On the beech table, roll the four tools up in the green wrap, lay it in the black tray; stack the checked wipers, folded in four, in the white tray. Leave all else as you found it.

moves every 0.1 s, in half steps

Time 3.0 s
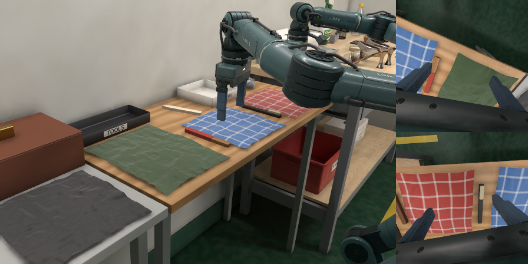C524 R586585574499600500452500412110e660541584 L525585479500600500453500412110e551540409

hold
B504499498
B514497493
B528495487
B542493481
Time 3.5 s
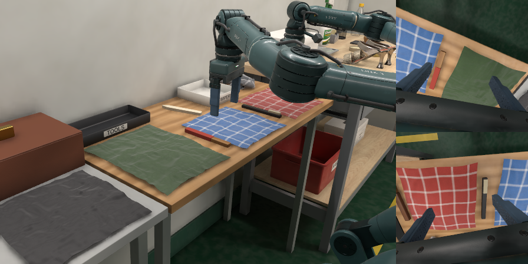C524 R583584581499600500450500414110e658541587 L520585487500600500450500413110e545540415

B551490476
B557488473
B560488472
B559489472
B554489475
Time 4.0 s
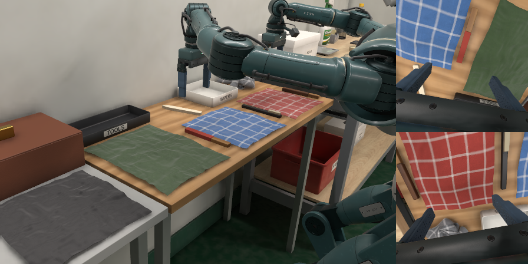C524 R573585607499600500442500419110e648541608 L501585520501600500443500418110e519540447

B545491479
B534493484
B521496490
hold
hold
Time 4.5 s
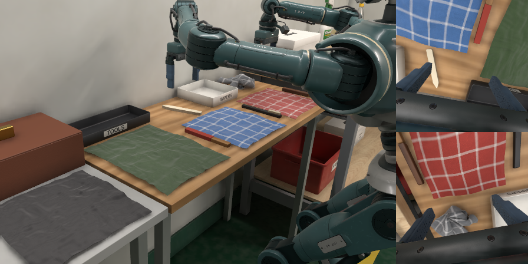C524 R569585622499600500438500422110e644541619 L493585539501600499439500421110e506540466

hold
hold
hold
hold
R503500501500500500460 L504500503500500500460
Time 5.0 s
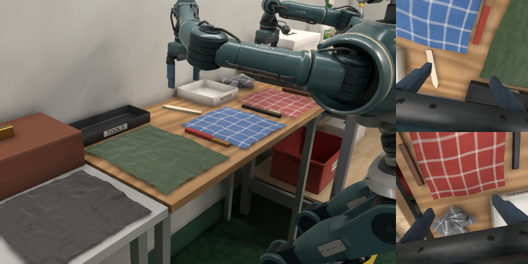C524 R569585622499600500438500422110e644541619 L493585538500600500439500421110e507540465

R514500502500500500460 L523500511500500500460
R531500504500500500460 L548500523500500500460
R546500506500500500460 L569500534500500500460
R554502509500500500460 L583502541500500500460
R555502510500500500460 L584504542500500500463
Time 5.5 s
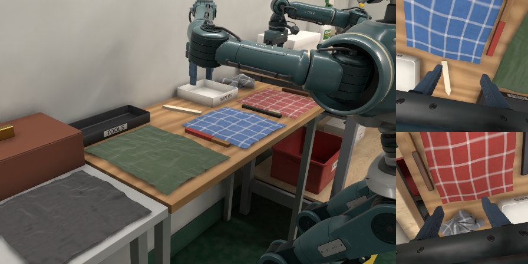C524 R580585623499600500438500422068e653542619 L509585546500600500439500421069e508540471

R554502509499500498468 L583504541e513496543
R551504508 L581504540e515492544
R549504509 L578504539e517492543
R549504509 L577506537
R547506508 L574504534500502500500
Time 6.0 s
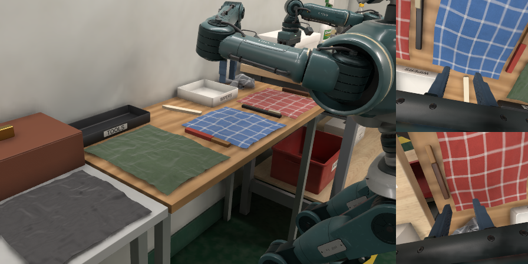C524 R593586626500600500438500422040e666544618 L530586556500600500439500421045e512539483

R541508506 L569506534
R539508507 L569508534
R539510507 L566510532
R538512508 L565512530
R535522507 L562522529
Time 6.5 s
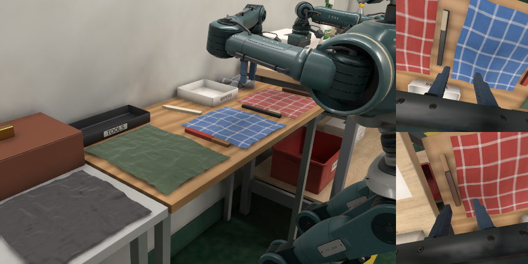C524 R604589627500600500438500422040e676546616 L548589565500600500438500422045e519540495

R532536506 L559536528
R532554506 L554554526e523522533
R528564506 L548566525e525524532
R521558505e520510490 L539558519e519528524
R513542503 L526542511e513524516
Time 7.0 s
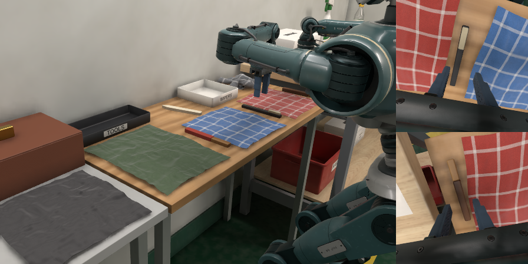C524 R611603629500600500438500422040e684550613 L561603571500600499438500422045e525546505

R505518502 L512518505
R502508499
hold
hold
L500500500
hold
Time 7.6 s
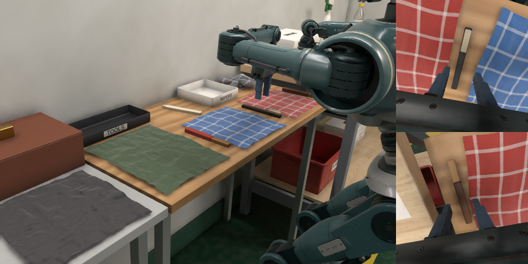C524 R611605629500600500438500422040e685549613 L562605572500600500438500422045e526547506

R502504499500498500494 L503504501500500500487
R502512499 L505512502
R504520500500496500500 L505520502
R503526501500496500500 L505528502
R502530499500496500500 L505532502
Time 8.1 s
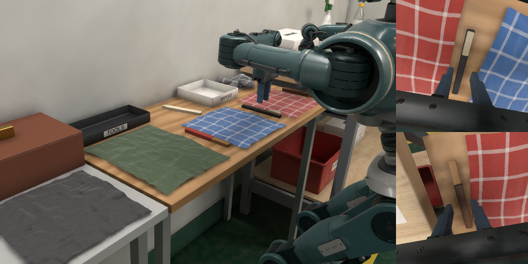C524 R612609629500600500440500420034e685550613 L563610572500600500438500422032e527550506

R500532500500496500500 L503532501
R500528500 L500528500
R500522500 L500522500
R500514500 L500512500
L500504500
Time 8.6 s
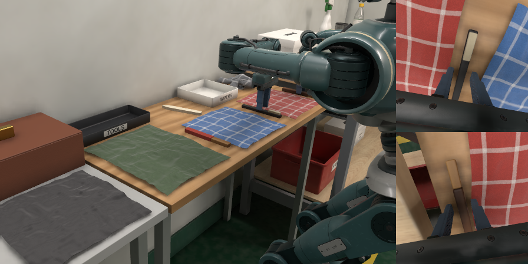C524 R612615629500600500441500419034e685551613 L564615572500600500438500422032e527553507

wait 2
L500502500
L500504500
L500506500
L500508500
L500508500
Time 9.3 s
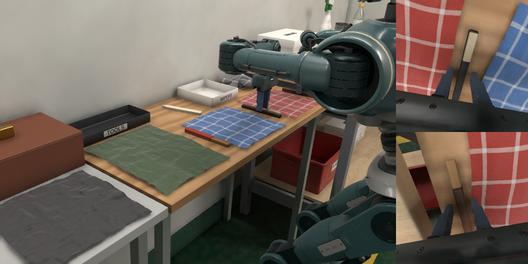C524 R612615629500600500441500419034e685551613 L564617572500600500438500422032e527554507

L500506500
L500506500
L500508500
L500508500
L500506500
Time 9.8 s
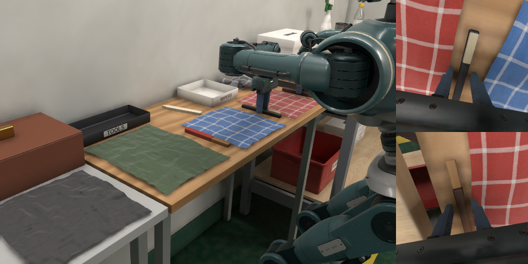C524 R612615629500600500441500419034e685551613 L564618572500600500438500422032e527555507

L500506500
L500506500
L500508500
L500500500
hold
hold
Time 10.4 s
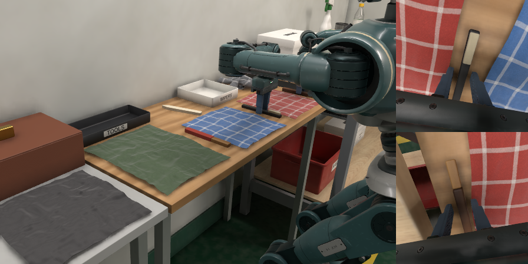C524 R612615629500600500441500419034e685551613 L564619572500600500438500422032e527556507

hold
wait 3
R500504500
R500506500
R500508500
R500508500
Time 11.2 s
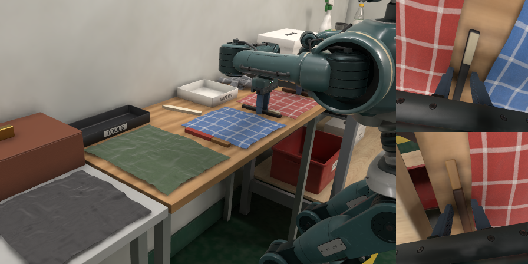C524 R612616629500600500441500419034e685551613 L564619572500600500438500422032e528556507

R500508500
R500506500
R500506500
R500506500
R500508500
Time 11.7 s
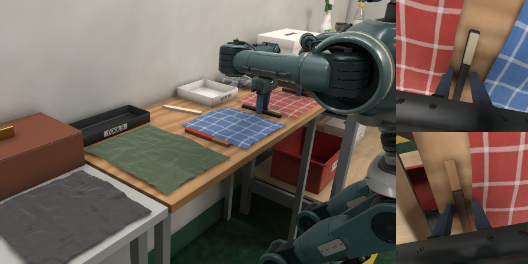C524 R612618629500600500441500419034e684551613 L564619572500600500438500422032e528555507

R500500500
hold
hold
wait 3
R500498500 L500498500
R500496500500500500494 L500496500500500500494
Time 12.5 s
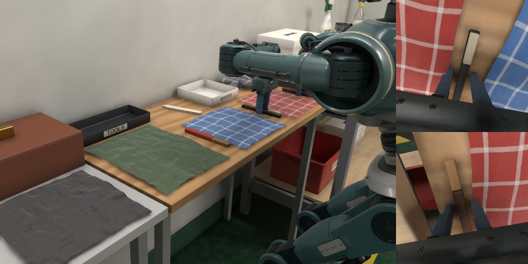C524 R612618629500600500441500419034e684551613 L564619572500600500438500422031e528555507

L500496500
L500498500500500500494
R500500500500500500494
L500500500500500500494
R500500500500500500494
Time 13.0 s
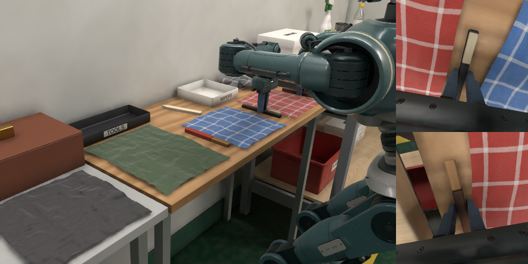C524 R612617629500600500441500419018e685551613 L564618572500600500438500422016e527555507

L500500500500500500494
R500500500500500500494
hold
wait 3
R500482500 L500482500
R500464500 L500464500
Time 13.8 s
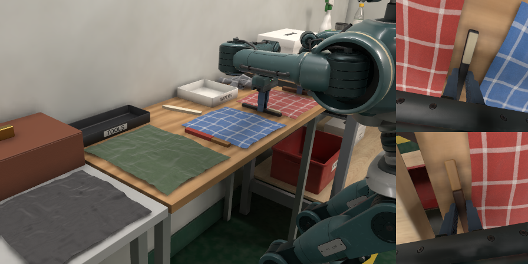C524 R612615629500600500441500419017e685551613 L564616572500600500438500422015e527555507

R498448501 L500450500
R497444499 L496444497
R487444496 L487438493
R478450491 L477444489
R475462490 L475456490
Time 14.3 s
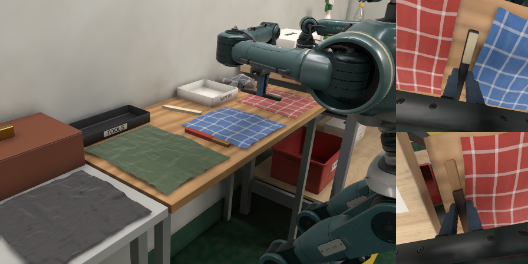C524 R609601628500600500441500419017e683549614 L560601571500600500438500421015e525548505

R478474493 L479472490
L488486495
R497496499
L500500500
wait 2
B500502500
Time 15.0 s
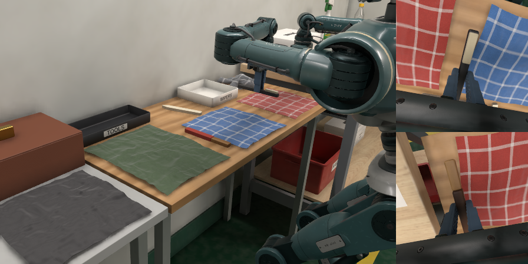C524 R607598627500600500441500419017e681548615 L558599570500600500438500422015e524546503

B500505500
B500508500
B500512500
B500515500
B500519500
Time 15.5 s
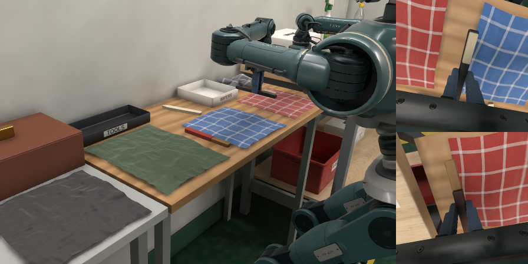C524 R604598623500600500441500419017e678548611 L555599566500600500438500422015e521546499

B500522500
B501524499
B501527499
B500530500
B500532500
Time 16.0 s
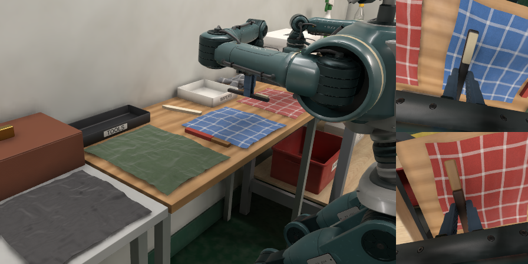C524 R595599613500600500441500419017e669548600 L546599555500600500438500422015e512546488

B500533500
B500535500
B500537500
B501539499
B501539499
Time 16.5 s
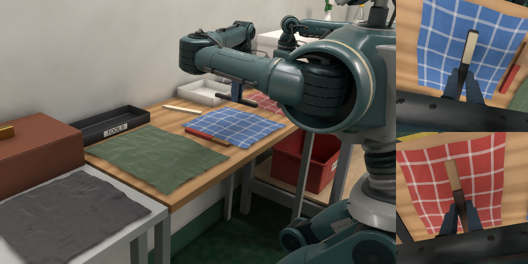C524 R583598597500600500441500419017e657548585 L534599540500600500438500422015e500546473

B500539500
R500500500 B500539500
B500539499
B501539499
B501539500
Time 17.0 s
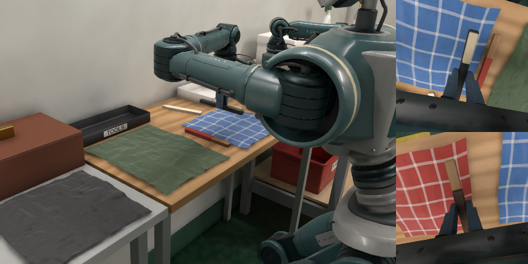C524 R570599581500600500441500419017e644548568 L521599524500600500438500422015e487546457

B500537500
B500536500
B500533500
B501532500
B500529499
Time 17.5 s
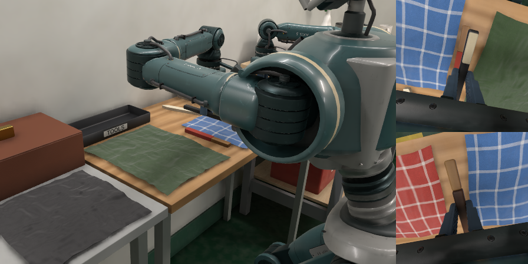C524 R558598566500600500441500419017e632548554 L509599509500600500438500422015e475546442

B500527499
B500524500
B501522500
B500518500
B500515500
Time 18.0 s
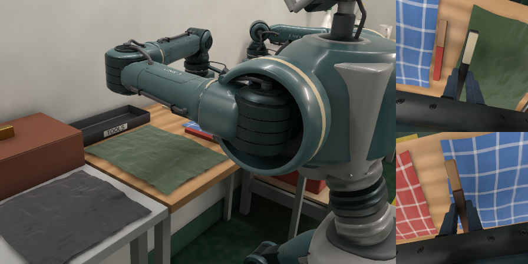C524 R550598556500600500441500419017e624548544 L501599499500600500438500422015e467546433

B500512500
B500509500
B500505500
hold
hold
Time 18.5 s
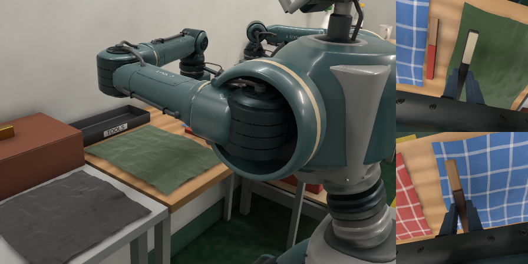C524 R548598553500600500441500419017e622548541 L499599496500600500438500422015e464546430

hold
hold
R485500488500508500500 L486496487500508500500
R467500474500518500500 L473494473500516500500
R448500464500524500500 L459490463500524500500
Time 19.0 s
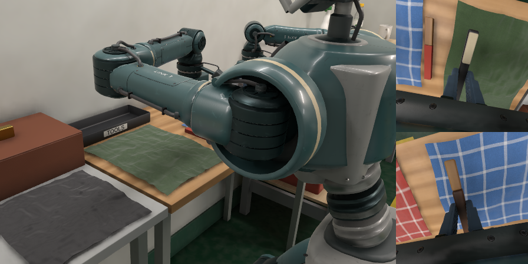C524 R545599551500600500436500423017e619548542 L496598494500600500433500426015e462546427

R441500458500530500500 L452490455500530500500
R436500454500534500500 L450490451500532500500
R436498454500534500500 L452490450500530500500
R437498456501532502500 L453490452498530501500
R439500455501532502500 L453492452498532501500e475490446
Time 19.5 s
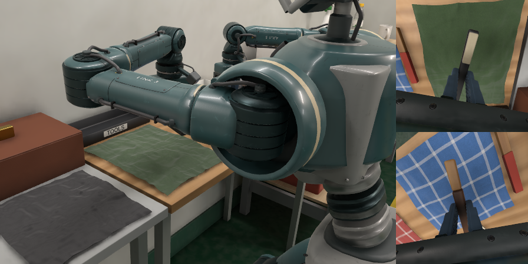C524 R528598539500600500416500445017e603548545 L484595481500600500415500447015e453546412

R440502457500534500500e432492503 L455494451500532500500
R440500457500534500500 L455494451500530500500
R440498457500532500500 L458494452500530500500
R442500457500532500500 L459496456498532501500
R442502457501534502500 L459498454498532501500
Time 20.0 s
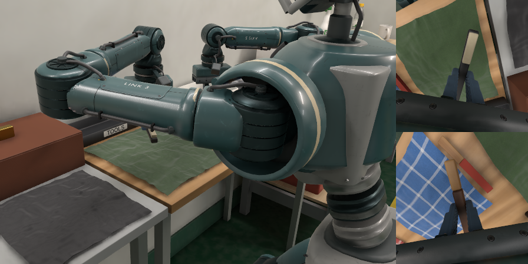C524 R512598527501600500404501473017e584547545 L472594468500600500403500474015e447545397

R442500457501534502500 L460498453500530500500
R441500458498534501500 L462498452500530500500
R441502458500532500500 L464500451498530501500
R439504455500532500500 L463504449498530501500
R437504456501532502500 L463504449500528500500
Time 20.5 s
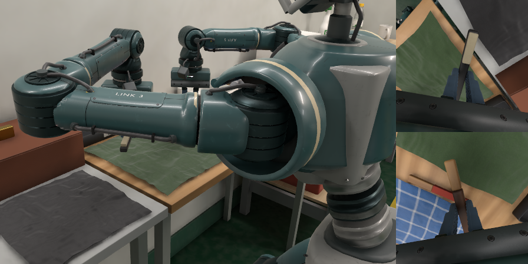C524 R496599515501600500400501504017e566547541 L462594455500600500400500502015e445547382

R437504456501534502500 L465504448500528500500
R437504456500534500500 L465504448500530500500e502498438
R440506457500532500500 L466506450500530500500
R442510457501532502500 L468506451498528501500
R446512460501532502500 L472506454498528501500
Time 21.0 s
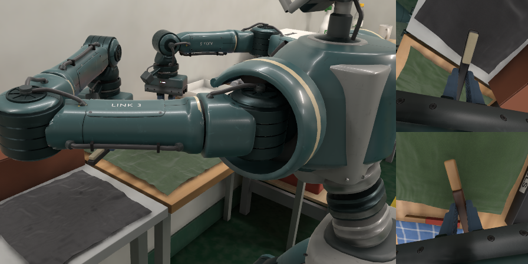C524 R479601503500600500406500534017e549548531 L453595441500600500404500529015e446547367

R448512464501532502500 L471504456500530500500
R454514467500532500500 L474502462500530500500
R463518472500532500500 L477502467500528500500
R470530477499524503500 L479502472500526500500
R477542480499516503500 L484500477500524500500
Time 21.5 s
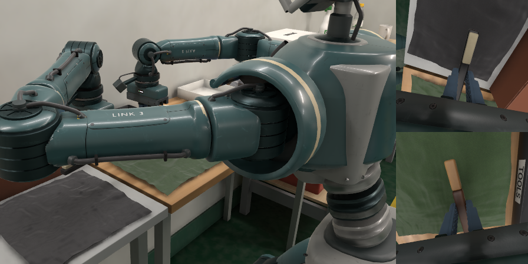C524 R468606495500600500419500559017e538551522 L446596431500600500415500553015e448549356

R485548488500508500500 L488500486498518501500
R492544493 L494500492498512501500
R496526497 L496500497500506500500
hold
hold
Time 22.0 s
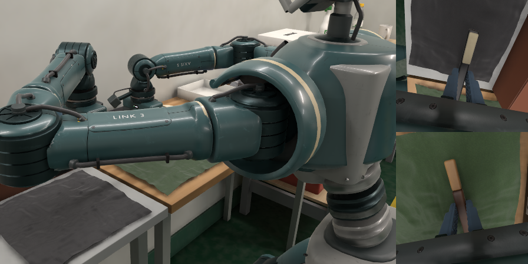C524 R466615493500600500422500562017e536555519 L444596429500600500421500562015e449549354

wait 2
R500500500
R500502500
R500506500
R500508500
R500508500
R500506500
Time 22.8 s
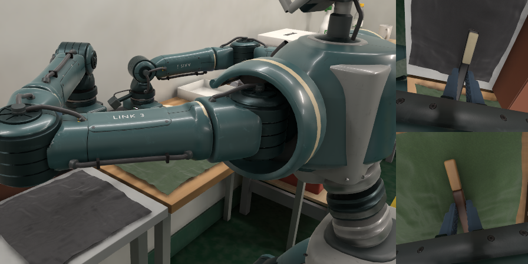C524 R466616493500600500422500562017e536556519 L444596429500600500421500562015e449549354

R500506500
R500508500
R500508500
R500506500
R500500500
hold
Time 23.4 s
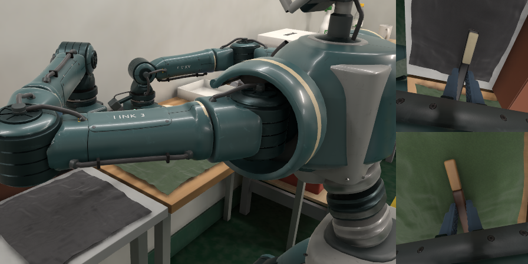C524 R465617493500600500422500562017e536556519 L444596429500600500421500562015e449549354

hold
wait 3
R502500499500500500517
hold
hold
hold
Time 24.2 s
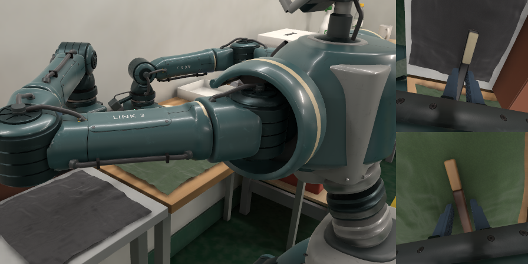C524 R466617493500600500422500562032e536556519 L444596429500600500421500562015e449549354

hold
hold
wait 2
R500472500
R500448500500498500503
R501450502500490500500
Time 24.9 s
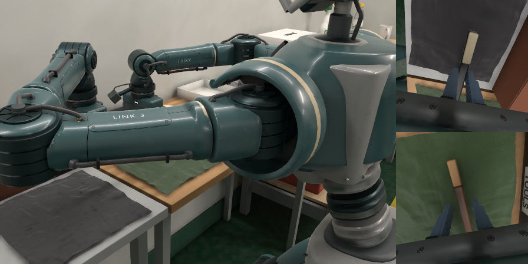C524 R466610493500600500421500561037e536553520 L444596429500600500421500562015e449549354

R504468503500480500500
R509480504500472500500
R515486508500466500500
R522492511500466500500
R527492513500466500500
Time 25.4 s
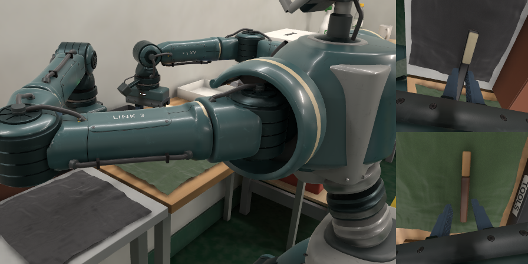C524 R470606495500600500407500537037e539551523 L444596429500600500421500562015e449549354

R532492515500466500500
R538492517500466500500
R540494518499466498500
R541496519499466498500
R543496518500466500500
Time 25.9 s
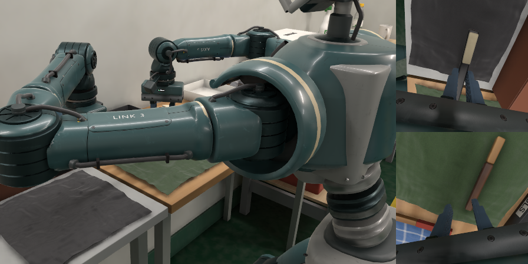C524 R480604500500600500400500505037e547550530 L444596429500600500421500562015e449549354

R543496518500466500500
R544498520500466500500
R544498520500466500500
R543498518499466498500
R541498515501466497500
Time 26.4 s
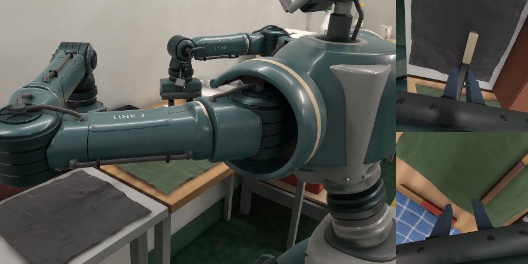C524 R492603505500600500404500473037e559550537 L444596429500600500421500562015e449549354

R541500515502466499500
R539502514500466500500
R536506513499466498500
R535508511499466498500
R539510511500466500500
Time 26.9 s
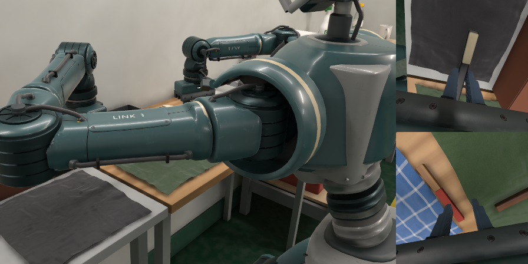C524 R501604508500600500415500447037e568550541 L444596429500600500421500562015e449549354

R540512513500466500500
R539514511500466500500
R537516510500468500500
R531512509499474498500
R521508505499482498500
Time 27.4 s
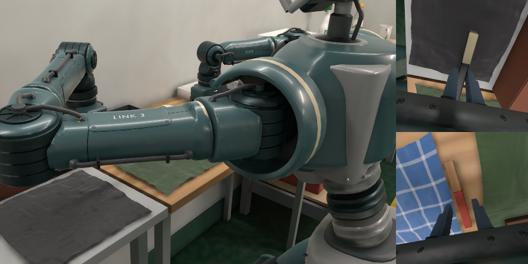C524 R511608511500600500436500423037e578552544 L444596429500600500421500562015e449549354

R510504502500490500500
R503502501
hold
hold
R500506500
R501514502
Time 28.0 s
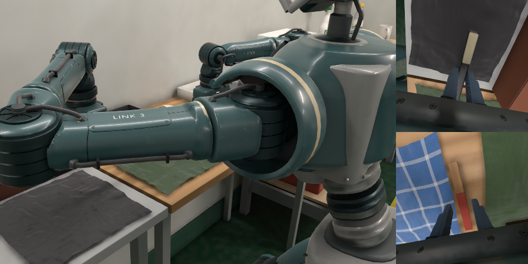C524 R512609511500600500438500421037e580552544 L444596429500600500421500562015e449549354

R501522502
R501526502
R500526500
R500524500
R500520500
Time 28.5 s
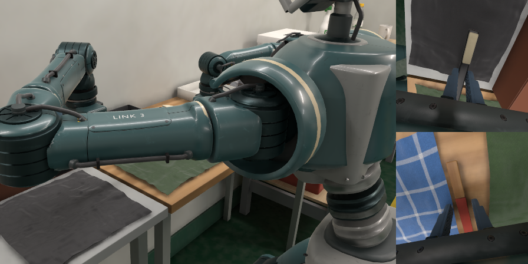C524 R512616512500600500438500422037e580555544 L444596429500600500421500562015e449549354

R501514502
hold
R500502500
hold
R500500500499500498500
hold
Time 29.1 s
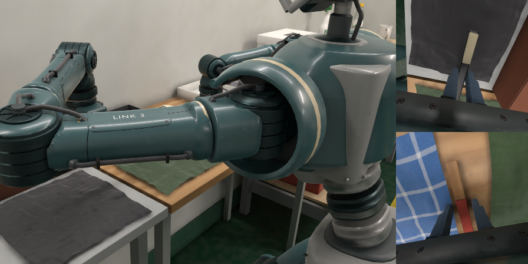C524 R512617512500600500438500422037e580556544 L444596429500600500421500562015e449549354

R500500500
R500500500500500500494
hold
hold
R500500500500500500494
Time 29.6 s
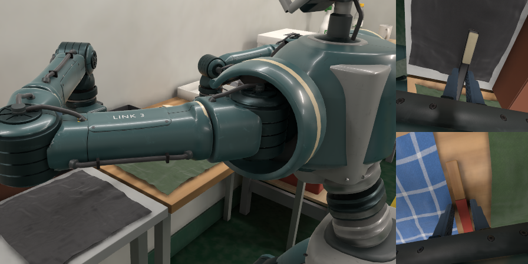C524 R512617512501600500438500422031e580556544 L444596429500600500421500562015e449549354

hold
R500500500500500500494
hold
R500500500500500500494
hold
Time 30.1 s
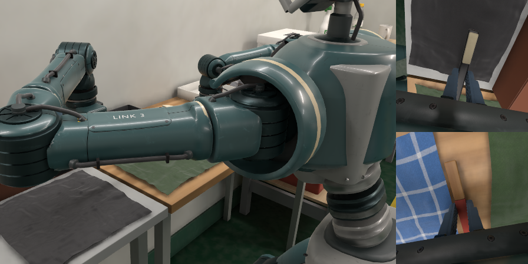C524 R512617512501600500438500422019e580556544 L444596429500600500421500562015e449549354

R500500500500500500494
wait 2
R499474498501500502500
R498450496501502502500
R495450496501510502500
R492468493500520500500e494480501
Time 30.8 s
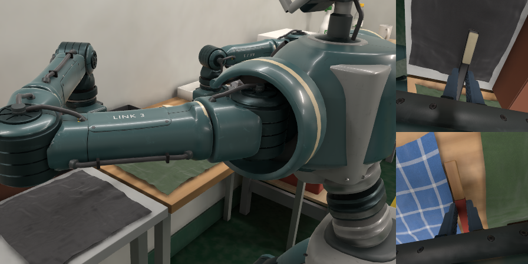C524 R512610511499600500435500424018e580553544 L444596429500600500421500562015e449549354

R488482490500526500500
R484490490500530500500
R480492488500534500500
R477494485500534500500
R472494485500532500500
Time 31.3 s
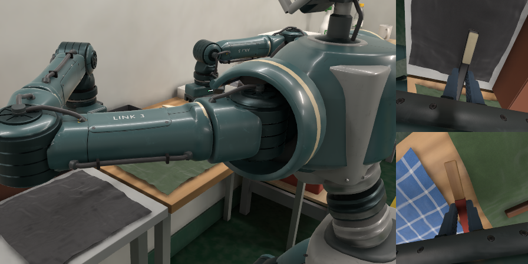C524 R507606508500600500417500445018e574551543 L444596429500600500421500562015e449549354

R469494484500534500500
R469496482500534500500
R469496482499532503500
R467496483499532503500
R464498482500532500500
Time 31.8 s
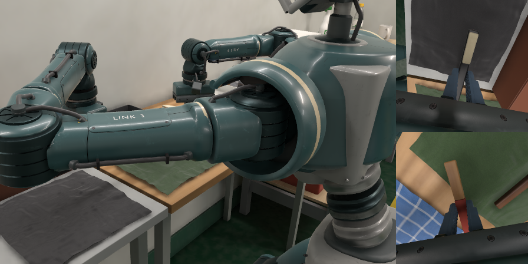C524 R499605504499600500404499473018e565551540 L444596429500600500421500562015e449549354

R464498482500534500500
R466498481500534500500
R469498482500532500500
R469500482500532500500
R466500481501534502500
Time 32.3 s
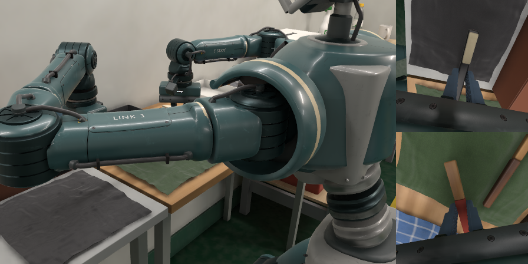C524 R490605499500600500400500504018e555551535 L444596429500600500421500562015e449549354

R468502481501534502500
R465502480500532500500
R464504478500532500500
R464504478500534500500
R465506480500532500500
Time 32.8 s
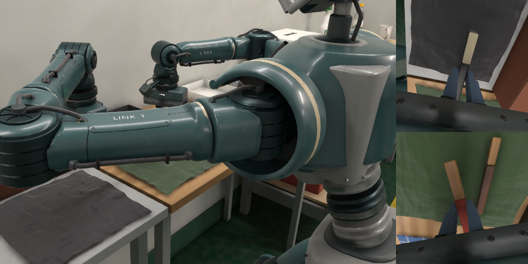C524 R480605493500600500406500535018e546551529 L444596429500600500421500562015e449549354

R466508481498532501500
R470512481501532502500
R477514485501530502500
R480520488500526500500
R487532493500516500500
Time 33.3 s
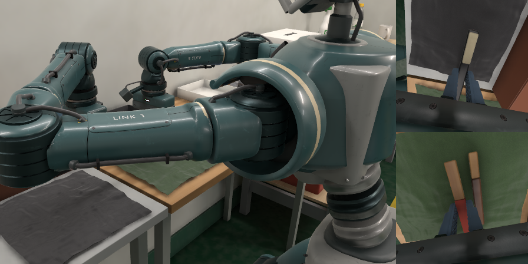C524 R473609489500600500420500560018e540553523 L444596429500600500421500562015e449549354

R494538496
R497526499
hold
hold
hold
R500502500500502500500
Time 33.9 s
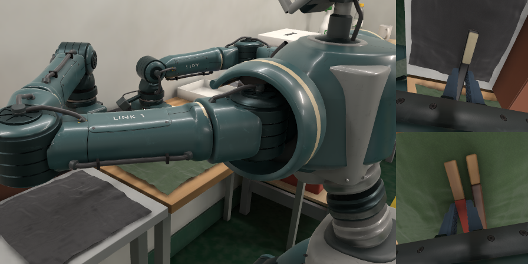C524 R472614488500600500421499562018e539556522 L444596429500600500421500562015e449549354

R500504500
R500506500
R500506500
R500508500
R500508500
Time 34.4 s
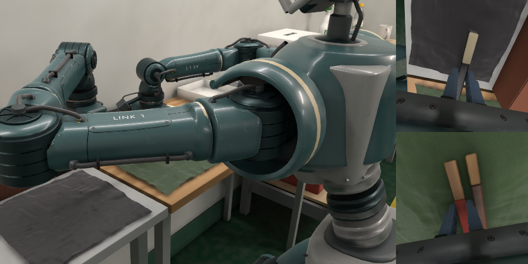C524 R472616488500600500422499562018e539557522 L444596429500600500421500562015e449549354

R500506500
R500506500
R500506500
R500500500
hold
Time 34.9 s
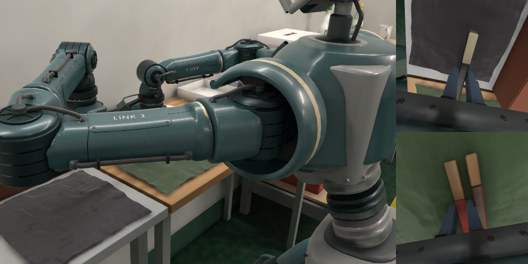C524 R472617488499600500422499562018e539557522 L444596429500600500421500562015e449549354

hold
hold
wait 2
R502500499500500500510
R502500499500500500506
hold
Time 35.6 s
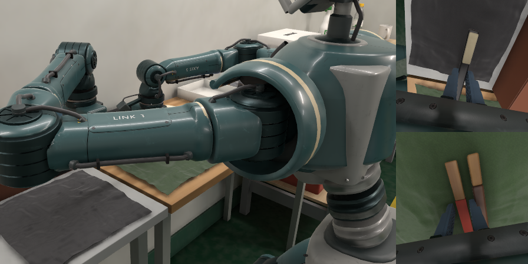C524 R472617488499600500422499562028e539557522 L444596429500600500421500562015e449549354

hold
hold
hold
hold
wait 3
R500474500
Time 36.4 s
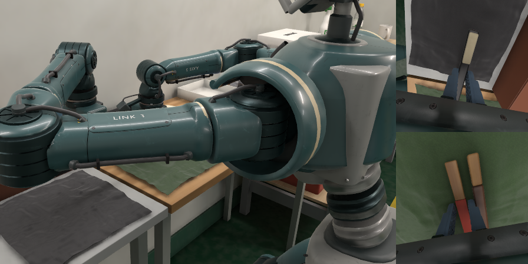C524 R472617488500600500422500562024e539557522 L444596429500600500421500562015e449549354

R501450502500500500516
R501448506500508500500 L501500502
R505460515500518500500 L503500505
R512470532500526500500 L505502515
R521476550500530500500 L509502527
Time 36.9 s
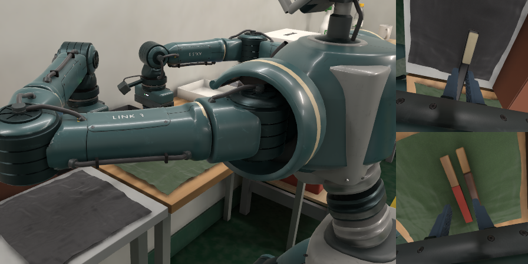C524 R474605493499600500432499573040e541552525 L445596431500600500421500562015e449549356

R529482570499532498500 L512504537
R535486581499532498500 L515504544
R537488591500532500500 L518504549
R537490595500530500500 L517504552
R535494595500530500500 L520506553
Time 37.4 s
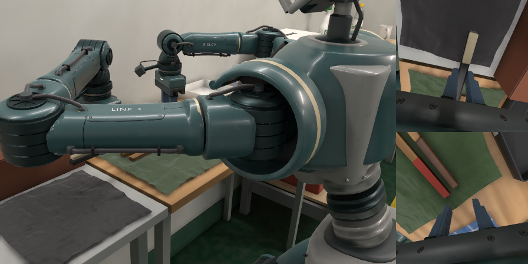C524 R483602516500600500456500590040e555550535 L449598444500600500421500562015e446550368

R530496590500532500500 L520508553
R526498581502532499500 L522506552
R522500574501532497500 L524506551
R519500573500532500500 L524506553e500494554
R517502574500532500500 L526506556
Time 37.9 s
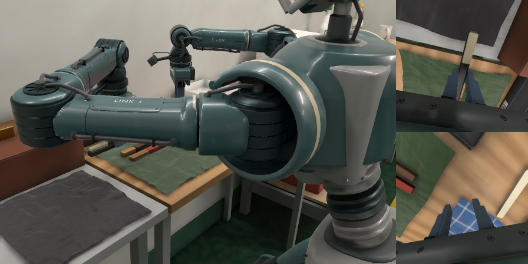C524 R489601536500600500482500598040e564550540 L455599456500600500421500562015e445550382

R516502575500532500500 L528504560
R513504574502532499500 L531508561
R511504571502532499500 L532510562
R509506567500530500500 L532510562
R508506563500532500500 L534512561
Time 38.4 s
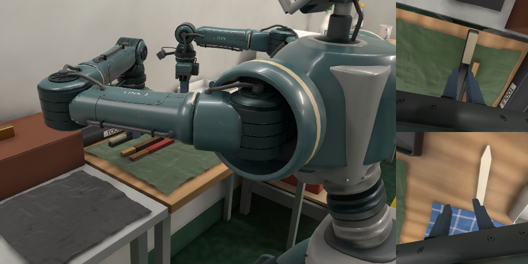C524 R493602555500600500511500599040e566550541 L463601473500600500421500562015e448551400

R504508556500532500500 L534514559
R499510547502530499500 L534518554
R496516540502528499500 L533524551
R496524527500520500500 L524528539
R497528515500512500500 L517530525e514508527
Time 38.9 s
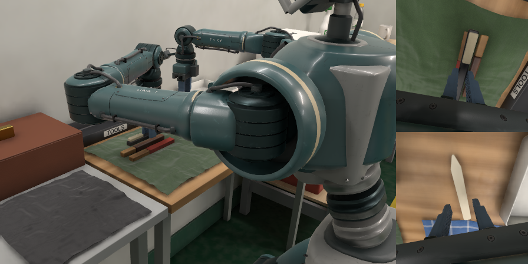C524 R493607568500600499538501593040e562552539 L472608487500600500421500562015e454554414

R496518506 L508518512
R498506501503502501500
R500500500
R501500502500500500500 L500500500
hold
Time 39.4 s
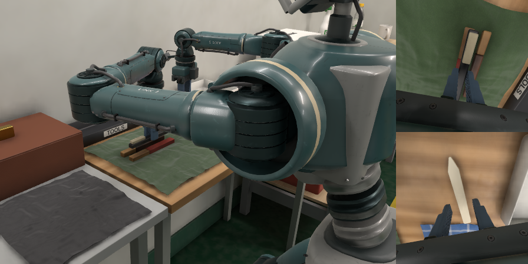C524 R492608568500600500539500592040e561553538 L472610488500600500421500562015e455554415

hold
R497508499500500500497 L501506497500502500500
R496520500500500500497 L501512497
R496526500 L501516497
R496524502 L503514496
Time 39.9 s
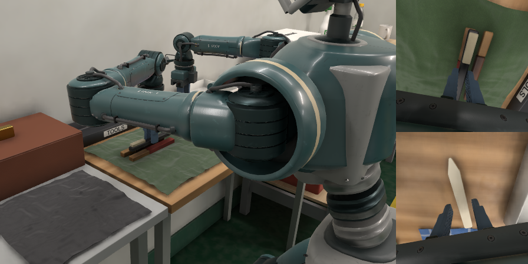C524 R491612568500600500539500592037e560554538 L473612488500600500422500562015e454555415

R496514502 L504508498
hold
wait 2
L500502500
L500504500
L500506500
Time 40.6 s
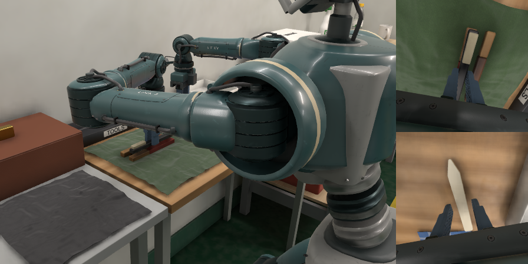C524 R491614568500600500539500592037e559555537 L473613488500600500422500562015e454556415

L500508500
L500508500
L500506500
L500506500
L500506500
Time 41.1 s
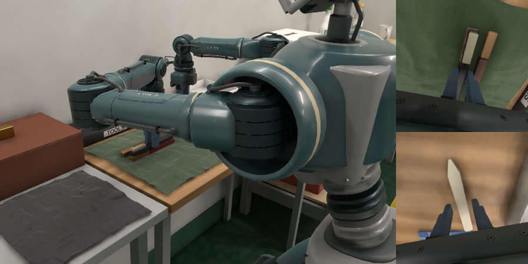C524 R491614568500600500539500592037e559555537 L473615488500600500422500562015e455557415

L500506500
L500508500
L500500500
hold
hold
hold
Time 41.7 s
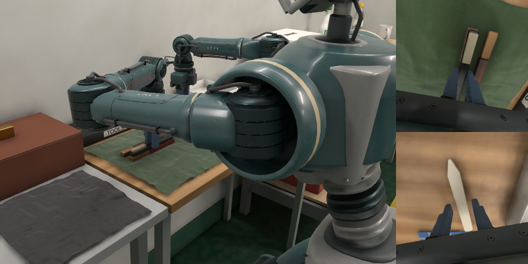C524 R491614568500600500539500592037e559555537 L473615488500600500422500562015e455558415

hold
hold
L500500500500500500511
hold
hold
hold
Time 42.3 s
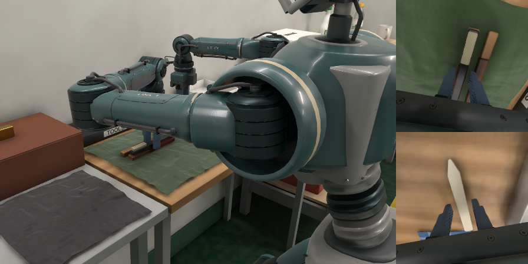C524 R491614568500600500539500592037e559555537 L473615488500600500422500562026e455558415

hold
hold
R500504500 L500494500
R500506500 L500488500
R500510500 L499482498
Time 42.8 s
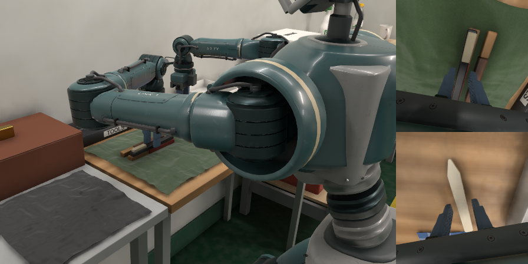C524 R491614568500600500539500592037e559555537 L473614488500600500422500562026e455557415

R500512500 L499478498
R500514500 L500478500
R501512502 L501478502
R501510502 L501482502
R500506500 L500488500
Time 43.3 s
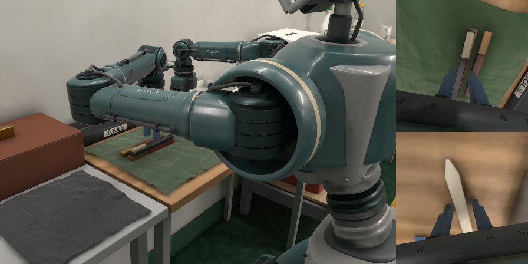C524 R491618569500600500539500592037e559557537 L473608488500600500422500562026e454554415

hold
L500498500
R500500500
hold
R500500500500498500494
hold
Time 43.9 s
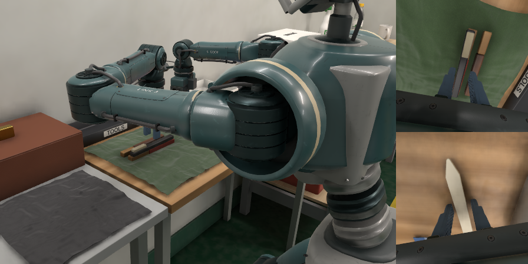C524 R491618569500600500538500592031e559557537 L473608488500600500422500562026e454554415

R500500500500500500494
R500500500500500500494
R500500500500500500494
R500500500500500500494
R500500500500500500494
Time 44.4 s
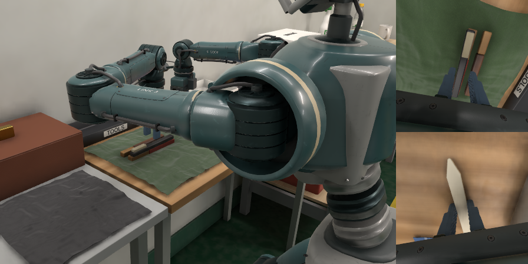C524 R491618569500600500538500592020e559557537 L473608488500600500422500562026e454554415

hold
R500500500500500500494
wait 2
R500476500 L487478488500500500504
R501454497500502500500 L476458479
R499448494501510502500 L468456472
R499462489500516500500 L467466470
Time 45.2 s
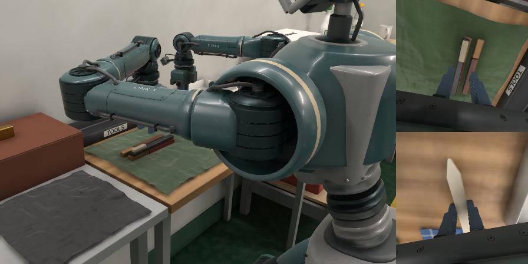C524 R491610568500600500541500591020e560554538 L469601484500600500422500562030e452551411

R497472486500524500500 L465476471
R495482478500530500500 L469486471
R494486471500534500500 L473490473
R492488466500534500500 L474492475
R489488461500534500500e503498501 L474492475e492490475
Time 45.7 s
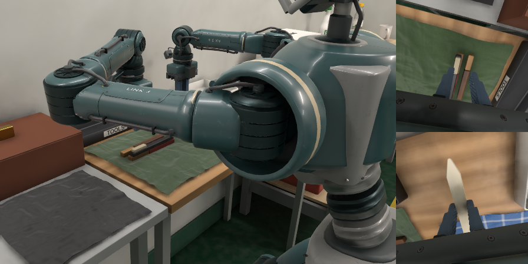C524 R490605561500600500564500576020e562552539 L460597477500600500422500562030e449550403

R489490456499534498500e497496499 L474494475e491488473
R487492453499534498500 L475494477
R485494449500534500500 L477496478
R484496447500534500500 L478498480
R484496447500534500500 L479496481
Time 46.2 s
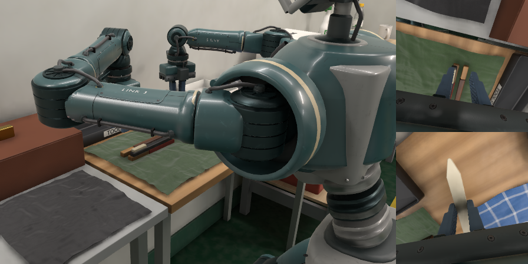C524 R486603548500600500585500553020e561551538 L454596470500600500422500562030e447548396

R484496447500534500500 L483496484
R484496447500534500500 L484496486
R484498450500534500500 L486496487
R484498450500534500500 L486498487
R484500452498534501500 L487498488
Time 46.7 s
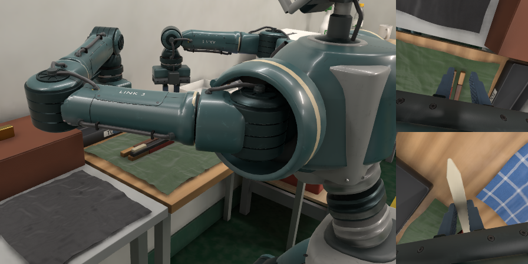C524 R482602535500600500597500523020e557551536 L450595466500600500422500562030e446548392

R484500452498534501500 L488498490
R484500452500534500500 L488498490
R484500450500532500500 L488498490
R483500448500534500500 L490498489
R483502448500534500500 L491498491
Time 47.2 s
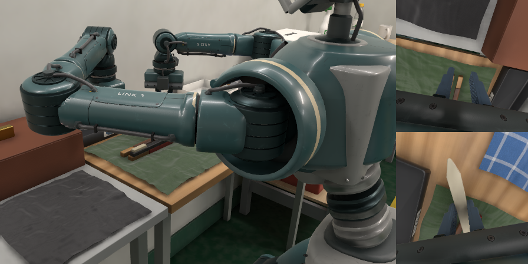C524 R478603521500600500600500492020e552552533 L447594464500600500422500562030e446548389

R483502448500534500500 L491498491
R482502446500534500500 L491498491
R480502447500534500500 L492498493
R480504447500534500500 L493498495
R479506450500534500500 L495498496
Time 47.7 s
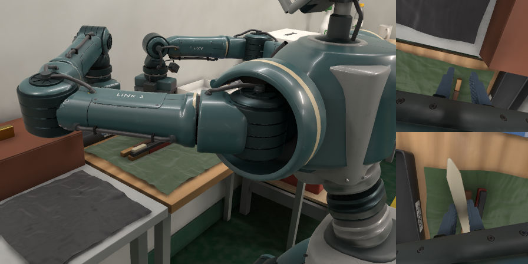C524 R473603507500600500592500461020e545552528 L444594462500600500422500562030e446548387

R477506451500534500500 L495498496
R476506452500532500500
R475510455500530500500 L497500499
R479520463500518500500
R486528476498506501500 L500500500
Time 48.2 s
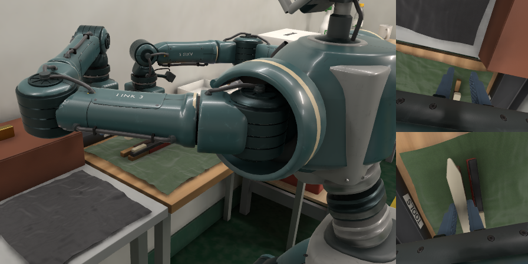C524 R466606495500600500579500438020e537554520 L444594461500600500422500562030e446548386

R492522488
hold
hold
hold
R503508501502500499500
R504516500
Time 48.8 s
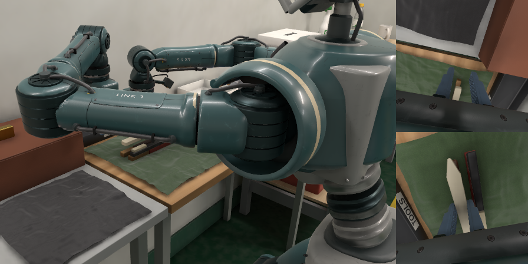C524 R466610493500600500578500438020e536556519 L444593461500600500422500562030e446548386

hold
R500504500
hold
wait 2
R500502500
R500506500
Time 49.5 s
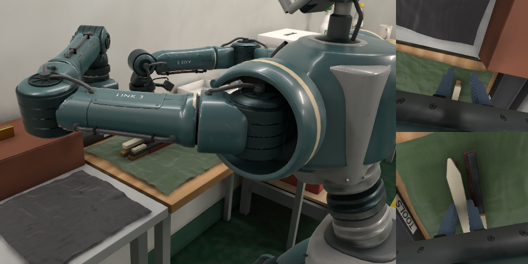C524 R466611493500600500578500438020e536556519 L444593461500600500422500562030e446548386

R500508500
R500506500
R500506500
R500506500
R500506500
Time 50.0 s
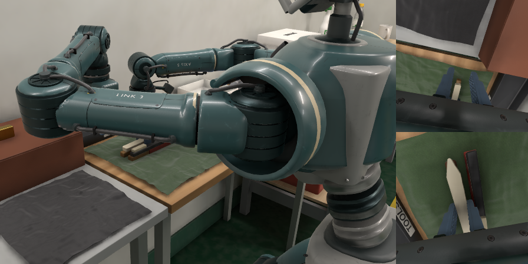C524 R466613493500600500578500438020e536557519 L444593461500600500422500562030e446548386

R500500500
hold
hold
hold
hold
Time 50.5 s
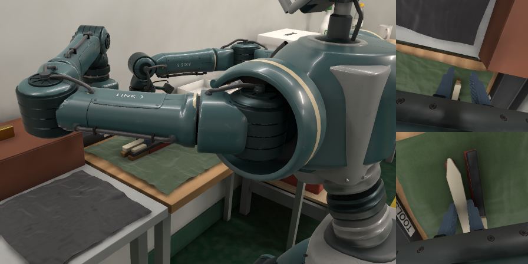C524 R466613493500600500578500438020e536557519 L444593461500600500422500562030e446548386

hold
hold
R500500500500500500510
R500500500500500500506
hold
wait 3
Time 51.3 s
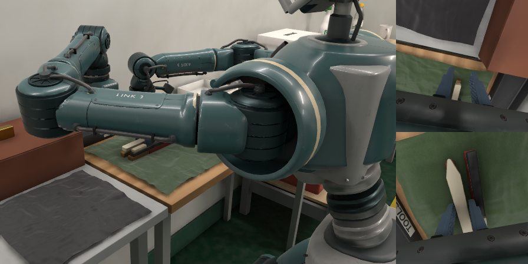C524 R466613493500600500578500438026e536557519 L444593461500600500422500562030e446548386

R500474500 L506500512500500500503
R500452504500500500506 L513502529
R499454521 L514506549
R497472542499500498500 L510510564
R492482572 L501520578
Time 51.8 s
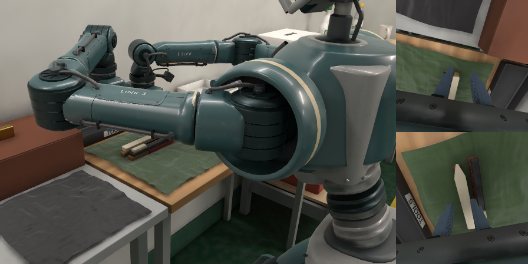C524 R466605496500600500578500438032e537553520 L446594469500600500422500562033e447548396

R490490590 L491528583
R486500583 L484538578
R484508562500498500500 L481542568
R486512539 L482538549
R489512523 L487528531
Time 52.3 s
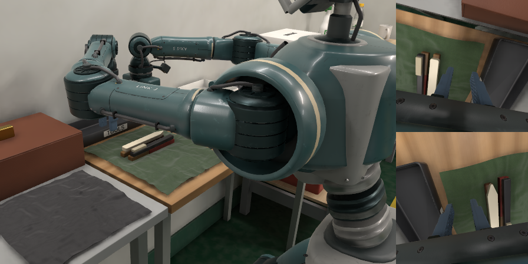C524 R462605515501600500579499438032e537552520 L443603488500600500422501562033e454552415

R494508510 L492516515
hold
L498500501
hold
hold
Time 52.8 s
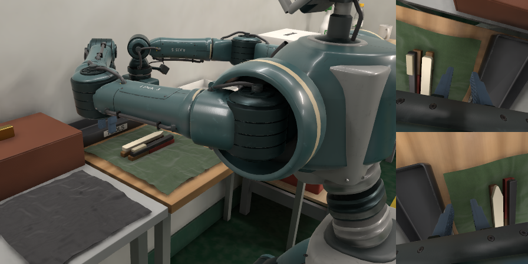C524 R461606517501600500579500439032e536553520 L442606491500600500422500562033e456553418

R499508503500500500496 L496508502500498500495
R496520505 L493518504
R493530504500502500500 L494528505
R495534503 L492534506
R496532502 L496536505
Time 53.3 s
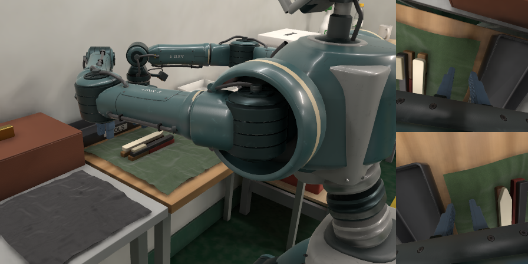C524 R460612518501600500578500438028e535555518 L440612493500600500421500562028e457555419

R498530501501500502500 L499534503
R500524500 L500528500e501506502
R501516502 L498518501
L498508501
hold
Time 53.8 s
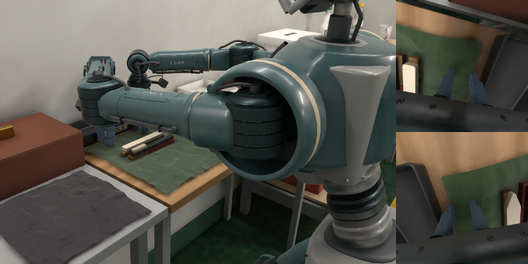C524 R460617519500600500578500438028e535558518 L440618493500600500421500562028e458558420

R499500498
hold
hold
R500502500 L500502500
R500504500 L500504500
R500504500 L500506500
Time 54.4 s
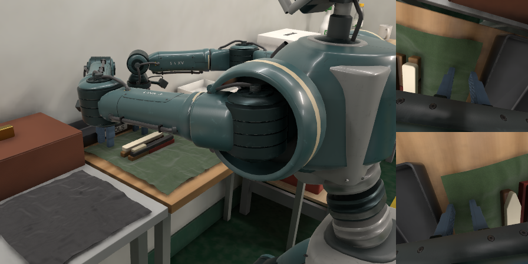C524 R460617518500600500578500438028e535558518 L440618493500600500421500562028e458558420

R500504500
R500504500 L500504500
R500506500500500500494 L500506500500500500494
R504506498 L503506496
R506506495499500498494 L506502495
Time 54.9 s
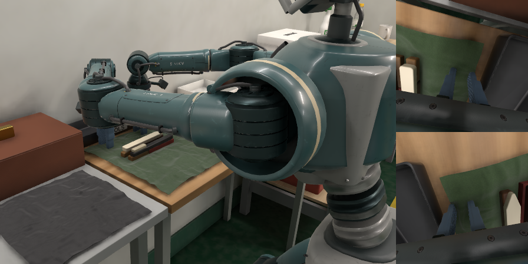C524 R460618518499600501578501438022e535558518 L440619492500600500421500562022e457558420

R510506493 L508500494500500500494
R510506493500500500494 L508500494
R509506495 L504500495500500500494
R506506499499500498496 L502500499
L500500500500500500497
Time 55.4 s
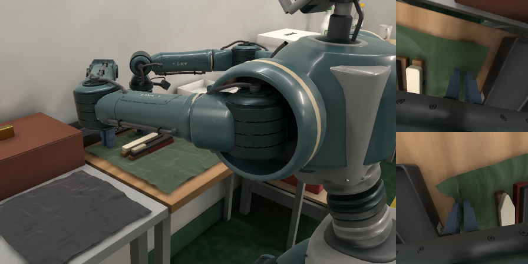C524 R462618517499600501578501438007e537559520 L442619491500600500421500562010e456559418

R500506500499500498497 L500502500
L498502501500500500497
hold
hold
R502506499500500500497 L496498505500500500528
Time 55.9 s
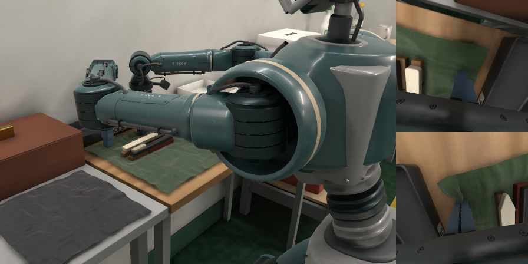C524 R462618517500600500578500438002e537559520 L442620491500600500421500562000e456559418

L493498508
L495498507
R502506499499500498504 L497500504
hold
L498500501
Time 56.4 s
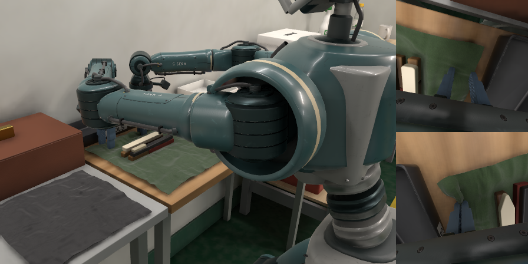C524 R462618517500600500578500438002e537559520 L440619492500600500421500562028e457558419

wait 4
L500502500
L500504500
L500506500
L500506500
L500506500
hold
hold
hold
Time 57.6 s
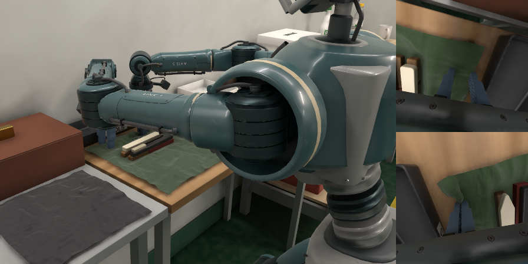C524 R462618517500600500578500438002e537559520 L440620492500600500421500562028e457559419

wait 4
L502506499500500500494
L504506495
L508506494500500500494
L508506494500500500494
L506506495
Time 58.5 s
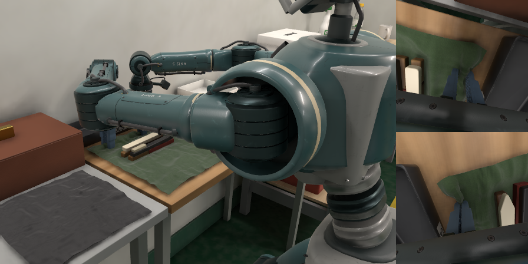C524 R462618517500600500578500438002e537559520 L442620491499600500421499562016e456559418

L503506496499500498494
hold
L500506500500500500497
hold
L500508500500500500497
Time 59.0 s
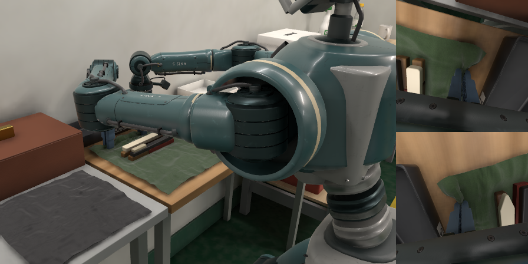C524 R462618517500600500578500438002e537559520 L442620491500600501421499562002e456559417

hold
hold
R502494499 L503496496
R505482497500498500500 L504484495
R506468495506498508500 L506468495505498506504
R510460493513500516500 L512460492510498515500
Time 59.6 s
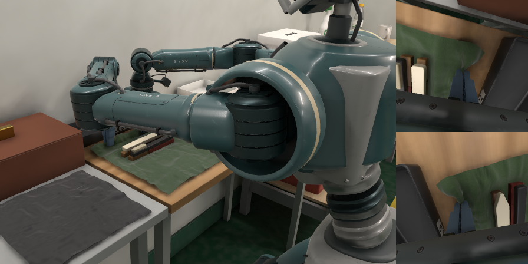C524 R462614516498600502579503439002e539557522 L443616491498600502421497561002e455558415

R515462490514500520500 L514462488514500518500
R518466486514500520500 L518466486514500520500
R522470482514500520500 L520472483514500520500
R526476480514500518500 L524478481514500520500
R528482479515500517500 L527482477516500519500
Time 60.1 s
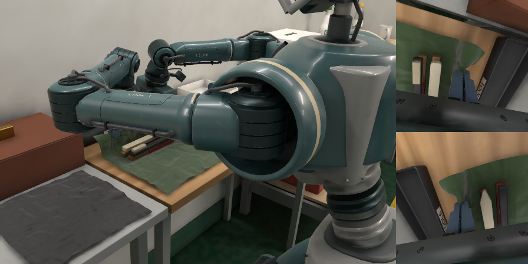C524 R468606512480597516576526440002e549553531 L448608487480597515424475559002e449554404

R528486477516500519500 L530484476516500519500e488490463
R528492477514500520500 L528492477514500520500e491492469
R529500478514500520500 L528500479514500520500e494500474
R528508479516500519500e519524511 L528508479514500520500e495506478
R527510477516500519500e520576503 L527510477514500520500
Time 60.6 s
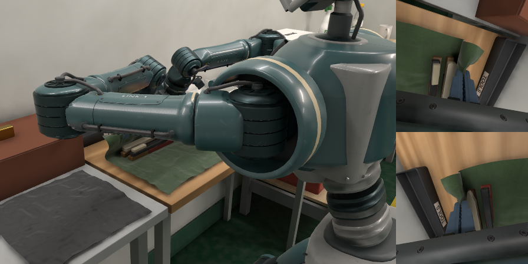C524 R475604506463588529569548446002e556553536 L456606480463588529430453554002e447553395

R527512477514500520500e522608495 L528512479514500520500
R525510483514500520500e523600488 L524512481514500518500
R520512486513500516500e518576486 L520514483513500516500
R512510489510502511500e511546490 L514510488508500512500
R506504495e504522494 L506506495503500505500
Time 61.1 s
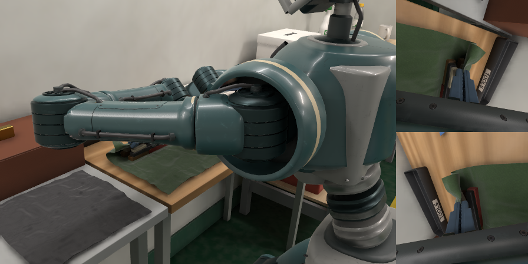C524 R481607502451578538561563452002e561575533 L462609476451578538438437548002e447556393

R504502498501500502500 L502502499
hold
hold
hold
R503500496 L504500498
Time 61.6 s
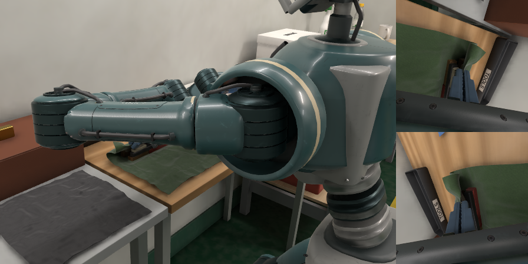C524 R482607501449577539560564452002e561576533 L462609475450577539439437548002e447557393

R506500495499500498500 L506500495
R509502491498500496500 L510500493499502498500
R511502490498500496500 L512500492498502496500
R509502491 L510498493
R506500495499500498500 L506498495499500498500
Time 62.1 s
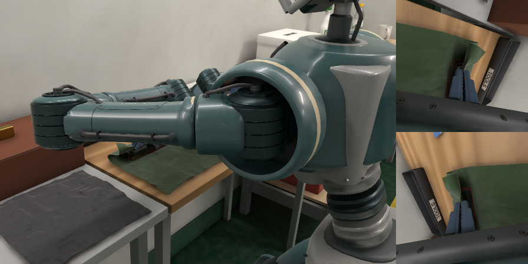C524 R484607499451578539562562452002e561577533 L464609474451578539439438549002e447557393

hold
R500500500
hold
hold
R500500500500500500516 L500500500500500500516
R502498499
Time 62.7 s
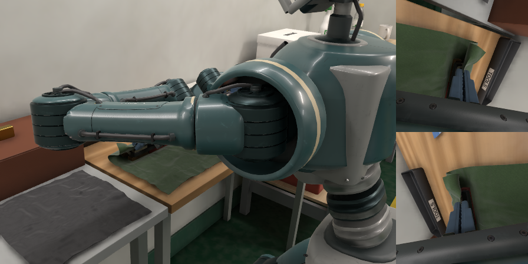C524 R484608499452579538562562452004e561577533 L465609473452579538438438549003e447557392

Re501506497 L501498497
R502496499
L502498499
R502498499 L502498499
hold
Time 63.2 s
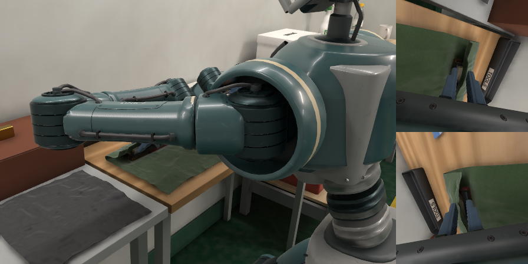C524 R485607499452579538562562452018e561577532 L465608473452579538438438549018e447556392

hold
hold
R515480490495500496512 L514482488498500496512
R528462479490500489540e490494498 L528466477494498492540
R528458484484500486539e494492501 L528460481489498488540
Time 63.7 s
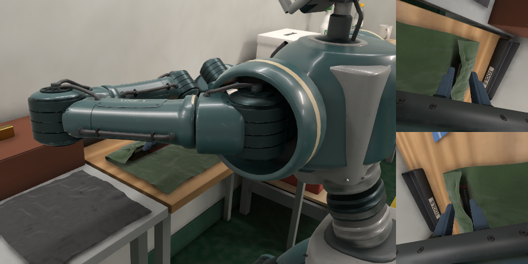C524 R489602496455583534565556449035e560577532 L469603470455582536436442550034e446554392

R521470498478498482500e505494504 L517466494486500482500
R523480522471498483500e528492515 L511470508483500480500
R524486539469496484500 L509474518482500478500
R529490553470496486500 L510480524481500476500
R532492558470496486540 L507486528481500476515
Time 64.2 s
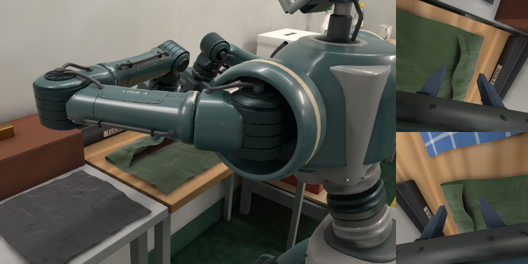C524 R494597503467594512573534440060e569575537 L471597473470593523427462557060e447549397

R530498554470496489540 L506492530484500477500
R527504549470494493540 L506498530486500480500
R525512545468494498532 L502502530486502480500
R525522545467496501500 L498504535486502480500
R527532545468496503500 L495506538486500482500
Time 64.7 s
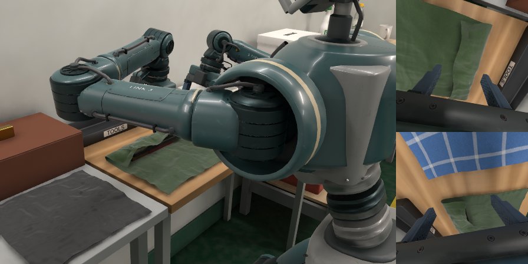C524 R503600518472594479577509437109e585576540 L472596482491599508422488562075e450550407

R526538543468496503500 L493510539487500484500
R520534535474498502500 L494510532489500488500
R514526522483498502500 L496508522493500490500
R507514510 L496504511
R502504504497500499500 L499502503499500498500
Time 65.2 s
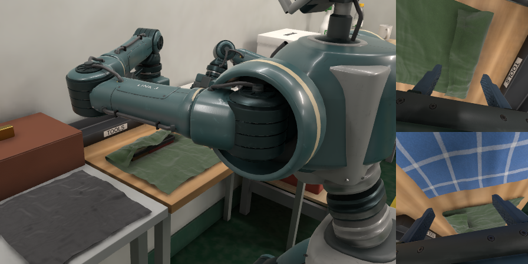C524 R507607524471588463578500438110e595579540 L471598489501600500422500562075e455551416

hold
L500500500
L500502500500500500497
L497508504
L494518505
L492528506499500503500
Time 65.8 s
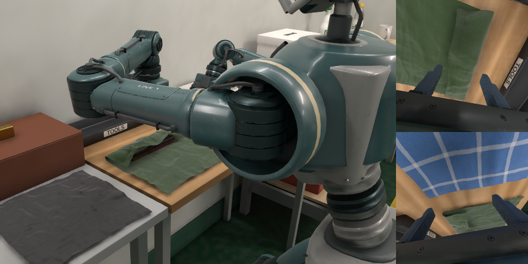C524 R507606524471588463578499438110e594579540 L470600489501600500421501562072e455552416

L492534506
L494536505e502508504
L497536504
L498536501
L498536501
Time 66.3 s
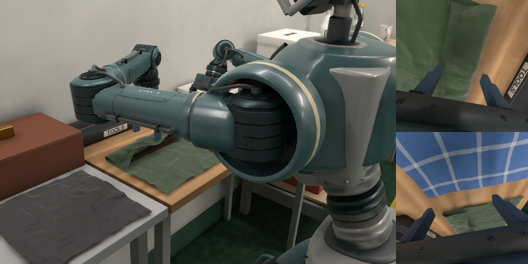C524 R507606524471588463578499438110e594580540 L469610490500600500422500562072e455555417

L498538501
L500536500
L500528500
L500518500
L500510500
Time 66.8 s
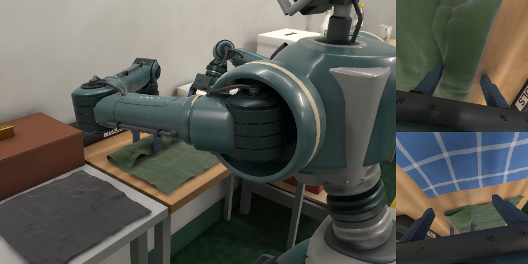C524 R507606524471588463578499438110e594580540 L469617490500600500421500562072e456560417

L500504500
hold
hold
L504498498500500500497
L507498496502498499500
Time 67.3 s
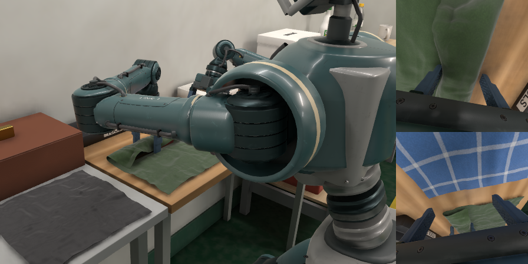C524 R507606524471588463578499438110e594580540 L469618490500600500422500562069e456560417

L506500495502498499497
L504502495500500500500
L504500498500500500497
hold
L500500500500500500497
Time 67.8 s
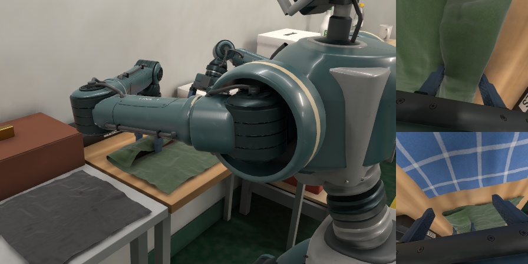C524 R507606524471588463578499438110e594580540 L471618489500600500421500561063e455560416

hold
L500500500500500500497
hold
L500500500500500500497
hold
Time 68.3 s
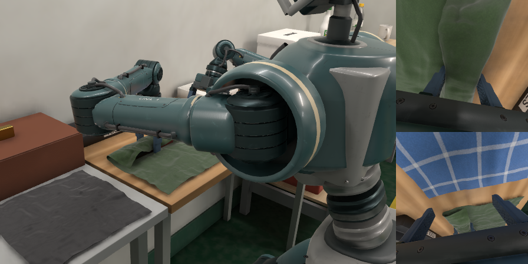C524 R507606524471588463578499438110e594580540 L471618489500600500421500561054e455560416

L500500500500500500497
hold
L500500500500500500497
hold
L500500500500500500497
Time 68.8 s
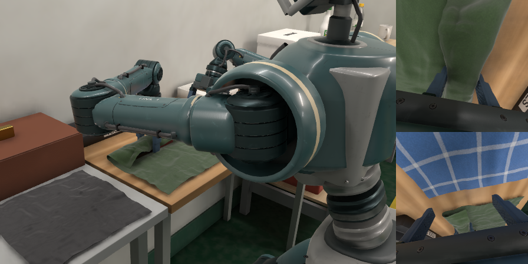C524 R507606524471588463578499438110e594580540 L470618489500600500421500561049e455560416

hold
L500500500500500500497
hold
L500500500500500500497
hold
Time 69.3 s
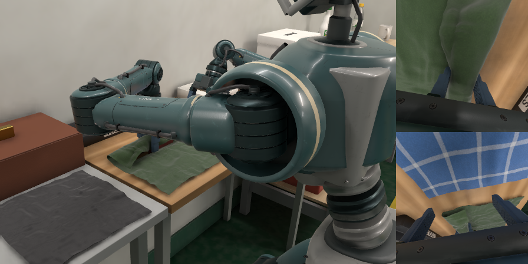C524 R507606524471588463578499438110e594580540 L470618489500600501421500561040e455560416

L500500500500500500497
hold
hold
L500500500500500500497
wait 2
L502498499505500504500
L502496499508502512500
L501494497513502516500
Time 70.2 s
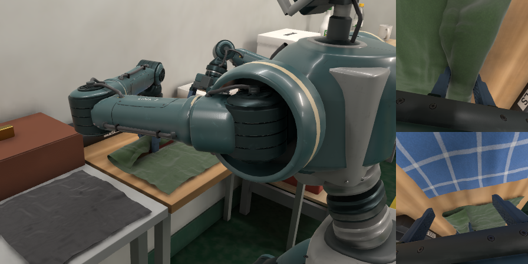C524 R507606524471588463578499438110e594580540 L471618489496600503421495562039e455560415

L501492497514500520500
L502490499515500521500
L504492498515500521500
L504492495517500520500
L503492496517500520500
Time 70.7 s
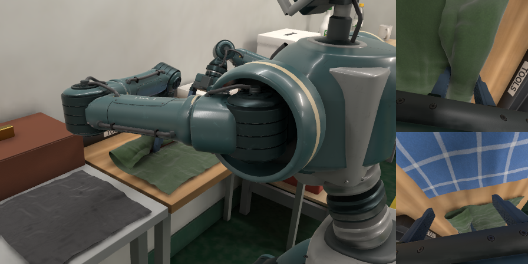C524 R507606524471588463578499438110e594580540 L471616489477596518425471559039e453559411

L504492498516500519500
L505494497515500521500
L504494498515500521500e498494496
L504494498517500520500
L502494499517500520500
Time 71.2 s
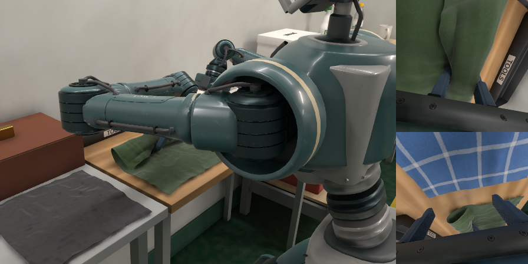C524 R507606524471588463578499438110e594579540 L472614488461587531432451554039e452558409

L501496497515500521500
L501494497514500520500
L504494498516500519500
L504494498517500520500
L502494499515500521500
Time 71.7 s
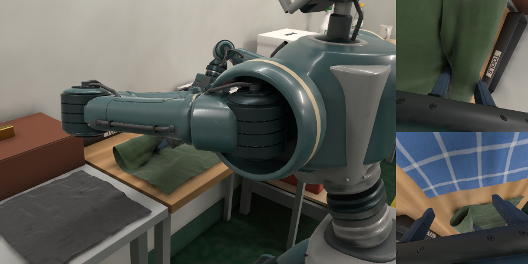C524 R507607524471588463578499438110e594579540 L473613488445571544445429544039e452559410

L500494500515500521500
L500494500517500520500e505502511
L501494497517500520500
L500494500514500520500
L502498499513500516500
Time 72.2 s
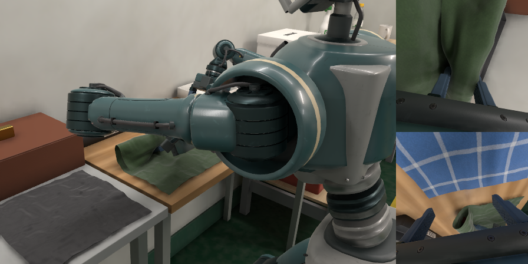C524 R507606524471588463578499438110e594579540 L473612487433552553460414532039e454561413

L500498500508500512500
L500498500504500507500
hold
hold
hold
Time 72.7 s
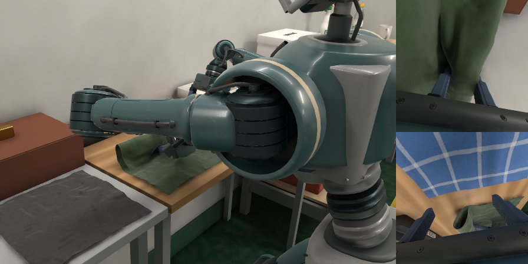C524 R507606524471588463578499438110e595579540 L473611487430545555465411529039e455562414

R513484500505500497494
R530466501508500494500
R543450501512500492494
R552442501515500490500
R555436501516500487494
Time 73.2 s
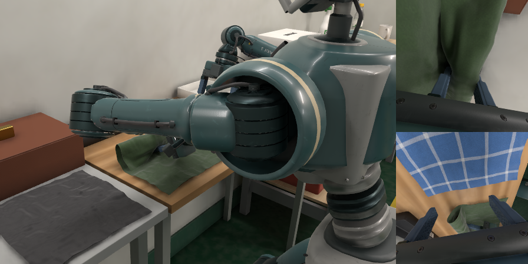C524 R517595525477593472578501438094e598573542 L473611488430546555465411529039e455562414

R552438501516498487500e515456512
R542450499512498489494e513452512
R529466499507500492500e511460508
R516482501503500496494e506476504
hold
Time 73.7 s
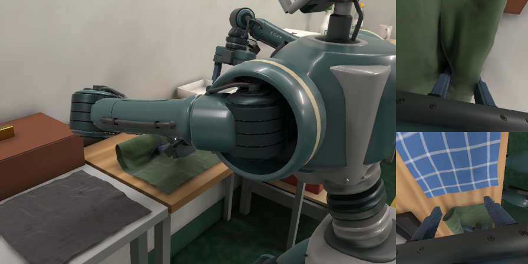C524 R525585525484597480579500438081e602563544 L473611487430546555465411529039e455562414

R500502500500500500494
hold
R500500500500500500494
R499500498
R499500494496498502494
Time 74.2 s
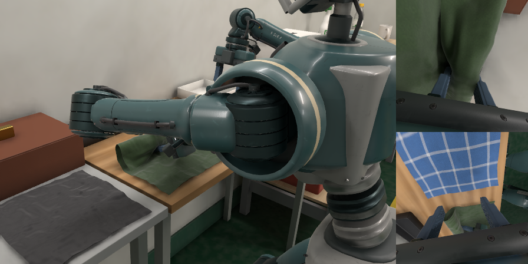C524 R525585524484597480579500438064e602563544 L473611488430546555465411529039e455562414

R495500485493494504500
R490500476489490505497e496498500
R487498466486486507500e498496501
R485496456480484510500e496500500
R483494448477482512500e496500500
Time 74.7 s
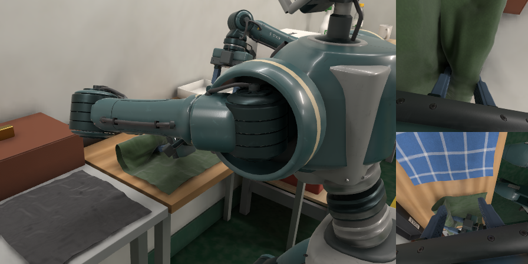C524 R521585516481592465585498448060e601564544 L473611487430546555465411529039e455562414

R479490441473480514500e494498501
R477482433469478518500e494498501
R476476427463478521500e491502500
R475468425459480521500e494502501
R474460423455482523500e494500501
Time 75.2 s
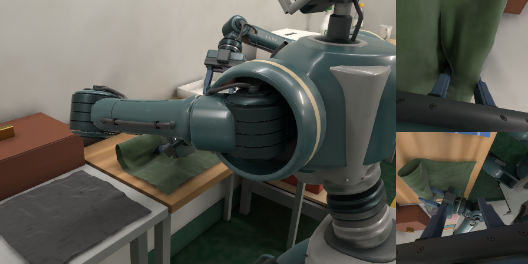C524 R515579497476571434594500466060e599564544 L473611488430546555465411529039e455562414

R471452425453486526500e491500500
R469444430451492527500e493502499
R465436439448498526500e491498500
R461432450447504524500e491500500
R453428465446512523500e491502500
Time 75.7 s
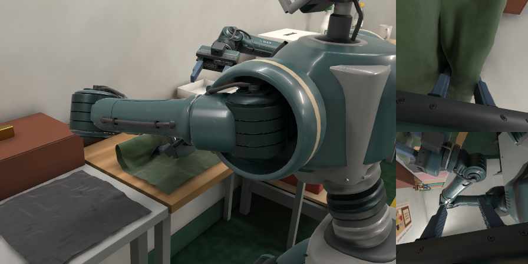C524 R506562480466527410594508467060e597563544 L473611487430546555465411529039e455562414

R445430481446518518500e491504500
R436438499448526513500e489498501
R430452513453534508500e491500500
R423470530456540502500e491502500
R419492543462546492500e488502499
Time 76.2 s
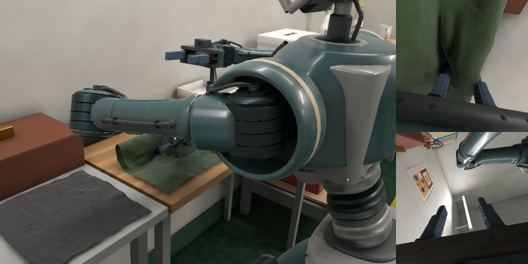C524 R487550483440486422580495440060e593563544 L473611487430546555465411529039e455562414

R418516555469550482500e491500500
R420542563476552474500e491500500
R425568569485552467500e488500499
R435590571497550459500e487494500
R453604571508546453500e489488501
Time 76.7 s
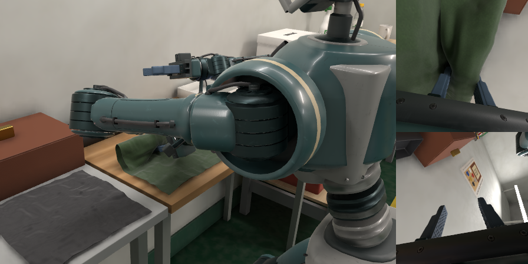C524 R467566501408500460538468413060e590563544 L473611488430546555465411529039e455562414

R473608570519542450500e490484503
R492602564529532447500e492486502
R509586558534522447500e489484501
R524570551539512449500e492480502
R535554547542502450500e492476502
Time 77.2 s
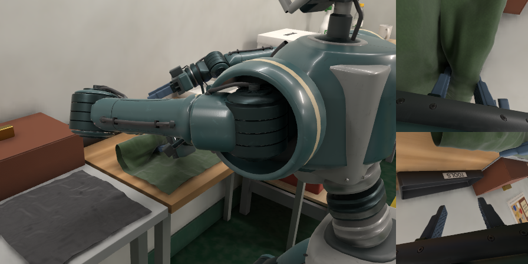C524 R468589516412546487506484401060e588558545 L473611487430546555465411529039e455562414

R544538543540494451500e492474502
R552526536535488451500e492470502
R559516528534482451500e496470502
R562506520530476453500e494472501
R565500514525472456500e494474501
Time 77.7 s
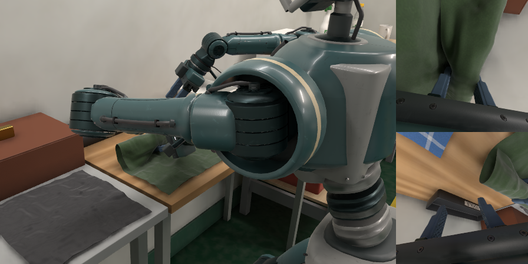C524 R484595525446584499523513403060e586551545 L473611487430546555465411529039e455562414

R567494508518470457500e496478497
R568488506515468459500
R566484502512466462500
R564482499509468464500
R562478498506468468500
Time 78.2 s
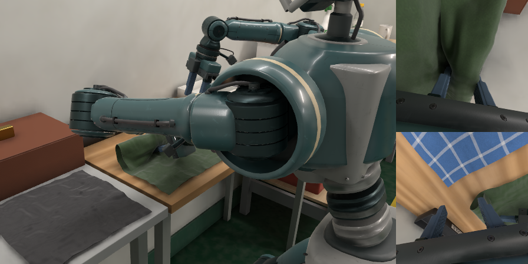C524 R500592525476597498552511415060e586545545 L473611488430546555465411529039e455562414

R555476497503470471500
R550476497501472475500
R545478495500474478500
R538480496499478480500
R532482497498482483500
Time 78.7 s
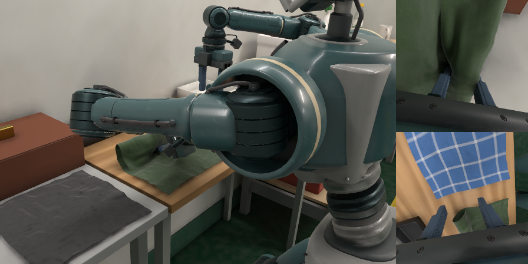C524 R514585524500600495574497432060e586541545 L473611487430546555465411529039e455562414

R526486498498486487500
R519488497498488492500
R511492499499492494500
hold
hold
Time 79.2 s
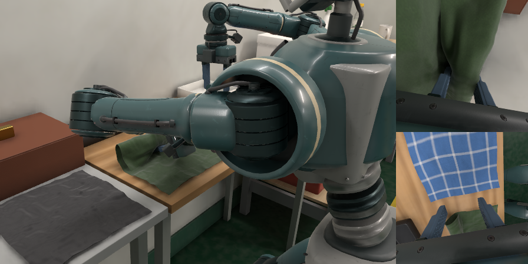C524 R517583524507600495578491438060e586540545 L473611488430546555465411529039e455562414

R497502499500500500503
R482504491498500496500
R464508482495500494500
R447514475492500488500
R438518471491500487500
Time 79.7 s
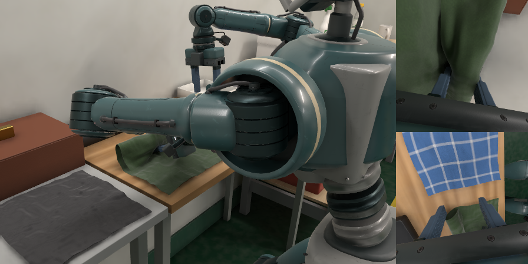C524 R509585520513599490578484439063e576540543 L473611488430546555465411529039e455562414

R435520466489500488500
R434524464489502488500
R438526462489502488500
R440528461489500488500
R443528462490500489500
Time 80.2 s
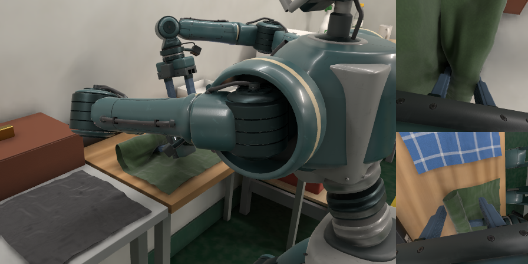C524 R493591511524595481574469441063e554545535 L473611488430546555465411529039e455562414

R443530459490500489500
R448534459489500488500e432516445
R452538459491500487500
R461532468494500492500
R475522477495500496500
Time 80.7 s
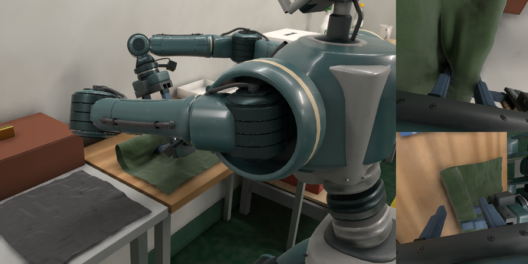C524 R480600500535590472570455444063e536550520 L473611487430546555465411529039e455562414

R487510488
hold
R500500500500500500500
R501500502
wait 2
R502504499
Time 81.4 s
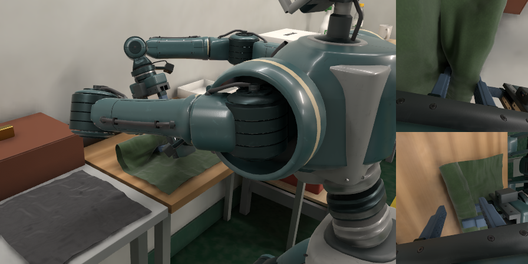C524 R479601499536589472570455445063e534551517 L473611488430546555465411529039e455562414

R504508498
R504510498
R505510497
R505510497
R504510498
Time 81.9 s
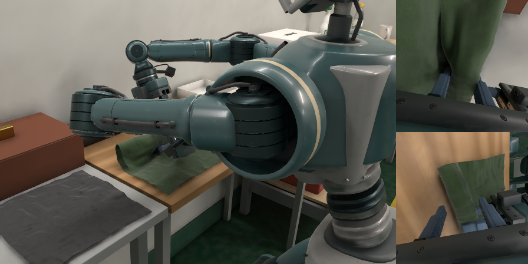C524 R480604498536589472570454445063e535552519 L473611488430546555465411529039e455562414

R504510498
R504510495
R505510497
R505510497
R504510498
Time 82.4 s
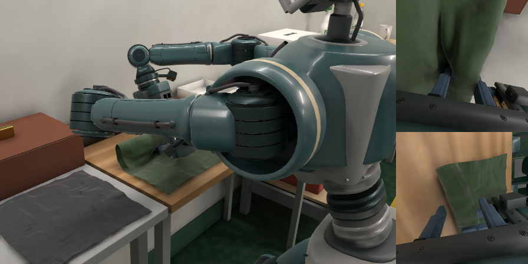C524 R481607497536589472570455445063e536554520 L473611488430546555465411529039e455562414

R503512496
R505512497
R505510497
R504508498
R504510495
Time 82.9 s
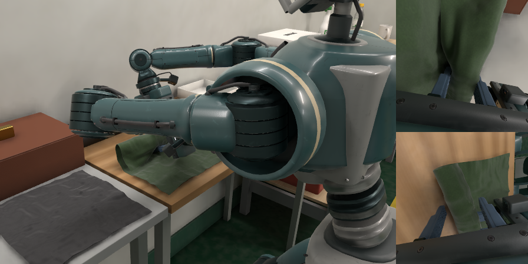C524 R482609497536589472570455445063e537556520 L473611488430546555465411529039e455562414

R505510497
R505510497
R504510498
R504510498
hold
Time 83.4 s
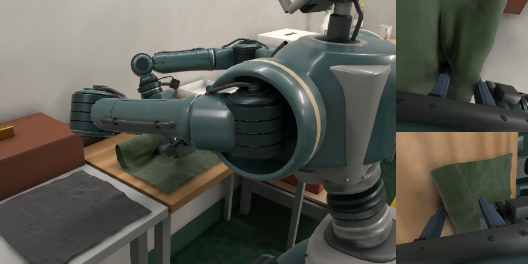C524 R483612496536589472570454445063e538557521 L473611488430546555465411529039e455562414

R502502499
hold
hold
R500500500500500500493
hold
R500500500500500500493
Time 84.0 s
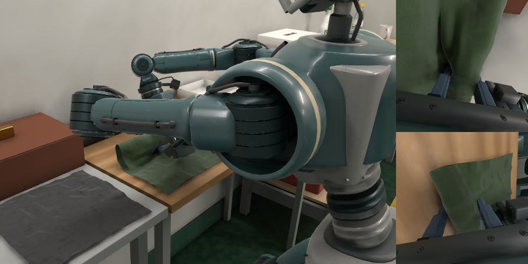C524 R483612496536589472570455445055e538557521 L473611488430546555465411529039e455562414

R500500500500500500493
hold
R500500500500500500493
hold
R500500500500500500493
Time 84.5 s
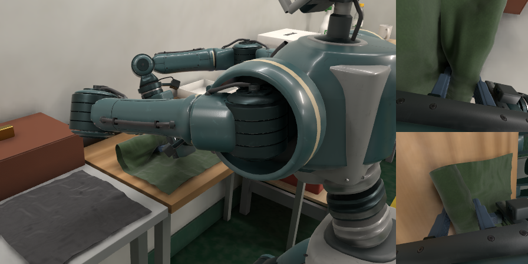C524 R483612496536589472570454445037e538557521 L473611488430546555465411529039e455562414

hold
R500500500500500500493
hold
R500498500500500500493 L500498500502500499500
L500498500502500499497
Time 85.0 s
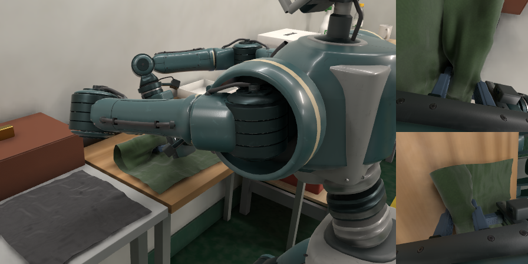C524 R483612496535589472570455445030e538557521 L473611487430546555464411528039e455562414

R499500498500500500493
R499500498500500500504 L500500500
hold
hold
hold
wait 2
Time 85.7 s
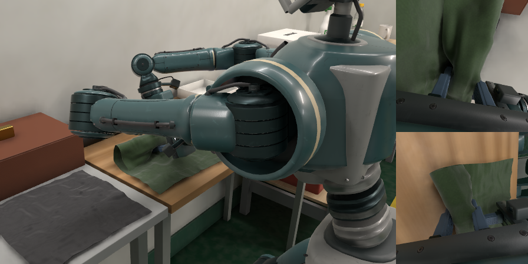C524 R483612496535589472570455444030e538557521 L473611487430546555464411528038e455562413

L501496502501500502515
L499494503
L496494502
L495494503
hold
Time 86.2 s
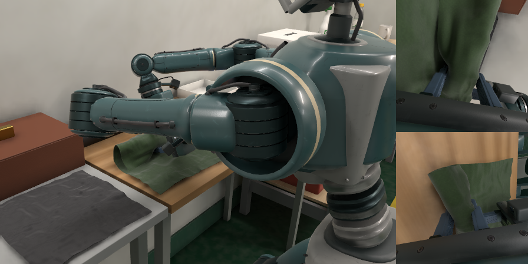C524 R483612496535589472570455444029e538557521 L473610488430545555465411528054e454561413

hold
hold
L504494495
L512490489
L519488484
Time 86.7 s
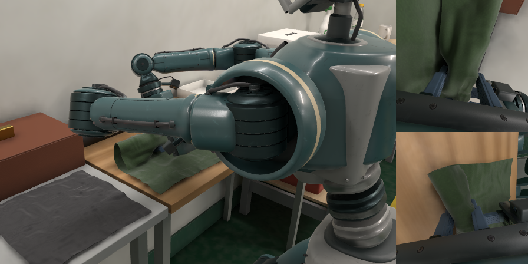C524 R483612496535589472570455445029e538557521 L473609487430545555465411528054e454561413

R501498502 L521486480
L523484479
R500498500 L521484480
R500498500 L517488485e505492509
L511492490
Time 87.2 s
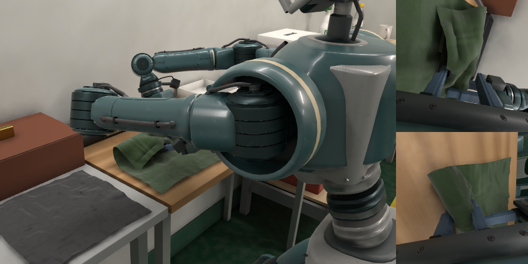C524 R483612496536589472570455445029e538557521 L479605482430545555465411528053e455560414

R500498500 L506496495
hold
hold
hold
hold
hold
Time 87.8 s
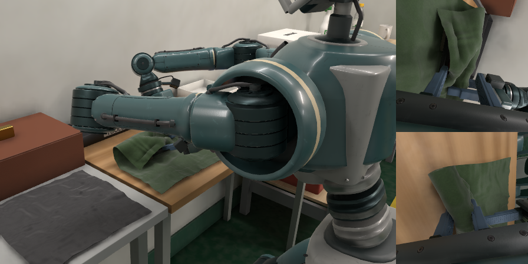C524 R483612496535589472570455444029e538557521 L480604481430545555465411528053e455560415

L522500482500500500506
L538498465499500498536
L530494462494500492500
L509492469488500486500
L488486468483500480500
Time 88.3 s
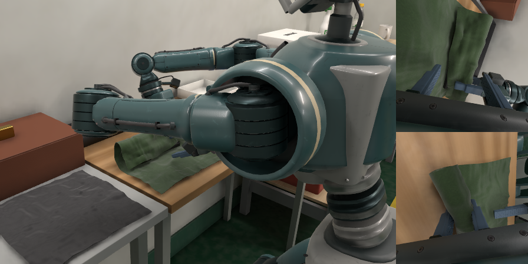C524 R483612496535589472570455444029e538557521 L485603474433551553460414532082e455562414

L474480462481500476500
L467478456480500474500
L462480452480500474520
L464488456482500473500
L467496461485502471500e483480410
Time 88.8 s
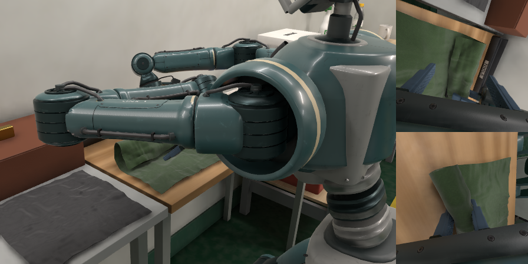C524 R483612496535589472570455444029e538557521 L477599462448574542441433546102e447556392

L468502469490504471500e489486407
L468502472494506470500e497492405
L465504475495506469500e500494408
Re500502500 L465504480497506468500e504498415
L461500481497506468500
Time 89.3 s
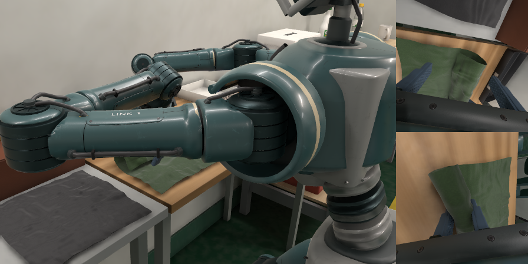C524 R483612496536589472570455444029e538557521 L468599455474588539428455553109e446553368

L461502480497506468500
L461504481496506466500
L462502483497506468500
L463504481497508468500
L465510480500508469500
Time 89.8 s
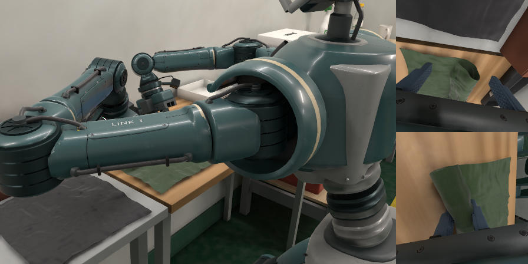C524 R483612496535589472570455444029e538556521 L457600450504593537421480558109e449554355

L465524480500506469500
L466532481501506470500
L473530487501504475500
L482522491500504482500
L491512496500502491500
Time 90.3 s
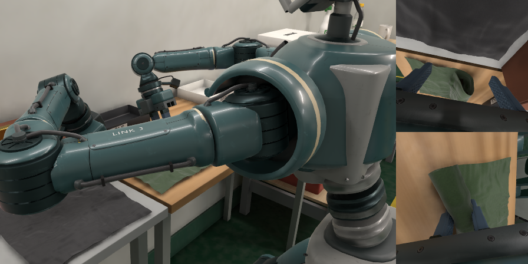C524 R483612496535589472570455444029e538556521 L450607446528589537421500562109e450557352

hold
hold
hold
R500498500502500504500 L506490508496500505497
R502496499505500509500 L514480520491500509500
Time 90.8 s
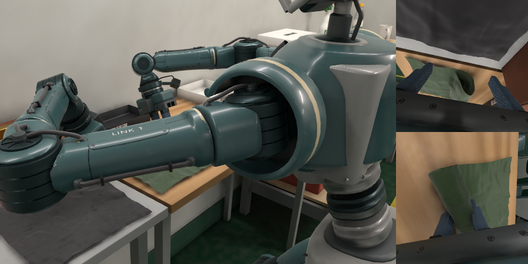C524 R483611496534590473571457444029e538556522 L450606447528589535422500562106e450557353

R502494499508500512500 L522472529486500512497
R502496499509500513500 L525468537482500514500
R501496497510500515500 L527472540481500516497e483474569
R502496499510500515504 L528478542481500516500e486470574
R502496499512500514500e520486517 L530486541481500516497
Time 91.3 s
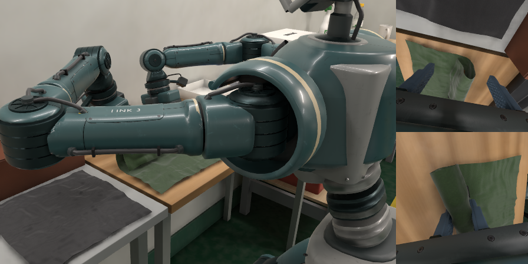C524 R484611496521596482576472441029e543554527 L457599457515597520422500562098e446552369

R502500499512500514500 L531492543482500514500
R504500498513500516500 L536496549484500513497
R503500496512500519500 L538500553484498513500
R501498497514500520500 L537500551485500514497
R502500499514500518500 L532504540486500512500
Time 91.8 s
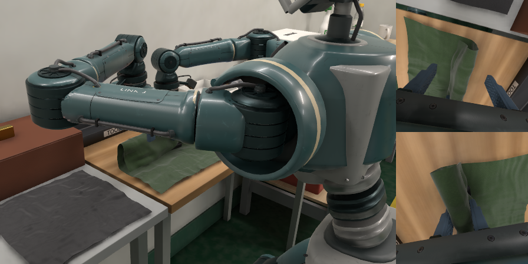C524 R484611495505600496578493438029e548551531 L466598470503600504422499562092e446547392

R502500499509500513500 L521518528489500510497
R500500500504500507500 L511534517494500505500
L505552506496500502497
L501556502
R500498500500500500500 L500548500502500499497
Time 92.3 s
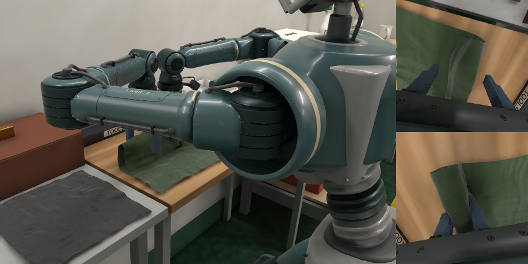C524 R484611495500600499578499438029e550550532 L469609473499600500421500562083e448551401

L500532500
L500516500500500500497e500500500
R500500500 L500504500
L500500500500500500497
hold
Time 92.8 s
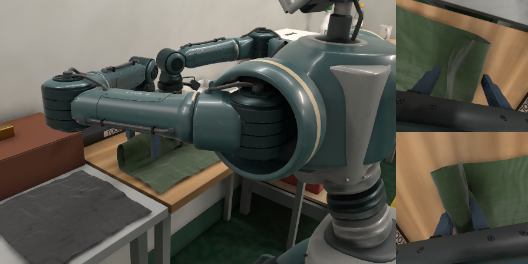C524 R484611495500600499578500438029e550550532 L469613473499600500421500562077e448552401

L500500500500500500497
hold
L500500500500500500497
hold
L500500500500500500497
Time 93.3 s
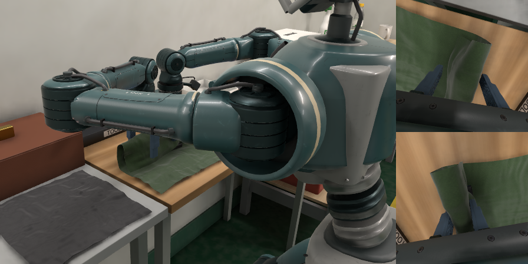C524 R484611495500600499578499438029e550550532 L469613473499600500421500562068e448552401

hold
L500500500500500500497
hold
L500500500500500500497
hold
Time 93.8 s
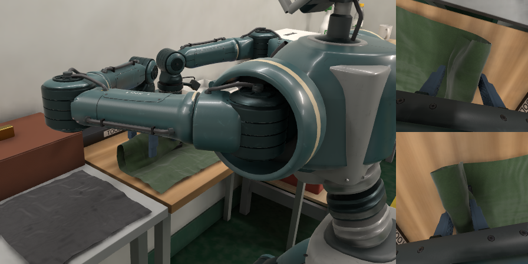C524 R484611495500600499578499438029e550550532 L469613473499600500421500562062e448552401

L500500500500500500497
hold
L500498500500500500497
hold
L500500500500500500497
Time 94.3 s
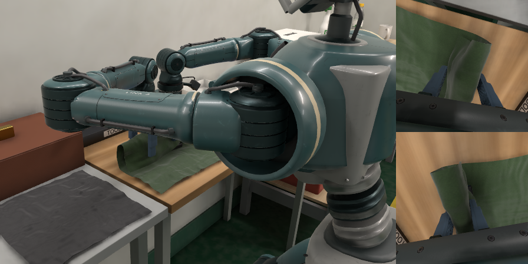C524 R484611495500600499578499438029e550550532 L469612473499600500421500562053e448552401

hold
L500500500500500500497
L500500500
L500500500500500500497
hold
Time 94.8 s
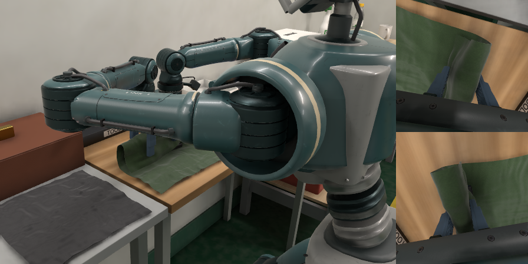C524 R484611495500600499578499438029e550550532 L469613473499600500421500562047e448552401

L500500500500500500497
hold
R502494499502500499500 L502494499
R503490496 L503490496
R506488495 L504488495502500499500
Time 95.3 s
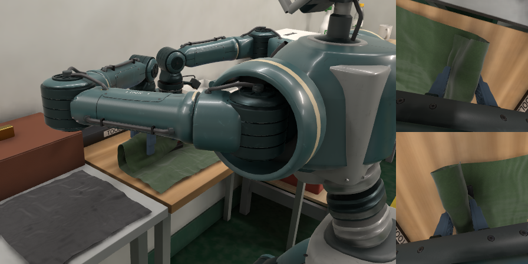C524 R485609495500600500578500438029e550550532 L469611473500600500421500562044e448552401

R510492493 L506492495
R513494491500500500500 L508494494500500500503
R514498488e506490504 L509498491
R512502489 L508504494
R509508491 L506510495
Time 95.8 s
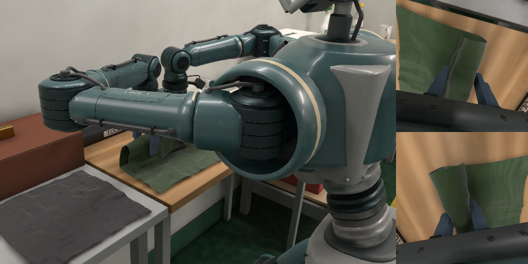C524 R488609492500600500579500438029e551548533 L471611471500600500421500562047e448551399

R506510495 L505512497
R504508498 L503510496
R502506499 L502506499500500500497
L500502500500500500509
hold
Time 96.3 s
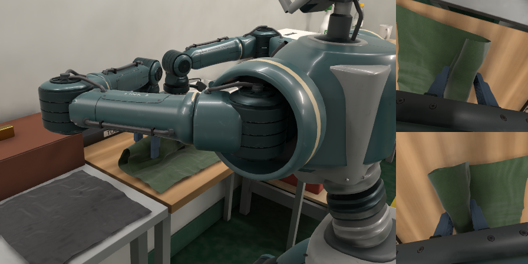C524 R489611492500600500579500438029e551549533 L472612470500600500422500562046e448552399

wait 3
R496500502 L496500502
R493502504 L496502505
R492502506 L494502505
R490504507 L492502506
R492504506 L492502506
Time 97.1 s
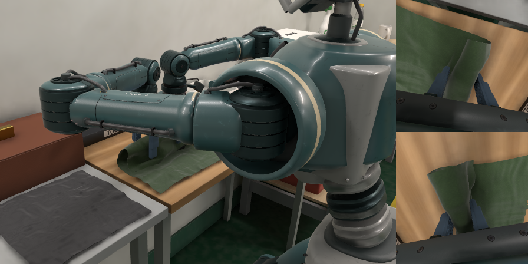C524 R487611493500600500578500438029e550550532 L470613471500600500421500562046e448553400

R494502505 L496502505
hold
hold
hold
R500500500500500500523 L498502501499500498504
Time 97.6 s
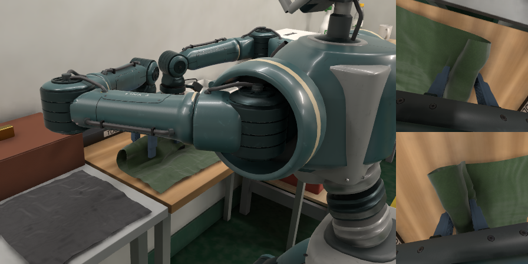C524 R486612494500600500579500438029e550550532 L470613472500600500422500562046e448553400

R498500501 L496504505
L497502504
hold
hold
hold
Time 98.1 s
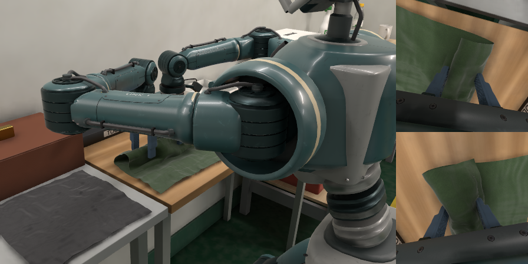C524 R486612494500600500579500438052e550550532 L469613473501600500422500562050e448553400

R500502500
R500504500 L500502500
R500506500 L500506500
R500508500 L499508498
R500510500 L500510500
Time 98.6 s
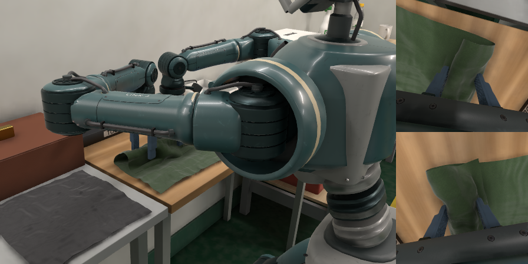C524 R486613494500600500579500438052e550551532 L469614472500600500421500562050e448554400

R500510500 L500510500
R500510500 L500510500
R500514500 L500514500
R500500500 L500500500
L500500500
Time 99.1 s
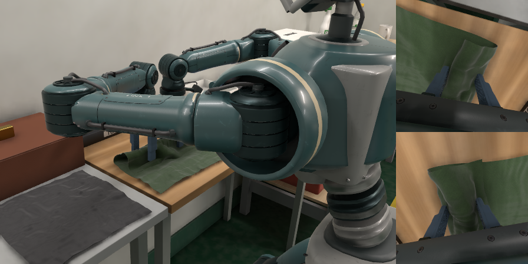C524 R486614494500600501579501438052e550551532 L469615472500600500421500562050e448554400

hold
hold
hold
hold
R501498502498498501500 L500496500
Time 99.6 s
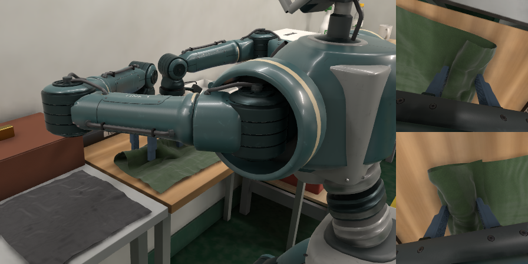C524 R486614494500600500579500438052e550551532 L469615473500600500421500562050e448554400

R501494502498498501532 L498492501500500500532
R499494503 L496494505
R495496503 L494498505
R494500505 L492500506
R494500505 L492500506
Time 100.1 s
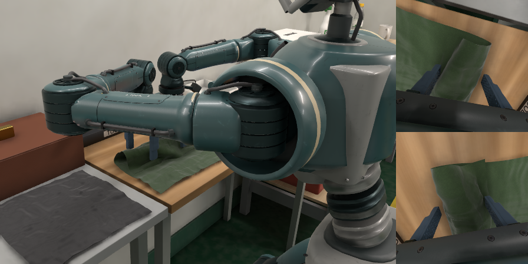C524 R485613495500600499579500439084e550551532 L467614474500600500421500562082e449554401

R496500505
L498500501
hold
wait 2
R500504500 L500504500
R500506500 L500506500
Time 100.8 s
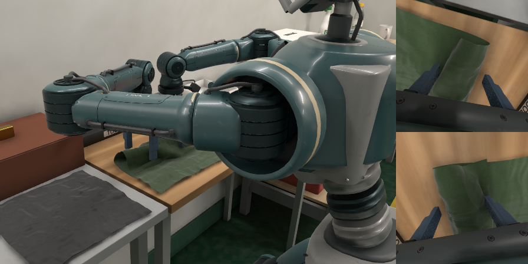C524 R484613495500600499579500439084e550551532 L467615474500600500421500562082e449554401

R498510501502502499500 L500510500
R498512501 L498510501501500502500
R499512498 L498512501
R499510498 L500512500
R500508500 L500508500
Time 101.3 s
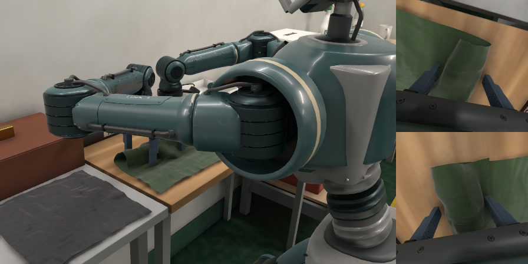C524 R484616495500600500579500438084e549552532 L467617474500600500421499562082e449555401

R500506500 L500504500
hold
L500502500
hold
hold
R502500499500500500494 L504500498500500500494
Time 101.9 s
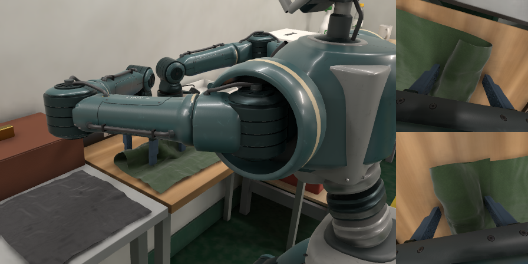C524 R484616495500600500579500438084e549553531 L467618474500600500421500562082e449556401

R504500498 L507500496
R505500497500500500494 L506500495
R505500497500500500494 L506500495499500498494
R504500498500500500494 L506500495
R502500499500500500494 L505500497500500500494
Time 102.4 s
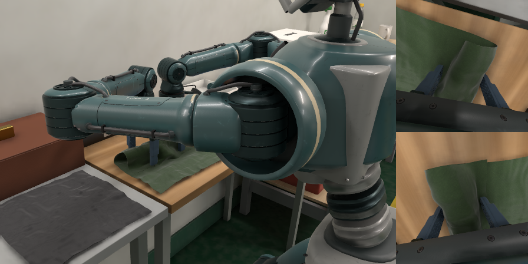C524 R485616495500600500579500438068e550553532 L469618473500600500421500562070e449556401

R502500499500500500494
R500500500500500500494 L500500500500500500494
R500500500500500500494
R500500500500500500494 L500500500500500500494
R500500500500500500494
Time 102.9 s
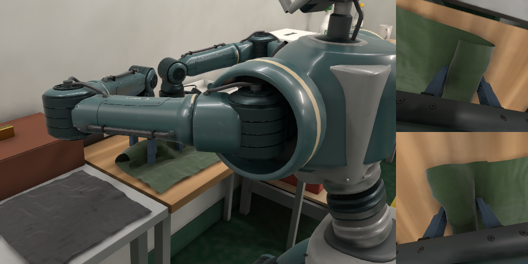C524 R485616494500600500579500438051e550553532 L469618473500600500421500562052e449556401

R500500500500500500494 L500500500500500500494
R500500500500500500494
L500502500500500500494
R500502500499500498494
L500502500500500500494
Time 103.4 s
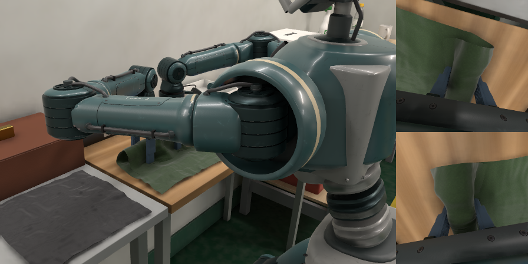C524 R485616495500600500578500438041e550553532 L469618473500600500422500562041e449556401

R502500499500500500494
L500500500500500500494
R500500500500500500494
L500500500500500500494
R500500500500500500494
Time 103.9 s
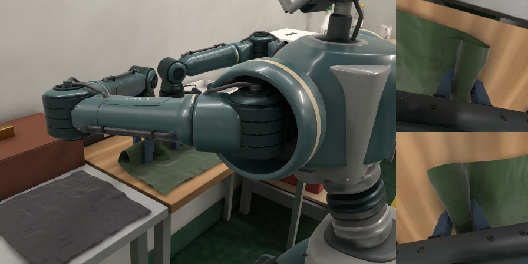C524 R485616494500600500578500438032e550553532 L469618473500600500422500562030e449556401

R500500500
L498498501
L498498501500498500494
hold
hold
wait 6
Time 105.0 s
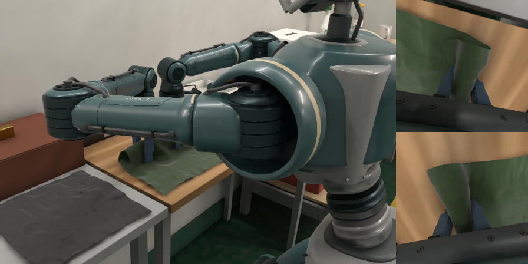C524 R485616495500600500578500438032e550553532 L469618473501600500422501562029e449556401

hold
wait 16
R500494500502500504500 L500494500503498505500
R500486500506498508500 L499486498505498511500
R500482500511498512500 L497482499509500513500
R499482498513500516500 L497482499513500516500
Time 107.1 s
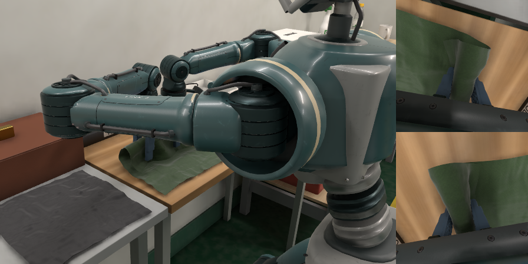C524 R485614494495600504578506438032e551551533 L469616473495600504422494562029e448554399

R500484500514500518500 L498484501514498518500
R502486499514500520500 L500486500514498520500
R502488499516500519500 L502488499514500520500
R504488498517500520500e506482504 L501490497516500519500
R504490498515500521500 L502492499516498519500e498490492
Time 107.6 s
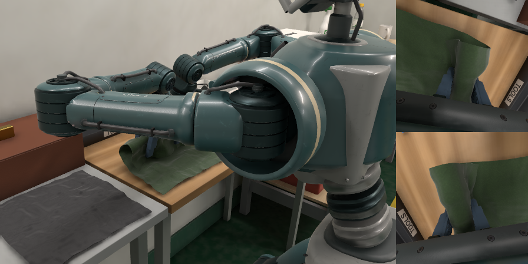C524 R485611494479596517575527440032e553548534 L469612472478596517425472560029e447552396

R504494498514500520500 L502492499515498521500e498488496
R502496499516500519500 L502494499515500521500
R502498499516500519500 L502498499514500520500
R501496497517498520500 L499496498516500519500
R503498496517498520500 L501498497516500519500
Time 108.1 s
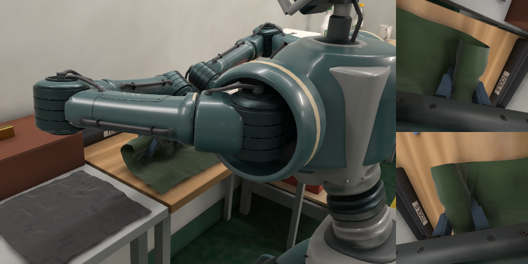C524 R486610494462588530569548445032e554547534 L470611472462588530431452554029e447551395

R501498497517500520500 L501498497515498521500
R504500498516500519500 L502500499515498521500
R505502497514500518500 L504502498514500520500
R506502495514500518500 L504502495514500518500
R508508494511500512500 L508508494511500512500
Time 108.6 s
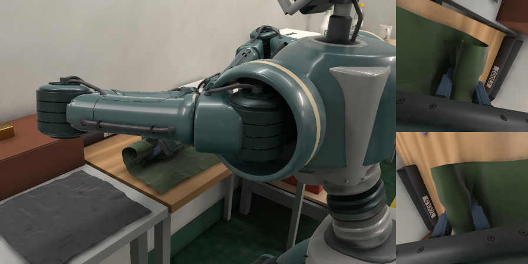C524 R487610493448576540559565453032e552549533 L471611471448575541441434547029e447554397

R512514492508500507500 L510516493506500508500
R510516493 L508516494
R506512495500500500500 L506510495500498500500
L503504496
R502502499 L500500500500500500500
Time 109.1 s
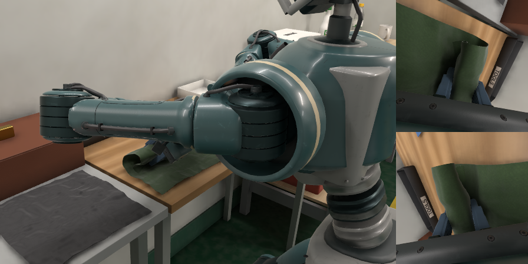C524 R489613491447574542558568454032e551552533 L473614470446573542442432546029e448557398

hold
hold
hold
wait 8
R504500498497498495510e500488500 L501502497497500495510
R507500496492496488509 L504502495494500488511
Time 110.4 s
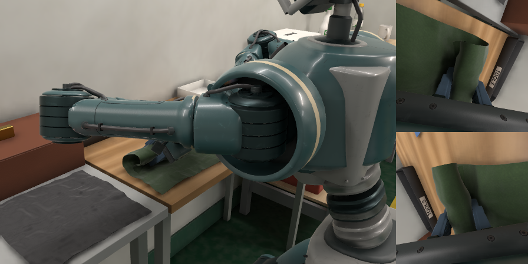C524 R489613491448575541559566453038e551551533 L473614470448575541442433546035e448556397

R507500496488498486500 L508502494490500485500
R506502495488500486504 L509504495487500484505
R504500495488500486500 L507502496487500484500
R504500495488500486505 L506504495487500484505
R505500497490500485500 L506502495488500486500
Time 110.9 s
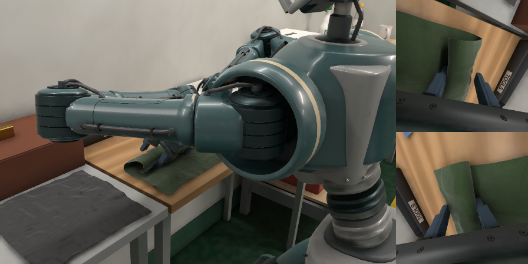C524 R491613490459585532567552447050e553549534 L474615468459585533433447552050e447555395

R506500495491500487505 L506504495488500486505
R508500494492500488500 L506502495489500488500
R508500494490500489505 L508502494490500489505
R508500494489500488500 L508502494492500488500
R508502494491500487500 L508502494491500487500
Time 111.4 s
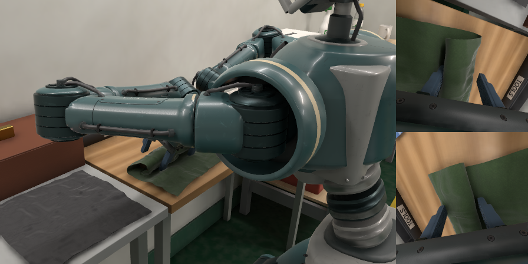C524 R493613488469592524573539443060e554549535 L476615467469592524428461557060e447554395

R506500495493500490500 L508500494492500488500e500492500
R508500494494500492503 L508500494494500492503
R509500495494500492500 L510500493495500494500
R508502494494500492500 L510500493495500494500
R508500494495500494500 L508500494494500492500
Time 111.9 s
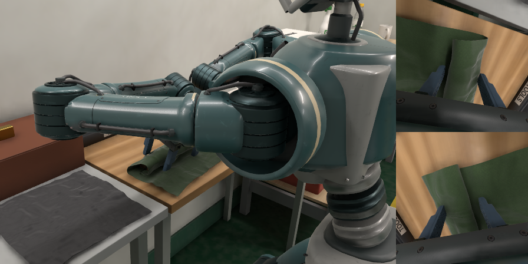C524 R495614487477596518576529441063e554549535 L479615465477596518425471559063e447553395

R508500494495500494500 L508500494494500492500
hold
R502500499499500498500
hold
hold
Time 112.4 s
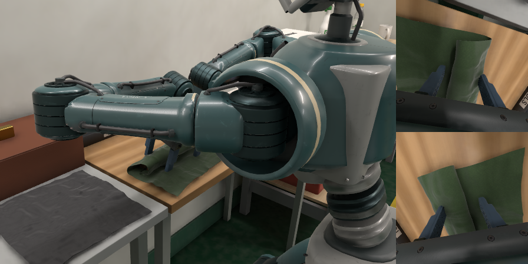C524 R496613486480597515576525441063e554549535 L480615464480597516424475560063e447553395

R496496502498500496531 L498496501497500495519
R494490505494500492500 L498490501493500490500
R490486507489500488500 L497488504489500488500
R488484511487502484500 L496488505488502486500
R484490513487502484500 L494492505487502484500
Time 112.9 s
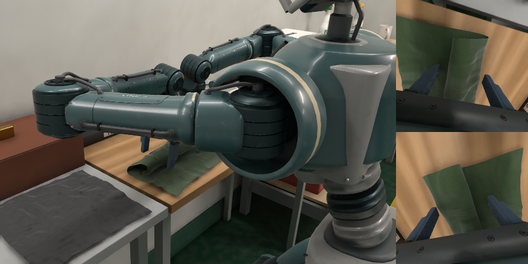C524 R494610488490599508578512438094e554548535 L479613465491599508422488562082e447552395

R482496514487500484500 L492496506487500484500
R485504510488500486500 L494502505488500486500
R492508506492500488500 L496504505492500488500
R496510502 L498508501
R498512501 L500512500
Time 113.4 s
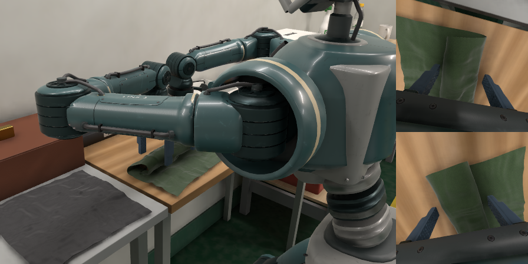C524 R491612490500600500578500438094e552550533 L477614466500600500422500562082e447554397

R500510500
hold
L500500500
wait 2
R501502502 L500504500
R499506503 L500506500498500501500
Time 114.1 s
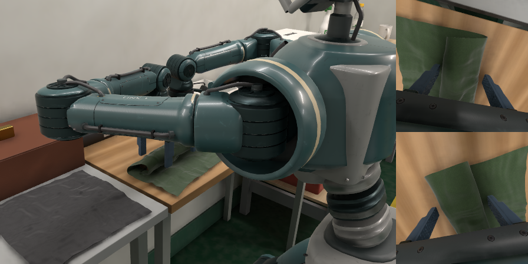C524 R491613490500600500578500438094e552551533 L477615466500600500422500562082e447554397

R500510500 L500508500
R500510500 L500510500
R500512500 L500512500
R500512500 L500512500
R500510500498500501500 L498510501
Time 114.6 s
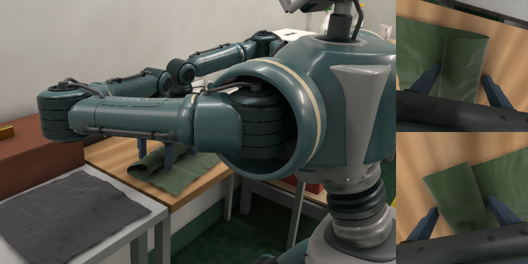C524 R491616490500600500578500438094e552553533 L478617466500600500422500562082e448556397

Re500496500 L498506501
R500502500
hold
hold
hold
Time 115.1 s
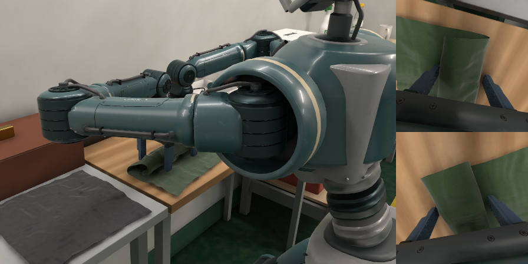C524 R491617490500600500578500438094e552552533 L477618466500600500422500562082e448556397

R502500499502500499494 L502500499500498500494
hold
R503500496500500500494 L500500500500500500494
R504500495500500500494 L500500500500500500500
R504500495500500500494 L500500500500500500494
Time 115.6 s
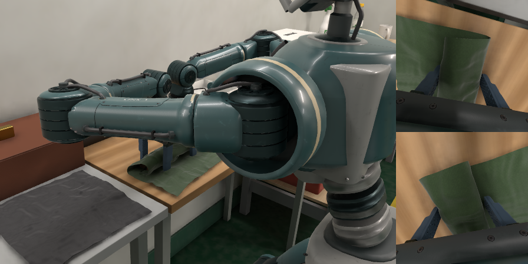C524 R492617489500600500578500438079e552552533 L478618466500600500421500562066e448556397

R504500498500500500494
R504500498500500500494 L500500500500500500494
R504500498499500498494
R504500498499500498494 L499500498500500500494
R501500497500500500494
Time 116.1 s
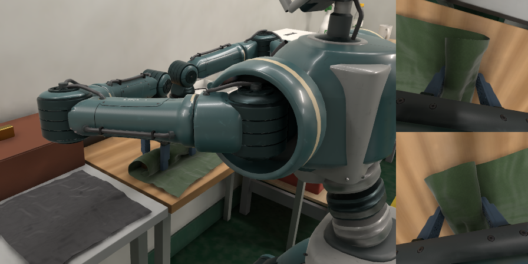C524 R493617489501600500578500438064e552552533 L477618466500600500421500562053e448556397

R500500500500500500494 L500500500500500500494
R500500500500500500494
R500500500500500500494 L500500500500500500494
R500500500500500500494
R498500501500500500494 L500500500500500500494
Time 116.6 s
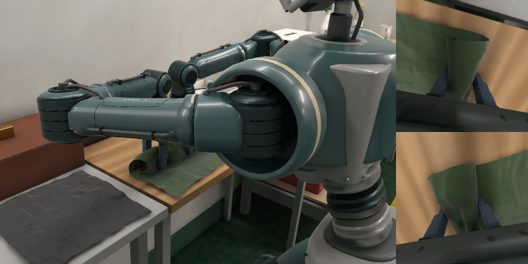C524 R493617489500600500578500438049e552552533 L477618466500600500421500562040e448556397

R498500501500500500494
R500500500500500500494
R500500500500500500494
L502500499500500500494
R498500501501500502494
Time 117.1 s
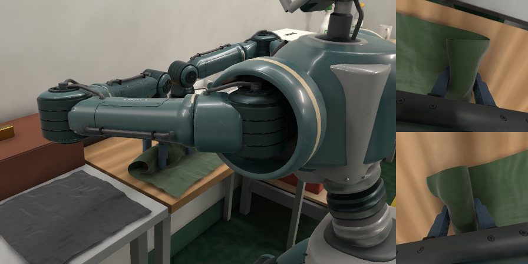C524 R493617488501600500579499438043e552552533 L477618466500600500421500561040e448556397

hold
R500498500501500502494
hold
hold
R498496501505500506500 L500498500505502504500
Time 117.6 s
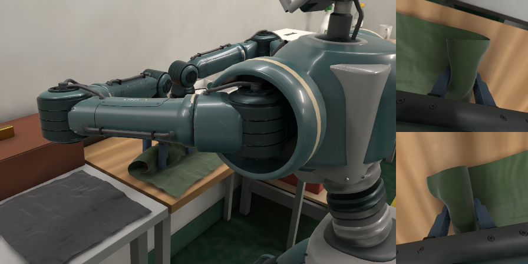C524 R493617488500600500579500438042e552552533 L477618466499600500421499561040e448556397

R498492501509500513500 L500494500509502509500
R498490501514500518500 L501492502512502514500
R498490501517502520500 L499490503514502520500
R496490502518502522500 L497490504515502521500
R495490503516500523500 L497490504517502520500e496484493
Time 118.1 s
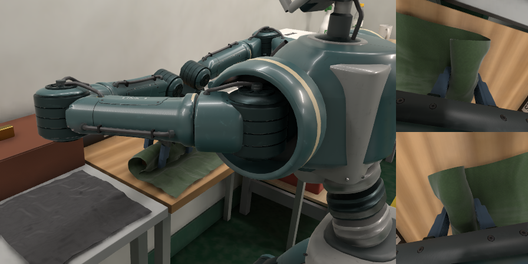C524 R493614489484598513577520439043e554550534 L477616466484598512423480561040e447554396

R495490503516500523500e501486502 L497492504517502520500e499488498
R495490503519500524500 L497492504518502522500
R495490503519500524500 L496492502518500522500
R495494503519500524500 L496494502518500522500
R495494503518500522500 L496494505519502524500
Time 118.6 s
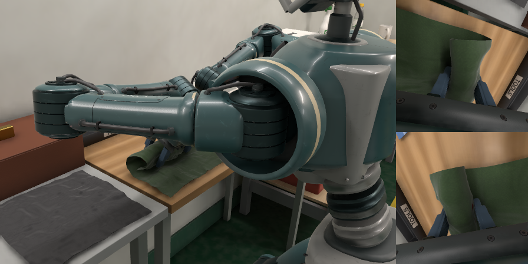C524 R492612489465590528570545444043e553548534 L476614467466590527429457556040e447553395

R495494503518500522500 L497494504519502524500
R495494503518500522500 L497494504518500522500
R495496503519500524500 L497496504518502522500
R496498502517500525500 L497496504516502523500
R497498504518500522500 L499498503516502523500
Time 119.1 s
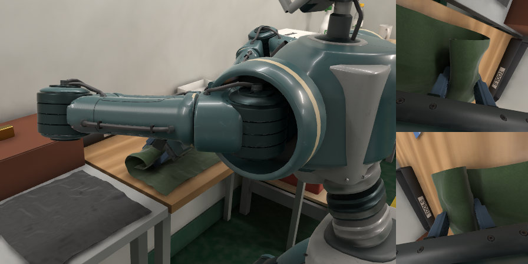C524 R491611490450577539561563452043e551549533 L475613468451578539439437548040e447555397

R497498504518500522500 L499498503518500522500
R496498502518500522500 L500498500518500522500e504508516
R496498502514500520500 L501498502514502520500
R498500501511502512500e484500490 L501500502509502513500
R498500501506500508500
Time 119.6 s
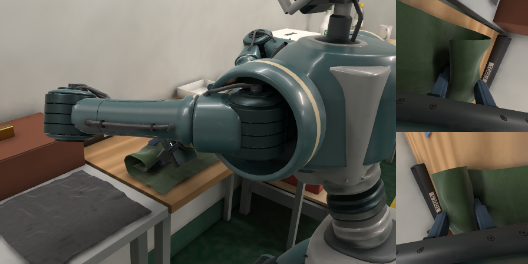C524 R491611490439563548549578461043e548551530 L475613468439563548450422539040e449557400

L502500499502500504500
hold
hold
R503500496496502493510 L504502498495502496510
R508502494491502487505 L507504496490502489508
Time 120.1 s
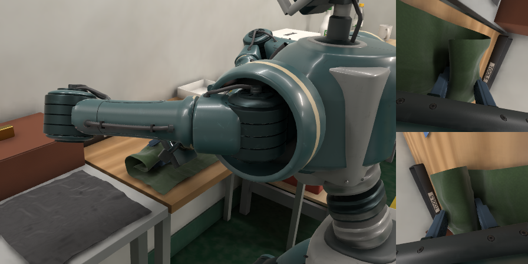C524 R491611490440565547551576460051e548550530 L475613468441565547449424541044e448558400

R508502494489502483500 L507504496488500486500
R509504495489502483503 L506506495486500482500
R506502495487500484500 L504506494485500483503
R506502495487500484507 L505504493485500483506
R506504495486500482500 L508504494486500482500
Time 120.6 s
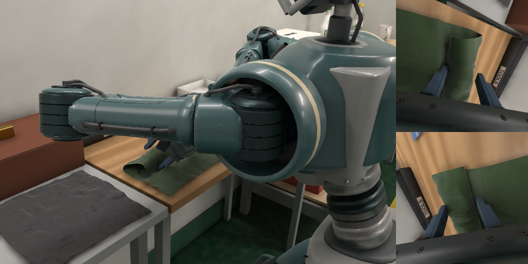C524 R493612488451577540560564452055e550549532 L477613467450577539440436548054e448555397

R506504495484500481503 L508508494486500480504e499488494
R508504494484500481500 L508508494483500480500
R510506493484500481504 L507510492483500480505
R508506494486500480500 L507508492484500481500
R508504494486500480503 L509508491484500481503
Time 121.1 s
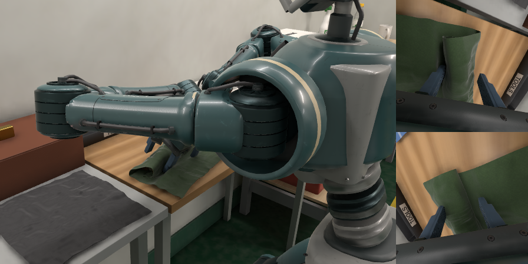C524 R495613487465589528570545444062e552548534 L479614465465590528430456556062e447553396

R508504494486500482500 L508506494486500482500
R511506495488500486500 L508506494488500486503
R510508493488500486500 L507504492489500488500
R512510492488500486505 L508502494490500489500
R512514492489500483500 L506502495492500488500
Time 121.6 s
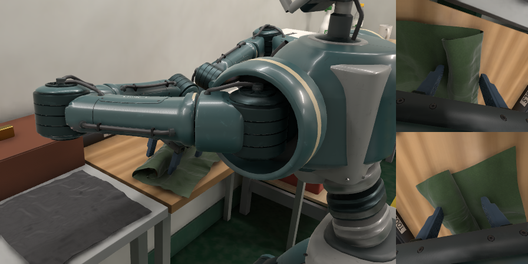C524 R497612485477596518575529440071e554548535 L481616463479596517425473560068e447553395

R511514495490500485500 L506500495492500488500
R509514495492500488500 L503500496494500492500
L502500499498500496503
hold
hold
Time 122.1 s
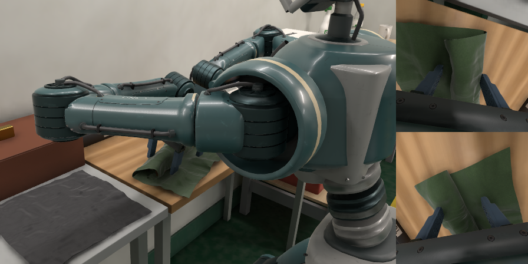C524 R497612484480597515575525439071e554549535 L482616462483598514424479561071e447554394

L499500503500500500497
hold
hold
hold
R504496500496498488509 L500478500495500496522
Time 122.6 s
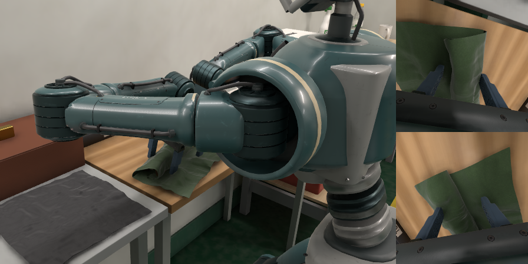C524 R498612484481597515576524439071e554549535 L482615462484598513424479561069e447554395

R505478504492498484539 L499456503491500491532
R503464514485498488500 L498452510490500489500
R507460528480498492500 L501458515490500489500
R517466552475498495500 L501466520490500489500
R528474569474498497500 L501474524492500488500
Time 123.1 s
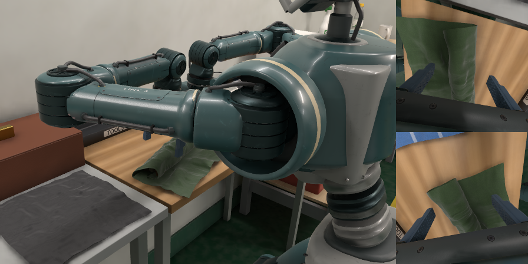C524 R500603493489599497578507438110e563547539 L482604466494600504422492562100e448549398

R534484577474498497500 L502482526492498488500
R534490575473498500500e591508525 L506488524493498490500
R526498565475500508500 L506496521495490494500
R518506558476502514500 L505500518499478498500
R516518553478502518500 L506502517500474500500
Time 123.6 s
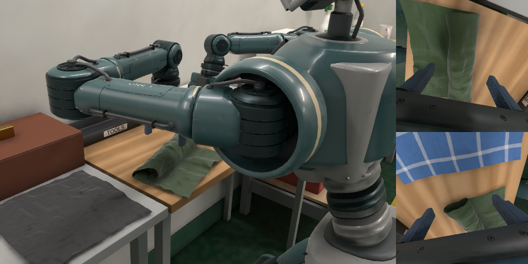C524 R508602511483595474579497438110e587551545 L483602472500600500415500553100e450548404

R513526547478500518500 L505500515500474500500
R511526535482500514500 L505500511500480500500
R507520523488500511500 L504500507500486500500
R504510512 L502502504500492500500
hold
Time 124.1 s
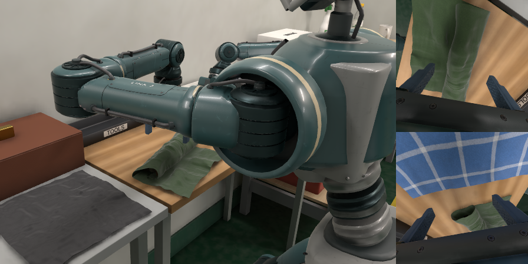C524 R510607517474589463579498439110e599556545 L484602474500600499409500541100e451548407

hold
hold
L501506497500500500494
L500514496
L499524494e496504493
L501528493502500499494
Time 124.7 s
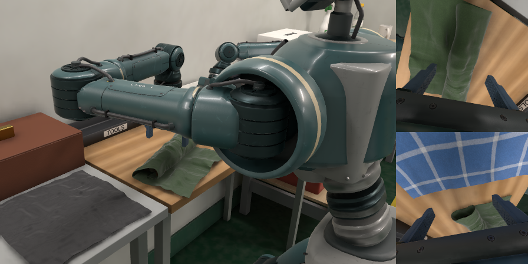C524 R510607517474589463579498439110e599556545 L484605473500600499409500541094e450549407

L501528493
L500528496
L499530498
L500530500
L500530500
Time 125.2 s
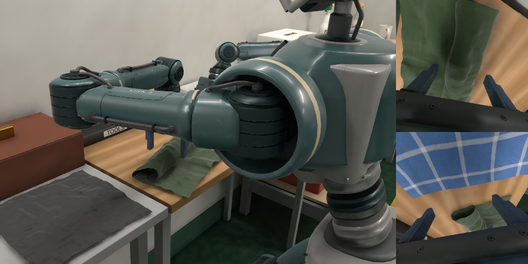C524 R510607517474589463579498439110e599556545 L484613472500600500409500541088e450553405

L500528500
L500522500
L500516500
hold
hold
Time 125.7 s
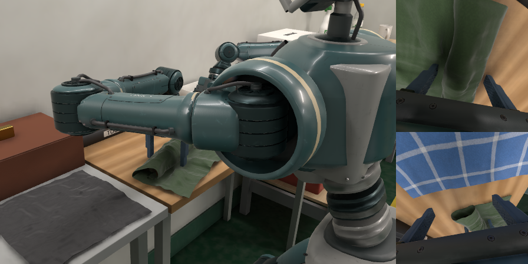C524 R510607517474589463579498439110e599556545 L485618472500600500409500541088e450556405

hold
L500500500500502500494
hold
L500500500500500500494
hold
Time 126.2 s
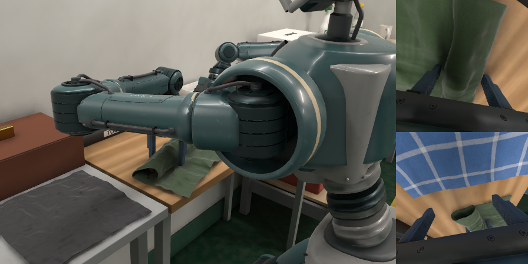C524 R510607517474589463579498439110e599556545 L485618472500600500409500542076e450556405

L500500500500500500494
hold
L500500500500500500494
hold
L500500500500500500494
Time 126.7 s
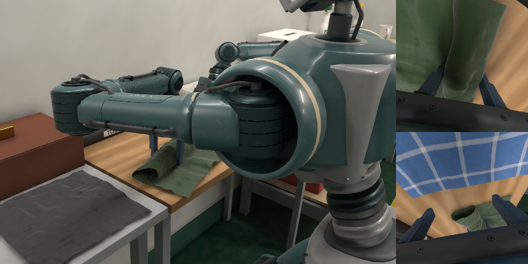C524 R510607517474589463579498439110e599556545 L485618472500600500409500542064e450556405

hold
L500500500500500500494
hold
L500500500500500500494
hold
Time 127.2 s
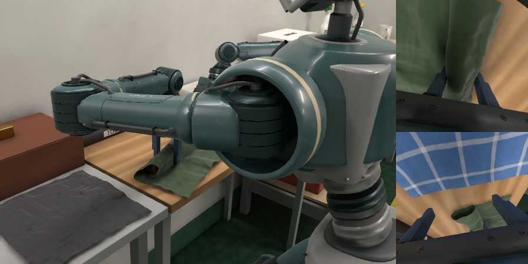C524 R510607517474589463579498439110e599556545 L485618472500600500409500542047e450556405

L500500500500500500494
hold
L500502500500500500494
hold
hold
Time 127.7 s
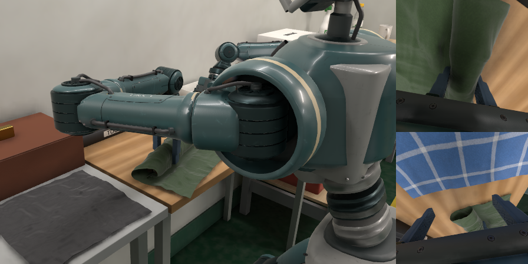C524 R510607517474589463579498439110e599556545 L484618472500600500409500541042e450556405

hold
hold
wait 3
L497496504503504505500
L495492507508508512500
L492490511511510517500
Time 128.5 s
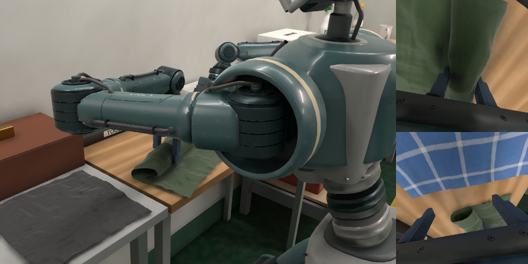C524 R510607517474589463579497439110e599556545 L484617473497600503410496544042e450555406

L488488513513510520500
L488488513514512522500
L488490511516512523500
L488490511516512523500
L488490511514512524500
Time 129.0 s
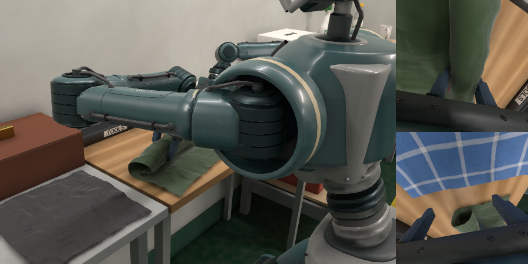C524 R510607517474589463579497439110e599556545 L481615476478596517419473551042e450552406

L489492510514510524500e501482506
Re500498500 L491494509516506523500e501490506
L491492509517504525500e502492508
L491494509517504525500e504494512
L491494509515504526500e504498512
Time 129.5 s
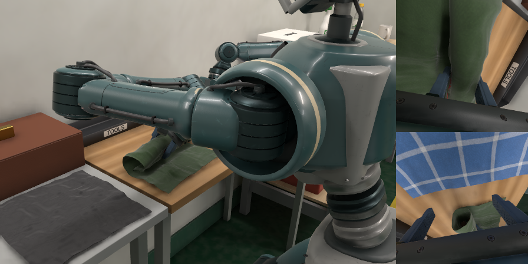C524 R510607517474589463579498439110e599556545 L478613478460586531430449551042e451549407

L491492509517504525500
L493492508516502523500
L493494508517502525500
L492494506517502525500
L494494505519502524500
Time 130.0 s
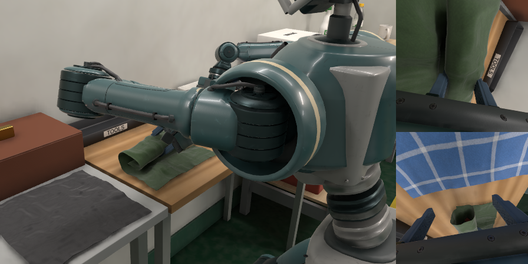C524 R510607517474589463579498439110e599556545 L476612481443570544445428543042e452550411

L495494503519500524500
L495494503518500522500
L497494504518500522500
L497496504516500523500
L496496502514500520500
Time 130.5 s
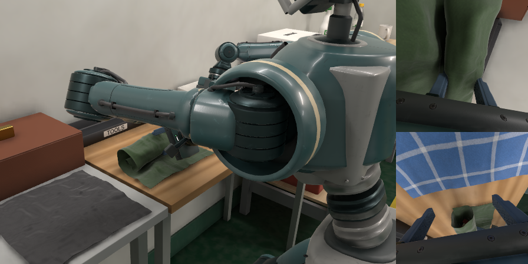C524 R510607517474589463579498439110e599556545 L475611482431549554462413531042e454554415

L498498501512500514500
L498498501
hold
hold
hold
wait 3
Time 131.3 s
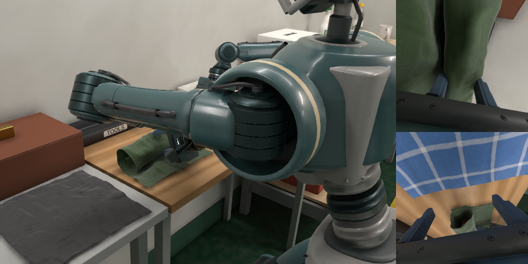C524 R510607517474589463579497439110e599556545 L475610482429542556467409526042e455555416

R491486496502500495494
R482470491505500488500
R473456487507498483494e436468501
R468454485509496478500e420462498
R463458481510496475494e410470492
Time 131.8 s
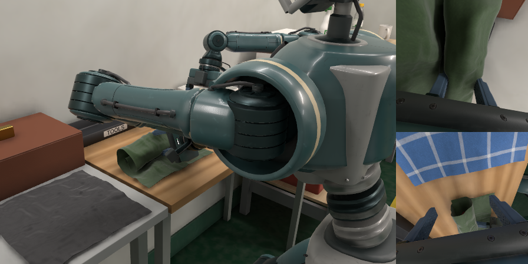C524 R504599515485593467579491440100e587550545 L475610482429542556467409526042e455555416

R461468477510496475500e411474484
R460480475508496476494
R459492472506498477500
R453500465503496476494
R448504459501496475500
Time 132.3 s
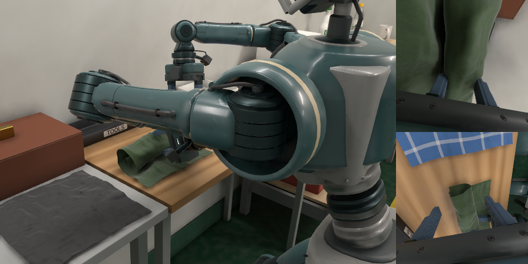C524 R493594508509596473577476441082e562546539 L475610482429542556467409526042e455555416

R448506459501496475496
R452506459501496475500
R461510464499498476500
R471516470500498478500
R490532471501498488500e467512470
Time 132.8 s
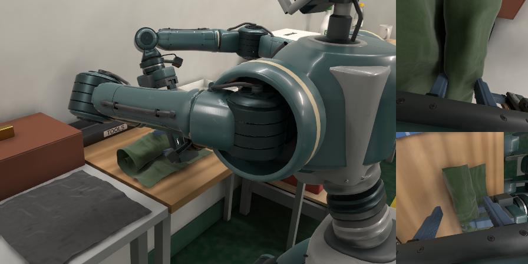C524 R482597497532591473571458444078e539547523 L475610482429542556467409526042e455555416

R505548470e495520496
R515556477500500500500e505524506
R518554482
R516542487 L500498500
R513530491
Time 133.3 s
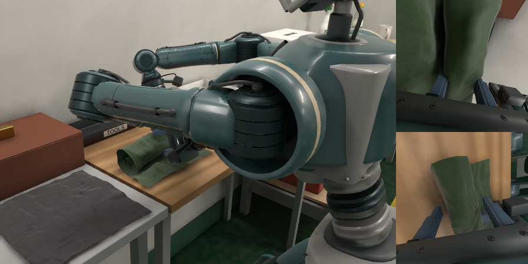C524 R485610492533590473571457444078e540553523 L475610482429542556467409526042e455555416

R506516495
hold
hold
hold
R500498500500500500493
hold
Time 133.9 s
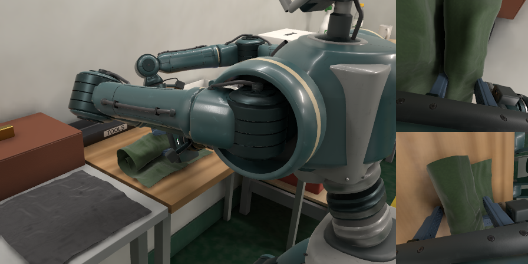C524 R486612491533590473571457444077e540554524 L475610482429542556467409526042e455555416

R500500500500500500493
R500500500500500500493
R500500500500500500493
R500500500500500500493
R500500500500500500493
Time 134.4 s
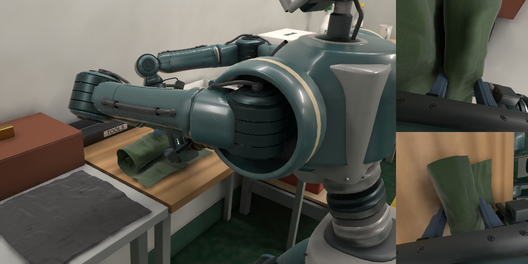C524 R486612491533590473571457444057e540554524 L475610482429542556467409526042e455555416

R500500500500500500493
R500500500500500500493
R500500500500500500493
R498500501500500500493
hold
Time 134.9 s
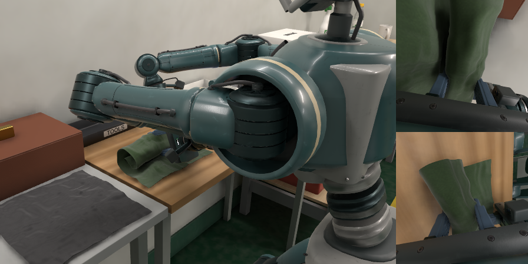C524 R486612491534590473571457444040e540554524 L475610482428542556468409526042e455555416

R498500501501500502493
hold
hold
hold
R498502501500502500493
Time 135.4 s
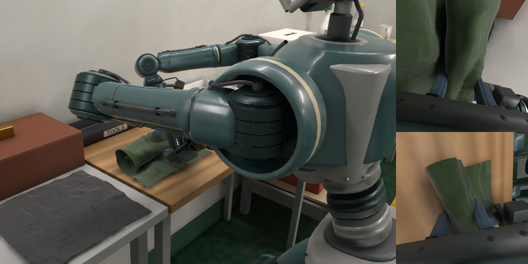C524 R486612491534590473571457444037e540554524 L474610482428542556468409526043e455555416

R498502501501502502504
R496500502502502504504
hold
hold
hold
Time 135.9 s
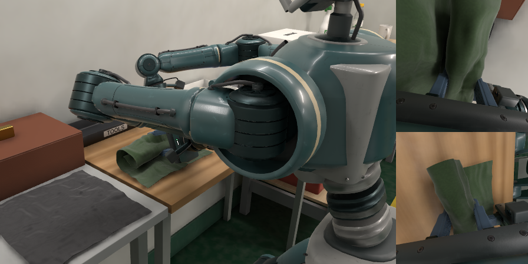C524 R486612491533591474572458445037e540554524 L475610482428542556468409526043e455555416

hold
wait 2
L502494504502500499510
L500490504501500497521
R498498496 L498486505
R500494500501504497504 L495490503501500497519
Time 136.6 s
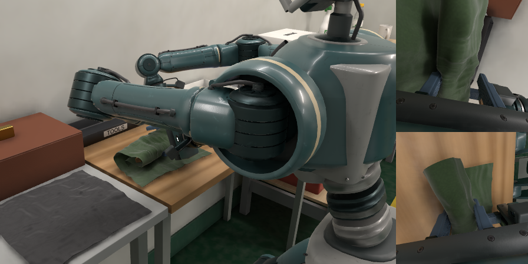C524 R486612491533591474572458445037e540554524 L474608482429542556466409526066e455554416

R500490500 L495492503
R500488500499502498504 L496492502
R500490500 L498494501
R500494500 L500498500
R502496499502502499500 L508498494
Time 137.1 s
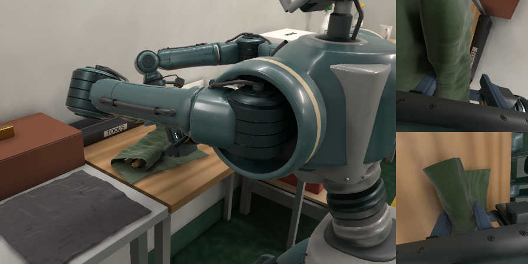C524 R486609491533590473571457444036e540553524 L474607483429543556466410526072e454553415

L518498486
R501500502500500500504 L526498480e506498512
L528498477e507498514
R500500500 L530496476e505506511
L528498477
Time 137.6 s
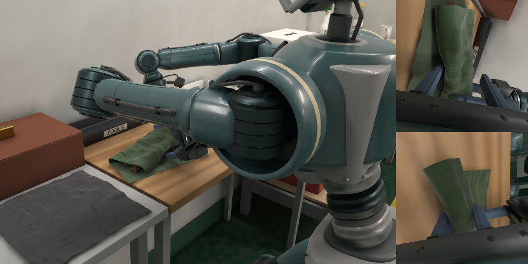C524 R486609491533590473571457444035e540553524 L481606477429543556466410526072e456553418

L518500486
hold
hold
hold
hold
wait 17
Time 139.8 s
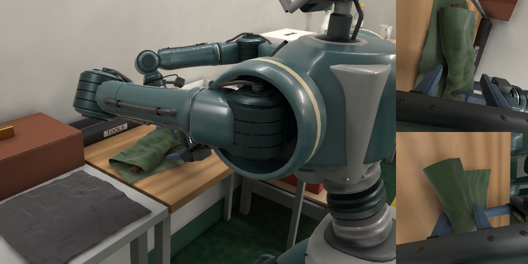C524 R486609491533590473571457444035e540553524 L482606476429543556466410526072e456555419

hold
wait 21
L501498497498502501518
R498504501504500503500 L504488478495502496500
R497508504508500507500 L508478458489500488525
R497510504510500511500 L501472445484500481500
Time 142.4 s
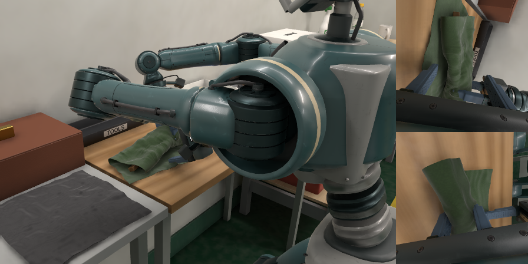C524 R486610491532591475572459443035e541553524 L483605473431546556464411528089e455553415

R497510504511500512500 L492472444481502476500
R496510502510500511500 L476478449484502472500
R496506502510500511500e505488506 L468484460487504471500
R498506501508500512500 L462486470489506470500
R498504501508502512500 L460488473488506468500
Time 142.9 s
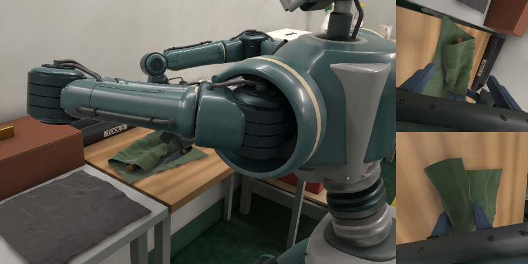C524 R485612492521596484576474441035e543551527 L477598459448570549443429543100e446545389

R499506503510502511500 L458492474488504468500
R498504501510500511500 L457494477489504470510
R498502501507500510500 L458496479489506470500
R498502501507500510500 L461498480489506470500
R500502500507500510500 L463502481494506470500
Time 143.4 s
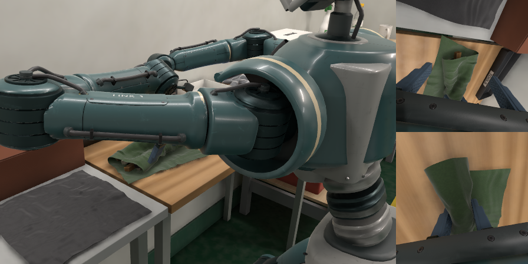C524 R484614492511599491578486439035e546550529 L466597453474587542429453552110e447542363

R500502500507500510504 L462506483495506469500
R499502503507500510500 L462510483494506467500
R499504503507500510504 L465512484494508467500
R499504503508500507500 L465514484495508469500
R498502501506500508504 L465514484495506469500
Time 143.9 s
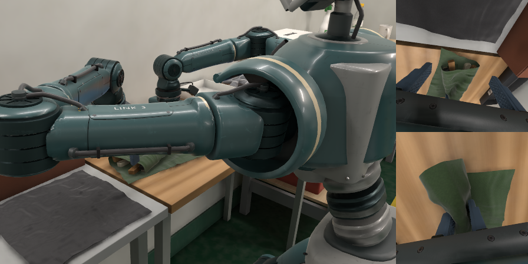C524 R484614493503600498578496438025e548549530 L457599449500592539422476557110e450545352

L464522482497506468500
R498500501503500501504 L463530481500508469500
L470532481501506475500
R500500500500502500504 L480524488501504484500
L490514494498502492500
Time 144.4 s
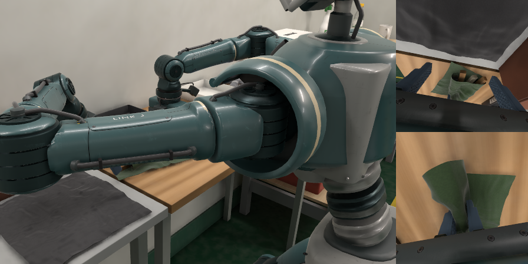C524 R484614493500600500578500438018e548549530 L448606444528589537422498562110e450550351

hold
L500500500500500500500
hold
hold
hold
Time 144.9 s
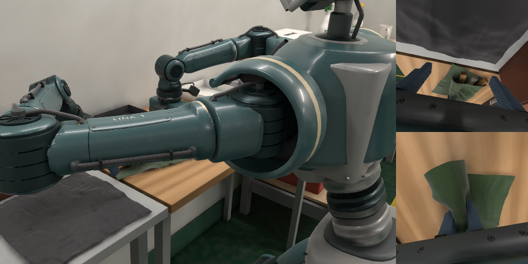C524 R484614493500600500578500438018e548549531 L447606444529588537422500562110e450550351

hold
hold
hold
hold
hold
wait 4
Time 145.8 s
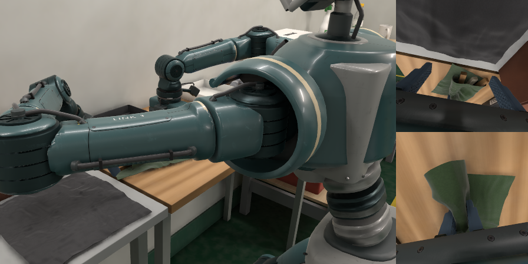C524 R484614493500600500578500438018e548549531 L447606444529588537422500562110e450550351

hold
hold
hold
hold
hold
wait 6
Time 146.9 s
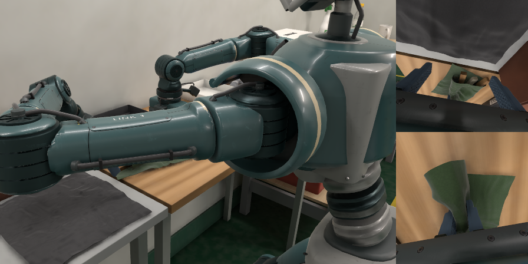C524 R484614493500600500578500438018e548549531 L447606444529588537422500562110e450550351

hold
hold
hold
hold
hold
hold
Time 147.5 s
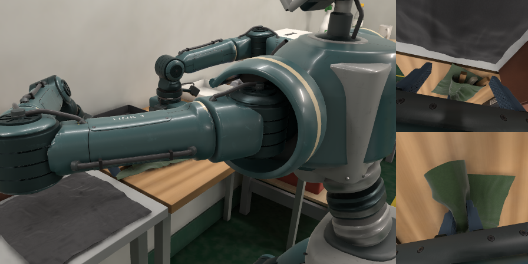C524 R484614493500600500578500438018e548549531 L447606444529588537422500562110e450550351

hold
hold
hold
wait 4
L505490509494500505500
Re498500501 L513480520488500511500e489476532
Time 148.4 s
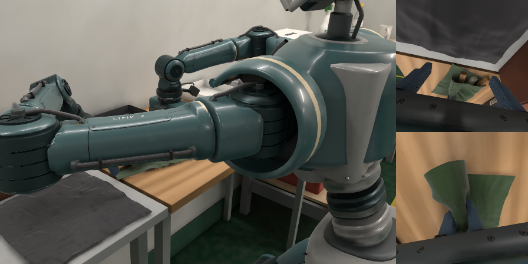C524 R484614493500600500578500438018e548549531 L448606444528589535422499562110e450549352

L519474533480498514500
L522474543477498516500
L526484552476500519500
L528496560476500519500
L531506570478500518500
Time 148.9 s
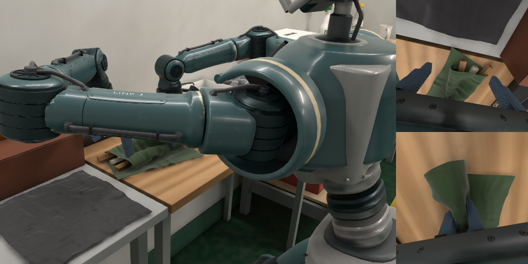C524 R484614493500600500578500438018e548549531 L454601457513598516422500562110e446541373

L531512574478500518500e506476622
L525522566480500517500
L517530552485500514500
L510538529492500506500
L505538513
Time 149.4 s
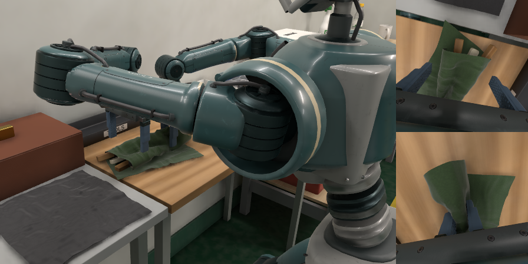C524 R484614493500600500578500438018e548549531 L460607472500600500422500562110e448540398

L501524506
hold
L500500500
hold
hold
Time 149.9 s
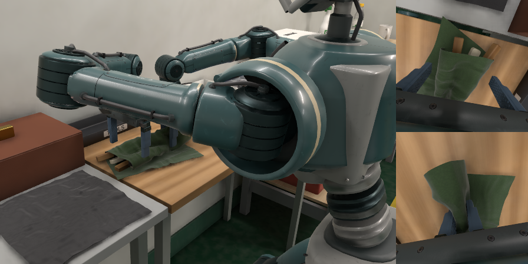C524 R484614493500600500578500438018e548549531 L460611472500600500422500562110e448541399

hold
hold
hold
hold
hold
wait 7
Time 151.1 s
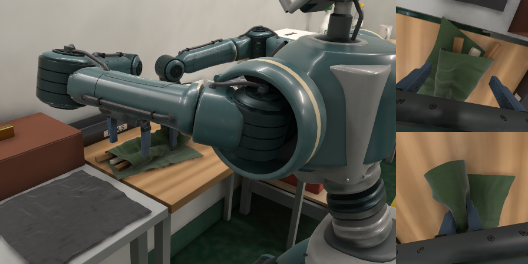C524 R484614493500600500578500438018e548549531 L460610472500600500422500562110e448541399

hold
hold
hold
hold
hold
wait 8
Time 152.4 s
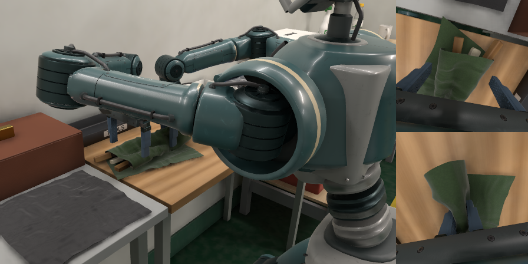C524 R484614493500600500578500438018e548549531 L460610472500600500422500562110e448541399

hold
hold
L502506504
L505512506
L505518506498498501500
L504520507
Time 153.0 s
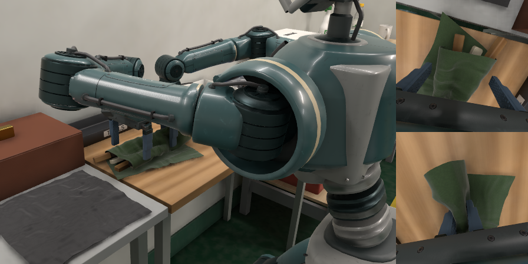C524 R484614493500600500578500438018e548549531 L461613473500600500421500562110e449542400

L502522504
L500524500
L500520500
L500514500
hold
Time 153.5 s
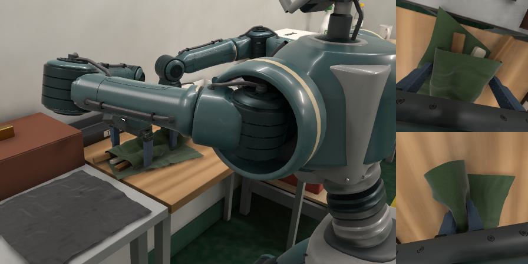C524 R484614493500600500578500438018e548549531 L461618474500600500421500561110e449545402

L500502500
hold
hold
L500500500500500500494
L504500498
L506500495502502499500
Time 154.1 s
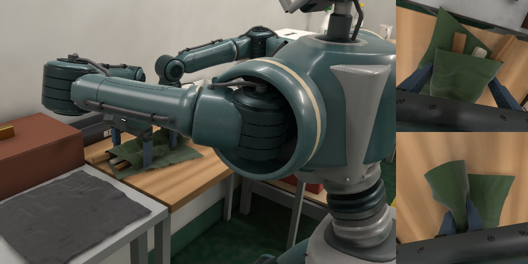C524 R484614493500600500578500438018e548549531 L461618474500600500421500561104e449545402

L506500495502502499495e498492492
L504500495
L505500497500500500494
L505500497
L505500497500500500495
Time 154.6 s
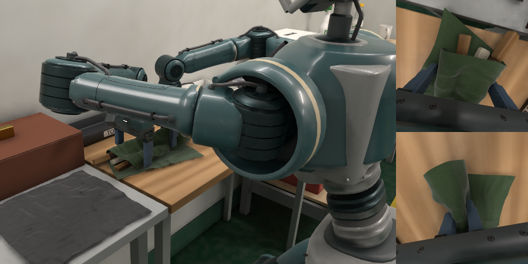C524 R484614493500600500578500438018e548549531 L463618472500600500422500562093e448544401

L505500497
L504500495500500500494
L504500495
L504500495500500500494
L504500495
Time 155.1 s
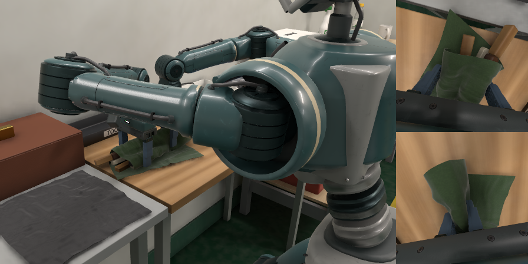C524 R484614493500600500578500438018e548549531 L464618471500600501422500562076e448544400

L504500495500500500494
L504500495
L505500497500500500494
L505500497
hold
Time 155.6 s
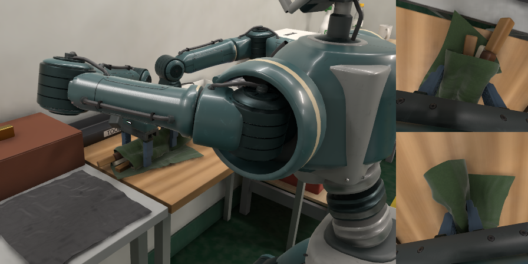C524 R484614493500600500578500438018e548549531 L465618470500600501422500562064e448544399

hold
hold
hold
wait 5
R498500501501500502540 L500500500498498501516
R496500502501498502540 L498500501
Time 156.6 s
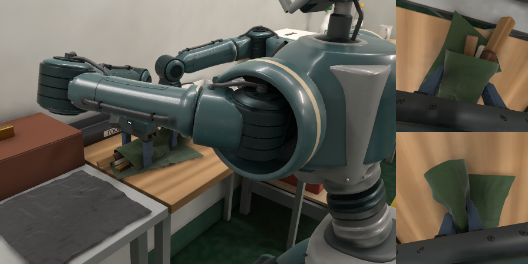C524 R484614493500600500578500438020e548549531 L465618470500600500421500562064e448544399

R496500502500500500540
hold
R500500500500500500500
hold
hold
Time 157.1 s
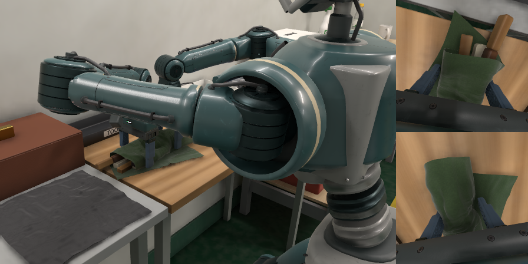C524 R483614493500600500579500438060e548549530 L465618471500600500421500562080e448544400

hold
hold
hold
R500478500e503482501 L499480498e499500498
R500454500e505470502 L499460498e500480496
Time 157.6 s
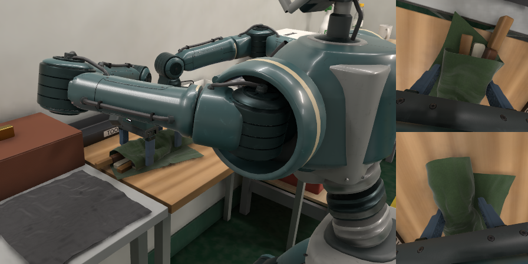C524 R483613493500600500579500438060e548548531 L465617470500600500421500562080e448544399

R500436500e505466502 L500444500e502466495
R502436499500500500460e504468500 L500442500500502500460e502470495
R502452499500500500460 L499452498501502497460e500480491
R502476495502500504460 L495470494504500495460e497488481
R508492485505500506460 L481482480506500495460
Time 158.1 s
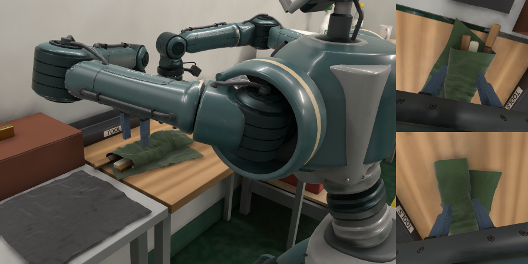C524 R484599492498600501579503438036e549541531 L464604469502600502422500562052e448538396

R514498470506500508460 L466488468510500493460
R518500460507500510500 L454490454512500492500
R516500456507500510500 L449494448510500493500
R510502459507500510500 L450498449509500491500
R507508465507500510500 L454504454511500490500
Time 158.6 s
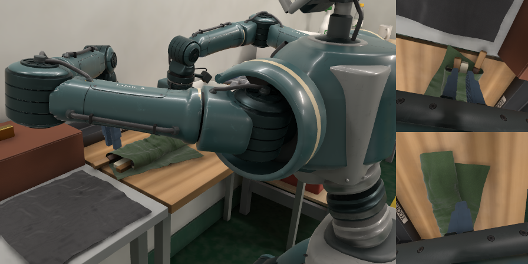C524 R488600482489599508578514439000e548539530 L452602457509599512422500562016e446540378

R502522470506500508500 L458514456512500492500e502514434
R497532472505500506500 L462522461510500493500
R496532479505500504500 L469522471508500494500
R495526487504500503500 L478518480504500495500
hold
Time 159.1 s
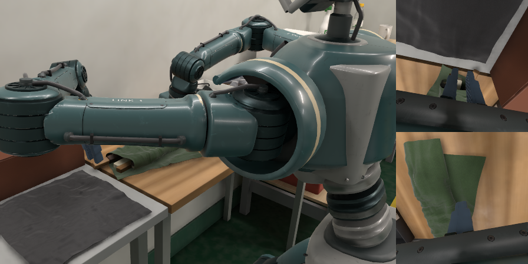C524 R487606476484598513577520439000e543541526 L444606449515597519422500562016e446545365

R499504498 L497504499
L500500500500500500500
L500500500
L500500500500500500518
R500506500 L499504507500500504500
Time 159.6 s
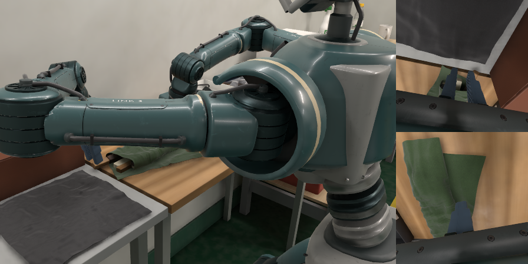C524 R487607476484598513577521440000e543541526 L443607449515597519422500562023e446545364

R500516500 L496510513500498509500
R500522500 L494518519498498514500
R500524500 L493522517497498517500
R500524500e501504502 L495522512498498514500
R500524500 L496524506499498512500
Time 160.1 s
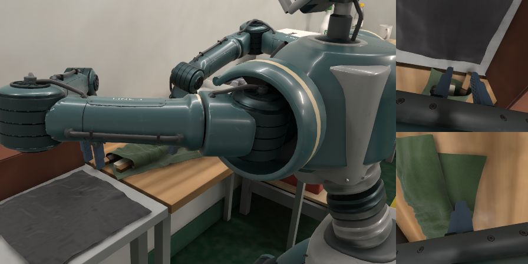C524 R487613476484598513577521440000e543544526 L442612453502598518421491561034e446545369

R500520500 L499526503e499500507
R500516500 L501526502
R500512500 L500522500
R500510500499500503500 L500516500
L500508500
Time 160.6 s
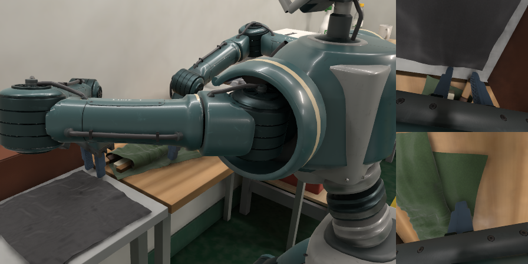C524 R487617476483598513577521439000e542545526 L442618453500598518421490561034e446547370

R500502500500500500500
R500500500
hold
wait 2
R500502500
R498504501
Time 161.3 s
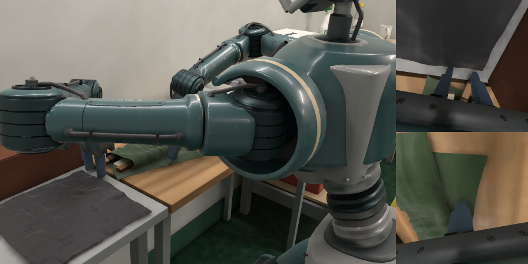C524 R487617476483598513577521439000e542546526 L442618453501598518421490561034e446547370

R498506501
hold
R500504500
R500504500
R500506500
hold
R500504500
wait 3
L501500502
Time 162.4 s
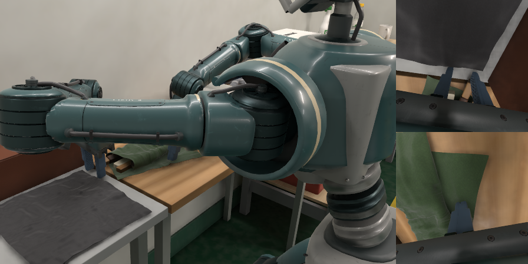C524 R487618476483598513577521439000e542546526 L442618453500598518421490561034e446547370

L503500505
L505500509
L507500510
L507500510
L507500510
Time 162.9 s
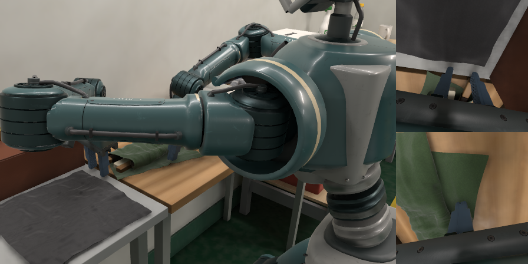C524 R487618476483598513577521439000e542546526 L444618455500598518421490561034e445547372

L507500510
L507500510
L506500508
L506500508
L507500510
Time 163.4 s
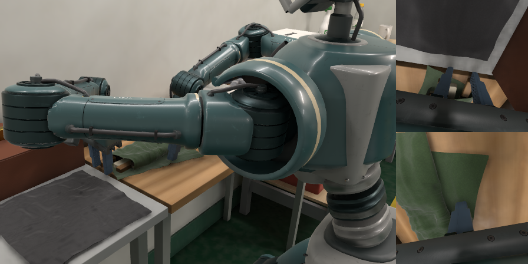C524 R487618476483598513577521439000e542546526 L446618458500598518421490561034e445547374

L507502510
L505502511
L505500511
L507498510
L507500510
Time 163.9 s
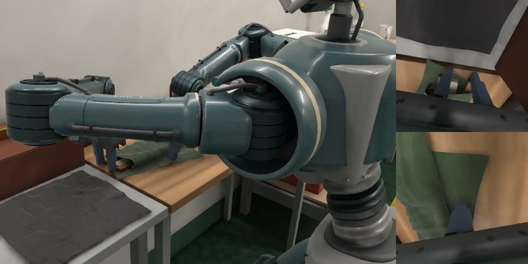C524 R487618476483598513577521439000e542546526 L448618460500598518421490561034e445547377

L507500510500502500500
L506500508
L506500508
L507500510
L507500510
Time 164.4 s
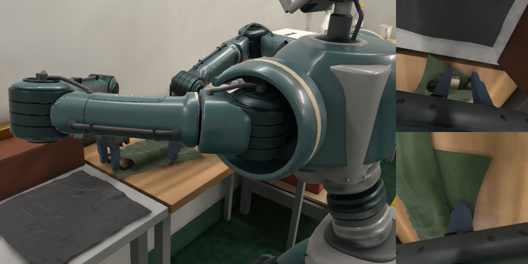C524 R487618476483598513577521439000e542546526 L450618463501598517422490561034e445547379

L509502509
L509502509
L507500510
L506500508
L505500504
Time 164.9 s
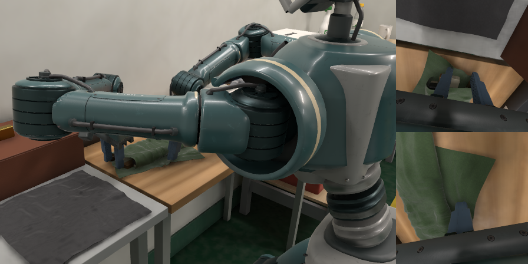C524 R487618476483598513577521439000e542546526 L451618465500598517422490561034e445547382

hold
hold
L501500502
L502500504
L505500506
L506500508
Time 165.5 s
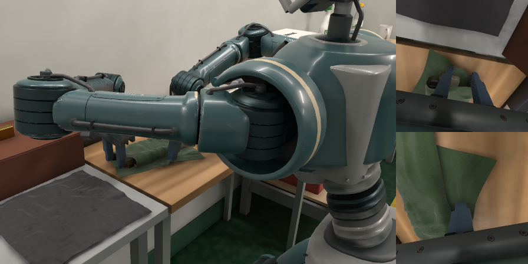C524 R487618476483598513577521439000e542546526 L452618466501598517422490561034e445547383

L506500508
L506502508
L507502510
L507500510
L507500510
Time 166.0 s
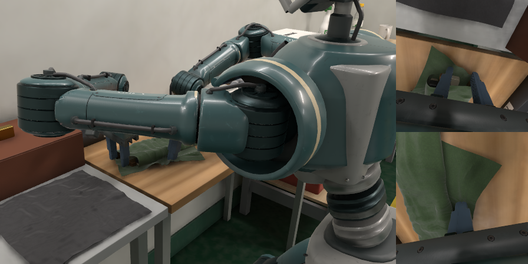C524 R487618476483598513577521439000e542546526 L454618468501598517422490561034e445548385

L507500510500498500500
L506500508e502490513
L505500506e501490506
L503500505e501498506
Le500500500
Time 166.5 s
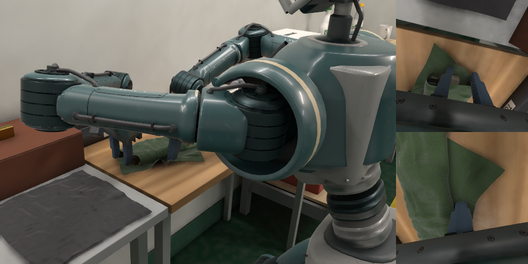C524 R487618476483598513577521439000e542546526 L456618470500598517421490561034e446546388

hold
hold
hold
L491498487
R500502500 L483494475500500500540
L480486470499502498540
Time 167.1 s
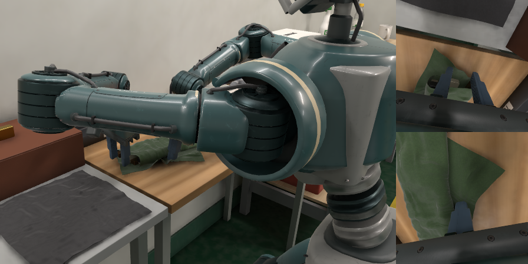C524 R487618476483598513577521439000e542546526 L454617467500598518421489561039e445546385

R500504500 L484478472497502499540
L491466478496500497540
L497454481495500496540
L502448486495500494540
L505450488494500492535
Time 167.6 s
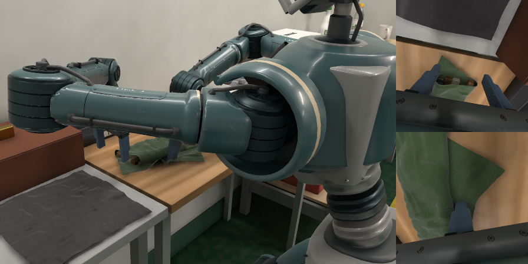C524 R487618476483598513577521439000e542547526 L452607461504599514421494561084e445543379

L505460493494502492500
L506472495495502494500
L504486498
L502496499499500498500
hold
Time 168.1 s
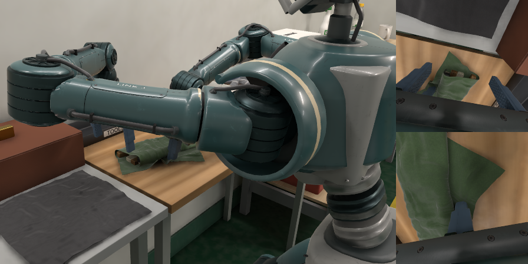C524 R487618476483598513577521439000e542547526 L453600460508599511422500562110e446540379

hold
hold
hold
L498502501
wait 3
R499504503499500498512
R497504504
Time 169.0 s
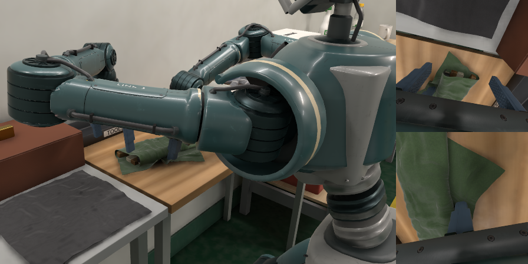C524 R487618476483598513577521439000e542546526 L453601460509599511422500562110e446540379

R499504503498500496516
R502504499
R502506499498500496506
R504504498
R504504498498500496506
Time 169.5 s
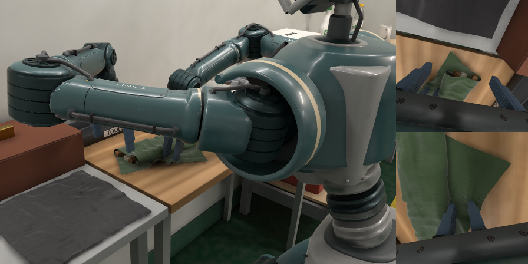C524 R486617477486598512577518439023e542547526 L453601460509599511422500562110e446540379

hold
R502504499496500497506
R504504498
R502504499499500498506
R504504498498500496500
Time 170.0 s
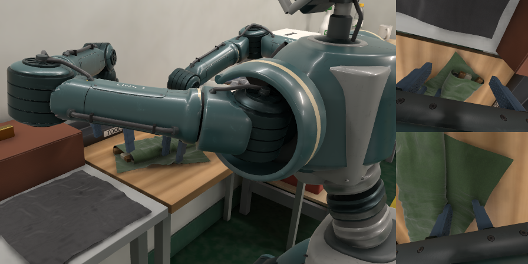C524 R487617476487599510578516439039e542547526 L453601460509599511422500562110e446540379

R502504499498502496506
R502504499
R502504499499500498506
R504504498498500496500
R503504501498500496506
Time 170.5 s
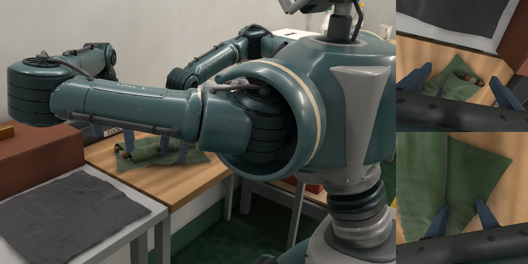C524 R487617476490599508578513438050e542547526 L453601460509599511422500562110e446540379

R503504501
R503504501497500499506
R502504499496500497500
hold
hold
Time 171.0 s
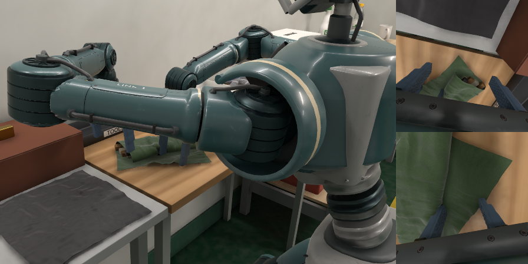C524 R487617476492599506578510438061e542548526 L453601460509599511422500562110e446540379

R503492501500502500490 L505502502498508501460
R503478501499504498490 L510502506496516505460
R501466502498506496482 L515502508493522508460e502490526
R501460502498508496500 L515502508493526508460e503486528
R502462504496508497500 L514504506493528508460
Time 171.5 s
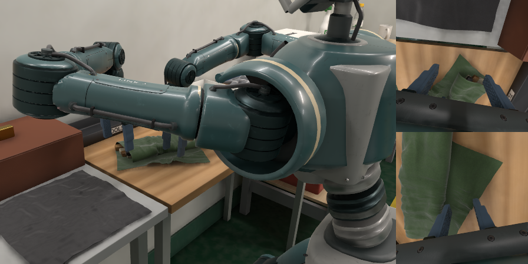C524 R488610476494600505576508435040e543544526 L456601462505600505432500574080e446539384

R504470503496508497488 L514504506493528508460
R504480503498512496500 L512504505493526508460
R505488504498518496500 L508504503495524507466
R508494503497524499500 L507504501497522504500
R514496502497528499500 L508506503500520500500
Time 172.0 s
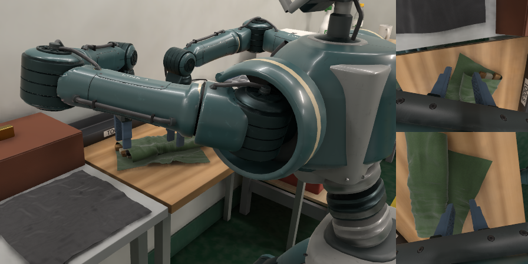C524 R489605477497600503566505425028e544543527 L458602463500600500452500587035e447538389

R521496501497530499500 L508506503500516500500
R523496502498532496500 L508506503500516500500
R527498500498530496500 L505508502500516500500
R530498498497532499500e517492512 L504508500500518500500
R535498498497532499500 L504508500500518500500
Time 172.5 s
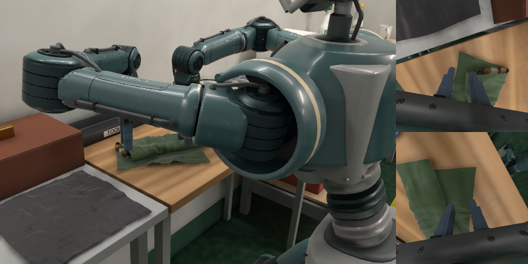C524 R496605477499600502541502409028e548542530 L460604463500600500466500594028e447540390

R537498497499530498500 L503508501500516500500
R530500498499524498500 L501508502500512500500
R521500498499516498500 L500504500500508500500
L500502500
R504500500
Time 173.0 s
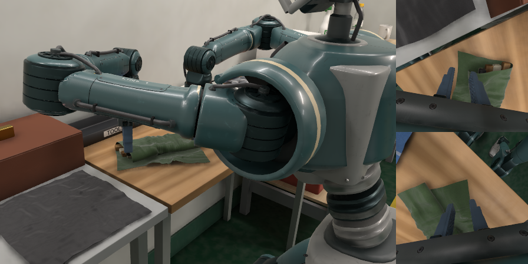C524 R503604476500600501523501403028e551541533 L461606463500600500476500597028e446541390

hold
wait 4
L502498499
Le501494502
hold
hold
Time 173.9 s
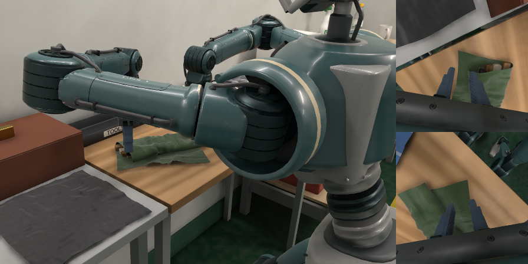C524 R503604477500600501524501403028e552541533 L461605463500600500476500597028e447540390

hold
R500510500498500501500 L496510502
R500520500 L493522504500498500500
R500530500 L489532505500496500500
R499536498 L489538505502494499500
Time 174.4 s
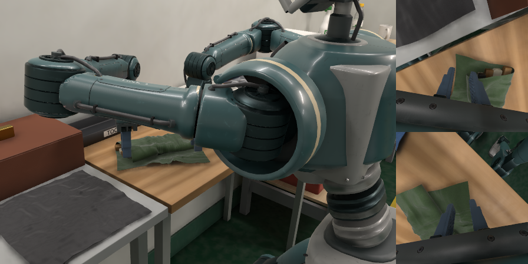C524 R503609476500600500524500403028e552543533 L459611464500600500474500597028e446542391

R499540498 L494540505
R500538500498500501500 L498538501500496500500
R500532500 L500532500
R500520500 L500522500e501504506
R500510500 L500512500
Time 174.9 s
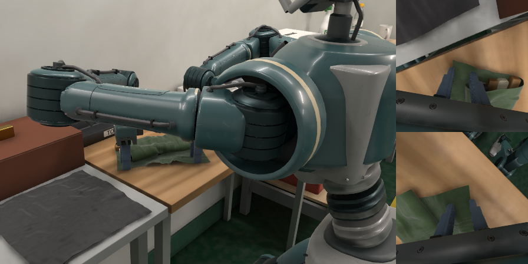C524 R503617476500600499524499403028e551549533 L459619464500600500472500596028e446546392

hold
R500500500
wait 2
R500502500 L500502500
R500504500
R500504500 L500504500
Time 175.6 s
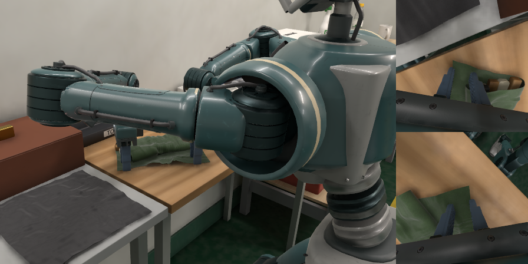C524 R503618476500600499524500403028e551549533 L459619464500600500472500596028e446546392

R500504500 L500504500
R500504500 L500506500
R500506500
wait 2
R500504500
L500504500
hold
R500504500499500498490 L500504500500500500490
R500504500499500498490 L500504500500500500490
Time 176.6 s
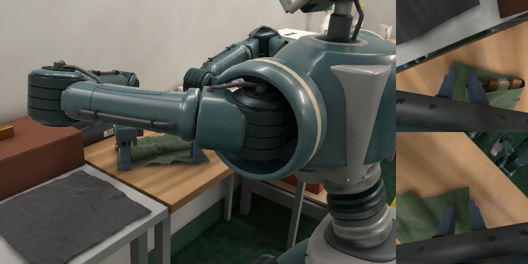C524 R503618476500600500524500403020e551549533 L459619464500600500472500596021e446546392

R502504499500500500490 L500504500500500500490
R502504499500502500491 L500504500500500500491
R500504500499502498492 L500504500500500500492
R500504500499500498495 L500506500500500500495
hold
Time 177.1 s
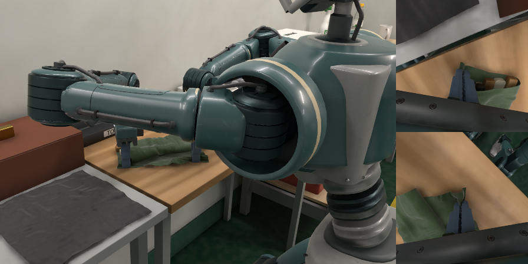C524 R503618476500600500523500403002e551549533 L459619465500600500472500596002e446546392

L499504498
hold
L499506498
hold
hold
L499504498
hold
L499506498
hold
hold
L499504498
hold
L499506498
hold
hold
L499504498
R500506500
L499506498
R500504500
hold
hold
L499504498
hold
hold
L499506498
hold
hold
hold
hold
L499504498
hold
L499506498
hold
hold
hold
hold
R500506500 L499504498
hold
R500504500 L499506498
hold
hold
hold
hold
L499504498
hold
L499506498
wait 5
R504502503500494500500 L505502493497496499500
R507498505500488500500 L511498486497490499500
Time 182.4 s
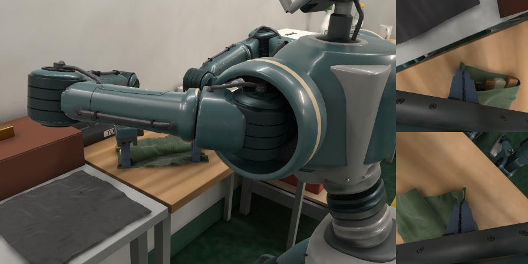C524 R503618476500600500524500403002e551549533 L459619465500600500471500596002e446546392

R512498510500484500500 L518498482500486500500
R513498512500482500500 L521498480500482500500
R512500510500480500500 L525500478500480500500
R512500510500480500500 L525500478500480500500
R512500510500480500500 L525502478500482500500
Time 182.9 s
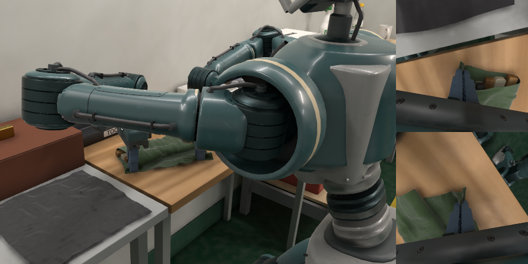C524 R506618479500600500541500409002e554549535 L465619459500600500456500590002e446546388

R512500510500480500500 L525500478500482500500
R509500509500480500500 L528500479500482500500
R509500509500480500500 L528500481499482498500
R509500509500480500500 L527502482497482499500
R508500507500480500500 L527502482498482501500e499494494
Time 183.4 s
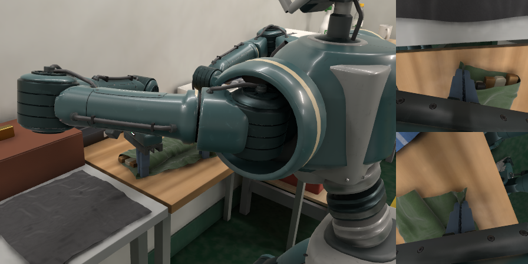C524 R509618482500600500557500418002e558549537 L472619454500600500441501581002e445546385

R507500505500482500500e509494504 L527500482500484500500e499492494
R506500508500482500500 L527500482500482500500
R506500508501482502500 L527502482500482500500
R507504505500482500500 L529502483499484498500
R506500504500480500500 L530500485500484500500
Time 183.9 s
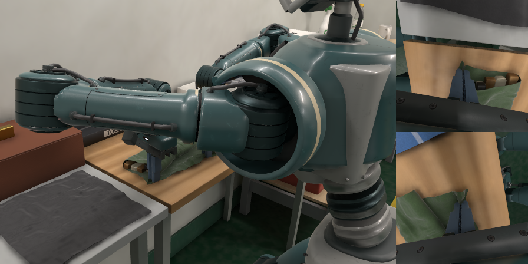C524 R511618483500600500571500429002e560548538 L479619449500600500429500570002e445546384

R505500504500482500500 L529500485500484500500
R505500504500486500500 L523500488500486500500
R502500504500490500500 L516500492500490500500
R501500502
R500500500500498500500
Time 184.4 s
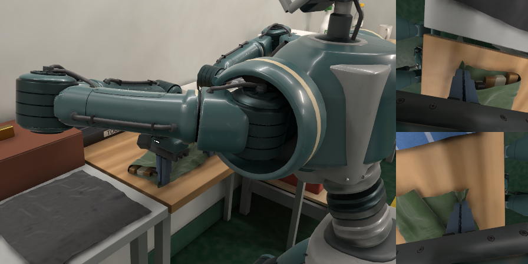C524 R511618484500600500578500438002e561548539 L485619446500600500422500562002e445546385

L500500500
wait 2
R498496501 L500494500
R497492504 L500486500
R497486504 L498478501
R495484503 L496474502
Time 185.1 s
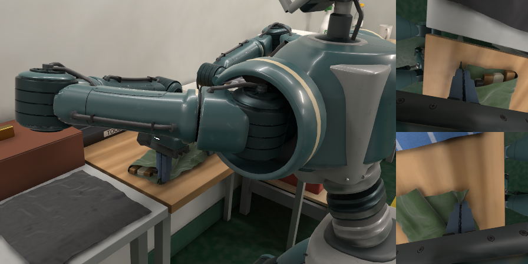C524 R511616485500600500579500438002e562547539 L485616446500600500422500562002e445545384

R493482504 L495474503
R494482505 L496474505499498498500
R494480505 L494474505
R492480506 L492474506500500500500
R490480507 L490476507
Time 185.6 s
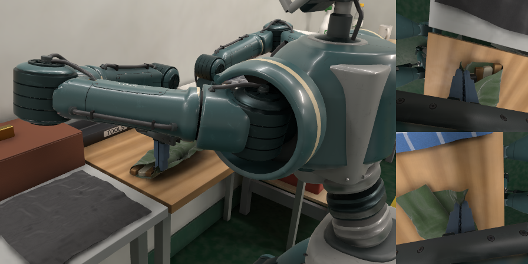C524 R509611486500600500579500438002e562545539 L483609447500600500421501562002e446542383

R490480507 L489478510
R488480508 L488478511e502480499
R488480508e498484496 L487476509e502480499
R489480510 L487476509
R489480510 L486478512
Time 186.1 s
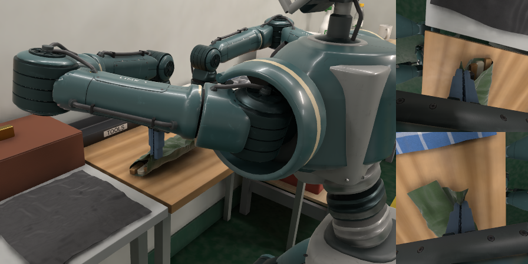C524 R506605488500600500579500438002e562541538 L479603450500600500421500562002e446538383

R489480510 L488480511
R487480509 L488480511
R487480509 L486480512
R488480511 L486480512
R487478514 L486482512
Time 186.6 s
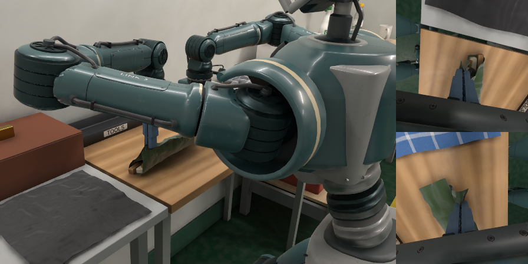C524 R503600491500600499579500438002e561539538 L476598453500600500421501562002e447536384

R486480512 L484482513
R487484509 L487486509
R492490506 L492492506
L496496502
R498498501 L498498501
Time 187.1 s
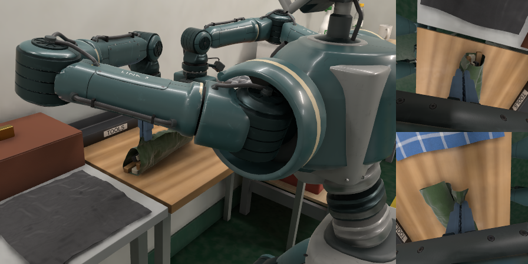C524 R500596493500600499579500438002e561538537 L473595455500600500421500562002e447535385

hold
hold
hold
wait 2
R497498504 L496496505
R495494507 L491494509
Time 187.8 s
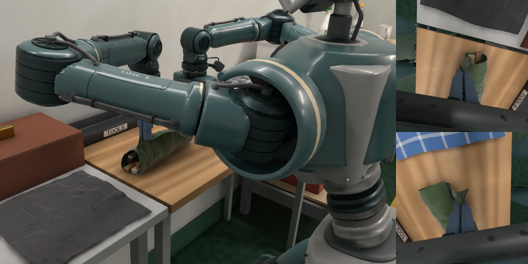C524 R500596493500600500579500438002e561538537 L472594456500600500421500562002e447535385

R491490509502500499500 L488490513
R489488510 L488488515
R489486510 L484486517
R490486512 L484486517
R488486513 L486484516
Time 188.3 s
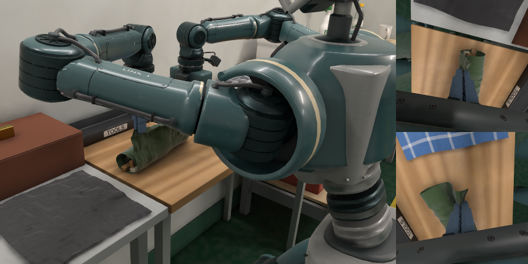C524 R497593496500600500579500438002e560536537 L469591460500600500421500562002e447534388

R488486513 L486486516
R488484513 L486486516
R488484513 L483486515
R488484513 L483486515
R488484513 L486486516
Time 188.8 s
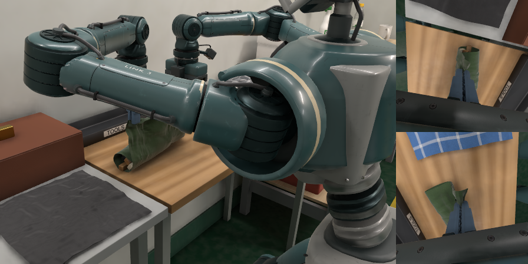C524 R494589499500600500579500438002e559535536 L464587464500600500421500562002e448533391

R489484514 L488484515e505488509
R489484514 L486484516e505488509
R487482514 L486486516e504492512
R487482514 L486486516
R488482515 L486484516
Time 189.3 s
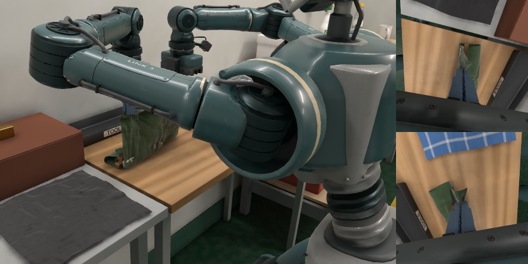C524 R491584503500600500579500438002e558533535 L461583468500600500421501562002e449530394

R489482514 L488484515
R492484511 L488488513
R493490508 L491492509
R496494505
hold
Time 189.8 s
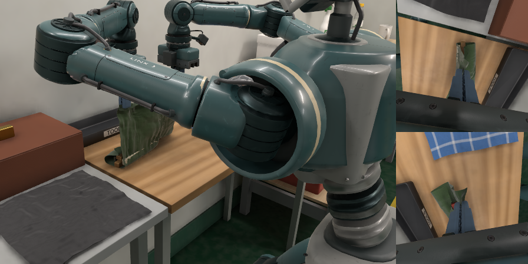C524 R489581506500600500579500438002e558532535 L458581471500600500421500562002e450530397

hold
hold
R510504493 L512500492
R518506486e511492504 L522502482
R526510480501500502500e517496507 L531504473503500501500
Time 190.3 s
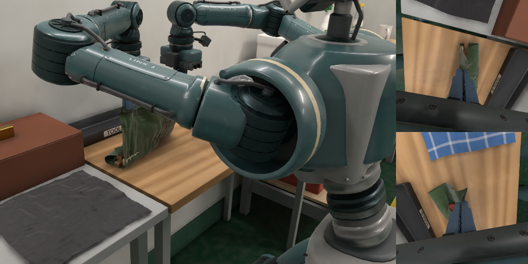C524 R491581504500600500578500438002e559532535 L461581469500600500421500562002e449530395

R530514476e518502509 L537506468
R534520474 L542510468
R534520474 L540512468
R534524474 L538516469e497498481
R533528472 L539520467e498498483
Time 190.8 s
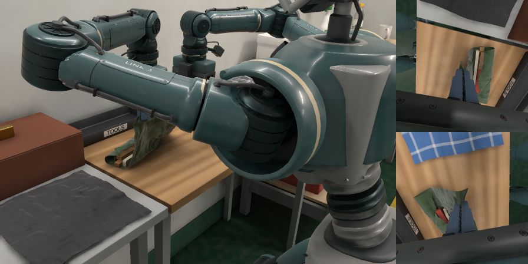C524 R500587497499600501578501438002e563533537 L472584460499600501421499562002e448530389

R533530472 L540524468
R532532475 L538526469
R532534475 L535530471
R528532477 L531532473
R528534477 L528534475
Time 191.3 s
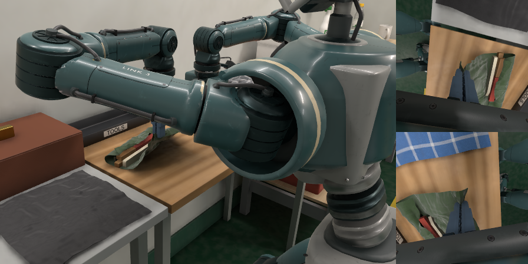C524 R508596490499600501578501438002e565536539 L482592452500600501421499562002e447532385

R527534477 L527536477
R525534478 L526540480
R523536479 L522546482
R523536479e498512501 L520548481e498514501
R521536480e496512500 L520548481
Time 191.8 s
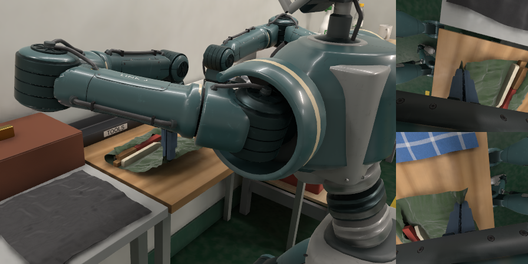C524 R515606484499600501578501438002e565541540 L488604447500600501421499562002e446537385

R520536481e496518502 L519548484
R520540483e496520500 L517550485
R520540483e496520500 L515550486
R520536483e496520500 L516546487
R515526486e496516500 L512536489
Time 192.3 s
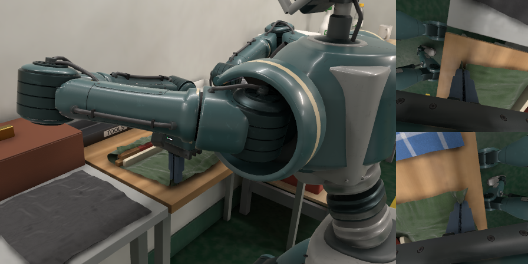C524 R520616480499600501579501438002e563546539 L493616443500600501421500562002e446543386

R512518489e495508498 L512524492
R506508495 L506512495
hold
hold
R500500500
R500500500500500500518 L500500500500500500518
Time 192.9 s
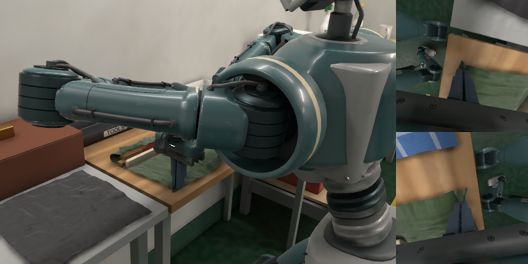C524 R521617479499600501579501438002e563547539 L494619442500600501421500562002e446544387

hold
hold
hold
hold
hold
R501480502499500498520 L500480500
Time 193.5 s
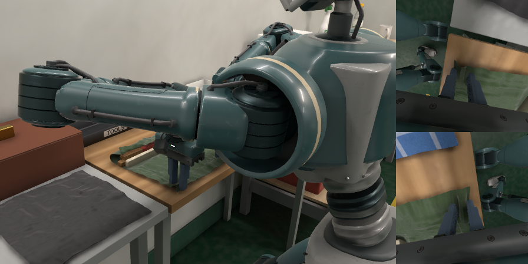C524 R521617479500600501579501438020e563547539 L494619442500600501421500562020e446545387

R501460502497500499540 L500460500498500501480
R498456501498500501540 L498452501
R494464501500500500540 L492460502501500502500
R475472504500500500540 L471466510503500505500
R459482507500500500540 L450472516503500505500
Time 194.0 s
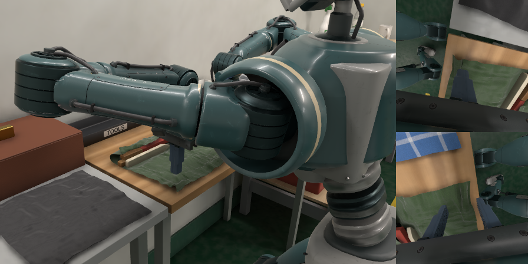C524 R520608479500600500578500438055e563542539 L492609442499600501422498562000e446539384

R447488511500500500540 L431478524505500504500
R446492512 L423484526505500506500
R453496508 L426490526505500506500
R461500507 L431494528507500505500
R469504505 L436498528509500504500
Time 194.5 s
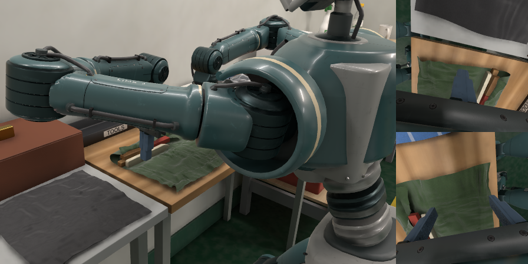C524 R506606482500600500578500438099e557542536 L472604450493600506422491562000e446538378

R474510502 L438502527511500504500
R478516500 L438506527511500504500
R482520500 L440510528510500502500e500508496
R487518500e490504494 L451510523508500503500e500502496
R493512499 L468508516
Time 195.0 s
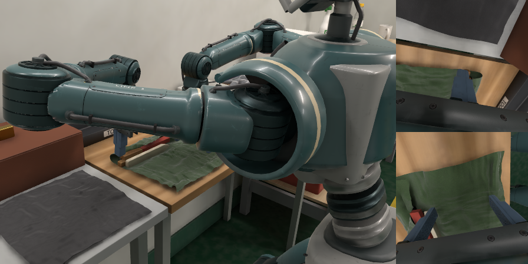C524 R501610482500600500578500438099e554544534 L456606457491599515422484561000e446541376

R497506499 L484504508503500501500
hold
hold
hold
hold
R499512498 L498522501
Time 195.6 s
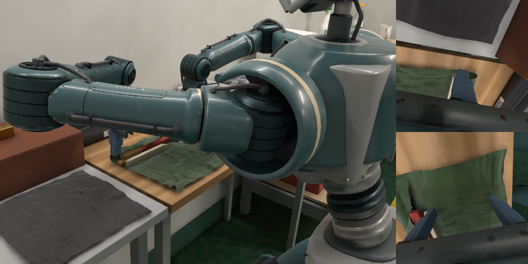C524 R500611482500600500578500438099e553544534 L454607458491598516422483560000e446541376

R499526498 L498544501
R499532498 L498554501500502500500
R499528498 L496548502
R500518500 L498530501
L498512501
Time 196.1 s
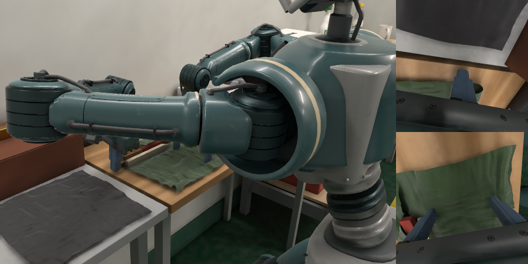C524 R500617482500600500579500438099e552548534 L453618458491598516423483561000e445546377

R500500500
hold
hold
R500502500
hold
R500504500
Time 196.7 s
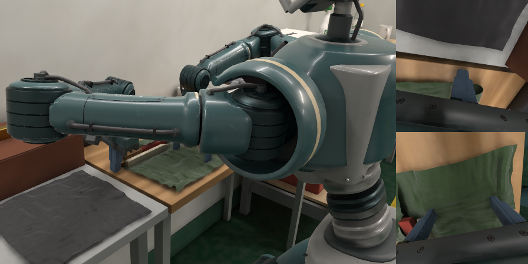C524 R500618482500600500578500438099e552548534 L453618458491598516423483561000e445547377

R500504500
R500504500
R500504500
R500506500
L500500500
R500504500
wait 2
L501500502
L505500504
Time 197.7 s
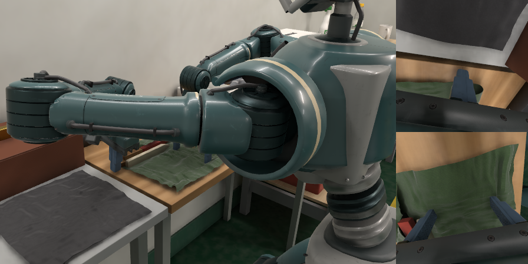C524 R500618482500600500578500438099e552548534 L453618458491598516423483561000e445547377

L506500508
L507500510
L507500510
L507500510
L507500510
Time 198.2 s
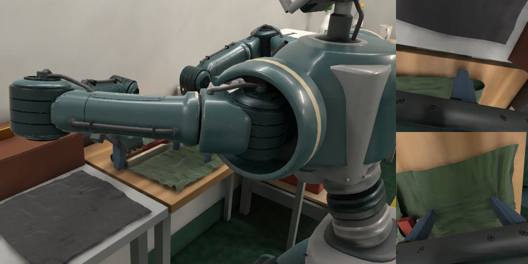C524 R500618482500600500578500438099e552548534 L455618461491598516423483561000e445547380

L507500510
L507500510502498499500
L507500510
L507500510
L507500510
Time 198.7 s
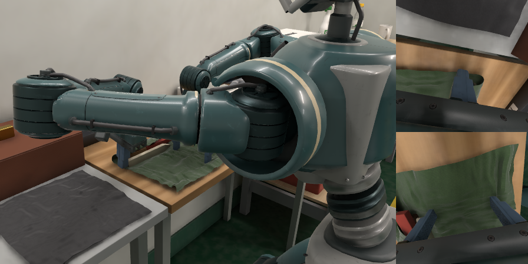C524 R500618482500600500578500438099e552548534 L457618463491598517422483560000e445547383

L507500510
L505500511
L505500511
L507500510e501494511
L508500507e502492513
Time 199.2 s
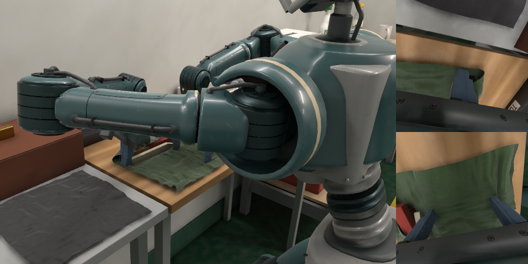C524 R500618482500600500578500438099e552548534 L459618465491598516422483560000e445547386

L506500508
L507502510
L505500509
R500502500 L502500504
hold
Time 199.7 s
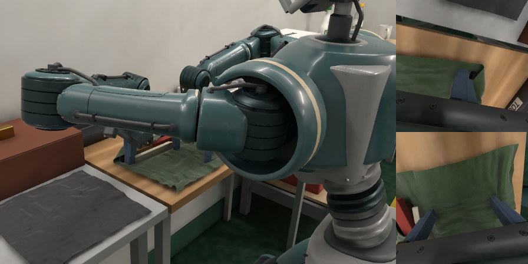C524 R500618482500600500578500438099e552548534 L461618468491598516422483560000e446546388

R500504500
hold
R501502502499500498490 L499498498500500500528
R505488502499500498490 L497486486495500498500
R512474501499500498490 L499468471490500498500
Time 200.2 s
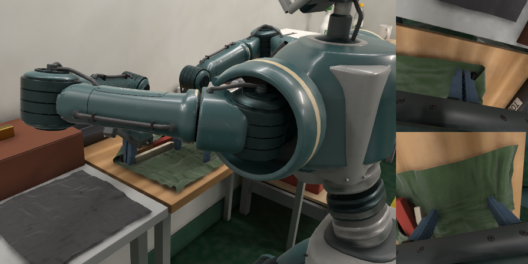C524 R500617482500600500578500438089e553548534 L460617466491598515422484561007e446546387

R526466494500500500460 L525454460487500496500
R537470485500500500460 L553448459485500497500
R542480481500500500460 L572464461487500496500
R539492480499500498461 L578486465491500496500e503484510
R533500481 L580502468493500495500e502488513
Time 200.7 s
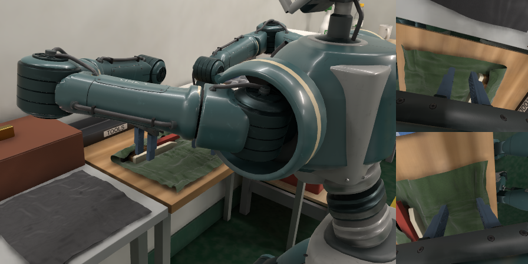C524 R509611478500600500579500438049e556545536 L474607456495600504422493562028e446540386

R531502482 L584508471495500494500
R529504483 L587518473495500494500
R526504485 L586524479495500496500
R519504488 L571528484
R512504492 L553524489498500496500
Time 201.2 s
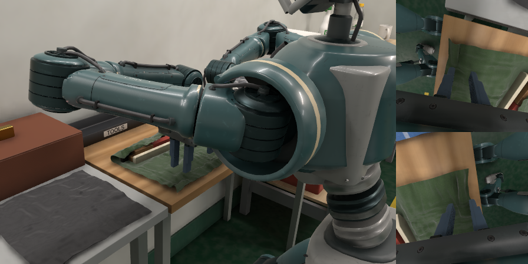C524 R517612474501600500578499438028e557545536 L496612450498600501422498562028e447541395

L526514494
R501502497 L508504498
hold
hold
R496520502501500502500e497504499 L495522503
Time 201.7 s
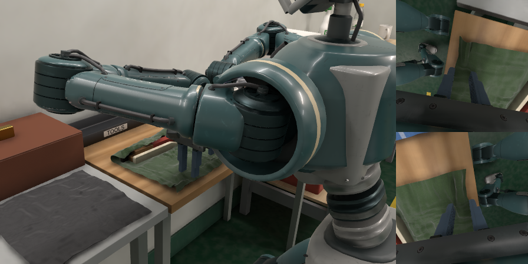C524 R517613473501600500579499438028e557546536 L499614449500600500422500562028e448543397

R493538504e495510498 L492540506
R496530505e497512499 L493530504
hold
L500500500
hold
R498500501
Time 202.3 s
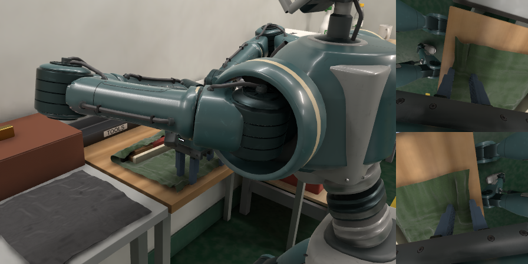C524 R516618474500600500579500438028e556547536 L498619450500600500421500562028e448546397

R498502501 L500502500
R500504500 L500504500
L500504500
R500504500
R500506500
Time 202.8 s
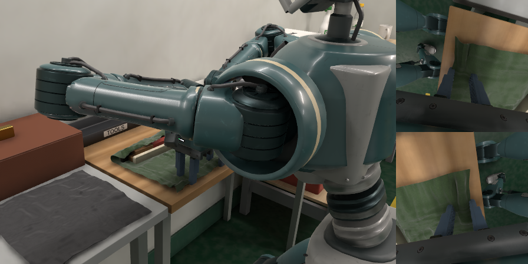C524 R516618474500600500579500438028e556548536 L498619450500600500422500562028e447546397

R500506500
hold
R500504500
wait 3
R500504500500500500490 L498504501500500500490
R496502502500500500490 L496504502500500500490
R496504505500500500490 L494504505500500500490
R494504505500500500491 L492504506500500500491
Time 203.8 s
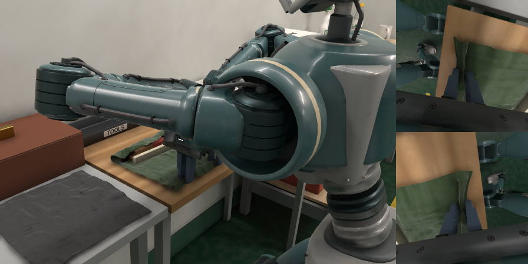C524 R516618474500600500579500438011e556548536 L498619450500600500422500562009e447546397

R494504505500500500492 L494504505500500500493
L495502503
R496504502500500500495 L496504502500498500495
hold
L500504500500500500500
R501502502
hold
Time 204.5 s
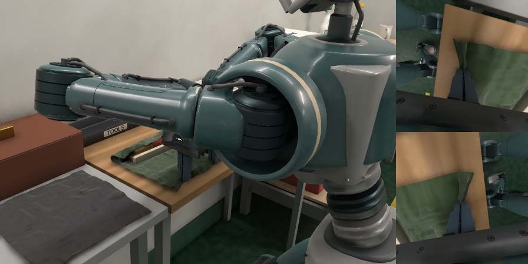C524 R515618475500600500579500438002e556548536 L497619451500600500421500562002e447546397

hold
R496488505 L493488504
R490470507 L488472508
R484454513499500498500 L482456514499500498500
R480444517498502496500 L480446517496500497500
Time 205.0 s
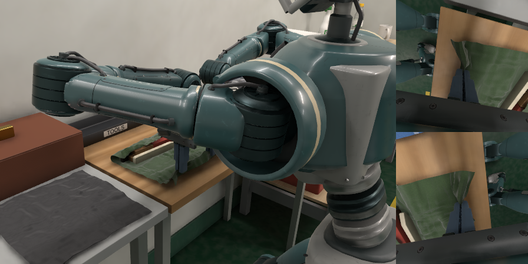C524 R512611477501600500579499438002e557545536 L494612453501600499421501562002e447543396

R476440519495502494500 L476442519495500496500
R474444520494500492500 L474442520495500494500
R471448522494498492500 L471446522494500492500
R468450525494500492500 L470450524494500492500
R465454529494500492500 L467454528494500492500
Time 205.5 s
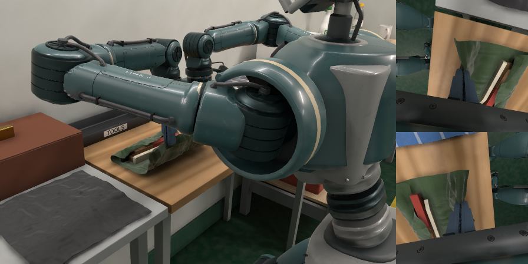C524 R505596483508599494578490438002e557539536 L486597459508600494422510562002e448538395

R462460531494500492500 L464458530494500492500e506482512
R458466532494500492500e483488488 L460464532493500490500
R455470534493500490500e479488486 L456470533493500490500
R454478537493500490500 L454478537493500490500
R452484538493500490500 L452484538493500490500
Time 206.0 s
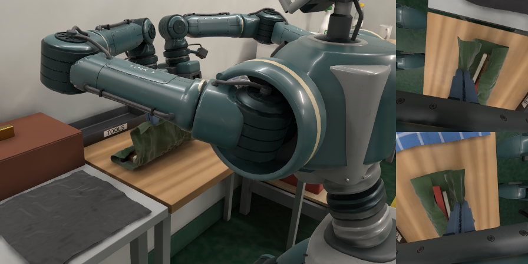C524 R493588492517598487577479439002e552537533 L475589468517598487423521561002e450535401

R450492539493500490500 L453490540493500490500
R449498541494500492500 L451496541494500492500
R449506541497500495500 L448504540495500496500
R449512541498500496500 L448512540496500497500
R452520538 L452520538
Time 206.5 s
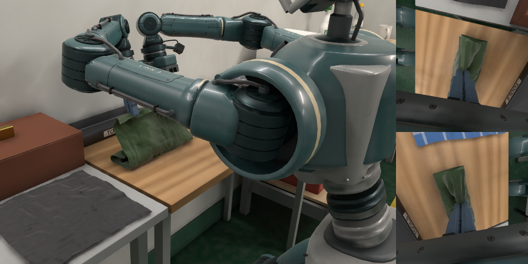C524 R480588503523596482575471441002e542540525 L461590479523596482425529559002e454538412

R457526535499500498500 L456524536499500498500e523510545
R460536532 L460536532
R465546529 L465544529
R472544521 L472544521
R482532514 L482532514
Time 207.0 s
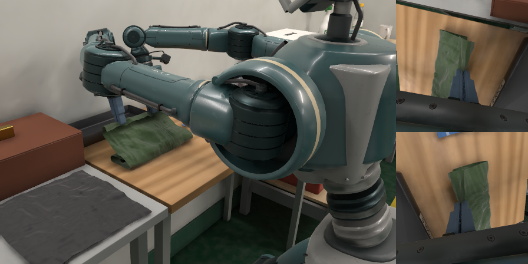C524 R470598510524595481575470441002e533546516 L452600486524595482425530559002e459544423

R492516506 L492516506
hold
hold
hold
R493512504 L492510506501500502500
R487526509501502502500 L486524512
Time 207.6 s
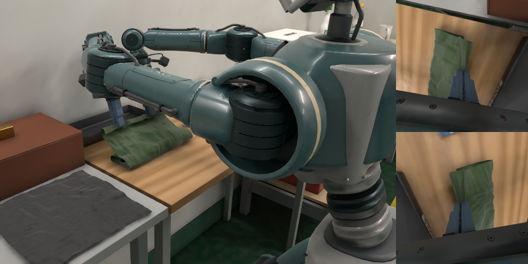C524 R469600511523596482575471441002e531547514 L451602487523596482425529559002e461545425

R485538510 L486538512501500502500
R489544510502500504500 L488544508
R493550504504500503500 L496550505502500504500
R498548501504500503500e501518502 L498550501
R501540497e506510504 L502540499
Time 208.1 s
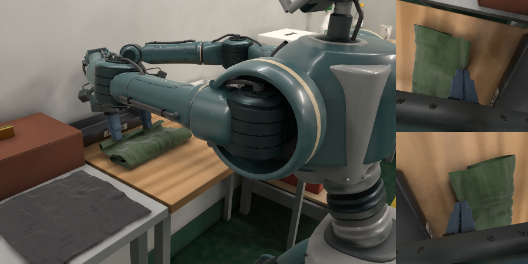C524 R467612513521596484575473440002e530553511 L449613489521596483424527560002e463552428

R504528498 L502528499501500502500
L502514499
R500506500
hold
hold
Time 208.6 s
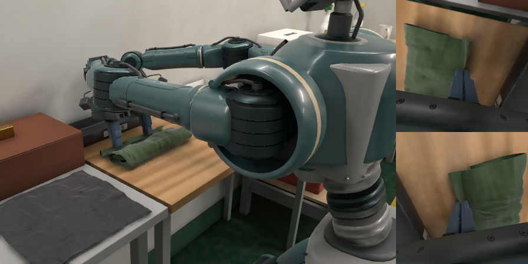C524 R467616513520597484575474440002e530554511 L449617489520597484424526560002e462553427

R496496505503500505522 L494496505504498503522
R491490509507500510538 L489490510508498507538
R495474507508500512500 L492474506509500509500
R500462500508500512540 L500462500508500512540
R503456496508500512540 L503458496509500513540
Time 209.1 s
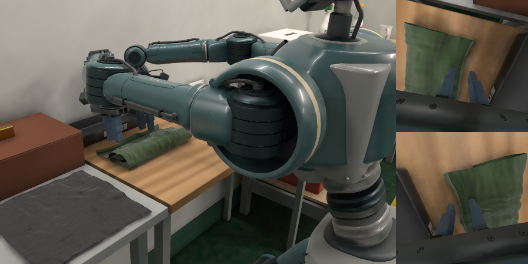C524 R466611514513599489577483439032e534550517 L448612490513599490422517561029e459550423

R507460492511500512540 L510462493511500512540e475462463
R515466486512500514540 L516466487512500514540e475460455
R526472480513500516540e542466539 L526470480512500514540e475466450
R530478476513500516540 L531478477513500516540
R530486471512500514532 L533486477513500516535
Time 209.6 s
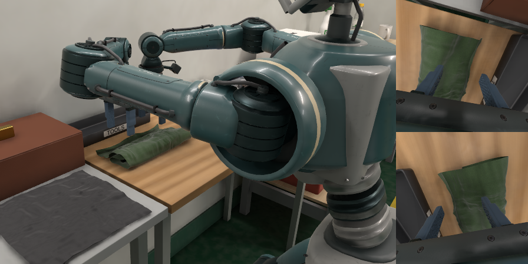C524 R470603510500600500578499438072e544542527 L452604487501600499421501562069e453541411

R530494471509498513500 L535494476511500512500
R531498473509498513500 L532500475508500512500
R531502473509500513500 L532504475509500513500
R530506471508500512500 L532506475511500512500
R524506477507500510500 L526506480509500509500
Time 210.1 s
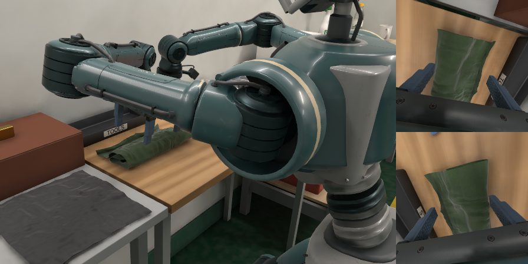C524 R478602503487599509577516439100e552539533 L461603480488599510422484561100e450538402

R517504485505500506500 L518504486505500506500
R508504494
L504502498
hold
hold
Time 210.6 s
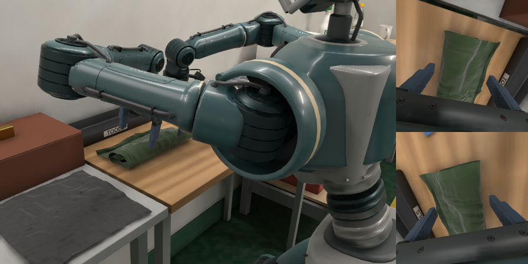C524 R481603500483598512577521439100e553539533 L464604478484598513423479560100e449537400

R492500506499500498460 L492500506497500499460
R482500514498500496460e490496494 L484500513496500497460e505498513
R475502522497500495460 L478502518495502496460e505496513
R472504523497500495460 L472504521495502494460
R472508523495500494460 L473506523495500494460
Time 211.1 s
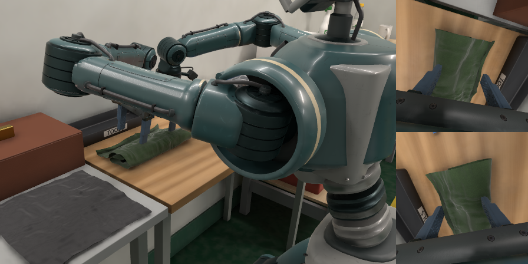C524 R477604504487599511577517439067e550539531 L460605481487599510423484561070e450537403

R472508523495500494463 L473508523495500494460
R472508523495500494500 L475510522495500494500
R472510521496500493500 L476512519495500496500
R472514521497500495500 L474516520495500496500
R472520521495500496500 L473520523496500493500
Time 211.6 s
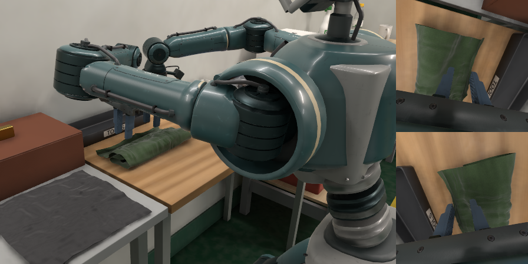C524 R469606510493600506578509438030e544543528 L453608487493600505422491562030e452541410

R476526519495500494500 L477524521496500493500
R481530516495500494500 L483530515495500494500
R489534510 L489532510
R496534505499500498500 L496536505
R498530501 L498530501
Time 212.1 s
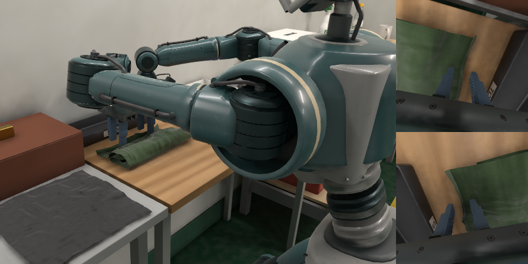C524 R465614513498600502578503438030e540549524 L449616490497600501422497562030e454548415

R499522498 L500522500
R500512500 L500510500
hold
hold
R500500500500500500494 L500500500500500500494
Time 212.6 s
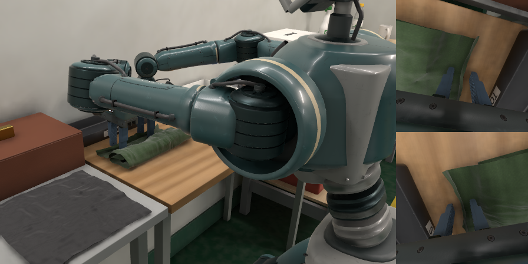C524 R465617513498600502579503438030e539551523 L449619490497600502422496562030e454549415

hold
R500500500500500500494 L500500500500500500494
hold
R500500500500500500494 L500500500500500500494
hold
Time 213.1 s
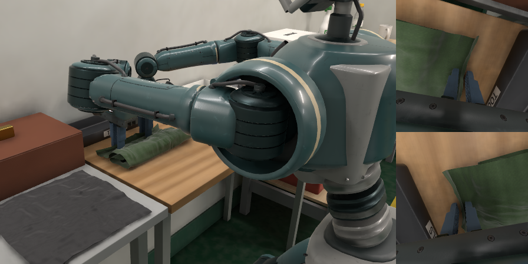C524 R465618513498600502579503438014e539551523 L449619490497600502422496562014e454549415

R500500500500500500495 L500500500500500500495
hold
R500500500500500500497 L500500500500500500497
hold
R500500500500500500497 L500500500500500500497
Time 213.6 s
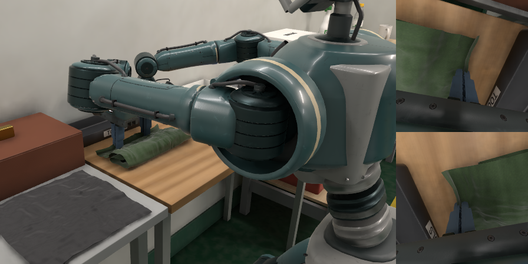C524 R465618513498600502579503438002e539551523 L449619490497600502422496562002e454549415

hold
hold
R500500500500500500504 L500500500500500500504
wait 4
R494498505501500502500 L493500504
R488498508 L488500508
R484498513502500504500 L486498512503500501500
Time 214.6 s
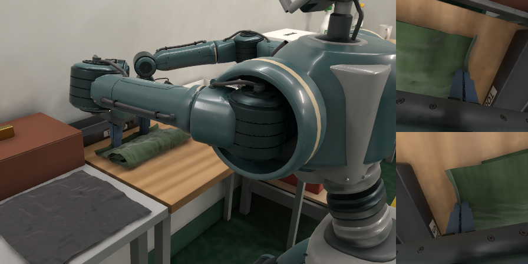C524 R463617514497600503579504438002e539551523 L447619491497600502422496562002e455549416

R480498514e490492489 L482498514504500503500
R480498517502500504500e487494488 L481498516e505494515
R480498517502500504500 L481498516502500504500
R481498516502500504500 L480496517
R480500514504500503500 L480500514504500503500
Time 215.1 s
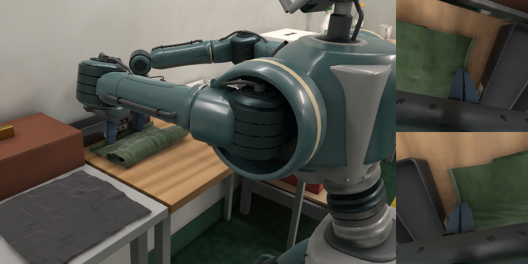C524 R458617519494600504578507438002e536551520 L442618496495600504422493562002e457549420

R482498514504500503500 L484498513
R488498508 L488498508
hold
R498500501
hold
hold
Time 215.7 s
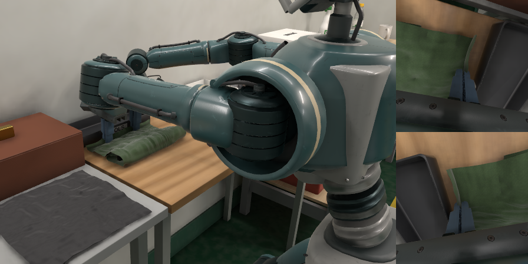C524 R456616520493600505578509438002e534551517 L440618497494600505422492562002e458550421

R500500500500500500510 L500500500500500500510
hold
hold
hold
hold
hold
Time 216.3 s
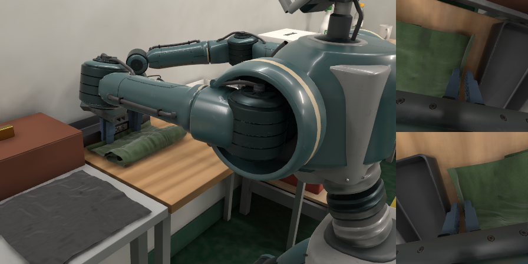C524 R456616520493600505578509438012e534551517 L440618497494600505422492562012e458550421

R504490498 L504488498501500502500
R509476495500500500540 L508474494499500503540
R508460494497500499540 L508458494498500501540
R507452492496500497540 L508450494498500496540
R514458484497500495540 L514460484497500495540
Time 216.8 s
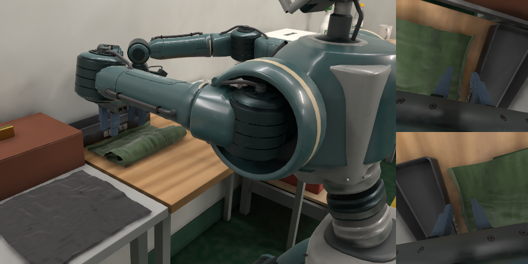C524 R457609519494600504578507438035e536548519 L442610496494600504422492562034e457546420

R528470475496500493540 L525472474495500494540
R540482464495500494540 L539482467495500494540
R546488459495500494532e527482527 L544486464495500494533e485484467
R548494458495500494500e525484523 L545494461495500494500e486484469
R546498459495500494500 L543500460495500494500
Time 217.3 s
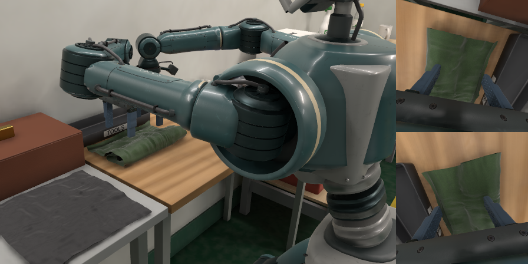C524 R469604508500600500578500438084e541543525 L453605486500600500422500562083e453541412

R543506460495500494500 L541508461495500494500
R539510462495500494500 L540510464497500495500
R532512470 L533512472497500495500
R523508479498500496500 L521508480
R511504490 L511506490
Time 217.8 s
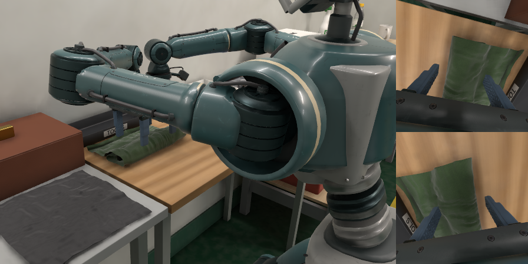C524 R477606501503600497578496438085e545544528 L461607479503600497422504562085e450542406

R503502496
hold
L500500500
hold
R500504500 L500504500
R498510501 L500510500
R498512501 L500512500
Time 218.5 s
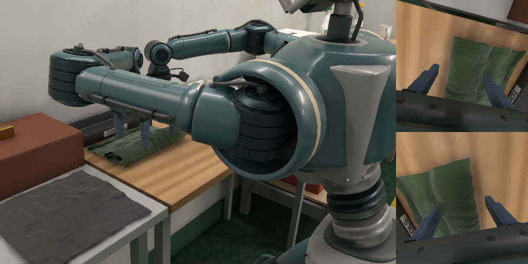C524 R477607501504600497578495438085e545545528 L461608478503600497422504562085e450543406

R499512498 L498512501
R500512500 L499512503
R500512500 L501512502
R498512501 L500510500
R498512501501500502500 L499510498
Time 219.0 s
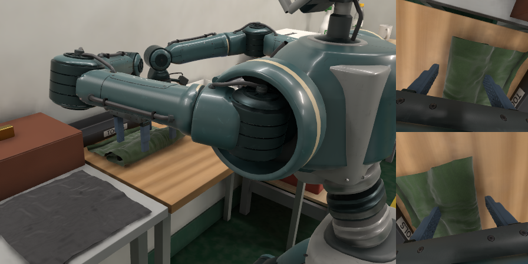C524 R477610501504600497578495438085e545546528 L461612478503600497422504562085e450544406

R500512500 L497512499
R500510500 L498512501e501498502
R498510501 L501510502
R498512501 L501510502
R500512500 L500512500
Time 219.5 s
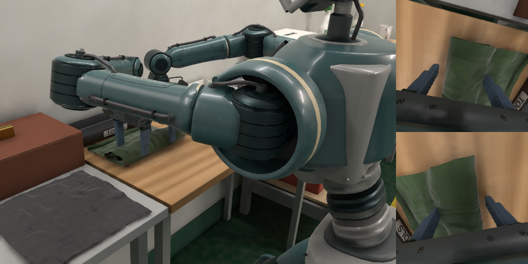C524 R477613501503600497578496438085e545548528 L461614479503600497422504562085e450545407

R500512500 L497512499
R498512501 L498512501
R498512501 L500512500
R498510501 L500510500
R500508500501500502500e501498502 L500508500
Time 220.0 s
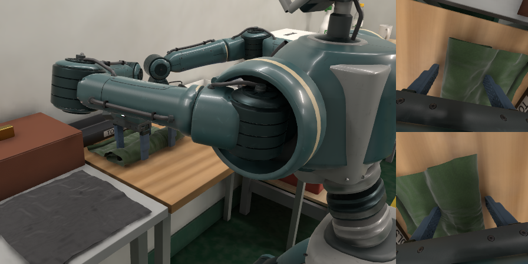C524 R476616501503600497578496438085e544550528 L461618478503600497422504562085e450547407

R500506500e501496502
Re500498500 L500502500
hold
hold
R500500500500500500497 L500500500500500500497
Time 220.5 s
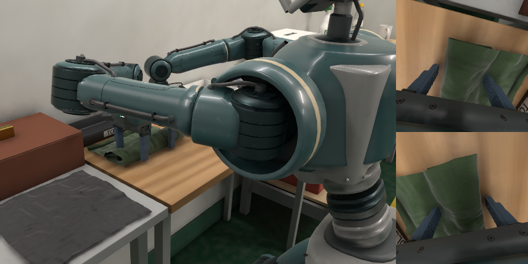C524 R476617501502600498578497438083e544549528 L461618478503600497422504562084e450547407

hold
R500500500500500500497 L500500500500500500497
hold
R500500500500500500497 L500500500500500500497
hold
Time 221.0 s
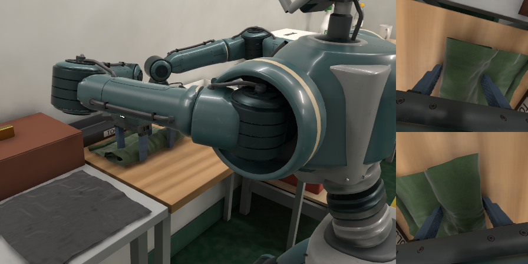C524 R476617501502600498578497438076e544549528 L461618478503600497422504562076e450547407

R500500500500500500497 L500500500500500500497
hold
R500500500500500500497 L500500500500500500497
hold
R500500500500500500497 L500500500500500500497
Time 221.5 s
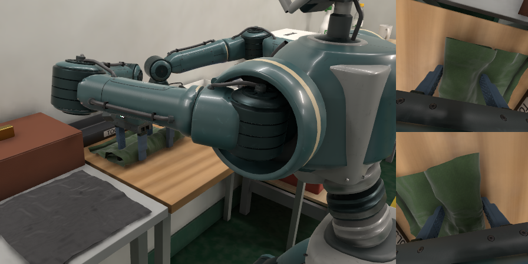C524 R476617501502600498578497438067e544549528 L461618478503600497422504562067e450547407

hold
R500500500500500500497 L500500500500500500497
hold
R500500500500500500497 L500500500500500500497
hold
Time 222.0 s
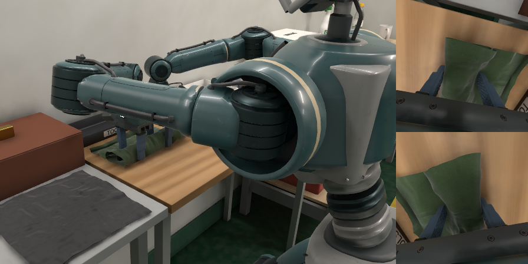C524 R476617501502600498578497438061e544549528 L461618478503600497422504562061e450547407

R500500500500500500497 L500500500500500500497
hold
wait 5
R500500500500500500497 L500500500500500500497
hold
R500500500500500500497
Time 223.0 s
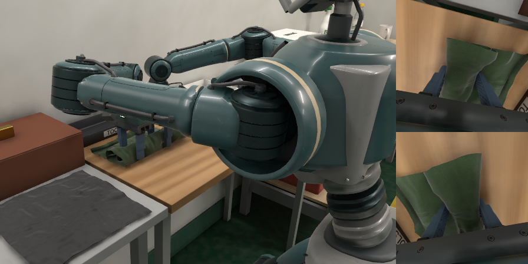C524 R476617501502600498578497438055e544549528 L461618478503600497422504562055e450547407

L500500500500500500497
R500500500500500500497
L500500500500500500497
R501500502500500500497
hold
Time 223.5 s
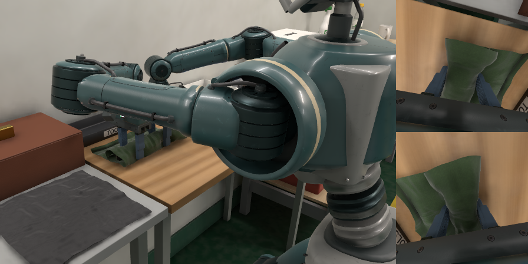C524 R477617501502600498579497438047e545549528 L461618479503600498422504562051e450547407

R500502500499500498497
hold
R498502501500500500497
hold
hold
hold
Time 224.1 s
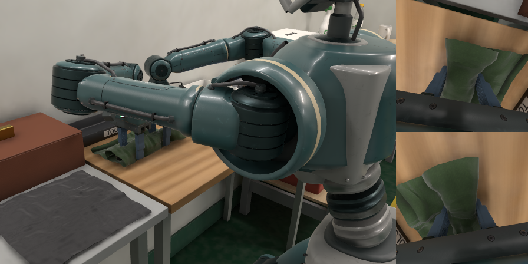C524 R477617501503600498579497439044e544549528 L460618479503600497422504562051e450547407

R499494503500502500500 L502492499501500502500
R499486503501502502500 L500484500
R499476503504502503500 L501474502502500504500
R497468504505502504500 L499468503503500505500
R496462505505502504500 L496464502505502506500
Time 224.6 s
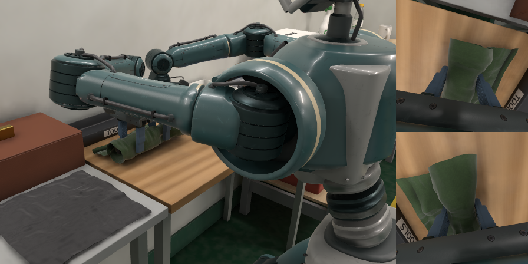C524 R476612501500600500579500438044e545547529 L460613479500600499421500561051e450544406

R494462505505502506500 L495464503505502504500
R492468506505502506500 L491468505505500504500
R491476509505502506500 L492476506504500507500
R488484511505502506500 L488484508504500507500
R484488513505500506500 L488490511504502507500
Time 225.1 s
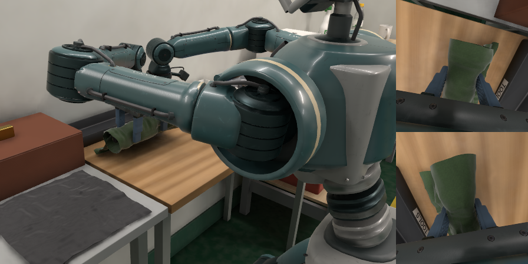C524 R474605503495600504578507438044e546543529 L458606481494600504421493561051e450541405

R481492516505500506500e496490497 L482494514505502504500e504490503
R478494518504502507500e495490496 L480496517505500504500
R474496520503502505500 L476496519505500504500
R472496523505500506500 L473496523504500507500
R468496525505500506500 L470498524504500507500
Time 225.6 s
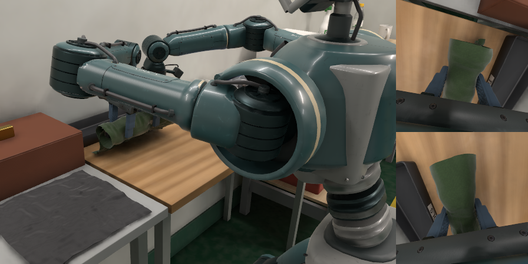C524 R468604508490599509578513439044e544541527 L451605486489599508422486561051e451539407

R466496526505502506500 L468498525505502504500
R473498523 L472498521505502504500
R481500516502500504500 L480500514
R489500510 L491500509
hold
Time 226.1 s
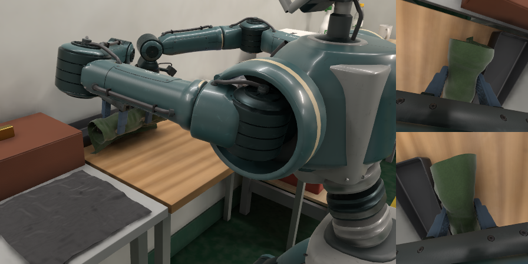C524 R462604513487599510577517439044e542542525 L446604490486599510423483561051e452540410

hold
hold
hold
R492500506501502502500 L491504505
R483502511 L483506511
R473504518503500501500 L475508517501500502500
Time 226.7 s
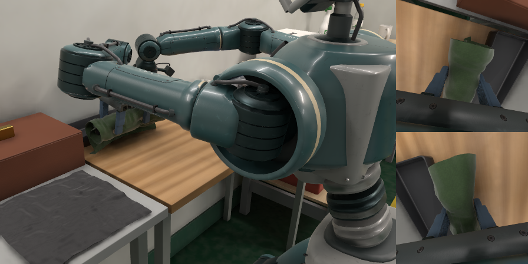C524 R460604514486598511577517439045e541543524 L444605491486599510423483561051e453541411

R468504521 L471506522
R467502523502502504500 L467506523501502502500
R466502526503502505500 L468504525503502501500
R466502526505502504500 L468502525504500503500
R464500527505500506500 L466500526505500504500
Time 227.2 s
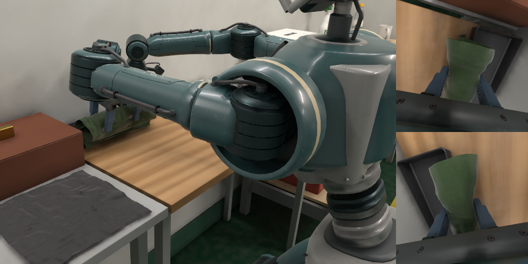C524 R451605521484598513577521439044e535546519 L435606498484598513423480560051e455544417

R464498527505500506500 L466500526504502507500
R465500529504502507500 L467502528504502507500
R466502526505502509500 L467504528505500506500
R466504526506500508500 L469506527505500506500
R470512524506500508500 L472512523506502508500e515506526
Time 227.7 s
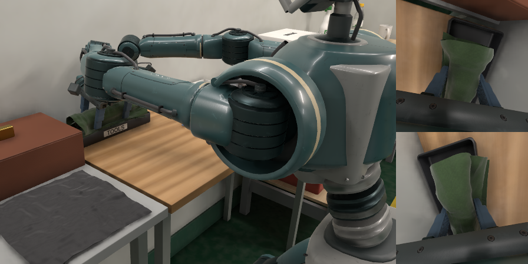C524 R443605527479596517575527440044e529549511 L427607505479596517424473560051e460547424

R474520520506502508500 L476520519506502508500
R484522513505502506500 L484520513505500506500
R490516507505500504500 L492520506502500504500
R496508505 L497512504
R500504500501500502497 L498504501501500502497
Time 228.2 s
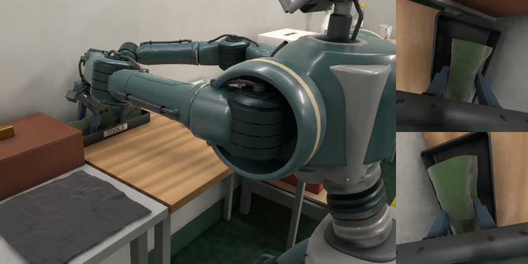C524 R439610531474594521574533441044e527552507 L423612508475595520426468559050e462549427

hold
L500500500500500500497
L500500500
L500500500500500500497
hold
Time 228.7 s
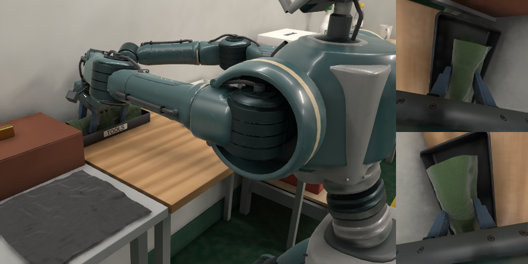C524 R439610530474594521574534441044e527552508 L423612508474595520426467559041e462549427

L500500500500500500497
hold
L500500500500500500497
hold
L500500500500500500497
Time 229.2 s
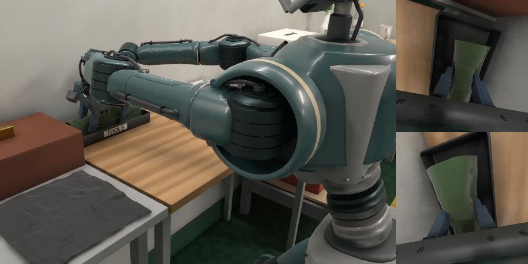C524 R439610531474594521574534441044e527552508 L423612508475595520426468559033e462549427

hold
L500498500500500500497
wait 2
L498500501
hold
R500504500 L498502501
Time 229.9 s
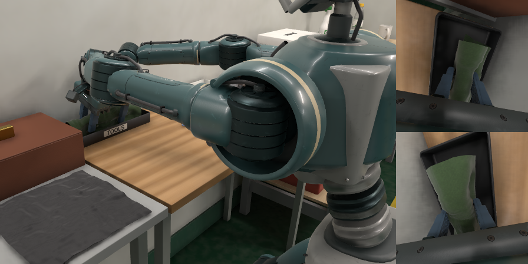C524 R439610531474594521573534441044e527552508 L423612508475595520426468559032e462550427

R498506501 L498504501
R497508499 L496506502501500502500
R497510499 L496510502
R500500500500500500500 L500500500500500500500
hold
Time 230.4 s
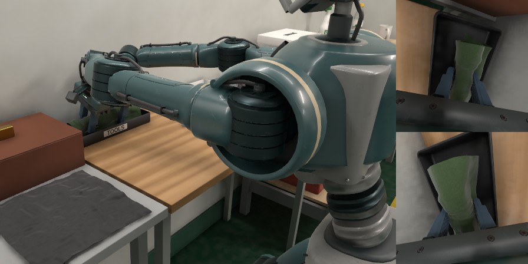C524 R439612531474594521573534441044e527553507 L423613508474594520427467559032e462550427

hold
hold
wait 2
R499500498500498500500 L498502501503498501500
R497504499 L497504504504498503500
R496506500501498502500 L496506505504498503500
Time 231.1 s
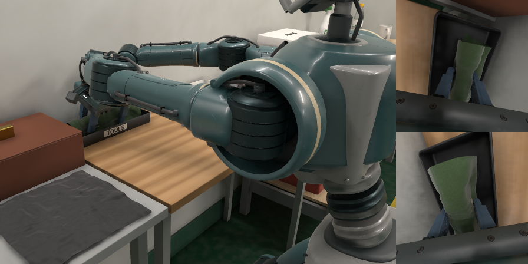C524 R438611531474594521573534441044e527553506 L423612508474594521426466559032e461550426

R496508500502498504500 L494510505504498503500
R495508498502498504500 L492512506504498503500
R495510498 L492514506504498503500
R495508498503496501500 L491514505504498503500
R496506497 L493512504
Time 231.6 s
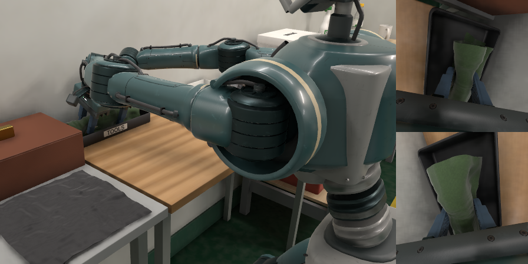C524 R437613532471593523573536442044e527554506 L421614509471593523427463557032e462551426

R498504496
R498504496500498500508
hold
hold
R500502496
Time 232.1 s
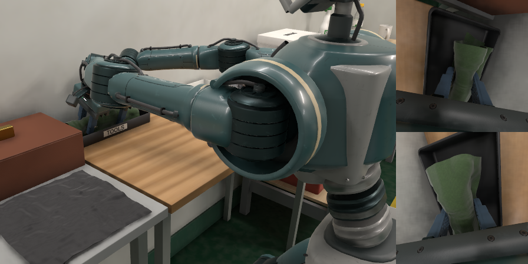C524 R437613532470593524573538443044e527555507 L421614509471593524427462557032e462551426

hold
hold
R501502493497498499512 L496512500501500502517
R504504489 L497516499
hold
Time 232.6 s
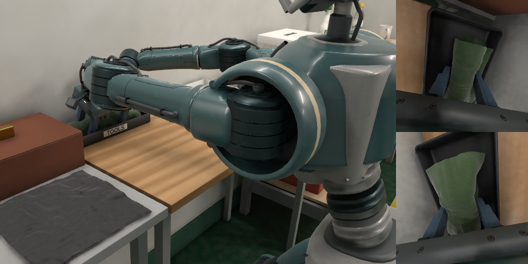C524 R437613530470593522573537443056e527554508 L421616509470592524428462557048e461552426

R504502498 L500502500500498500500
L500502500
hold
hold
R503494501 L504492498
R504486500 L506482495500502500503
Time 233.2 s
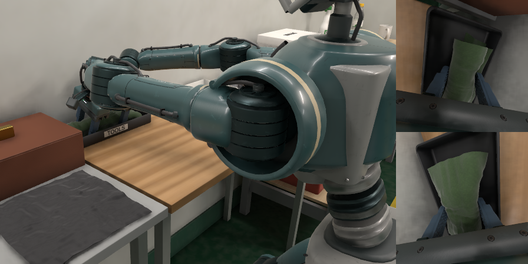C524 R438613530471593522573537443056e528554509 L421615509470593523427462557049e461552426

R508474498 L508468494
R509466495500502500500 L509462491499500498500
R510460493 L512460492
R512462492499500498500 L511460490496500497500
R513464491498500496500 L512464489
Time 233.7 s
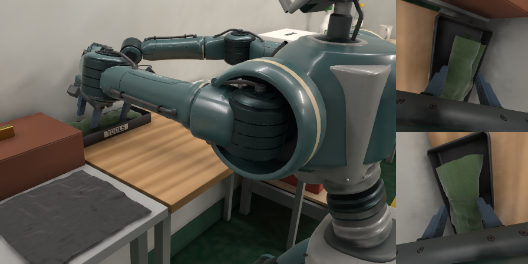C524 R440604529471593522573537443056e531549514 L424606507471593522427464558052e459546422

R515466490498500496500 L514466488498500496500
R517468485498500496500 L520470486498500496500
R522470482495500496500 L522470482496500497500e492472484
R526474480495500496500 L526474480496500497500e492472479
R528476479e517476520 L527478477497500495500
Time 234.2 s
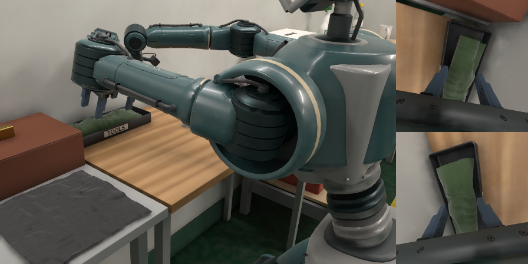C524 R445596525474594520574533442056e535543518 L428598503473594520426466558052e456539418

R522484482498500496500e516482514 L522484482
R516488487e511484508 L516486487499500498500
R510496493e505492504 L511496495497500499500
Re501496502
L500500500
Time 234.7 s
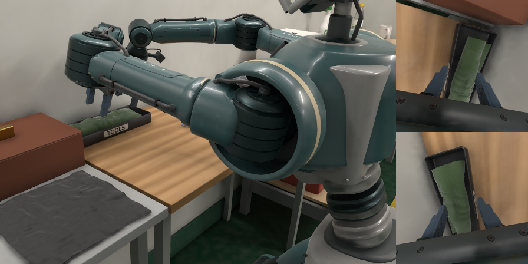C524 R449593522476595519575531441056e537540520 L433594500475595519426469559052e455537415

hold
R501500502500500500540
R506504517500500500540
R513508534500500500540
R522512552
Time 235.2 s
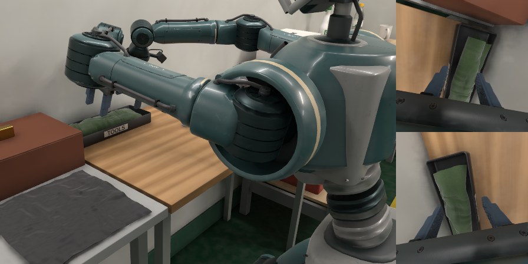C524 R451594525476595519575531441078e539541522 L433594500475595519426469559052e455537415

R528514560501500502500
R531518565
R532522562501500502500
R534526559501500502500
R533528555502500504500
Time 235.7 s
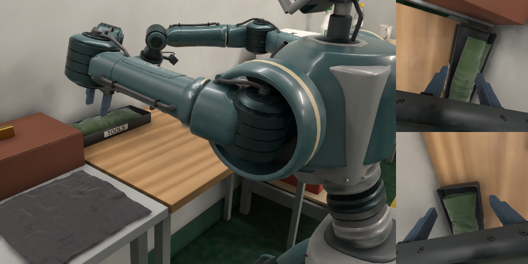C524 R459599542474595520574532441100e548544531 L433594500476595519426469559052e455537415

R527524545
R520518530e515502512
R509510513
R502502504
R500500500502500499500
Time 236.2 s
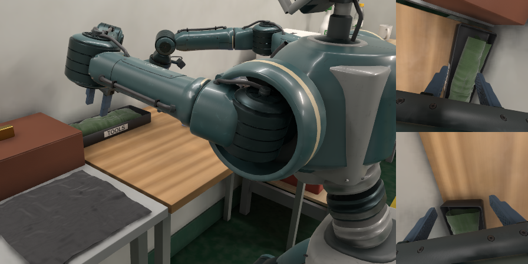C524 R463603549473594520574534442100e553546534 L433594500475595519426469559052e455537415

hold
hold
R493492486500500500472 L497502499499500498520
R485484471499500498500 L493506499
R476478458496500497500 L489508496498500496500
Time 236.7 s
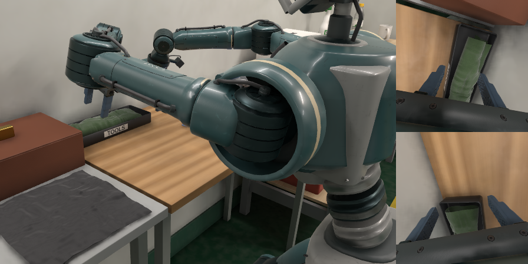C524 R462602547474594521574534442095e551545533 L432595500476595519425470559063e455538415

R470478450496500497500 L487510496498500496500
R467484447498500496500 L489512496498500496500
R465492448497500495500 L489514496498500496500
R460500448495500496500 L489514496
R460504448495500496500 L489514496499500498500
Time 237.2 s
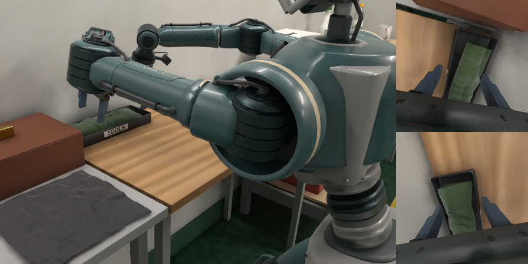C524 R453598532478596518575529441072e540544524 L429598499479596517424473560072e455540416

R459506447495500496500 L490516498498500496500
R461510450497500495500 L493516499
R467512461498500496500e463502449 L495512498497500499500
R477508473 L495508498
R487502488
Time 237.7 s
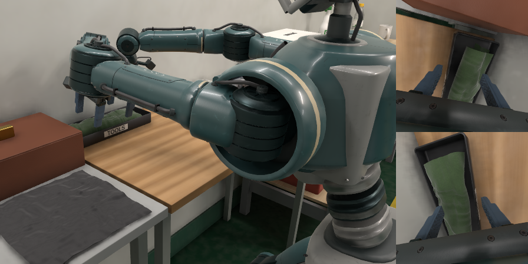C524 R444600521481597515576524440072e529545511 L427602498481597515424476560072e456542417

hold
hold
L500500500
hold
B505495501
B513489503
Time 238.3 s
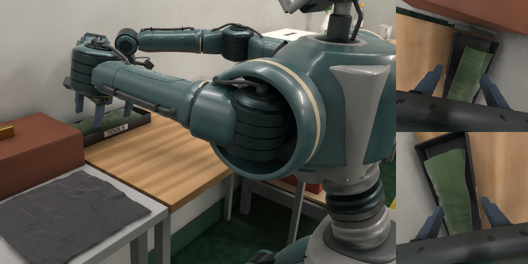C524 R443600521481597516576525440072e529546511 L426602499481597515424475560072e456543418

B517485504
B513489503
hold
hold
hold
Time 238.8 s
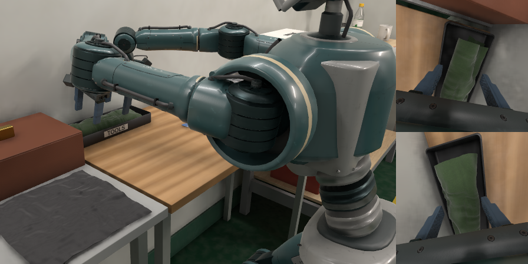C524 R441600526481597515577525441072e527546517 L425602504481597515423476559072e454543424

hold
hold
hold
R498506501499500498500 L499506503499500498500
R497514504498500496500 L496514505498500496500
R496522506495502496500 L495522507495502496500
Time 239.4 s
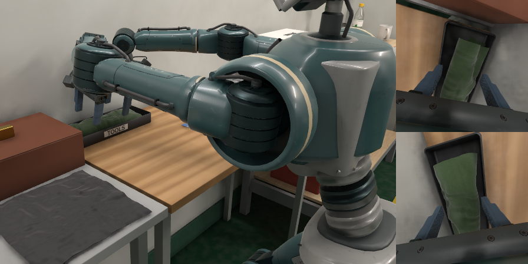C524 R441601526481597515577524441072e526547516 L425603505482597515423476560072e455544425

R496524506495502496500 L495524507495502496500
R497522504496500497500 L497520508
R499514503498500496500 L496514505498500496500
R502508504 L497506504
hold
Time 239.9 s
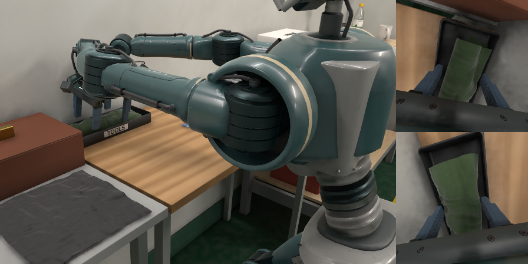C524 R440607528485598512577519439072e523550510 L423608506485598512423481561072e458547430

hold
hold
R498500501
R498502501 L497504499
R497506499 L497508499
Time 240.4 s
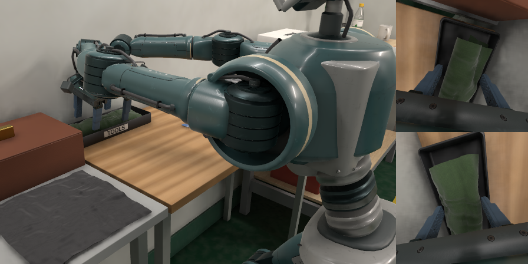C524 R440607528485598512577519439072e522550510 L423608506485598512423481561072e458547430

R498510501 L498512501
R498512501 L499510503
R498512501 L499510503
R498510501 L498510501
R498512501 L497512499
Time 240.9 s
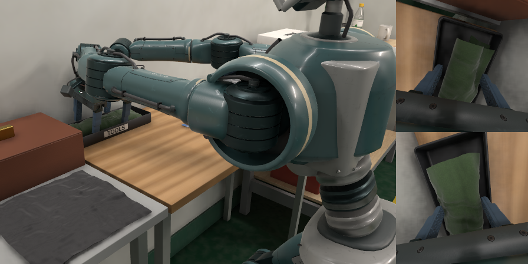C524 R440610528485598512577519439072e522552508 L423611506485598512423481561072e458549430

R498512501 L498512501
R498512501 L498512501
R498510501 L498512501
R498510501 L498512501
R496510502 L498512501
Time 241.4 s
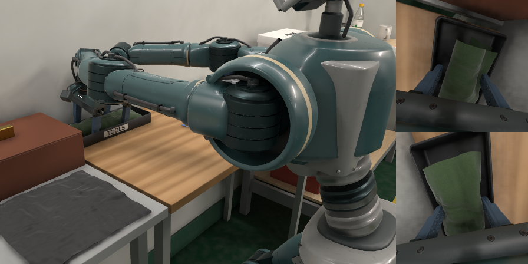C524 R439613528485598512577519439072e520554505 L422614507485598512423481561072e459551431

R498510501 L498510501501500502500
R497510499 L498508501
R499506503e503500501 L498506501
Re505500506
R499506503500502500500
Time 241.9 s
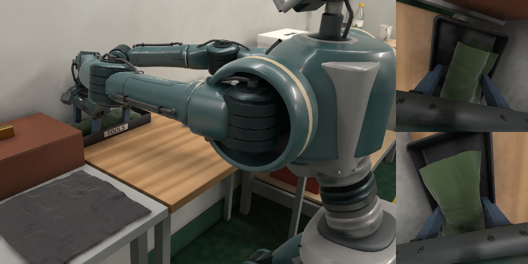C524 R439614529485598512577519439072e519555502 L422616507485598512423480561072e459552431

R498502501500500500500
hold
hold
hold
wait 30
R500502500500500500497 L500502500500500500497
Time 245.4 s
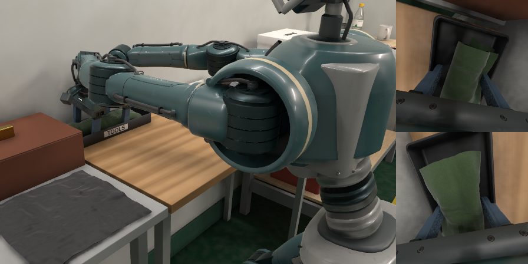C524 R439614529485598512577519439072e519555501 L422616507485598512423481561072e459552431

hold
R500502500500502500497
L500502500500500500497
R502502499500500500497 L502502499499500498500
L502502499499500498497
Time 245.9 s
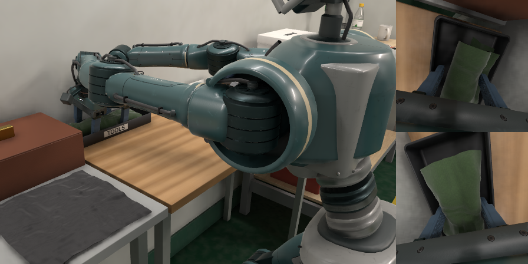C524 R439614528485598512577519439063e520554503 L422616507485598512423481561066e459553431

R502502499500500500497
L502502499499500498497
R502500499499500498497
R502500499 L502504499497500499497
R503502496499500498497
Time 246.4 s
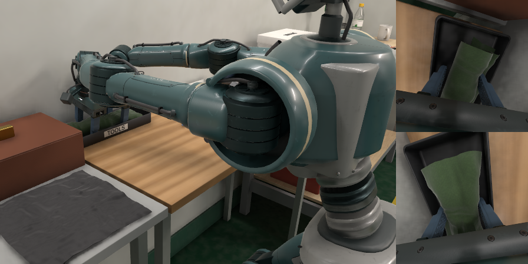C524 R440614528486598511577518439057e520554504 L422616507486598511423482561058e460553432

L501506497499500498497
R502502499500500500497 L501506497499500498500
R501502497 L503506496499500498497
R502502499499500498497
L501506497497500499497
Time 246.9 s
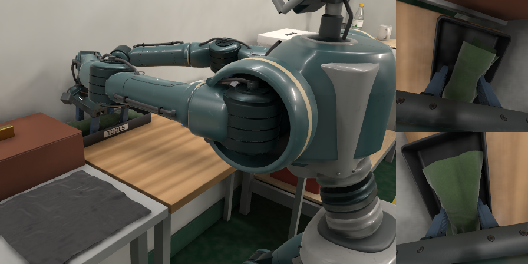C524 R440614528487598511577518439049e520554505 L423616506486598511423482561052e459552431

R501502497499500498497
R500502500 L502508499496500497497
hold
R499502498500498500497 L501508497499500498497
hold
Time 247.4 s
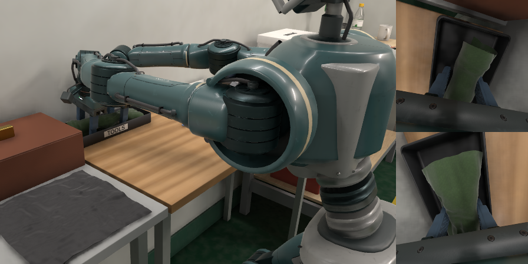C524 R440614528487599511577517438046e520554504 L423615506486598511423483561044e460552432

L501508497499500498497
hold
L502508499499500498497
hold
L502510499497500499497
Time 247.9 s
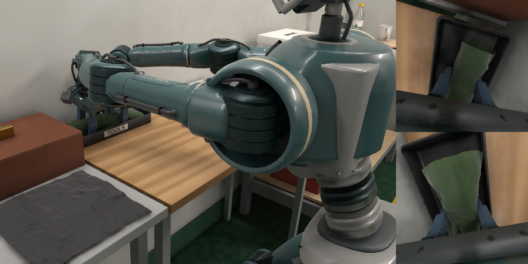C524 R440614528487598511577517439046e520554505 L423615506486598511423482561039e459552431

hold
L504510498498500496497
hold
L502510499499500498497
hold
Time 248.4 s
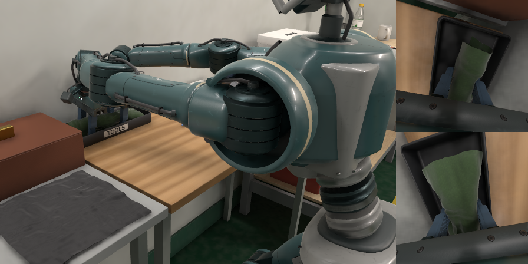C524 R440614528487598511577517439046e520554505 L423615506486598511423482561034e459552431

L500510500
hold
R500498500 L500506500
R500490500 L502496499
R503478501 L502482499
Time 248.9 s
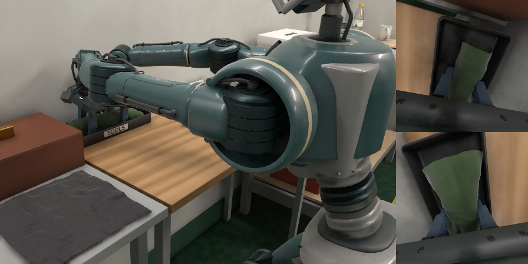C524 R440614528487599511577517439045e520554505 L423615506487599510423483561033e459552431

R503464501498498501497 L502468499500500500500
R504458500 L504456498500500500497
R507454496 L506452495
R512458492500500500497 L512456492
R516472487499500498500 L514470488499500498500
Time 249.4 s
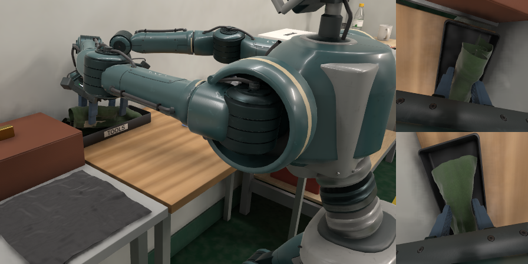C524 R442603527486599510577517439039e524546512 L425605505487599510423483561031e457547429

R521486485496500497497 L521486485e485482479
R526496480496500497500 L525496478496500497500e485486474
R531500477498500496497 L530500476496500497500e484492472
R521504485 L520502483498500496500e489496483
R506500495499500498497
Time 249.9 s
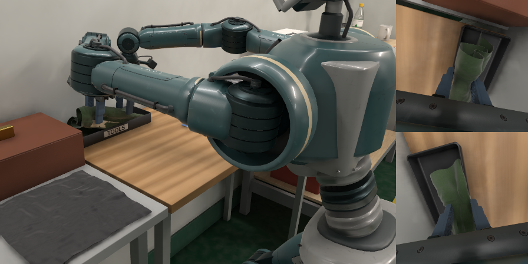C524 R448601522489599509578514439033e529542520 L431603500489599508422486561031e454544422

R500500500
R500500500500500500497
hold
R500500500500500500497
hold
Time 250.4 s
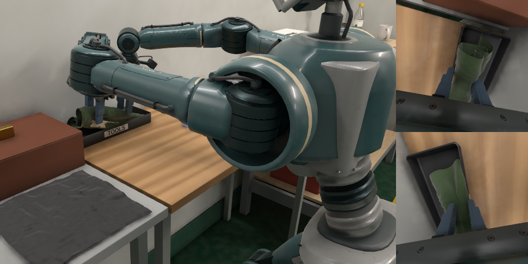C524 R448602522489599509578514439024e529542520 L431603500489599508422487561031e454544422

R500500500500500500497
hold
R500500500500500500497
hold
R500500500500500500497
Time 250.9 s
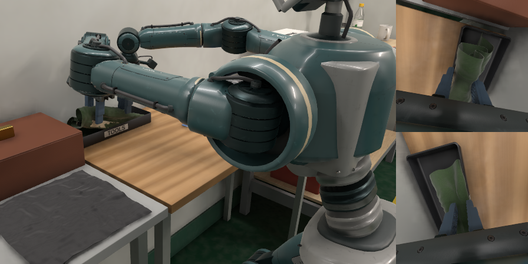C524 R448601522489599509578514439018e529542520 L431603500489599508422487561031e454544422

R498498501501500502540 L498500501
R494494505498500505540 L493500504501500502500
R490492512496500506540 L488498508504500503500
R485492514496500509540 L484498513505500504500
R482494514494500510535 L481500516505500504500
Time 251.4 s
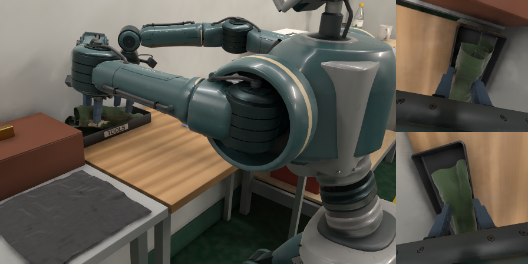C524 R446600524485599507577516439046e529542521 L428603502487599510422484561031e454544424

R482496514494500510500 L480502517505500504500
R481500512495500507500 L480504517
R479504508496498506500 L480504517502500504500
R480504505496498506500 L480504514502500504500
R487504505 L484502513502500504500
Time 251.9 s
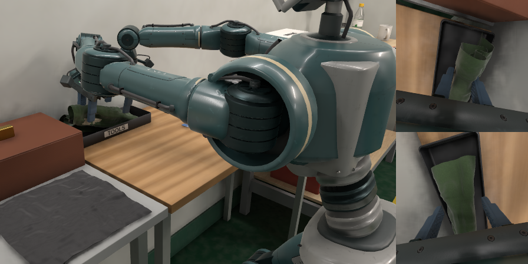C524 R441600527478597502577519438072e528545519 L423604506484598512423480561031e457546429

R492504502499500503500 L490502507
hold
L498500501
hold
hold
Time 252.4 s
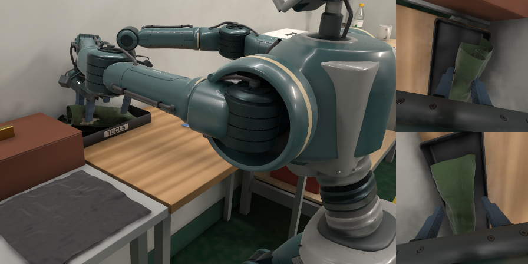C524 R440601527476597501576519438072e527545518 L422604507484598513423479561031e459547430

R497506499 L502500499
R496512497498500501500 L503500496
R495520496 L504500495
R495520496 L506500495499500498500
R495518496 L506498495
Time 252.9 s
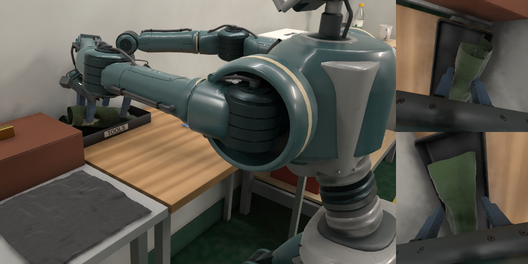C524 R439604526476597501576519438072e527548517 L422605506484598513423479561031e458546429

R496514497
L502500499499500498500
hold
hold
hold
R500500500
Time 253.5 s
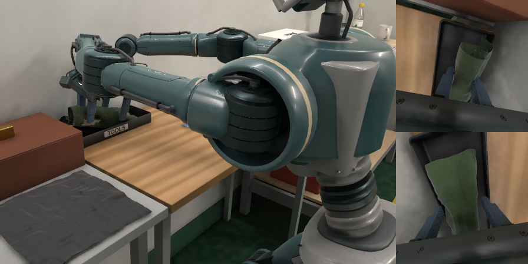C524 R438606526476597501576519438072e526549516 L423605506485598512423481561031e458546429

R500504500
R499508498
R497510499
R497510499
R500512500
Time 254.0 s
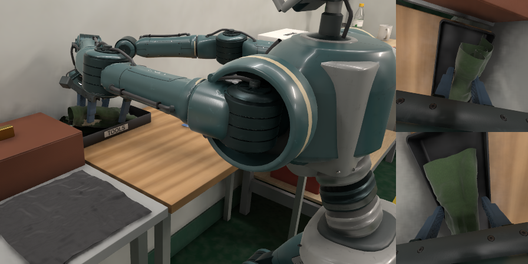C524 R438608526476597501576519438072e525550515 L423605506485598512423481561031e458546429

R499512498
R497512499
R497510499
R498510501500502500500
R498510501
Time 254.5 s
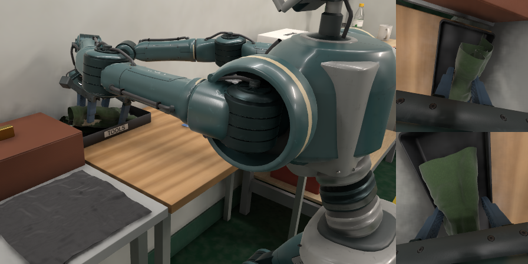C524 R437611526476597501576519438072e525552514 L423605506485598512423481561031e458546429

R499512498
R499512498
R498510501
R497510499
hold
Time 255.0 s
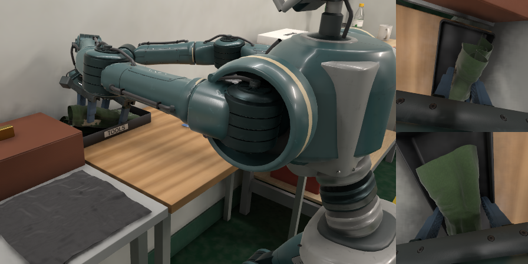C524 R437614526476597501576519438072e524554513 L423605506485598512423481561031e458546429

R500500500
hold
R500500500
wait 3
R500500500500500500497
R502500499501500497500
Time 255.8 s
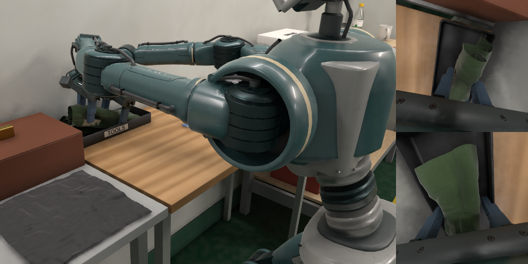C524 R437613526476597501576519438070e524554512 L423605506485598512423481561031e458546429

R501502497501498497497
R501502497
R502500499500500500497
R502500499
R502500499499500498497
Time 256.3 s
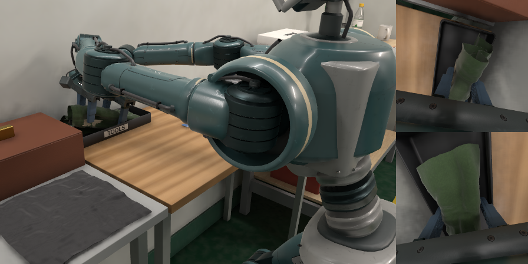C524 R437614525477597501576519438064e524554512 L423605506485598512423481561032e458546429

hold
R501502497498500501497
hold
R502500499499500498497
hold
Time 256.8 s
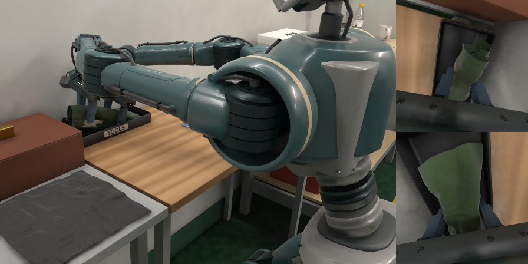C524 R438614525478597500576518438055e523554512 L423605506485598512423481561032e458546429

R501502497499500498497
hold
R501502497500498500497
hold
R502500499500500500497
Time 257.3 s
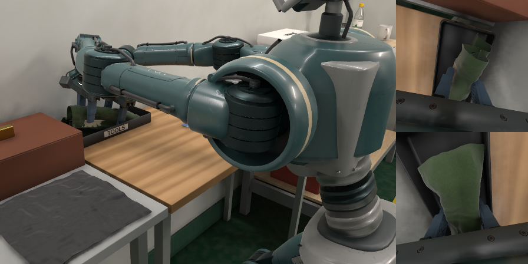C524 R438614525478598500577517438050e523554511 L423605506485598512423481561032e458546429

hold
R502500499499500498497
hold
R501500497500500500497
hold
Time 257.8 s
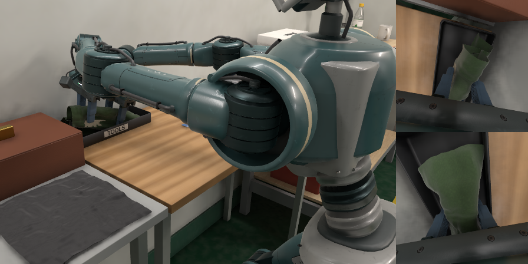C524 R438614525478598500576517438046e523554511 L423605506486598512423481561032e458546429

R500500500
hold
R501500497500498500497
hold
hold
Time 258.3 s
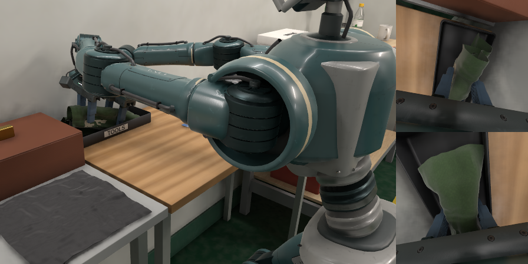C524 R438614525478598500576517438046e524554512 L423605506486598512423482561032e458546429

hold
R501490502 L498498501
R500478504503498496500 L500494500502498499500
R503466505504498495500 L502488499503498496500
R505460502505498497497 L504486498504500495497
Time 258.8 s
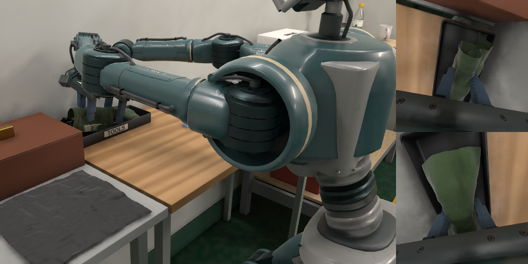C524 R438609525480598502577517439043e523552510 L423603506487598513422482560030e457546429

R511462504505500497497 L508486494504500495500
R513470495504500495497 L512488492503500496497
R517484489502500495497 L515492486501500497500
R513494491501500497497 L512498489501500497497
R505500497500500500497
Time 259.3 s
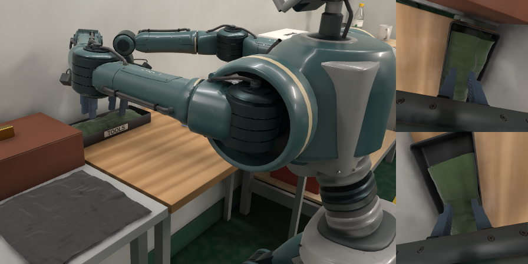C524 R442604524483598505578516439034e526547516 L426601503490598515422483560022e454545423

R500502500498500501497 L502502499499500498497
R500502500499500498497
R500500500500500500497 L501500502500500500497
R499500498500500500497
R500500500500500500497 L500500500500500500497
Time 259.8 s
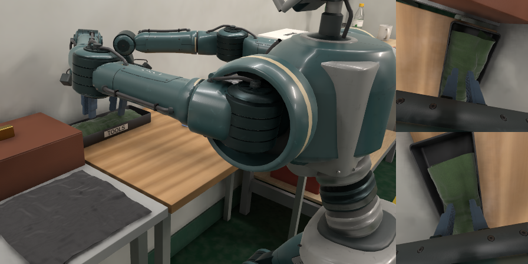C524 R442604524483598504578516439027e526547516 L426601503490598514422483560013e454545424

R500500500500500500497
R500500500500500500497 L500500500500500500497
R500500500500500500497 L500500500
R500500500500500500497 L500500500500500500497
R500500500500500500497
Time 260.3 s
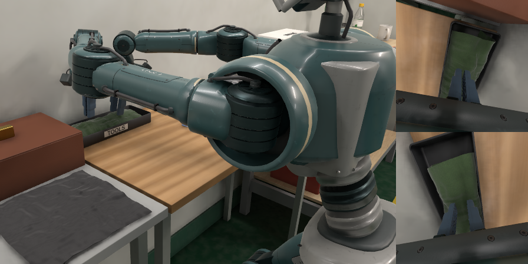C524 R442604524483598504578516439019e526547516 L426601503490598514422483560004e454545424

R500500500500500500497 L500500500500500500497
R500500500500500500497
R500500500500500500497
R500500500500500500497
R500500500500500500497
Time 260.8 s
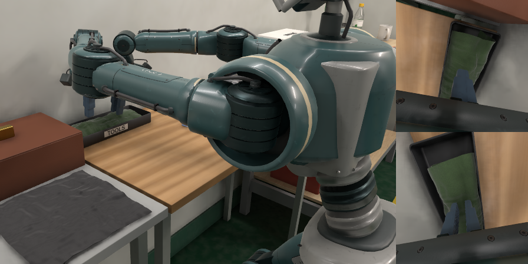C524 R442604524483598504578516439012e526547516 L426601503490598514422483560000e454545424

R500500500500500500497
R500500500500500500497
R505498506502500499540 L493500495500500500540
R514492520504500500540 L483502484499500503540
R524488537505502502540 L470504472498500505540
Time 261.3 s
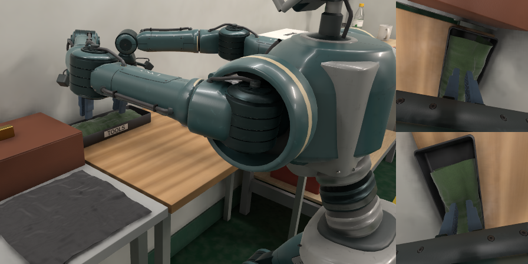C524 R444603527483598506577517439021e527547518 L424601501489598514422483560016e454545422

R532490549507502501540 L462508465496500506540
R534496554506502499540 L457510459496500506540
R534502554505500497540 L460512462497500504540
R532504549503500496500 L465510466499500503536
R525506537503500496500 L474508475
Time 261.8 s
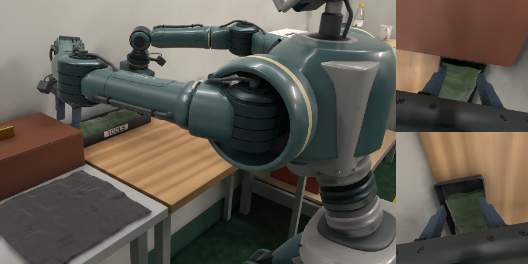C524 R452602540484598511577519439062e535546528 L415604492485598512423481561057e450546415

R514506522 L486506487
hold
R501500502
L500500500
hold
R497502499500500500467 L502502504500500500467
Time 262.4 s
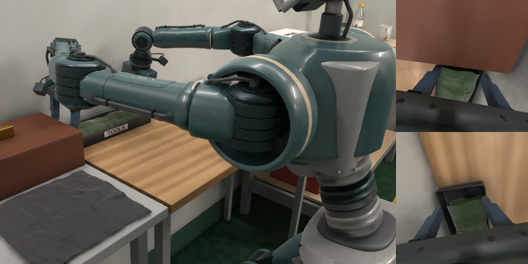C524 R453603542485598512577519439075e536546530 L413604490485598512423481561075e450547414

R493508495 L505508509497500499500
R486514487499500498500 L507514514
R482518482498502496500 L510518520496500497500
R483516484 L508518521
R487514488497500499500 L506514517499500498500
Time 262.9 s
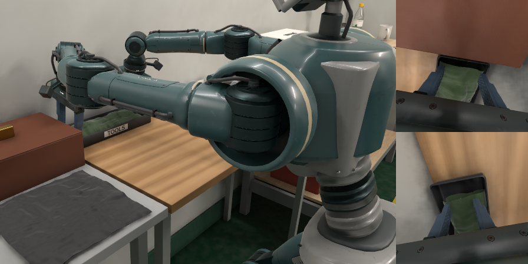C524 R450606539487599511577517439042e532548524 L415608494487599510423483561064e452549420

R492508493 L503508510
L502502504
hold
hold
hold
R499502503 L500502500
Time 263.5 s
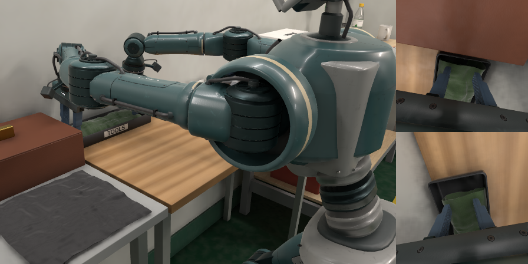C524 R449607538487599510577517439042e531549523 L415609495487599510422483561042e453549421

R498506501 L498506501
R498510501 L498510501
R498512501 L498512501
R499512503 L498512501
R500512500502500499500 L498512501
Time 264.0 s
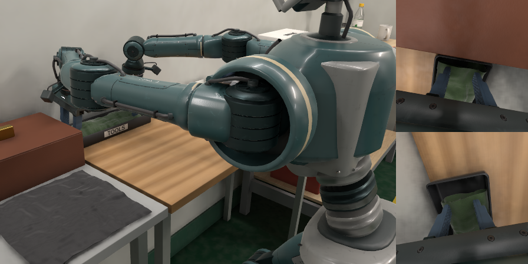C524 R449610539487599510577517439042e530551522 L415611496487599510422484561042e453551422

R500512500 L498510501
R498512501 L498510501
R498512501 L499512503
R498512501 L501512502
R498512501 L500512500e501496502
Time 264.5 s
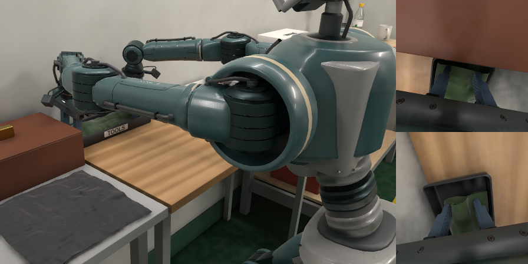C524 R448613539487599511577517439042e529552521 L415615496487599510422484561042e454553423

R498510501 L498510501e503498501
R500508500e496498497 L498508501
R501506502 L500508500
R498498501 L500500500
hold
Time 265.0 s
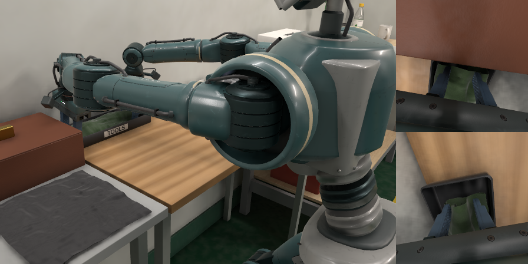C524 R448615539487599511577517439042e529553520 L414615496487599510423483561042e454552423

R500498500
hold
hold
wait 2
R500502500 L500502500
R498504501 L500504500
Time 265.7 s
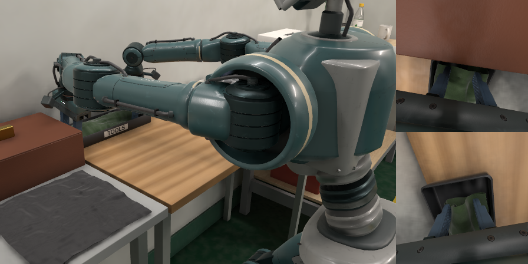C524 R448614539487599511577517439042e529553520 L414615496487599510422483561042e454552423

R498506501
hold
R500504500
R500506500500500500490 L500504500499500498490
R500506500500500500490 L500504500499500498490
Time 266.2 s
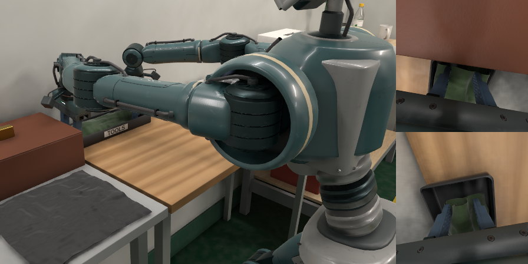C524 R448615539487599511577517439042e529553520 L414615496487599510422483561041e454552424

R498506501500500500490 L502506499499500498490
R498504501500500500490 L502506499500500500490
R500504500500500500490 L499506498500500500490
R500504500500500500490 L498500501500500500490
R501504502500500500491 L500500500500500500491
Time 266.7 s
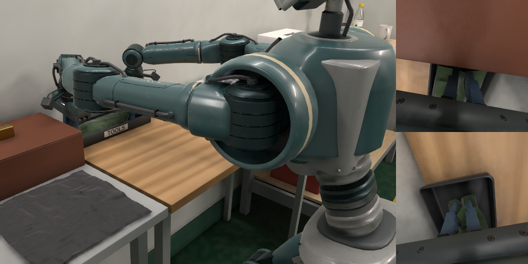C524 R448616539487599511577517439013e528553520 L414616496487599510422483561012e454552423

R500502500500498500494 L500502500500500500494
R501502502 L497504499500500500495
R501504502 L498504501
L501504502
L500504500
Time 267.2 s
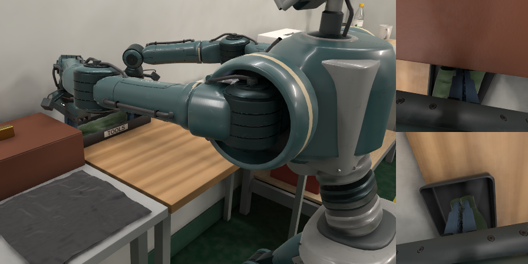C524 R448616539487599511578517439005e529553520 L414617496487599511422483561002e454553423

L498504501
R501506502
L500504500
R500504500
hold
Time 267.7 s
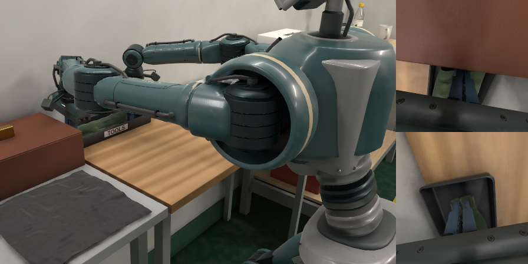C524 R448616539487599511578517439005e529553520 L414617496487599511422483561002e454553424

L498504501
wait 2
R501506502
L500504500
R501504502
hold
L497504499
hold
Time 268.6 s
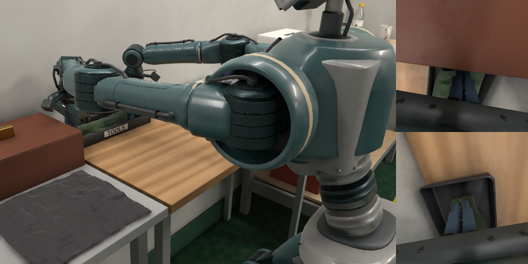C524 R448616539487599511578517439005e529554520 L414617496487599511422483561002e454553424

hold
R501506502 L500504500
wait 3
L498506501
R501504502
L500504500
hold
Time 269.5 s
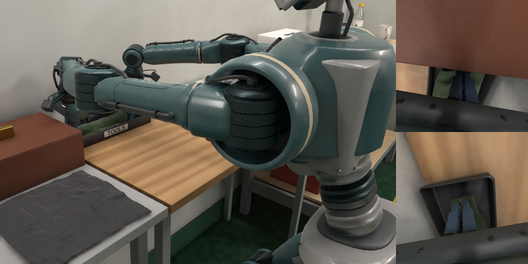C524 R448616539487599511578517439005e529554520 L414618496487599511422483561002e454553424

R501506502
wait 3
L498506501
R501504502
L500504500
hold
R501506502
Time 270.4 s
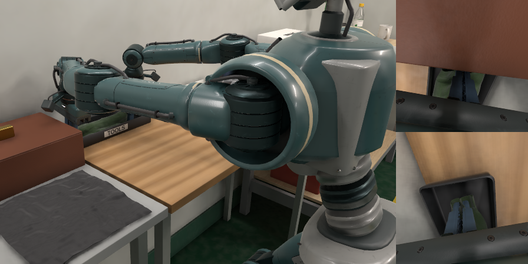C524 R448616539487599511578517439005e529554520 L414618496487599511422483561002e454553424

hold
hold
hold
hold
hold
R501504502 L497506499
hold
L500504500
R501506502
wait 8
R500498500499502498500 L500498500
R500490500 L500488500497500499500
R500480500 L500478500
R502472499 L503470501
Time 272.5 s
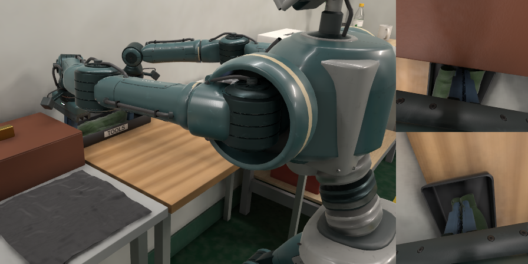C524 R448614539487599510577516439005e528553520 L414616496487599509422484561002e455552424

R501468497 L504466498
R503468496499500498500 L505466497
R504468495 L505468497
R504468495 L505468497500502500500
R506468495 L507470496
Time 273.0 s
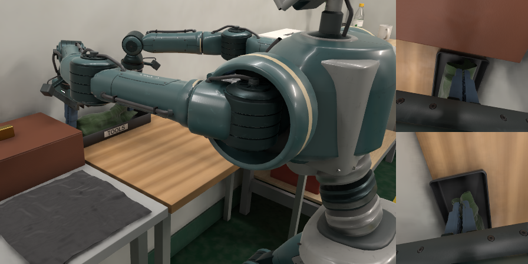C524 R449605538488599510577516438005e530548522 L415607496487599510423484561002e453548422

R505468493 L509470495
R507468492 L510468493
R508472494 L510470493
R506478495 L506476495
R506484495 L505484497
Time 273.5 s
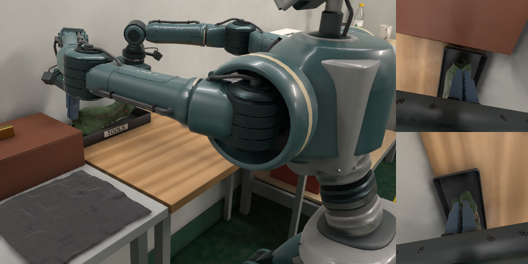C524 R450598536488599510577516438005e532544524 L417599494487599510423484562002e452544419

L504492498
hold
hold
hold
hold
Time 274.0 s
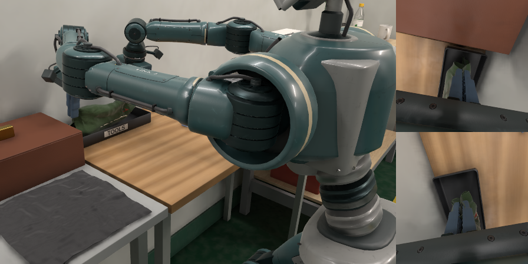C524 R451597536488599510577515438005e532543525 L418598494487599510423484562002e452544418

hold
hold
R510498493 L512500492
R520496486 L521498485499500498500
R529496478499500498500 L531496477
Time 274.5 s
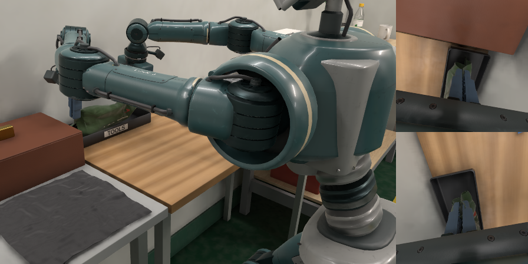C524 R453597534488599510577516439005e535543527 L420598492488599509423485562002e450543416

R536496473e530488528 L537498475498498496500e487490466
R538498474496500497500e530488528 L537498472
R537498475e528492524 L538498474496500497500
R537500475496498497500e524494521 L537502475496500497500
R537504475495498496500 L537504475497500495500
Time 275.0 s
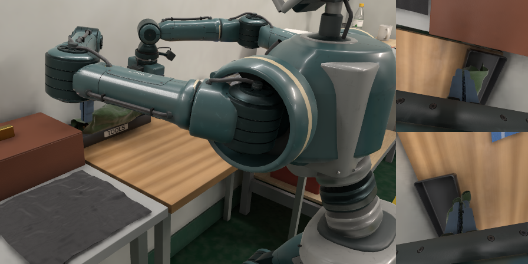C524 R462596528490599508578513439005e542541534 L430598486490599507422487561002e448542407

R537512475495500496500 L537510475497500495500
R535520476495500496500 L536520477495500494500
R536526477496500493500 L536528477495500494500
R534528478496500493500 L534528478495500496500
R534528478495500494500 L534528478495500496500
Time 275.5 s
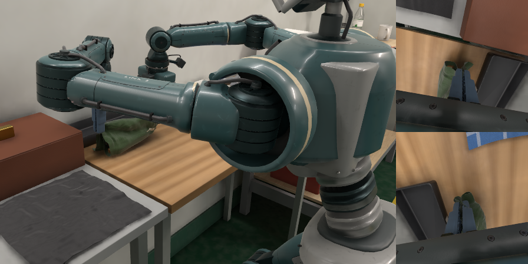C524 R472602521495600505579507439004e547543539 L440603479494600504421493562002e446544402

R532528479495500494500 L532528479496500493500
R532530479495500494500 L530530480496500493500e497506490
R530530480495500496500 L528532481495500494500
R529532483495500496500 L528532481
R526534485e507508505 L524534481498500496500
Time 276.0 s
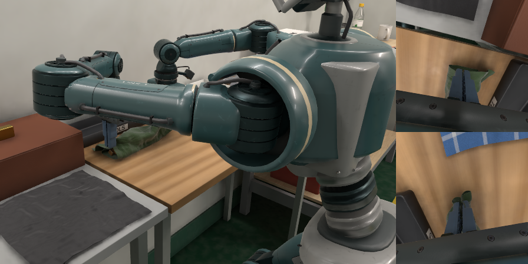C524 R480610516499600500579501438004e551547541 L448611474499600500421499562002e445547399

R518528486 L517528485
R513518491 L511520490
hold
R502504499 L502504499
hold
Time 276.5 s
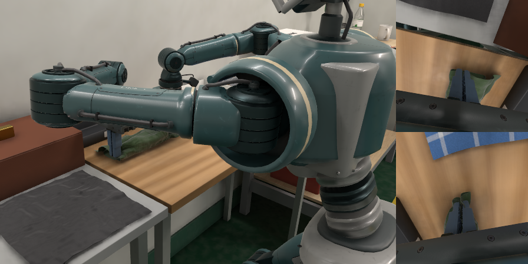C524 R483614514500600500579500438004e552548542 L451615472500600500421500562002e445549397

hold
R500500500502500499536 L500500500498500501538
L500498500498502501500
hold
R500498500500502500500 L500498500
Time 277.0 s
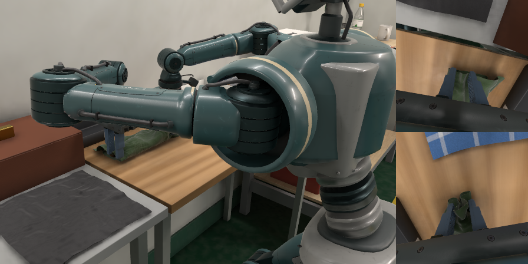C524 R483614514500600501579500438030e552548542 L451615472500600499422500562029e445549398

L500496500
R500496500 L500494500
hold
hold
hold
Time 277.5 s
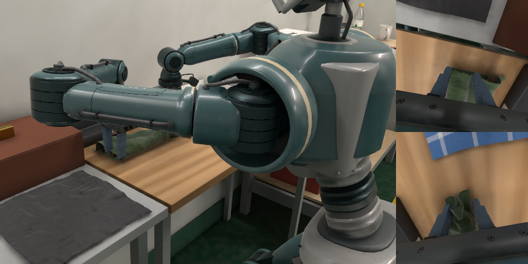C524 R483614514500600501578500438040e552547542 L451614472500600499422500562040e445548398

R500488500 L500490500
R498478501 L498480501
R495470503498498501500 L494474505502498499500
R494470505 L491472509
R489472514 L486474516
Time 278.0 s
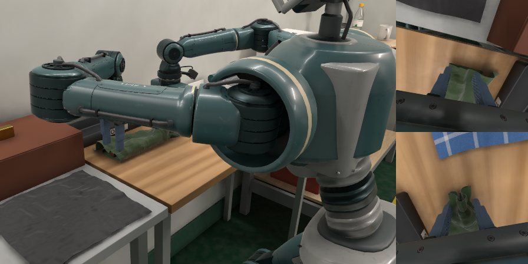C524 R482607515500600500579500438040e552545542 L449609473500600500421500562040e445547398

R484478522 L481478521
R482486522 L481484521
R487492518 L486490516
R491496509 L491496509
hold
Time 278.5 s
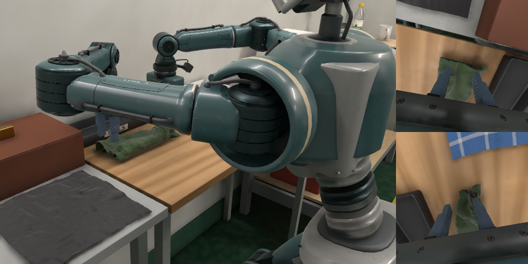C524 R479604519500600500579500438040e551544541 L445606477500600500421500562040e446545402

R500500500
hold
L501500502500500500490
L498500510
L494500519
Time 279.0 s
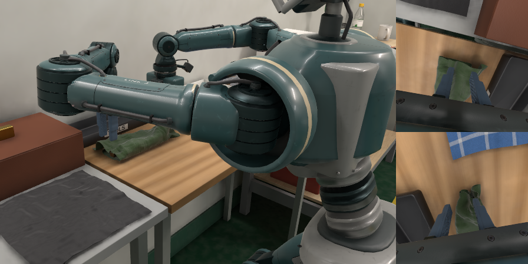C524 R479604519500600500579500438040e551544541 L445606478500600500421500562030e446546403

L489502528
L488504533e510494533
L489504535e511498535
L488504533501502502500e511500535
L490508530e511504530
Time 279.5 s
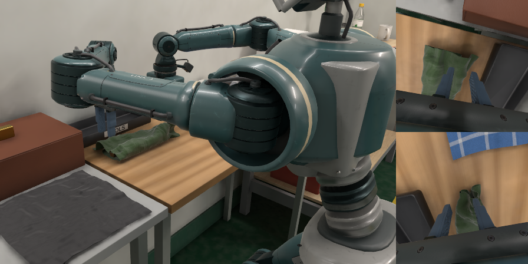C524 R479604519500600500579500438040e551544541 L442607487500600500422500562030e449545412

L491512527e510510529
L494520523
L496526518
L496532509
L497532504
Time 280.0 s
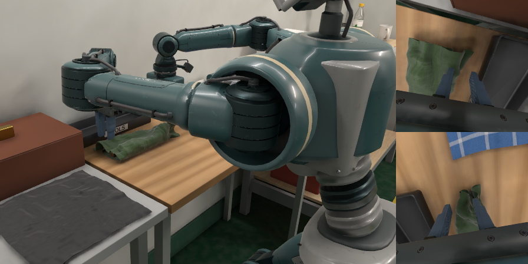C524 R479604519500600500579500438040e551544541 L441612492500600500422500562030e451549417

L500528500
L500520500
L500510500
hold
hold
hold
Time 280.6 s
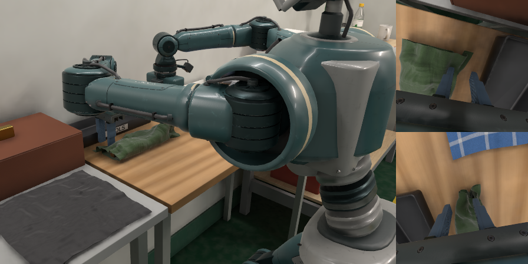C524 R479604519500600500579500438040e551544541 L441617492500600500422500562030e451552418

L501506497
L501512497500498500500
L501510497
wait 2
L500500500
hold
L500502500
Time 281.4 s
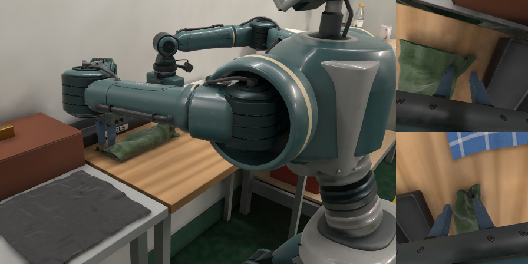C524 R479604519500600500579500438040e551544541 L441619491500600500421500562030e451552417

hold
L500504500
L500504500500500500493
L504502498
L508500494500500500493
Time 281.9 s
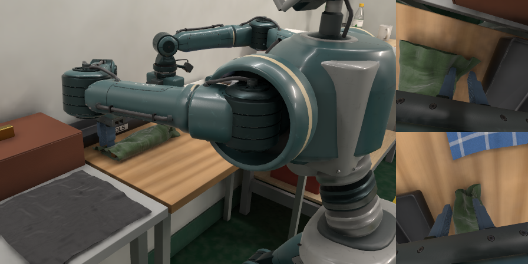C524 R479604519500600500579500438040e551544541 L441619491500600500421500562023e451553417

L511500490
L511502490500500500493
L508502494
L505504497499500498496
hold
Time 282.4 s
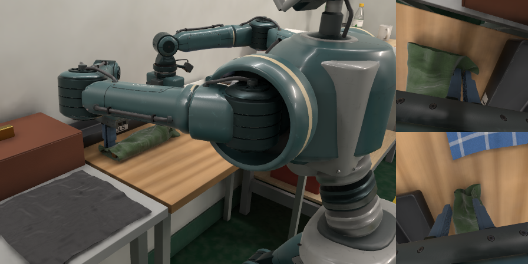C524 R479604519500600500579500438040e551544541 L443619489500600500421500562003e450553415

L500502500500500500497
hold
hold
L498492501
L498480501
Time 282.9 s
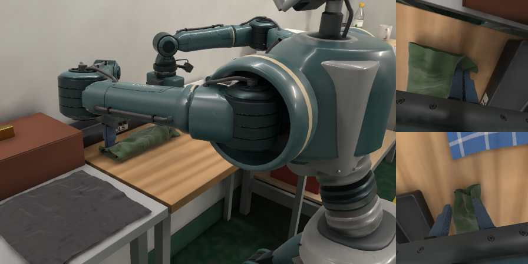C524 R479604519500600500579500438040e551544541 L444619489500600500421500562002e450553415

L498468501500500500504
L500462500
L503462501501500502500
L505460497503500505500
L511462495503500505500
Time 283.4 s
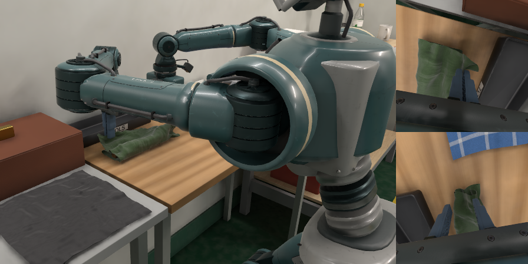C524 R479604519500600500579500438040e551544541 L444610489499600501421499562002e449548414

L514464493505500504500
L518466491505500506500
L519470488505500506500
L520472487505500506500
L522474486505500506500
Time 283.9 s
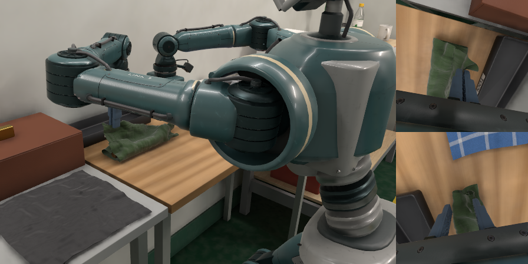C524 R479604519500600500579500438040e551544541 L448600487492600506422490561002e448544408

L526476485505500509500e496480479
L527480482504500507500e497480481
L523486484505500504500e497484481
L517490489504500503500e497492486
L509496495
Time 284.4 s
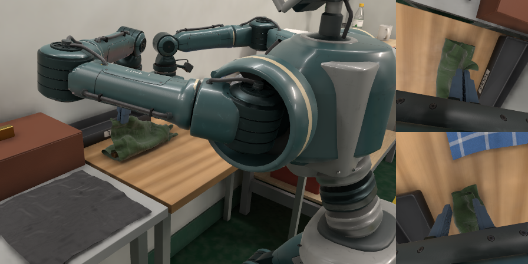C524 R479604519500600500579500438040e551544541 L455596483487599510422483561002e447540403

hold
hold
hold
hold
hold
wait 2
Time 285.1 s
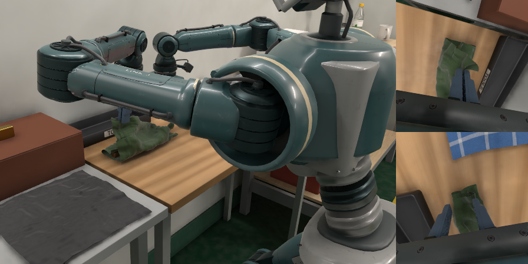C524 R479604519500600500579500438040e551544541 L455595483487599510422483561002e447540403

R503496501 L508496494502500504500
R505492502 L516492487505500506500
R510488502 L520488481506502508500
R512486501 L525490478506502508500
R514484502 L527492477507500510500
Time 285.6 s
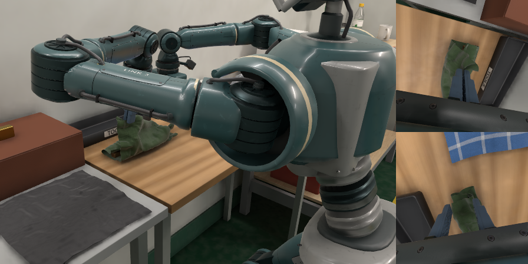C524 R481602520500600500579500438040e552543542 L460593478481597515424475560002e446538399

R516486501502500499500 L528496477507500510500
R519486497504500503500 L528500475507500510500
R520486495505500506500 L526502476509500509500
R521486494505502506500 L527506477510500511500
R521488494505502506500 L527508477508500512500
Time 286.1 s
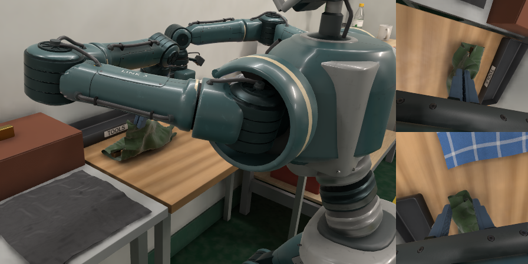C524 R486598518496600504578506438040e558540545 L467594472471593523427463558002e445538394

R518490495505500504500 L520508483506500508500
R513494495502498504500 L513506486505500504500e502492495
R507498496e507492501 L505506493e502494499
R504500498500500500500
L500500500
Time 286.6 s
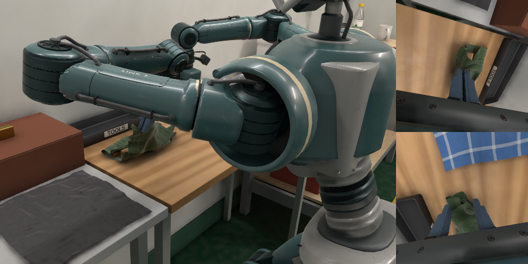C524 R489597518493600505578508438040e561539546 L470595470468591526428459557002e445537393

hold
R500500500
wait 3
L508504494502500504500
L516510487503500505500
L522518482503500505500
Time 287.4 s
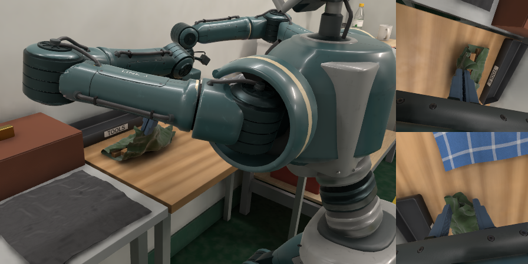C524 R489597518494600505578508438040e561539546 L472596468466590527429457556002e445538393

L523522479503498505500
L525524478503498505500
L523526479503500505500
L521530480
L520534481
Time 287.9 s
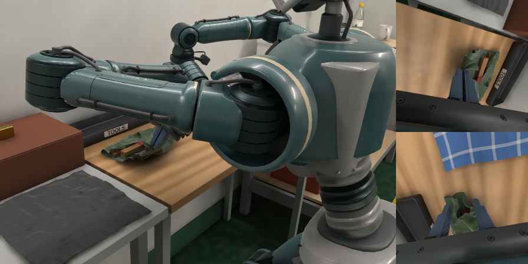C524 R489597518494600505578508438040e561539546 L478603462463588529431453555002e445541395

L516536483
L515538486
L513538486
L511538490
L508532494
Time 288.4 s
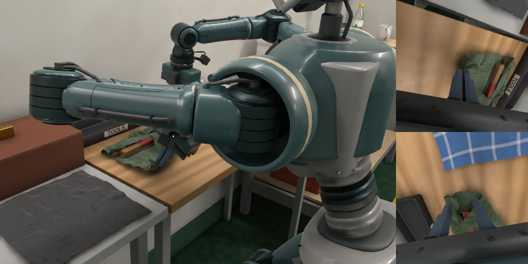C524 R489597518494600505578508438040e561539546 L482614459463588528431453555002e445548397

L504522495
L501510497
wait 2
L500500500
hold
R500502496500500500490
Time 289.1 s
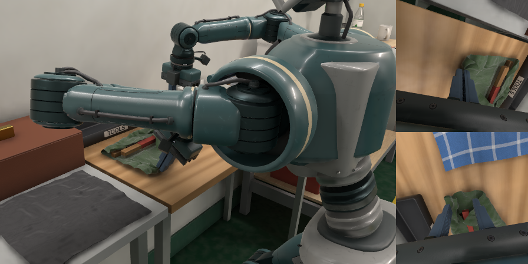C524 R489597518494600505578508438040e561539546 L482616458463588528431453555002e445550397

R501508488499500498500
R501514479498500496500
R501520475495500496500
R500526473495500494500
R501528475495500494500
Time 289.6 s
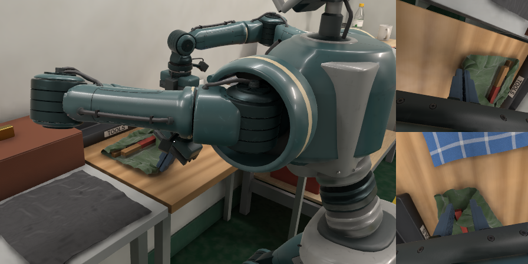C524 R489602512498600502578503438030e558541545 L482616458463588528431453555002e445550397

R500528478495500496500
R501530479496500497500
R500532482
R499532485499500498500
R497534490
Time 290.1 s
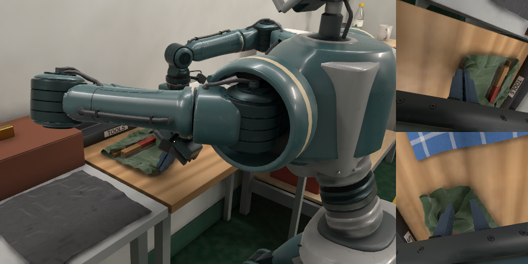C524 R489610507500600500579500438030e554545543 L482616458463588528431453555002e445550397

R498536496
R500532500
R500524500
R500516500
hold
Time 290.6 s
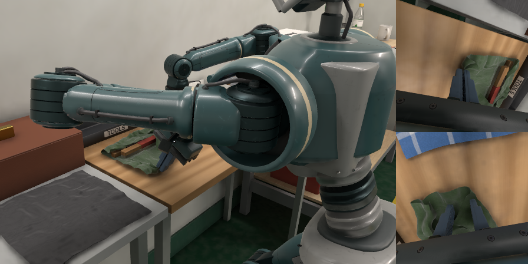C524 R489617507500600500578500438030e553549543 L482616458463588528431453555002e445550397

hold
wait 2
R504498498500500500494
R506498495
R508498494e500492500
R508500494
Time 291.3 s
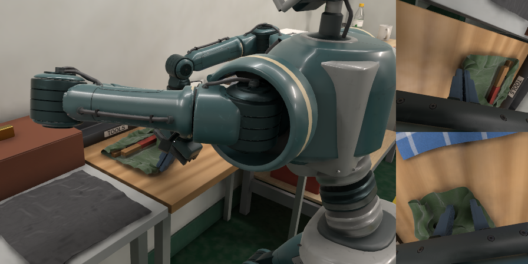C524 R490616506500600500578500438030e554549543 L482615458463588528431453555002e445550397

R508500494
R508502494500500500494
R504500498500500500494
R500500500500500500494
R500500500500500500494
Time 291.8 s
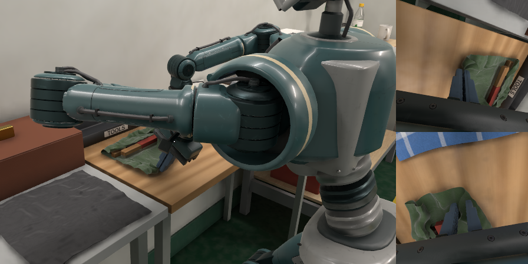C524 R491617505500600500578500438013e554548543 L482616458463588528431453555002e445550397

R500500500500500500494
R500500500500500500496
R500500500500500500497
R500500500500500500497
hold
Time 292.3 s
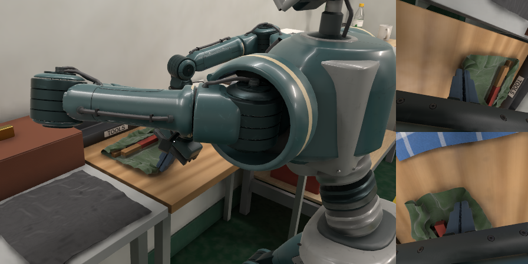C524 R491617505500600500578500438002e554548543 L482616458463588528431453555002e445550397

R500498500
R503486501500492500500
R507472501500482500497
R510466502498474501500
R513470503500470500500
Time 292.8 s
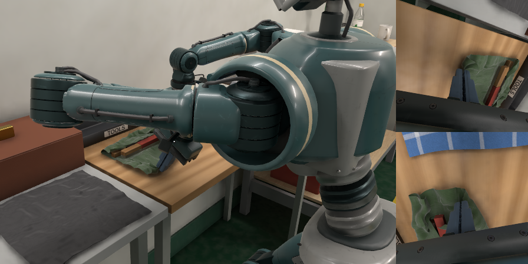C524 R493611505500600500587500450001e556546544 L482616458463588528431453555002e445550397

R513476503500466500504
R513482500500466500500
R513486498500466500500
R513488498500466500500
R513490498500466500500e508490503
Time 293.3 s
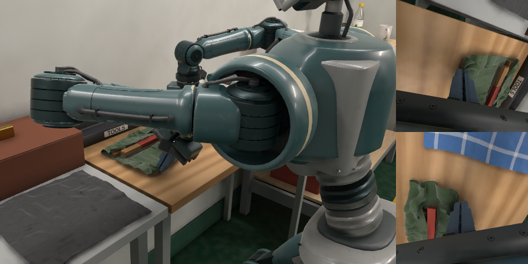C524 R496607505500600500598500480002e559544546 L482616458463588528431453555002e445550397

R511492499500466500500e508490503
R511494499500466500500
R510496497500466500500
R510498497500468500500
R511502499500468500500
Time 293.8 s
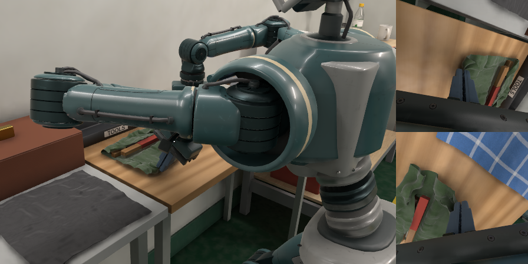C524 R499605504500600500600500508002e561543546 L482616458463588528431453555002e445550397

R511502499500466500500
R511502499500466500500
R509502500500466500500
R509504500500466500500
R508504498500466500500
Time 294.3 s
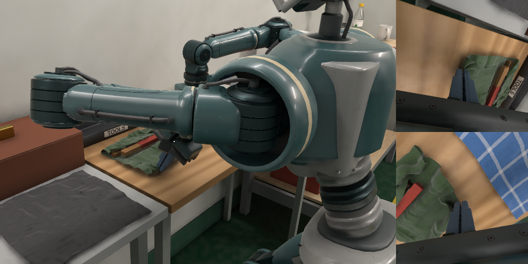C524 R502606504500600500591500541002e563544547 L482616458463588528431453555002e445550397

R508504498500466500500e505494502
R508506498500466500500
R508508498500468500500
R506506499500476500500
R504504500500482500500
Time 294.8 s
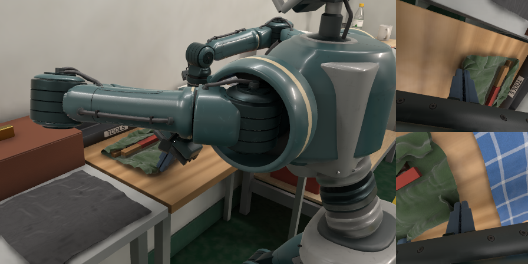C524 R504608504500600500576500564002e564544548 L482616458463588528431453555002e445550397

hold
R500502500
hold
hold
R502512499
R504524500
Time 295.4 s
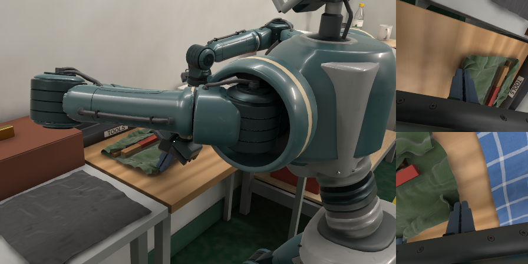C524 R504610504500600500575500566002e564545548 L482616458463588528431453555002e445550397

R506530499
R506526499
R506516499
hold
hold
hold
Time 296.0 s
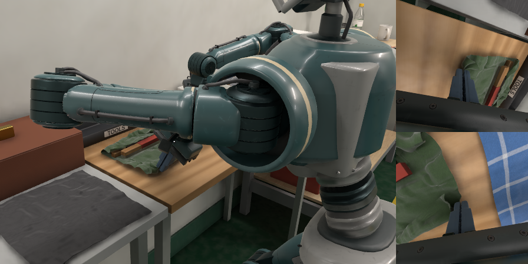C524 R505614504500600500575500566002e565548548 L482616458463588528431453555002e445550397

R501500502500498500523 L502500499502500499523
R502500504 L504498498
R502500504
hold
hold
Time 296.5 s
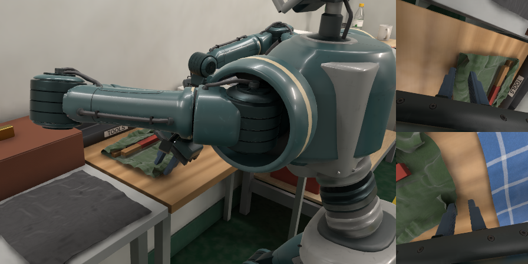C524 R505614504500600500574500567025e565548548 L483615458463588529431453555025e445550397

hold
hold
R501484502501508502500 L505484497498500496500
R502466504501518502506 L510468493494500492505e499470494
R504456503500526500500 L512458492492500488500
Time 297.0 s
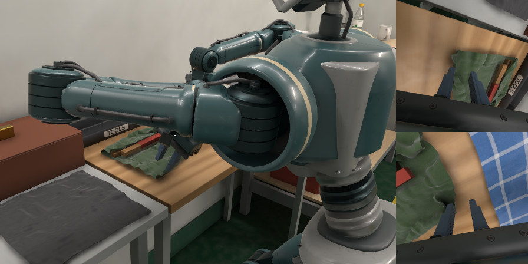C524 R506609505499600500580501560031e566546549 L484611457467590527429457556030e445547396

R501458502500532500500 L508460494491500487500
R496466502501534502500 L502468499490500489500
R493474504501534502500 L494474505494500492500
R487480505501534502500 L488478513495500494500
R480482505501534502500 L484480517495500494500
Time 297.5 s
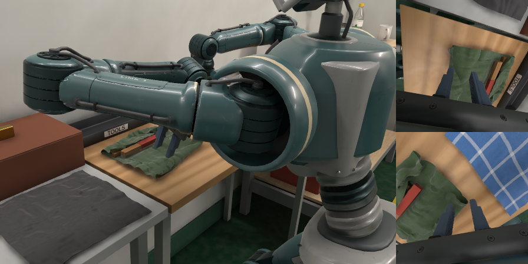C524 R504602506498600501595502532031e566542549 L483603458474594520426467558030e445541394

R479484506499534503500e487486493 L480484519495500494500
R477488507499534503500 L476486523496500493500
R472490507501534502500 L472488525496500493500
R470490506501532502500 L472490528495500494500
R470492506502532504500 L472494528495500494500
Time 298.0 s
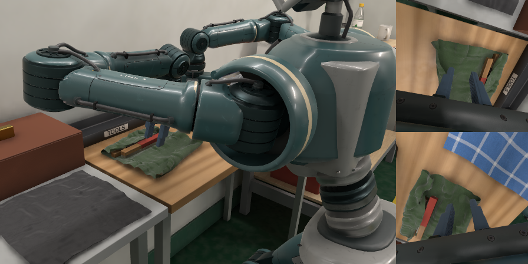C524 R497598507496600502600504502031e562540547 L476600465481597516424475560030e445540394

R471496508502534504500 L472496528495500494500
R471498506499534503500 L473498527495500494500
R471500506499534503500 L474500529495500494500
R471504504499534503500 L472504530495500494500
R469506505499534503500e478496489 L470506529497500495500
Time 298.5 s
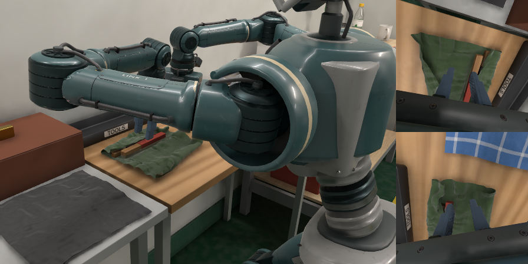C524 R489599509495600504595506470031e557540544 L469600473486599511422483561030e445541398

R468510503500534504500 L471508531497500495500
R465510502500534504500 L469510532495500494500e504500521
R464514500499534503500 L466514535495500494500
R464516500499532503500 L466514535497500495500
R470514499499524503500 L473514527497500495500
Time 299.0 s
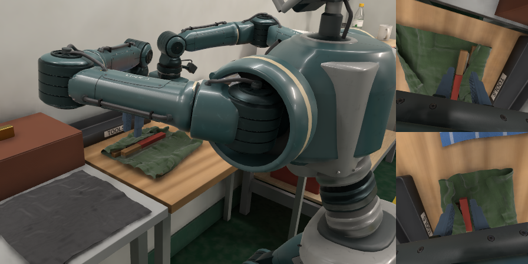C524 R479602509493600505581508443031e551541541 L460603481492599507422490561030e447543404

R480510501501516502500 L482510518
R489506501501510502500 L491504509
hold
L498500501
hold
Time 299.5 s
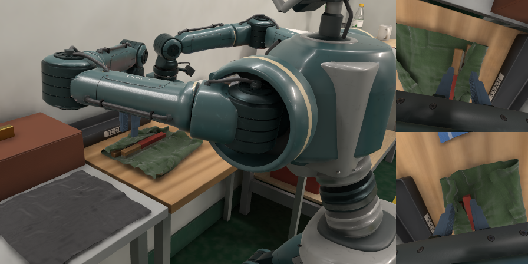C524 R477603509493600506578509438031e549542539 L458604483493600506422490561030e447544406

R501500502 L499500498498500501470
R503500505499498498500 L493500490
R505502511 L486502480501500502500
R507504514498500496500 L477506473505500504500
R508508516496500497500 L476508470505502504500
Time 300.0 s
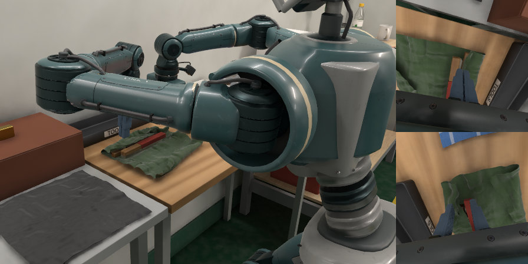C524 R479604512494600505578507438031e550542540 L455605479491599508422488561000e446544402

R507512519495500496500 L475512468503502505500
R505514518 L477514472503500505500
R504516516498500496500 L477516473505500506500
R503518514497498495500 L480520474505500504500
R503522514497500495500 L482528478503500505500
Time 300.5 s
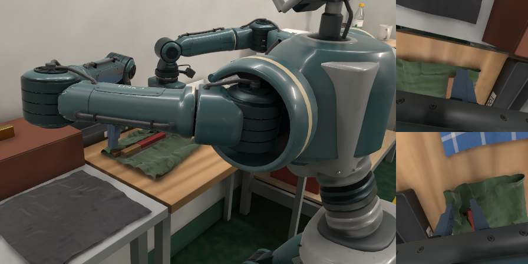C524 R480608516498600501579502439031e551545541 L449609471486598511423482561000e444547392

R502526513496500497500 L483534480503500505500e498510479
R499532507496500497500 L489536488e499506485
R499532503e494512496 L495532496e498512496
R500530500 L499526498e499512498
R500520500 L501516502
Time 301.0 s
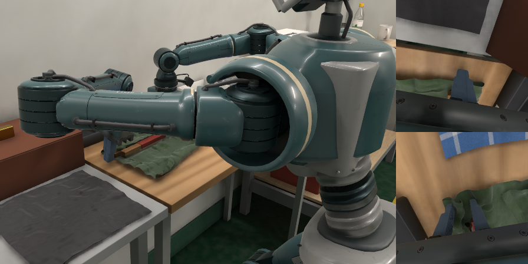C524 R480615518500600500579500438031e550548541 L447617469484598512424480561000e444549389

L501508502
R500504500
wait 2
L503500501
L505500504501500502500
L506500508
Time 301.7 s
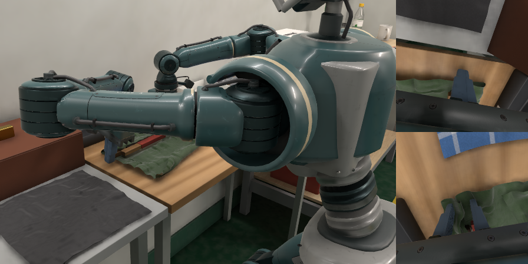C524 R480617517500600500579500438031e550549541 L447618469484598513424479561000e444550390

L507500510
L509500509
L509500509
L509500509
L507500510
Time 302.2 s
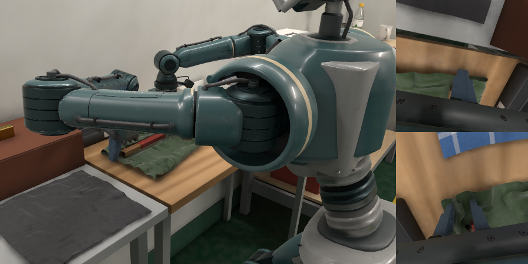C524 R480617517500600500579500438031e550549541 L449618472483598513424479561000e444550392

L507500510
L507500510
L507500510500498500500
L507500510
L508500507
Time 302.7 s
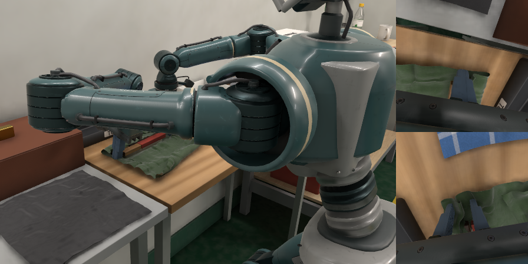C524 R480617517500600500579500438031e550549541 L451618474483598512423479560000e445550395

L508500507
L507500510
L506500508
L505500504
hold
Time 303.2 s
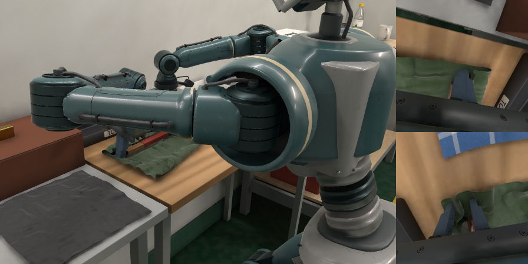C524 R480617517500600500579500438031e550549541 L453618476483598512423479560000e445551397

hold
R498500501 L495494494499500498500
L492486488497500495526
R500498500 L493476490495500491500
R500498500502500499500 L497468495493500490500
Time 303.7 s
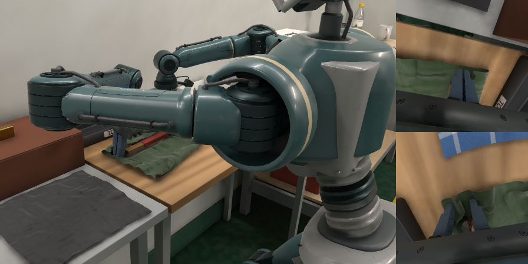C524 R480617518500600500579500438031e550549541 L452616475487599511422483561007e445549396

L496468502492500488500
R500498500 L493474508491500487500
L486488512488500486500
R500498500 L483498515488502486500
R500498500 L488514513
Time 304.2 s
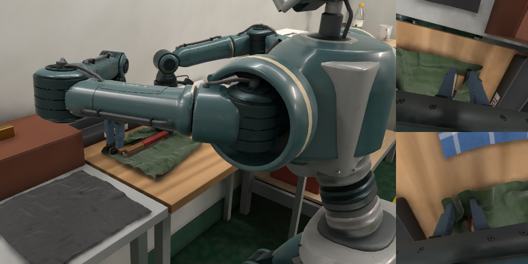C524 R480616518500600500579500438031e550549541 L449610477499600501422498562026e446548401

L496526505
R500498500 L498530501e500508504
L500526500e500502500
L500516500e500502500
Le500504500
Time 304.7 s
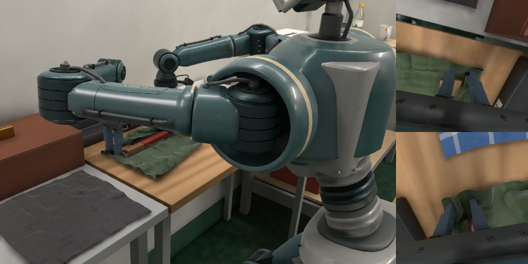C524 R480616518500600501579500438031e550549541 L449615478499600501422499562026e446550403

hold
hold
hold
R500500500500500500494 L502510499497500499494
hold
R498500501500500500494 L502510499499500498494
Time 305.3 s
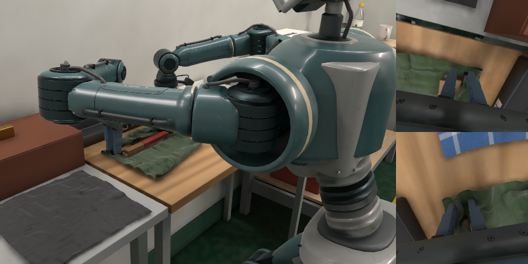C524 R480616518500600501579500438025e550549541 L449615478499600501422498562020e446550403

R498500501500500500494 L501510497499500498494
R500500500500500500494
R500502500500500500494 L503510496497500499495
R500502500500500500495
R500500500500500500496 L503510496496500497497
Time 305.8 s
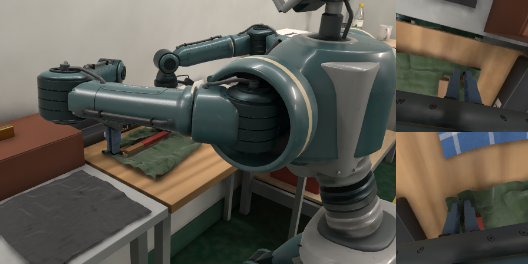C524 R480616518500600501579500438008e550549541 L448615478499600502422498562005e446550403

R500500500500500500497
R498500501 L503510496499500498497
R498500501500500500497
L503510496497500499500
hold
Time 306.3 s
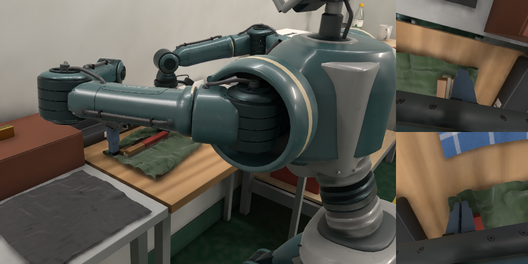C524 R480616518500600501579500438002e550549541 L448615478499600501421499562000e446550403

hold
R500500500499500498497
hold
hold
R498494501501502502504 L503500496
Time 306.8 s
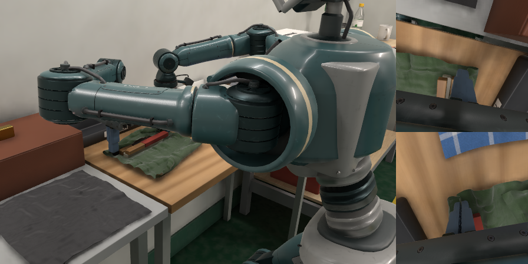C524 R480616518501600500579500438002e550549541 L448615478499600501421499562000e446550403

R496484505 L503488496496500497534
R495478507 L502476499
R496476509498500501500 L502468504
R496478509 L506468512
R496482509 L510472520
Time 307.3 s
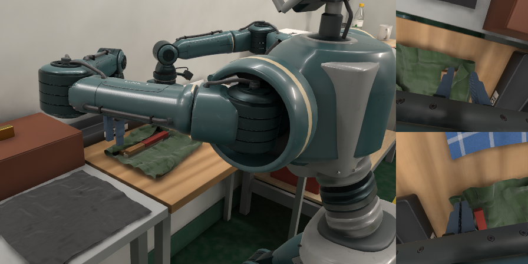C524 R479610519499600500578500438002e551547541 L449609479500600500421500562030e446547404

R496488506 L509478522
R496492505 L507486519
L505494509
hold
R500500500
hold
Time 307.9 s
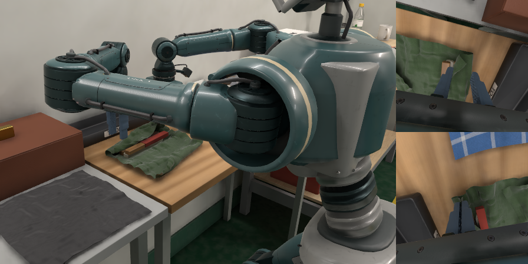C524 R478608520499600500578500438002e550546541 L451606482500600500421500562034e447546407

L500502500499500498506
L496504493
L494508488500500500500
L493514486501500502500
L495520489
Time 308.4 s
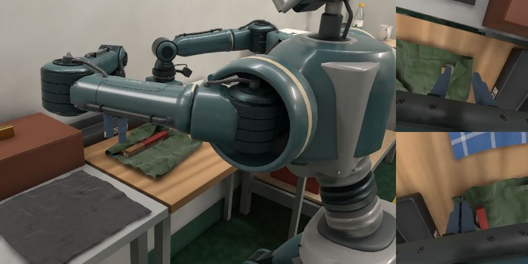C524 R478608520499600500578500438002e550546541 L450608480500600500421500562040e447547405

L496526493
L498528496
L499524498
L500518500
L500510500
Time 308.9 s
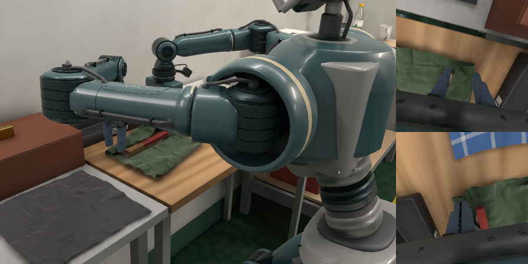C524 R478608520499600500578500438002e550546541 L449614479500600500421501562040e446550405

hold
hold
L502500499500500500494
L504500498501500502500
L505500497501500502494
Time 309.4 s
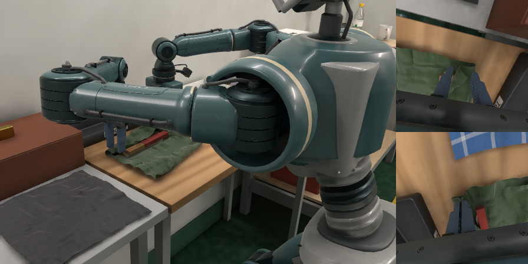C524 R478608520499600500578500438002e550546541 L450614479500600500421500562030e446550404

L505500497
L504500495500500500494
hold
L503500496500500500494
L504500498
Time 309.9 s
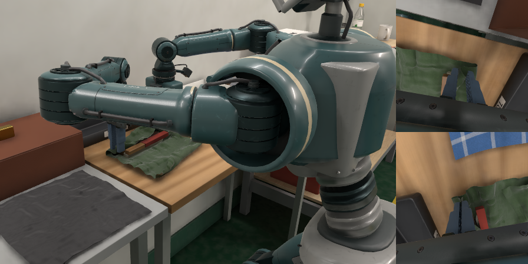C524 R478608520499600500578500438002e550546541 L451614478499600500421500562017e446550403

L504500498500500500494
hold
L500500500500500500497
hold
L500500500500500500497
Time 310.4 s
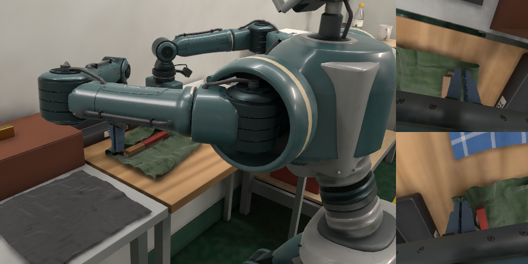C524 R478608520499600500578500438002e550546541 L451614478499600500421499562002e446550403

hold
hold
R505496497504500503500 L499494498502502504500e499488494
R509492495505500506500 L499486498505502506497
R512490494507500510500 L499480498507500510500
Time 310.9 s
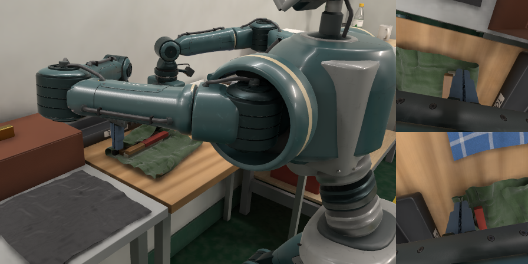C524 R479607520496600503578505438002e552545542 L451612477496600503422495562002e446548402

R516492492510500511500 L500480496508500512500
R517492489511500512500 L502484495511500512504
R517494489511500512500 L504488494511500512500
R517498489512498514500 L507492492512500514500
R517500489512500514500e520486508 L511494490512500514500
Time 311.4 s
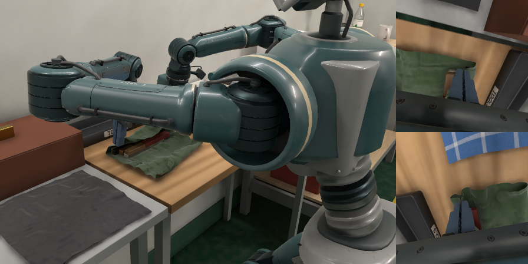C524 R484606517484598513577521440002e558543545 L452609476484598513424480561002e445546397

R516500487512500514500 L512496489512500514500
R516500487512500514500 L512496489512500514500
R517502489510500515500 L514498488513500516500
R517502489510500515500 L514500488513500516500e499494485
R515504490512500514500 L514502488512500514500
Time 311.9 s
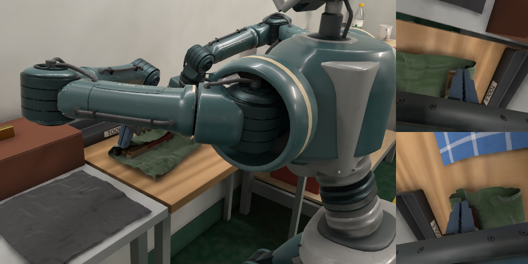C524 R488606514471593523573537442002e562541547 L456608473470593524428462558002e444545391

R514508488513500516500 L512504489512500514500
R515510490512500514500 L514508488512500514500
R515510490512500514500 L515510490512500514500
R512508492510500511500 L512508492508500512500
R508506494506500508500 L506506495506500508500
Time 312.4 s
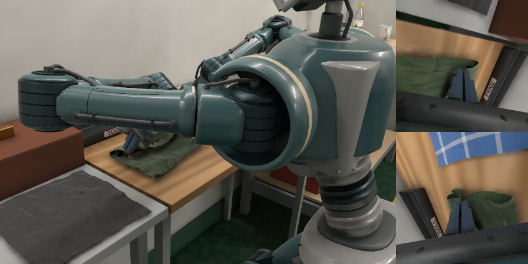C524 R491609512459585532567552447002e563543547 L460610470460586532433448554002e444547389

L503504496
R502502499 L501502497
hold
R500500500
R500500500 L500500500
R504502498499500498500 L504504495497498499500
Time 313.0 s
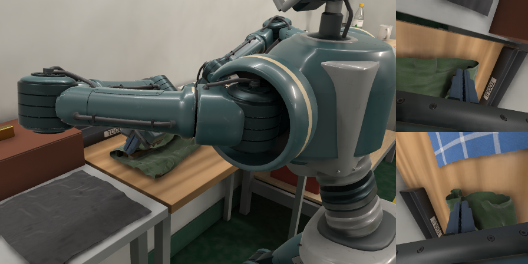C524 R492609511459585533567553447002e563543547 L460610470459585533433447553002e444548389

R509508495497500495500 L509508491496498497500
R513514491494500492500 L512514489494500492500
R515518490493500490500 L514518488490500489500
R512520492492500488500 L511520490490500489500
R509522495489500488500 L507522492491500487500
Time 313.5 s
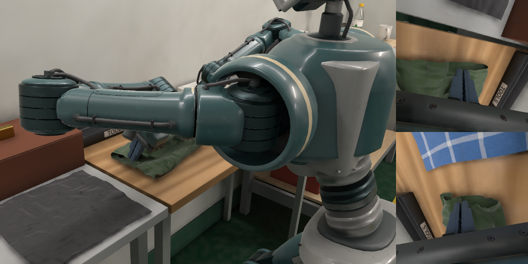C524 R495613509466590527571543444002e563545547 L463615467466590526430457556002e444549389

R505518497490500489500 L504520494492500488500
R504512500494500492500 L501514497494500492500
L500508500
R500502500
R500502500
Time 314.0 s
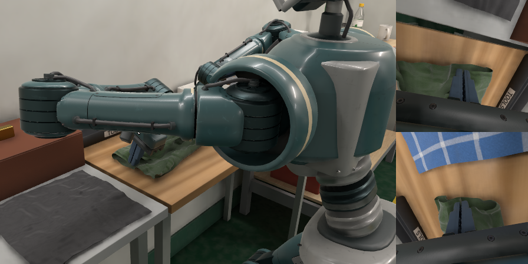C524 R496616509470593523573538443002e563546548 L463617466470593523427462557002e444550389

hold
hold
hold
R500500500500500500510 L499502498500500500510
hold
L500500500
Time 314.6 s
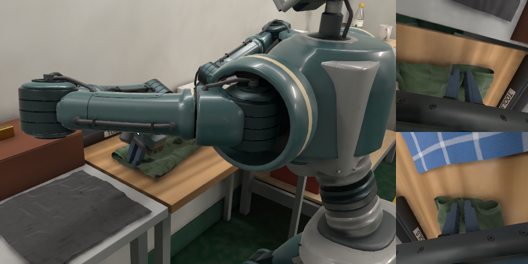C524 R496616509470593524573538443011e563546548 L463617466470593523427462557011e444550389

hold
hold
hold
R504488498498500496500 L504488495496500497500
R507476496495500494516 L510474493495500494516
R510464493493500490500 L515460490492498488500
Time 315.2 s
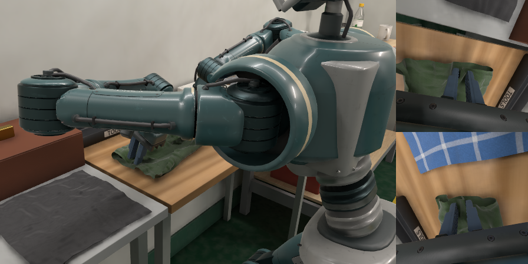C524 R497612508473594521574534442021e564545548 L465614465473594521426466558019e444549389

R511456490487498484500 L522454486487498484500e503466505
R509458487485498479500 L531458486483500480500
R507466483481500476500 L541466488481500476500
R506478477481500476500 L548478484481500476500
R505486475482500478500 L551488481482500478500
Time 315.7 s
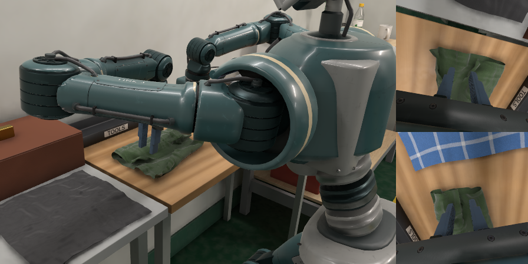C524 R499603504492600506579510439028e562540547 L475605461492600505422491561028e445543391

R504494478486500482500 L543496483486500482500
R503500483491500487500 L533500490491500487500
R500500491 L519500493495500494500
hold
hold
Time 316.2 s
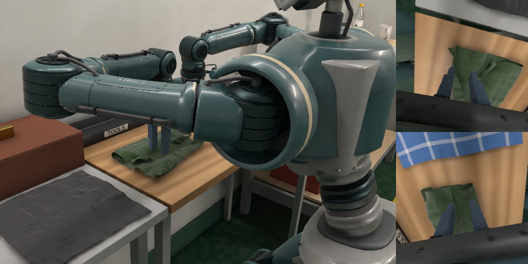C524 R499603500500600500579500439028e559541545 L481604459500600499421501562028e445543394

hold
R496502488496502497532e490496494 L501502493500500500514
R492504475495502496500 L503504485
R489506465495500494500 L507506478
R489510461491500491500 L508508476
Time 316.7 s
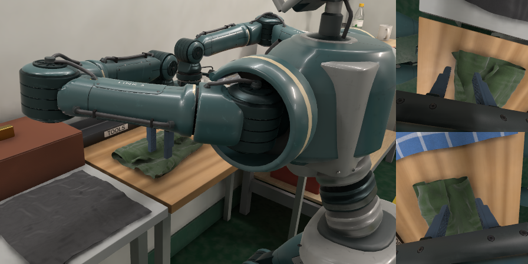C524 R498604495504600497579494438054e555541543 L482605456500600499421500561042e444544391

R491514464491500491500 L506514477500502500500
R492516471493500490500 L504518482
R491520478493500490500 L504522487e498502487
R492526484490500489500e481520489 L504528489
R495528489491500491500e487518493 L501534493
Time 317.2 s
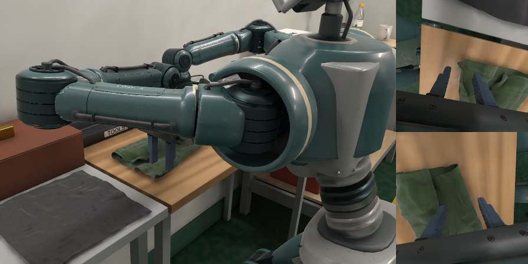C524 R495609488514598488577482439060e548546539 L483611451500600499422500562042e444545388

R499526494495500494500e490512494 L501536497
R501522497e497516499 L502532499502500499500
R499514498e496506497 L500520500
R502508499e500504500 L500510500
L500504500
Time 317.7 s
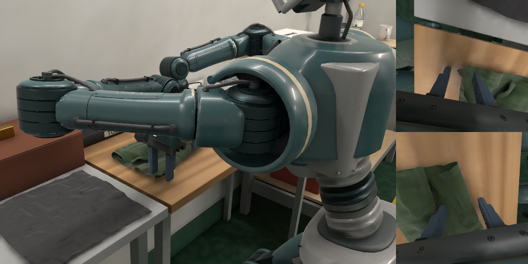C524 R495614488516598487577479439060e547548539 L483617451500600500422500562042e444549388

hold
hold
L500500500500500500494
hold
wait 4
L500500500500500500494
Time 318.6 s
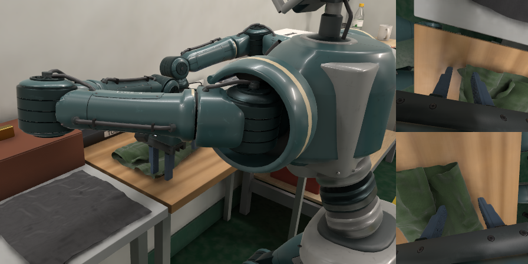C524 R496614488516598487577480439060e547548539 L483617451500600500422500562032e444549388

hold
L500500500500500500494
hold
L500500500500500500494
hold
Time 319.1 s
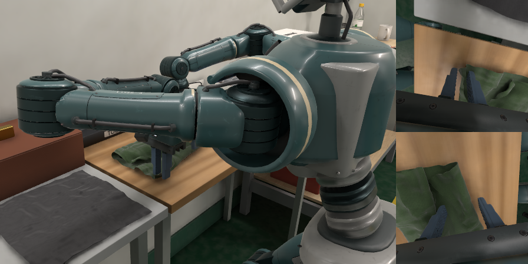C524 R496614488516598487577480439060e547548539 L483617451500600500422500562020e444549388

L500500500500500500494
hold
L500500500500500500495
hold
L500500500500500500497
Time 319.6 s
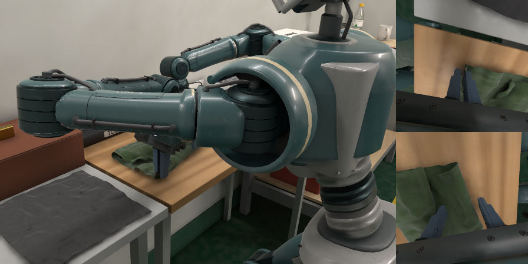C524 R496614488516598487577480439060e547548539 L483617451500600500422500562007e444549388

hold
L500500500500500500497
hold
hold
L500500500500500500504
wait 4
R500502500
R500504500
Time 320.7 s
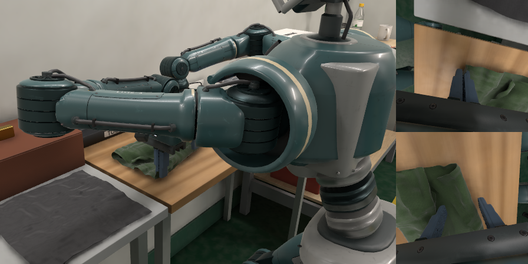C524 R496614488516598487577480439060e547548539 L483617451500600500422500562002e444549388

R500508500
R500508500
R500508500
R500506500
R500506500
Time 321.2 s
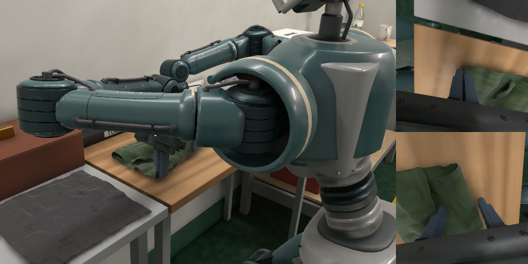C524 R496616488516598487577479439060e547550539 L483617451500600500422500562002e444549388

R500508500
R500500500
hold
hold
hold
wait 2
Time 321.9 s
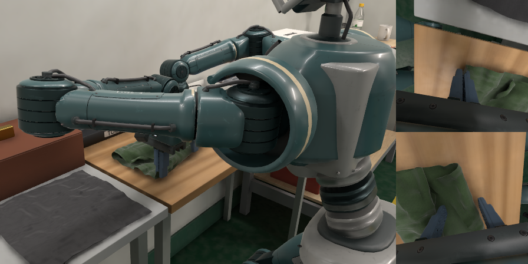C524 R496616488516598487577480439060e547550539 L483617451500600500422500562002e444549388

R505498497499500498500
R511496495
R518498495
R522498495
R526500498
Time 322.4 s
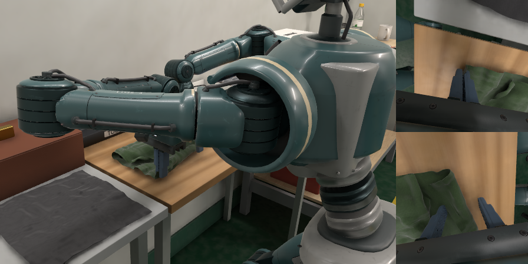C524 R500615487516598487577479439060e548550540 L483617451500600500422500562002e444549388

R526500498
R527500500
R525500501
R524500499
R526500498
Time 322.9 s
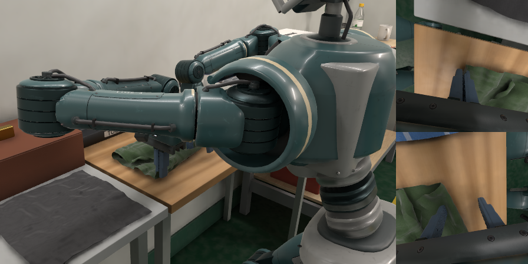C524 R507615486516598487577479439060e553549543 L483617451500600500422500562002e444549388

R526500498
R523500497
R524498494
R523498493
R520500495
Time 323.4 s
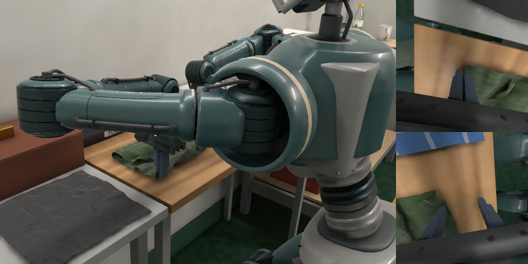C524 R513615485516598487577479439060e556549545 L483617451500600500422500562002e444549388

R512502496
R507500496
hold
R500500500
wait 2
R498492501504500503494 L500492500
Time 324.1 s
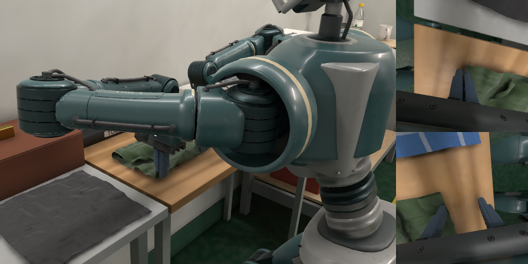C524 R514615485516598487577479439060e557549545 L483617451500600500422500562002e444549388

R496482505505500504500e499478498 L500482500
R493474508506500508494 L499474503
R490474512507500510494 L496470505
R488476515508500512494 L494468505
R484482517508500512500 L492472506
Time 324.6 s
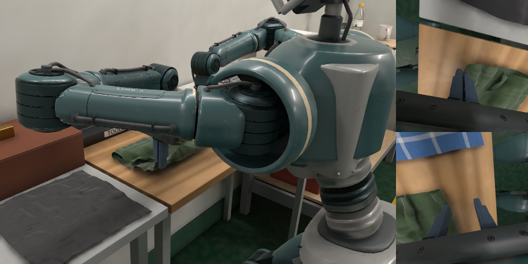C524 R512609487509599493578488438045e558544545 L482610452500600500422500562002e444546387

R480486519510500511500 L489472510
R480490522510500511500 L488472511
R480494519506500508500 L489478510
R487498514505500506500 L493486508
R492500506 L496494505
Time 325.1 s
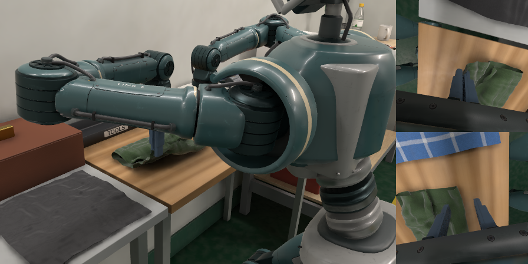C524 R507607492500600500578499438045e559542545 L480604455500600500422500562002e444543388

hold
hold
hold
R492500497500500500505
R483500493
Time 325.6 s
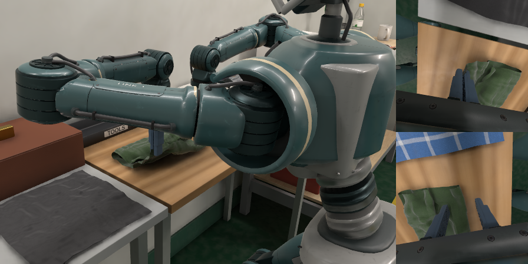C524 R506607492500600500578500438049e558542545 L479604455500600500422500562002e444543388

R477500489
R474502489
R473502487497500499500
R475502486
R477504485
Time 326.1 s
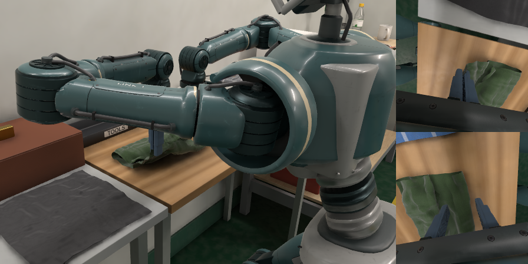C524 R499607488501600499578499438050e552542542 L479604455500600500422500562002e444543388

R478506484
R478510482
R478514484
R484520486
R489524488
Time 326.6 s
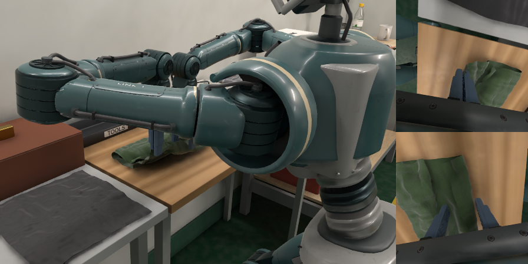C524 R494611484501600499579499438050e546545538 L479604455500600500422500562002e444543388

R494528492e490508494
R497530495
R504524494
R511516490
R518506486
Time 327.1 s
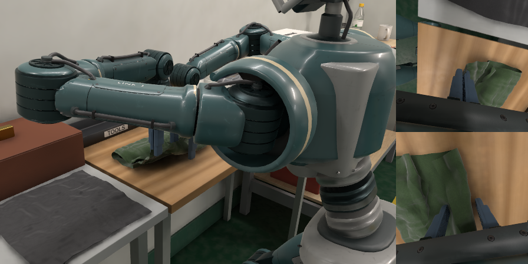C524 R495617482500600499578499438050e544547537 L479604455500600500422500562002e444543388

R525502483
R528500484
R527498486
R521498489
R514500493
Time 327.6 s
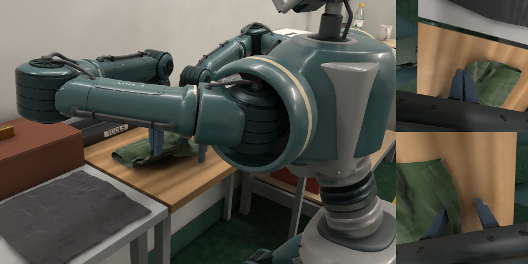C524 R501617478500600499578500438050e545547537 L479604455500600500422500562002e444543388

hold
hold
hold
R508500498500500500494
R514500497
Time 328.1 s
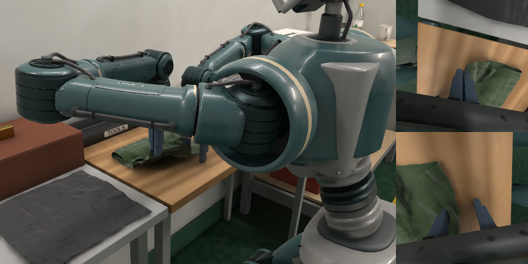C524 R502617478500600499578499438044e545548538 L479604455500600500422500562002e444543388

R519500497500500500496
R521500498
R521500503
R522500504
R522500509
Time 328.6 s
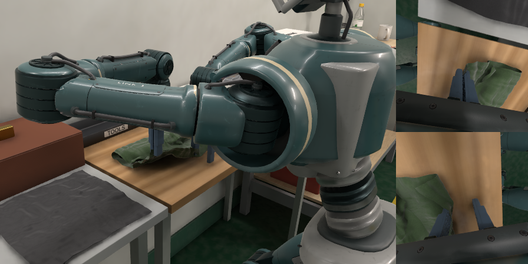C524 R508617478500600499578500438040e548547540 L479604455500600500422500562002e444543388

R522500511
R521500514e520490512
R521500514502500499500
R519500515
R517500516500500500500
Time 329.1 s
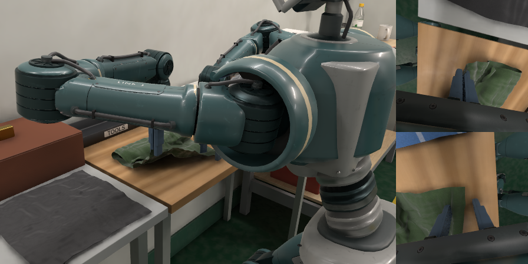C524 R514617482500600500578500438040e553546543 L479604455500600500422500562002e444543388

R514500513
R509500509
R505500504
hold
hold
hold
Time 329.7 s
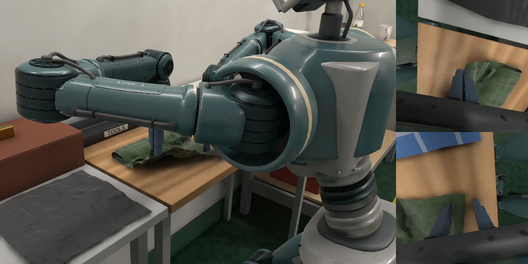C524 R515617484500600500578500438040e556546544 L479604455500600500422500562002e444543388

R507500505500500500494
R513500512
R510500511
hold
hold
hold
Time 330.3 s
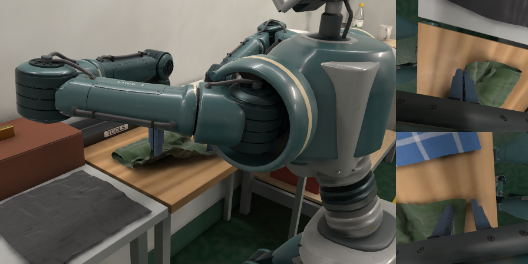C524 R517617485500600500578500438034e559546546 L479604455500600500422500562002e444543388

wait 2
R500502500
hold
R502504499
hold
R500502500
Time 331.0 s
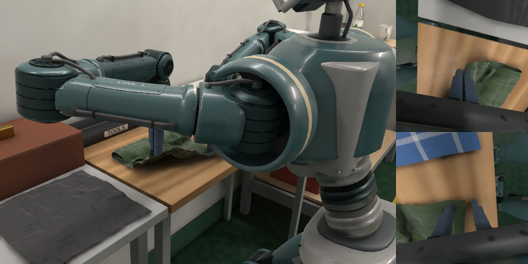C524 R517618485500600500578500438034e559546546 L479604455500600500422500562002e444543388

R500502500
R500504500
R500504500
R496504502500500500493
R494504505
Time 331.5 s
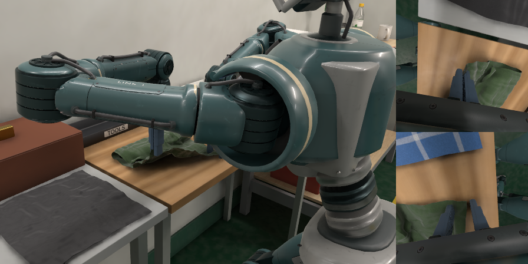C524 R517618486500600500578500438030e559546546 L479604455500600500422500562002e444543388

R490502507500500500493
R488502511500500500493
R490502507500500500493
R496502505500500500493
R498504501500500500494
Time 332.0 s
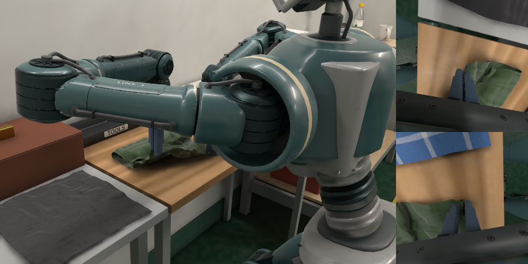C524 R515618487500600500579501438013e559546546 L479604455500600500422500562002e444543388

R500504500500500500495
hold
R502502499499500498497
hold
hold
R501502502
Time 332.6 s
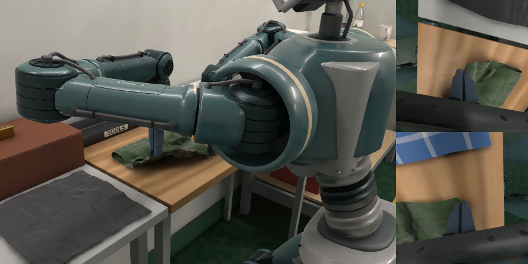C524 R515618487500600500579500438002e559546546 L479604455500600500422500562002e444543388

R499492503
R498480505500500500504 L497498499
R496466509 L496498497498498501500
R495458512 L497498499
R492458515 L496498502
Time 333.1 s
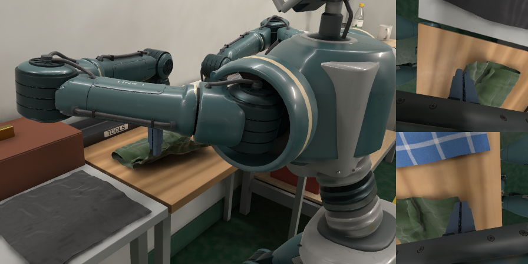C524 R514611489500600500579500438002e561543546 L479604454500600499421500561002e444542388

R488460517 L496496502
R487460518 L495492503
R485462519 L493490504
R482464522 L489486505
R480466522 L487484509
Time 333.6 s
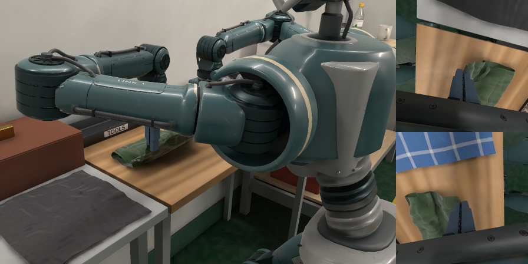C524 R510600495500600500579500438002e563539547 L477601456500600499421500561002e445542388

R476468523 L484480513
R474470524 L480478514
R472476523498502496500 L477478516499500498500
R472482523495502494500 L476482519497500495500
R468486525495500494500 L472486521494500492500
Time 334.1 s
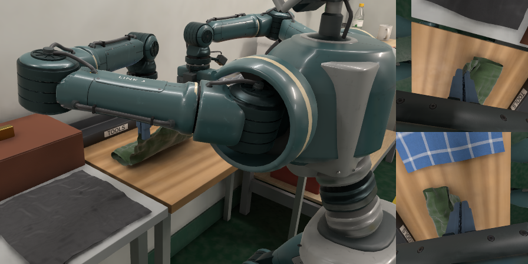C524 R502593501503600497578496438002e562537546 L471596460503600498421503561002e445540390

R470488524494498492500e485496492 L471490522494500492500
R468488525493500490500e479496490 L470490524493500490500e505492522
R466490526494500492500e478500489 L470490524493500490500e503494528
R473496523495500494500 L475494522495500494500
R483498515497500495500 L482498514496500497500
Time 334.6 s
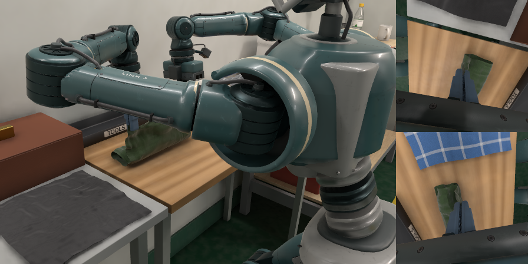C524 R494591507510599491578487439002e557537544 L463593466510599492422513561002e446539396

R490500507 L490498507
R496500502500500500500 L496500502499500498500
hold
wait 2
L500498500
R498494501499500498500 L498494501499500498500
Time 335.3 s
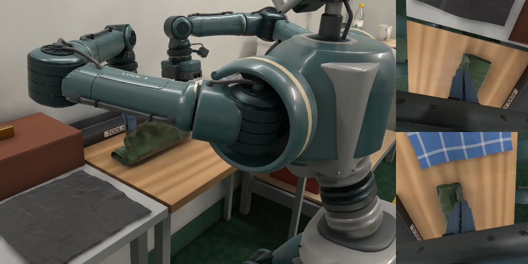C524 R494591508511599491578486439002e556537543 L462593466511599491422514561002e446540397

R495488503495500496500 L496488505496500497500
R491486505495500494500 L494486505495500494500
R492488506494500492500 L493486508494502492500
R490492507494500492500 L490492507494500492500
R489496510494500492500 L489498510495500494500
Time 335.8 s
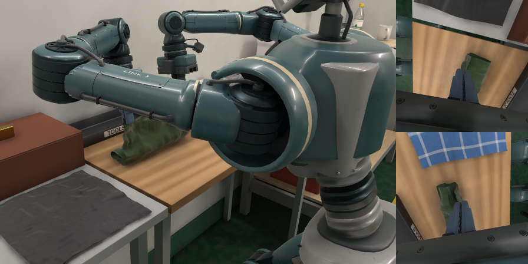C524 R492588509516598486577479439002e553537542 L461590468516598487423521560002e446539400

R486500512496500493500 L488500511495500494500
R486502512497500495500 L486500512496500493500
R489502510497500495500 L487502509497500495500
R492502506496500497500 L492502506496500497500
R496500505 L496500505
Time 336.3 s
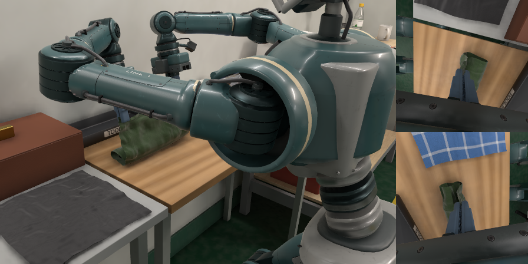C524 R489588512521596483575473440002e550538540 L457590471521596483424527560002e447540405

L498500501
R500500500
hold
R498502501
R492504506499500498500 L494502505499500498500
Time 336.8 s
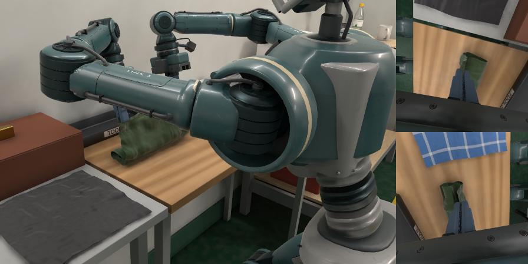C524 R488588512521596483576473440002e550538539 L457590471521596483424527559002e447540405

R486506512498500496500 L488506511498500496500
R480512517497500495500 L481512516497500495500
R474516520497500495500 L476516519495500496500
R474520520497500495500 L476518519495500496500
R476522519497500495500 L478520518497500495500
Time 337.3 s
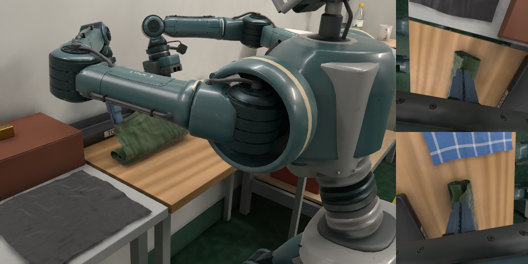C524 R483591516525595480574468441002e543541535 L453593474525595480425532559002e449543411

R478522518497500495500 L479522515497500495500
R480524517497500495500 L479524515496500497500
R480528514495500496500 L480526517496500497500
R480530514496500497500 L480530514495500496500
R484532513498500496500 L483532511
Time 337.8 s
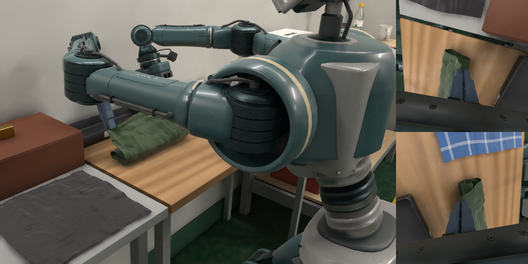C524 R477599521530593477572462442002e536546529 L447601479530593477427538557002e452547420

R488536511498500496500 L487532509498500496500
R491536509498500496500 L488534508498500496500
R492538506 L488534508e513514520
R495538503499498498500 L493536504e511512517
R498538501 L496534502500500500500e505514509
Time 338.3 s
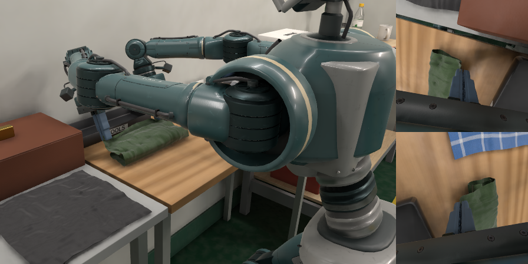C524 R475608523532591475572459443002e531552523 L444610481532592475428540557002e455552426

R502530499500500500500 L502530499
R504524500 L501522497
L499506498500500500500
hold
hold
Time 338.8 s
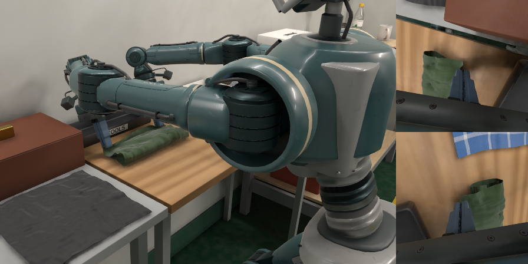C524 R475613522532591475572459443002e531555523 L444614481532592475428540557002e455554426

hold
R502508499 L502508499
R503514496 L504514498497500499500
R504512498
L502504499
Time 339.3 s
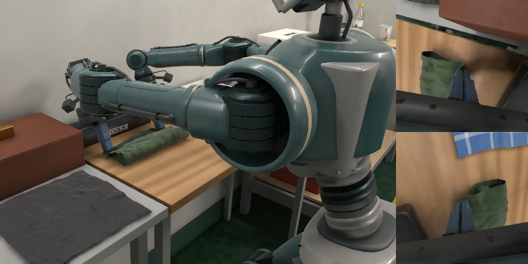C524 R476615522532591475572459443002e531556523 L444616481532591474428541556002e456555426

R500500500
hold
R500500500500500500510 L500500500500500500510
hold
hold
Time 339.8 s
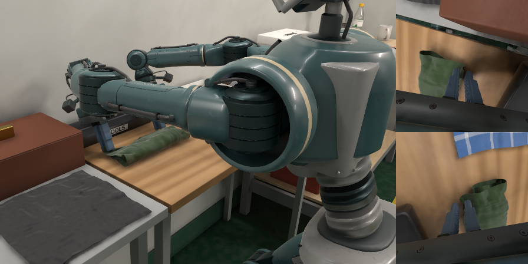C524 R476615522532591475572459443012e531556524 L444616480532591474428541556012e456555426

hold
hold
hold
R491488505501500502500 L491488505503500501500
R485476510502500504500 L485476510504500503500
R485466510504500507500e496472500 L486466512505500506500
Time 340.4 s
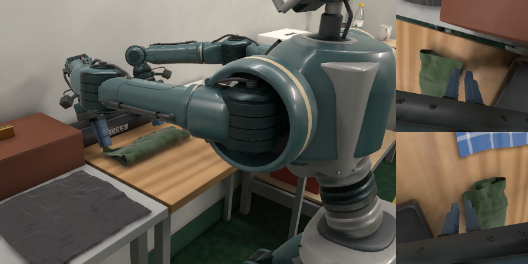C524 R473612523531592476572461443012e530555522 L442613482531592476428539557012e456554427

R489460505506500508500 L491460509506500508500
R493456495511500512500 L502456504512500514500
R496458479514500520540 L514458502514500520540e472456449
R502464470515500521540 L524466499515500521540
R506472463514500520540 L530474498516500519540
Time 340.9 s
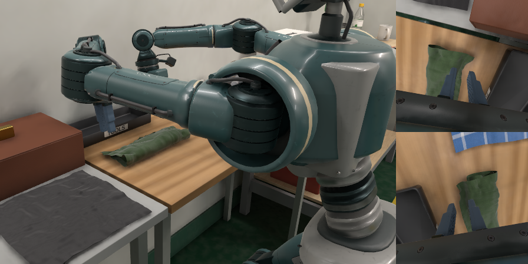C524 R473601519516598487577479440029e537544530 L445603483516598487423520561026e451545417

R506484459514500518540 L534484496514500515540
R508490458511500517540 L535490494512500514540
R511494456510500515540 L538494492512500514540
R511496456509500513540 L540496491511500512540
R509498464507500510540 L532498493507500510540
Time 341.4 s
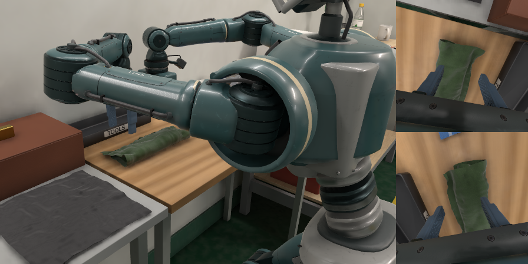C524 R475599508502600498579497438074e544539535 L455600481503600498422503562071e448542407

R507500474505500506535 L522500495505500506539
R504500487 L513502498
R502500495 L504500498
L500500500500500500500
hold
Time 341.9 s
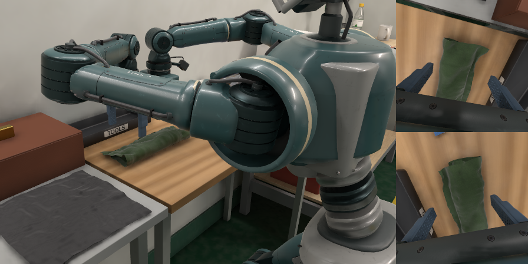C524 R476599505500600499579500438105e544538536 L457600480501600500422500562105e447541406

R500502500500500500505 L502502499
R503510496 L504510498
R505522493 L507522496
R506532490 L509532495
R506538490502500499500 L509538495e500508504
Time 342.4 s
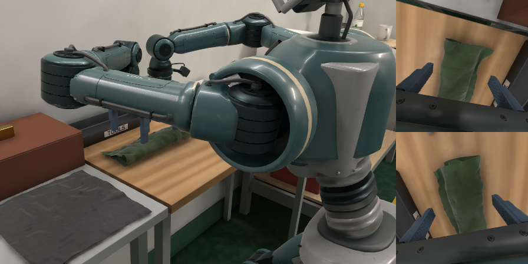C524 R477604503500600500579500438110e544540536 L459606480501600500422500562105e447543405

R504542494 L506542499499500503500e501510506
R501544497 L503542501
R497544499 L501544502
R494540501 L499540503
R495530503 L499532503
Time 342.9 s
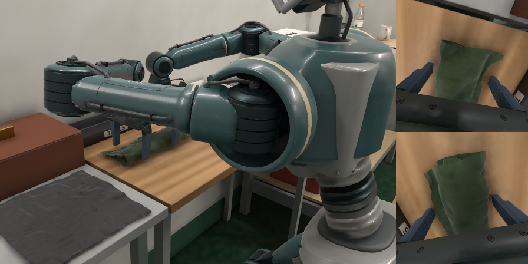C524 R476616503500600500578500438110e543546535 L460617480499600500422500562105e447548407

R496522505 L496522502
R497510504 L496510502
R498504501 L498504501
hold
hold
R500500500500500500497 L500500500500500500497
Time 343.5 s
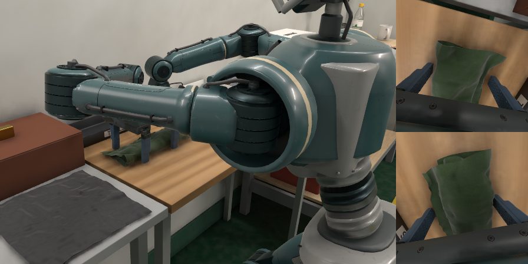C524 R476618504500600500578500438110e542548535 L459619480499600500422499562105e447550407

hold
R500500500500500500497
L500500500500500500497
R500500500500500500497
L500498500500500500497
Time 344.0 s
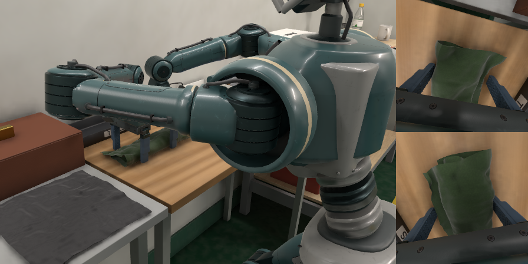C524 R476618504500600500579500438101e542548535 L459619480499600500422499562099e447550407

R500500500500500500497
L500500500500500500497
R500500500500500500497
L500500500500500500497
R500500500500500500497
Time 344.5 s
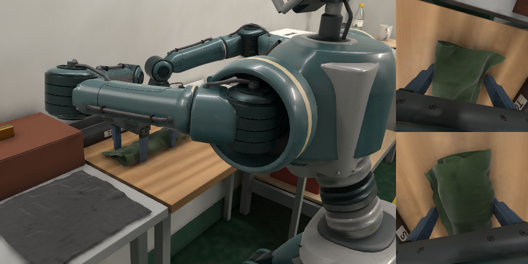C524 R476618504500600500579500438095e542548535 L459619480499600500422499562090e447550407

L500500500500500500497
R500500500500500500497
L500500500500500500497
R500500500500500500497
L500500500500500500497
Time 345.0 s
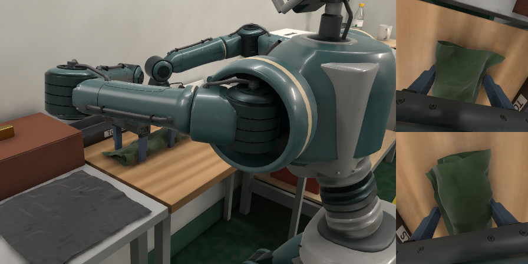C524 R476618504500600500579500438086e542548535 L459619480499600500422499562084e447550407

R500500500500500500497
L500500500500500500497
R500500500500500500497
L500500500500500500497
R500500500500500500497
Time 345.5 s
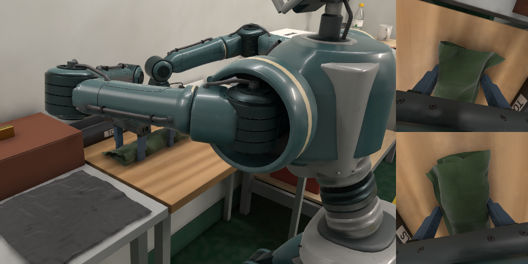C524 R476618504500600500579500438080e542548535 L459619480499600500422499562075e447550407

L500500500500500500497
R500500500500500500497
L500500500500500500497
R500500500500500500497
L500500500500500500497
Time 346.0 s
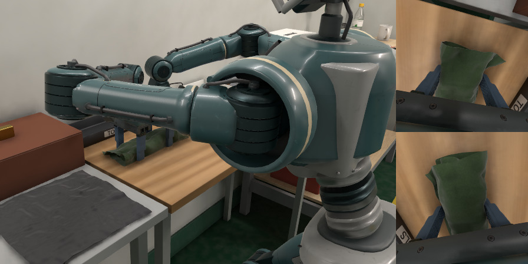C524 R476618503500600500579500438071e542548535 L459619480499600500422499562070e447550407

R501500502500500500497
L500500500500500500497
R500500500500500500497
L500500500500500500497
R500500500500500500497
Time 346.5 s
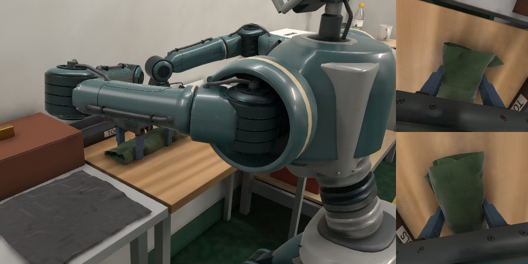C524 R476618504500600500579500438065e542548535 L459619480499600500422499562061e447550407

L500500500500500500497
R498500501500500500497
L500500500500502500497
R500500500500500500497
hold
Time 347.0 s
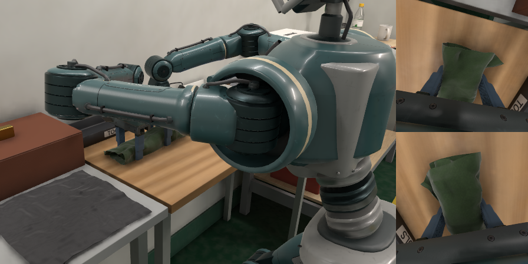C524 R476618504500600500579500438058e542548535 L459619480499600500422499562060e447550407

R500500500500500500497
hold
R498502501500502500497
hold
hold
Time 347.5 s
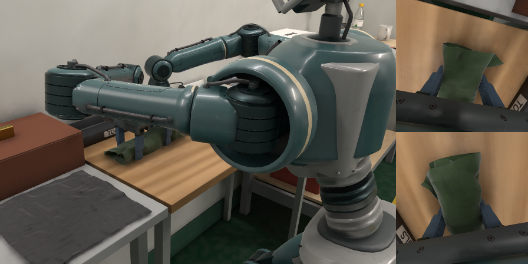C524 R476617503500600500578500438055e542548535 L459619480499600500422499562060e447550407

hold
hold
hold
hold
hold
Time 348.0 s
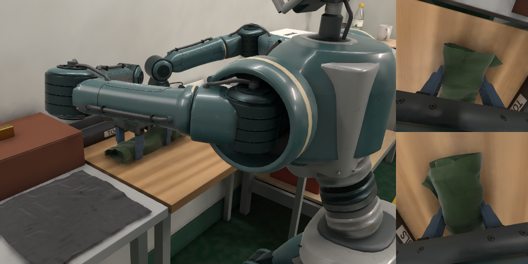C524 R476617503500600500579500438056e542548535 L459619480499600500422500562060e447550407

hold
R499502503
hold
hold
R501494502 L500494500
R501486502e500488500 L500486500
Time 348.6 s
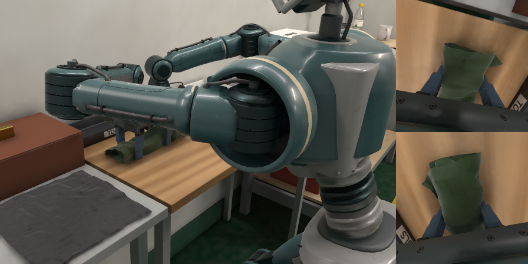C524 R476617503500600500579500438056e542548535 L459618480499600500422499562060e447549407

R498476501e499478498 L500478500
R496472502e499482498 L498472501
R496472505500500500497 L496470502500500500497
R494472505501500502500 L494472505
R488470508502500504497 L488472508501500502500
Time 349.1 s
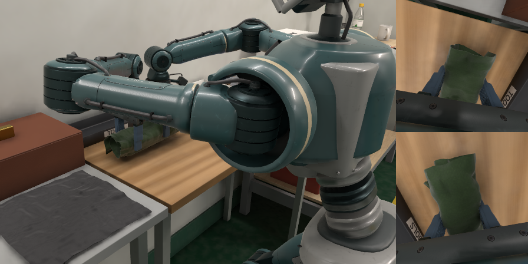C524 R475610504500600500578500438052e543544535 L458612481499600500422499562057e447546407

R485474510504500503500 L485474510504500503500
R481478512504500503497 L481478512504500503497
R479486511502500504500 L480486513502500504500
R480492513503500505497 L480492513503502505497
R488496508 L487496509
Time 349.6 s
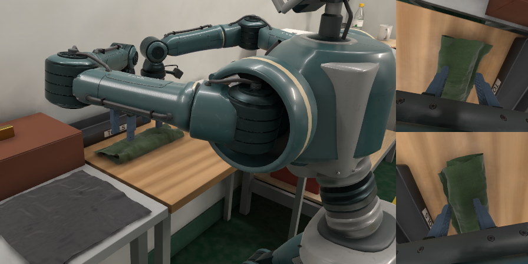C524 R470605507497600503578504438043e541542534 L453607484496600503422495562050e448544408

R496498502501500502497 L496498502501500502497
R499500498500500500500
R500500500500500500497 L500500500500500500497
hold
R500500500500500500497 L500500500500500500497
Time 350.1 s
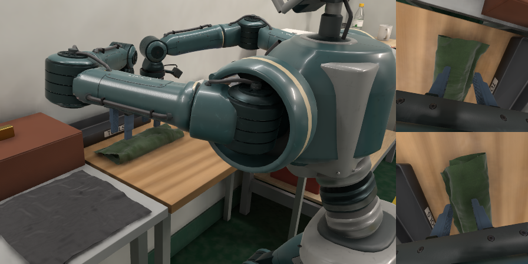C524 R470605508496600503578505438037e541542534 L453606484495600503422494562044e448544408

R500500500 L500500500
R500500500500500500497 L500500500500500500497
hold
R500500500500500500497 L500500500500500500497
hold
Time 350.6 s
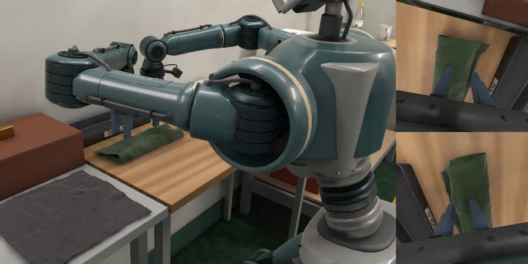C524 R470605508496600503578505438028e541542534 L453606484495600503422494562035e448544408

R500500500500500500497 L500500500500500500497
hold
R500500500500500500497 L500500500500500500497
hold
R500500500500500500497 L500500500500500500497
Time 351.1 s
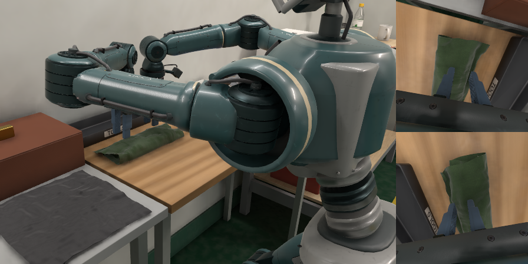C524 R470605508496600503578505438022e541542534 L453606484495600503422494562029e448544408

hold
R500500500500500500497 L500500500500500500497
hold
R500500500500500500497 L500500500500500500497
hold
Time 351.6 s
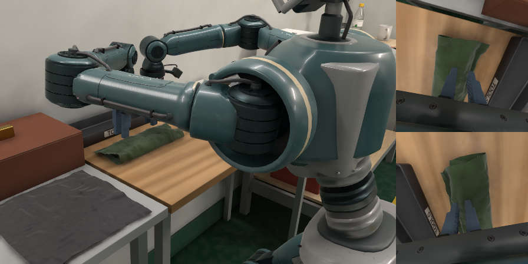C524 R470605508496600503578505438013e541542534 L453606484495600503422494562020e448544408

R500500500500500500497 L500500500500500500497
hold
R500500500500500500497 L500500500500500500497
hold
R500500500500500500497 L500500500500500500497
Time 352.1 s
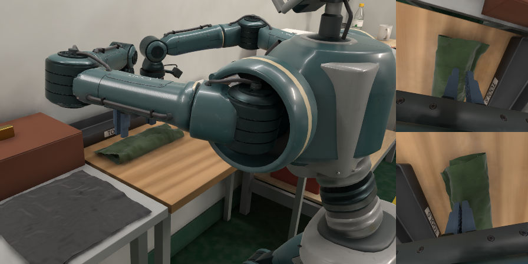C524 R470605508496600503578505438004e541542534 L453606484495600503422494562014e448544408

hold
L500500500500500500497
hold
L500500500500500500497
R503500501500500500540 L499500498500500500540
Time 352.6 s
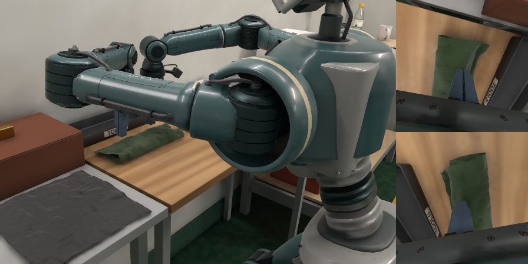C524 R470605508496600503578505438000e541542534 L453606484495600503422494562000e448544408

R506498504500500500540 L497498495499500498540
R511498508499500498540 L495498491499500498540
R514498511499500498540 L495498489499500498540
R515498512499500498540 L494498488499500498540
R515498512499500498540 L493498486498500496540
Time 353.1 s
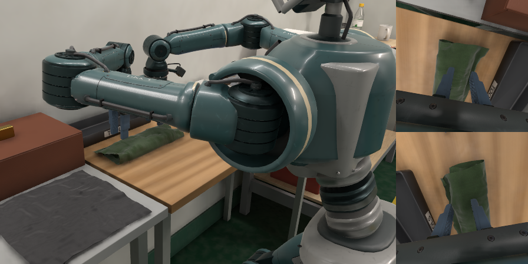C524 R473605510497600503578504438039e544542536 L452606482497600502422496562035e447544406

R517498512497500499540 L493498486498498496540
R518500513496500497540 L494498488498498496540
R515500512498500496540 L494498488499500498540
R515500512499500498540 L494500488499500498540
R517500512500500500535 L494502488497500499539
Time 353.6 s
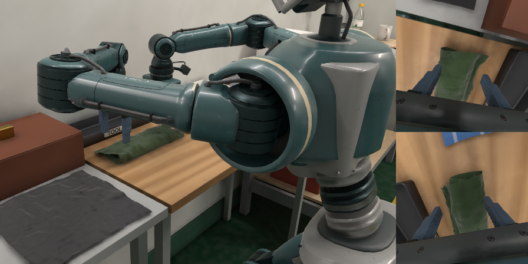C524 R477604513499600501579501438084e548542539 L450606478499600501421499562080e446544403

R515502512 L495502487
R515502512499500498500 L495502487
R515502512 L493502486499500498500
R514502511499500498500 L494502488
R511504508 L495502491
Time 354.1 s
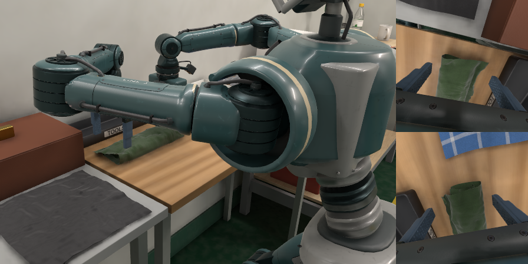C524 R481605516499600500578501438110e552542541 L448606475500600500422500562110e446545400

R506502504
hold
hold
R498510501 L500510500
R497520499 L501522502
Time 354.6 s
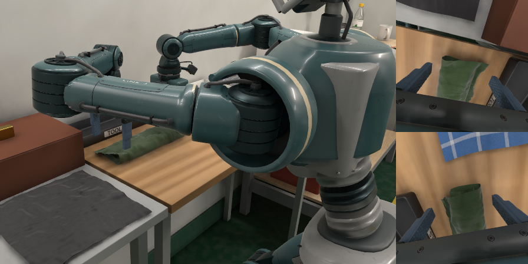C524 R482606517500600500579500438110e552543542 L448607474500600500422500562110e445545399

R496530497e494506496 L502532504
R495536496 L502538504
R498538496 L502538504e501510506
R498538496 L502536504
R499530498 L502530504
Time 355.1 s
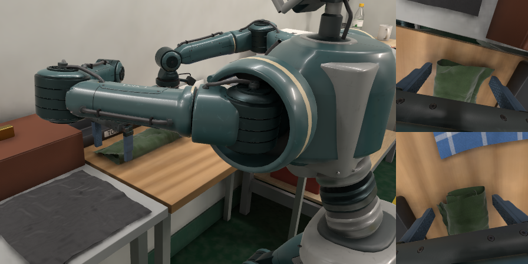C524 R481615516500600500579500438110e551546541 L449616475500600500422500562110e446549401

R499520498 L500522500
R500510500 L498510501
hold
R500500500 L500500500
hold
R500500500500500500460 L502500499500500500460
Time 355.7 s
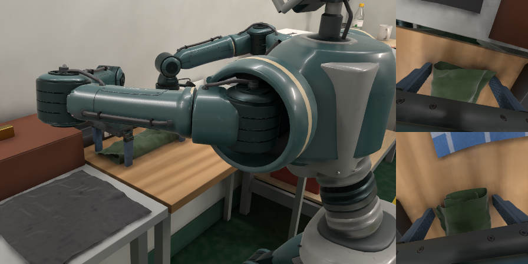C524 R481618516500600500579500438110e550548541 L448619475500600500422500562110e446551401

R500500500500500500460 L502500499500500500460
R499500498500500500460 L502500499500500500460
R501500497500500500460 L502500499500500500460
R501500497499500498490 L502500499500500500490
R502498499500500500490 L502500499500500500490
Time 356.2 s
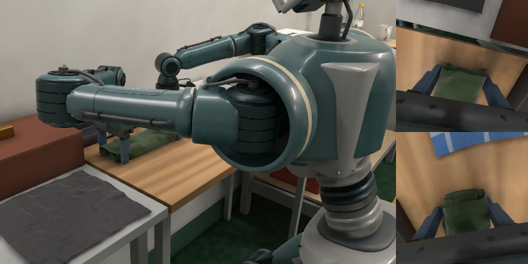C524 R481618515500600500579500438079e550548541 L449619475500600500422500562079e446551401

R502500499500500500490 L504500500500500500490
R502500499500500500490 L504500500500500500490
R501500497500500500490 L504500498500500500490
R501500497500500500490
R500500500500500500490 L502500499
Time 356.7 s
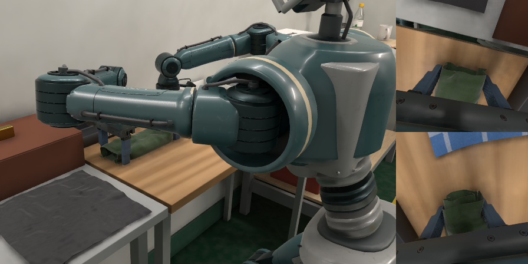C524 R481618515500600500579500438060e550548541 L450619475500600500422500562070e446551401

R500500500500500500490 L503500501500500500490
R501500497500500500490 L504500500500500500490
R501500497500500500490 L504500498500500500490
R502500499500500500490 L502500499500500500490
R500500500500500500490 L500500500500500500490
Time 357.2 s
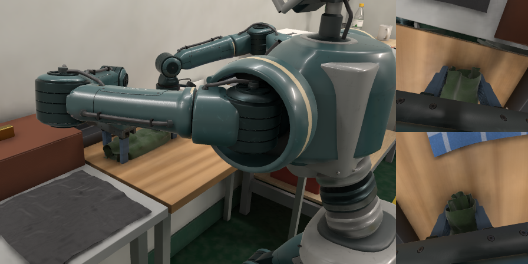C524 R482618515500600500578500438036e550548541 L451619475500600500422500562052e446551401

R500500500500500500490 L500500500500500500490
R500500500500500500490 L500500500500500500490
R500500500500500500490 L500500500500500500490
R500500500500500500490 L500500500500500500490
R500500500500500500492 L500500500500500500490
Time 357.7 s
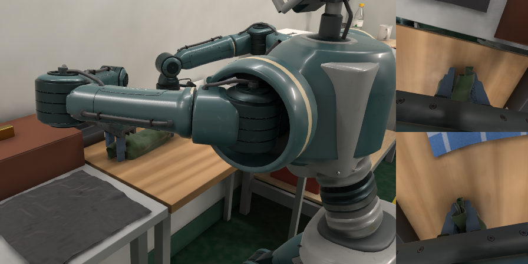C524 R482618515500600500578500438011e550548541 L451619475500600500422500562027e446550401

R500500500500500500495 L500500500500500500490
L500500500500500500490
L500500500500500500492
L500500500500500500495
hold
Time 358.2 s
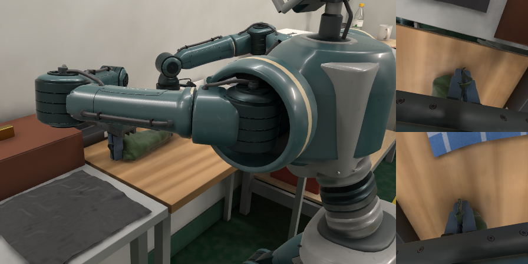C524 R482618515500600500578500438005e550548541 L451619475500600500422500562003e446550401

R500502500500500500490
hold
R500498500 L500498500
R500494500 L500496500
R500492500 L500490500
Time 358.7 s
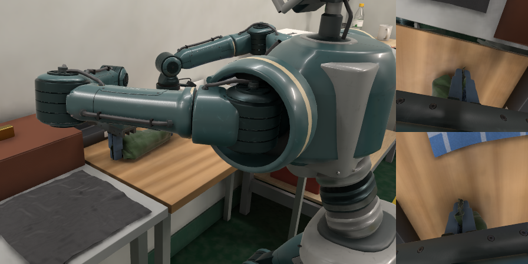C524 R482617515500600500578500438004e550548541 L451619475500600500422500562003e446550401

R500488500 L500488500
R500488500 L500486500
R499488498 L500486500
R499488498 L500486500
R500488500 L500488500
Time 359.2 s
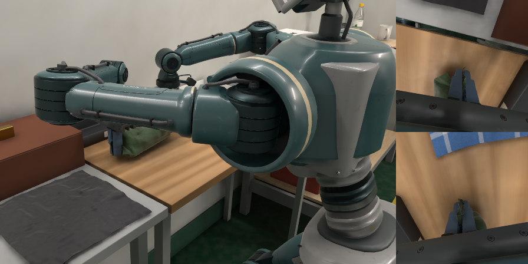C524 R482614515500600500578500438004e551546541 L450615475500600500422500562003e446549400

R500490500 L500490500
R500492500 L501492502
hold
R500498500
hold
hold
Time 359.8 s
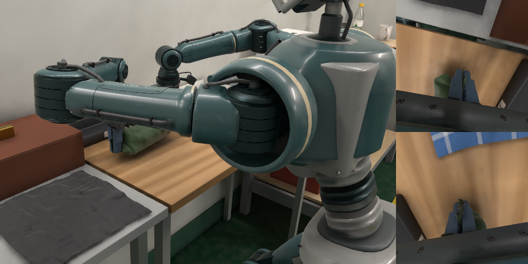C524 R482613515500600500578500438004e551546541 L450614475500600500422500562003e446548400

R498488501 L500490500502500499500
R498478501 L500478500
R496470502501500502500 L498468501
R494466505 L496466505503500501500
R487468509502500504500 L488470508504500503500
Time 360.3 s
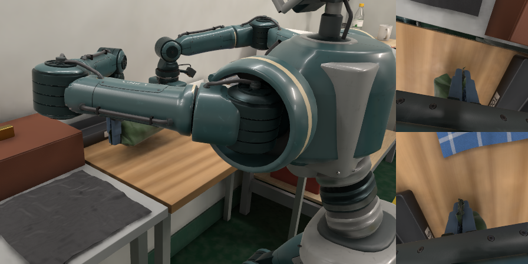C524 R480606516499600501578501438004e551543541 L450607475499600502422498562003e445546400

R481472512503500505500 L483474511503500505500
R476478519503500505500 L476476519503500505500
R472482523503500505500e489488492 L470478524505500504500
R469488523505500504500 L469486523505500504500
R469492523505500506500 L469492523505500504500
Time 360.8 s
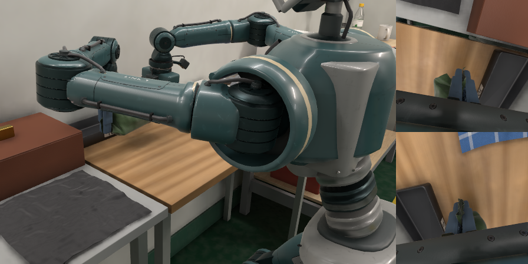C524 R473601521495600504578507438004e549540539 L442602481495600505422493562003e446544402

R469494523505500506500 L470496524505500504500
R470496524505500506500 L470496524505500506500e505494518
R470498524505500506500 L469496523504500507500e505494515
R470498524503500505500 L467496523503500505500e506498517
R468498525503500505500 L468498525505500504500e505502520
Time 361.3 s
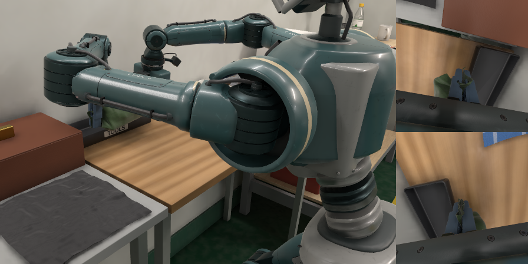C524 R465600527490599507578513438004e545541537 L434601487490599508422487561003e448543407

R467498523505500506500 L468500525505500504500e506502517
R469500523505500506500 L469500523505500504500
R470500524505500504500 L470500524505500504500
R468502525503500505500 L468500525505498504500
R467502523503500505500 L468500525503500505500
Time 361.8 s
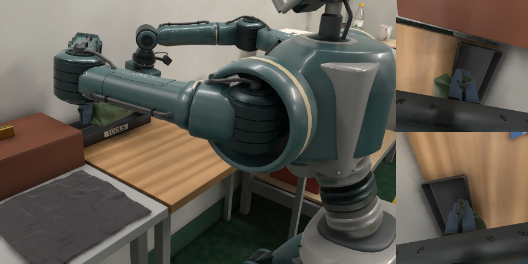C524 R457600533486598511577518439004e540543533 L426602493487598512422482561003e449544413

R469504523505500504500 L469502523504500507500
R471504522505500504500 L470504524505500506500
R471508522503500505500 L471508522
R472510521503500505500 L474512520502500504500
R479512515 L479512515502500504500
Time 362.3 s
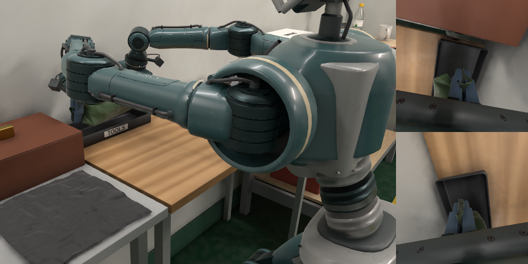C524 R449602539482597513576522440004e534546527 L418604499483597514423478560003e452547420

R487510509504500503500 L485510510
R493504504 L494504505
hold
L500498500
hold
R500500500 L500502500
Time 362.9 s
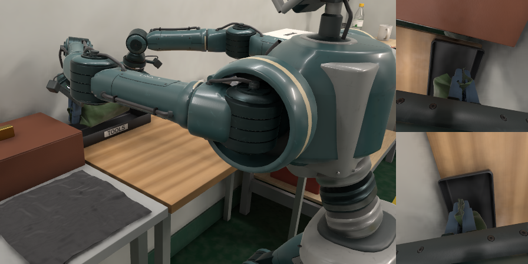C524 R447604540481597515576524440004e533547526 L416605501482597515424476560003e453548422

R500506500 L500506500
R502514499 L498514501501500502500
R502520499 L498520501
R502524499e500504500 L498524501
R500526500 L498526501e501508506
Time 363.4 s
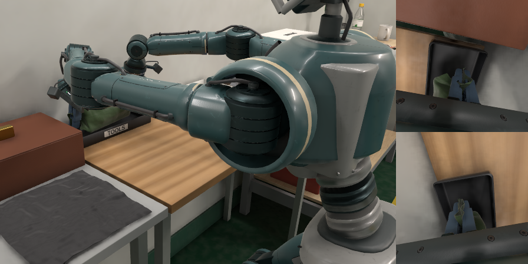C524 R448608540481597515576524440004e533548526 L416610501481597515424476560003e453550422

R500526500 L498526501
R500526500 L501524502
R499526498 L500526500
R499518498 L498520501
R500514500 L498514501
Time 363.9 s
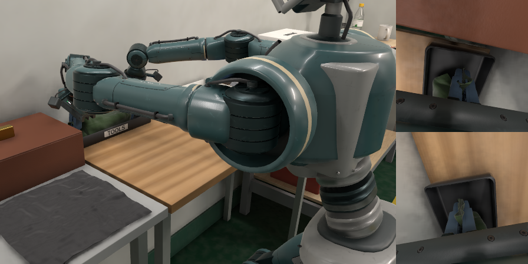C524 R448615540481597515576524440004e532551525 L415616501481597515424476560003e454553423

R500508500
hold
hold
hold
hold
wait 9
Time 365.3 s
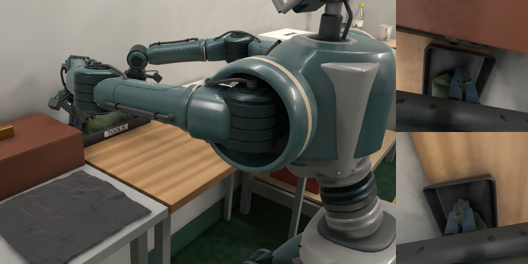C524 R448615540481597515576524440004e532552525 L415617501481597515424476560003e454553424

hold
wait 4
R500500500500500500536 L501500502500500500537
hold
hold
hold
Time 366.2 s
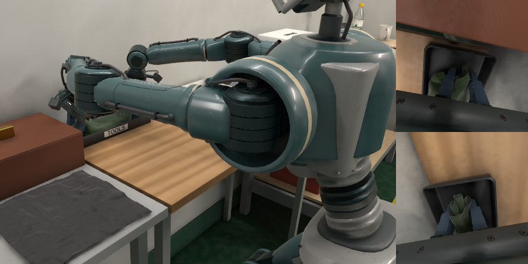C524 R448615540481597515576524440032e532552525 L415617501481597515424476560030e454553424

hold
hold
hold
hold
R505492502 L500492496
R509480504 L500482491
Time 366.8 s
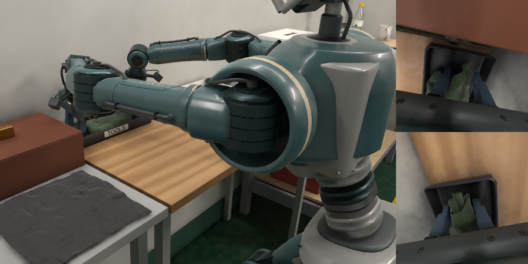C524 R448614540481597515576524440040e533552526 L415616501481597515424476560040e454553423

R513468507 L501472488
R515466508500500500520 L503468487
R518464509 L503462487501500502500
R518462509502500504500 L505458488
R521464510505500504500 L505458488502500504500
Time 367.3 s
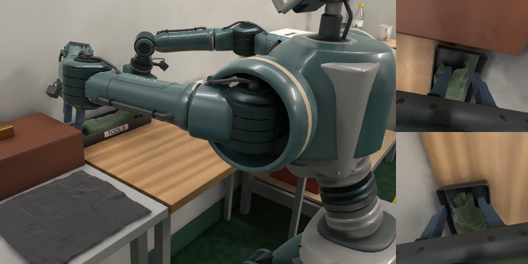C524 R452606542480597515576525440060e538546531 L416607498480597516424475560040e451548418

R522466511505500504540 L506458490502500504540
R524478512505500504500 L506468490502500504500e494476479
R525490514503500505500 L509478491504500503500
R530502519503500505500 L510486493504500503500
R532504519505500504500 L510488493502500504500
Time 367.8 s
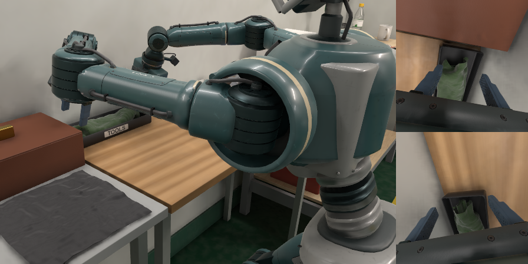C524 R460601547475595520574532441100e547543539 L418599495476595519425470559076e449543412

R530506519504500503500e535490520 L508494494
R521504514501500502500e522492513 L506498495501500502500
R510502506
R504502500500500500500
hold
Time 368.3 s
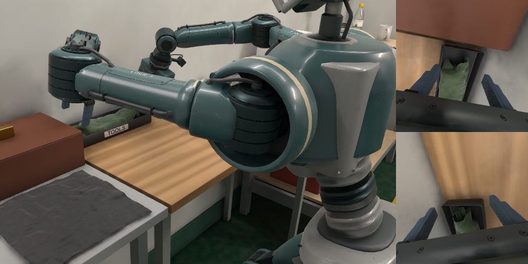C524 R464602549473594521574534442100e553542542 L419598494475595519425469559080e448542410

hold
R512494480497508499460 L505496497501494497460
R525488456495516498460 L510492493500488496460
R536480434490524498460 L512486489501482493460
R543478422488530499460 L516484487502478490461
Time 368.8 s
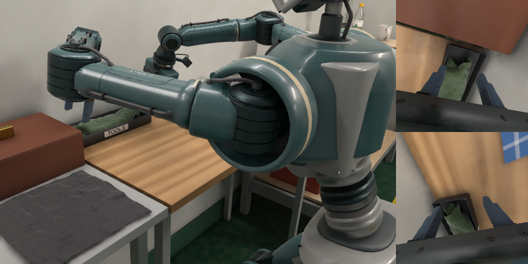C524 R468599541476595520567531433077e555540543 L421597493477596518420471553060e448542409

R545478417487532497460e510478502 L517484485502476490500
R543478417489532496462e503474496 L517486485500476491500
R539480417489532496500e496476493 L515490486500476491500
R535484419487532496500 L518490486500476491500
R531486419487532496500 L518490486500476491500
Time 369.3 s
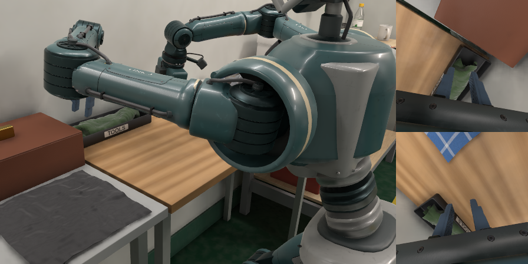C524 R480594516484598515542520411030e556534542 L426593489482597513407479531030e448540407

R528488423487532497500 L515492486502478490500
R525492425487532497500 L515496486502478490500
R521494427487530497500 L518498486500476491500
R517498427490530498500e475488481 L516500487498472492500e501494493
R513500428492530497500 L515500486499470494500e500490491
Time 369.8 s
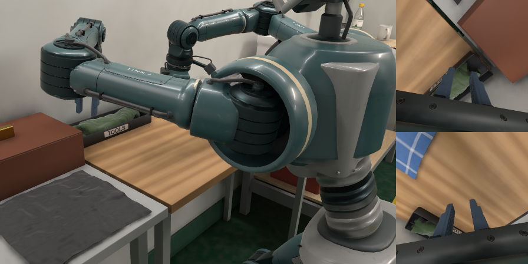C524 R486592498489599509518511402030e551532539 L430592485487599510402486511030e447539405

R511500429494528496500 L514500484499468494500
R509500430495528498500 L514502484499466494500
R508500431496528497500 L515502486499468494500
R508502431496528497500 L516502483499468494500
R505502430495528498500 L516502483499466494500
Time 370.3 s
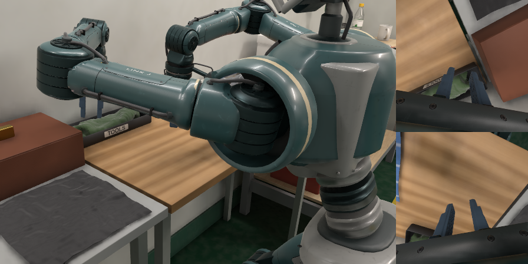C524 R488592479493599508491507401030e541530531 L434592481490599506402491480030e447538403

R503502431495528498500 L514504484499466494500
R500502430496528497500e463492458 L512504485499468494500
R498502429496528497500e464492456 L514506484499468494500
R495504433495526498500e467498456 L513506482499468494500
R493506434495526498500e468500455 L513508482499466494500
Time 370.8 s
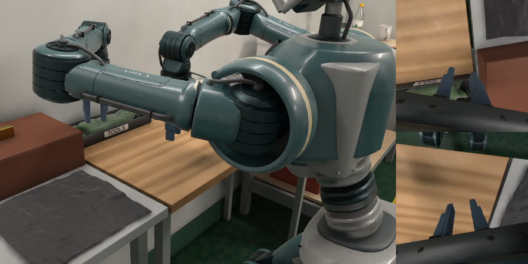C524 R488593460497600505467504406030e532529519 L438593476494600502413496451030e446539400

R491506433495528498500 L512508483499466494500
R488508432495528498500 L514510484499468494500
R485508436495528498500 L514510484499468494500e498498487
R483508439496526497500 L512510483499468494500
R484508452497520499500 L509508487500474496500
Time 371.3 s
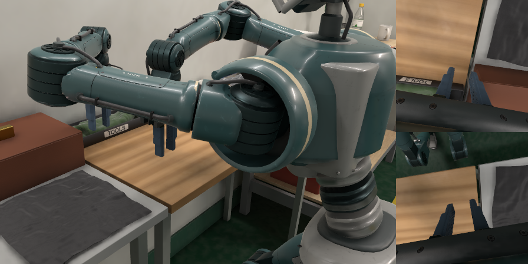C524 R484595441500600501442501419030e523530506 L442596471499600500434500425030e446539397

R487506466497514499500 L507508492500482496500
R494504483498508501500 L504504495
hold
hold
hold
hold
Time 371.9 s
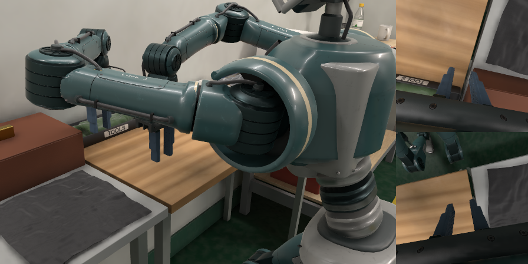C524 R483596438500600500438500422030e522531502 L442597471501600500438501422030e445540395

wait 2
B500497500
B500494500
L501500502 B500491500
B500488500
B499485500
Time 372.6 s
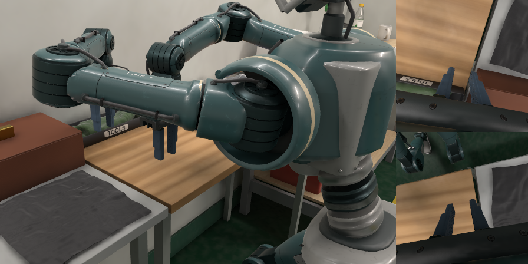C524 R485596440500600500438500422030e524531505 L444597473501600500438501422030e448540398

B499482500
B499480500
B500477500
B499474500
B499472500
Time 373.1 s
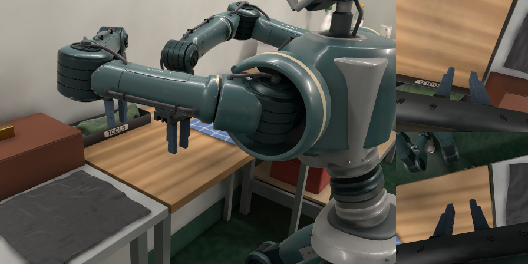C524 R493596450500600500438500422030e531531514 L452597482501600500438501422030e455540407

B499471500
B499469500
B499467500
B499464500
B499463500
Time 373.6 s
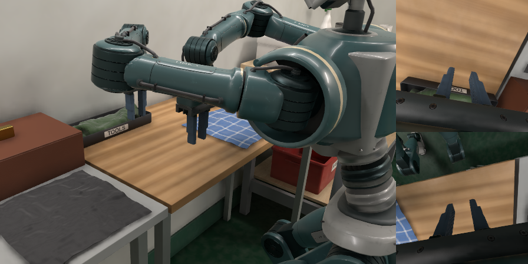C524 R504596463500600500438500422030e542531527 L463597496501600500438501422030e466540420

B499462500
B499462500
B499461500
B499461500
B499460500
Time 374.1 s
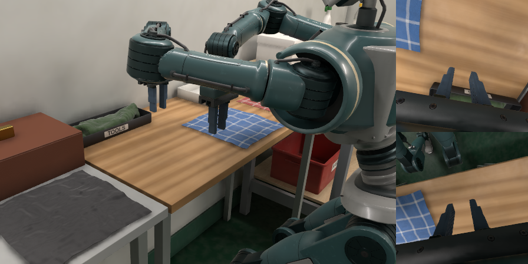C524 R517596479500600500438500422030e556531543 L476597512501600500438501422030e479540436

B499460500
B499461500
B498461500
B498461500
B499462500
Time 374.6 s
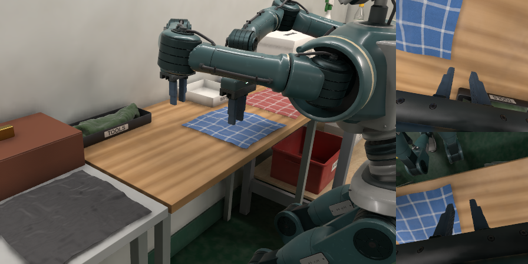C524 R531596496500600500438500422030e570531559 L490597528501600500438501422030e493540453

B499464500
B499466499
B499467499
B499468500
B499471501
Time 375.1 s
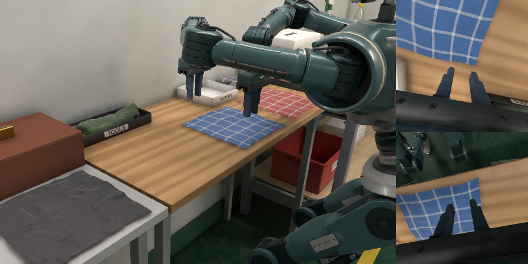C524 R543596510500600500438500422030e581531574 L502597543501600500438501422030e505540467

B499473500
B500475500
B500478500
B499481500
B499483500
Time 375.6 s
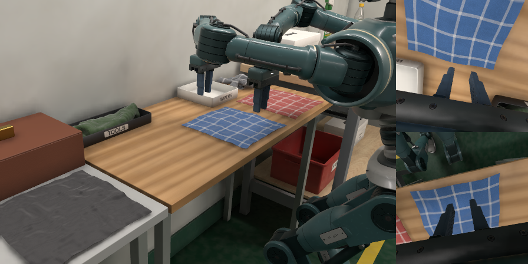C524 R551596520500600500438500422030e589531584 L510597552501600500438501422030e513540477

B500486500
B500489500
B500492500
B500495500
hold
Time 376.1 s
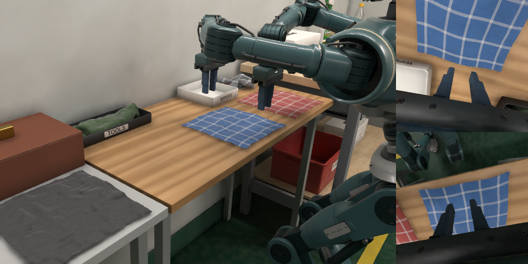C524 R554596524500600500438500422030e593531588 L514597557501600500438501422030e517540481

hold
hold
hold
hold
R501516497 L500516500
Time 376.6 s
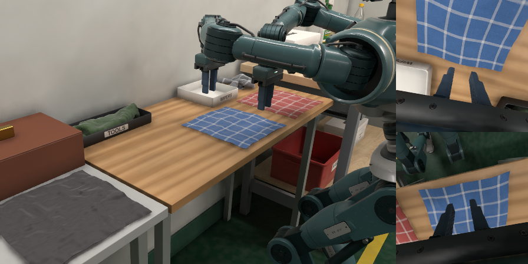C524 R554596524500600500438500422030e593531588 L514597557501600500438501422030e517540481

R504532494 L499534503
R505548493 L500552504
R505556493 L500560504
R506562495 L499562503
R504560495 L498560501
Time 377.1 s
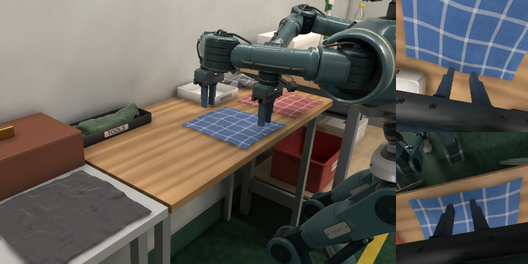C524 R556610522500600500438500422030e591537587 L514612557501600500438501422030e516546483

R504550498 L500550500
R502534499 L500534500501500502500
R500516500 L500516500
R499504498
hold
hold
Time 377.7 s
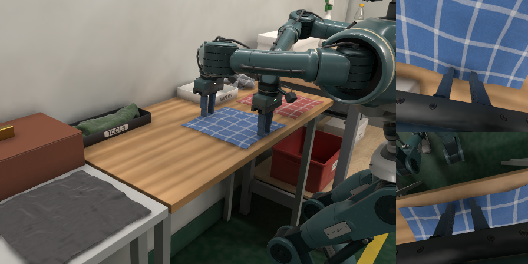C524 R556617522500600500438500422030e590542586 L514618557500600500438500422030e516550483

hold
R500502500 L500502500
L500504500
R500504500 L500504500
L500504500
R500504500 L500504500
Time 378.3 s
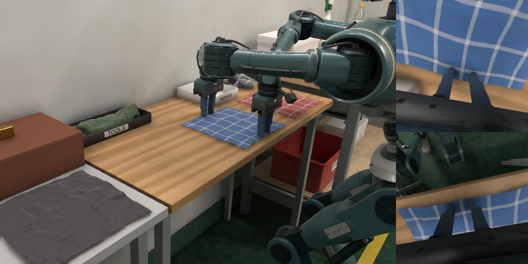C524 R556617522500600500438500422030e590542586 L514619557500600500438500422030e516551483

L500504500
R500504500 L500504500
L500504500
R500504500 L500504500
R501504502499500498494 L500506500500500500494
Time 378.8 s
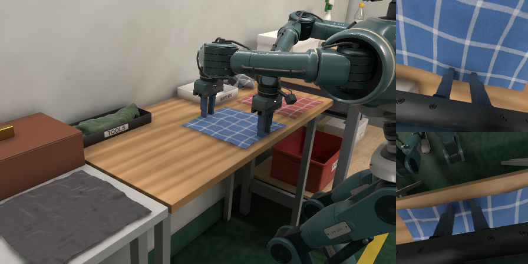C524 R556618522500600500438500422030e590543586 L514619558500600501438500422028e516551483

hold
R500502500500500500494 L502504499499500498494
R500502500500500500494
R500504500500500500494 L500504500500500500494
R500504500500500500494
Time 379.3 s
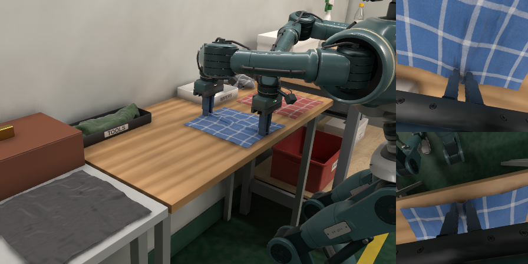C524 R556618522500600500438500422012e590543586 L514619558500600500438500422012e516551483

R500502500500500500495 L500504500500500500496
R501502502500500500496
R501504502500500500497 L500504500500500500497
R500504500500500500497
R500502500
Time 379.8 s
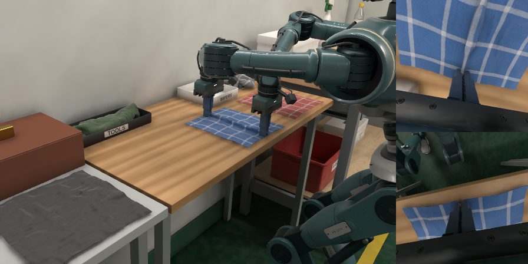C524 R556618522500600500438500422002e590543586 L514619558500600501438500422002e516551483

hold
L500502500499500498497
R501504502500500500497
L500504500
L500504500500500500504
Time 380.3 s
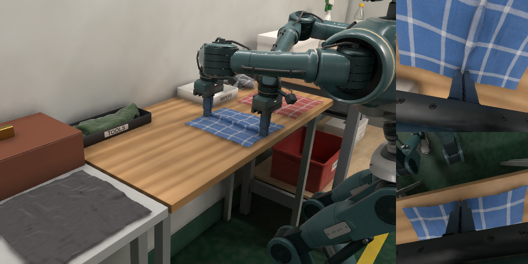C524 R556618522499600500438499422002e590543586 L514619558500600500438500422002e516551483

R500502500502500499504
hold
hold
hold
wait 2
R501488502 L500490500
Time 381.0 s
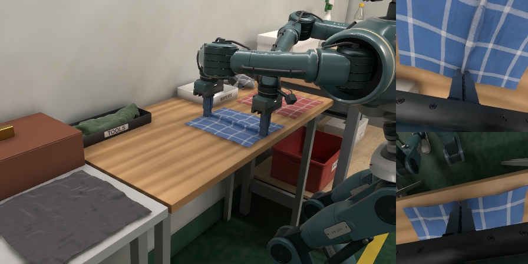C524 R556618522500600500438500422002e590543586 L514619558500600500438500422002e516551483

R501474502 L499474498
R500456500 L500456500
R500446500 L500446500
R499442503499500498500 L500440500
R501444502 L501444497
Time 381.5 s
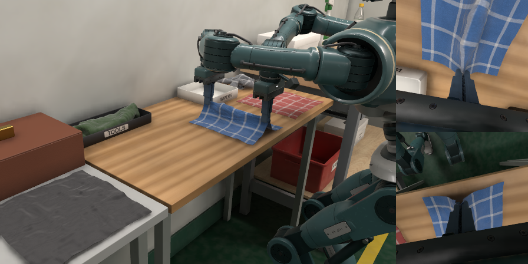C524 R556605522500600500438500422002e591537587 L514606557500600500438500422002e516547482

R498444501 L499442498
R500444500e507468501 L500444500e503470501
R501444502e509466500 L500444500e504468503
R501446502 L500446500
R501458502 L500456500
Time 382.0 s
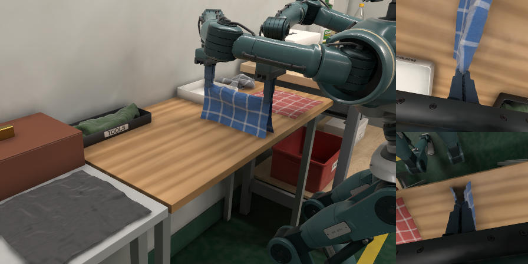C524 R556590523500600500438500422002e593530588 L513591557500600500438500422002e517539482

R500470500 L500470500
L500486500
R500496500 L500496500
R500500500
hold
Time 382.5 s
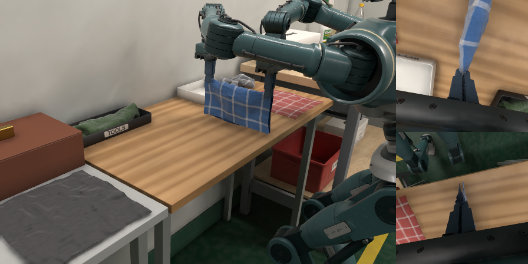C524 R556587523501600500438500422002e594528588 L513588557500600500438500422002e517538482

hold
hold
hold
hold
hold
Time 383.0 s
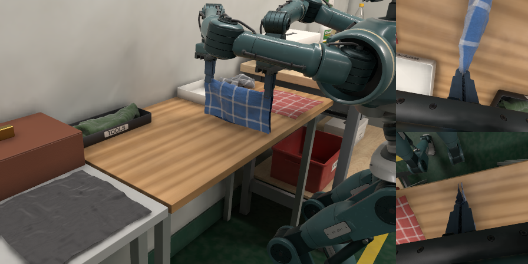C524 R556587523501600500438500422002e594528588 L513589557500600500438500422002e517538482

hold
hold
hold
hold
hold
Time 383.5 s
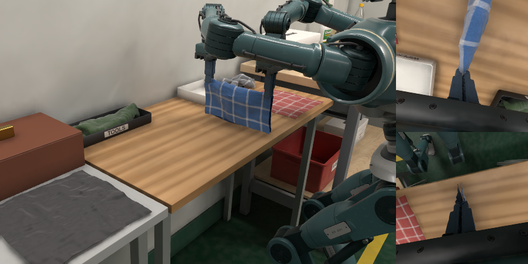C524 R556587523501600500438500422002e594528588 L513589557500600500438500422002e517538482

hold
hold
hold
hold
hold
R505506506497500504500 L504506507497500504500
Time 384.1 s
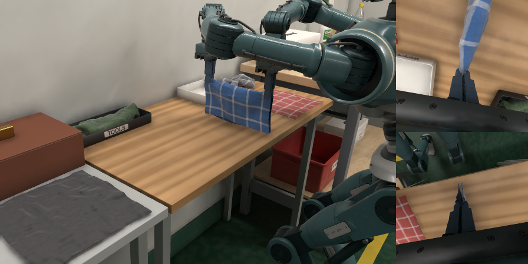C524 R556587523501600500438500422002e594528588 L513589557500600500438500422002e517538482

R512514514494500505500 L509512513494500505500
R520520521492500506500 L515520521492500506500
R523524527492500506500 L520524526490500507500
R523526527490500507500 L521526528490500507500
R523526528490500507500 L522526529491500509500
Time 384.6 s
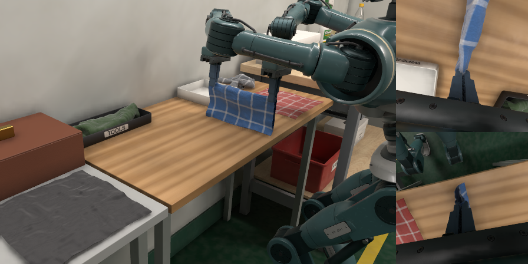C524 R561593528494600493438491422002e598531599 L518594563494600493438491422002e519538492

R523528527492500506500 L521528528493500508500
R523528527492500506500 L523530527492500506500
R522528525490500507500 L520530526492500506500
R520530526490500507500e531514543 L520530526490500507500
R519530524492500506500 L520530526491500509500
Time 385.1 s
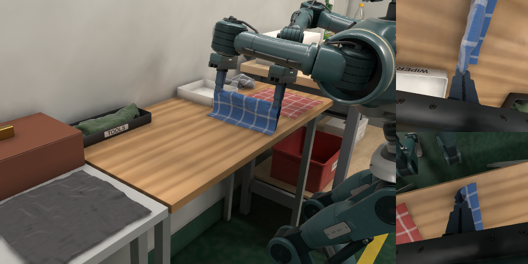C524 R567600536488598484439480423002e606536611 L523602570488598484439480423002e523541504

R521532523492500506500 L520532526493500508500
R521532523490500507500 L519532524492500506500e524506542
R519532524490500507500 L517532525492500506500
R519532524491500505500 L517532525492500506500
R521534523491500505500 L518534522492500506500
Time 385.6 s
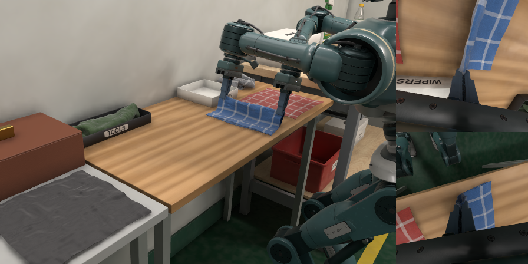C524 R572609542482595477441470425002e614542621 L528610577482596477441471425002e529544516

R521534523494500505500 L519534524495500507500
R519532524496500505500 L519530524496500505500
R514524520 L514526520497500504500
R511518512 L510518515
R505510506
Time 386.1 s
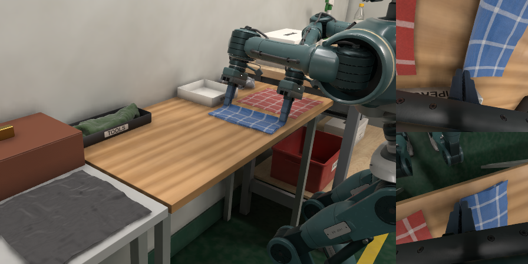C524 R576616548479594473442466426002e622548627 L533618582478594473442465426002e536549524

L501502502
hold
hold
R500500500498500501512 L500500500499500498512
hold
R502500499500500500500
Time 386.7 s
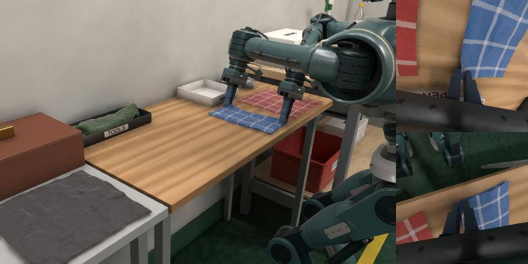C524 R577617548479594473442465426013e623548628 L533618582479594473442466426012e536550524

hold
hold
hold
R504478507502500499500 L505480506502500499500
R509458513505498497516 L511460512504502498516
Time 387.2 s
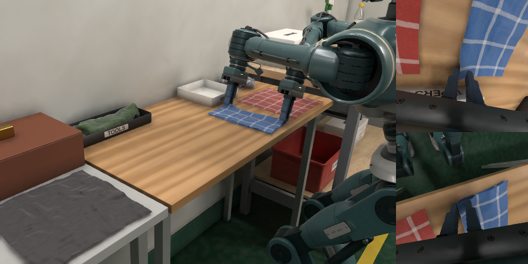C524 R577614549479594474442467426014e623547628 L533615583479594474442467426014e536549524

R507456514506492499500 L510456511504508495500
R503468510506484499500 L505468502504516491500
R499476507509476500500e498472496 L496476493504524489500
R496482505508472503500 L492482484504528489500
R494488505509470504500 L487486475504530489500
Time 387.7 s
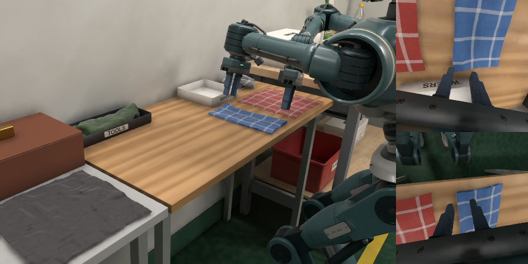C524 R578606551483596477457472414030e624540628 L533608582483597481426475438030e532545520

R493490508509470504500 L485488470504532489500e467486454
R491490509509470504500 L484490463504532489500e467486447
R488490508507470505500 L483492462504530489500
R488492511509468504500 L482492460504530489500
R488494511508470503500 L485494461504530489500
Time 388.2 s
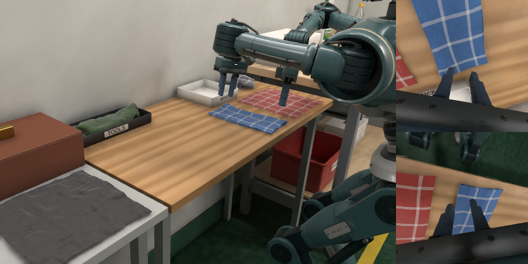C524 R575604554486597480485478404030e623538627 L529605572488599489409485461030e524542506

R488494511508470503500 L486496460502532490500
R486496512509470504500 L490496463502532490500
R486498512507470505500 L493498468504530489500
R486500512507470505500 L496500471504530489500
R487502514508470503500 L501500475503532492500
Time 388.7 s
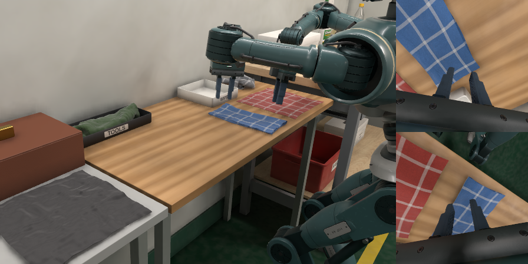C524 R571603557487598483513485402030e622538626 L527604563495600495401495489030e518544492

R486502512509468500500 L504500478503532496500
R483500511507468501500e489494492 L506502477504532498500e494496470
R483502511507468501500 L510502475503532496500
R481504512507468501500 L513502473504532495500
R480504513507468501500 L514504475504532495500
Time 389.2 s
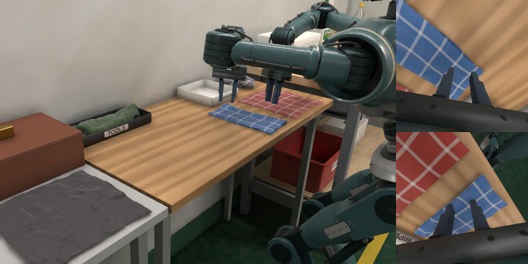C524 R566604560491599487542492410030e619538624 L530605556498600500402498519030e516544484

R475504513507468501500 L516506474504532498500
R475506513507468501500 L519506472504532498500
R475506513507468501500 L521506471503532496500
R472506512507468501500 L522508473503532496500
R471508513507468501500 L527510473504532495500
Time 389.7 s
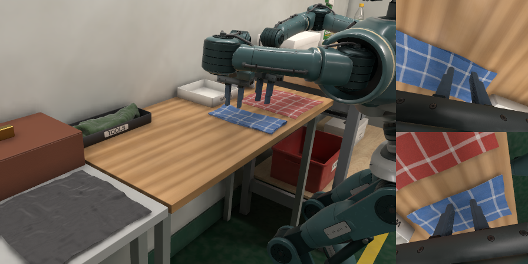C524 R559605563494599491567497426030e615539621 L535607549501600504412499548030e515546475

R473510514507470501500 L528510475504530495500
R479508511506476499500 L523508479503524496500
R484506508504484500500 L516506487502518499500
R491504505503490501500 L508504494
hold
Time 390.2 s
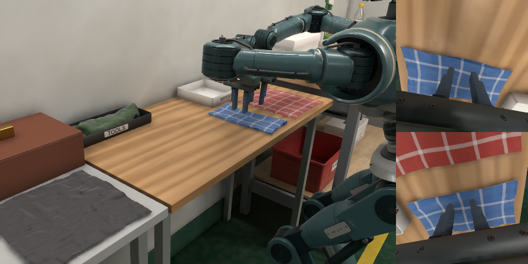C524 R555607565496600495579500439030e612541619 L540608545503600506421499562030e515548470

R500500500500500500500
hold
R500502500
R497510499 L503510501e500494500
R496522500e495504496 L503522501e497502504
R496532500 L502530499499502498500
R493536499 L503536501
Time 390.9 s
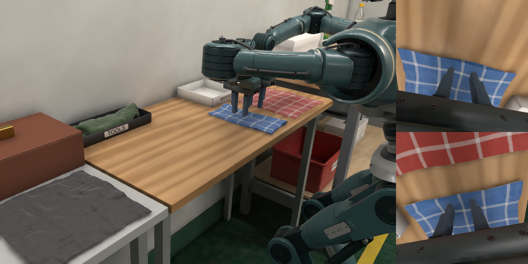C524 R554611565496600495579500438030e611542618 L540612545504600505422500562030e515549471

R495534498500502500500 L504534500
R496522500 L503522501
L502510499
R500502500
R500500500
hold
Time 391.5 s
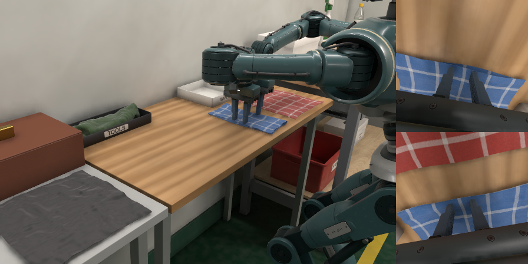C524 R553616565496600495578500438030e610545618 L541617545505600505422500562030e515551471

hold
R500502500 L500502500
R500504500 L500504500
R500506500 L500504500
L500504500
R500504500 L500506500
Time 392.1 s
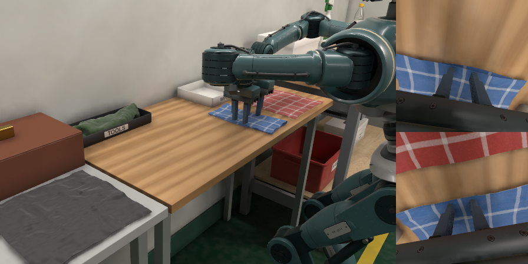C524 R553617565496600495578500438030e610546618 L541618545505600505422500562030e515552471

R499506498 L501506502
L501504502
R500504500 L500504500
R500506500 L500506500
hold
R500504500 L500504500
R500504500499500498494 L500504500500500500494
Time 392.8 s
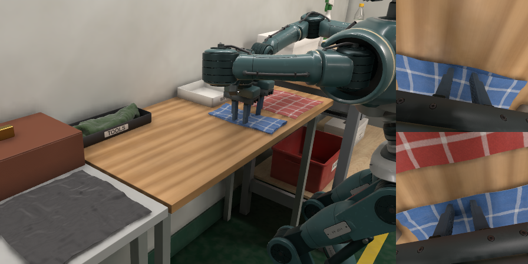C524 R553618565495600495578500438030e610546617 L541619545504600505422500562030e515552472

hold
R500504500500500500494 L500504500500500500494
L500504500500500500494
R500504500500500500494 L500506500500500500494
L500504500500500500494
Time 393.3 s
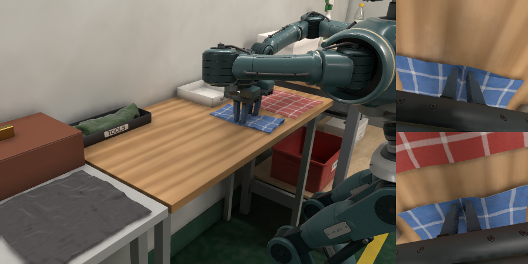C524 R553618565495600495578500438014e610546617 L541619545504600505422500562013e515552472

R500506500499500498495
L498504501500500500496
R502504499500500500497
L499506498500500500497
hold
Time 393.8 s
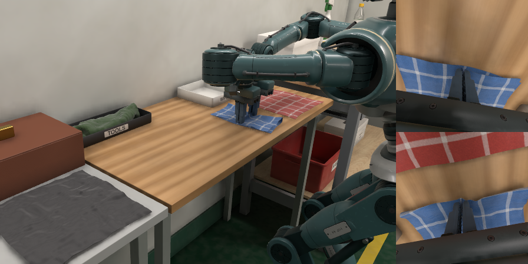C524 R553618565495600495578501438005e610546617 L541619545504600505422500562003e515552472

L499504498500500500497
R500506500499500498497
hold
L500506500499500498504
hold
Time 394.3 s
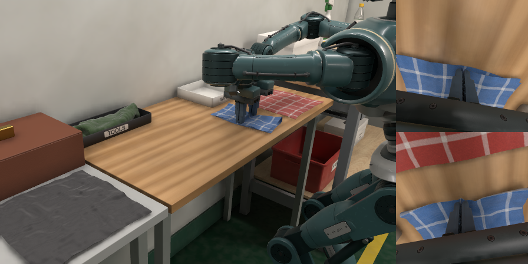C524 R553618565496600495578500438002e609546617 L541619545505600505422500562002e515552471

R503504501
R503504501500500500504 L499504498
R501506502
hold
hold
hold
L500500500
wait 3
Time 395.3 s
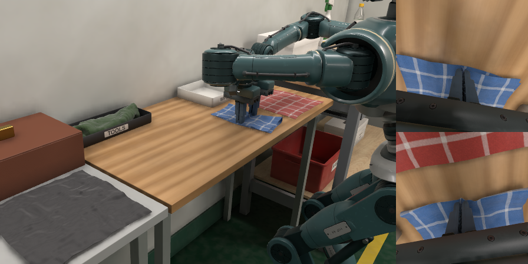C524 R553618565495600495578500438003e610546617 L541619545505600505422501562002e515552472

L500502500500500500530
hold
hold
hold
hold
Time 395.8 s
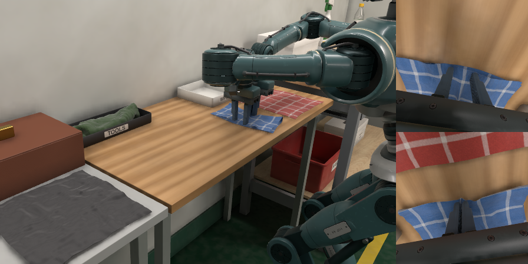C524 R553618565495600495578500438003e610546617 L541619545505600505422501562032e515552472

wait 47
L498502501
L498506501
L500510500
L500512500
hold
L500514500
hold
L500512500
hold
hold
L500512500500500500494
hold
hold
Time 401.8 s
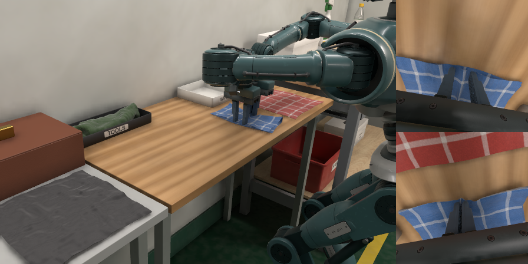C524 R553618565495600495578501438003e610546617 L541619545505600505422500562027e515552472

L498514501500500500494
hold
L500512500500500500494
hold
L499512498502500499494
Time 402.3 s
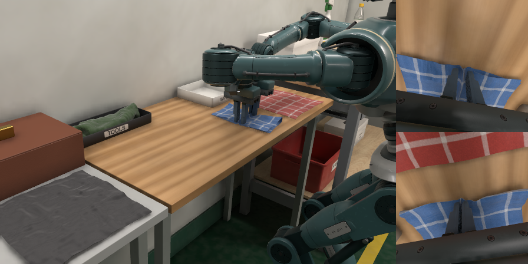C524 R553618565495600495578501438003e610546617 L541619545504600505422500562016e515552472

hold
L499514498500500500497
hold
L500514500499500498497
hold
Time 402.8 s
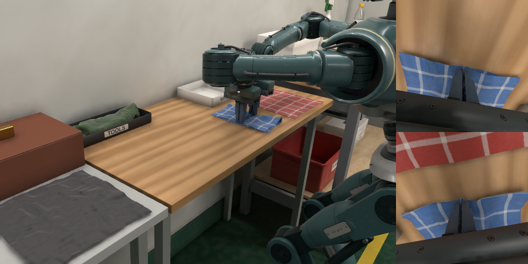C524 R553618565495600495578501438003e610546617 L541619545504600506422500562003e515552472

L499512498
L499512498500500500500
hold
L500514500500500500504
hold
hold
L499512498
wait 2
R500488500499500498500 L499496498
R500468500 L499476498
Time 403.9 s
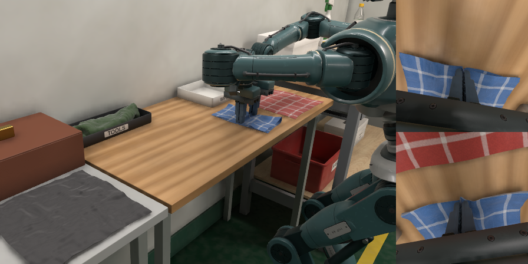C524 R553617565496600494578500438002e610546618 L541618545505600506422500562002e515552471

R501448502 L498452501500498500500
R504436503 L498438501
R502430504 L498432501
R500430504e505460497 L500430500
R501432506 L499430503
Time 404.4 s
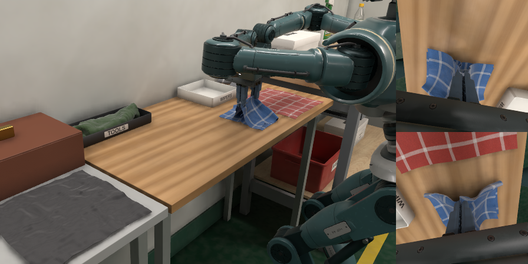C524 R553600565496600494578500438002e612538618 L541602546505600506421500562002e515546471

R500432509 L499432507
R497438517502498499500 L498438514e505464518
R493440526503500501500 L494440523499500503500
R487446540505500504500 L488446538503500505500
R484452553505500504500 L483450551505500504500
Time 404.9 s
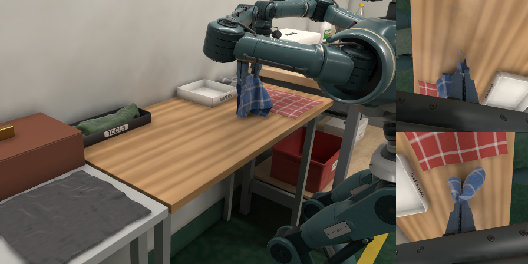C524 R552583571494600496579502438002e615530619 L539585551503600507421498562002e516537476

R478462558505500504500 L479462556503500505500
R474474560505500504500e514488506 L475474557504500507500
R474486560505500506500e512490505 L472486559506500508500
R471492562506502508500 L469492563506498508500
R468494566507502510500 L466494565506498508500
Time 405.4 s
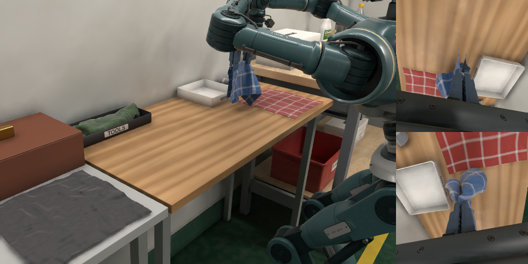C524 R545576586489599499578508438002e618528621 L533578567498599511421492561002e519534488

R465496567507500510500 L464496566506500508500
R464498566508500507500 L461498565507500510500e515494542
R460498563508500507500 L457498562507500510500e516494546
R455500561507500510500 L452498560507500510500e516498541
R453502558507502510500 L450502557507500510500e516502541
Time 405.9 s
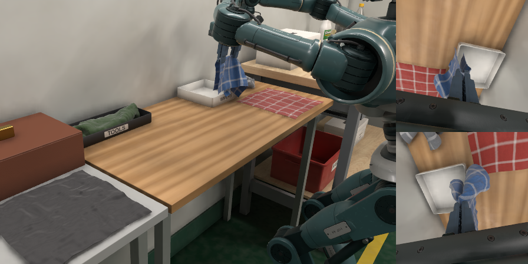C524 R535575603482598505577518439002e617529620 L523577584491598516422483561002e523533500

R451504554509502509500 L448504553508498512500
R448504551510500511500 L448506551509498513500
R445506550511500512500 L443508551509498513500
R448510547511502512500 L445510546509500513500
R456510538510502511500 L454508537510500511500
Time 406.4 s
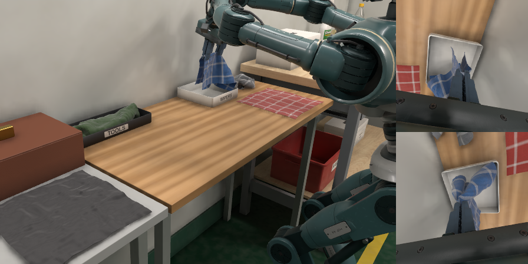C524 R523576616474596512575528440002e611533616 L510578596482596522424472558002e527535510

R469506527506500508500e485504488 L466508526506500508500
R482504514e491500491 L480504513
Re498498496
L497502499
hold
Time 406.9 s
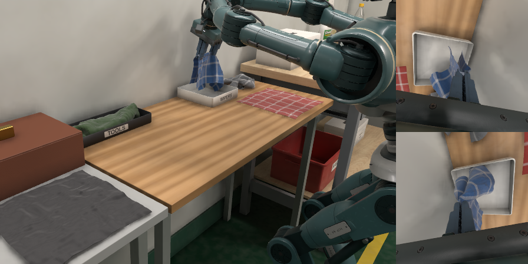C524 R517577621470594515573533441002e609533614 L505579601478594526425467557002e529536513

hold
hold
hold
hold
hold
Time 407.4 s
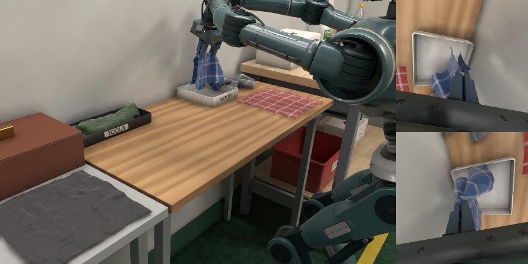C524 R517577621470594515573533441002e609533614 L505579601478594526425466557002e529536513

hold
hold
hold
hold
hold
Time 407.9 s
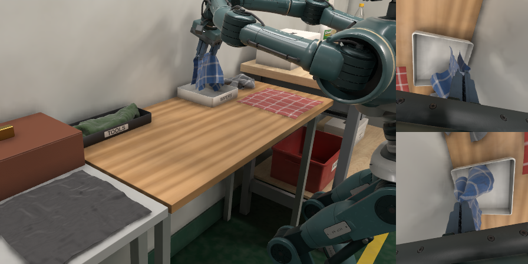C524 R517577620470594515573533441002e609533614 L505579601478594526425467557002e529536513

hold
hold
hold
hold
hold
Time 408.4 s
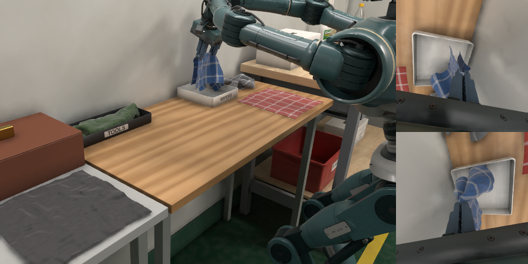C524 R517577620470594515573533441002e609533614 L505579601478594526425466557002e529536513

hold
R491504509504500503500 L490504507502500504500
R481510516505500506500 L481506516505500506500
R475518522507502510500 L475514522507498510500
R473524523510502511500 L473520523510498511500
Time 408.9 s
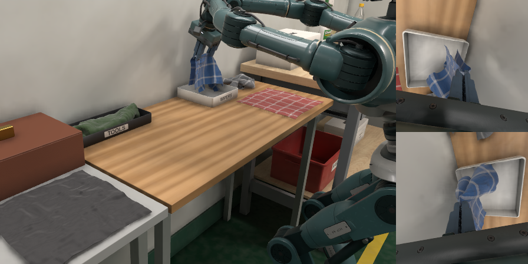C524 R514579623466592518572538442002e608535614 L501581603474592529426462556002e529537514

R478530518509500509500 L478530518507500510500
R486536512 L486536512
R500536500501500502500 L498536501e496510497
R512532489 L512532489
R524528481497500499500 L522526482499500498500
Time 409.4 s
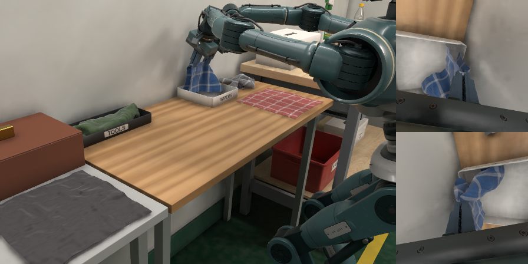C524 R512588625462590522570543443002e608539615 L499589605470590532428457555002e528541513

R528526479495500496500 L527528477497500495500
R529528478495500494500 L528528479497500495500
R528528477497500495500e514500513 L527528477495500496500
R528528479497500495500e515500512 L527530477495500496500
R528530479495500496500e511506512 L527530477495500494500
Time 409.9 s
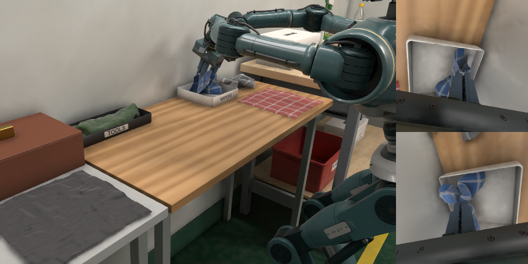C524 R519595620465592519571539442002e612540619 L506596600473592529427461556002e525543508

R526532480495500496500e513506512 L526532480
R526532480497500495500e509508509 L524532481495500496500
R524530481497500495500e509512509 L524532481497500495500
R524534481495500496500e509512509 L524532481497500495500
R522534482495500494500 L520534483495500496500
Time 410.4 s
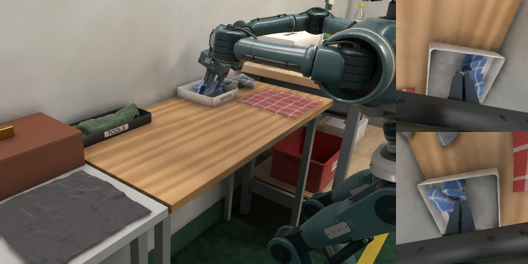C524 R526604614470594516573534441002e615543622 L513606594478594526425467557002e523547505

R521536485495500494500 L520536483495500494500
R520536486495500494500 L520538486495502494500
R518538486495500494500 L518538486495502494500
R512530489 L512530489495500496500
R510522493498500496500 L507522492
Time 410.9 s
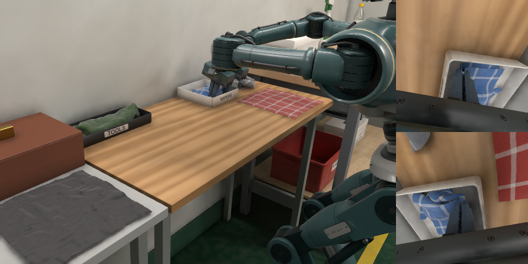C524 R531614610475596511575527439002e616547623 L518615590483596522424473559002e522551504

R505510497 L503510496499500498500
hold
hold
L500500500
R500498500 L500498500
R495484503 L496484502e500484504
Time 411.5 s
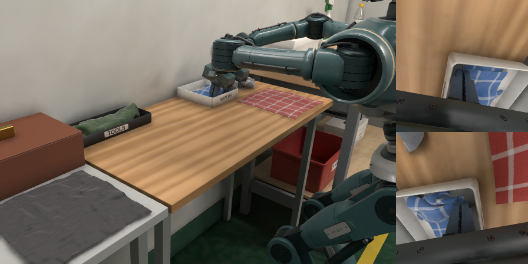C524 R532615610475596511575526439002e616548623 L519616590484596522423474559002e522552504

R492468506499498498500 L492466506
R488452511 L488448511499500498500
R484442513497500499500 L487440514496500497500
R480436514496500497500 L483434515496500497500
R478436518 L481436516498500496500
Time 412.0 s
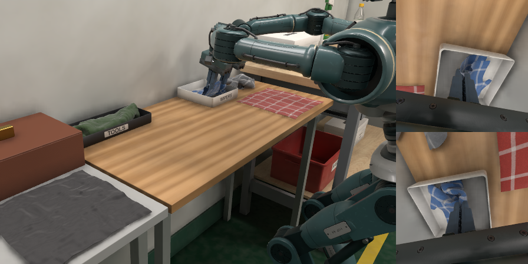C524 R528602612477597509576524439002e614543621 L515603593485597520423476559002e524546507

R477438516498500496500e479468477 L480436517498502496500
R479436515498500496500 L480438514
R488436508498500496500 L488436508498500496500
R497436499498500496500 L497434499495500496500
R508432485495500496500 L510432484495500496500e505458497
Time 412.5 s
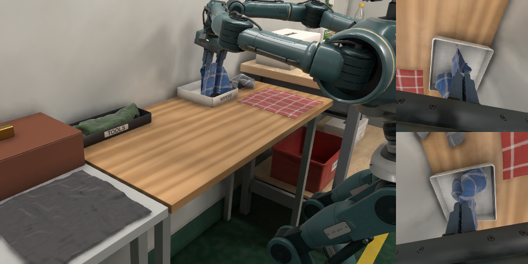C524 R524586615480598507577520439002e610535616 L511587596489598518423480560002e527538511

R519436470495500496500 L519438468495500496500e495462478
R525454460497500495500 L523456457495500496500e486476464
R526478458496500493500 L525478456495500494500e484492463
R527494451495500494500 L527494451495500494500e481494458
R530500444495500494500 L530500444495500494500
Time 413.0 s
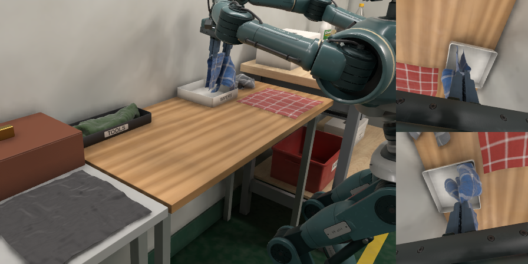C524 R530575605485599503578514438002e612530616 L518576585493599514422486561002e524532503

R534502438495500496500 L534502438495500494500
R534502435495500496500 L533502436496500493500
R535502433495500494500e505490502 L535504433496500493500
R537502432495500494500e504488500 L537506432495500496500
R539506435495500494500e504492500 L537506436495502496500
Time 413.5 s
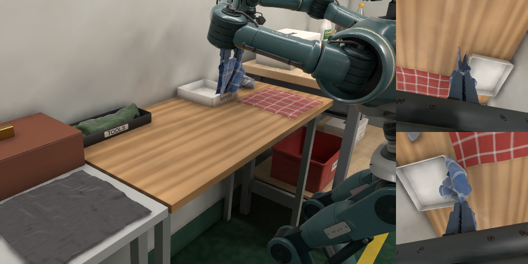C524 R539575587489599499578508438002e614528617 L527576567498599511421492561002e519533488

R538508443495498494500 L537506441495502494500
R537512445 L536512443495500494500
R538520447497500495500 L537522445495500496500e494504462
R539528449497500495500 L537530450495500496500
R540536451495500496500 L538536451495500496500
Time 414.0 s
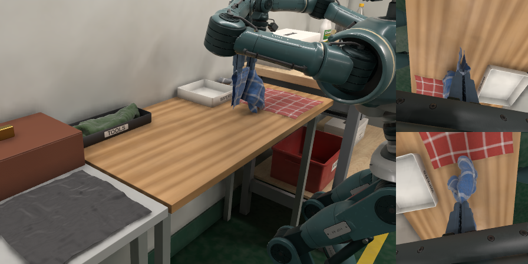C524 R550580572493600496579503438002e614528618 L537581553502600507421497562002e517535476

R538540456495500496500 L538540456495500496500
R538542460 L538542460
R540542464 L537544463
R539544467e502508504 L536546466
R540544468 L540546468
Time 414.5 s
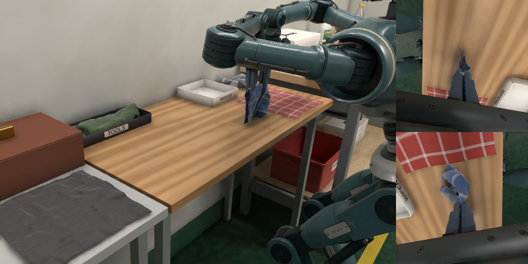C524 R560591561495600495579501438002e614532619 L548592542504600506421499562002e516540470

R542544468 L540544468e498514487
R542544468 L538544469e499510489
R540546468 L538548469
R537548472 L536550470
R536550473 L535550471
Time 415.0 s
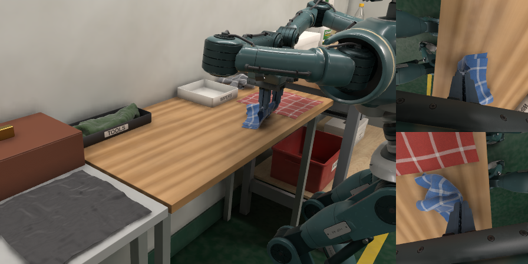C524 R571603553495600495579501438002e613536619 L558605534504600506422499562002e516545467

R534552474 L533552472
R530550476 L530552476
R524542481 L524542481
R516530487 L516530487
R508516494 L508516494
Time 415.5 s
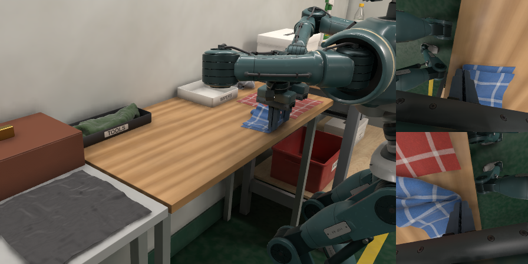C524 R578615547495600495579501438002e610542617 L566616528504600506421500562002e515552467

R504504498
hold
hold
R495484503 L495484503
R491468505 L490468503
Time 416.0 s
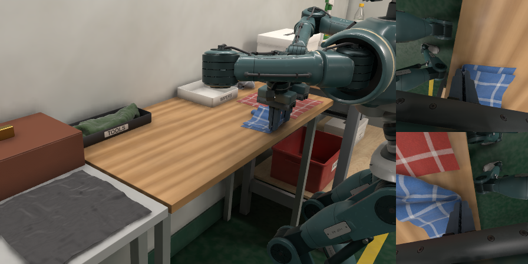C524 R578615547495600495579501438002e610542617 L566616528504600506422500562002e515552467

R488454506499500498500e508470503 L487454505
R488446506 L487444505
R488440504 L489440501
R493438499 L492440497
R496440497 L495440494e504466491
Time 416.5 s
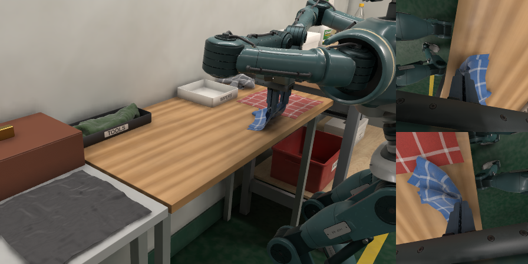C524 R575598548496600494579500438002e612534617 L562600528504600506421500562002e516544465

R497438495 L496438493e505462488
R498440492 L497440490e506466486
R497440490 L499440489e506468486
R495440491 L496440488
R495440491 L495440489
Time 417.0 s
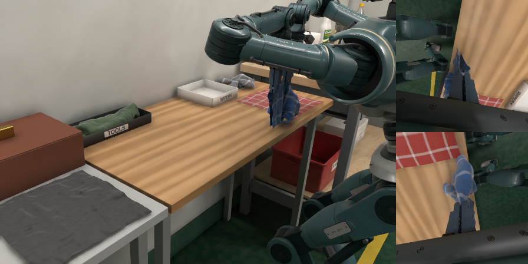C524 R574582546496600494579500438002e613526615 L562583526504600506421499562002e517535461

R488440490 L489440488499500498500
R483444493 L484444490
R482478500 L481478498
R482516509e497504499 L481518507
R480548514 L480548514498500501500
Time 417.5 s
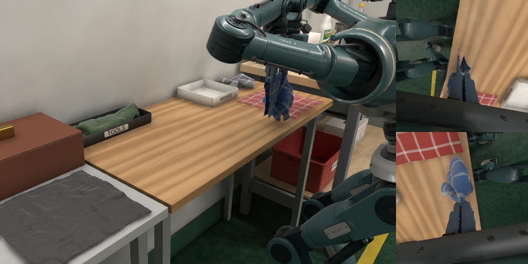C524 R570576545496600494579499438002e612522612 L557578526505600505421500562002e518533458

R481560516 L479560515
R480564517 L480564517
R479562520 L478560518
R475554522 L474552520e496518506
R471548526 L470548524
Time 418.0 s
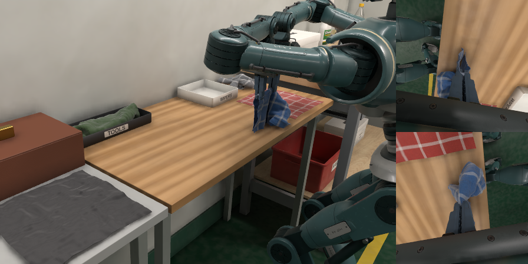C524 R564591550496600494579499438002e610531614 L551593530505600505421501562002e517541459

R465544529 L464544527
R464544530 L461544529
R464544530 L461544529
R465546529e496518500 L465544529
R467546528e495518498 L466546526
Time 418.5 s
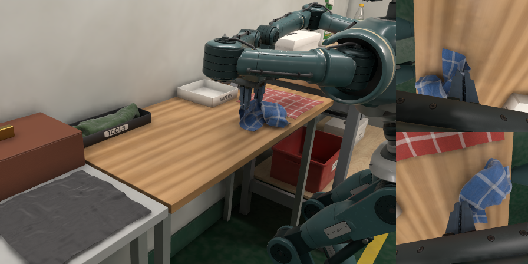C524 R554603558496600494579499438002e608538615 L542604538505600505422501562002e516546463

R469548527 L466548526
R470550524 L468550525
R472548523 L472550523
R478540518 L477540516
R487530514 L485528510
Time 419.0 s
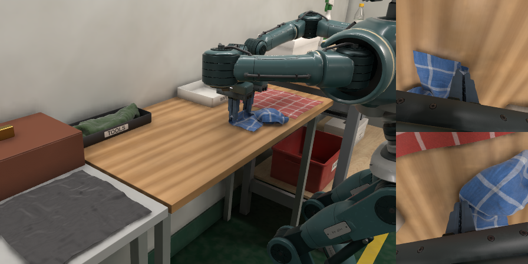C524 R548614563496600494579499438002e606545614 L535615543505600505422501562002e515552468

R495516507 L492516506
hold
hold
R500500500
R498500501
R496498505 L497500504
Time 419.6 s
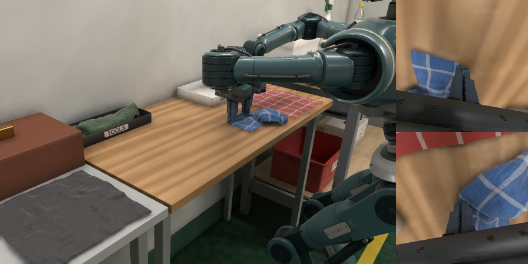C524 R547616564496600494579500438002e606547614 L534617544504600505421500562002e515553468

R494498510 L495498512
R490498516500502500500 L493498517
R488498520501502502500 L492498520
R488500520 L490500521
R488502520 L490502521
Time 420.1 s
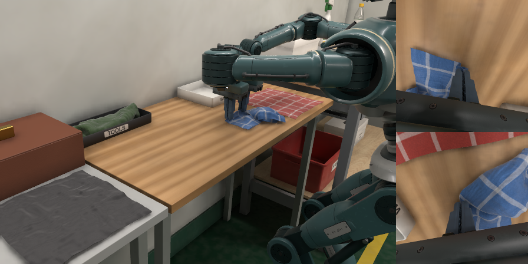C524 R544616568495600495578500438002e606547614 L532617549504600505421500562002e515553472

R490502516 L491502518
R494500510 L492500511
R498500505 L496500506
hold
hold
hold
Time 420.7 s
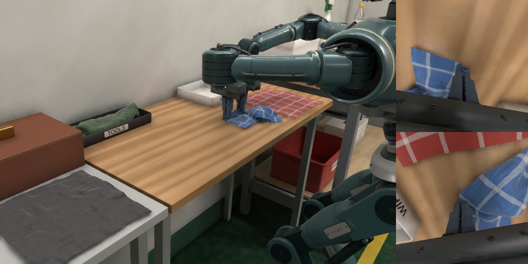C524 R543616570495600495578500438002e607547615 L530617551504600505421500562002e515553475

R500500500500500500512 L499500498500500500512
hold
hold
hold
hold
hold
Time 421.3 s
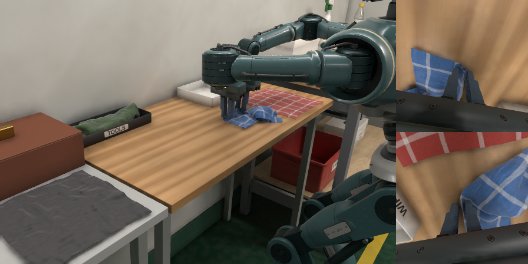C524 R543616570495600495578500438014e607547615 L530617551504600505421500562014e515553474

R499478503 L497476499e499482498
R501456506499500498514 L495454498500502500514
R506450508501508497500 L495452496500510500500
R512456510501520497500e510468506 L498464492500520500500
R522462511501528497500 L502470486501528502500
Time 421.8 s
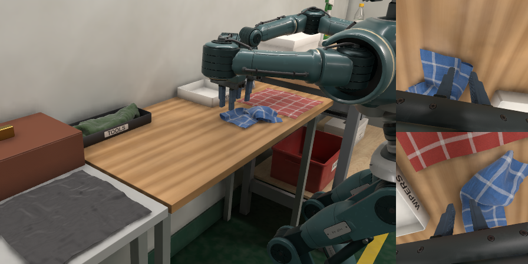C524 R544605572496600495572500430028e608542616 L529607550504600505428500570028e515549473

R531466513501532497500 L508474480499532503500
R540472509501534497500 L512480476499534503500
R543474510501534497500 L515484477499534503500
R547478508501536497500 L516488474499534503500
R546484506501534497500 L519490475499534503500
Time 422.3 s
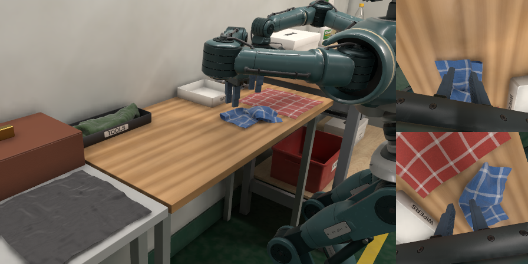C524 R554598575497600497549499413028e616536621 L533603544503600504451498587028e515547468

R543490501498534496500e525482514 L518494478499536503500
R538492499498534496500 L518496482499534503500
R532496497501532497500 L517500485499534503500e501494493
R529500494501528497500 L515500486498534501500e500496491
R528500493501528497500 L513500486500534500500e502496495
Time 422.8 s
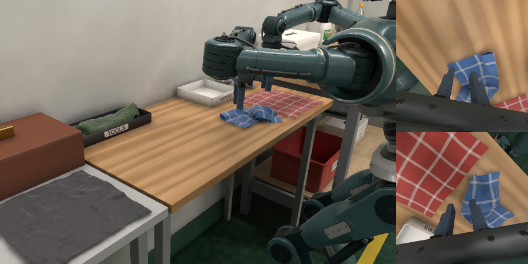C524 R564597574498600498521498402028e622532624 L537602539502600502482498598028e516546465

R526500494501528497500 L514502488500534500500
R526500494500528500500 L515502490499534503500
R526500494500528500500 L515502490499534503500
R526500494501528497500 L515502490498534501500
R525500492501528497500 L514504488498534501500
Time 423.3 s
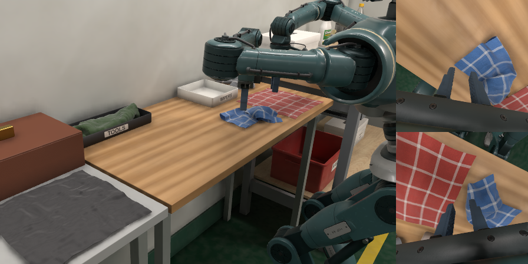C524 R572597572499600499492499400028e625530626 L542602536501600501517499599028e516546464

R524500490501528497500 L513506491500534500500
R526500489502528499500 L513508491500534500500
R524500490500528500500 L513508491499534503500
R521500489499528498500e506486499 L514510493499534503500
R520500487501528497500 L515512495498534501500
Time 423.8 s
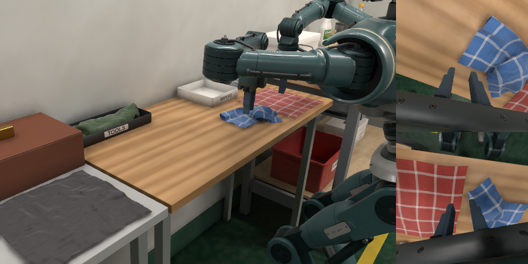C524 R578597570499600500468499405028e626528626 L545604533500600500544499590028e516547464

R520500486502526499500 L512514494500532500500
R517500489500520500500 L511512495500526500500
R512500494499514498500 L508508498500518500500
R505500497499508498500 L504504500
L502502499500502500500
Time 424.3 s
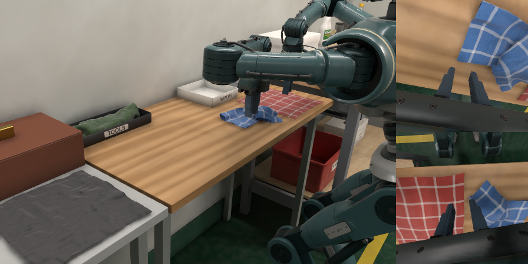C524 R582597567500600500453500412028e626526625 L548607532500600500562500579028e516548464

hold
hold
R498500496500496500500 L496500502500492500500e500494500
R496500493500494500500 L495500503500482500500e500490500
R495502489500492500500 L493500504500474500500
R495502487500488500500 L491500505500468500500
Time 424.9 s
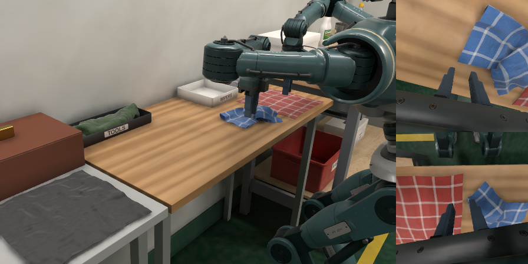C524 R581597566500600500456500410028e625526625 L547607533500600500552500585028e516547464

R495502487500488500500 L492500506500466500500
R494504488501488502500 L494500505500466500500
R494506488501488502500 L493500504500466500500
R494506488500488500500 L491502505500466500500
R494508488500488500500 L493502504500466500500
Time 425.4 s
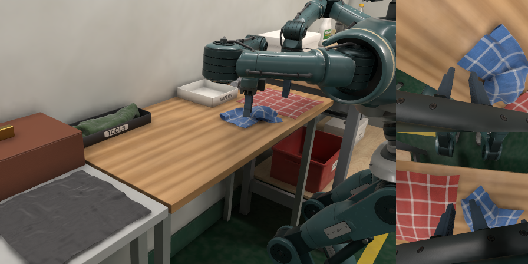C524 R579598563500600500467500406028e621527623 L544607534500600500523500597028e516548465

R495508489500488500500 L496502505500468500500
R495508489500488500500 L495502503500466500500
R495510489500488500500 L493502504500466500500
R495510489500488500500 L493504504500466500500
R495510489498488501500 L496504505500466500500
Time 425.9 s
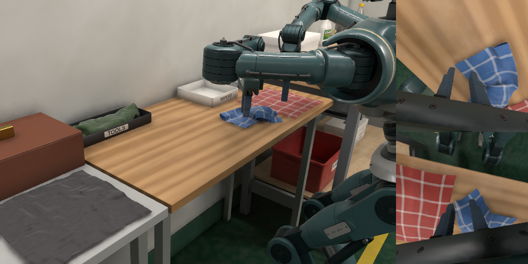C524 R578601560500600501477501403028e618529621 L543608535500600500491500600028e516549465

R495512491498488501500 L497504504500466500500
R495512491500488500500 L496502502501468502500
R494512492500488500500 L496504502501466502500e500492500
R494512492500488500500 L496504502500466500500
R494512492500488500500 L497504504500468500500
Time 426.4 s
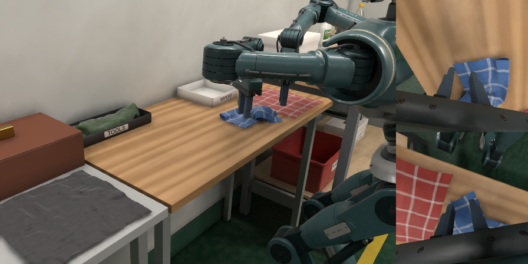C524 R577604557500600500488500401028e615532619 L542609536499600500464500593028e516548466

R494512492500488500500 L497504504500468500500
R496514493500488500500 L498506501500466500500
R496516493500488500500e489502492 L498508501500466500500
R495520494500490500500 L499512503500466500500
R495522494500490500500 L499516503502468499500
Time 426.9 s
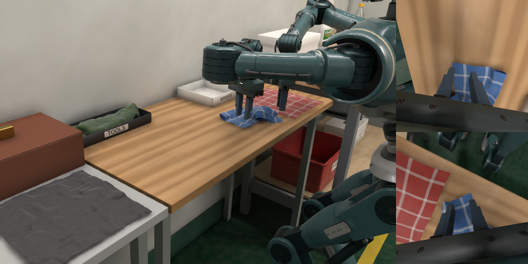C524 R575608555500600500499500400028e612533617 L541611536499600500434500575028e515549467

R495526496500492500500 L499520503500470500500
R495530496500494500500 L500524500500474500500
R499532498500496500500 L500524500500486500500
R502526499 L500522500
R502516499 L500512500500500500500
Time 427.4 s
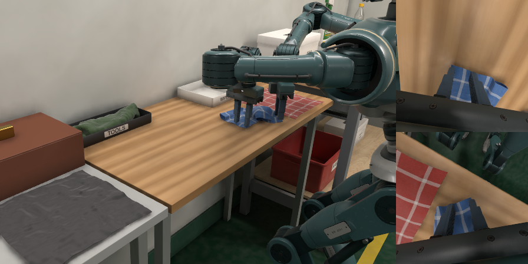C524 R574616554500600500505500400028e610538616 L541617537499600500422500562028e515552467

hold
L500500500
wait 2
R498500501 L500502500
R498502501 L500504500
R500504500 L500504500
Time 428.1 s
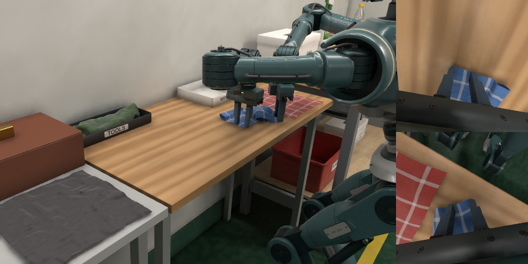C524 R574616554500600500505500400028e610538616 L541618537500600500422500562028e515553467

L500504500
R500504500 L500504500
R500504500
R500504500 L500504500
hold
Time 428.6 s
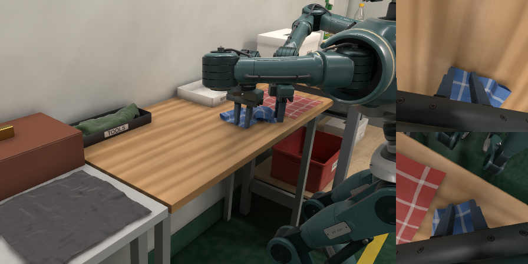C524 R574618554500600500505500400028e609539616 L541619537500600500422500562028e515553467

R500504500 L500504500
R500504500500500500494 L500504500500500500494
R500504500
R500504500500500500494 L500504500500500500494
R502504499500500500494 L500504500500500500494
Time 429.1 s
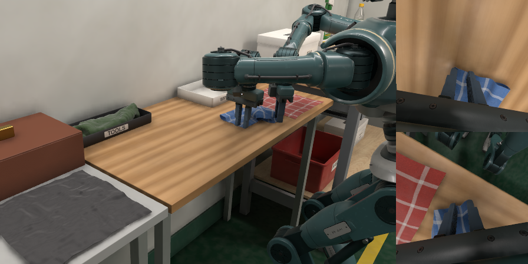C524 R574618554500600500505500400017e609539616 L541619537499600500422500562017e515553467

R502504499500500500494 L499504498500500500494
R500504500500500500494 L499502498500500500494
R500502500500500500495 L500504500500500500495
R500502500500500500497
R500504500500500500497 L500502500499500498497
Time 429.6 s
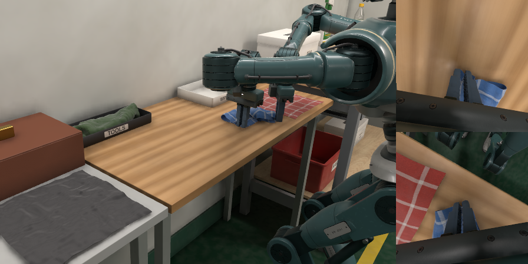C524 R574618554499600501505501400003e609539616 L541619537499600500422499562004e515553467

hold
R500502500499500498497 L500504500500500500497
hold
hold
R500504500500500500504 L500502500500500500504
hold
L500504500
R500502500
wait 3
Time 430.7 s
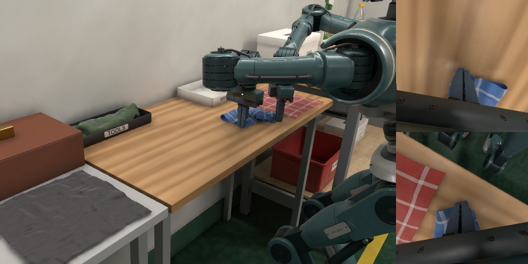C524 R574618554500600501505501400002e609539616 L541619537499600500422499562001e515553467

R502486499 L499486498
R504466498 L497468499499502498500
R504448495 L494450501499506498500
R504440495498500501500 L492442502497508499500
R504440494498502501500 L487440502498516501500
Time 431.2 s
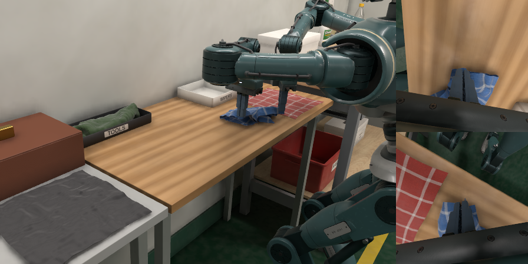C524 R575606553499600500505500400002e611535617 L540608537500600499425501566001e515550466

R505440493500504500500 L482440505500526500500
R505444488502506499500e504462491 L476444506500530500500
R504448487500508500500 L473448505500532500500
R501448484500508500500 L471448508500534500500
R501450484500508500500 L469450509500532500500e503474505
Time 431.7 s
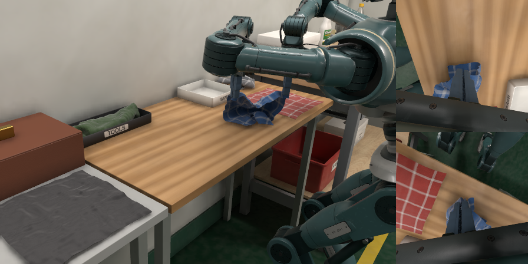C524 R576592550500600500498500400002e613526615 L533593539500600500447500585001e516544466

R499452485499510498500 L472450512500532500500
R495454487499512498500 L476452514500534500500
R492454484500514500500 L477454516500534500500
R491454482500518500500 L479454515500532500500
R488454481500518500500 L480456517500532500500
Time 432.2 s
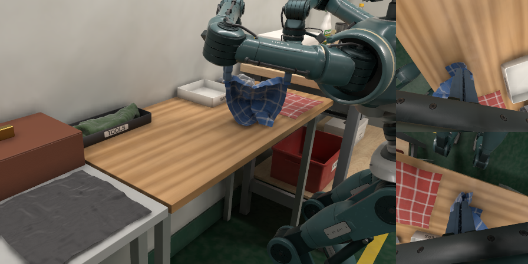C524 R575579546500600500485500401002e612519611 L526580543500600500475500597001e516538469

R485456479500518500500 L478456518500534500500
R484458477500518500500 L478456518500534500500
R483460475500518500500 L480458517500532500500
R483462475500518500500e493470468 L480462517500532500500e505478520
R481464476500520500500 L480466514500534500500e506472517
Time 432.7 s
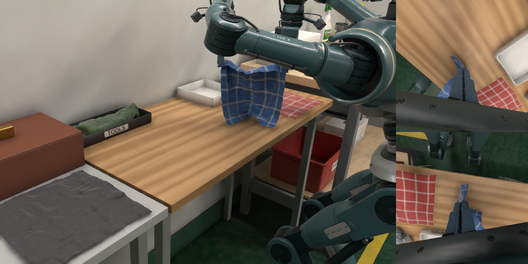C524 R570568539500600500469500405002e610512604 L520569547501600499506501600001e517534475

R481468476500520500500 L482468514501534502500e508468516
R481472476500518500500 L483472515501532502500e507476519
R481474476500518500500 L486474516500532500500e507480519
R479476477500518500500 L489476519500532500500e507482519
R478478475500518500500 L492478520500532500500e510476520
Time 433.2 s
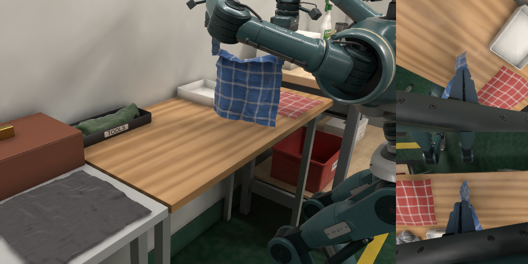C524 R565560532500600500452500412002e608508595 L517562552501600499536500593001e519527479

R477480473500518500500 L493480522500534500500e510480520
R477482473501520502500 L495482521501534502500
R477484473501518502500 L497484521501532502500
R481488480500514500500 L497488517500524500500
R486492487500510500500 L499494512500516500500e506488512
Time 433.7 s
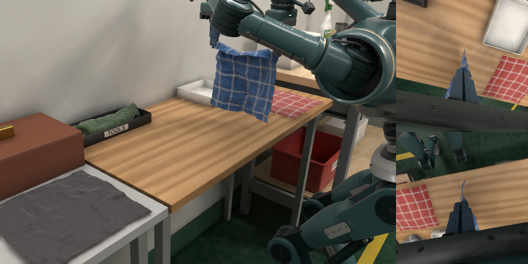C524 R559556526500600500440500420002e605505586 L515558557500600499559500580001e521524485

R494498492 L501498506500508500500e505488504
R498500496 L501498502
hold
hold
L500500500
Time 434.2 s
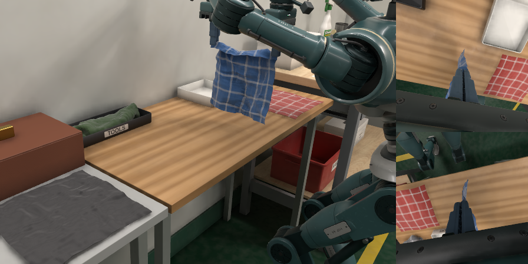C524 R559556525500600500439500421002e605505585 L515557557500600499561500579001e522523486

hold
hold
hold
hold
hold
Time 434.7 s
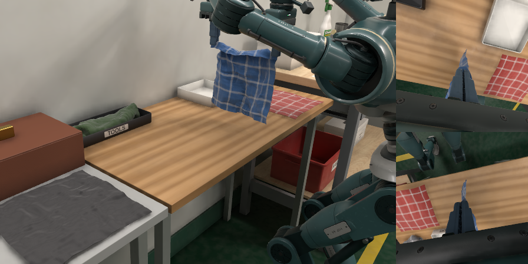C524 R559556525500600500439500421002e605505585 L516557557500600499561500579001e522523486

hold
hold
hold
hold
hold
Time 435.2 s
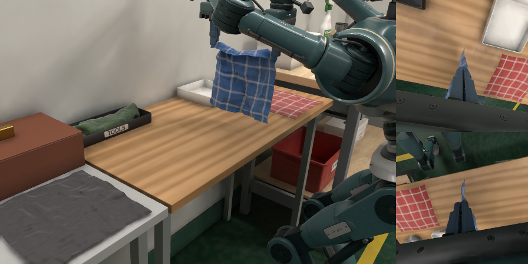C524 R559556525500600500439500421002e605505585 L516557557500600499561500579001e522523486

hold
hold
hold
hold
hold
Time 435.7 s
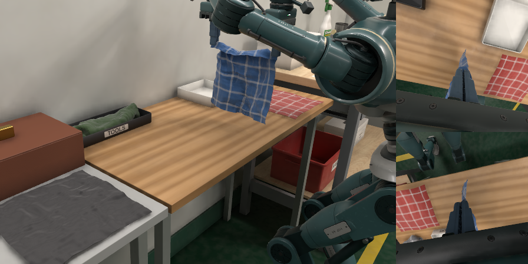C524 R559556525500600500439500421002e605505585 L516557557500600499561500579001e522523486

hold
hold
hold
hold
hold
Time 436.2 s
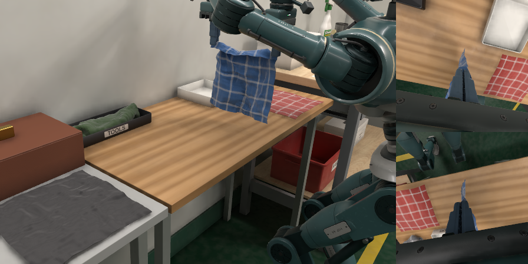C524 R559556525500600500439500421002e605505585 L516557557500600499561500579001e522523486

hold
hold
hold
hold
R498512492500502500500 L493512499500502500500
R495524485 L488522499
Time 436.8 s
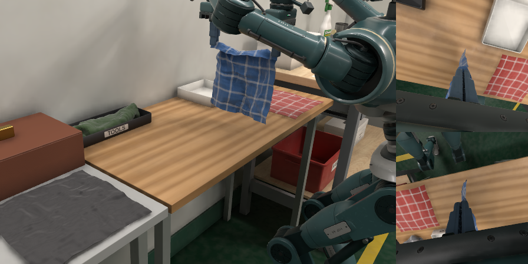C524 R559557525500600500438500421002e604505585 L515558558500600499562500579001e521523486

R496534488 L493532504502502499500
R503536501497500499500 L504536512
R516534519 L516534523
R525532532 L523532533
R529530535 L527530536
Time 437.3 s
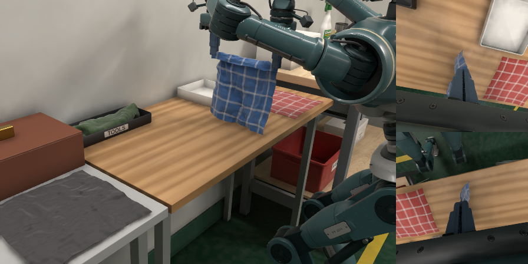C524 R561566527500600499438499421002e604509589 L517567562500600500562500578001e521527488

R528530533 L525530532e506504529
R524530530 L524530530
R525530532e517502529 L525530532
R524530530 L525532532
R524532530 L524532530
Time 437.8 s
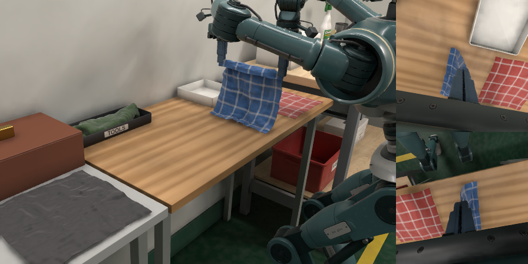C524 R568574536500600499438499421002e608510599 L524575570500600500562500578001e522530496

R523534528 L522534529
R523534528 L522534529
R523534528 L523536528
R523534528 L523534528
R526536529 L524536530
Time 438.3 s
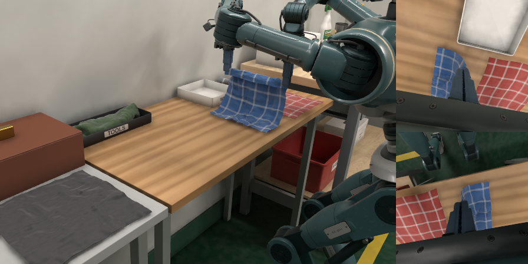C524 R574583543500600499438499421002e612514607 L530585578500600500562500578001e524534503

R524536530 L523536531e513508529
R523538527 L521538528
R516536519502500499500 L515536521
R501536502504500495500 L501536502505500497500
R486534482508500494500 L486534482508500494500
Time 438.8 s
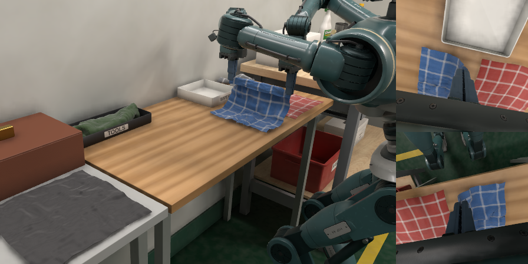C524 R579592549501600500438500421002e613518611 L535594584501600500562499578001e526538508

R478532471510500493500e455504451 L477532472510500493500
R478532471510500493500 L477530472510500493500
R477530472510500493500 L477530472510500493500
R477530472508500494500 L477530472510500493500
R477530469506500495500 L477532472508500494500
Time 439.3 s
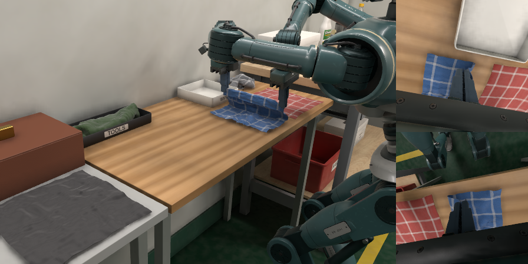C524 R573602541508599509439512422002e601521598 L528603576508599510562487578001e519545495

R478532471506500495500 L477532472506500495500
R479534472506500495500 L477534473506500495500
R480534474507500496500 L478534475506500495500e491518464
R485526479505500497500 L483528480505500497500e494508474
R491518487504500498500 L489518488504500498500e497508481
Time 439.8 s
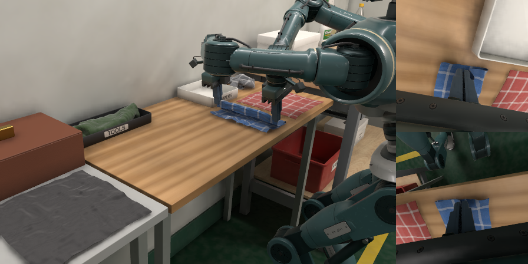C524 R567610534513598515439520423002e593527586 L523612569513598516561480577001e517550486

R495510494 L495510494
hold
hold
hold
R496504497501500497500 L497502499502500499500
R493508495 L495506496
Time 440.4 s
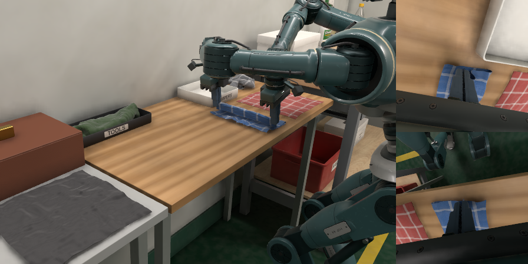C524 R566612533513598516440521423002e592529584 L522613568513598517561479577001e516551484

R490510489504500498500 L493512490504500498500
R486512487504500498500 L492514488
R486514485504500498500 L489514488504500498500
R486512485e490520480 L490512489
R489510488e493522490 L493508490
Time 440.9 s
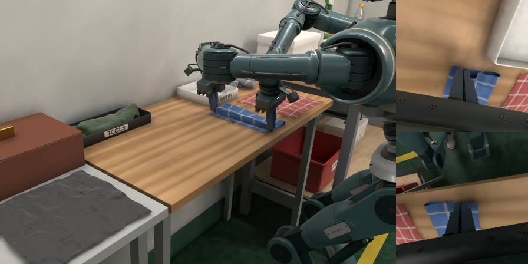C524 R563615530515597519440524424002e590533579 L520616565515597519560476576001e516553480

R494506492e495522498 L495506494
R498504496e496516502
L499502498
R499500498
hold
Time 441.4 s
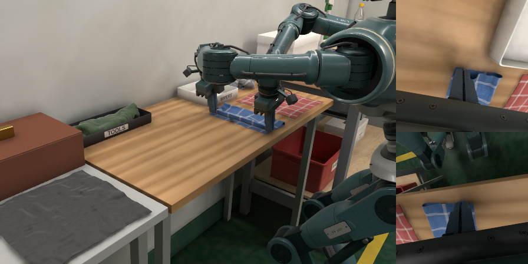C524 R562616529515597519440524424002e589536579 L519617564515597519560476576001e516554479

R500500500500500500518 L500502500500500500519
hold
hold
hold
hold
hold
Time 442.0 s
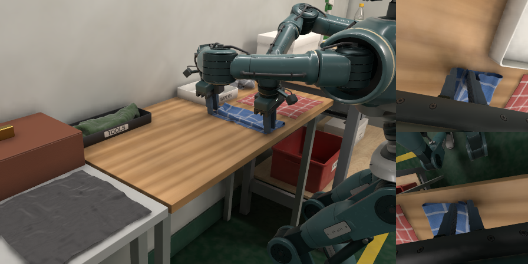C524 R562616528515597519440524424020e589536579 L519617564515597519560476576020e516554479

R495478496 L496476497
R492458493498500501530 L494456492498500501530
R495458494496492502500 L492456488496492500500
R498468501494482501500 L494468488495482498500
R503478510494476501500 L495478487495476498500
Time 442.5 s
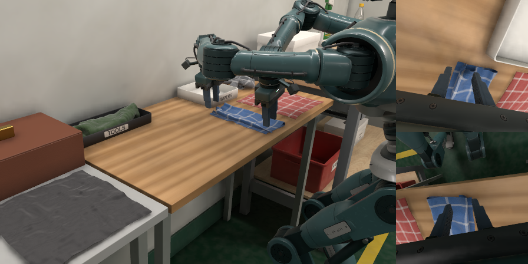C524 R561608527513598517445521420042e590533580 L518609562514597518555478580044e516550478

R506484517494472501500 L498484487495472498500
R512488523493468499500e505496518 L500490487492470497500e501484493
R515490529493468499500e516492541 L502490486492468497500
R517490534491468500500e520494548 L504490487494468496500
R518492536491468500500e524494551 L506492486495470498500
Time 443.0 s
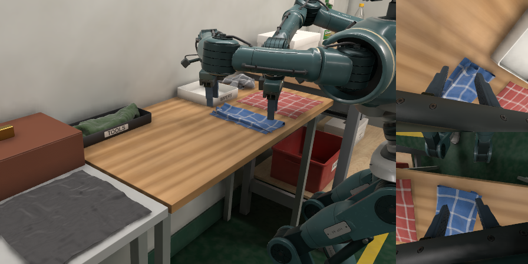C524 R564604534508599513470515406050e594530590 L518606558511598515530482594050e515546475

R518494536493470499500 L507494483495470498500
R517494538493470499500 L510494484494468496500
R515496537491470500500 L511496486494468496500
R513498534491468500500 L511498486494470496500
R508498529494468501500 L511500486494470496500
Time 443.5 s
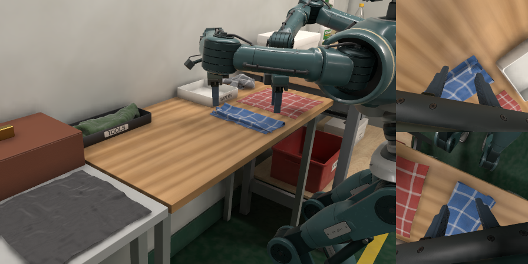C524 R568603544505600508498508400050e601531603 L520604554509599513501487599050e515545472

R505498527494468501500 L513500486493468499500
R501500524496470500500 L514500488493468499500
R498502523497470499500 L515500490495468498500
R492502524497468499500 L516502487496468500500e501488493
R489502526498468501500 L519502488496470500500
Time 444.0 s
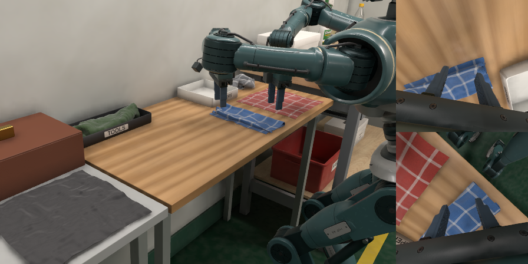C524 R568603551504600505528503404050e605533610 L524604551507599510472493596050e516544471

R487502527496468502500 L521502489496468500500
R485504528496468502500e512506514 L523504488496468500500
R481504530498468501500e512504514 L523506488496468500500
R480504531498468501500e511506512 L526506489496468500500
R479508529498468501500 L529506490496468500500
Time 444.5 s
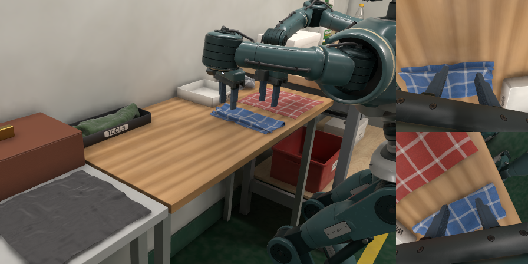C524 R564604558502600503555502417050e609535615 L530606548504600507445496583050e516542470

R475508531496468502500 L530506489493468499500
R472508530496468502500 L530508489493468499500
R472510528498470501500 L531510491496470500500
R475508522498476501500 L525508492497476499500
R483506515498482501500 L520506495497484499500
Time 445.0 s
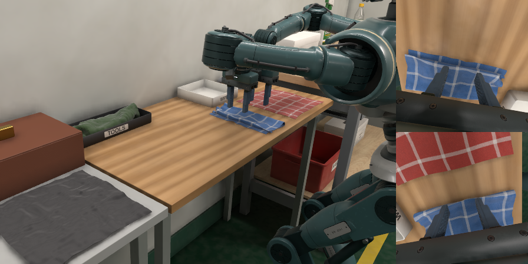C524 R557606566500600500576500435050e610539617 L538607545503600504424500565050e516542472

L510504497498492501500
R496500502
hold
R500500500
R502500499500500500494 L498500501500498500494
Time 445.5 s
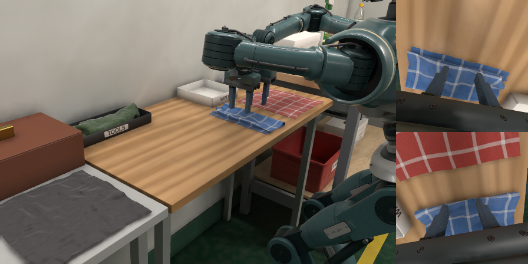C524 R556607567500600500578500438050e610540617 L540608545502600503422500562050e516542472

R510498497500508500500 L494498505499492498500
R517496494500518500500 L488496511499486498494
R524494490500526500494 L482494518500478500500e501490511
R529494487500530500500 L480494522500472500494
R531494486500534500494 L478494523498470501500
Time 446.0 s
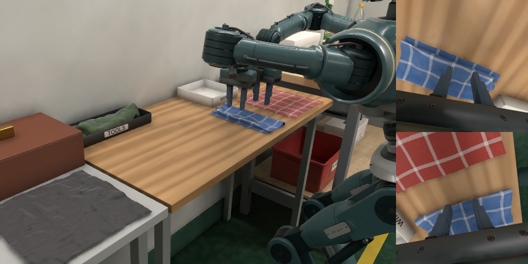C524 R561606565500600500566500425038e612538618 L536607548502600503413501549034e516541475

R529494485499534498500e505486502 L478494523497470499494
R525494487499534498494e504484500 L482494522499470498500
R525496487500534500500 L485496523500470500500
R522498486500534500500 L485498523498470501500
R520498487500534500500 L487498522498470501500
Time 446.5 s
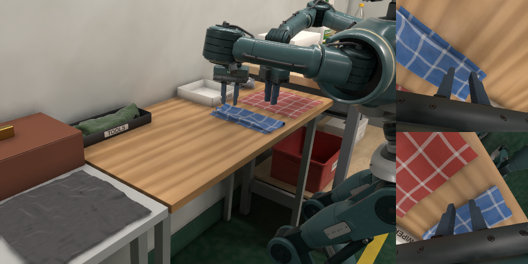C524 R567604561500600500539500408026e613535619 L531606555502600501403501523028e516541480

R518498486500534500500 L489498519500470500500
R516498487500532500500 L491498518500470500497
R513500486499532498500 L494500519500470500500
R512502487499532498500 L495500521500468500500
R512502487500530500500 L497502520500466500500e505494522
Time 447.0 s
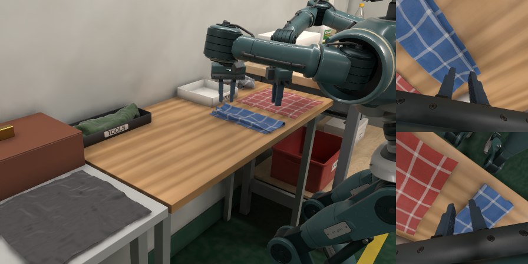C524 R571604558500600500512500401026e613534618 L529606559502600501400502497025e517541485

R511502486500530500500 L497502521498466501500
R509502487500530500500 L500502522498468501500
R506502486500530500500e492490488 L500502522500466500500
R505502484500530500500 L503502523500466500500
R504504482500530500500 L504504525500468500500
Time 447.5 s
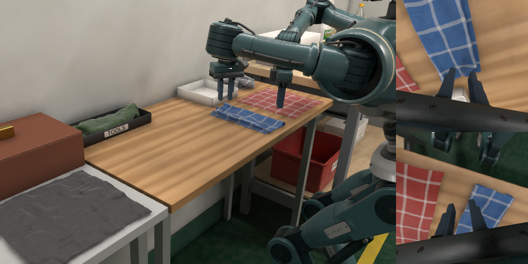C524 R574605554500600500481500402026e611532616 L529606566501600500407501463025e519540492

R503506483499530498500 L506506526500466500500
R500506482499530498500 L506506526500466500500
R499506480500530500500 L508506525500466500500
R497506481500532500500 L511506526500466500500e511494526
R495508480500532500500 L514508527500466500500e512496528
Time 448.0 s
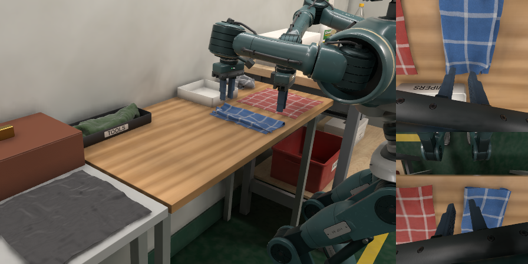C524 R574607549500600500454500411026e608532613 L531608573501600500423501436025e521541499

R493508481500530500500 L513508525500468500500
R493506486500522500500 L512506519500474500500
R495504491500516500500 L509504513500482500500
R499502494
hold
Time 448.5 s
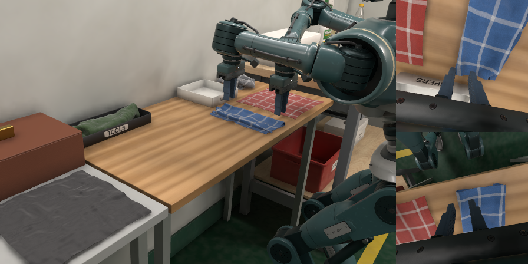C524 R572608545500600500438500421026e605533610 L533609577501600500438500421025e523541504

R500500500500500500500
hold
R501500502500500500529 L501500502500500500530
R505502502 L503502505
R512506505 L505506511
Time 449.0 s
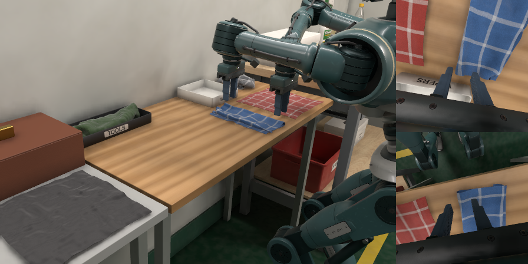C524 R573608546500600500438500421041e605533610 L534610578501600500438500421039e523542504

R515510508 L506510512
R514512506e505498506 L506514512501500502500
R511516504 L504516507
R504518500 L502516504
R502520499 L499520503
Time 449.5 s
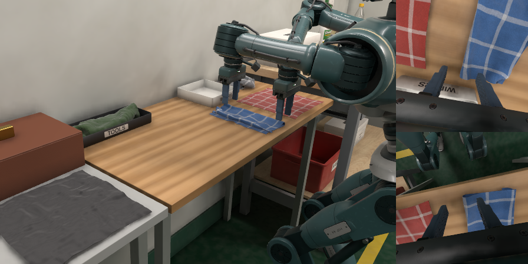C524 R576612547500600500438500421055e606534611 L535614580500600500438500421055e524543507

R500522500 L500522500
R502520499 L500520500
R500514500 L500514500
hold
R500502500
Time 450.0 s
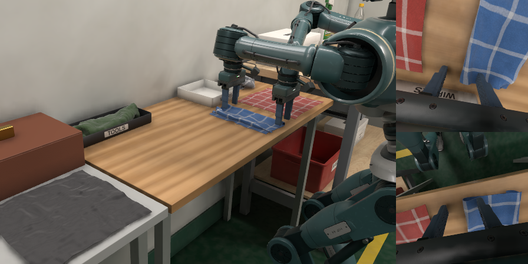C524 R576616547500600500438500421055e605536611 L535617580500600500438500421055e524546507

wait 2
L500502500
hold
R500502500 L500504500
hold
R500504500 L500504500
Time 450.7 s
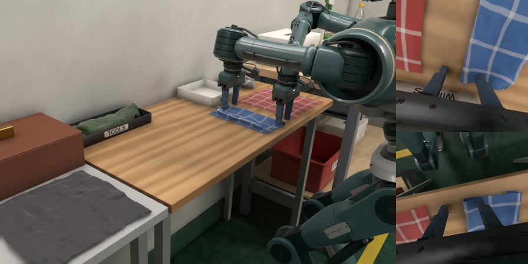C524 R576616547500600500438500421055e605536611 L535618580500600500438500421055e524546507

hold
R500502500 L500504500
R500502500
L500504500
R500502500
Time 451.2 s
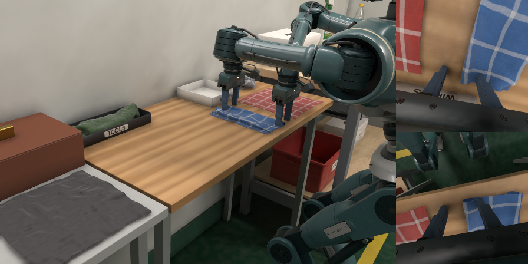C524 R576617547500600500438500421055e605537611 L535619580500600500438500421055e524547507

R500502500500500500494 L500502500500500500494
R500502500
R500502500500500500494 L500502500500500500494
R500500500500500500494
R500500500500500500494 L500500500500500500494
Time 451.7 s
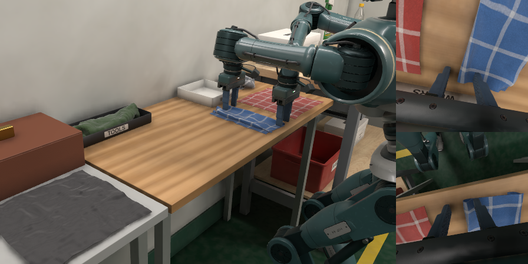C524 R576617547500600500438500421043e605537611 L535619580500600500438500421044e524547507

R500500500500500500494
R500500500500500500494 L500500500500500500494
R500500500500500500494
R500500500500500500494 L500502500500500500494
R500500500500500500494
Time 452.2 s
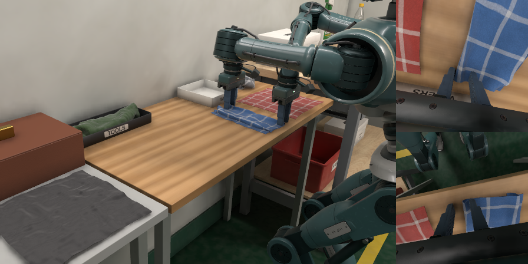C524 R576617547500600500438500421029e605537611 L535619580500600500438500421026e524547507

R500500500500500500494 L500500500500500500494
R500500500500500500494 L500502500
R500500500500500500494 L500502500500500500494
R500500500500500500494
R500500500500500500494 L500502500500500500495
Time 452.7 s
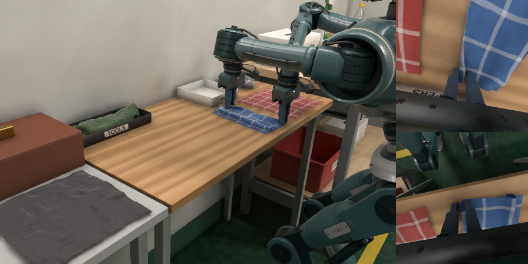C524 R576617547500600500438500422013e605537611 L535619580500600500438500421014e524547507

R500500500500500500496 L500504500
R500500500500500500497 L500504500500500500497
R500500500500500500497 L500502500
R498502501
R498502501500500500497
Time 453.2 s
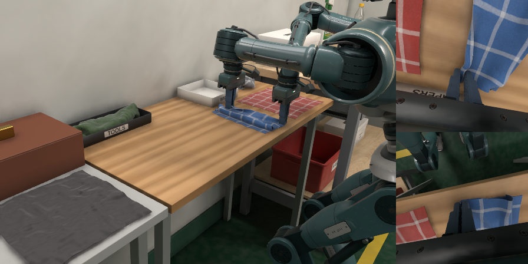C524 R576617547500600500438500422003e605537611 L535619580499600500438500421009e524547508

R500502500 L500502500500500500497
R500504500
R500502500500500500504 L500504500
hold
L500502500
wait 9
R499492498 L497490499
R498478496 L495478498
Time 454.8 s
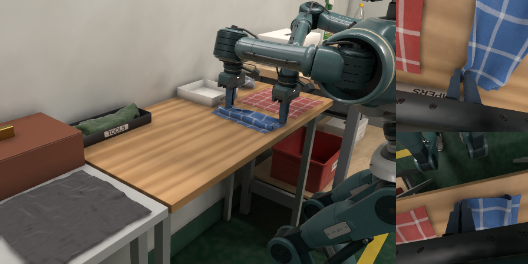C524 R576617546500600500438500422002e605537611 L535618580499600500438499421008e524547507

R495466496 L491464496501502497500
R494458492 L492456493
R493458490 L489454492
R492458488 L488458490
R489458488 L487458488
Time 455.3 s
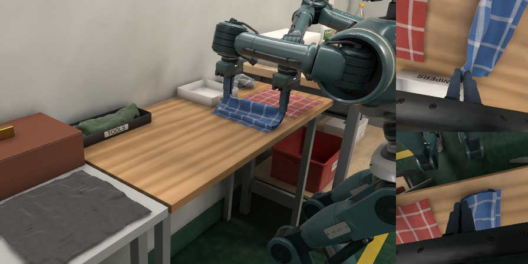C524 R574605544500600500438500422002e605532610 L532607578501600500438501422008e523542504

R488458486 L486456487
R487458484 L485456483e495476482
R486458482 L483458480e495472478
R485460479 L480460479
R482462478 L480462479
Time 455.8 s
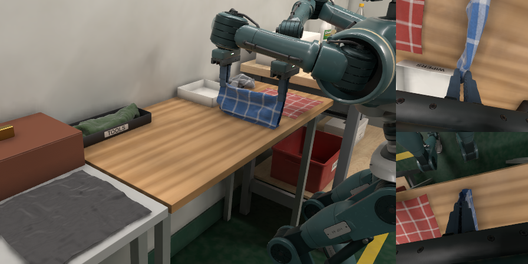C524 R570594539500600500438500422002e604527606 L527595573500600500438501422008e522536498

R481466476 L479468477
R480472474 L478472475
R477476472 L477476472
R476478470e485486467 L476478470
R474482466 L473482469
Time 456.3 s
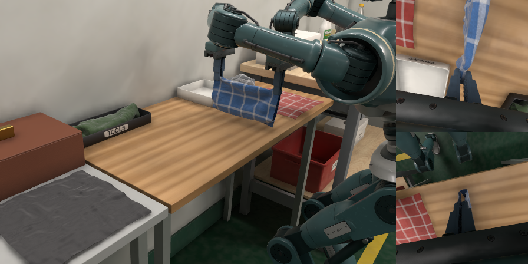C524 R565587532500600500438500422002e600523598 L521589566500600500438500422008e520533491

R474484466 L472484467
R477490473 L477490472
R484494481 L484494481
R492498488 L493498490
hold
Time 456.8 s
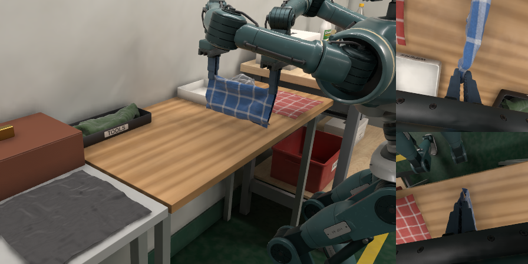C524 R560585526500600500438500422002e597523591 L516586560501600500438501422008e518533485

R500500500 L500500500
hold
hold
hold
hold
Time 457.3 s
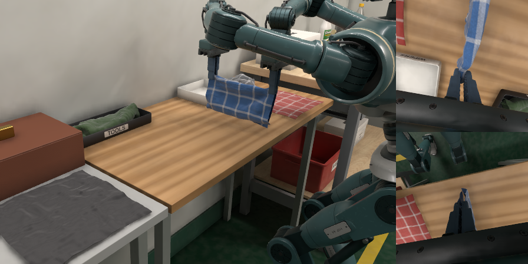C524 R560585526500600500438500422002e597523591 L516586560500600500438500422008e518533485

hold
hold
hold
hold
hold
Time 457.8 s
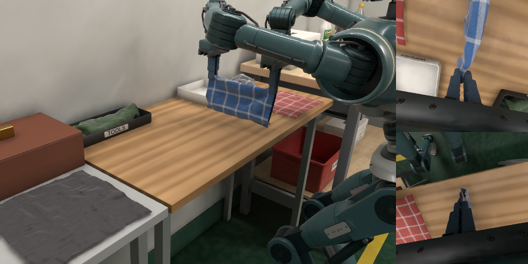C524 R560585526500600500438500422002e597523591 L516586560500600500438500422008e518533485

hold
hold
hold
hold
hold
R506498508 L506498508
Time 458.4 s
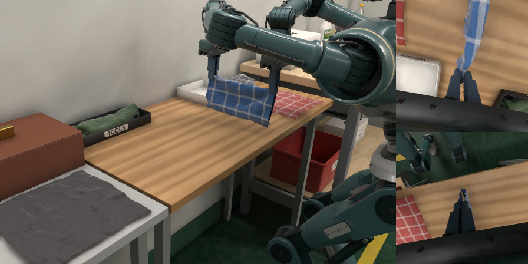C524 R560585526500600500438500422002e597523591 L516586560500600500438500422008e518533485

R514496518 L514496518
R521494528 L523494527
R525494532 L527494531e510490533
R526494534 L529494535e513488534
R527496536 L527496536
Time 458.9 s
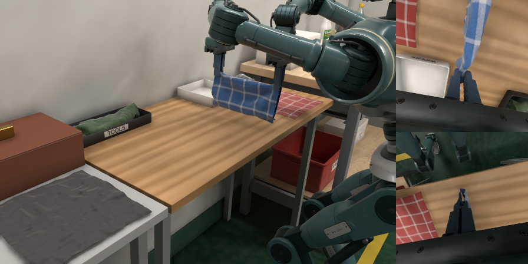C524 R565583532500600500438500422002e601522599 L521585566500600500438500422008e521531492

R527498536 L527498536
R528500533e526492534 L529498535500498500500
R530500536 L530500536
R532502540 L531502538
R532504542 L532504542
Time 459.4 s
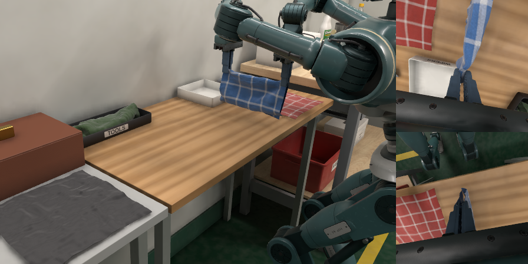C524 R573583543500600500438500422002e609521609 L530585577500600500438500421008e524531502

R534506541 L533504544
R529508535 L527506536
R519510524 L519512524
R507522510 L506522508
R495532496 L495530496
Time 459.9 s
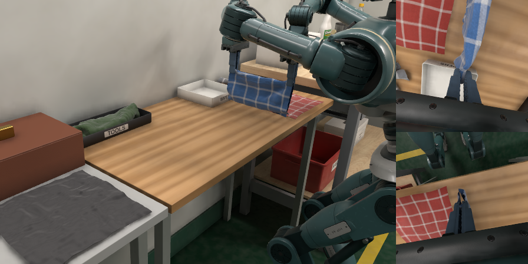C524 R579586551500600500438500422002e615523616 L536587585500600500438500421008e528532510

R486528480504500498500 L485530483504500498500e485508474
R479522472507500496500 L479524472506500495500
R476518470508500494500 L475518468508500494500
R476518470508500494500 L476518470510502493500
R477522473508500494500 L477520473508502494500
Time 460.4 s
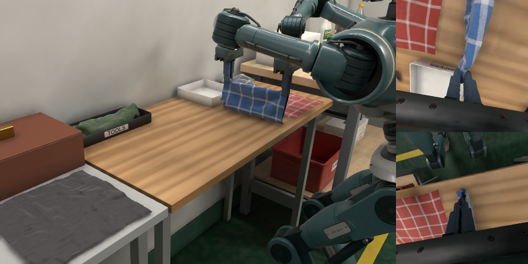C524 R575592545504600505438506422002e606525607 L531593579504600504438506421008e522536500

R479524472508500494500e465504453 L479524472508500494500
R479524472508500494500 L479526472508500494500
R479524472507500496500 L477526473506500495500
R480526474506500495500 L478526475506500495500
R481528476506500495500 L481528476506500495500
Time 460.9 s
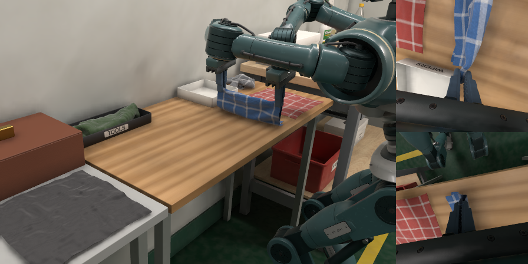C524 R569599537510599512439516423002e597528595 L525601571510599512439516422008e518541489

R481530476506500495500 L481528476508500494500
R481530476507500496500 L481528476506500495500
R481530476507500496500 L481530476506500495500
R481530476506498495500 L479532477507500496500e494516467
R481530476504498495500 L481532476505500497500e496512471
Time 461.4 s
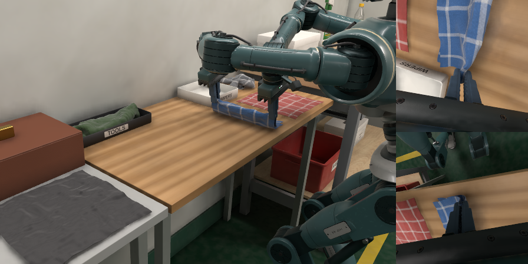C524 R564607531514597518439523424002e591534583 L521608565515597518440523423008e516547479

R482532478505500497500 L482532478504500495500
R481532476504500498500 L482532478
R480528474e486582482 L479528477504500498500
R485522479500498500500e492626497 L484522481e497506486
R489516488500500500500e503626496 L489516488e498508487
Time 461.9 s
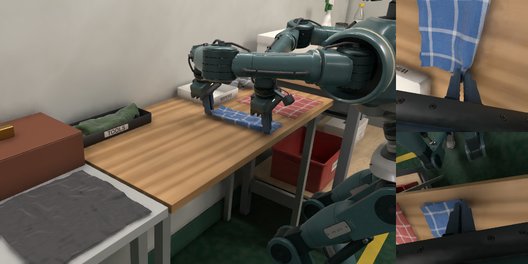C524 R559615524517596521441527424002e587551576 L515617558517596522441528424008e515551473

R494510496e504574495 L495508494
Re503528496 L498502496
hold
R501502502500502500500
hold
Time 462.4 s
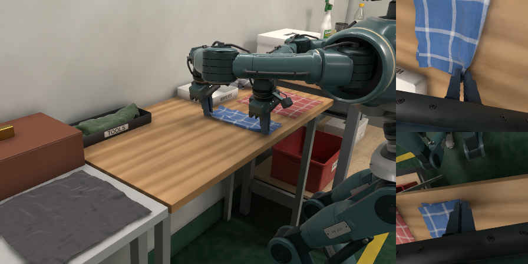C524 R558616523517596522440527425002e588561576 L515617558517596522441528424008e515551472

hold
R500500500
L500500500
hold
hold
R500500500
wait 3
R500500500500500500514 L500500500500500500512
hold
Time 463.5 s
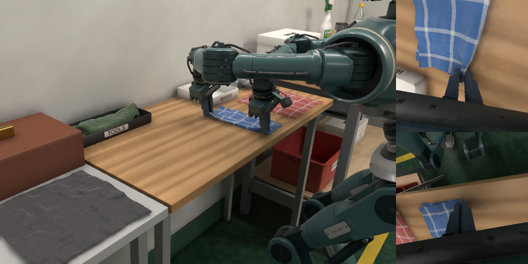C524 R558616524517596522440527425005e588561576 L515618558517596522441528424016e515551472

hold
hold
hold
hold
R501480497497498504504e500482509 L498478496498500501500
R503462496492498506534e498460519 L494458492495502503530
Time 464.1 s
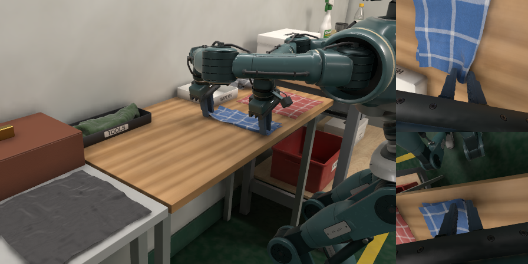C524 R558614523516596521440526424020e588559576 L514616557517596521440527424020e515551472

R502460499489492505500 L493456490496508506500
R501470502490482503500 L493468490496516506500
R504478507490474503500 L494476488499524507500
R508484516492470502500 L495484487499530507500
R512488523494470501500 L497488486499532507500e500488496
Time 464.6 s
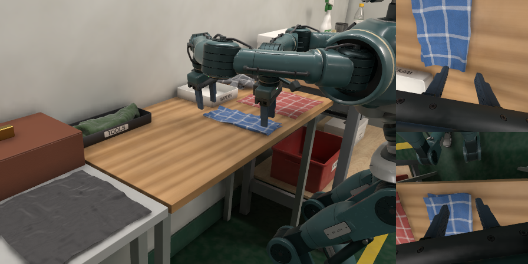C524 R559607525510599514454517413050e589554583 L513608554514598517427522435050e515547471

R515490529493470499500 L500490487501532506500
R518492531493468499500 L502492486502530508500
R519492533493468499500 L503494485499530507500
R518492536494468501500 L503492485499532507500
R516494537494470501500 L506494486501532506500
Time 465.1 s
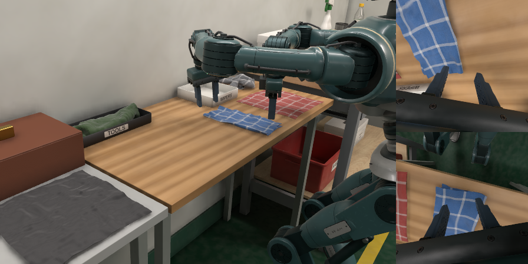C524 R563604533506599510482511402050e593553595 L513605550512598513410516460050e515545469

R515496533493470499500 L506496486502530508500
R514498531493468499500 L506498486500530509500
R509500527493468499500 L509498487499530507500
R504500525494470501500 L510500488501532506500
R499500521494470501500 L512500489500532504500e501492497
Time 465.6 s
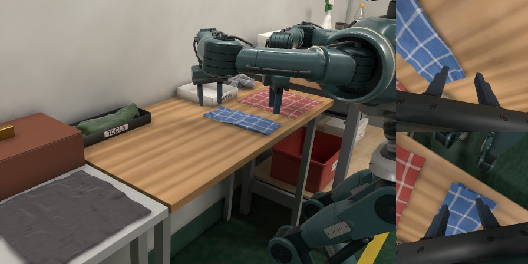C524 R566604541504600505508505400050e599554605 L515604547509599511402511484050e516545466

R495500521496468502500 L515502490498532505500
R491502522498468501500 L517502489498532505500
R488502524498468501500 L519504488497532504500
R484504526498468501500 L521504489497530504500
R481504530498468501500 L524504490498530505500
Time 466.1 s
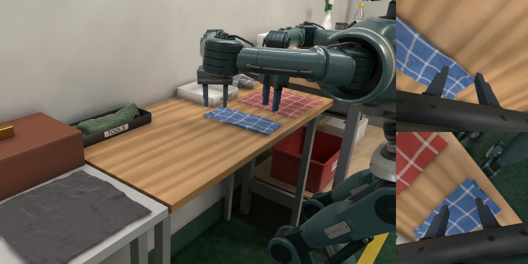C524 R564604548501600502540502408050e603555610 L520605544507599507402506517050e516545465

R479506529498468501500 L526506489498532505500
R475508531498468501500 L529508490498532505500
R472508530498468501500 L533508490497532504500
R471508531498468501500 L533508490497532504500
R469510532498468501500 L535510489498532505500
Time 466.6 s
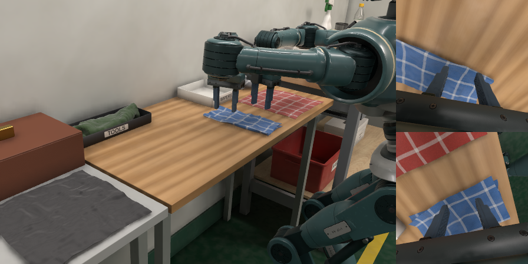C524 R557606556500600501565500424050e605556612 L528607541504600504411502546050e516545465

R468512530498470501500 L533512490500530504500e501494502
R473510523498476501500 L528510493499524503500e500496504
R481506516500482500500 L521506496499516503500
R490502507 L511502499498508501500
R496502502 L504502498500504500500
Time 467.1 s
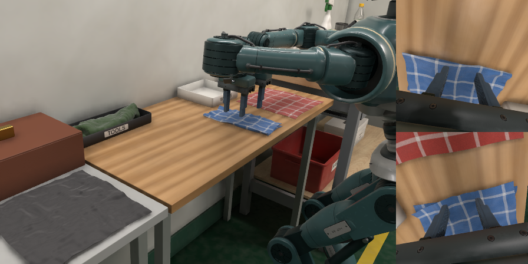C524 R551608561501600500579500438050e605556612 L535609539502600502421500562050e516545466

hold
hold
R499508498497500504505 L501508502498498501505
R496520497496500505500 L501520502
R495530496494500505500 L503530501496500502500
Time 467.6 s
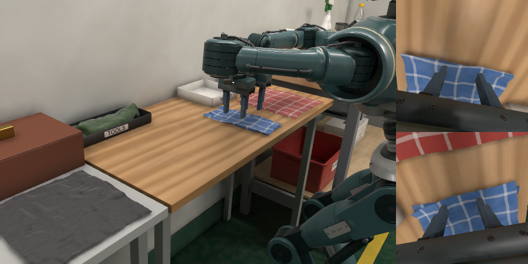C524 R550610561499600498579500438055e606558613 L535611540502600502421500562055e516546466

R494532496492500506500 L505534502
R495526496492500506500 L505528502499500503500
R496518497496500505500 L503520501
L502510499498500501500
R500502500498500501500 L500504500
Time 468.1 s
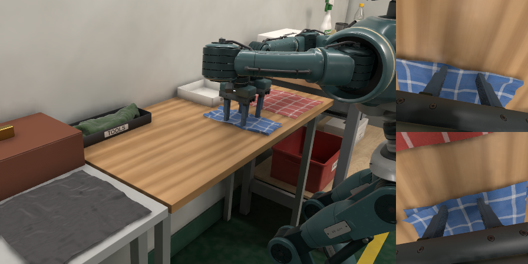C524 R549616560495600494579500438055e608562614 L536617540500600500421500562055e515548468

R500500500
hold
hold
R500506500 L500504500
R500512500 L500510500
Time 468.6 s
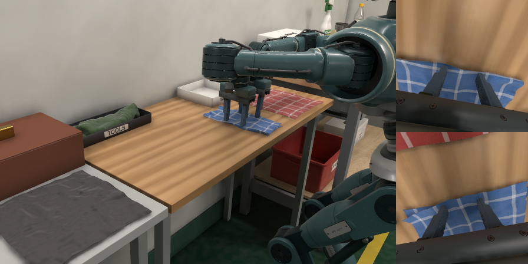C524 R549616560494600493579500438055e608563614 L536617540500600500421500562055e515549469

R499514498 L500514500
R497512499 L500512500
R499516498 L500514500
hold
hold
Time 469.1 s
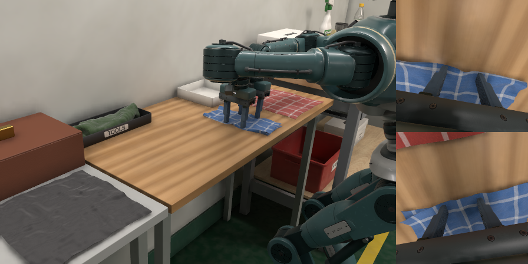C524 R549618560494600493579501438055e608564614 L536619540500600500421500562055e515549469

hold
R500514500
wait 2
R499514498500500500492 L500512500500500500492
hold
R500512500 L498512501500500500492
R499514503500500500492 L498512501500500500492
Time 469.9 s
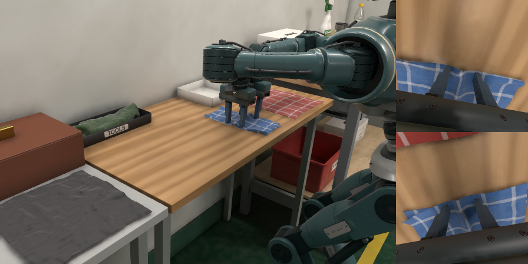C524 R549618560494600493579501438048e608564614 L536619540500600500421500562043e515550469

L497512499501500502492
R499514503499500498492 L499512498501500502492
L497514499500498500492
R501514502500500500492 L497514499500498500492
L497514499500500500492
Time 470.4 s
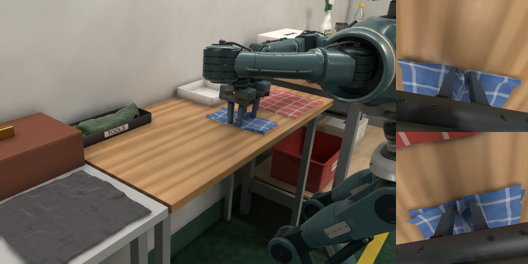C524 R549618560494600493579501439025e608564614 L536619540500600500421500561024e515550469

R501514502499502498492 L497512499498500501492
R501516502 L497512499498500501492
R500516500502500499492 L497514499500500500493
L497514499500500500494
R501514502499500498496
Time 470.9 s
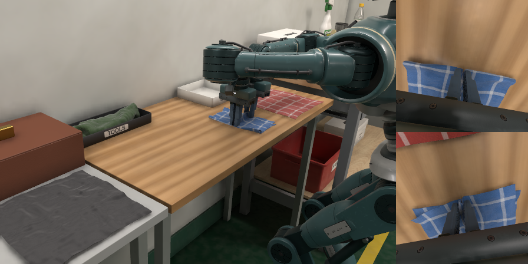C524 R549618560493600494579501438010e608564614 L536619540500600500421500562007e515550469

L497514499498500501497
R501516502499500498497
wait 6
R499514503
hold
hold
R499516503 L497512499
hold
L497514499
hold
hold
R499500503 L499498498
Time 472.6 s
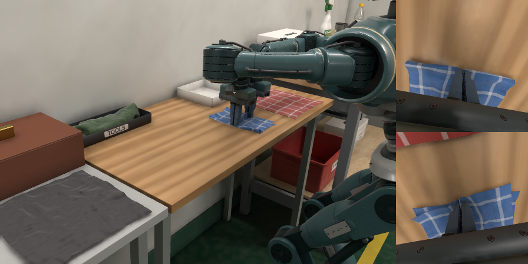C524 R549618560494600493579500438004e608564614 L536619540500600500421500562003e515550469

R499484503 L499482498
R500460500502500499500 L499460498
R502442499 L500442500
R500438500 L500438500
R499440503 L501438502
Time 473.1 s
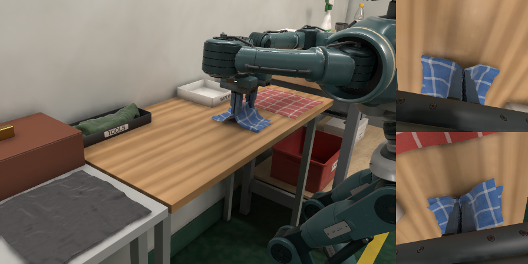C524 R549607560494600493579500438004e607558614 L536608540500600500421500562003e515545468

R500440504 L500440504
R499440507 L501440506
R498444510 L500442509
R499448516503502501500 L498448514e504470512
R497450529 L496452527503500501500
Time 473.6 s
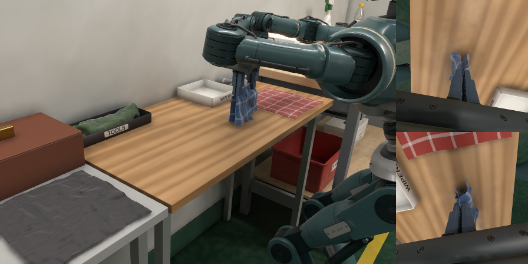C524 R549591562494600494579501438004e607551615 L536592542500600500421500562003e516538470

R492456538504500503500 L494456537504500503500
R493468535 L494466537502500504500
R496478527501500502500 L496478527502500504500
R497490515 L498490514
R498496505
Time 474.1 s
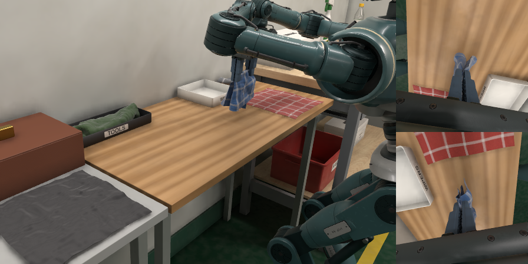C524 R547583569493600495578503438004e609547617 L534584550497600502421497562003e517534476

hold
hold
hold
hold
hold
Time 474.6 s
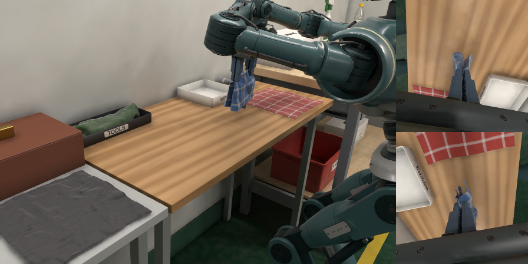C524 R547583570493600495578503438004e609546617 L534584550497600502421497562003e517534476

hold
hold
hold
hold
hold
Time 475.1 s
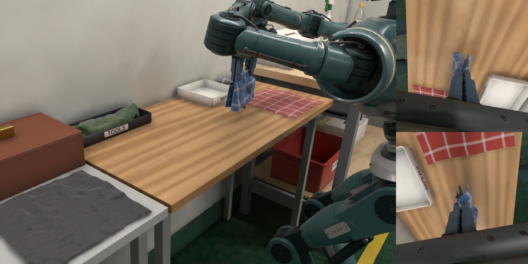C524 R547583570493600495578503438004e609546617 L534584550497600502421497562003e517534476

hold
hold
hold
hold
hold
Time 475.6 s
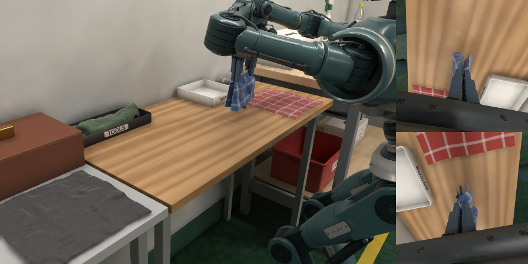C524 R547583570493600495578503438004e609547617 L534584550497600502421497562003e517534476

hold
hold
hold
hold
hold
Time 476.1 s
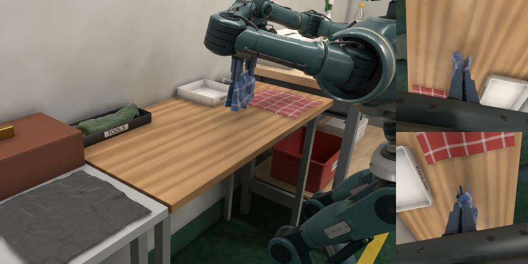C524 R547583570493600495578503438004e609547617 L534584550497600502421497562003e517534476

R498496514501500502500 L498496514501500502500
R495492530505500504500e512486510 L495490530502500504500
R493488544505502504500 L493486544505500504500
R491486552503502505500 L490484550505500504500
R487484554504500507500 L487486554505502506500e509484540
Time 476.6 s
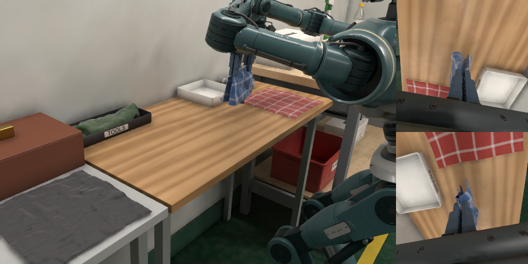C524 R546580578489599498578507438004e612544620 L533581558495600504421493561003e518533483

R484488553505500506500 L485488555505502506500
R482490552505500506500 L482490554505500506500
R482492552505500506500 L482492552505500506500
R478494549506500508500 L478494549505500506500
R475496548506500508500 L477496548505500506500
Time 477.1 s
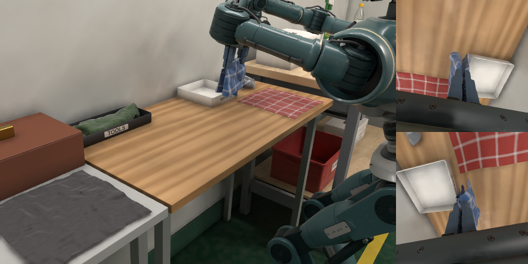C524 R542578591484599502577513438004e616543622 L529579571490599508422487562003e521531494

R473498549506502508500 L474500547506500508500
R473500549506502508500 L471502548506500508500
R471502548506500508500 L469502549506500508500
R468504548506500508500 L469502549506500508500
R466504549506500508500 L468502548507500510500e515500533
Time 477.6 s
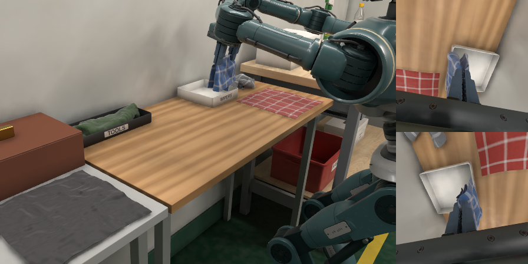C524 R533578605477597507576523439004e616543622 L520579585483598514423478561003e524532503

R465504547506500508500 L465504547509500509500e515498529
R465506545507502510500 L465504545508500507500
R463508541507502510500 L463506541506500508500
R461508538507500510500 L462508540507500510500
R458512537509500509500 L460512536507500510500
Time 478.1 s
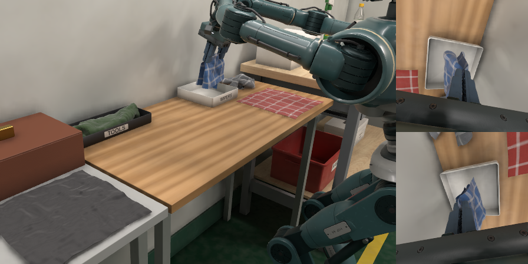C524 R524580617469594513573532440004e613544620 L510581597476595520426469559003e528534511

R457518535509500509500e486502485 L457518535508500512500
R459522534508500512500 L459524534510500511500
R463526532508502512500 L463528532509500509500
R466534526507502510500 L467530528507500510500
R474538520507500510500 L475538522507500510500
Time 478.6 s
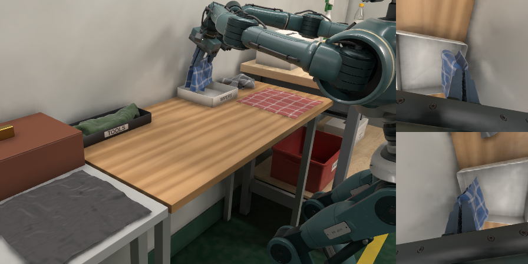C524 R513586626462590520570543442003e609547616 L500588606467591526429458556003e531539517

R486542512507500510500 L484542513507500510500e496518500
R506538495 L506540495505500506500e484508481
R527536477502500504500 L525536478504500503500
R536534473 L535534471503500501500
R536534473501500502500 L534534474501500502500
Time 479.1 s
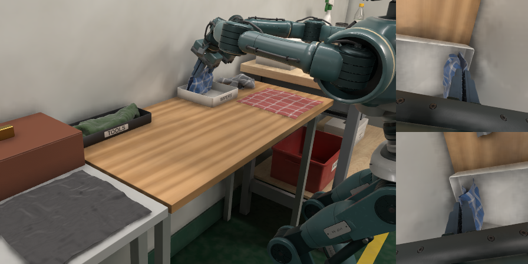C524 R516597623457587523567548444003e614553621 L503598604463588530431452554003e527543512

R532534475501500502500 L532536475501500502500
R530538476501500502500 L530536476501500502500
R528540477503500501500 L528540477501500502500
R528540479503500501500 L528540479501500502500
R528540479 L528542479e494508488
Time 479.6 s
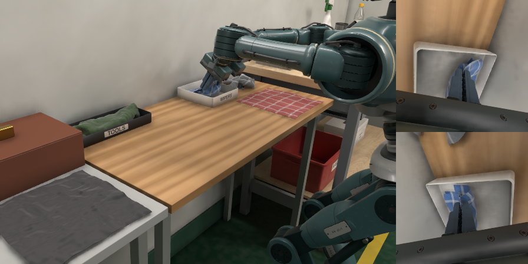C524 R524607617456586525566550445003e620558625 L511608597461587531432450554003e524546507

R528540479 L526540480
R520532483 L519532484
R512522489 L514522488
R508512494 L508512494
R504504498
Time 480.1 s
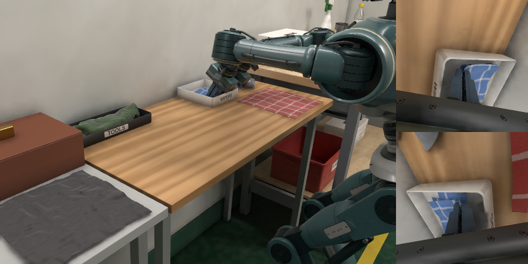C524 R529614613455586525566551445003e623562627 L516616594461587531432450554003e523548505

hold
hold
R503502496496500497500 L503500496498500496500
R508504494492500493500 L508502494495500494500
R510506493491498491500 L509502491494500492500
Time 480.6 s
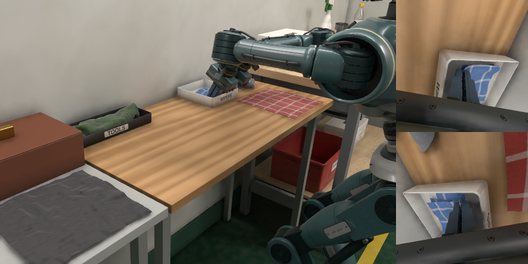C524 R530614612458588522568546443004e623562627 L517616593464589529430454555003e523548505

R508506494493498490500 L508502494494500492500
R504504495 L504502495495498496500
hold
hold
hold
R502502499499500498510 L500500500500500500510
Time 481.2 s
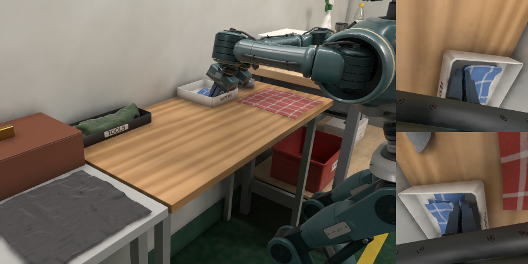C524 R531615612461590520570543443004e623562626 L518616592466590526429457556003e523548505

R502502499499500498508e497496499 L500500500500500500509
Re497496499
hold
hold
hold
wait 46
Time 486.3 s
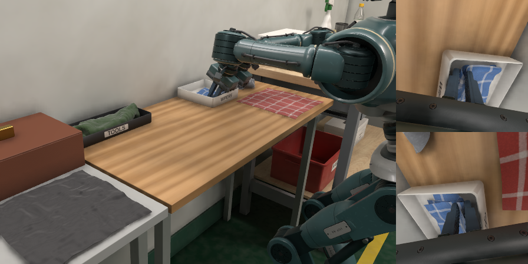C524 R531615611462590519570542442012e622562626 L518616592466590526429457556012e523548505

R502492499 L501492497
R505482497 L504482494
R509472495 L507472492499502498500
R512466494500502500500 L509466491
R514464493499502498500 L511462490498500496500
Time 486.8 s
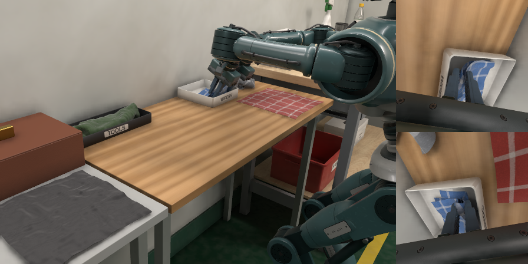C524 R533609610462590519570542442012e624559627 L519610590467591526429458556012e522545503

R512464492497500495500 L512464489495500496500
R512466489495500494500 L513464491495500494500
R512466489494500492500 L513466491494500492500
R510474493495500494500e498478501 L512474492494500492500e503480501
R506482495495498496500 L506482495
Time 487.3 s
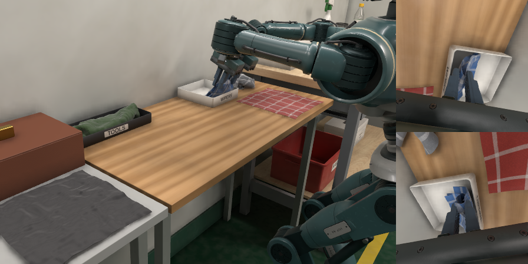C524 R536600608467593515572535440012e624554628 L522601588473594522426465558012e522540502

R504490498 L504492498
L502498499499500498500
hold
hold
R500502500500500500496 L500500500500500500495
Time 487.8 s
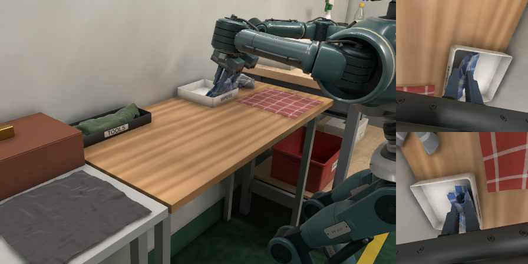C524 R536599608467593514573535441011e624553628 L523601587474594521426466558012e522539502

hold
R500500500500500500497
L500500500500500500497
R500500500500500500497
hold
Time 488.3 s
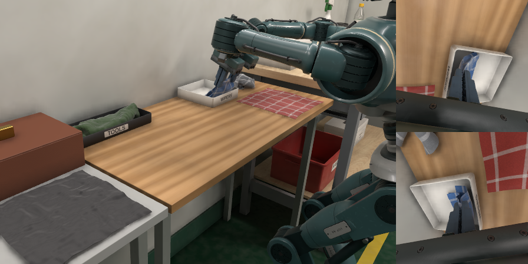C524 R536600608467593514573535441002e624553628 L523601587474594521426466559003e522539502

hold
R500500500500500500504
L500500500500500500504
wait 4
R496490505 L496490505501500502500
R490478512503500501500 L489478510
R484470517 L483470515502498504500
R480466519503502501500 L480468519502498504500
R477466521502502504500 L477468521502500504500
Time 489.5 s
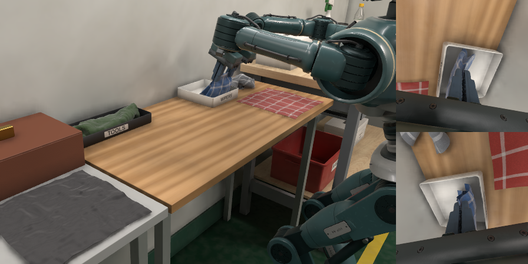C524 R533594611467593516572536441003e622551627 L520595590472593522426464558003e524537504

R475470522502500504500 L476470523502500504500
R472474525504500503500 L474474524505500504500
R471476526504500503500 L472476525
R469480527502500504500 L469478527502500504500
R468482530502500504500 L467482528502500504500
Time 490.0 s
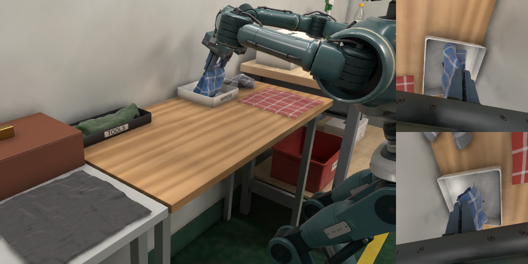C524 R526587617465592518571539441003e618548624 L512588597469592524428461557003e526536509

R465486529502500504500 L467488528
R465492529504500503500 L466494526504500503500
R465500529504500503500 L465498529
R466504526 L467502528502500504500
R472504521502500504500 L473504523
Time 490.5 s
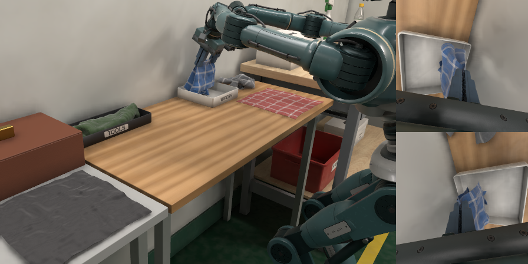C524 R517585625463591519571541442003e611547619 L503587604467591526429458556003e530538516

R480504514 L480504514
hold
L496500502
R501500502
hold
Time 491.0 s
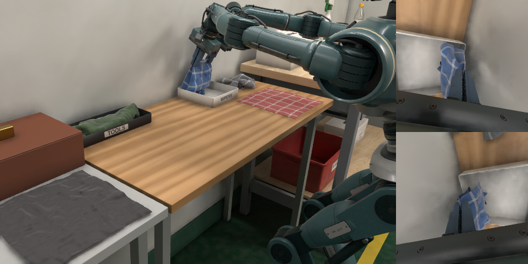C524 R514586627462590520570542443003e610547617 L500587606467591526429458556003e532539518

hold
hold
hold
hold
hold
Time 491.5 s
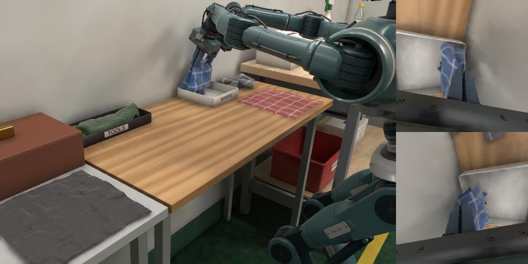C524 R514586627462590520570542442003e610547617 L500587606467591526429458556003e532539518

hold
hold
R503482496499500498500 L503482496e500484496
R504462491498500496500 L507462492498500496500e502474495
R511448481495500496500 L514450484496500493500e501472493
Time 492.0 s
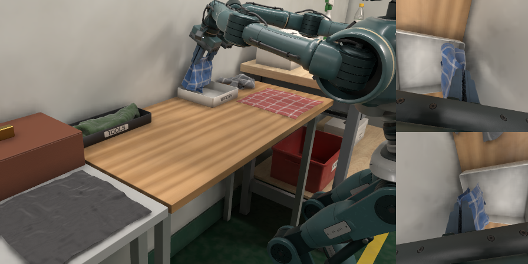C524 R514584627463591519570541442003e609545617 L501585606467591526429458556003e532536518

R517450476494500492500 L520452477495500491500e497472486
R524458468493500490500 L526458467494500492500
R528466459494500492500e509476504 L531466460494500492500
R536472452494500492500 L538474451494500492500
R543478447493500490500 L542480445493500490500
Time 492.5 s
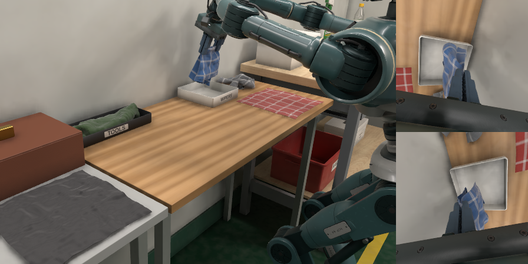C524 R521571617469594514573533440003e611539617 L508573596474594521426467558003e529530510

R545486443491500491500 L544486442493500490500
R544492442493500490500 L544492442493500490500
R543498444493498490500 L543498444491500491500
R542500445494498492500 L542502445492498493500e487490462
R542502445494500492500 L542502445494498492500
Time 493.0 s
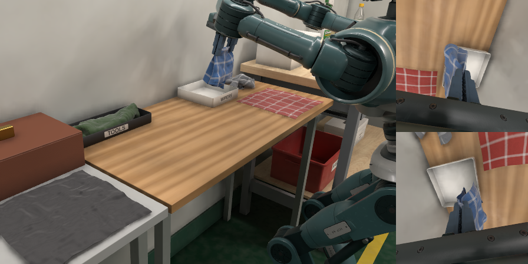C524 R533569602476597508576523439003e614539620 L520571581481597515424476560003e524527499

R541502443494500492500e507496505 L542502445494500492500
R541502443494500492500 L540504446494500492500
R542502445494500492500 L542504445494500492500
R543502447494500492500 L542504445494500492500
R543502444494498492500 L544504446494500492500
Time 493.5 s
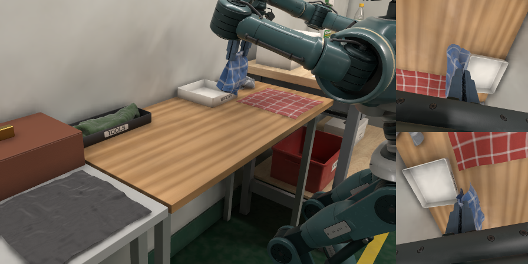C524 R545570587483599503577515438003e615539622 L532572566488599510422484561003e521527488

R543502447494500492500 L543504449494500492500
R544504451494500492500 L546504450494500492500e496496471
R546504450494500492500e506492504 L546506450494500492500e497494472
R549506450495500494500e512476505 L549508450495500494500e497500477
R551510450495500496500e511480504 L549510450495500496500e496500475
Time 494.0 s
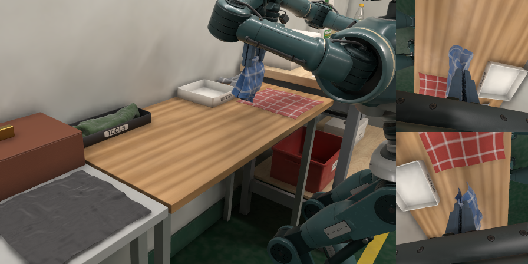C524 R557571573489599498578507437003e617537622 L544573552494600505421492561003e519527480

R551514450495498496500 L550516452495500494500
R550518452495498494500 L550518452495500494500
R547520456495500494500 L549522455495500496500
R545524457495500494500 L546524459497500495500
R543526460 L543528465497500495500
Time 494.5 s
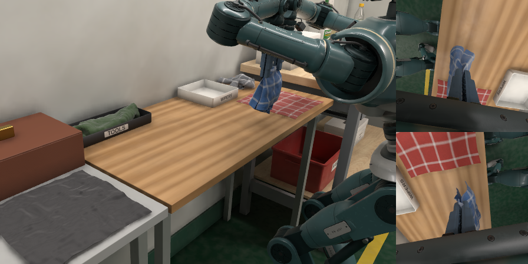C524 R570576560493600494578501437003e617539623 L557578540498600502421497562003e518528476

R537536468498500496500 L536538470
R532544475 L530544476e497512499
R524542481 L522542482499500498500e498510501
R516532487 L514532488
R506516495 L508518494
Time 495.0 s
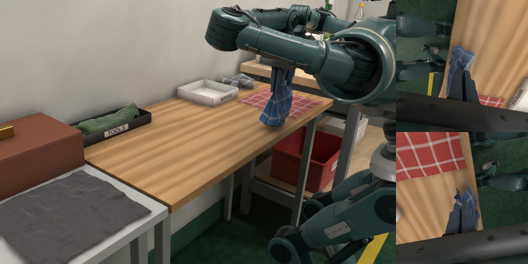C524 R577585554495600493578500437003e616543623 L564587534500600501421499561003e518531475

hold
R500500500
hold
hold
hold
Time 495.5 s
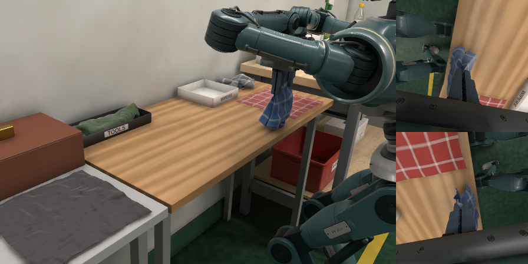C524 R578587554495600493578500437003e616544623 L565589534500600501421499562003e517532475

R499512503 L496510502
R496524506500498500500 L493520504497500499500
R491534509 L488528506
R486534512497498499500 L483530511497502499500
R481530516496500497500 L479530515496502497500
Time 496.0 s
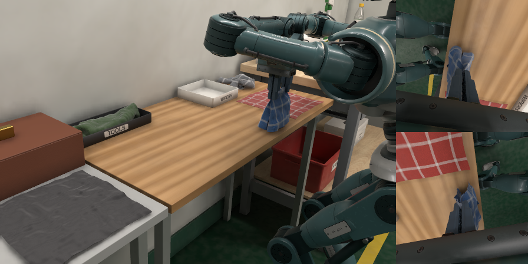C524 R576593555495600492579499439003e617548624 L563594535500600499421501562003e517535476

R475526522495500496500 L472526521497500495500
R470524524495500494500 L470522524496500493500
R467524523495500494500 L470522524495500494500
R471524522495500494500 L472524523495500494500
R472526521495500494500e500508500 L472526521495500494500
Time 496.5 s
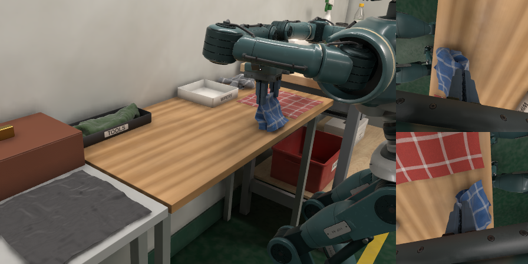C524 R569600561501599488579492439003e618553624 L555601541506600495422508562003e516540478

R474528520497500495500e495512496 L474528520495500494500
R474530520497500495500e495516496 L474530520497500495500
R476532519495500496500 L477532521497500495500
R478534518495500496500 L478534518495500496500
R480534517496500497500 L480534517495500496500
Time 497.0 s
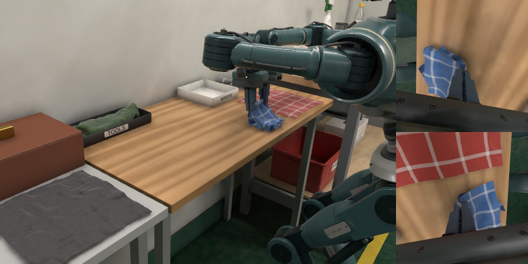C524 R562608567506599484578485439003e617557623 L548609546511599490423515562003e516546482

R482536514498500496500 L480536514
R487530509498500496500 L485528510499500498500e501510511
R492520506 L490520507499500498500e503506510
R496510505 L497510504e501504506
Le501502502
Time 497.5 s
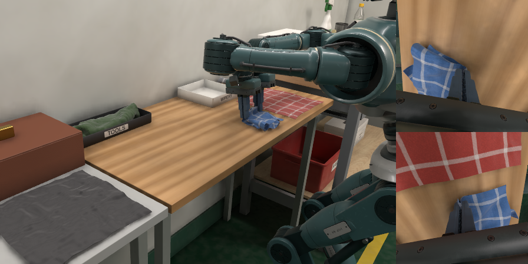C524 R559615569508598482578483440003e616561622 L545616549514598489423518561003e516549484

hold
L500502500
hold
hold
R500500500499500498533 L500502500500500500532
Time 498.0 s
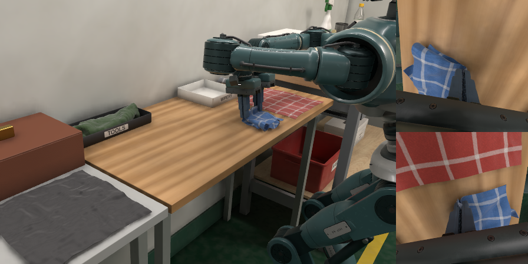C524 R559615569508598483578483439003e616561622 L545616549514598489423517561003e516549484

hold
hold
hold
L500498500
hold
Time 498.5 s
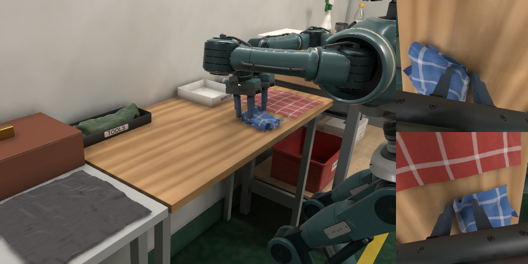C524 R559615569509598482578482440036e616561622 L545616549514598489423517561035e516549484

hold
hold
R497488504501498502500 L496488502501500502500
R495474507503498505500 L493476504502500504500
R493462508505500506500 L493464504505500504500
R495458507506502508500 L495458503506498508500
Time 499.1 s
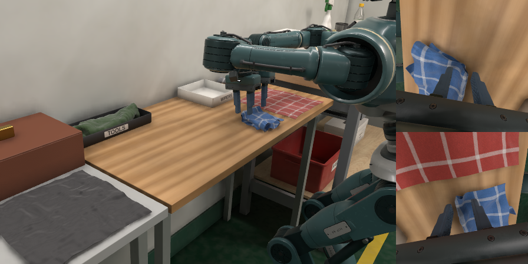C524 R558611570506598484579485440036e616558622 L544612549512599490423515561035e516546483

R496454502509500513500 L496454502511498512500
R500454500513500516500 L500454500512500514500
R504464498511500512500 L501464497511500512500
R504476498506502508500 L503476496506500508500
R502488499 L502488499503500505500
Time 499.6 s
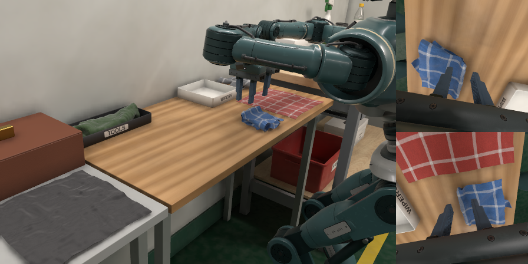C524 R558600570495600493579500438036e617552624 L544601549501600500421501562035e516541480

R500496500501500502500e500492500 L500496500501500502500
Re500494500
hold
R503502501500500500492 L500500500500498500494
R513500507 L502498495500492500500
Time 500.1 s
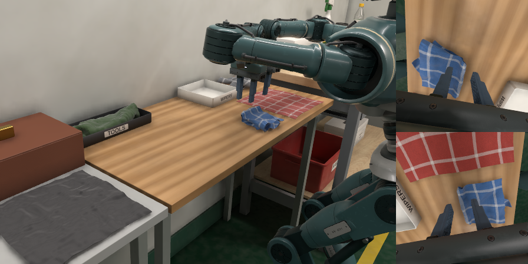C524 R558599570494600493579501438031e617551624 L544601549500600500421500561034e516540479

R526500511498500501500 L504494487500484500500
R538500517 L507492478500476500500
R544500520496500502500 L508492476500470500500e500486478
R541500519496500502500 L511492477499470498500
R539502514496500500500 L511494478499468498500
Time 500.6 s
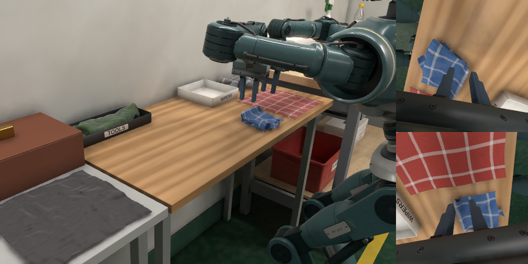C524 R567599575492599491579501438028e627552630 L546599544500600500409500542029e516538475

R530502507496500500500 L513498482500468500500
R526502503 L515500486500468500500
R523502502 L519500488500468500500
R521502503 L519502488500468500500
R519502502 L519502488500468500500
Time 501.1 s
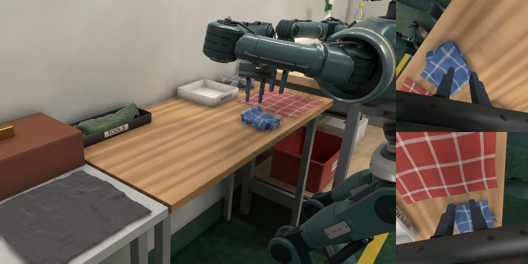C524 R575600576492599489579500438028e634553633 L550598540500600500401500514029e516538473

R519502502 L520502490499468498500
R518504500 L521504492500468500500
R515504499 L521504492500468500500
R515504499 L521504492500468500500
R515504499 L521504492500468500500
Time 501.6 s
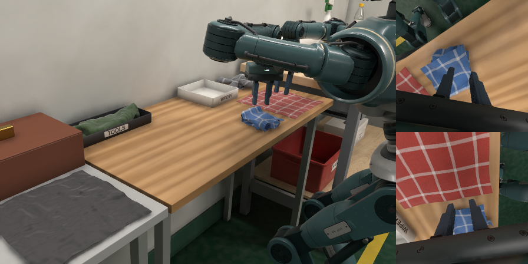C524 R579601576492599489579499438028e637554634 L555599538500600500401500484029e516537474

R514504497 L521506492500468500500e501494506
R512504494 L521506492500468500500e502494508
R512504494 L521506494500468500500e502492508
R513506491e503496501 L521506494499468498500
R513506491 L524506494499468498500
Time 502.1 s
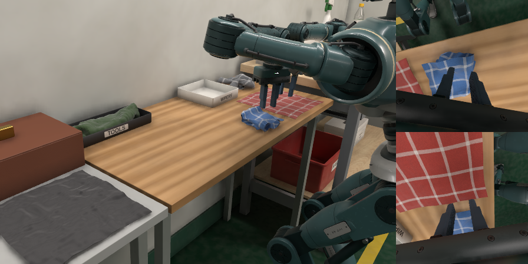C524 R583602575492599489579499438028e638554635 L561601536500600500411500455029e517536476

R511506490 L524510494500468500500
R511510490 L525512496500468500500
R510510488 L526512498500468500500
R511510486 L529514499500468500500
R511510486 L527514500500470500500
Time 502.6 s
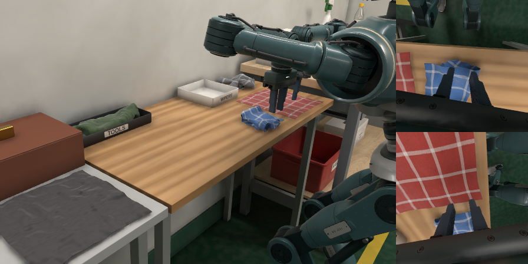C524 R586604571492599489579500438028e638555635 L568604535500600499428500431029e517536482

R508508489 L521512501502476499500
R505506493 L515508499502482499500
L508504498
hold
hold
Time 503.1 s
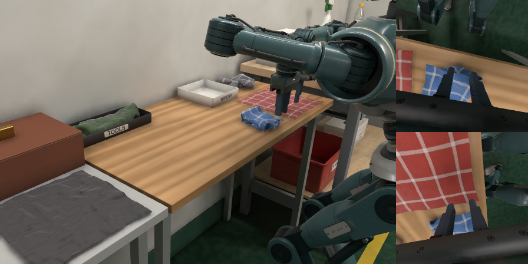C524 R587606570492599489579499438028e638556635 L572606535500600500438500422029e517537484

L499510503
L501522506
L502530508
L502534508
L503538505
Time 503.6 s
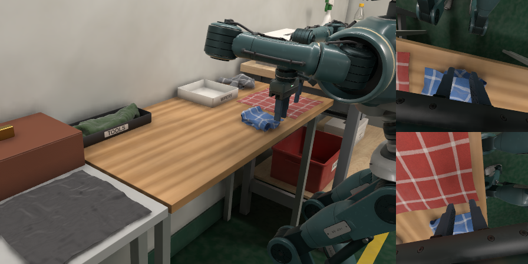C524 R587606570492599489579499438028e638556635 L572611536500600500438500422029e517541487

L502538504
L501530502
L500520500
L500510500
hold
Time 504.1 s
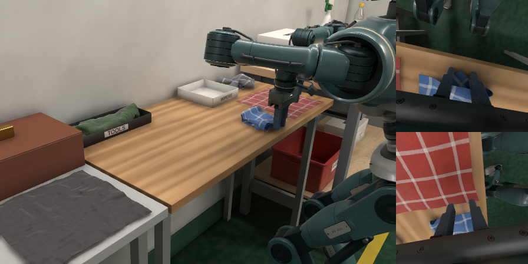C524 R587606570492599489579499438028e638556635 L572618537500600500438500422029e517545488

L500500500
hold
L500500500498500501500
hold
L500502500
hold
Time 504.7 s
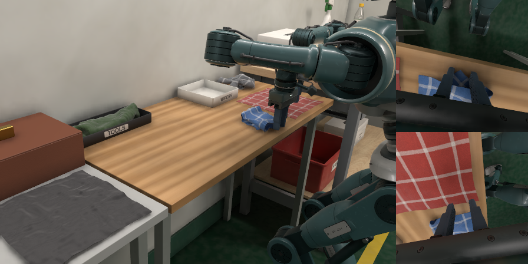C524 R587606570492599489579499438028e638556635 L572619537500600499438499422029e517545489

L500504500500500500494
hold
L500502500500500500494
hold
L499502498500500500494
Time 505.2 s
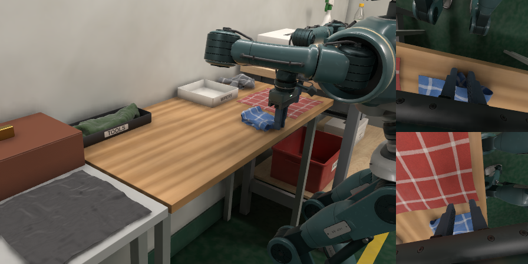C524 R587606570492599489579499438028e638556635 L572619537500600500438500422015e517545489

hold
L499504498500500500495
hold
L500502500500500500497
hold
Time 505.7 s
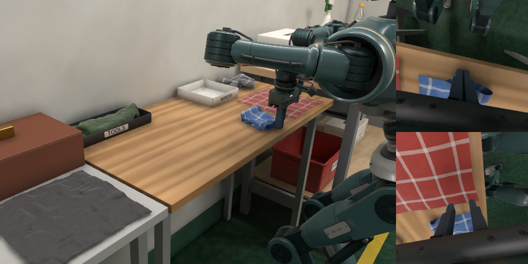C524 R587606570492599489579499438028e638556635 L572619537500600500438500422002e517545489

L500502500498500501497
hold
hold
L499502498500500500504
hold
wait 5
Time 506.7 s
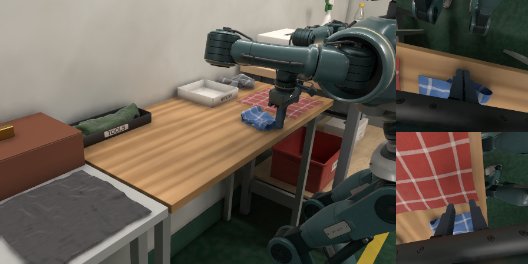C524 R587606570492599489579499438028e638556635 L572619537499600500438500422002e517545489

R495500496 L497496490499504498500
R493502490502500499500 L495492478499510498500
R488502486504500498500 L489492470502520499500
R487504484505502497500 L483496466500530500500
R484506481505502497500 L477498464500534500500
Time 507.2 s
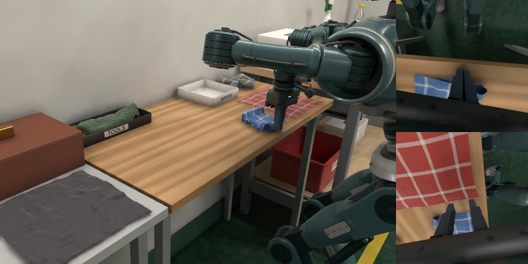C524 R584606567494599492578500438028e633556633 L570617530500600500425500434002e516544481

R483508480505500497500 L476500465498534501500
R486508480504500495500 L477498467500534500500
R486508482503500496500 L478498471500534500500
R486508482504500498500 L478498475500534500500
R487508484504500498500 L479496477498536501500
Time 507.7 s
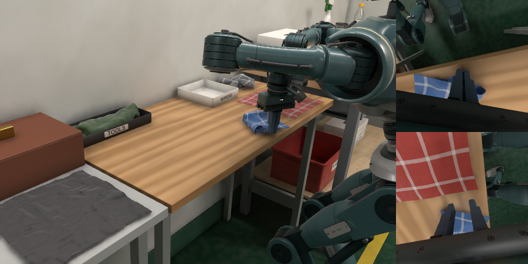C524 R580608562496600496578500438028e623556628 L563617522501600500408501461002e516543467

R487508484504500498500 L480496479498534501500
R488508486503500496500 L479496481500534500500
R489508488504500495500 L478496482500534500500
R491506487 L479494486500534500500
R493504490504500498500 L486494489498526501500e504490482
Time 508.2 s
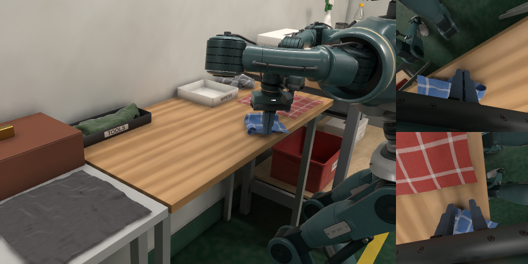C524 R578610558499600499578500438028e617557623 L558615517501600500400501491002e517543457

R495504494 L490496494498518501500e502490486
Re494494496 L495498498500510500500e502496495
L497500499
hold
hold
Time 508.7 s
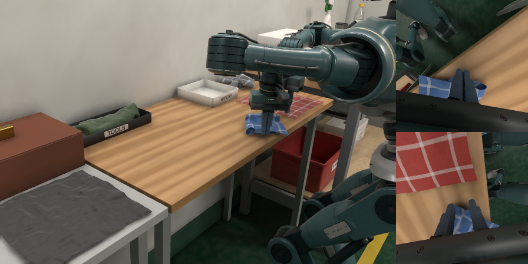C524 R577611557500600500578500438028e615556622 L557615517501600500400501497002e517541455

R496496500498498501500 L497500504502492499500
R491492500496498502500 L495502507503484496500
R487490500494500505500 L493502508505476493500
R484488499492500506500 L492504511507472492500
R483488497492500506500 L490504512508470494500
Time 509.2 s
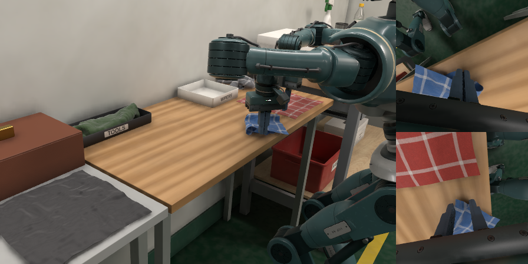C524 R574609557497600496579500438028e616556623 L556616518504600504402505481002e518543452

R483490497492500506500 L490502512508468494500
R482494496492500506500 L491502513507468492500
R479496495492500506500 L491502513507470492500
R478498496494500505500 L490502512506470490500
R478500496494500505500 L490502512504470489500
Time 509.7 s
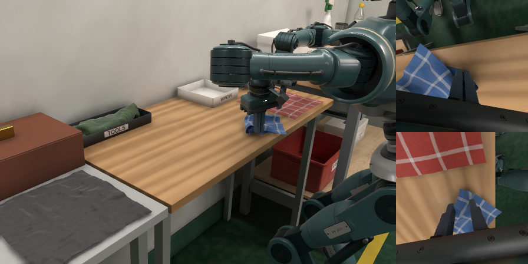C524 R569607556491599488579500438028e617557624 L553616522510599512414515452002e519545448

R477502494494500505500 L493504513504470489500
R476502492494500505500 L495504512505470488500e504498491
R475504490494500505500 L493502513505470488500e503502485
R474504489494500505500 L491500513505472488500e504508487
R471508488494500505500 L493502513504470487500e504506491
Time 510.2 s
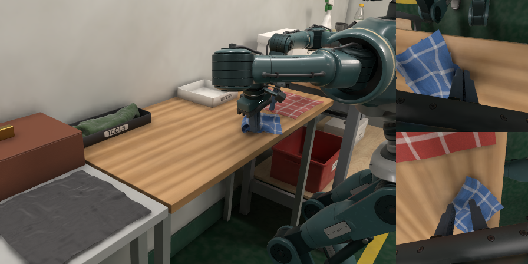C524 R562608554486597483579500438028e616559622 L551617526516597520432526431002e520547445

R471508488496500505500 L493502513504472487500
R478508491495500503500 L496502509504478491500
R483506493496500502500 L496502506502484495500
R491502496 L497500504501492497500
hold
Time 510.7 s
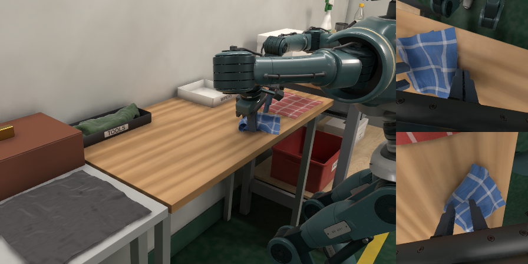C524 R557609552484597480579500438028e614561620 L550617527519595524445531422002e521547443

L500500500
hold
R501500502
R506498504500504500500 L499500503501508502500
R512496505499510498500 L499498503500518504500
R515492508500514496500 L498498505499526507500
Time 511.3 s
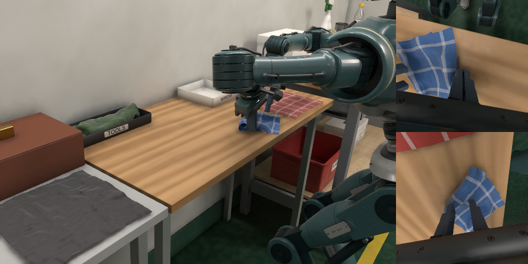C524 R559609552484597480577499436028e615561621 L550617528519595524440530426002e520547444

R519492511500516496500 L496498506503532510500
R521492510500516496500 L496498506503536510500
R521492510500516496500 L496498506501536511500
R520492508500518496500 L495498507501536511500
R520492508499518494500 L496498509503534510500
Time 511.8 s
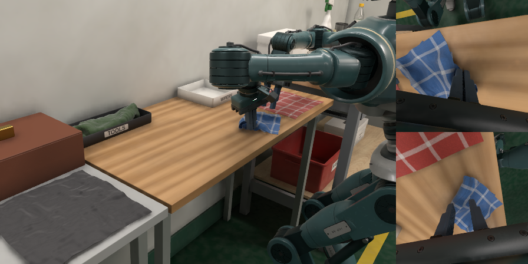C524 R564607555485597482566497425028e618560624 L549617530517597519417525450002e519547449

R519492506501516493500 L496500506502534508500
R516494505502516495500 L496500506501536511500
R515494503500518496500 L495498507501536511500e496486522
R514494502500518496500 L496498509501534511500e496488522
R513496500500516496500 L496500509503534510500e497492515
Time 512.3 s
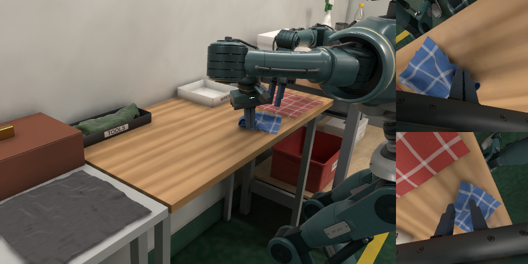C524 R569605556487598485551494414028e619558625 L547617532514598515403516483002e518545453

R511498499500516496500 L495500507502536508500e497498513
R511498499500518496500 L495498507500536509500
R510498497500518496500 L497498508500536509500
R508498494500518496500 L497498508501536506500
R509500491500520496500e493494495 L497500508500536504500
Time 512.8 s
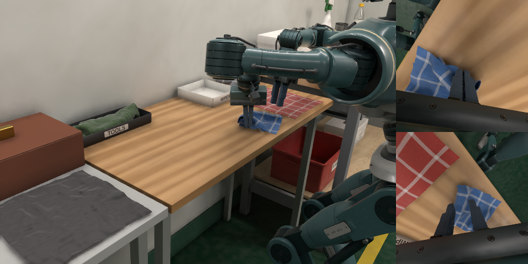C524 R571604555489599487536492407028e619558625 L546616534512599512402510516002e517544457

R509500491501520497500e494490496 L497500508500536504500
R507500492501520497500 L497498508502536504500
R507502492501520497500 L497498508501536502500
R506500490501522497500 L496498509499536503500
R506500490501522497500 L497500508499536503500
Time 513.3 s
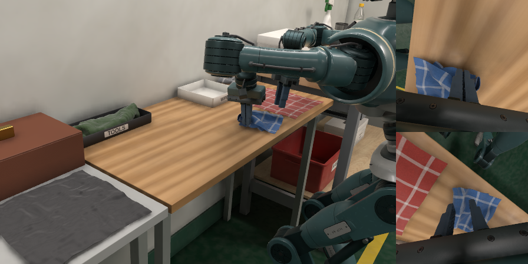C524 R573604553489599490516492402028e617557623 L545616536512599508413507548002e516544461

R504500491502520499500 L498500510499536503500
R504500491502518499500 L497500508500536504500
R504500489501520497500 L497500508500536504500e499492521
R504500489501522497500 L497500508499536503500
R504500489501520497500 L496500509499536503500
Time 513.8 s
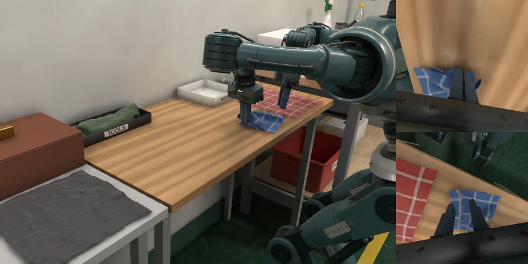C524 R574604550489599494497493400028e614557621 L545616538511599504434505575002e516543467

R502500490501520497500 L497500508499536503500
R500500491501520497500 L497498508501536502500
R497500490501520497500 L496500509501536502500
R497500490501520497500 L496500509501536502500
R495500489502520499500 L497500508500538500500
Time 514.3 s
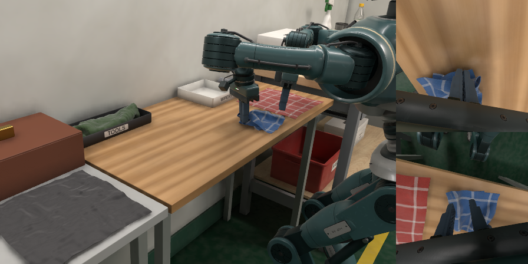C524 R574604547490599497478495403028e610557618 L544616541511599500462504593002e515543470

R494502488502518499500 L496500506500538500500
R491502487502518499500 L496500506500536500500e501496515
R490502485502518499500 L497500508501536497500
R489502483502518499500 L497500508501536497500
R488504481502520499500 L498500505501538497500
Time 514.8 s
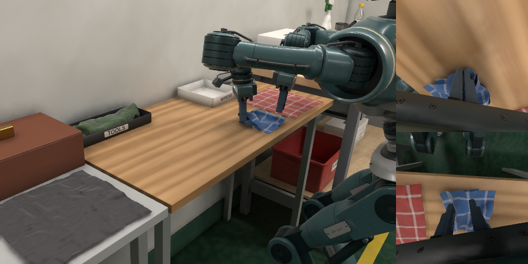C524 R571605543491600500462497408028e606557613 L543616543512599497496504600002e516544474

R487504480502520499500 L496500506500538500500
R485504479502518499500 L496500506500536500500
R484504477502518499500 L496500506501536497500
R484504477502518499500 L496500506501536497500e501498511
R484504477502518499500 L496500506499536498500
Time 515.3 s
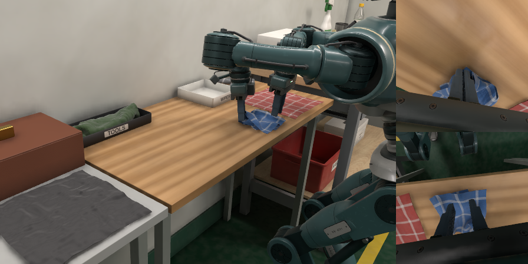C524 R567606537492600503446499416028e600557606 L542616544512599493530503595002e516544477

R482504478502518499500 L496498506499536498500
R486504480502514499500 L498500505500528500500
R490504485500510500500 L499500503502520499500
R495502494
L498500501500502500500
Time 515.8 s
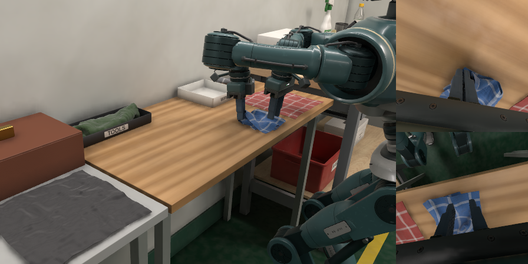C524 R564607533493600505438499422028e597558600 L542616545511599492547502588002e516544479

hold
hold
R499500498500500500496
R492506493
R487512488499500498500
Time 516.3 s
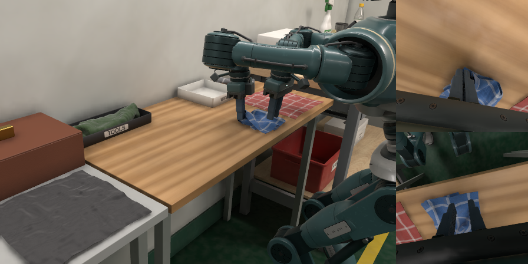C524 R563608533493600505438499421024e596558600 L541616545511599491547503588002e516544479

R484520486497500495500
R481526485496500493500
R486530489496500493500
R490530494495500496500
R495526496495500496500
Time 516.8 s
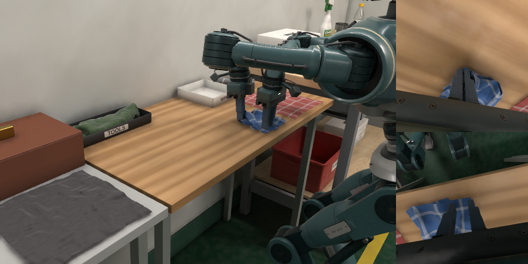C524 R560615530499600501438500422024e595562596 L541616545511599491547502588002e516544479

R497520499
R500510500
R500504500
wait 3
R500500500
R500502500
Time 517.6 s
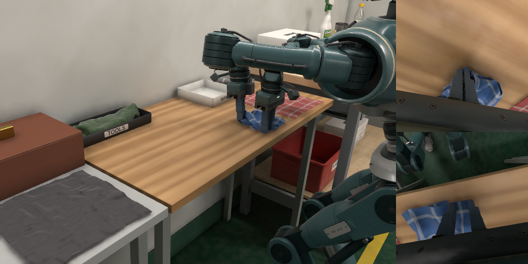C524 R560617530500600501438500422024e595564596 L541616545511599491547502588002e516544479

R500504500
R500504500
R500504500
hold
R500504500
R500504500499500498494
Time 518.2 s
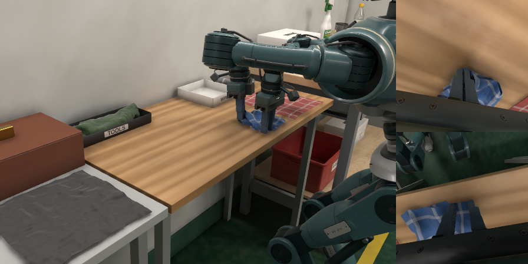C524 R560618530500600501438500422024e595564595 L541616545511599491547502588002e516544479

hold
R500502500
R500502500498500501494
hold
R500504500500500500496
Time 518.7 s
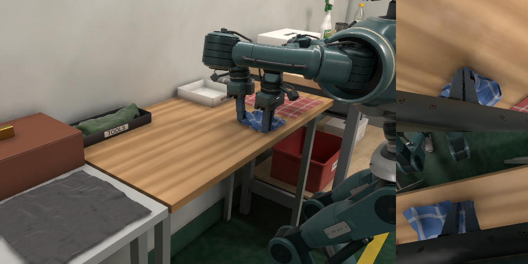C524 R560618530500600500438500422012e595564596 L542616545511599491547502588002e516544479

hold
R499502498500500500497
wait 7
R500504500
hold
R500502500
hold
hold
hold
R500504500
hold
hold
R500502500
hold
hold
hold
R500504500
hold
hold
R500502500
hold
hold
hold
R500504500
hold
hold
R500502500
hold
hold
hold
R500504500
hold
hold
R500502500
hold
hold
hold
R500504500
hold
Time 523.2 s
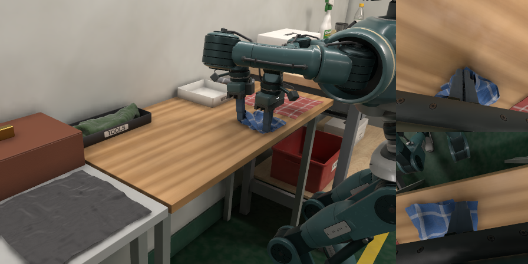C524 R560618530500600501438501422000e595564596 L542616545511599491547502588002e516544479

hold
R500502500
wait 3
R500504500
hold
hold
R500500500500500500532
R500496500
R500494500498500501500
R501492502
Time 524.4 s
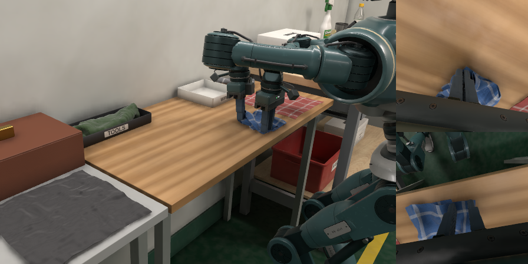C524 R560617530500600500438500422027e595564596 L541616545511599491547502588002e516544479

R501494502
R503496501
R504500503
hold
R501504502
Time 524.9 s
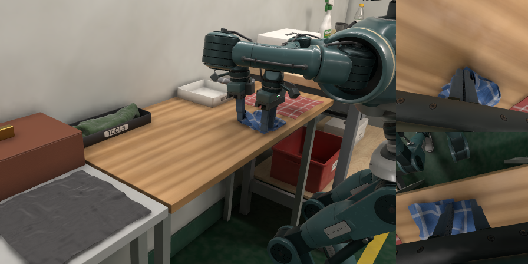C524 R560616530500600500438500422032e596564597 L541616545511599491547502588002e516544479

R501506502
R501506502
R500506500
hold
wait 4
R502504499
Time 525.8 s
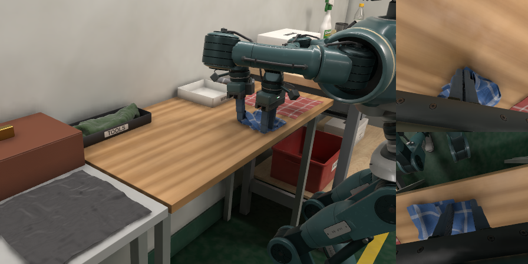C524 R560618531500600500438500422032e596565597 L541616545511599491547502588002e516544479

hold
R500504500
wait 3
R500506500
hold
R500504500498500501494
hold
R499504498500500500494
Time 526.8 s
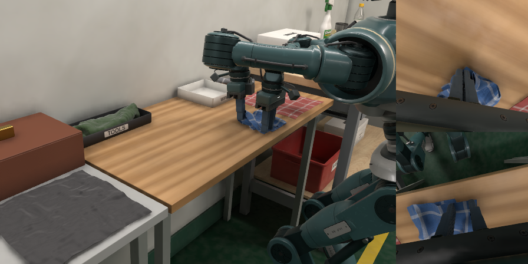C524 R560618531499600500438500422026e596565597 L542616545511599491547502588002e516544479

hold
R499504498498500501494
hold
R500504500497500499495
hold
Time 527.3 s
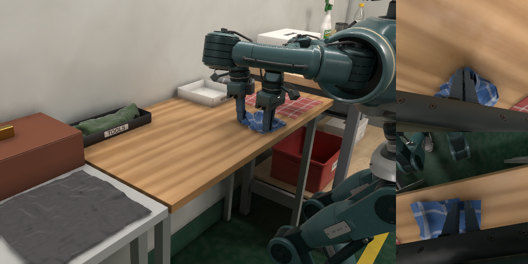C524 R560618531500600500438500422010e596565597 L542616545511599491547502588002e516544479

R500506500500500500497
hold
R499504498500500500497
hold
hold
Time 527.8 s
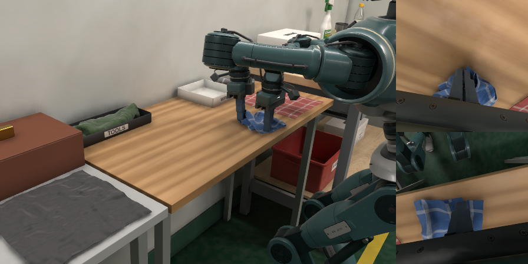C524 R560618531500600500438500422000e596565597 L542616545511599491547502588002e516544479

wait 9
R499498498498500501530
R499492498
R499486498
R495482496
R491482491499498498500
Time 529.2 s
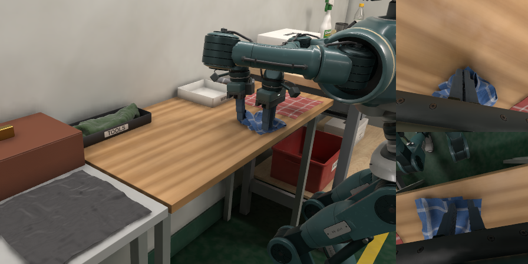C524 R560615530499600500438499422027e595564596 L541616545511599491547502588002e516544479

R486486487
R485492483
R485498483
R486504485502500499500
R487510488
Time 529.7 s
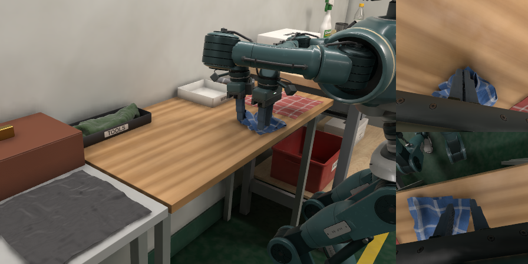C524 R556613526501600500438500421030e593562591 L541616545511599491547503588002e516544479

R494516492502500499500
R496520497
R500518500
R500514500
R500508500
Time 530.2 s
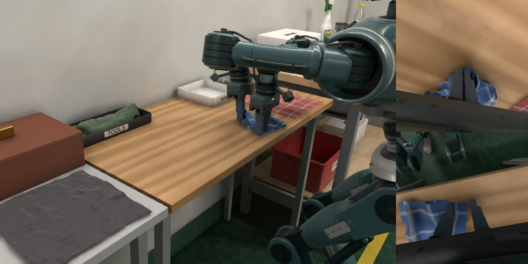C524 R555618525501600501438501421030e593564589 L541616545511599491547502588002e516544479

hold
hold
R498502501502500499500
R497504504507502496500
R497506504509502495500
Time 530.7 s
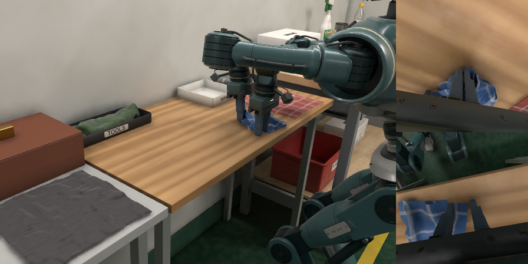C524 R555618525503600504438505422030e592564588 L541616545511599491547502588002e516544479

R499504503
hold
R499504503
R499506503
hold
R499506503500500500494
hold
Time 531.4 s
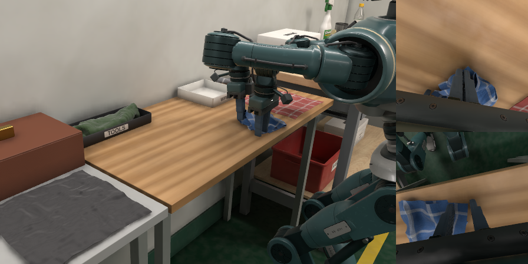C524 R555618525503600505438506422026e592564587 L542616545511599491547502588002e516544479

R501504502500500500494
hold
R499506498500500500494
hold
R500506500498500501495
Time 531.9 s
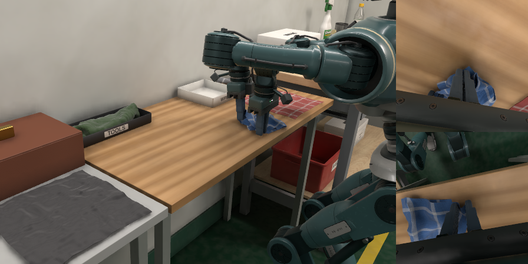C524 R555618526504600506438507422015e591564587 L542616545511599491547503588002e516544479

R500504500
R499504498497500499497
R499506498
R500506500500500500497
hold
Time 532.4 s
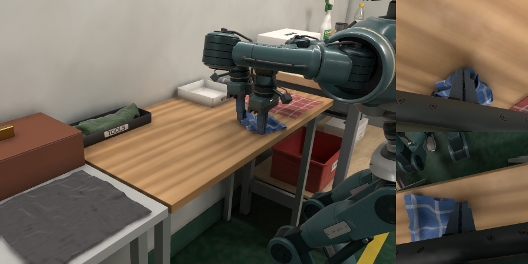C524 R555618526504600505438507422002e592564587 L542616545511599491547503588002e516544479

hold
R499504498
hold
R500506500498498501504
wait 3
R500504500
hold
R500506500
hold
hold
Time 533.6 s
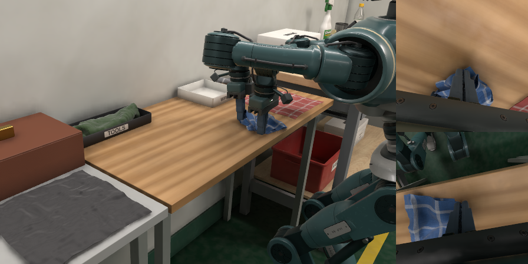C524 R555618526503600505438506422002e592564587 L542616545511599491547502588002e516544479

R504490503498494501500 L492486502501496502500
R510472506496488502500 L487470505502492504500
R515452512495482503500 L480454505503488505500
R519442515495478503500 L479446506504486507500e503466487
R520440517495474503500 L480444501504484507500
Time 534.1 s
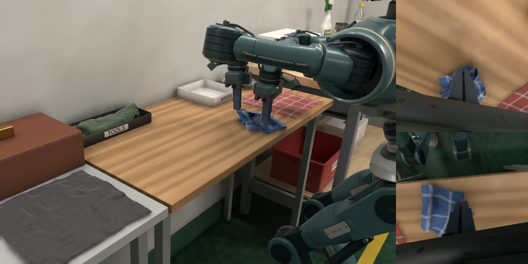C524 R558607528501600502450502413002e593560592 L537606546507600495538502592002e516540477

R521440519494472501500 L484444495503480505500
R520442521497470499500 L487444488502476504500
R521444523500468500500e512456528 L490446485500474504500
R523446524500466500500e513442529 L491448482502472504500
R524448526500466500500e517450529 L492450479502472504500e504488482
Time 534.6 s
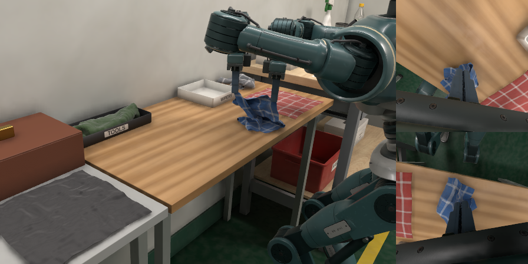C524 R564592534500600500478500402002e596550600 L534591543504600498515502599002e517532471

R525448528500466500500e518460527 L491450478501472502500e508480471
R523446528500466500500e523448528 L491448478501472502500
R523448528500466500500e521456523 L493450477502472504500
R522452525502468499500e523456522 L493452477502472504500
R521454523502468499500e523454520 L494456479499470503500
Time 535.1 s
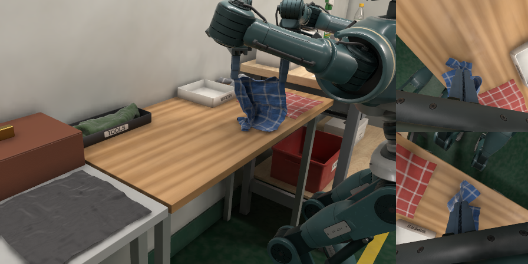C524 R571578541500600500509500400002e602538608 L532577537501600500489500599002e519526463

R519454524500466500500e525460519 L495456478499470503500
R516456523500466500500e524464517 L498456479501470502500
R513458520500468500500e525462514 L503460479501470502500
R510458520500468500500e522468511 L506462477500468500500
R507460523500466500500e523468511 L510462475500466500500
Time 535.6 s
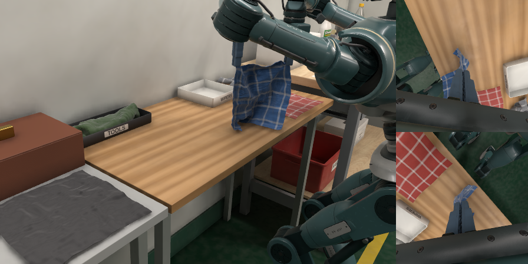C524 R574566547500600499540500408002e609528612 L532566531500600500460500592002e522522457

R504462525500466500500e525466510 L513464473500466500500
R499462525500466500500e526464507 L519464470499466498500
R497464526502466499500e523468506 L519466468499468498500
R496464527502466499500e519478506 L523466466500468500500
R493466526500468500500e518480504 L526468467500466500500
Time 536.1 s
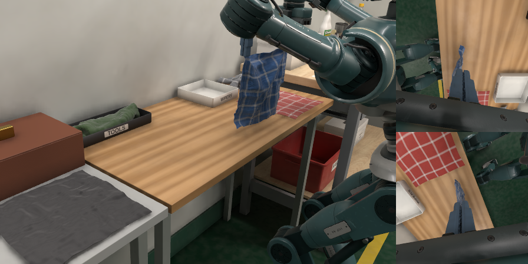C524 R574556554500600500566500425002e615520614 L537556522500600500434500575002e525518450

R492468524500468500500e520476503 L527470469500468500500
R494476519500474500500e516478501 L520478474499474498500
R494484514500482500500e512484501 L515486481499482498500
Re506492499 L509494491
R499498503500496500500
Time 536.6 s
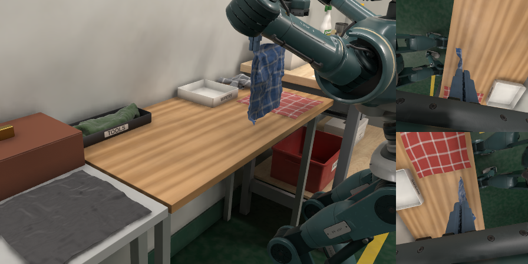C524 R573551558500600500578499438002e619515615 L542552517500600500422500563002e528516446

L500500500500500500500
hold
hold
hold
hold
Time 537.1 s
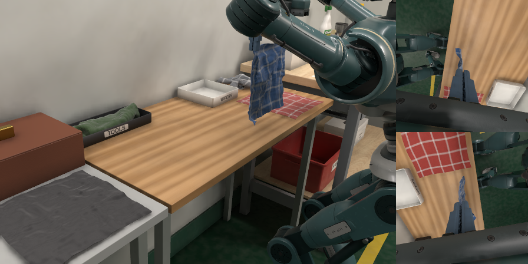C524 R573551558500600500578499438002e619515615 L542552517500600500422500563002e528516446

hold
hold
hold
hold
hold
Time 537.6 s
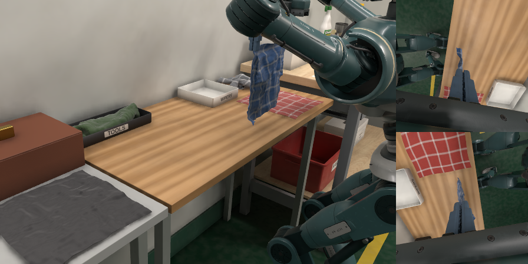C524 R573551558500600500578499438002e619515615 L542552517500600500422500563002e528516446

hold
hold
hold
hold
hold
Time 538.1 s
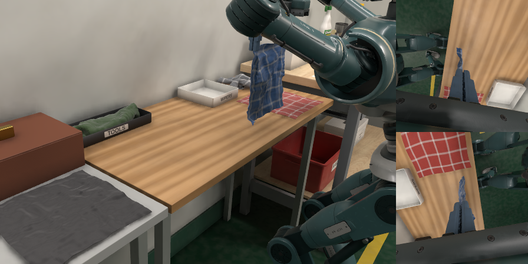C524 R573551558500600500578499438002e619515615 L542552517500600500422500563002e528516446

hold
hold
hold
hold
hold
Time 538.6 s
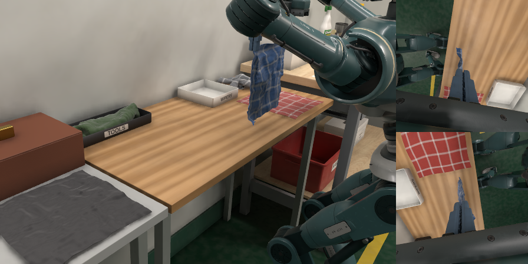C524 R573551558500600500578499438002e619515615 L542552517500600500422500563002e528516446

hold
hold
hold
hold
hold
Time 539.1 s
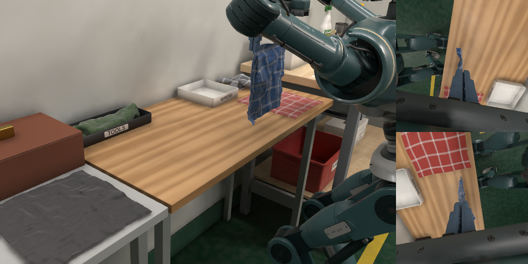C524 R573551558500600500578499438002e619515615 L542552517500600500422500563002e528516446

hold
hold
hold
hold
hold
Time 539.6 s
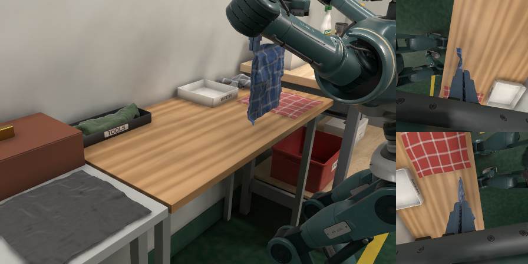C524 R573551558500600500578499438002e619515615 L542552517500600500422500563002e528516446

R515502490 L512500487
R532502479 L524504472500498500500
R540506473 L533508463
R540512473 L531514464
R529518483500500500500 L521520476
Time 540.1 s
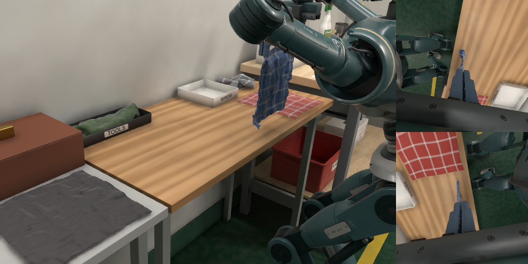C524 R581553553500600500578500438002e620514615 L548554510500600500422500562002e529519440

R514522493 L512524487
R501534502 L500536500
R490544507 L488546508
R486546512e496520509 L484546513e495510503
R480542514499500498500e497518508 L480542514
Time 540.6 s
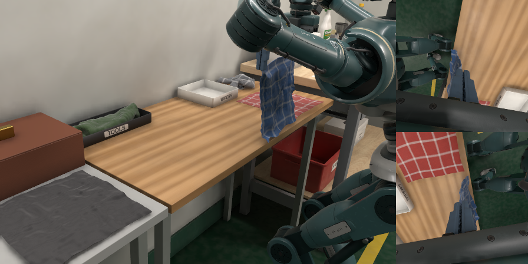C524 R580562554500600500578500438002e619518617 L547564510501600500422501562002e528523439

R478536518 L478536518498500501500
R473534523499500498500 L472534521497498499500
R470532524499500498500 L470530524498498496500
R470532524496500497500 L468530525498500496500
R472532523 L470532524
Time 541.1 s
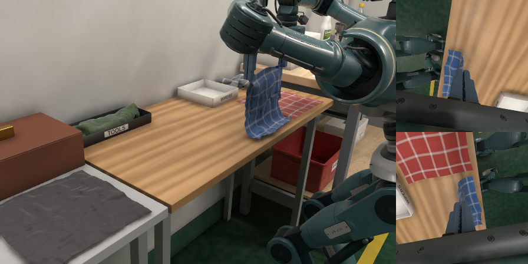C524 R572573560503600498578496438002e618525619 L539574517503600498421504562002e525525444

R473532523499500498500 L473532523499500498500
R472532521499500498500 L474532520
R472534521498500496500 L472532521498500496500
R472534521496500497500 L472532521496500497500
R474534520 L472534521
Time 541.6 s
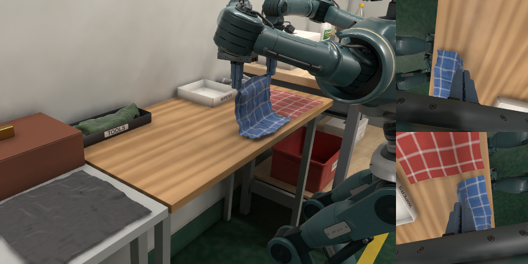C524 R565582566505600496578493438002e616532620 L532583522505600495422507562002e522528449

R475532522499500498500 L472534521499500498500e493504522
R475534522498500496500 L472532521498500496500
R474534520498500496500 L474532520
R474534520 L474534520499500498500
R472532521497500499500 L472534521498498496500
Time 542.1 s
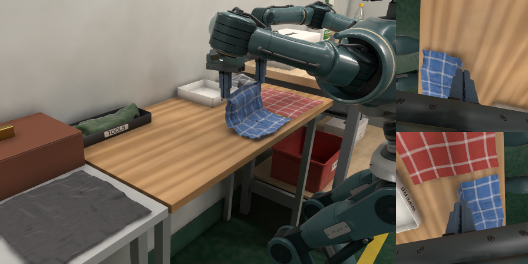C524 R558591571508600494578491438002e614538620 L525592528508600494422510562002e519530455

R473534523496500497500e491514496 L473534523
R473534523 L473534523497500499500
R474534520499500498500 L472534521
R474534520499500498500 L474532520499500498500
R473534523499500498500 L472532521498500496500
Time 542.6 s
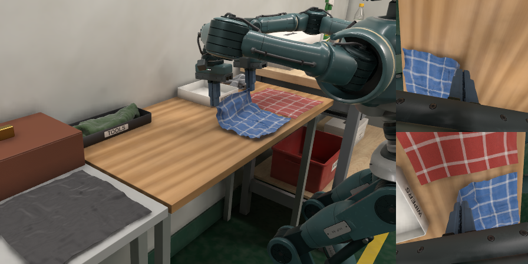C524 R551600577510599492577487438002e611543618 L517601533510599492422513561002e517534463

R473532523496498497500 L473532523
R472534521 L473534523499500498500
R472534521499500498500 L472532521499500498500
R473532523499500498500 L471532522496500497500e498510537
R473532523 L472532523
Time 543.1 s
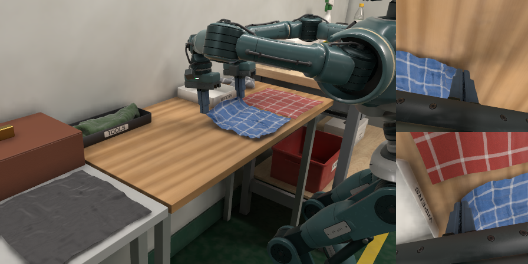C524 R543609583512599490577484439002e607549615 L510610539512599490422516561002e516538472

R472532523499500498500 L472530523499500498500
R471530522499500498500 L471530522
R471528522 L472528521
R479522520500500500500 L478522518
R485516514 L485514514
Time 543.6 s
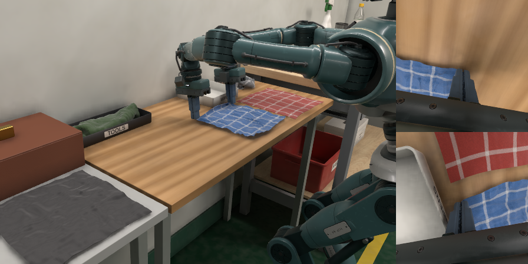C524 R536616589514598489577483439002e602554609 L503617545513599490423517561002e516543480

L492508506
R498502501
R500500500
hold
R500500500501500502518 L500498500501500502518
R502500499508500512500e514484520 L501498497507498510500
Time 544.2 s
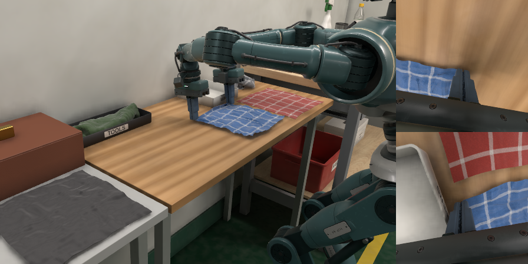C524 R536617589513599490577484439005e602554609 L502618545512599490423516561005e516544481

R504498498517500520500 L503498496514498520500
R503496496513500516500 L504498498513500516500
hold
hold
R500500500500500500500
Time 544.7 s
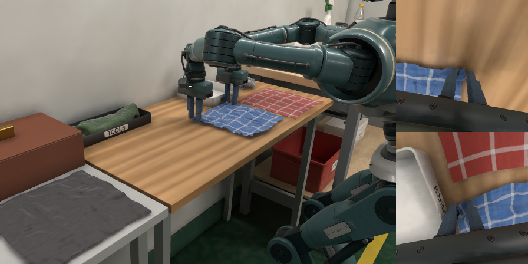C524 R536616589503600498578496438020e605551613 L503617545503600497421504561020e516542475

hold
hold
hold
R502478499501500502500 L502480499501500502503e502482495
R503458496503502505508 L502458499505502504508
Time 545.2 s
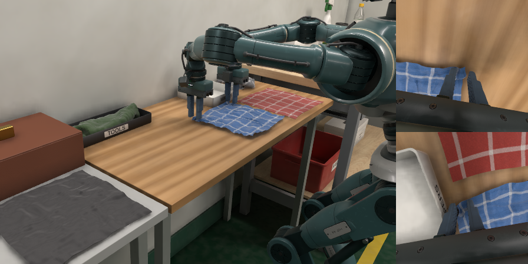C524 R536613589502600498578498438020e606550613 L503615545502600498421503562027e516541475

R507450492503510505500 L503452501505512504500
R512458489503522501500 L504462503501524502500
R519466484502530499500 L505468509500530500500
R527470477500532500500 L508472512500532500500
R531476473500534500500 L509478513500534500500
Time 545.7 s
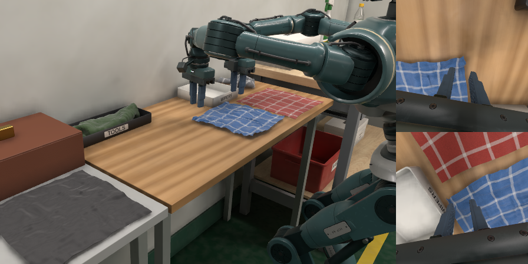C524 R541603584500600500562500421028e609544616 L504605547500600499438501579028e516537474

R531482473500534500500 L510484515500534500500
R530490471499534498500 L510492515500534500500e502492513
R531496468499534498500 L512496514500534500500
R530498467500534500500 L511498517500534500500
R530500462500534500500e503490501 L512500519500534500500
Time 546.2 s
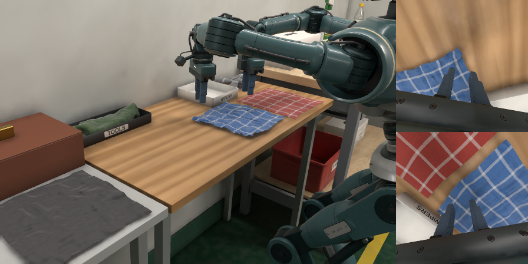C524 R550601576500600500534500406028e611541618 L507603551500600499466501594028e517536477

R528500459499534498500e498488496 L514500520500534500500
R527500457499534498500e498490496 L515500521500534500500
R527500455500534500500 L515500521500534500500
R525500452500534500500 L517502520500534500500
R524498450500534500500 L515500521500532500500
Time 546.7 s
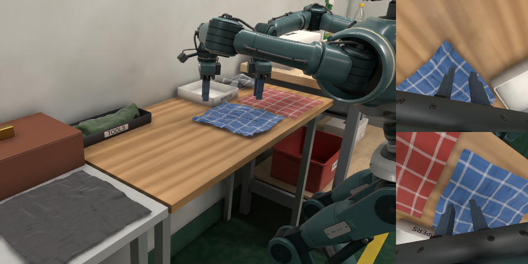C524 R557601564500600500503500400028e610539617 L511603557500600499498501600028e517537482

R523498452499534498500 L516500523500534500500
R521500453499534498500 L518500522500534500500
R518500452500536500500 L517500520500534500500e505496518
R515502454500536500500 L514502520500532500500e505496518
R511506456500534500500 L514504520500532500500e504502516
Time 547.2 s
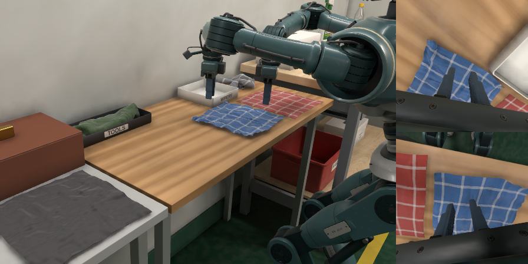C524 R562601551500600500470500404028e606537612 L516604563500600499529501596028e518537488

R510510457500534500500 L516510519500532500500e504506516
R509514455500534500500 L515514517500530500500
R506518454498534501500e478500471 L515516517500530500500
R501520454498532501500 L515516517502530499500
R501516466499526498500 L514514513502524499500
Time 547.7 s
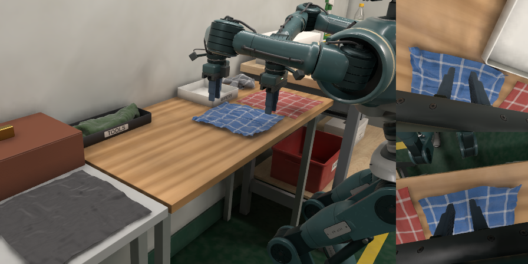C524 R563606539500600500443500418028e600537605 L520607567501600500555500584028e519539493

R501512475499518498500 L509510509500518500500
R500506487500510500500 L505506504
L501502502
hold
hold
R497508504500498500500 L499506498501498502503
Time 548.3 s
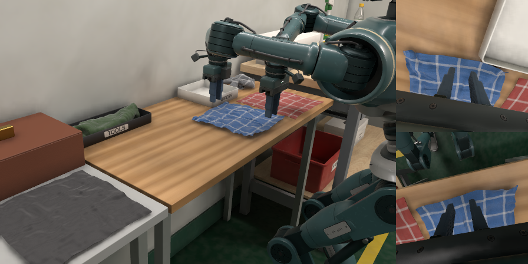C524 R563607537500600500438500422028e598538602 L521608568500600499559500581028e519540494

R496516505500496500500 L495514496
R496524505500494500500 L495524494500496500500
R496530505500492500500 L495530496500494500500
R495532503 L496532497
R498530501 L497530499
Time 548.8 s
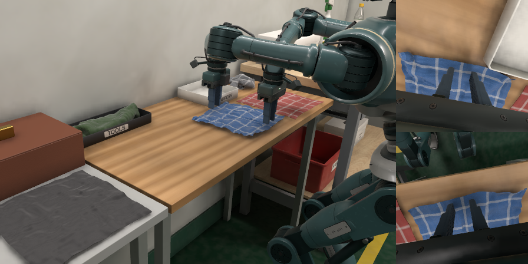C524 R562613538500600500442500419028e597542602 L520615567500600500556500583031e519543494

R500524500 L498524501
R502516499 L500518500e501500502
R500510500 Le501494502
R500504500500498500500
R500500500
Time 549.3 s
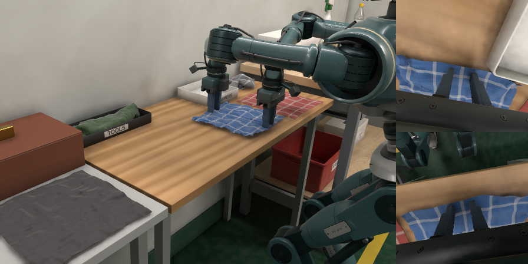C524 R562617538500600500442500418028e597544602 L520618567500600500557500582031e519544494

hold
hold
R500500500 L500502500
R500502500 L500504500
R500504500 L500506500
R500506500 L500506500
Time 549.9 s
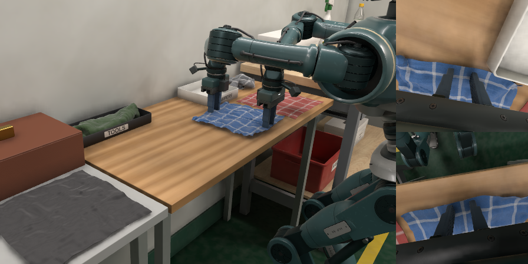C524 R562618538500600500443500418028e597545602 L520619567500600500557500582031e519545494

L500504500
R500504500 L500506500500500500497
R500506500
hold
R500504500
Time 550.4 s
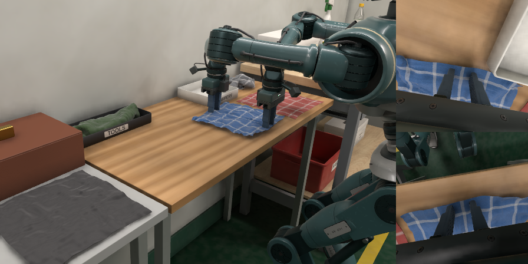C524 R562618538500600500442500418028e597545602 L520619567499600500557500582028e519545494

R500504500500500500494 L500506500500500500494
hold
R500504500500500500494 L499504498500500500494
R500504500500500500494
L499506498499500498494
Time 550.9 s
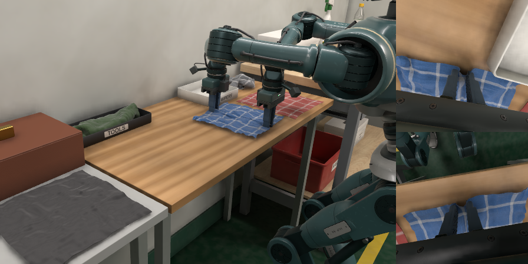C524 R562618538500600500442500418017e597545601 L520619567499600500557500582012e519545494

R500502500500500500494
L500504500500500500497
R500504500499500498497
L500506500500500500497
R501504502500500500497
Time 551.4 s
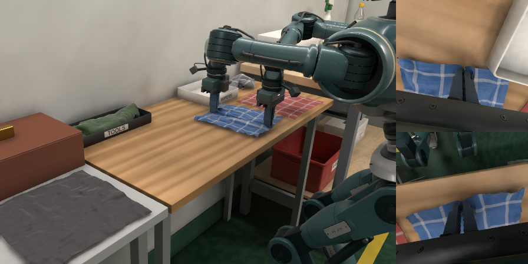C524 R562618538500600500442500418003e597545601 L519619567499600501557500582002e519545494

hold
L500504500
hold
R500504500500500500497 L500506500500500500504
hold
hold
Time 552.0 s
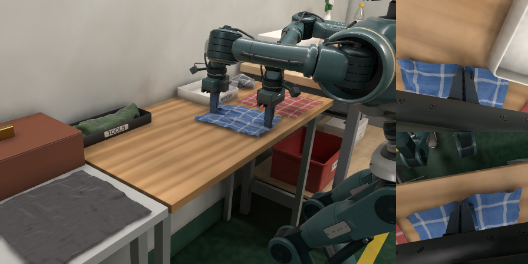C524 R562618538500600500442500418002e597545602 L520619567499600501557500582002e519545494

R501504502500500500504 L499504498
hold
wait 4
R500492500 L500492500
R502476499 L502476499499500498500
R501458497499502498500 L503458501
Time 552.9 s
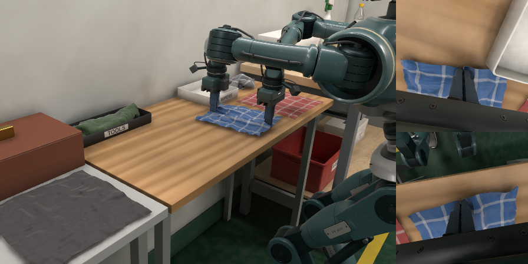C524 R562617538500600500442500418002e597544602 L520618567499600500557500582002e519544494

R501450497 L503448501
R502448499 L504448500497502499500
R504446498502502499500 L505446502
R504446498 L506446504500502500500
R504444500 L507442505500502500500e506468504
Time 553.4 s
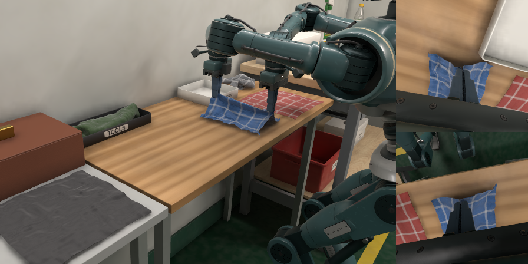C524 R563603537500600500441501419002e598537602 L520604567500600499557500582002e519538493

R506444504 L507444505500502500500e508466507
R508442507500502500500 L512444510500504500500
R511448508 L513448512
R512456510e517470512 L514452513500502500500
R514464513500502500500 L518464518500502500500
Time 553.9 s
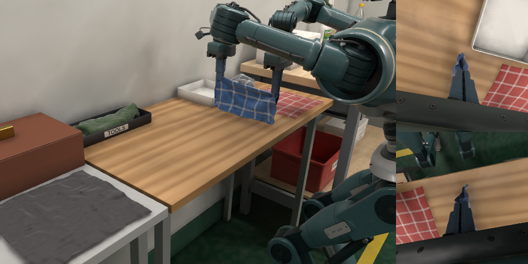C524 R565588539500600500440501420002e602529604 L523590570500600500559500580002e521531495

R517474516 L523474522500502500500
R524480526499502498500 L529482530500502500500
R533484535 L534484536500502500500
R536488540500502500500 L537488542500502500500e522490543
R537492542500502500500 L538492544e524490544
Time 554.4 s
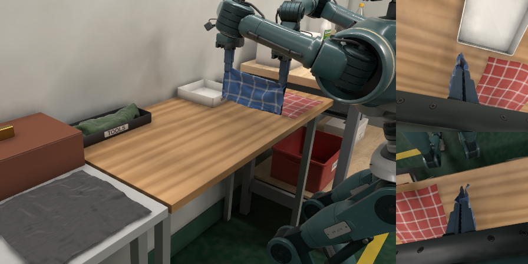C524 R572582546500600500439500421002e609526612 L532583579500600499561500579002e526528504

R534504541 L534504541
R530514536 L529514539
R523518527 L522518529
R516516519 L514518520
R509510509 L506510508
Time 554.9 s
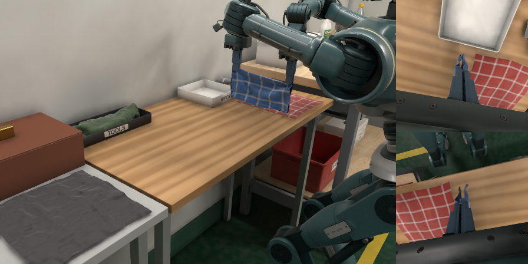C524 R579584555501600500438500421002e617528620 L539586587500600500561500579002e530530513

hold
L500500500
hold
hold
hold
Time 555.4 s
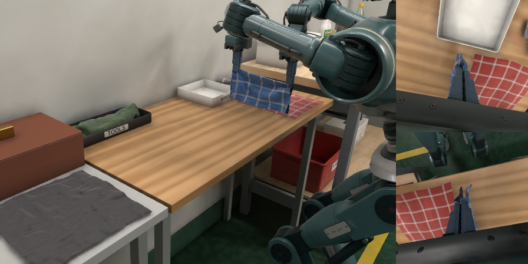C524 R580585555501600500438500421002e617529620 L539586588500600500561500579002e530530513

hold
hold
hold
hold
hold
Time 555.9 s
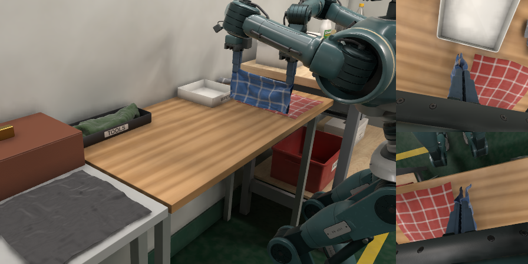C524 R580585555501600500438500421002e617529620 L539586588500600500561500579002e530530513

hold
hold
hold
hold
hold
R500510500 L500510500500502500500
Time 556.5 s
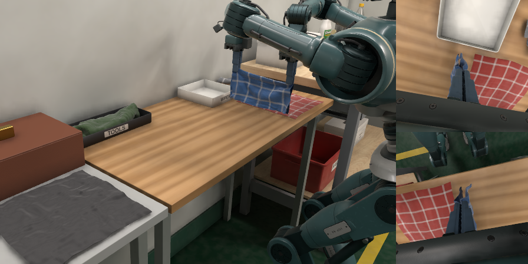C524 R580585555501600500438500421002e617529620 L539586588500600500561500579002e530530513

R497522499 L501520497
R495528494502502499500 L496526493504502498500
R489526488505502497500 L489526488507502496500
R483526480507500496500 L483526480506500495500
R480524474506500495500 L481524476506500495500e477510464
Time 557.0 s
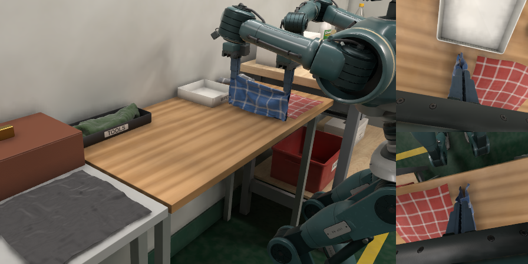C524 R577591553503600503438504422002e612531617 L537592585503600503562496578002e527534509

R480522474506500495500 L478522475506500495500e478508462
R481522476507500496500 L478520475506500495500
R481522476505500497500 L480522474506500495500
R480522474504500495500 L481524476506500495500
R480522474504500495500 L481524476504500495500
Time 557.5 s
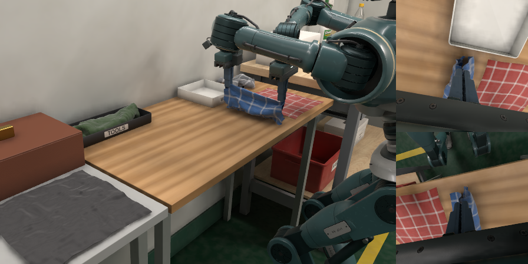C524 R572597546507599509438511422002e603533607 L532599578508599509562488578002e521537498

R481524476504500495500 L480524479505500497500
R482526478505500497500 L482524478505500497500
R482526478505498497500 L482526478504500495500
R482526478504500495500 L482526478504500495500
R483528480504500495500 L482528478504500495500
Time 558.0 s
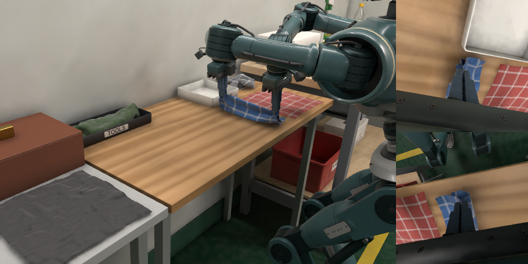C524 R567604540511598514439518423002e596537598 L527606572511598513561483577002e518542490

R483528480505500497500 L483528480504500495500e493514472
R485528479505500497500 L483528480505500497500e494512474
R485528479504500495500 L483528480505500497500e494516470
R483528480504500495500 L483528480504500495500e494520471
R482528478 L482528478503500496500e496514475
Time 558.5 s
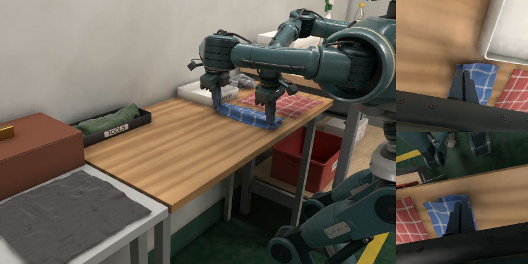C524 R563612534515597518439524424002e591542588 L522613566515597518561477576002e516547482

R484526477e488512468 L482526478502500499500
R486518482 L486518482
R489512488 L489512488
L495510494
hold
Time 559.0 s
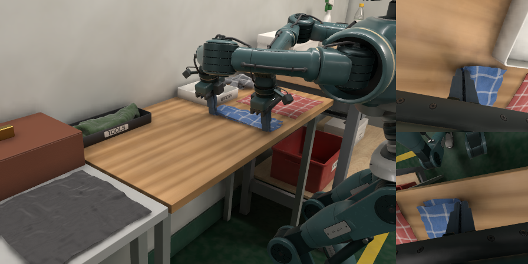C524 R559616530515597518440524424002e589544582 L519618562515597519561476576002e516548479

R500500500 L500500500
hold
R500498500 L500498500
R500488500 L501488502
R501476502499500503500 L503476501498500501500
R503468501496500505500 L503466501496500505500
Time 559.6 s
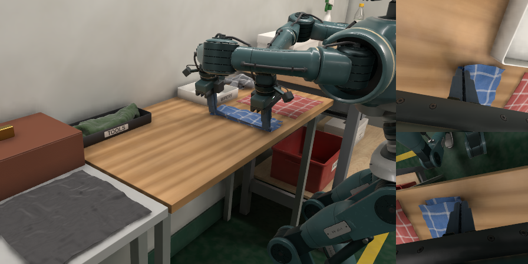C524 R559614530514597518439523424002e589543583 L519615562515597518560477576002e516547479

R503466501496500505500 L501466502494500505500
R502472499495500503500 L500472500494500505500
R499482498495500503500 L499482498496500505500
R495492496495500503500 L495490496496500505500
R493500490496500505500 L493500490495500503500
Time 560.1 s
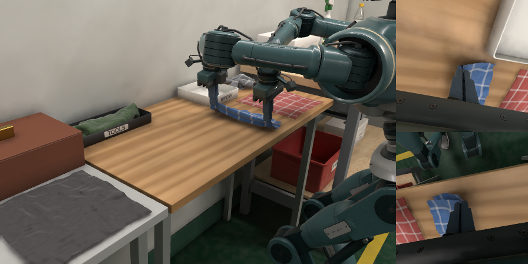C524 R559608530511599513439517423002e590540586 L519609562510599513562484577002e516543480

R488510486 L488510486
R486516482496500502500 L485516483498500501500
R486518482 L485518483
R490520485 L488520486
R491524487 L491524487
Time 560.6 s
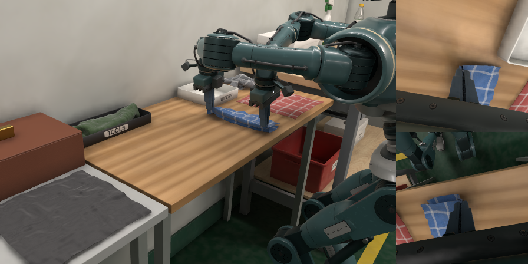C524 R556611526509599511438514423002e589543583 L516612558509599511562486577002e516545478

R492526488 L492526488
R495522494 L495522494
R496514497 L496516497
R499508498 L497508499
hold
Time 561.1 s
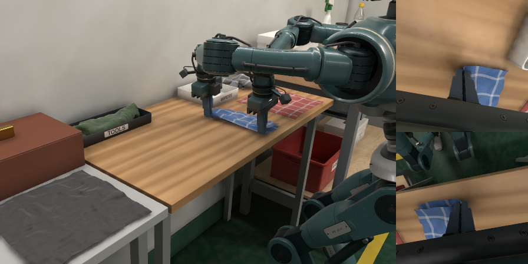C524 R555616524509599511438514422002e588546580 L514618556509599511562486577002e515548477

hold
hold
R499498498500498500522 L500500500499498503522
R499496498
hold
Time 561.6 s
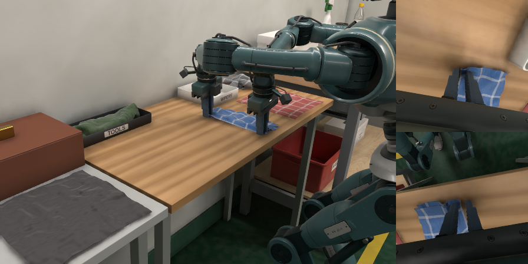C524 R555616524509599511439514422016e588546580 L514618556508599511561487578013e515547477

L500498500
hold
hold
hold
R498480496496502502500 L498480496498500501500
R495460496496500505516e505474509 L497460495496498502516e501476497
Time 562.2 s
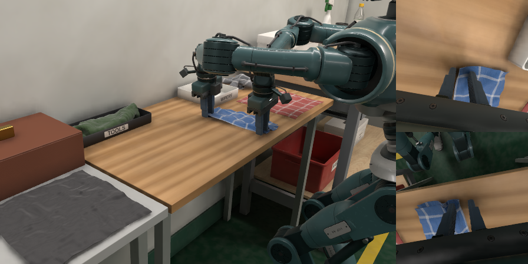C524 R555615523508599510439513422024e588545581 L514616556508599510561487578024e515547476

R499452503494492505500 L497450495493492504500e503466501
R505454511490482507500 L499452494491484505500e504466507
R514462524489476505500 L504460494491476505500
R519468533489472505515 L505470493491472505515
R521480537493470504500 L505482493494468501500
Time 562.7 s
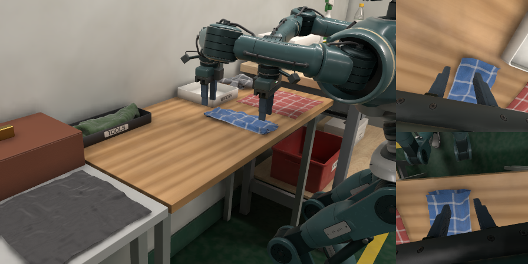C524 R557603527502600503452503412049e592539591 L514605554503600504548495588049e516539477

R519490537496468505500 L504490491496468500500
R517494538497468504500 L504494489498468501500
R518494540498468501500 L504494487498468501500
R519496542498468501500 L503496485497468499500
R517498543498468501500 L501498484497468499500
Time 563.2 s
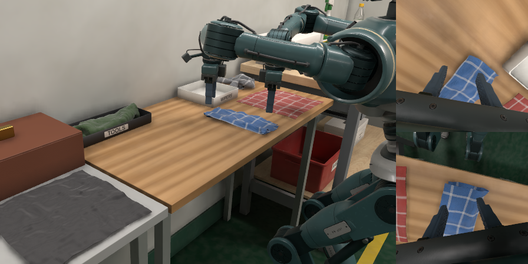C524 R562601538499600499481499402055e599539604 L515603551501600502519498598055e516537475

R515498542499470503500e529496539 L503498485498470501500e501490488
R512498541499468503500e530496536 L503496483498468501500e501488484
R509498536499468503500 L505496484498468501500e501494488
R505498531498468501500 L505500484498468501500e501496488
R497498526498468501500 L508500485498468501500e501494488
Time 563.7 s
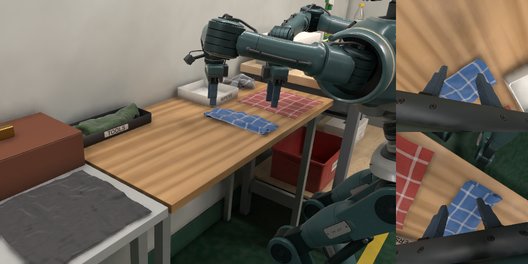C524 R565601548497600498507498400055e606540613 L516602547500600501493499600055e517536472

R493500522499468503500 L511500486499468498500
R488502517499468503500 L514500488499468498500
R485502514499470503500 L517502489500470500500
R480504514499470503500 L520504490500468500500
R479506515499468503500 L521506489500468500500
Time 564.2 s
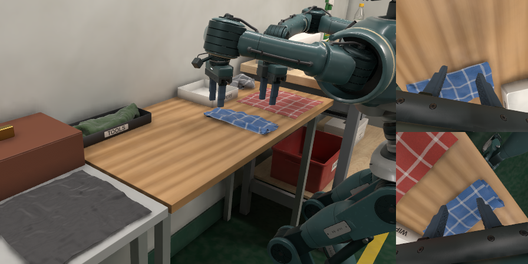C524 R562601553496600495536497407055e609542616 L520602544500600500464500593055e517535469

R477508516502468504500 L524506490500468500500
R475508517502468504500 L527508491500468500500
R473510518500468504500 L531510491500468500500e502494499
R472510519499468503500 L534512492499468498500e502492499
R472510519501468502500 L535510494499468498500
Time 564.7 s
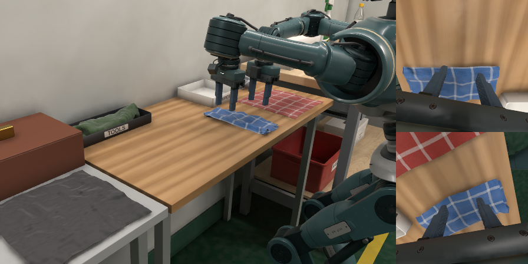C524 R555603558495600494564499423055e609545616 L528605541500600500435500576055e517534468

R471512517502468504500 L534512492500468500500
R476510514500474504500 L529512494500476500500
R483508511499482503500 L521508496500484500500
L512504496500492500500
R496502502
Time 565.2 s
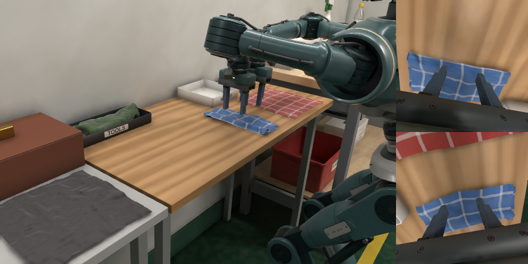C524 R549606561494600493578500438055e608547616 L534607540500600500422500562055e517534468

L500500500
hold
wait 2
R498508496 L499508503
R494516492 L497518504
R491526491e486506487 L497528504
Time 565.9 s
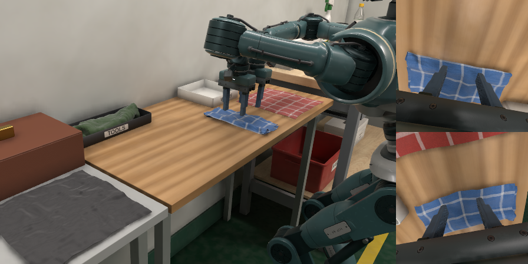C524 R549607561494600493578500438055e607548615 L534609540500600500422500562055e517535469

R494532492502498499500 L497532504
R497532495 L497534504
R498532496 L498534501500498500500
R499526498 L500526500
R499518498501500497500 L500518500
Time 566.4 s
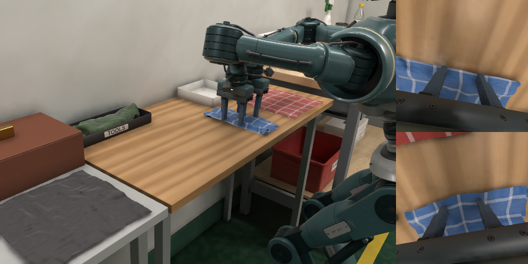C524 R548616559495600494579500438055e605551613 L534617540500600500421500562055e516539471

hold
R500502500500500500500 L500504500
hold
hold
hold
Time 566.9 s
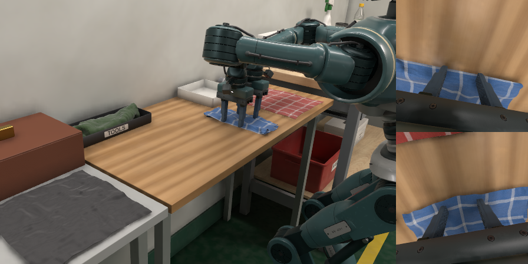C524 R547617559495600494579500438055e605552613 L534618540500600500421500562055e516540471

R500504500 L500502500
R500510500 L500508500
R500514500 L500514500
R499514498 L500516500
R499516498
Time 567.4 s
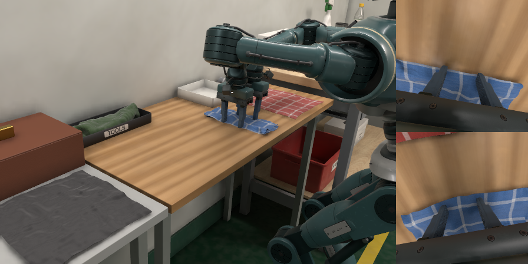C524 R547618559495600494579500438055e605553613 L534619540500600500421500562055e516540471

hold
L499514498
hold
R500514500 L500512500
R500512500
hold
R499512498500500500492 L500512500500500500492
hold
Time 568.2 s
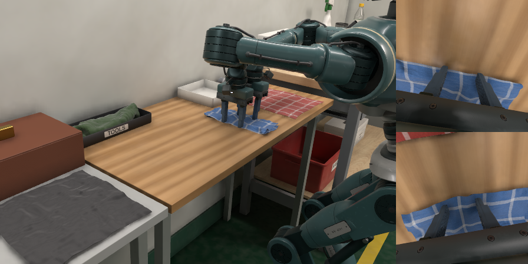C524 R547618559495600494579500439047e605553612 L534619541500600501421500562049e516541471

R498514501500500500492
R499514503500500500492 L499512498498500501492
R499512503500500500492
R501514502500500500492 L497514499500500500492
R501514502500500500492
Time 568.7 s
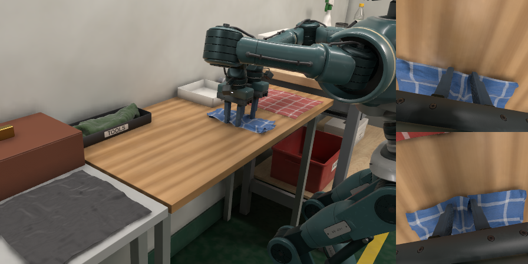C524 R547618559495600494579500439028e605553612 L534619541501600501422500562032e516541471

R499514503500500500492 L498512496498500501492
R499514503502502499492
R499514503502502499492 L497514499498500501492
R499514503500500500492
R499514503500500500493 L497514499497500499492
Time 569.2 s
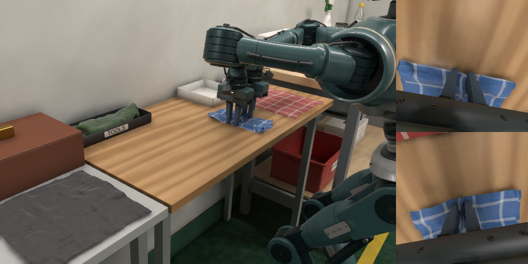C524 R547618559495600494579500438010e605553612 L534619541500600501422500562014e516541471

R499514503499500498495
R499514503501500497496 L499514498500498500495
R499514503502500499497
L501512497497500499496
hold
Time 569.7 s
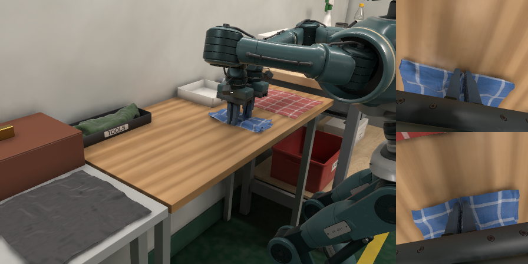C524 R547618559495600494579500438005e605553612 L534619541500600501421500562008e516541471

R501516502500500500497 L499514498
hold
R502514504 L501514497500500500497
L501514497500500500497
L501514497497500499497
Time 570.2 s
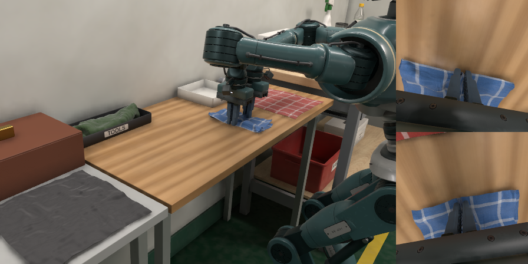C524 R547618559495600494579500438004e605553613 L534619541500600501421499562008e516541471

L501514497497500499500
R499516503 L501514497497500499497
hold
hold
R501514502
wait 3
R500504504499500498500 L501506497
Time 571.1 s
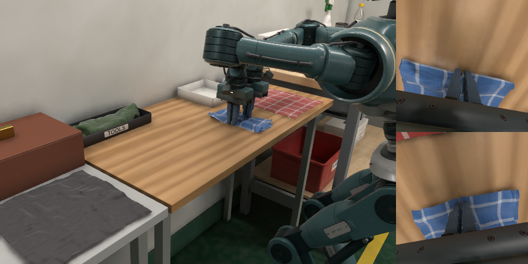C524 R547618559495600494579500438004e605553612 L534619541500600501421500562007e516541471

R501494506 L500496496
R501480506 L501484497498500501497
R502466504 L501470497
R502460504 L501462497
R502462504 L500460500
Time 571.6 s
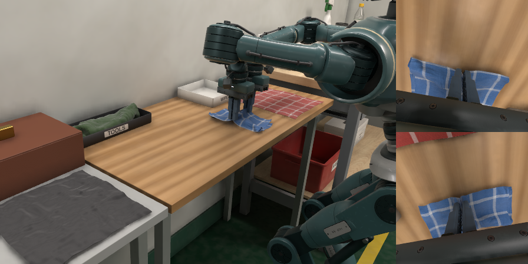C524 R547612559495600493579500438004e606550613 L534613540500600500421500562004e516538470

R503462505 L498460501498500501497
R503462505 L498462501
R501462506 L498460501
R502462508501502502500 L499462503501500502500
R502462508 L499462503
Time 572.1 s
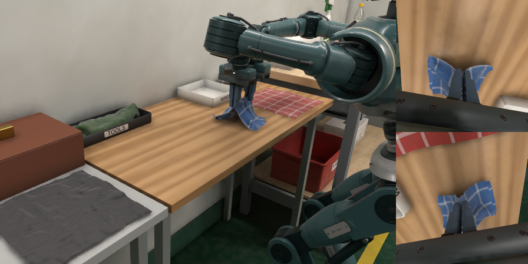C524 R548601560495600493579500438004e607545614 L534602541500600500421500562004e517534469

R502462508503500501500 L499462503501500502500e506476499
R501460511503500501500e505472502 L499462503
R501460511503500501500 L500460504499500503500
R501462511503500501500 L501462506499500503500
R502464513 L499464507501500502500
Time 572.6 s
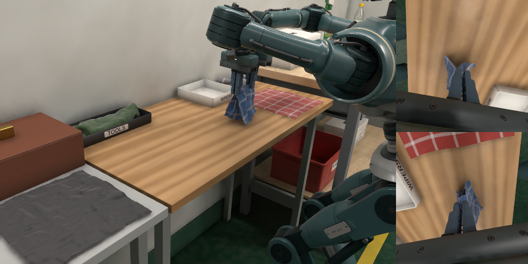C524 R548591562493600494579502438004e608539615 L535592543498600501421498562004e518529470

R501470511 L498470505501500502500
R502478508 L499480503
R501490506503502501500 L500490500
hold
hold
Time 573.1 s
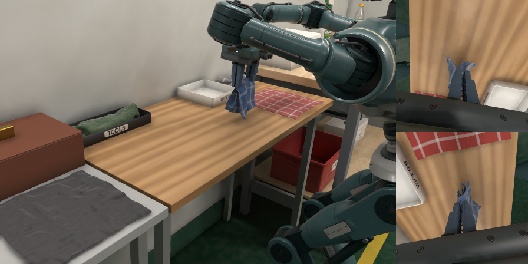C524 R548586563492600495578503438004e609537615 L535587544498600502421497562004e519527470

R501500502 L497500499
hold
hold
hold
hold
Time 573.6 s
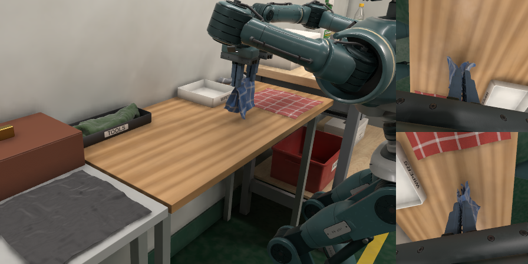C524 R548586563492600495578503438004e609537615 L535587544498600502421497562004e519527470

hold
hold
hold
hold
hold
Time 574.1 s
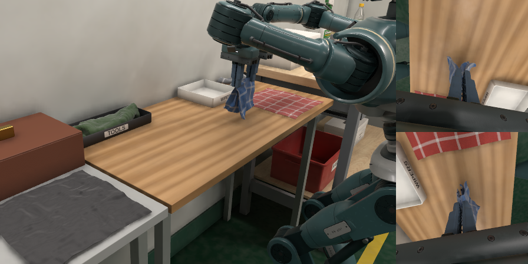C524 R548586563492600495578503438004e609537615 L535587544498600502421497562004e519527470

hold
hold
hold
hold
hold
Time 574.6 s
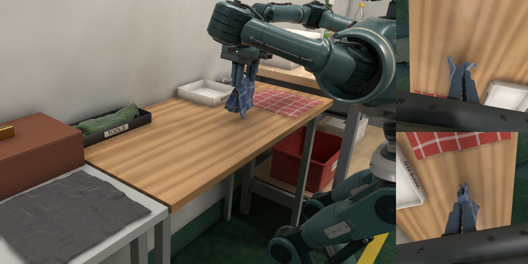C524 R548586563492600495578503438004e609537615 L535587544498600502421497562004e519527470

hold
hold
hold
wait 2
R498490514501500502500 L496490509502502504500
R495480525504500503500 L493480522503502505500
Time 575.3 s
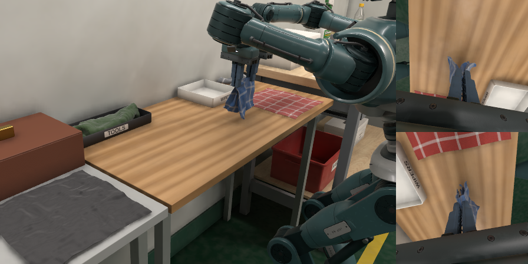C524 R548585564492600495578503438004e609537616 L534587545497600502422496562004e519526471

R490472539505500506500 L490472534503500505500
R489470544505500506500 L488468542504500507500
R487470549505500506500 L485470546506500508500
R485474550508502507500 L483474547506500508500
R484482548508502507500e516486510 L482482548506500508500e508486534
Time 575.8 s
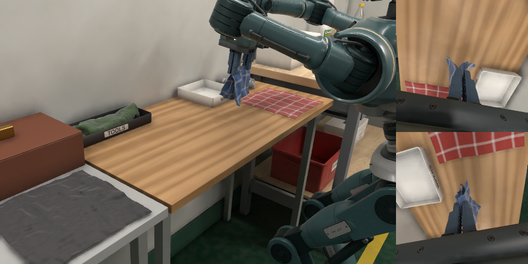C524 R545578575486599500578511438004e613534618 L531579556491599507422489562004e520523479

R482490549506500508500e517490512 L482490548506500508500e509488536
R482496552506500508500 L481496550506500508500
R482498554506500508500 L480498553506500508500
R481498555506502508500 L478498554506500508500
R479500556506502508500 L478498554506500508500
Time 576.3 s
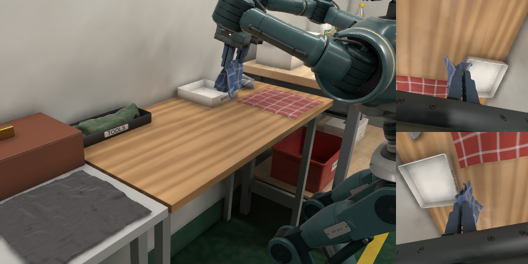C524 R540576589479598505577519439004e617533621 L526578570485598512423481561004e522522489

R476500555506500508500 L475498553506500508500
R474498556508500507500 L474498554506500508500
R475498553508500507500 L473498552505500509500e515498537
R473500549506500508500 L472498550505500511500
R471500548506502508500 L471498548507500510500
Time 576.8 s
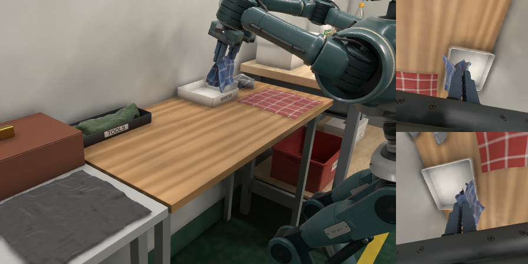C524 R533576603473596510575528440004e618534622 L520577584478596517425472560004e526523499

R468500548506502508500 L467500546506500508500
R465502545506500508500e493502495 L462502544506500508500
R464506543506500508500e489500492 L462506544506500508500
R461512542506502508500 L461512542506500508500
R461516542506502508500 L458514541507500510500
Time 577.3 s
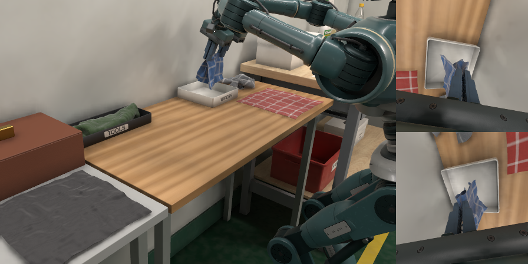C524 R524577615467593515572535441004e615536621 L511579596472594522427465558004e529526508

R462518540507500510500 L457518540507500510500
R464518536507500510500 L462520535506500508500
R464526532506500508500 L464524530506500508500
R466530526505500506500 L464528527506500508500
R476528519505500504500 L472528521
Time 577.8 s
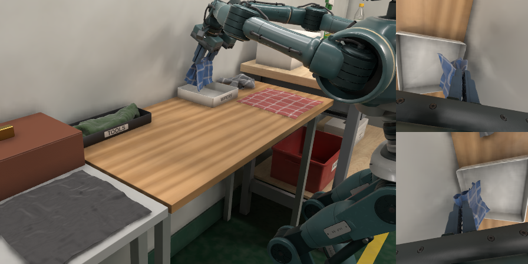C524 R514584624461590520570543443004e610541618 L501585605466590527430456556004e531533515

R486522512504500503500 L481522512502500504500e506510512
R492512506 L491512505502500504500
R498504501501502502500
L497500499
hold
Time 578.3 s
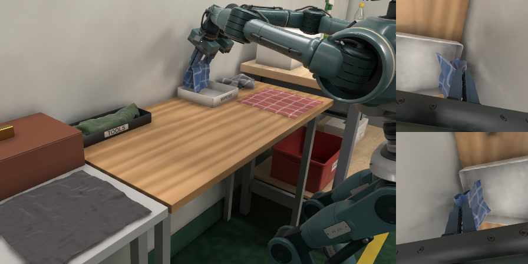C524 R512587625459589521569545443004e609542617 L499588606464589528430455556004e532534517

hold
hold
hold
hold
hold
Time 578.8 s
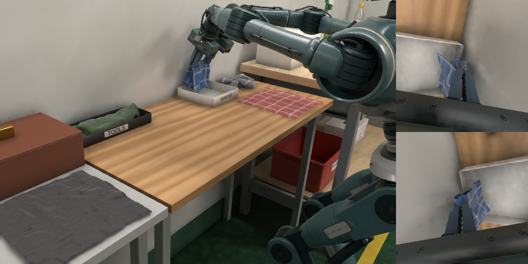C524 R512587625459589521569545443004e609542617 L499588606464589528430455556004e532534517

hold
hold
hold
hold
R489500510505500504500 L488500508503500505500
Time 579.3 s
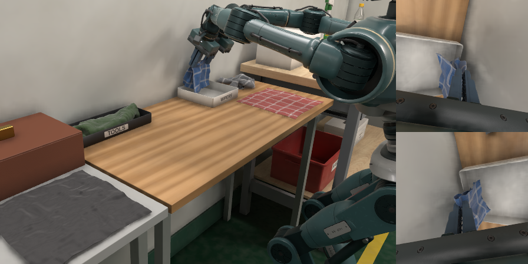C524 R512587625459589521569545443004e609542617 L499588606464589528430455556004e532534517

R480502517507500510500 L480502517507500510500
R481512516510500511500 L479512515508500512500
R488518508508500512500 L487520509508498512500
R502518499 L500520500
R513518491e514498513 L512516492504500503500
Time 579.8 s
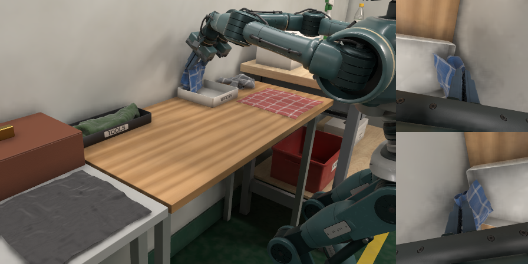C524 R509590628452584526565554446004e610545618 L495591609457584533434446552004e532537517

R522512482 L522512482
R528506477 L528508477
R531506477 L530506476
R529508478 L528508477497500499500
R528510479499500498500 L527512477496500497500e495488485
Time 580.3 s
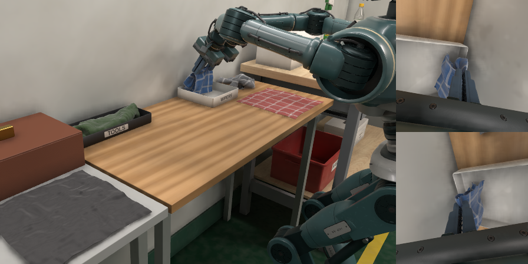C524 R515592623452584527565554446004e616544623 L502593604457584534434445552004e528534511

R526512480 L525514478e495488485
R526516480498500496500 L525516478499500498500
R524520481 L524518481499500498500
R522522482 L522522482
R523524484499502498500 L520524483497500499500
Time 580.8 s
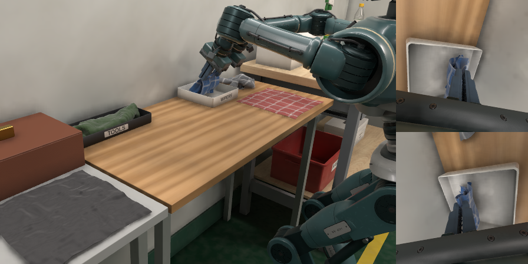C524 R522597617454585526566552446004e619545625 L509598598459585533433447553004e526533507

R523526484 L520526483
R520528486499500498500 L519528484499500498500
R518528486 L517530485499500498500
R516530487499500498500 L516532487
R515532490499500498500e506506504 L514532488497500499500
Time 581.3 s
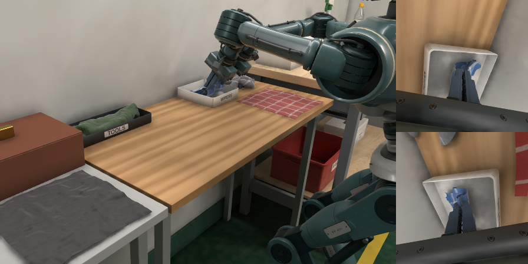C524 R528604613455586525566551445004e622548627 L514606594460586532433449553004e525535506

R513532491498500496500 L511532490498500496500e499510503
R512532492498500496500 L509534491498500496500e500508504
R509534491496500497500 L510534493496500497500
R506528495496500497500 L508528494496500497500
R505520497 L503520496
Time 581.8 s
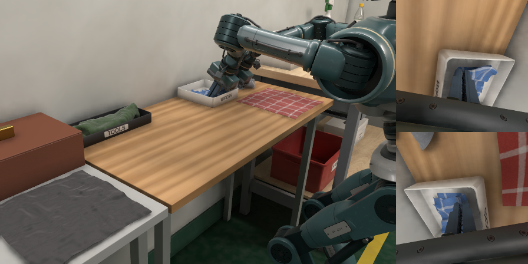C524 R530613611457588523568547444004e622551627 L517614592462588529431452555004e525538507

L501510497499500498500
hold
hold
hold
R496500502496500493536 L498502501495500496536
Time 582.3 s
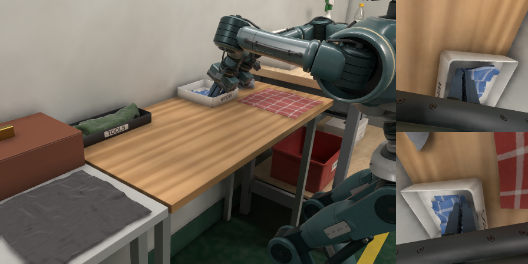C524 R531614610458588522568547444004e622551627 L517615592463588529431453555004e524539507

R495498503494500488500 L495500503491500491500
R492496506490500485500 L493498504486500487500
R490492507487498484500 L493492508487500484500
R492492506487498484500 L493492508486500482500
R491494505488500486500 L495494507487500484500
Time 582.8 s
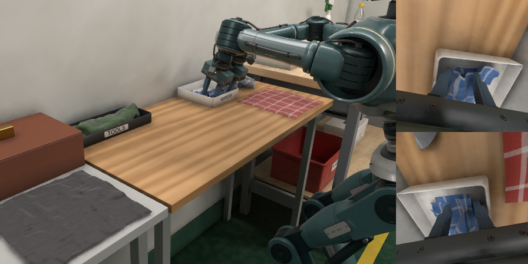C524 R529613612470594514574532441040e617551624 L515614593475595519426468559040e526541510

R495498503491500491500 L496496505493500490500
R498498501495500494500 L497496504497500495500
hold
hold
hold
R501492502 L501490497
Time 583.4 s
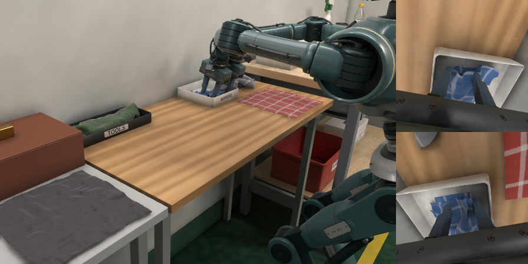C524 R528612612475596509575525439040e615551622 L515614594480597516424474560040e527542512

R504482503 L502480495
R507472501501500502500 L504472494
R508468498 L505468493
R507466496 L505464493e500474496
R506466495 L505462493
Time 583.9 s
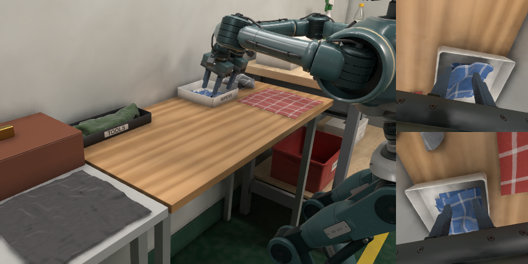C524 R530606612474596510575526439040e617548624 L516607592479597516424474560040e526538509

R506464495 L506464495
R506466495 L507466496
R505472497e505480502 L505474497
R503482496 L504482498
R501492497 L502492499
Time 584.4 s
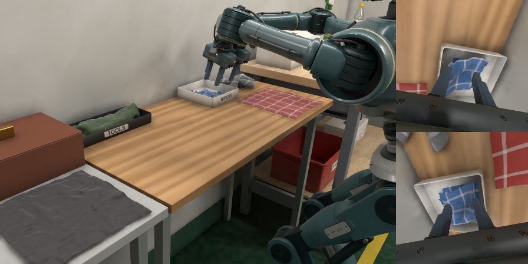C524 R531597611474596510575526439040e618544624 L517598591479597516424474560040e526534508

hold
R500500500 L500500500
hold
R499500503500500500535 L498500501500500500535
R496506509496500497500 L495504507496500497500
R494512514494500492500 L492512515494500492500
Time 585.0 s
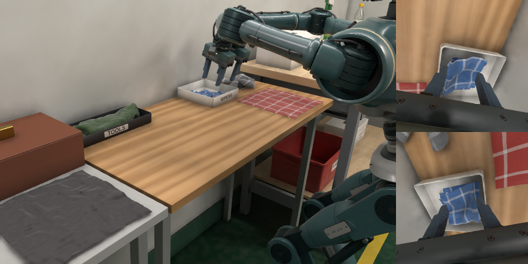C524 R531597611475596509575525439053e618544624 L517598591480597515424475560053e527534509

R490518521492500488500 L489520523492500488500
R487522522489498488500 L486524525489500488500
R487528518486498487500 L487526522488502486500
R488530515487500488500 L489528519488502486500
R488532511487500488500 L490532516488500486500
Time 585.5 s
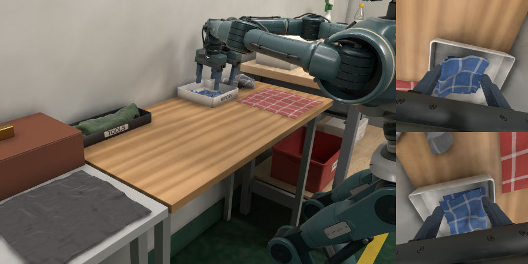C524 R527604617487599497578508438075e610549618 L513605598494600504422493562075e534543521

R488536506488498490500 L491536513491498487500
R492540502489498492500 L495540507493498490500
R496538502494500496500 L496538502495500496500
R500532500 L498532501
R500522500 L498522501
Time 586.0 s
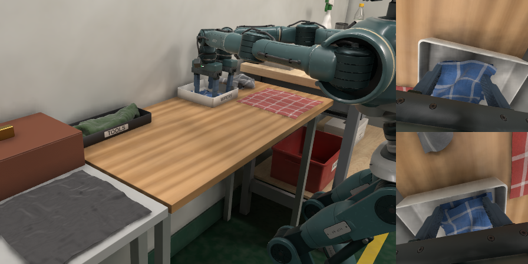C524 R526613617492599490579500438075e605555612 L513614599501600499422501562075e544552532

L498510501
L498504501
hold
hold
R500502500
R500504500 L499502498
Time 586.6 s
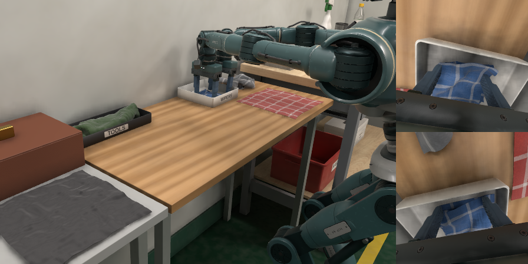C524 R526615617492599490579500438075e605555612 L512616599500600499422501562075e545553532

R500506500 L499504498
R498506501 L500506500
R497506499 L501506502
R499506498 L500506500
R499506498
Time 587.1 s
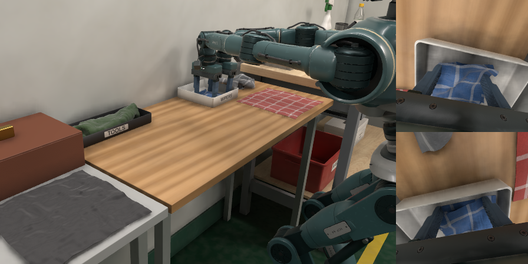C524 R526616617492599490579500438075e604556612 L512616599500600499422501562075e544553532

R500506500
R500508500
L499506503
R500508500
hold
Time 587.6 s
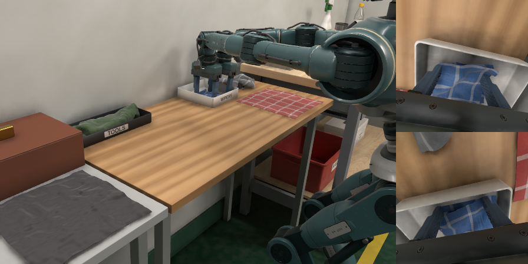C524 R526616617492599490579500438075e604556611 L512616599500600499422501562075e545554532

hold
R500496500 L499496503
R500484500 L499486503
R498468501 L499474503504498503500
R501458502503500501500 L500464500505498504500
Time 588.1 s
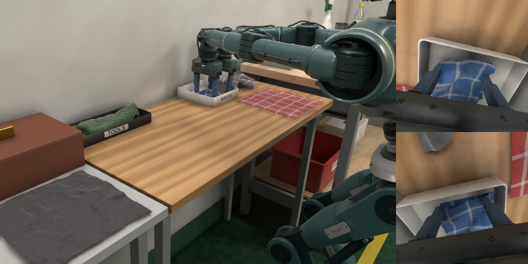C524 R526612617492599491579500438075e605555612 L512613599499600500421499562075e543552531

R503456501506500504500 L501460497505500506500
R508458498511502508500 L505460493507500510500
R514458493512502510500 L508458485508500512500
R520462490511500508500 L511460478510500511500
R518472491508500507500e528476524 L513470482506500508500e472466458
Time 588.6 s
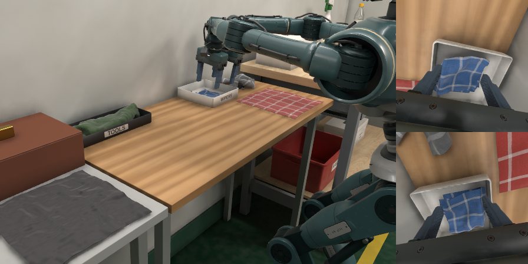C524 R529601616485599500578512438075e612549619 L514602596490599508422487561075e532542519

R514482493505500504500 L511480486505500504500e484472472
R509490495
R502498499500500500500
hold
hold
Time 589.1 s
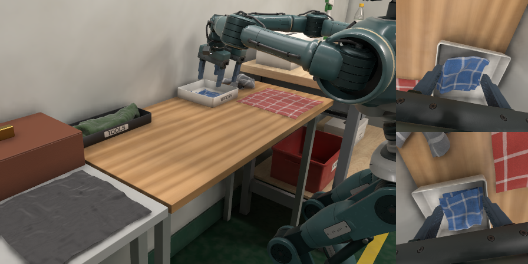C524 R531599615484599502577514438075e614546622 L515600595489599509422486561075e530539515

R513494504501492497492 L516494487499494498492
R529488512503484496500 L530488476498484496500
R541482519502476495500 L545482468499476494500
R547480521503470492492 L553482464498472492492
R546484519503468492500 L558486459498470492500
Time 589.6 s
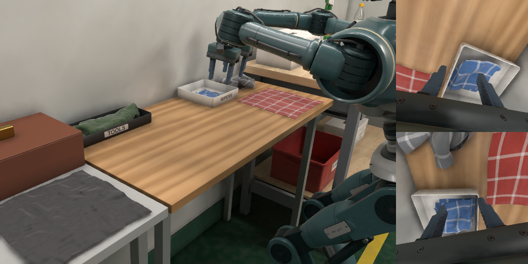C524 R540595619488599501589511455059e620545626 L526597587492599506411490545059e527535510

R542490517503468492492 L559490461498468492492e491478473
R539496514501470493500 L557494467496468493500
R536500513502470495492 L558500468497468495492
R534504514502468495500 L562502473497468495500
R531504513502468495492 L564504476498468496492
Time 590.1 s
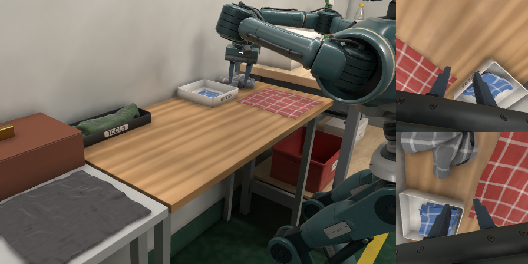C524 R550595623494600500598506483039e627544630 L542596579496600503402495517038e525531505

R529506512502468495500e521496510 L567506482498468496500
R528506511500468496495 L569506485498468496495
R525506510501468497500 L569504490500468496500e513486516
R523508506503468496500 L568506492500468496500
R520510503502468495500 L569506494498468496500
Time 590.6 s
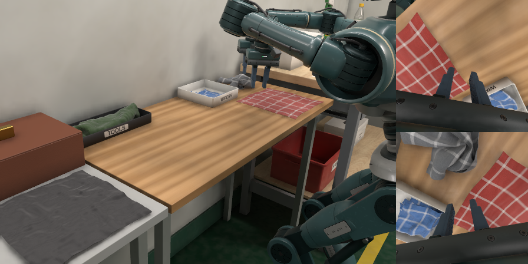C524 R557597625498600500599502513030e632545633 L560597575498600501401498488030e528528508

R516510501500470496500 L568506497498468496500
R514510497501470497500 L566508498498468496500
R513510495501470497500 L564508501501468497500
R511512495501468497500 L565510505501468497500
R508512494500470500500 L564512508499468498500e532492536
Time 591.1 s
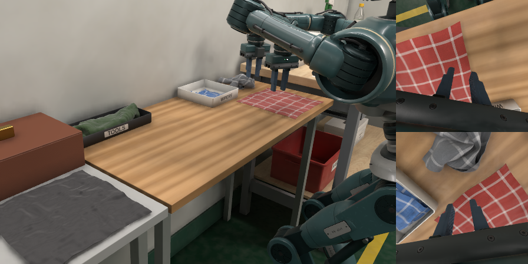C524 R560600624500600500591500541030e634546633 L578599576500600500409500459030e533527516

R508512494500470500500e511500504 L564516512500466500500
R510514493500470500500 L565518514500466500500
R507516492500470500500 L565520518500468500500
R508520494500470500500 L567522522500468500500
R509518495500470500500 L566522525502468499500
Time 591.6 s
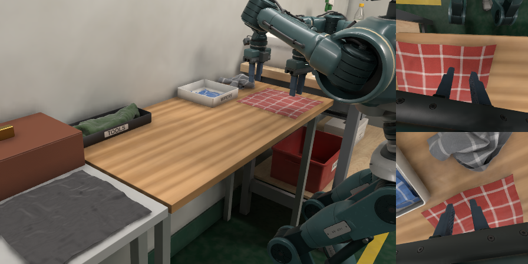C524 R562604623500600501576500565030e636548634 L596604580500600499426499433030e545527528

R508518494500470500500 L566522525502470499500
R506516495500476500500 L551518521502476499500
R503512496500484500500 L535514516500482500500
L518506509
hold
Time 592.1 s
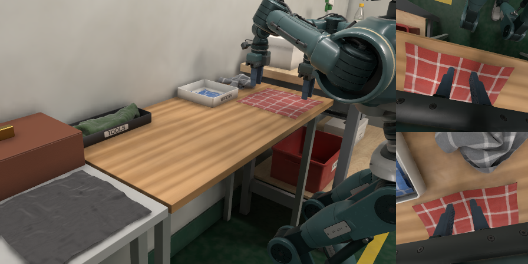C524 R563607622500600501565500576030e637549635 L606608585500600499438499422030e554530536

L500500500
hold
R500502500 L500502500
R503508501 L501508502
R504516503 L503516501502502499500
R504524503498498501500 L504524503e505508504
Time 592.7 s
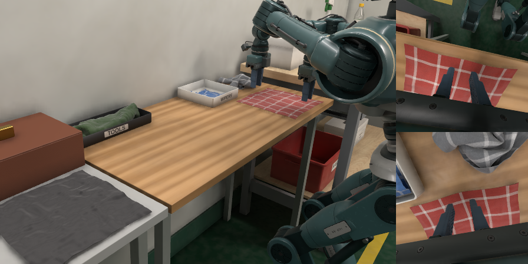C524 R564609622500600500565500576030e637550635 L607610585500600500437500422030e554531536

R502528504 L502530504500504500500e505510504
R501530502 L502532504
R501532502 L501532502500502500500
R500526500 L502526499
R500516500 L500518500
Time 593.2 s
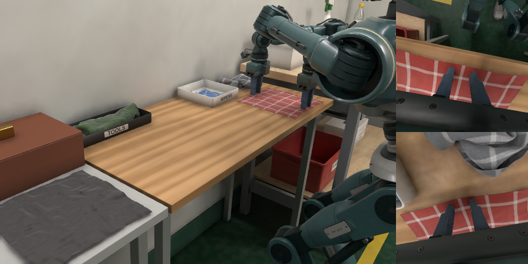C524 R564617622500600500564500577030e638554635 L607618585500600500436500424030e555535538

R500508500
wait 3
R500500500 L500502500
R500502500
R500504500 L500504500
R500506500
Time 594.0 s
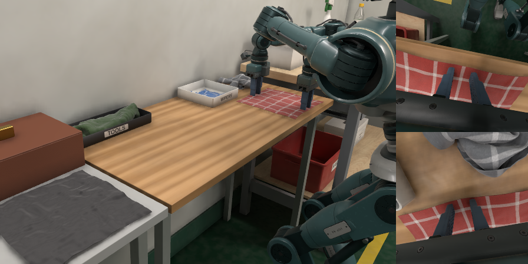C524 R564618622500600500564500577030e638555635 L607619585500600500436500424030e556535538

R500506500 L500504500
hold
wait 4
R500506500499500498494 L500506500500500500494
R500504500 L500504500
L500504500500500500494
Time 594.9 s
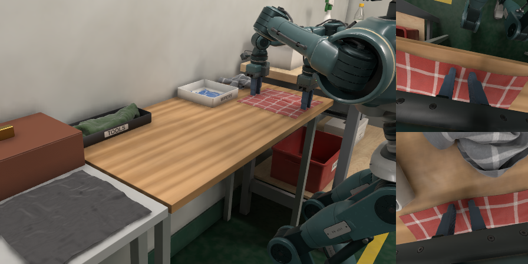C524 R564618622500600500564500577024e637555635 L607619585500600500436500424022e556535538

R500506500500500500494 L500504500500500500494
hold
R500504500500500500494 L500504500500500500494
hold
R503506501498500501496 L500504500500500500496
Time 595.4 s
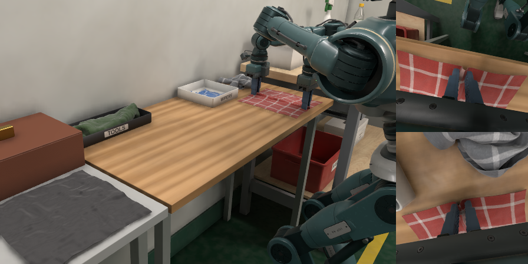C524 R564618622500600500564500577009e637555635 L607619585500600500436500423008e556535538

hold
R500504500499500498497 L500504500500500500497
hold
R500506500500500500497
hold
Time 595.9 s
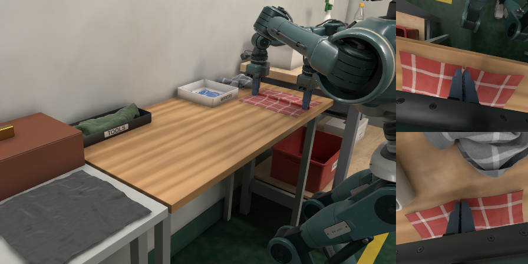C524 R564618622500600500564500577002e638555635 L607619585500600501436500423002e556535538

L500504500499500498497
R501504502500500500504
hold
L500506500500500500504
R500506500 L500504500
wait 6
R500490500499500498500 L500490500
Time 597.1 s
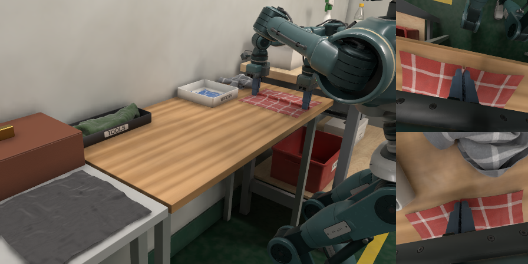C524 R564618622499600500564500576002e638555635 L607619585501600500436501423002e555535538

R500474500 L501474497
R497456499500498500500 L501456497500498500500
R496446497 L500448496
R494444496 L498444496498496501500
R493444495500498500500 L497444495
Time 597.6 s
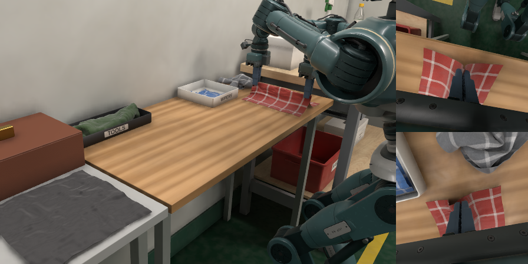C524 R563605621500600500564500577002e637551635 L606606585500600500438500422002e554530536

R491442491 L496444493
R487440488 L495442489e494464483
R483440484500498500500 L491442487
R484446481 L489444483
R480454479e476472488 L486454480
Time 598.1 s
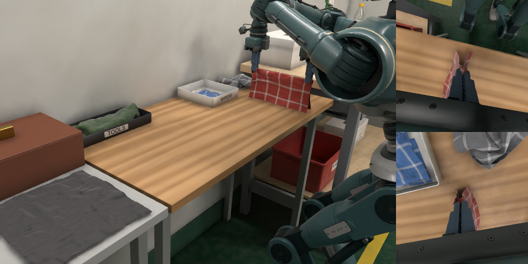C524 R560590617500600499562500578002e633544633 L604591581500600500438500422002e551521531

R478464475 L484464477
R473474469 L478474471
R468480464 L473480464
R463484458 L467486456
R461488455 L465488453
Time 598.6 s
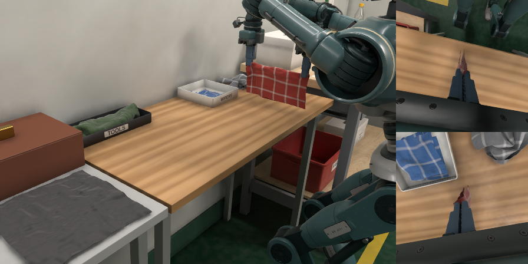C524 R552583607501600499562500578002e624540628 L597585572500600500438500422002e544517522

R460494453 L462490452e465488453
R460496453 L462494452
R460498453e459490467 L464500451
R461500455 L462502452
R461502455 L463502454
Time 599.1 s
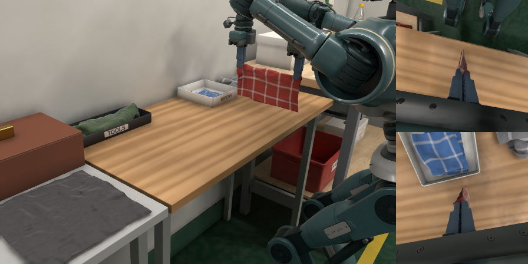C524 R542582595501600499562500578002e613538620 L586584559500600500438500422002e534516509

R462506456 L464504456
R465508457 L466508455
R468510458 L468512458
R475512468 L475514468
R481514480 L485514479
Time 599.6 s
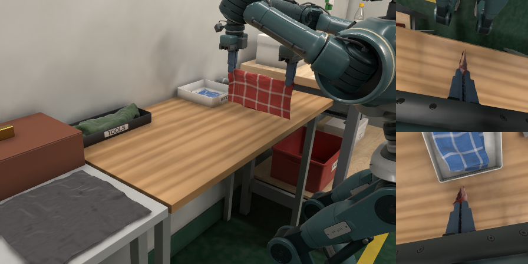C524 R534585584500600499562500578002e604539610 L578586549500600500438500422002e527518497

R491510491500498500500 L493508490e496498488
L498504496
hold
hold
hold
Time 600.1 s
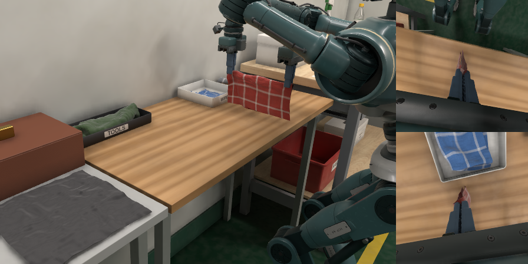C524 R533586584501600499562500579002e603540609 L578587548500600500438500422002e526518495

hold
hold
hold
hold
hold
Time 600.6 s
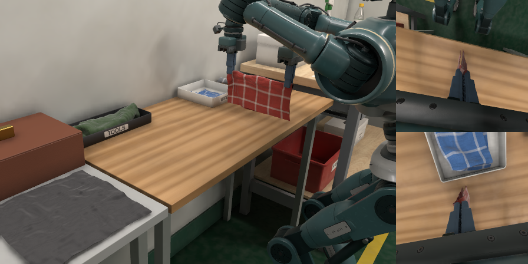C524 R533586584501600499562500579002e603540609 L578587548500600500438500422002e526518495

hold
hold
hold
hold
hold
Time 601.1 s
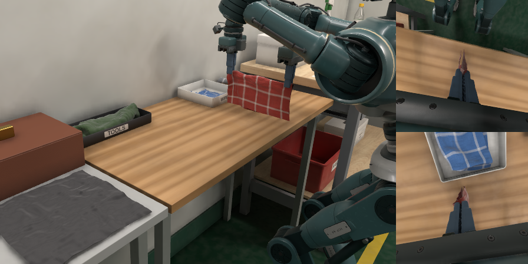C524 R533586584501600499562500579002e603540609 L578587548500600500438500422002e526518495

hold
hold
R505510506499500503500 L505510504498500501500
R510518511 L508520512497498504500
R514526518497500504500 L512526519496498505500
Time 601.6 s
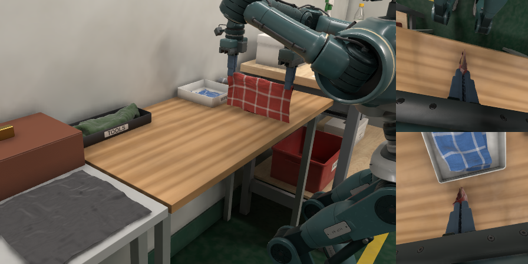C524 R534588585499600499562501579002e604541611 L579590550498600499438498421002e527518498

R518528522496500505500e528514533 L516528523495500503500
R523526527494500505500e535512538 L520528526495500503500
R523522528494500505500 L523524528496500505500
R523522528494500505500 L524522530494500505500
R522522529494500505500 L524520530494500505500
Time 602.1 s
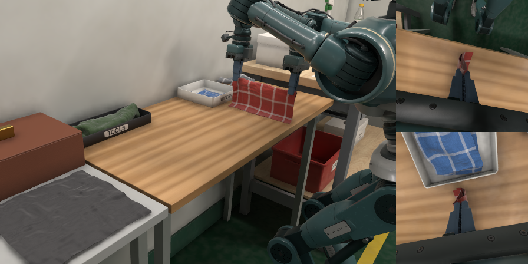C524 R540595592494600493562509578002e613545620 L584596557494600493438491422002e533520511

R522522529494500505500 L523522528496500505500
R523522528496500505500 L522522529497500504500
R523524528496500502500 L522524529496500502500
R522524529496500502500 L523526528495498503500
R521526528495500503500 L523526527
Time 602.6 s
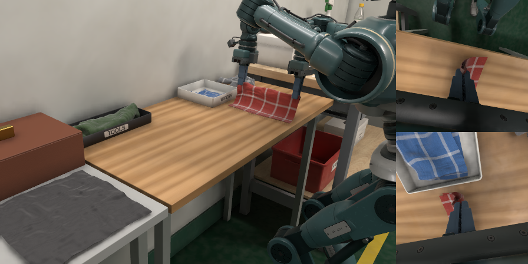C524 R546601600491599489561514578002e622550627 L590603565491599488439486422002e541524523

R523526527496500505500 L523524527497500504500
R523524527497500504500 L522524529497500504500
R522524529e531504516 L522524529496500502500
R522526529496500502500 L521526528496500502500e533516530
R521522528 L523524527
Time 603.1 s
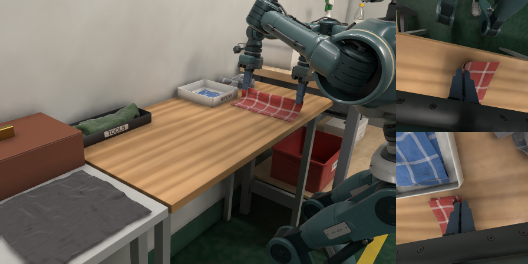C524 R552608608489598486561518577002e630553632 L596609572489598485439482423002e549530532

R523524527496500502500 L523524528499500503500
R523528527 L523528527
R521526528499500503500 L521526528498500501500
R520524526499500503500 L520526526498500501500
R517522520 L517522520
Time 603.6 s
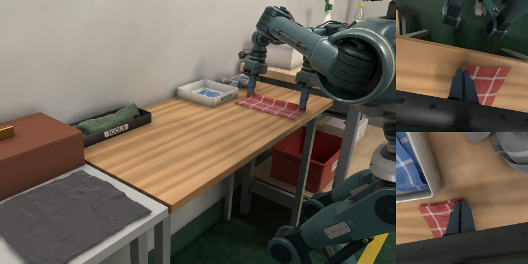C524 R558615615487598484561520577002e638556635 L602617580488598484440480423002e558535539

R512516514498500501500 L512514514e515520512
L505506506e505516506
L501502502500500500500
R500500500
hold
hold
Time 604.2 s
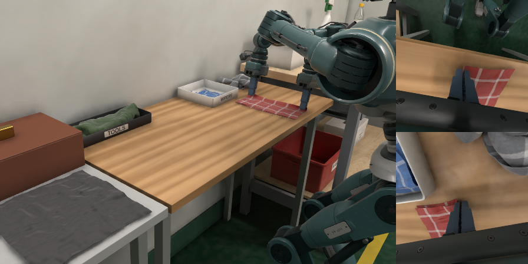C524 R559616616487598484561521577002e640558635 L603618581487598484440480423002e559538540

R500500500504500498522 L500500500502500499522
R501498502504500495500 L501498502505500497500
R500498500
R500500500502500499500
hold
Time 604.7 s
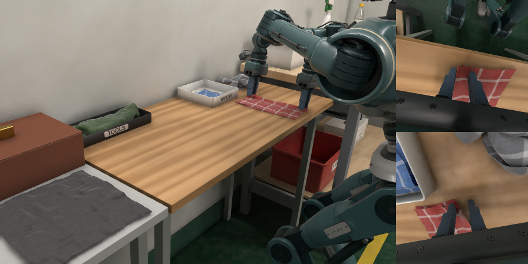C524 R559616616489598486561518577024e639557635 L603617581489598486439482422024e558538540

hold
hold
R501480502503500496500 L503480501503502496500
R504458503506502495516 L504460503505504493516
R504450503508508494500 L499450498509510491500
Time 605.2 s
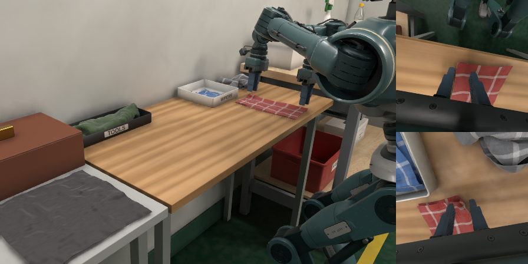C524 R559611617491599490562514577033e638555635 L604612581492599489437486423033e556536539

R505454502509516491500 L492452493509518491500
R507460501510524488500 L481460485508524489500
R508468498508528489515 L475470477508528489515
R510482497505530493500 L471482474507530492500
R512490496503532496500 L469490475504530495500e463490467
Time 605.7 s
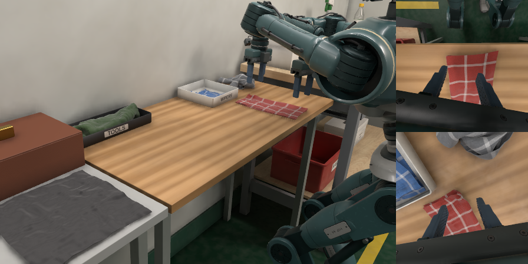C524 R562602616498600497580503560055e636549634 L598604576499600498420498440055e545532529

R513494500501532497500 L468494476502532499500
R514494502501532497500 L464496473502532499500
R514496502501532497500 L463496472504532498500
R516496501502532499500 L462496474504532498500
R518496500502532499500 L463496476501532497500
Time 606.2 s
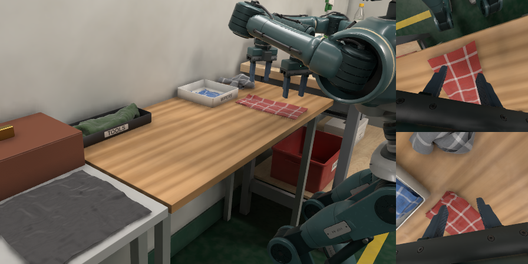C524 R566601616499600499594501534055e639548635 L588602569500600501406501467055e535531520

R519496502499532498500 L462498479501532497500
R518498500499532498500 L465498484504532498500
R517500498501532497500e515490503 L470498489504530498500
R518500495502530499500 L475500495502530499500e484504477
R516498492502530499500 L477500503502532499500e491500487
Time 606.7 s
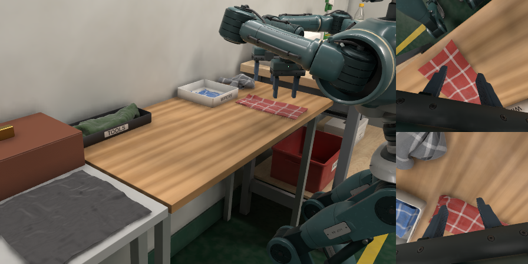C524 R570600616499600500600501505055e643546636 L580602566503600504400503496055e528533510

R517500489499532498500 L480500510502532499500
R518506486499532498500 L481504512503532501500
R516504483500532500500 L481504516503532501500
R516504478500532500500 L481504516503532501500
R515506477500532500500 L480506517503532501500
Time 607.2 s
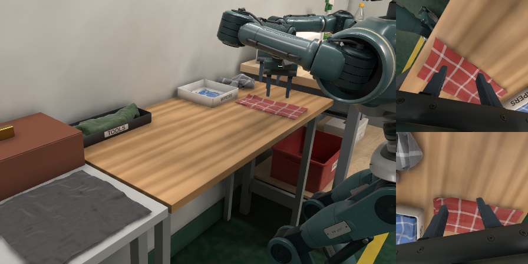C524 R575601611500600500597500475055e645546637 L575603570504600505404503526055e526535509

R517508476500532500500 L478508518503532501500
R518510473500532500500 L477510521503532501500
R518510469499532498500 L476510523503532501500
R517512467499532498500 L476512523503532501500
R517512467500530500500 L475512522503530501500
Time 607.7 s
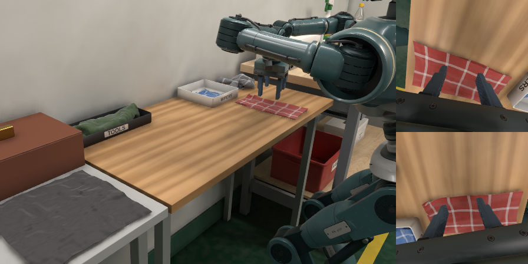C524 R579604603500600500585500447055e646548637 L568606576506600506416502554055e526540509

R513510473500524500500 L480510517503524501500
R508508480500518500500 L487506514503516501500
R505504488 L493502508503510501500
Le499494498
hold
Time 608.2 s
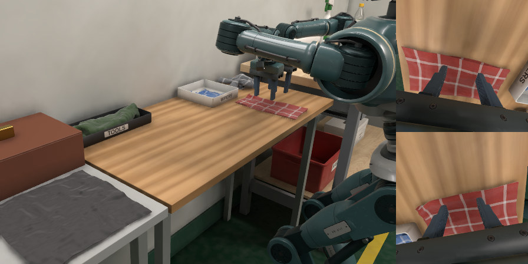C524 R581605600500600500579500438055e646548637 L566607578506600507422500563055e526541509

hold
R500510500 L505510502498498501500
R502518499 L511518504
R503526501 L513526503498498501500
R503532501 L511532504497498504500
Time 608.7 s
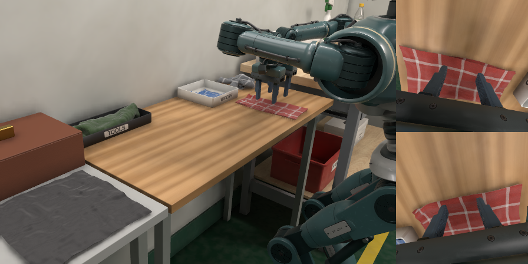C524 R582610600500600500579500438055e646550637 L568611578505600506421500562055e527542511

R502536499497502499500 L507534505
R500536500 L504534503
R500528500500500500500 L501528502
R500518500 L500518500498500501500
R500510500 L500508500
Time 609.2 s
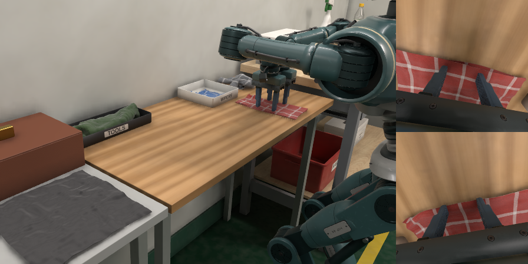C524 R582617600500600500578500438055e646554637 L568618579503600504421500561055e528546514

hold
hold
hold
R500502500 L500504500
R500506500 L500508500
R500512500 L500512500
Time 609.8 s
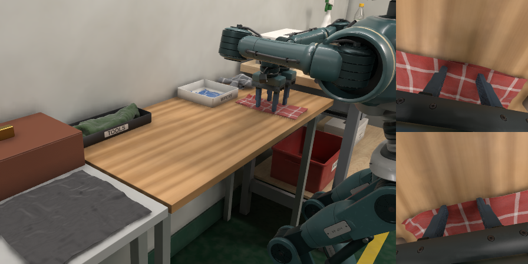C524 R582618600500600500578500438055e646554637 L568619579503600504421500561055e528547514

R500514500 L500514500
R500516500
L500514500
hold
R500514500
hold
R500512500
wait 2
R500512500499500498492 L500512500500500500492
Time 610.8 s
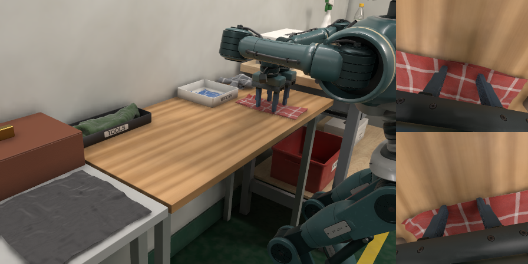C524 R582618600500600500578500438055e646555637 L568619579504600504421500561055e528547514

hold
R502514499499500498492 L498512501503500501492
R502514499499500498492 L498514501503500501492
R503514501499500498492 L498514501500500500492
R503514501499500498492 L498514501500500500492
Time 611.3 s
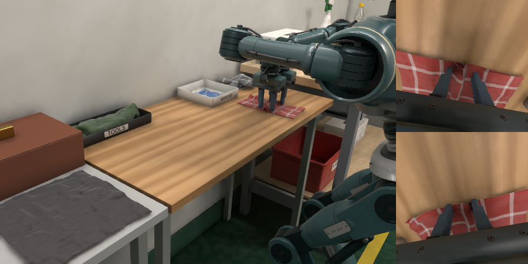C524 R581618600500600500578500438036e646555637 L569619579504600505421500561036e528547514

R503514501499500498492 L497514499500500500492
R503514501499500498492 L497514499500500500492
R503514501499500498492 L497514499500500500492
R503514501501500497492 L497514499500500500492
R503514501501500497492 L497514499500500500492
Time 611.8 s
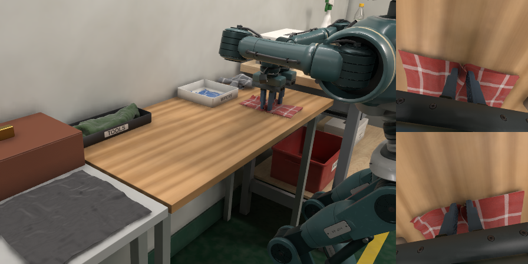C524 R581618600499600499578500438017e646555637 L569619579504600505421500561017e528547514

R503514501499500498492 L498514501498500501492
L498514501498500501494
R503514501501500497496 L497514499500500500496
R503514501501500497500 L497514499500500500497
R503514501499500498497
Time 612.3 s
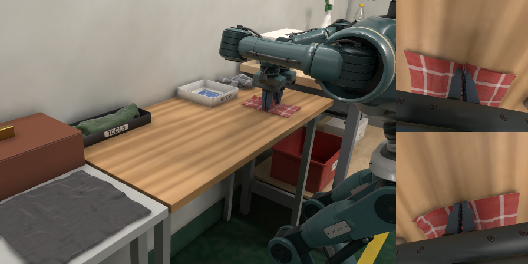C524 R581618600500600500579500438004e646555637 L569619579504600505421500562004e528547514

hold
L497514499500500500497
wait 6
R503516501
hold
R503514501
hold
L497516499
hold
L497514499
hold
hold
R503502501501500497500 L497502499
R503486501 L496488500
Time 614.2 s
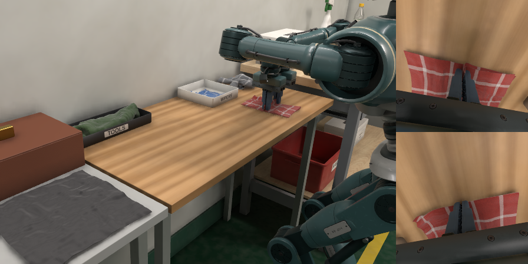C524 R582618600500600499579500438003e646555637 L569619579504600505421500562004e528547514

R501466502 L496468500
R500452500502500499500 L499454498
R500450500 L500450500498502501500
R500450500 L496450502
R498448501 L495448503
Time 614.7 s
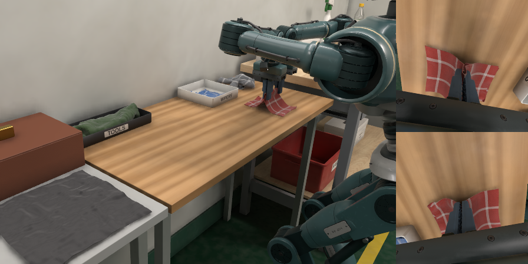C524 R582606600501600500578500438003e646550637 L568607579503600504422500562004e528542513

R496446500503500501500 L494448501501500502500
R491448500 L491448500
R488446499501500502500 L487446500502500504500e502466490
R485450501501500502500e488472495 L482448500
R482452500504500503500 L482452500503500501500
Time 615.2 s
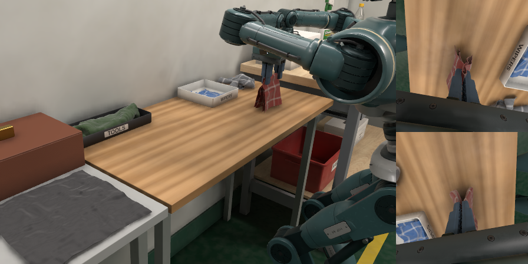C524 R579592599499600501578501438003e644543637 L565593580501600505422498562004e528534511

R479458502504500503500 L479458502504500503500
R476466501505500504500 L475466504503500505500
R468470503505500506500 L467468506504500507500
R458470506505500506500 L458468506505500506500
R450474507505500506500 L450472507505500506500
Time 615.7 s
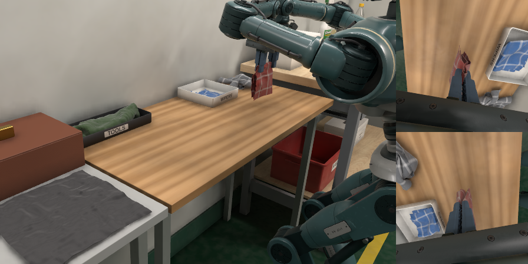C524 R571582600495600505578507438003e638538634 L557583581497600509422492562004e527529507

R446478509506500508500 L446478509506500508500
R446482512507500510500 L445482510506500508500
R446486512507498510500 L446486512506500508500
R446494514506498508500 L448492513506500508500e497492490
R448498517506500508500 L447496516507498510500
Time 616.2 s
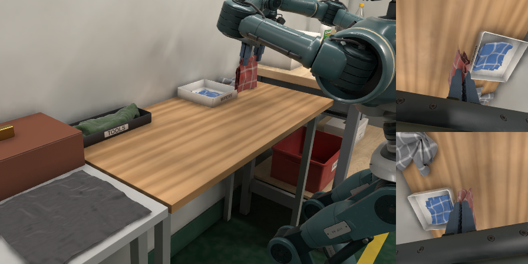C524 R557577603488599511578516439003e630536630 L543579584491599514423484561004e526528504

R448498517507500510500 L448496517507498510500
R446498518507500510500 L448496517507500510500
R446498518506500508500e477496485 L446496518507500510500
R449498519506500508500e478490484 L447498520506500508500
R451498523507500510500e479496486 L451498523506500508500
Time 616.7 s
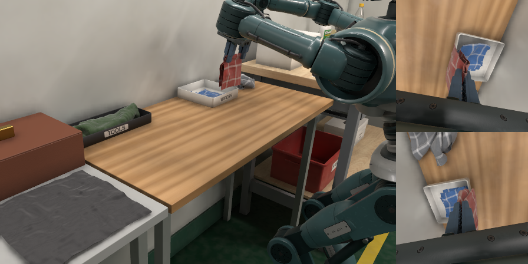C524 R544577607482597516576524440003e623535626 L530578588483597520424475559004e525529503

R450498525507500510500 L452498524507500510500
R451500527507500510500 L453500526507500510500
R453502526507500510500 L453500526507500510500
R454506528507500510500 L454502528509500509500
R455508530507500510500 L455506530509500509500
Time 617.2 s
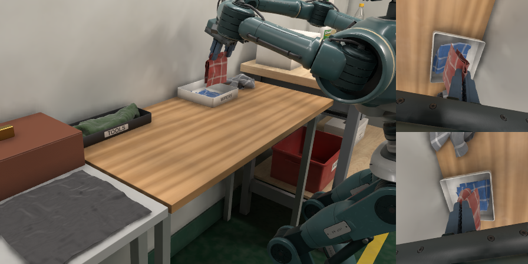C524 R530577615473594522574535442003e617536622 L516578596475593526426464557004e526531506

R455510530507500510500 L455512530507500510500e506506517
R457512531507500510500 L457514531506500508500
R459516530506500508500 L457514531507500510500
R459518530506500508500 L459516530507498510500
R461520529509500509500 L461520529507498510500
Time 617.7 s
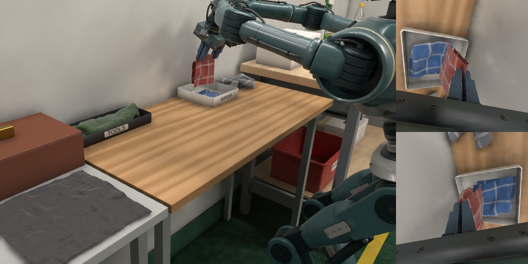C524 R518581623466590528571544444003e611539618 L504582604468589532429455555004e528534511

R464524527510500511500 L463522528509500509500
R473522523507500510500 L473522523506500508500
R481516516 L482516514505500506500
R490508507502500504500 L490508507
hold
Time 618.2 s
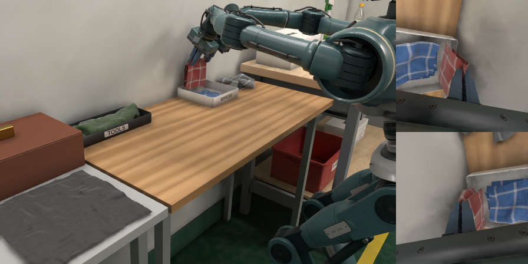C524 R512585628461586532568551447003e608543616 L497586609463586536432449552004e529539514

hold
hold
hold
R499506503 L501508502
R500514504 L502516504
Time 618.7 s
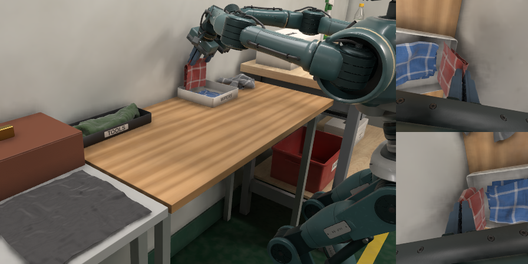C524 R512586628460586532567551447003e608543616 L497587609463586536432449552004e529539515

R506520499e508502507 L508522498
R515520490 L515522490
R520514483 L520516483e487498480
R524512481 L521510480e488488477
R526508480 L524508481
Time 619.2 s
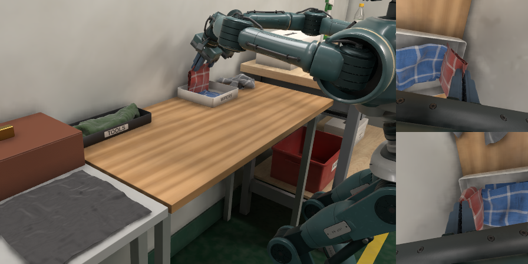C524 R516590626460586532567551447003e612544619 L502592606463586536432448552004e527539511

R528508479 L526508480
R526508480 L526510480
R526512480499498498500 L525512478499500498500
R524516481 L524516481
R524518481497500499500 L522518482499500498500
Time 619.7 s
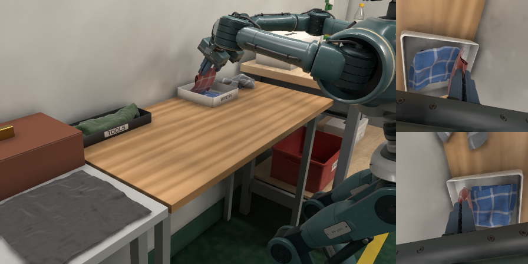C524 R522593620460586532568551447003e617545623 L508594601464586536432449552004e524538506

R522520482 L522520482499500498500
R521522485499500498500 L520520483498500496500
R519524484498500496500 L519524484
R518524486 L518526486
R518526486499500498500e507506505 L516526487497500499500
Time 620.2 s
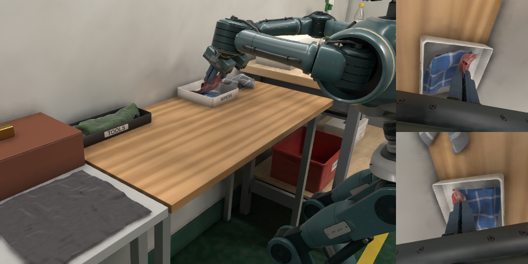C524 R528599616462587530569549446003e619547625 L514600596465587535431451553004e523540503

R516528487499500498500e504504503 L514526488
R514528488499500498500 L514530488499500498500e497506495
R512530492498500496500 L511532490499500498500
R510530493496500497500 L510530493498500496500
R508534494495500496500 L508534494495500496500
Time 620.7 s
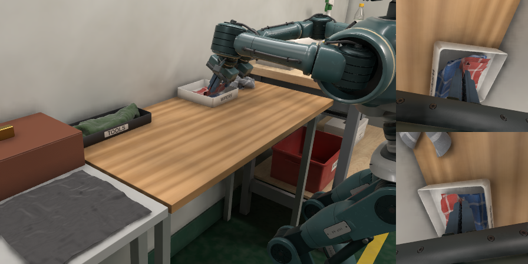C524 R532607613464589529570546445003e620549626 L518608593467588533430454554004e522543503

R504526495 L504526495496500497500
R503518496499500498500 L504518498498500496500
R502508499499500498500 L500508500499500498500
hold
hold
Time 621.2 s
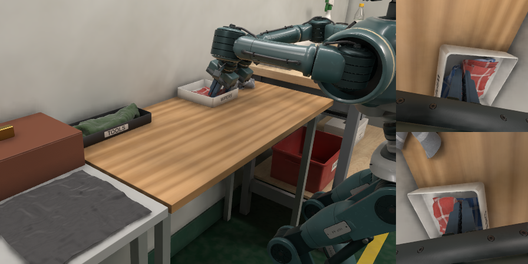C524 R532611612466590527571543444003e620551626 L518612593469590532429456555004e522545503

R496498502499500498537 L498498501498500496536
R495498503495500496500 L496498502495500494500
R493496504491500491500 L495496503491500491500
R493494504489500488500 L494494505489500488500
R494492505490500485500 L494494505488500486500
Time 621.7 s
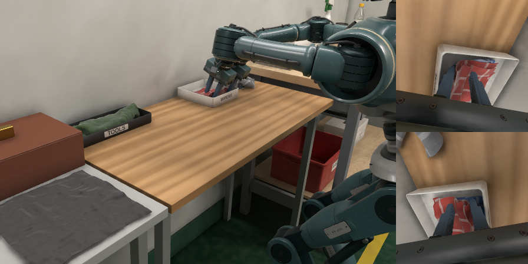C524 R531610613472593522573536442034e618551624 L517612594476593526426465557033e523546506

R494494505490500485500 L496496505490502485500
R496496505491500491500 L497496504493502490500
R498498501495500496500 L496496502497500495500
L498498501
hold
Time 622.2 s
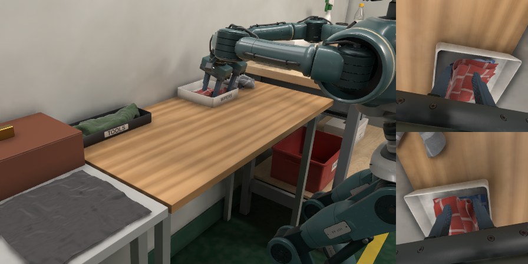C524 R530609614479596516576526440040e615551622 L516611594483596521424474559040e525546508

R500500500500500500500
hold
hold
R501490497499500498500 L504490498497500499500
R504480495499500498530 L504478495497500499530
R504470495496500497500 L504470495496500497500
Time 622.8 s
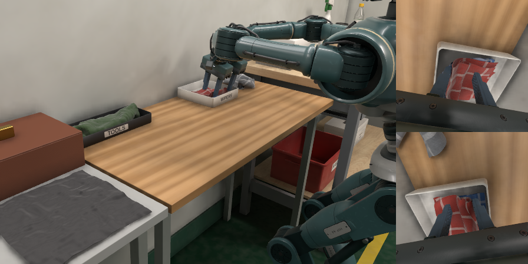C524 R530608614480597516576526440040e615550622 L517609594484597520424475559041e525545508

R504466498495500496500 L503466496495500496500
R496464502494500492500 L499462503494500492500
R492464506492500488500 L492464506492500488500
R485478510488500486500 L488478511488500486500
R482496514487500484500 L482496514487500484500
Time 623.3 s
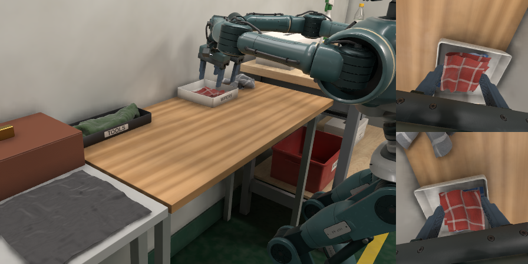C524 R529599614488599509578515439070e610547618 L515600595492599513422485561070e528543513

R483508515490500485500 L483506515489502488500
R486508512493500490500 L488508511493502490500
L494506505
R498502501
hold
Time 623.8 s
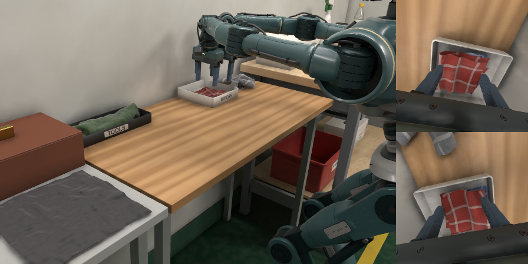C524 R527600616496600503579505438070e604548611 L513601597500600508422495562070e533545521

hold
R499510503 L498510501
R499520503499500498500 L496520502497498499500
R499532503498500496500 L496532502496498497500
R498538501495500496500 L499536503497500495500
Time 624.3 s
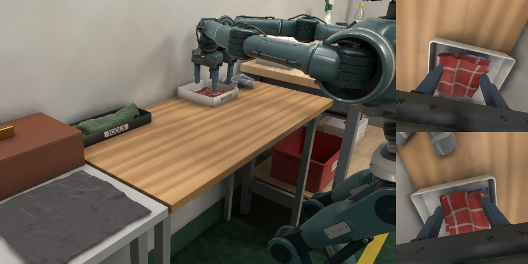C524 R526603617497600503578504438070e603550610 L512604597500600507421496561070e534548522

R498540501 L498540501498500496500
R498538501499500498500 L498538501498500496500
R500532500499500498500 L500532500
R500522500 L500522500
R500510500
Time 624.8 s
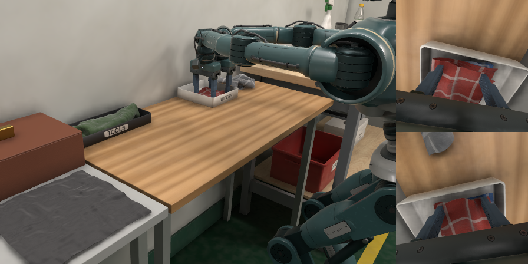C524 R526613617499600500579501438070e601555608 L512614597504600505421500562070e536553525

L500504500
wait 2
R500502500
L500502500
R500504500 L500504500
R500504500
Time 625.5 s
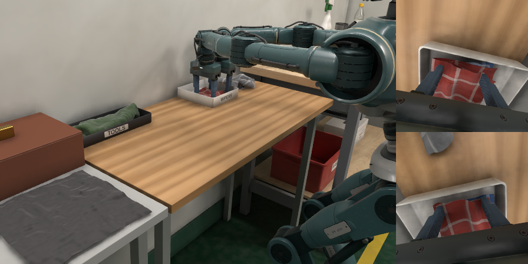C524 R526614617499600500579501438070e601555608 L512615597503600505421500562070e536553525

R500506500
R500506500 L500504500
R500506500
hold
L498502501
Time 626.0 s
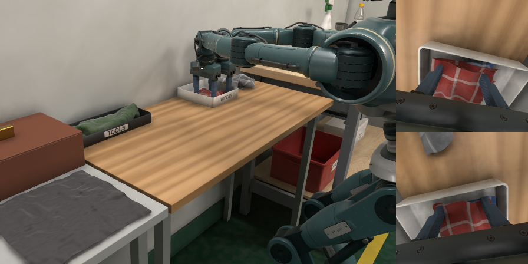C524 R526615617499600500579501438070e601556607 L512615597504600505421500562070e536553525

hold
hold
R498484501 L501486502
R498466501500500500492 L501470502499500503492
R500448500501500502500 L502454499
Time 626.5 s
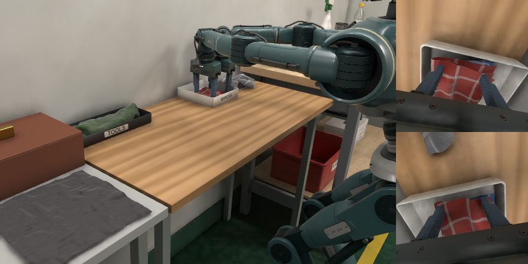C524 R526611617499600500579501438066e601554608 L512612598503600505421499561070e536552525

R504442500503500501492 L504446495500502504500
R518438504505500504492 L509442491501502506492
R533442508505500506492 L513444482500500509500
R545448518506500508500 L521450476501500511496
R547462521506500508492e559476555 L527458469500500509492e472462458
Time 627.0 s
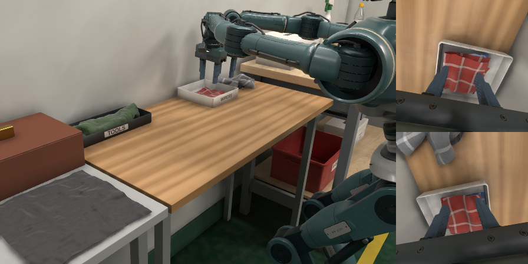C524 R532596619495600505578507438050e610547618 L515598594496600505422493562050e531544517

R536476527506500508500 L528472463497500504492
R526490529506500508492 L534484460495500498492
R519496533506500508500 L536492457495500496492
R519496533506500508496 L539494453497500495492
R516496537506500508500 L543494447495500494500
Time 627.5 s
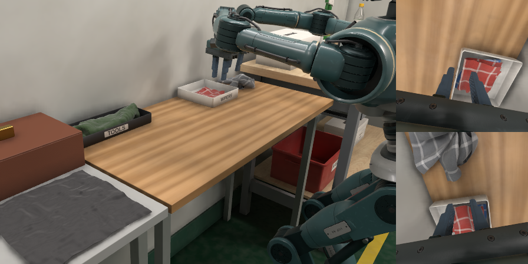C524 R539593626487599511578516439030e622545627 L523593584495600503422495562030e524539506

R512498537506500508500 L544496446495500494500
R507500532505500506500 L537498454495500496500
R504500521503500505500 L528498466e491492473
R501500511 L513500482498500496500
hold
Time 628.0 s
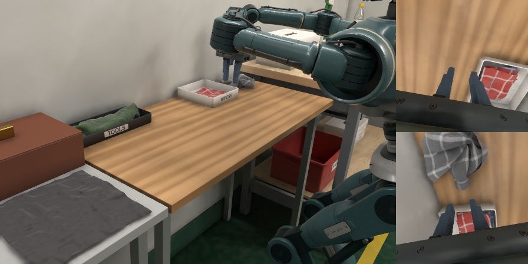C524 R542592634481597515576524440030e627546630 L533592573499600500422499562030e521538498

hold
R500500500
R501500502500502500506
R500500504499508503500
R501500506497516504500 L500500500
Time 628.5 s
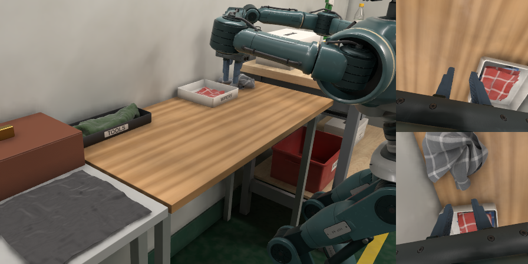C524 R542592634481597515575524438036e627546630 L533592573500600500422500562030e521538499

R501500511496524505500
R500502513496530506500
R499502516495532507500
R501502515495532507500e504496503
R499502516496534509500
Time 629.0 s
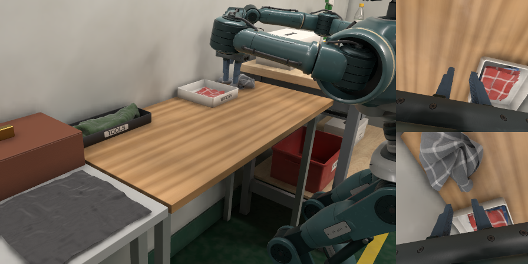C524 R542592638480597516554525420036e628546630 L533592573500600500422500562030e521538499

R498502514496532509500 L500500500
R498504514495532507500
R499504516495532507500
R498504514495532507500
R498504514495532507500
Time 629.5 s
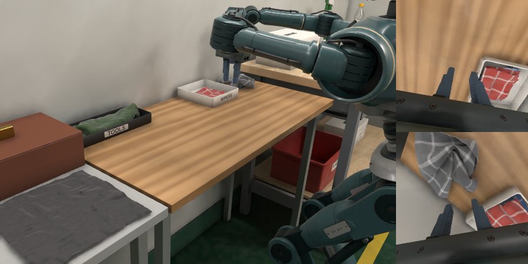C524 R541593642478596518525524406036e629547631 L533592573500600500422500562030e521538499

R498504514495530507500
R498504514494530510500
R497504513494532510500
R497504513494532510500
R496506513494530510500
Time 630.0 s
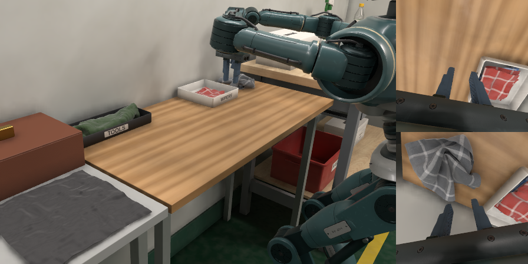C524 R541594646475595519495519402036e629549631 L533592573500600500422500562030e521538499

R497506515494530510500e502500504
R497508515494530510500
R497508515494532510500
R495512516493532508500
R491512518493532508500
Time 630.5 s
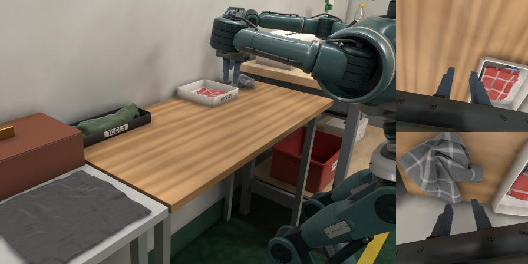C524 R540597650473594521465511407036e629550631 L533592573500600500422500562030e521538499

R487522522494530510500
R484530526496528509500
R483532524496520506500
R485528519498514505500
R492516511
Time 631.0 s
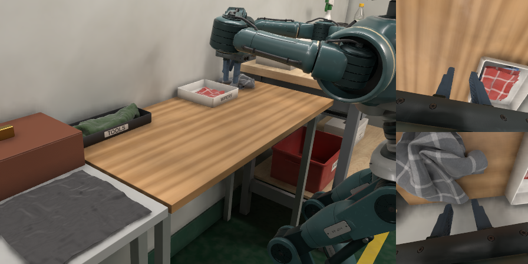C524 R536604656471593523445504416036e625555629 L533592573500600500422500562030e521538499

hold
hold
hold
R499502503
R497506504
R495508503
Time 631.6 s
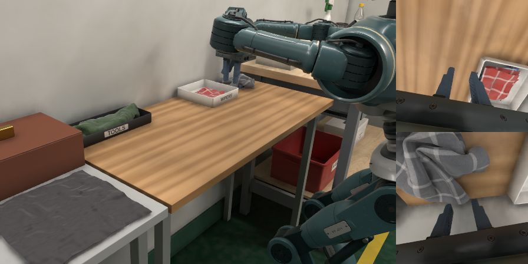C524 R535605657471593524445504417036e625555629 L533592573500600500422500562030e521538499

R496510505500498500500
R496510505
R496510505500498500500
R496508502
R497510504500498500500
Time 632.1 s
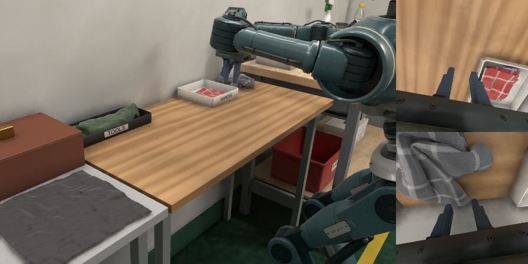C524 R534607658471593523446504416036e623556628 L533592573500600500422500562030e521538499

R496510505
R496510505
R496510502500498500500
R497512504
R496512502
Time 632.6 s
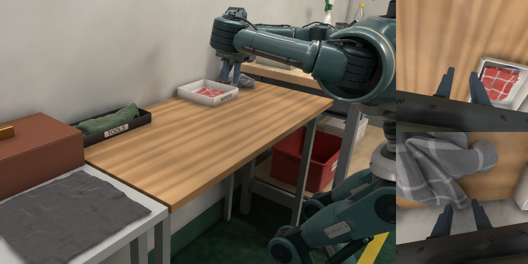C524 R533610659470593523447504415036e622558627 L533592573500600500422500562030e521538499

R496510502
R497510504
R497510504
R496512502
R498510501
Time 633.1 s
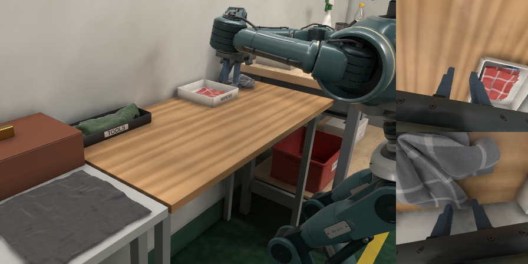C524 R532613659470593523447504415036e621559626 L533592573500600500422500562030e521538499

R499510503
R499512503
R498512501
R498510501
R498506501
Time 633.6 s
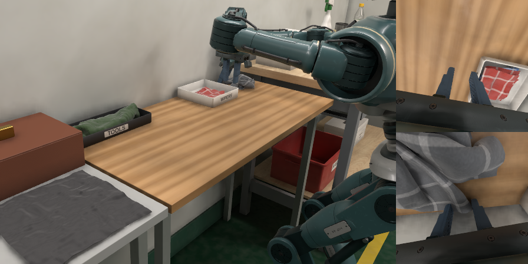C524 R532616660470593523447504415036e620561625 L533592573500600500422500562030e521538499

hold
hold
R500498500500500500494
hold
R500500500500500500494
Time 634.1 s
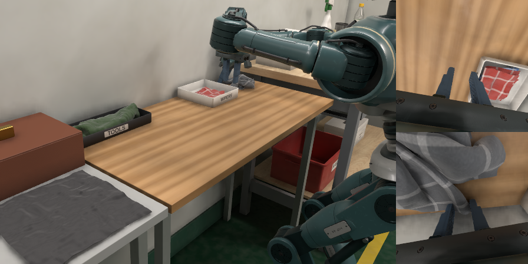C524 R532616660470593523447504415027e620561625 L533592573500600500422500562030e521538499

R500500500500500500494
R500500500500500500494
R500500500500500500494
R500500500500500500494
R500500500500500500494
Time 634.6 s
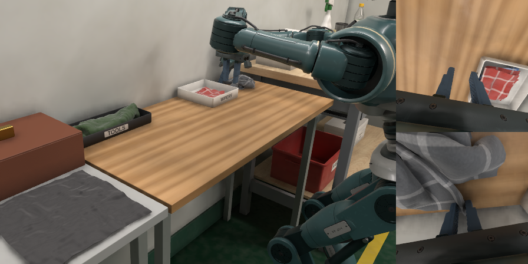C524 R532616660471593523447504415015e620561625 L533592573500600500422500562030e521538499

R500500500500500500495
R500500500500500500496
hold
R500500500500500500497
hold
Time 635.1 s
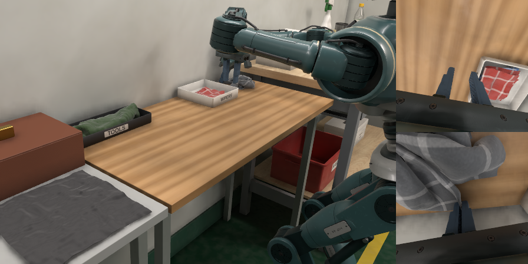C524 R532616660471593523447504415003e620561625 L533592573500600500422500562030e521538499

hold
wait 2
R507482496502496499500 L501500497
R512460492504492498500e522476518 L502500495
R519440488504490498500e528464524 L501498493500498500500
R523430484503488496500 L501498488
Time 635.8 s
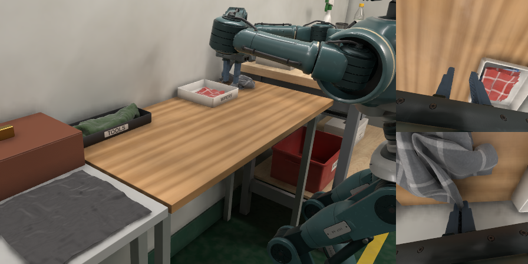C524 R535607658470592523452507412003e624556628 L533592572500600500421500562030e521538498

R527426482504482495500 L499498485
R528424479506478495500 L499498480
R528426481508478494500 L494496476
R531426482508478494500 L494494471
R531428482505478493500 L494494470
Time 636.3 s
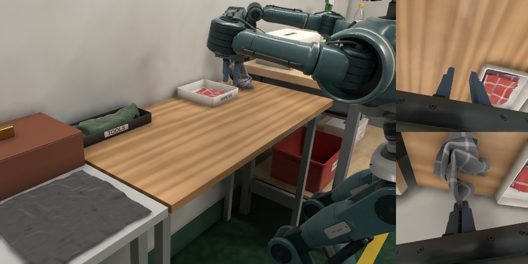C524 R543587653470592524471515406003e632548633 L532591565500600500421500562030e519538492

R533428481505478493500 L491496469
R535432480506480495500e529462508 L490496467
R534432478506480495500 L491494464
R535434476506478495500 L492494466
R536434473508476494500 L491494469
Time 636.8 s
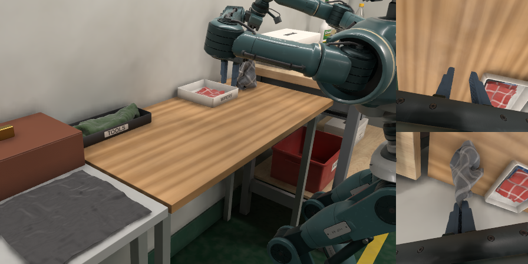C524 R552568647470593523491521403003e640539635 L530590556500600500421500562030e517538483

R537436472508478494500 L491494469e496492466
R536434466509478495500 L492494466
R539436462509478495500 L492496466
R540438459508478494500 L492498466500500500500
R540438459508478494500 L489496465
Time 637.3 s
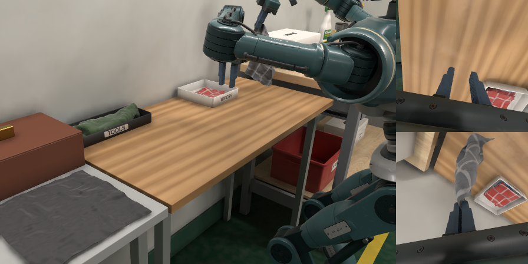C524 R563551637469592525512529405003e647531635 L527588547500600500421500562030e516537474

R538440456509478495500 L491496464
R536442457509478495500 L492496466
R534448456506478495500 L491496469
R531452455506478495500e515464490 L491496469
R528456454509478495500e520456487 L491494469
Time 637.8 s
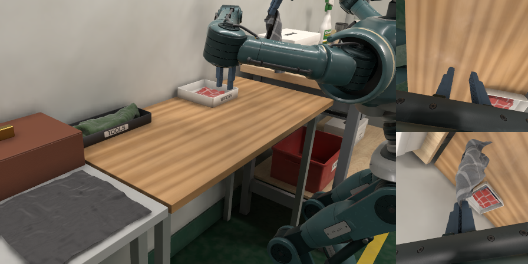C524 R572536625468591525533536412003e651524634 L525587538500600500421500562030e516538465

R522456446509478495500e514454484 L491494469
R516460438509478495500e505452479 L491494469
R506460428509478495500e497444472 L491494469
R499462420509480495500e489442465 L491494469
R491468417509480495500e474452466 L492496471
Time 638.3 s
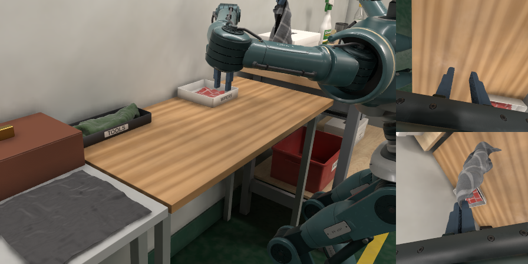C524 R575526606466590527550541424003e652510627 L522585530500600500421500562030e518538456

R485472418509480495500e469454462 L493496472
R478480421506480495500e472452458 L492494475
R474488426507482496500e466460459 L492494475502500499500
R468494433505486497500e460474464 L494494479506500495500
R465500435504490498500e454480463 L493496481510500493500
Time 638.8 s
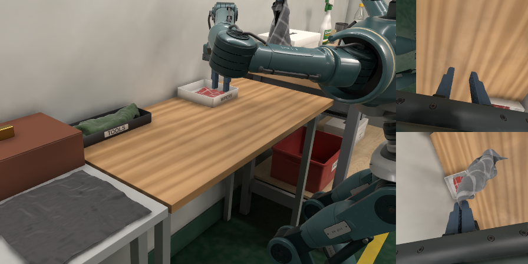C524 R568522586466590527563544436003e643499617 L521584523502600503421500562030e520539448

R460500435502492499500 L494496483512500492500
R459500433502492499500 L494494483513500491500
R457500432502492499500 L496494484512500489500
R455500433504492498500 L495496485511500490500
R451500431504492498500e450486440 L494496488511500490500
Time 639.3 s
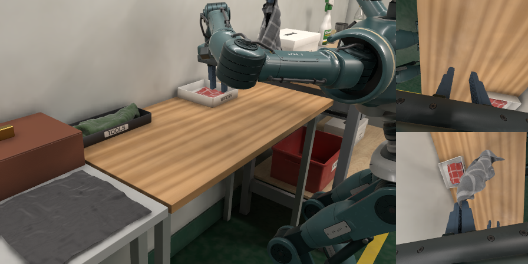C524 R556522568466590527568544441003e628495604 L519583519511598514421500562030e523542439

R452500432502494499500e453488439 L494496488512500492500
R461500446502494499500e461494450 L497496490510500493500
R472500463 L499498494506500495500
R485500483500498500500
R495500496
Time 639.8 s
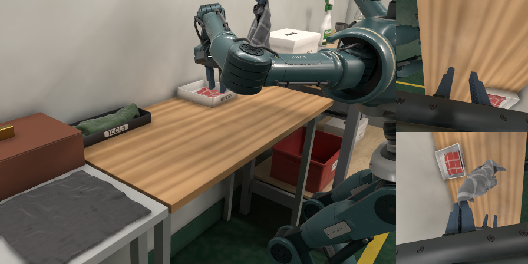C524 R548522557465590527570544444003e619494593 L518582517516597520421500562030e525543434

hold
hold
hold
hold
hold
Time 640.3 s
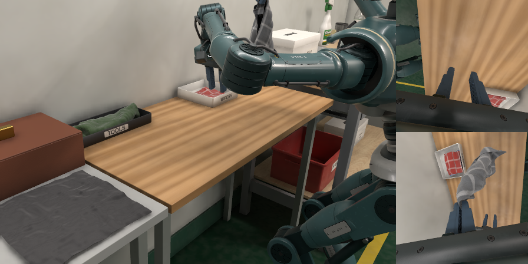C524 R549522557465590527570544444003e619494593 L518582517516597520421500562030e525543434

hold
hold
hold
hold
hold
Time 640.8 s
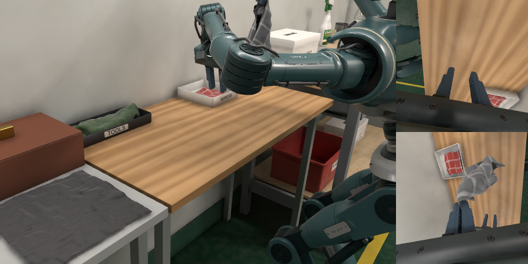C524 R549522557465590527570544444003e619494593 L518582517516597520421500562030e525543434

hold
hold
hold
hold
hold
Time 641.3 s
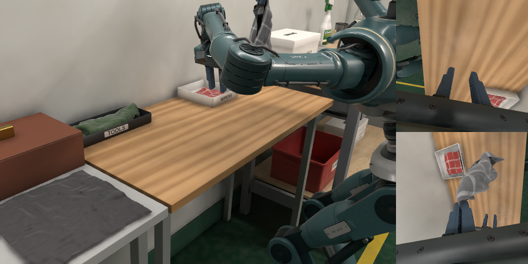C524 R549522557465590527570544444003e619494593 L518582517516597520421500562030e525543434

hold
hold
hold
hold
hold
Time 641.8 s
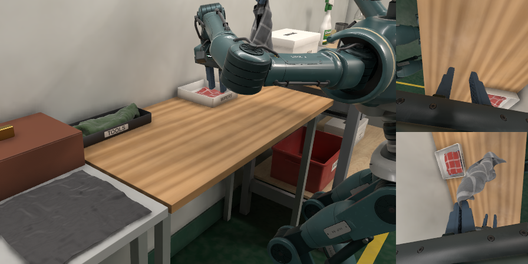C524 R549522557465590527570544444003e619494593 L518582517516597520421500562030e525543434

hold
hold
hold
hold
hold
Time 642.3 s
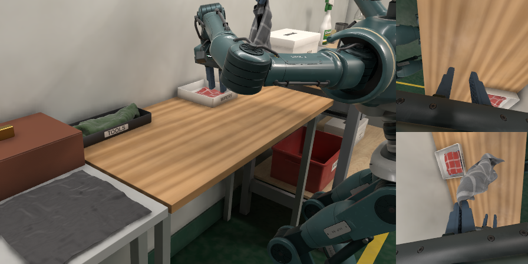C524 R549522557465590527570544444003e619494593 L518582517516597520421500562030e525543434

hold
hold
hold
hold
hold
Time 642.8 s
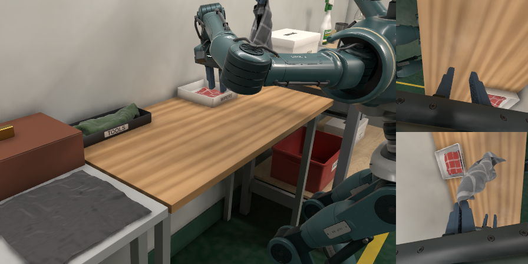C524 R549522557465590527570544444003e619494593 L518582517516597520421500562030e525543434

hold
hold
hold
hold
hold
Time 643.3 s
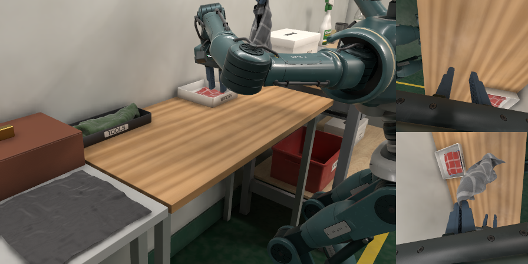C524 R549522557465590527570544444003e619494593 L518582517516597520421500562030e525543434

hold
hold
hold
hold
hold
R498516496499500498500 L498498501
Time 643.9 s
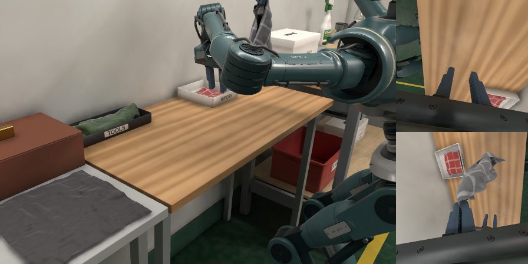C524 R549522557465590527570544444003e619494593 L518582517516597520421500562030e525543434

R495536496498500496500
R495552496497500495500 L499500503
R497560495497500495500 L502500504
R498562496495500494500e489520514 L503500505498502501500
R500560500495498494500 L505500504
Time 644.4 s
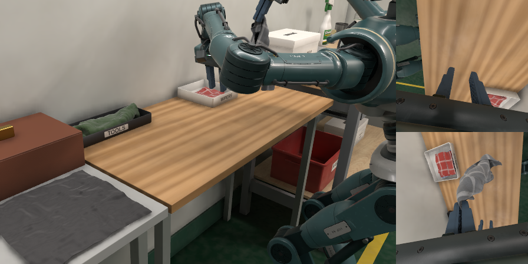C524 R548537556470592524572538443003e616498596 L518582518515597519422500562030e525543435

R506556508495500494500 L505502506498500501500
R513552516495500494500 L506502508499500503500
R520550526495500494500 L508504512497500504500
R526550534495500494500 L511504512
R531548538496500493500e523520545 L512504514498500501500
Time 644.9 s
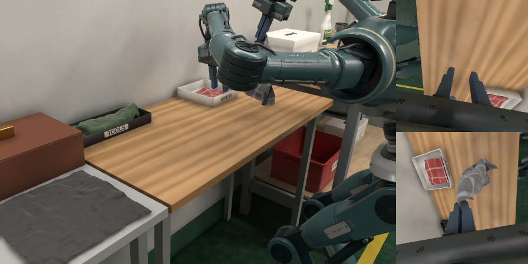C524 R552551563475595520574532441003e617505605 L521582521513598518422500562030e523543438

R531546538496500493500e525518541 L512504514496500502500
R529544535495500494500 L513504516496500502500
R526546534495500496500 L514504518496500502500
R528546533497500495500 L516506519496500502500e492490524
R528544533497500495500 L517506520497500504500e493488522
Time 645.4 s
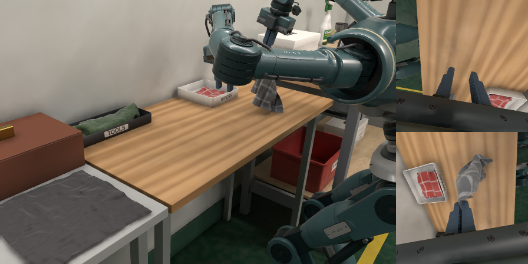C524 R560563572480597516576526440003e623511616 L524584525512598514422500562030e521542443

R529544535495500494500 L518504522497500504500
R527542536495500494500 L519504524
R527542536497500495500 L520506526496500502500
R529542535497500495500 L520506526
R529544535495500496500 L520506526497500504500
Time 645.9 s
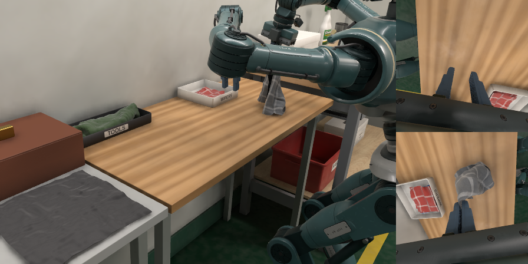C524 R567575582484598512577520439003e631519625 L530585532509599512422500562030e519540451

R529542535495500496500e533522526 L521506528497500504500
R530544536496500493500 L523506528496500502500
R527542536497500495500 L524506530496500502500
R527542536495500496500 L525508532497500504500
R529542535495500496500 L526508534497500504500
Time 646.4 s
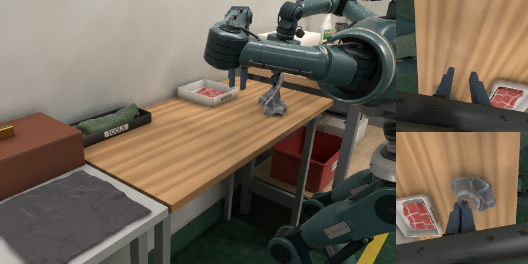C524 R575587591489599509578514439003e640526632 L536587540506599509422500562030e517539461

R529542535495500494500 L528508533496500502500
R527542536497500495500 L529508535496500502500
R529542535497500495500 L528510537496500502500e501490555
R529542535497500495500 L529510539497500504500e504488556
R530542536495500494500 L532510542496500505500
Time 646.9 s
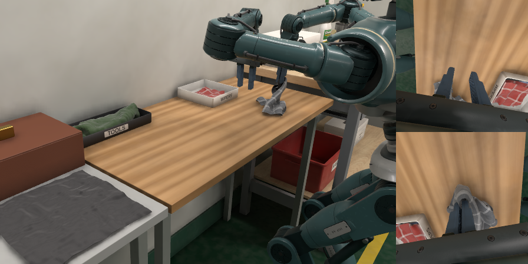C524 R582597600493600506578509438003e649534636 L543589549504600505422500562030e516537475

R528542537494500492500e534520510 L535510543496500505500
R528540537495500494500e533516508 L537512546496500505500
R526538534495500494500 L536512544495500503500
R523532527 L530510536496500502500
R516522519498500496500 L520508526498500501500
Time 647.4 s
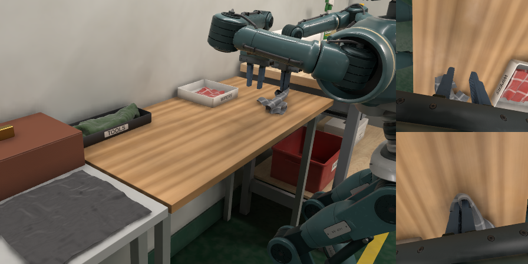C524 R590608610499600500578501438003e658539638 L553593561501600500422500562030e519536492

R509510509 L512504514
hold
L500500500501500502500
R500500500
hold
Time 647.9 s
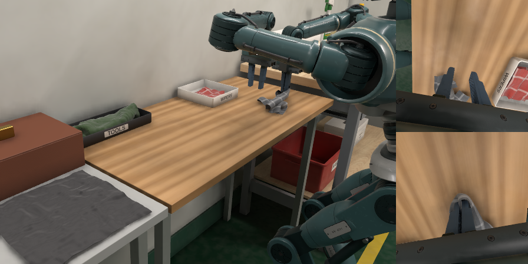C524 R590609610500600500579500438003e659540638 L554593563500600501422499562030e520536495

L501500502500500500540
L511502512499500498540
L523504524499500498540
L534504536500500500540
L542504544500500500540
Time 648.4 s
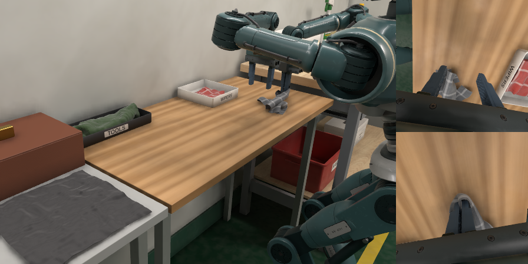C524 R590609610500600500579500438003e659540638 L559594569500600500422500562063e522536501

L544506547
L545506549e531498556
L545506549e535494556
L543506545
L534506536
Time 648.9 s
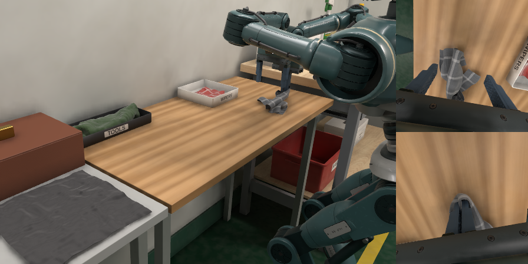C524 R590609610500600500579500438003e659540638 L571595581501600500422501562089e531536516

L524504526500500500500
L513502512
hold
L500500500
hold
L498500501500498500492
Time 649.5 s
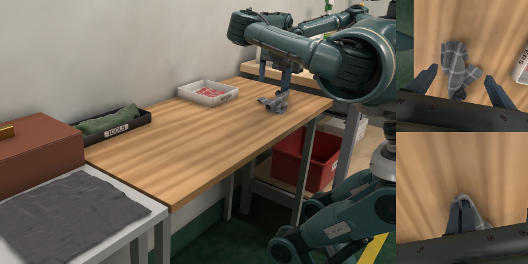C524 R590609610500600500579500438003e659540638 L573596584500600500422501562089e534536520

R500500500496500502500 L496500502500492500500
R500500500493500504500 L494502501500484500492
R500500500492500506500 L492504502502476499500
R498498501490500507500 L490504503502472499492
R500498500488500508500 L491504505502468499500
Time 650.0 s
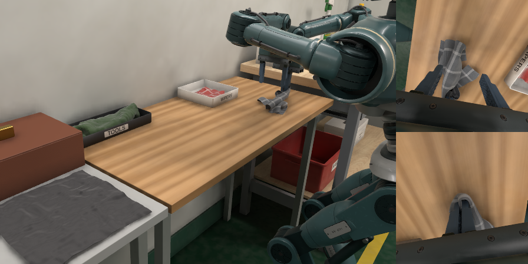C524 R590609611496600495579500438003e662541639 L572596584501600500413500548067e533537519

R500500500487500509500 L491506505502468499492
R500500500487500509500 L493508504502468499500
R500498500489500510500 L494508505501470497492
R500498500489500510500 L494508505501470497500e499498498
R500500500488500508500 L494508505502468499492
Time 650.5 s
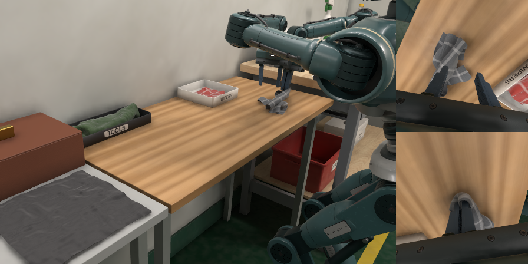C524 R590609611488598485579500438003e669544639 L570598585502600502403501524051e532537519

R500500500490500507500 L494506505502468499500
R500498500490500507500 L494508505501470497492
R500498500490500507500 L496510506501470497500
R500500500492500506500 L497512508501468497495
R500500500493500504500 L499512512501468497500
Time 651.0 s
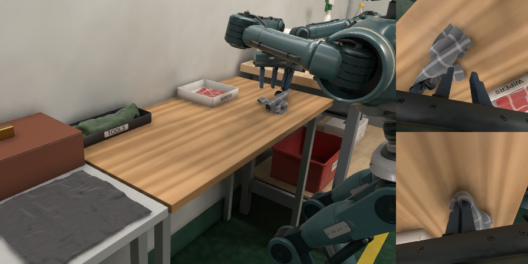C524 R590608611480595475579500438003e674546638 L568601587503600503400503491030e532539519

R500500500493500504500 L501514511501468497500
R501498502494502505500 L502514513501470497500
R501498502494502505500 L502516513501470497500e506500508
R500500500494500505500 L503516514501468497500
R500500500494500505500 L505516513502470499500
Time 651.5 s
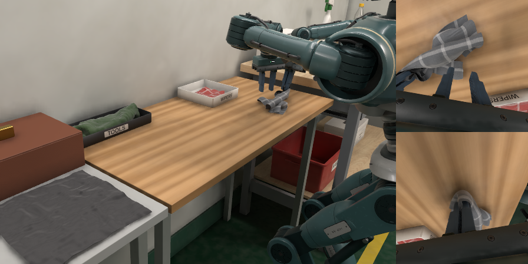C524 R590608611477593470578500438003e677547638 L569604590504600505406505465030e534540521

R500500500493500504500 L505514511502476499500
L502508508499484498500
R500500500498500501500 L500504504499492498500
hold
hold
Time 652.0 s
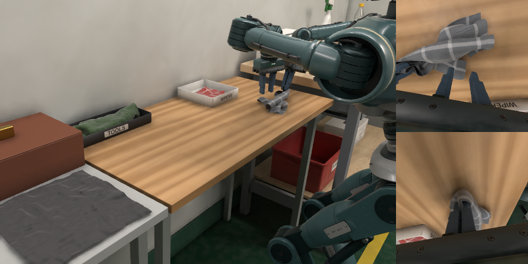C524 R590608611474591467578499438003e678548638 L570607592504600505413506451030e535541522

hold
L499508503500498500497
L501518506500496500500
L502528508500496500500
L502532508500496500500
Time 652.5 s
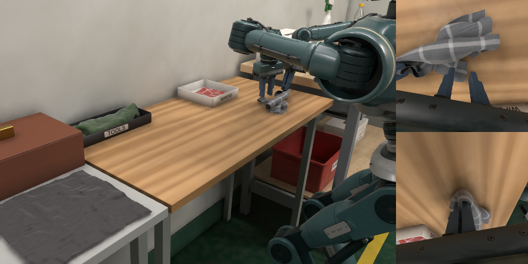C524 R590608611474591467578499438003e678548638 L570611593504600505415506449027e535543523

L502534504500496500500
L501534502
L501528502
L498518501
L500508500
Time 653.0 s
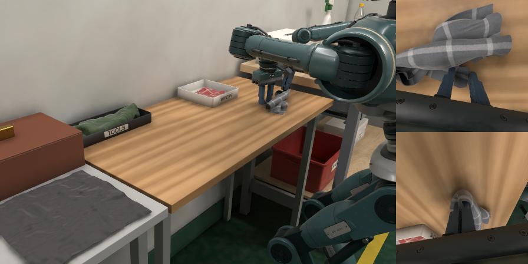C524 R590608611474591467578500438003e678548638 L570618594504600506415506447027e536548524

hold
L500500500
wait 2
L500502500
hold
L500502500
L500502500500500500494
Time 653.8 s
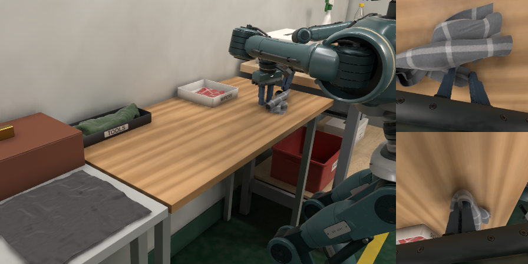C524 R590608611474591467578500438003e678548638 L570619594504600506415506447027e536548524

hold
hold
L500502500500500500494
hold
L500502500500500500494
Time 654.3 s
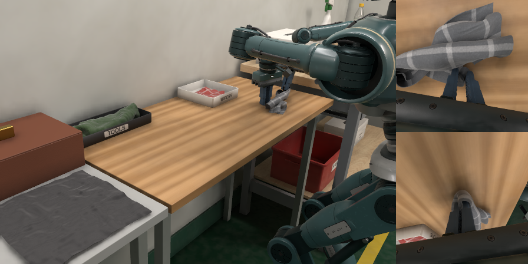C524 R590608611474591467578500438003e678548638 L570619594504600506415507447011e536548524

hold
L500502500500500500497
hold
L500504500500500500497
hold
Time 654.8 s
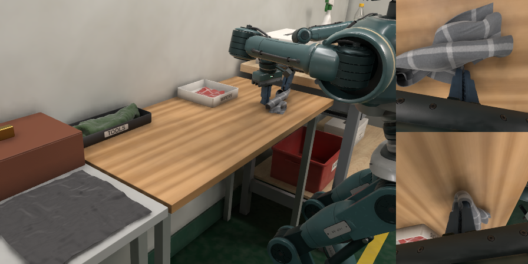C524 R590608611474591467578500438003e678548638 L570619594504600506415507447002e536548524

L500502500
R500500500
hold
L500502500500500500504
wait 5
R499492498502500499500 L495490496498506501500
R498484496505500497500 L492476493498514501500
R497476495506498495500 L487460488499520503500
R495470494508498494500 L486454485499524503500
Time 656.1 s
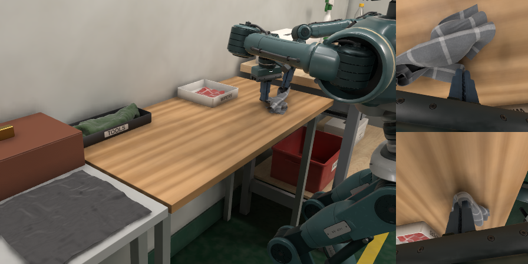C524 R590604610477592470579500438003e677546638 L568613592503600505410505457003e535546523

R495466494508500494500 L487450484499526503500
R494464492508500494500e480472501 L489448483498528501500
R494460492508500494500e478472500 L489448483497528504500
R493458490508500494500 L488450481497528504500
R493456490508500494500 L488450481497528504500
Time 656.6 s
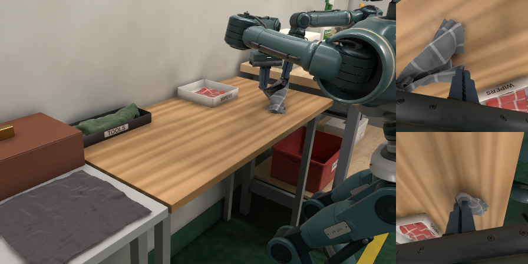C524 R588594608481596477579500438003e672541638 L565599588502600503402503482003e532539518

R493454490508500494500 L489450483498528501500e495470485
R493454490505500493500 L491450482498526501500
R492454488505500493500 L490450480496526502500
R490452489508500494500 L490452480497528504500
R490452489508500494500 L490450480497528504500
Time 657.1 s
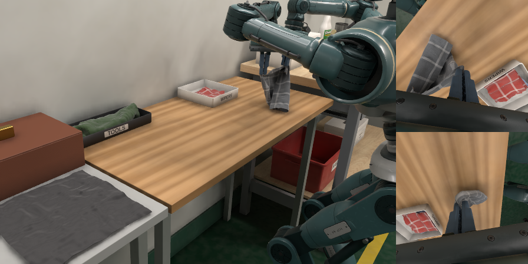C524 R586582605486598483579500438003e665534638 L563587583501600501400501504003e531532514

R490454489508500494500 L492450479497528504500
R491454491508500494500e472462489 L492450479498528501500
R493454490508500494500 L492450479498528501500
R493454490508500494500 L491450478498528501500
R494456492508500494500 L493452477498526501500
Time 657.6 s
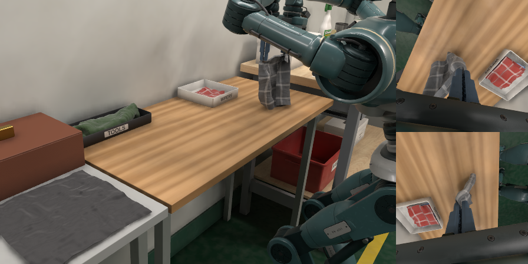C524 R583568601492599490579500438003e657525635 L561572578501600500405500532003e530527510

R492456493508500494500 L493452477498526501500e498478483
R492456493509500491500 L493450477498528501500e501474484
R495456494509500491500 L494452476496528502500
R495456494510500493500 L494450474496526502500
R495456494510502493500 L494452474498526501500e503470480
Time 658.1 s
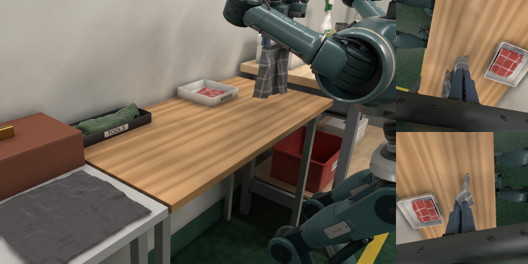C524 R581556598497600497579500439003e650517631 L560558572501600501416500555003e529521506

R496466497508502494500 L494464479499520503500e505468479
R498478501506500495500 L494476483497514504500e506474486
R500490504504500495500 L495488489e504486494
L495496494496502502500e501494497
hold
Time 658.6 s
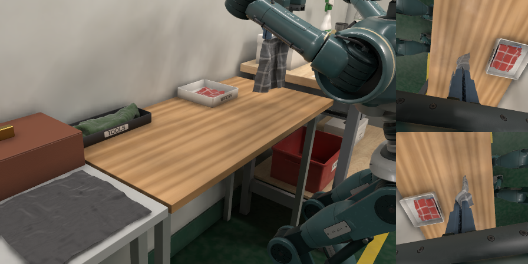C524 R579551596499600499579500439003e646514628 L560553570500600501422500562003e530516503

hold
hold
R505504511 L492504493
R509504513 L489502488
R510502515 L488502486
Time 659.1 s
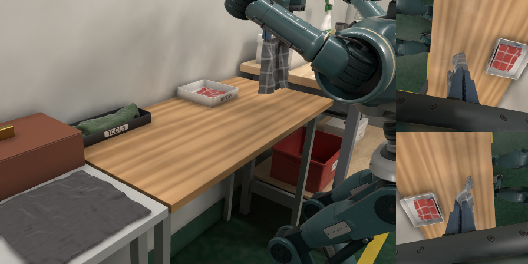C524 R580551597499600498579500439003e647514628 L559553570501600502422499562003e530516502

R498500501502500499500 L501502502496500502500
hold
R502502504503502496500
L496502497498498501500
R502502504
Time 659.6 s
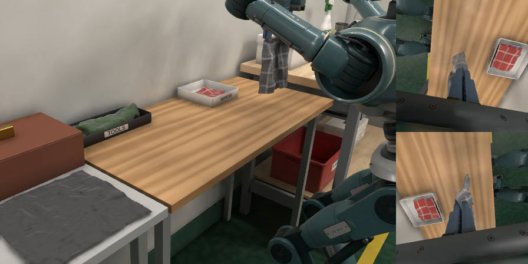C524 R579551596499600499579500438003e646514628 L560553570500600501422500562003e531516503

R501502506502500499500
hold
hold
hold
hold
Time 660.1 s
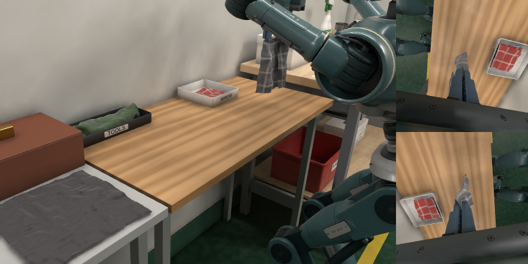C524 R579551596499600499579500439003e646514628 L560553570500600501422500562003e531516503

hold
hold
hold
hold
hold
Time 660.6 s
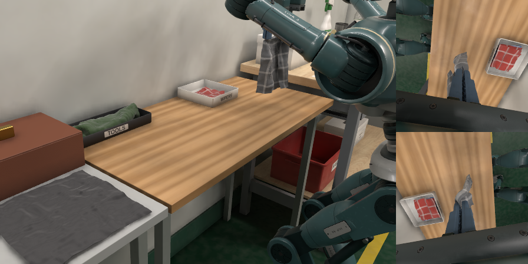C524 R579551596499600499579500439003e646514628 L560553570500600501422500562003e531516503

hold
hold
hold
R509500491504502498500 L503500483496498502500
R514498475 L511496468
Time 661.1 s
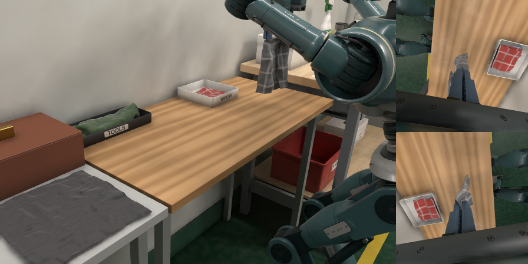C524 R580551594499600500578500438003e646513628 L561553569500600500422500562003e530516502

R520494461 L518492455
R524494454 L521492449
R526498453501500497500 L524494445
R526498453503500496500e498480487 L524498445496498500500e494488470
R526500453e499478485 L523500448
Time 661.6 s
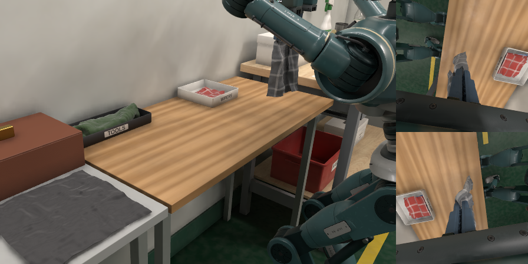C524 R586550581500600501579501438003e645509625 L567551556500600500421500562003e528514495

R527504452 L523502448
R529510452 L526508446
R529518452 L528518445
R525530460 L522528455
R517538476 L511538470
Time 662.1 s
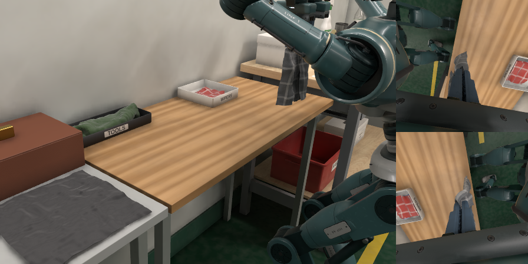C524 R592554569500600501579501438003e644507623 L574555543500600500421500562003e526514488

R505550493 L502550486
R496558506e493516508 L495556498e489520501
R489556514 L486556507e490522503
R483548520499500498500 L478550514496500500500
R473544527498500496500 L468542521495500498500
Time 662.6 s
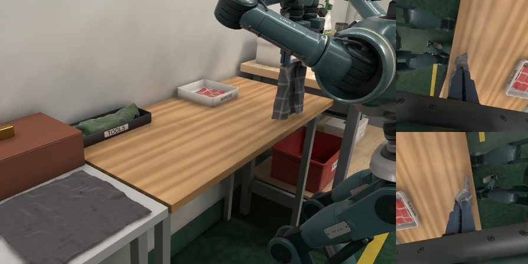C524 R590566570501600500579500438003e641511625 L571567544500600499421501562003e523520488

R465542533 L462540526
R466540535500502496500 L459540525496498497500
R468540534500502496500 L461542524
R469542532500500496500 L463542524497500499500
R469544532500500496500 L464542523496500500500
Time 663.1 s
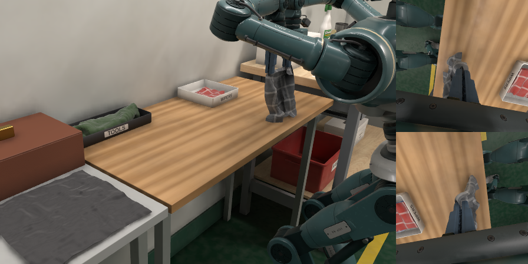C524 R580577578504600498578496438003e636518627 L561578552503600497421505562003e521528489

R471544531e487520505 L466544522495500498500
R472544532499500498500e486520503 L466544522
R472544532498500496500 L463544521497500499500
R472544530 L463544521
R473544531501500497500 L465544520496498500500
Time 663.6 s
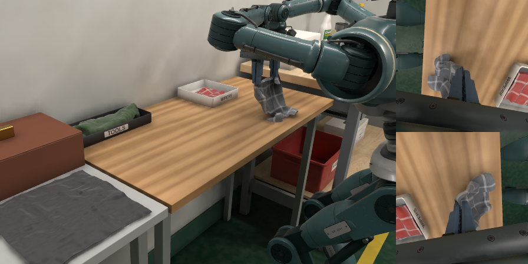C524 R572588585506600496578493438003e632525628 L553589559506600495422507562003e520535492

R473544531 L465544520496498500500e501520515
R472546532500500496500 L465546520e501516511
R473546531 L465544520497500499500
R473546531 L463546521
R472546534503500496500 L463546521496500500500
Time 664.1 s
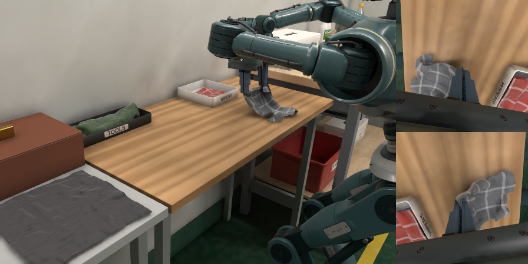C524 R563599591507600495578491438003e627532628 L544600565508600494422510561003e520540496

R472546534e478520493 L463544521496500500500
R471544535501502497500 L463544519
R471542535 L463542519
R472544537 L462542522
R472544537504500498500 L460542523
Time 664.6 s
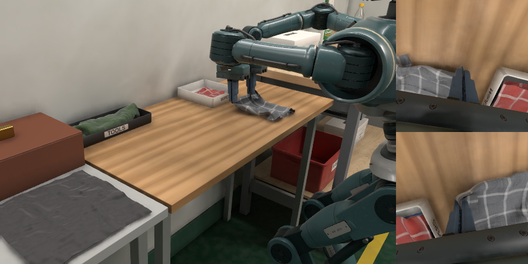C524 R555610599508599494578490438003e621539625 L536611572509599493422511562003e521547501

R471540535 L459540521
R478532531504500500500 L465534515498498505500
R486524525505500502500 L475524508
R494514519 L485514501
L489508496499500503500
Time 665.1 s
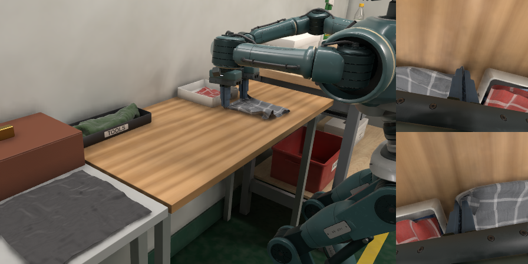C524 R549615603507600495578491438003e617543623 L530616576507600494422509561003e523550505

L493504495
hold
hold
R506504504507500501500
R506504499510500506523
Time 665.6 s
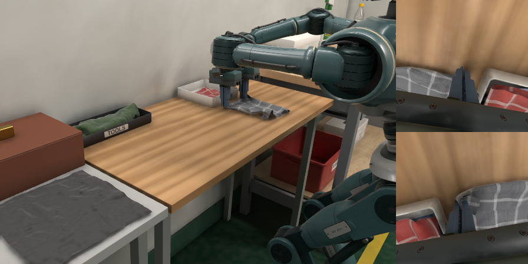C524 R549615602506600496578493438003e617543623 L530616576507600494422509562003e523551504

R504502500511502508500e509484504
R503502501506500508500
R502500499
hold
hold
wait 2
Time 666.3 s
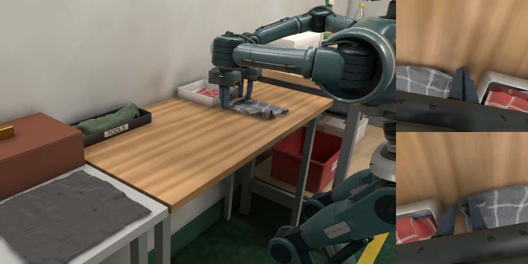C524 R550615602501600501579500438026e618541624 L530617575506600493421509561003e523550504

R498490496500500500503
R497478495
R496468493
R497464495499502503511
R504462494
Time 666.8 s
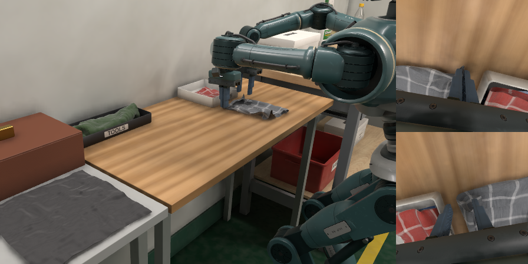C524 R549608601500600501578501437040e619538624 L530617575506600493421509561003e523551504

R510464493500500500500
R512472492
R512482494
hold
hold
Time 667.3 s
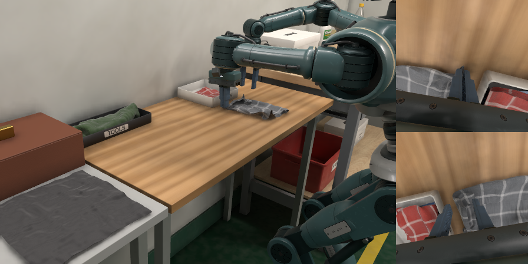C524 R552603599500600501578501438040e621535625 L530617575506600493421509561003e523551504

R500500500
Re499494498
hold
hold
R503500501498508501496 L500500500502500499500
R506500504498518501500 L500500500503500496500
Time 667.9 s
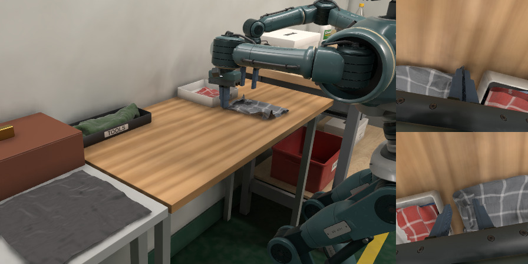C524 R552603599500600501578501437040e622534625 L530617575506600493421509561003e523551504

R510500506497526499500 L500500500504500495500
R511500508497530499500 L500500500507500496500
R512500505498532501500 L500500500507500496500
R511500504498534501500e512492505 L502500499507500496500
R509502504498534501500e511490504 L500500500506500495500
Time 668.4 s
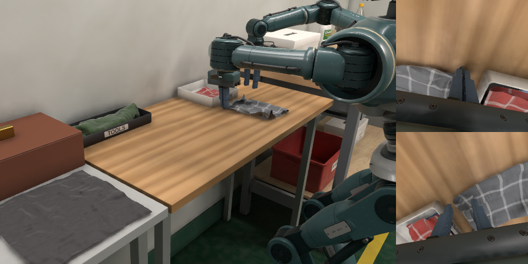C524 R555603601499600498556499417036e625534627 L530617575510600499422508562003e521552501

R508500503498534501500 L500500500506500495500
R507500501496534500500 L501500502507500496500
R506500499496532500500 L501500502507500496500
R506502499498532501500 L500500500507500496500e495496491
R504502500498534501500 L500500500506500495500
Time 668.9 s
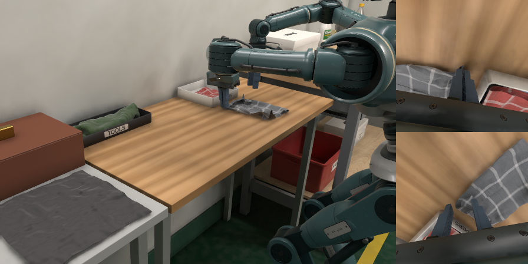C524 R557603601498600496528497404036e627533628 L530617575514599506422507562003e520552498

R504502498497534499500 L500498500505500497500
R503502496497534499500 L502500499504500498500
R502504495499534498500 L500500500504500498500
R502504495499532498500 L500500500504500495500
R501506493499532498500e495492496 L500500500505500497500
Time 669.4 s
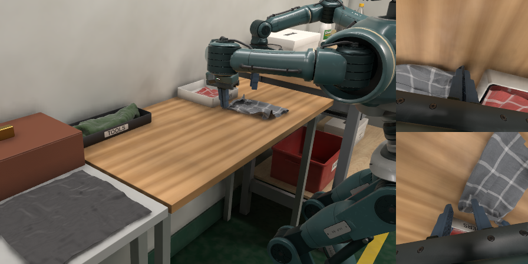C524 R558604600497600496497496400036e628533628 L530616575517598510422507562003e519553495

R500508491499534498500 L500500500504500498500
R500508491499534498500 L499500498504500498500
R497510490499532498500 L500500500504500498500
R496512488499532498500 L500500500504500498500
R496512488499534498500 L500500500504500498500
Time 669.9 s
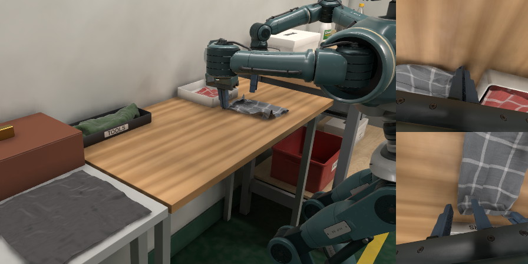C524 R557606598497600496466495406036e626532627 L530616575518597514422506562003e518554493

R495512487499534498500 L500500500505500497500
R495512487499532498500e489496492
R495510489500526500500 L500502500504500498500
R496506493500518500500
L500500500
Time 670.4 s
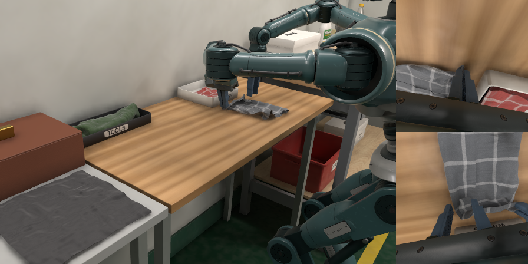C524 R556609595497600496443495418036e623532626 L530617575520597517422505562003e518555491

R499502498
hold
hold
R498506496502500499500
R496514493504502498500
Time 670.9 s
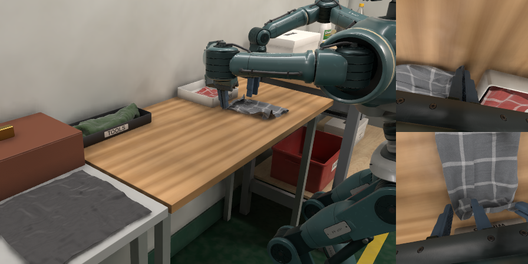C524 R556610594497600496443495418036e623532625 L530616575520597517422505562003e518555491

R496524493505502497500
R497528495504500495500
R499526498
R500518500502500499500
R500510500
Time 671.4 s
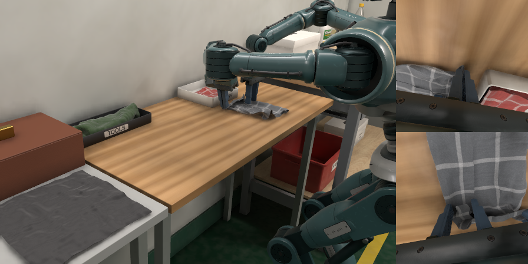C524 R555616593500600499442499419036e619535623 L530616575520597517422505562003e518555491

hold
R500500500500500500497
hold
hold
hold
hold
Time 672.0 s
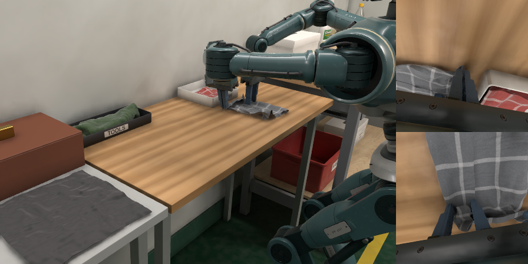C524 R555616593500600500442500419033e619535623 L530616575520597517422505562003e518555491

R500500500500500500494
hold
R500500500500500500494
hold
R502500499500500500494
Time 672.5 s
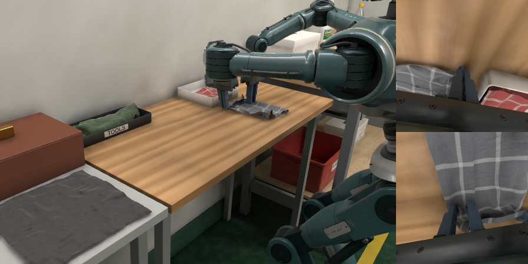C524 R555616593500600500442500419016e619535623 L530616575520597517422505562003e518555491

hold
R500500500500500500495
hold
R500500500500500500497
hold
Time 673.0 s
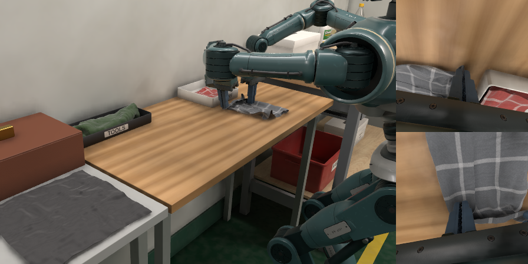C524 R555616593500600500442500419003e619535623 L530616575520597517422505562003e518555491

R500500500500500500497
hold
hold
R500500500500500500504
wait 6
R501492502500492500500 L502494499
R502482504500482500500 L503486496498500501500
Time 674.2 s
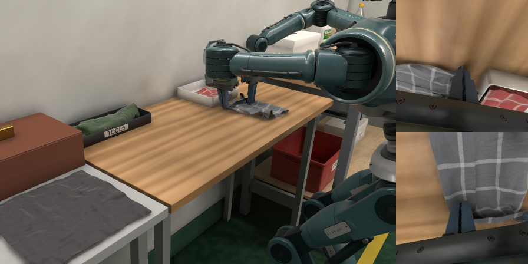C524 R555615593500600500445500416003e619535624 L530616575520597517422505562003e518554491

R504474503500474500500 L504478495497500504500
R506470504500468500500e507482501 L506474495496502506500
R506466504500466500500 L507472492496500506500
R506466504500466500500 L510472493496500505500
R506468504500466500500 L509472491496500505500
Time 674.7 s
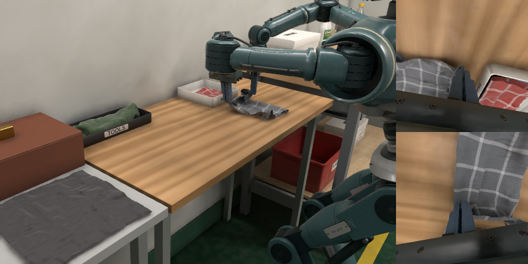C524 R557607594500600500472500404003e622531625 L532609573515598513422504562003e518550491

R508468503500466500500 L510470493496502505500
R507468501500466500500 L509470491496500506500
R507468501502466499500 L511470490
R509468500500464500500 L512470489497500504500
R508466498500464500500e512484501 L512470489
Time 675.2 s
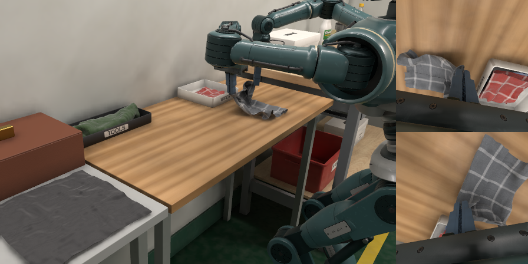C524 R559599594500600500501500400003e625529626 L534601571511599511422502562003e518545490

R511468499499466498500e512482501 L512468489496500502500e501474497
R512466496500468500500 L513468486496500502500
R513466495500466500500 L516468487497500504500
R515468495500466500500 L514468488497500504500
R516468492500466500500 L515466486
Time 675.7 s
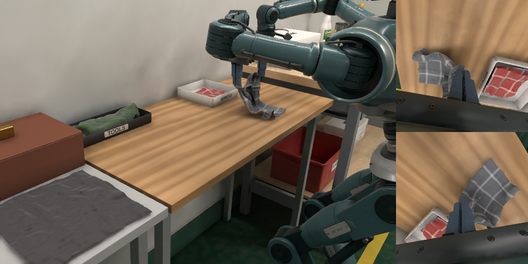C524 R563589593500600500535500406003e629525627 L539592568508599508422501562003e518539490

R516468492500466500500 L517466485496500502500
R517466489500466500500 L517468485
R518468491500466500500 L518468486497502504500
R518468491500466500500 L517466485
R518468491499466498500e513484498 L517466485496500502500
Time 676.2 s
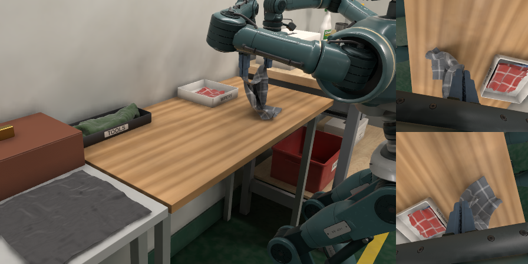C524 R567580591500600500563500423003e633523628 L543583563506600506422501562003e519534488

R517468489499466498500 L517468485496500502500
R519468488500466500500 L520468486e505476497
R519468488500466500500 L519468484499500503500
R518470491500466500500 L519470484497500504500
R515472490500466500500 L517470485
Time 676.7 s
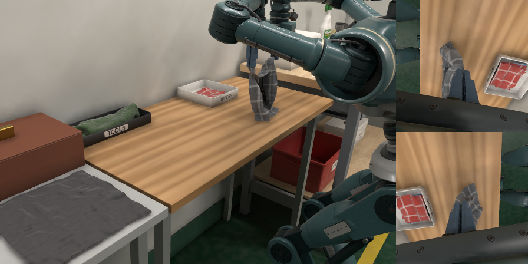C524 R572571588500600500585500447003e636519627 L548574559504600504422500562003e520529487

R517470489500466500500 L519470484498500501500
R517470489500466500500 L519468484498500501500
R519472488500466500500 L519470484
R519472488500466500500 L519472484498500501500
R519472488500466500500e508488498 L519470484498500501500
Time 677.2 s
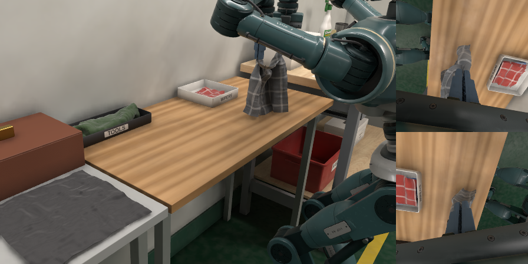C524 R577564584500600500597500476003e638518628 L553566555503600503422500562003e521524486

R519472488500468500500e510486497 L520470483498500501500
R518472486500466500500 L520470483
R518472486500466500500 L520472481498500501500
R520472486499466498500 L518470482
R520474486499466498500 L520472481498500501500
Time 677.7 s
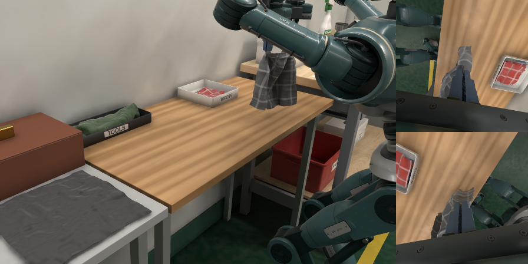C524 R582556581500600500600500507003e639516627 L558558550502600502421500562003e523520485

R520474487500466500500 L521472480e511476495
R520474486500466500500 L521472480498502501500
R520474486500466500500 L520472481498500501500
R516480487500474500500 L515480486498500501500
R510488493500482500500e505492497 L511486490
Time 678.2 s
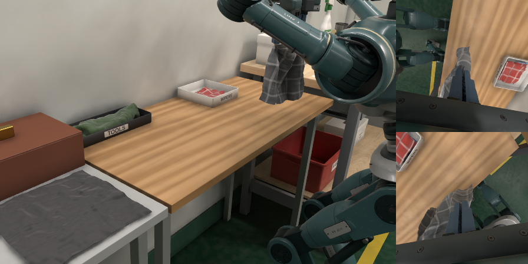C524 R587550577500600500594500535003e640515627 L563551546501600500422500562003e525514483

R505494497
L502498499
hold
hold
hold
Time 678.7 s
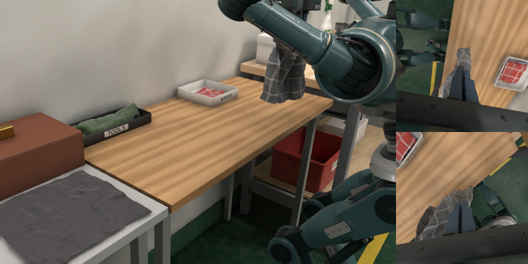C524 R588549577500600500593500537003e641514627 L564550545501600500422500562003e525514483

R502500504 L496500497
R505500504 L495500494
R505500506 L495500494
R505500506 L495500494
R506500508 L495500494
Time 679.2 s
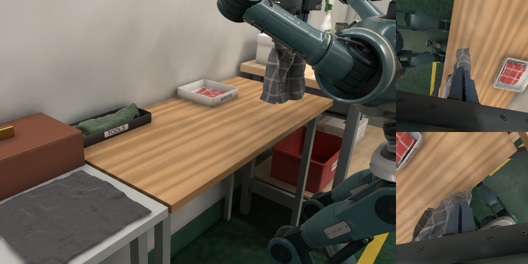C524 R589549579500600500593500537003e642514627 L562550544501600500422500562003e524515482

R506500508 L495500494
R505500506 L495500491
R505500506 L495500491498500501500
R505500506 L495500494
R506500508 L495500494
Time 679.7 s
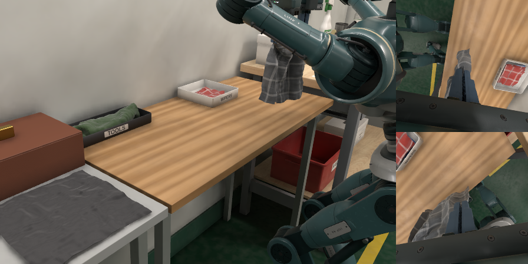C524 R590549580500600500593500537003e644515628 L561550542501600500422501562003e524515480

R506500508 L494502492
R499500498 L500500500
hold
hold
hold
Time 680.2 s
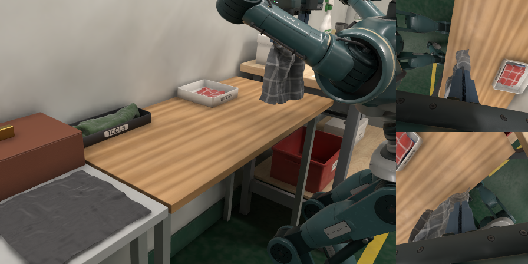C524 R590549580500600500593500537003e644515628 L561550542501600500422501562003e524515480

L500500500
hold
hold
hold
hold
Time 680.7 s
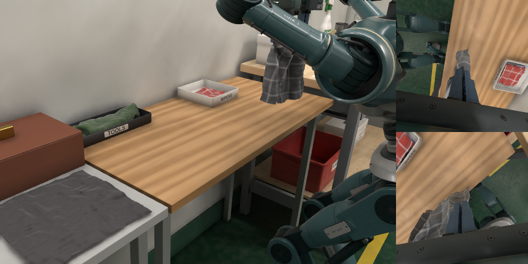C524 R590549580500600500593500537003e644515628 L561550542500600500422501562003e524515480

hold
hold
hold
hold
hold
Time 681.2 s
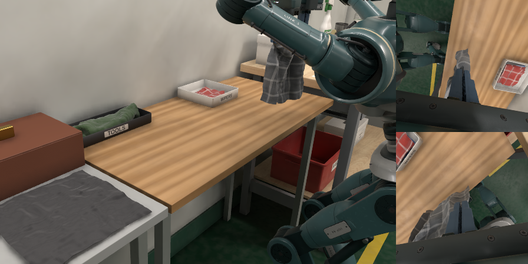C524 R590549580500600500593500537003e644515628 L561550542500600500422501562003e524515480

hold
hold
hold
hold
hold
hold
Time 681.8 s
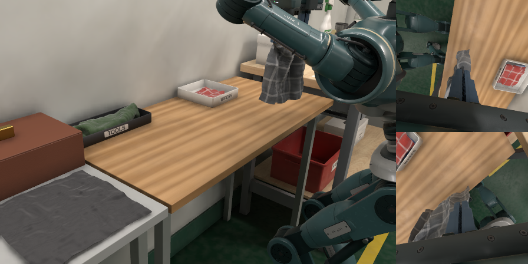C524 R590549580500600500593500537003e644515628 L561550542500600500422501562003e524515480

hold
hold
hold
hold
hold
R489498510 L488500508
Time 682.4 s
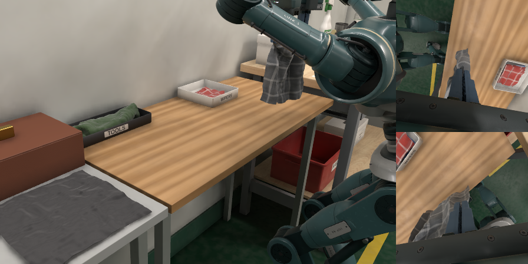C524 R590549580500600500593500537003e644515628 L561550542500600500422501562003e524515480

R478496518 L478498518e504492500
R466496526 L468496525e509484500
R462494531e492492493 L462492531501500502500e507488505
R458494532501498502500e495484491 L458494532e502498513
R458496532e489490492 L458496532
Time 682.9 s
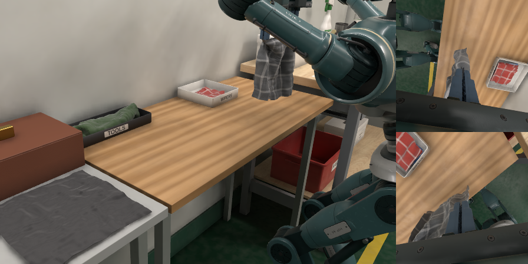C524 R582548587500600500593500537003e641514627 L553549549500600500422500562003e525513482

R456498533e483498493 L458498532
R456498533 L458500532
R457498535 L456500533501500502500
R457500535501500502500 L457500535502500504500
R457502535502500504500 L457500535
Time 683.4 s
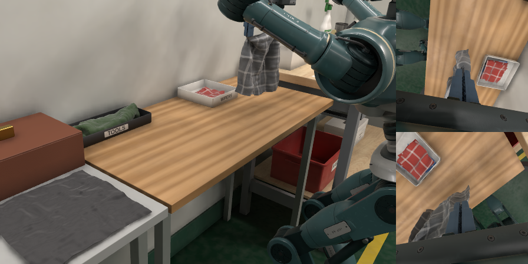C524 R570548596500600500593500537003e636515625 L541549558499600500421499562003e525515488

R455504534 L455502534502500504500
R456506533 L455504534
R457506535504500503500e478500489 L456506533504500503500e505502522
R461506533e480498488 L460506532e506500521
R461506529502498504500 L464506530e506502521
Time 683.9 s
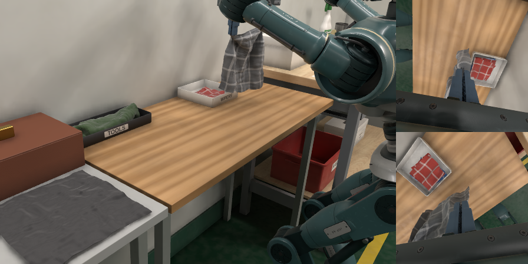C524 R558549605498600502593501537003e629516622 L530550567498600502421497562003e527516494

R461518529502498504500 L462518531502500504500
R465532529 L464530530
R478540518503500501500 L476540519502500504500
R492544506 L492544506
R510546493501500502500 L507548492
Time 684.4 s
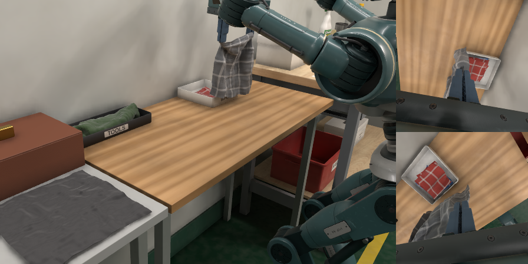C524 R551557611497600503593502538003e625521622 L523559573496600503422495562003e526521498

R520548486 L519546484
R526542480501500502500 L526542480
R530538476e527508518 L528538477501500502500e488508472
R532532475501500502500 L532534475
R532528475 L532530475
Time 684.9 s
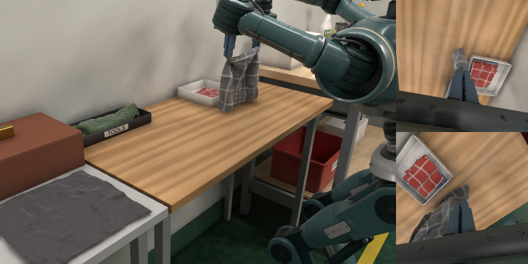C524 R558568605495600504593504537003e631524628 L529570567494600504422493562003e522525491

R521518485 L519520484500500500500
hold
L499500498
R500500500
R502502499 L502500499
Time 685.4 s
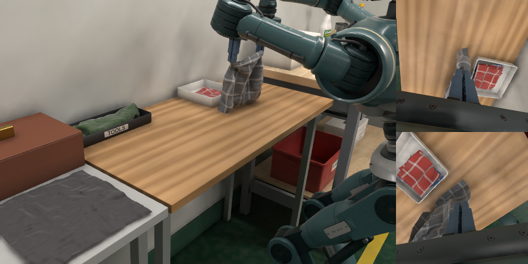C524 R561571603495600504593504537003e633525629 L532572565495600504422493562003e521526489

R512512492 L510512493
R523526484501500502500 L522526482501500502500
R530534476 L528534477
R532536475 L530536476
R531536477 L528538477500500500500
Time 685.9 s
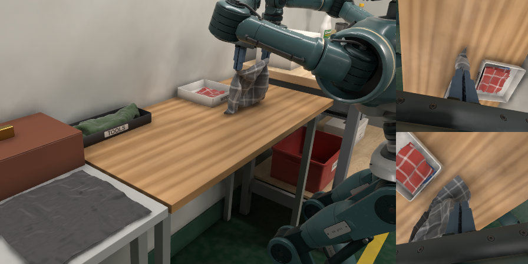C524 R565576599494600505593504537003e636528631 L537578562494600505422492562003e520528486

R531536477500498500500e515506508 L530538476501500502500e495508480
R530536476501498502500 L530536476e495508485
R530536476 L528536477e495512489
R531538477 L528538477500502500500e495512489
R531536477500500500500 L528538477501502502500
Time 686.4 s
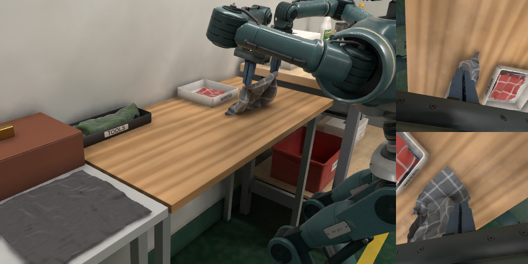C524 R574586593493600505592505538003e640531633 L545588555493600505422491562003e518531483

R530536476 L528538477501500502500
R530538476 L530538476
R531538477501500502500 L528538477
R531536477 L528538477501500502500
R530536476 L528536477
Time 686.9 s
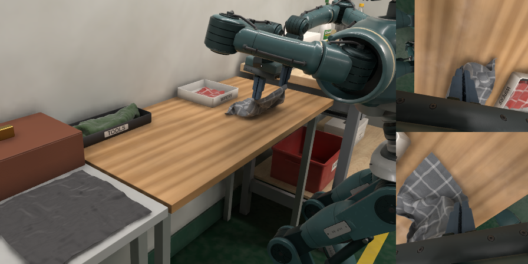C524 R583598586491599506593506538003e641535635 L554599548492599506422490562003e517535482

R530536476 L530536476
R530534476 L530536476
R530534476 L528536477
R531536477 L530538476e500510509
R533536477e492514497 L529538474
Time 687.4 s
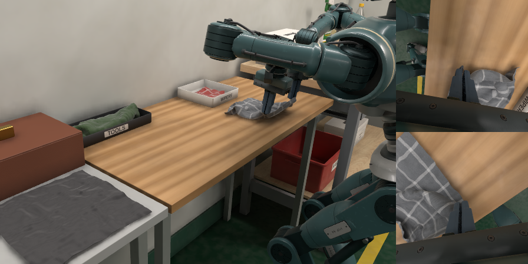C524 R591607580491599506593506538003e640539635 L562609542492599507422489562003e517539483

R532536475e490510498 L529536474
R530534476499500498500 L530534476
R526528480 L526528480499500498500
R520520486499500498500 L518520486
R510510493 L509512491497500499500
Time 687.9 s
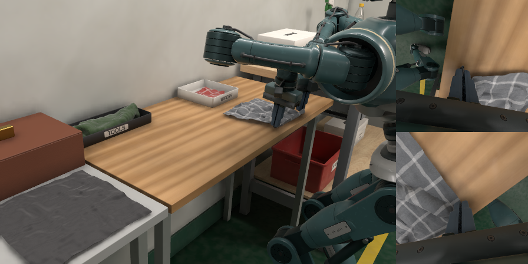C524 R598615574492600506593505537003e638543635 L569616536493600507422490561003e517544486

R505504497
hold
R500500500
R498500501499500498523
hold
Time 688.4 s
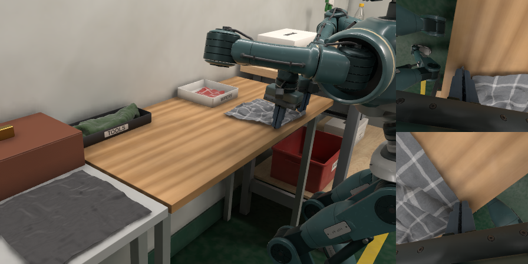C524 R599616573493600505593505537003e638544635 L570617536493600506422491562003e517544486

R498500501498500496500
hold
hold
hold
hold
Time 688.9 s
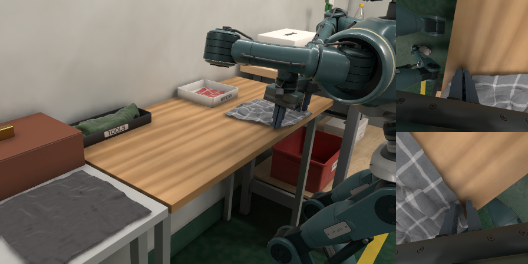C524 R598616574495600504593503537021e638544635 L570617536493600505422491562003e517544486

hold
hold
R501488502497504499500
R501476502497510499500
R499470503497516499500
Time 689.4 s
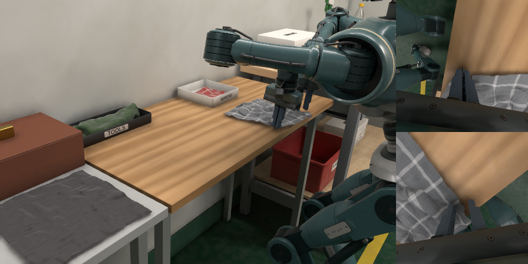C524 R598614574495600503594504534026e639542635 L570617536493600505422491562003e517544486

R499472503499520498500
R499478503499526498500
R499484503497530499500
R498486501497530499500
R498488501499530498500
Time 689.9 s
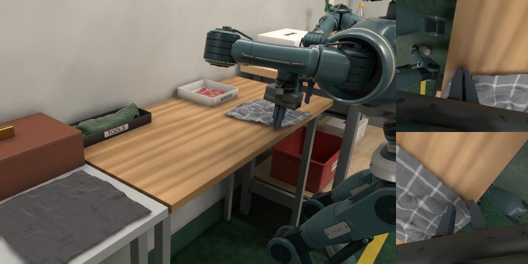C524 R598608574497600502599503510026e640540635 L570617536493600505422491562003e517544486

R498490501499530498500
R498490501497532499500
R498490501497532499500
R498492501499530498500
R498494501499530498500e499490498
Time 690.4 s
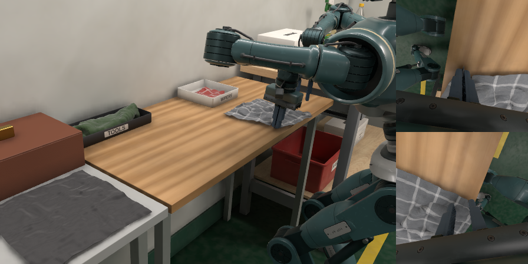C524 R598605575498600502598502481026e641539635 L570617536493600505422491562003e517544486

R498496501497530499500
R498496501497530499500
R496498500499530498500
R496498500499524498500
R497500499499516498500
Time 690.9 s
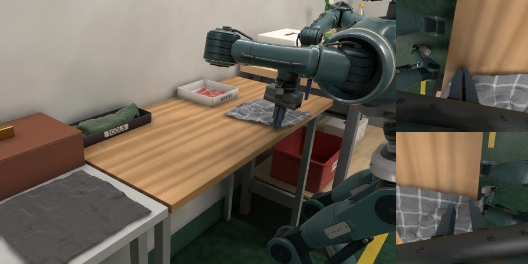C524 R597604575500600500590500456026e640538635 L570617536493600505422491562003e517544486

R500500500
R500500500500502500500
hold
hold
R498510496500504500500
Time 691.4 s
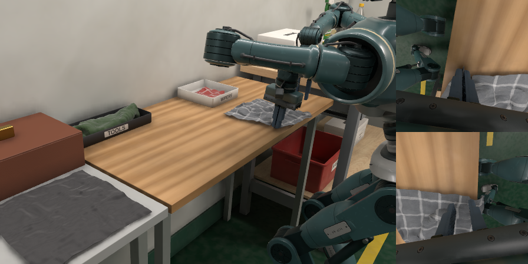C524 R597604575500600500588500452026e640538635 L570617536493600505422491562003e517544486

R496520493500510500500
R495532491500516500500
R494538492498520501500
R495540494498516501500
R499538498500512500500
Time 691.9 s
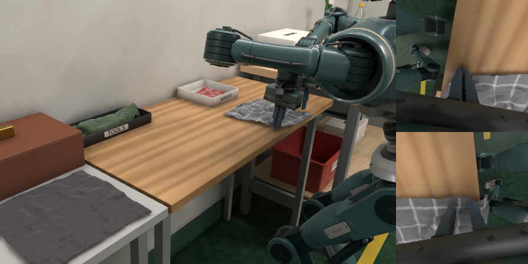C524 R596614573500600499580500441026e637543634 L570617536493600505422491562003e517544486

R500530500500508500500e496510500
R500522500
R500510500
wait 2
R500500500
R500502500
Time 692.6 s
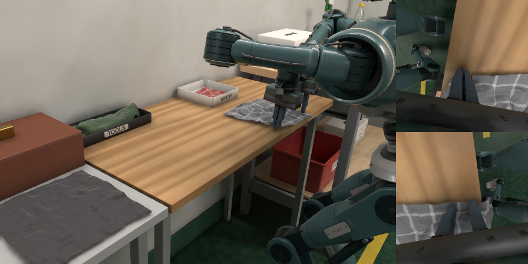C524 R596617573500600499579500438026e636545634 L570617536493600506422491562003e517544486

R500504500
R500504500
R501504502
R506504508
R511504512
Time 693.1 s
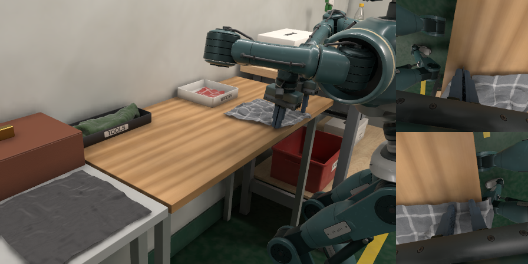C524 R596618573499600499579500439026e637545634 L570617535493600506422491562003e517544486

R513502516
R513502516
R512504514
R512504514
R514502515
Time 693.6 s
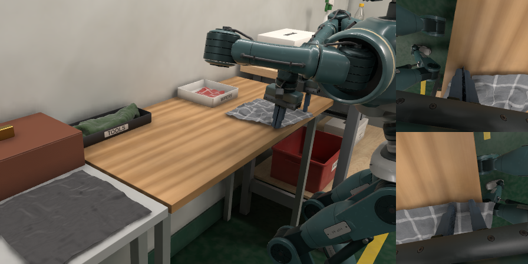C524 R599618577499600499579500438026e642545636 L570617535493600506422491562003e517544486

R514504515
R512504514
R512504514
R513502516
R511502512
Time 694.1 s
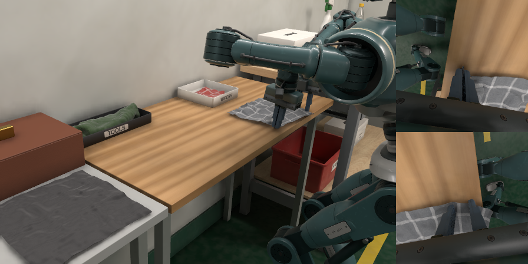C524 R602618581499600499579500439026e648545638 L570617536493600506422491562003e517544486

hold
hold
hold
L501502497
L504502494499500498500
L507500492498500496500
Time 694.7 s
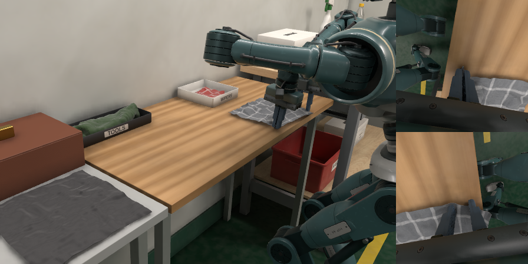C524 R602618581499600499579500438026e649545638 L570618535493600506422491562003e517544486

L509500491
L508500489496502497500
L508500489
L508500489497500499500
L508500489496500497500
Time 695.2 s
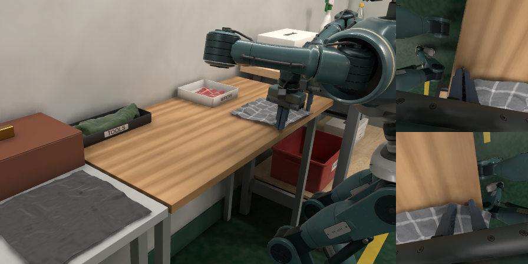C524 R602618581499600499579500438026e649545638 L572617532495600504422494562003e517545486

L506500490
L507502492498500496500
L505502493
hold
hold
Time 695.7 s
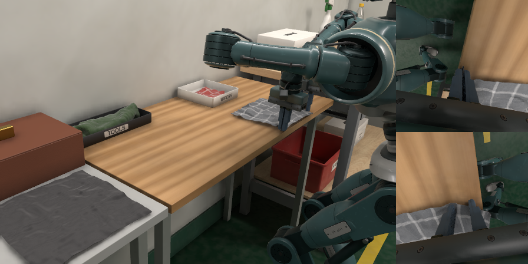C524 R602618581499600499579500438026e649545638 L574617531498600503422497562003e517545485

hold
L498498501498500501523
hold
L498498501
L500498500
hold
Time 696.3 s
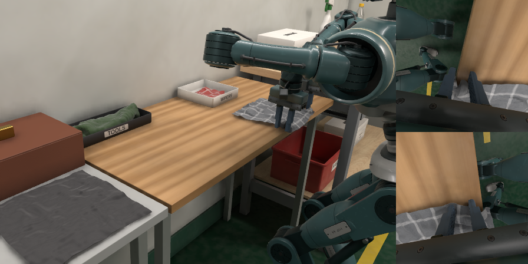C524 R602618581500600499579500438026e649545638 L574617531497600502422497562026e517545485

hold
hold
R501486502500500500503 L499486503
R501468502502502499504 L497470504499500498504
R498456501 L495462507
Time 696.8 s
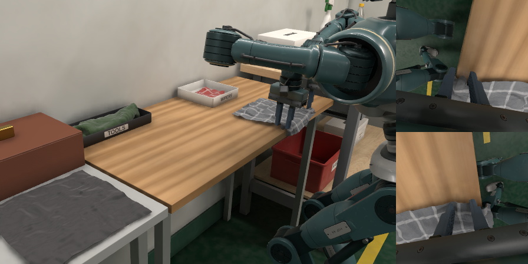C524 R603615582500600500578500438030e650544638 L574614531498600502422497562029e517543485

R496456502 L491460513499498498500
R488462511 L479464524499500498500
R478468518 L468470534499500498500
R471480522 L461480538498500496500
R468488525 L458488541
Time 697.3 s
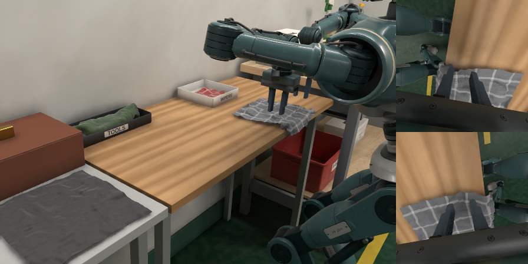C524 R598605585500600500578500438030e651539637 L567605538500600501422500562030e517539483

R466498526e490494498 L458500541e504496507
R467504523 L462510540
R473508518 L471514531
R481510512 L480512522
R490506507 L489508510
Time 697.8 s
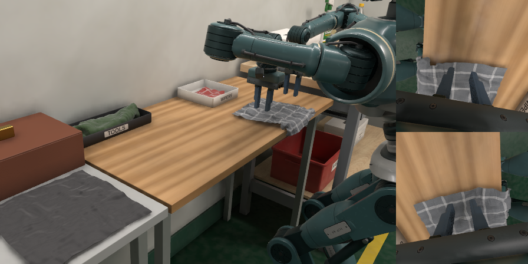C524 R591606590500600500578500438030e648539637 L558607547500600500422500562030e517540485

hold
R500500500 L500500500
hold
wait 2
R502506499500498500503 L507508501500498500503
R503514496 L516516501500494500500
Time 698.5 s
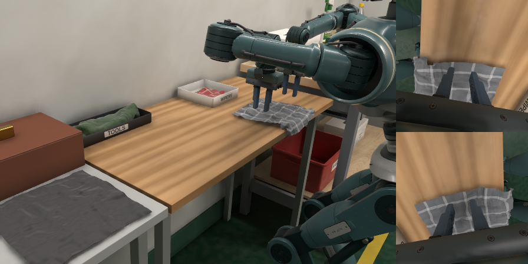C524 R591607590500600500579500438033e648540637 L558608548500600501421500562033e517540485

R503522496500498500500 L521524501498492501500
R501528497500498500500 L521530501498490501500
R502532499500498500500 L514534502500492500500
R502534499 L509534500500494500500
R500530500 L504530500500496500500
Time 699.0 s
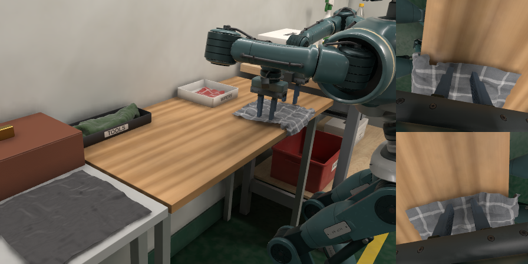C524 R591614590500600500580500439033e647544637 L562616548500600500417500556033e518545490

R500522500 L503522501
R500510500 L500510500
hold
R500500500
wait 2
R500502500 L500502500
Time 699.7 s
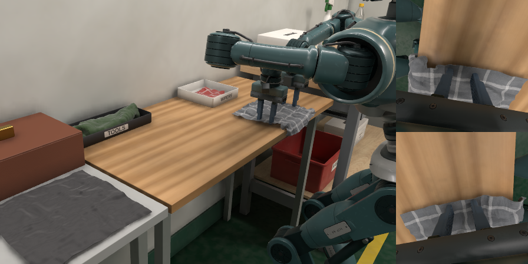C524 R591617590500600500580500439033e647545637 L563619548500600500417500555033e518546490

R500504500 L500504500
R500504500 L500506500
R500504500500500500497 L500506500500500500497
R500504500
R500506500 L500504500
hold
R500504500
hold
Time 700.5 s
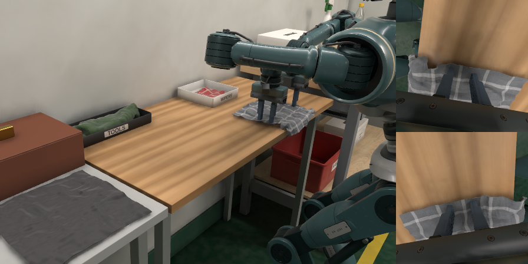C524 R591618590500600500580500439030e646545637 L563619548500600500417500555030e518547490

R500504500500500500494 L498504501500500500494
hold
L500504500500500500494
R500502500500500500494
L500504500500500500494
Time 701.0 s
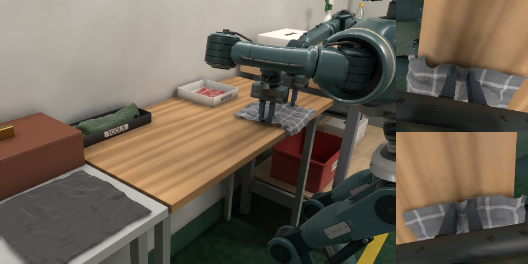C524 R591618590500600501579500439018e646545637 L563619548500600500416500555019e518547490

R500504500500500500494
L500504500500500500495
R500504500499500498496
L500504500500500500497
R501504502500500500497
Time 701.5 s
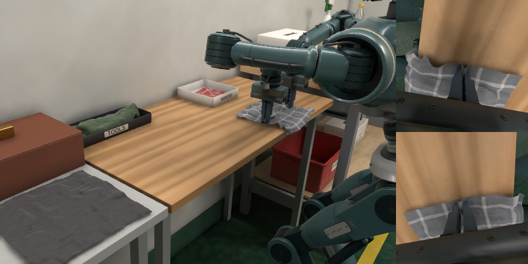C524 R591618590500600500580500439003e646545637 L563619548500600500416500555002e518547490

L498504501500500500497
hold
hold
R500504500500500500497 L500504500500500500504
hold
hold
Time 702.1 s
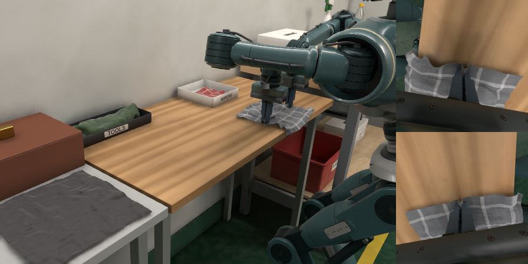C524 R591618590500600501580501439002e646546637 L563619548500600500416500555002e518547490

R501504502499500498504
hold
hold
R500504500500500500500
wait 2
R499488503500498500500 L498490501
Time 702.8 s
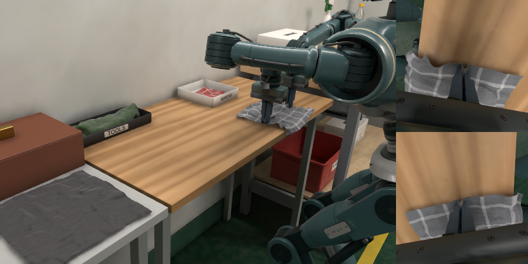C524 R591618590500600500580500440002e646546637 L563619548500600499416500555002e518547490

R499472503 L496474502
R499456503500496500500 L496456500500502500500
R499448503500496500500 L497446499500504500500
R498444505500496500500 L498444501
R496444506498494501500 L498444501
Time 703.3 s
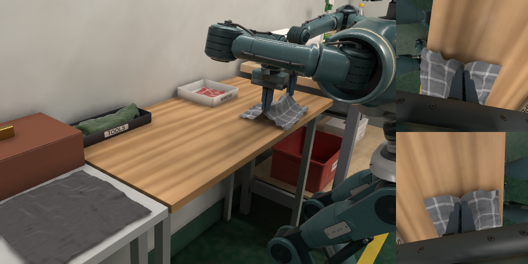C524 R591605591500600500582500443002e649541637 L562606548500600500417500556002e518541488

R495442507500492500500 L501442502500496500500
R492440511500490500500e504468495 L503440501502492499500e506464495
R488440513500490500500 L503440501500490500500
R487444514500490500500 L504444503500490500500
R484452517500488500500 L505452504500488500500
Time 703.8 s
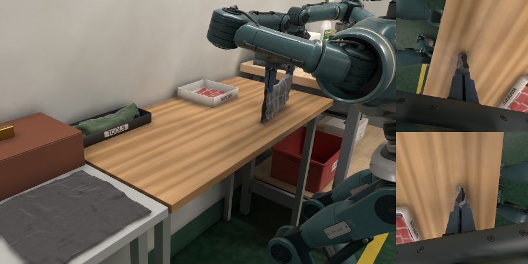C524 R588589594499600500587500450002e650533636 L562590549500600500413500550002e519532487

R480460519500484500500 L506460504500484500500
R477468525500478500500 L512468505500478500500
R472474530500472500500 L520474508499472498500
R469480532500468500500 L523480511499468498500
R467486532502468499500 L526486511500468500500
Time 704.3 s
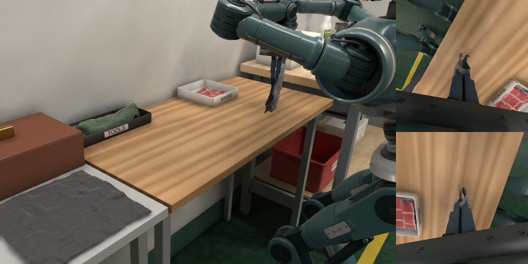C524 R582582600500600499595500470002e648532636 L566583550500600500405500530002e521527490

R468492530502468499500 L527492513500468500500
R471496526501468502500e485498497 L529496517502468499500e515480526
R470498524501468502500e487500497 L530498519502468499500
R472500523501468502500e485502497 L530498519500468500500
R473500523500468500500e485504497 L529500521500468500500
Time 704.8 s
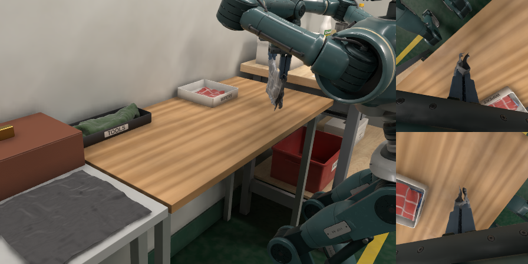C524 R573580608500600500600500502002e643532635 L575582555500600500400500498002e525522498

R474500520500468500500e482504496 L530500523500468500500
R475500517500468500500e482504496 L532500524500468500500
R474500515500468500500e482504496 L533500526502468499500
R475500513501468502500e481500494 L531500527502470499500
R478502509501468502500 L529500526500470500500
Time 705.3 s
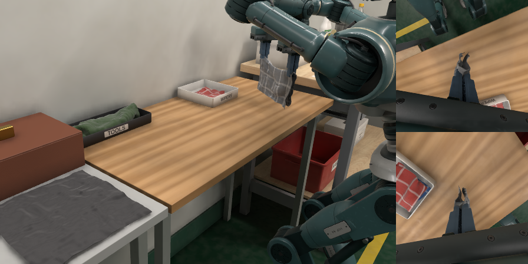C524 R566580612500600500595500532002e638533633 L583582562500600500405500469002e531519507

R479502506500468500500 L531502527500468500500
R479502506500468500500 L532502528502468499500
R479504504500468500500 L531504529502468499500
R482504500501468502500 L529506530500468500500
R483506497501470502500 L529508530500468500500
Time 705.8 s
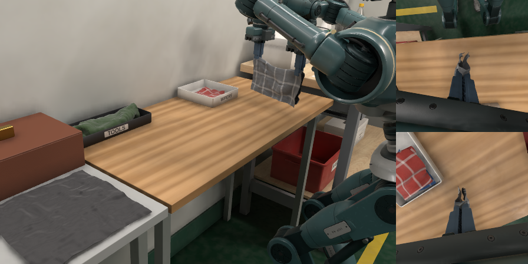C524 R561581613500600500581500558002e634534632 L591583570500600500419500442002e539517516

R486510494500470500500 L531508529502468499500
R487514491500468500500 L528512528502470499500
R487516491500468500500 L526516529499470498500e532496528
R489514492500476500500 L522516525499476498500e527496522
R495512494500484500500 L515510517502482499500e517500516
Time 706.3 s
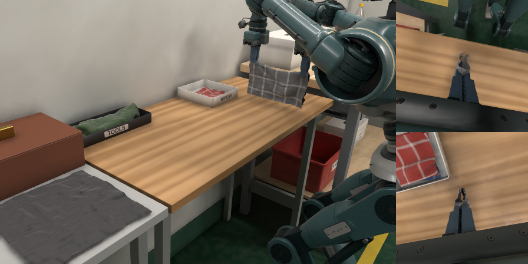C524 R557585611500600500564500577002e630537630 L598586577500600500436500423002e546516524

R497506495500490500500
R499502498 L501502502
hold
hold
L500500500
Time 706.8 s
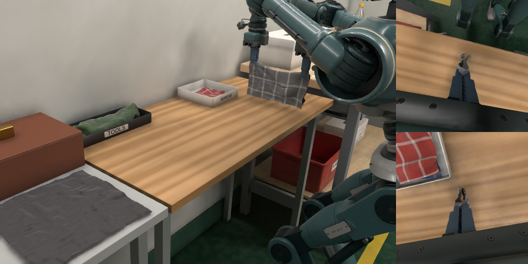C524 R557585611500600500562500579002e630537630 L599587578501600501438501422002e547517525

hold
hold
hold
hold
hold
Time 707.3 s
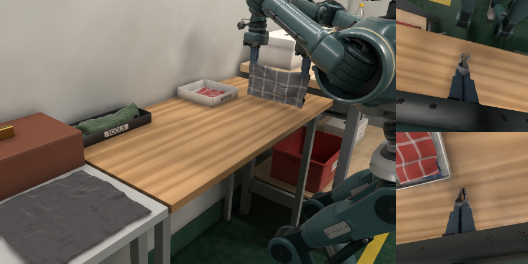C524 R557585611500600500562500579002e630537630 L599587578501600501438501422002e547517525

hold
hold
R495510496 L497510495
R488520490502500499500 L495520489502500499500
R483528484504500495500 L489526483504500498500
R481528480506502495500 L486528478504500495500
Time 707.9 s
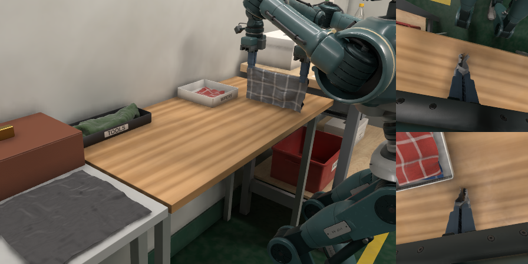C524 R555590608502600502562497579002e626538629 L597591575501600502438503422002e545518523

R480526474507500496500e468498481 L482526473504498495500
R477524472505500497500 L478524471504498495500
R476520470507500496500 L475520468506500495500
R475520468506500495500 L473520469506500495500
R476522470504500495500 L475520468504500495500
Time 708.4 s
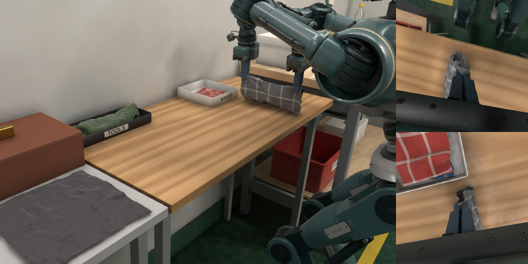C524 R548596600506600508562490578002e617539623 L591597567506600508439510422002e535521515

R477522472505500497500 L478522471504500498500
R477522472504500498500 L477524472504500498500
R477524472504500498500 L477524472503500496500e477506467
R477526472504500498500 L477524472504500495500
R478526471505500497500 L477524472
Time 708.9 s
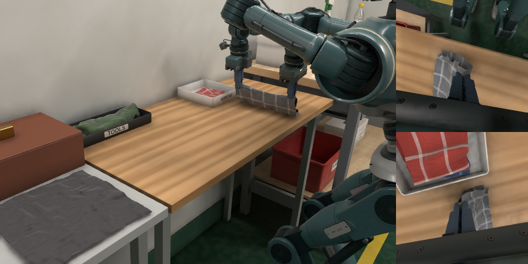C524 R543602593508599511562486577002e608542615 L585603560509599511439514422002e529523506

R478524471 L476526470504500498500
R477524472503500496500 L477526472
R477526472 L477526472503500496500
R477526472504498498500 L477524472503500496500
R477526472 L477526472
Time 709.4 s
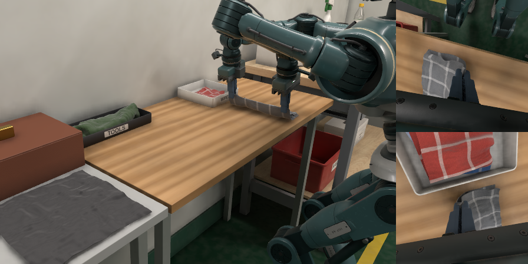C524 R536609585511598514561482577002e600547606 L578610551511598514439518423002e523528496

R477526472504500498500 L477526472502500499500
R479528472e472510458 L479526472
R480526474502500499500 L479526472502500499500
R483520480 L483522480502500499500
R488514486 L488516486e496504484
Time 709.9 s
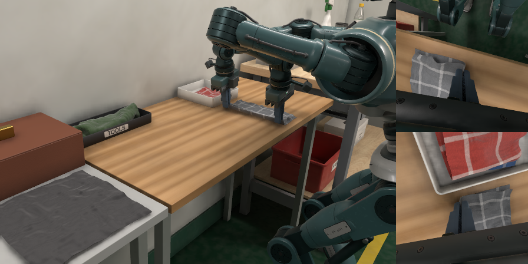C524 R531615579512598516561480577002e594550596 L573617545512598515439520423002e519532487

R494508492
hold
hold
hold
R502498499498500501524 L498500501498500501524
R502498499496500502500 L498498501
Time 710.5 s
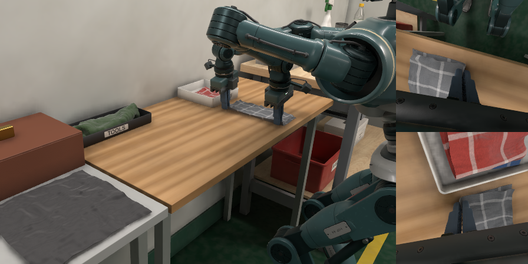C524 R530616577512598515561481577009e593551595 L573618544512598515439519423008e519532486

R500498500 L500498500498500501500
hold
hold
hold
hold
R498480496495500503500 L499480498496500505500
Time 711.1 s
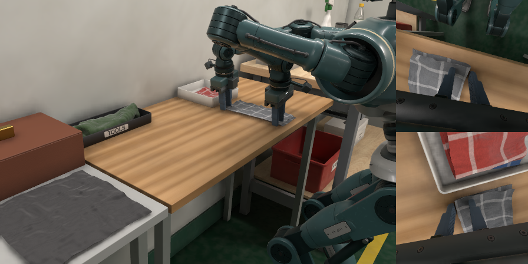C524 R530616577511598514561482577026e594551596 L573617544511598514439518423026e519531487

R497460495492500506514 L497460495493500508514
R503448501491508509500 L497452495491508509500
R508452507489518510500 L495454494491518509500
R517460516489524510500 L494460496491524509500
R525470523489528510515 L495470498491528509515
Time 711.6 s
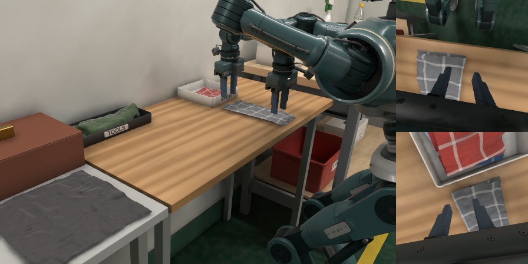C524 R533604579503600504572495569045e599546605 L571605543504600505428506431045e522523488

R529482526492530506500e535486547 L495482498493530508500
R529490526495532503500 L492490497496530505500
R531494525496532502500 L490494498499532503500e500496496
R534494528496532502500 L486494498499532503500e498498492
R535496529496532502500 L484496499498532501500e497500490
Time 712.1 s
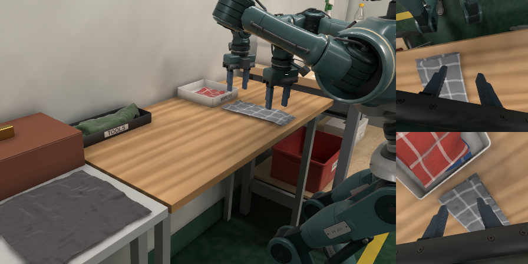C524 R541601586500600499589501545055e609543616 L569603542501600502411502455055e522521488

R537496528498532501500 L484496499498532501500e497504490
R536496527498532501500 L483496502498532501500
R536498522497530499500 L483498502499532503500
R533498517497532499500 L481498503499532503500
R530498511498532501500 L480498505498532501500
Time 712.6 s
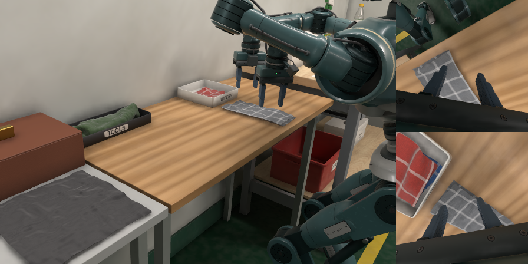C524 R551601592498600497599502516055e619543625 L564602543500600501401500484055e521523485

R523498506496532502500 L483498506498532501500
R521500501496532500500 L484500508499532503500
R519502493497532499500 L483500511501532502500
R516502487497530499500 L485502514500532500500
R516504487497530499500e509494504 L484504517498530501500e500502509
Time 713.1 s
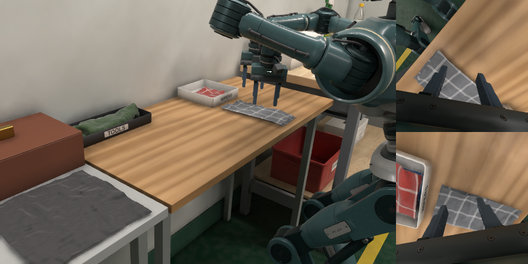C524 R556601591496600495599503487055e624543628 L559602546500600500401500514055e520525485

R520506486497532499500 L484506522498530501500e502500513
R520506483497532499500 L485506523500532500500
R521508480496532497500 L483508524500532500500
R523510479496532497500 L483508529500532500500
R523510479497532499500 L484510531500532500500
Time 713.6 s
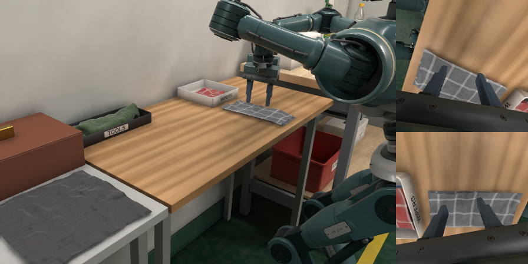C524 R561603587496600494592501460055e627543630 L555604552500600500408500539055e521528489

R525512478497532499500 L483512533500532500500
R525512478497530499500 L483512533500532500500
R520510481497524499500 L488510529501524502500
R513506486499518498500 L490506521501516502500
R507504492 L494504510500508500500
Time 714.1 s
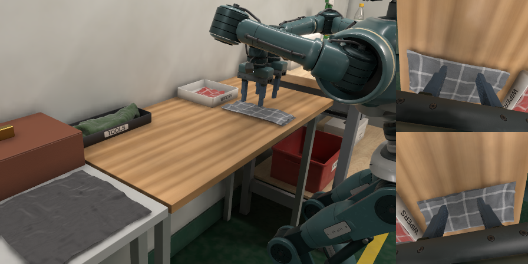C524 R567605582495600493579500438055e629544631 L551607560499600500421500561055e521531494

hold
R500500500
hold
L500500500
R498508496 L501508502
R496518493e495504498 L502516504
R496526493e491506496 L502526504502502499500
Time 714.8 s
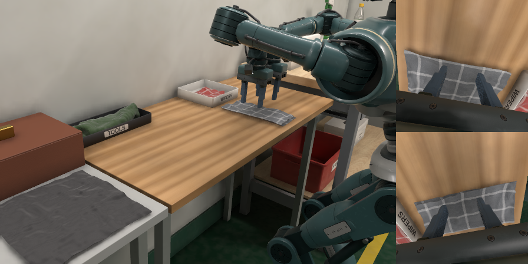C524 R566607581495600493579500438055e628545630 L552609560499600500421500561055e521532495

R498530492e491510496 L503532501e499514507
R499534494502502499500 L502534499e500512509
R500534496 L501532502
R501528497 L499528503
R499516498 L500520500
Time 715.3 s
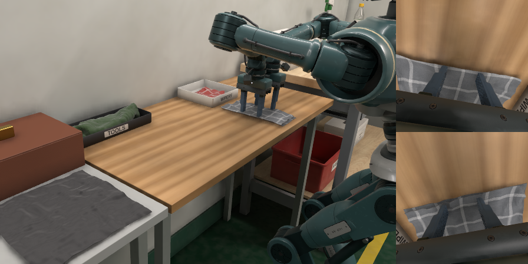C524 R566615579496600494578500438055e626548630 L552616560500600500422500562055e521536496

R500508500 L500510500
hold
R500500500
hold
R500500500
R500506500 L500504500
R500510500 L500510500
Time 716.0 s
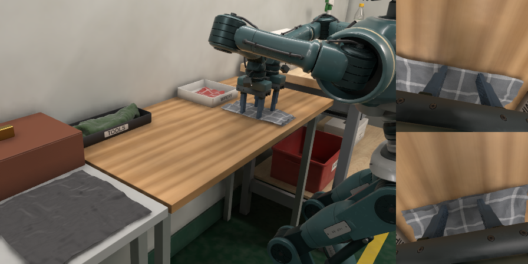C524 R566617579495600494578500438055e626549629 L552618560500600501422499562055e521537497

R499512498 L500514500
R499516498 L500516500
hold
L500514500
hold
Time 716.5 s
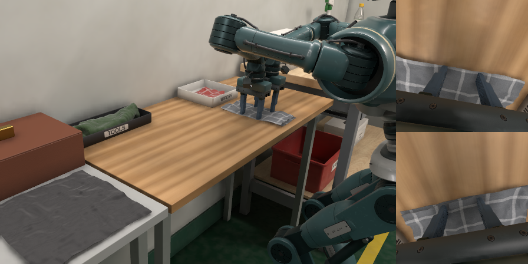C524 R566618579495600495578500438055e625549629 L552619560500600500422500562055e520538497

R500514500 L500512500
hold
R500512500
hold
R500512500499500498492 L500512500501500502492
hold
L498512501501500502492
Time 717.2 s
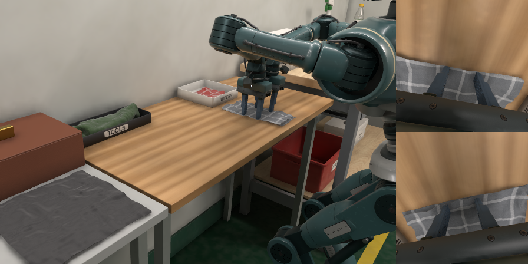C524 R566618579495600495578500438048e625549629 L552619560500600500422500562043e521538497

R503514501498500501492
L496512500501498502492
R503514501499500498492
L497512499499500503492
R501514502499500498492
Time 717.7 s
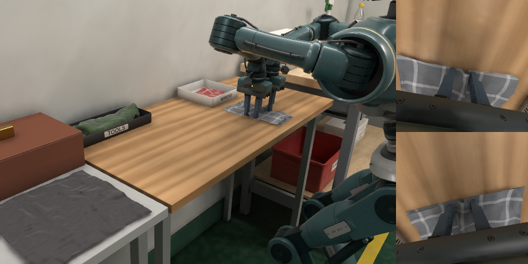C524 R566618579495600494578501438028e625550629 L552619560500600500422500562027e521538497

L496512500500500500492
R501514502499500498492 L496514500500500500500
L496512500499500503492
R503514501499500498492 L497512499499500503500
L497514499500500500495
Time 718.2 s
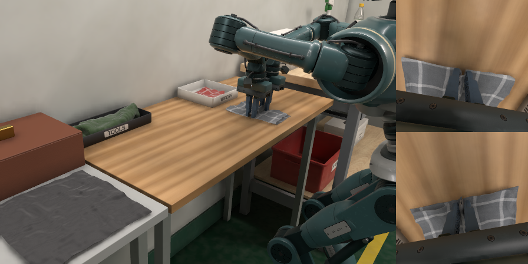C524 R566618579495600494579500438010e625550629 L552619561500600501422499562012e521538497

R503516501499500498496
L497512499498500501497
R501514502499500498497
L497514499
hold
hold
R501516502
hold
R501514502
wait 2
R501516502
L497512499
R501514502
L497514499
hold
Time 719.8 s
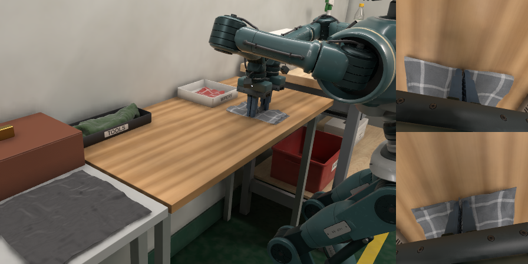C524 R566618579495600494579500438004e625550629 L552619561500600501422500562003e521538497

hold
hold
R501516502
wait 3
R501504502 L497502499
R501490502 L497488499
R501470502 L499468498
R500454500 L501452497500498500500
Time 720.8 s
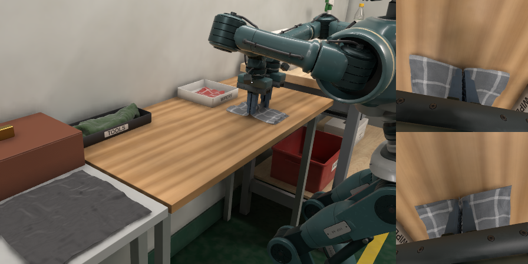C524 R566613579495600494579500438004e626548630 L552614560500600500422500562003e521536496

R500450500502502499500 L499450498
R498454501 L498452501
R499452503502500499500 L500452500
R499450503 L498450501e506470495
R497448504 L496448502501500502500
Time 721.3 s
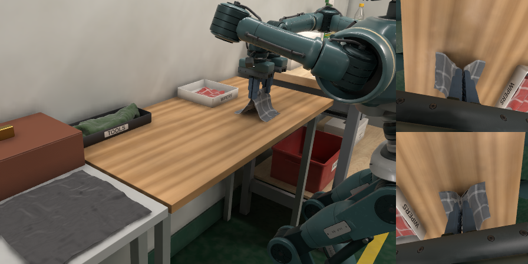C524 R566600579496600495578500438004e626542629 L552601561500600501421500562003e521530494

R494450505501500502500 L496448505
R492450506e503470496 L494450505501500502500
R491452509503500501500 L490452507502500504500
R489454510503500501500 L490454507
R488460511504500503500 L488460511501500502500
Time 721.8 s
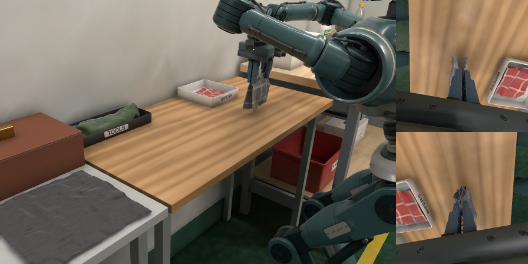C524 R563587581494600496578503438004e627535628 L550588563498600502421497562003e523524492

R483464515505502504500 L483464515503500505500
R479466520505502506500 L479466520504500507500
R471470526505500506500 L472468525506500508500e509482504
R466472531506500508500 L467472528506500508500e509484504
R471480526 L470480524505500506500
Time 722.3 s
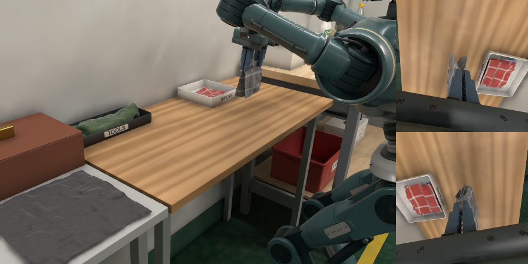C524 R556578588488599501578510438004e626531627 L543579569492599506422490562003e525520493

R480488517503500505500 L478486518
R489494510 L488494508501500502500
hold
hold
hold
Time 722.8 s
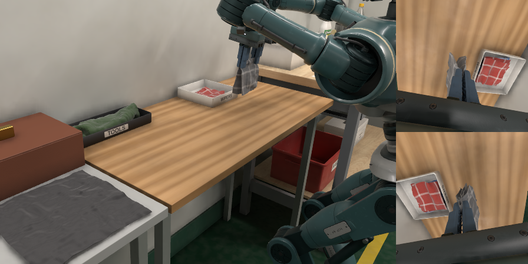C524 R554577589486599502578512438004e626531627 L541578570491599507422488561003e525519494

hold
hold
hold
hold
hold
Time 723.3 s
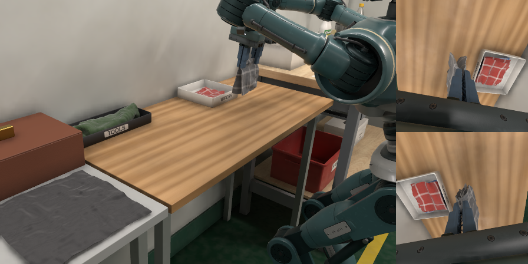C524 R554577589486599502578512438004e626531627 L541578570491599507422488561003e525519494

hold
hold
hold
hold
hold
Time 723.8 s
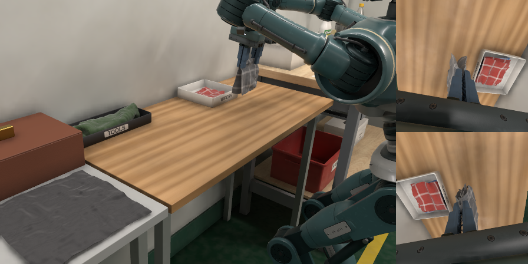C524 R554577589486599502578512438004e626531627 L541578570491599507422488561003e525519494

hold
hold
hold
hold
hold
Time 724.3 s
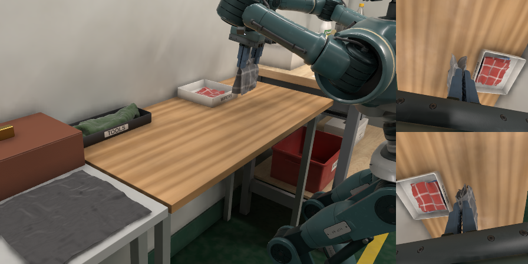C524 R554577589486599502578512438004e626531627 L541578570491599507422488561003e525519494

hold
hold
hold
hold
R489494510503500501500 L489494510502500504500
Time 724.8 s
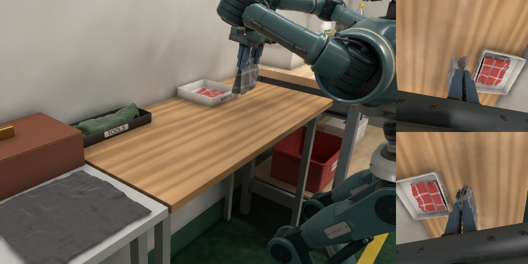C524 R554577589486599502578512438004e626531627 L540578571491599507422488561003e525519494

R478490518505500504500 L478488518505500504500
R469486527505500506500 L468484525505500506500
R463482532506502508500e494486492 L462484531507500510500
R459484534507502510500 L459484534507500510500
R457486535509500509500 L457486535507500510500
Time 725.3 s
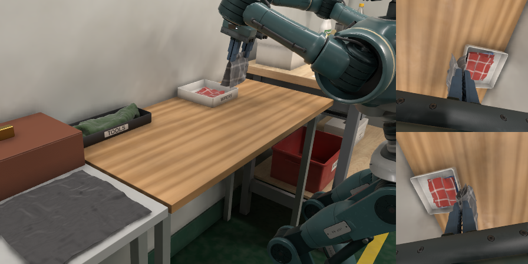C524 R546573596481598507576519438004e623529625 L532574577484598512423480561003e526519497

R457490535509500509500 L457490535507500510500
R457492535507500510500 L457490535507500510500e508496516
R461494533507500510500 L461492533507500510500
R460494536507502510500 L459492534509500509500
R458498537507502510500 L459498534507500510500
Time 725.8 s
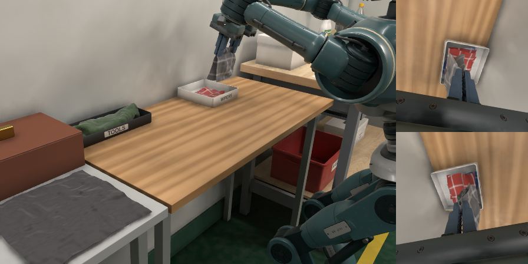C524 R533571606473595514574530440004e620529622 L520572588476595519425469559003e528520502

R457500535507500510500 L457500535507498510500
R457502535509500509500 L457502535507498510500
R459504534509500509500 L457504535507500510500
R459508534507500510500e486504489 L459508534507500510500e509510522
R460512536507500510500 L459510534507500510500e509510522
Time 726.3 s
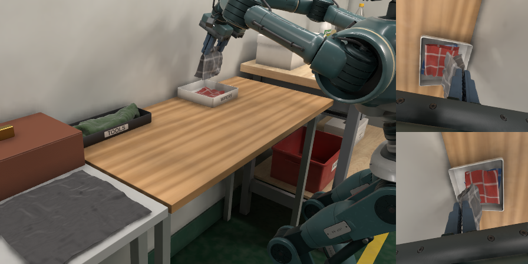C524 R523572615466592519572539442004e615531619 L510573596469592524428461557003e530523508

R460512536507502510500 L459510534509500509500e507514523
R459514534507502510500 L458514532509500509500
R460518532507500510500 L460518532507500510500
R464520530507500510500 L463518528507500510500
R472518523507500510500 L472518523506500508500
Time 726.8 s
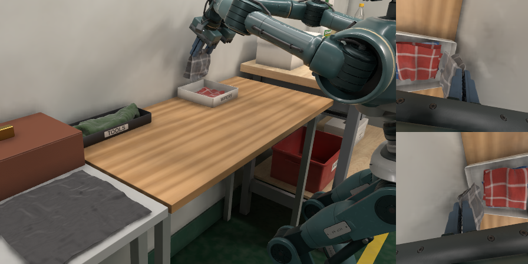C524 R512577624458587525567549444004e610535616 L498578605461587530432451554003e532528514

R481514516506500508500 L479514515505500506500
R492508506 L490508507
R496502502
hold
hold
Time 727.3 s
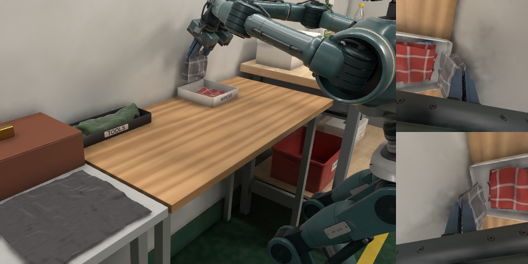C524 R510578626456586527566551445004e609537615 L496579607459586532433448553003e532530515

hold
hold
hold
hold
hold
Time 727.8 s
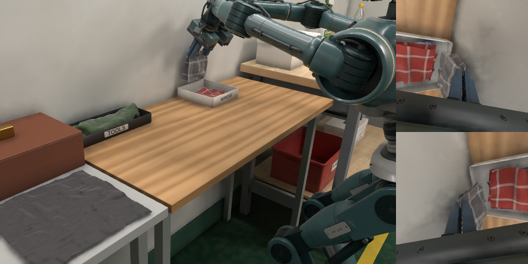C524 R510578626456586527566551445004e609537615 L496579607459586532433448553003e532530515

hold
hold
hold
hold
hold
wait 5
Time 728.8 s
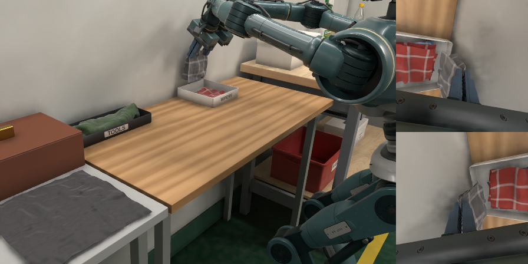C524 R510578626456586527566551445004e609537615 L496579607459586532433448553003e532530515

R500510500 L498510501
R500520500 L498522501
R498530501 L499530503
R500532500 L500534500
R508532494 L506532495
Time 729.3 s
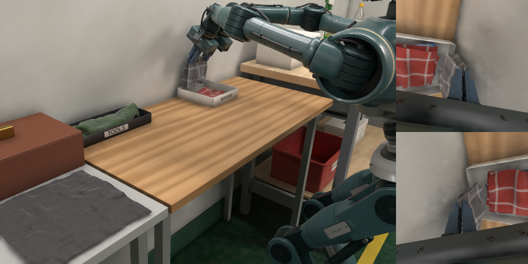C524 R510585626456586527566551445004e609539616 L496586607459586532432448553003e531533516

R514526488 L514528488e491498487
R520520483 L520520483
R526514480e522492518 L526512480
R528510479 L528508479
R529508478 L528508477
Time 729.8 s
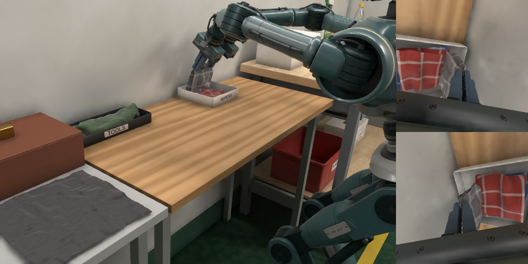C524 R516589621456585527566552446004e614539620 L503590602459586532433448553003e529531511

R529510478 L527512477
R527514477499500498500 L526516480497500499500
R526518480 L526518480
R524520481496500497500 L524520481498500496500
R522522482 L522522482
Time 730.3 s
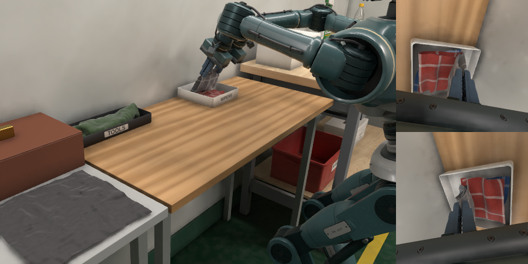C524 R523593616457586526567550445004e618540624 L509594597460586531432450553003e526531507

R520526483499500498500 L520526483e496498493
R520530483499500498500 L520528483497500499500
R520530486 L520528486496500497500
R518530486499500498500 L516532487
R514530488498498496500 L514534488499500498500
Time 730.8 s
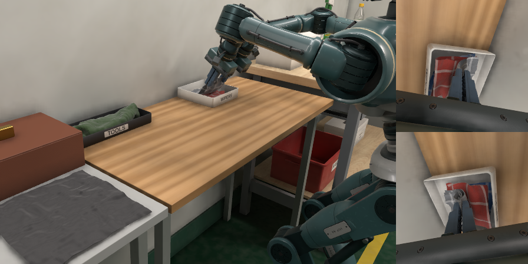C524 R528600612458587525567548444004e620543626 L514601593462588529431452554003e525532505

R511534490495500496500 L512536489498500496500
R510534493495500496500e497508499 L508534494495500496500
R506528495 L504528495
R504518498499500498500 L503520496498500496500
R502510499499500498500
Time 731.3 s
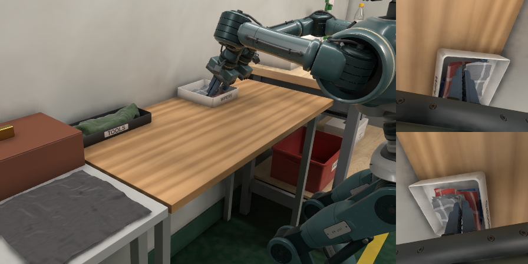C524 R530608610461589522569544443004e620546626 L517610591465590527429456556003e525536506

L500502500
hold
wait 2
R498498501496500497536 L499498503496500497537
R496496502494498492500 L497496504495502494500
R494494505492498488500 L496496505491502491500
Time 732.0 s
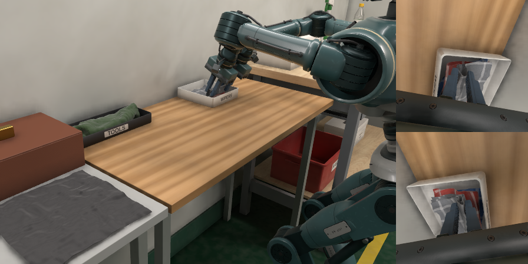C524 R530608610465592519572540442019e619546625 L516609591468592525428460557021e525536506

R494494505491500487500 L494494505489500488500
R494494505488500486500 L494494505488500486500
R494496505488500486500 L496496505490500485500
R495496503493500490500 L497496504493500490500
R497498499495500496500 L498496501495500496500
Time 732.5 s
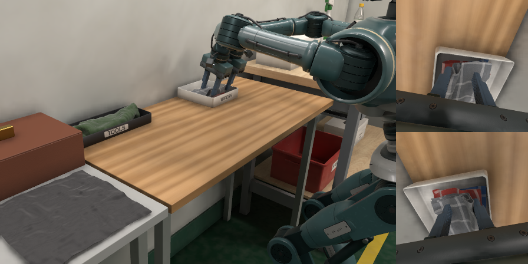C524 R528607611475596511575527440040e615546622 L515608593478596517425473560040e526539510

R500498500
hold
hold
R502492499500500500506 L502494499499500498506
R505484497 L504486495e501486497
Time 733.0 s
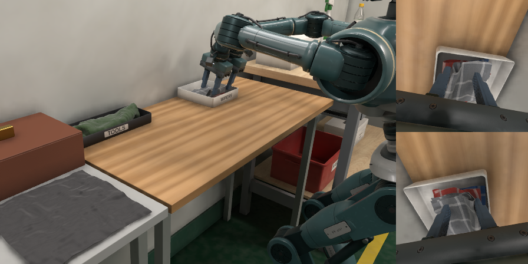C524 R528606611476596510575526439046e615546622 L515607593480597516424475560046e527539510

R507478496499500498500 L506480495
R507474496498500496524 L506476495499498498524
R502472499497500495500 L504472498497498495500
R498470501496500493500 L498470501494500492500
R495470503494498492500 L496470505494502492500
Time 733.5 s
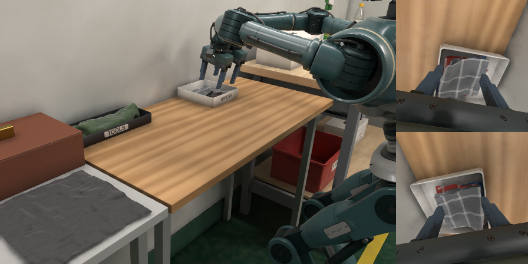C524 R529598611480598508576521439070e614543621 L516600592484598513423480561070e527535510

R492474506494498492500 L492474506493500490500
R488486511493500490500 L487484509490500489500
R486494512492500488500 L486494512490500489500
R487500509492500488500 L488500511493500490500
R490500507494500492500 L490500507494500492500
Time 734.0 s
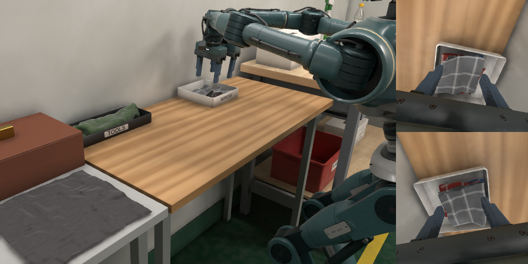C524 R526595613489599500578509438070e608543615 L512597594493600505422491562070e532537517

R493500504
R496500502499500498500
L500502500500500500500
hold
hold
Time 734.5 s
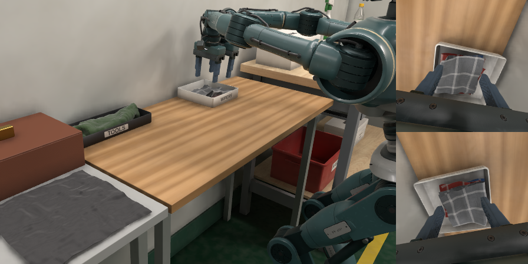C524 R525595613491600499578507438070e606543613 L512597595494600504422493562070e533538519

R499506503 L498504501499500498500
R497514504497500499500 L496512502498500496500
R495522503495500496500 L496518505497500495500
R495524503495500494500 L494522505495500496500
R498526501495500496500 L497524504496500497500
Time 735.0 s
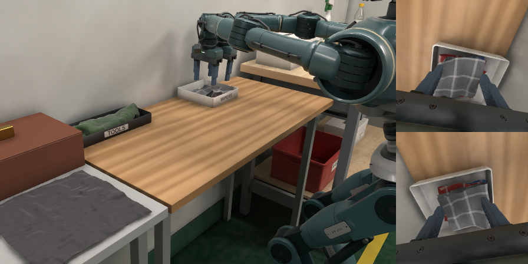C524 R525600614494600496579503438070e603546611 L511601596498600502422497562070e535542523

R500526500 L501526502498500496500
R500526500499500498500 L500526500
R500526500 L500528500499500498500
R500528500499500498500 L500526500
R502528499e497508499 L500526500
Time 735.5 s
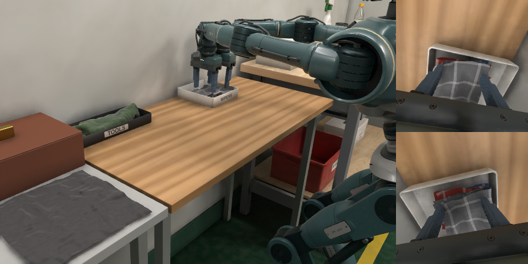C524 R525606614495600495579501438070e602550609 L511608596500600501422499562070e536546524

R502526499 L500526500
R500524500 L500526500
R500520500 L500522500
R500514500 L500516500
R500508500
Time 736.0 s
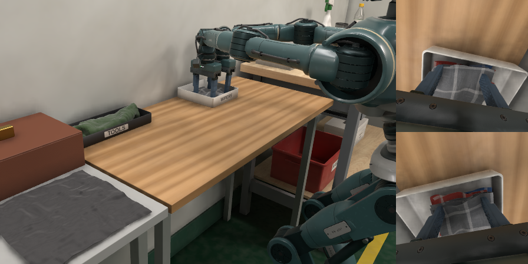C524 R525612614495600495579501438070e602552609 L511614595500600501422499562070e536549525

hold
hold
hold
R498502501499500498500 L500502500497500499500
L498504501
R498504501 L498506501
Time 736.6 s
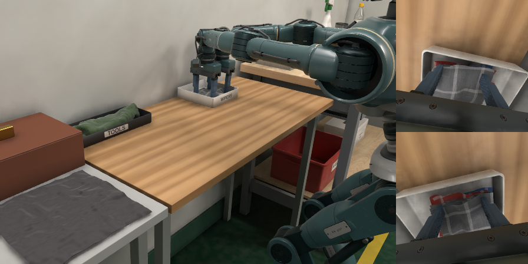C524 R525613614496600494579500438070e601553608 L511614596500600500422500562070e538550526

R500506500
hold
R500504500 L500504500
R498504501
L499504498
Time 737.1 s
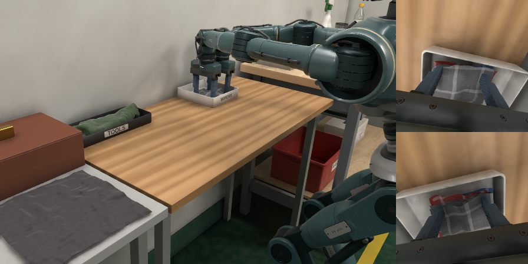C524 R524613614496600494579500438070e601553608 L511614595500600500422501562070e538550526

R500504500 L497504499
R500506500 L498504501
hold
L500506500
hold
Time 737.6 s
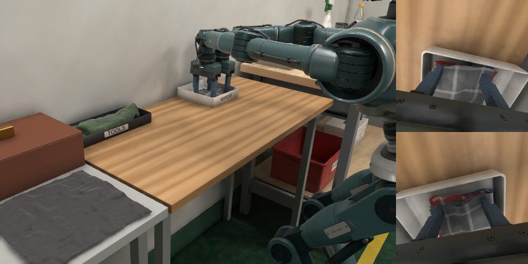C524 R525614614496600494579500438070e601553608 L511615595500600500422501562070e538550526

hold
L498504501
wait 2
R500494500 L498496501
R500484500 L498486501
R498474501 L499476503
R500466500500500500515 L501468502501500502515
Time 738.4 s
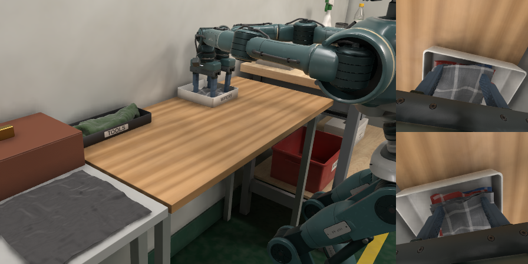C524 R525612614496600494579500438070e601552608 L511613595500600500422501562070e538549526

R502462499501500502500 L502464499
R502462499 L501464497502500504500
R504464498502502504500 L505462497
R506464495502500504515 L509462495504500503515
R509464495504500503500 L508464494505500504500
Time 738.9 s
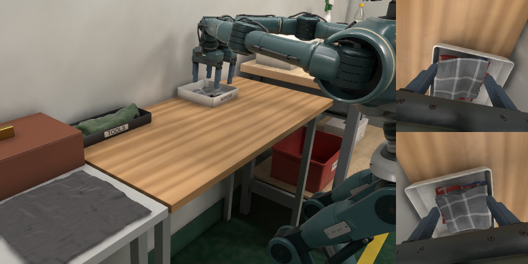C524 R525601614493600496578503438094e604547611 L512602595498600501422497562094e534543522

R509466491504500503500 L507466492505500504500
R509466491503500505500 L509468491503500505500e487472480
R512468492503500505500 L512468492503500505500e490470480
R510474493504500503500 L510474493
R506482495504500503500e511482508 L508482494503500501500
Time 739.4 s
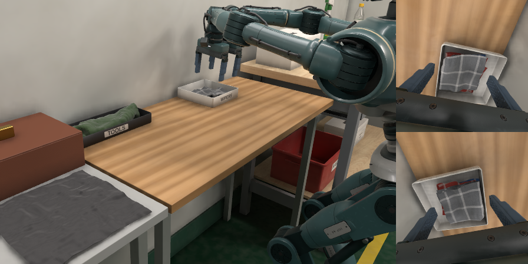C524 R528593612490599499578507438100e608542616 L514594593493600504422492562100e531536516

R504492498501500502500
R502498499
hold
hold
R510486493500500500510 L508486489500500500510
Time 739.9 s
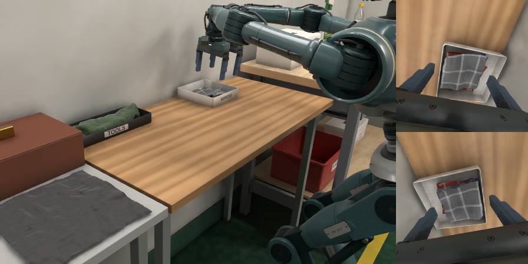C524 R528591611489599500578509438100e609540616 L515592593493600505422491562100e530535515

R522470486 L517470480
R533456481502500499500 L525454469
R541452479 L530450462
R549454477501500497500 L531454455
R551462476501500497500 L533462454e487468453
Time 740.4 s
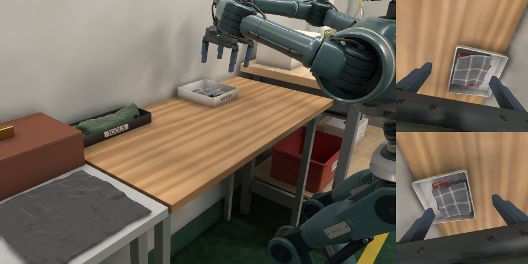C524 R538580606490599501578509438110e616535621 L522582584493600506422491562110e527529506

R551470476e534476519 L534470451
R554472477501500497500e536476518 L533474450
R557476480501500497500e537484519 L531476446
R560476481502500499500e539484519 L529478443
R563478483504500498500 L528478441
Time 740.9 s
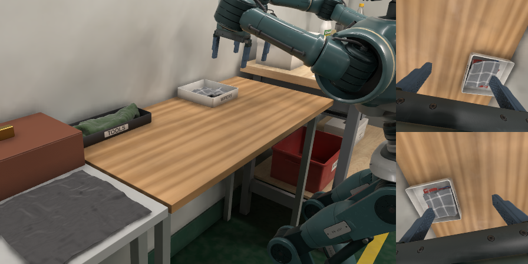C524 R553573600491600502578509438110e627530627 L530574570493600506422491562110e523522492

R566480484 L529480438
R569484485501500497500 L530482435
R571486484 L529488434
R574488487501500497500 L528490432e497490441
R571490489503500496500 L527492430
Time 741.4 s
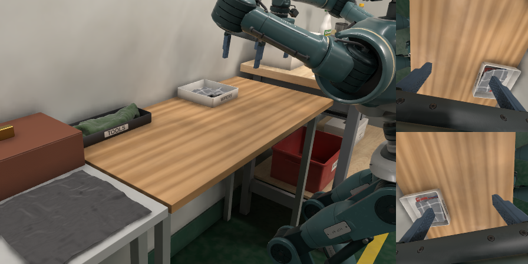C524 R572569596492600504578509438110e639528632 L538570552493600506422491562110e521520477

R558496491 L521496444
R542500494e530494507 L514498461
R521500498 L508500480
hold
hold
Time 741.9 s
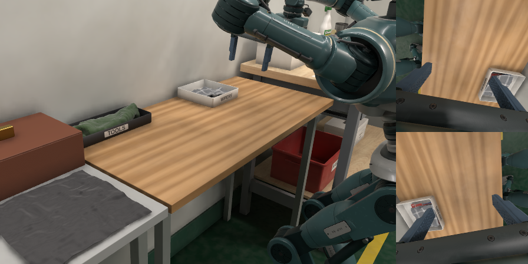C524 R581568595493600505578509438110e646526634 L542569543493600506422491562110e521520469

hold
hold
hold
hold
hold
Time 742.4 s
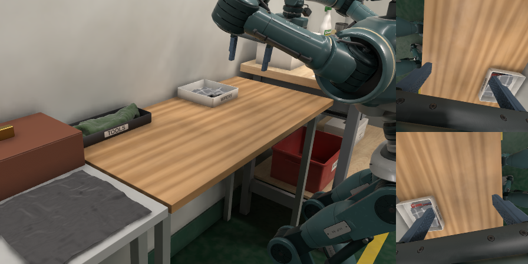C524 R581568595493600505578509438110e646526634 L542569543493600505422491562110e521520469

hold
hold
hold
hold
hold
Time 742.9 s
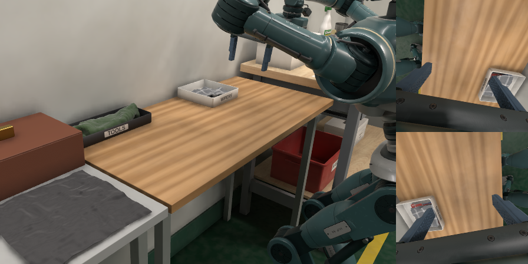C524 R581568595493600505578509438110e646526634 L542569543493600505422491562110e521520469

done
